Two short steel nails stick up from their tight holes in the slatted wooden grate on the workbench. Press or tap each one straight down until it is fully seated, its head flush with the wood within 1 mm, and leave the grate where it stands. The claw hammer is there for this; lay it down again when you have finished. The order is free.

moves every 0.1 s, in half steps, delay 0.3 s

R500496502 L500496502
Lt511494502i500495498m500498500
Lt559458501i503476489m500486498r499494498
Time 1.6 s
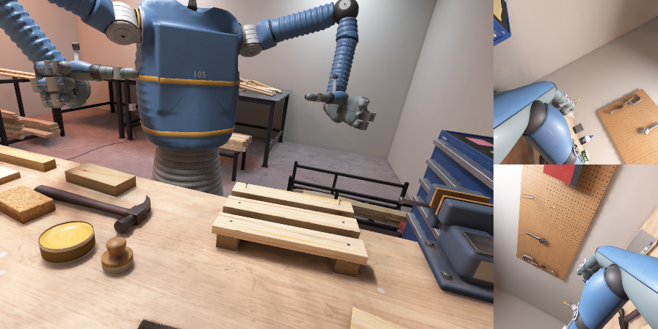C522 R420519415593483466465497406154t526483696i537667699m507668700r478668694e314450465 L577530475430490429429498571153t526517696i537333699m507332700r478331694e603447591

R499496504 L499498504t592411479i506455473m500464493r498481493
Lt578373447i509447462m501446481r494454477
Lt514367426i506465471m501444468r494455474
Lt470406444m501471480r494464473
Lt471457474i501493493m500482483r497486487
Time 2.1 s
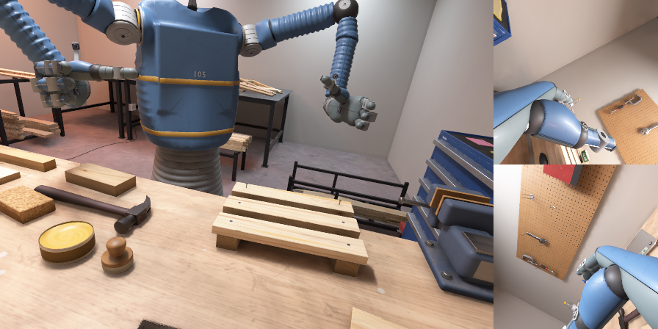C522 R420519415593483466465497406154t526483696i537667699m507668700r478668694e314450465 L576530475430490429429497571125t609454688i541301682m507304695r476317689e603446591

Lt487490495i501500499m500494493
Lt499500501i499525513m500513509r501508506
Lt504504503i496565517m500557526r503536521
Lt505506504i496580501m501582516r505572519
Lt504506504i497559487m501576499r505572504
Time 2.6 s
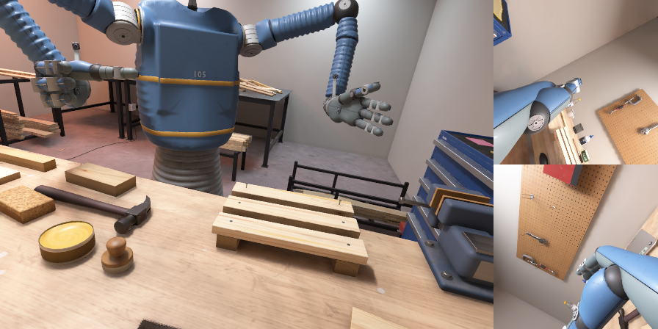C522 R420519415593483466465497406154t526483696i537667699m507668700r478668694e314450465 L577530475430490429429497571044t599340622i546280665m508258665r470274660e603446591

Lt505505502m500542491r503553490
Lm500517496r501526491
Li500501499m500509496
Lr500506497
Lm500504497
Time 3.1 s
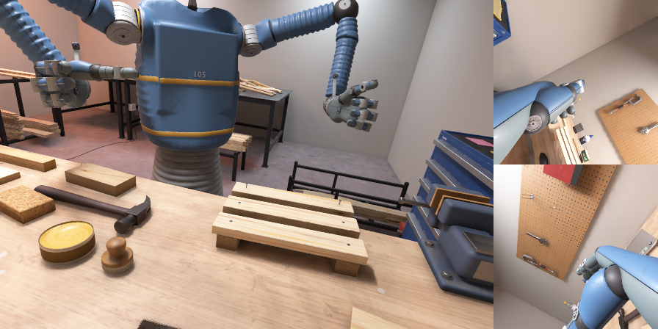C522 R420519415593483466465497406154t526483696i537667699m507668700r478668694e314450465 L577530475430490430429498571000t605347627i541370668m508357681r476364673e603446591

L498500502500500498500
L494504499501500496500
L491510494501500494500e502510490
L485514491504500490500e502514490
L482520489504500488500e505516495
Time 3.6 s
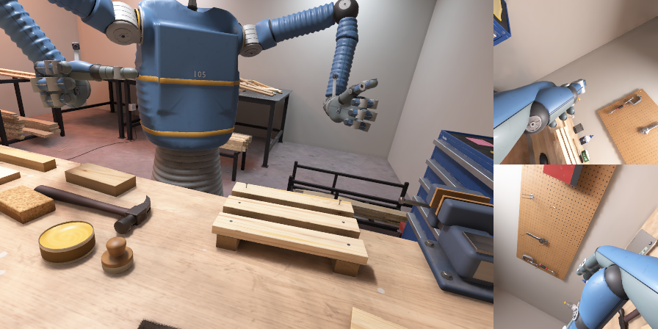C522 R420519415593483466465497406154t526483696i537667699m507668700r478668694e314450465 L576530475430490429429498571000t607348627i541370667m509365677r476373669e603446591

L476526488507500485500e503514492
L470530487507500481500e503518492
L466536484508502479500e504518490
L460540483508502475500e504520490
L456544483508504473500e504522488
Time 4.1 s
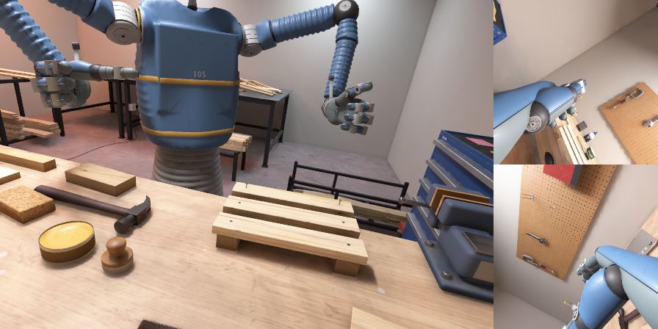C522 R420519415593483466465497406154t526483696i537667699m507668700r478668694e314450465 L573535473429498430429502571000t607348627i541370667m509365677r476373669e603448591

L452548482511506469500e502522486
L448550483511506467500e504522488
L444554485512508465500e504524488
L439556486510510463500e506528491
L437558490510514461500e506530491
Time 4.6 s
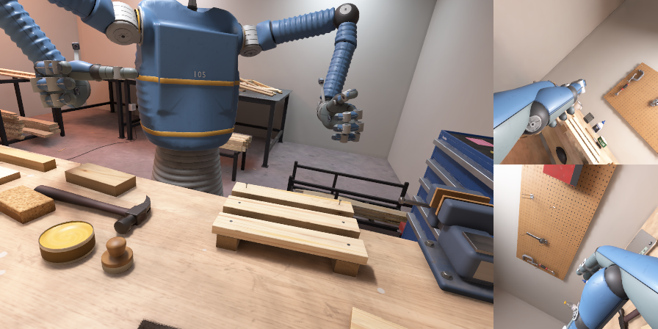C522 R420519415593483466465497406154t526483696i537667699m507668700r478668694e314450465 L564545468428515432433510573000t607348627i541370667m509365677r476373669e604452590

L434558493511516459500e507530495
L432556495511518457500e505530493
L429556500509520457500e505532493
L426554504507524457500e504532488
L423552510507526457500e505534493
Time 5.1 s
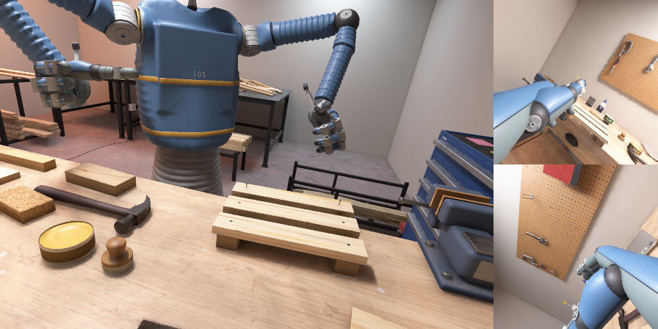C522 R420519415593483466465497406154t526483696i537667699m507668700r478668694e314450465 L550560466430540441444521580000t607348627i541370667m509365677r476373669e606458589

L425548514505530456500e505536493
L424544518503532456500e507538497
L427540523501536456500e507536497
L429536527499538457500e506540499
L430530531497540459500e506538499
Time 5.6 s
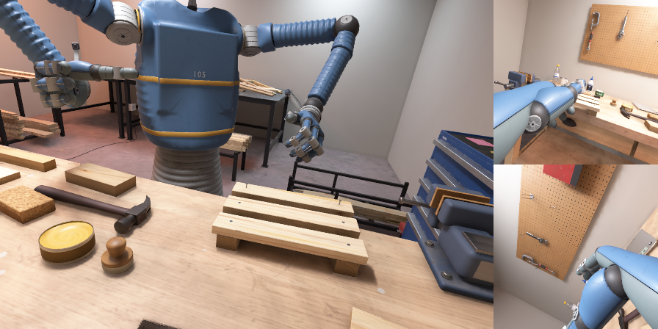C522 R420519415593483466465497406154t526483696i537667699m507668700r478668694e314450465 L535573467437565457469530590000t607348627i541370667m509365677r476373669e607464588

L432524533494542461500e508542503
L433518536492546462500e508544503
L437514538490548462500e507544505
L443508539487548466500e507548507
L445502540487548467500e508552511
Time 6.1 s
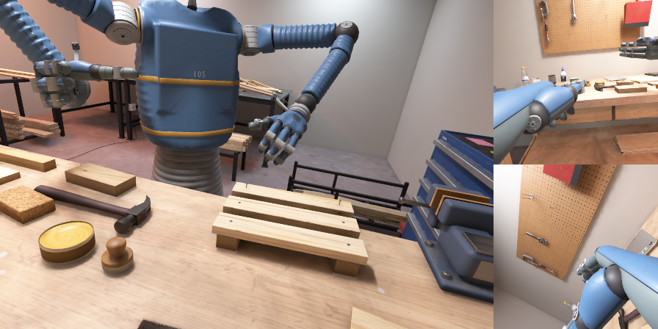C522 R420519415593483466465497406154t526483696i537667699m507668700r478668694e314450465 L520582473450582473507535594000t607348627i541370667m509365677r476373669e608470588

L451498541484548471500
L450494543484550473500
L452488543480552474500
L461486540480550476500
L465486539479548480500e508550515
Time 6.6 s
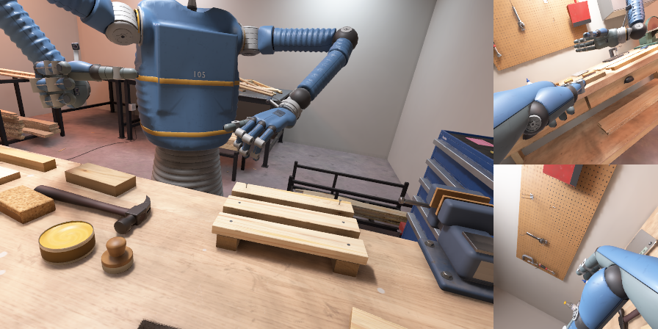C522 R420519415593483466465497406154t526483696i537667699m507668700r478668694e314450465 L510585481465592481548535581000t607348627i541370667m509365677r476373669e609475588

L470484538481546483500e506552513
L474482534480544485500e505546509
L476482533480542487500e503538507
L481480531480540489500e501534506
L481480529481536491500e501534506
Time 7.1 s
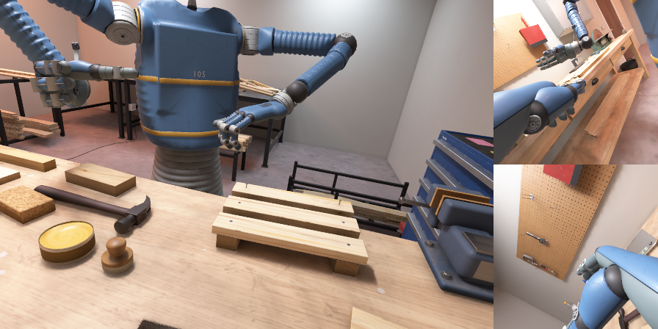C522 R420519415593483466465497406154t526483696i537667699m507668700r478668694e314450465 L502582489474594478579533552000t607348627i541370667m509365677r476373669e610481590

L485482528481534491500e501532506
L486482524483530493500
L489482520485528493500
L491482519487526494500
L493486517488522496500
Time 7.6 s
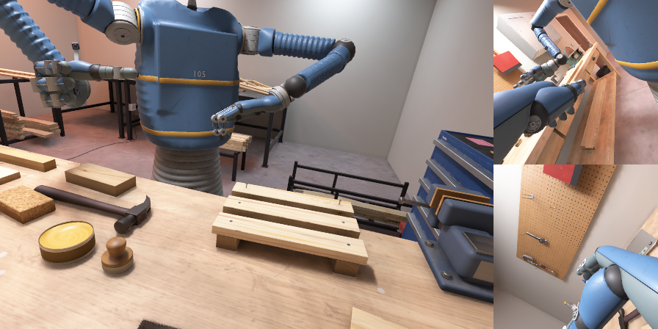C522 R420519415593483466465497406154t526483696i537667699m507668700r478668694e314450465 L498579494476593471593531522000t607348627i541370667m509365677r476373669e611487593

L493488515488520496500
L496490513490516498500
L496490510492512499500
L498492510496508499500
hold
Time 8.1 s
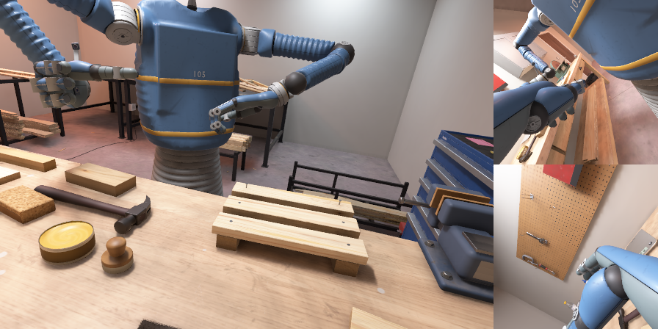C522 R420519415593483466465497406154t526483696i537667699m507668700r478668694e314450465 L496576497474591466596528502000t607348627i541370667m509365677r476373669e611490594

L499496504
hold
hold
hold
hold
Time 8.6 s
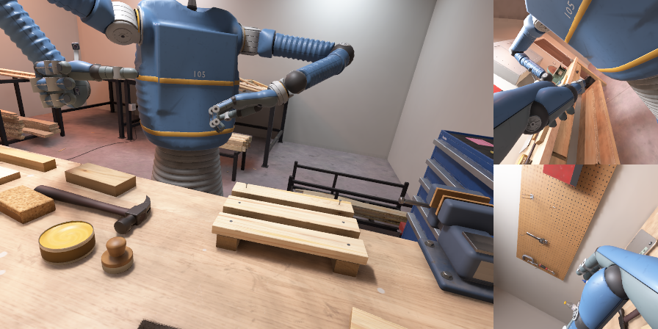C522 R420519415593483466465497406154t526483696i537667699m507668700r478668694e314450465 L496575498473590465596528497000t607348627i541370667m509365677r476373669e611491595

L501494504
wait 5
R504498503
R510500502499498504500
R518504499499496508500e507504495
R527508496496494512500e507504493
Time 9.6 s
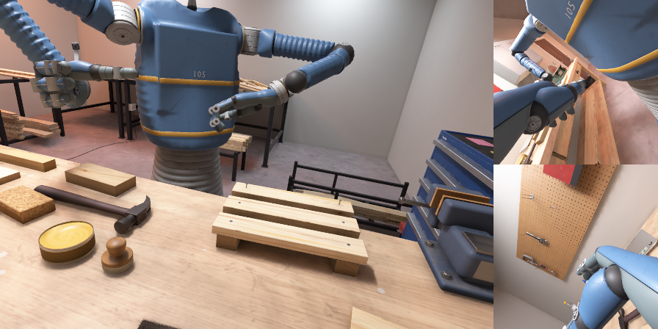C522 R420519415593483466465497406154t526483696i537667699m507668700r478668694e314450465 L496574498473590465596528497000t607348627i541370667m509365677r476373669e611491595

R537514494496492513500e503508492
R544518491495490517500e510508489
R554522491494488521500e510506489
R561524488494486525500e514504488
R567528487493484529500e516504488
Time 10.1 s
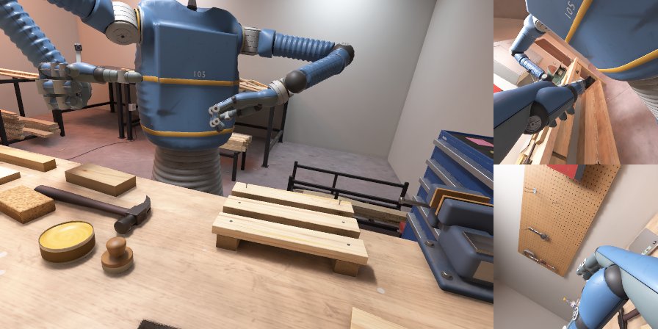C522 R424521414594487469468494405154t526483696i537667699m507668700r478668694e315451464 L496574498473590465596528497000t607348627i541370667m509365677r476373669e611490595

R571532487491482533500e518504487
R575536486488480537500e518506487
R579538487486480538500e519506485
R580540485485480540500e519508485
R580540485483480542500e521508483
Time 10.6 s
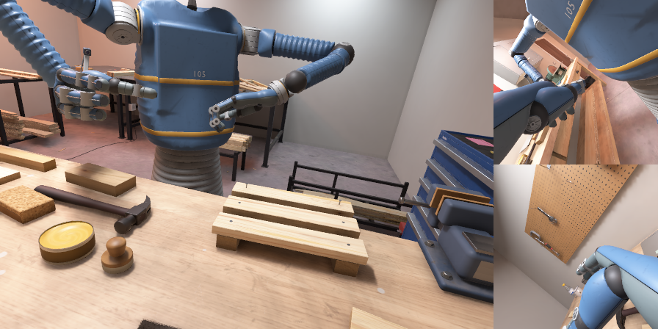C522 R437528411598502480481485403154t526483696i537667698m507668700r478668694e317453462 L496574498473590465596528497000t607348627i541370667m509365677r476373669e611490595

R578540482482478546500e521508485
R576540480478478545500e523510482
R570538479478476547500e527508482
R565538476476476547500e525512482
R559534475474476546500e525514482
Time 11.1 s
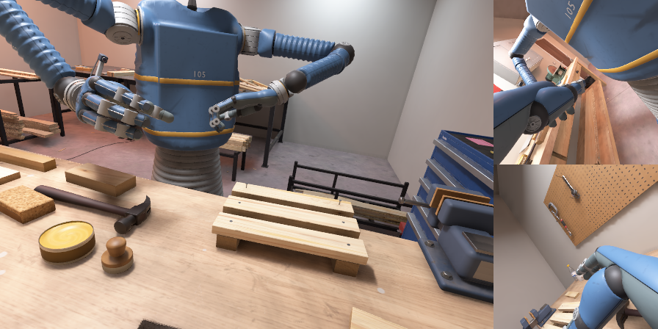C522 R454539408596527495503471404154t526483696i537667698m507668700r478668694e320456459 L496574498473590465596528497000t607348627i541370667m509365677r476373669e611490595

R551532472474478546500e528518480
R543528471472478544500e528516480
R536524467472478544500e528516480
R528520466473476542500e530516481
R520516465473476542500e530518481
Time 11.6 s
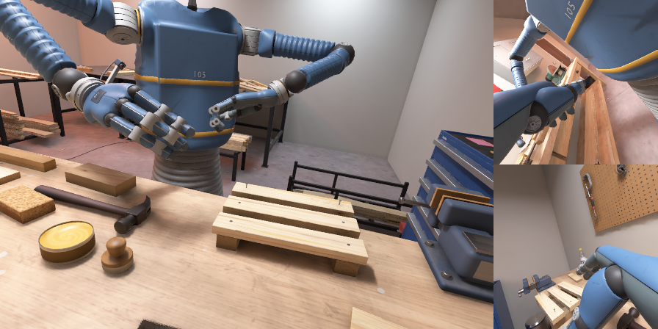C522 R468550403582558506533462414154t526483696i537667698m507668700r478668694e323459457 L496574498473590466596528497000t607348627i541370667m509365677r476373669e611490595

R512512463475476541500e527518482
R504506464476476537500
R498502463478478535500
R490500464478478533500
R485496465481480531500
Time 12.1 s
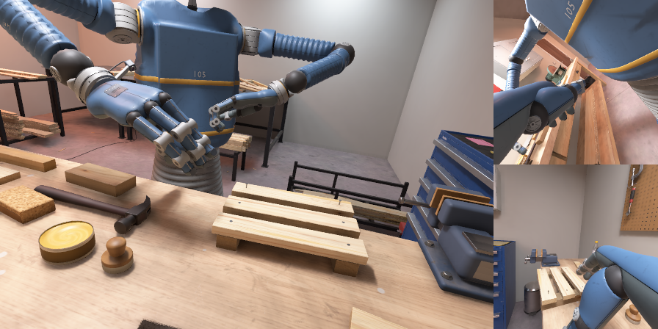C522 R472557395558581507561463430154t526483696i537667698m507668700r478668694e327463454 L496574498473590465596528497000t607348627i541370667m509365677r476373669e611490595

R479494468483480530500
R474490471485480528500
R472488473488480526500e520522487
R471486477490482525500e518522489
R469486481492482521500e516528488
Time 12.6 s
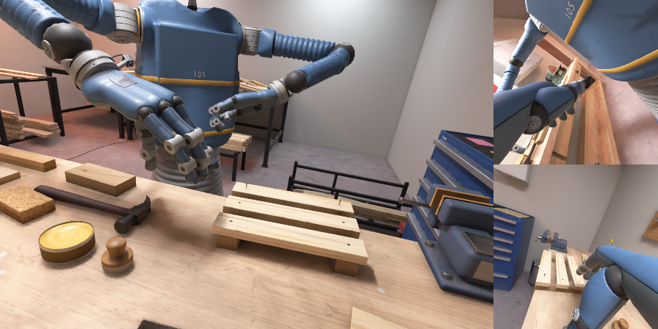C522 R469558387534594503580472447154t526483696i537667698m507668700r478668694e330466451 L496574498473590465596528497000t607348627i541370667m509365677r476373669e611490595

R468486483493484519500e518520489
R470486485495486517500e518522489
R473486490495486515500e518516491
R475488492496488513500e518514491
R477488494496490512500e515510492
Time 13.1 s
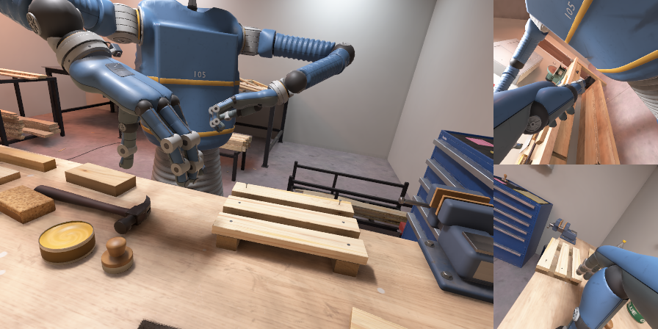C522 R461557381517599500591485461154t526483696i537667698m507668700r478668694e332470450 L496574498473590465596528497000t607348627i541370667m509365677r476373669e611490595

R481488495499492508500e515510492
R484490497499494506500e515508492
R490492498499496504500e515510492
R496494501499498504500
hold
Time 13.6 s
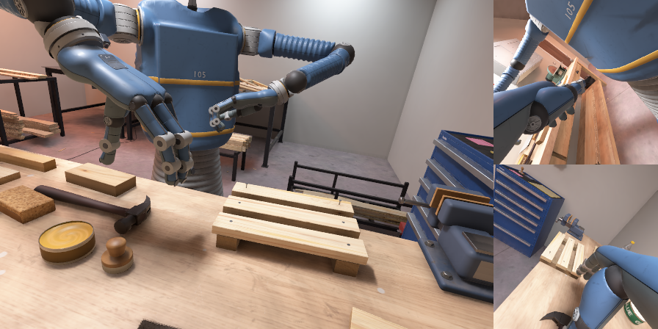C522 R455555379507600499595493470154t526483696i537667698m507668700r478669694e333472449 L496574498473590465596528497000t607348627i541370667m509365677r476373669e611490595

hold
hold
R499496504
hold
hold
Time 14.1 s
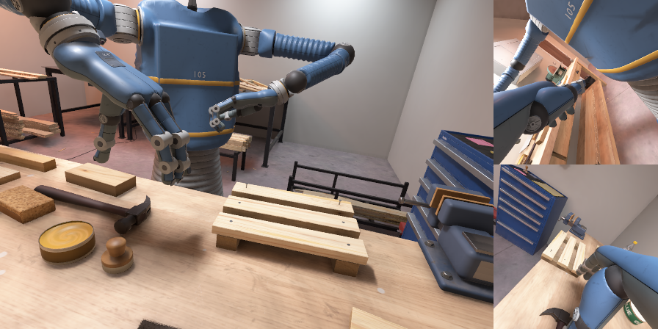C522 R454554378505600499596495472154t526483696i537667698m507668700r478669694e333472449 L496574498473590465596528497000t607348627i541370667m509365677r476373669e611490595

R501492506
R501492508
hold
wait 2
R500500502t500503501i500497501m500497500r500497500
R502506502t500511502i500489501m500488500r500488500
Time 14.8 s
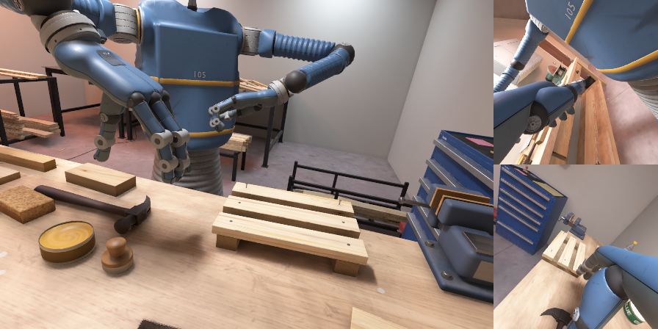C522 R454554379505600498596495472154t526483696i537667698m507668700r478669694e333472449 L496574498473590465596528497000t607348627i541370667m509365677r476373669e611490595

R501510504t500511501i500489501m500488500r500488500
R501512504t500512500i500489500m500488500r500488500
R499510504t500510500i500489500m500488500r500488500
R499510504t500512500i500489500m500488500r500488500
R499510504t500513500i500489500m500488500r500488500
R501510504t500512500i500489500m500488500r500488500
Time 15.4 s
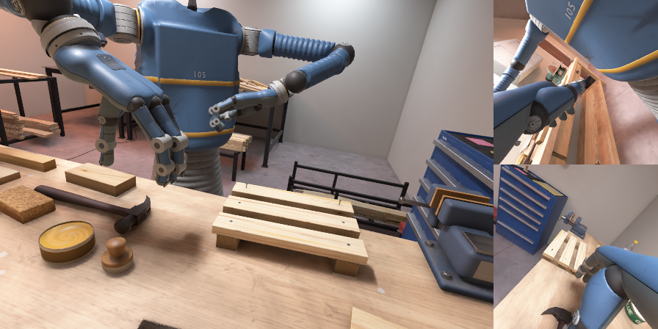C522 R454556379505600499596495472133t527495698i537654700m507655700r478655694e333472449 L496574498473590465596528497000t607348627i541370667m509365677r476373669e611490595

R502510502t500511500i500489500m500488500r500488500
R502510502t500510500i500489500m500488500r500488500
R499512504t500510500i500489500m500488500r500488500
R499512504t500510500i500488500m500488500r500488500
R499512504t500509500i500488500m500488500r500488500
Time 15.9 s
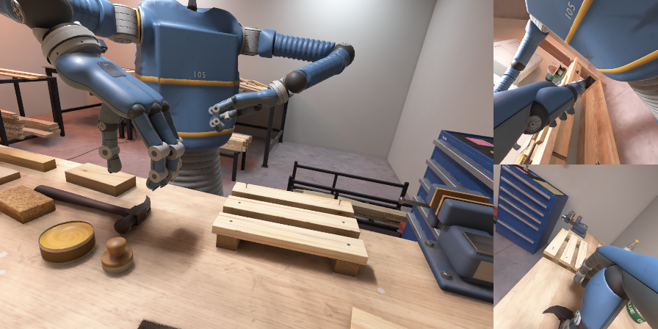C522 R454559379505600499596495472095t527514698i537635700m507635700r478635694e333473449 L496574498473590465596528497000t607348627i541370667m509365677r476373669e611490595

R502510502t500509500i500487500m500488500r500488500
R501510504t500509500i500494500m500495500r500495500
R501510504t500510500i500494500m500495500r500496500
R499510504t500501500m500498500
R499510504t500508498i500492498m500495499
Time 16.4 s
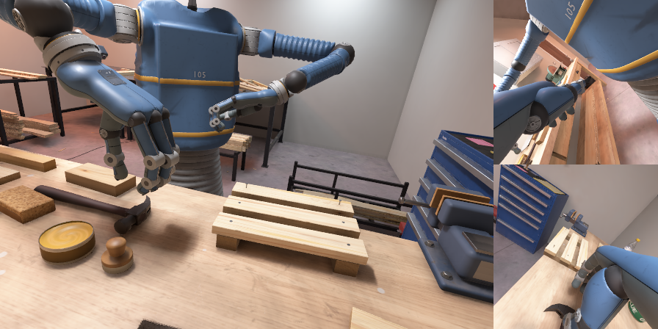C522 R454562379505600499596495472061t527529698i537616700m507615700r478615694e333474449 L496574498473590465596528497000t607348627i541370667m509365677r476373669e611490595

R500510502t500501500i500499500m500499500
R502510502t500508499i500497499m500498499
R502510502t500500501i500503501m500501501
R501512504m500501500
R499512504
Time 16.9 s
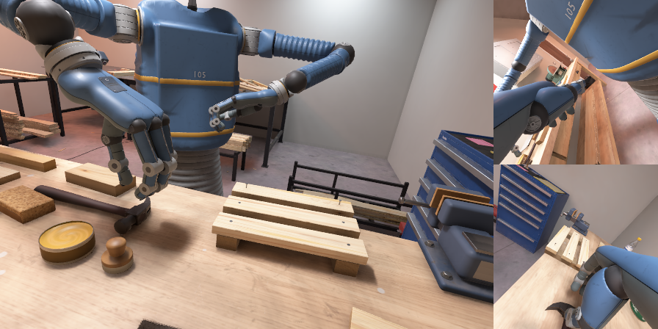C522 R454565379505600499596495472043t527539697i537607699m507609699r478611694e334475448 L496574498473590465596528497000t607348627i541370667m509365677r476373669e611490595

R499510504m500501500e509520495
R499510504e511520494
R499510504
R499514504
R502514502
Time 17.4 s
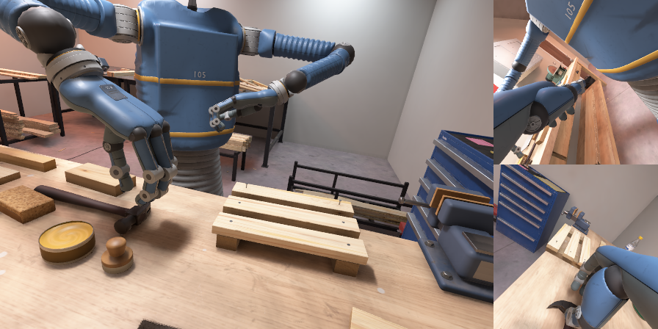C522 R454568379505600499596495472045t527540698i537610700m507610699r478611694e334477448 L496574498473590465596528497000t607348627i541370667m509365677r476373669e611490595

R502514502
R502514502
R501514504
R499516504
R499516504
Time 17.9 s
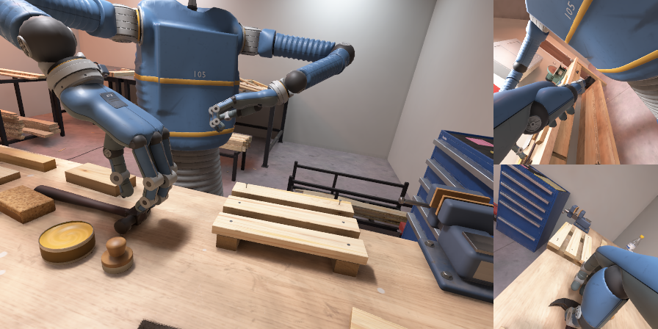C522 R454572379505600499596495472045t527539698i537610700m507610699r478611694e334479448 L496574498473590465596528497000t607348627i541370667m509365677r476373669e611490595

R499516504
R501516504
R501514504
R502514502
R500512502
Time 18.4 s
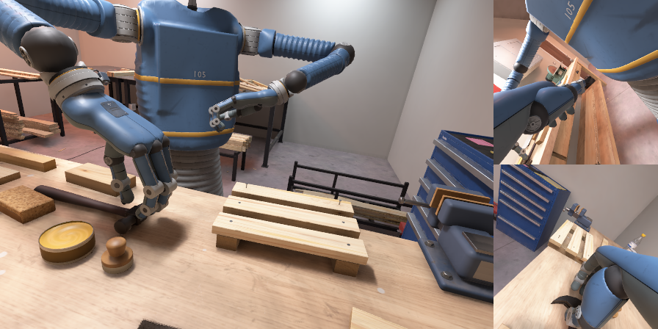C522 R454576379505600499596495472045t527539698i537610700m507610699r478611694e335480447 L496574498473590465596528497000t607348627i541370667m509365677r476373669e611490595

R500514502
R499514504t499500500
hold
Rt497499500
R500504502
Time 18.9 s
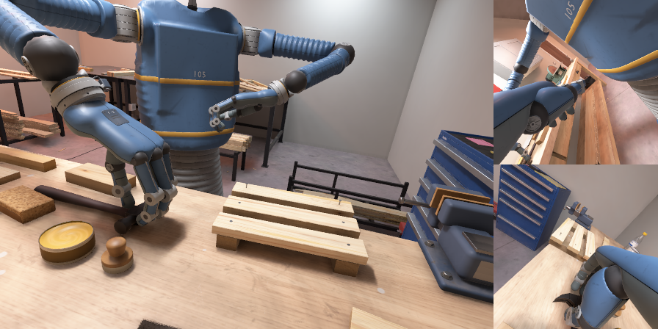C522 R454580379505600499596495472045t528540698i537610700m507610699r478611694e336482447 L496574498473590465596528497000t607348627i541370667m509365677r476373669e611490595

hold
Rt497499500
Rt496499500
Rt498505500i500494500m500495500r500495500
hold
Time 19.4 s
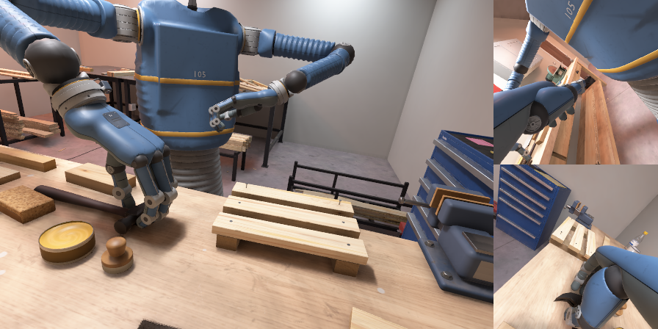C522 R454581379504600499596495471045t528540698i537610700m507610699r478611694e336482447 L496574499473590465596528497000t607348627i541370667m509365677r476373669e611490595

Ri500494500m500495500r500495500
Rt498506500i500494500m500495500r500495500
Ri500494500m500495500r500495500
Rt498507499i500494500m499500500r500495500
R502504502t498509499i500494500m500501500r500495500
Rt498508499i500494500r500495500
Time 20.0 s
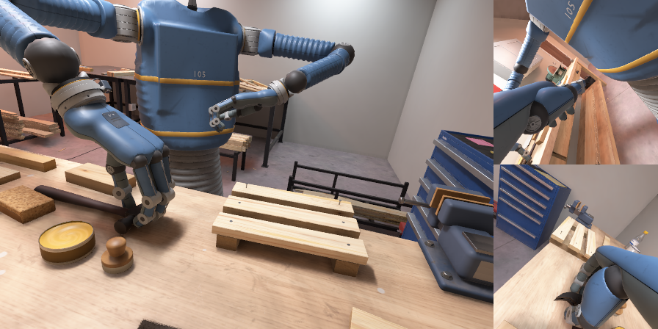C522 R453581379504600499596496471036t528542699i537602700m507604700r478605694e336482447 L496574498473590465596528497000t607348627i541370667m509365677r476373669e611490594

Rt498507499i500499499r500495500
Rt498506499r500495500
Rt499506500r500499500
Rt499505499i500497500m500498500r500499499
Rt500513496i500492498m500496498r500497499
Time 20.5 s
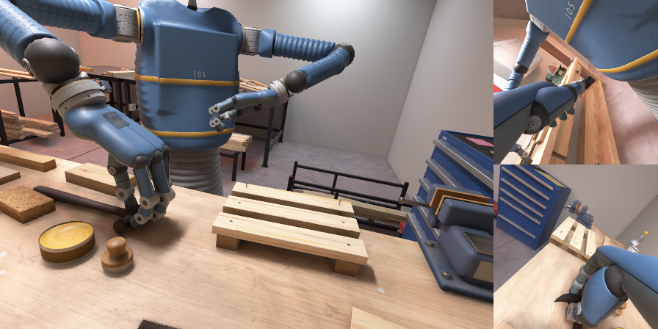C522 R454581379504600499596496472026t528548698i537595700m507604700r478597694e337482447 L496574498473590465596528497000t607348627i541370667m509365677r476373669e611490595

Rt501522492i500487496m500493497
Rt501524492i500487495r500496499
Rm500495499r501496499
Ri499488496
Rt499521494r501495498
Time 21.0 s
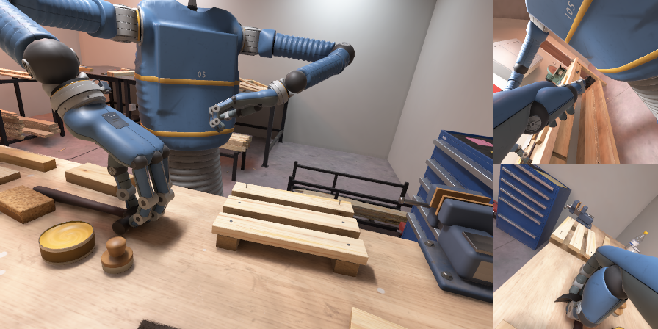C522 R453581378504600499596495472018t529553697i537593699m507601698r478595694e336482447 L496574498473590465596528497000t607348627i541370667m509365677r476373669e611490595

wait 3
R501488506
R501472506
R501450506
R502426502e502482500
R504404503e502478500
R503388505
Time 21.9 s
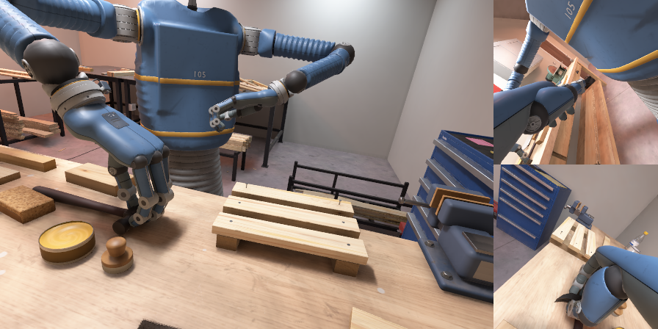C522 R453581379504600499596495472017t529554698i537593699m507600699r478595694e336482447 L496574498473590466596528497000t607348627i541370667m509365677r476373669e611490595

R509374508
R516366513t499524492i500487496m500494498r500496499
R531372519500506500500
R546384526499514496500e520448499 L501498504
R564412533497524493500e520456499
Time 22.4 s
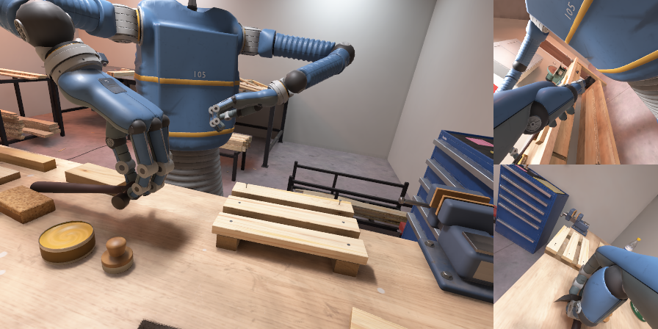C522 R454563379506600498596494472018t529553698i537592699m507600699r478595694e333475449 L496574498473590465596528497000t607348627i541370667m509365677r476373669e611490595

R573438538496532489500e522456500
R578456541496536487500
R578460541496536487500
R572460540496534487500e539456496
R567460539496534487500e540474492
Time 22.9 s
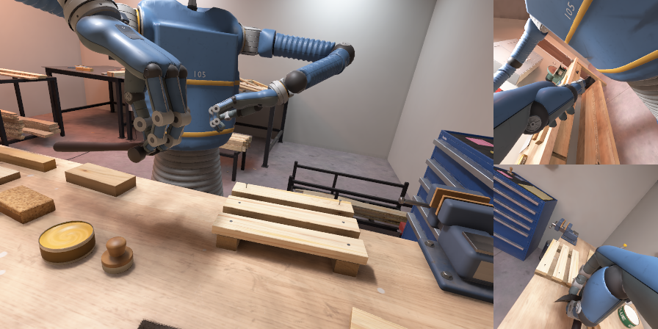C522 R464542384509600497591490460017t529552698i537592699m507599699r477594694e334464450 L496574499473590466596528497000t607348627i541370667m509365677r476373669e611490595

R562462541494536487500e538488490
R562460541494536485500
R560460542496536485500t498524492i499488496r501496498
R558458542496536485500
R552460543498536488500
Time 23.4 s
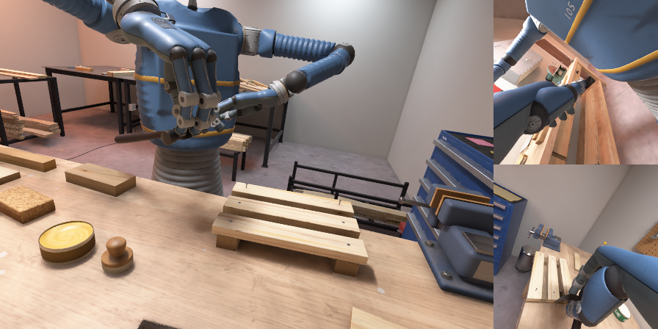C522 R479535391518598490576480438017t529552698i537591699m507599699r478594694e338456450 L496574499473590466596528497000t607348627i541370667m509365677r476373669e611490595

R545460544496536487500
R541462545498536488500
R539462545498536488500
R535462546498538488500e581486487
R530464550498536489500
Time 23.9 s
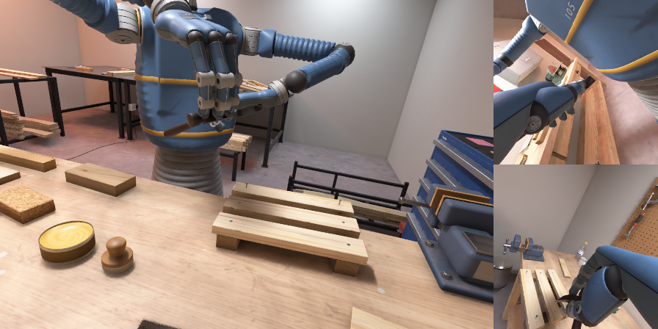C522 R491527398525595481552470420017t528552698i537591699m507599699r478594693e347453448 L496574499473590466596528497000t607348627i541370667m509365677r476373669e611490595

R524466549498534489500
R519468548497532491500
R516472541499528492500
R513476534499524494500
R510482526501518496500
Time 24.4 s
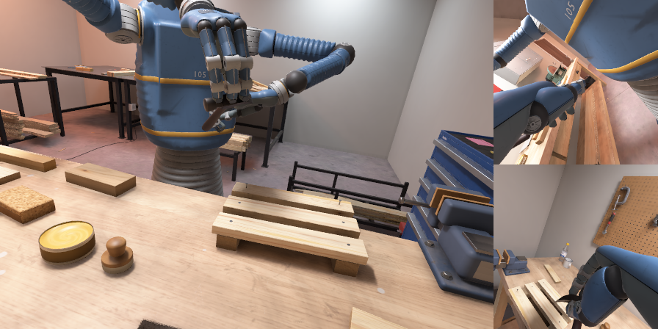C522 R499520407529591471525463410017t528552698i537591699m507599699r478594693e361450446 L496574499473590466596528497000t607348627i541370667m509365677r476373669e611490595

R507484521500514498500
R502488514
Rt497524492m501495498r501497499
R497494504502502502500
hold
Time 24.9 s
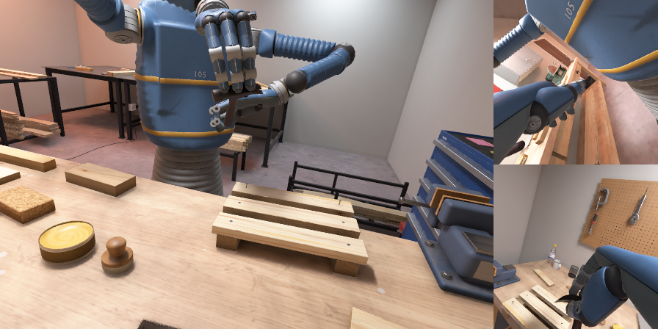C522 R502516414530588464507461408017t528552698i537591699m507599699r478594693e374447447 L496574499473590466596528497000t607348627i541370667m509365677r476373669e611490595

hold
hold
hold
hold
R494494501
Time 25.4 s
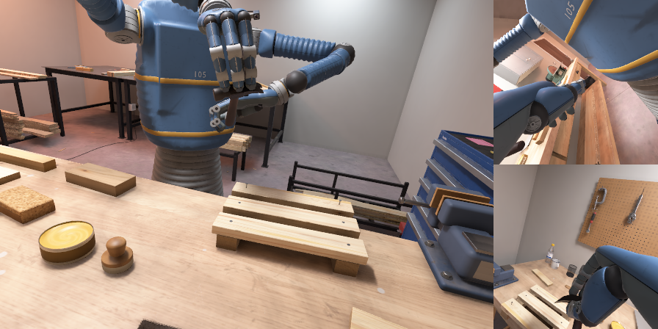C522 R502516414529589464505461408017t528552698i537591699m507599699r478595694e376446447 L496574499473590465596528497000t607348627i541370667m509365677r476373669e611490595

hold
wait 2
R498494502 L495500493497502504500
L492504487494506511500
L490510476489510518500
L489514470486512524500
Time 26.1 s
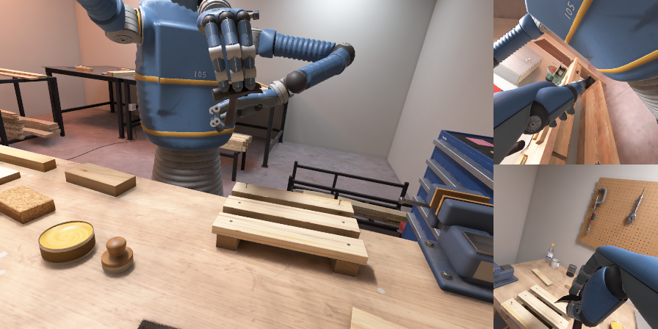C522 R502516414529589464505461408017t528552698i537591699m507599699r478595694e375446447 L496574499473590465596528497000t607348627i541370667m509365677r476373669e611490595

L488518462483514530500
L485520455482516534500
L484522451480516535500
L482520446480516535500
L486508437483512532500
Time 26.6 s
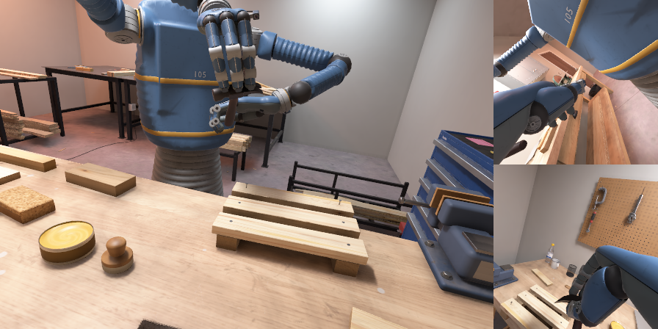C522 R502516414529589464505461408017t528552698i537591699m507599699r478595694e375446447 L494576493459583462591539487000t607348627i541370667m509365677r476373669e610504595

L490490425486510524500
L497466408490504514500
L503448397e464502413
L507438394e466484409
L511436394e466478411
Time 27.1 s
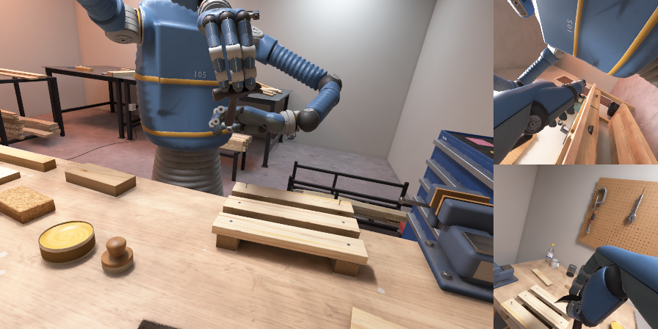C522 R502516414529589464505461408017t528552698i537591699m507599699r478595694e375446447 L491578481435564460576558471000t607348627i541370667m509365677r476373669e601526588

L511442407
L511450421
L508460438
L505468454
L502480474
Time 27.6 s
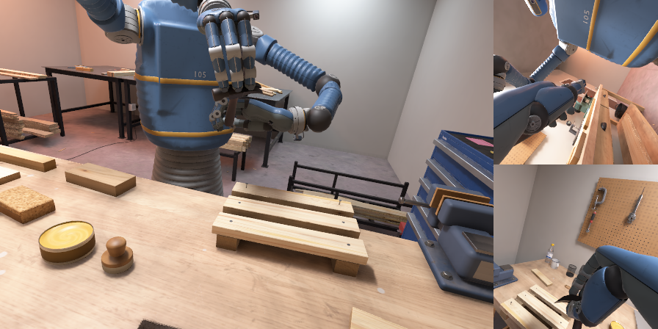C522 R502516414528589464505461408017t528552698i537591699m507599699r478595694e375446447 L492567459432561459573560468000t607348627i541370667m509365677r476373669e594524570

hold
hold
hold
Li500518491m500520490r501519490
Li499521489m500523488r502522488
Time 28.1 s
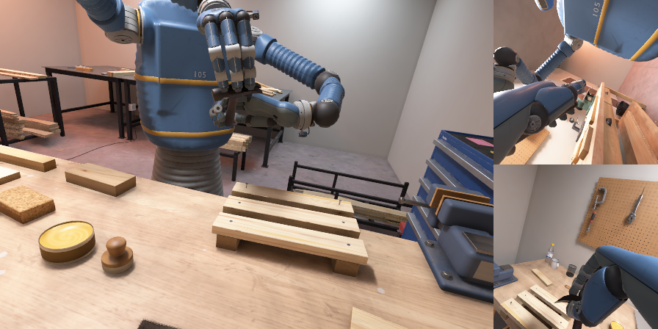C522 R502516414529589464505461408017t528552698i537591699m507599699r478595694e375446447 L494562450433562459574560469000t607348627i541370667m509365677r476373669e591521563

L500498502i499514493m500522487r501521487
Li500491505m500518485r501517485
Li501488507m500516484r500499501
Lm500514483
Lm500511482
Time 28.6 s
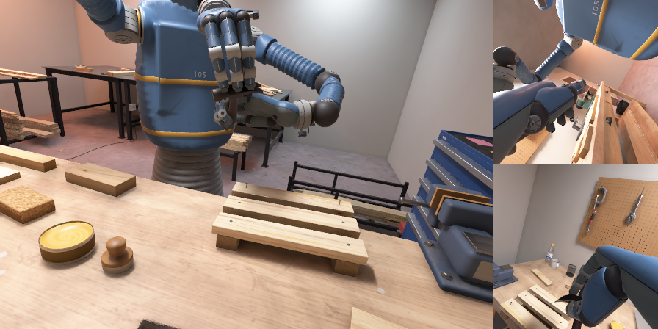C522 R502516414529589464505461408017t528552698i537591699m507599699r478594694e375446447 L494562450434562458574559469000t607348627i540390658m509388665r478395657e591521564

Li500506496m500506492r500503497
Lt498499500m500501499r500504497
R497494504500498502500 Lt496498500i500506497m500501499r500504497
Lt493497499i499506496r500504496
Lt493497499i499507496r500504496
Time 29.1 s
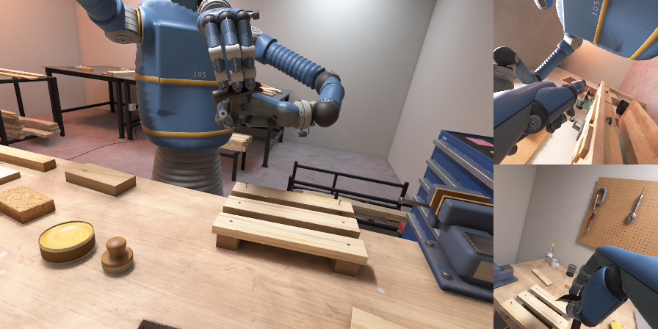C522 R502516414529589464504461408017t528552698i537591699m508598698r478595694e375446447 L494562450433562458574559469000t607348627i541379663m509409639r478396657e591521563

Lt493497499i500507496m500502497r500504496
Lt493497499i500506496r500504496
Lt494497499
Lt495498499i500503498m500501498
Li500503498m500501498r500502498
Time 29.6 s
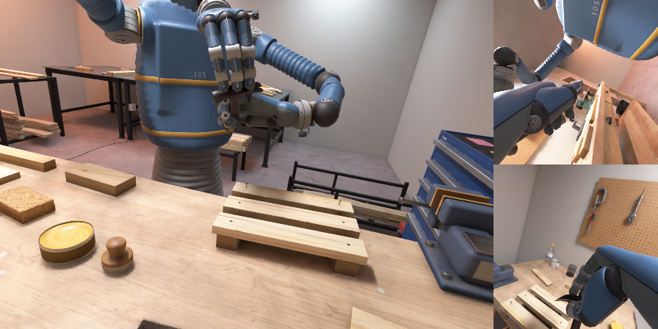C522 R502516414529589464505461408017t528552698i537592699m508598698r478594694e375446447 L494562450433562458574559469000t598344626i540391656m509411637r478403650e591521564

L496496501m500501498
L492498501t498500499
L490498500i500501499r500501499
L488500500i500501499m500501499
L488500500
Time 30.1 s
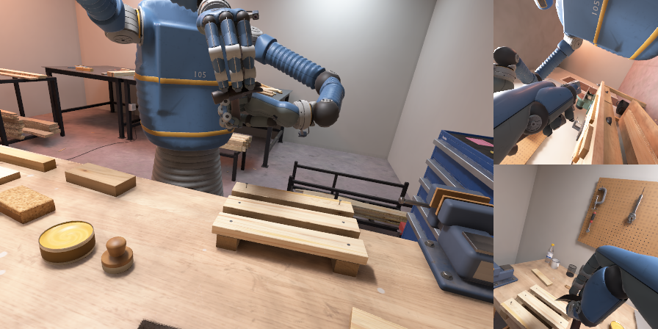C522 R502516414529589464505461408017t528552698i537592699m508598698r478594694e375446447 L494562450433562458574559469000t591341624i540397652m509412634r478407646e591521563

L488500500i500501499m500501499r500501499
L488498500i500501499m500501499
L488498502i500501499m500501498
R499494504502500500500 L488498502i500501499r500501499
Rt499523493m500497499r500495498 L488500502i500501499
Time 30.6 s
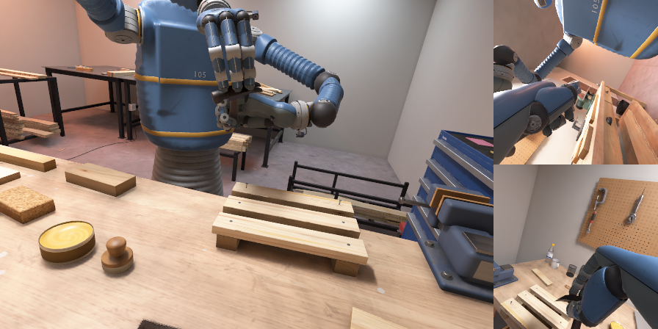C522 R502516414528589464505461408017t527552698i537591699m508598698r478595694e375446447 L491562449433562458574559469000t590341624i540398651m509414633r478408645e590521562

L488500500m500500499
L486500500i500501499
Rt501524492 L488500500r500501499
L488498500i500501499m500500499
R499494504500502500500 L492498501
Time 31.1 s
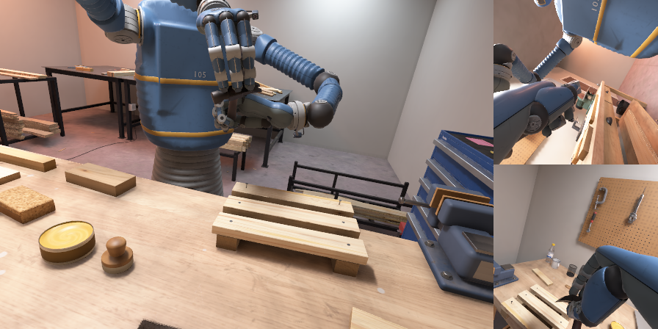C522 R502516414529589464506461408017t526552698i537590699m507598698r478596694e375446447 L489563449433562458574559469000t590341623i540399649m509415631r478409644e590522562

Li500501499
Lm500500499r501501499
Li500501499
hold
Li500501499m500500499r500501499
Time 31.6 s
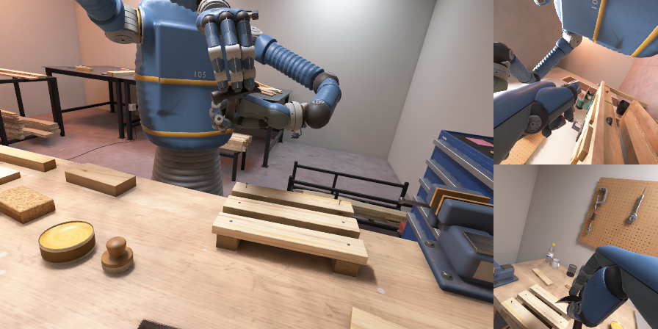C522 R502516414529589464506461408017t526551698i537590699m507599698r478597694e375446447 L487563448433562458574559469000t590341623i540401648m509415630r478410643e589522561

Lt502500501
Rt503525493i500490497 Lt506502502i500501499
Lt510504502r500501499
Lt512505502i500501499m500500499
Lt509504502
Li500501499r500501499
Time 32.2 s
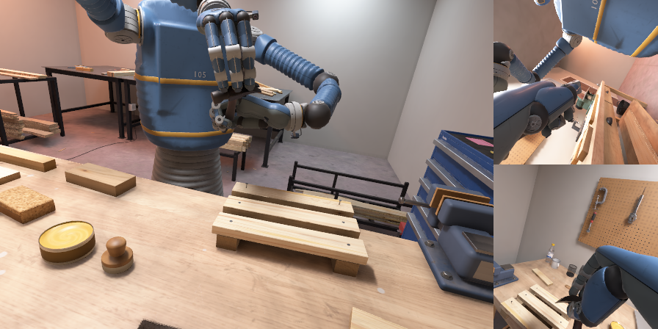C522 R502516414528589464506461408017t526551698i537590699m507599698r478596694e375446447 L487563448433562458574559469000t594342625i540402646m509415629r479412641e589522561

Lm500500499
Li500501499
R500496502t502512496i500495498m500498499r501497499 Lr500501499
Rt500499500i500499500m500499500r500499500 Li500501499m500500499
Rt500499500i500502500m500502500r500502500
Rt500498500i500503500m500503500r500503500 Li500501499r500501499
Rt500496500i500508500m500506500r500507500 Lm500500499
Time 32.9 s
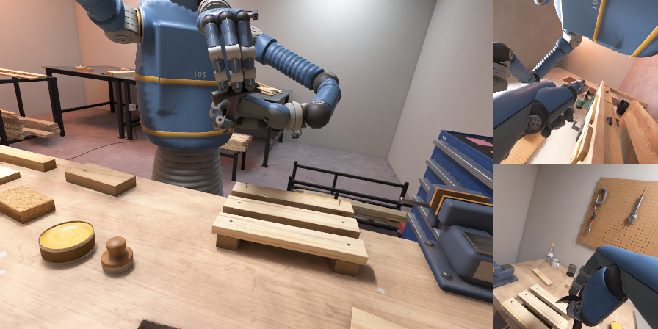C522 R502516414528589464505461408017t526551698i537590699m507599699r478596694e375446447 L487563448433562458574559469000t605347627i540404645m509415627r479413639e589522561

Rt500489500i500517501m500514501r500512500 Lt495497499i500502497m500500499r500501498
Rt500483500i500518501m500517501r500517500 Lt494497499r500501497
Ri500518500m500514500 Li500502497m500500499r500501497
Rm500505500r500509500 Lt501501500i500503497m500500499r500501497
Lt505503501i500503497m500500499r500501497
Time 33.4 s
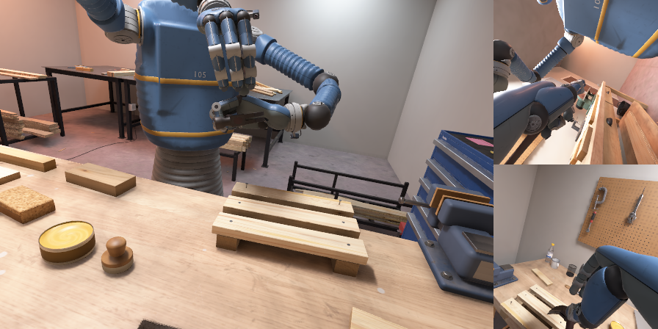C522 R502516414528589464505461408032t526545698i537600699m507606699r478604694e375446447 L487564448433562460574561470000t604347627i540404643m509416627r479416640e589522560

Li500503497r500501497
Lt501500500m500500497r500501496
L499494504t493497499i500502498r500501496
Lt491496499i500502498m500500497
Lt492496499m500500497r500501496
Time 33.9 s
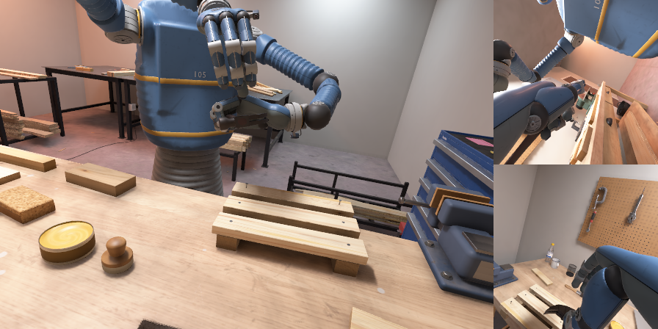C522 R502516414528589464505461408060t526532698i537617699m507618699r478619694e375446447 L487564448433562460574561471000t605348627i540406639m509418626r479419638e589522560

Lt499499500i500502498m500500498
R497490506 Lt504502501m500501498r500501497
R494478511e496504497 Lt505503501i500502498m500501498r500501497
R487460518 Lt504502501m500500497
R482442525 Li500501498m500500497r500501497
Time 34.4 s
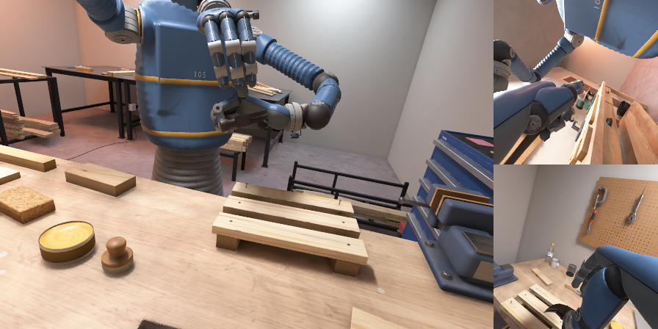C522 R502516414528589464505461408060t526532698i537617699m507618699r478619694e375446447 L487564448433562460574561470000t601345626i540407637m509420623r479422636e589522560

R473426530 Li500501498m500500498r500501497
R461414530498498502500 Lm500500498
R439426514495496503500e435480514 Li500501498m500500498r500501497
R415458486493494505500e405506509 Lm500500498
R395490460493492507500e383528507 Li500501498m500500498r500501497
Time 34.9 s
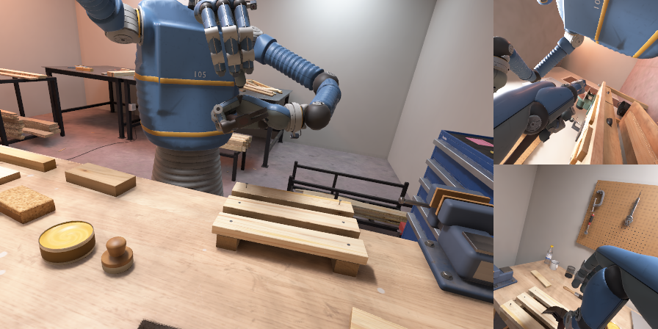C522 R499508417529589464505461408060t526532698i537617699m507618699r478619694e372442448 L487564448433562460574561470000t607348627i540408634m509422620r479425634e589522560

R383510444493492507500e369544509 Li500501498m500500498r500501497
R382514442491490507500e366548516 Lm500500498
R382514444489492506500e367552523 Li500501498m500500498r500501497
R383512446489492508500e372560528 Li500501498m500500498
R385514447490492509500e377562534 Lm500500498r500501497
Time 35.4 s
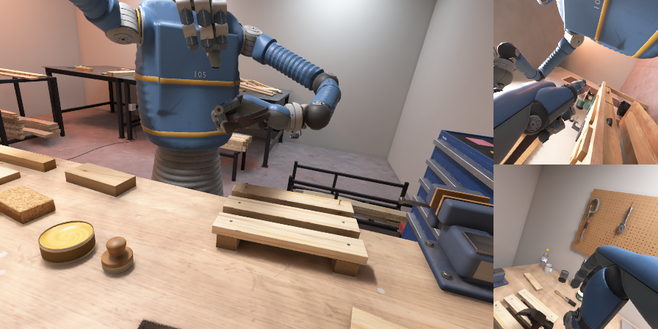C522 R482500414527588461511457410060t526532698i537617699m507618699r478619694e351442451 L487564448433562459574561470000t607348627i540409632m509424618r479427632e589522560

R387514445490492509500 Li499501498m500500498
R387514445489492508500 Lm500500498r500501497
R385514445489492506500 Li500501498m500500498
R385512447489492506500 Lt494497499m500500497r500500496
R385512449489492506500 Lt493497499i500501498r500501497
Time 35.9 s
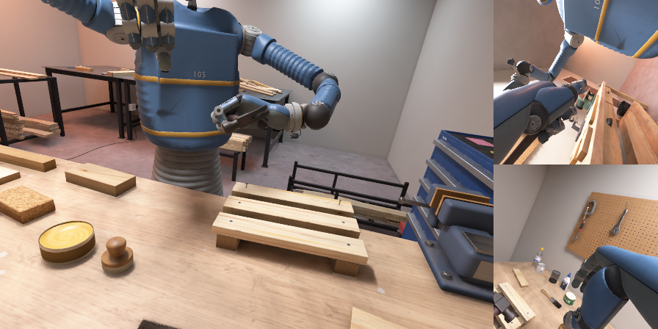C522 R457503401526586456520451415060t526532698i537617699m507618699r478619694e322454459 L487563448433562459574561470000t608349627i540409630m509426616r480430630e589522560

R389512449489492506500 Lt493496499i500501498m500500498r500501497
R396512455491494507500 Lt496498499m500500498r499501497
R409508459491496505500 Lt500499500i500501498m500500497
R426506468493496505500 Lt502501501i500501498r500501497
R445504477493498503500 Li500501498m500500497r500500497
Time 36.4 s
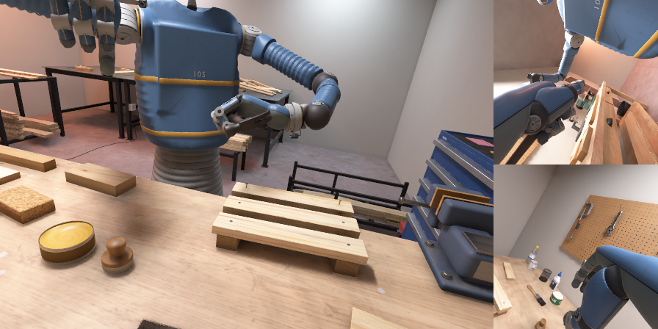C522 R433507389524584451529446421060t526532698i537617699m507618699r478619694e298469473 L487563448433562460574561471000t604347627i540409628m509428614r480432629e589522560

R464502486495498503500 Li500501498r500500497
R481498495 Li500501498r500500497
Li500501498m500500497
Li500501498r500500497
Li500501498r500500497
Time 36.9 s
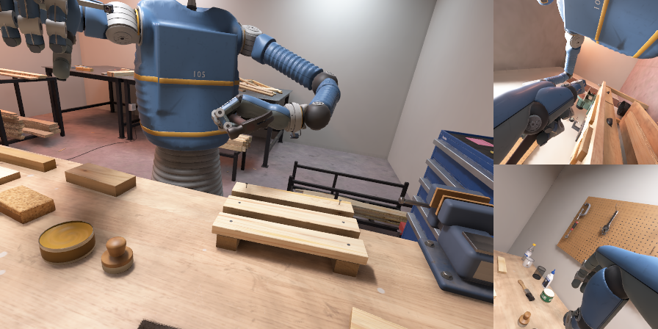C522 R417509381524582448533443425060t526532698i537617699m507618699r478619694e287479483 L487564448433562460574561471000t607348627i540410625m509429611r479435627e589522561

Li500501498m500500497r500500497
Li500501498r500500497
Lr500500497
Li500501498m500500497r500500497
R503496505 Lr500500497
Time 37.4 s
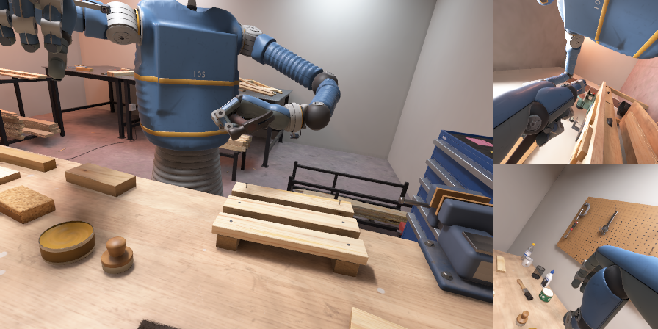C522 R416509380523582448534443425060t526532698i537617699m507618699r478619694e287479484 L487564448433562460574561470000t607348627i540410623m509431609r480436625e589522560

Lr500500497
Li500501498m500500498r500500496
Lm500500498
R501494504 Lm500500498r499500497
Li500501498m500500498r499500497
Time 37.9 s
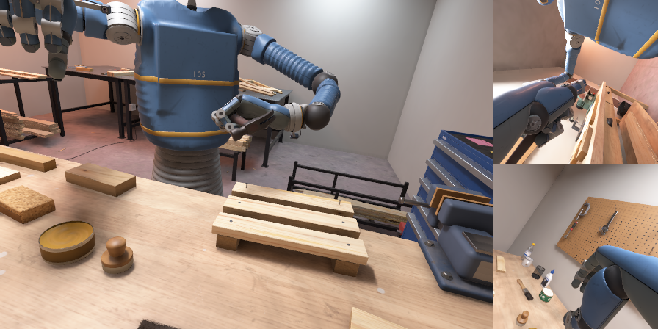C522 R416509381523582448534443425060t526532698i537617699m507618699r478619694e287479484 L487564448433562460574561470000t608349627i540411621m509432607r480438623e589522560

L501494504495500495500m499500498
L502496502496502489500m499500498r500500497
L504498503497502483500m500500498r500500497
L506502499500504474500i500501498m500500498
L508504499501504468500m500500498r500500497
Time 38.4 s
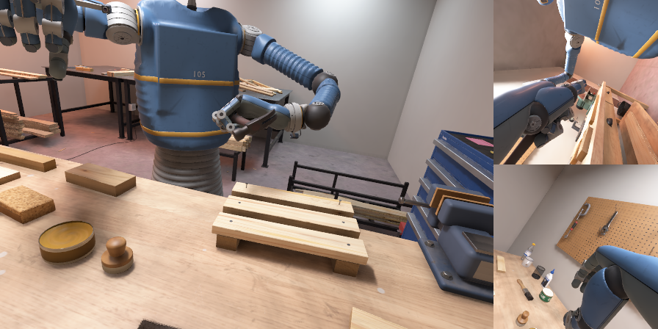C522 R417509381523582448534443425060t526532698i537617699m507618699r478619694e287479484 L487564448433562460574561471000t608349627i540412620m509434604r479440621e589522560

L512506498503506460500m500500498r500500497
L514506498501506456500m500500498
L522502500502508454500i500501498m500500498r500500497e487412455
R501496504 L530496501502508452500m500500498e484412459
L538492500504506452500m500500498r500500496e481408458
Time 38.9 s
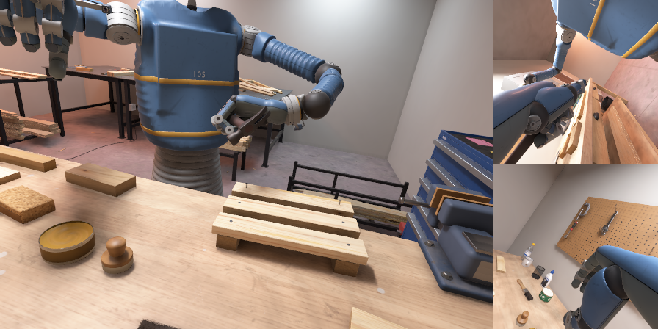C522 R417509381523582448534443425060t526532698i537617699m507618699r478619694e287479484 L489567448444575464583547470000t608349627i540413620m509435602r480441620e589513556

L542488501504506452500m500500498e476406460
L546482502504506452500i500501498m500500498
L553472499502506454500m500500498r500501496
L557468501502506454500i500500498m500500498
L561466502504506454500i500500498m500500498
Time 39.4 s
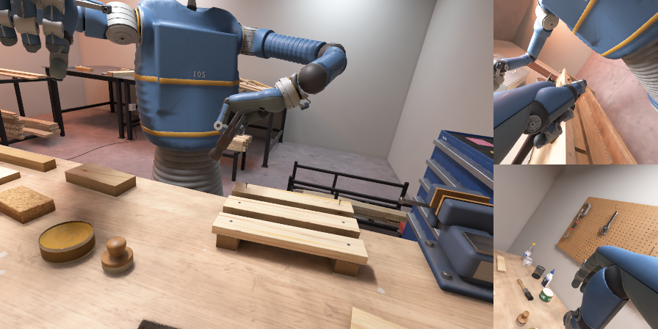C522 R417509381523582448534443425060t526532698i537617699m507618699r478619694e287479484 L497568448470591472592520467000t608349627i540414618m509435599r480441620e586494548

L563458500503506456500m500499498
L565452499503506456500i500500498
L561450500502506462500m500499498
L551454500500506465500e463448480
L540460501498504473500i500500498m500499498
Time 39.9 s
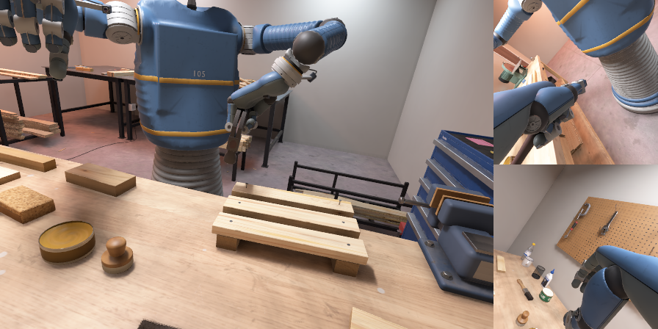C522 R417509381523582448534443425060t526532698i537617699m507618699r478619694e287478484 L511563448501598478592491462000t609349627i540414616m509434597r480442619e579474541

L530468503497502481500
L520476503496500489500m500499498
L510486504495500495500
Lm500499498
hold
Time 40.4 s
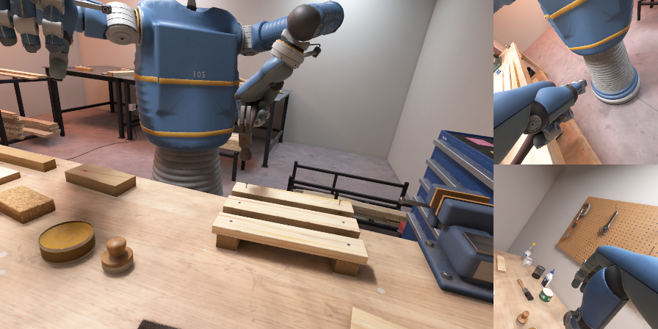C522 R417509381523582448534443425060t526532698i537617699m507618699r478619694e287479484 L522556447521596482587473458000t609349627i540415615m509432596r480441619e572462537

L500494502491500503500
Li500500498m500499498
L499492504491500505500
L499492504491500505500
L499494504
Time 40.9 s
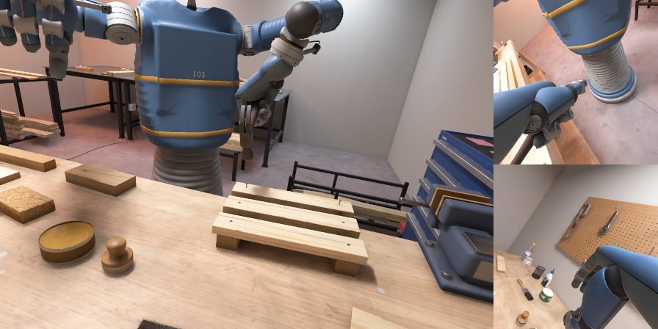C522 R417509381523582448534443425060t526532698i537617699m507618699r478619694e287479484 L523555447523595481586471458000t609349627i540415615m509431595r480441619e571460537

Li500500498m500499498
hold
hold
hold
R501498504
R501502504
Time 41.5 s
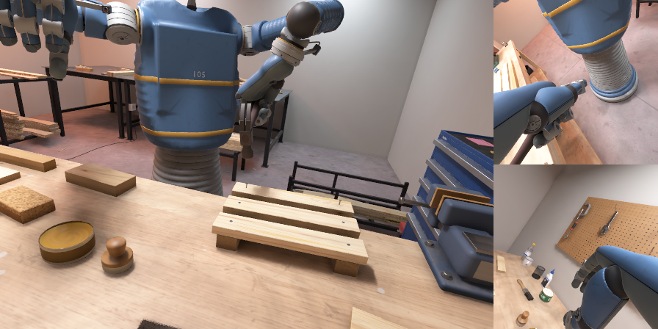C522 R417509381523582448534443425060t526532698i537617699m507618699r478619694e287479484 L523555447523595480586471459000t609350627i540415614m509430595r480441619e572460538

R501508504e508510491 L499492504
R499514504e508520491
R499520504e507524493
R500522502e505526493 Li500500498
R502528502e507528493 Le489528492
R502534502e508534491 Le487530492
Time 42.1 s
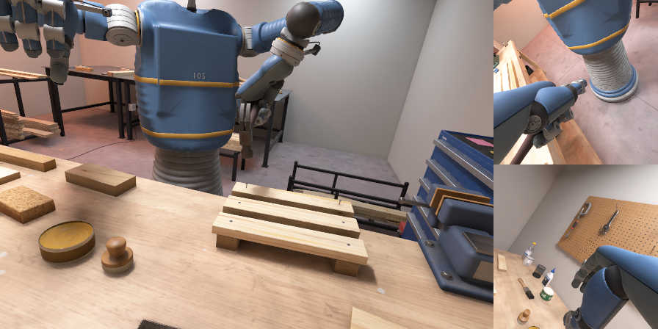C522 R417511381523582448534443425060t526532698i537617699m507618699r478619694e287481484 L523555447523595480586471459000t609350627i540415614m509430595r480441619e572461538

Re507524493 Le487526492
Le487526492
R499506504 Le489526492
Le489526492
Le489526492
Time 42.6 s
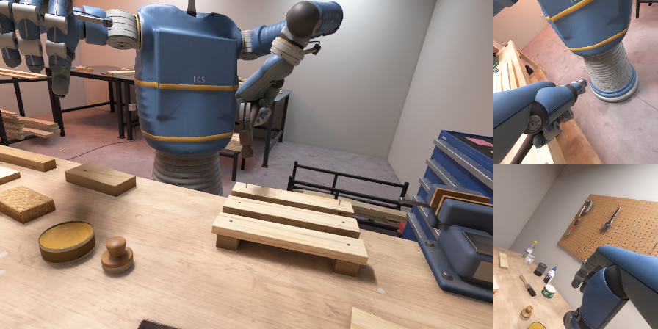C522 R417517380523582448534443425060t526532698i537617699m507618699r478619694e287486483 L523555447523595480586471459000t609350628i540415614m509430595r480441618e572463539

Le489526492
Le489526492
Le489526492
Le489526492
Le489526492
Le489526492
Le489526492
L502492502e489526492
Le489526492
Le489526492
Le489526492
Le489526492
Le489526492
L499494504
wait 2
L501492504
hold
R501494504e508508491
Re508516491
Re508524491
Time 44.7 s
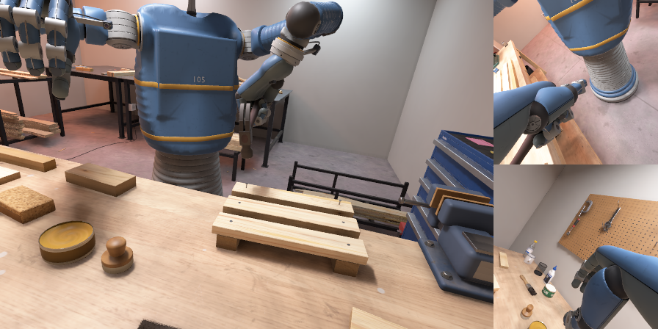C522 R417518380523582448534443425060t526532698i537617699m507618699r478619694e287488483 L522555447523595480586471459000t609350628i540415614m509430595r480441618e572463539

Re508526489
Re508528489 Le486528490
Re510532489 Le483530491
L500490502e484524489
L500492502e486524490
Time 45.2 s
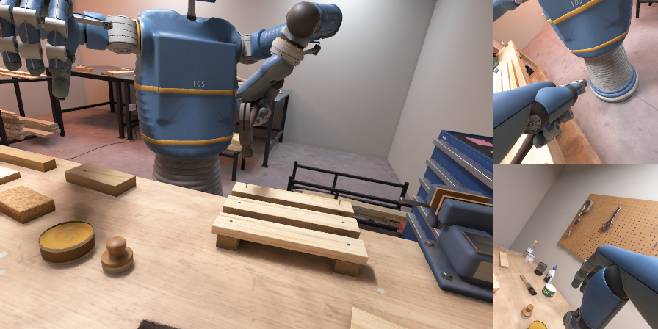C522 R417518381523582448534443425060t526532698i537617699m507618699r478619694e287491483 L522555447522595480586471459000t609350628i540415614m509430595r480441618e572465539

Le486526490
Le486526490
Le486526490
Le486526490
Le486526490
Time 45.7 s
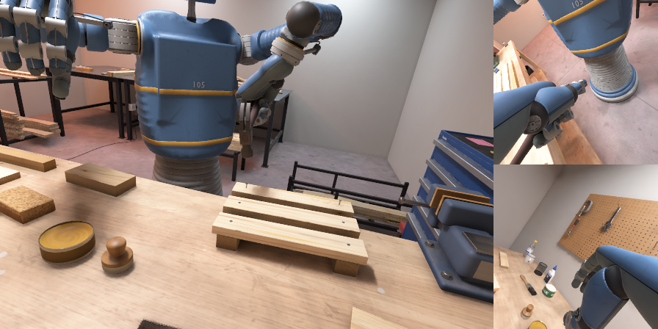C522 R417518381523582448534443425060t526532698i537617699m507618699r478619694e288495483 L523555447523595480586471459000t609350628i540415614m509430595r480441618e572466539

Le486526490
Le486526490
Le486526490
Le486526490
Le486526490
Le486524490
Le486526490
Le486526490
Le486526490
Le486526490
Le486526490
L499494504
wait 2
L502496502489500506500
L502500500484502510500
L502504500478502513500
L502508498473502516500
L502510498470502519500
L503512496468504521500
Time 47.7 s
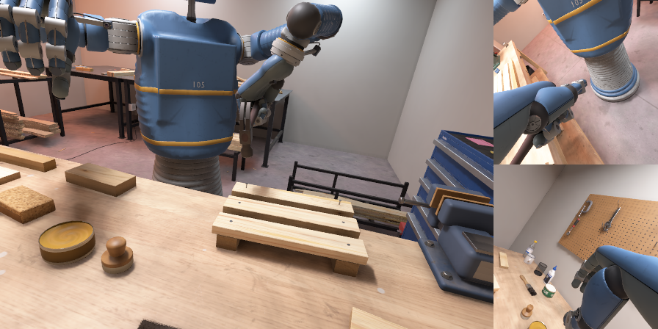C522 R417518380523582448534443425060t526532698i537617699m507618699r478619694e288495483 L522555447521595478587471459000t609350628i540415614m509430595r480441618e573466540

L503512496470504521500m500499498
L503510496473504518500
L500506498477504515500
L500504500482502513500
Li500500498
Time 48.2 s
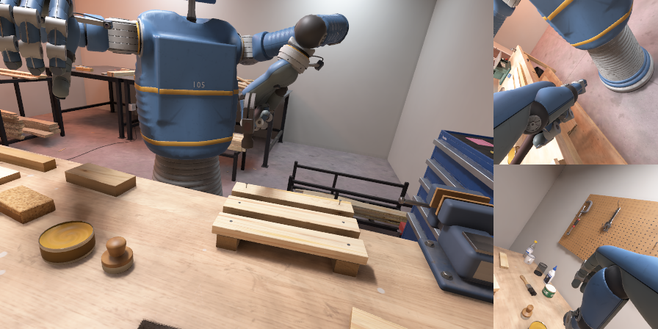C522 R417518381523582448534443425060t526532698i537617699m507618699r478619694e288495483 L522559445511592462589474462000t609350628i540415614m509430595r480441618e584471549

hold
hold
hold
L472620510522484504500e462564437
L449720516540470505500e432610398
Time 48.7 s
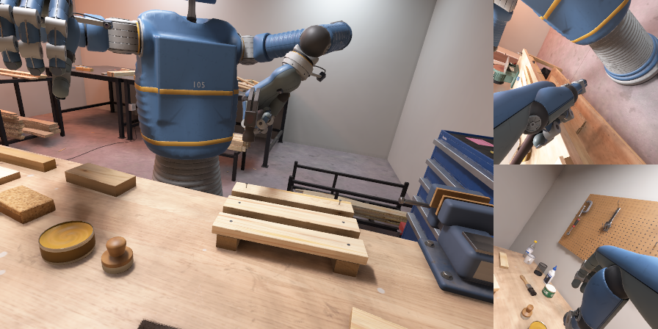C522 R417518381523582448534443425060t526532698i537617699m507618699r478619694e288495483 L522560444505589454590476463000t609350628i540415614m509430594r480441618e589475554

Re503498492 L469638513524482502500i500500498m500499498r500501498e458572432
L515434496478510498500r500501497e516480517
L525384498472512499500m500499498e529454533
R501486516 L489542518508490503500r500501496e479536468
L476606522517486505500i500500498e466566446
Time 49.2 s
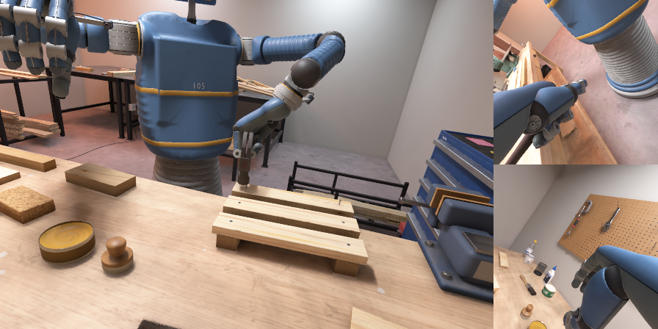C522 R416518380523582448534443425060t526532698i537617699m507618699r478619694e288496483 L516587446507596472594484469000t609350628i540415613m509430593r480442617e582487543

R499506494 L506484499490504500500m500499498r500500498e501506496
L539324484458522499500e542432555
R503492507 L541312499462522500500i500500498r500500498e540432555
Le518472525
R498494510 L505476507
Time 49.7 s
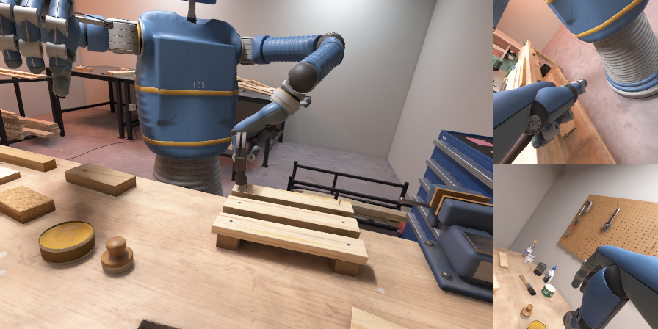C522 R416518380523582448533443425060t526532698i537618699m507618699r478619694e288495483 L517584445507594468593482469000t609350628i540416613m509430592r480443614e583485545

Li501500498r500501497
R503502494 L501496496
L502494502
R501500508e504510490 L501500508i500500498e498520489
R501514508e505524493 L501514508e498532489
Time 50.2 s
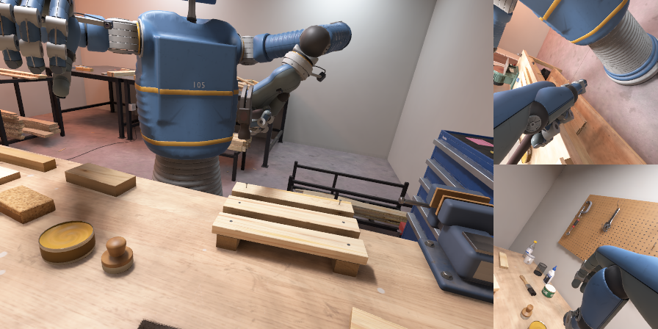C522 R416518381523582448534443425060t526532698i537618699m507618699r478619694e288495483 L522560444504589454590476463000t609350628i540417612m509430592r480443614e588475554

R501538504e508542491 L501536506e496552489
R500556500e505554493 L502556502i500500498e495566491
R500566500e505560493 L502564502e497574491
R502562502e505562495 L500560502e497574493
R501554506e505560493 L499550504i500500498e499570494
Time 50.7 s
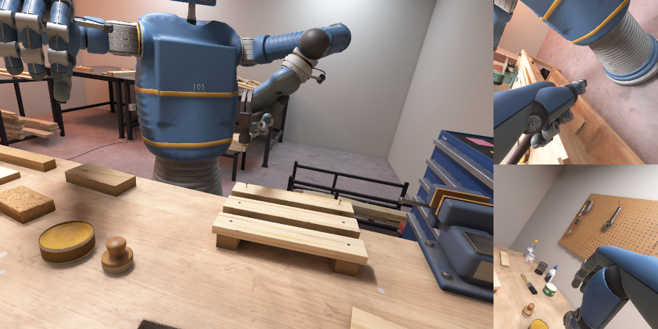C522 R417521381523582448534443425060t526532698i537618699m507618699r478619694e288498483 L522563444505589454590476463000t609350628i541418611m509430591r480443613e588478553

R501540506e508558491 L499536506e497564495
R499524504e508540491 L501520506e499548492
Li500500498e497530493
hold
hold
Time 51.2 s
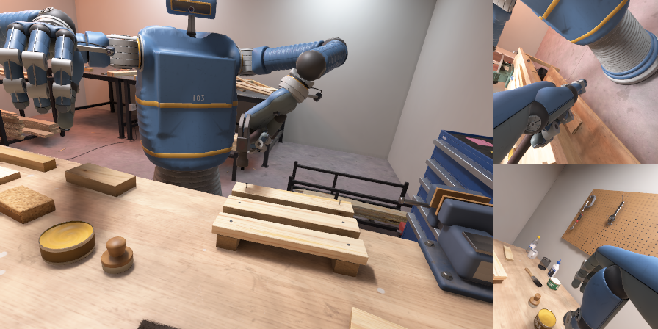C522 R417534381523582448534443425060t526532698i537618699m507618699r478619694e288510483 L522577443505589455590476463000t609350628i541418611m509430591r480443613e588491553

hold
R501496504 Li500500498
L500494502
L499470504493498505500
L496408510492494511500e506480511
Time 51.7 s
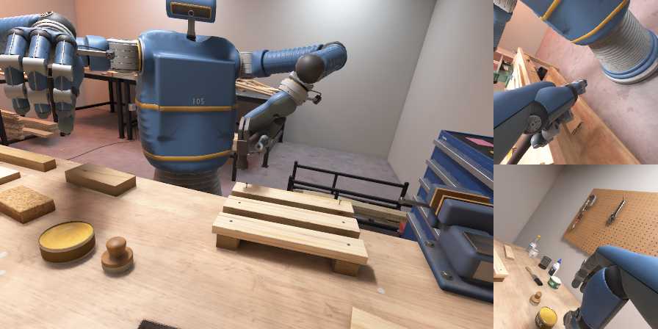C522 R417536381523582448534443425060t526532698i537618699m507618699r478619694e288513483 L522578444505589454590476463000t609350628i540418611m509430591r480443613e589493554

L483412515501486516500i500500498e501482504
L454538521531470519500e470534450
L441654525550464516500e448582412
L478574509517486507500i500500498m500499498r500500498e479542456
R503502496 L525402494466514496500r500501497e524466536
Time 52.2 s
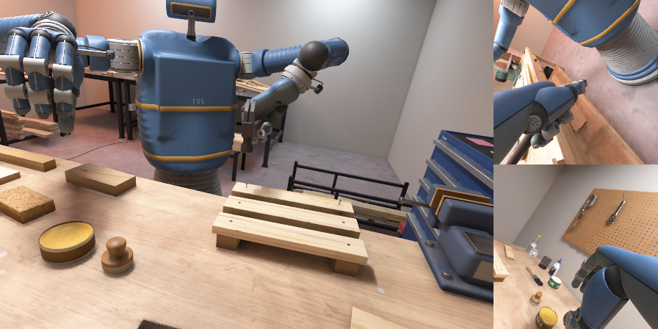C522 R417535381523582448534443425060t526532698i537618699m507618699r478619694e288513483 L521567445502589455593481467000t609350628i540419610m509430591r480443612e590489556

L524406502472510497500i500500498r500500498e522466528
L478568521517488507500r500501495e473548453
R499494508 L473604518523486506500m500499498e469558442
L513464492482508497500i500500498m500499498r500500498e505496505
R503504494 L531378487462516496500
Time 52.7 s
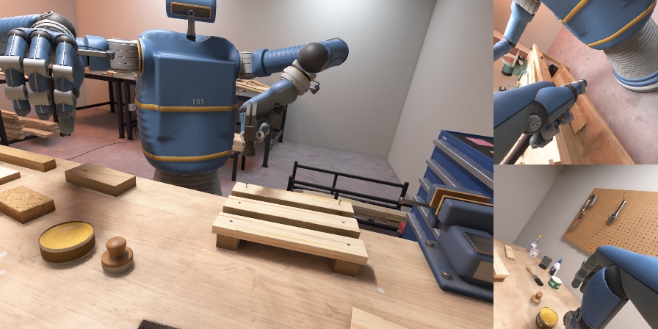C522 R417535381524582448534443425060t526532698i537618699m507618699r478619694e288513482 L518570446502592461595486471000t609350628i540420610m509430589r480444609e589489555

L498498514502496502500r500500498
R498486514 L467610525527482509500i500500498e464562437
L493534505502498500500m500499498r500500498e486522471
R503506492 L537362484457522493500e527454545
L552304492446526493500i500500498r500500498e542428568
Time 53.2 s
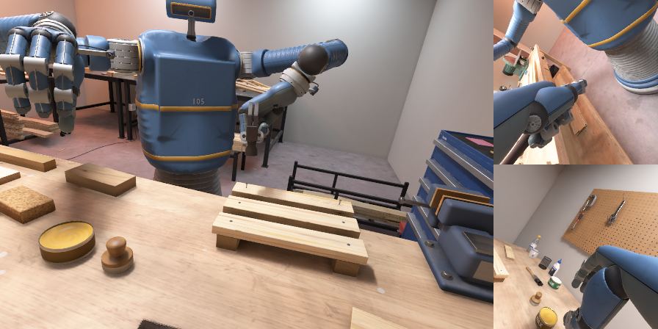C522 R417535382523582447534443425060t526532698i537618699m507618699r478619694e288513482 L517575447502594465596489473000t609349628i540421609m509430588r480444607e589491554

R500486514 L531366507e524462538
Li500500498e502498502
R500502498e508502491 L500498498r499500498
Li500500497e492510485
R502496500 L500492500494500501500e498506488
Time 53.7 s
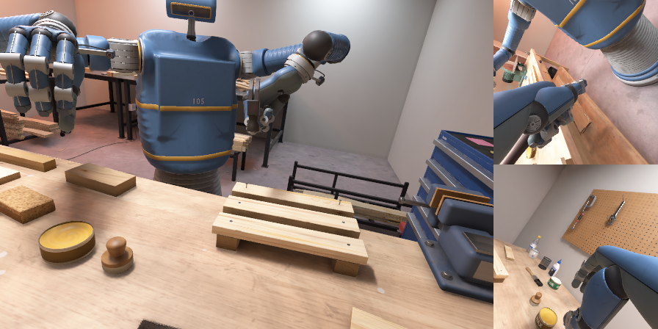C522 R417535382523582447534442425060t526532698i537618699m507618699r478619694e288513483 L521561446501588452592481467000t609349628i540422608m509430588r480444606e591487558

Le498512489
hold
R501494504
hold
hold
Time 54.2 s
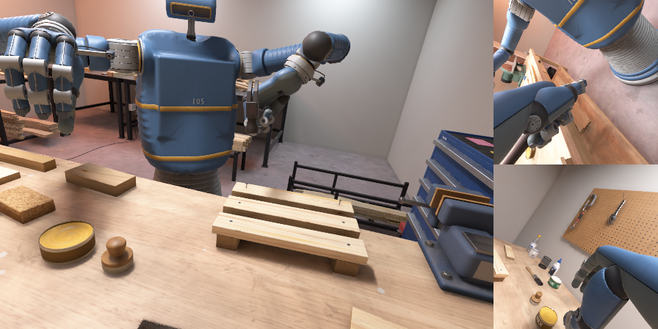C522 R417536381523582448534443425060t526532698i537618699m507618699r478619694e288513483 L521561445501588453592481466000t609349628i540422608m509430588r479444606e590486558

R500502502 L500500502496500501500e494516485
R499514504e505520493 L499512504e494528485
R499532504e505538493 L499530504e494546487
R501552504e505552493 L501550504e497560491
R502562502e505560493 L501560504e499570492
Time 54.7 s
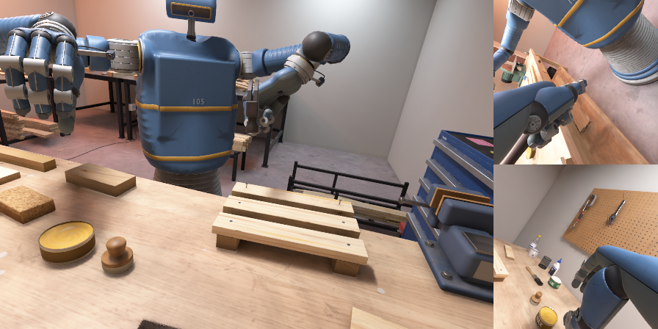C522 R417536381523582448534443425060t526532698i537618699m507618699r478619694e288513483 L521562445501588452592481467000t609349628i540422608m509430588r479444606e591487558

R502564502e505562493 L501562504e499572492
R501558504e505562493 L501556504e499570494
R499546504e505560493 L501544504e497564493
R499528504e508546491 L501526504e499552492
Le497532491
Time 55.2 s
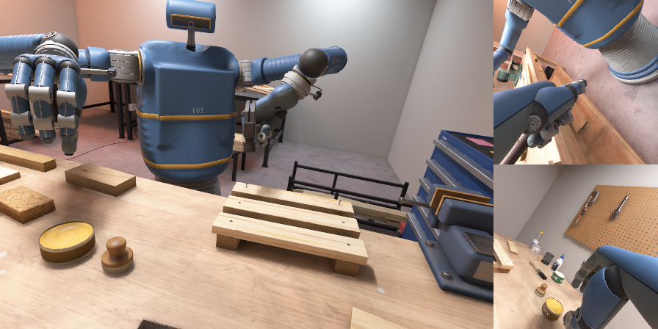C522 R417548380523582448534443425060t526532698i537618699m507618699r478619694e288523483 L521574445501588453592481466000t609349628i540422608m509430588r479444606e590497558

hold
hold
hold
hold
hold
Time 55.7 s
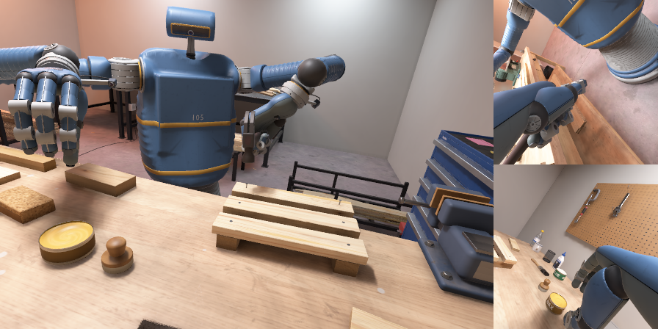C522 R417553381523582448534443425060t526532698i537618699m507618699r478619694e288531483 L521579445501588453592481467000t609349628i540422608m509430588r479444606e590505558

L497428508498504510500
L488392514508506515500e480482476
L458484519539488523500r500500497e454520432
Re503498492 L433634525571468522500e431582387
L461612514543480509500m500499498e459560426
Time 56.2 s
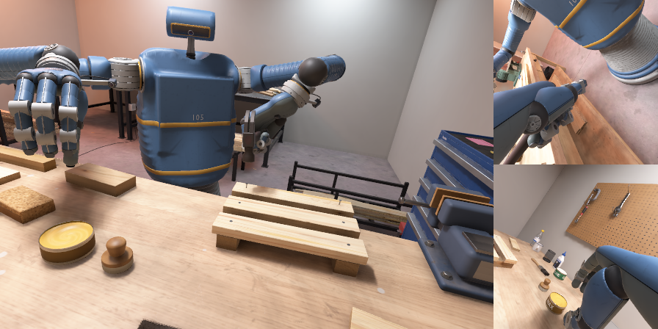C522 R417554380523582448534443425060t526532698i537618699m507618699r478619694e288531483 L521576445499588453592483465000t609349628i540422607m509430588r479443606e590505558

L519442495476510498500r500500498e512484514
L533380497458514495500i500500498r500500498e528450541
R502486514 L493514519506492503500r500500498e489514478
L464610520531480507500e467558440
R499506496 L498520498496500499500i500499497r500500498e493516483
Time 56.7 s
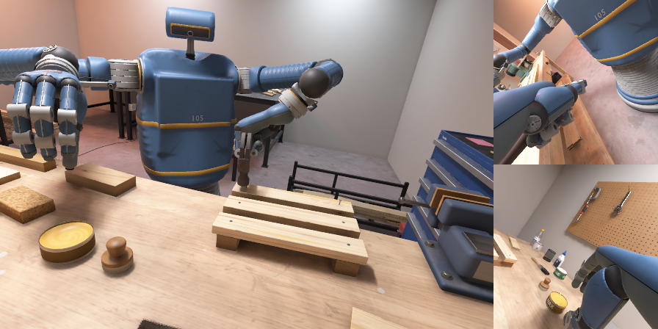C522 R417555379523582448534443425061t526532698i537618699m507618699r478619694e288531482 L516578447494596472595496468000t609349628i540423607m509430588r479443606e584509549

R501506492 L533384485456518495500e524458538
L515446507484504499500r500500498e505484505
L470586523529482507500i500500498r500500496e467552442
R499496504 L482568511516490503500e479538456
L526416488464514496500r500500498e516474525
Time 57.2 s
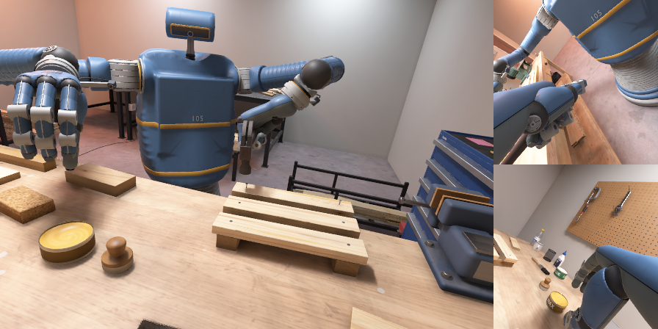C522 R417555380524582448534443425061t526532698i537618699m507618699r478619694e288531482 L517574447494594467594494467000t609349628i540424606m509431587r479444602e585507551

R504498499 L527394494466512497500i500499497r500500498e521458530
L483546519519488505500e478532460
R498490510 L468598521530484505500e469554440
L509478495484506497500i500499498r500500498
R503506494 L549324484438526494500
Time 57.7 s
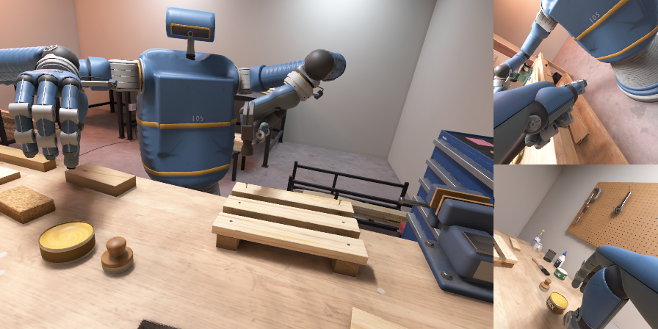C522 R417554381524582448534443425061t526532698i537618699m507618699r478619694e288531482 L517571447494594466594495467000t609349628i540425605m509431586r479443599e586504553

L553314499440524494500r500500498
R498484514 Li501499498
L506480503
R503504494
Li500499498
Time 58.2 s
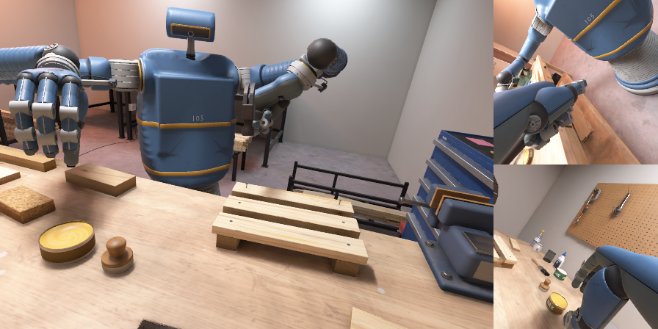C522 R417553381523582448534443425061t526532698i537618699m507618699r478619694e288531482 L519562447493590456592489463000t608349628i540425604m509431586r479443598e588501557

R501494504 L501492504
hold
R499492506
L501490508
L501490508
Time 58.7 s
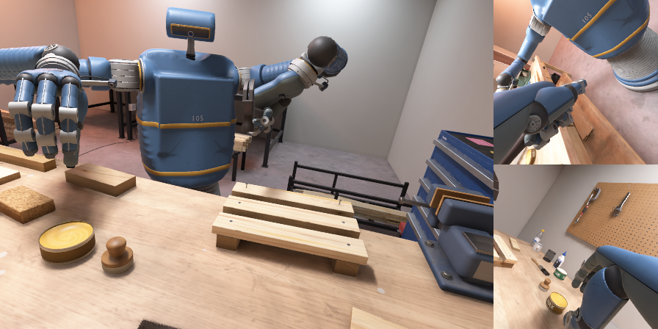C522 R417554380523582448534443425061t526532698i537618699m507618699r478619694e288531482 L520563446494590456592488463000t608349628i540425604m509431586r479443598e588501558

hold
R501496504
hold
hold
hold
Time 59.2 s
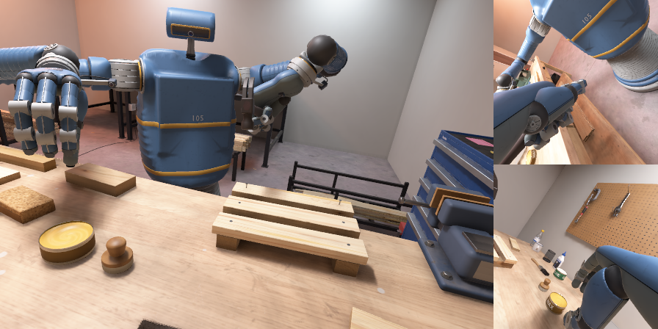C522 R417554380523582448534443425061t526532698i537618699m507618699r478619694e288531483 L519562447494589456592488463000t608349628i540425604m509431586r479443598e589500559

L490494509502498514500
L477514515512494524500e502546474
L454614521546478528500e478584434
L437716524576466521500e448620394
L463636514543480509500r500500498e467570432
L512440498474508500500i500500498e514484516
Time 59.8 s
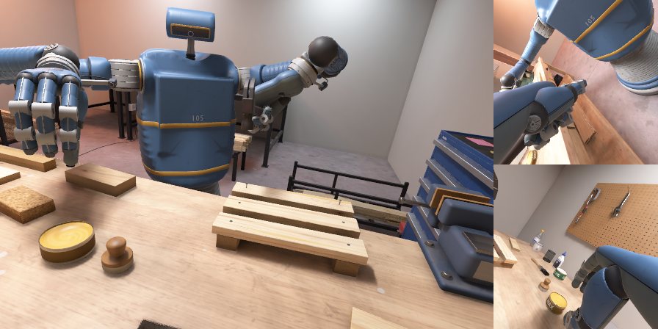C522 R417554381523582448534443425061t526532698i537618699m507618699r478619694e288531483 L518562448489590459593494464000t608349628i540425604m509431586r479443598e589502558

L529374499454512497500r500500498e530450541
L497514518506494501500r500500498e489514478
R499492508 L470612519532484503500i500499498e467558440
L501520496496500499500r500500498e493514481
R503508492 L529382484454516497500i500499498e522458536
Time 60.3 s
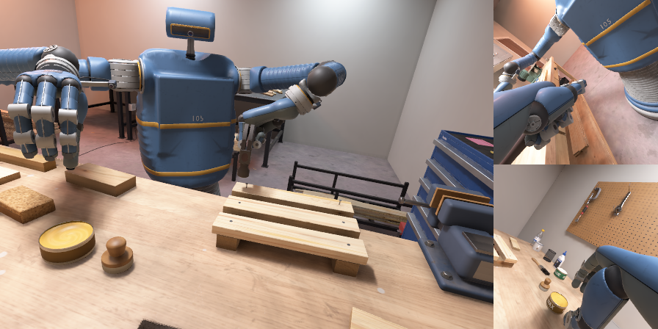C522 R417554380524582448534443425061t526532698i537618699m507618699r478619694e288531482 L514573449485595473595507470000t608349628i540426603m509431586r479444598e588508553

L513444504484502499500i500499498r500500498e505480505
L472590522532484505500e467552444
R497494504 L484570512518492503500i500499498e479536458
L524416490464514496500r500500498e516472525
R504500499 L525394494464510498500i500499498e519458530
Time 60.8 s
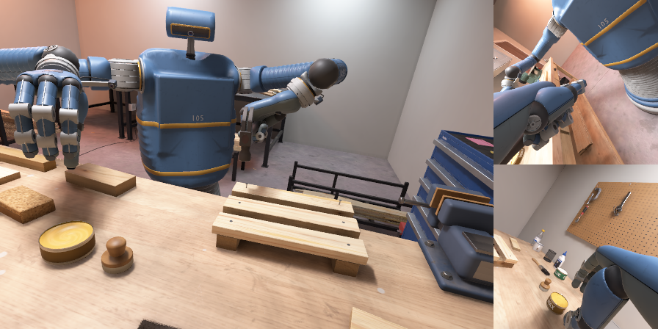C522 R417554380523582448534443425061t526532698i537618699m507618699r478619694e288531482 L514571450485595471595506469000t608349628i540427602m509431586r479444594e588508554

R502486512 L485544516518488503500m500499498e478530462
L472602520530486503500e471554444
R501502494 L509480495484506499500i500499498r500500498e504498501
R503504494 L531376487454516497500e526450541
L507476509494498501500e499496494
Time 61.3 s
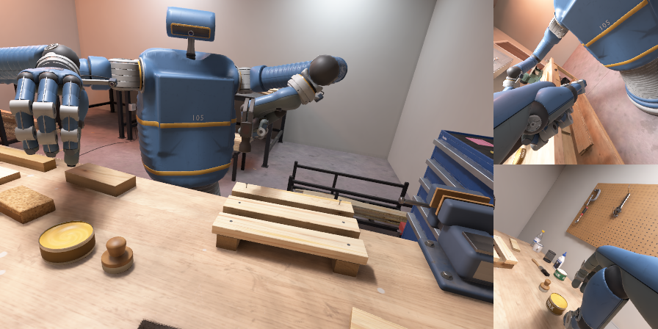C522 R417553381523582448534443425061t526532698i537618699m507618699r478619694e288531483 L513574451485596475596508472000t608349627i540427601m509431585r479443592e587509552

R500488512 L470602523532484503500i500500498e467556444
L491544507506496501500r499500498e488528472
R503506492 L526394488458514497500e521464534
R502494502 L522414500472506497500i500499498e517466523
L478570521524484504500i500499498r500499496e473542455
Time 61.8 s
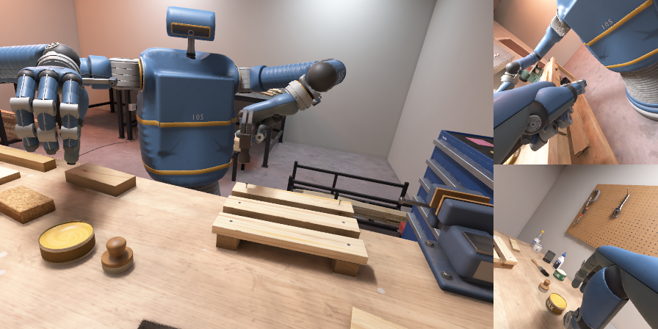C522 R416552382523582447534442426061t526532698i537618699m507618699r478619694e287530483 L511581452485597481596510474000t608349627i540428600m509431585r479444591e586512550

R499492508 L477590516524488502500e476546451
L518442491472510497500r500499498e512484514
R505500495 L547304483432524495500i500499498e542426566
L542322501440520496500e535436558
R498490512 Le516478525
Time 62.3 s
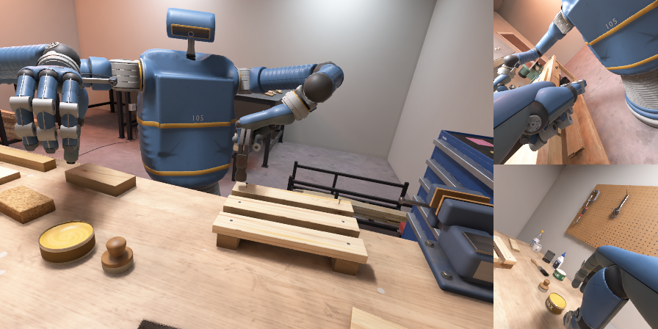C522 R416553382523582447533443425061t526532698i537618699m507618699r478619694e287532483 L510588453485598486596511476000t608349628i540429598m509431585r479443590e584515547

L504486503i500500498
R503504494
hold
R499494506 L503490509495498503500
L497490518501494508500
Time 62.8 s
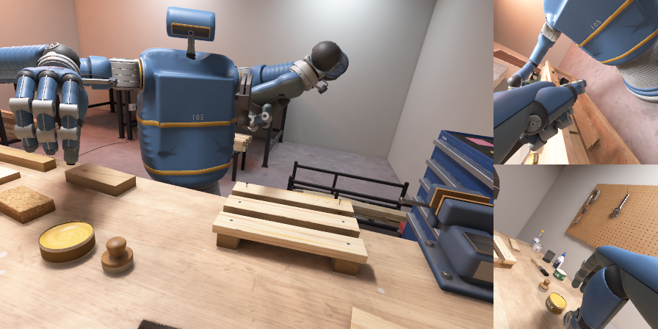C522 R416553381523582447534443425061t526532698i537618699m507618699r478619694e288530483 L516562449485591460593500464000t608349628i540429597m509431585r479443589e590504558

R499492506 L490520525514488512500
L467626527548476516500e477570442
L449718526575468514500e449610400
L474620512536484506500i500499498e473562441
L517422497468510499500e517478523
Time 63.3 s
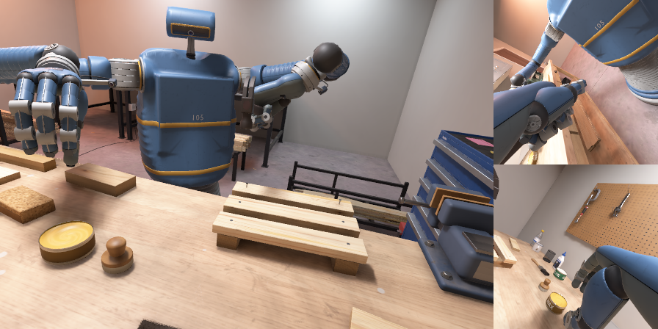C522 R417554381523582448534443425061t526532698i537618699m507618699r478619694e288530483 L516563450483592464594504467000t608349628i540429597m509431585r479443589e591505558

R501492506 L524378500458510497500i500499498r500499498e526452537
L491530519512492502500e483522469
R499496508 L473610518532486503500i500499498e469556442
L505500495490502500500r500499498e498508489
R505504493 L529374484454514497500
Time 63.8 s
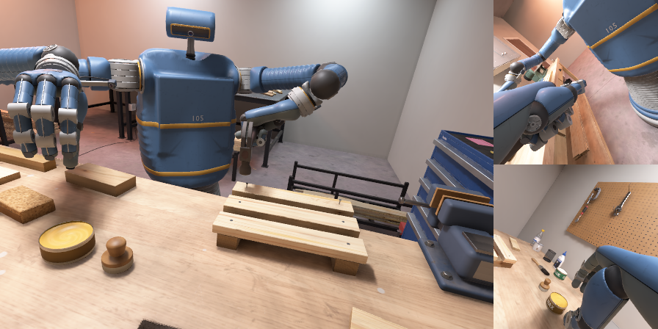C522 R417554380524582448534443425061t526532698i537618699m507618699r478619694e288530482 L514573452481595477596513474000t608349628i540430596m509431585r479442589e589510555

L509458506488500498500i500499498e502484500
L472596522532486503500e467554442
R498496502 L487556508512494502500e484534463
L524402488460514497500r500499498e519470532
R504498499 L523402496468508499500i501499498e518464525
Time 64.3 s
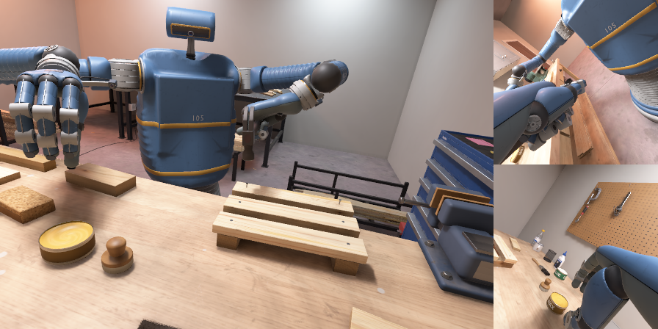C522 R417554381523582448534443425061t526532698i537618699m507618699r478619694e288531482 L513572452481595476596512475000t607349627i540431595m509432584r479441587e589509555

L485560518524488502500e473536455
R496492510 L477596518528488503500e472550447
L511460494478506498500r500499498e507492507
R505502497 L528374488i500499498
L502492511500496500500
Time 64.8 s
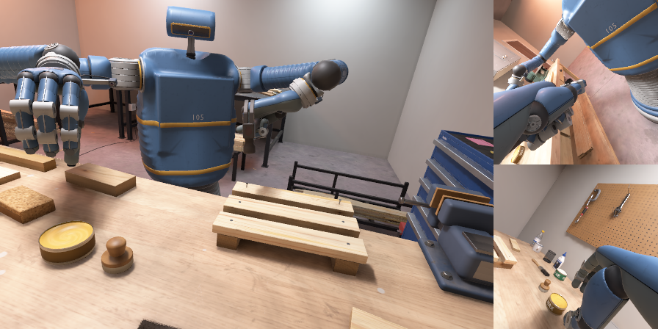C522 R417553381523582447534443425061t526532698i537618699m507618699r478619694e288530483 L512576454481596480596514477000t607349627i540431594m509432584r479440586e589511553

R498488512 L472604522534486504500
L495528503504500501500e488520476
R503506492 L527384486456514497500e521464534
L518428501478504498500i500499498r500499498e510478514
L478576521528486503500r499499496e470548448
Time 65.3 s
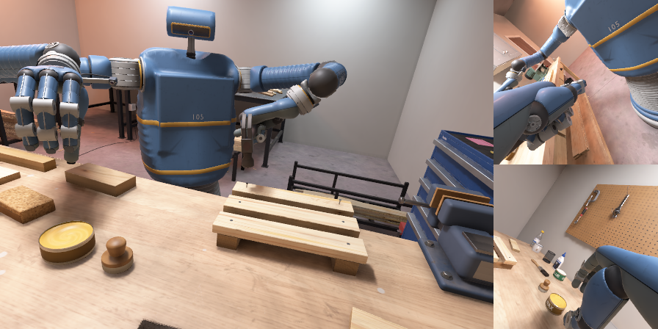C522 R416552382523582447534442426061t526532698i537618699m507618699r478619694e287530483 L511583455482597486597515480000t607349627i541431593m509432584r479439586e587513551

R499494506 L481574515520490503500
L520422491466510498500r500499498
R504500499 L526382492460510499500e523456532
L491528515514492502500e480524464
R498488510 L472606520534486504500e468558438
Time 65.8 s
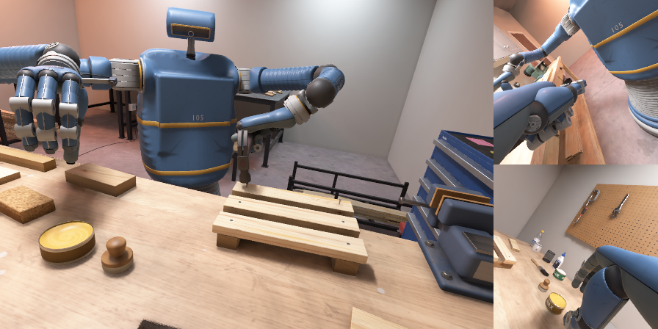C522 R416553381523582447533443425061t526532698i537618699m507618699r478619694e287531483 L510588455481598490597517481000t608349628i540432593m509432584r478438584e586516549

L502498498490502498500e498508489
R503502492 L529374486452514498500
R501490508 L511458508488500500500r499499498
L474598522532486503500
R500498502 L487556508514494502500e482532463
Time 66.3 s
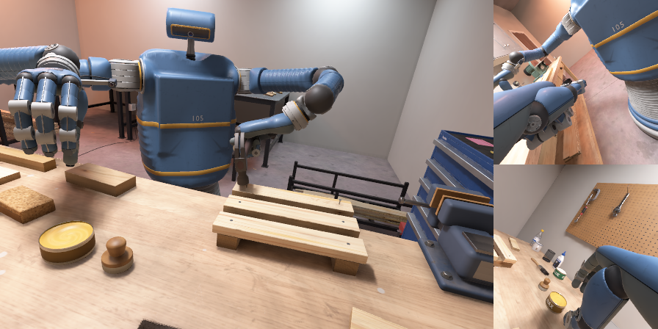C522 R416554380523582448533443425061t526532698i537618699m507618699r478619694e288531483 L510586454481597488597516480000t607349628i540432592m509432584r479437584e586516550

L522402487460514497500e516472525
R504498499 L523402498468508499500r500499498e518466525
L485560518522488502500e477536458
R496490510 L476598520528488503500
L511460494478506498500
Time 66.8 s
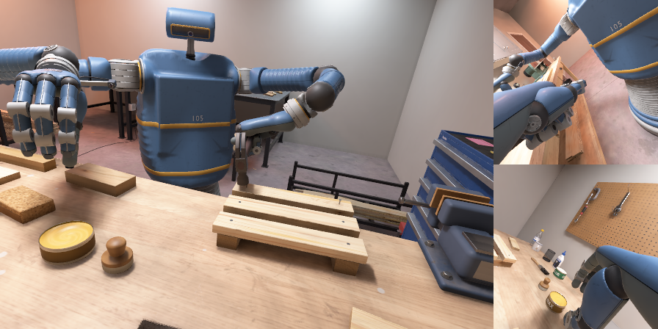C522 R417555379523582448534443425061t526532698i537618699m507618699r478619694e288531482 L511582453481597484596515477000t607349628i540432592m509432585r478436585e587513552

R505504497 L541312484432520497500r500499498e540432565
L541318499438518496500
R498488514 L518406511
hold
R503504494 L503496496
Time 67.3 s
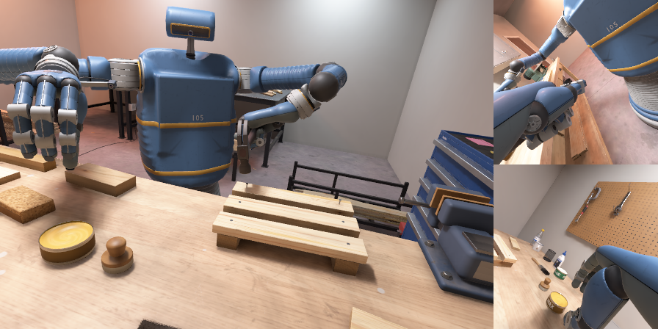C522 R417555379523582448534443425061t526532698i537618699m507618699r478619694e288530482 L514573451481595476596512474000t607349628i540432592m509432585r478435584e589509555

hold
R501494504 L499490506
L494492509497500508500
L490492511498500512500
L484492510503500521500
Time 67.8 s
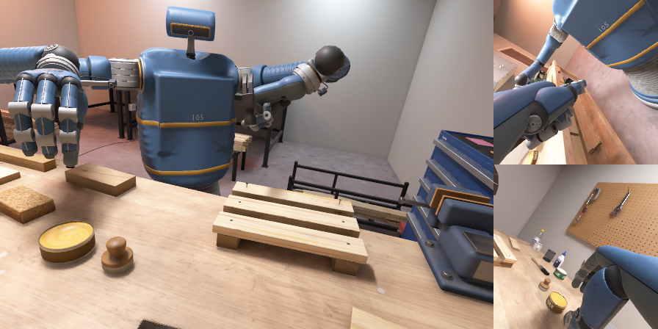C522 R417554380523582448534443425061t526532698i537618699m507618699r478619694e288530483 L516563451481592465595507468000t607349627i540432592m509432584r478435583e591506559

R502496500 L480494511504500525500
L480494513506500527500
L480492513504498525500
L484490514503498521500
L486490510499500516500
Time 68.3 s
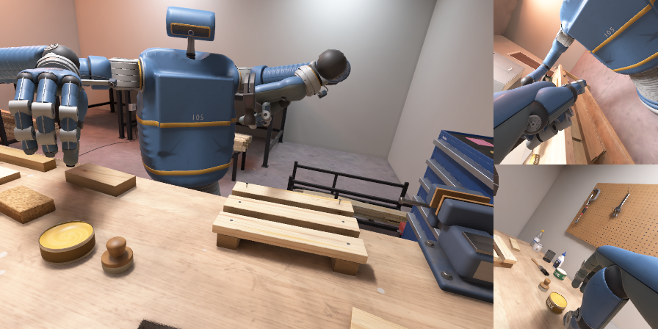C522 R417554381523582448534443425061t526532698i537618699m507618699r478619694e288530483 L513562453473591469594517469000t607349627i540432592m509432584r478435583e592509559

hold
hold
L499494504
hold
R501496504
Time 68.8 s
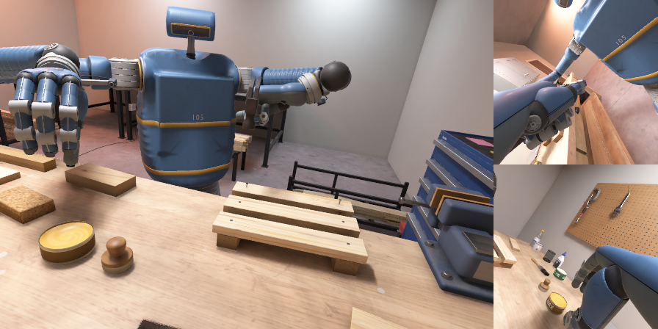C522 R417554381523582448534443425061t526532698i537618699m507618699r478619694e288530483 L508561455461588474590532471000t607349627i540432592m509432584r478435583e593515558

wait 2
L502494502
L502496500
L502498498
L502498498
hold
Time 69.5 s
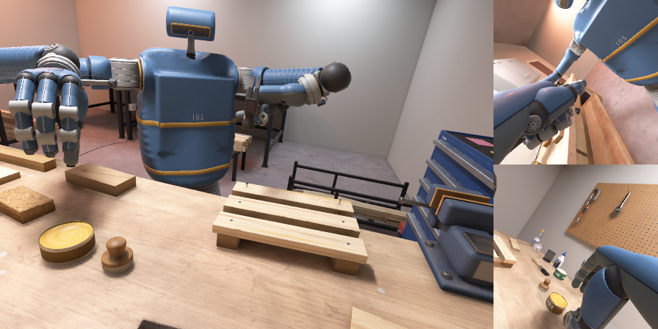C522 R417554381523582448534443425061t526532698i537618699m507618699r478619694e288530483 L508561455460588474590532471000t607349627i540432592m509432584r478435583e593516558

hold
L501494504492500499500
hold
hold
L493568505520494501500
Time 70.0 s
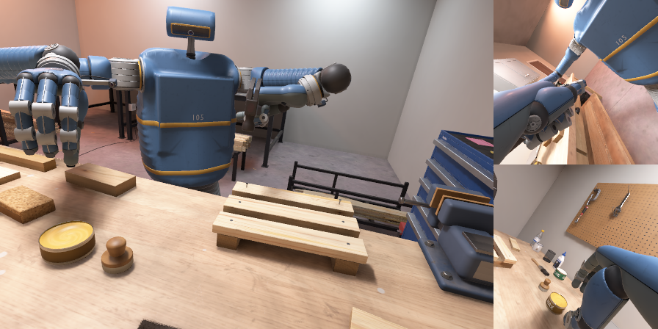C522 R417554381523582448534443425061t526532698i537618699m507618699r478619694e288530483 L508562454460588474590532471000t607349627i540432592m509432584r478435583e593516558

L478688511562486502500e449588417
L478694511562486502500
L496528501502498500500
L515372496452506498500
R500486510 L507444509484500497500e504476501
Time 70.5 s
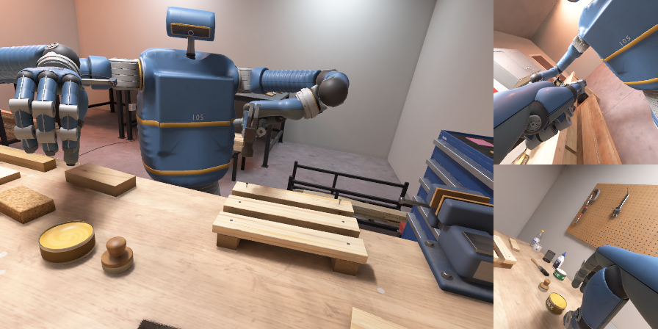C522 R417553381523582448534443425061t526532698i537618699m507618699r478619694e288530483 L507578456461592490591537482000t607349627i540432592m509432584r478435583e591519554

L485598516535492498500r500498497e461554443
R498500500e503496492 L491578507518496499500r500499498e477544458
L512418490464508500500e515478519
R504496499 L515394496464504500500
L495550515520494499500
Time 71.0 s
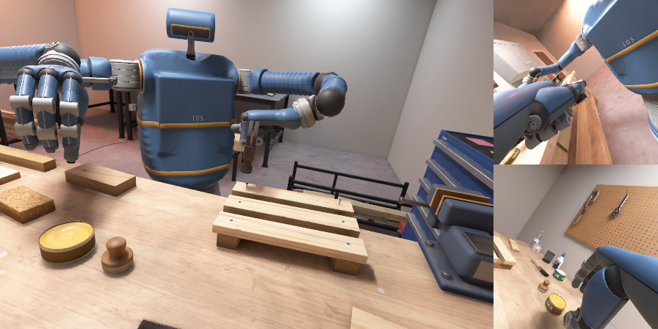C522 R416552382523582447533442425061t526532698i537618699m507618699r478619694e288531483 L506584457462592496592537485000t607349627i540432592m509432584r478434582e589522552

R496494512 L485610518533492499500r500499498
Re506512489 L500482498486504502500e499504494
R505504495 L514374490455508501500e523456532
L505480509498500498500e492498487
R496488512 L485608518537492498500e461556443
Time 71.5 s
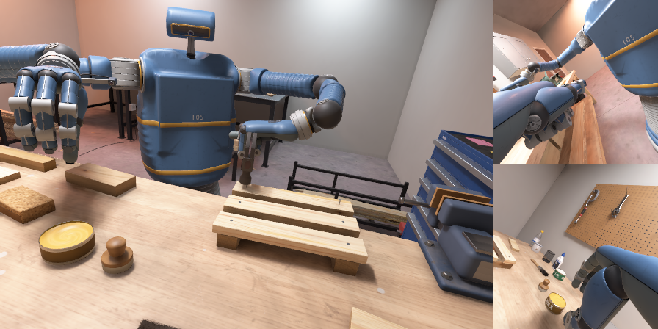C522 R416554381523582448533443425061t526532698i537618699m507618699r478619694e287530483 L505588457461592496591539486000t607348628i540432593m509432584r478434581e588525550

Re504502490 L495546505508498499500e484528471
R505506495 L513392492455508501500e522466528
L512416500474502500500e514466514
R500486512 L489578516529492499500e463540453
Re505504493 L488596514527494498500e471546453
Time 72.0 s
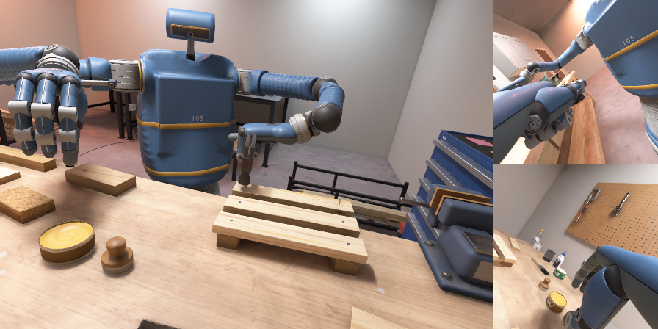C522 R416555380523582448534443425061t526532698i537618699m507618699r478619694e288532483 L505585455460592494591538483000t607348628i540432592m509432584r478434581e587527549

R501506494 L507444493471504501500e511488510
L515376494457506501500e525452530
R502486511 L500514514511496498500e484510475
L485614518537492498500e463556443
R498504498 L498518500498500500500e492514485
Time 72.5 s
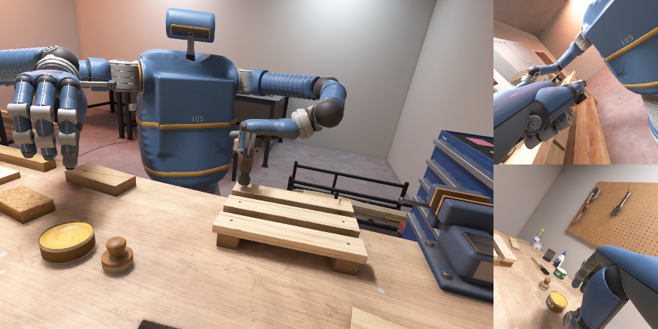C522 R417555379523582448534443425061t526532698i537618699m507618699r478619694e288532483 L507579454460591488591537480000t607348628i540432592m509432585r479435584e588525551

L516378490453508500500e525454534
R503492505 L509448506484500499500e505480505
Re503498492 L487596518533490499500e464552447
R497496506 L490572509518496499500
L511410492464508500500
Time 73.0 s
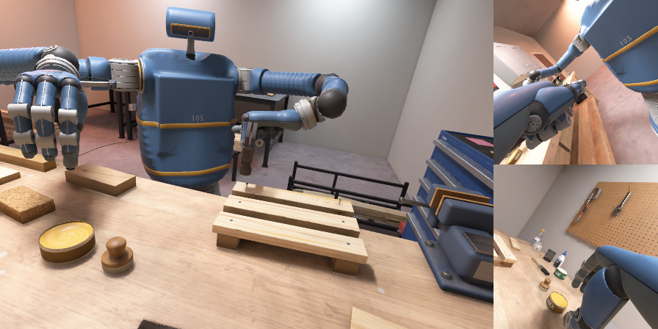C522 R417554380524582448534443425061t526532698i537618699m507618699r478619694e288531482 L507574454461591485591536478000t607348627i540432592m509432584r478434582e590522552

R504498501 L514394498465504500500
L493556515522494500500e474534461
R496490510e503502494 L485610516533492499500
Re506504491 L502480498484504499500
R505504495 L517374493454508499500
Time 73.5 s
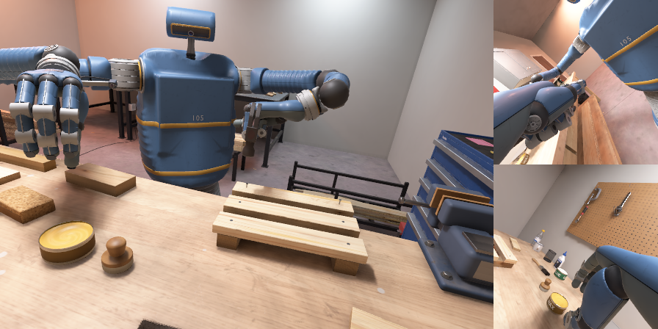C522 R417554381524582448534443425061t526532698i537618699m507618699r478619694e288531482 L507571455461591484591535478000t607348627i540432592m509432584r478434581e591519554

L505480509496500497500
R498486512 L485606518536492500500
L493548505510498502500
R505506495 L513394492457508501500e520468526
L514418500474502498500e512472512
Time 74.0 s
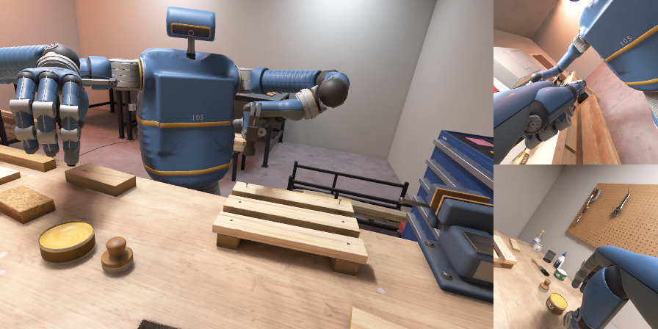C522 R417553381523582448534443425061t526532698i537618699m507618699r478619694e288531482 L507575456462592487591536481000t607348627i540432592m509432584r478434581e591519554

R498486512 L489578516529492499500e466546450
Re505504493 L488594512527494498500e471548455
R501506494 L507442495471506501500e511486510
L517376495457506501500
R502486511 L502516514509496497500
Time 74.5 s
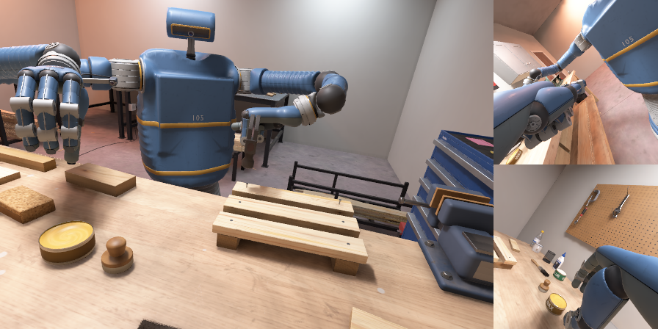C522 R416553382523582447534442425061t526531698i537618699m507618699r478619694e288531482 L506583457462592494592537485000t607348627i540432592m509432584r478434581e590521552

L485618518537492498500
R498504500 L498518500498500500500e489518480
L514378490455508501500e521462530
R503492505 L509446506484502497500e504484503
L487596518533492499500
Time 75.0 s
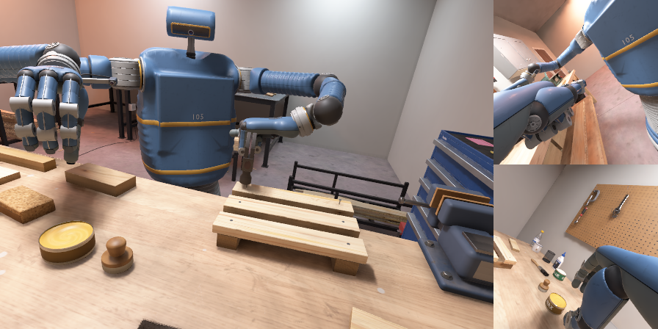C522 R416553381523582447534443425061t526531698i537618699m507618699r478619694e287530483 L505587457461592497591538486000t607348627i540432592m509432584r478434581e588523550

R497494506 L492572509518496499500
L511414492463506502500e517472521
R504498499 L515394496465504500500e518460523
L493554515520494499500e474532459
R496492510 L487610516533492497500e468556448
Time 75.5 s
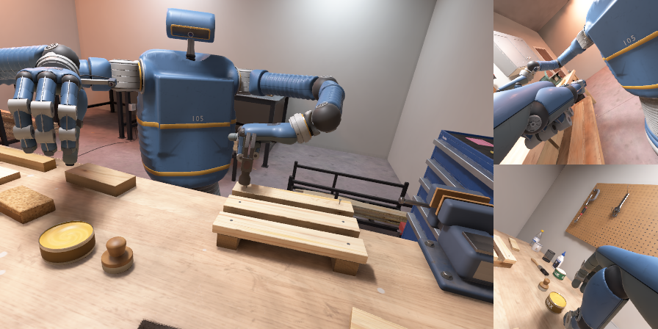C522 R416554380523582448533443425061t526531698i537618699m507618699r478619694e287532483 L505587456461592496591538485000t607348628i540432592m509432584r478434581e587526549

R501504496 L502480498484504499500e502500498
L524316490433512499500e538430555
R503490509 L526310504436510498500
L511392510r499498497
R497496506
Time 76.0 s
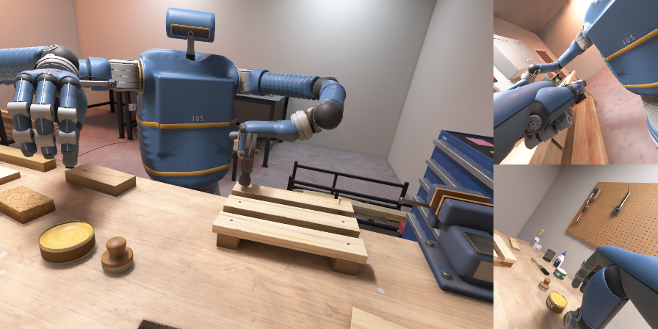C522 R417555380523582448534443425061t526532698i537618699m507618699r478619694e288531483 L506581455460591490591537481000t607348627i540432592m509432585r479434583e588525550

L501500496
R505500497 L503498496
L502506502500500500500
L490596511531494497500
L477712518570486493500e437586402
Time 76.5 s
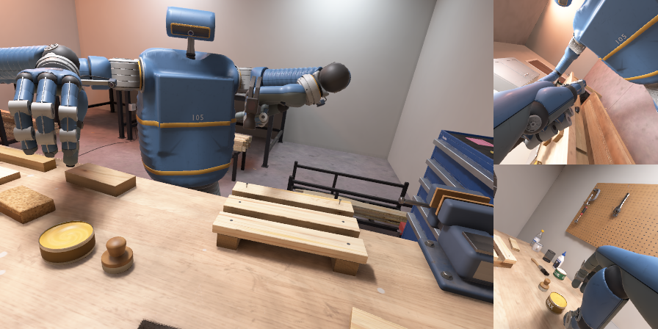C522 R417554380523582448534443425061t526532698i537618699m507618699r478619694e288530483 L508562454461588473591531471000t607348627i540432592m509432584r478434582e593515558

R500498502e504504490 L484668514554490493500e450568421
Re506504491 L510480502487504496500e499494494
L523366498452508498500
L506478513492498497500
R498492510 L481612517533490497500
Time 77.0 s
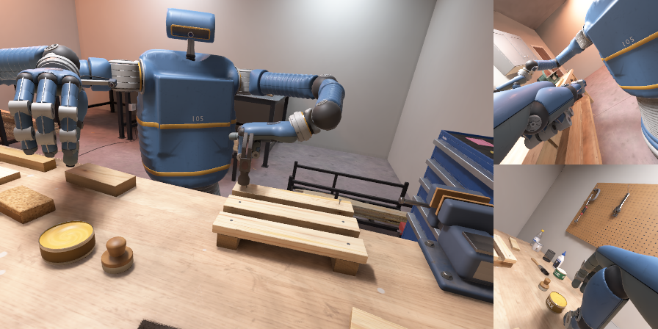C522 R416555380523582448534443425061t526531698i537618699m507618699r478619694e288532483 L505589457463593500592536485000t607348628i540432593m509432584r478433581e586525548

L493550503508498499500r500499498e481528468
R503506492e504502490 L516392488457510501500e517468523
Re503496494 L514418500476504498500e510472512
R500482512 L487576518529492499500e463542451
Re503496492 L486592514527492498500e471544453
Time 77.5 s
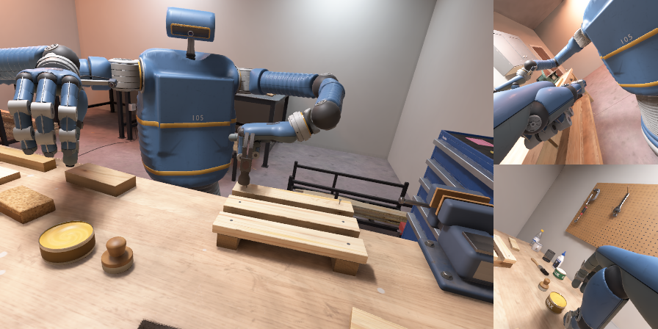C522 R417555380523582448533443425061t526531698i537618699m507618699r478619694e288531483 L506585456464593495592535483000t607348628i540432592m509432584r478433581e586524548

L509446495471506501500e511488510
R503500496 L520378491457508501500e525452530
Re503496494 L500514512509496497500e484510475
R496492510 L483614519535490498500
L498516502498500500500
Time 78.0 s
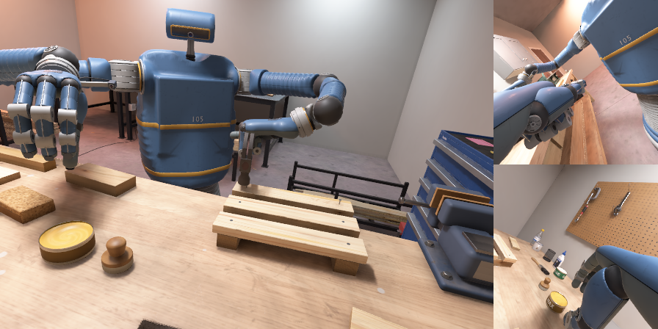C522 R417555379524582448534443425061t526532698i537618699m507618699r478619694e288531483 L508579455464593490592534479000t607348628i540432592m509432585r478434583e587523550

L518376491453510502500
R503490507 L510444504486502500500e504480503
L483596517535490500500
R495496505 L488574510518494499500
R501508494e508510491 L513416492464508500500e517476521
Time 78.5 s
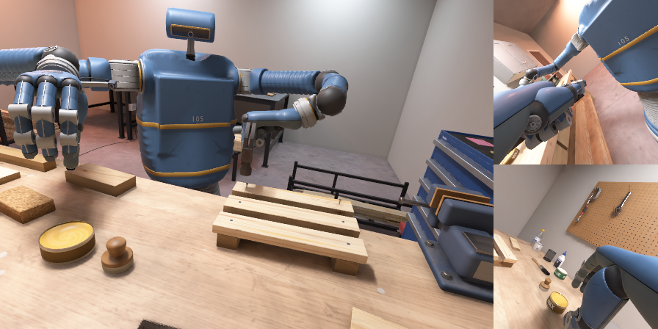C522 R418555380524582448534443425061t526531698i537618699m507618699r478619694e288531482 L508574455464592486592533477000t607348627i540432592m509432584r478434582e589519552

L517396497464506500500
R502488512 L493552515521494497500
L483606517533492499500
R500504498 L505478497486504502500e499502494
R503502494 L520372491455510501500
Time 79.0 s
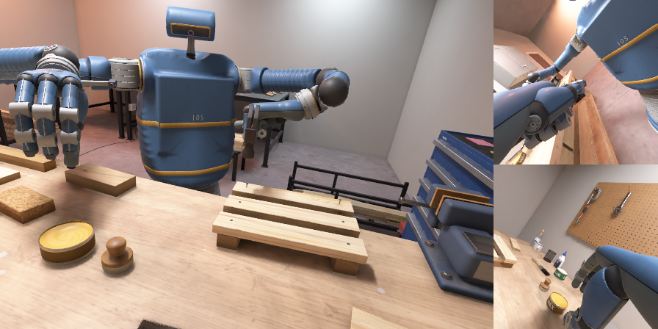C522 R417554381524582448534443425061t526531698i537618699m507618699r478619694e288531482 L509572455464592485592532477000t607348627i540432592m509432584r478433580e590517554

L505480509496500497500
L481606519535490498500r500499497
R498498502 L493546505508498499500e484530471
L518390491457510501500e521468530
R506496503 L514416500474504500500e514474514
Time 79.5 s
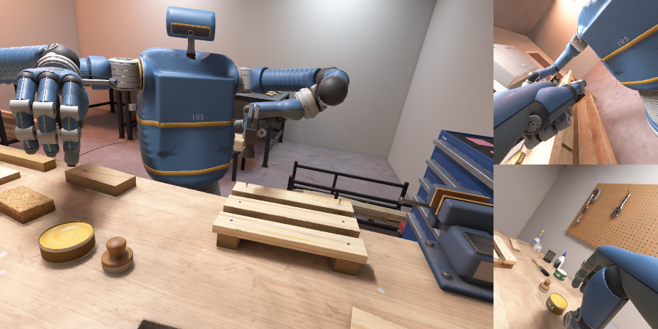C522 R417553381523582448534443425061t526531698i537618699m507618699r478619694e288531482 L508576456465593489592532480000t607348627i540432592m509432584r478433581e590516553

L487578516529490499500e467544452
R497494508e505502493 L486592514527492498500e473546455
R501506494 L511442496471506501500e510486512
L519376493457508501500
R502486511 L500514514508496499500
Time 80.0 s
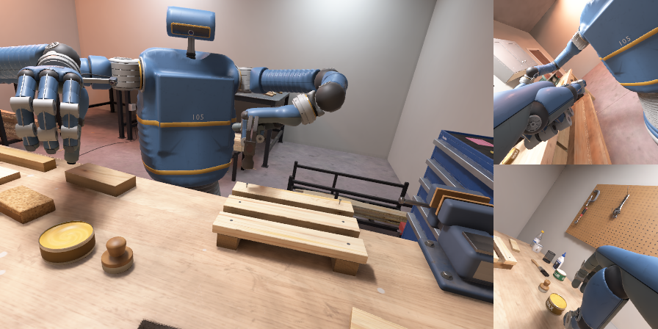C522 R416552382523582447534442425061t526531698i537618699m507618699r478619694e288531483 L507583457465594496593534484000t607348627i540432592m509433584r478433580e589518551

L481612519535490498500
R498502500 L498514502496502499500e493514483
L518376491453510500500
R503494505 L512444504484502499500
L485594518533490499500e460552447
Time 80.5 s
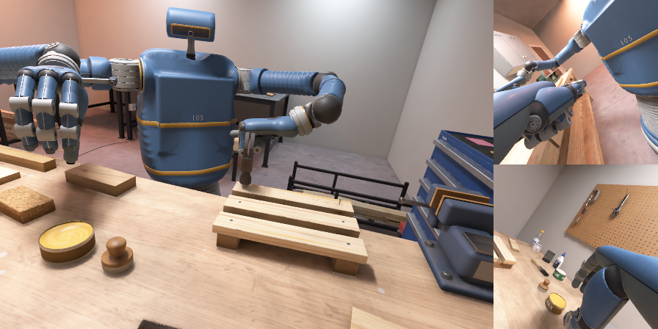C522 R416553381523582447533443425061t526531698i537618699m507618699r478619694e288532483 L506588457465594498593535485000t607348627i540432593m509432583r478433580e587521549

R497496504e505502493 L490570509518496499500e476540460
L513412492463510502500e515478519
R504496499 L517390495464506500500e520456524
L493550517521492497500e474526461
R496494510e505502495 L483608517533490497500e468552448
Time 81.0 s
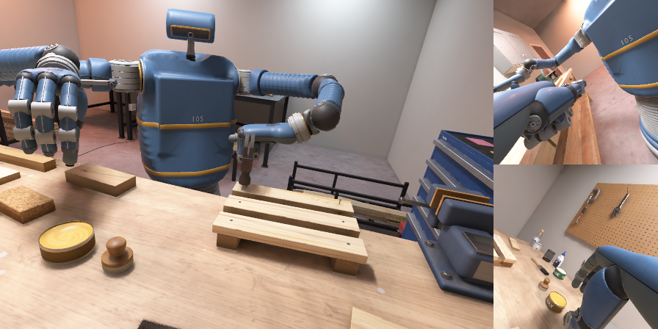C522 R416555380523582448534443425061t526531698i537618699m507618699r478619694e287533483 L506588457464593497592535483000t607348628i540432593m509432584r478433580e586524548

R501504496 L504478499484504501500e502502498
L520368489453508500500
R502488511 L507476509496498499500
L481606519535490498500
R498500502 L493544505508498499500e485528469
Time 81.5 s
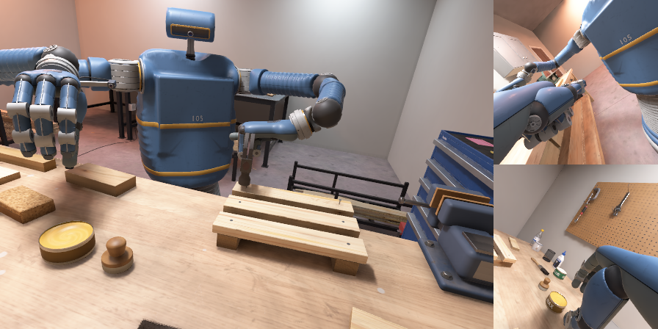C522 R417555379523582448534443425061t526532698i537618699m507618699r478619694e288532483 L507581455464593492592534480000t607348627i540432592m509433584r478434582e587523549

L516390490455510501500e520468526
R506496501 L514414500474504500500e514472514
R502488512 L489576518529492499500e463544453
Re505500495 L485590516527494498500e473546455
R499506496 L511438496471506501500
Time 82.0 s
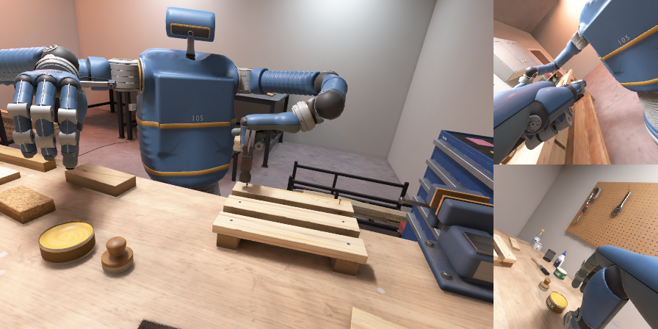C522 R417555380524582448534443425061t526531698i537618699m507618699r478619694e288531483 L508576454464592487592533478000t607348628i540432592m509432584r478434582e588520551

R503500496 L532300489429514501500
L530318503439512498500
R498492512 L511412510
L502480502488502500500
L501496496
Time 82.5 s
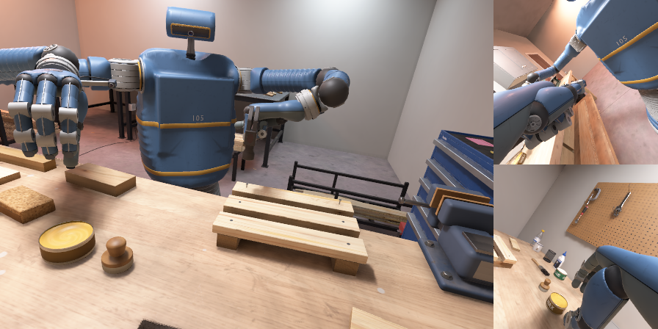C522 R417554380524582448534443425061t526531698i537618699m507618699r478619694e288531482 L510568454464591480591531474000t607348627i540432592m509433584r478434581e590517554

R504498499
L497516506504498501500
L482614513538490500500e466556438
L467716517575484500500e432604396
Re503498492 L482632509543492499500e457568430
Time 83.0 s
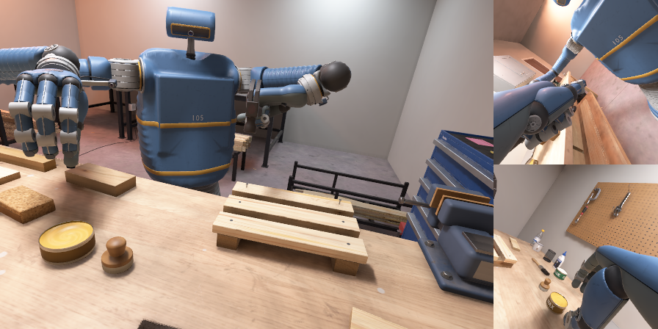C522 R417554380523582448534443425061t526531698i537618699m507618699r478619694e288531482 L510563454464590475591528470000t607348628i540432592m509433584r478434581e592513557

L515436496471508501500e509482508
L522372500456508499500e529446535
L500514514507494497500e485508477
R499494508 L479616517535488496500e465556443
Re506508489 L500520498498500500500e493516483
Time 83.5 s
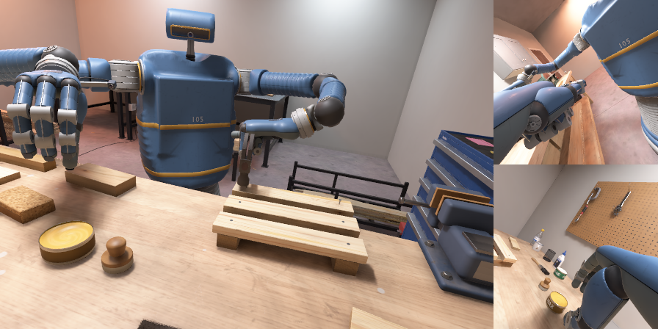C522 R417554379524582448534443425061t526532698i537618699m507618699r478619694e288532482 L508579455463593492591535478000t607348628i540432592m509433585r478434583e586523548

R505504493 L520378489455510503500e525456532
L511444506484502499500e506478503
R498488514 L483596519533490497500e464552447
L488572510516494499500
R501508494 L515414492461508502500
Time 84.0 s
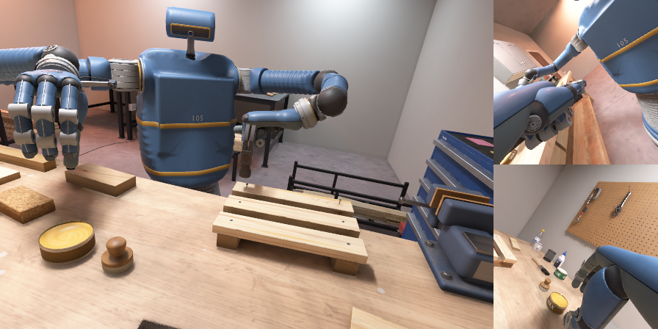C522 R417555380523582448534443425061t526531698i537618699m507618699r478619694e288531482 L509574455464592489591533476000t607348627i540432592m509433584r478434581e588519550

L519396495463506502500
R500486510 L493552515523494498500e470532459
L481606515533492497500
R499504496 L505480497486504502500
L520374491455510503500
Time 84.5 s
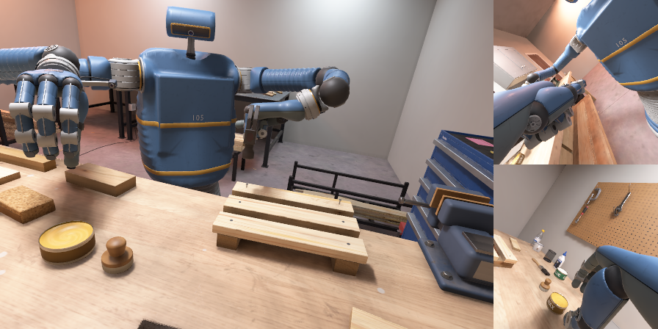C522 R417554381524582448534443425061t526531698i537618699m507618699r478619694e288531482 L509572455464592486592532476000t607348627i540432592m509433584r478434580e589516553

R503490509 L505480509496498499500e494496489
R500488512e503500492 L481608517535490498500e461558443
Re503500492 L493548505508498499500e484530471
R503504494 L518390491457510503500e522464528
L516416503474504500500e514468514
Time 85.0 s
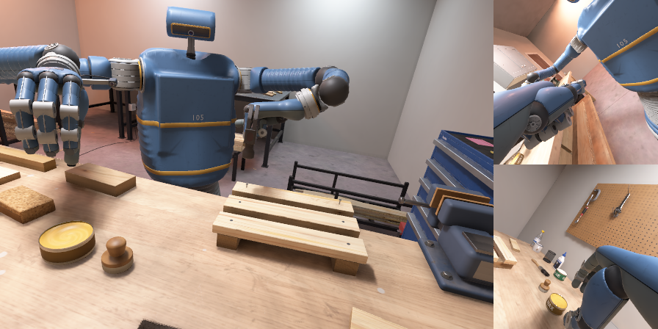C522 R417553381523582447534442425061t526531698i537618699m507618699r478619694e288531482 L508576456465593491592533479000t607348627i540432592m509433584r478434580e589516552

R500488512 L487580518529490497500e465544452
Re505504493 L484594514527492496500e471548453
R501506494 L509444493473506502500e511486510
R503498496 L521376493457508503500e525452530
L500514514509496497500e484510475
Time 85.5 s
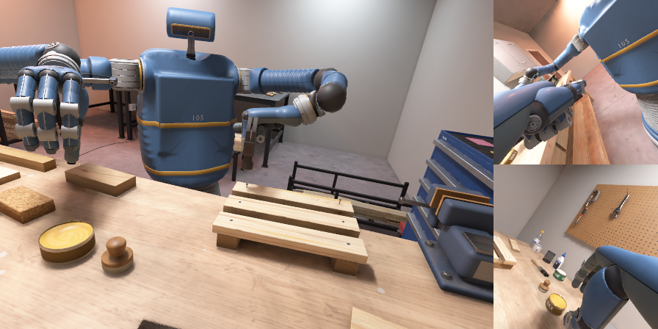C522 R416552382523582447534442426061t526531698i537618699m507618699r478619694e288531483 L507583458465594497593534483000t607348627i540432592m509433584r478433580e588518550

R498492512 L481616519535490498500e464558445
L498516502498500500500e493516483
R503502494 L520376491455510503500
L511446506484500499500
R498486512 L483596517533488497500
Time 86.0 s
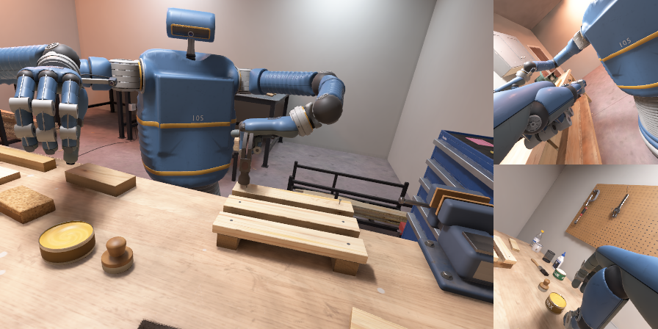C522 R416553381523582448533443425061t526531698i537618699m507618699r478619694e287531483 L506588457465594500592535484000t607348627i540432592m509432583r478433580e586521548

L489572508518494499500e478538460
R503506494 L514412490463510502500e514478516
L519396495465508500500e518462523
R502488511 L493552517521494497500e472532461
Re503500492 L483608517533490497500e468554448
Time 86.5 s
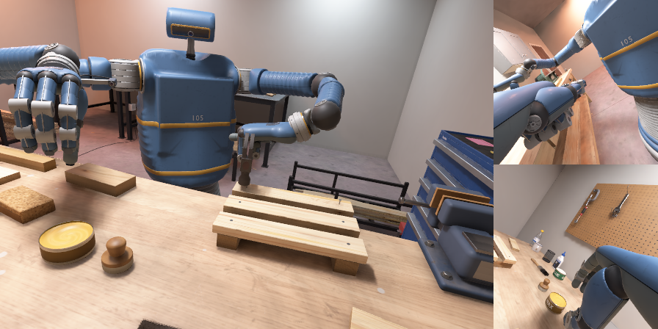C522 R416554381523582448533443425061t526531698i537618699m507618699r478619694e287531483 L506587456464593499592535483000t607348628i540432593m509432584r478433580e585523547

R499506496 L504480499484504501500e502502498
L520372491455508503500
R503490509 L505480509496498499500
L481610519537488498500
R498498502 L493546505510498500500e484528471
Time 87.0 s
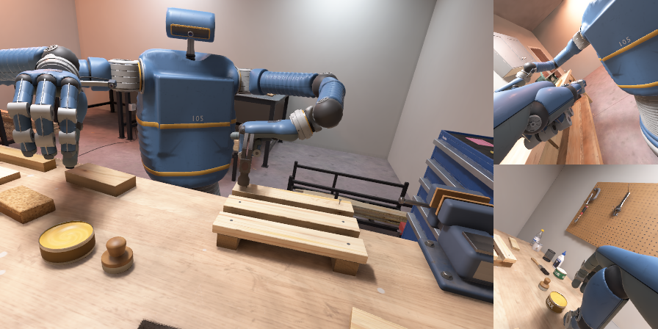C522 R417555379523582448534443425061t526531698i537618699m507618699r478619694e288532483 L508581455464593493592534479000t607348627i540432592m509433584r478434582e586523548

L518390491457512503500e520468526
R504496503 L516418501474506500500e514470516
L487580516529490497500e467546452
R497494508 L484596513527492496500
L509442493471506501500
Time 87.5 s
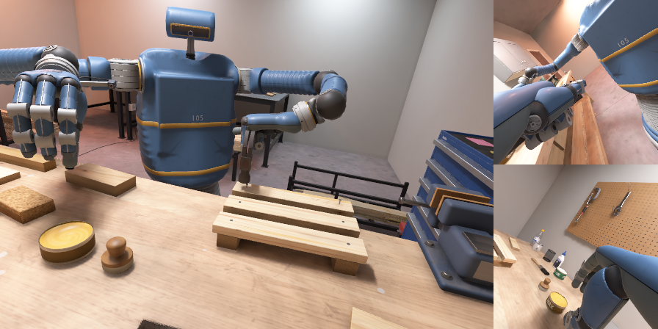C522 R417554379524582448534443425061t526531698i537618699m507618699r478619694e288531482 L509575455463592490591534477000t607348627i540432592m509432584r478434582e587520550

R505502497 L521380493457508501500
L500516512510496500500e484512477
R498488512 L481614519537490498500e463560443
L498518502498502502500e492518485
R505504493 L518380491453510502500e525460534
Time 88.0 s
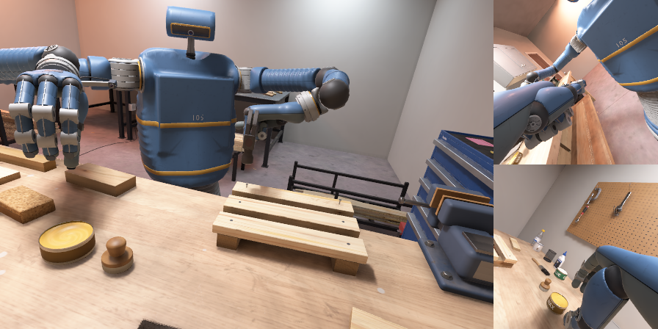C522 R417554380524582448534443425061t526531698i537618699m507618699r478619694e288531482 L509572455464592487592532476000t607348627i540432592m509433584r478434580e589516552

L510446504484500499500e505482505
R498488512 L481596517533490497500e464552449
R497496504 L488574510519494497500e478538462
L515406492461510502500e518470523
R502500500 L535300494431514501500
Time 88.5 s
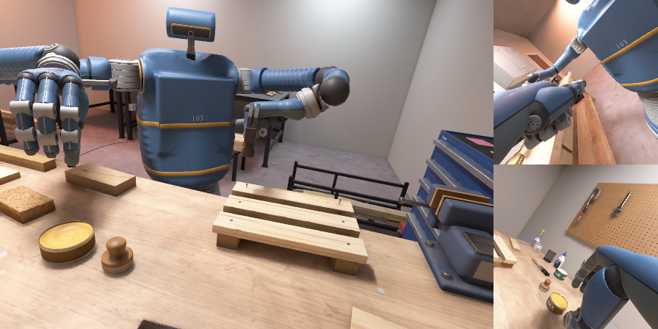C522 R417553381523582448534443425061t526531698i537618699m507618699r478619694e288531482 L509574456464593490592533478000t607348627i540432592m509433584r478433580e589516552

L525338506445512499500
R496490512 L509432510
hold
L503500494495500503500
R504498499
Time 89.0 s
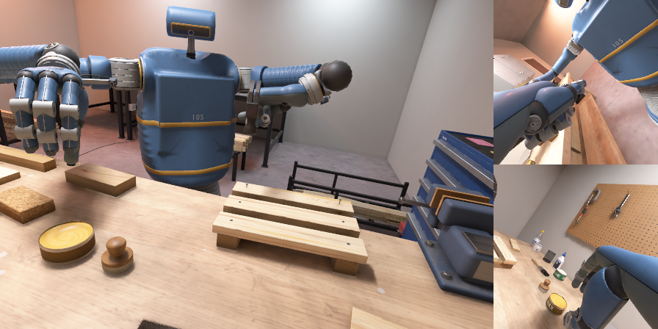C522 R416553381523582447534443425061t526531698i537618699m507618699r478619694e288530483 L510562455464591477591528469000t607348627i540432592m509433584r478434581e591512556

R501492506 L495536507510496502500
L473646514549486500500
L461710516571480500500e440602407
R500500500 L485584506524492500500e477548458
R502500498 L517396497459508501500
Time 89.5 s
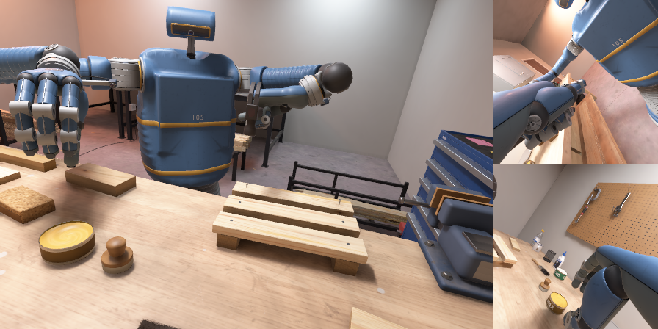C522 R417554381523582448534443425061t526531698i537618699m507618699r478619694e288531482 L510565455463591480591530471000t607348627i540432592m509433584r478434581e590513555

L518404503466504498500
L489568516523492496500
R499496506 L482606513529492497500e468554448
R501508492 L507462493479506503500e504500501
L522376491457510503500
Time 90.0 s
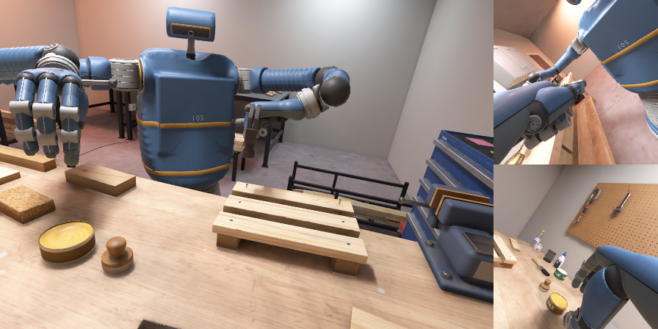C522 R417553381524582448534443425061t526531698i537618699m507618699r478619694e288531482 L509572456464592488592533477000t607348627i540432592m509433584r478434580e589516552

R502486511 L502496511502498498500
L479610519535490498500
R498500502 L495534503504500499500e487522478
L520386491455510503500e523464530
R504494501 L514432500480502499500e510476512
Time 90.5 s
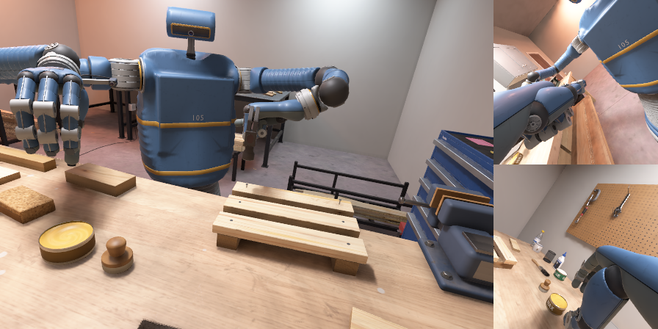C522 R417553382523582448534443425061t526531698i537618699m507618699r478619694e288531482 L508577457464593493592534480000t607348627i540432592m509433584r478434581e588516552

L485590516531490497500e465548452
R497494506 L486584512523494498500e475544457
L511428494467508503500e514482516
R504500499 L519386495461508502500
L496536513516494499500
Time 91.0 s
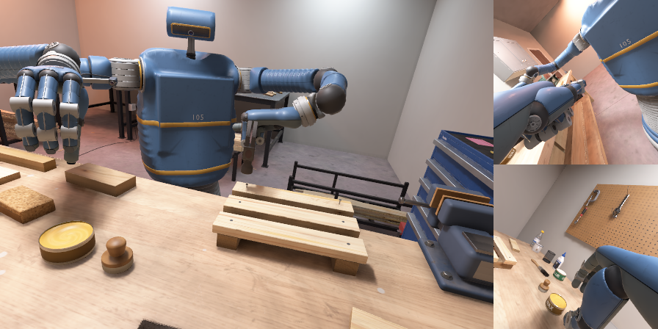C522 R416552382523582447534442425061t526531698i537618699m507618699r478619694e288531483 L507584458465594499593534484000t607348627i540432592m509432584r478433580e587518550

R496490510 L481610517535490498500
L500498500492502501500e497508491
R505504495 L520374491453510502500
L509464508490500498500
L481604517535490498500
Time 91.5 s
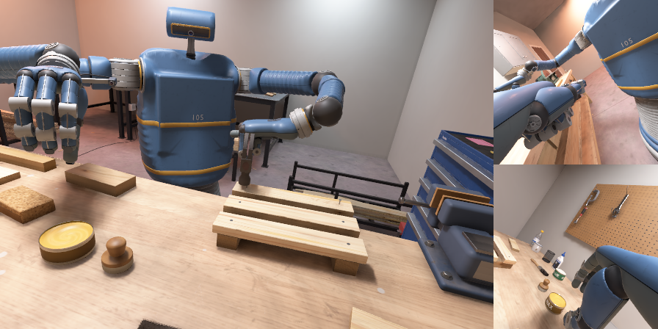C522 R416554381523582448533443425061t526531698i537618699m507618699r478619694e287531483 L506587457464593501592536485000t607348627i540432593m509432583r478433580e585521547

R498498502 L491562507514496498500e480536464
R503506492 L516402490461512502500e517478523
L519406497469506501500e517466521
R502486512 L489568516527492498500e469538456
L483602515529490497500e470548450
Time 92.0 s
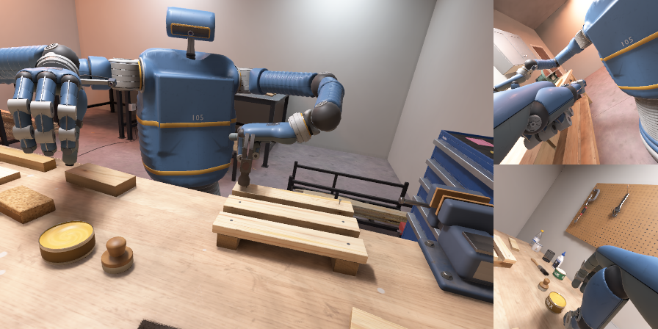C522 R416554380523582448533443425061t526531698i537618699m507618699r478619694e287531483 L506586456463593499592536483000t607348628i540432592m509432584r478433580e585522547

R501504496 L507460497478506500500e507492507
L521376493455510501500
R503486509 L502496511502498498500r500499498
L479612517537488498500
R498502500 L495534503504498501500e488526476
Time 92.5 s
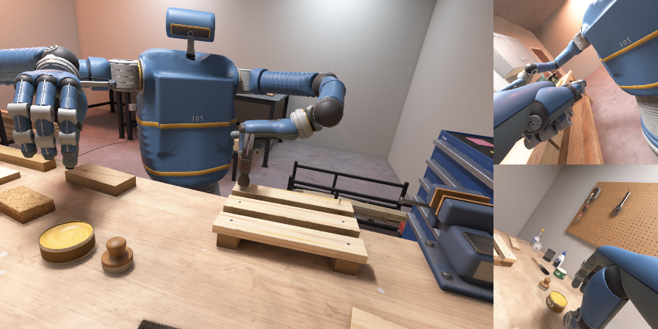C522 R417555380523582448534443425061t526531698i537618699m507618699r478619694e288531483 L508580455463593493591535479000t607348627i540432592m509433584r478434582e586522548

L518386491455510503500e523466530
R504494503 L514434502480504499500e509478510
L485590516531490497500e464548449
R497494508e505504495 L486584512523494498500e475542457
L511428494467508503500e515484519
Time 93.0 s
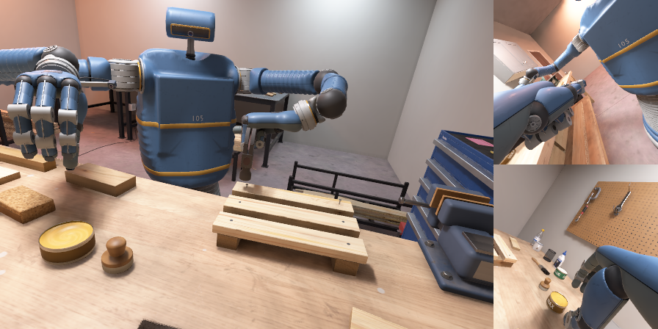C522 R417555379524582448534443425061t526531698i537618699m507618699r478619694e288531482 L509575455463592489591534477000t607348627i540432592m509433584r478434581e587519550

R505498497 L519384495461508502500
L496534513514494498500
R496492510 L481612517535490498500
L502498498492502501500
R505504495 L522374491455510503500e525456534
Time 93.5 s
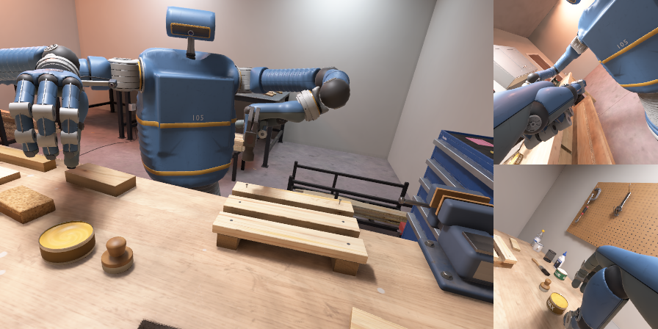C522 R417553380524582448534443425061t526531698i537618699m507618699r478619694e288531482 L509571455463592488591533476000t607348627i540432592m509433584r478433579e588516552

L509464506490500498500e500490498
R498486514 L481604517535490498500e462560445
L489560506512496498500e481534466
R503506494 L515400492459510503500e520468526
L516406499467506501500e518462523
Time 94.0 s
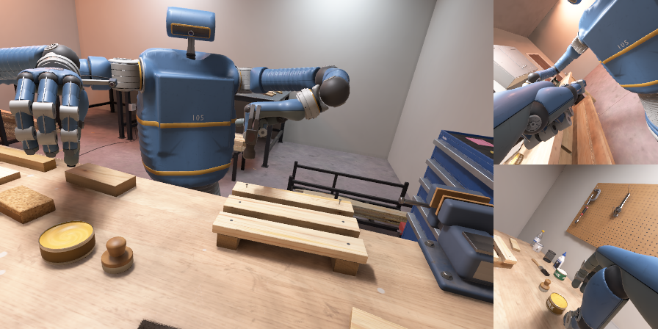C522 R417553381523582448534443425061t526531698i537618699m507618699r478619694e288531482 L508575456464593491592534479000t607348627i540432592m509433584r478433580e588515552

R500486510 L489566516525492498500e470536459
L483600515529490497500e470550450
R501506496e505502493 L509460495478506500500e507492507
L521374493457508501500
R503486509 L502496511502498498500
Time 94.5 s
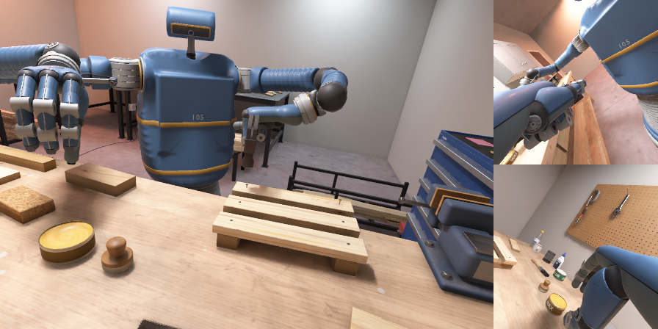C522 R416552382523582447534442425061t526531698i537618699m507618699r478619694e288531482 L507582457464593498592535483000t607348627i540432592m509433584r478433580e587517550

L479612519537488498500
R498502500 L495536503504500501500e487524478
L522358489445514503500e529452543
R504494503 L535298498431516501500e541422561
L521362508e522450536
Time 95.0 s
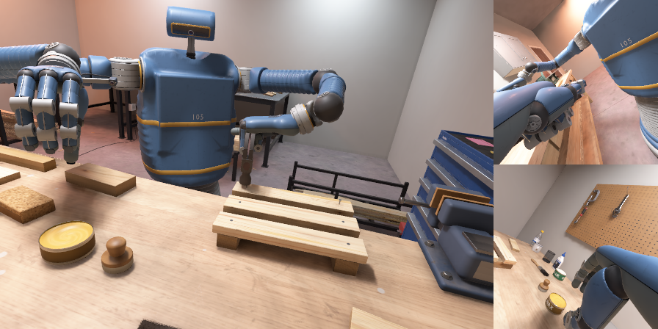C522 R416553382523582447534443425061t526531698i537618699m507618699r478619694e288531483 L506587458464593501592536485000t607348627i540432592m509432583r478433579e586519548

R496492510 Le503492505
R500502498 L500498498494500501500
hold
R502494500
L501492506
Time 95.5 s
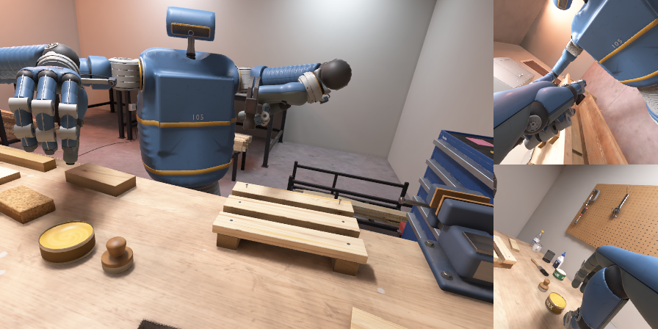C522 R416553381523582447533443425061t526531698i537618699m507618699r478619694e287531483 L510562455463590477590529468000t607348627i540432592m509433584r478434581e591511556

L490564509518494499500
R501496504 L472682512559484498500e451584417
L468704509565484499500
L494544501508498501500
R502498502 L519378497451510502500
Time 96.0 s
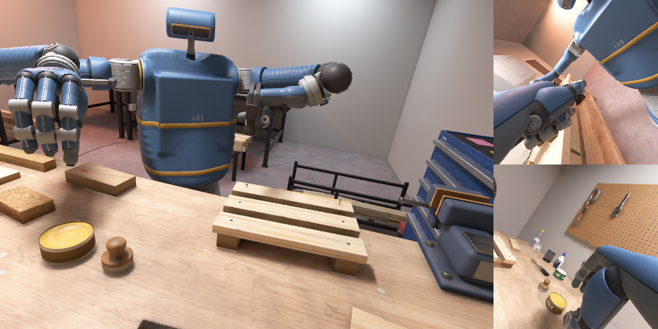C522 R416553381523582448534443425061t526531698i537618699m507618699r478619694e288532483 L509567455463591483591531473000t607348627i540432592m509433584r478434580e590512555

L513432508478502498500e512470514
R498486512 L483592515531490495500e462550449
L487588508523494498500e471548455
Re508504491 L512430490467508503500e514482516
R504500499 L519388495461508502500e523456530
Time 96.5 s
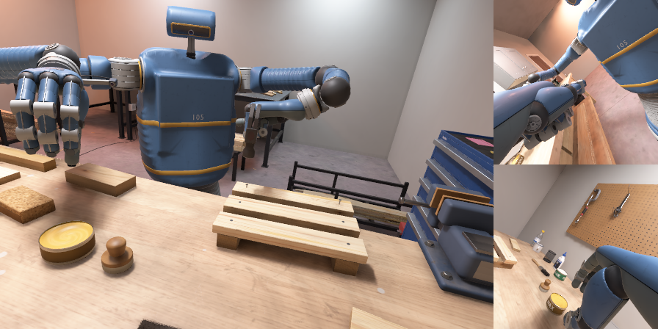C522 R417552382523582447534442426061t526531698i537618699m507618699r478619694e288531482 L508573456463592490591534477000t607348627i540432592m509433584r478433579e588515552

R502484512 L496534513515494496500e479522468
R496490512 L481610519533490495500
L500500500492502501500
R501506494 L520376491455510503500
L507466505492500499500
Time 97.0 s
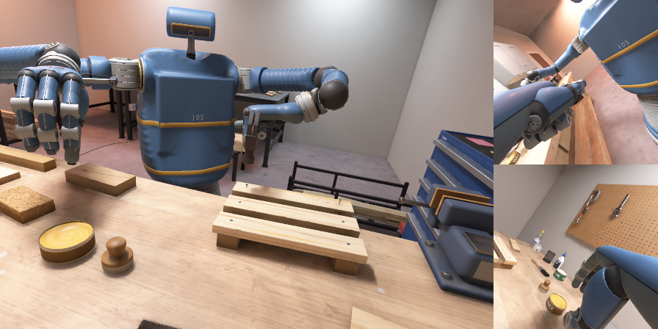C522 R417552382523582447534442425061t526531698i537618699m507618699r478619694e288531482 L507580457464593496592534481000t607348627i540432592m509433584r478433580e587516550

R498486512 L481604517535490498500e459558443
Re508502491 L489562506514496498500e480538464
R503506494 L516402490461510504500e518476523
L517404497469506501500e517462519
R500486512 L489566516525492496500e469538456
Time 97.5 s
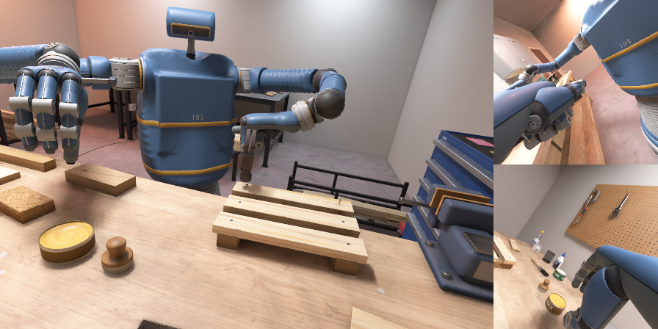C522 R416553382523582447533442425061t526531698i537618699m507618699r478619694e287531483 L506586458464593501592535484000t607348627i540432592m509433583r478433580e586518548

L483604515529492497500e469550452
R501506496 L507462495477506502500e507492507
L521374493457510503500e527452535
R503486509 L502494511502496498500e490504484
L481610519535488496500
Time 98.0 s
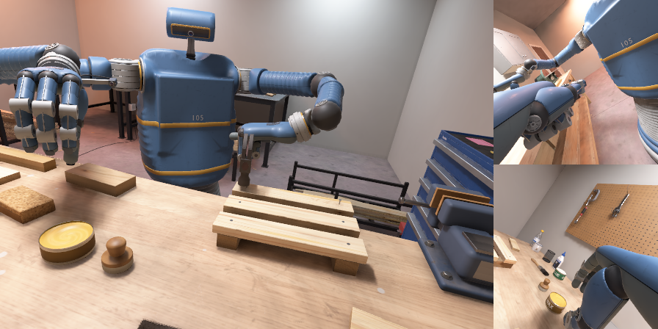C522 R416554381523582448533443425061t526531698i537618699m507618699r478619694e288531483 L506589457464593502592536484000t607348628i540432593m509432583r478433579e584522546

R498502500 L495532503502498500500
L518384491455510503500
R503492505 L512432502480504501500e507474505
L483590515533492497500e460552445
R497494506 L486584510523494498500e473546453
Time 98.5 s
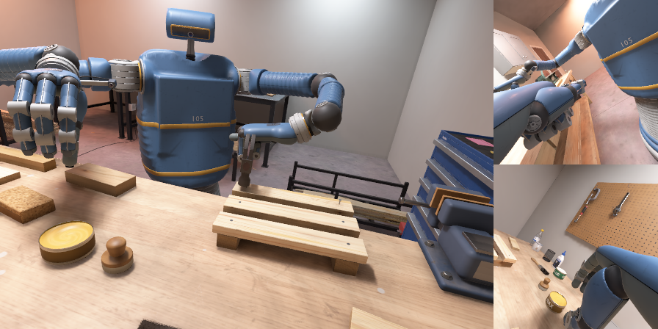C522 R416555380523582448534443425061t526531698i537618699m507618699r478619694e288532483 L506585456463593497592536482000t607348628i540432592m509433584r478433580e585523547

L513426494467508503500e514482516
R505500497 L521386495461508502500e525456532
L496534513515494496500e479522470
R496488510 L479610517533490495500e464554445
R500504498 L500498500492502501500e497508491
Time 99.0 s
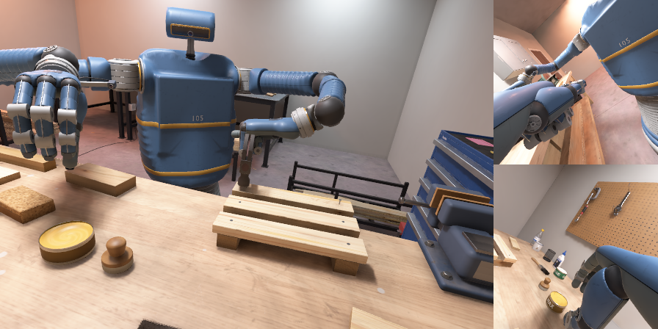C522 R417555379523582448534443425061t526531698i537618699m507618699r478619694e288532483 L508579455463592493591535478000t607348628i540432592m509433584r479434582e585521548

L520374491455510503500
R503490509 L509462508490500500500
L481604517535490498500
R497498504 L490560509514496498500e481534466
L515400492461510504500e518472523
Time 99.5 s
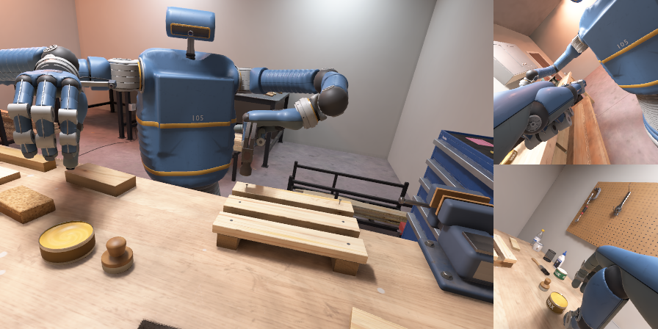C522 R417554380524582448534443425061t526531698i537618699m507618699r478619694e288531482 L509574455463592489591534476000t607348627i540432592m509433584r478434580e587518550

R504498499 L517404497469506501500e517464521
L491568517525492496500e469538456
R497492508 L483600515529492497500
R501504496 L507458497477506502500
L521374493455508503500
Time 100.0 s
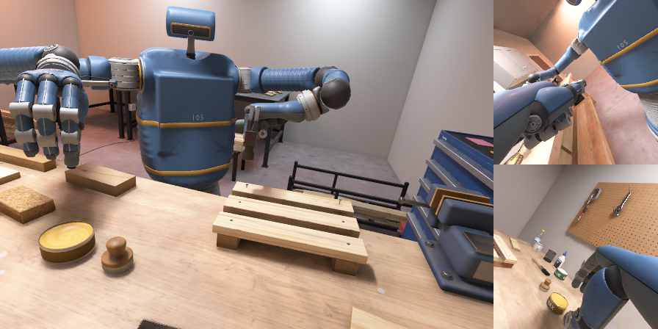C522 R417553381523582448534443425061t526531698i537618699m507618699r478619694e288531482 L509573455463592490591534477000t607348627i540432592m509433584r478433579e588516551

R502488511 L502496511502496498500e489502482
Re503496492 L479610517535490496500e461558443
R498500500 L493530503504500499500e488526476
L518382491455510503500
R504494503 L514432502480502501500
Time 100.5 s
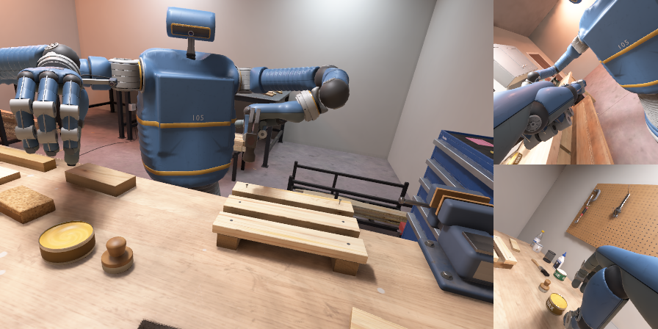C522 R417553382523582447534442425061t526531698i537618699m507618699r478619694e288531482 L508578456464593493592534480000t607348627i540432592m509433584r478433580e588515551

L485592518531490497500r499499496
R497494508 L486584512523494498500e471544455
L511426494467510503500e512482514
R504500499 L519386495461508502500e522460528
L496534513517494497500r500499498e477520468
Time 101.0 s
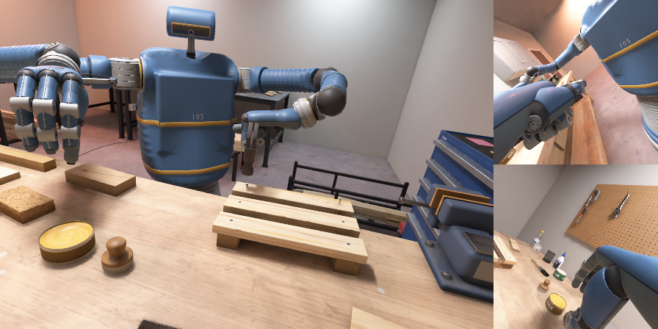C522 R416553382523582447534442425061t526531698i537618699m507618699r478619694e288530483 L507585457464593500592535484000t607348627i540432592m509433584r478434579e587517549

R498492510 L481610517533490495500
L500498500492502501500
R505504495 L528328488439514504500
L535306500435514501500
L515382509
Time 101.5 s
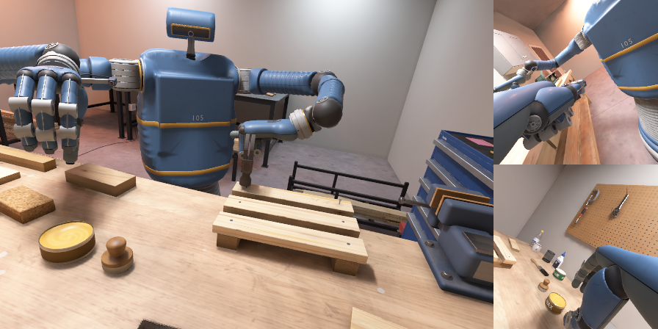C522 R416553381523582448533443425061t526531698i537618699m507618699r478619694e287531483 L506588457464593502592536484000t607348627i540432593m509433583r478434578e584521546

R497494506 L503470507
R503504496
L503500496
R504496503 L502502502498500502500
L484590512529492499500e477548454
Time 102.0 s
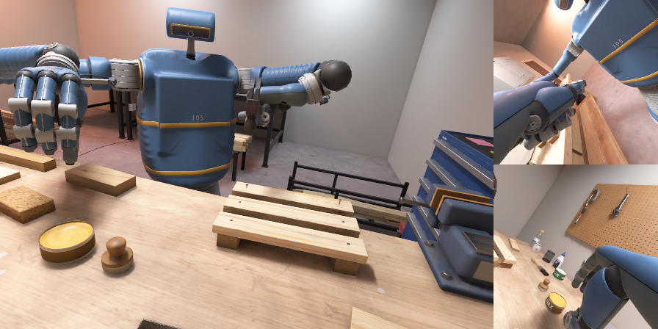C522 R416553381523582448533443425061t526531698i537618699m507618699r478619694e287531483 L510563455463590477590530469000t607348627i541432592m509433584r478434580e590510556

L465708517569482497500e442602407
R500496502 L472670512553486497500e455584426
L504484499486502500500e502502498
L523370498451508500500e532448542
R500486512 L504478513494498497500e499492496
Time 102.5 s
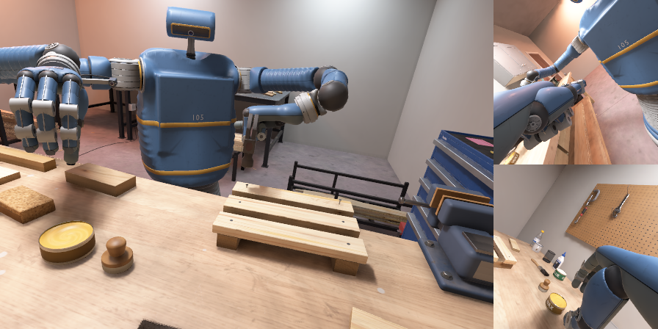C522 R416553381523582447534443425061t526531698i537618699m507618699r478619694e288531483 L507582457464593498592536482000t607348627i541432592m509433584r478434579e587516550

R498490510 L479608517533488495500
L491546503508498499500
R503508492 L518392489457512503500
L516420499473504502500e514472514
R500484514 L487580518529490497500e465548452
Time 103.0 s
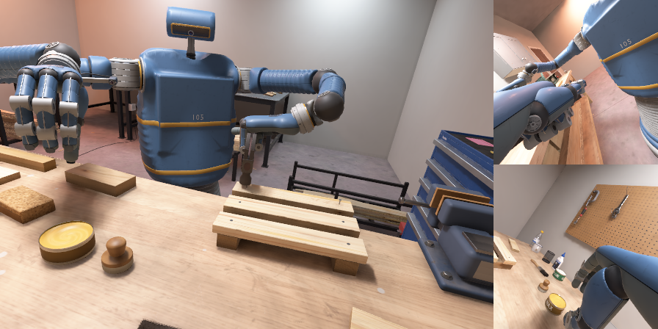C522 R416553382523582447533442425061t526531698i537618699m507618699r478619694e288531483 L506587457464593501592535484000t607348627i540432592m509433583r478434579e585519548

R497492508e505504493 L483594515527492496500e473548457
L511442496473508502500e510488512
R503500496 L522376491457510503500
L498514512509496497500r500499498
R498492512 L479616519535488496500
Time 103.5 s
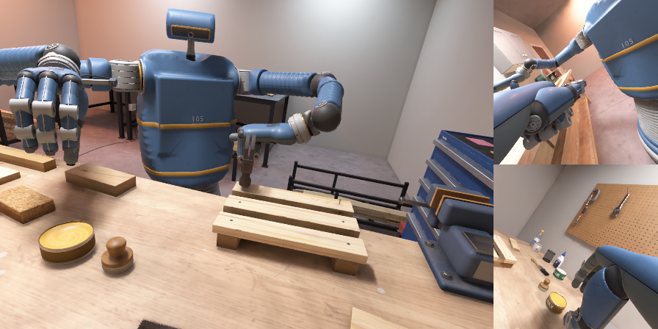C522 R416554381523582448534443425061t526531698i537618699m507618699r478619694e288532483 L506589457464593502592536484000t607348628i540432593m509433583r478434578e584522546

L498516502498500500500
R503504494 L520378489455512505500e525462534
L512446504486502500500e504484503
L481598517533490497500e462558445
R497494504 L488574510519494497500e478540462
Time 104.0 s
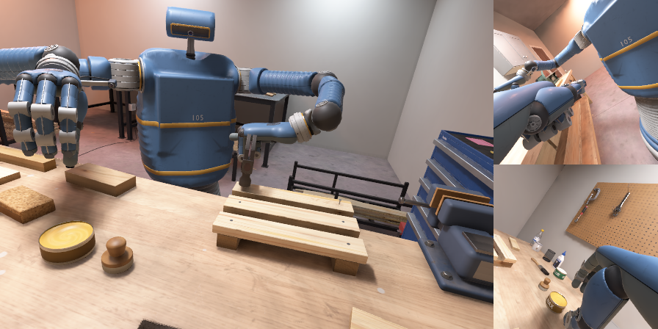C522 R417555380523582448534443425061t526531698i537618699m507618699r478619694e288531483 L507584455463593497592536481000t607348628i540432592m509433584r478434579e585521547

L515414492463510504500e517476521
R504498499 L519394495465506502500e520458526
L491552515521492497500e474528463
R498492510 L481608517531490495500e466552448
L502478498484504501500
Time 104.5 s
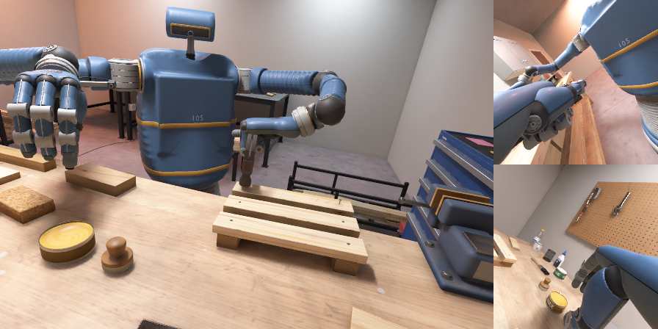C522 R417555379523582448534443425061t526531698i537618699m507618699r478619694e288531483 L508578455462592492591535478000t607348628i540432592m509433584r478434580e586520548

R505502495 L522372491453510502500
L505480509496500497500e495496491
R498486512 L479606517535490496500
L491548507508498499500
R503508494 L518394491457510503500
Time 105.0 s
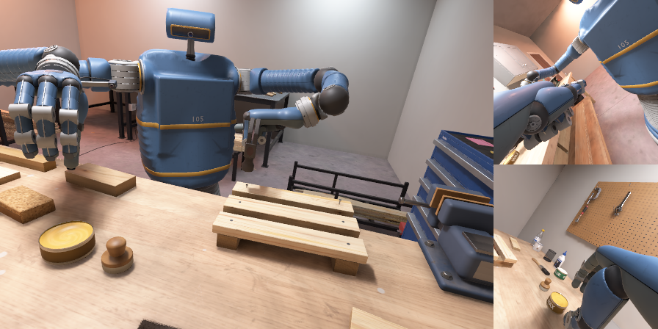C522 R417554380523582448534443425061t526531698i537618699m507618699r478619694e288532482 L509573454462592489591534476000t607348627i540432592m509433584r478434579e587517551

L518420501474504500500e514470514
R500486512 L487578516529492497500e464546449
L484594514527494496500e469548452
R501506494 L509442495473508504500e509488510
L521380493459508503500e525454532
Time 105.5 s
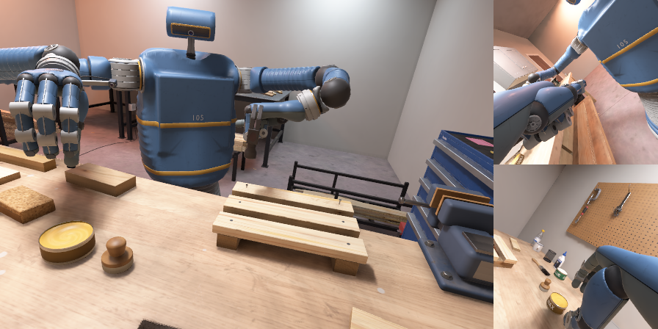C522 R417553381524582448534443425061t526531698i537618699m507618699r478619694e288531482 L509573455463592489591534477000t607348627i540432592m509433584r478434578e588514552

R502488511 L498516512509494497500e485512477
L479612519535488496500
R498500500 L497514504496502499500
L520378491453512502500
R503492505 L512448504484502499500e504482503
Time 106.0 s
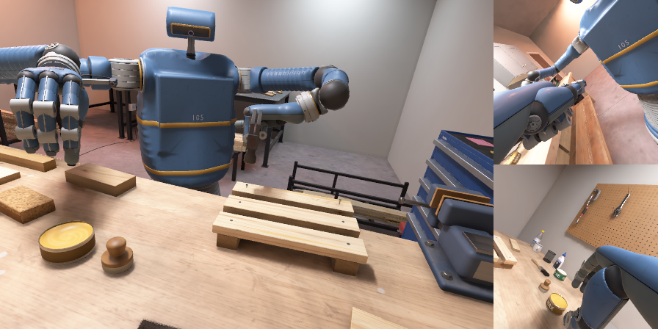C522 R417553382523582447534442425061t526531698i537618699m507618699r478619694e288531482 L508579456464593495592535481000t607348627i540432592m509433584r478434578e587515551

L481598515533490495500e462554447
R497496504 L488574510519494497500e478544460
L515414494463510502500e517476521
R504498499 L519396497465506502500
L491554515521492497500
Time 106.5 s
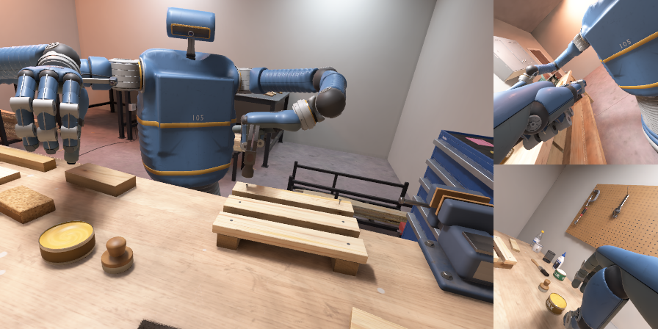C522 R416553382523582447534443425061t526531698i537618699m507618699r478619694e288531483 L506585457464593500592535484000t607348627i540432592m509433584r478434578e586517549

R496490510 L481608517533490497500
L504480499486506502500e501502496
R505504495 L522376491455512503500e525456532
L505482509496500497500e494498489
R498488512 L479610517535488496500e462556445
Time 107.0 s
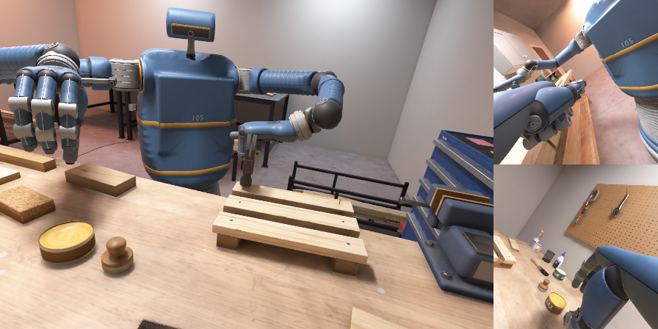C522 R416554381523582448533443425061t526531698i537618699m507618699r478619694e287531483 L505588457463593501592536485000t607348628i540432593m509433583r478434578e584520546

L491550507508496499500e486530473
R503504494 L518394491457510503500e523466530
L516420501474504500500e514468516
R500486512 L487580518529490497500e465542452
Re505504493 L484594514527492496500e471546453
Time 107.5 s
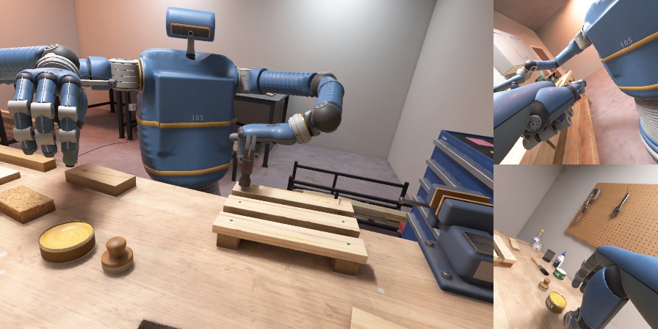C522 R417555380523582448534443425061t526531698i537618699m507618699r478619694e288531483 L506586456463593499591536482000t607349628i540432592m509433584r478434578e584522546

R501506494 L511444496471508501500e511486510
L534304489431516503500e543424560
R502488511 L532324505441512500500
R498490512
L504484503
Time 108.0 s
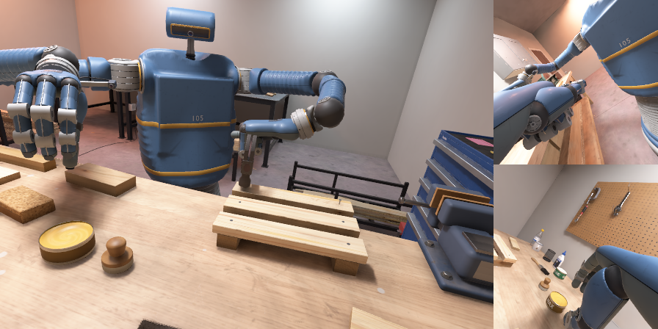C522 R417555379523582448534443425061t526531698i537618699m507618699r478619694e288532483 L508579455463592493591535478000t607348628i540432592m509433584r478434580e585520547

R501504496
L502496498
R501492504 L497520506504498501500
L475624514539488498500
L463718516570480495500
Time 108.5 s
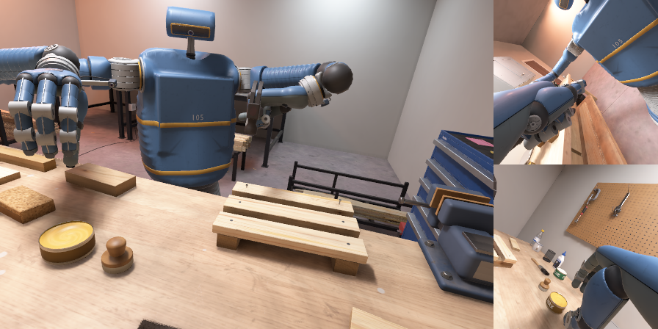C522 R417554380523582448534443425061t526531698i537618699m507618699r478619694e288531483 L510564454462590479590531469000t607349628i540432592m509433584r478434579e590511555

L480620509535490498500e467558444
L515422496465508500500e515480519
L522382500457508501500
R500486512 L496534513513494496500
L479612515533488495500
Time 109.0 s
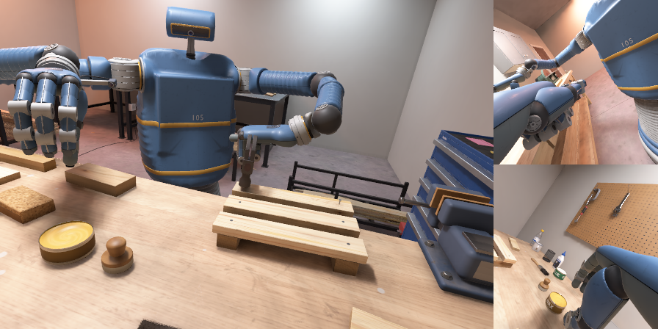C522 R416555380523582448534443425061t526531698i537618699m507618699r478619694e288531483 L506588456463593502592537484000t607349628i540432593m509433584r478434578e583522545

R499506494 L500500498492502501500
R503506492 L520376489455510503500e525458532
L509464508492502499500e499492496
L481604517535490498500e461560443
R499498504e505498493 L489562508512496498500e482536465
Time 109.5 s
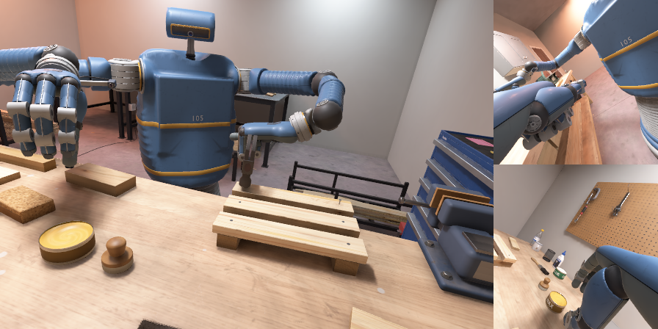C522 R416555380523582448534443425061t526531698i537618699m507618699r478619694e288532483 L507583455463593495591536481000t607348628i540432592m509433584r478434579e585521547

L516402490459510503500
R506496501 L517404497467506501500
L489566516525492498500
R497492508 L481602515531492497500
L507462495479506503500e504498501
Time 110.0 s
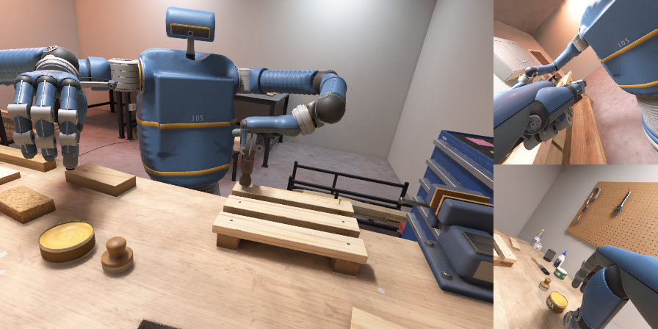C522 R417555379524582448534443425061t526531698i537618699m507618699r478619694e288531482 L508577455463592491591535477000t607349628i540432592m509433584r478434580e586519549

R505502495 L522376491457510503500e525458532
L502500511502498498500e490508484
R498488512 L481612519535488496500e462558445
Re503502492 L495532505502498498500e489522478
R503506494 L520384491455510503500e525462532
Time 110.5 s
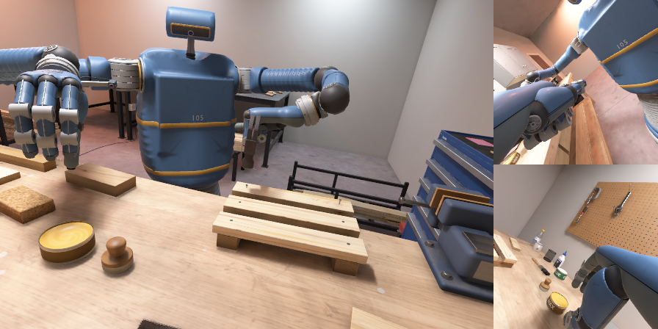C522 R417554380524582448534443425061t526531698i537618699m507618699r478619694e288531482 L509573454462592489591535476000t607348627i540432592m509433584r478434579e587516550

L514430500480502501500e511472510
L485588516531490497500e464544449
R497498506 L486586512523494498500e474542459
L513428494467510503500e514482516
R504500499 L521386495461508502500e523456530
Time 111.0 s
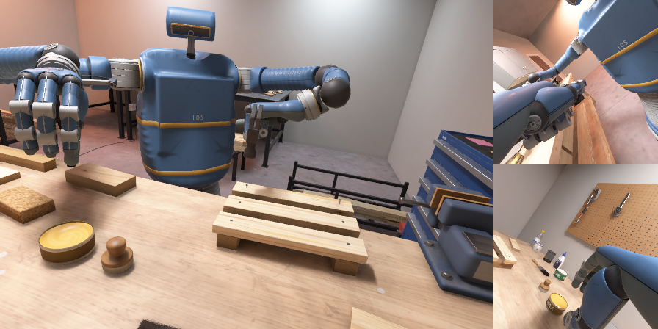C522 R417553381524582448534443425061t526531698i537618699m507618699r478619694e288531482 L509574455463592490591534478000t607348627i540432592m509433584r478434578e588514551

L496534513515494496500e479522470
R498490510 L479610517533488495500
L500498500490502500500
R505504495 L520374491453510502500
L509464508490502498500
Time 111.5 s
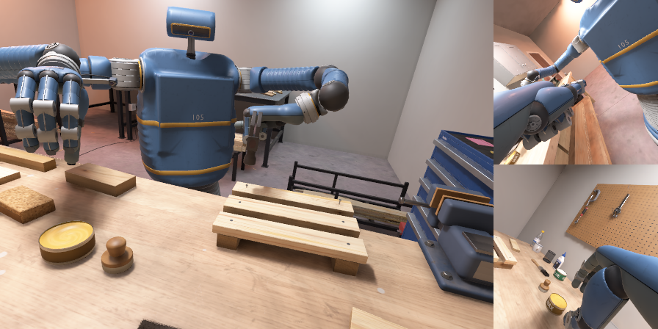C522 R416552382523582447534442425061t526531698i537618699m507618699r478619694e288531483 L507580457464593496592535481000t607348627i540432592m509433584r478434578e587515550

L479604517535490496500e461556443
R498496502 L489560508514496498500e480538462
L517402493461510504500e518474523
R504498501 L518408499469506501500e518464523
L489568516525492496500e470536459
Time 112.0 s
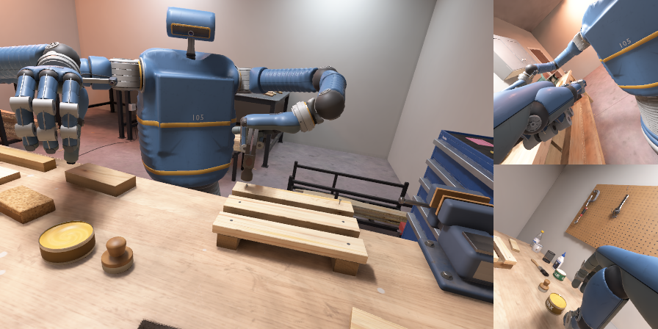C522 R416553382523582447533442425061t526531698i537618699m507618699r478619694e287531483 L506586457464593501592535484000t607349627i540432592m509433583r478434578e586517548

R497490508 L481600515529490497500e470550450
L507460497477506502500e505494505
R505504495 L523376494455510503500e527454535
L502496511502498498500e490502484
R498486512 L479610519535488496500e463554443
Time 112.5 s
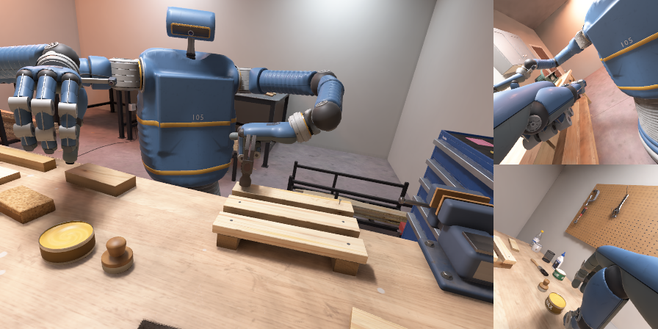C522 R416554381523582448533443425061t526531698i537618699m507618699r478619694e287531483 L505589457464593502592536484000t607349628i540432593m509433583r478434578e584521546

R500502500 L493534505502498498500e490522476
L520386491455510503500
R503494505 L514430502480504501500
L485588518531490497500
R497496508 L486584512523494498500e473544455
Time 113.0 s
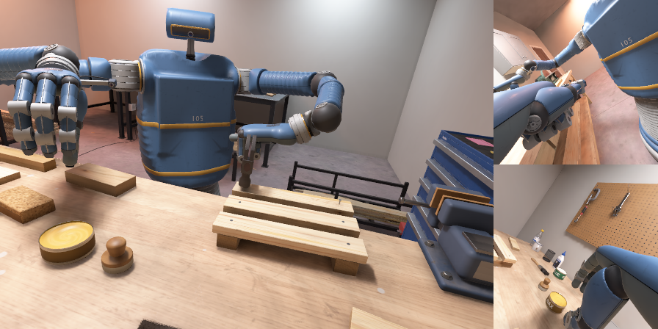C522 R416555380523582448534443425061t526531698i537618699m507618699r478619694e288532483 L506586456463593498592536482000t607349628i540432592m509433584r478434578e584521546

L513428494467510503500e514482516
R505500497 L521384493461508502500e524460528
L496536513515494496500e479522468
R496488510 L479610517533488495500
L500500502492502501500
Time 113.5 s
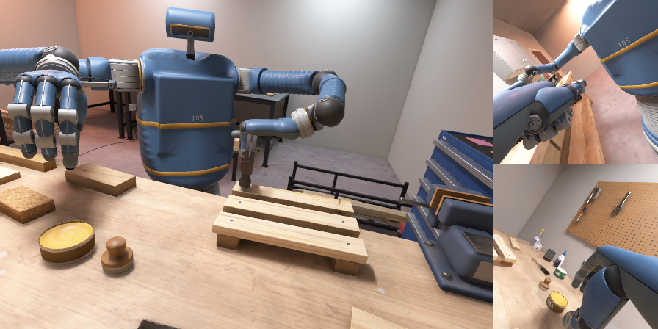C522 R417555379523582448534443425061t526531698i537618699m507618699r478619694e288531483 L508579455462592493591535478000t607349628i540432592m509433584r478434580e585519548

R503504494 L522374491453510502500
L509464506490502498500e498488498
R498488512 L479602517533490497500e461558443
L489560508514496498500e480538464
R503506494 L520388491455512503500e521466530
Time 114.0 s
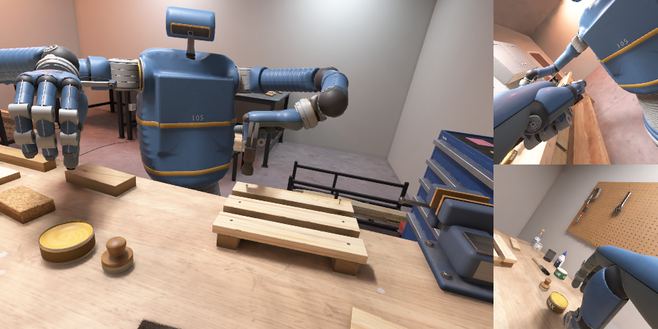C522 R417554380523582448534443425061t526531698i537618699m507618699r478619694e288531482 L509574455463592489591534476000t607348627i540432592m509433584r478434579e587516550

L538294492431516503500
L525344506
R498492510
L500494500492502501500
R503504496
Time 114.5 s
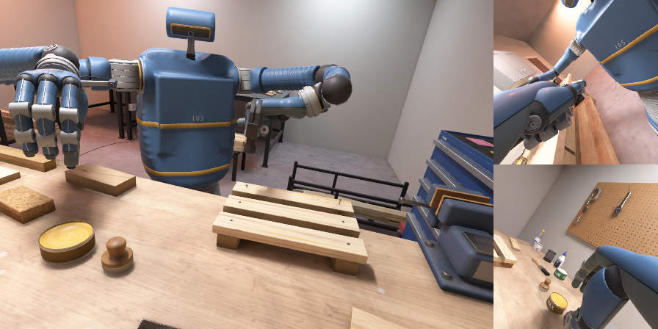C522 R417554380524582448534443425061t526531698i537618699m507618699r478619694e288531482 L510566454462591482590532471000t607349628i540432592m509433584r478434579e588513552

R502496500 L504494501
L492544511512494500500
L471660516551484498500
R499496504 L463706514565480497500
L489566502516494501500e482538463
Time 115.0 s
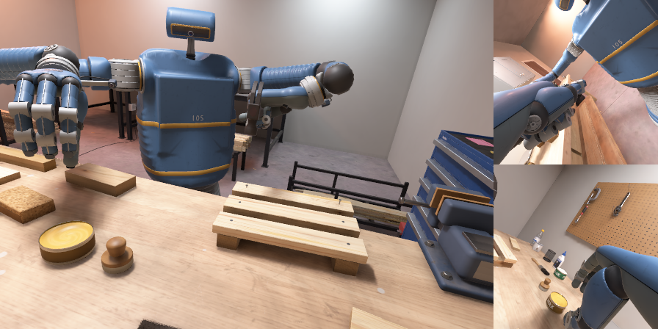C522 R417554380523582448534443425061t526531698i537618699m507618699r478619694e288531483 L510564454462590479590531469000t607349628i540432592m509433584r478434579e589511554

L519386495455510503500e525464532
L517416505472504499500e515470517
L487580516527490494500e467542454
R499494504 L484596512525492496500e471548453
L510444491471508501500e511488510
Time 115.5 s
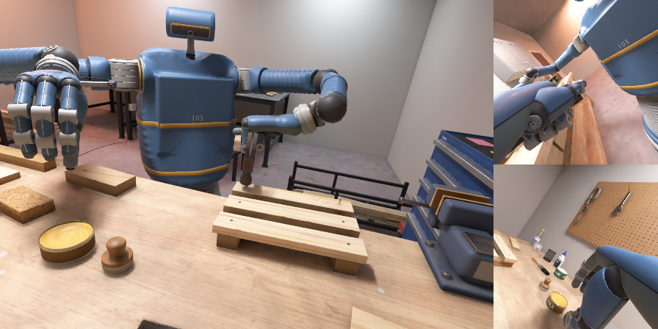C522 R417554380524582448534443425061t526531698i537618699m507618699r478619694e288531482 L509576455462592491591535477000t607349628i540432592m509433584r478434580e586518549

R505502497 L521380493457510503500
L498516512509494497500
R496488512 L479612519535488496500
L498518502498500500500
R503504494 L520378489455512503500e521460530
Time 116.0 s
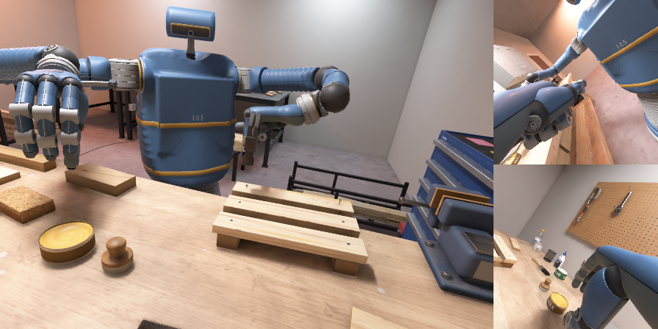C522 R418554380524582448534443425061t526531698i537618699m507618699r478619694e288531482 L509572455462592488591534475000t607348627i540432592m509433584r478434578e587515551

L512448504486502500500e502486500
L481596515533490497500e461556443
R499496504 L488574510518494499500e476540460
L515412492463510504500e517474521
R506500499 L521396497463508502500e520460526
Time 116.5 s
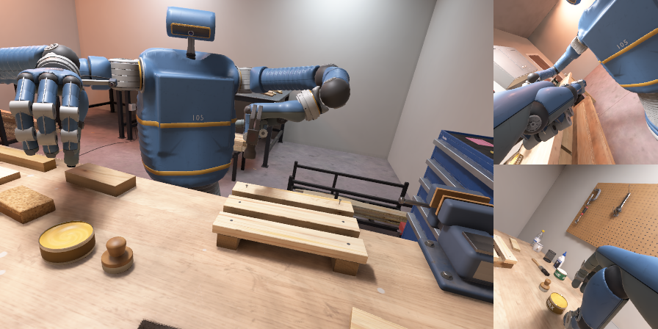C522 R417553381523582448534443425061t526531698i537618699m507618699r478619694e288531482 L508575456463593491591534478000t607348627i540432592m509433584r478434578e588514551

L491552515521492495500e474530461
R496490510 L481606517531490495500
L502482498486504502500
R503504494 L522376491455510503500
R503490509 L505482507496500499500
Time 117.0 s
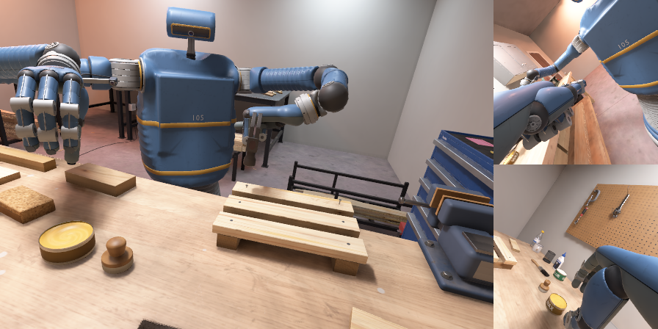C522 R416552382523582447534442425061t526531698i537618699m507618699r478619694e288531482 L507582457464593497592535482000t607348627i540432592m509433584r478434578e587515550

L479608517535488496500
R498498502 L491548505508498499500e483532469
L518394491457512503500e521468530
R504496501 L516420501474506500500e514474514
L485580518529490497500e463544453
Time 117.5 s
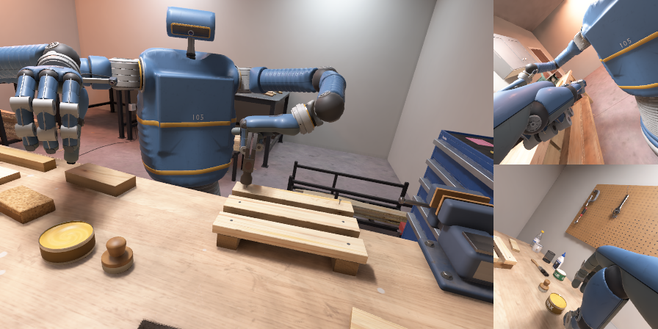C522 R416553382523582447534443425061t526531698i537618699m507618699r478619694e287530483 L506587457464593501592536484000t607349627i540432592m509433583r478434578e585517548

R499494508e505504493 L484594514527492496500e471548453
L511446496473508502500e510490512
R505500497 L522378491459508503500
L500516512509494497500
R496490512 L479616519535488496500
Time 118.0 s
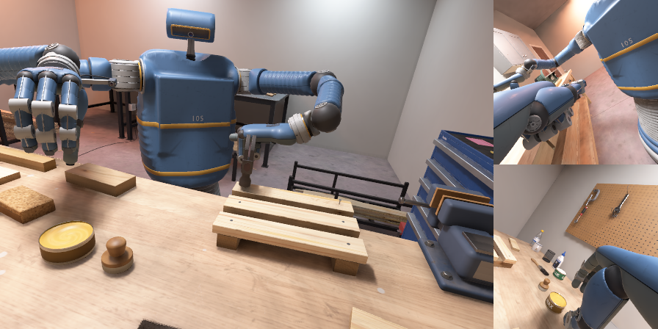C522 R416555381523582448533443425061t526531698i537618699m507618699r478619694e287532483 L505589457463593501592536484000t607349628i540432593m509433583r478434578e583521546

L498518502498502500500
R503504492 L520380489455512503500e523460532
L512448504484502499500e504486503
R500486512e505502493 L481598517533490497500e462556445
L488574510519494497500e478540462
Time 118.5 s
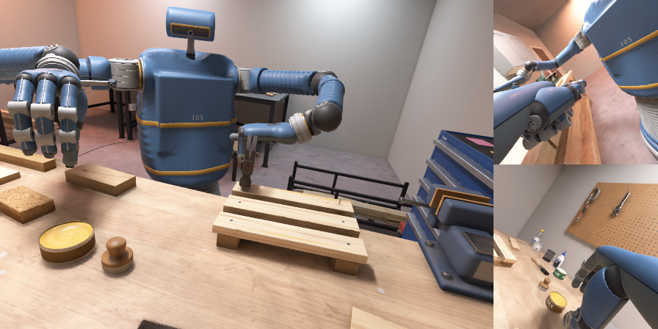C522 R417555380523582448534443425061t526531698i537618699m507618699r478619694e288531483 L507584455463593497591536481000t607349628i540432592m509433584r478434579e584520546

R503504494 L515414492463510502500e517474521
L519394497465506500500
R500488510 L491554517521492497500
L479608517531490497500
R498504498 L504482499484506501500e501504496
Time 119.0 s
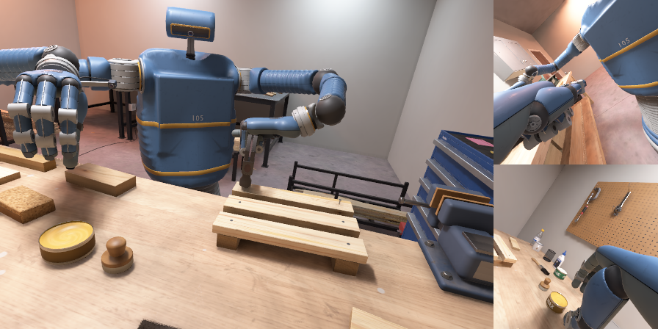C522 R417555380523582448534443425061t526531698i537618699m507618699r478619694e288531482 L508578455463592492591535477000t607349628i540432592m509433584r478434580e585519548

L522376491455512503500
R503490509 L505482509496500497500
L479610517535488496500
R498498502 L491550505508496499500e485530469
L518394491459510503500e522470528
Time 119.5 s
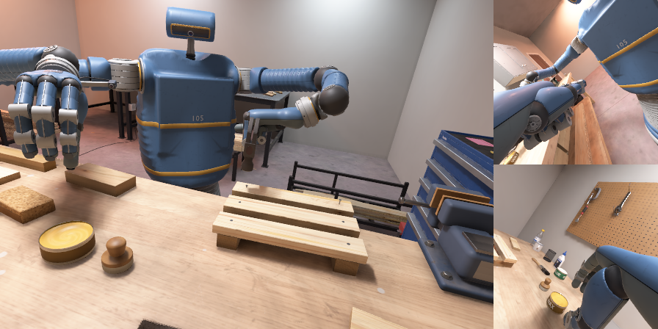C522 R417554380524582448534443425061t526531698i537618699m507618699r478619694e288531482 L509573455462592489591534475000t607348627i540432592m509433584r478434579e587516550

R504496501 L516420501476504500500e514472514
L485580518529490497500e465544452
R497494508e503500494 L483596515525492496500e471546453
L511446496471508501500e511488510
R505498497 L523378494457510503500
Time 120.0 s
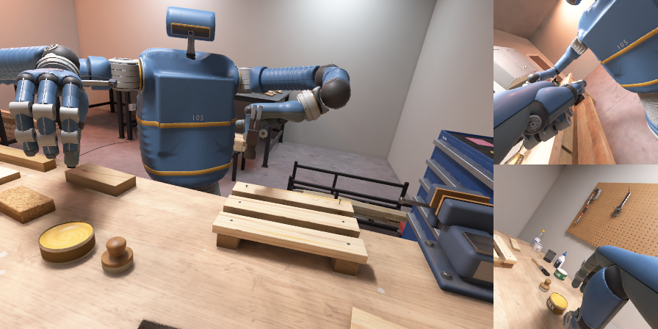C522 R417553381524582448534443425061t526531698i537618699m507618699r478619694e288531482 L509573455463592490591534477000t607348627i540432592m509433584r478434578e588514551

L500514512509496497500
R498490512 L479616519535488496500
L496518501498500500500
R505504493 L527344486442514505500e531450544
L537304498435516502500
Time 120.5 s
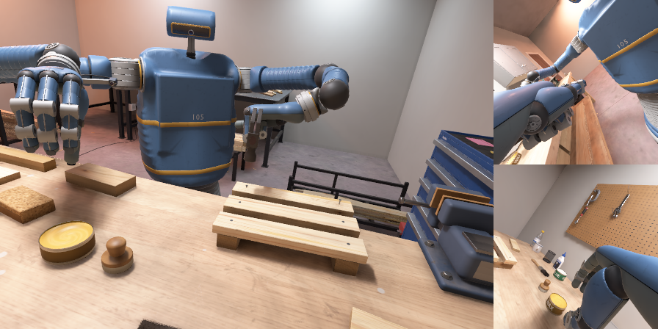C522 R416552382523582447534442426061t526531698i537618699m507618699r478619694e288530483 L508579457464593494592534480000t607348627i540432592m509433584r478434578e587514551

R498486512 L519374507455510501500
hold
R500502498 L500500498
hold
R502496502 L500498502
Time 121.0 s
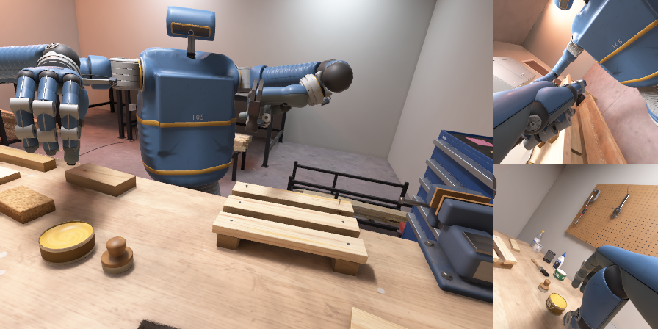C522 R417553381523582447534443425061t526531698i537618699m507618699r478619694e288530483 L510563455462590478590530468000t607349627i540432592m509433584r478434579e590509555

L484578510525492498500
L465698515565480497500
R502496502 L470682511558484495500
L502506500494502501500e496514487
R504498501 L523372496451510502500e530456539
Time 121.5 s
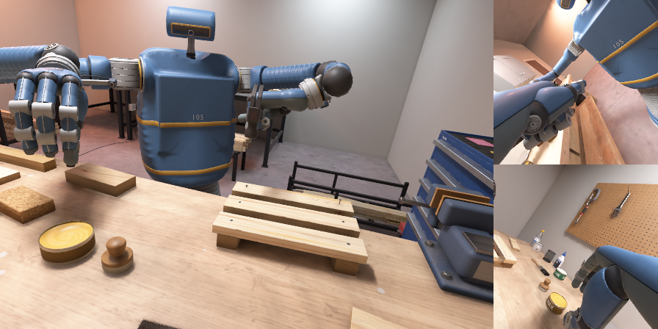C522 R417553381523582448534443425061t526531698i537618699m507618699r478619694e288530483 L509569455462591484591533473000t607349627i540432592m509433584r478434579e589511554

L509464510488500498500e502492500
R498488512 L479604517533488495500e462554447
L489562506512496498500e481534466
R503506492 L518402491459510503500e520470526
L521406497469506501500e518460523
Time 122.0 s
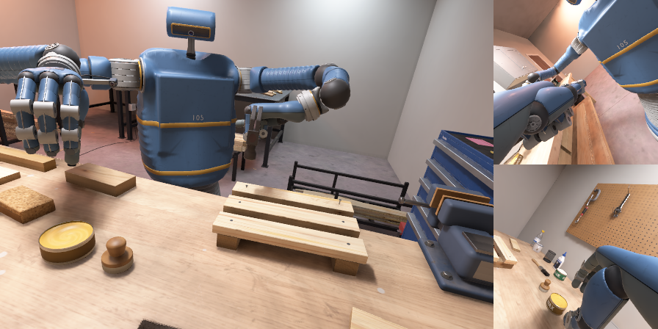C522 R417553382523582447534443425061t526531698i537618699m507618699r478619694e288530482 L508576456463593492591534478000t607348627i540432592m509433584r478434578e587513551

R500486512 L489568516525490496500e471536457
L481602517529490495500e470550448
R499506496 L507462497478506500500e506496503
R503502496 L521376493457510503500
L502496511502498498500
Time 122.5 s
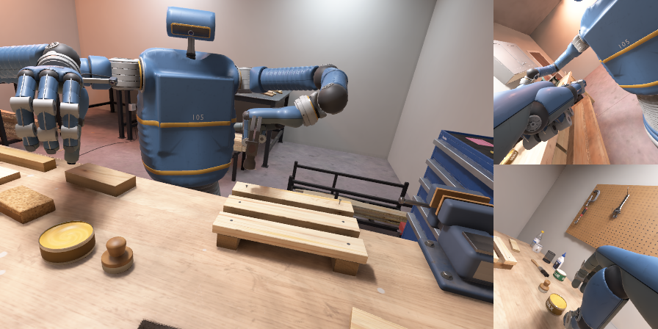C522 R416552382523582447534442426061t526531698i537618699m507618699r478619694e288530483 L507583457464593498592535483000t607348627i540432592m509433584r478434578e586514550

R500488510 L479612519535488496500
L495532503504500499500
R503506494 L520384489455512503500e522464528
R501494504 L514432502480504501500
L481590517531490497500
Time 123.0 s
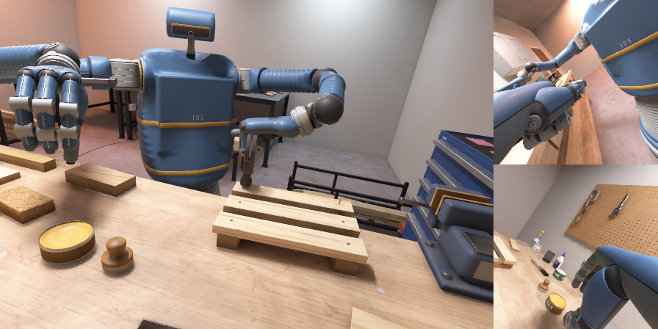C522 R416553381523582447533443425061t526531698i537618699m507618699r478619694e287531483 L506588457464593501592536485000t607349627i540432593m509433583r478434578e585518547

R499494506 L484586514523492498500
L513428494467510503500e512482514
R505500497 L523386494461508502500e522460528
L496536513515494496500e477526466
R496490510 L479612517535488496500e465556443
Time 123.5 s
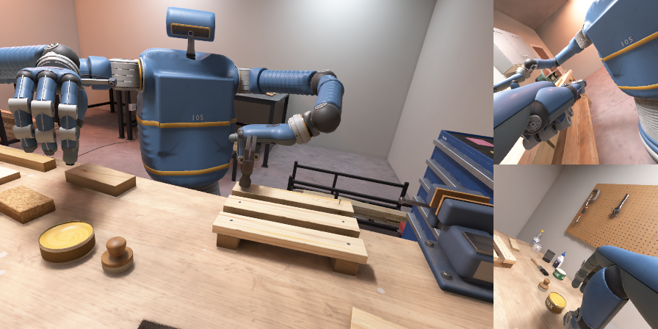C522 R416554381523582448533443425061t526531698i537618699m507618699r478619694e287531483 L505588457463593500592536484000t607349628i540432593m509433584r478434578e584520546

L500500502492502501500e496508487
R505502495 L522374491455512503500
L509466508490500498500
L479606517533488495500
R498496502 L489562508512496498500e482536465
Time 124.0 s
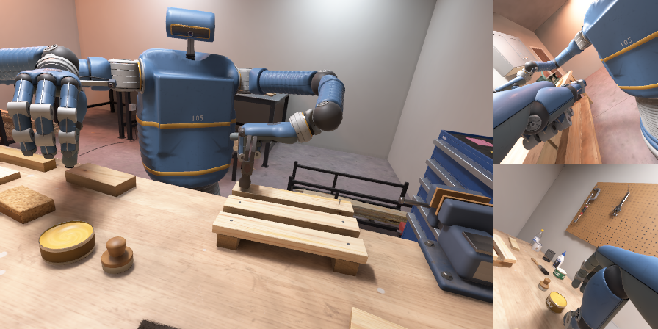C522 R417555380523582448534443425061t526531698i537618699m507618699r478619694e288531483 L507583455463593496591536481000t607349628i540432592m509433584r478434579e584520546

L518402491461512504500e518474523
R504498501 L518406499469506501500e517470519
L489568516525490496500e469538454
R498494510e504504490 L481604517529490497500e470552450
L507462497477506502500e506496503
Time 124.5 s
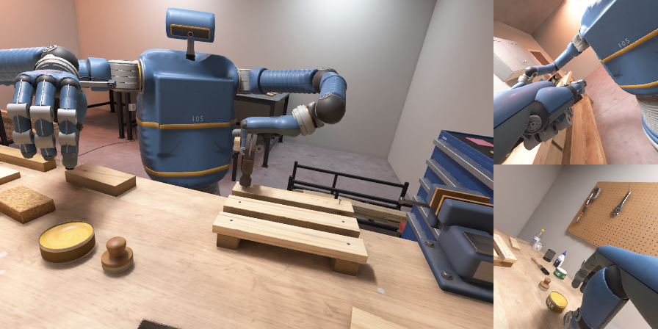C522 R417555379523582448534443425061t526531698i537618699m507618699r478619694e288531483 L508577455462592491591535477000t607349628i540432592m509433584r478434580e585518549

R505500495 L524374492455510503500e527452533
L502496511502498498500e489502482
R498490512 L477612518535488496500e463556441
R500502500 L493532505504500501500e488522476
L520386491455512503500e525462532
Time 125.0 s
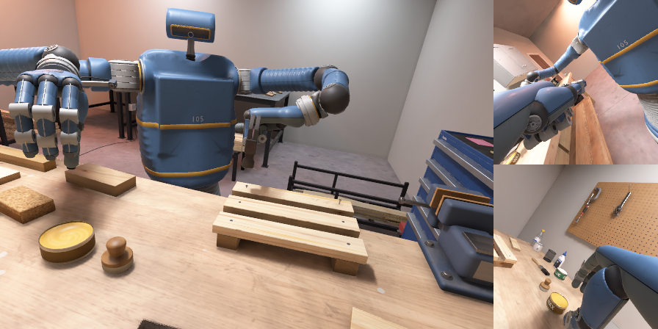C522 R417554380523582448534443425061t526531698i537618699m507618699r478619694e288531482 L509573454462592488591534476000t607348627i540432592m509433584r478434578e587515551

R501492504e506498491 L516432503478504500500e511474510
R500486512 L483588517531488495500e466548450
L486586512523492498500
L513428494467508503500
R502500498 L521386493461508502500
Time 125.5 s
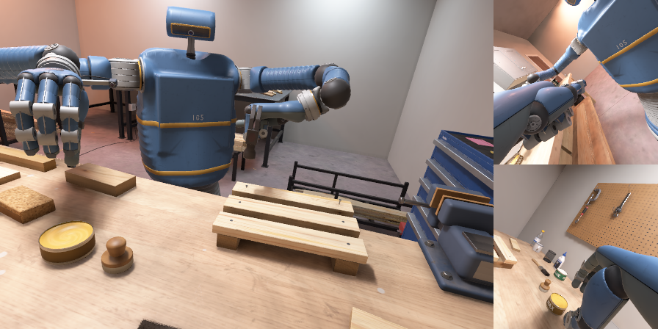C522 R417553381523582448534443425061t526531698i537618699m507618699r478619694e288530482 L509574455463592490591534477000t607348627i540432592m509433584r478434578e587513551

L494532513515494496500
R496488510 L479610519533490495500
L500498500492504501500e498514489
R505504495 L524376492455512503500
L509464506490500498500
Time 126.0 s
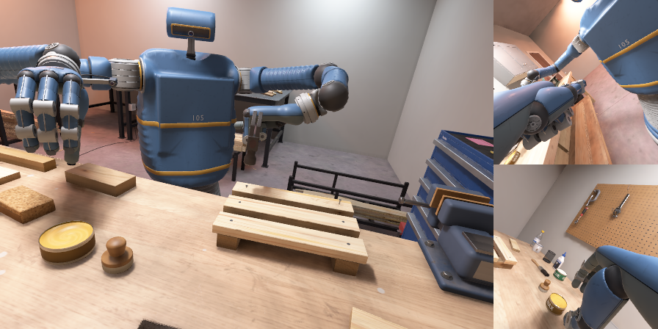C522 R416552382523582447534442425061t526531698i537618699m507618699r478619694e288531482 L507581457464593496592535482000t607348627i540432592m509433584r478434578e587513550

L479604517533488495500
R498498502 L489562508512496498500
L516402490461512504500e517474523
R504496501 L519406497469508501500e515470519
R502486512 L490568514525492496500e469544454
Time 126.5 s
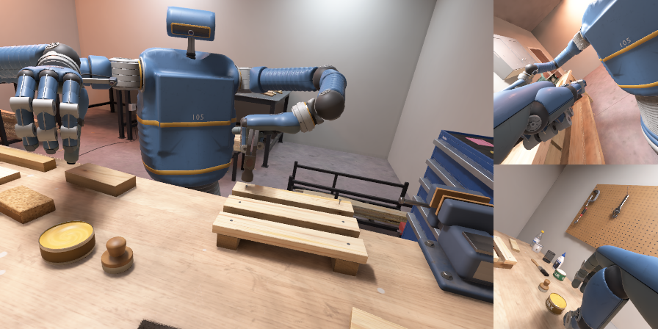C522 R416553382523582447534442425061t526531698i537618699m507618699r478619694e287530483 L506587457464593501592535484000t607349627i540432592m509433583r478434578e585516548

L481602517529490497500
R501504496 L507460497479506503500
L534310491434516505500
R503488509 L534316502439516502500
hold
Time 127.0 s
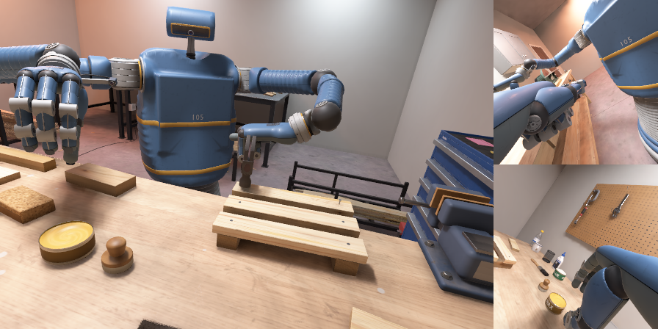C522 R416554381523582448533443425061t526531698i537618699m507618699r478619694e287530483 L505589457464593501592536484000t607349628i540432593m509433583r478434578e583520546

R497498504
L501502496496500501500
R502500498
L497512504502498500500
L478612513535488498500e471554445
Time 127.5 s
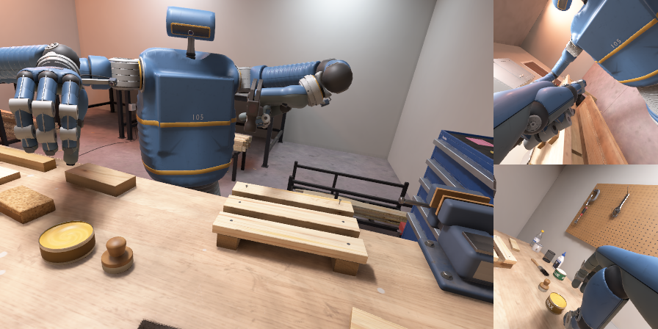C522 R416554381523582448534443425061t526531698i537618699m507618699r478619694e288530483 L510564455462590478590530468000t607349628i540432592m509433584r478434579e589509555

R499494506 L459718518570478495500e436606406
Re506504491 L476638510541486497500e464568437
L512440498471506501500e514486514
L525372498455508501500
R502484514 L500514514507494497500
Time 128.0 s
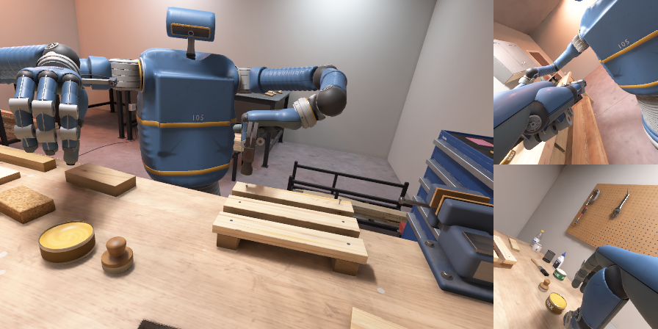C522 R416553381523582448534443425061t526531698i537618699m507618699r478619694e288531483 L506585457464593500592536483000t607349628i540432592m509433584r478434579e586515549

L477616516533488495500
R499506496 L498518498498502502500
L522378487455512505500
R503492505 L512446504486502500500e504486501
L481596517533488495500
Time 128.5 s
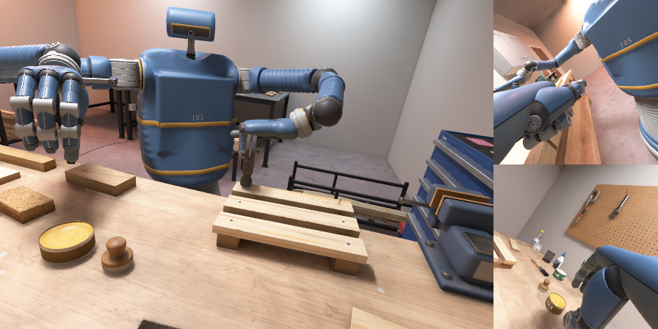C522 R416553382523582447533443425061t526531698i537618699m507618699r478619694e287530483 L505588457464593501592536485000t607349627i540432593m509433583r478434578e584518547

R497494506 L486574510517494497500
L515414492463512502500
R504498499 L521396495465508502500e518462523
L492552513521492497500e470536459
R496490510e504506490 L479608517531490495500e466558446
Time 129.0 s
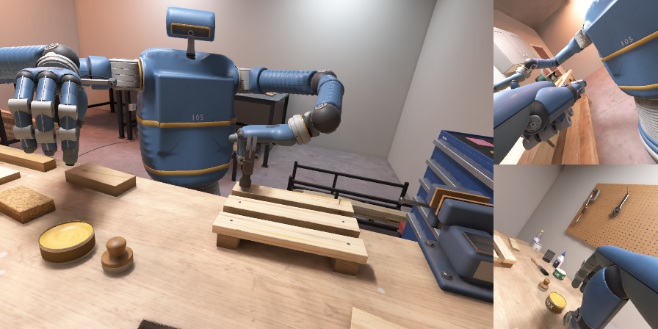C522 R416554380523582448533443425061t526531698i537618699m507618699r478619694e287530483 L506588456463593500592536484000t607349628i540432593m509433584r478434578e584520546

L504480499484504501500e501504496
R505502495 L522370491455512503500e527452535
L507478509496498497500
L477608518535488496500
R498500502 L491548505508498499500
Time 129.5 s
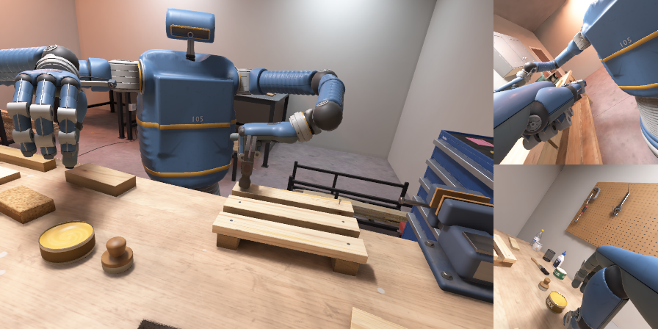C522 R417555379523582448534443425061t526531698i537618699m507618699r478619694e288532483 L507582455463593495591536480000t607348628i540432592m509433584r478434580e584520547

L520394491459512505500
R506496501 L518418499473506502500e512472514
L485578516529490497500e465548452
R499492508 L482594513527492496500e471550453
L511442496473508502500e511488510
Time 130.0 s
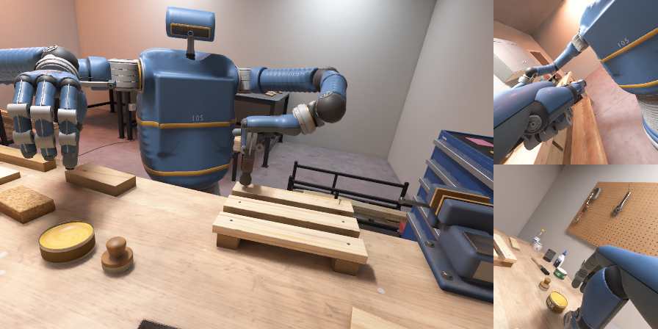C522 R417555380524582448534443425061t526531698i537618699m507618699r478619694e288531483 L509577455462592491591535477000t607349628i540432592m509433584r478434580e586516549

R503498496 L523378494457510503500
R502488511 L500514512509496497500
L477614518535488496500
R500502498 L496516501498500500500
L522380489455512503500e524458536
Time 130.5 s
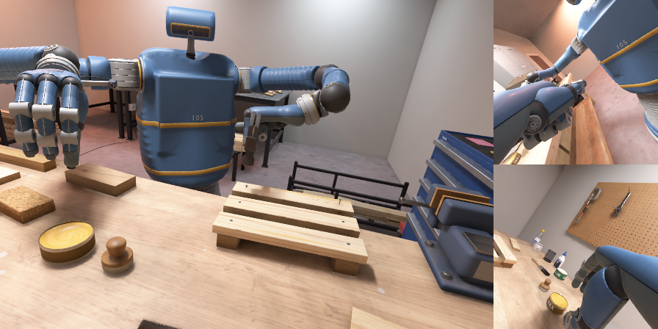C522 R417554380524582448534443425061t526531698i537618699m507618699r478619694e288530482 L509573455462592488591534476000t607348627i540432592m509433584r478434578e587514551

R503492505 L512446504484502499500e506486503
L481596517533490495500e462558445
R497496506 L486572510517494497500
L515412492463510504500
R504500499 L521394495465508502500
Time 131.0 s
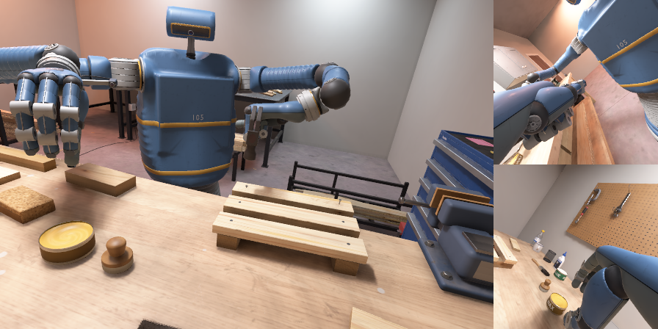C522 R417553381523582448534443425061t526531698i537618699m507618699r478619694e288530482 L508575456463593491591534478000t607348627i540432592m509433584r478434578e587512551

L491552515521492497500e472532461
R496490510 L479608517531490495500e466556446
L504480499484504501500e503506496
R505500495 L524374492455512503500
R503488509 L507478509496498499500
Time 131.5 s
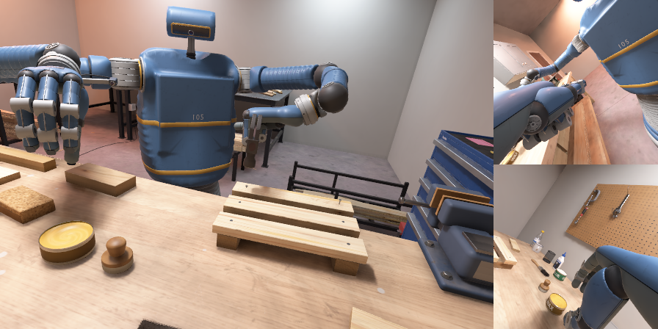C522 R416552382523582447534442426061t526531698i537618699m507618699r478619694e288530483 L507582457464593497592535482000t607348627i540432592m509433584r478434578e586513550

L477608518535488496500
R498500500 L491546505508498499500
L520392489457512503500e521466530
R504496501 L516418499473506502500e514474516
L485580518529490497500e467548452
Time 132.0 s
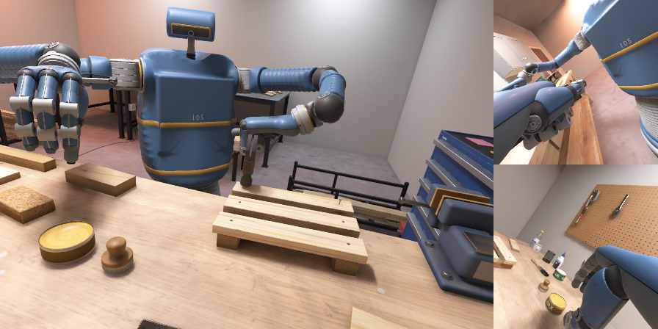C522 R416553382523582447533443425061t526531698i537618699m507618699r478619694e287530483 L506588457464593501592536485000t607349627i540432592m509433583r478434578e585516548

R497494508 L483594515525492496500e473548453
R501506496 L511442496471508501500e512488512
L523378494457510503500
R502488511 L498514512509494497500
L479612519535488496500
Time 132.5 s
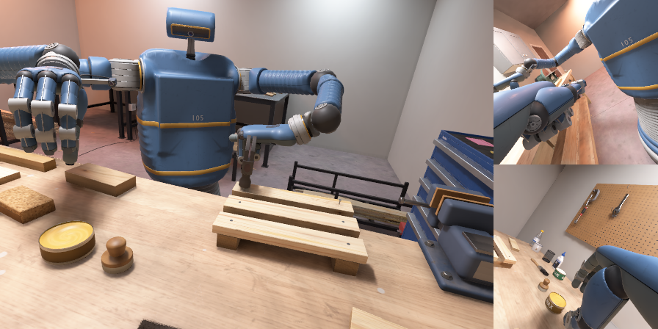C522 R416554381523582448533443425061t526531698i537618699m507618699r478619694e287531483 L505589457464593502592536484000t607349628i540432593m509433583r478434578e583520545

R498500500 L498514502498500500500
L522378489455512503500
R503492505 L512448504486502500500e504486503
L479598515533490497500e461558443
R497496504 L486574510519494497500e478544460
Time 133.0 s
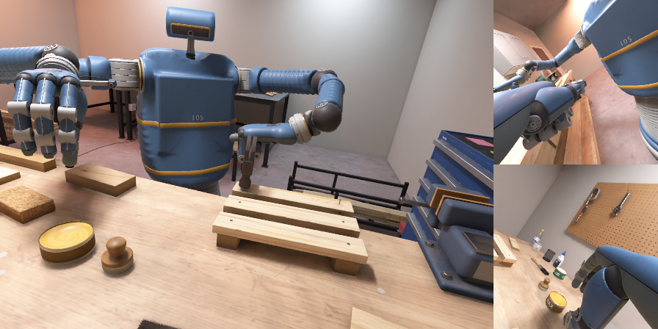C522 R416555380523582448534443425061t526531698i537618699m507618699r478619694e287530483 L507585455463593497591536481000t607349628i540432592m509433584r478434579e584519546

L517406493459512503500e518474523
R504498501 L538296492431518503500
R502486512 L530338505445514501500
hold
R500500500
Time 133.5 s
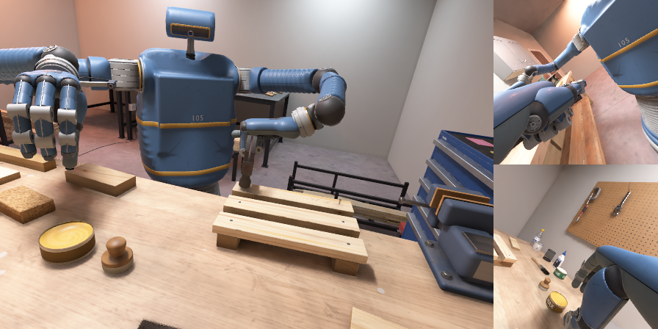C522 R417555379523582448534443425061t526531698i537618699m507618699r478619694e288531483 L508578455462592492591535477000t607349628i540432592m509433584r478434580e585517548

L501500496
R502498500
L493534507510494500500
R499492508 L473646514547484498500
L461712516568478495500
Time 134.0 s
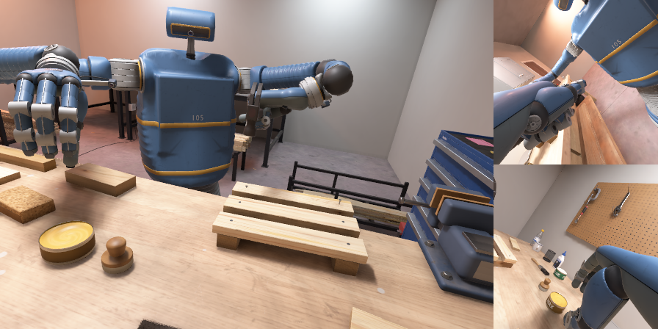C522 R417554380523582448534443425061t526531698i537618699m507618699r478619694e288531483 L510565454462590479590531468000t607349628i540432592m509433584r478434579e589509554

L487584506520492499500e479546458
R502500498 L519396495457510503500e525468532
L520404503465506500500e522466526
L487566516523490496500e471538457
R499496506 L480604513529490495500e468552448
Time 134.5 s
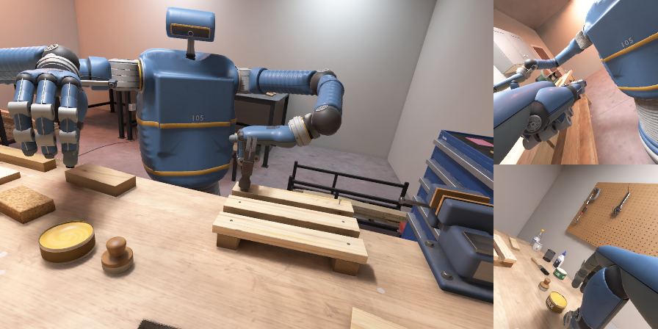C522 R417555380523582448534443425061t526531698i537618699m507618699r478619694e288531483 L506588456463593500591537483000t607349628i540432592m509433584r478434578e583520545

L507464493480506501500e506496503
R505502495e508498491 L524374492e530450539
L504496511502496498500e490502484
R496490512e503504494 L479612519535488496500e462558445
R498502500e504504490 L493532503502498500500e488526476
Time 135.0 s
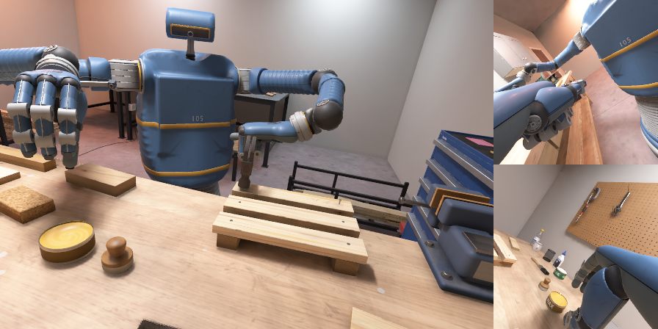C522 R417555379523582448534443425061t526531698i537618699m507618699r478619694e288531483 L507581455463593495591536479000t607348628i540432592m509433584r478434580e584519547

L520384489455512505500e523462530
R503492505 L514432502478504500500e511474510
L483590517531490495500e464548447
R497494506 L486584512523492496500
L513428494467510503500
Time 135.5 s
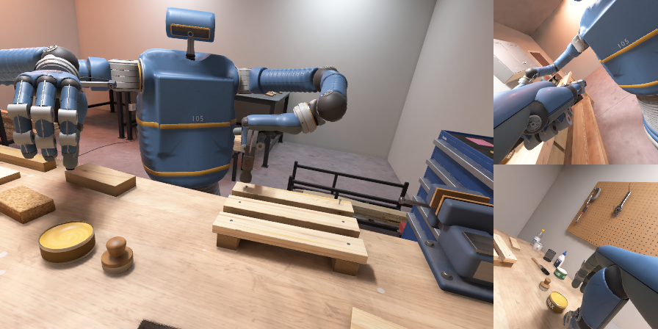C522 R417555379523582448534443425061t526531698i537618699m507618699r478619694e288531482 L509576454462592490591535476000t607349628i540432592m509433584r478434579e586516549

R504502499 L523386496461508502500
R502488512 L494534513515494496500
L479612517533488495500
R499502496 L500498498492504501500e496516489
L524376490455512505500
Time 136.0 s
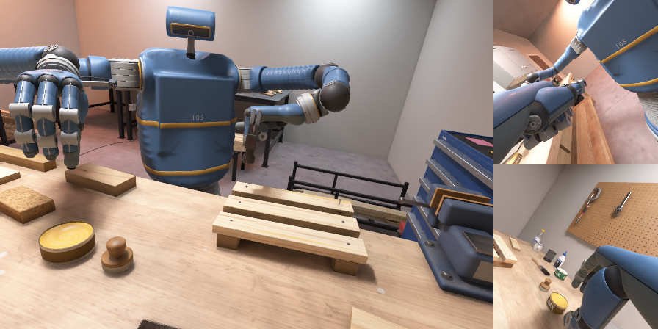C522 R417554380524582448534443425061t526531698i537618699m507618699r478619694e288530482 L509573455463592488591534476000t607348627i540432592m509433584r478434578e587513551

R503490507 L509464506492500501500
R500486512 L479604517533488495500
L489560508512496498500
R501506494 L515402492459512503500e517472523
L519406497469506501500e515468519
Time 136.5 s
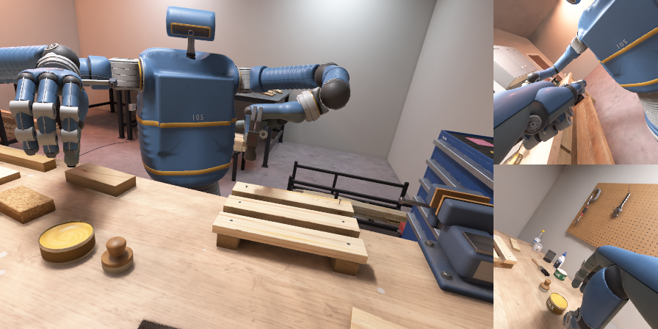C522 R417553381523582448534443425061t526531698i537618699m507618699r478619694e288530482 L508576456463593492592534479000t607348627i540432592m509433584r478434578e587512551

R500488512 L487570516527490496500e467544452
R499490508 L481604515531490495500e468552446
L507462497479506503500e506496503
R503502496 L523376494455512503500e527454535
L502498511502498498500
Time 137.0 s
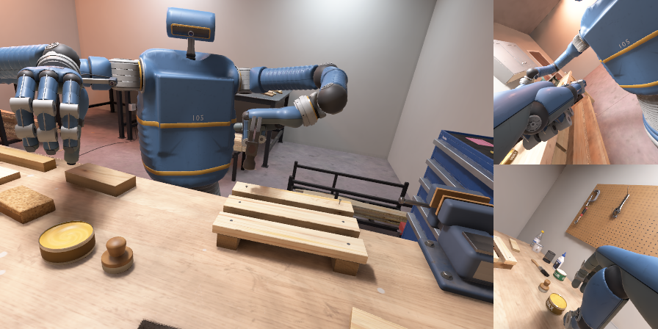C522 R416552382523582447534442425061t526531698i537618699m507618699r478619694e288531483 L507583457464593498592535483000t607348627i540432592m509433584r478434578e586513550

R498488512 L477612518535488496500
R500500500 L493532503502498500500
L520386489455512503500
R501494504 L514434502480504501500e509478510
R500486512 L481590515531490495500e462552445
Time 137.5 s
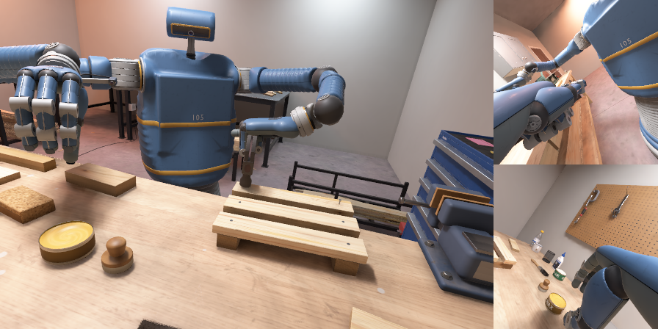C522 R416553381523582447533443425061t526531698i537618699m507618699r478619694e287530483 L506588457464593501592536485000t607349627i540432592m509433583r478434578e584517547

L484586512523492498500
R501506494 L513428494467510503500
L523386496461508502500
R502486511 L494534513515494496500e477524468
L479612519535488496500e465558443
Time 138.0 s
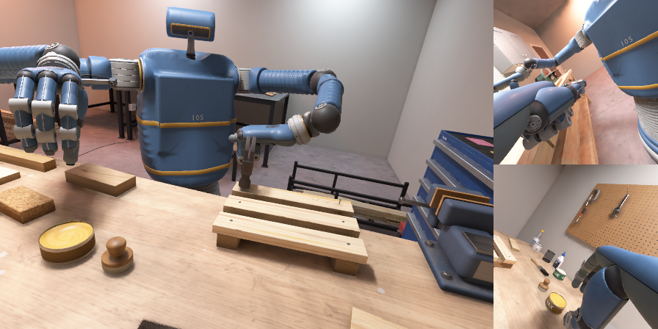C522 R416554381523582448533443425061t526531698i537618699m507618699r478619694e287530483 L505589456463593501592536484000t607349628i540432593m509433584r478434578e583519545

R498502498 L500500500492504501500e496514487
L524374492455512505500
R503490507 L509462508490500498500
L479606517533488495500
R497500504 L489564508514496498500
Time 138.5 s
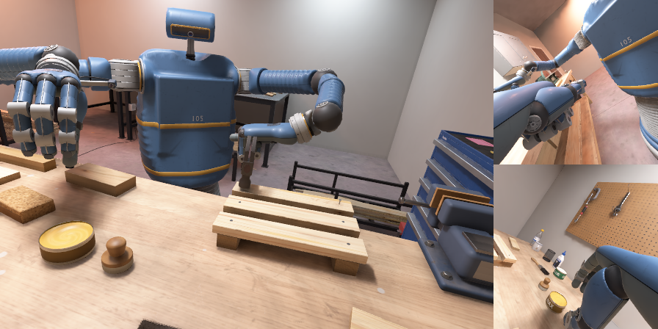C522 R417555380523582448534443425061t526531698i537618699m507618699r478619694e288531483 L507584455463593496591536480000t607349628i540432592m509433584r478434579e584519546

R501506494 L516404490461512504500e517476523
L519406497469506501500e517470521
R502486512 L487570516525490496500e469544454
L481604515529490495500e470552448
R501504496e506502491 L509462497479506503500
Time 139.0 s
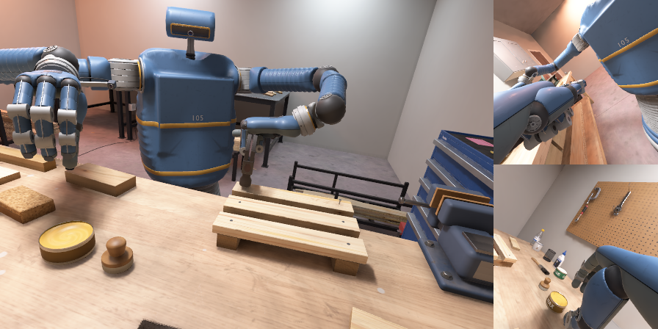C522 R417555379523582448534443425061t526531698i537618699m507618699r478619694e288530483 L508577455462592491591535477000t607349628i540432592m509433584r478434580e585516548

L523376494
R503490509 L502500511502498498500
L477616518535488496500
R498500500 L494532501504500499500
R501504494 L524358488447514503500
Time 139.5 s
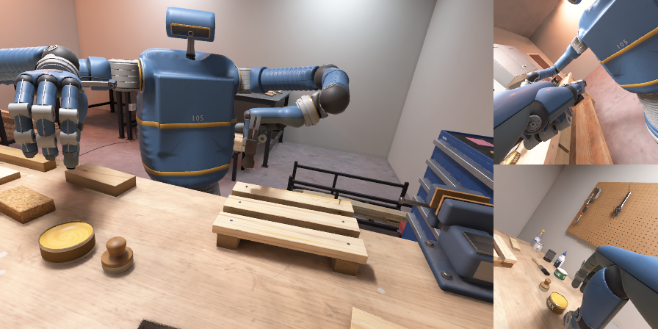C522 R417554380524582448534443425061t526531698i537618699m507618699r478619694e288531482 L509573455462592488591534476000t607348627i540432592m509433584r478434578e587514551

L537302496433518503500
L521366508
R499492508 L507460509
hold
R505502497
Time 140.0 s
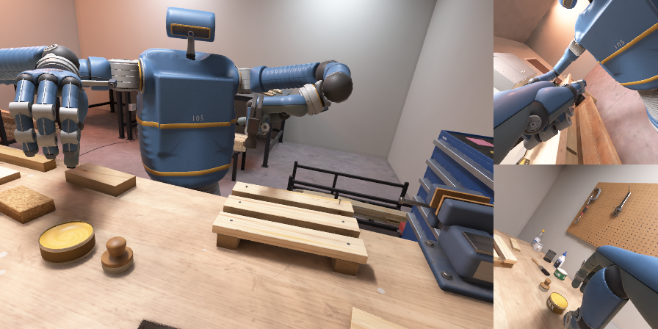C522 R417553381524582448534443425061t526531698i537618699m507618699r478619694e288531482 L510565454462590480590532470000t607349627i540432592m509433584r478434579e588510553

L502496502
L486566510520492499500
L465684515560480496500e451588417
R500496502 L466692513562480494500e449592415
L496528501502498500500
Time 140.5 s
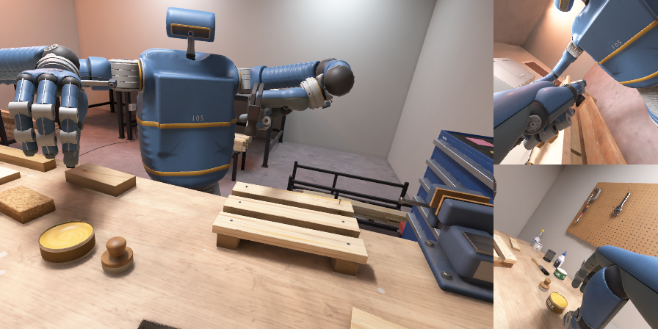C522 R417554380523582448534443425061t526531698i537618699m507618699r478619694e288531482 L510564454461590480589531468000t607349627i540432592m509433584r478434579e589508554

L521376495453510502500
R502488511 L511448508482502499500
L479598517531488495500
R498498502 L487574508517494497500e478540460
R501508492 L516414490463510502500e517480519
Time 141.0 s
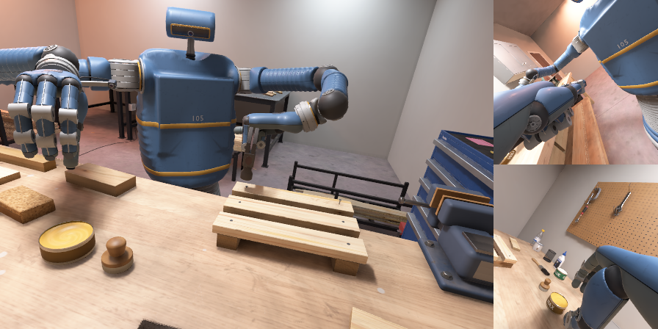C522 R417554380524582448534443425061t526531698i537618699m507618699r478619694e288531482 L509575455462592490591535476000t607349628i540432592m509433584r478434579e586515549

L521396495465508502500
R502486512 L491554515521492497500
L479610517531490495500
R498504498 L504482499486504502500
L522376491455512503500
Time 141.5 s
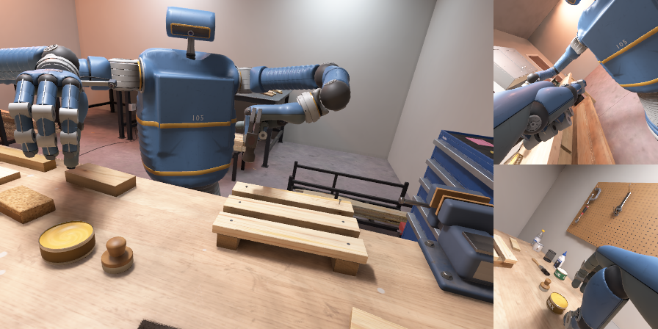C522 R417553380524582448534443425061t526531698i537618699m507618699r478619694e288531482 L509573455463592489591534476000t607349627i540432592m509433584r478434578e587513551

R503490507 L505482509498500498500e492500487
L477610516535488496500
R498500502 L491548505510498500500
R501506494 L520394491457512505500
L516420501473506502500
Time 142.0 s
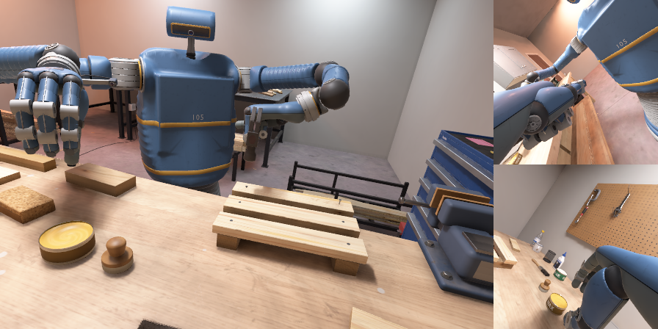C522 R417553381523582448534443425061t526531698i537618699m507618699r478619694e288530482 L508577456464593492592534479000t607348627i540432592m509433584r478434578e587511551

R502486512 L483582515529490495500e465548452
L482596513527492496500
R501506494 L511446494473508502500
L523382494459510503500
R502486511 L498516512509494497500
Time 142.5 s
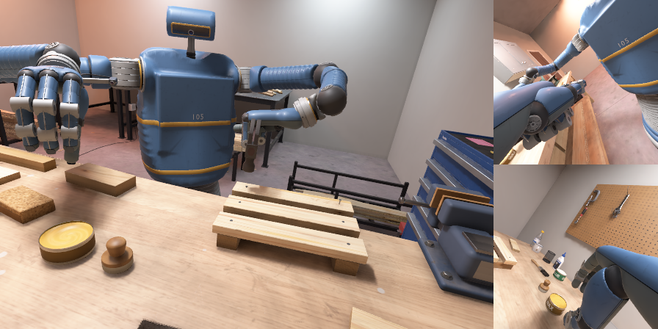C522 R416552382523582447534442425061t526531698i537618699m507618699r478619694e288530483 L507584457464593499592535483000t607348627i540432592m509433584r478434578e586513549

L477614518535488496500
R498502500 L496518501498502500500e491518482
L520380489455512505500e521464530
R503494505 L510450504486502500500e502488500
L479600517533488495500e462554445
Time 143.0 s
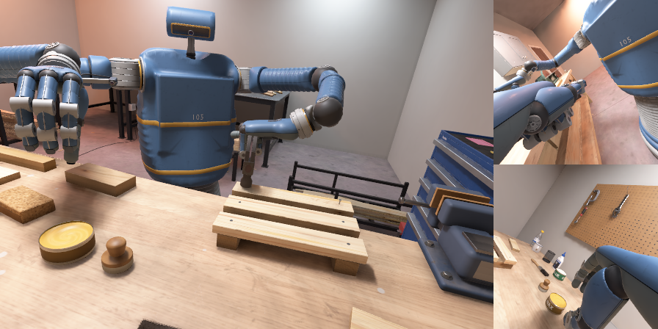C522 R416553381523582448533443425061t526531698i537618699m507618699r478619694e287530483 L506589457464593501592536485000t607349627i540432593m509433583r478434578e584516547

R497494506 L486576512519494497500e478540460
L515416494463510502500e517476519
R504498499 L521398497465508502500
R502486511 L491554515521492497500
L479610517533490495500
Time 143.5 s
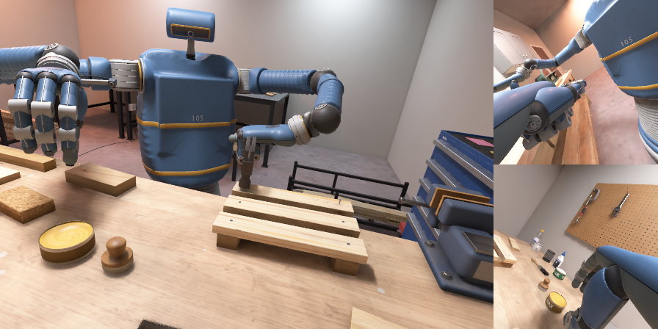C522 R416554380523582448533443425061t526531698i537618699m507618699r478619694e287531483 L506588456463593500592536483000t607349628i540432593m509433584r478434578e583519545

R499504496 L505482497486504502500
L522376491455512503500
R503490509 L505484509496498497500e494502489
L477610518535488496500e461562441
R500498502 L491550505510498500500e485536469
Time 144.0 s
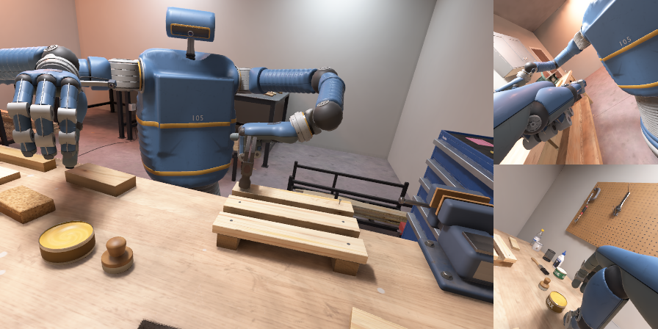C522 R417555380523582448534443425061t526531698i537618699m507618699r478619694e288531483 L507582455463593495591536480000t607348627i540432592m509433584r478434580e584518547

L520394489459512505500e522466528
R506492501 L518418499474504500500e514468514
L485584518529488495500e467544452
R497496508 L481598515527492496500e471550453
R499504494 L509444495473508504500e511490510
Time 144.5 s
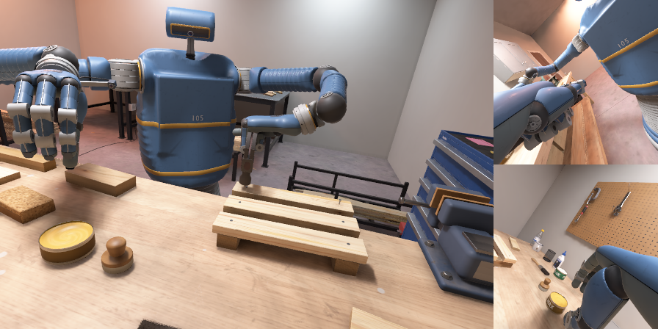C522 R417554379524582448534443425061t526531698i537618699m507618699r478619694e288531482 L509576454462592491591535476000t607349628i540432592m509433584r478434580e585516549

L523380494457510503500
R502488511 L498520512509494497500
L477616518536488494500
R498502500 L496518501498502500500
L522380489455512505500e523462532
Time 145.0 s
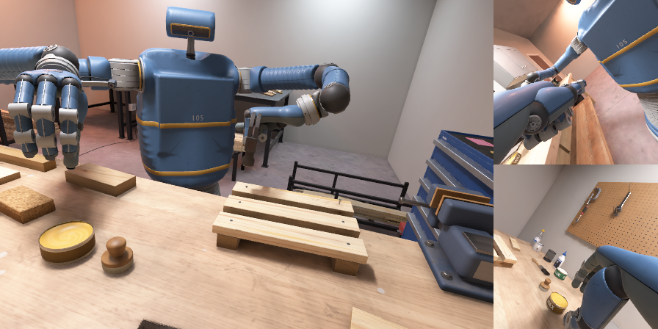C522 R417554380524582448534443425061t526531698i537618699m507618699r478619694e288530482 L509573454462592488591534476000t607348627i540432592m509433584r478434578e587513551

R503492505 L512450504486502500500e505486505
L481600517533488495500e464558445
R497494506 L486576512519494497500e478542460
R501506494 L515416494463512504500e517478521
L521398497465508502500e520462526
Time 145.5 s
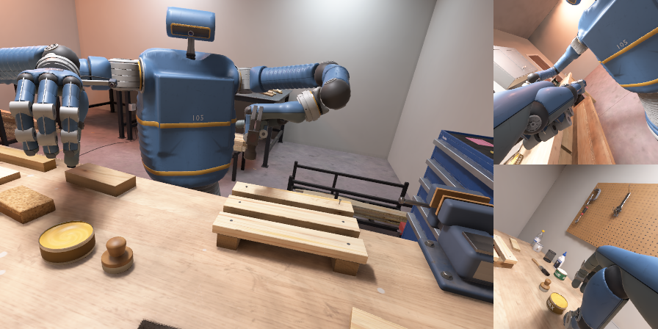C522 R417553381523582448534443425061t526531698i537618699m507618699r478619694e288531482 L509575455463593491591534478000t607348627i540432592m509433584r478434578e587511551

R502486511 L490554514521492495500e474528463
L479610517531488495500
R498504498 L502484498486504502500
L534322489436518506500
R503490509 L536314500439516502500
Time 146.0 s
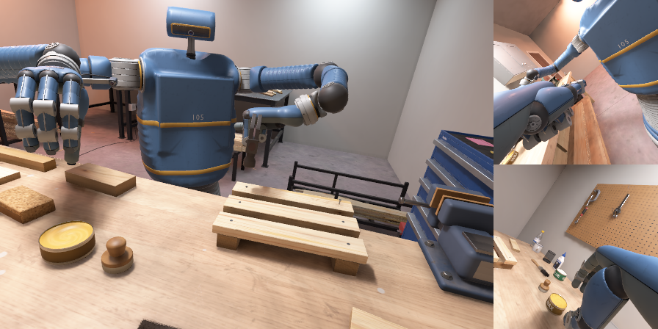C522 R417553382523582447534443425061t526531698i537618699m507618699r478619694e288530482 L507582457464593497592535482000t607348627i540432592m509433584r478434578e586512550

L517396507462508500500
R497496504 L503478505
hold
R505500497 L500498498
L497506504500500502500
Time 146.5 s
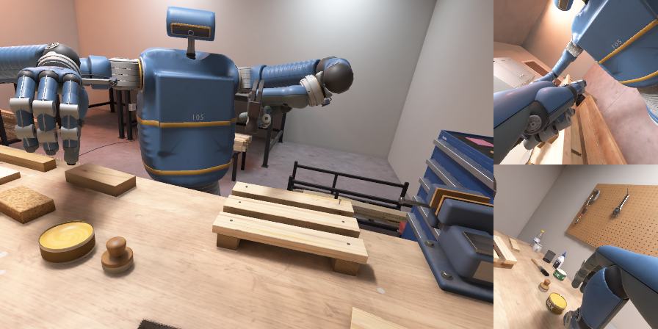C522 R416553382523582447534443425061t526531698i537618699m507618699r478619694e287530483 L510563455462590478590530468000t607349627i540432592m509433584r478434579e589507555

L480600511531490499500e474550449
L459714516570478495500e441606403
R502496502 L472654512547484496500
R503500496 L508462499480504501500
L527372498453510500500
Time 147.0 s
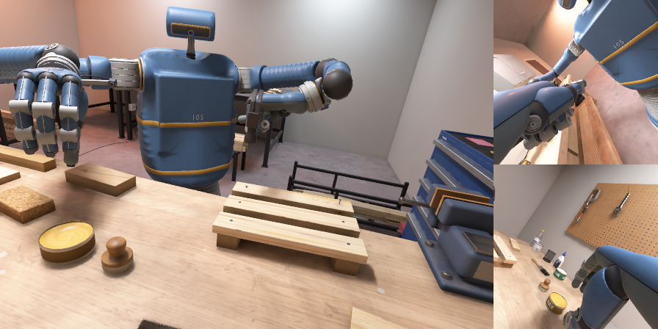C522 R417553381523582448534443425061t526531698i537618699m507618699r478619694e288530483 L509571455462592487591533474000t607348627i540432592m509433584r478434579e588509553

R502486512 L502498512501496496500
R498492510 L477614516533488495500
L494536501502500500500e488528474
L522388487455514505500e524470528
R503494505 L514434500480504501500e509482508
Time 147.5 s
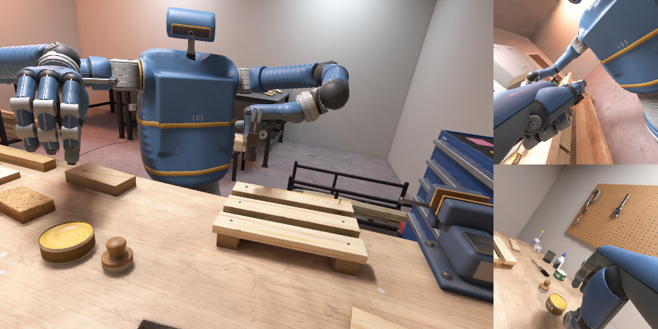C522 R417552382523582447534442426061t526531698i537618699m507618699r478619694e288531482 L508578457464593493592534480000t607348627i540432592m509433584r478434578e586511551

L481590517531488495500e464550447
R495494507 L484586514523492496500e475544455
L515430494467510503500e514482514
R505496497 L523386494461508502500e524456528
L496536513515492496500
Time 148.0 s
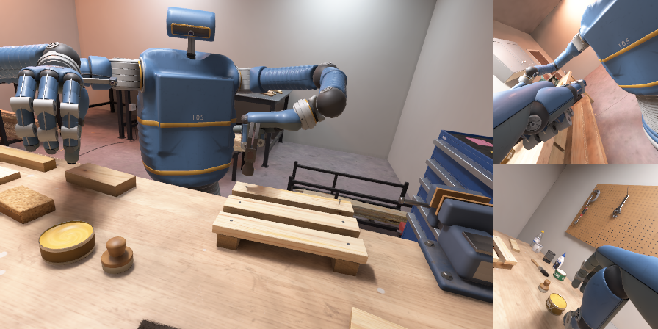C522 R416553382523582447534442425061t526531698i537618699m507618699r478619694e288530483 L506586457464593500592535483000t607349627i540432592m509433584r478434578e585513549

R498492510 L477614518535488496500
L500500500492502501500
R503504494 L524376490455512505500
L509466506490500498500
R498488514 L477604516535488496500e461558441
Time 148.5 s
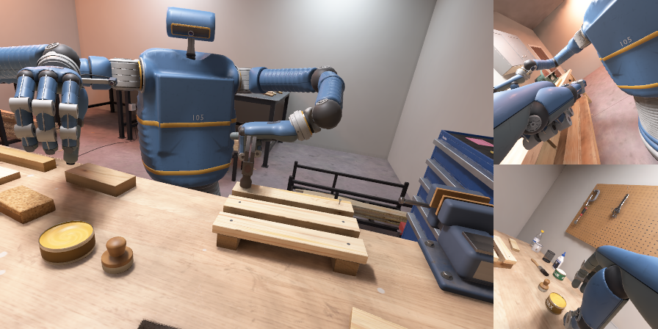C522 R416554381523582448533443425061t526531698i537618699m507618699r478619694e287531483 L505589457464593501592536484000t607349628i540432593m509433583r478434578e584517546

L487560508514496498500e480538460
R503504494e506506489 L518404491461512504500e517478521
L521406497469506501500e517466521
R500486512 L487568516525490496500e469540456
L479602517529490497500e470550448
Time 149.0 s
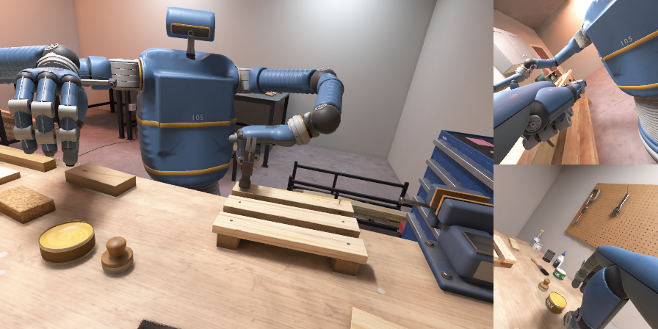C522 R416555380523582448534443425061t526531698i537618699m507618699r478619694e287530483 L506588456463593499592536483000t607349628i540432592m509433584r478434578e583518545

R499504496 L507462497477508502500e506494503
L525376494455512503500
R503488509 L502498511502496498500
L477614518535486496500
R498502500 L493534503504498501500
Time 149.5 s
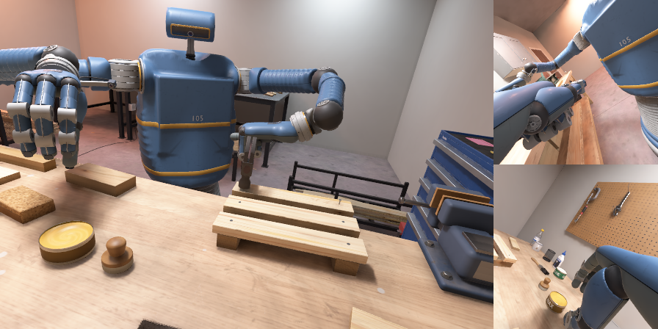C522 R417555380523582448534443425061t526531698i537618699m507618699r478619694e288531483 L507582455462592494591536479000t607348628i540432592m509433584r478434580e584518547

L520386489457514503500e520466528
R504494503 L514434502480504499500e507480505
R502486512 L481592515531488495500
L484586514523492498500
L515428494467510505500
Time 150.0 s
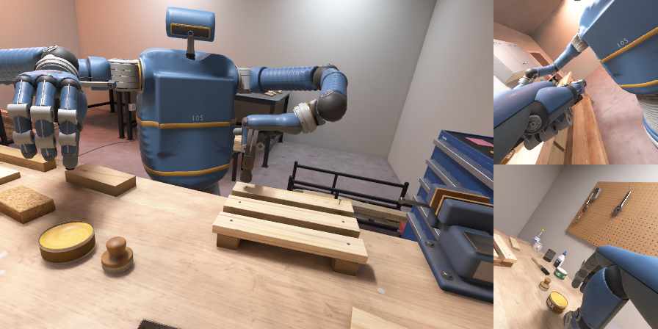C522 R417555380524582448534443425061t526531698i537618699m507618699r478619694e288531482 L509576454462592490591535476000t607349628i540432592m509433584r478434579e586514549

R502500498 L523386494461510504500
L494536513515494496500e476526464
R496490510 L477614516536488494500e463560441
L500502500492502501500e496514485
R505502495 L524376492455512505500
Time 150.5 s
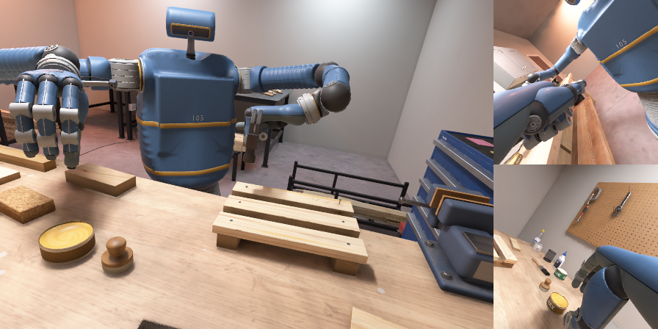C522 R417554381524582448534443425061t526531698i537618699m507618699r478619694e288531482 L509573455462592488591534475000t607348627i540432592m509433584r478434578e587511551

L509464508490500498500
L477606518533488495500
R498498502 L487564508514496498500e480538462
L518404491461512504500e517478521
R504498499 L521406497469506501500e517470519
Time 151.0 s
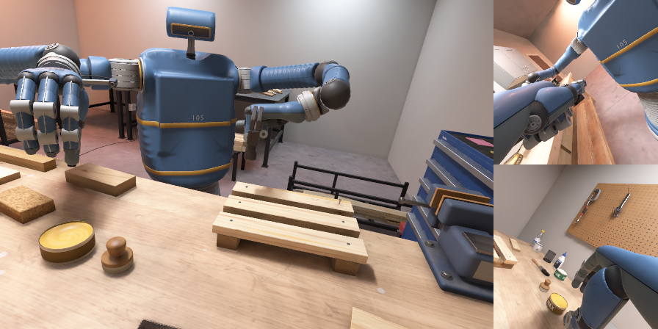C522 R417553381523582448534443425061t526531698i537618699m507618699r478619694e288531482 L508576456463593491591534478000t607348627i540432592m509433584r478434578e587511551

R502486512 L487568516525490496500e469540456
Re505498493 L479602517529490495500e470550448
R501504496 L507462497477506502500e506496503
L524376492455512503500e527452533
R503488509 L502500511502496498500e489504482
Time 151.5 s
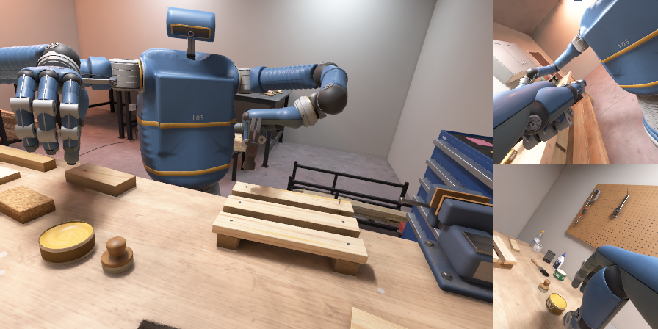C522 R416552382523582447534442425061t526531698i537618699m507618699r478619694e288531482 L507583457464593498592535483000t607348627i540432592m509433584r478434578e586512549

L477614518535488496500e463558441
R498502502 L495534503504498501500e490524476
L522386491455512505500e525464532
R503494505 L514432502480504501500e510474512
L481592517531488495500e464550447
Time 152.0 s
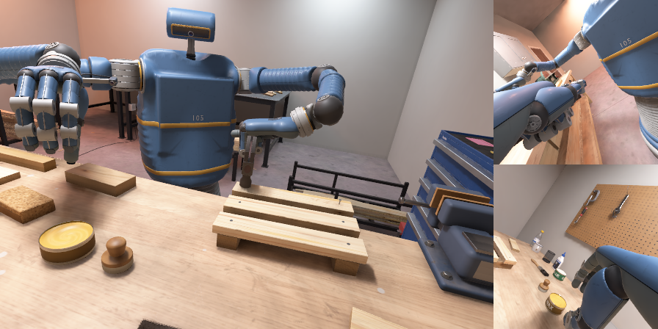C522 R416553382523582448533443425061t526531698i537618699m507618699r478619694e288531483 L506589457464593501592536484000t607349627i540432593m509433583r478434578e584515547

R497494506 L484586512523492496500e475544455
L515424494465510502500e515480519
R505500497 L540300492430518505500
L534330506443514503500
R496490512
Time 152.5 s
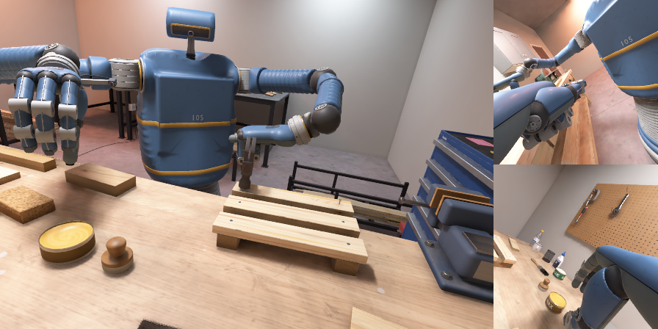C522 R416554381523582448533443425061t526531698i537618699m507618699r478619694e287531483 L506589456464593501592536484000t607349628i540432593m509433584r478434578e582518545

L500488502490502500500
hold
R502498498
L495528507506496501500
L473636514543484497500
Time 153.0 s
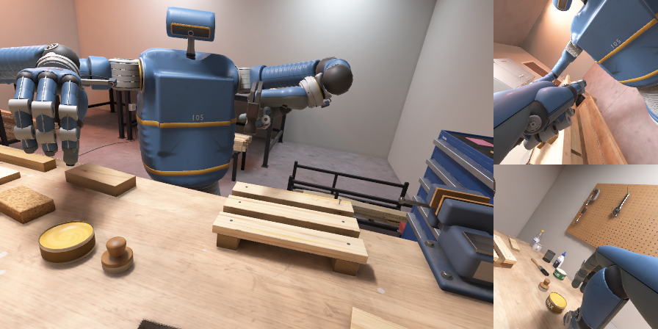C522 R416554381523582448534443425061t526531698i537618699m507618699r478619694e287531483 L510564454462590478590530468000t607349628i540432592m509433584r478434579e589508555

R501494506 L459718516570476495500
L481604507529490497500e470552446
L517408495461510502500e518476523
R501494504 L522392502462508500500
L491552515519492495500
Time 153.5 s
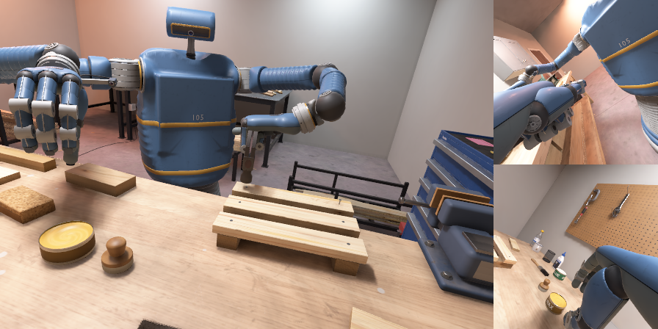C522 R416553381523582448534443425061t526531698i537618699m507618699r478619694e288531483 L506587457464593501592536484000t607349628i540432592m509433584r478434578e585514548

R497492506 L479610515531488495500
L505484495486504502500
R505504495 L524376490455512505500
L505480509496500499500e494502487
R498486514 L477608518535488496500e461562439
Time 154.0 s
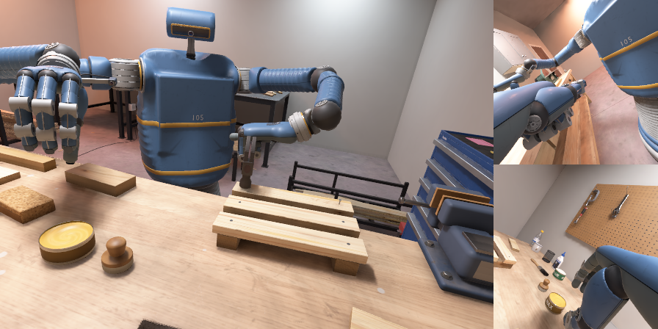C522 R416554381523582448533443425061t526531698i537618699m507618699r478619694e287531483 L505590457464593501592536485000t607349628i540432593m509433583r478434578e583517546

L491548507509498497500e483534467
R503506492 L520396489459512503500e520470526
L516420499473504502500
R500486512 L483580515529488497500
L481596515527490496500
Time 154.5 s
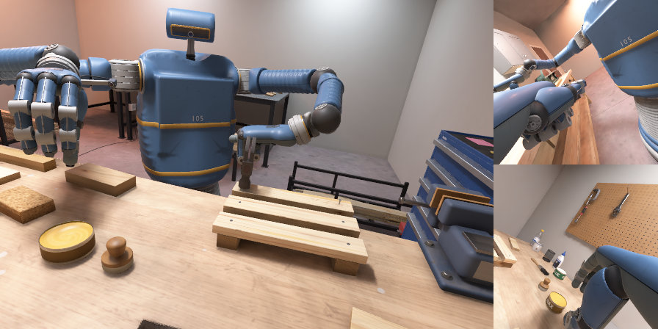C522 R416555380523582448534443425061t526531698i537618699m507618699r478619694e288532483 L506587456463593498592536482000t607349628i540432592m509433584r478434578e583518545

R499508496 L511446494473508502500
R503502496 L524382492459512503500e521460530
L498518512509496497500e482520473
R500488510 L477616518535488496500e461564439
Re508504491 L498520502498500500500e493520481
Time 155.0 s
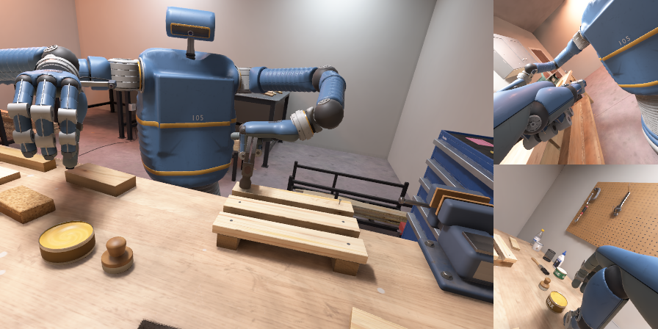C522 R417555380523582448534443425061t526531698i537618699m507618699r478619694e288531483 L508581455463592493591535479000t607349628i540432592m509433584r478434580e584516547

R503502494 L522380489455512505500
L512448504484502499500
L479600517533488495500
R499498504 L484578512519494497500
L515416492465512502500e513482518
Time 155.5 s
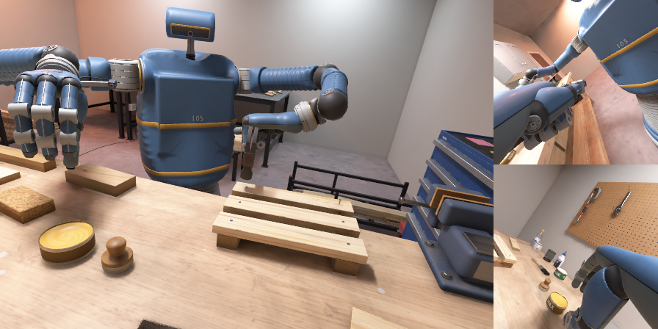C522 R417554380524582448534443425061t526531698i537618699m507618699r478619694e288531482 L509575454462592489591535476000t607349627i540432592m509433584r478434579e586514549

R506500499 L521396495465508502500e520466526
L491554515521492497500e472536459
R496490510 L479610517531488495500e466554446
R499502496e504498490 L504482499484504501500e503504496
L524376492455512503500
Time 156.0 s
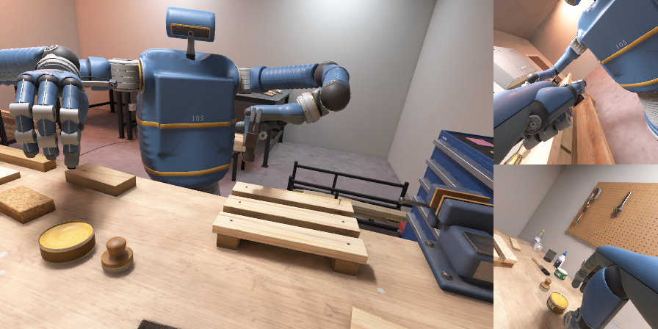C522 R417554381523582448534443425061t526531698i537618699m507618699r478619694e288531482 L509573455462592489591534476000t607348627i540432592m509433584r478434578e586511551

R503486507 L507482509496498499500
R500488512 L477610518535488496500
L491552507508498499500
R501506494 L518394491459512503500e518470525
L516420499476506500500e512472514
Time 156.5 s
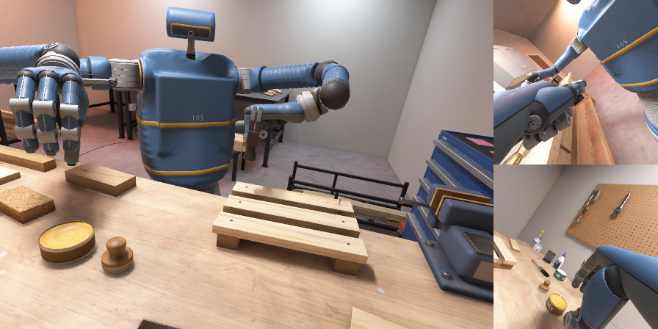C522 R417552381523582447534442426061t526531698i537618699m507618699r478619694e288531482 L508577456464593492592534479000t607348627i540432592m509433584r478434578e586511551

R500486512 L483580515529488495500e466548448
L481596515525490496500e472546451
R501508496e504506488 L513446496471508503500e510488512
L525382494459510503500e525456532
R502486511 L498514512509496497500e484514473
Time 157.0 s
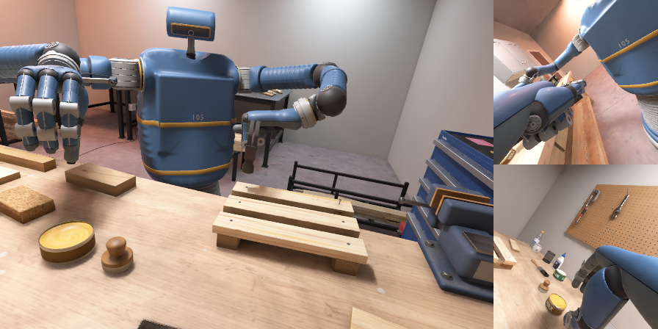C522 R416552382523582447534442426061t526531698i537618699m507618699r478619694e288530483 L507585457464593499592535483000t607348627i540432592m509433584r478434578e585512549

L477612518536488494500
R498504498 L497520504498500500500
L522382491455512505500
R503490505 L512450504486502500500
L479600517533488495500
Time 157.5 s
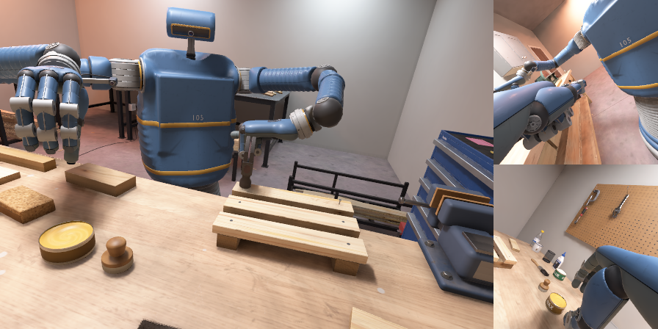C522 R416554382523582448534443425061t526531698i537618699m507618699r478619694e287531483 L506589457464593501592536484000t607349627i540432593m509433583r478434578e583516546

R497496506 L486576510519494497500e477542458
L515414492463512504500e517482519
R504498499 L521396495465508502500e522466526
L491552515521492497500e474532461
R496490510 L479608517531488495500e466552446
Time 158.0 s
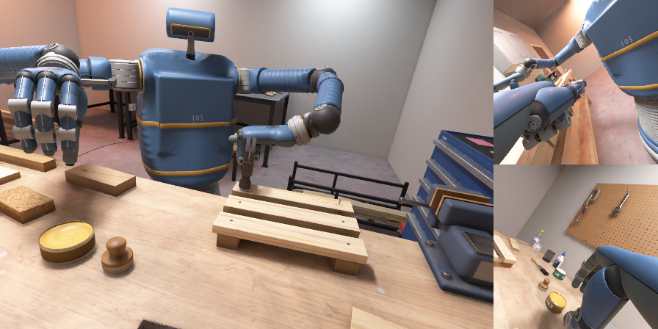C522 R416554380523582448533443425061t526531698i537618699m507618699r478619694e287531483 L506589456463593500592536483000t607349628i540432593m509433584r478434578e582517545

L504484499484504501500e503504496
R505502495 L524376492455512503500e526454537
L507480509496498497500e496496489
R498488512 L477610518536486494500
L491550507508496499500
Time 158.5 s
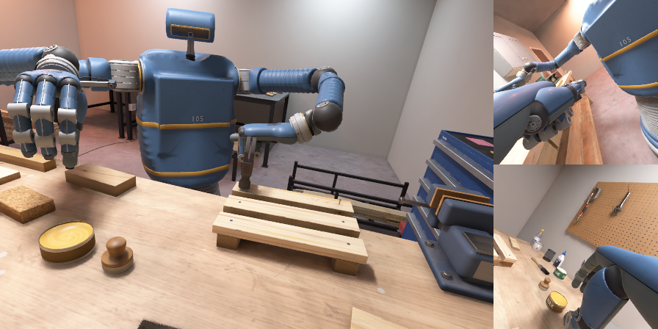C522 R417555380523582448534443425061t526531698i537618699m507618699r478619694e288532483 L507583455462593495591536479000t607348628i540432592m509433584r478434580e583517546

L524374490451514504500
R504496503 L541298495432518505500
L525356506451514502500
R496490510
L500496498
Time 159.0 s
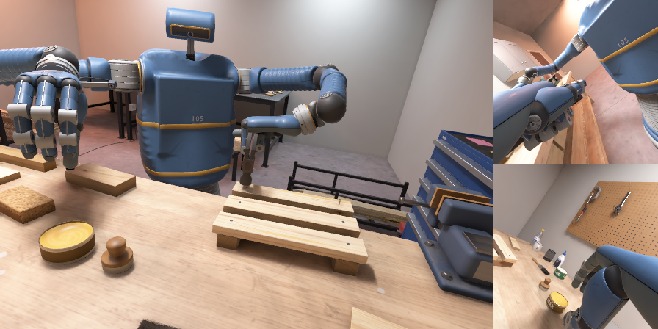C522 R417555379523582448534443425061t526531698i537618699m507618699r478619694e288531482 L509576454462592489591534475000t607349628i540432592m509433584r478434580e585514549

R503502494
L504494501
R499492506
hold
hold
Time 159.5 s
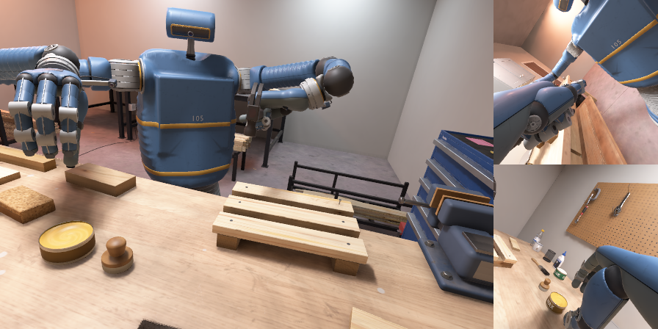C522 R417554380523582448534443425061t526531698i537618699m507618699r478619694e288531482 L510565454461590479589531468000t607348628i540432592m509433584r478434579e588507554

L499492506
R502498502
hold
L501492504
hold
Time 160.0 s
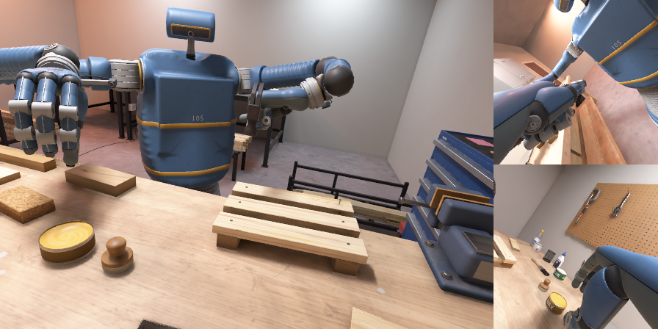C522 R417554381523582448534443425061t526531698i537618699m507618699r478619694e288531483 L510565454461590479589531468000t607349628i540432592m509433584r478434579e588507555

hold
L478614509535486498500
L459722516572476494500
L472652512545484495500
L511446498473508502500e509490510
R501494504 L525376498455510501500e526456537
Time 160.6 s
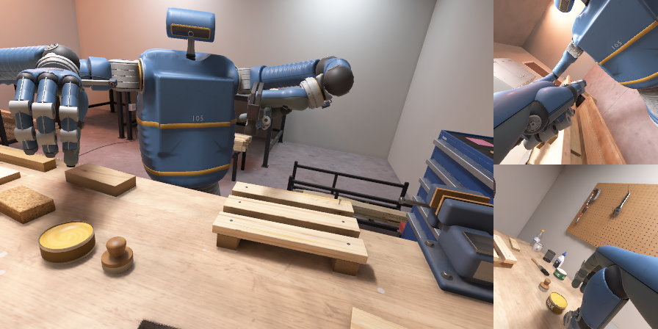C522 R417554381523582448534443425061t526531698i537618699m507618699r478619694e288531482 L510566455461590481590532470000t607348627i540432592m509433584r478434579e588507554

L498516514507494497500e486518475
R497490508 L475616516534486493500e463558441
Re505498493 L496520499498500500500e493518481
R503506492 L522380489455512505500
L512446504484502499500
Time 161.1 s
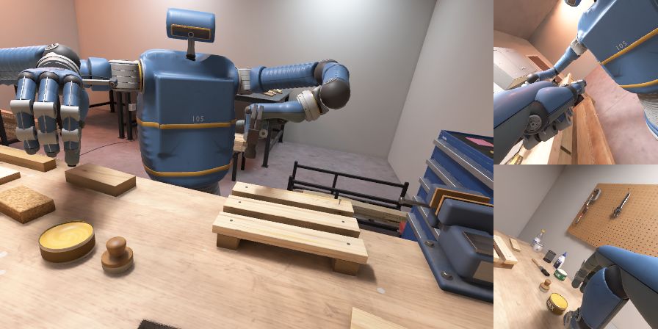C522 R417553382523582447534443425061t526531698i537618699m507618699r478619694e288532482 L509574456463592490591534477000t607348627i540432592m509433584r478434578e586510551

R500488514 L481598517531488495500
L486578510519494497500
L518416491465512504500
R502500500 L521396495465508502500e517468523
Re503498492 L490552514521492497500e473538457
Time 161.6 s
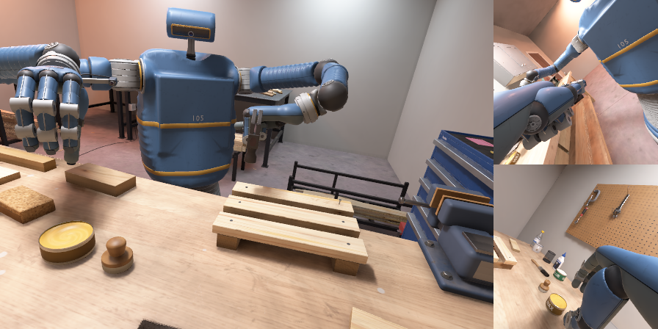C522 R416552382523582447534442426061t526531698i537618699m507618699r478619694e288531483 L507580457464593494592534481000t607348627i540432592m509433584r478434578e585511549

R496490510 L477610516533490495500
L505480497486504502500
R505502495 L524374492455512505500
L505482509496498499500
L475610518535488496500
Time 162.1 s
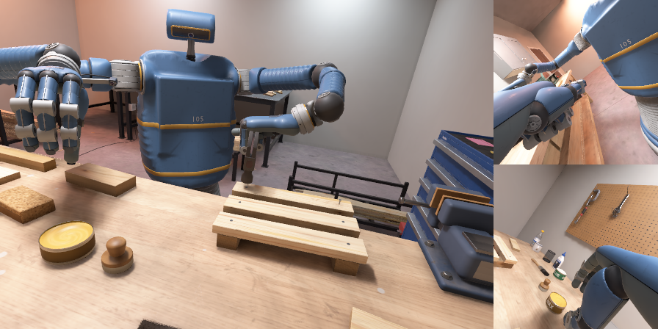C522 R416553382523582447533442425061t526531698i537618699m507618699r478619694e287532483 L506588458464593501592535484000t607349627i540432593m509433583r478434578e583516546

R498498500 L491550505509498497500e483532465
L520394491459514503500e518474523
R506496501 L518418501474506500500
L483580515527488496500
R497492508 L481596515525490496500
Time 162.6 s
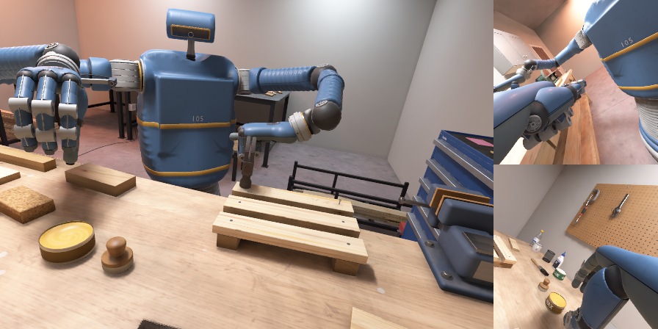C522 R416554381523582448533443425061t526531698i537618699m507618699r478619694e287531483 L505590457464593501592536484000t607349628i540432593m509433583r478434578e583516546

L511444494473508504500
R505502497 L524380492459512503500
L498516512509496497500e481520470
R498488512e504502490 L477614518536488494500e462562437
L498518502498500500500e493524479
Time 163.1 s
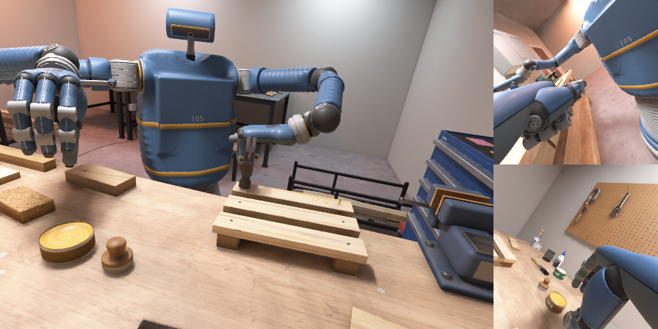C522 R416555380523582448534443425061t526531698i537618699m507618699r478619694e288531483 L506586456463593497592536482000t607348628i540432592m509433584r478434578e584515548

L522378489455512505500
R503492507 L511448506486502500500
L479600517533488495500
R495498503 L484576510519494497500
L515416492463512504500
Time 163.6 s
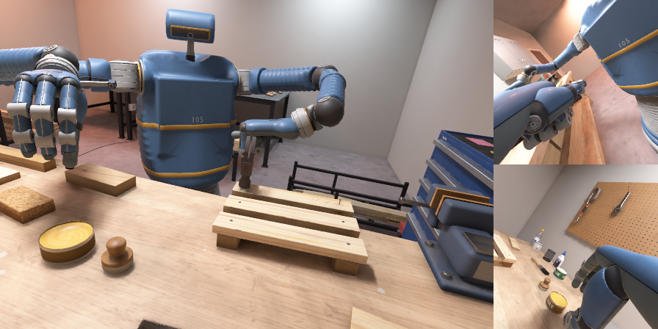C522 R417555379523582448534443425061t526531698i537618699m507618699r478619694e288531482 L508580455463592493591535478000t607349628i540432592m509433584r478434580e585512550

R504498499 L521396495465508502500e522464528
L491552515521492497500e474538459
R498488510 L477608516531488495500e467558442
L504482499484504501500e501506496
R505504495 L524374492455512503500e526456537
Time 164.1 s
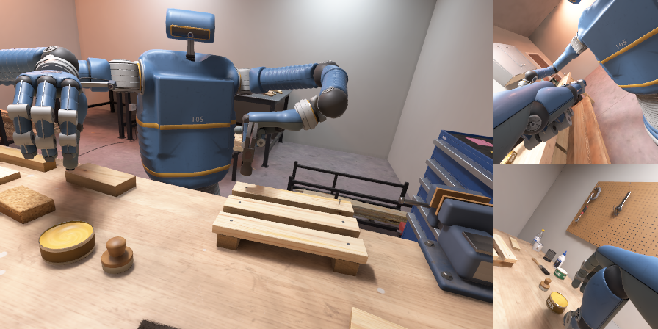C522 R417555380524582448534443425061t526531698i537618699m507618699r478619694e288531482 L509574455462592488591534475000t607349627i540432592m509433584r478434579e586509552

L507480509498498498500
L477608518535486496500
R498500502 L491550507508496499500
L520396491459514505500
R506496501 L516418499475506502500
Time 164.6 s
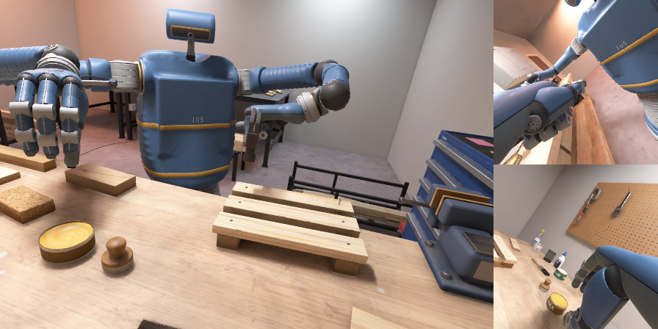C522 R417553381523582448534443425061t526531698i537618699m507618699r478619694e288531482 L509573455463592489591534476000t607348627i540432592m509433584r478434578e586509551

L483580515529490495500
R497494508 L480596513525492496500e474548451
L511444496471510501500e513494510
R503500496e506502489 L523382494459510503500e527462535
L498518512509494497500e486516475
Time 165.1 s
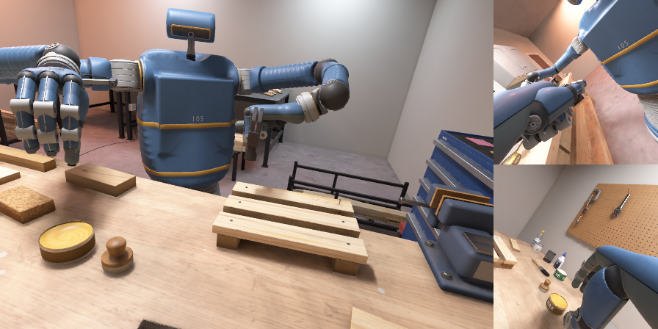C522 R417553382523582447534442425061t526531698i537618699m507618699r478619694e288531483 L508578457464593493592534480000t607348627i540432592m509433584r478434578e585510549

R498490510 L477616518536486494500
L498518502498500500500
R505504495 L522380491455512505500
L511450506486502500500
L479598517533488495500
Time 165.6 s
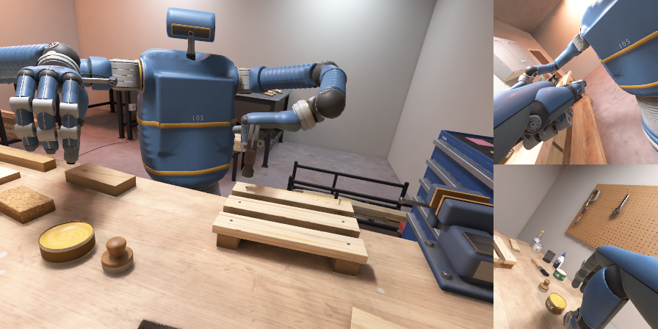C522 R416553382523582447534442425061t526531698i537618699m507618699r478619694e287531483 L506586458464593499592535483000t607349627i540432592m509433584r478434578e583514547

R497496504 L486576510519494497500e477544456
L518408491461514504500e517484521
R504500499 L540300492430520505500e542432564
L532338505
R498488512
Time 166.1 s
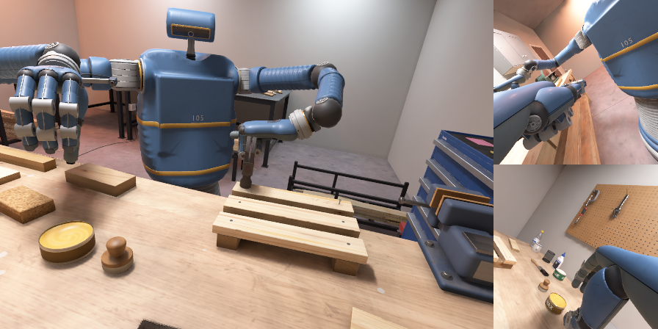C522 R416553381523582447533443425061t526531698i537618699m507618699r478619694e287531483 L505590458464593502592536485000t607349628i540432593m509433583r478434578e582515545

hold
R503504494 L501500496
L502496500494500501500
hold
L501490506492500501500
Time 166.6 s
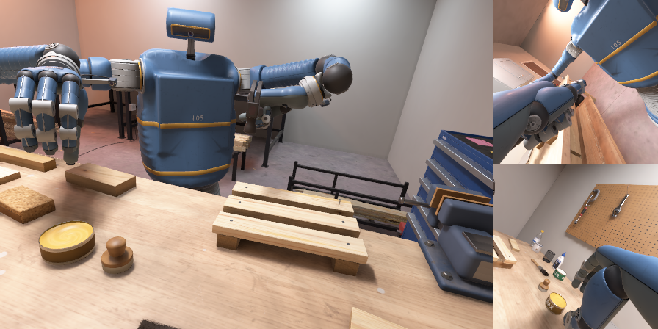C522 R416553381523582448534443425061t526531698i537618699m507618699r478619694e288531483 L510564455462590479590530467000t607348628i540432592m509433584r478434579e588506555

L493536507508494499500
R501496504 L470650509547482498500
L459716514570478495500
L485586506523492498500
L519396495459512503500e521468532
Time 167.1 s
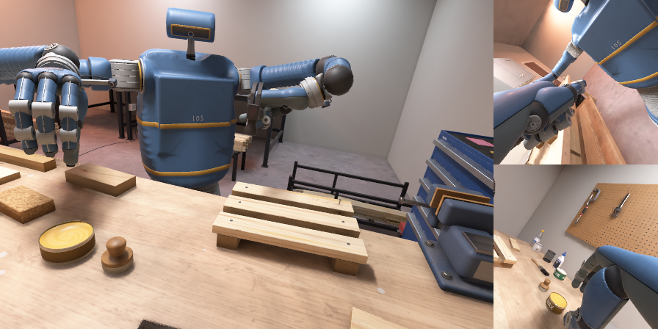C522 R417553381523582448534443425061t526531698i537618699m507618699r478619694e288531483 L510565455462590480590531469000t607348628i540432592m509433584r478434579e588506555

R501490506 L520404501465506500500e520466526
R500486512 L485568516523490496500e471544455
L480604513529490495500e470552448
L509464493479506503500e506498503
R503502496 L526376490457512503500e524452536
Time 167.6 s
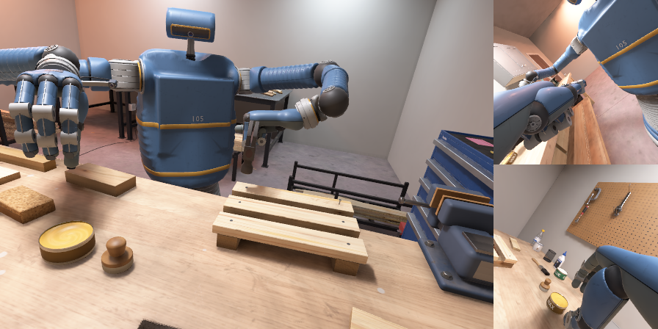C522 R417554380524582448534443425061t526531698i537618699m507618699r478619694e288531482 L509574455462592489590535475000t607349627i540432592m509433584r478434579e586509551

R502488511 L502498511502496498500e489506482
L475612518536488494500e463554443
R498500500 L493534505502498498500e490524476
L520386489455512505500e523464532
R504496503 L514434502480504501500e509478510
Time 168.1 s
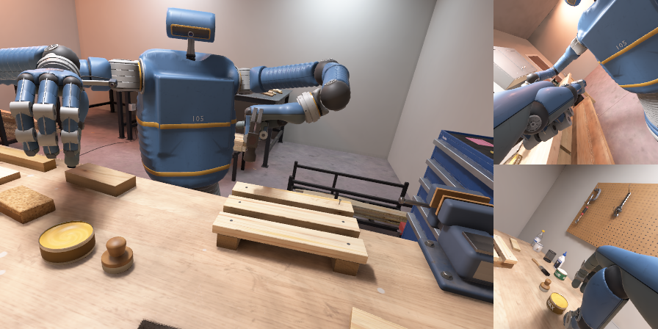C522 R417553381523582448534443425061t526531698i537618699m507618699r478619694e288531482 L509574456463592490591534476000t607348627i540432592m509433584r478434578e586509551

L481592515531488497500
R497494506 L484586512523492498500
L515430494467510503500
R504500499 L523386496461510502500
L494534513515494496500e477524466
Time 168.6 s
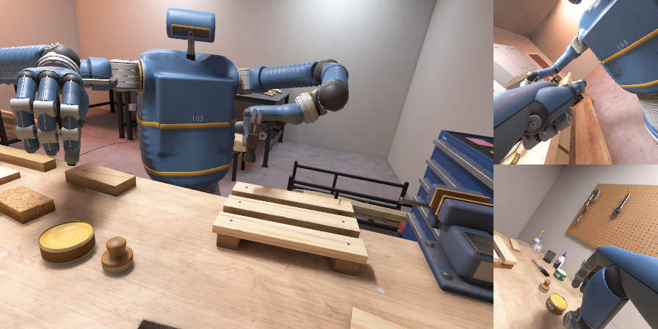C522 R417552382523582447534442426061t526531698i537618699m507618699r478619694e288531483 L508579457464593494592534480000t607348627i540432592m509433584r478434578e585511549

R498490510 L475612516535488496500
L500500498492502501500
R505504493 L524376490455512505500
L509464508490502498500
L477604518535488496500
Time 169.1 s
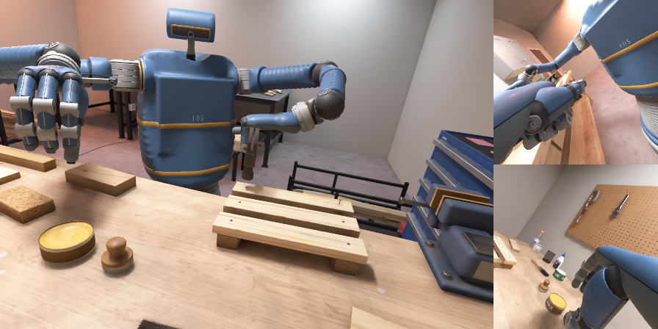C522 R416553382523582447533442425061t526531698i537618699m507618699r478619694e287532483 L506587458465594500592535484000t607349627i540432593m509433584r478434578e583514546

R497496504 L487562508514496498500e480538460
R501506494 L518404491461512504500e518480523
L521406497469508501500e518468523
R502486512 L487568516525490496500e471540455
L479602515529490497500e470550446
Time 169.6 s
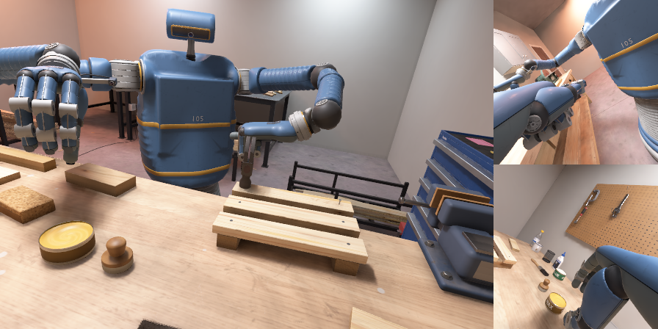C522 R416553381523582447533443425061t526531698i537618699m507618699r478619694e287532483 L505590458464593502592536485000t607349628i540432593m509433583r478434578e582516545

R499506496 L507464495477506502500e507498505
L524378492457510505500
R503488509 L502498511502496498500
L477612518536486494500
R500500500 L493534503502500498500
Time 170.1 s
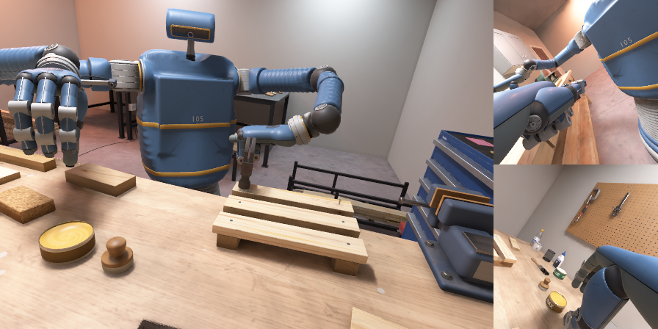C522 R416555380523582448534443425061t526531698i537618699m507618699r478619694e288532483 L506587456463593498591536482000t607348628i540432592m509433584r478434578e583515547

L520386491457514505500
R504494503 L514434502480506501500
L481590515531488495500e464554445
R497494508 L484584512523492496500e475548453
L513428494467510503500e514488514
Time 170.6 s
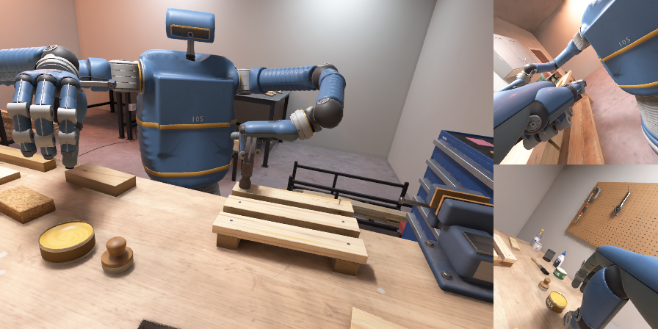C522 R417555379523582448534443425061t526531698i537618699m507618699r478619694e288531482 L508581455463593494591535479000t607349628i540432592m509433584r478434580e585512549

R505498497 L523388496461510504500
R502486511 L494536513514492498500
L477614518533488495500
R498504498 L500500498492502501500
L524376490455512505500
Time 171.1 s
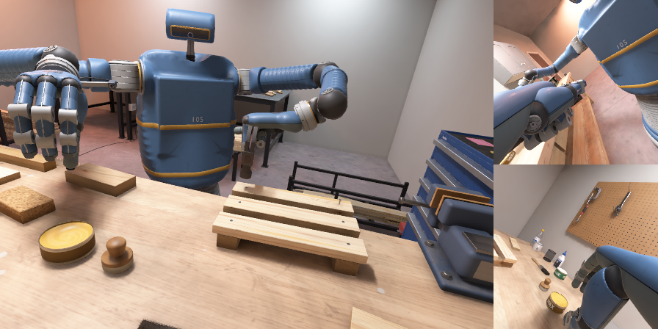C522 R417554380524582448534443425061t526531698i537618699m507618699r478619694e288531482 L509575455462592489591535475000t607349628i540432592m509433584r478434579e586510551

R503490507 L509464506492502499500
L477604516535488496500e463558441
R499496504 L487562508512496498500e482540461
L517404493461512504500e520478526
R504498501 L520406499467506501500
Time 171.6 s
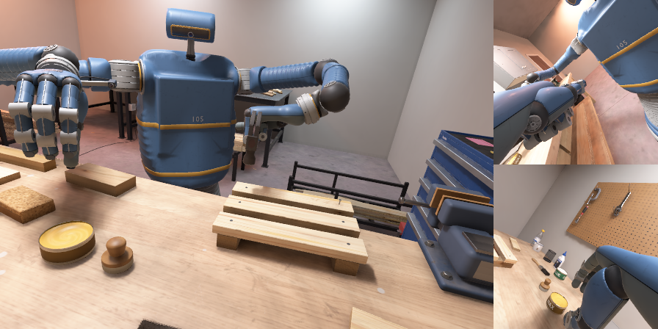C522 R417554380524582448534443425061t526531698i537618699m507618699r478619694e288531482 L509574455462592489591534476000t607348627i540432592m509433584r478434578e586508552

L487568516525490496500
R497492508 L479602515529490495500
L509460495479508503500
R505502495 L524376492457512503500
L502498511502498498500e491510482
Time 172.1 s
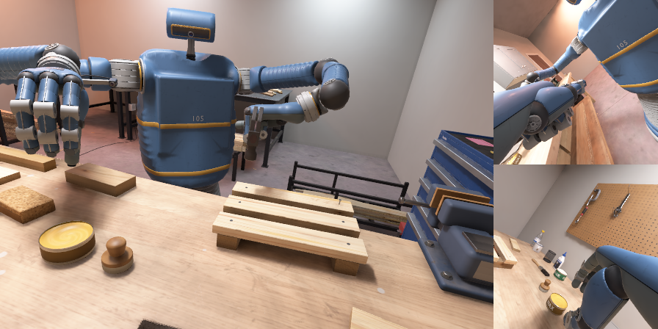C522 R417553382523582447534443425061t526531698i537618699m507618699r478619694e288531483 L508578457464593492592534479000t607348627i540432592m509433584r478434578e585510550

R498486512 L475612518535488496500
L493534503502498500500
R503506494 L526360488446516505500
L541304497433518503500
L523364506
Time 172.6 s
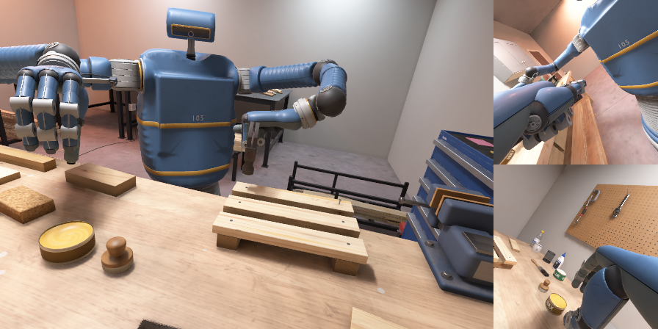C522 R416552382523582447534442425061t526531698i537618699m507618699r478619694e287531483 L507584458464593499592535483000t607348627i541432592m509433584r478434579e583513547

R499492508
L500498498
R505502495
L502496500
R499492506 L486566510520492499500
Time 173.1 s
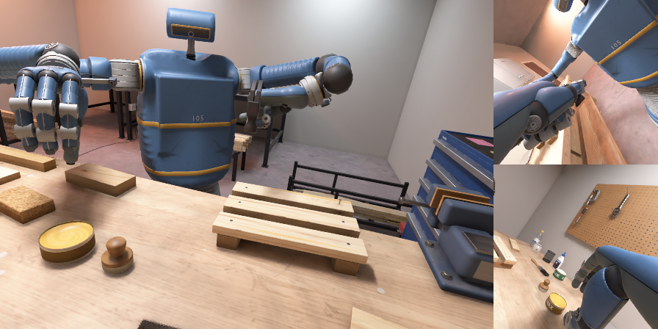C522 R416553382523582447534443425061t526531698i537618699m507618699r478619694e287531483 L510564456462590478590530467000t607348627i540432592m509433584r478434579e588504556

L463684516560478496500e453588415
Re504502490 L463692514560480496500e451592413
L496528501502498500500e493524479
L525376496453512504500e530456539
L513448508482502497500e509478510
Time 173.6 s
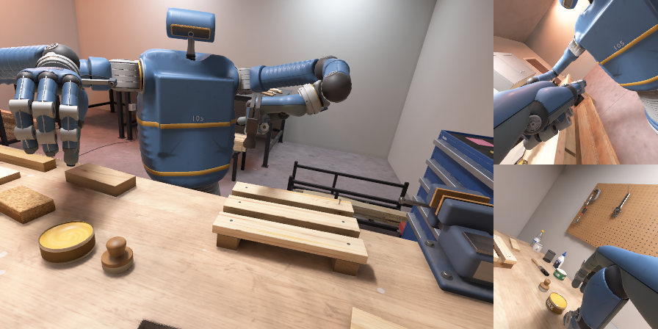C522 R417553381523582448534443425061t526531698i537618699m507618699r478619694e288531483 L509574456463592489591534475000t607348627i540432592m509433584r478434579e585508551

L477600516530486493500e466552448
R498500500e506504489 L485576508517492497500e478540460
R501508492 L518416491463512504500e517478523
L523394496465508504500e522460528
R504484513 L491550517521492495500e474530461
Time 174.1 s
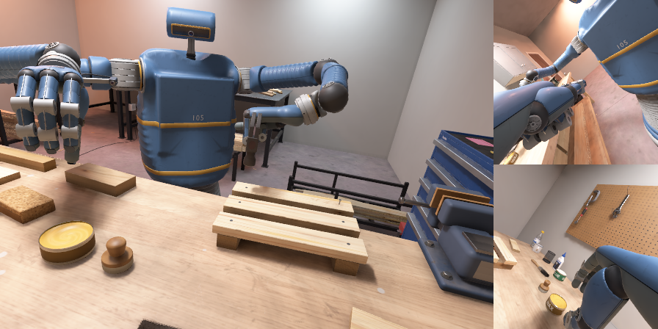C522 R416552382523582447534442426061t526531698i537618699m507618699r478619694e288531483 L508581457464593495592534481000t607348627i540432592m509433584r478434578e584511548

R498492510 L477608518531488495500e469554444
L504480499486504502500e501504496
L524374490455512505500e526456537
R503488509 L505480509496498499500e496496489
L475610518534486493500e463556441
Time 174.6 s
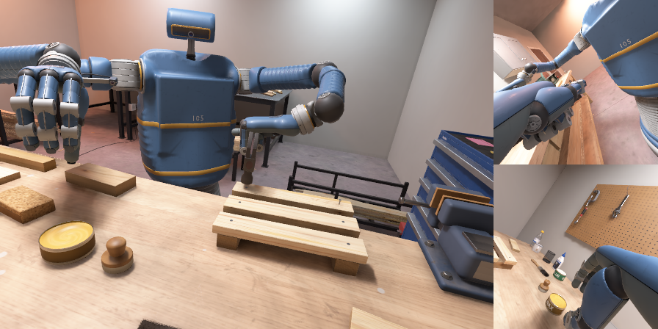C522 R416553382523582447534443425061t526531698i537618699m507618699r478619694e288531483 L506588458465593501592535484000t607348627i540432593m509433583r478434578e582515546

R498500502e503504492 L491548507508496499500e485528469
L522394491457514505500e521468530
R504494501 L518416499473506502500e514470516
L483578515527488494500e468544448
R496494510 L479596515527490494500e472548449
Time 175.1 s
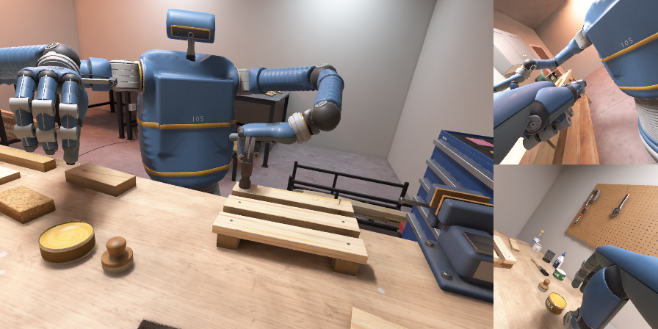C522 R416554381523582448533443425061t526531698i537618699m507618699r478619694e288532483 L505590457464593501592536484000t607349628i540432593m509433583r478434578e582516546

L511444496473508504500
R505500497 L525380494459510505500
L500518512509494497500
R498490510 L475614518536488494500
R498502498 L496516499498502500500
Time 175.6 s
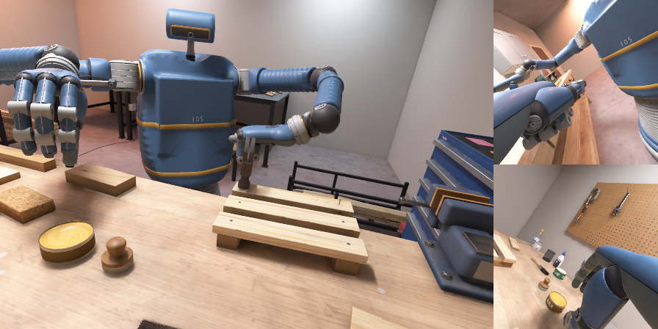C522 R417555380523582448534443425061t526531698i537618699m507618699r478619694e288531483 L506586456463593498592536482000t607348628i540432592m509433584r478434578e584514547

L522380489455514505500
R501492506 L513450504486504500500e504490503
L479598517533488495500
R497496506 L484574510519494497500
L515414492465512504500
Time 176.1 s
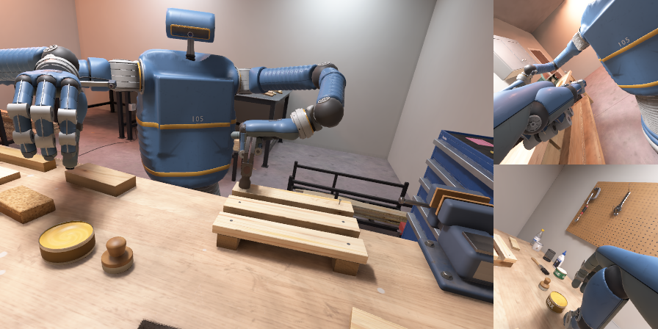C522 R417555379523582448534443425061t526531698i537618699m507618699r478619694e288531482 L508580455463592493591535478000t607348627i540432592m509433584r478434580e585511550

R504498499 L523396496465508502500
L491554515521490497500
R496490510 L477610516531488495500
R501504496 L504480499486506502500e503510496
L524374492455514505500
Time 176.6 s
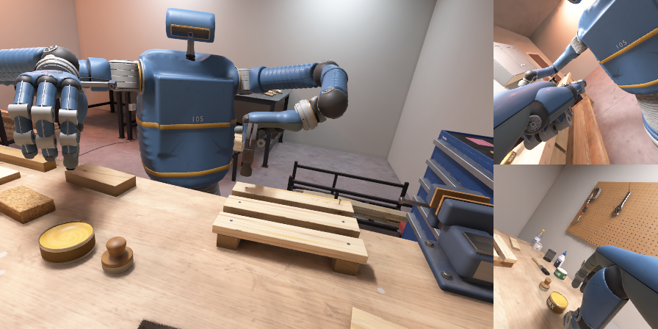C522 R417555380524582448534443425061t526531698i537618699m507618699r478619694e288531482 L509574455462592489590535475000t607348627i540432592m509433584r478434579e586509551

R503490509 L505482509496500499500
R500488512 L477610516534486493500
L491548505509496497500
R501504494 L520394491459512505500
R502496502 L518420499475506502500
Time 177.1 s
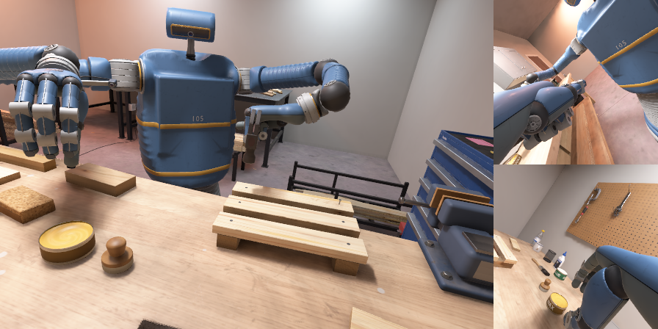C522 R417553381524582448534443425061t526531698i537618699m507618699r478619694e288531482 L509574456462592489591534476000t607348627i540432592m509433584r478434578e586509551

L483580515529490497500e466550448
R499494506 L480594513527492496500e472550451
L511444496473510504500e511494510
R505500497 L523382494459510503500e526458537
R502486511 L498518512509494495500e485514477
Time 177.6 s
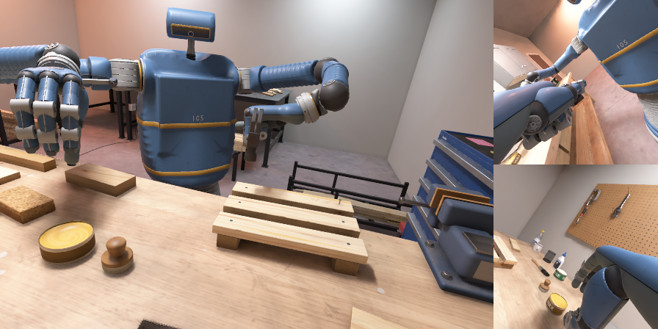C522 R417553382523582447534442426061t526531698i537618699m507618699r478619694e288531483 L508579457464593493592534480000t607348627i540432592m509433584r478434578e585510549

L477614518534486493500e465556443
R498502498 L496518501496500499500e493518483
L524382490455512505500e526462537
R503492505 L512448504486502502500
L479598517533486495500
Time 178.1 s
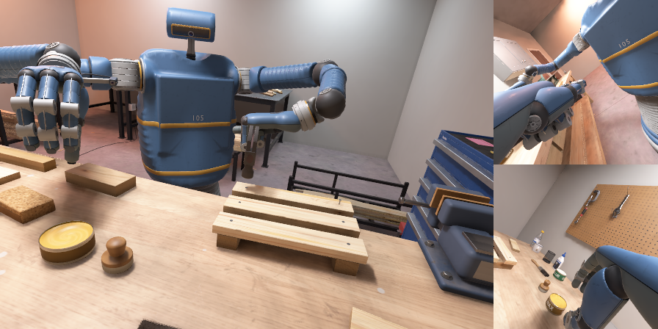C522 R416552382523582447534442425061t526531698i537618699m507618699r478619694e288531483 L506586458465594500592535483000t607348627i540432592m509433584r478434578e583513546

R497498506 L484576510519494497500
L517416493463512504500
R504498499 L523396496465510502500
L491554515521492495500e476534464
R498490510 L477608516531488495500
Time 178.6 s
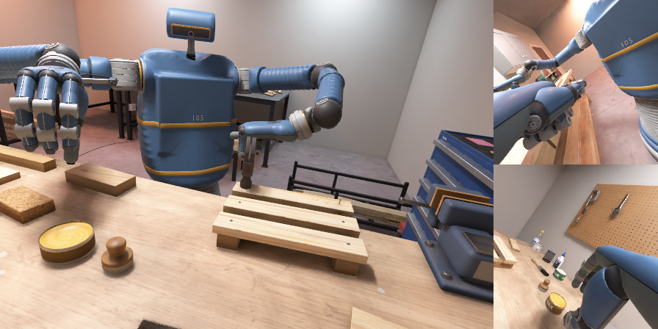C522 R416553381523582447533443425061t526531698i537618699m507618699r478619694e287531483 L505590458464593502592536485000t607348628i540432593m509433583r478434578e582515545

L502482498486504502500
R503504494 L534322489436518506500
L538314500439518504500
R498486512 L517396507
hold
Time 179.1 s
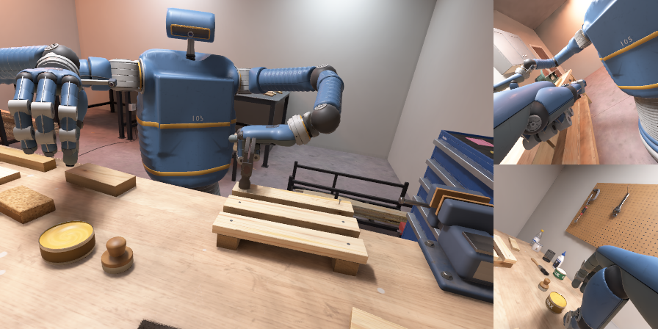C522 R416555380523582448534443425061t526531698i537618699m507618699r478619694e288531483 L506588456463593499592536483000t607348628i540432592m509433584r478434578e583514547

R503504496
L502498498
R501494504 L503492505
L516490503494498501500
L533490495492494501500
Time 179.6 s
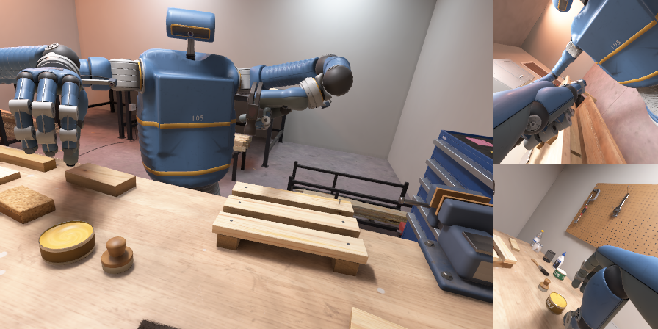C522 R417554381523582448534443425061t526531698i537618699m507618699r478619694e288531483 L510565455461590479589531467000t607348627i540432592m509433584r478434579e588505555

L559492487492488501500
R502498500 L576490482494486501500
L593488477493482503500
R502496502 L602486474493480503500
L608488473492478501500
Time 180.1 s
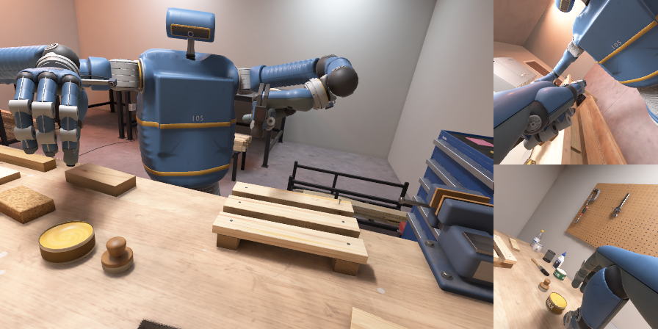C522 R417554381523582448534443425061t526531698i537618699m507618699r478619694e288531483 L515565453461590478590531470000t607348627i540432592m509433584r478434579e589505556

L605488475492480501500
L595490477492482499500
L580490481494484499500
L563490486494488497500
L546490489492490497500
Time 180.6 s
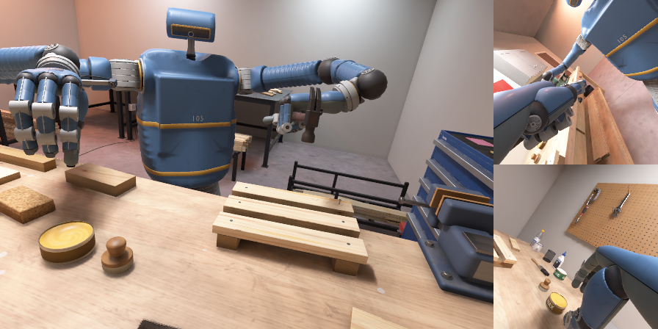C522 R417554381523582448534443425061t526531698i537618699m507618699r478619694e288531483 L536563447462589473592534482000t607348627i540432592m509433584r478434579e592508559

L527490494
hold
hold
L502494502
hold
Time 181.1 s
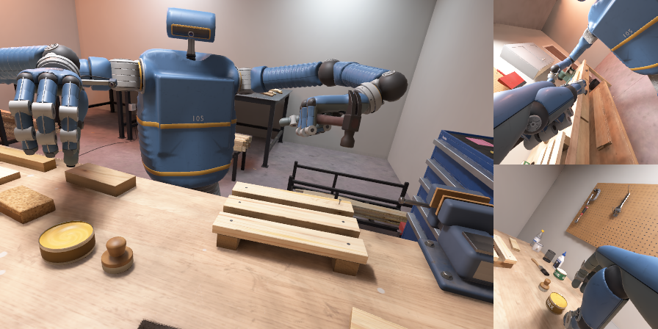C522 R417554381523582448534443425061t526531698i537618699m507618699r478619694e288531483 L549562443464588470593535491000t607348627i540432592m509433584r478434579e592509559

hold
L473614502535486498500e470552438
Re506504489 L449718500571472500500e440600395
L465650502545482499500e461568427
L510446502474506498500e509488510
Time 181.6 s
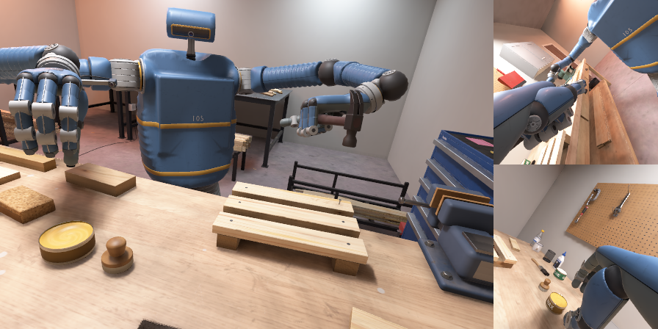C522 R417554381523582448534443425061t526531698i537618699m507618699r478619694e288531483 L550562443465589470594534491000t607348627i540432592m509433584r478434579e592509559

L529374509456510495500e526452537
R500482514e505486493 L496512513507494497500e488512474
Re504490488 L470612507535484498500e470554434
R499506494 L494522497498500500500e496518473
L527386496456514499500e524462528
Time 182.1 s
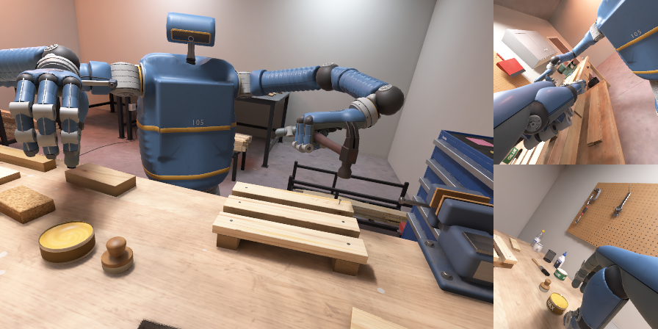C522 R417553381524582448534443425061t526531698i537618699m507618699r478619694e288532482 L548571443466592479594534499000t607348627i540432592m509433584r478434578e589513556

R503494507 L514450510484502497500e506488499
L474596512533486499500e467554440
R497496506 L481574507518492499500e482540452
L520410499462514498500e516476517
R504498499 L548300506432522497500e537428557
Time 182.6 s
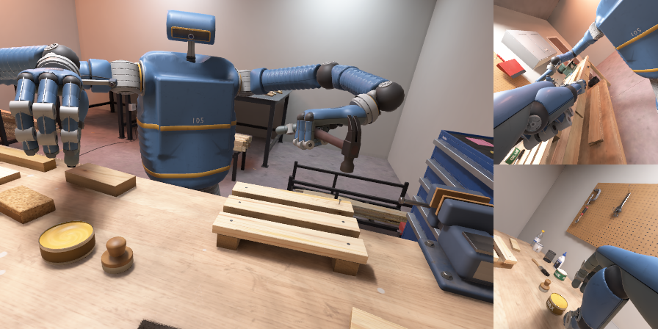C522 R417553381524582448534443425061t526531698i537618699m507618699r478619694e288531482 L548573444467592481594534502000t607348627i540432592m509433584r478434578e590512556

L536340516446516495500e524448538
R496490512 L510434512e507486505
L500494500490502498500e497510481
R503502494
L502496502
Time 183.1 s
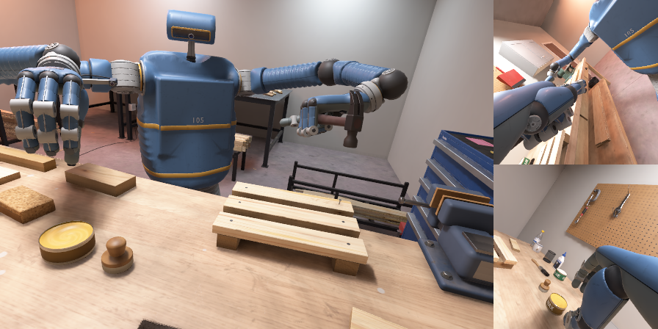C522 R417553382523582447534443425061t526531698i537618699m507618699r478619694e288531483 L550561444467589469594532491000t607348628i541432592m509433584r478434579e592508559

hold
L498490510494500499500
R499494504 L491534505508494499500
L467642501546482502500
R502498500 L452718498571474501500
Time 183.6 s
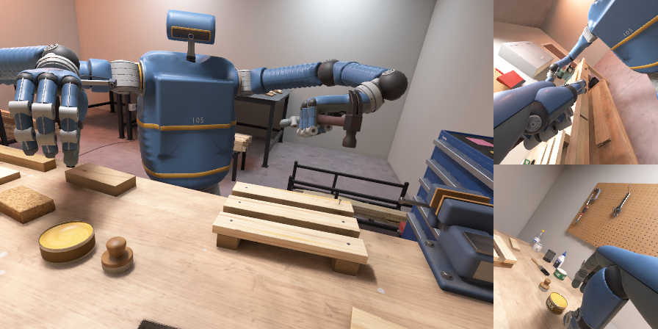C522 R417554381523582448534443425061t526531698i537618699m507618699r478619694e288531483 L550562443466589470594533491000t607348628i540432592m509433584r478434579e592509559

L476602500528488501500
L520404501460512497500
R501492508 L527374508456510497500e524458536
Re505496493 L494526513512492498500e477530466
R495494505 L469626505539484498500e459568430
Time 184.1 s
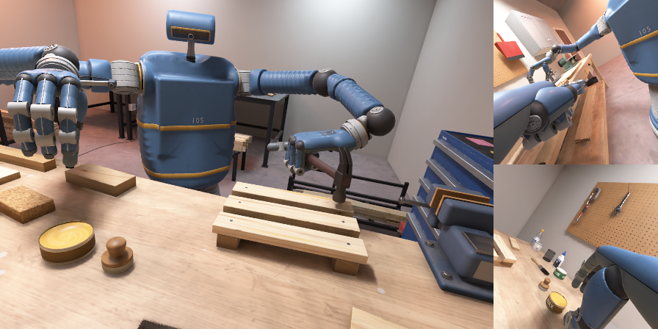C522 R417555380523582448534443425061t526531698i537618699m507618699r478619694e288531483 L544587443466594491593535509000t607349628i540432593m509433584r478434578e586519549

R501502492 L494524497500500498500e488524474
L529368497452516498500e525458534
R503480509e505482493 L518422511478506498500e511474510
Re506492491 L478590511531486499500e467548440
R497500506 L477604504529488499500e473550443
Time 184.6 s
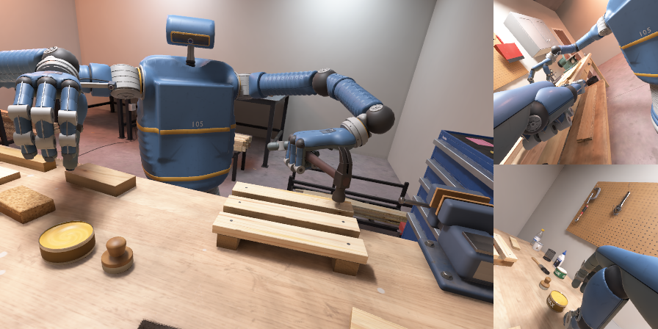C522 R417556379523582448534443425061t526531698i537618699m507618699r478619694e288533483 L545584443466593488594534506000t607348628i540432592m509433584r478434578e586519550

L511452496474508500500e507494505
R503500496 L530364501454514499500e526454537
R500486512 L502488514500498498500e493504483
L470620511539484498500e464560433
R500502498 L488554502510496500500e486532463
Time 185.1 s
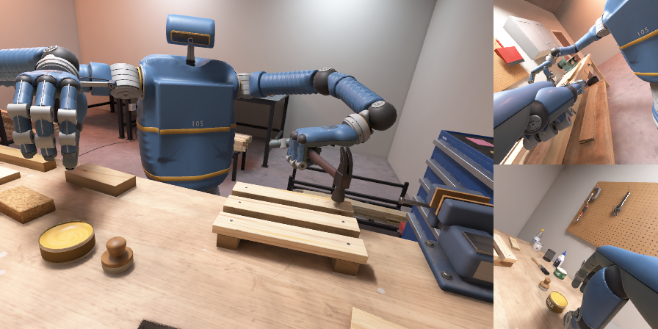C522 R417555379523582448534443425061t526531698i537618699m507618699r478619694e288532483 L546580443466593484594535503000t607348628i540432592m509433584r478434580e587518551

L527386496456514499500e522468528
R506492503 L525394506466508498500e518462523
R500486514 L486562512523488498500e474536451
Re505500493 L472618510535486498500e470556438
R499506494 L502486498488506500500e502508488
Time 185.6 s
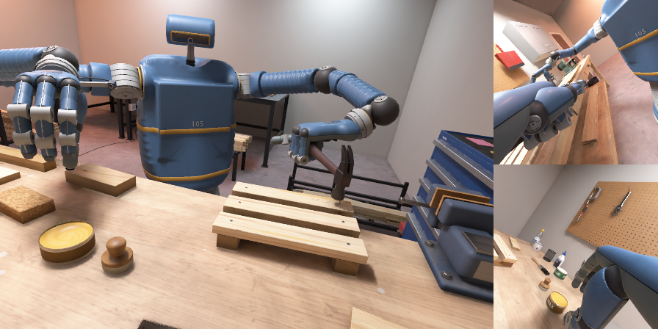C522 R417555379524582448534443425061t526531698i537618699m507618699r478619694e288532483 L547576443466592482594535501000t607349628i540432592m509433584r478434580e587516553

Re506488491 L531358499452516498500e528452537
R502486511 L510452512488502498500e503488496
Re506500491 L472612510535484498500e464558435
R498504502 L481584503520492499500e479542454
Re506492491 L519412495462512500500e515478519
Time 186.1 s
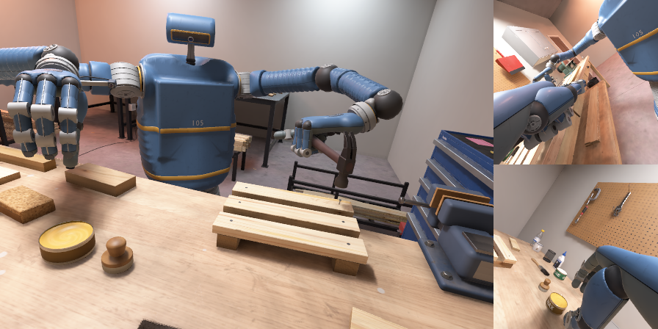C522 R417553380524582448534443425061t526531698i537618699m507618699r478619694e288531483 L548572443466592480594535499000t607348627i540432592m509433584r478434579e588514554

R504494499 L528374505460512498500e523456532
L493526515512492498500e483522467
R496490510e506498491 L470624511539484498500e466560434
Re506498491 L496524499498500500500e494520477
R503502492 L529368497452516498500e527458535
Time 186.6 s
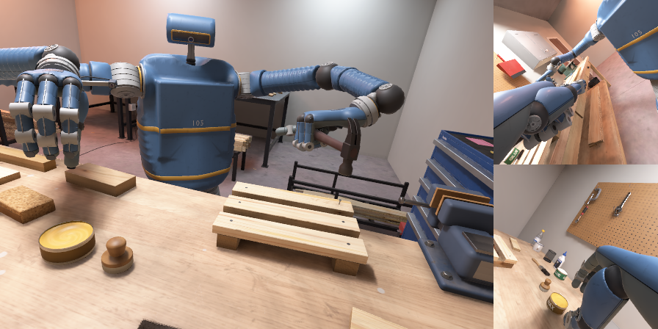C522 R417554381523582448534443425061t526531698i537618699m507618699r478619694e288531482 L548571443466592479594535499000t607348627i540432592m509433584r478434578e589512555

L519422509478506498500e511474510
R498488514 L476592510531486499500e467550440
L475602506529488499500e473550445
L513450496474508500500e509494508
R503498496 L530362501454514499500e528452539
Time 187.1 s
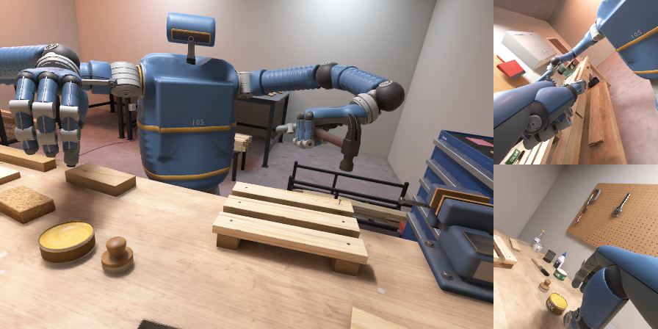C522 R417552381523582447534442426061t526531698i537618699m507618699r478619694e288531483 L548572444466592480594534501000t607348627i540432592m509433584r478434578e589512556

L504486513498498498500e495502483
R498490512 L470620511537484498500e464560433
Re508502489 L488556502510496500500e485532465
R503506492 L527374496452516498500e525462534
L547290508432520497500e539426561
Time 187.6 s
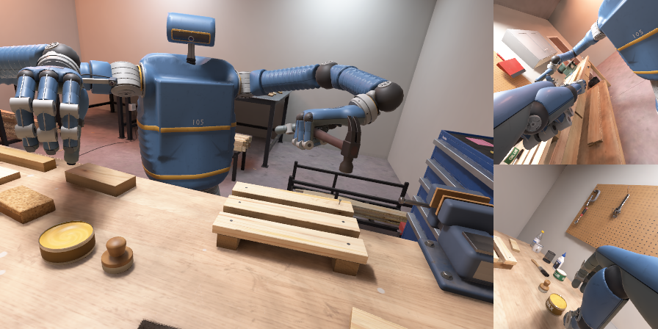C522 R416552382523582447534442426061t526531698i537618699m507618699r478619694e288531483 L547576444467593483594534503000t607348627i540432592m509433584r478434578e589512555

L532346517450514496500e522452536
R497496508 L510446512e507490505
Le499510484
R505502495 L501496496
hold
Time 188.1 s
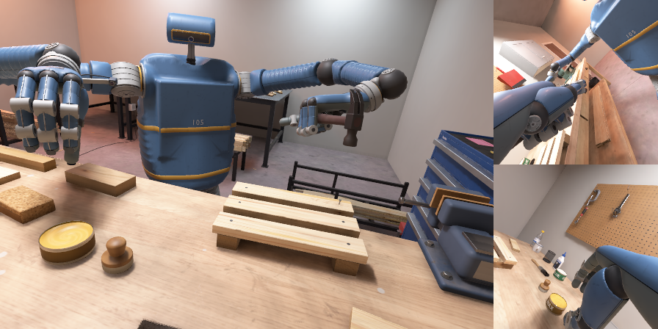C522 R416553382523582447534443425061t526531698i537618699m507618699r478619694e288531483 L550562444466589470594533492000t607348628i540432592m509433584r478434579e591508559

hold
L499488508492500499500
L489544504510494500500
L467656501549482500500
R502498500 L456716499569474501500
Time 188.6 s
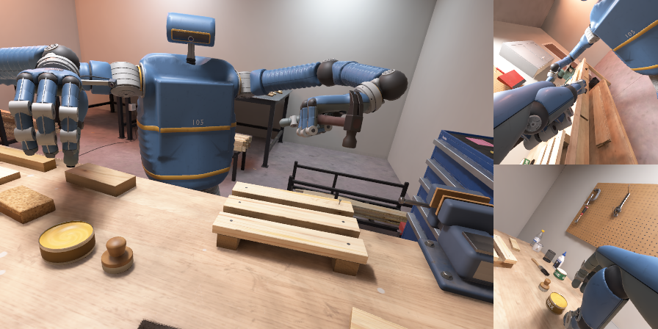C522 R417554381523582448534443425061t526531698i537618699m507618699r478619694e288531483 L550562443466589470594534492000t607348628i540432592m509433584r478434579e591509559

L482584499522490500500
L522390502456512497500
R501490508 L525384510460510497500
L488548512517492497500e473538457
R497494504e507496493 L471624505537486498500e461568431
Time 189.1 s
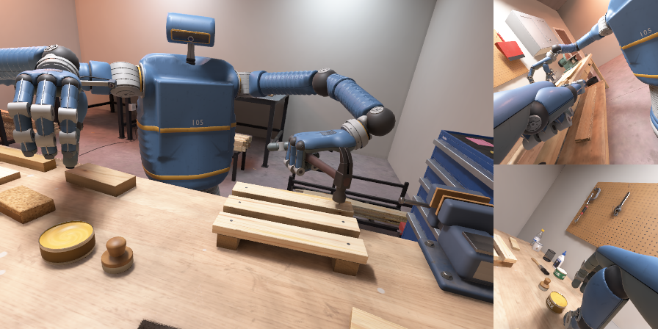C522 R417555380523582448534443425061t526531698i537618699m507618699r478619694e288531483 L544587443466594491593535508000t607349628i540432592m509433584r478434578e585519549

R501508492e508494491 L499508496494502499500e491522478
Re508484491 L531364497451514500500e524458538
R503480509 L516434511482502499500e506480503
R499486516e505490493 L476600512533486497500e464554435
Re505494493 L479594505525490498500e476548447
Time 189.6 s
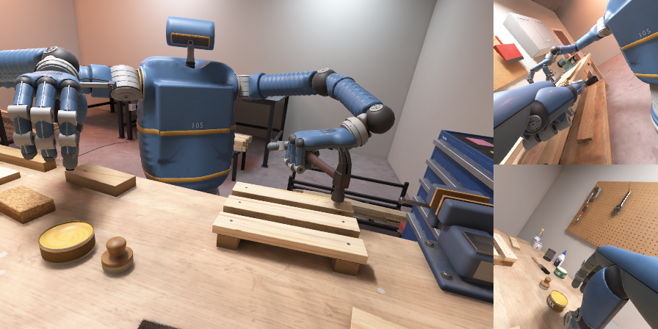C522 R417556379523582448534443425061t526531698i537618699m507618699r478619694e288533483 L545583443466593487594535505000t607348628i540432592m509433584r478434579e585519550

R499508492 L513430494468510499500e513488510
R500498498 L528370501456512499500e525456534
L498508514506496499500e488514472
R498490510 L470626511539484498500e465560429
Re506496489 L492542499506498499500e489526468
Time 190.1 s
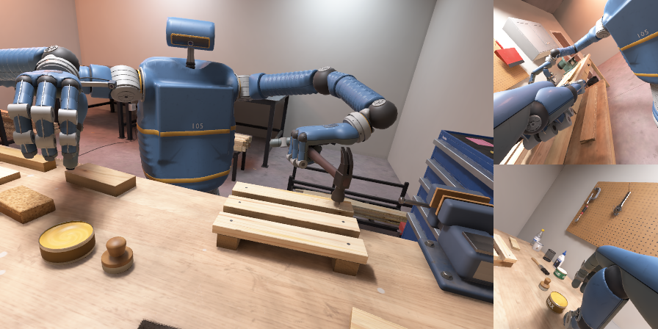C522 R417555379523582448534443425061t526531698i537618699m507618699r478619694e288531483 L547578443466593483594535503000t607348628i540432592m509433584r478434580e586517552

R503506492 L525380496454514499500e523464532
L521410507472506497500e516470517
Re503490492 L482580513529488499500e471546444
R499496506 L474612508533488497500e474554439
L507468495480506501500e505500497
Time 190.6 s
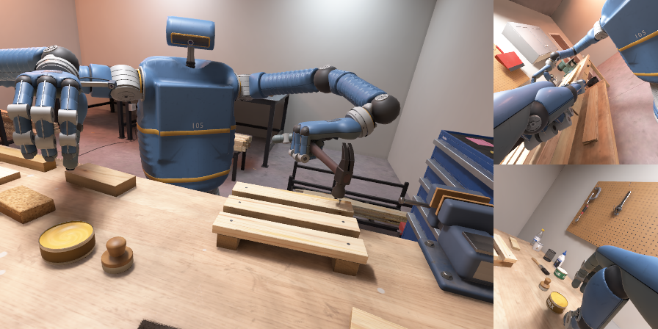C522 R417554379523582448534443425061t526531698i537618699m507618699r478619694e288531483 L547574443466592481594535500000t607349628i540432592m509433584r478434580e587515553

R505502497 L530364501452514498500e526454541
L506474513494500499500e497498491
R498484512 L472616512537484498500e464558433
R498498500e506492491 L484566501514494498500e483536457
Re508490489 L523400496458512499500e520474524
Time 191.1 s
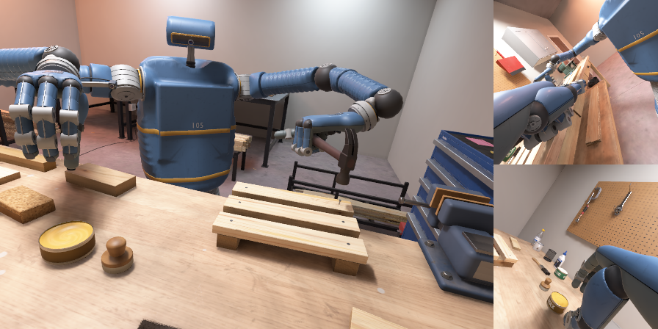C522 R417554380523582448534443425061t526531698i537618699m507618699r478619694e288531483 L548572443466592479594535499000t607348627i540432592m509433584r478434579e588514555

R502494502 L526386504464510498500e524460528
L490544514518490499500e479530458
R498494510e506496491 L470624509537486498500e468560434
Re508496489 L498508498494502499500e497516483
R505502493 L529362497449514500500e528454539
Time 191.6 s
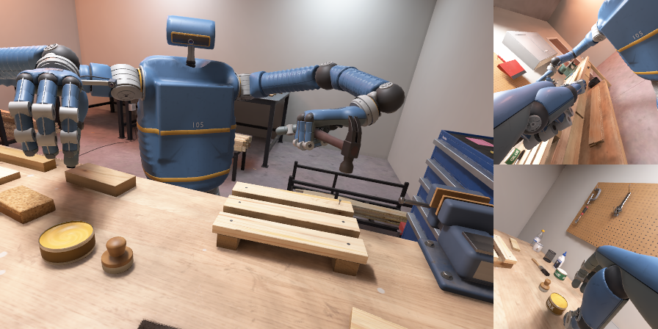C522 R417553381523582448534443425061t526531698i537618699m507618699r478619694e288531483 L548571443466592479594535500000t607348627i540432592m509433584r478434578e588512556

L514436510482504497500e507480505
L476602512533486497500e466554438
R498498502e506494491 L479590505525490498500e476546447
Re508492489 L517428497468510499500e512486514
R505498497 L530368503456512499500e528454537
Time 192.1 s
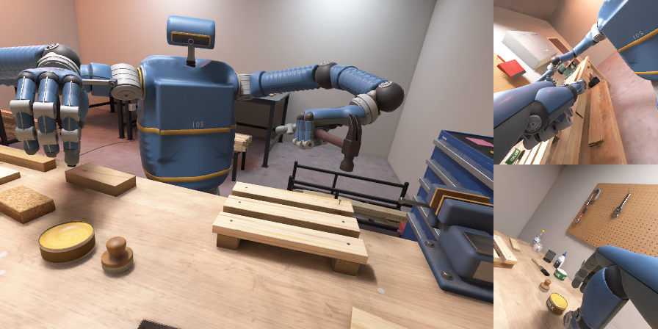C522 R417553381523582448534443425061t526531698i537618699m507618699r478619694e288531483 L547573444467592481594534502000t607348627i540432592m509433584r478434578e588512556

L500506514506494499500e490512476
R498490512e503492492 L470624511539484498500e466560434
Re506494489 L492540501504498499500e491526470
R506506491 L525374496451514500500e525462534
R501492506 L521408507472506499500e515468519
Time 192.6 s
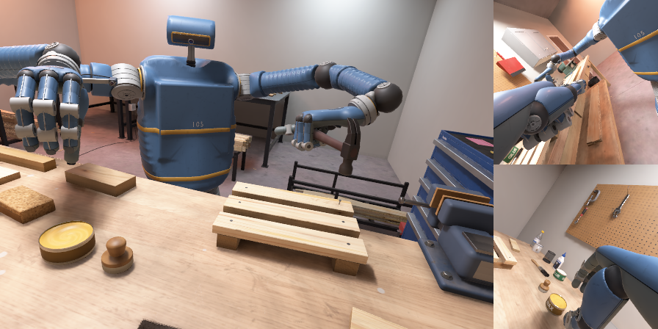C522 R416552382523582447534442426061t526531698i537618699m507618699r478619694e288531483 L546577444467593485594534505000t607348627i540432592m509433584r478434578e588512555

L482578513529488499500e471546444
R497494506 L474610508533488497500e472554439
L507466497480506499500e504500499
R505502495 L530362501452514498500e528452541
L506470511494500499500e499496492
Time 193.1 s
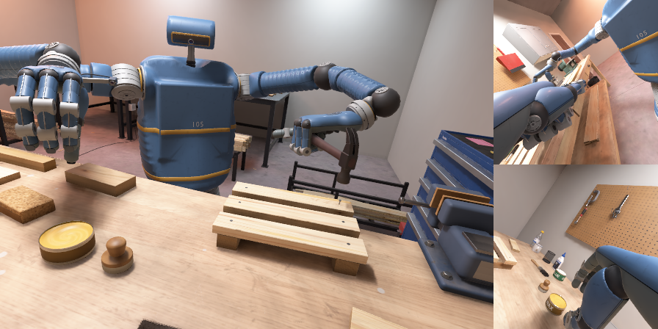C522 R416552382523582447533442426061t526531698i537618699m507618699r478619694e288531483 L545582445467594489594534508000t607348627i540432592m509433584r478434578e587513554

R498486514 L472614512537484498500e466558434
Re506494491 L484568501514494498500e484536459
R503510492 L521402495458514499500e520474526
L526384504462510500500e521460530
L490544514518490499500e479528458
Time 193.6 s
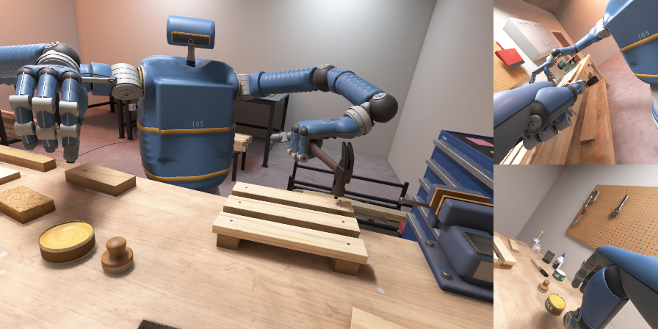C522 R416553382523582447533442425061t526531698i537618699m507618699r478619694e287531484 L544585445467594492594534509000t607348627i540432592m509433583r478434578e586515552

R498496510e506496491 L472622512537486498500e468560436
Re506492491 L498506498494502499500e499514484
R505502495 L529360499450514498500e528454539
L514440510482502497500e505482505
Re503494492 L476602512535486498500e466556438
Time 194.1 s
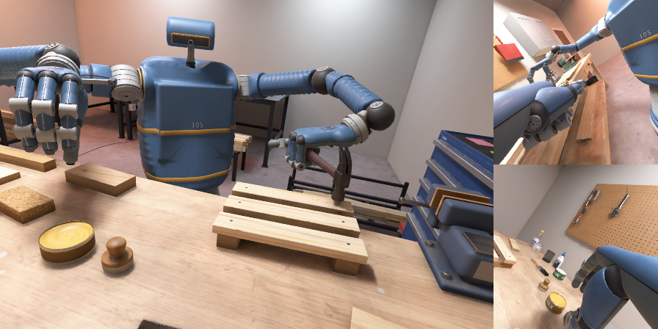C522 R416554381523582448533443425061t526531698i537618699m507618699r478619694e288532484 L544588444467594492594534509000t607348628i540432593m509433583r478434578e585518550

R498496502 L479592505525490498500e476546447
Re506486491 L515426496467512501500e514484512
R504500499 L544300505431520499500e538432563
L536326516443516499500e529444547
R498488514 Le510480514
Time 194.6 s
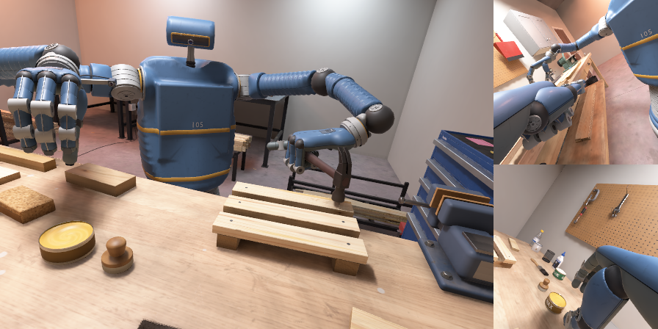C522 R416554380523582448533443425061t526531698i537618699m507618699r478619694e287532484 L544587443467594491594534509000t607348628i540432593m509433583r478434578e585519549

L500490502488502498500e500508488
R505502493 Le497512481
R502498498
L501490508
R499492508 L498490510
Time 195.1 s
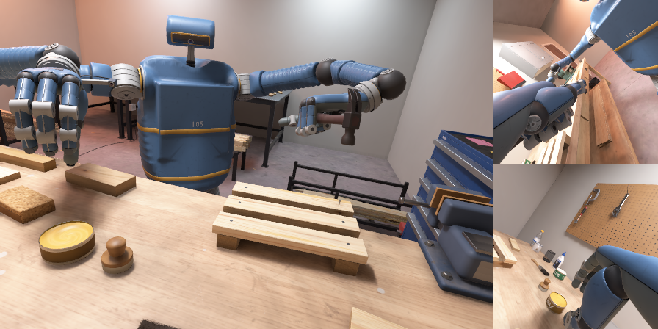C522 R417554381523582448534443425061t526531698i537618699m507618699r478619694e288532483 L549562443465589469594534491000t607348628i540432592m509433584r478434579e590509559

hold
L495520503502498498500
L478616500537486498500
L455718501571474500500
L469648501545484499500
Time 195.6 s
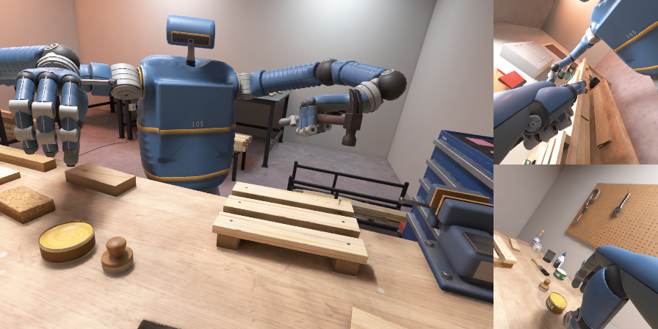C522 R417554381523582448534443425061t526531698i537618699m507618699r478619694e288531483 L549562443465589469594534491000t607348628i540432592m509433584r478434579e590509560

L508458501478506498500
L531354507448514498500
R500486512 L506470511492500497500
L472618508537484498500
R499504496 L484572497516494499500
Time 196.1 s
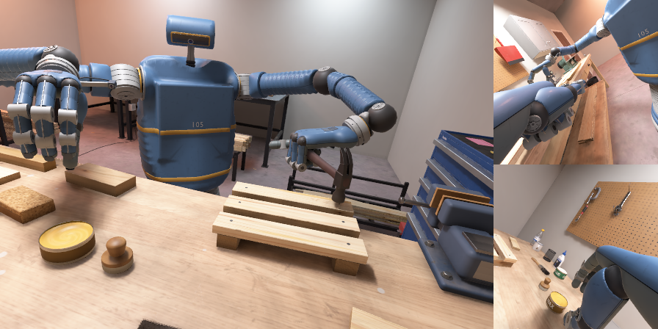C522 R417555379523582448534443425061t526531698i537618699m507618699r478619694e288531483 L546581443466593485594535504000t607348628i540432592m509433584r478434580e586517551

L521400495459514501500e513486520
R504494503e507494493 L523386506464510498500e512472524
Re505492495 L490548514521492497500e473540455
R496488510 L472622510539486496500e465560431
L498504498494502499500e497512481
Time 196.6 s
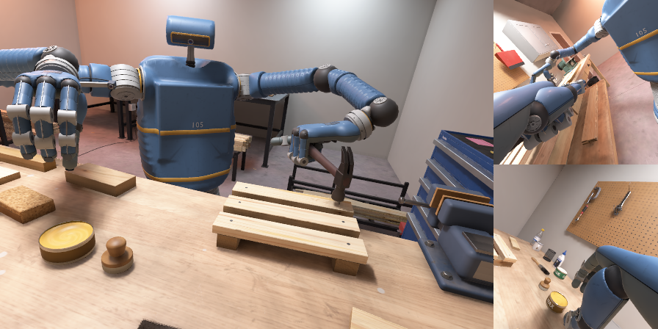C522 R417555379523582448534443425061t526531698i537618699m507618699r478619694e288532483 L547576443465592481594535501000t607349628i540432592m509433584r478434580e587515553

R503506494 L529366499449514500500e526458539
L513442510482502499500e507484505
R498486514 L476602510535486498500e466556436
L479592505525490498500e477546445
Re506490491 L515430494469510501500e513486510
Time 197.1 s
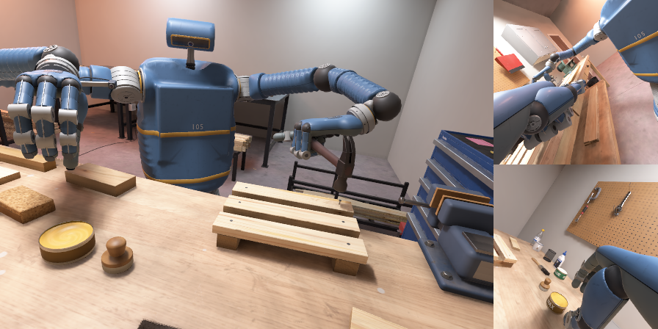C522 R417554380523582448534443425061t526531698i537618699m507618699r478619694e288531483 L548573443466592479594535500000t607348627i540432592m509433584r478434579e587514554

R502500500 L528374503457512501500e525458534
L496510512506496499500e488514472
R498492512 L470626511539486496500e465560429
L490542500506498499500e489528470
R504506490 L525378496453514500500e523464534
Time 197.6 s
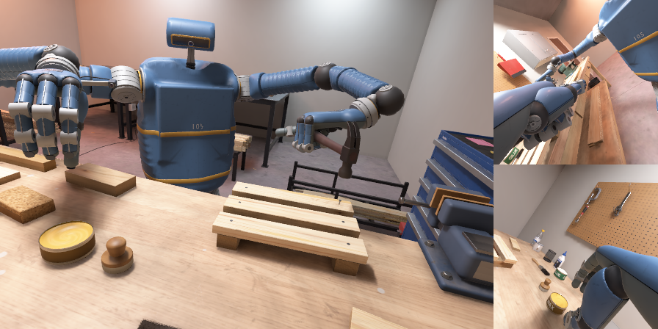C522 R417553380524582448534443425061t526531698i537618699m507618699r478619694e288532483 L548571443465591478594535499000t607348627i540432592m509433584r478434578e587513555

L521410507472506499500e515472519
R498484514 L482580513529488497500e471546444
Re505490493 L474612508533488497500e471554441
R501506492 L507470497480506499500e504500499
L528364501451514500500e528454541
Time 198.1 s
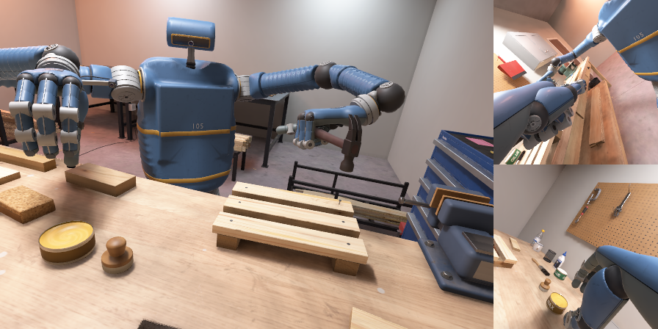C522 R417553381524582448534443425061t526531698i537618699m507618699r478619694e288532483 L548571444466592479594535500000t607348627i540432592m509433584r478434578e588512556

R502486512 L506472513494498499500e500498490
L470616511539484498500e465560431
R498502502e506496491 L486568502516494499500e483536457
Re506492491 L521400495458514499500e518476523
R504494499 L526386504462510498500e521460530
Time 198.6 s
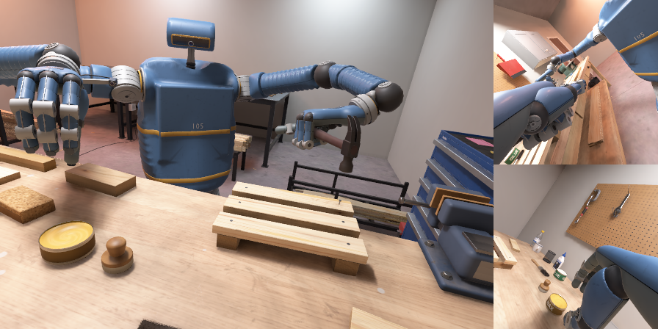C522 R417552382524582447534442426061t526531698i537618699m507618699r478619694e288531483 L547575444466593482594535503000t607348627i540432592m509433584r478434578e587512556

R502486514 L490548513519490497500e479530458
L470624509537486496500e468558434
R499506494 L498506498494502499500e499514484
L529364499449514500500e528456539
R503488509 L514440510482502499500e507484505
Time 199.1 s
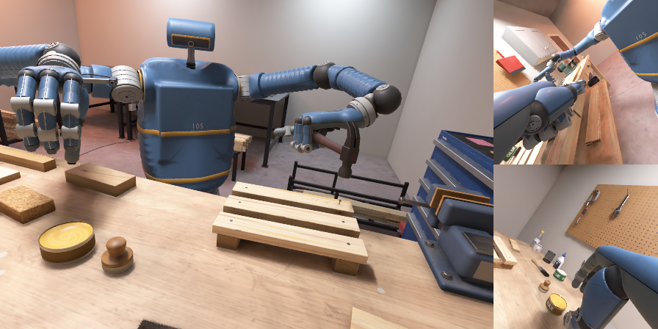C522 R417552382523582447534442426061t526531698i537618699m507618699r478619694e288532483 L546580445467594487594534506000t607348627i540432592m509433584r478434578e587512554

L476604512535486498500e466556436
R497498506 L479594505525490498500e479546446
L513428496467510501500e512486512
R503500496 L528370503456512499500e526454537
R502486512 L498510514506496499500e490514474
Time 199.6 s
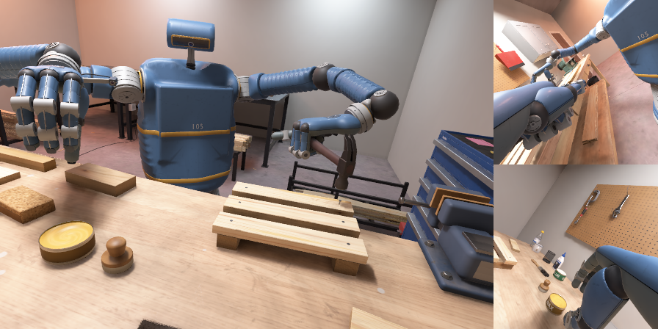C522 R416553382523582447534442425061t526531698i537618699m507618699r478619694e288532483 L545584445467594490594533509000t607348627i540432592m509433584r478434578e586514553

L470626511539484496500e467560430
R498504498e506494491 L490542500506498499500e491528468
R501506492e506492491 L525380496453514500500e523466534
Re505484493 L521410507472506499500e516470517
L484580514529488499500e471544444
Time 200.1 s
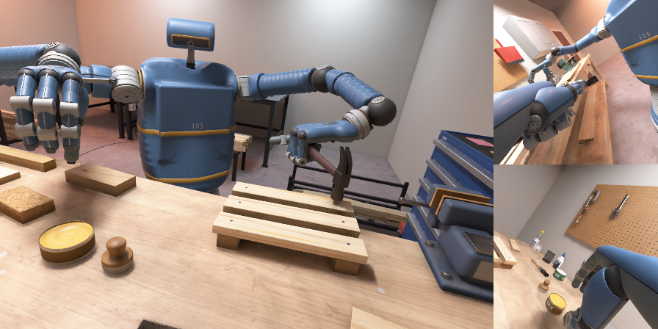C522 R416553382523582447533443425061t526531698i537618699m507618699r478619694e288532483 L544587444467594492594534509000t607348627i540432593m509433583r478434578e585516551

R499496506 L474614508533488497500e471554441
L507468497480506499500e504500499
R505502497 L528362501452514498500e528454541
L506472513494500497500e499496492
R498486514 L472616512539484498500e467558432
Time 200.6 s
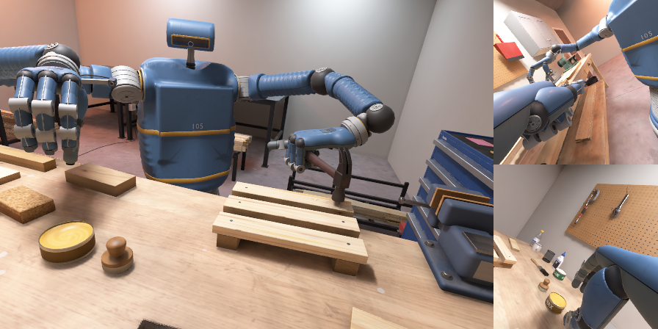C522 R416554381523582448533443425061t526531698i537618699m507618699r478619694e288532484 L544588444466594492593534509000t607348628i540432593m509433583r478434578e584518549

L486568502514494498500e482536459
R502508490 L521400495457512501500e520476526
L525386506462510498500e523462530
R500482514 L490546514519490497500e481530458
Re506492491 L472622510537486496500e468556434
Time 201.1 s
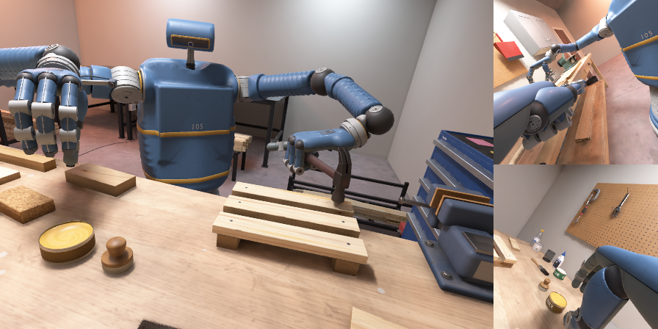C522 R417555380523582448534443425061t526531698i537618699m507618699r478619694e288532484 L544587443466594490594534508000t607348628i540432593m509433584r478434578e584519549

R501506496 L498508498494502499500e497514483
L535330498439518500500e532446550
R503490509 L540302513435518500500e533436558
L522378514456510499500e519468530
R497494506 L505466507e505500497
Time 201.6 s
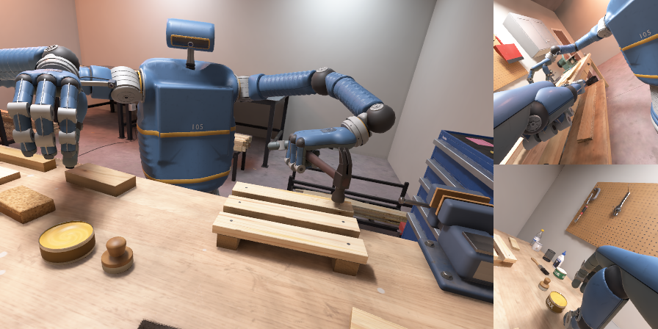C522 R417555379523582448534443425061t526531698i537618699m507618699r478619694e288532483 L545583443466593487594535505000t607348628i540432592m509433584r478434579e584518550

Le497512481
R503502494 L500500498e497510481
L501494504496500499500
hold
R499492508 L499494508
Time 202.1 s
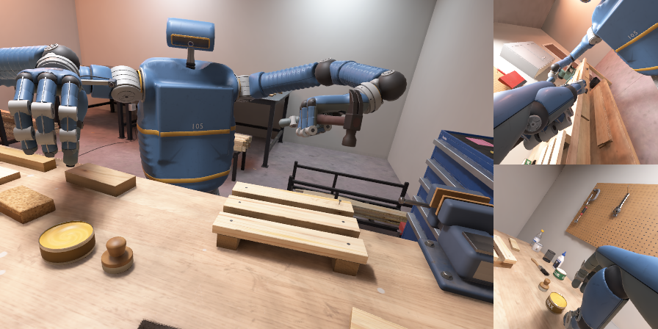C522 R417554380523582448534443425061t526531698i537618699m507618699r478619694e288531483 L549563443465588469594534491000t607348627i540432592m509433584r478434579e589509559

L485572504521492497500
R502496502 L464684500557480497500
L459702501563478498500
L490548500510496500500
L528364503449512500500
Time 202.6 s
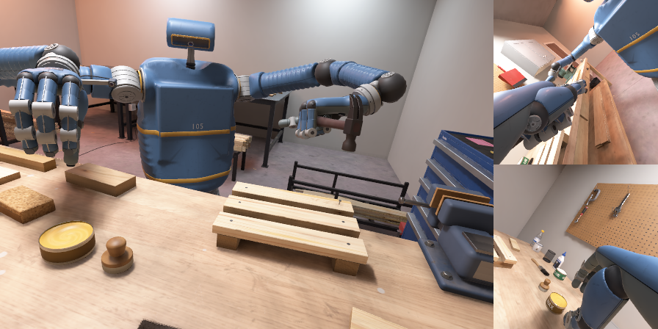C522 R417553381523582448534443425061t526531698i537618699m507618699r478619694e288532483 L548567443466590475594535496000t607348627i540432592m509433584r478434579e588509558

R500488510 L522394512466508498500
L486566510523490496500
L469636503539486494500
R500508490 L499512494496502499500
R503504494 L531356499447516502500
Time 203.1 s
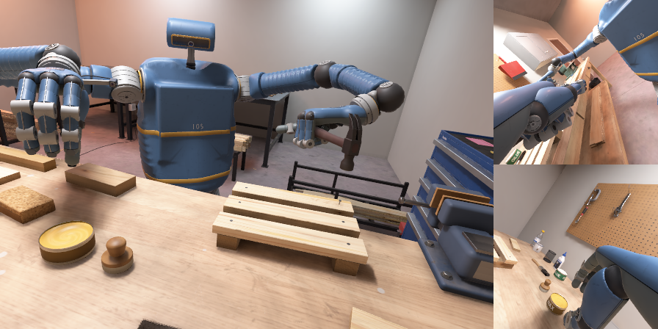C522 R417553381523582448534443426061t526531698i537618699m507618699r478619694e288531483 L548570444466591478594535500000t607348627i540432592m509433584r478434578e587511556

L518420513478506500500
R502486514 L478596511533488497500e464562435
Re508492491 L473620504535488498500e465566431
L505474493484506499500e499512494
R503500496 L530350501447514502500e527454547
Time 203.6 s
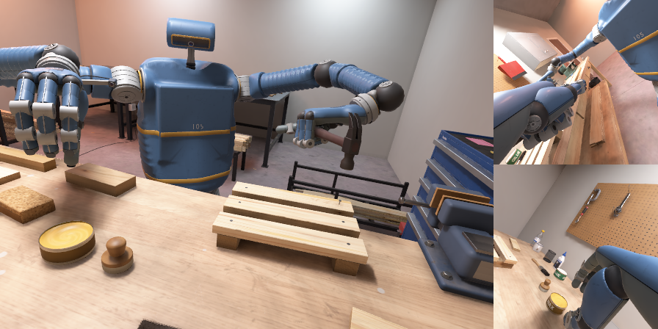C522 R417553381523582448534443425061t526531698i537618699m507618699r478619694e288532483 L548572444466592479594535501000t607348627i540432592m509433584r478434578e587510556

L510448514486502498500e502488498
R496488513 L474618512539486496500e465560431
L480602501527490496500e477548443
L513432494469510501500e512488512
R502500500 L530358505451512500500e529452545
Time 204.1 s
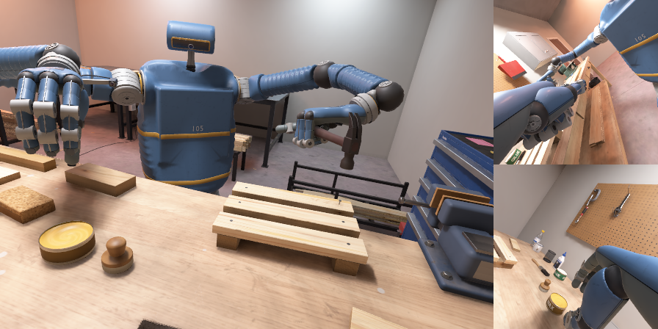C522 R417553382523582448534443425061t526531698i537618699m507618699r478619694e288532483 L547573444466592481594535502000t607348627i540432592m509433584r478434578e587511556

L502486514498498500500e496502485
R498488512 L470632511541484497500e463564427
L484576499516494499500e481540454
R506506491 L521396495457512501500e520474528
L527370506458510499500e524454536
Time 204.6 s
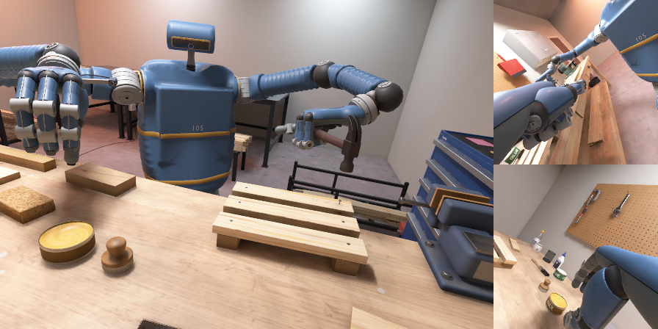C522 R416552382523582447534442425061t526531698i537618699m507618699r478619694e288532483 L547575444467593483594534503000t607348627i540432592m509433584r478434578e586512555

R497482516 L495520515512494498500e487518467
R496492510 L470638511543486495500e464564425
L490546498508498499500e489530466
R503506492 L525370496449514500500e526462539
L523392510466508498500e520464528
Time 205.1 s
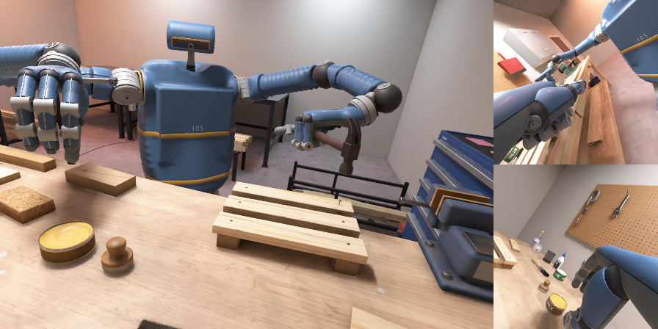C522 R416552382523582447534442425061t526531698i537618699m507618699r478619694e288532483 L546578445467593485594534505000t607348627i540432592m509433584r478434578e586512555

L488560514523490496500e476536451
R499492506 L472634508541486497500e465562429
L497512495496502499500e497516481
R505502495 L529356499447516502500e529454545
L516420513476506498500e512474514
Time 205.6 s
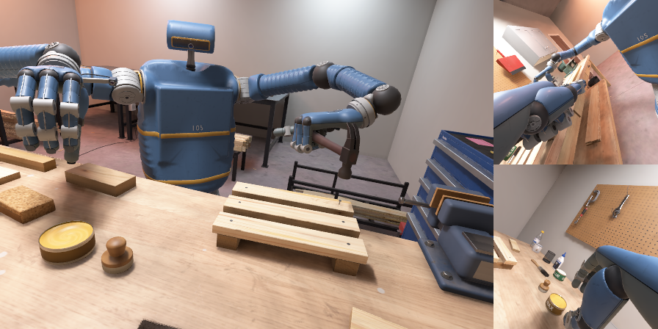C522 R416552382523582447534442426061t526531698i537618699m507618699r478619694e288532484 L546580445467594487594534507000t607348627i540432592m509433584r478434578e586512554

L480594513531486497500e467552440
R498498502e506496491 L473620504535488498500e470556436
Re508492489 L505472495482506501500e505502497
R505498495 L530348501447514500500e531448548
L512450514486502498500e504488501
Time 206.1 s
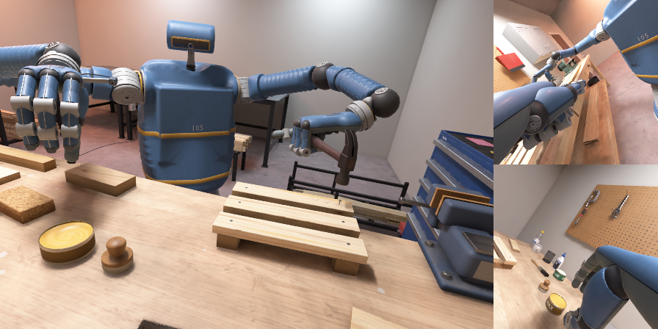C522 R416552382523582447534442426061t526531698i537618699m507618699r478619694e288532484 L545583445467594489594534508000t607348627i540432592m509433584r478434578e585513553

R498490514 L474618512539484496500e465562431
Re506488491 L479598503527490498500e477548443
R504508490 L513430496469510501500e514486514
L530356505449514500500e529450545
R500484514 L502484514498498498500e494502485
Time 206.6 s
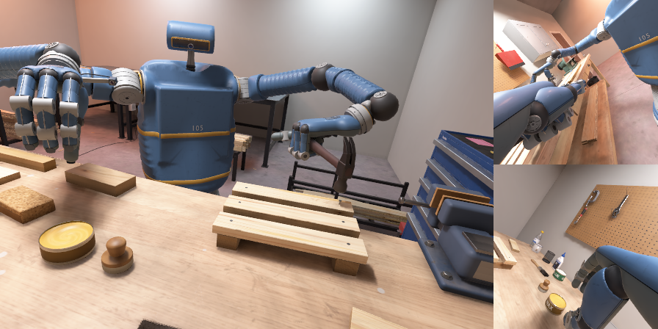C522 R416552382523582447533442426061t526531698i537618699m507618699r478619694e288532484 L545585445467594491594534509000t607348627i540432592m509433584r478434578e585514552

L470632509541484495500e463564427
R498502498 L484576499519494497500e483540455
L521394495457512501500e522472528
R504494503 L527370508458510499500e526454539
L495522515511494498500e487518469
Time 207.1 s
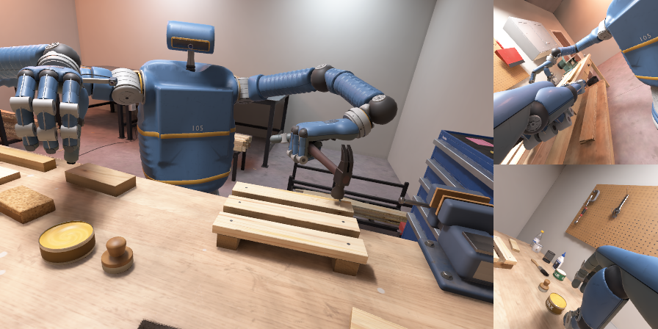C522 R416553382523582447533443425061t526531698i537618699m507618699r478619694e288532484 L544587445467594492594534509000t607349627i540432592m509433583r478434578e584515551

R498492510 L470636509543484495500e463564427
L490544498506498499500e489528468
R503506492 L527368496449514502500e526460539
L525392510465508500500e520464528
L488560514523490498500e478536452
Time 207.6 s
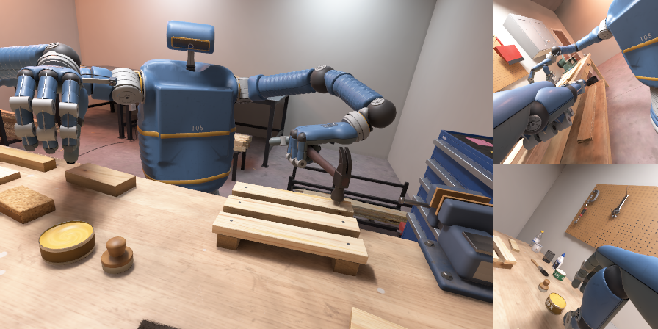C522 R416553381523582447533443425061t526531698i537618699m507618699r478619694e288532484 L544588444467594493594534510000t607348627i540432593m509433583r478434578e584516550

R499494506 L470632507539486494500e467562430
L496512497494502499500e497516483
R505502495 L529354499447516500500e529452545
L516420513476506498500e512474514
R498484514 L480592513533488497500e468550438
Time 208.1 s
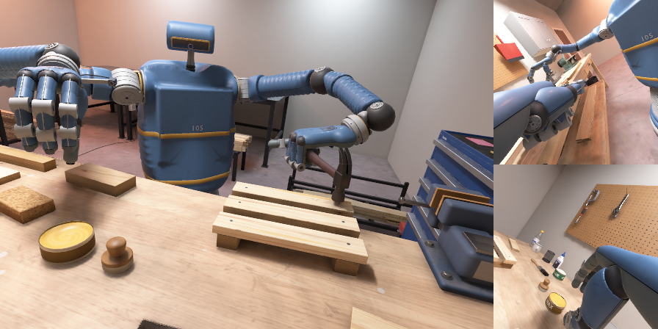C522 R416554381523582448533443425061t526531698i537618699m507618699r478619694e288532484 L544589444467594493594534510000t607348627i540432593m509433583r478434578e583518549

L475620506535488498500e470556436
R502510490 L507474495482506501500e504502499
L538308500433518501500e538436563
R500486512 L538306514437516500500e533438558
L516388513460508497500e516472527
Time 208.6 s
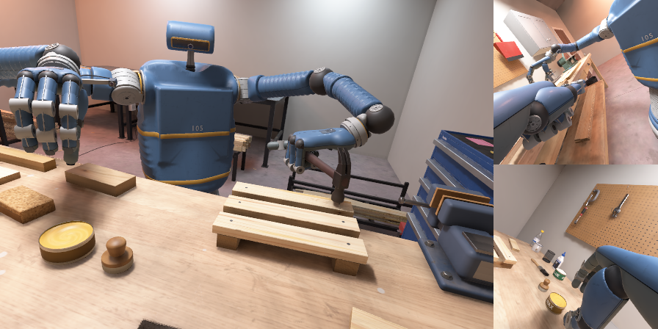C522 R416554381523582448533443425061t526531698i537618699m507618699r478619694e288532484 L544589444466594493594534509000t607348628i540432593m509433583r478434578e583518548

R497498504 L503474505e503502494
Le497514481
R503500496 L500498498
R501494504
hold
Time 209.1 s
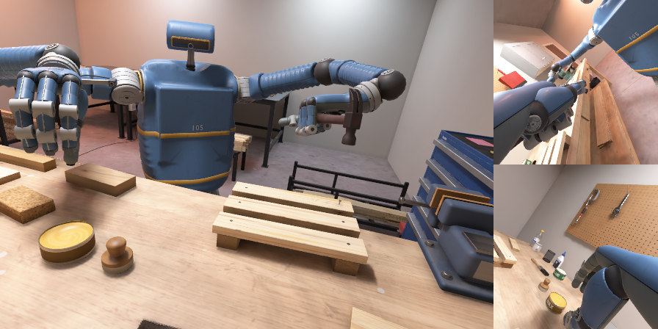C522 R416554381523582448533443425061t526531698i537618699m507618699r478619694e288532484 L549563443465588469594534492000t607348628i540432592m509433584r478434579e588509559

R499492506 L499498506494500497500
L483582503525490498500
L463694502561478496500
L463692502561480496500
L496528501502498498500
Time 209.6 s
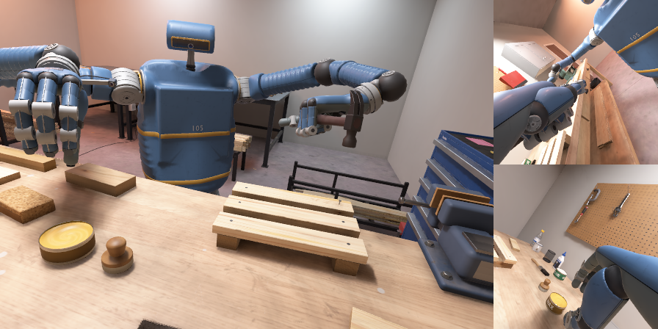C522 R417554381523582448534443425061t526531698i537618699m507618699r478619694e288532484 L549563443465589470593535492000t607348627i540432592m509433584r478434579e588509559

L528354505447514500500
L518406511470506499500
R500488512 L482582509527490496500
R498498502 L473630502537488496500
L503492494490504500500
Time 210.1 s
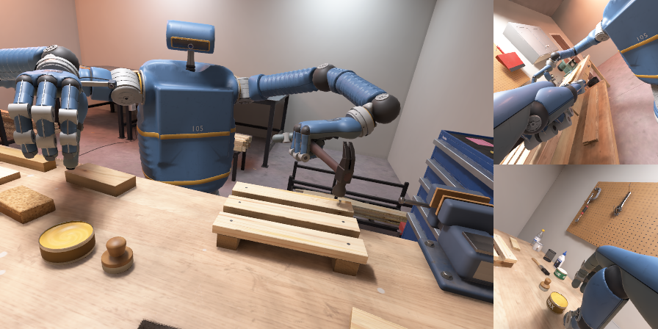C522 R417554380524582448534443425061t526531698i537618699m507618699r478619694e288532483 L547574443465592480593536501000t607349628i540432592m509433584r478434579e585514553

R503502496 L530350501447514502500
L514432512482504499500
R498486514 L476606510535488496500
L477610502531490497500
L509452493475508502500
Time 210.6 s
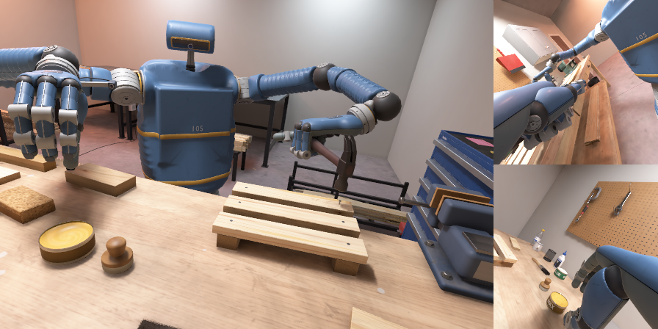C522 R417554380523582448534443425061t526531698i537618699m507618699r478619694e288531483 L548573443465591479593536500000t607348627i540432592m509433584r478434579e586513554

R502500498 L530352501449514502500
L508466513494500499500e494508489
R496488512e505494495 L474624512541486495500e458574422
R498502498e507492493 L482588501523494498500e475554445
Re508482491 L517410495463512502500e515482519
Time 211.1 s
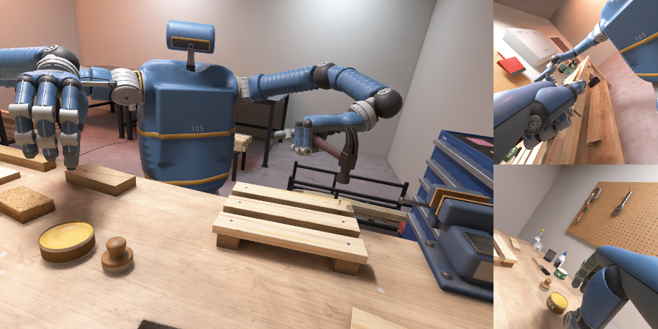C522 R417554380523582448534443425061t526531698i537618699m507618699r478619694e288531483 L548572443465591478593536500000t607348627i540432592m509433584r478434579e586512555

R502494502 L528360505453512500500e526452541
L498502514505496497500e490510476
R496492512 L470638511543484495500e462566425
Re506488491 L486562498514496500500e486536459
R505506493 L523382496453514502500e523470534
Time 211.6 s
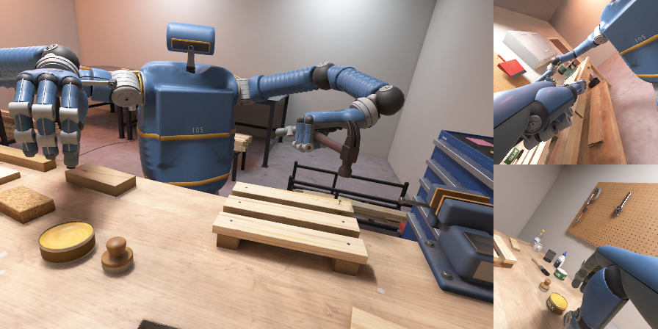C522 R417553380523582448534443425061t526531698i537618699m507618699r478619694e288532483 L548570443465591478594535499000t607348627i540432592m509433584r478434578e586513555

L527380508462510500500e523458534
L491542515517492497500e480528462
R497492508e505488493 L470638509541484495500e465564427
Re506486491 L492528497500500500500e494522475
L527362496449514502500e527458543
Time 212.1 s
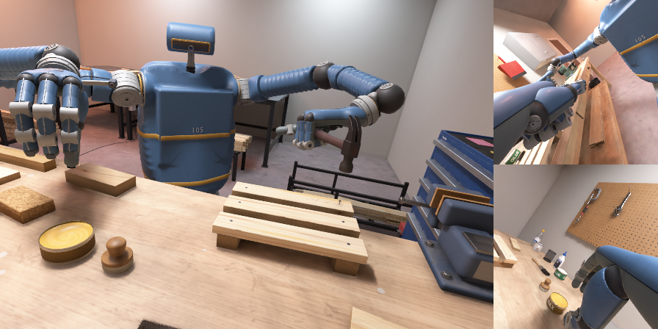C522 R417553381523582448534443425061t526531698i537618699m507618699r478619694e288532483 L548571443465591478594535499000t607348627i540432592m509433584r478434578e586512555

R503488509 L520406511472506499500e515470521
L484580512529488497500e471546444
R495498505 L473630506537486496500e469560432
Re505490493 L501492496488504500500e502510490
R503502494 L530352501447514502500e531452548
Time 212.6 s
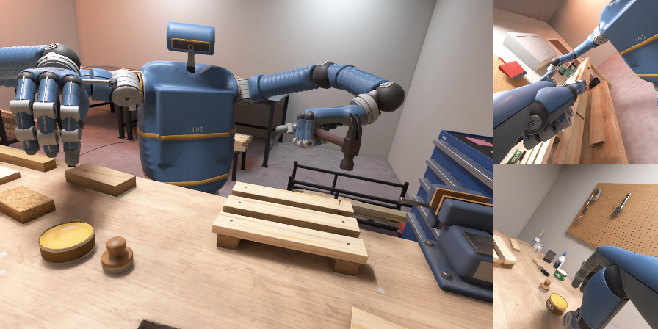C522 R417553381523582448534443425061t526531698i537618699m507618699r478619694e289531483 L548571444466592479594535500000t607348627i540432592m509433584r478434578e586511555

L514436514482504499500e509484506
R498486514 L476608510537486496500e467558432
L475614502531490497500e474554437
L509456495476508500500e507496505
R502500500 L530356503449514500500e529452547
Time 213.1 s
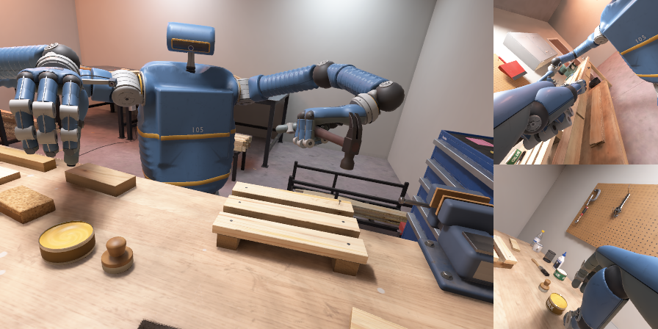C522 R417552381523582447534442426061t526531698i537618699m507618699r478619694e288532483 L547572444466592480594535501000t607348627i540432592m509433584r478434578e586511556

R500484514 L506470515492500497500e499496494
L472628510541484495500e463562427
R498500498 L480592499523492498500e480544448
L517416495463510502500e517484521
R504496501 L528364505453512500500e527454543
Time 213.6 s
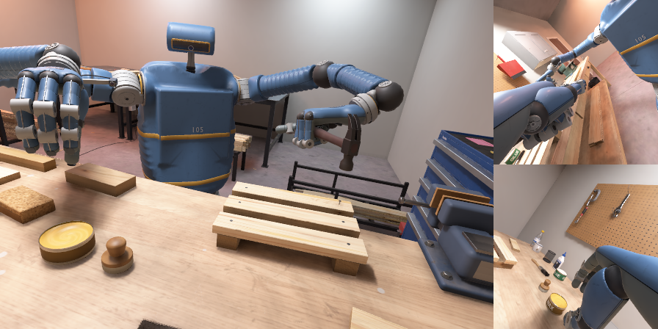C522 R417552382523582447534442426061t526531698i537618699m507618699r478619694e288532484 L547574444467592482594534502000t607348627i540432592m509433584r478434578e586511555

L499504516504496499500e491512478
R498490512 L470638511543484495500e464564425
L486562498512496498500e486534461
R504508490 L521384495453514500500e523470534
R501492504 L525382508462508500500e523460532
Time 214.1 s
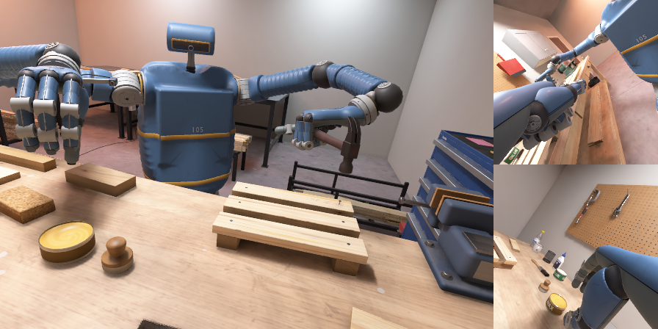C522 R416552382523582447534442426061t526531698i537618699m507618699r478619694e288532484 L547576444467593484594534504000t607348627i540432592m509433584r478434578e585512555

L491542515517492497500e482528461
R499492508 L470638509543484495500e465564427
L492530497502500500500e494524473
R505504493 L527364496449514502500e528458541
L520408511472506499500e517470521
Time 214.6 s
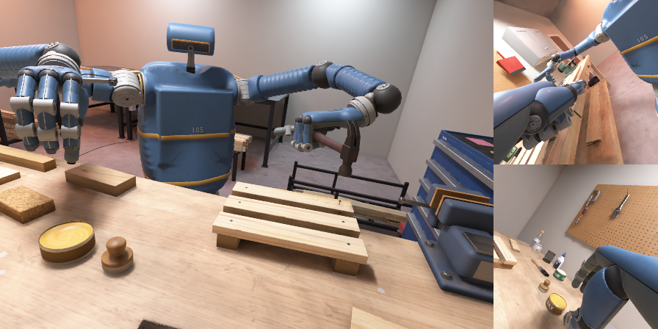C522 R416552382523582447534442426061t526531698i537618699m507618699r478619694e288532484 L546579445467593486594534506000t607348627i540432592m509433584r478434578e585512554

L484580512527488496500e473544445
R497496506 L473630506537486496500e469560432
L501496496488504500500e502510488
R505502495 L529354499447514502500
L512438512482504499500
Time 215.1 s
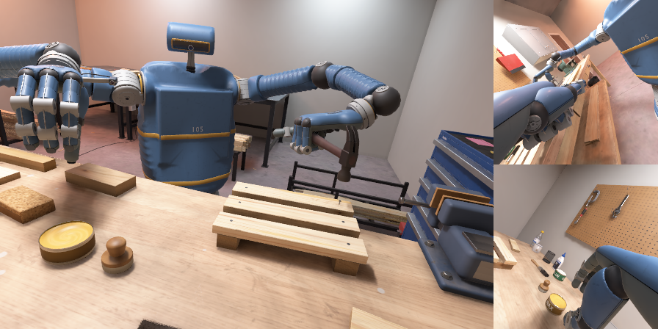C522 R416552382523582447534442426061t526531698i537618699m507618699r478619694e288532484 L546581445467594488594534507000t607348627i540432592m509433584r478434578e585512554

R498486514 L476610510537486496500
L475614502531490497500
L509456495478508500500
R502500498 L540304502431520501500
L536314516439516500500e530448552
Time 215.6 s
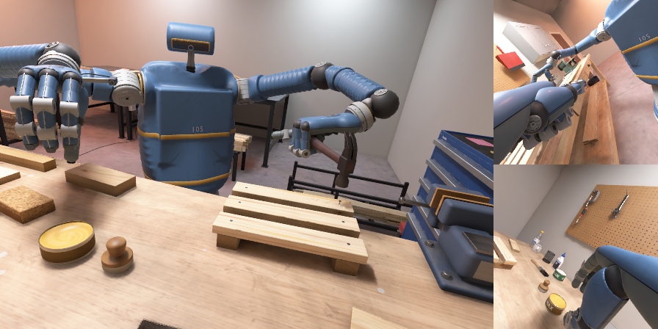C522 R416552382523582447533442425061t526531698i537618699m507618699r478619694e288532484 L545584445467594490594534509000t607348627i540432592m509433584r478434578e584513553

R496486513 Le515480519
L502482502
R503506494
L502500498
L497504504498500500500
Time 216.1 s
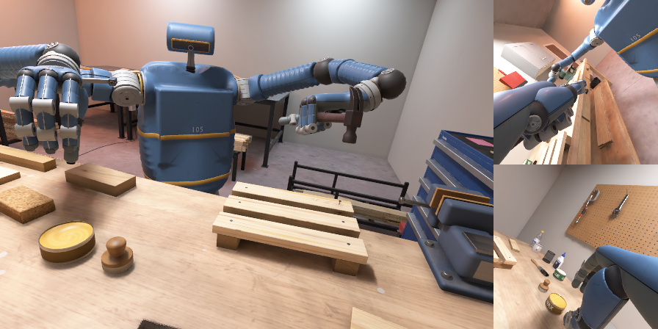C522 R416553382523582447533442425061t526531698i537618699m507618699r478619694e288532484 L549561444465588469594534492000t607348628i540432592m509433584r478434579e587508560

L481590507527490496500
L461702504566478495500
L467682503558482495500
R502500498 L498508500496500499500
L528350505445514501500
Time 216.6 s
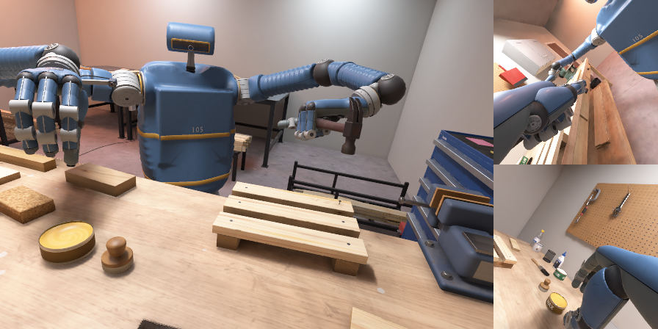C522 R417553381523582448534443425061t526531698i537618699m507618699r478619694e288532484 L548569443465591476594535497000t607348627i540432592m509433584r478434579e587510558

L516420513474504498500
L480596509531488495500
R496500499 L476622500535490496500
R502510490 L505474493484506501500
R505502497 L530352501449514502500
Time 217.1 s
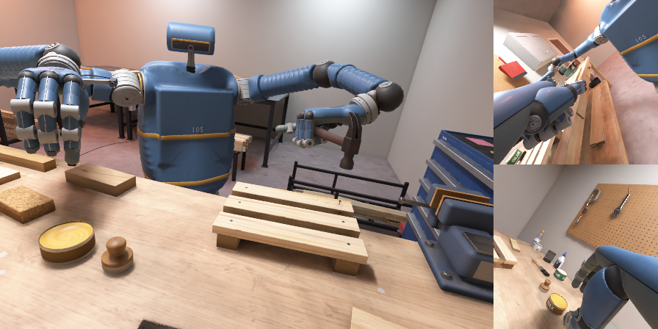C522 R417552382523582447534442426061t526531698i537618699m507618699r478619694e288532484 L547572444466592479594535501000t607348627i540432592m509433584r478434578e586511556

L510450514488502498500
R500486512 L476616512539486494500
R500500500 L480598501527492496500
L513432494469510501500
R502498500 L528356503
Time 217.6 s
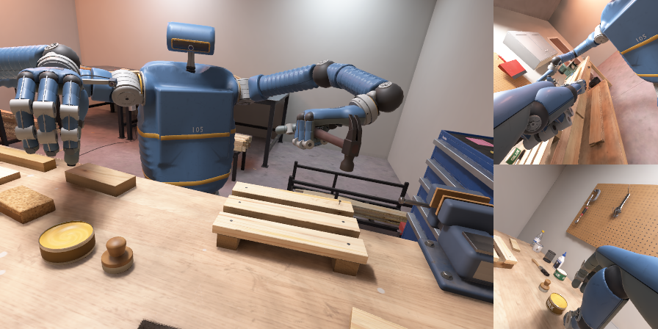C522 R417552382523582447534442426061t526531698i537618699m507618699r478619694e288532484 L547574444466592481594535502000t607348627i540432592m509433584r478434578e586511556

L502484514498498498500
R496488512 L472630512541486495500
L486572500518494499500
R504508490 L521394493459512503500
L528370505457510501500
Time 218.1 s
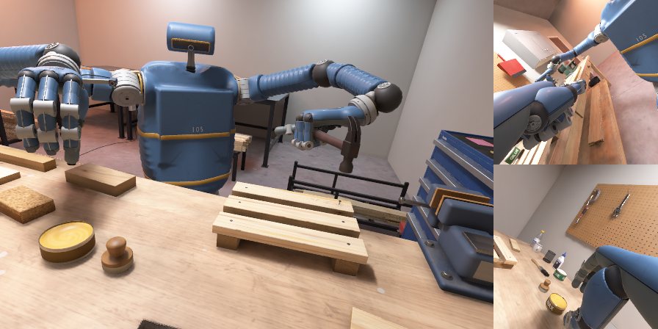C522 R416552382523582447534442426061t526531698i537618699m507618699r478619694e288532484 L547576444467593482594534504000t607348627i540432592m509433584r478434578e585510555

R500482514 L496520513511496498500
L470636509543486495500
R501504496 L490544498508498499500e486540463
Re507492493 L525370496451514502500e522476538
R501492506 L523392510465508500500e516474527
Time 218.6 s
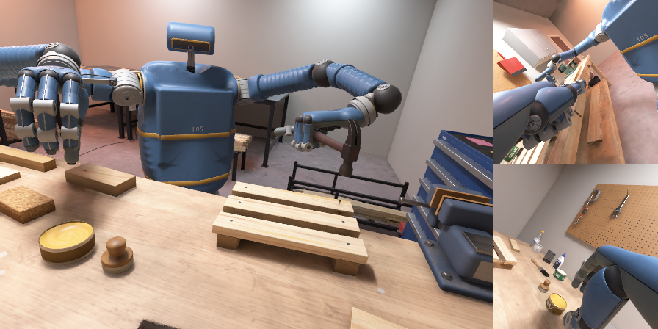C522 R416552382523582447534442426061t526531698i537618699m507618699r478619694e288532484 L546578445467593484594534505000t607348627i540432592m509433584r478434578e585511555

L488558514523490496500e476536451
R497492508e505488495 L472630508539486494500e465558427
Re506486491 L496510497494502499500e497516481
R505504493 L527354498447514503500e529456545
L516420513476506500500e512478514
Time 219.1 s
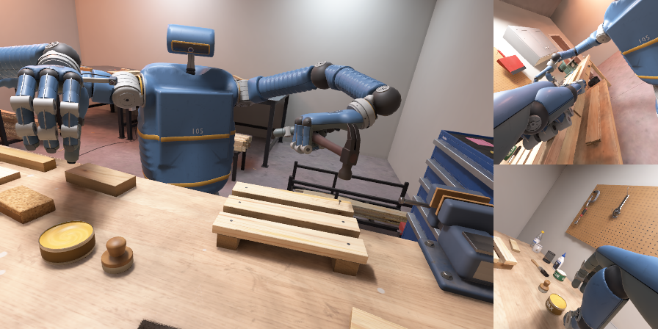C522 R416552382523582447534442426061t526531698i537618699m507618699r478619694e288532484 L546581445467594487594534507000t607348627i540432592m509433584r478434578e584513554

R498486514 L480596511533488495500e470552436
L475622504535488496500e472556435
R501508492 L505474495482506501500e505502497
L530352501447514502500e530452550
R500486512 L510450514486502498500e504490501
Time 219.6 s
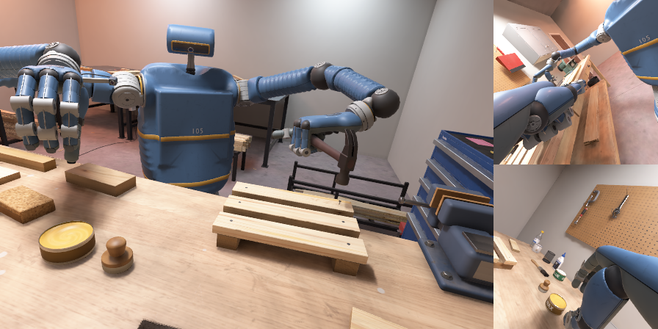C522 R416552382523582447533442426061t526531698i537618699m507618699r478619694e288532484 L545583445467594490594534508000t607348627i540432592m509433584r478434578e584513553

L476618510539484494500e465560429
R498500502 L479602503527490496500e477550443
R502508490 L511434494469508503500e514490512
L528356505451512502500e529452545
R502484512 L504486515498498498500e496502485
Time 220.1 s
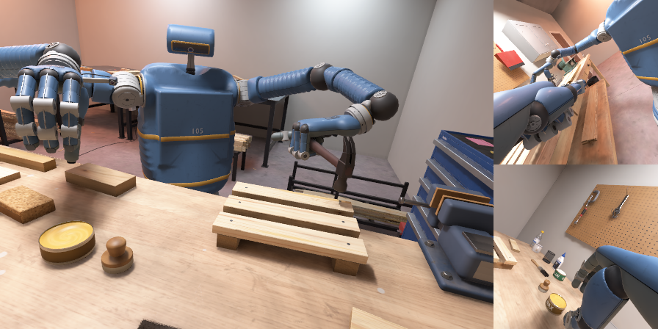C522 R416553382523582447533442425061t526531698i537618699m507618699r478619694e288532484 L545585445467594491594533509000t607348627i540432592m509433584r478434578e583514552

L472634512542486493500e464562425
R498504498 L486578500519494497500e483540455
L519396495457512503500e520476528
R502496502 L527372506457510501500e526458539
L495524515511494498500e487520469
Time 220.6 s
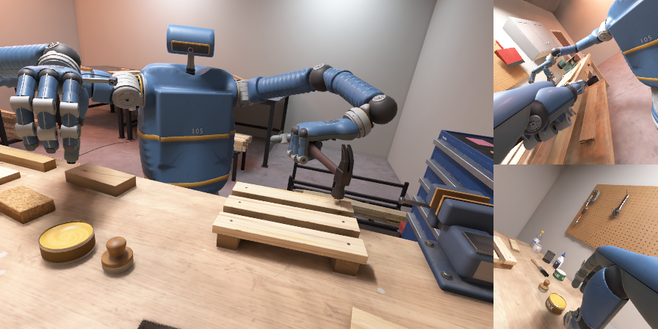C522 R416553382523582447533442425061t526531698i537618699m507618699r478619694e288532484 L544587445467594492594533509000t607349627i540432592m509433583r478434578e582515551

R498490510 L470640509544486493500e466564425
L490548498509498497500e491530466
R503504492 L523372496451514502500e526464539
L523394510465508500500e519464530
R497484516 L486564514523490496500e476536451
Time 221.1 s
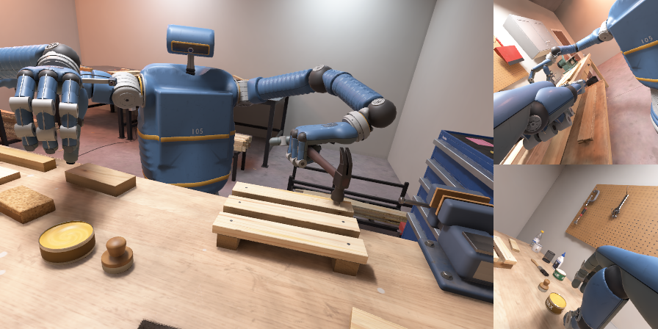C522 R416554381523582448533443425061t526531698i537618699m507618699r478619694e288532484 L544588444467594492594534509000t607349627i540432593m509433583r478434578e582516550

L472634508539486494500e467560430
R501508492 L497512495496500499500e497516481
L529356499447514503500e529458545
R503488509 L516420513476504500500e512478514
R500486514 L480596511531488495500e470552438
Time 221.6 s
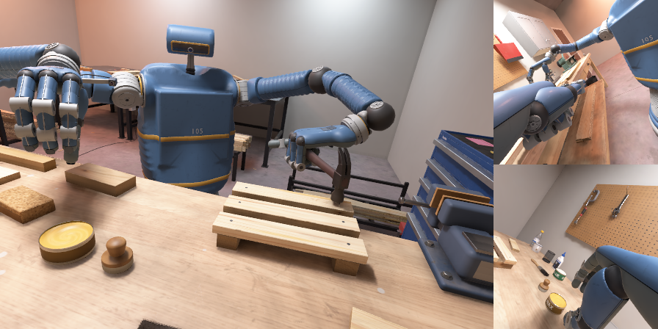C522 R416554381523582448533443425061t526531698i537618699m507618699r478619694e288532484 L544589444467594493594533509000t607348628i540432593m509433583r478434578e581517549

L475624504535488496500e472556435
L503476494484506501500e507502495
R500502498 L528352501447514502500e531452548
R500486512 L510452514486502498500e504490501
L476620512539484494500e465560431
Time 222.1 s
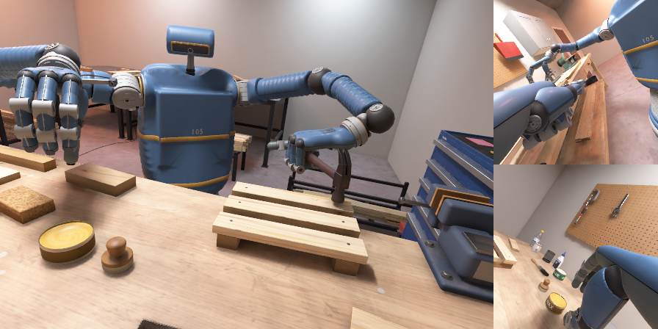C522 R416554381523582448533443425061t526531698i537618699m507618699r478619694e288532484 L544589444467594492594534509000t607348628i540432593m509433583r478434578e581518548

R498500500 L479604503527490496500e477548443
L513434494469508501500e514488512
R504498499 L540298504431520503500e540436565
L534320516441516500500e530448552
R498488512 Le513482518
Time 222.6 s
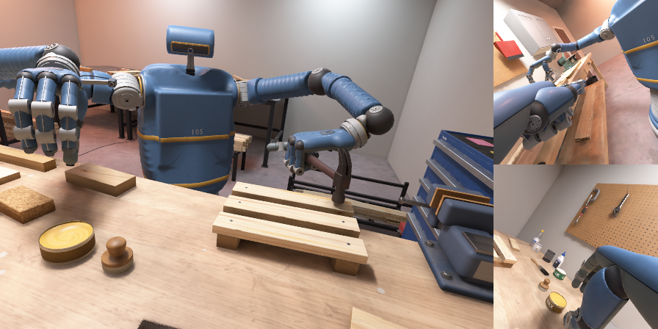C522 R416555380523582448533443425061t526531698i537618699m507618699r478619694e288533484 L544589443467594492594534509000t607348628i540432593m509433583r478434578e581519548

L500486502
R503504494
L502496500
R499492506 L501492506
L494510509498498500500
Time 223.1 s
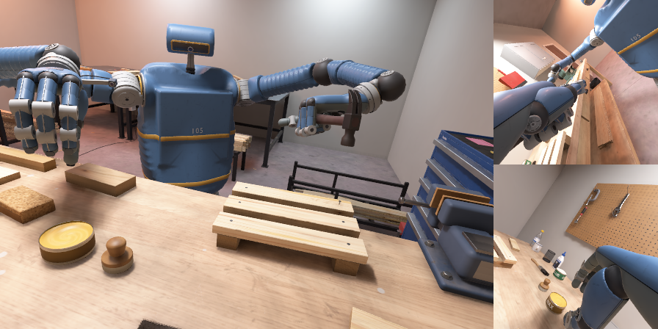C522 R417554381523582448534443425061t526531698i537618699m507618699r478619694e288531484 L549563443464588469593535491000t607348628i540432592m509433584r478434579e586509559

L479604505531488497500
R500496502 L463714502568478493500
L471668501552484494500
L502486500490502498500
R501496504 L528346505445512501500
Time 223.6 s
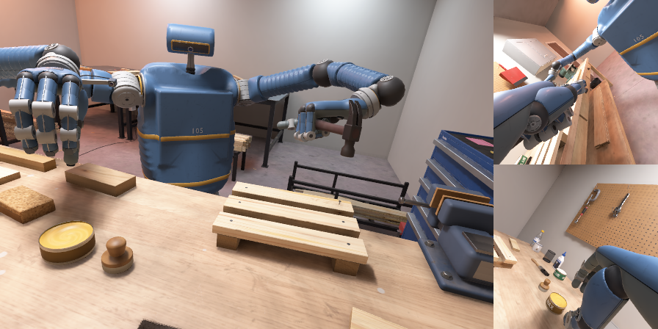C522 R416553381523582448534443425061t526531698i537618699m507618699r478619694e288532484 L547570444465591477593536499000t607348627i540432592m509433584r478434579e586510558

L512434512480502499500
R498490510 L478610509536486494500
R498502498 L478614500531492495500
R504508490 L509454493477508502500
L528352503449514504500
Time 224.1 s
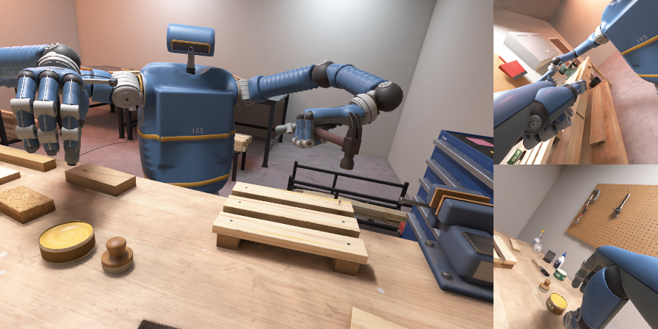C522 R417552382523582447534442426061t526531698i537618699m507618699r478619694e288532484 L547573444466592479594535502000t607348627i540432592m509433584r478434578e585511556

R502484514 L508466513494500499500r500499498
L474626510541486495500
R498502498 L484590499523494496500
L515414494463512502500
R502496500 L528362505453512500500
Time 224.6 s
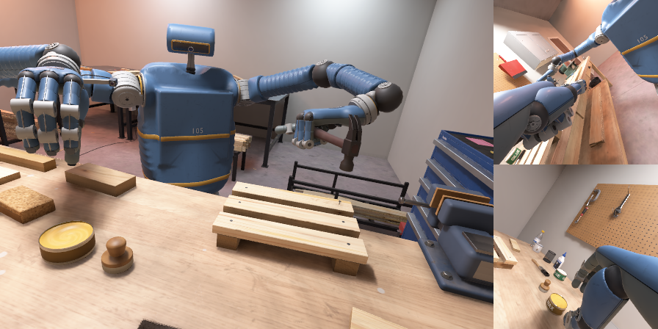C522 R417552382523582447534442426061t526531698i537618699m507618699r478619694e288531484 L547574444466592481594535503000t607348627i540432592m509433584r478434578e585511556

L500502514505496497500
R496488512 L472636510544486493500
L488562498514498498500
R506508491 L521382495455514503500
L525382508461510502500
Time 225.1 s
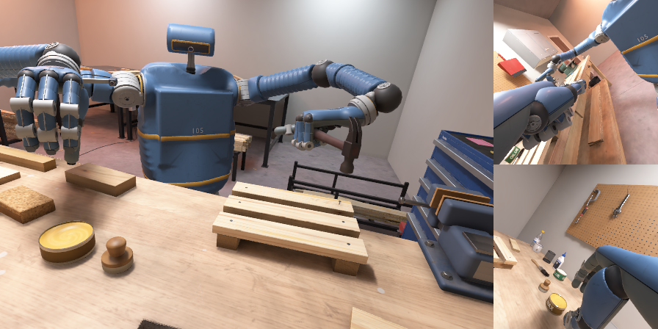C522 R416552382523582447534442426061t526531698i537618699m507618699r478619694e288531484 L546577444467593483594534504000t607348627i540432592m509433584r478434578e585511555

R499482516 L491542515517492497500
L472636510541486495500
R499506494 L494528497502500500500
L527362496449514502500
R503490507 L521406509472508499500
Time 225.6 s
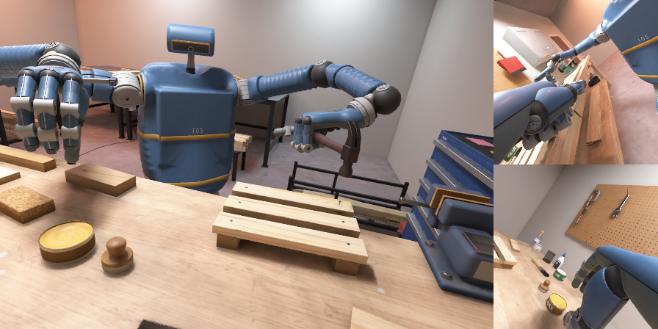C522 R416552382523582447534442426061t526531698i537618699m507618699r478619694e288531484 L546579445467593486594534506000t607348627i540432592m509433584r478434578e584511554

L484580512527490496500
R497494508 L475626506537488496500
L501492496490504500500
R503502496 L529350499447514502500
L512436512482504499500
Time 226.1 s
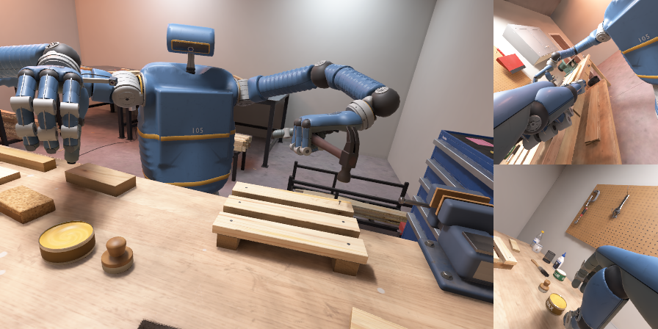C522 R416552382523582447534442426061t526531698i537618699m507618699r478619694e288531484 L545582445467594488594534508000t607348627i541432592m509433584r478434578e584512554

R498486512 L478608511537488496500
L477610502533490497500e468564434
Re507490493 L509454493478508500500e504508501
R502502498 L528354503449514502500e527462547
L506468515492500499500e499498494
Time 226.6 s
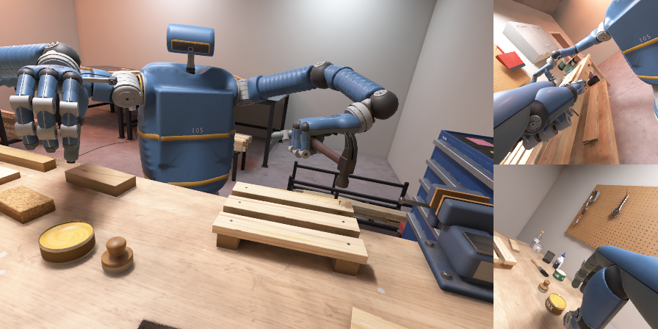C522 R416552382523582447533442426061t526531698i537618699m507618699r478619694e288532484 L545584445467594490594534509000t607349627i540432592m509433584r478434578e583512553

R498484514 L474624512539486494500e463560427
L482590501523492496500e480546448
R504508490 L515414492463510502500e517484519
L528364505453510500500e528456541
R498484514 L500506514505496497500e492510476
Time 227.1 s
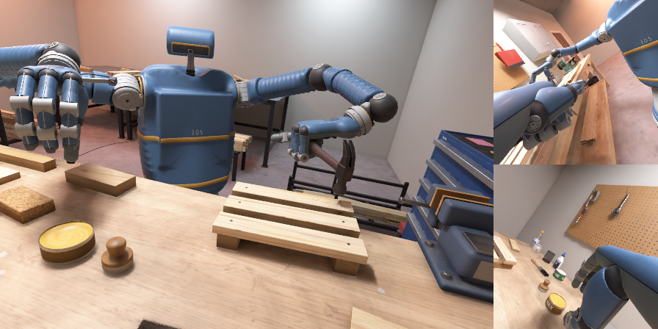C522 R416553382523582447533442425061t526531698i537618699m507618699r478619694e288532484 L545586445467594491594534509000t607349627i540432592m509433583r478434578e582515552

R498490510 L472638512544486493500e464564425
Re505486493 L486564498512496498500e486534459
R503508492 L521384495453512502500e523470534
L523382508461508502500e525460534
R497482516 L491542515517492497500e482528461
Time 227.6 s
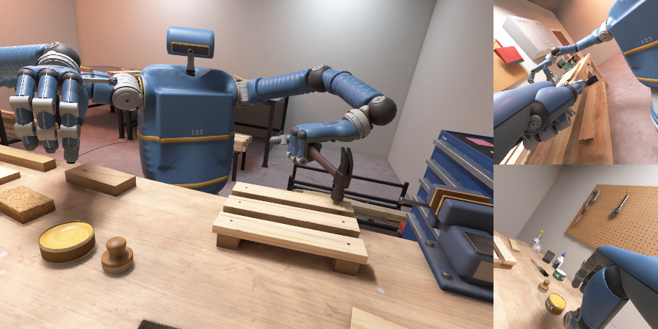C522 R416553381523582447533442425061t526531698i537618699m507618699r478619694e288532484 L544587444467594492594533509000t607349627i540432592m509433583r478434578e582516550

L472638510541486495500e466562425
R499506494 L494532497502500498500e494524473
L525364498449514502500e529460543
R503488509 L518404511472506499500e517470521
L484580513527488496500e473544445
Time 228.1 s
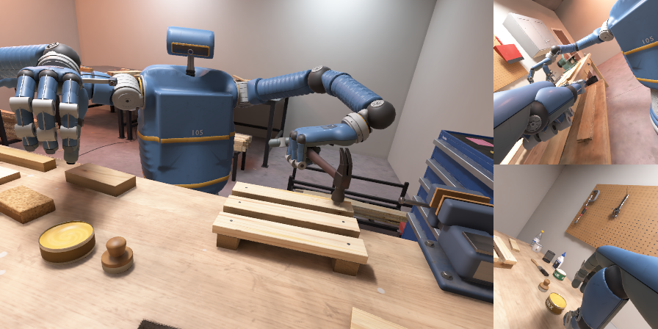C522 R416554381523582448533443425061t526531698i537618699m507618699r478619694e288532485 L544589444467594493594534510000t607349627i540432593m509433583r478434577e581517549

R497496506 L475630506537488496500e469560432
R501506492 L501494496488504500500e502510490
L529350499447514502500e531452548
R502486512 L514434512482502499500e509482508
L478608511535486496500e468556434
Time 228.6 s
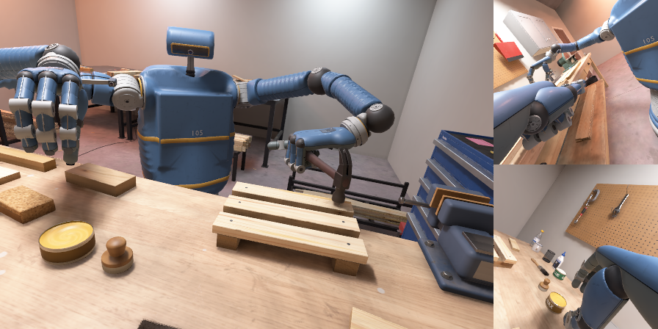C522 R416554381523582448533443425061t526531698i537618699m507618699r478619694e288533485 L544589444467594493594534510000t607349628i540432593m509433583r478434577e581518549

R498500502 L477612504531490497500e474552439
L507454495476508500500e509498506
R505498497 L528352503449514502500e531452548
L506468515492500497500e501496492
R498488514 L474628512541486495500e465560427
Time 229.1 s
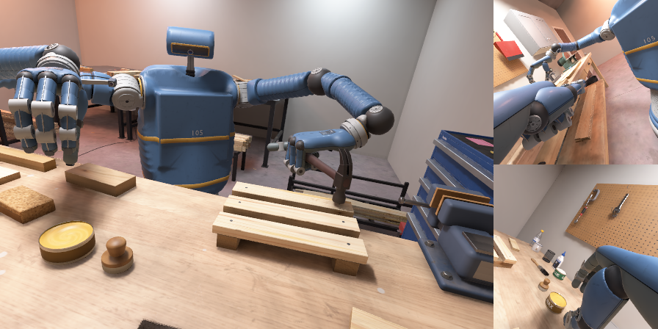C522 R416555380523582448533443425061t526531698i537618699m507618699r478619694e288532485 L544589443467594492594534509000t607349628i540432593m509433583r478434577e580519548

L482590501523492498500e480544450
R504508490 L517414495463510502500e517482523
R502496502 L540294504429518503500e539434569
L530328517443514501500e528450549
R498488512 L510418512e512482514
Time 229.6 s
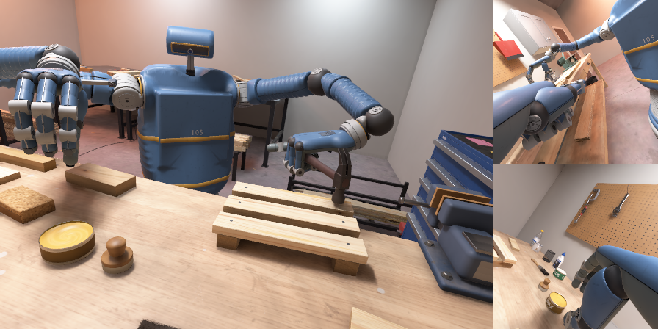C522 R417555380523582448533443425061t526531698i537618699m507618699r478619694e288532485 L544588443467594491594534509000t607349628i540432593m509433584r478434577e580519548

Le502508488
R503504492 L501502496
hold
R499492506
L495514507500498498500
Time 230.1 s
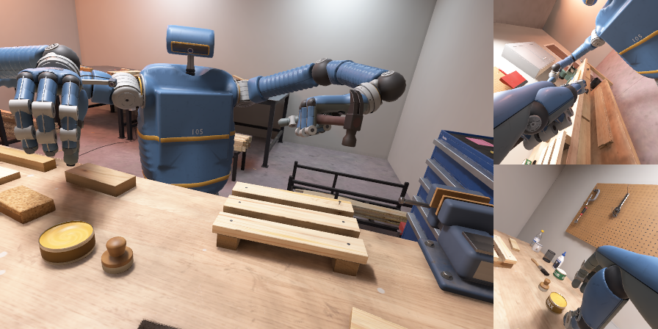C522 R417554381523582448534443425061t526531698i537618699m507618699r478619694e288531484 L549563443464588469593535492000t607349628i540432592m509433584r478434579e586509559

L479614505535488496500
R500496502 L463720502570478493500
R502498498 L474654500545486495500
L506466499480504499500
R501494504 L529344507445512501500
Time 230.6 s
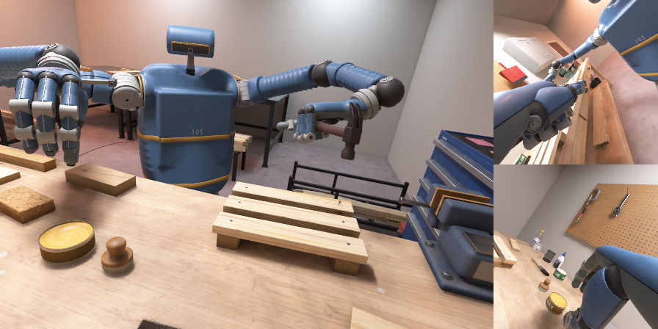C522 R416553381523582448534443425061t526531698i537618699m507618699r478619694e288532484 L547572444465591478593536500000t607349628i540432592m509433584r478434579e585511557

L510450514486502498500
R498490510 L476618508539486494500
R498502498 L480602499527492496500
R504508490 L513432494469510501500
L528356503451514502500
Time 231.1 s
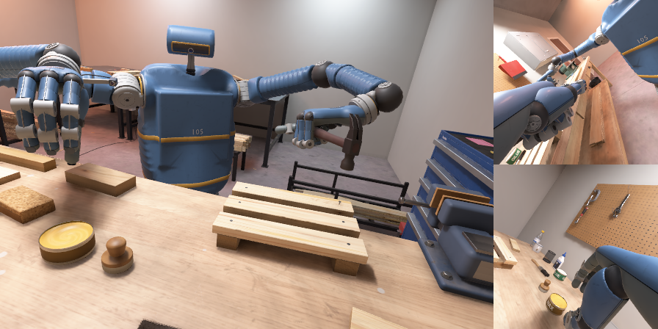C522 R417552382523582447534442426061t526531698i537618699m507618699r478619694e288531484 L547574444466592480594535502000t607349627i540432592m509433584r478434578e585511556

R502484514 L504484515498498498500
L472632510544486493500
R498504498 L486576498519494497500
L519396495459512503500
R502494502 L525370506457510503500
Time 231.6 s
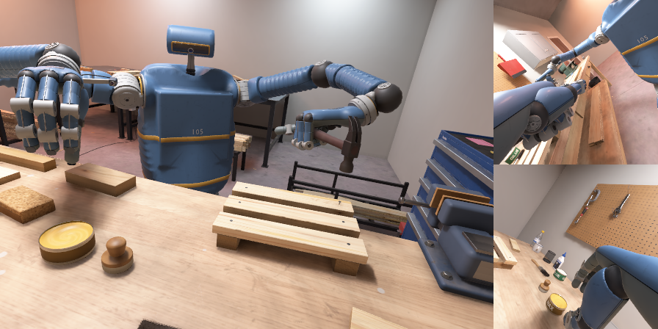C522 R417552382523582447534442426061t526531698i537618699m507618699r478619694e288531484 L547576444467593482594534504000t607349627i540432592m509433584r478434578e584511555

L495522515511496498500
R498490510 L472636510544486493500
L492544497508500499500
R503506492 L523370494451514504500
L523394508465508500500
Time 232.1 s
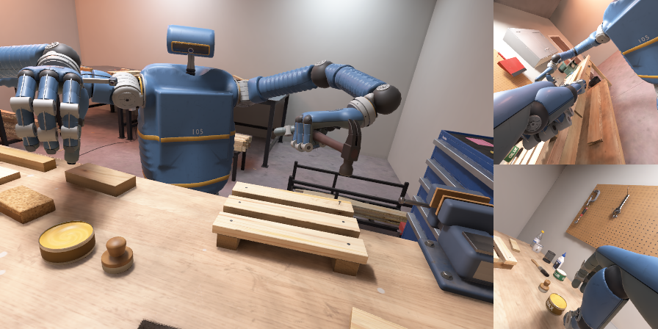C522 R416552382523582447534442426061t526531698i537618699m507618699r478619694e288531484 L546578445467593484594534505000t607349627i540432592m509433584r478434578e584511555

R497484516 L488562512523490496500
L472632508541488495500
R501506492 L499510496496502501500
R503504494 L527356496447514503500
L516420511476506500500
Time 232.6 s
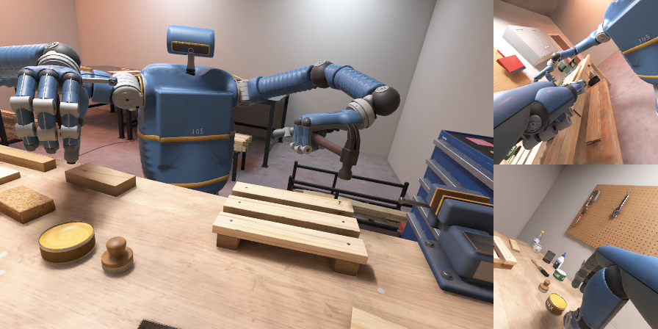C522 R416552382523582447534442426061t526531698i537618699m507618699r478619694e288531484 L546581445468594487594534507000t607349627i540432592m509433584r478434578e584512554

R500486514 L480594511533488495500
L477620504536490494500
R502508490 L505474495484506501500
L528352501447514502500
R500486512 L510452514488502500500
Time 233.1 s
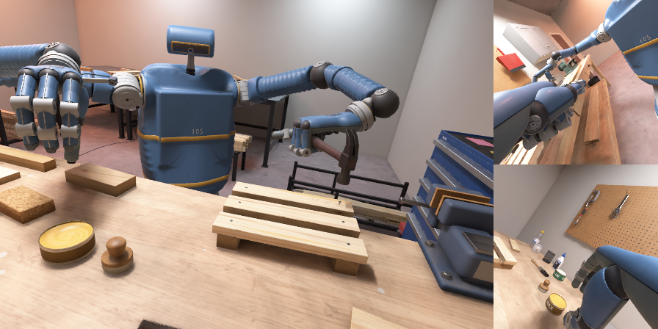C522 R416552382523582447533442426061t526531698i537618699m507618699r478619694e288531484 L545583445467594489594534508000t607348627i540432592m509433584r478434578e583513553

L476618510539486494500
R498500502 L480602501529492497500
L511434494469510501500
R504498499 L528358503451514502500
L504488515498498498500
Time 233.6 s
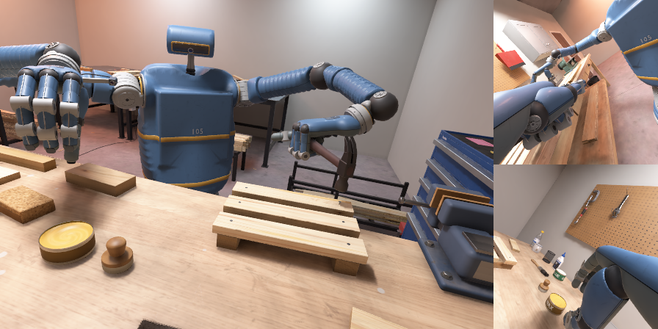C522 R416553382523582447533442425061t526531698i537618699m507618699r478619694e288531485 L545585445467594491594533509000t607349627i540432592m509433584r478434578e583513552

R498488512 L474634512544486493500
L484578499519494497500
R504506490 L517398495459512503500
L525372506457510501500
R498484514 L495524515511496498500
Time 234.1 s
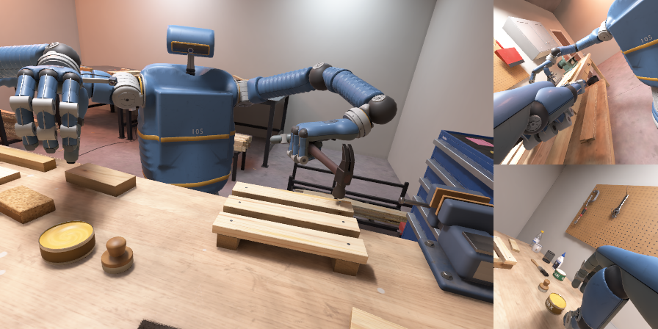C522 R416553382523582447533442425061t526531698i537618699m507618699r478619694e288531485 L544587445467594492594533510000t607349627i540432592m509433583r478434578e582514551

L472638510544486493500
R501506496 L492546497508500499500
L525370494451514502500
R503490507 L523392510465508500500
L488562512523490496500
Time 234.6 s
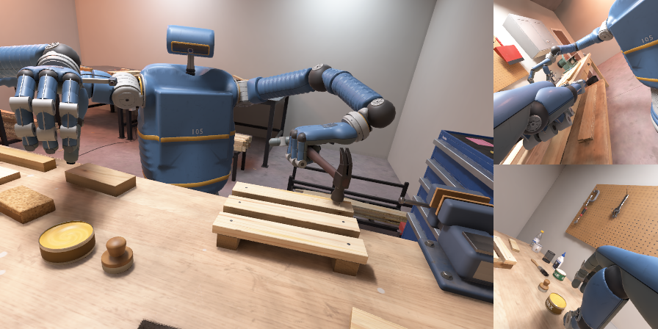C522 R416553381523582448533443425061t526531698i537618699m507618699r478619694e288531485 L544588444467594492594533510000t607349627i540432593m509433583r478434577e581515550

R497492508 L472634508541488495500
L497512495496502499500
R503504494 L527356498447514503500
L516422513476506500500
R498484514 L482594511531488495500
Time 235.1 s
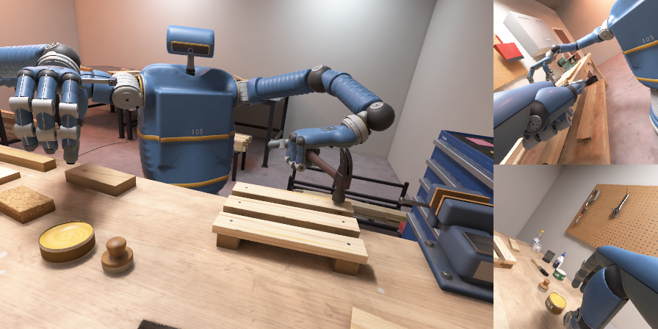C522 R416554381523582448533443425061t526531698i537618699m507618699r478619694e288531485 L544589444467594493594534510000t607349628i540432593m509433583r478434577e581516549

L475620504536490494500
L505474495484506501500
R502502498 L528352501449514502500
L510452514488502500500
R496488513 L476618510539486494500
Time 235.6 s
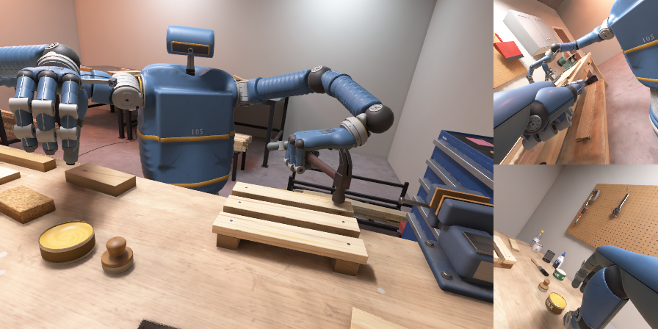C522 R416554380523582448533443425061t526531698i537618699m507618699r478619694e288531485 L544589444467594492594533509000t607349628i540432593m509433583r478434577e581517549

R498500500 L480602501527492496500
L511434494469510501500e508502511
R502498500e507490495 L528358503451514502500e525466545
Re505490495 L504486515498498498500e492514485
R498486510 L474630512544486493500e464564425
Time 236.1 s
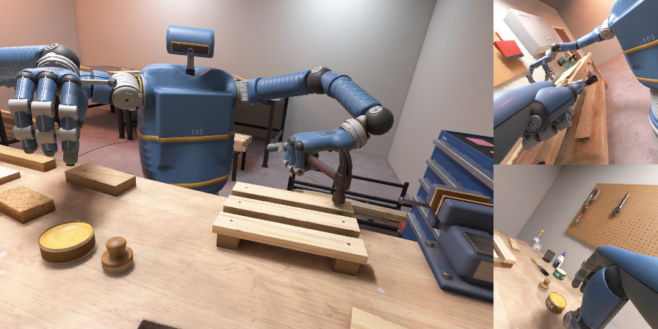C522 R416555380523582448533443425061t526531698i537618699m507618699r478619694e288531485 L544589443467594491594534509000t607349628i540432593m509433583r478434577e580518548

L486572502519494497500e483538455
R504508490 L519394495457512503500e519474530
L539292506428518505500e539434569
R497484516 L528334515e527454547
L508430511472504497500e510486512
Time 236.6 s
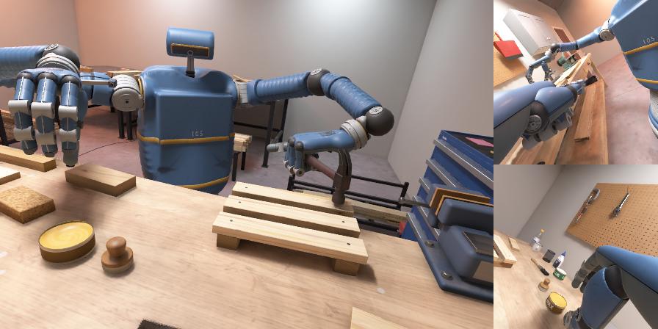C522 R417555380523582448534443425061t526531698i537618699m507618699r478619694e288531485 L544588443467594491594534508000t607349628i540432593m509433584r478434577e580519548

R498502498 Le500508488
L500504498494500499500
R502496500
R501490508
hold
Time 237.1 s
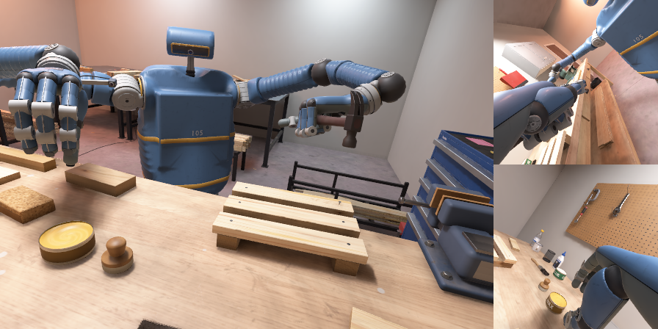C522 R416554381523582448534443425061t526531698i537618699m507618699r478619694e288531485 L549564443464588469593535492000t607349628i540432592m509433584r478434579e585510558

R499496504
L500498502
L488574502521492497500
L469682501560482494500
L465702502566480493500
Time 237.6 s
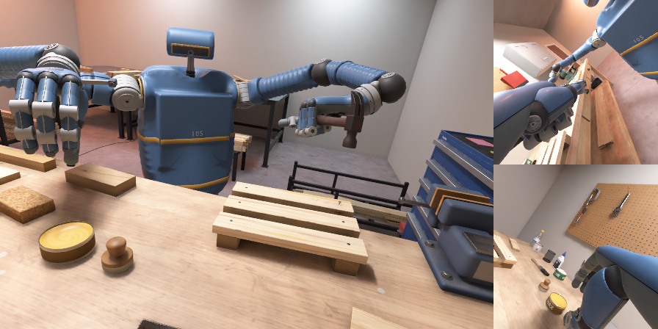C522 R417554381523582448534443425061t526531698i537618699m507618699r478619694e288531485 L549563443464588469593536492000t607349628i540432592m509433584r478434579e585510559

L492548501511496498500
L524364502449512502500
R500488512 L520392511464508500500
L488564510521490495500
R495496503 L473636504540488492500
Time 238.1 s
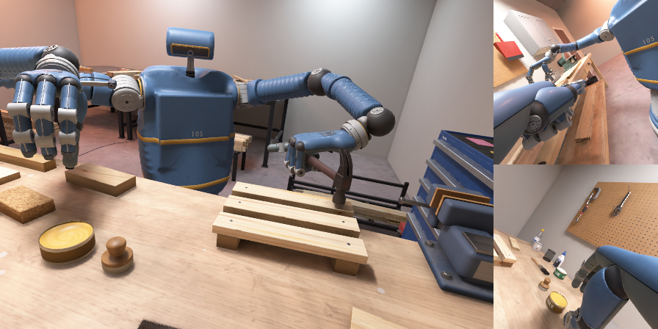C522 R417555379523582448534443425061t526531698i537618699m507618699r478619694e289531485 L545586443466593489594535507000t607349628i540432592m509433584r478434578e580519548

R502508490 L499512494496502499500
L529356499449514504500
R502488511 L516420513478506500500
L480596511533488495500
R497496504 L475620504535490496500
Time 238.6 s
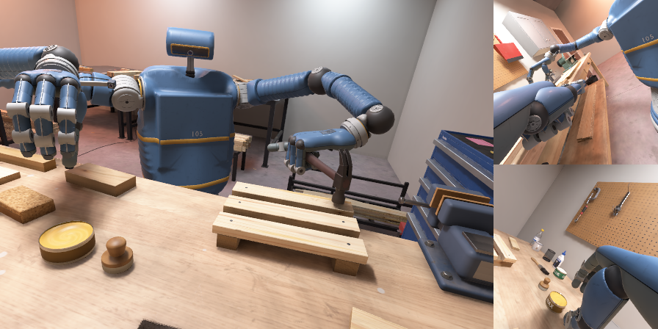C522 R417555379523582448534443425061t526531698i537618699m507618699r478619694e288531485 L545584442467593487594534506000t607349628i540432592m509433584r478434578e581518549

L505472495484506501500
R505504497 L530350501447514503500
L510450512486502498500
R498486514 L476618510539486494500
L480600501527492496500
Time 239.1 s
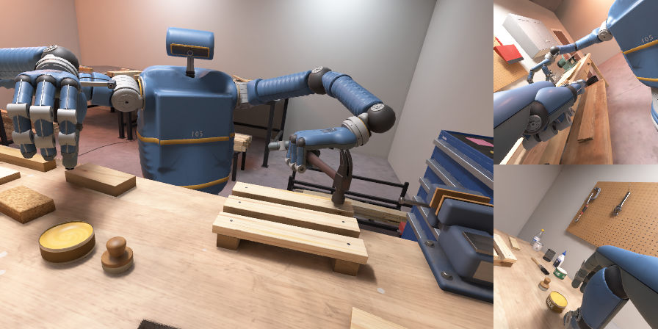C522 R417555379523582448534443425061t526531698i537618699m507618699r478619694e289531485 L546582443466593486594535505000t607349628i540432592m509433584r478434579e581517550

R502508490 L513432494469510503500
L530356503451514502500
R500484514 L504482515498498498500
L472630510544486493500
R498502498 L484572499519494497500
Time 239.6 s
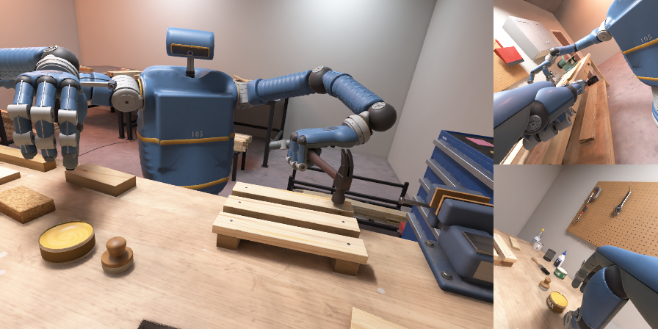C522 R417555379523582448534443425061t526531698i537618699m507618699r478619694e289531484 L546580443466592484593535503000t607349628i540432592m509433584r478434580e581517551

R501508492 L519394495459514503500
L525368506457512503500
R502484514 L496520513511494498500
R499490508 L472636510544486493500
L492544497506498499500
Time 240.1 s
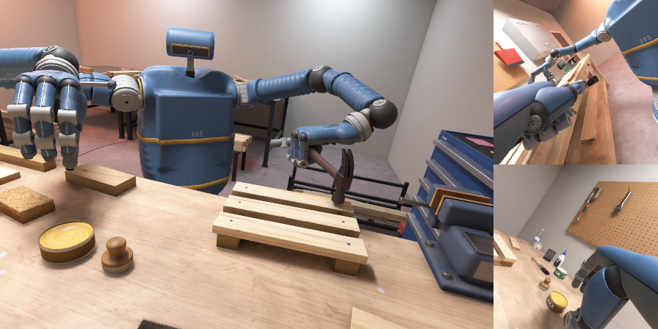C522 R417555379523582448534443425061t526531698i537618699m507618699r478619694e289531484 L547578443465592482593535502000t607349628i540432592m509433584r478434580e582516551

R501506494 L525368496451514502500
L523390510465508500500
L488558512523492496500
R497492506 L472632508539488494500
L497510495496502501500
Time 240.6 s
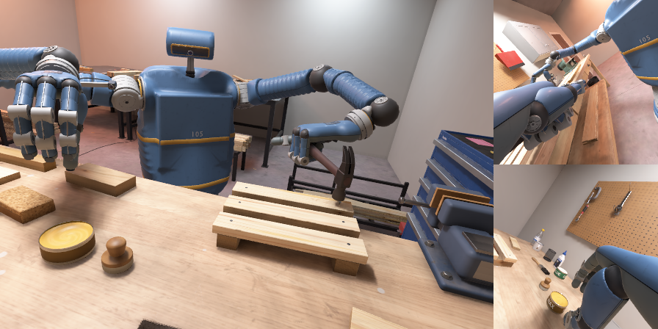C522 R417555379523582448534443425061t526531698i537618699m507618699r478619694e289531484 L547576443465592481593536501000t607349628i540432592m509433584r478434579e582515552

L529354499447514503500
R502488511 L516418511476506500500
L482592511531488495500
R495496505 L475618504535490496500
L505472495484506501500
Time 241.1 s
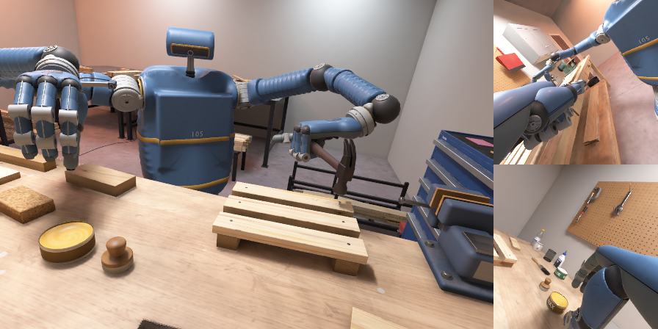C522 R418554379523582448534443425061t526531698i537618699m507618699r478619694e289531484 L548574443465591479593536500000t607349627i540432592m509433584r478434579e583514553

R503502494 L530350501449514504500
L510448514488502500500
R498486512 L476614510537486494500
L479596503527492496500
R503508492 L513430494469510501500
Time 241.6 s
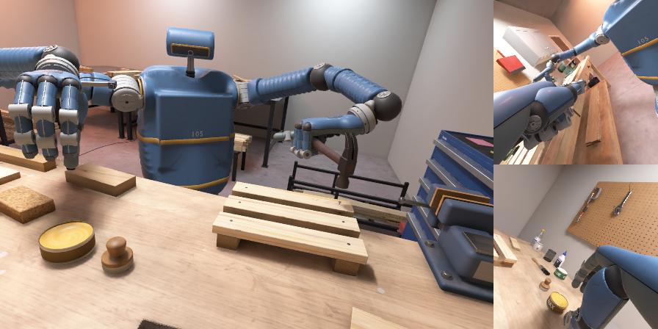C522 R417554380523582448534443425061t526531698i537618699m507618699r478619694e289531484 L548573443465591479593536500000t607349627i540432592m509433584r478434579e583514553

L530356503451514502500
R500486514 L502484512498498498500
L472630512541486495500
R498504498 L484572499517494497500
L519394495457514503500
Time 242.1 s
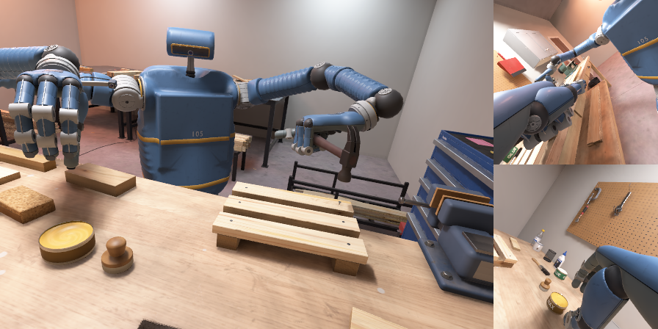C522 R417554380524582448534443425061t526531698i537618699m507618699r478619694e289531484 L548572443465591478593536499000t607349627i540432592m509433584r478434578e583513554

R504494503 L525368506457512501500
L495522515511494498500
R496490510 L472636510544486493500
L490544498508498499500
R503506492 L525368496451514502500
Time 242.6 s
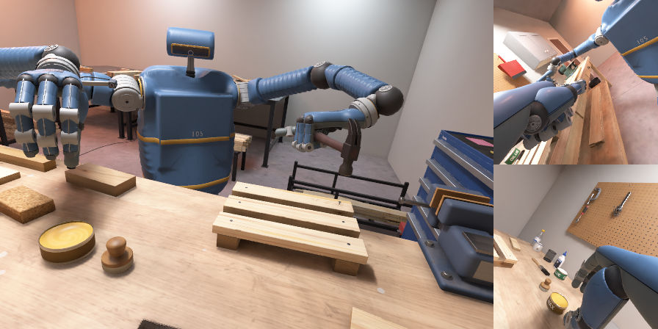C522 R417553381523582448534443425061t526531698i537618699m507618699r478619694e289531484 L548571443465591477593535499000t607349627i540432592m509433584r478434578e583512555

L523392510467508501500
L488560512523492496500
R499492506 L472632508539488494500
L497510495496502501500
R505504495 L529354499447514503500
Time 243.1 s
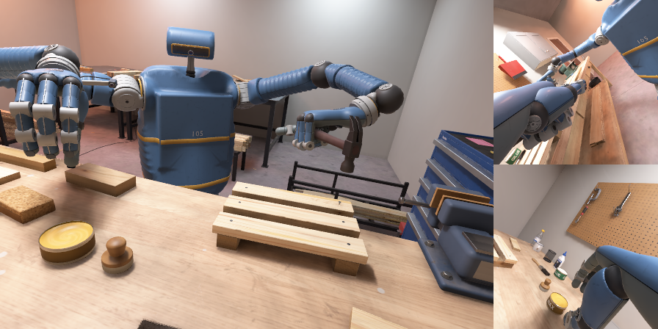C522 R417553381523582448534443425061t526531698i537618699m507618699r478619694e289531484 L548572444466591478594535500000t607349627i540432592m509433584r478434578e583511555

L516418511476506500500
L480594511531488495500
R498496502 L475618504535490496500
L505472495484506501500
R505502495 L538308500433518503500
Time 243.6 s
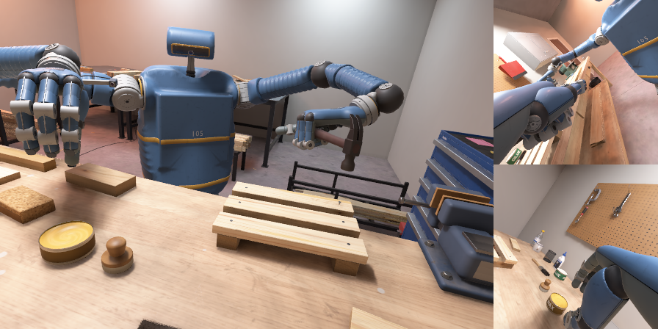C522 R417553381523582448534443425061t526531698i537618699m507618699r478619694e289531484 L548573444466592479594535501000t607349627i540432592m509433584r478434578e584511556

L536306514437518502500
R497486516 L516388513
R497498504
L499502496
R503502496
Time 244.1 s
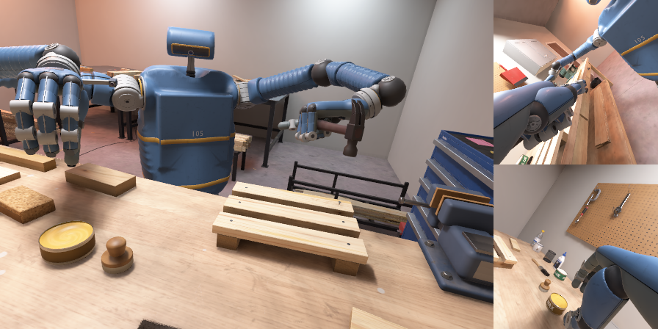C522 R417553381523582448534443425061t526531698i537618699m507618699r478619694e289531484 L549563443464588470593535493000t607349627i540432592m509433584r478434579e584510558

hold
hold
hold
R499496504 L501492504
L502492502
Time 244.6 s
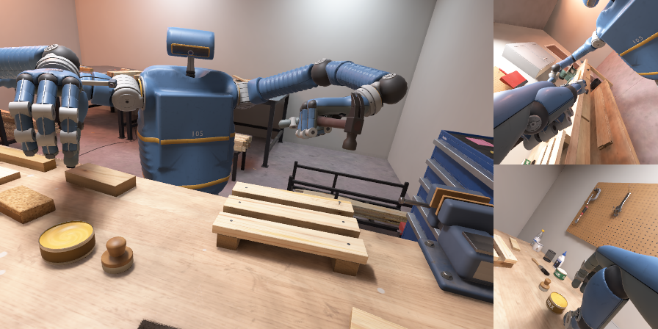C522 R417554380523582448534443425061t526531698i537618699m507618699r478619694e289531484 L549563443463588470593536492000t607349628i540432592m509433584r478434579e584510558

hold
hold
hold
L481604503531488495500
L461716502568476493500
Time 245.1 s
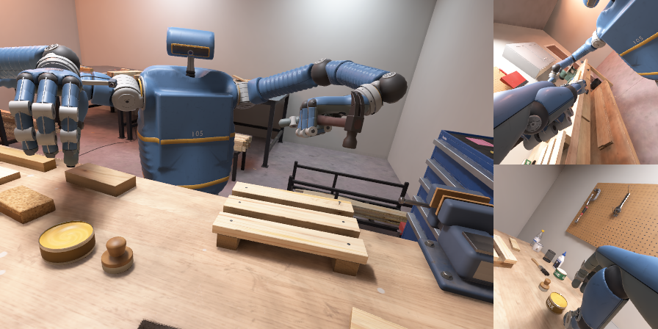C522 R417554381523582448534443425061t526531698i537618699m507618699r478619694e288531485 L549563443463588470593536492000t607349628i540432592m509433584r478434579e584509558

L467680503556482493500
L500494500490502500500
L529344507445514501500
R500486512 L512434514480502499500
R498488510 L478608509536486494500
R496500499 L478614500531490495500
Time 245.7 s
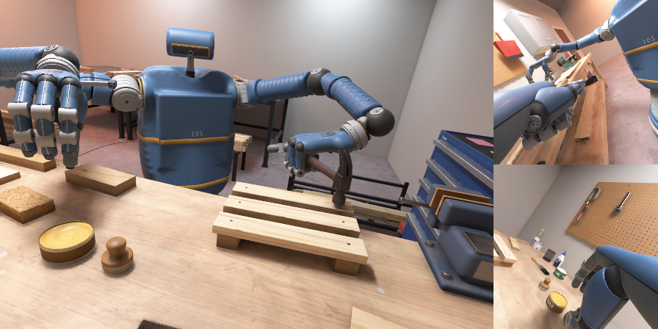C522 R417555380523582448534443425061t526531698i537618699m507618699r478619694e289531484 L544588443467594491594534508000t607349628i540432593m509433584r478434577e580517549

R502508490 L509454493475508502500
L528352503449514504500
R502484514 L506466515492502499500
L474624510541486495500
R498502500 L482588499523494496500
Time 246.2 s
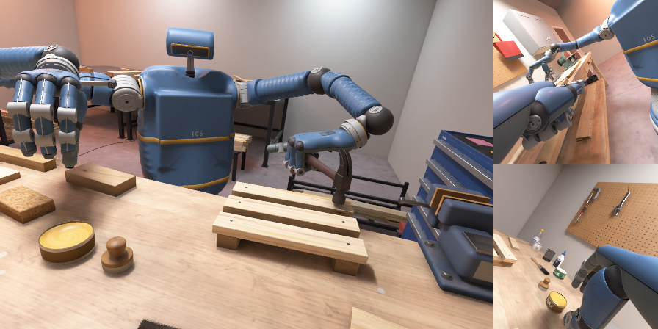C522 R417555379523582448534443425061t526531698i537618699m507618699r478619694e289531485 L545586443467594488594534507000t607349628i540432592m509433584r478434578e581516550

L515412494465512502500
R502498500 L528362505455512503500
L500502514504496499500
R496488512 L474636510544486493500
L488560498512498498500
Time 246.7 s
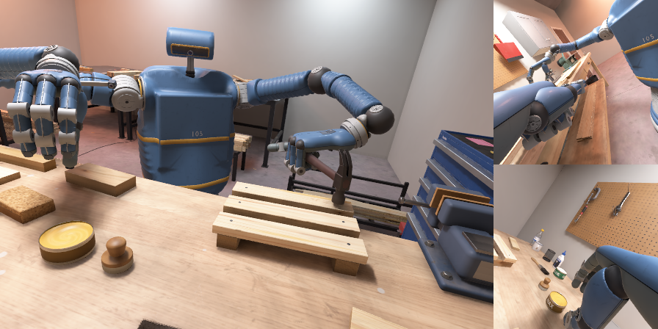C522 R417555379523582448534443425061t526531698i537618699m507618699r478619694e289531484 L545584442467593487594534506000t607349628i540432592m509433584r478434578e581516551

R504506490 L521382495453514502500
L523380508461510502500
R500484514 L491542515517492497500
L472636510544486493500
R501506494 L494530497502500498500
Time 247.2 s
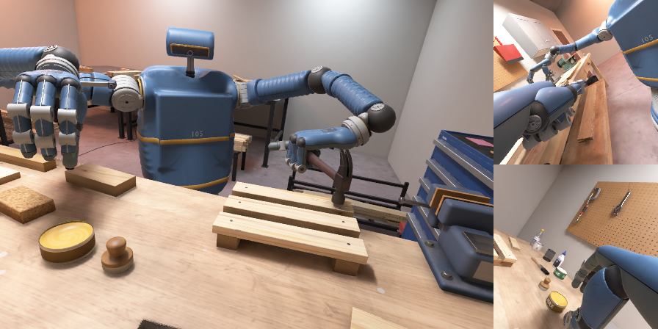C522 R417555379523582448534443425061t526531698i537618699m507618699r478619694e289531484 L546582442466593486594535505000t607349628i540432592m509433584r478434579e582515552

L525362496449514504500
R501488508 L518406511471508501500
R499484516 L484578512527490496500
L475628506537488494500
R501508492 L501492494490504500500
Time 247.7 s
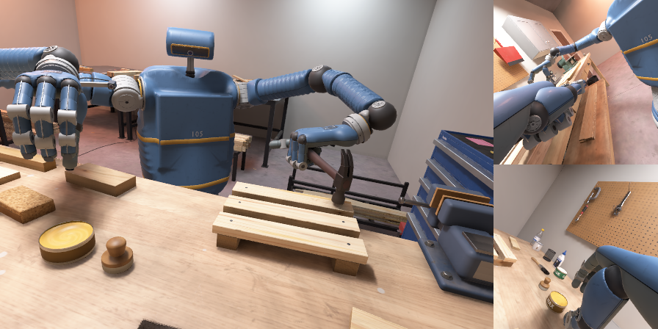C522 R417555379523582448534443425061t526531698i537618699m507618699r478619694e289531484 L546580443466593484594535504000t607349627i540432592m509433584r478434580e582514553

L529350499447514503500
R500486510 L512434512482504499500
L478606511536488494500
R497498504 L477612504531490495500
L507454495475508502500
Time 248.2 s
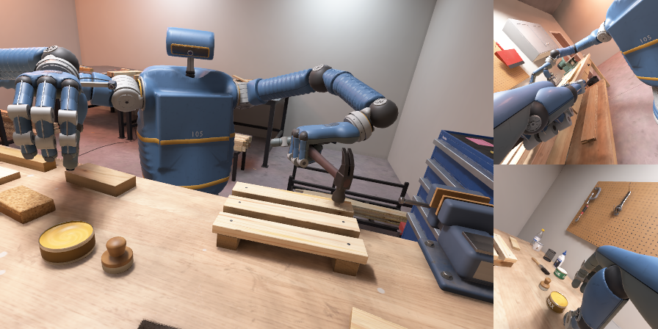C522 R417555379523582448534443425061t526531698i537618699m507618699r478619694e289531484 L547578443465592483593536502000t607349628i540432592m509433584r478434579e582514553

R505502497 L528352503449514504500
L508466513492500499500
R496486512 L476624510542486493500
R498500500 L482588501523494496500
L515412494463512502500
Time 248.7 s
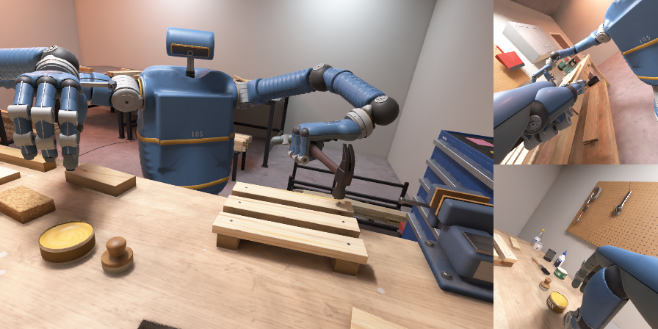C522 R418555379523582448534443425061t526531698i537618699m507618699r478619694e289531484 L547576443465592480593536501000t607349628i540432592m509433584r478434579e583513554

R502498502 L528362505455512503500
L500502514504496499500
R496490510 L474636512544486493500
R501504496 L486562498512498498500
L521382495453514502500
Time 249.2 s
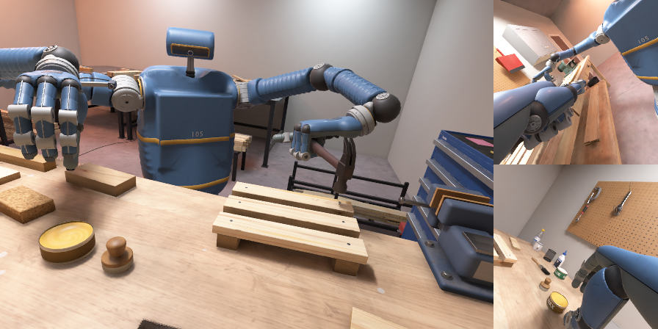C522 R417555380523582448534443425061t526531698i537618699m507618699r478619694e289531484 L548574442465591479593536500000t607349628i540432592m509433584r478434579e583512555

R503492507 L523380508461510502500
L493540515517492497500
R497490508 L474634510542486493500
L494528497502500498500
R503506492 L525360496449514504500
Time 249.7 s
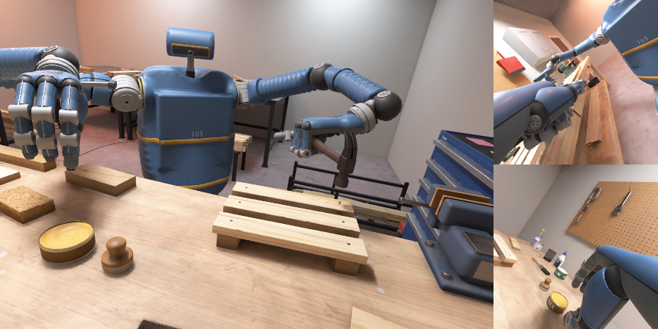C522 R418554380523582448534443425061t526531698i537618699m507618699r478619694e289531484 L548572443465591478593536499000t607349627i540432592m509433584r478434578e583512555

L519406509471508501500
R497484516 L486578512527490494500
L475626506537488494500
R501508492 L501492496488504500500
L529350499447514503500
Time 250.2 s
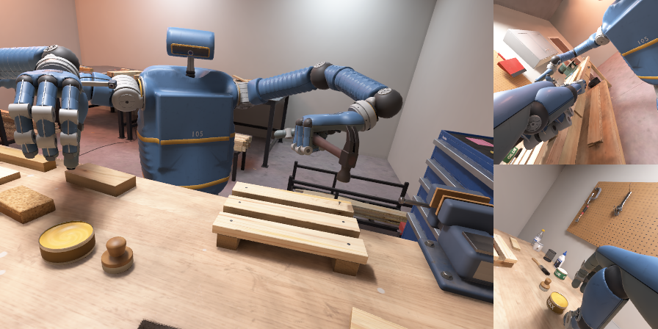C522 R417554380523582448534443425061t526531698i537618699m507618699r478619694e289531484 L548571443465591477593536499000t607349627i540432592m509433584r478434578e583511555

R502488511 L514434512482504499500
L480604511536486494500
R498498502 L479610503531490495500
L509452495475508502500
R502500498 L528350501449514504500
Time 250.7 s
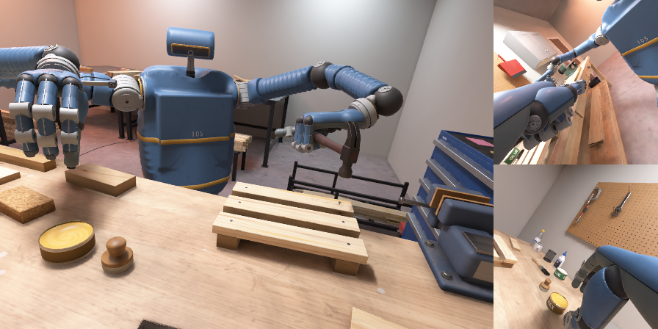C522 R417554381523582448534443425061t526531698i537618699m507618699r478619694e289531484 L548571443465591478593536500000t607349627i540432592m509433584r478434578e583511555

L506464513492500499500
R498486512 L474622510540486492500
L484586501523494496500
R504508490 L517410495463512502500
L542292505430520505500
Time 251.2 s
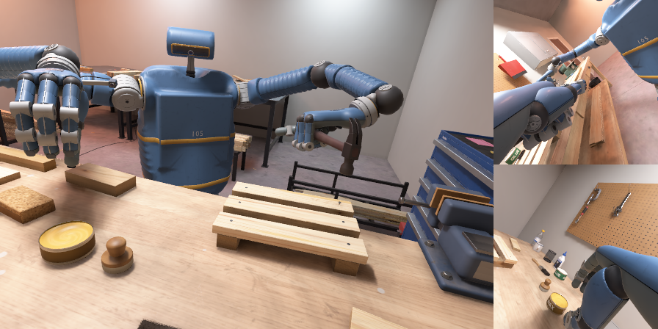C522 R417553381523582448534443425061t526531698i537618699m507618699r478619694e288531485 L548572443465591478593536500000t607349627i540432592m509433584r478434578e583511555

R499484516 L530324515443514503500
L510418512
R498500500
R501504494
hold
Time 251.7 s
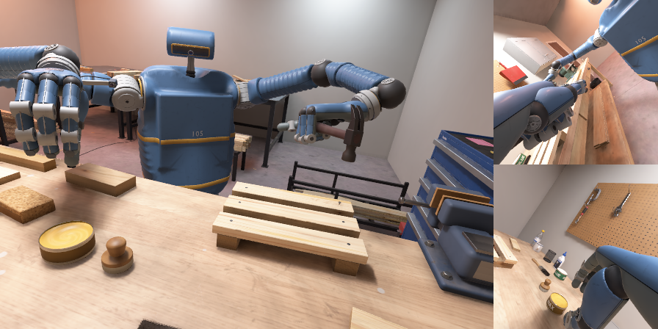C522 R417553381523582448534443425061t526531698i537618699m507618699r478619694e288531485 L549564443464589471593536494000t607349628i540432592m509433584r478434579e584509558

L497514506502498498500
L479610507535488496500
L461716506570478491500
L473652502546486493500
L506466501480504499500
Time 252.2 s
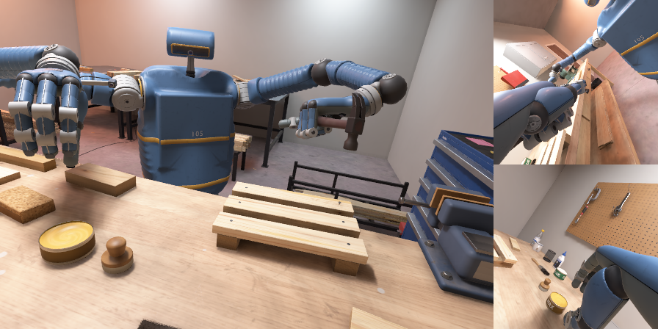C522 R417554380523582448534443425061t526531698i537618699m507618699r478619694e288531485 L549564442464588470593536493000t607349628i540432592m509433584r478434579e584509558

L528344505445514501500
L508450511486502498500
R499490508 L477618506537486494500
R496502497 L480602499527492496500
R504508490 L513432494469510503500
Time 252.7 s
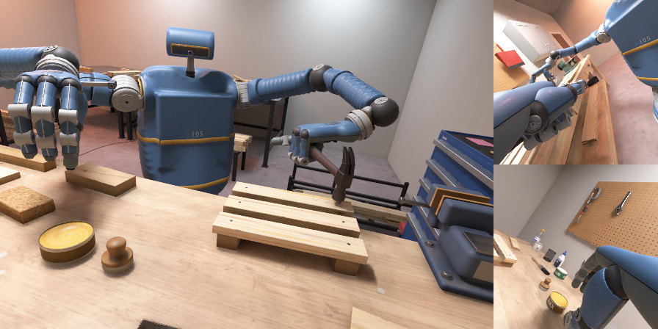C522 R417554380523582448534443425061t526531698i537618699m507618699r478619694e289531484 L547577443465592482593536502000t607349628i540432592m509433584r478434579e583513554

L528354505451514504500
R502484514 L504482515498498498500
L474630510542486493500
R498502498 L486574498519494497500
L519396493459512503500
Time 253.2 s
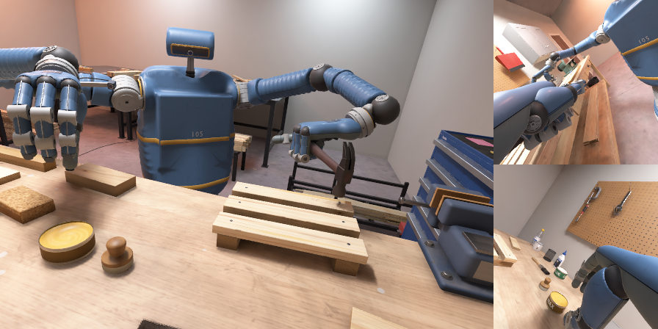C522 R417555379523582448534443425061t526531698i537618699m507618699r478619694e289531484 L547575442465591480593536500000t607349628i540432592m509433584r478434579e583512554

R504494503 L525370506457510503500
L495522515511496498500
R496490512 L474636510542486493500
L490544496507498497500
R503506492 L523370494451514504500
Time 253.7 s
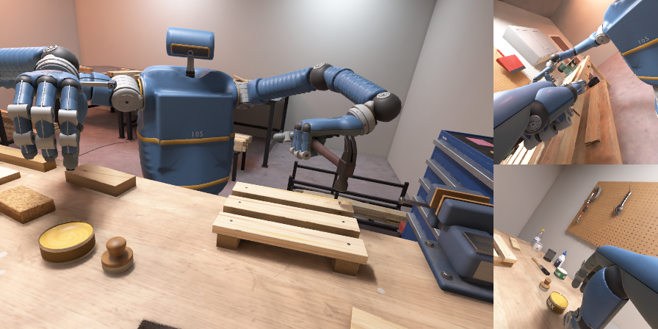C522 R417554380523582448534443425061t526531698i537618699m507618699r478619694e289531484 L548573442465591478593536500000t607349627i540432592m509433584r478434579e583512555

L521392509467508501500
R500484514 L490562513523492496500
L474632508540488492500
L497510495494502501500
R501504494 L527354498446514505500
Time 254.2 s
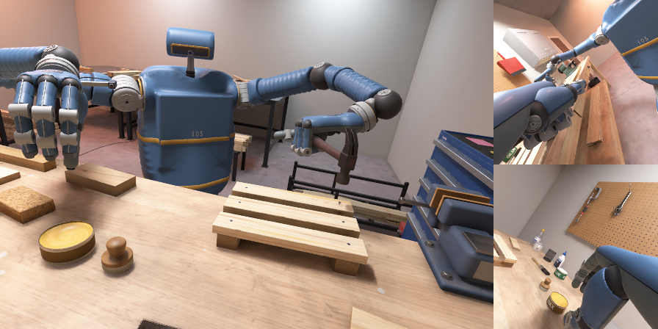C522 R417554380523582448534443425061t526531698i537618699m507618699r478619694e289531484 L548572443465591478593536499000t607349627i540432592m509433584r478434578e583511555

R500488510 L516420513478504500500
L482594511534488493500
R499496504 L475620504536490494500
R502508490 L503474494482506501500
L528352501447514503500
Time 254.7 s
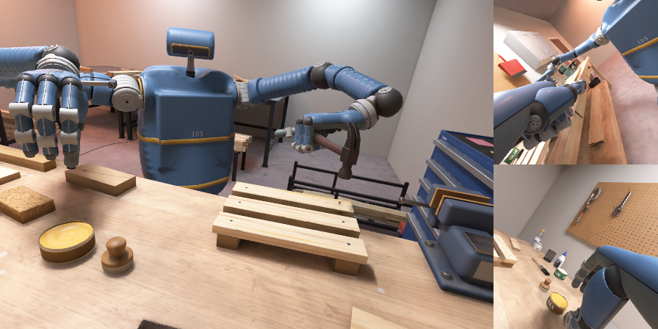C522 R417554380523582448534443425061t526531698i537618699m507618699r478619694e289531484 L548571443465591477593536499000t607349627i540432592m509433584r478434578e584511556

R502486512 L510452514488502500500
L476618510539486494500
R498500502 L480600501527492496500
L511432494469510501500
R502500498 L528356503451514502500
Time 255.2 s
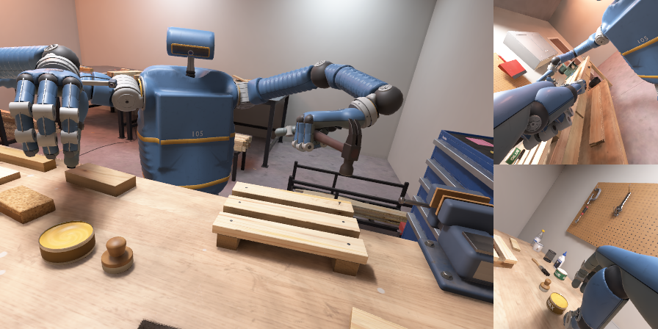C522 R417553381523582448534443425061t526531698i537618699m507618699r478619694e289531484 L548571443465591477593536500000t607349627i540432592m509433584r478434578e583511556

L504484515498500498500
R496488512 L474632510542486493500
L484576499519494497500
L519396495459512503500
R501494504 L525370506457510503500
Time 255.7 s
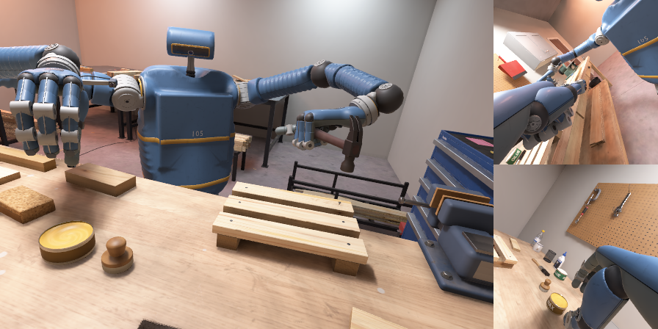C522 R417553381523582448534443425061t526531698i537618699m507618699r478619694e288531485 L548572444466591478594535500000t607349627i540432592m509433584r478434578e583511555

L498522514511496498500
R496490510 L474636510544486493500
L490546498509498497500
R506506491 L523370496451514504500
L521394509465508500500
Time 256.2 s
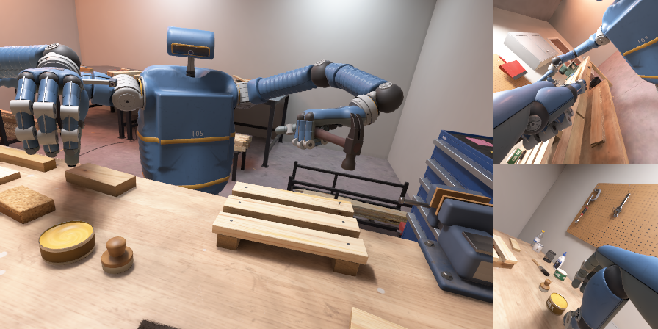C522 R417553382523582448534443425061t526531698i537618699m507618699r478619694e288531485 L547573444466592479594535502000t607349627i540432592m509433584r478434578e583511555

L488560512521492495500
R497492506 L474632508540488492500
L497510495496502499500
R503504494 L527356496447514503500
L516420511476504500500
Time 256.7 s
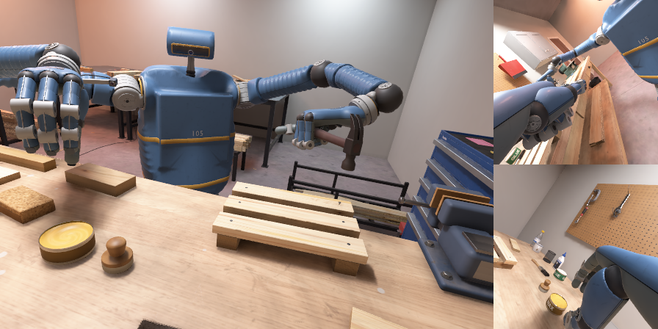C522 R417552382523582447534442426061t526531698i537618699m507618699r478619694e288531485 L547575444466592481594535503000t607349627i540432592m509433584r478434578e582512554

R499486516 L482594511532488493500
L477620506536490494500
R502508490 L503474494484506501500
R501502496 L528352501449514504500
L508452513488502500500
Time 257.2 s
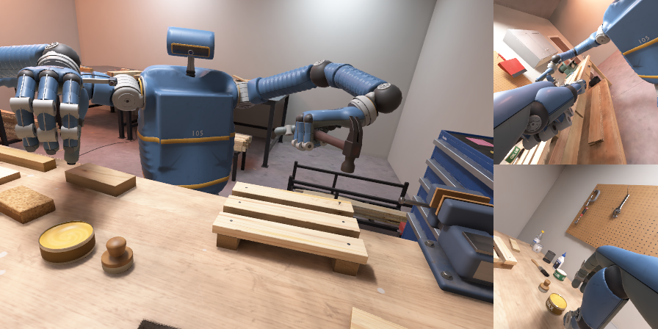C522 R416552382523582447534442426061t526531698i537618699m507618699r478619694e288531485 L547577444467593483594534504000t607348627i540432592m509433584r478434578e582512553

R500486512 L476618510539486494500
R500500500 L480602501527492496500
L511434494469510503500
R502500500 L528356505451514502500
L504484515498498498500
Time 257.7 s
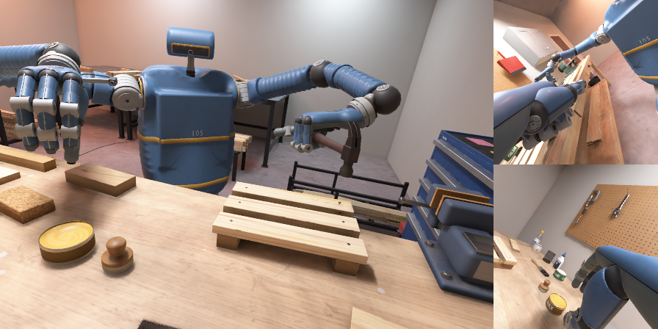C522 R416552382523582447534442426061t526531698i537618699m507618699r478619694e288531485 L546579445467593485594534506000t607348627i540432592m509433584r478434578e582513552

R496488512 L474632512542486491500
L484578499519494497500
L519394495457514503500
R501496504 L539292506430520505500
L528334515445514503500
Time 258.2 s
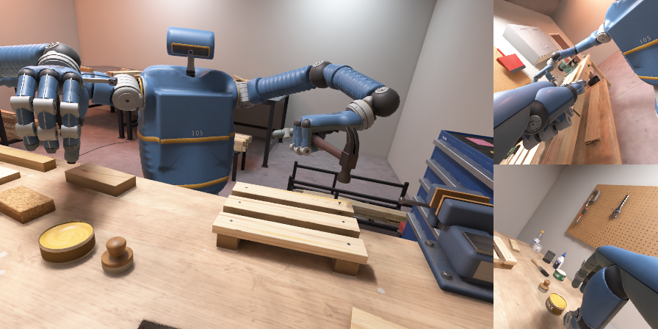C522 R416552382523582447533442426061t526531698i537618699m507618699r478619694e288531485 L546581445468594487594534507000t607349627i540432592m509433584r478434578e581514551

R496488512
L500492500
R505502493
R502498500 L504496501
L495522505507498497500
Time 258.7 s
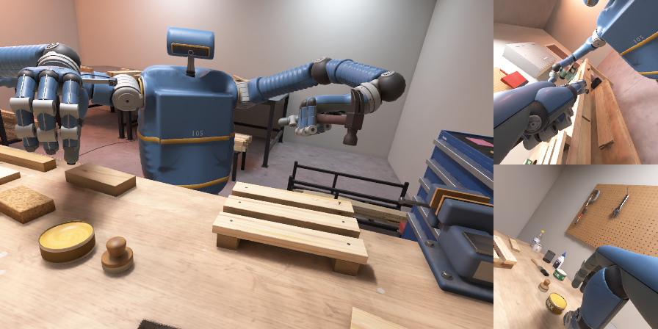C522 R416553382523582447533442425061t526531698i537618699m507618699r478619694e288532485 L548562444464588468593535492000t607349628i540432592m509433584r478434579e585508559

L474622508539488494500
R499494504 L461720504573478490500
L477638502541486495500
L510446500474506500500
L529348507445512501500
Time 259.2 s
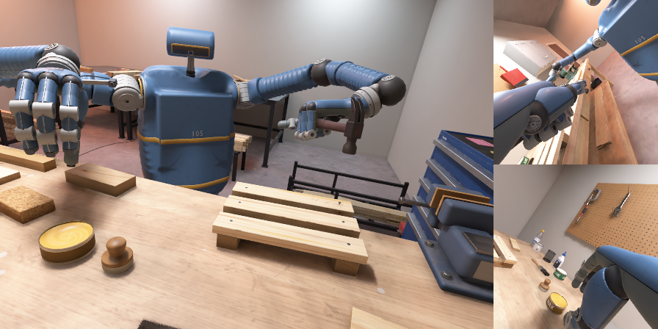C522 R417553381523582448534443425061t526531698i537618699m507618699r478619694e288531485 L548568443464590474593536496000t607349628i540432592m509433584r478434579e583510556

R500486514 L506466513490500496500
L476626508540486492500
R499504496 L484590497523494496500
L515414492463512504500
R504496503 L526362504455512503500
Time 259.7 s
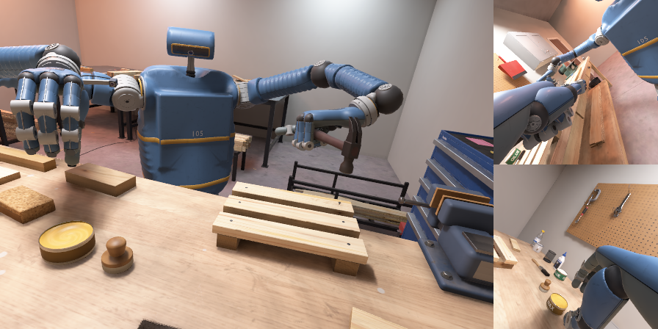C522 R417553381523582448534443425061t526531698i537618699m507618699r478619694e289531484 L548571444466591478594535500000t607349627i540432592m509433584r478434578e583511555

L499502516504496499500
R496488512 L474636512544486493500
L488560498512496498500
R504506490 L521382493455514505500
L523380506461508502500
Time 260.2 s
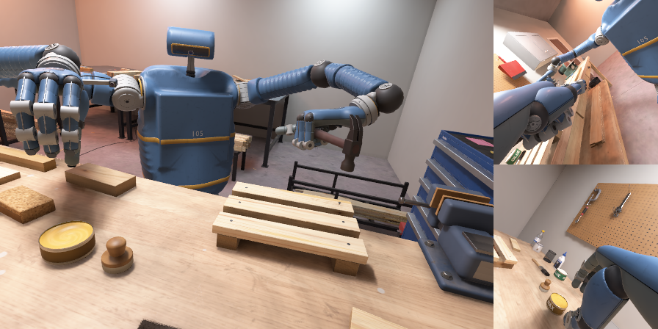C522 R417553381523582448534443425061t526531698i537618699m507618699r478619694e288531485 L547573444466592479594535501000t607349627i540432592m509433584r478434578e583511555

R499484516 L492540513517492495500
L474636510542486493500
R499506494 L494528497502502498500
L525362496449514504500
R501490508 L518406511471508501500
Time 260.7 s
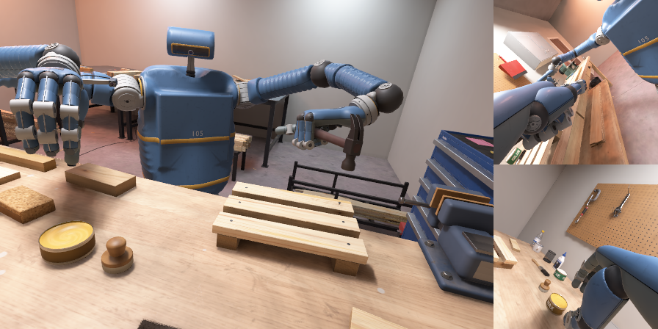C522 R417552382523582447534442426061t526531698i537618699m507618699r478619694e288531485 L547574444466592480594535503000t607349627i540432592m509433584r478434578e583511554

L484578512527490494500
R497494506 L477628506537488494500
R501506492 L501492494490504500500
L527352498447514503500
R502488511 L512436512482504501500
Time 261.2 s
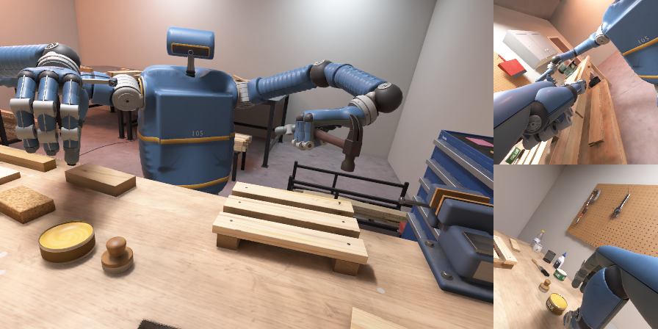C522 R417552382523582447534442426061t526531698i537618699m507618699r478619694e288531485 L547576444467593482594534503000t607348627i540432592m509433584r478434578e582512553

R500486514 L478608511536486494500
L479612503531490495500
R501508492 L507454495477508502500
L528354503449514504500
R500486512 L506468515494500499500
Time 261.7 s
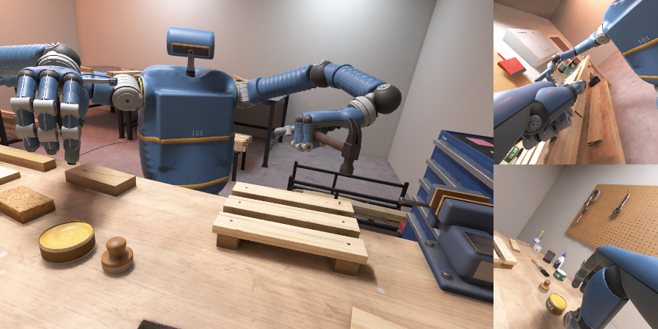C522 R417552382523582447534442426061t526531698i537618699m507618699r478619694e288531485 L546578444467593484594534505000t607349627i540432592m509433584r478434578e582513553

L476626510542486493500
R498500500 L482590499523494496500
L515414494463512502500
R502496500 L526364504453512502500
L500504514505496497500
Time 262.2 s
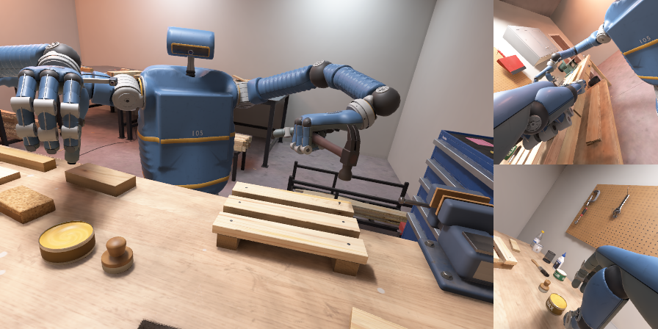C522 R416552382523582447534442426061t526531698i537618699m507618699r478619694e288531485 L546580445467593486594534507000t607349627i540432592m509433584r478434578e581514552

R496490512 L474636512544486493500
R501504496 L486562498514496498500
L521382495455514505500
R503492505 L523382508461510502500
L493542515517494495500
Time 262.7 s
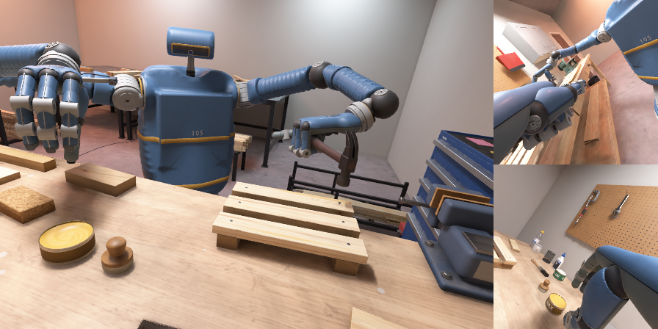C522 R416552382523582447533442425061t526531698i537618699m507618699r478619694e288531485 L545583445468594488594533508000t607349627i540432592m509433584r478434578e581515550

R496492510 L474636510542486491500
R499506494 L492528497502500498500
L525362494449514504500
R503488509 L519408509471506501500
L486580512527490494500
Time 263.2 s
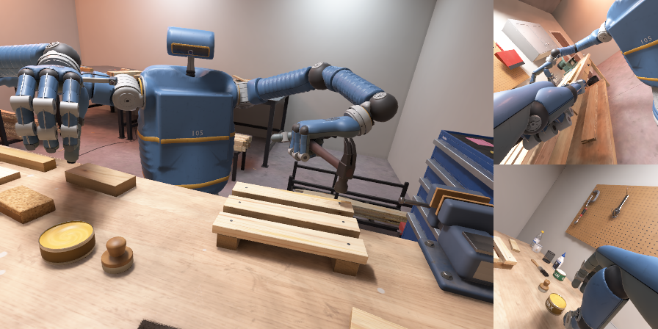C522 R416553382523582447533442425061t526531698i537618699m507618699r478619694e288531485 L545586445468594491594533509000t607349627i540432592m509433584r478434578e580516549

R497494506 L475628506537488494500
L501492496488504500500
R503504494 L527350498446514505500
L512436512482504501500
R498486514 L478608511536486494500
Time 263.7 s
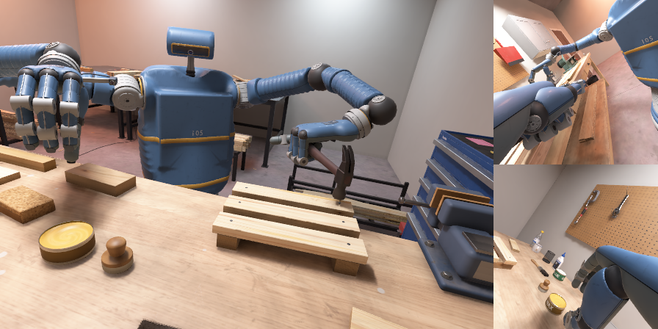C522 R416553382523582447533442425061t526531698i537618699m507618699r478619694e288531485 L544588445468594492594533509000t607349627i540432593m509433583r478434577e580517548

L479612503532490493500
L509452495475508502500
R502500500 L530352503449514504500
L506468515492500499500
R498486512 L476626510542486493500
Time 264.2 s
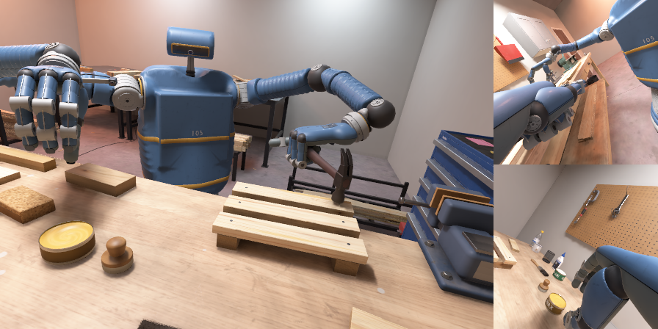C522 R416553381523582447533442425061t526531698i537618699m507618699r478619694e288531485 L544589444468594492594533510000t607349628i540432593m509433583r478434577e580517548

L482586501523494496500
R504508490 L515412494463512504500
L528362505453512502500
R499484516 L500502514505496497500
L474634510544486491500
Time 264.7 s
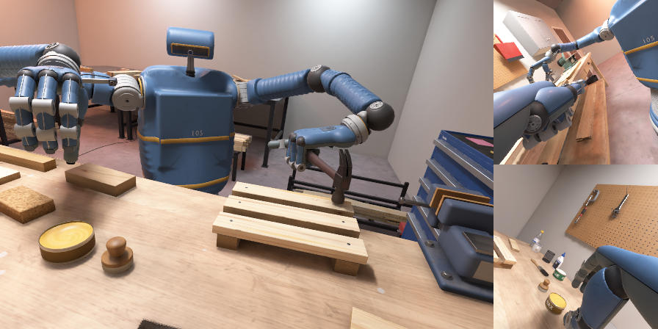C522 R416553381523582447533443425061t526531698i537618699m507618699r478619694e288531485 L544590444468594493594533510000t607349628i540432593m509433583r478434577e579518548

R499504496 L488560498512496498500
R501506492 L523374494451514504500
L539290508430518505500
L526340514447514503500
R499490508
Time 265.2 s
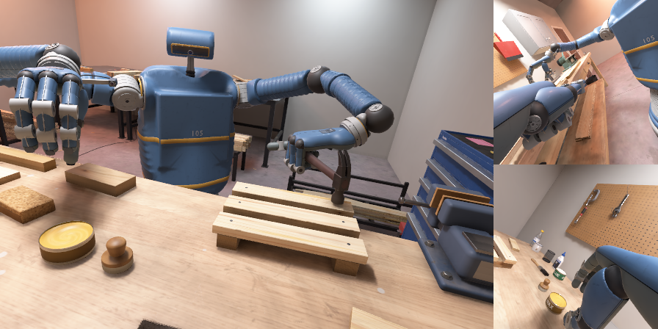C522 R416554381523582448533443425061t526531698i537618699m507618699r478619694e288531485 L544590444468594492594533510000t607349628i540432593m509433583r478434577e579518548

L500494498
R503504494 L503500494496500499500
L504494501
hold
L492530509507496497500
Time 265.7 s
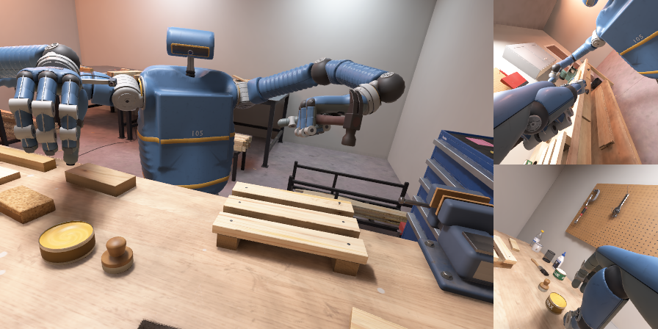C522 R416554381523582448534443425061t526531698i537618699m507618699r478619694e288531485 L548563443463588468593536492000t607349628i540432592m509433584r478434579e585509559

R499494504 L477636504544486493500
L463724502572478492500
L480622501535488494500
R502500500 L512424500467508501500
L527350508
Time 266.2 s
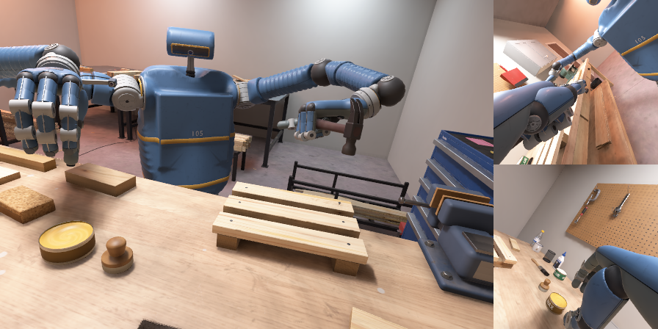C522 R417553381523582448534443425061t526531698i537618699m507618699r478619694e288531485 L548569443464590475593536497000t607349627i540432592m509433584r478434579e583511556

L502484512496498497500
L473634506542486493500
R501506494 L487578496519494497500
R504508490 L519396493459512503500
L527370508457510501500
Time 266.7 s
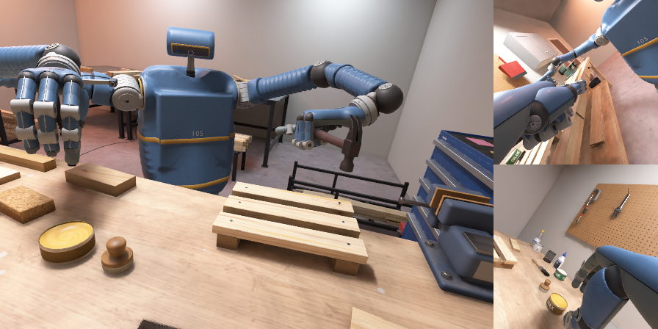C522 R417553382523582447534442426061t526531698i537618699m507618699r478619694e288531485 L547572444465591478594535500000t607349627i540432592m509433584r478434578e583511555

L495522515511494496500
R498490510 L472638510544486493500
L490546496508498499500
R503506492 L523370494451514504500
L523392510465508500500
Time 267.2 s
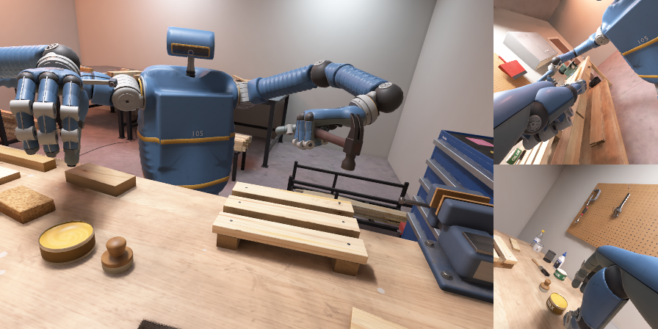C522 R417553382523582448534443426061t526531698i537618699m507618699r478619694e288531485 L547573444466592479594535502000t607349627i540432592m509433584r478434578e583511555

L488560512523492496500
R497492506 L472632508539488494500
L497510495496502501500
R505504493 L527356496447514503500
R502488511 L516420511478506500500
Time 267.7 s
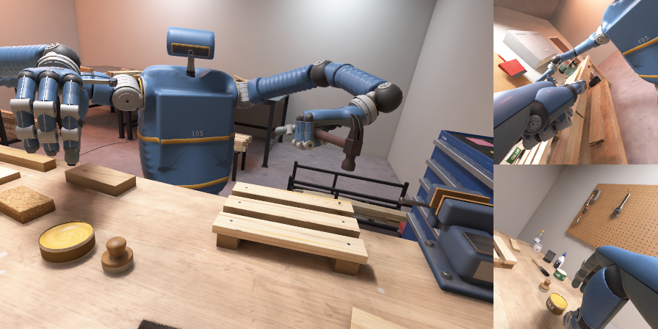C522 R417552382523582447534442426061t526531698i537618699m507618699r478619694e288531485 L547575444467592481594534503000t607349627i540432592m509433584r478434578e583511554

L480594511534488493500
R497496504 L475620504536490494500
L505472495482506501500
R505502497 L530350501447514503500
L510450514486502500500
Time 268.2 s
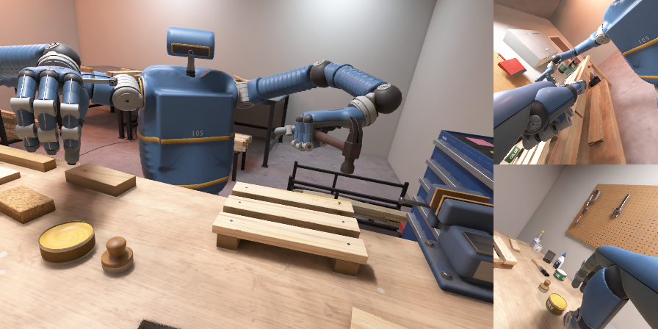C522 R417552382523582447534442426061t526531698i537618699m507618699r478619694e288531485 L547577444467593483594534505000t607349627i540432592m509433584r478434578e582512553

R498486514 L476618510539486494500
L480600501527492496500
R502508490 L513432494469510503500
L528354503451514502500
L504482515498498498500
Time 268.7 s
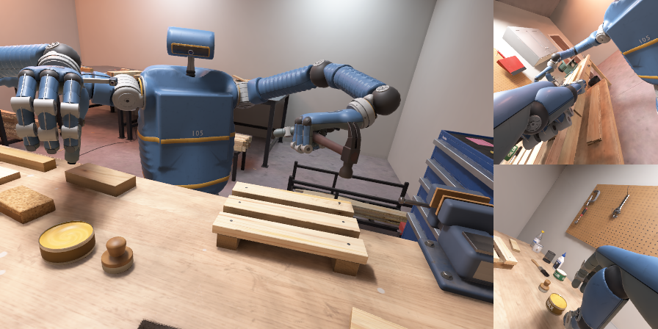C522 R416552382523582447534442426061t526531698i537618699m507618699r478619694e288531485 L546579445467593485594534506000t607349627i540432592m509433584r478434578e582513552

R498488510 L472630510542486493500
L486574500519496497500
R503506492 L519394495459514503500
L525368506457510503500
R499484516 L496520513511494498500
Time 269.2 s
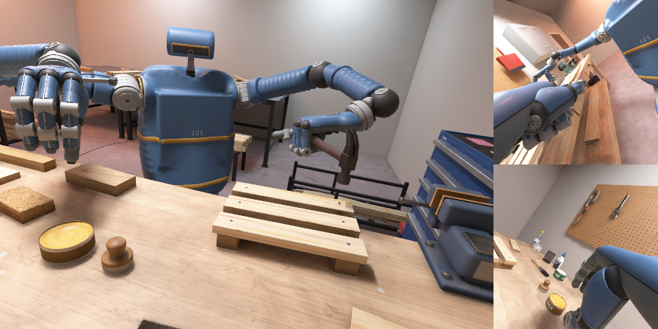C522 R416552382523582447534442426061t526531698i537618699m507618699r478619694e288531485 L546582445468594487594533507000t607349627i540432592m509433584r478434578e581514551

L472636510544486493500
R499506496 L490546496507498497500
R501506492 L523370496451514504500
L523392510465508500500
L489560514523492496500
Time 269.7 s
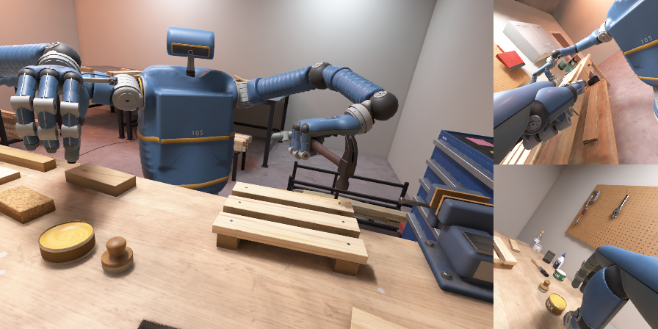C522 R416552382523582447534442425061t526531698i537618699m507618699r478619694e288531485 L545585445467594490594534508000t607349627i540432592m509433584r478434578e580516550

R499492506 L474634508542488493500
L495516495498502500500
R505504495 L527350496445514503500
L518406511471506501500
L484582512527488494500
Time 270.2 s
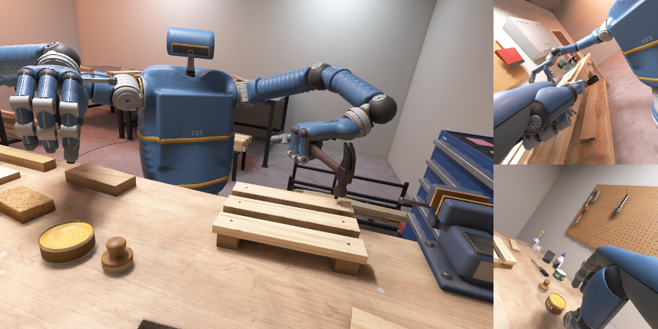C522 R416553382523582447533442425061t526531698i537618699m507618699r478619694e288531485 L544587445468594492594533509000t607349627i540432593m509433583r478434577e580517549

R497496504 L475632506539488494500
L499500496492504501500
R505502495 L529346499445516503500
L514422512478506500500
R498486514 L480600511534488493500
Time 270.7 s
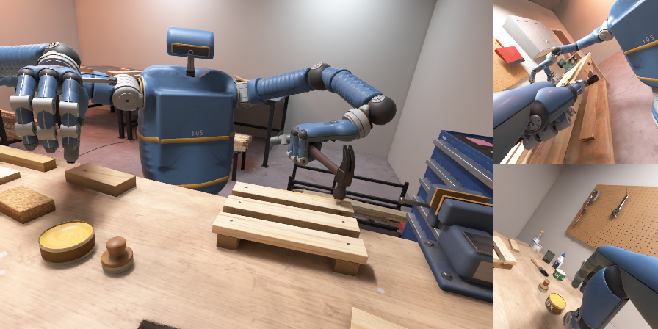C522 R416553382523582447533442425061t526531698i537618699m507618699r478619694e288531485 L544588445468594492594533510000t607349627i540432593m509433583r478434577e580517549

R498498502 L475626504537488494500
L503482494486504502500
R502502498 L531342499444514505500
L512432512480504501500
R498486514 L478610511537488494500
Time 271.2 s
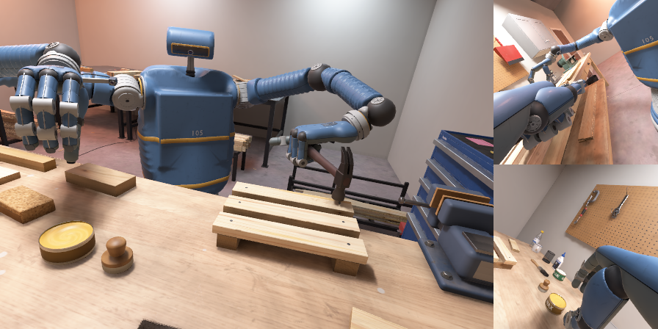C522 R416553381523582447533442425061t526531698i537618699m507618699r478619694e288531485 L544589445468594493594533510000t607349628i540432593m509433583r478434577e580517548

L475628502537490494500
L505476495484506501500
R502500498 L530340501445514503500
L512432514480504499500
R496486513 L476610510537486494500
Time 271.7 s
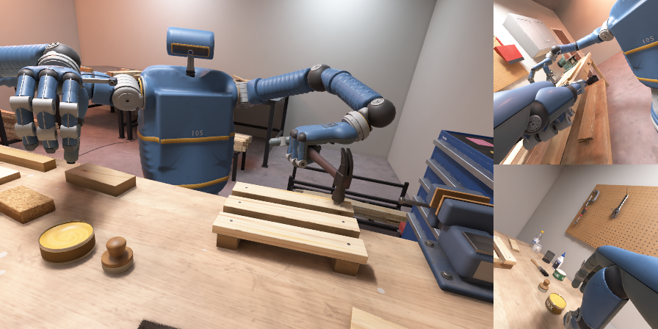C522 R416553381523582447533442425061t526531698i537618699m507618699r478619694e288531485 L544589444468594493594533510000t607349628i540432593m509433583r478434577e579518548

R498500500 L475628502537490494500
L505476493484506501500
R502500498 L536308500432518505500
L534304514437516504500
R498486514 L516384511459510501500
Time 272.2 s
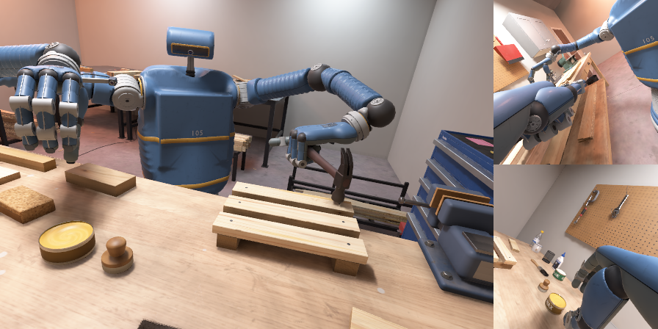C522 R416553381523582447533442425061t526531698i537618699m507618699r478619694e288531485 L544589444468594493594533510000t607349628i540432593m509433583r478434577e579517548

L503470505484504499500
R503506492
L502502498
R501494506
L497494508
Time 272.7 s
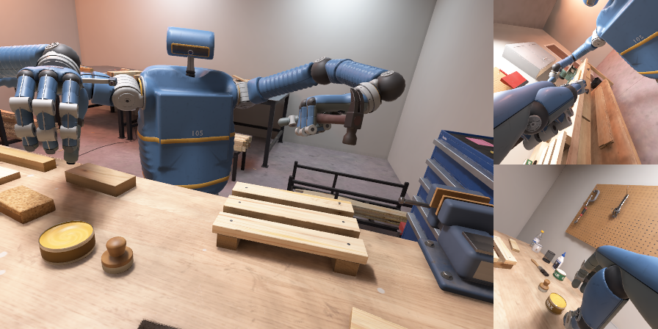C522 R416553381523582447533443425061t526531698i537618699m507618699r478619694e288531485 L548562443464588468593535492000t607349628i540432592m509433584r478434579e585509559

R499492508 L485568506521492495500
L469674503556482491500
L463712502568480491500
L490568500517494497500
R500498502 L524372502451512502500
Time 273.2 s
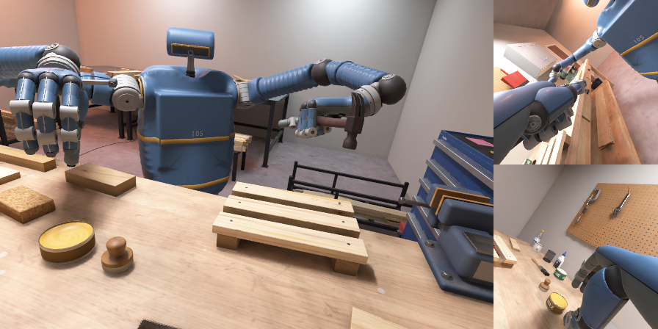C522 R417553381523582448534443425061t526531698i537618699m507618699r478619694e288531485 L548565443463588471593536494000t607349627i540432592m509433584r478434579e584510558

L527364510455510501500
L496522512509494495500
R497496504 L469654503548484492500
L487568494514496498500
R505504493 L521380493453514504500
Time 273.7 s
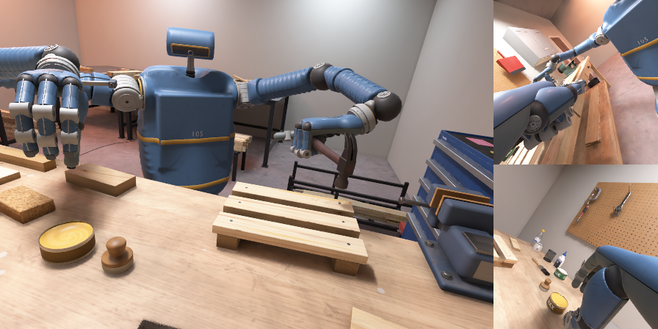C522 R417554381523582448534443425061t526531698i537618699m507618699r478619694e288531485 L548572443464591478593536499000t607349627i540432592m509433584r478434578e583512555

L527364510455512503500
L495518515509496497500
R497492506 L470650509548484494500
L489566494516496499500
R506506491 L523380494455514505500
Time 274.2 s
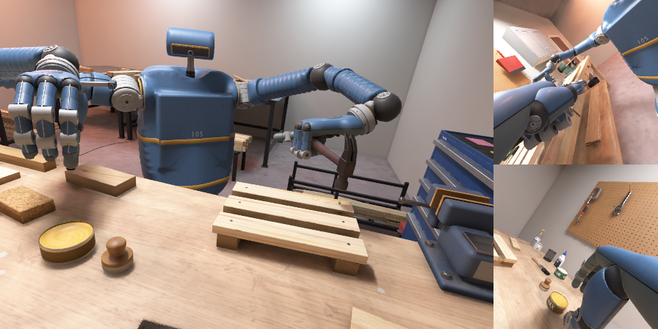C522 R417554380523582448534443425061t526531698i537618699m507618699r478619694e289531484 L548573443465591478593536499000t607349627i540432592m509433584r478434578e583512555

R503492509 L527366506457512501500
L496520513509494495500
R497492508 L470650509546484491500
L486566498514496498500
R504506490 L523380496453514504500
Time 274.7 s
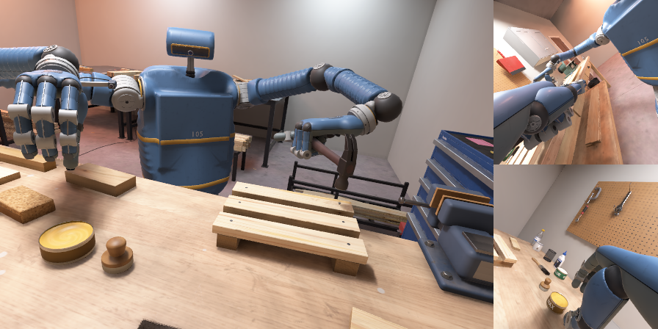C522 R417554380523582448534443425061t526531698i537618699m507618699r478619694e289531484 L548573442464591478593537499000t607349627i540432592m509433584r478434579e583512555

L527366508457512503500
R499484516 L496520513509496497500
L470650509548484492500
R501506494 L487566496514496498500
L523380494453512504500
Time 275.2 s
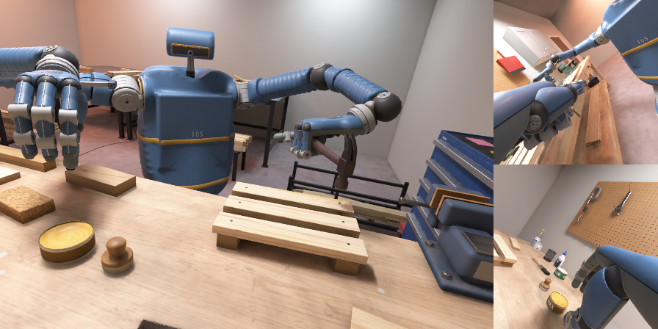C522 R417554380523582448534443425061t526531698i537618699m507618699r478619694e289531484 L548573443464591478593536499000t607349627i540432592m509433584r478434579e583512555

R501492506 L527364508457510503500
L496520513511496498500
R497492508 L470650509548486492500
L487566496515496496500
R505504493 L521380495453512502500
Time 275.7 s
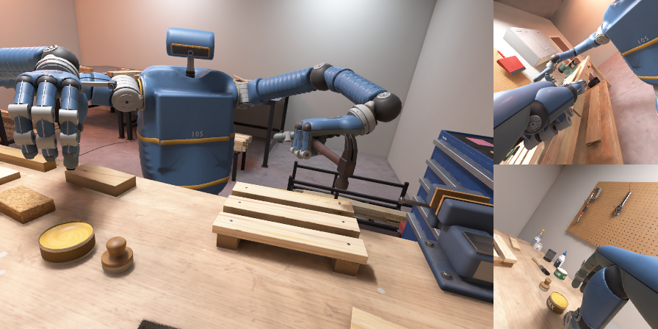C522 R418554380523582448534443425061t526531698i537618699m507618699r478619694e289531484 L548573442464591478593537500000t607349627i540432592m509433584r478434579e583512555

L527364508455510503500
L495520515509496497500
R497492508 L470650509548486494500
L487568496514496498500
R504506490 L521380493453514502500
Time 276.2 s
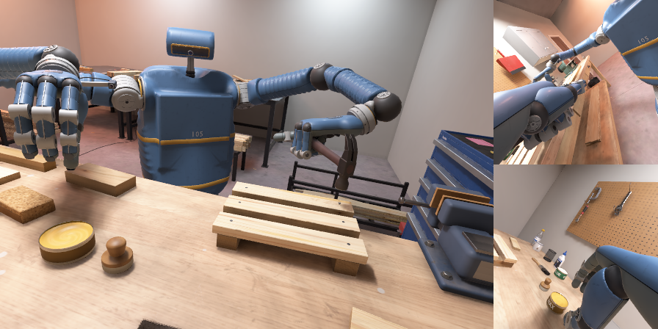C522 R417554380523582448534443425061t526531698i537618699m507618699r478619694e289531484 L548573443465591478593536500000t607349627i540432592m509433584r478434579e583512555

L527364508457510501500
R499484516 L495518515511496496500
L470650509548484492500
R501506494 L487568496514496498500
L523382494453514504500
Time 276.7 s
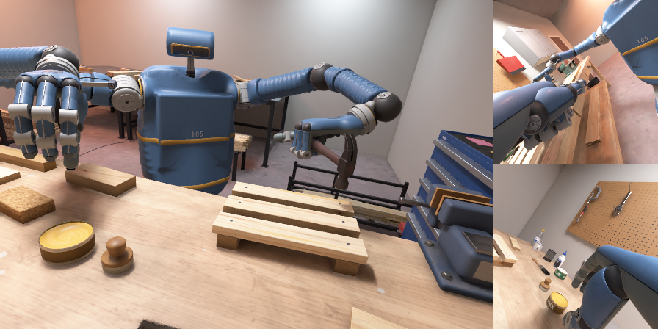C522 R417554380523582448534443425061t526531698i537618699m507618699r478619694e289531484 L548573442465591478593536499000t607349627i540432592m509433584r478434579e583512555

R501490506 L527366508455512503500
L496520513509496497500
R496492510 L470650509548484492500
L486568498516496499500
R503506492 L521380495453512502500
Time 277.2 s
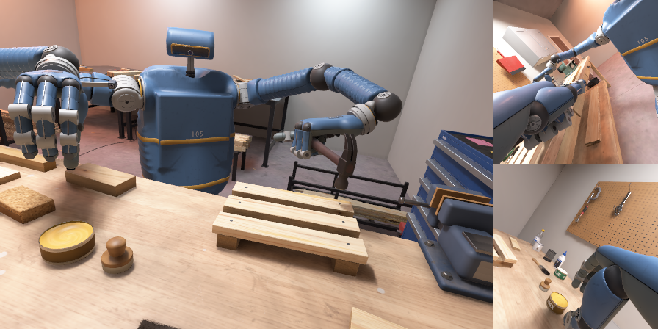C522 R418554380523582448534443425061t526531698i537618699m507618699r478619694e289531484 L548573442464591478593536499000t607349627i540432592m509433584r478434579e583512555

L527368508457510503500
L496520513509494497500
R499492506 L470650509548486492500
R501506492 L487568496514496498500
L521380495453514502500
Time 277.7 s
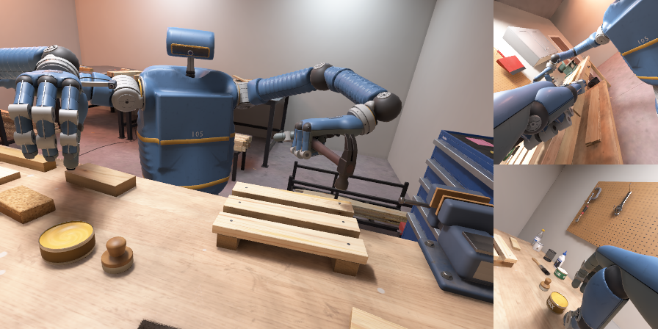C522 R417554380523582448534443425061t526531698i537618699m507618699r478619694e289531484 L548573443464591478593536500000t607349627i540432592m509433584r478434579e583512555

R501492506 L527366508457510501500
R499484516 L496520513509496495500
L472650508548486492500
R501506494 L487568496514496498500
L523380496453514504500
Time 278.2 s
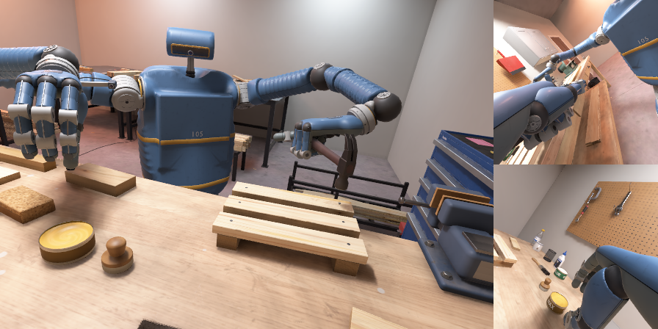C522 R417554380523582448534443425061t526531698i537618699m507618699r478619694e289531484 L548573443464591478593536499000t607349627i540432592m509433584r478434579e583512555

R503490507 L527366508457510503500
R499482516 L495520515509494497500
L470652509548484492500
R499506494 L487568496514496498500
L523380494453514502500e512470528
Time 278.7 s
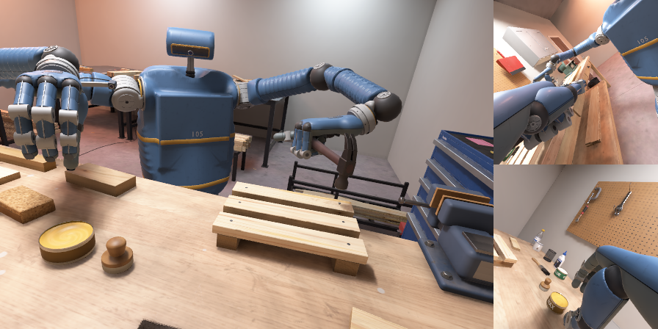C522 R418554380523582448534443425061t526531698i537618699m507618699r478619694e289531484 L548572443464591478593536499000t607349627i540432592m509433584r478434579e583512555

R501492506 L527366508457512503500e513458534
R499484516 L495520515509496495500e477518466
L470650509548484492500e459568418
R501504496 L488564496515496496500e486534459
L523376496451512504500e526466539
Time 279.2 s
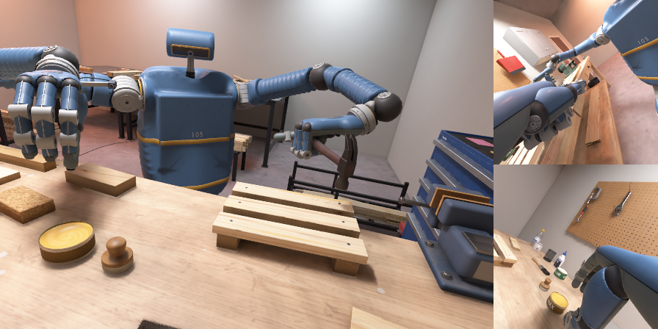C522 R417555380523582448534443425061t526531698i537618699m507618699r478619694e289531484 L548573442464591478593536499000t607349627i540432592m509433584r478434578e582512554

R503490507 L539288508428518505500e541434572
L528340517445512503500e525458547
R496492510 Le511490510
L500490498e500510486
Le499512482
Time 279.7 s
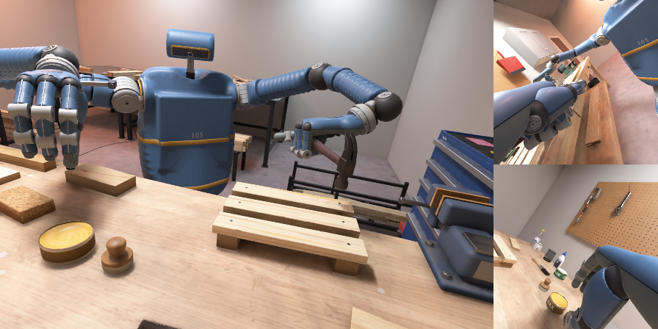C522 R417554380523582448534443425061t526531698i537618699m507618699r478619694e289532484 L548571442464590477593537497000t607349628i540432592m509433584r478434579e582511555

R504496503
L501490508
R496492510
L499492506
R500498500 L497528504505498495500
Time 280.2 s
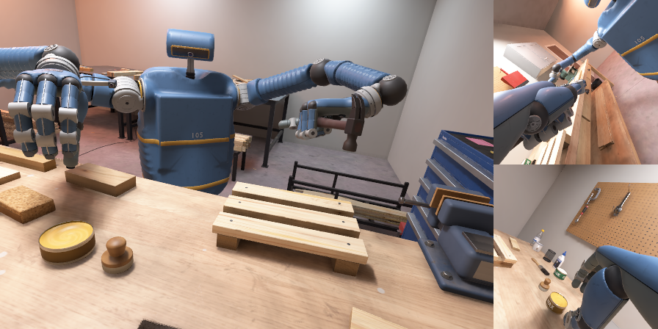C522 R417554380523582448534443425061t526531698i537618699m507618699r478619694e289531484 L549564442463588470593537492000t607349628i540432592m509433584r478434579e583509557

L483630503538490490500
R502496502 L469730505567482485500
L481646505538490490500
L512456502474506498500
L532338505441514502500
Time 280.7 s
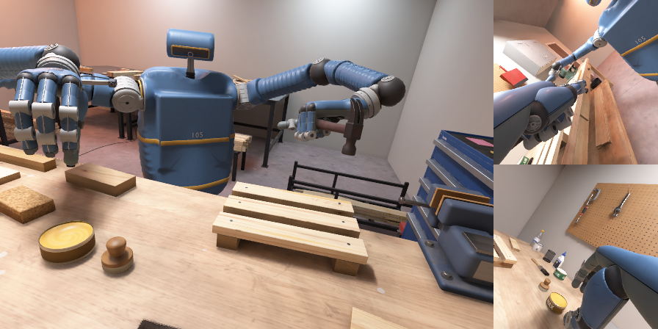C522 R417554381523582448534443425061t526531698i537618699m507618699r478619694e289532485 L548569443465590474593536496000t607349627i540432592m509433584r478434579e582510556

R500486512 L510446512484502497500
L476622508540486492500
R499504496 L480618501533490495500
L508454491477508502500
R502496500 L530338501444516505500
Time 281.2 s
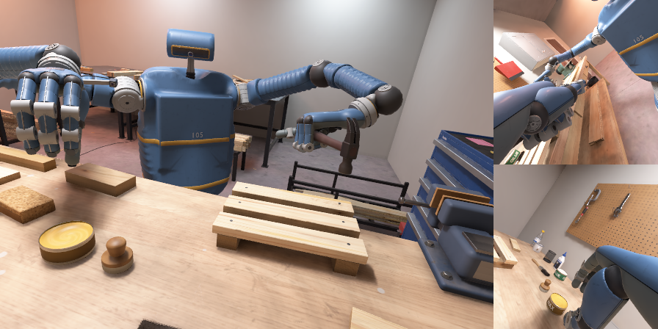C522 R417553381523582448534443425061t526531698i537618699m507618699r478619694e289532485 L549572444467591476594534497000t607349627i540432592m509433584r478434578e582510556

L510444512486502500500
R496488512 L478620513540486492500
L477616502533490495500
R504508490 L507454493477508502500
L528340501444514505500
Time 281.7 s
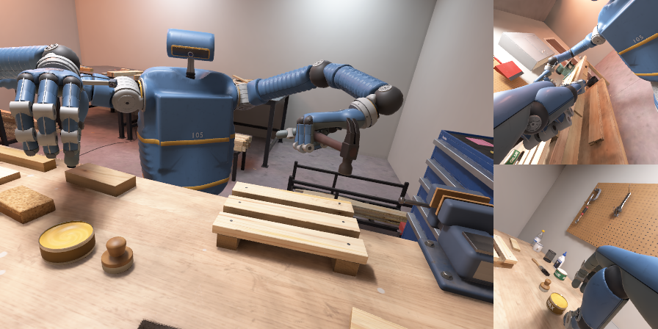C522 R417553381523582448534443425061t526531698i537618699m507618699r478619694e289532485 L549573443467591476594533497000t607349627i540432592m509433584r478434578e582510555

R499484516 L510446512486502500500
L476622512540486492500
R500502500 L480616501533490495500
R502508490 L507456493477508502500
L528340501444514505500
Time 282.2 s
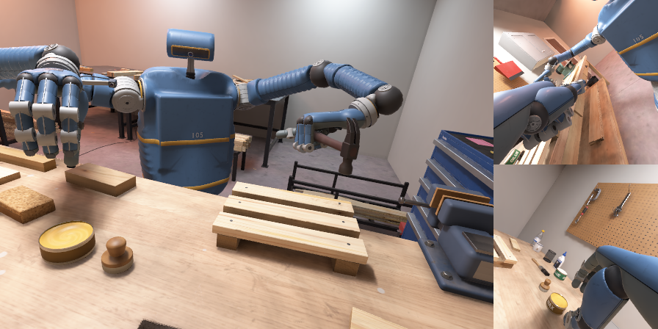C522 R417553381523582448534443425061t526531698i537618699m507618699r478619694e289532485 L549572444467591476594533497000t607349627i540432592m509433584r478434578e582510556

L510446514486502500500
R498486512 L476622512540486492500
L480616501533492495500
L508454491477508502500
R502500500 L530340501444514505500
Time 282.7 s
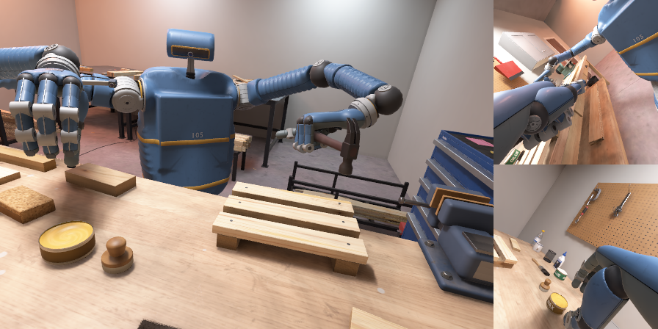C522 R417553381523582448534443425061t526531698i537618699m507618699r478619694e289532485 L549573444467591476594533497000t607349627i540432592m509433584r478434578e582510556

L510446514486502500500
R496488512 L476620512540486492500
L477614502533490495500
L507454493477508502500
R502498500 L530340501444514505500
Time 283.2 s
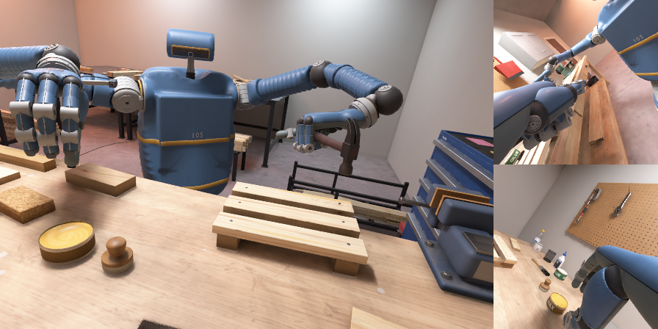C522 R417553381523582448534443425061t526531698i537618699m507618699r478619694e289532485 L549573444467591476594533497000t607349627i540432592m509433584r478434578e582510556

L510446512486502500500
R496488513 L478620513540486492500
L477614502533492495500
L507454493477508502500
R502498500 L530338501444514505500
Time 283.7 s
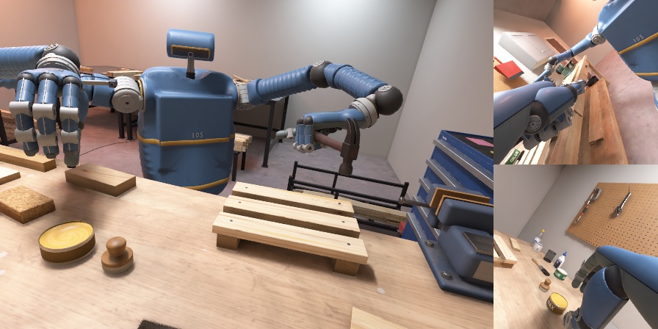C522 R417553381523582448534443425061t526531698i537618699m507618699r478619694e289532485 L549573443467591476594533498000t607349627i540432592m509433584r478434578e582511556

L510446514486502500500
R496486513 L478620513540486492500
L477614502533492495500
L510454491477508502500e498498498
R502500498 L530338501444514505500e521452548
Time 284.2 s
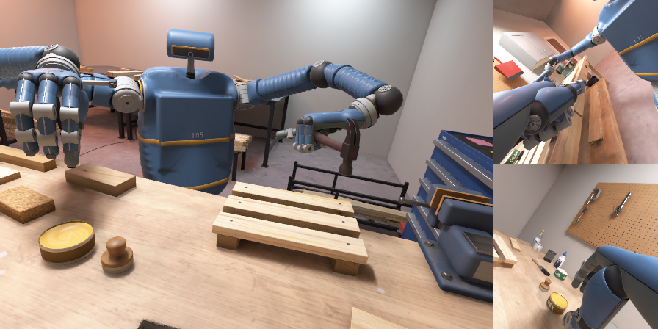C522 R417553381523582448534443425061t526531698i537618699m507618699r478619694e289532485 L549573444467591476594533498000t607349627i540432592m509433584r478434578e583511556

R500484514e505492497 L510446514484502499500e496490499
Re505488495 L475620514540486492500e463560427
R500498500 L477612502532490493500e474552435
L509452493477506502500e509496506
R502502498 L530338501444514505500e532450554
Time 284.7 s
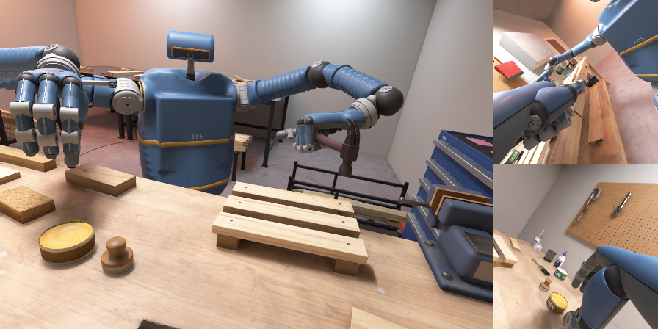C522 R417553381523582448534443425061t526531698i537618699m507618699r478619694e289533485 L549573444467591476594534497000t607349627i540432592m509433584r478434578e581511555

L510444514484502499500e506488503
R496488512 L476618512538486492500e467560430
L477616502532490493500e476554437
L507452493477506502500e513498506
R504496501 L530336501444514505500e536448554
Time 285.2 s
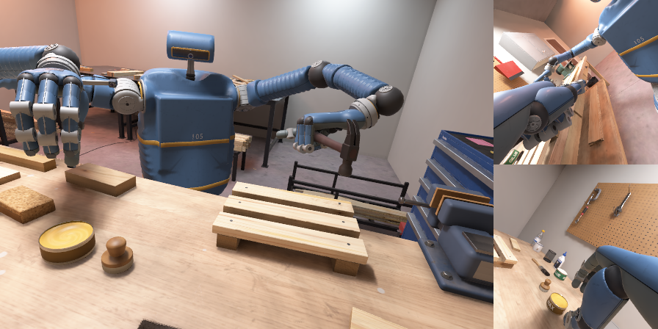C522 R417553381523582448534443425061t526531698i537618699m507618699r478619694e289532485 L549573443467591476594534497000t607349627i540432592m509433584r478434578e581511554

L510442514484502501500e508488503
R496488513 L477620514538486492500e467558430
R498502498 L479614503531490495500e474552437
L509452493477506502500e511496508
R502498500 L530336501444514505500e534448554
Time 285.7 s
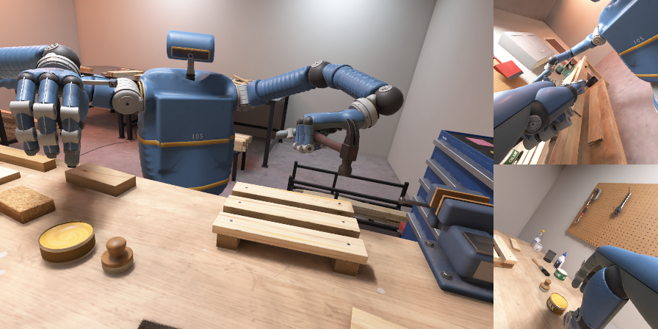C522 R417553381523582448534443425061t526531698i537618699m507618699r478619694e289532485 L549573443467591477594533497000t607349627i540432592m509433584r478434578e581511554

L510442514484502499500e507488505
R498488514 L475618514538486492500e467560430
L477612502531490495500e476554437
R504508488 L509450493475506502500e511496508
L530334501444514505500e536446554
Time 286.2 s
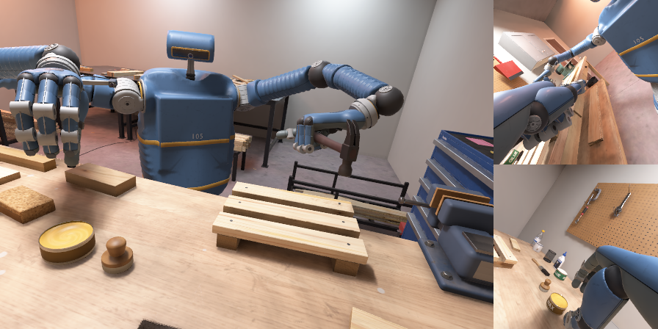C522 R417553381523582448534443425061t526531698i537618699m507618699r478619694e289532485 L549573443467591477594533497000t607349627i540432592m509433584r478434578e581511554

R500484514 L510442514484502499500e507486505
R498488512 L476618512538486492500e469558430
L479614503531490495500e476554437
L509452495477506502500e511498508
R502498500 L538294500430518507500e541438570
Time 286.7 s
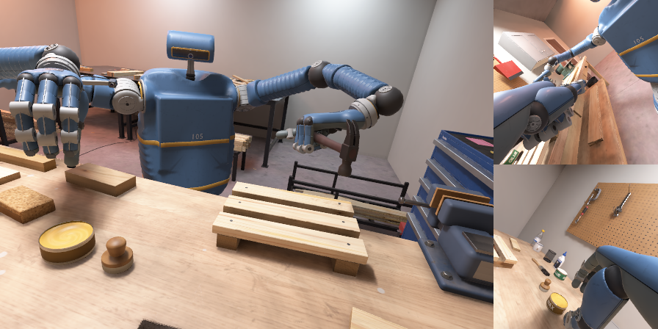C522 R417553381523582448534443425061t526531698i537618699m507618699r478619694e289531485 L549573443467591477594533497000t607349627i540432592m509433584r478434578e581511554

L535302512436514506500e533444560
R496488513 L515388509459508501500e518476527
L502472502484502499500e505504497
R503504492 Le501514484
R502500498 L502496500
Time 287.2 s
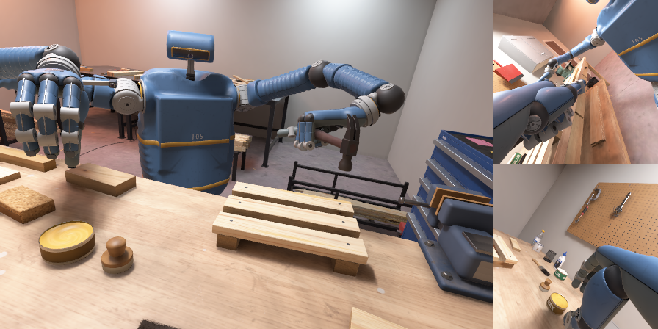C522 R417553381523582448534443425061t526531698i537618699m507618699r478619694e289532485 L550568443465589471594534492000t607349628i540432592m509433584r478434579e582510557

hold
hold
R499492506 L483596507529490495500
L467708505568478491500
L469692505560482492500
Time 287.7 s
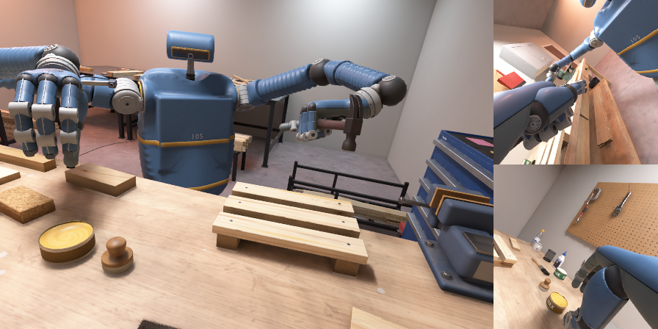C522 R417554380523582448534443425061t526531698i537618699m507618699r478619694e289532485 L550565442464588468593534490000t607349628i540432592m509433584r478434579e582509558

L498514500498500498500
L528340503443514503500
R500486512 L516398511467506501500
L484578510525490494500
L473642504542488493500
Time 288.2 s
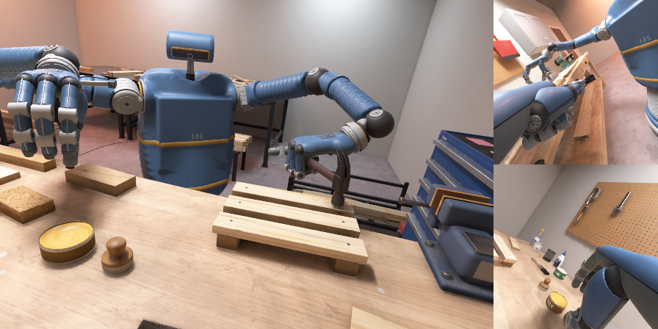C522 R417555379523582448534443425061t526531698i537618699m507618699r478619694e289532485 L546591443469594491595532506000t607349628i540432593m509433584r478434577e578517548

L499514494498502500500
R503502496 L529346497444514505500
R502486512 L520402511469506501500
L486576514525490496500
R499496504 L472642508544488493500
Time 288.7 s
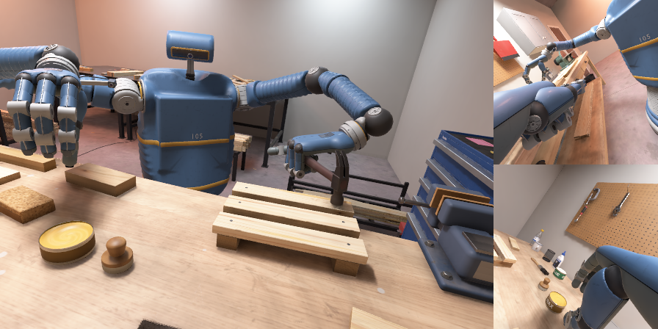C522 R416555380523582448534443425061t526531698i537618699m507618699r478619694e289532485 L545591443469595490595531506000t607349628i540432593m509433583r478434577e578517548

R502508490 L497514493498502502500
L527348494446516505500
R500488510 L518402511471508501500
L486578512527490494500
R497496504 L473642506544486493500
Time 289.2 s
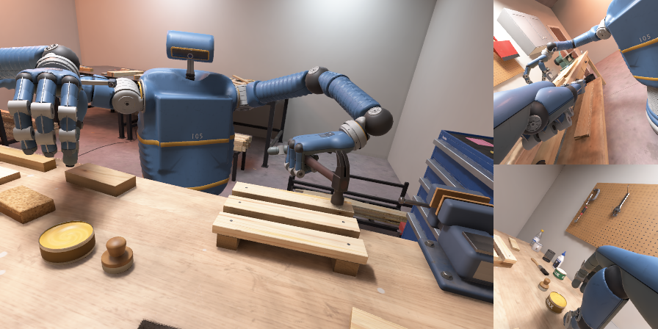C522 R416555380523582448534443425061t526531698i537618699m507618699r478619694e289532485 L545590443469595490595532506000t607349628i540432593m509433583r478434577e578517549

L497516495496502499500
R505502495 L527348496444514505500
L518404511469508501500
R497486516 L486578512527490494500
L472644508544488493500
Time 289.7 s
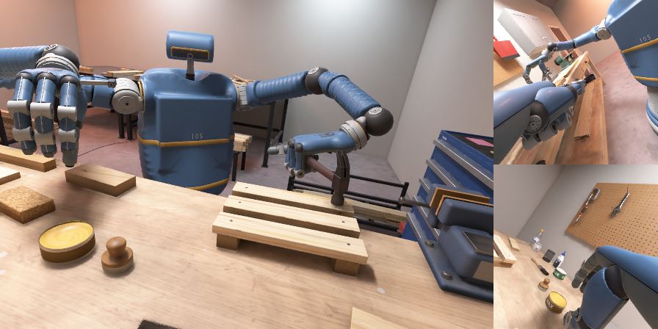C522 R417555380523582448534443425061t526531698i537618699m507618699r478619694e289532485 L545590443469595490595532506000t607349628i540432593m509433583r478434577e578517548

R502510490 L497518495498502500500
L527350496444514505500
R500486510 L518404511469506501500
L486578512527490494500
R497496504 L475646506544488493500
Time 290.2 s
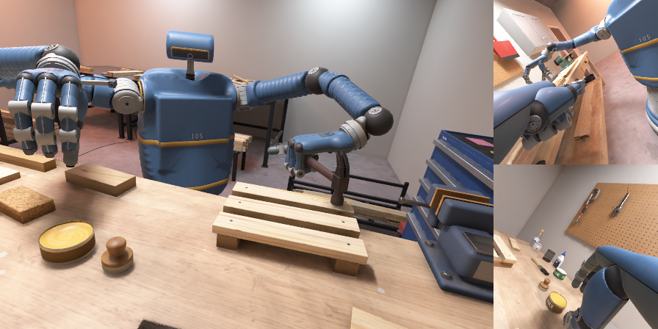C522 R417555380523582448534443425061t526531698i537618699m507618699r478619694e289532485 L545590443469595490595531506000t607349628i540432593m509433583r478434577e578517549

L497518493498502502500e485524469
R505504495e507490493 L525350496444514505500e519460544
Re505490497 L516406511471506501500e505474517
L484580513527490494500e473544443
R497496504 L473644506544486493500e467564419
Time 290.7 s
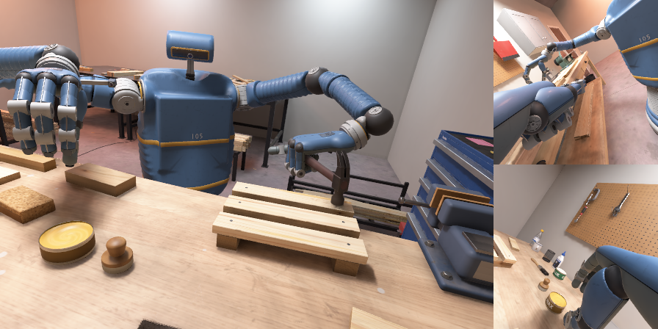C522 R417555380523582448534443425061t526531698i537618699m507618699r478619694e289532485 L545590443469594489595532506000t607349628i540432593m509433583r478434577e578517548

L497518493498502500500e498522477
R505504495 L527352496444514505500e530456550
L518404511469506501500e516472523
R497486516 L486580514525488494500e476544447
L472646508542486493500e468566424
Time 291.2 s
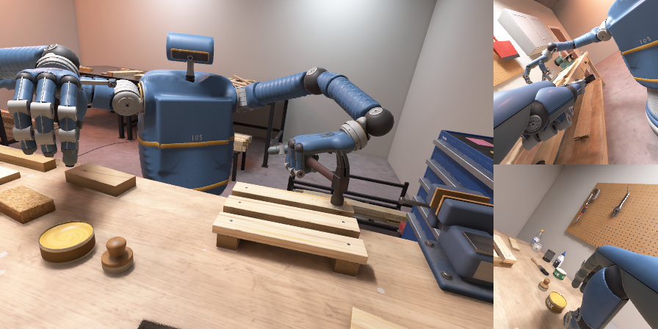C522 R417555380523582448534443425061t526531698i537618699m507618699r478619694e289532485 L545590443469594490595532506000t607349628i540432593m509433583r478434577e577518548

R502510490 L497516493496502499500e497520479
L527350496444514505500e532456550
R500486510 L516400511469506501500e518470523
L484578513527488494500e477544445
R497498504 L472646508544486493500e468566422
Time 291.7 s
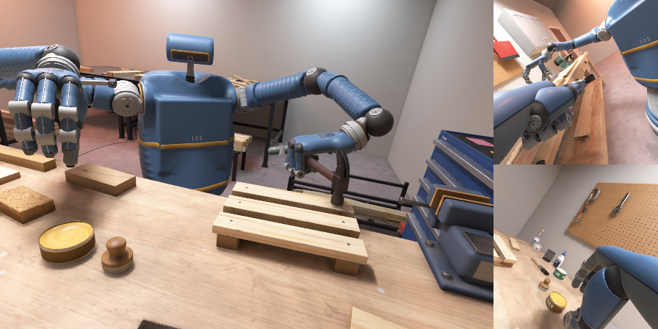C522 R417555380523582448534443425061t526531698i537618699m507618699r478619694e289532485 L545591443469594490595532506000t607349628i540432593m509433583r478434577e577518548

L497516493498500500500e498520477
R505502495 L527350494444514505500e532456550
L518402511469506501500e518472523
L484580513525490494500e477544445
R497498504 L472644508542486493500e468566424
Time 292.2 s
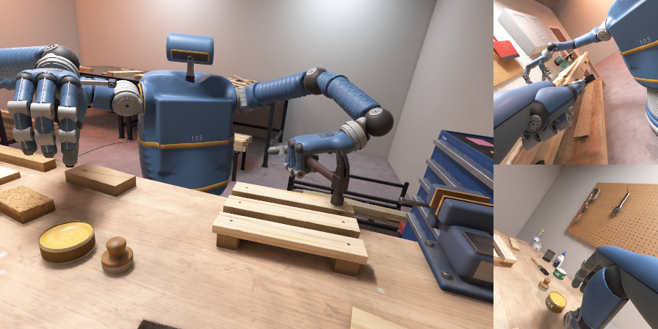C522 R416555380523582448534443425061t526531698i537618699m507618699r478619694e289532485 L545591443469594490595532506000t607349628i540432593m509433583r478434577e577518548

L497516493496502499500e497520479
R505502495 L527348496444514505500e532456550
L518402511469506501500e517472521
R498486514 L484578513527488494500e477542445
L472646508544486493500e468566422
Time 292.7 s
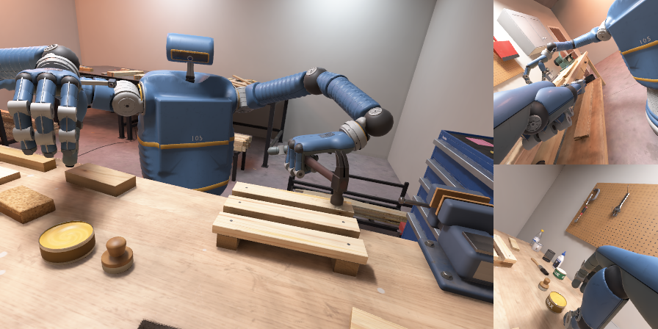C522 R416555380523582448534443425061t526531698i537618699m507618699r478619694e289532485 L545591443469595490595532506000t607349628i540432593m509433583r478434577e577518548

L497516493498500500500e499518480
R503502496 L529348497444514505500e532456550
L518402511469506501500e518472523
L484578513525490494500e477544445
R498498502 L472644508542486493500e468566424
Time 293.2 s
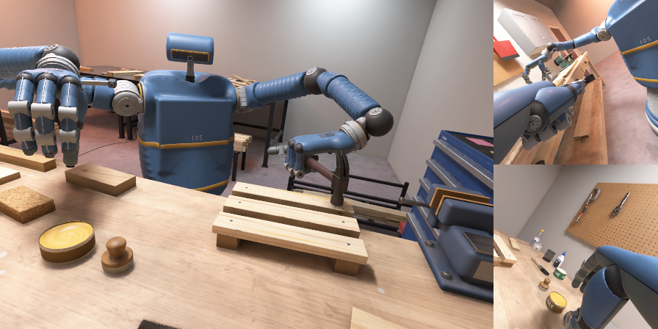C522 R417555380523582448534443425061t526531698i537618699m507618699r478619694e289532485 L545591443469595490595532506000t607349628i540432593m509433583r478434577e577518548

L497516493496500499500e497520479
R505502495 L529348495444514505500e532456550
L519400509469506501500e519470521
R498484514 L484578513525490494500e477542443
L472646508e468566424
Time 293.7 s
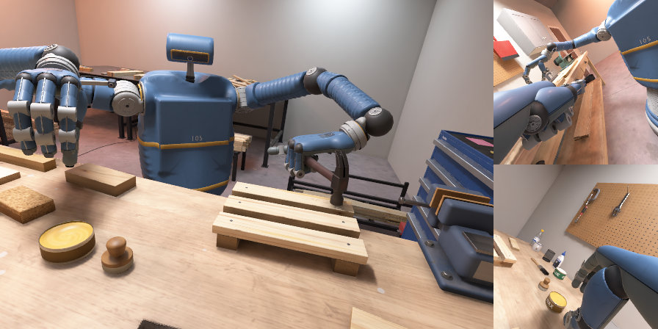C522 R416555380523582448534443425061t526531698i537618699m507618699r478619694e289533485 L545591443469595490595532506000t607349628i540432593m509433583r478434577e577518548

R502510490 L497518495498500500500e499520480
L531330495438516506500e535452556
R500486512 L537294510432516507500e538440565
L518366511451510502500e522470536
R497496506 Le508500501
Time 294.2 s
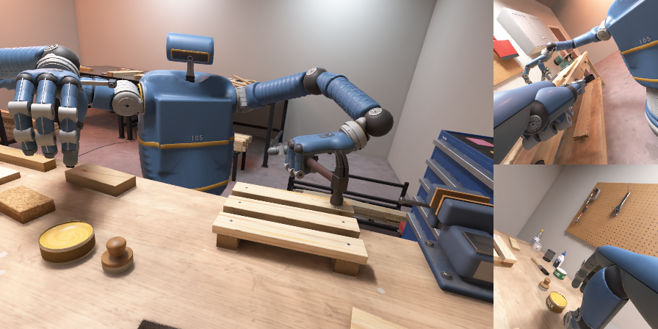C522 R417555380523582448534443425061t526531698i537618699m507618699r478619694e289532485 L545591443469595491595531506000t607349628i540432593m509433583r478434577e577518548

L499502496e501514484
L501500496496500501500e499512482
R502494502 Le500508486
hold
L501494508
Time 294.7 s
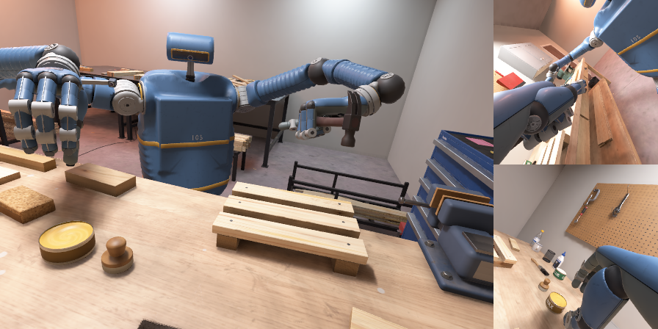C522 R416554381523582448534443425061t526531698i537618699m507618699r478619694e289532486 L549565443465588467594533490000t607349628i540432592m509433584r478434579e581509558

R499496504
hold
hold
hold
hold
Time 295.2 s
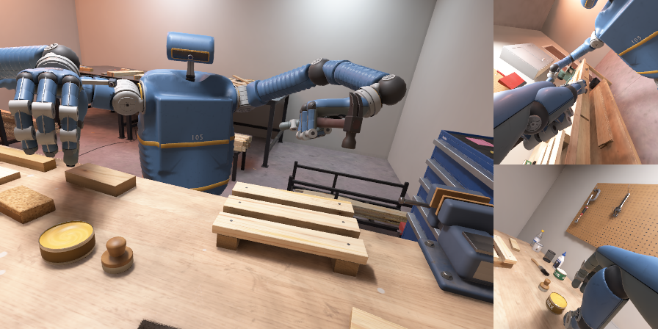C522 R417554381523582448534443425061t526531698i537618699m507618699r478619694e289532485 L549565443464588468593535490000t607349628i540432592m509433584r478434579e581509558

L502496500
R499496504 L502498498
hold
hold
hold
hold
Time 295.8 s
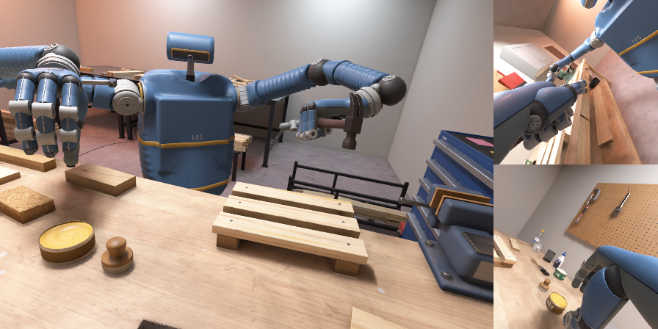C522 R417554381523582448534443425061t526531698i537618699m507618699r478619694e289532485 L550565442464588468593534490000t607349628i540432592m509433584r478434579e581510557

L483598505530488493500
L466708507567478489500
L468690507559482489500
L496514499498500500500
L526340500442514505500
R500486512 L516402511469506501500
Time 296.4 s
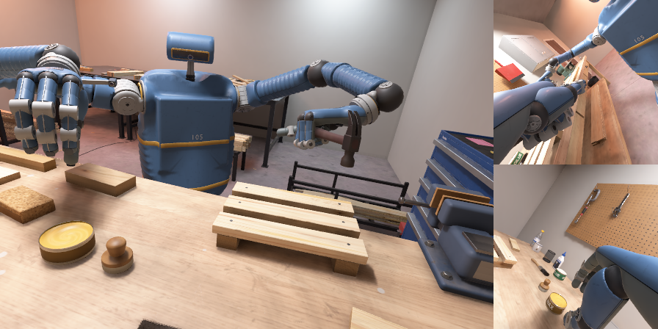C522 R417553381523582448534443425061t526531698i537618699m507618699r478619694e289532485 L548578443468592480594533500000t607349627i540432592m509433584r478434578e579513552

L486578510526490492500
R496498501 L473644504544488491500
R502508490 L497514493498502500500
L527348496446514507500
R502488511 L520402511471506503500
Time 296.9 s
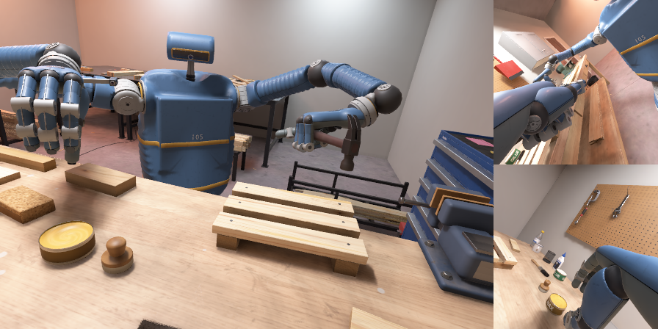C522 R417552382523582447534442426061t526531698i537618699m507618699r478619694e289532486 L548578444469593480595532501000t607349627i540432592m509433584r478434578e579512553

L486578512525490494500
R497496504 L475644506
L495514493498502500500
R505502497 L527346496446516507500
L519402509469508503500
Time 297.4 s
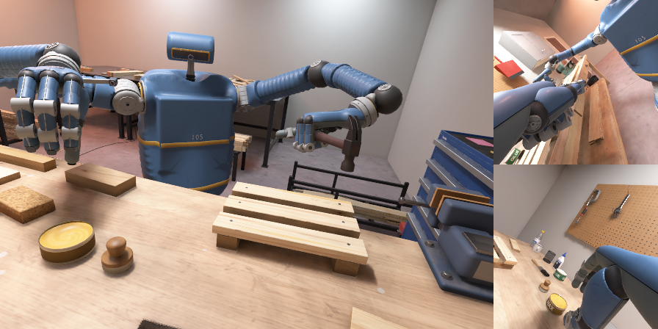C522 R417552382523582447534442426061t526531698i537618699m507618699r478619694e289532485 L548578444468593480595532501000t607349627i540432592m509433584r478434578e579513553

R498486514 L486578512525490494500
L473644506
L497516495498502500500
R501502496 L527348496446514507500e520462542
L518400511469508503500e504478515
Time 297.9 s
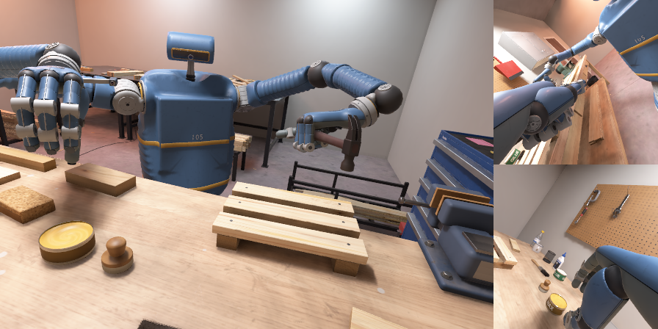C522 R417552382523582447534442426061t526531698i537618699m507618699r478619694e289532486 L548577444468593480595532500000t607349627i540432592m509433584r478434578e580513553

R498486514e505492497 L484578512525490494500e465548440
Re507484493 L473642506e464566421
L497512493496500499500e497516479
R503502496 L529346499444514505500e530456550
L518402513469506501500e517474523
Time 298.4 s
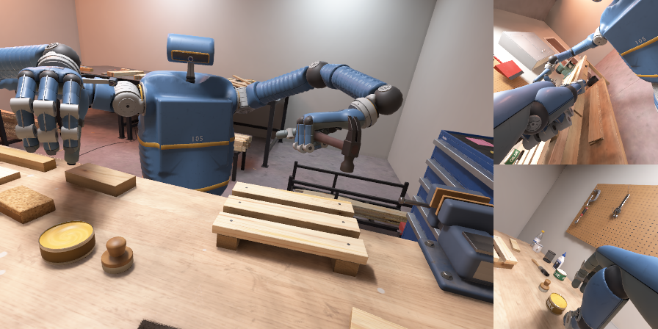C522 R416552382523582447534442426061t526531698i537618699m507618699r478619694e289533486 L548578444468593480595533500000t607349627i540432592m509433584r478434578e578513552

L484578513525490494500e477544443
R497496504 L473642506e468564422
L497516493496500499500e500518478
R505502495 L527348496444514505500e533456548
L518404511469506501500e518474523
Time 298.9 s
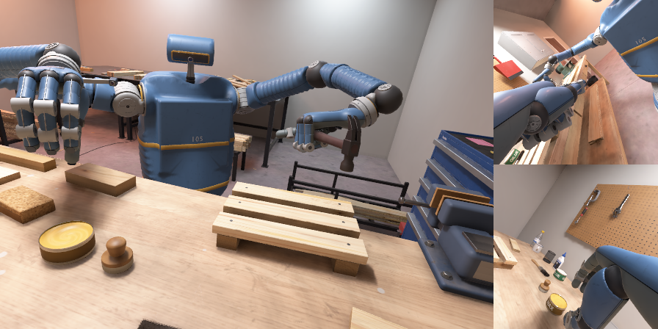C522 R417552382523582447534442426061t526531698i537618699m507618699r478619694e289532486 L548577444468593480595532500000t607349627i540432592m509433584r478434578e578513552

R498486514 L486578514525490494500e477546443
L474644508e468566422
L497516495498500502500e500520478
R503502496 L527348496444514507500e533456548
L516402511469506501500e517472521
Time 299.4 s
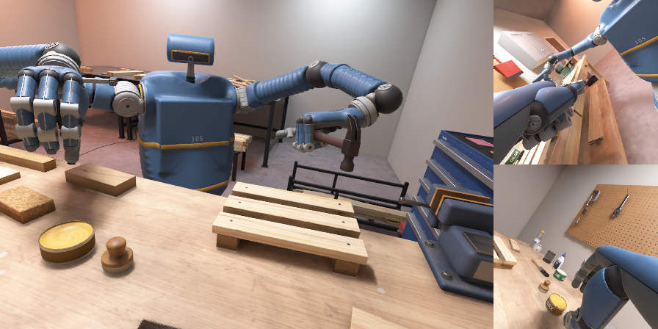C522 R417552382523582447534442426061t526531698i537618699m507618699r478619694e289532486 L548577444469593480595532500000t607349627i540432592m509433584r478434578e578513552

L484578513525490494500e477544443
R498498502 L473644506542486491500e468566424
R502508490 L497516493496500499500e499520480
L527348496444514505500e533456548
R502486511 L518404513471506501500e517472521
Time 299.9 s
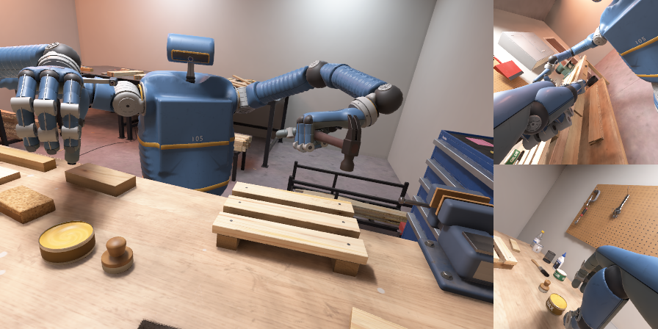C522 R416552382523582447534442426061t526531698i537618699m507618699r478619694e289532486 L548577444468593480595532500000t607349627i540432592m509433584r478434578e578513552

L486578514527488494500e477544443
R497498504 L475646506544486493500e468566422
L497518493496500499500e499520480
R503502494 L527350496444514505500e532456550
L518404513469506501500e516472523
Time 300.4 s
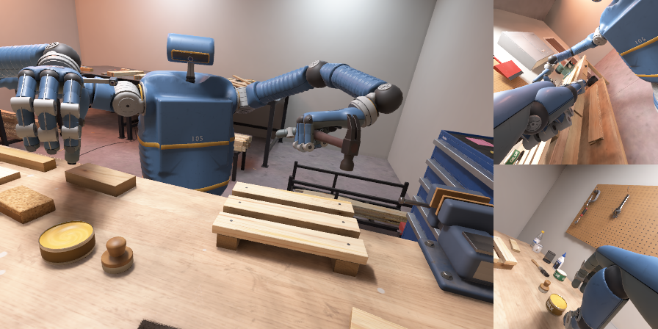C522 R417552382523582447534442426061t526531698i537618699m507618699r478619694e289532486 L548577444468593480595532500000t607349627i540432592m509433584r478434578e578513552

R498486514 L484578513525490494500e477544443
L472644508e468566422
L497516493498500500500e500520478
R501502496 L527350496444514505500e533456548
L518404511469506501500e517472521
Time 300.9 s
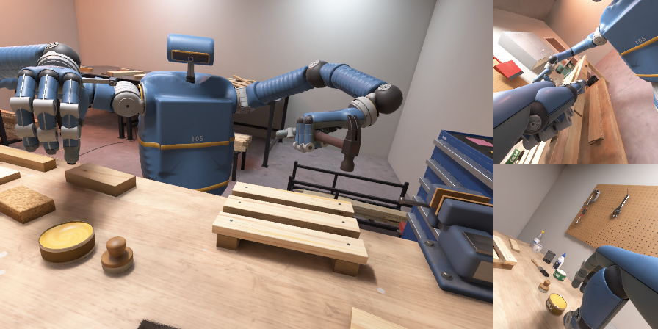C522 R416552382523582447534442426061t526531698i537618699m507618699r478619694e289532486 L548577444468593480595532500000t607349627i540432592m509433584r478434578e578513552

R496486513 L484580513525490494500e475544443
L472646508e468566422
L497518495498500500500e500520478
R503502496 L527350496444514505500e532456550
L518404511469506501500e517474523
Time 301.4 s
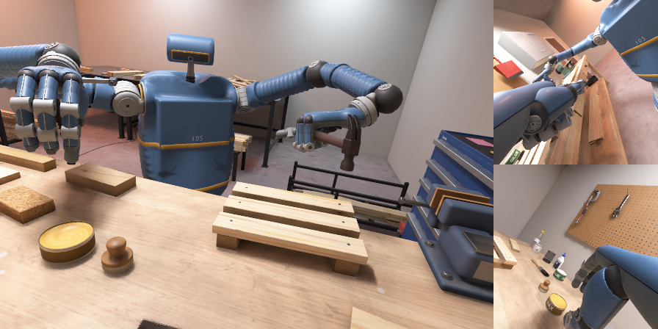C522 R416552382523582447534442426061t526531698i537618699m507618699r478619694e289532486 L548577444468593480595532500000t607349627i540432592m509433584r478434578e578513552

R497486516 L484580513525490494500e477546443
L473644506544486493500e468566422
R504508490 L497518495498500500500e500520478
L527350496444514505500e533456548
R500488510 L518404511469506501500e517472523
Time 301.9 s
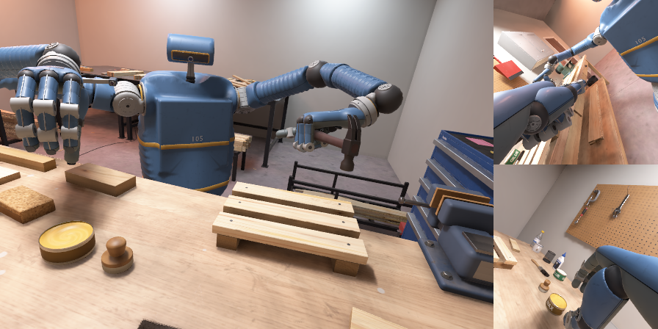C522 R416552382523582447534442426061t526531698i537618699m507618699r478619694e289532486 L548577444468593480595532500000t607349627i540432592m509433584r478434578e578513552

L484580513525490494500e477544443
R497496504 L473646506544486493500e466566421
L497518495498500500500e500522478
R505502495 L529334495438514506500e536452554
L537298510432516505500e538442563
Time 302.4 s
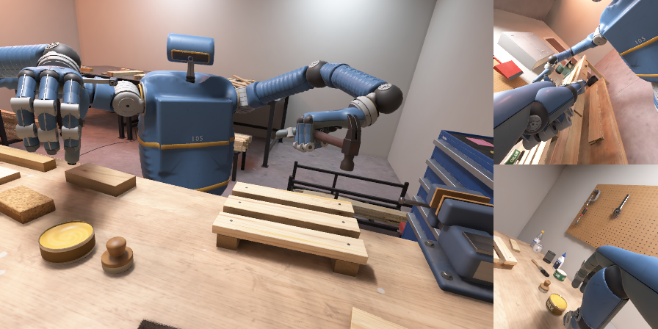C522 R417552382523582447534442426061t526531698i537618699m507618699r478619694e289532486 L548577444468593480595532500000t607349627i540432592m509433584r478434578e578513552

L518368511453510502500e521470532
R497496504 Le507500497
R501506494 L499504496e499516480
Le499514480
R501494504 L502496502
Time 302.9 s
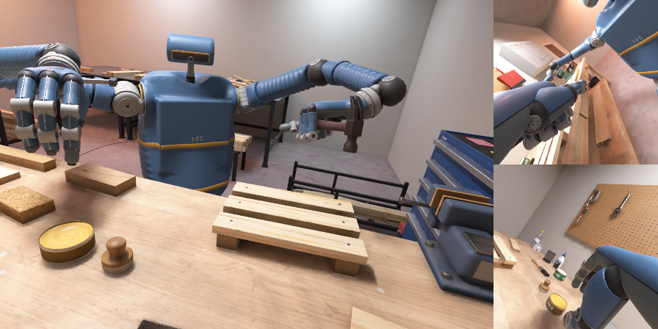C522 R417552382523582447534442426061t526531698i537618699m507618699r478619694e289532486 L550564443465588467594533490000t607349627i540432592m509433584r478434579e580509557

hold
R499492508
R499496504 L499494504494500499500
hold
L502496502
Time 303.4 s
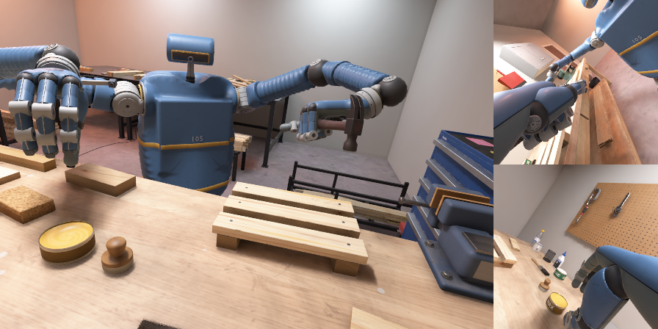C522 R417554380523582448534443425061t526531698i537618699m507618699r478619694e289532486 L550566442464588468593534490000t607349627i540432592m509433584r478434579e580510557

hold
L491550505513494496500
L475652506548484492500
L464722508571478487500
L483602503529492495500
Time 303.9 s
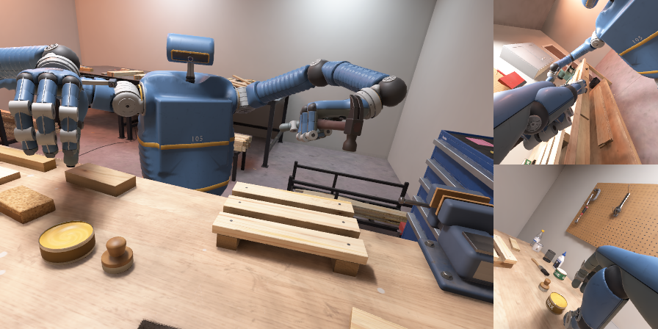C522 R417554381523582448534443425061t526531698i537618699m507618699r478619694e289532486 L550566442464588468593535490000t607349627i540432592m509433584r478434579e580510556

L516404499461510502500
R501492508 L527346506447512503500
L504484513496498497500
R497494506 L474642510544486491500
L484594497525494496500
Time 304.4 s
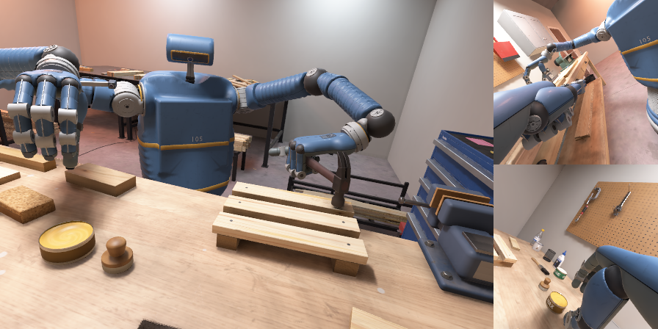C522 R417555379523582448534443425061t526531698i537618699m507618699r478619694e289532485 L546588442468594487594533504000t607349628i540432592m509433584r478434578e577517549

R503506492 L513412492465510504500
L528346503
L504480515496498497500
R499490508 L474640512544486491500
L484594499525494496500
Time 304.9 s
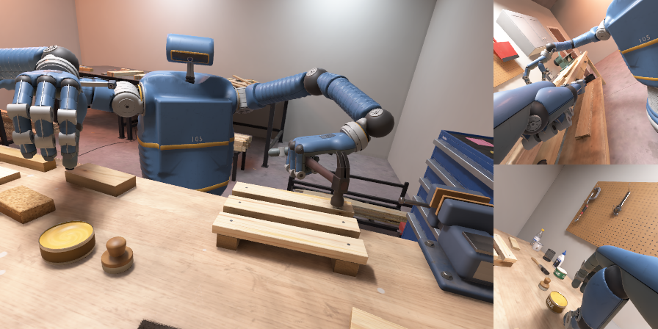C522 R417555379523582448534443425061t526531698i537618699m507618699r478619694e289532485 L546588442468594486595532504000t607349628i540432592m509433584r478434578e577517549

R504508490 L515414492465512506500
L528346503450514506500
L504478515498498498500
R498490510 L474638512544486491500
R499504496 L484592499523492496500e469546442
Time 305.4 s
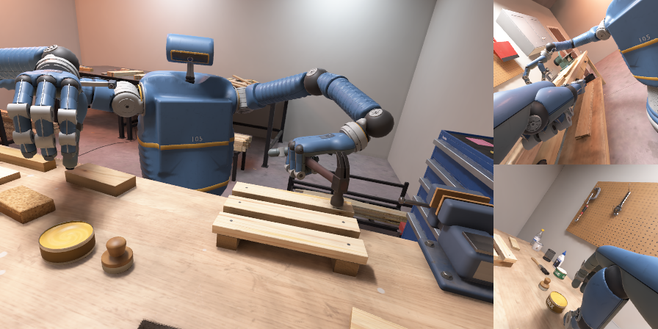C522 R417555379523582448534443425061t526531698i537618699m507618699r478619694e289532485 L546588442468594486595532503000t607349628i540432592m509433584r478434578e577517549

L515414492463510504500e506486515
R501494504 L528346503448512506500e519454544
L504478515496498497500e492506487
R498488512 L473636514544484489500e462568423
L484592501523492494500e478548448
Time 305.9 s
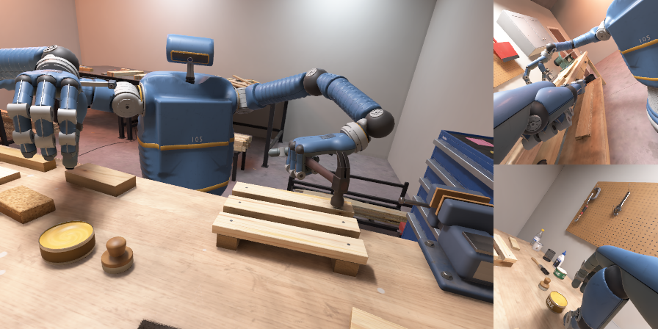C522 R417555379523582448534443425061t526531698i537618699m507618699r478619694e289532486 L546588442468594486594533503000t607349628i540432592m509433584r478434578e576518548

R504508490 L513412494463510504500e517486523
L528346505448512506500e526454549
L503478517496498499500e496506487
R498490510 L473638514544484491500e462568423
L484592501523492496500e480548448
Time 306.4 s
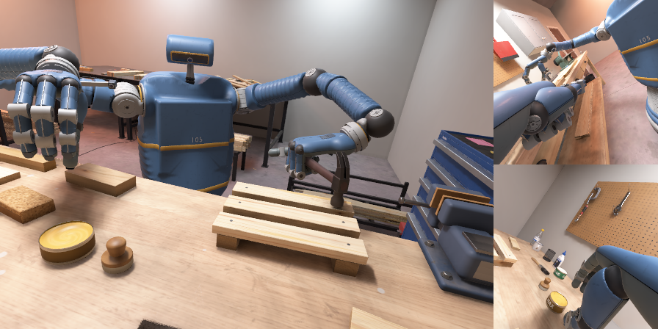C522 R417555379523582448534443425061t526531698i537618699m507618699r478619694e289532485 L546588442469594487595532503000t607349628i540432592m509433584r478434578e576518548

R503506492 L515412494463510504500e517486523
L528346505449512504500e528454549
L504478515496498497500e496506487
R498490510 L474638512544484491500e462568423
L484590499523492496500e480546448
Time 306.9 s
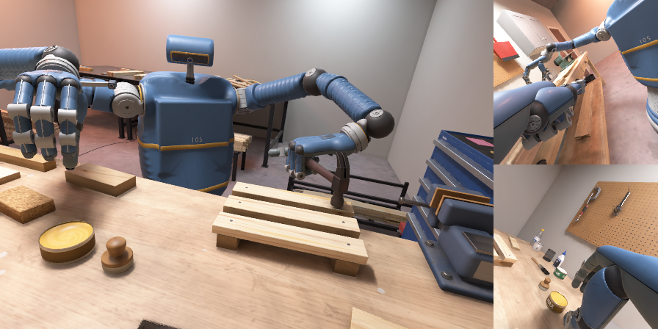C522 R417555379523582448534443425061t526531698i537618699m507618699r478619694e289532485 L546588442468594487594533503000t607349628i540432592m509433584r478434578e576518548

R503508492 L515410494463510504500e517484523
L527344506449512504500e528452551
L503476517496498497500e496504489
R498490510 L473636514544484491500e464566425
R501504496 L484590499523492496500e480546448
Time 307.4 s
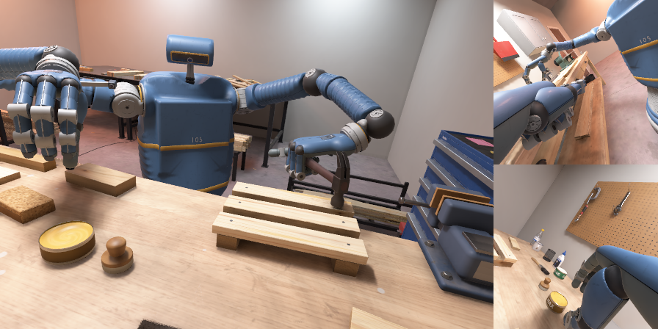C522 R417555379523582448534443425061t526531698i537618699m507618699r478619694e289532485 L546588442468594487595532504000t607349628i540432592m509433584r478434578e576518548

L515410494463510504500e518484525
R502494502 L528344505e528452551
L503476517494498499500e497504491
R496488510 L476636512542484491500e464566425
L484588499523492496500e480546448
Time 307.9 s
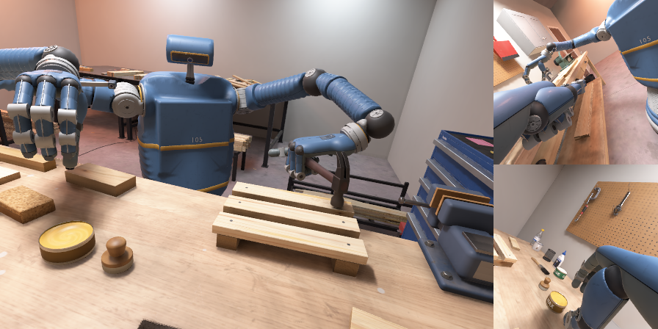C522 R417555379523582448534443425061t526531698i537618699m507618699r478619694e289532486 L546588442468594487595532504000t607349628i540432592m509433584r478434578e576518548

R503506492 L515408494463510504500e517484523
L530342505448512506500e528452551
L505476517496498497500e497502491
R498490510 L476634512542484489500e464566425
L484588499521492495500e480546450
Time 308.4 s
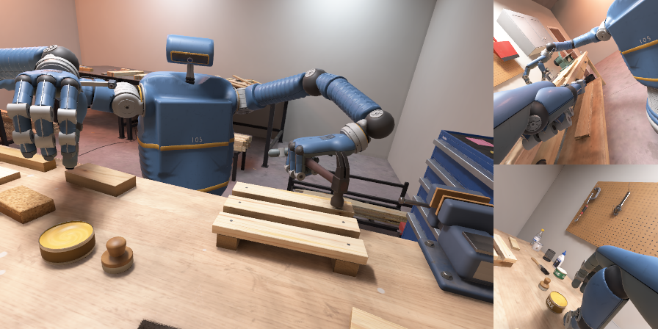C522 R417555379523582448534443425061t526531698i537618699m507618699r478619694e290532485 L546589442468594487594533504000t607349628i540432592m509433584r478434578e576518548

R504508490 L515408494461510504500e518482525
L528342505448512506500e528452551
R499482516 L503474517496498497500e496504489
L475634514544484491500e464566425
R498504498 L486586502521492495500e480546450
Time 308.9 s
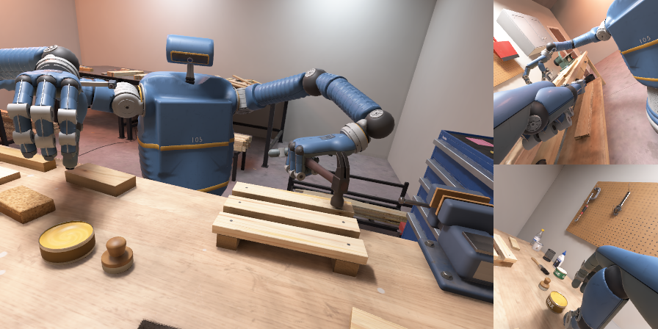C522 R417555379523582448534443425061t526531698i537618699m507618699r478619694e289532485 L546589442468594487595532504000t607349628i540432592m509433584r478434578e576518548

R501508492 L517408495461510504500e518482525
L528342505446512505500e528452551
L504476515496498497500e496504489
R499488508 L476634512544484491500e464566425
L484586499523492496500e480546448
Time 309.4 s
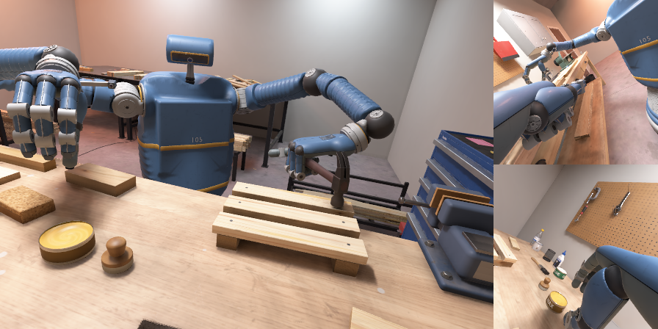C522 R417555379523582448534443425061t526531698i537618699m507618699r478619694e289533486 L546589442468594487594533504000t607349628i540432592m509433584r478434578e576518548

R503506492 L515406494461510504500e518482525
L528342505447512503500e528452551
L505474517494498497500e497502491
R498490510 L476634512544484491500e464566425
L486586502523492496500e480546448
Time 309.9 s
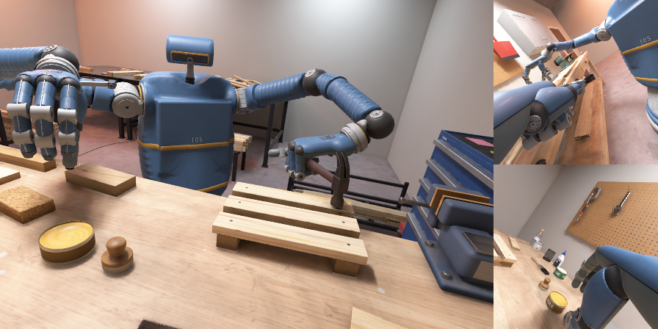C522 R417555379523582448534443425061t526531698i537618699m507618699r478619694e290532485 L546589442468594487594533504000t607349628i540432592m509433584r478434578e576518548

R504508490 L515406494463510504500e517484523
L538284502428518508500e539436571
R497482516 L530316513438514506500e528454553
L513408510e513482520
R500500500 Le503506494
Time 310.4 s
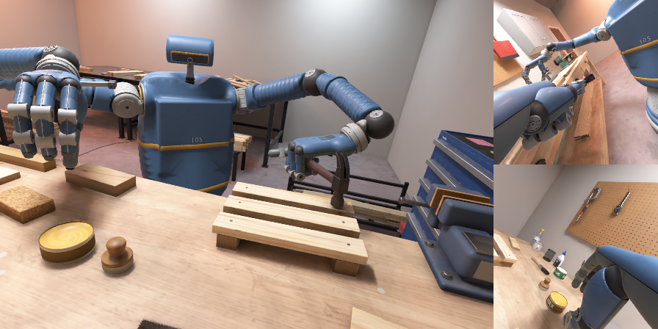C522 R417555379523582448534443425061t526531698i537618699m507618699r478619694e289532485 L546589442468594487595532504000t607349628i540432592m509433584r478434578e576518548

R503504494 L503492496
hold
R501492506 L501484506
hold
L497508506499498496500
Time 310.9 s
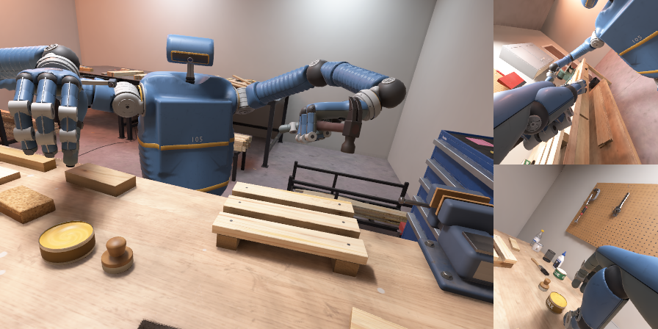C522 R417554380523582448534443425061t526531698i537618699m507618699r478619694e289532486 L549567441464588468593535490000t607349628i540432592m509433584r478434579e579511556

R500496502 L483600505532490493500
L467706505567480489500
L471678505556484491500
L500508500496500497500
R499496504 L528340503442514505500
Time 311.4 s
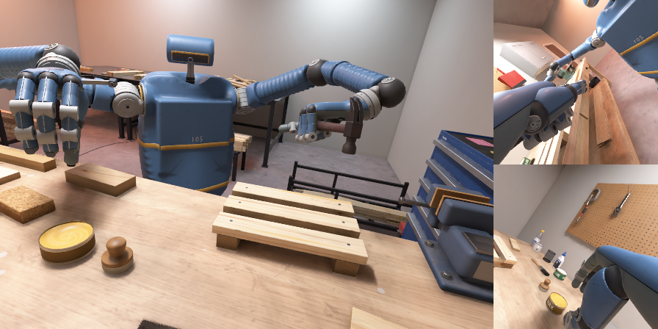C522 R417553381523582448534443425061t526531698i537618699m507618699r478619694e289532486 L549569442465589471594534493000t607349628i540432592m509433584r478434579e579511555

L518400511467506501500
R498490510 L486578510525490494500
R498500500 L475642504542488491500
R504508490 L497514493498502502500
L527346496444514507500
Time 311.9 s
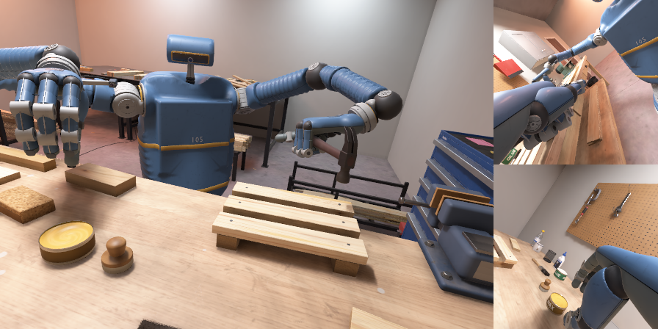C522 R417553381523582448534443425061t526531698i537618699m507618699r478619694e289532486 L549574442466591476594534497000t607349627i540432592m509433584r478434578e578512554

R502486512 L518400511469506503500
L486576512525490494500
R497496504 L475642506544488491500
L497514493498502500500
R503502494 L527348496446514507500
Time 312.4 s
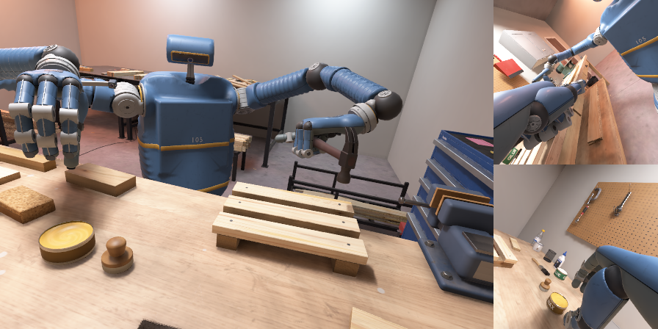C522 R417554380523582448534443425061t526531698i537618699m507618699r478619694e289532485 L549574442466591475594534497000t607349627i540432592m509433584r478434578e579512554

L518402511471508503500
R497486516 L486578512527490494500
L473642506544488491500
L497516493498502500500
R503502496 L527350496444514507500e523458544
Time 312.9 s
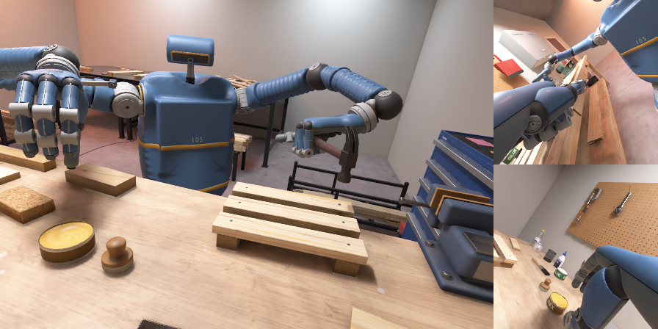C522 R417554380523582448534443425061t526531698i537618699m507618699r478619694e289532486 L549574442466591475594534497000t607349627i540432592m509433584r478434578e579513554

L518404511469506503500e509476518
L486580514525490494500e469546442
R498496502 L472644508e464568421
L497516495498502500500e496522477
R505504495 L525350496444514505500e529460547
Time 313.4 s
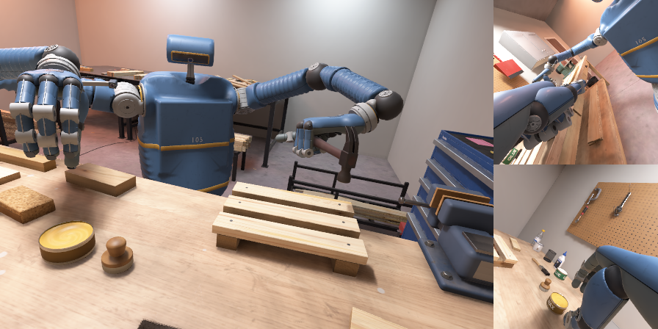C522 R417554381523582448534443425061t526531698i537618699m507618699r478619694e289532486 L549573442466591475594535496000t607349627i540432592m509433584r478434578e578512554

L516404511469506501500e513476522
R497486516 L484580513526490492500e473548445
L474644508544486491500e466568423
L497516495498500500500e495522479
R503502496 L527350496444514507500e528460549
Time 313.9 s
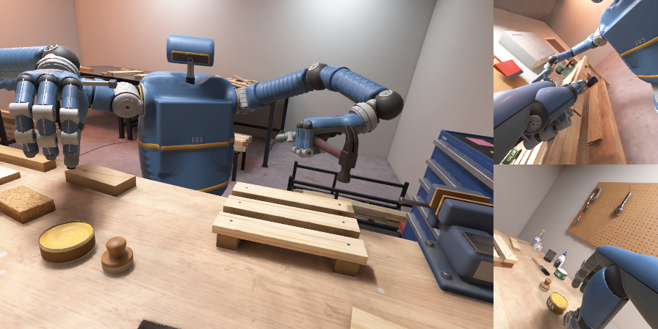C522 R417554381523582448534443425061t526531698i537618699m507618699r478619694e289532486 L549573442466591475594534496000t607349627i540432592m509433584r478434578e578512553

R500486510 L516402511469506503500e515476523
L486578514525490494500e475548445
R498496502 L475644506542486491500e466568423
L497516495496500499500e497522479
R505504495 L525350496444512507500e528458549
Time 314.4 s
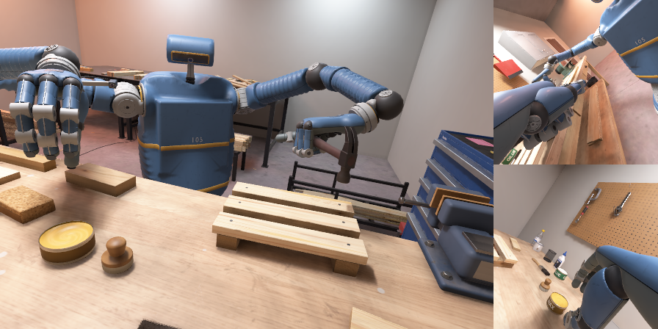C522 R417554381523582448534443425061t526531698i537618699m507618699r478619694e289532486 L549573442466591476594534496000t607349627i540432592m509433584r478434578e578512553

L516402511469506503500e515474523
L486578514527490494500e475548445
R497496504 L474644508544486491500e466568423
L497516495498500500500e497522481
R505502495 L527350496444514505500e530458552
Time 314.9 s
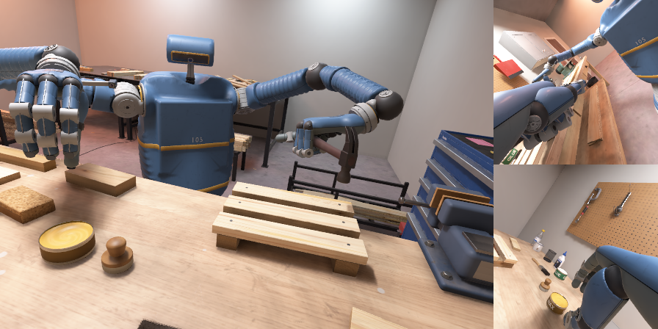C522 R417554380523582448534443425061t526531698i537618699m507618699r478619694e289532485 L549573442466591475594535496000t607349627i540432592m509433584r478434578e578512553

L516402511469506501500e514474525
R498486514 L486578514526490492500e474546447
L472644508542486491500e466566425
L497516495496500499500e497522481
R503502496 L527348496444514507500e530458550
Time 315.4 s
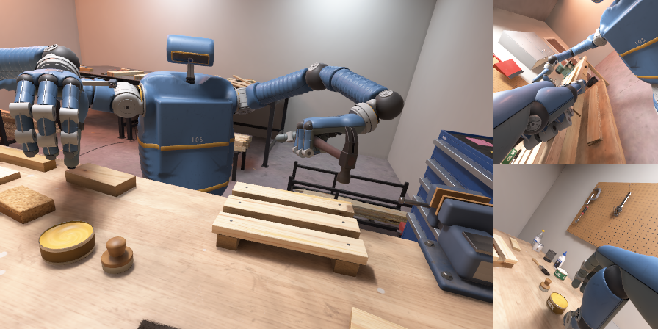C522 R417554381523582448534443425061t526531698i537618699m507618699r478619694e289532486 L549573442466591476594534496000t607349627i540432592m509433584r478434578e578512553

L516400511469506503500e515476523
R498484514 L486578514525490494500e475546445
L474644508542486491500e466566425
R502510490 L497516495496500499500e497520481
L527348496444512507500e530458552
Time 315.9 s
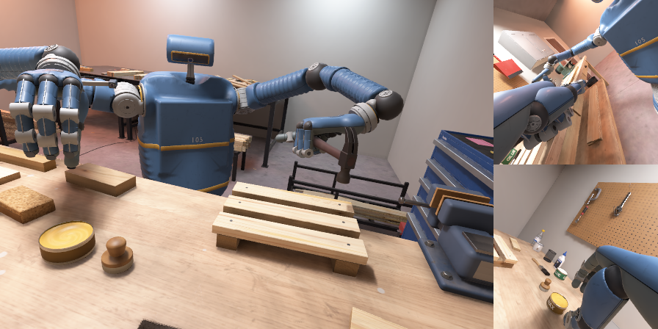C522 R417554381523582448534443425061t526531698i537618699m507618699r478619694e289532486 L549573442466591476594534496000t607349627i540432592m509433584r478434578e578512553

R500488510 L516400511469506503500e514474525
L486576514525490494500e475546445
R497496504 L475642506542486491500e466568425
L497514495496500499500e497522481
R503502496 L527348496444512505500e530458552
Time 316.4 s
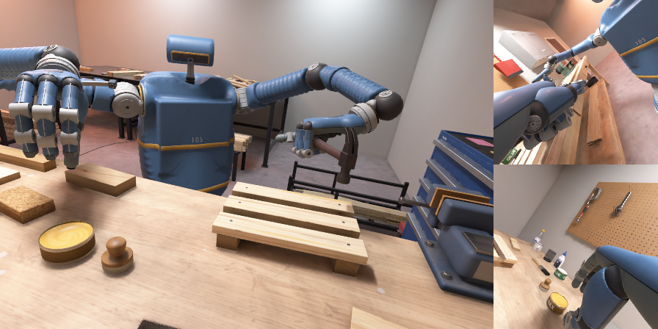C522 R417554380523582448534443425061t526531698i537618699m507618699r478619694e289532485 L549574442466591476594534496000t607349627i540432592m509433584r478434578e578512553

L518402511469506501500e514474525
R498486514 L486578514525490494500e474546447
L472642508542486491500e466568423
L497516495496500499500e497522481
R503502496 L527348496444514505500e530458552
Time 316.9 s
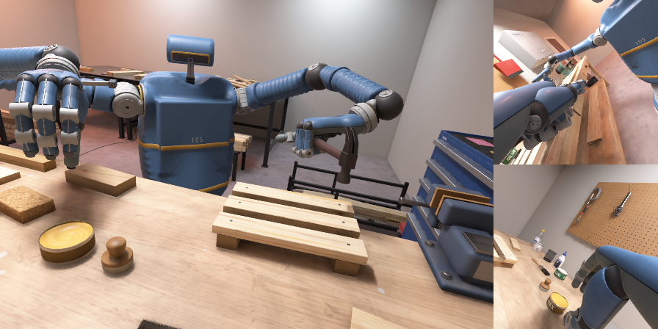C522 R417554381523582448534443425061t526531698i537618699m507618699r478619694e289532486 L549574442466591476594534497000t607349627i540432592m509433584r478434578e578512553

R500486512 L518402511469506503500e514474525
L484576513525490494500e474546447
R498498502 L474642508542486491500e468566426
R502508490 L497514495496500499500e497520481
L529330497438514506500e533454556
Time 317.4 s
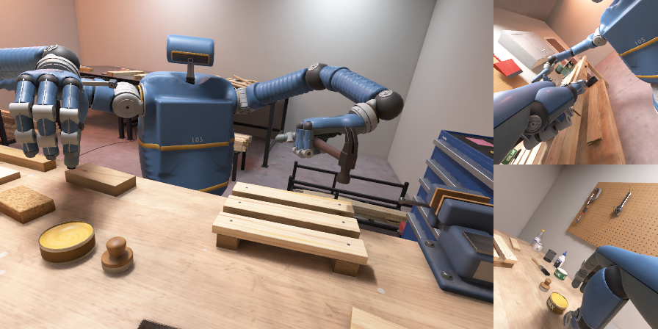C522 R417554381523582448534443425061t526531698i537618699m507618699r478619694e289532486 L549574442466591476594534496000t607349627i540432592m509433584r478434578e578512553

R502486512 L535296510432516507500e534444564
L518366511453510504500e519472534
R497496506 Le504502499
hold
R503502494 L501502496
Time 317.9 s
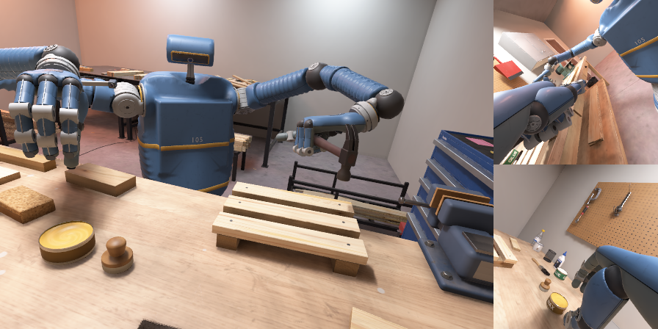C522 R417554380523582448534443425061t526531698i537618699m507618699r478619694e289532485 L549570442465590473594535493000t607349627i540432592m509433584r478434579e579512554

hold
hold
R499494506
L491550505513494496500
L475656504548484490500
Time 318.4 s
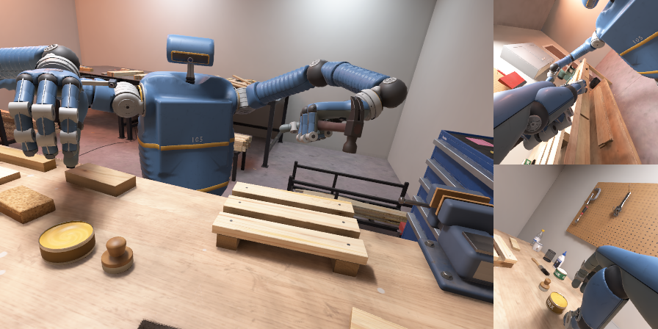C522 R417554380523582448534443425061t526531698i537618699m507618699r478619694e289532486 L550566441464587468593535490000t607349627i540432592m509433584r478434579e579511556

L465722506571480487500
L483602503529492495500
L516404501461510502500
R501492508 L527346506447512503500
R500486514 L502482512496498497500
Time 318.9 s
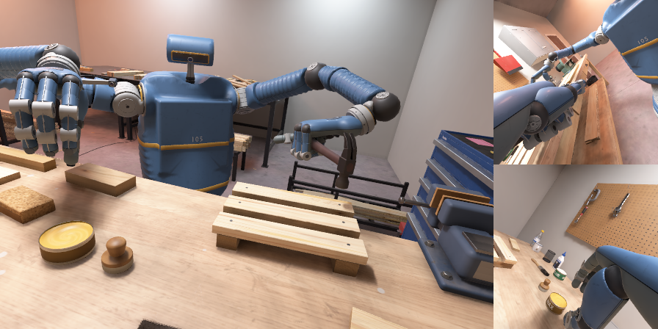C522 R417554381523582448534443425061t526531698i537618699m507618699r478619694e289532486 L547585443468594487594533504000t607349627i540432592m509433584r478434579e576516548

R497494508 L474642508546486491500
R499506494 L484594497525494496500
L515414492463510504500
R501492504 L528346504448512506500
L503478517496498497500
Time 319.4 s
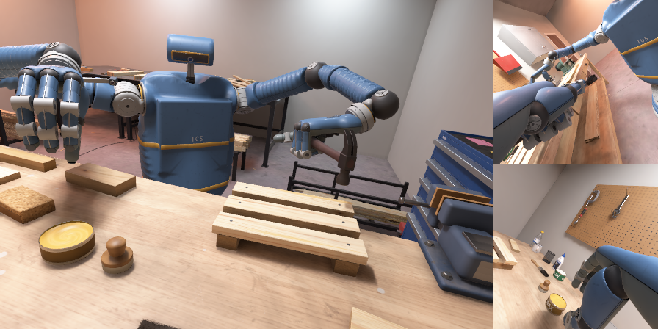C522 R416552382523582447533442425061t526531698i537618699m507618699r478619694e289532486 L547584444469594486595532504000t607349627i540432592m509433584r478434578e576516549

R498488512 L474638512546486491500
L482592499525494496500
R506508491 L513414492465512504500e510486516
L528348505448514506500e523454544
R497482516 L504478515496500497500e490504484
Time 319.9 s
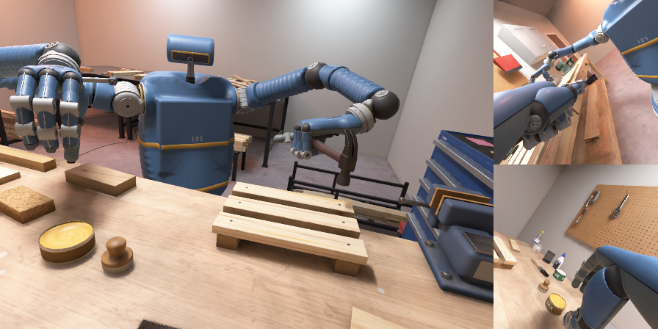C522 R416552382523582447533442426061t526531698i537618699m507618699r478619694e289533486 L547584444469594486595532504000t607349627i540432592m509433584r478434578e577516549

L474638512544484489500e462568423
R499504496 L484592499523492496500e478546448
L515414494463510504500e517484523
R504496503 L528346505448512506500e528452551
L503478517496498497500e496504489
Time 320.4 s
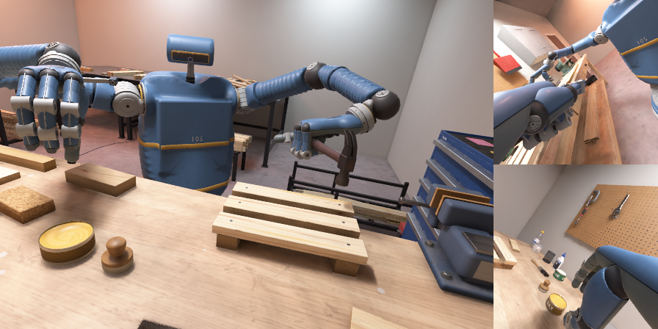C522 R416552382523582447534442426061t526531698i537618699m507618699r478619694e289532486 L547584444469594486595532504000t607349627i540432592m509433584r478434578e576516548

R496488512 L473638514544484491500e464568425
L484592501523492496500e480548448
R504506490 L515412494463510504500e518486523
L528346505448512506500e530454552
R499482516 L503478517496498497500e496504489
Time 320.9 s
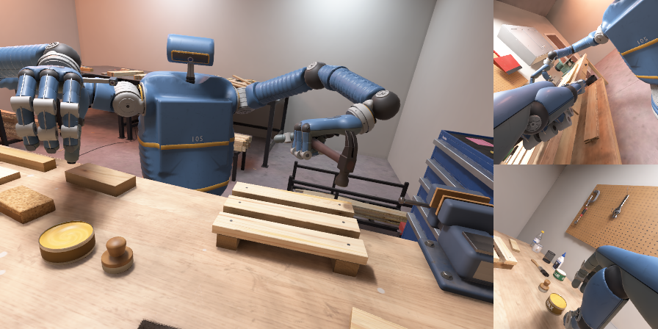C522 R416552382523582447533442426061t526531698i537618699m507618699r478619694e289532486 L547584444469594486595532504000t607349627i540432592m509433584r478434578e576516548

L474638512544484489500e462568423
R498504498 L484592499523492496500e478546448
L515412494463510504500e517484523
R504496503 L528346505448512506500e530452552
L503478517496498497500e497504491
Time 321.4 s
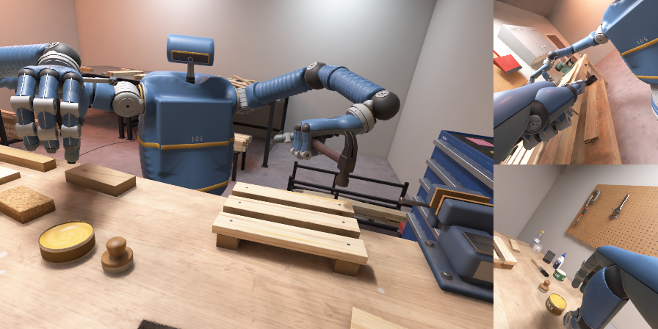C522 R416552382523582447534442425061t526531698i537618699m507618699r478619694e289532486 L547584444469594486595532504000t607349627i540432592m509433584r478434578e576516548

R498488510 L474636512544484491500e464568425
L484590501523492496500e480546450
R504506490 L515410494463510504500e518484525
L528346505e530452552
R497484516 L503478517494498497500e496504489
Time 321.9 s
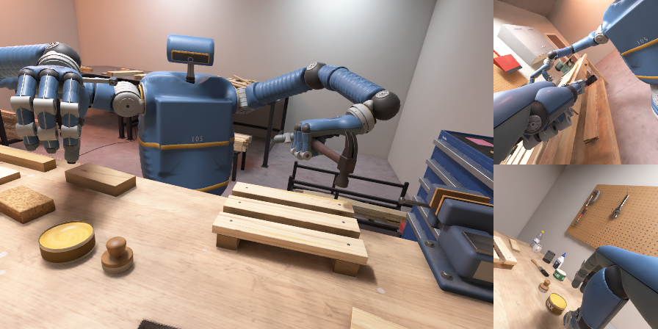C522 R416552382523582447533442426061t526531698i537618699m507618699r478619694e289532486 L547585444469594486595532504000t607349627i540432592m509433584r478434578e576516548

L474638512544484491500e462568425
R499504496 L484592499523492496500e480548448
L513412494463510504500e517486523
R504494503 L528346505449512504500e530452552
L503478517496498497500e496504489
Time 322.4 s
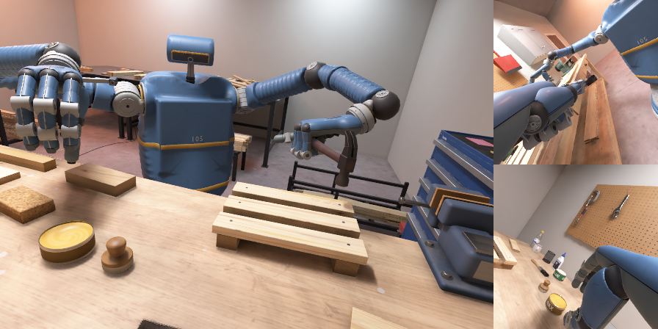C522 R416552382523582447534442426061t526531698i537618699m507618699r478619694e289532486 L547584444469594486595532504000t607349627i540432592m509433584r478434578e576516548

R498488512 L474636512544484491500e462568425
L484590501523492496500e480546448
R503508492 L515410494463510504500e518484525
R501496504 L528346505e530452552
L504478515494498497500e496504489
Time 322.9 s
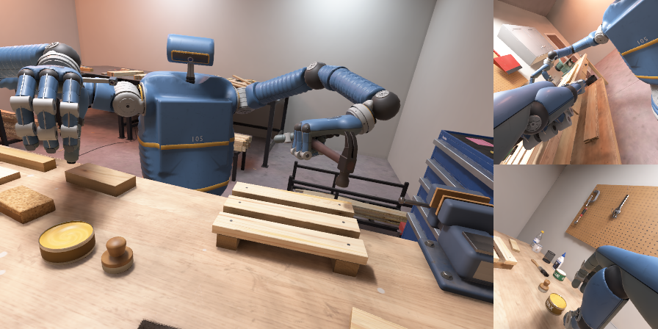C522 R416552382523582447533442426061t526531698i537618699m507618699r478619694e289532486 L547585444469594486595532504000t607349627i540432592m509433584r478434578e576516548

R498488510 L474638512544484489500e462566423
L484592499523492496500e478546448
R504506490 L515412494463510504500e518484523
L538290504428518508500e541438574
L528318515440514504500e530454554
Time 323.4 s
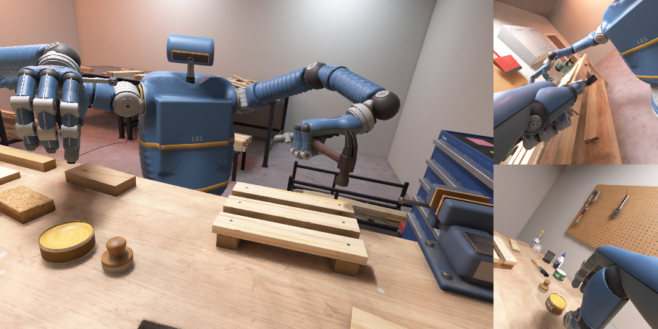C522 R416552382523582447533442426061t526531698i537618699m507618699r478619694e289533486 L547584444469594486595532504000t607349627i540432592m509433584r478434578e576516548

R498490510 Le513484518
L500482500
R503506494 L501498494494500501500
L504494501
R501488508 L499488506
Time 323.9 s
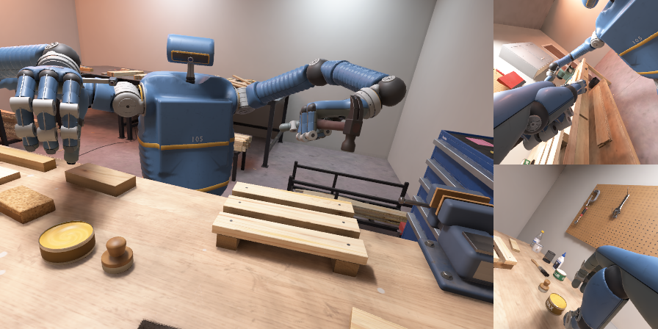C522 R416553382523582447534442425061t526531698i537618699m507618699r478619694e289532486 L549566443465588468594534490000t607349628i540431592m509433584r478434579e579510556

R512480514502500498500e514478488 L480490509491502505500
R527470519505502497500e526464480 L458494509490504511500
R547458524507504495500e539452470 L434498509489506516500
R562448530509504493500e551446464 L415500512488508522500
R575438537511504494500e561436461 L396502513486510526500
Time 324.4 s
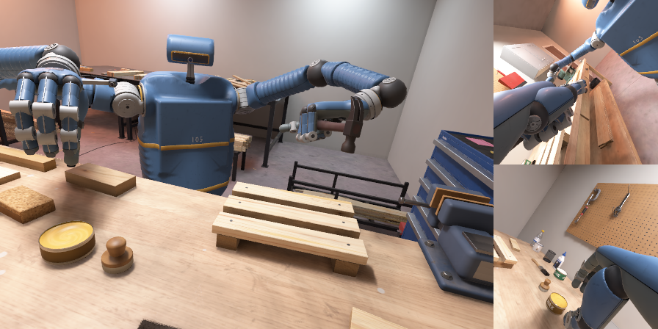C522 R417553381524582448534443425061t526531698i537618699m507618699r478619694e289532486 L549566442463587468593535490000t607349628i540431592m509433585r478434579e580511556

R585432540513504492500e569420465 L384500515485512532500
R590430545516504490500e576408470 L375500518484514536500
R594430546514506490500e581404477 L375498522484516538500
R595432548514506490500 L374496524483516540500
R597436548514506490500 L376496528483518542500
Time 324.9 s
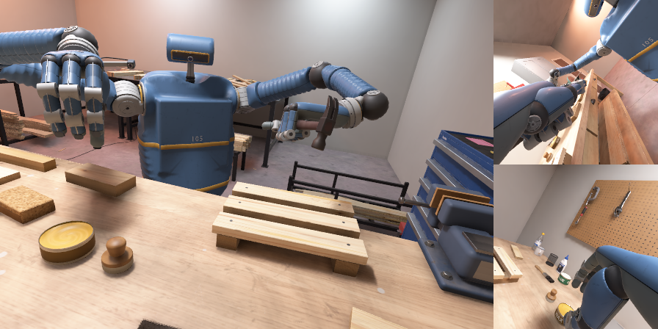C522 R430543387526585454529448420061t526531698i537618699m507618699r478619694e299520480 L529567443448578467585550483000t607349628i540431592m509433585r478434579e583513558

R599440551514504490500 L379494531483518542500
R599442551514504488500 L385492534483518544500
R601446551516504488500e591432489 L391492535483516544500
R603448551516506488500e595438489 L397494538483516544500
R603454551516506488500e597442490 L407496537483516544500
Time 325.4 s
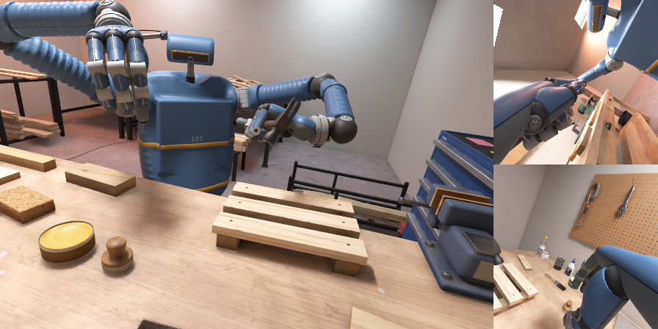C522 R450530397530588463521456413061t526531698i537618699m507618699r478619694e315500477 L502566447424558469565570471000t607349628i540431592m509433584r478434579e586525555

R603460551514506488500e596446494 L419496539483516542500
R599464551514504488500e592454495 L433496536484514538500
R595468550512504490500e590460497 L444496533485514532500
R588472547512504490500e582470495 L457496525486510524500
R576478541510504491500 L468496519489508516500
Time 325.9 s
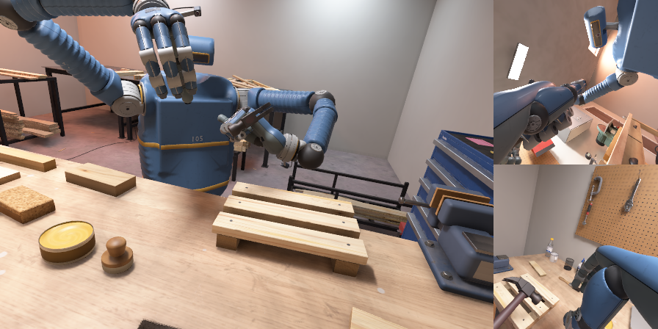C522 R472521407535590473514466407061t526531698i537618699m507618699r478619694e334486476 L479564455407528475536584459000t607349628i540431592m510434584r478435578e586543549

R560482532507502493500 L482496513
R545486524505500495500 L490496509
R526490516503500496500
hold
R503496505500500498500
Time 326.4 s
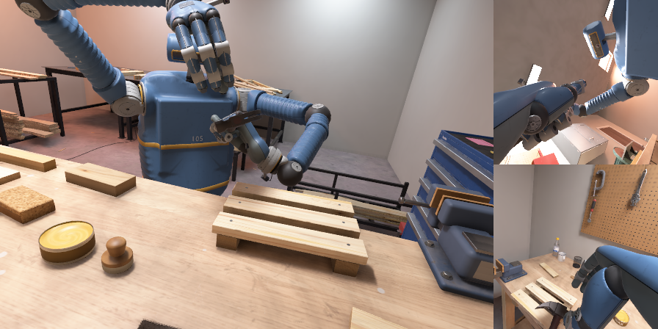C522 R490516417540590480509474404061t526531698i537618699m507618699r478619694e350478477 L470563460402508480516587453000t607349628i540431593m510434584r478435577e583555544

L500494502493500493500
hold
hold
L501496504
hold
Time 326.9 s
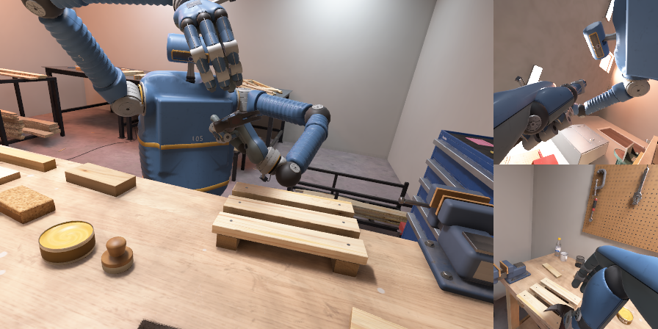C522 R494515418541589481508476403061t526531698i537618699m507618699r478619694e353477478 L469563460402508481516587453000t607349628i540431593m510434584r478435577e583555544

hold
L501496506
hold
hold
hold
hold
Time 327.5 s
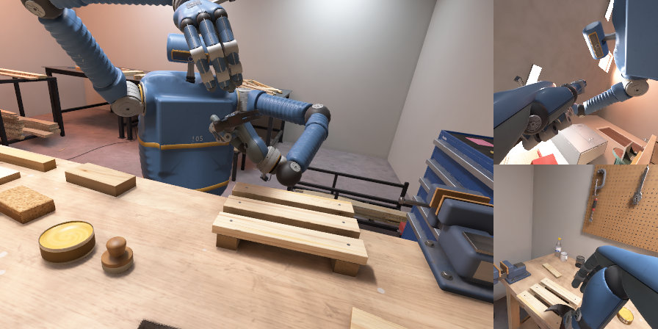C522 R494515418541589481508476403061t526531698i537618699m507618699r478619694e353477478 L470563460402508481517587453000t607349628i540431593m510434584r478435577e583555544

R512510502499500504500t500507499i500496500m500495500r500494500
R524526500499502508500
R539546496498502514500t500506500i500496500m500495500r500494500e567500485
R546558493498502514500t500499500i500501500m500501500e576502482 L502496502
R542564493498502512500t501504500i500498500m500499500e566508478
R534560491t500501500m500498500e550512478
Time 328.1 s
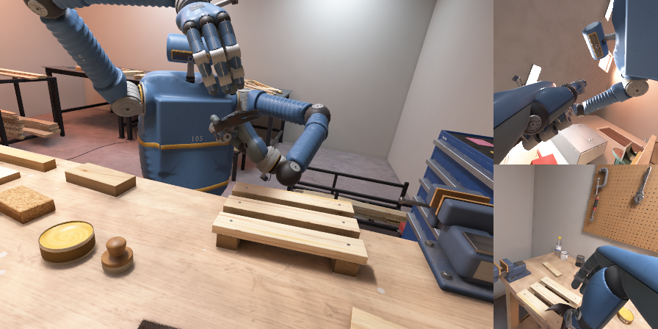C522 R496518418539590481509476403051t526537698i537614699m507614699r478614694e355476477 L469563460402508481517587453000t607349628i540431593m510434584r478435577e583555544

R521550493t500504499i500498500m500498500
R515538496t501511498i500494499m500496499
R509522497t500501500i500500501m499500500
Rt500503500i500498500m500499500
Rt499493502i500502501m500501501
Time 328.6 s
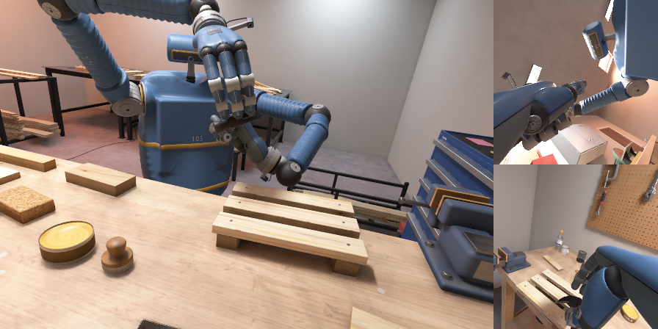C522 R503531415533592480509476403045t527541697i537612699m507612699r478612694e366477475 L470564460402508481517587453000t607349628i540431593m510434584r478435577e583555544

Rt500495501
Ri500501500
Rt500498500
Rt500506500i500494500m500494500r500494500
Rt500506500i500495500
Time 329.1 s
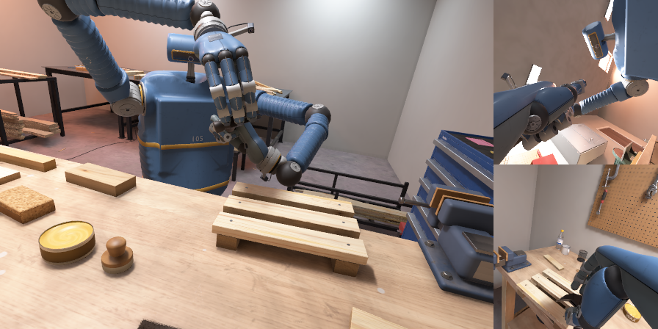C522 R504533415533592480509475403045t527540698i537611700m507611700r478612694e367477474 L470564460402508481517587453000t607349628i540431593m510434584r478435577e583555544

Rt500506500i500495500m500494500r500494499
Rt500505500i500494500m500494500r500494500
Rt500504500m500494500r500494500
Rt500505500i500494500m500499500r500495500
Rt500505500i500494500r500494500
Rt499505500i500494500m500501499r500499500
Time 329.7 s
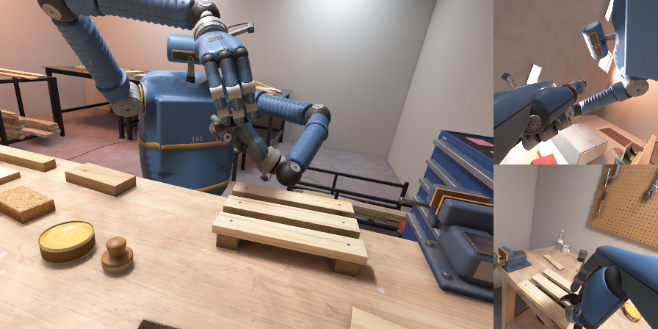C522 R504533415533592480509476403032t527546698i537604700m507604700r478604694e367477474 L470564460402508481517587453000t607349628i540431593m510434584r478435577e583555544

Rt499505500i500494500
Rt499500500i500494500
Rt500504499i500497499m500498500r501497499
Rt501513496i500493497m500496499
Rt502522493i499489495m500494498r500496499 L500494502493502495500
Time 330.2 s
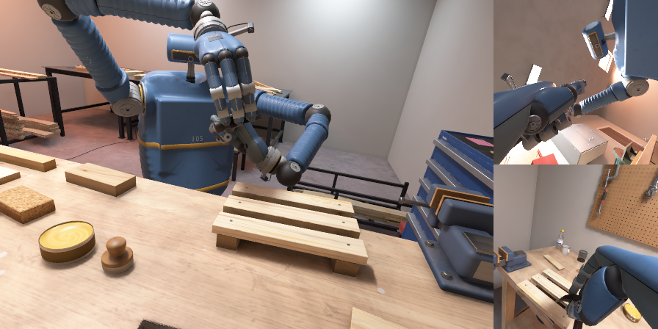C522 R504533415533592480509475404021t527553699i537595700m507603700r477600694e367477474 L470564460402508480517587453000t607349628i540431593m510434584r478435577e583555544

Rt501518494i499491496m500496498
Rt501519494i499489496m500495498
Rt502521493i500488496m500494498r501495498
Rt502523493i500486496
hold
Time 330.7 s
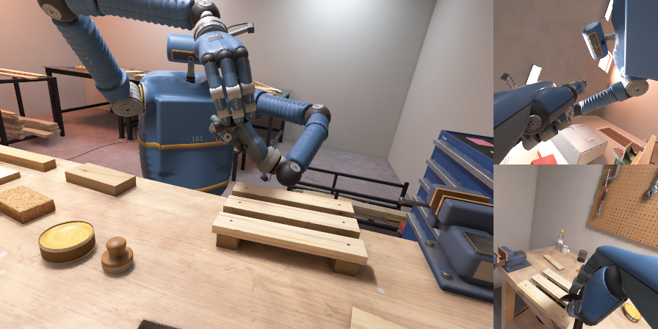C522 R504533415533592480509475404017t527555698i537594699m507602699r477600694e367477474 L470564460402508481517586453000t607349628i541431593m510434584r478435577e583555544

Rr501496499
Rt502523492
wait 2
L499496504500500500500i500501504m499500504r500501506
Li499494536m499497540r501501538
Li499460566m499466578r500475574
Li500445562m500433581r498443578
Lm500443547r497443548
Lt499499499i501479509m500470514r498467516
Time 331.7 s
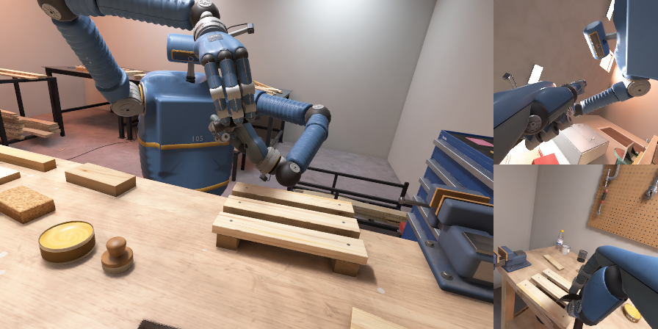C522 R504534415533592480509475404017t527555698i537593700m507602699r478600694e367477474 L470563460402507480516587454000t607348627i540433604m509436596r479439589e583555544

Li501488503m500485503r499485504
hold
hold
hold
hold
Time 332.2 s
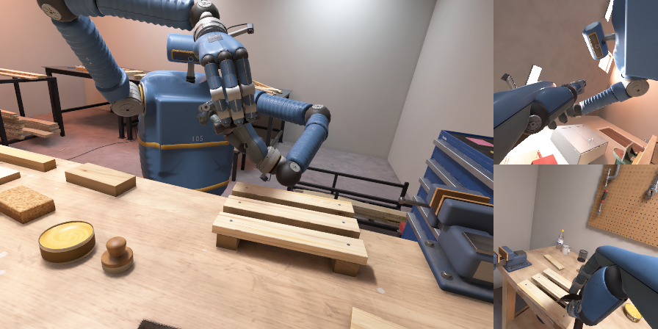C522 R504534415533592480510475404017t527555698i537593700m507602699r478600694e367478474 L469563460402508481516586453000t606348627i540376667m509372677r476379668e583555544

hold
Lt500500501
hold
hold
Lt499500500
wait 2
L503500509
L509506520
L516512537
L520520554
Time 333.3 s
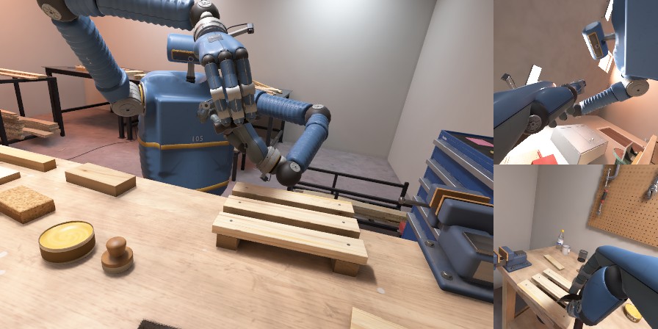C522 R504533415533592480509475404017t527555698i537593700m507602699r478600694e367478474 L470563460402508481517586453000t606348627i541371668m509364678r476374669e583555544

Rt501517494i499490496m501495498r500496499 L516528574
Rt501516496i499491497m501496499 L507536590
Rt501517495 L499540605e540514551
Rt501519494 L496542611
Rt501518495m500498499 L495540607
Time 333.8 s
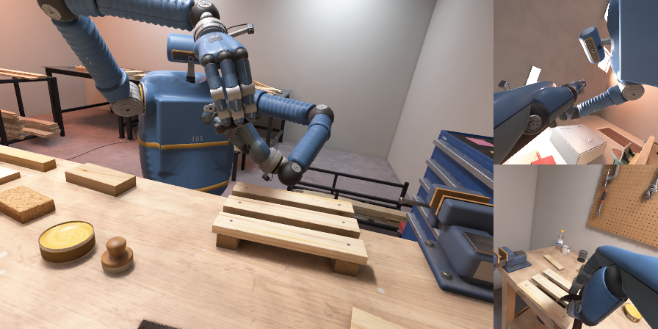C522 R504533415534592480509475404017t527553698i537592699m507601699r478599694e367478474 L472568469402508480517586453000t606348627i541371668m509364678r476374669e588556550

Rt505518495i500490497m500497499r500499500 L496538597
Rt505515496 L495530578
Rt505512497r500499500 L496522562
Rt507515496i499488496m500498499r500499500 L495514542
Rt507516495r500498500
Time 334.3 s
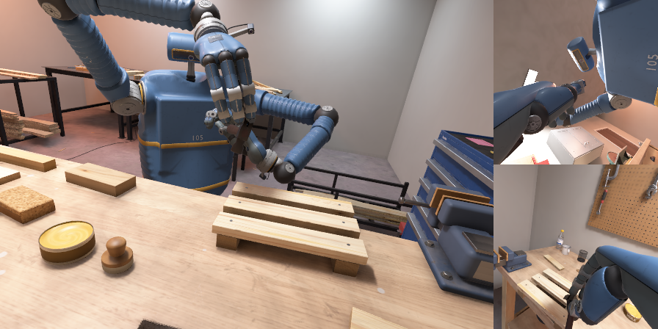C522 R504534415533592480509475404012t523558697i537593700m508598698r478595693e367477473 L472576491403508479518586453000t606348627i541371668m509364678r476374669e598558564

hold
hold
L498498502
Rt507517495i499487495m500499500r500498500
hold
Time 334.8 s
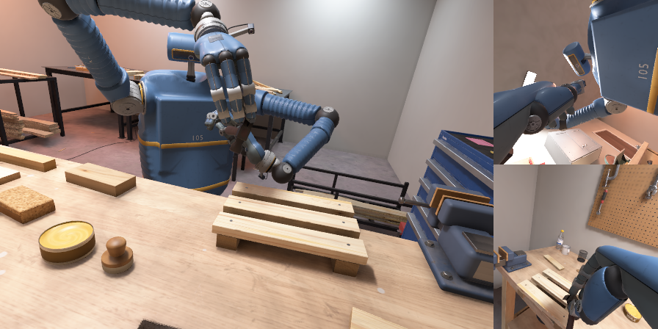C522 R504534415533592479509475404011t524558697i537593700m508596697r478593693e367477473 L471579497402508480517587453000t606348627i541371668m509364678r476374669e601560568

hold
Rr500498499
L498496500
hold
hold
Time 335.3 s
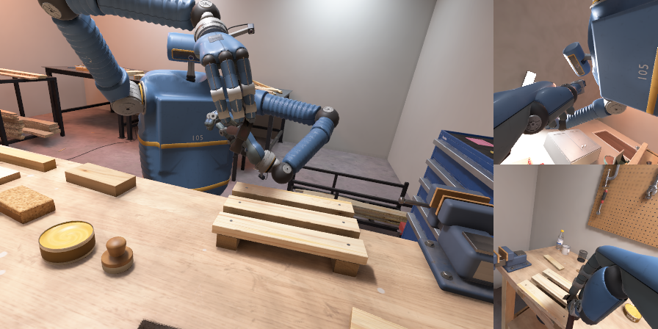C522 R504533415533592479509475404011t524558697i536593700m508595697r478591693e367477473 L471579497402508481517586453000t606348627i541371668m509364678r476374669e600560567

L498498502
hold
hold
R496494497500496502500
R493494493500492502500
R488496484501486504500
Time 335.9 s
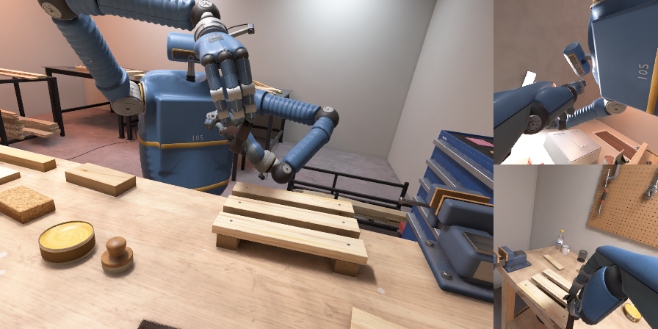C522 R504533415533592479509475404011t524558697i536593700m508595697r478590692e367477473 L471579497402508481517586453000t606348627i541371668m509364678r476374669e600560567

R485496477501482506500t508518494i500485495
R481496468501478508500t508520494i500484495m500499500
R480496464500474510500
R475498457500468512500i499484494
R471500455500466512500t508519494
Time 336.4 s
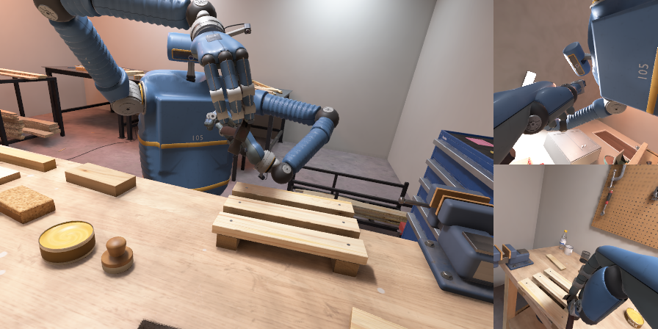C522 R503534413532593482516475404011t525558697i537593700m508595697r478590692e365479472 L471579497402508481517586453000t606348627i541371668m509364678r476374669e600560567

R465498452500464512500e472554461
R461500453500462512500
R459500455500462512500
R457502454500462512500
R455502456500464514500
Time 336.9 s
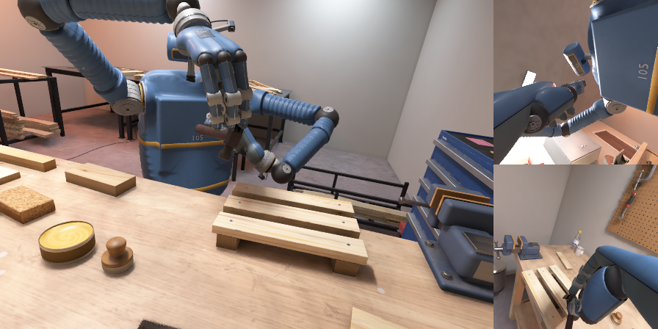C522 R497535404526596489540478411010t525559697i537594700m508595697r478590692e358486467 L471579497402508481517586453000t606348627i541371668m509364678r476374669e600560567

R451502455498462514500
R446502457498462514500e501550468
R444500456500462514500e507548469
R440502456500464514500e515544470
R438502455499464516500e523538473
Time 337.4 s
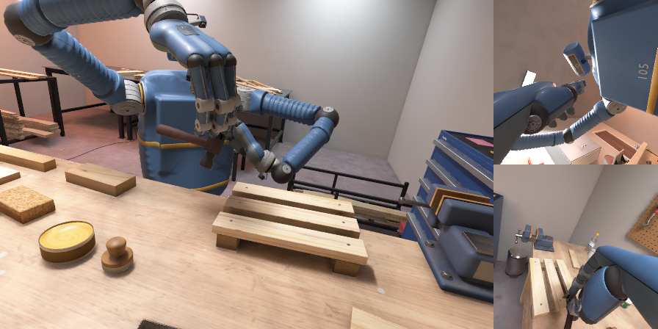C522 R488537394518598495565484426010t526559697i537594700m508594697r478590692e353496460 L471579497402508481517586453000t606348627i541371668m509364678r476374669e600560567

R434502457499464516500e529534474
R432504456499464516500
R430516456499466516500
R432534454500470514500
R444560460500480510500
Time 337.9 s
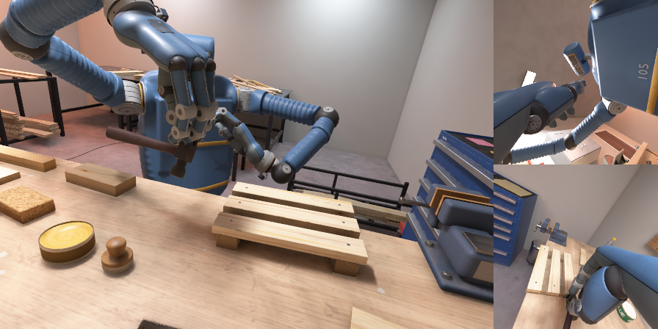C522 R474539384509600499585492448010t526558697i537594700m508594697r478590692e352505455 L471579497402508481517586453000t606348627i541371668m509364678r476374669e600560567

R457580467e499548480
R471586477499498504500e489548482
R482580487e488544484
R493564495
R498550502
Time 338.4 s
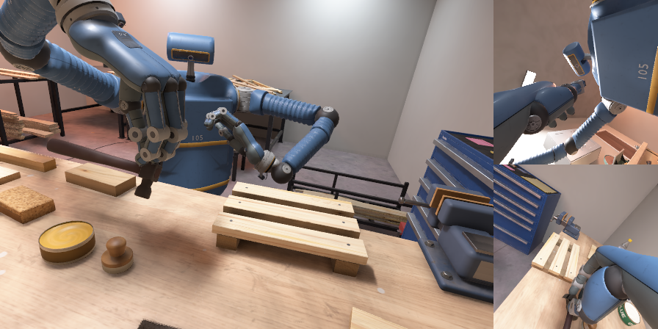C522 R461548374502600500594498465010t526558697i537594700m508594697r478590692e353512451 L471579497402508480517586453000t606348627i541371668m509364678r476374669e600560567

R501538506
R502526511
R503518517
R503518521t507519493i499482493
R504522523
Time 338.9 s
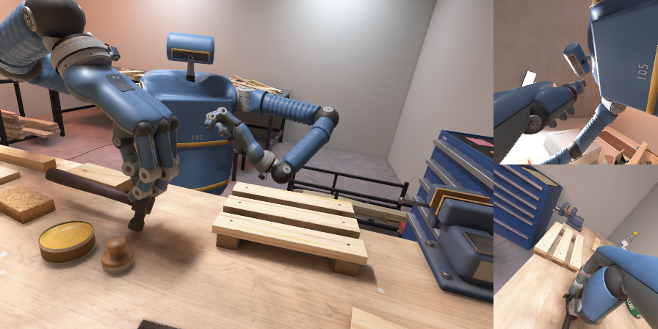C522 R458564372501600500594499465010t527558697i537594700m508594697r478590692e348519450 L471579497402508481517586453000t606348627i541371668m509364678r476374669e600560567

R504524525
R504528525
R502528525
R502532523t503521493i499484494m500502502
R501534520
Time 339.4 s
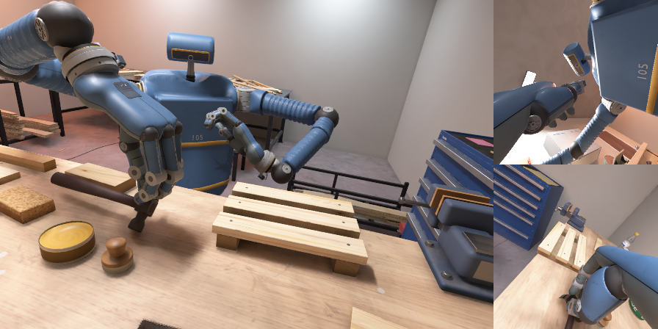C522 R460567376502600498594497466010t530557698i537593699m508594696r478590692e345519450 L471579497402508481517586453000t606348627i541371668m509364678r476374669e600560567

R501532518i499483494m500501501
R505522519t498513496i499492498e505516493
R505514517t495492503i500504502m499502502r500500501e507516493
R504512515t496494504i500501502m499500503r500498501
Rt497496503i500499501r500497501
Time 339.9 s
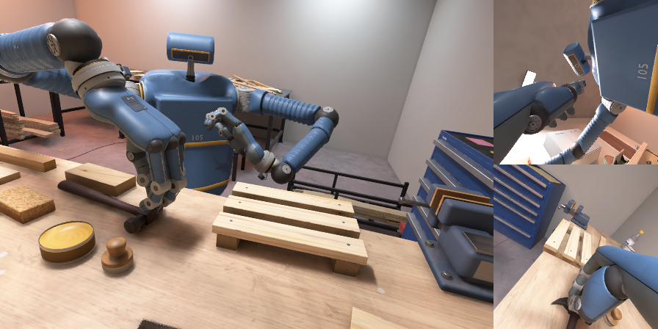C522 R461573380501600499594499465000t531567695i537586697m508595697r478590692e342521451 L471579497402508481517587453000t606348627i541371668m509364678r476374669e600560567

Rt499502501i500496501m500496501r500496500
R499500504t500503499i500499500m500499500r500499500
Rt500505498i500498499m500499499
hold
R500496502500500500500
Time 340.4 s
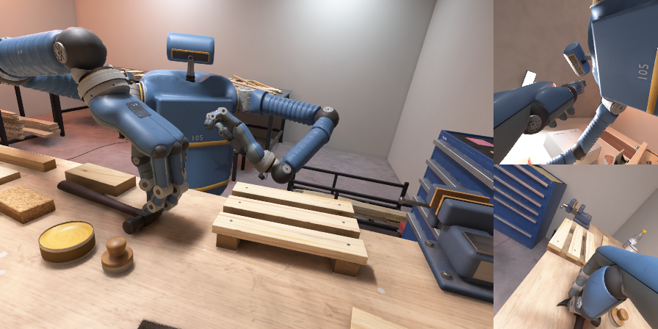C522 R461576382501600499594499465003t526562698i537587700m507595700r478587693e341522451 L471579497402508481517586453000t606348627i541371668m509364678r476374669e600560567

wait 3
R501496504
R501488504t500499500i500502500m500501500r500503501
R501470504t500483502i500510501m500513501r499517502
R499444504t500466502i500537503m500520501r500526501
R502418502t500461500i500538500m500527500r500530499
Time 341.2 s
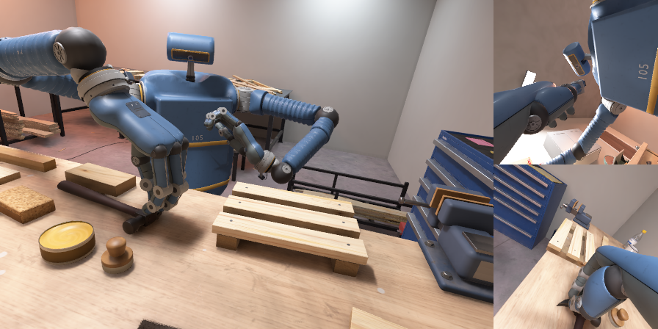C522 R461576382501600499594499465000t526565697i537586699m507595699r478587693e341522451 L471579497402508481517586453000t606348627i541371668m509364678r476374669e600560567

R495400505496502497500t500473499i500526498m500521499r501519499e517472505
R480394513495506491500t500486499r500514499e486478514
R456398519491514482500t500496500r500509500e439492526
R433414525486520473500i500501500e394510541
R418426531483524469500e368530551
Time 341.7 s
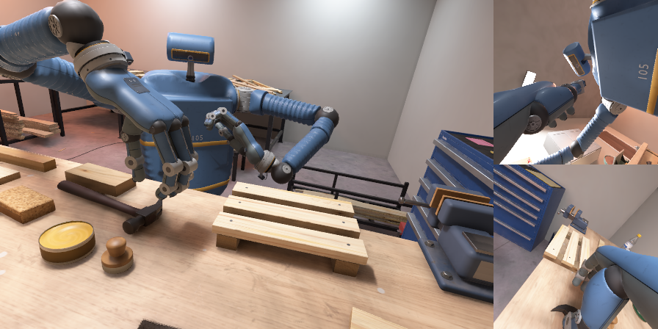C522 R461563382502600499594498465076t526524698i537626700m507626699r478621694e343518452 L471579497402508481517587453000t606348627i541371668m509364678r476374669e600560567

R409434534481524465500
R410436532483522467500
R416440529487518469500
R429450525492514476500
R444462519495510483500
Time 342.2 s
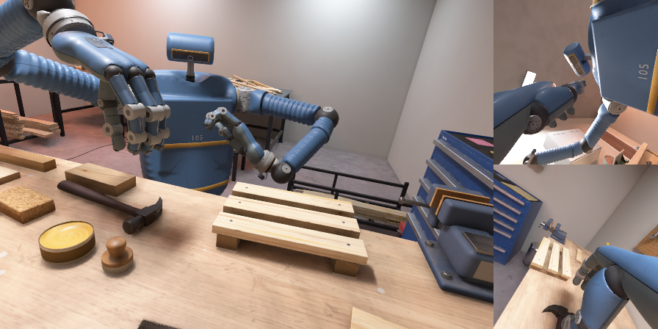C522 R447545387521597485584474452080t526522698i537628699m507628699r478629694e320520462 L471579497402508481517586453000t606348627i541371668m509364678r476374669e600560567

R461472514498508489500
R480484509499504496500
hold
hold
R502498502
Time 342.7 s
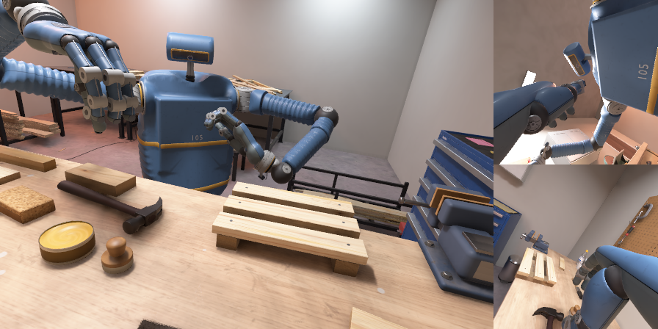C522 R435536390534590475573457447080t526522698i537628699m507628699r478629694e301530473 L471579497402508481517587453000t606348627i541371668m509364678r476374669e600560567

hold
R500496502
hold
hold
hold
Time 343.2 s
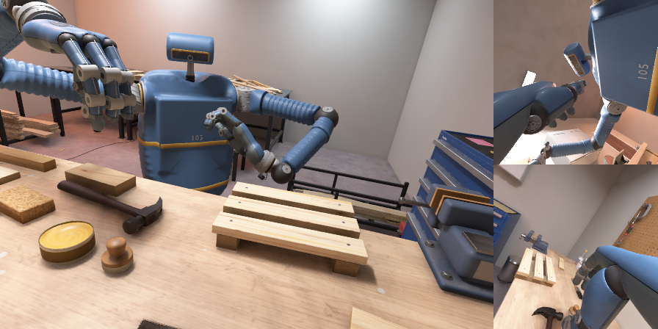C522 R434536390534591475573458447080t526522698i537628699m507628699r478629694e300530473 L471579497402508481517587453000t606348627i541371668m509364678r476374669e600560567

hold
hold
hold
hold
hold
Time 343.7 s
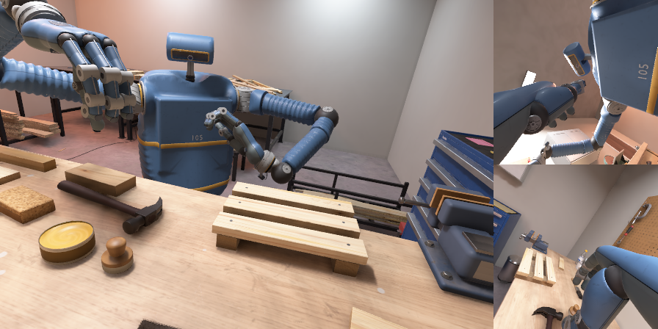C522 R434536390534591475573458447080t526522698i537628699m507628699r478629694e300530473 L471579497402508481517586453000t606348627i541371668m509364678r476374669e600560567

hold
hold
hold
hold
hold
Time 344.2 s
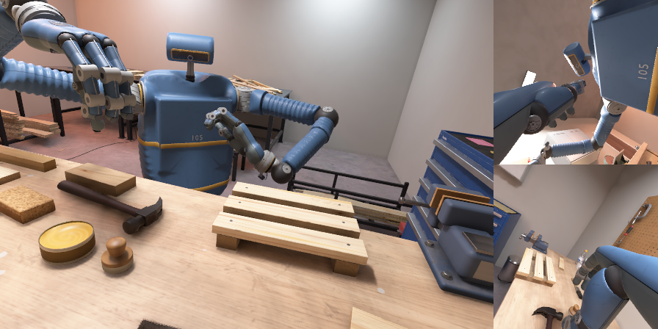C522 R434536390534591475573458447080t526522698i537628699m507628699r478629694e300530473 L471579497402508481517586453000t606348627i541371668m509364678r476374669e600560567

done
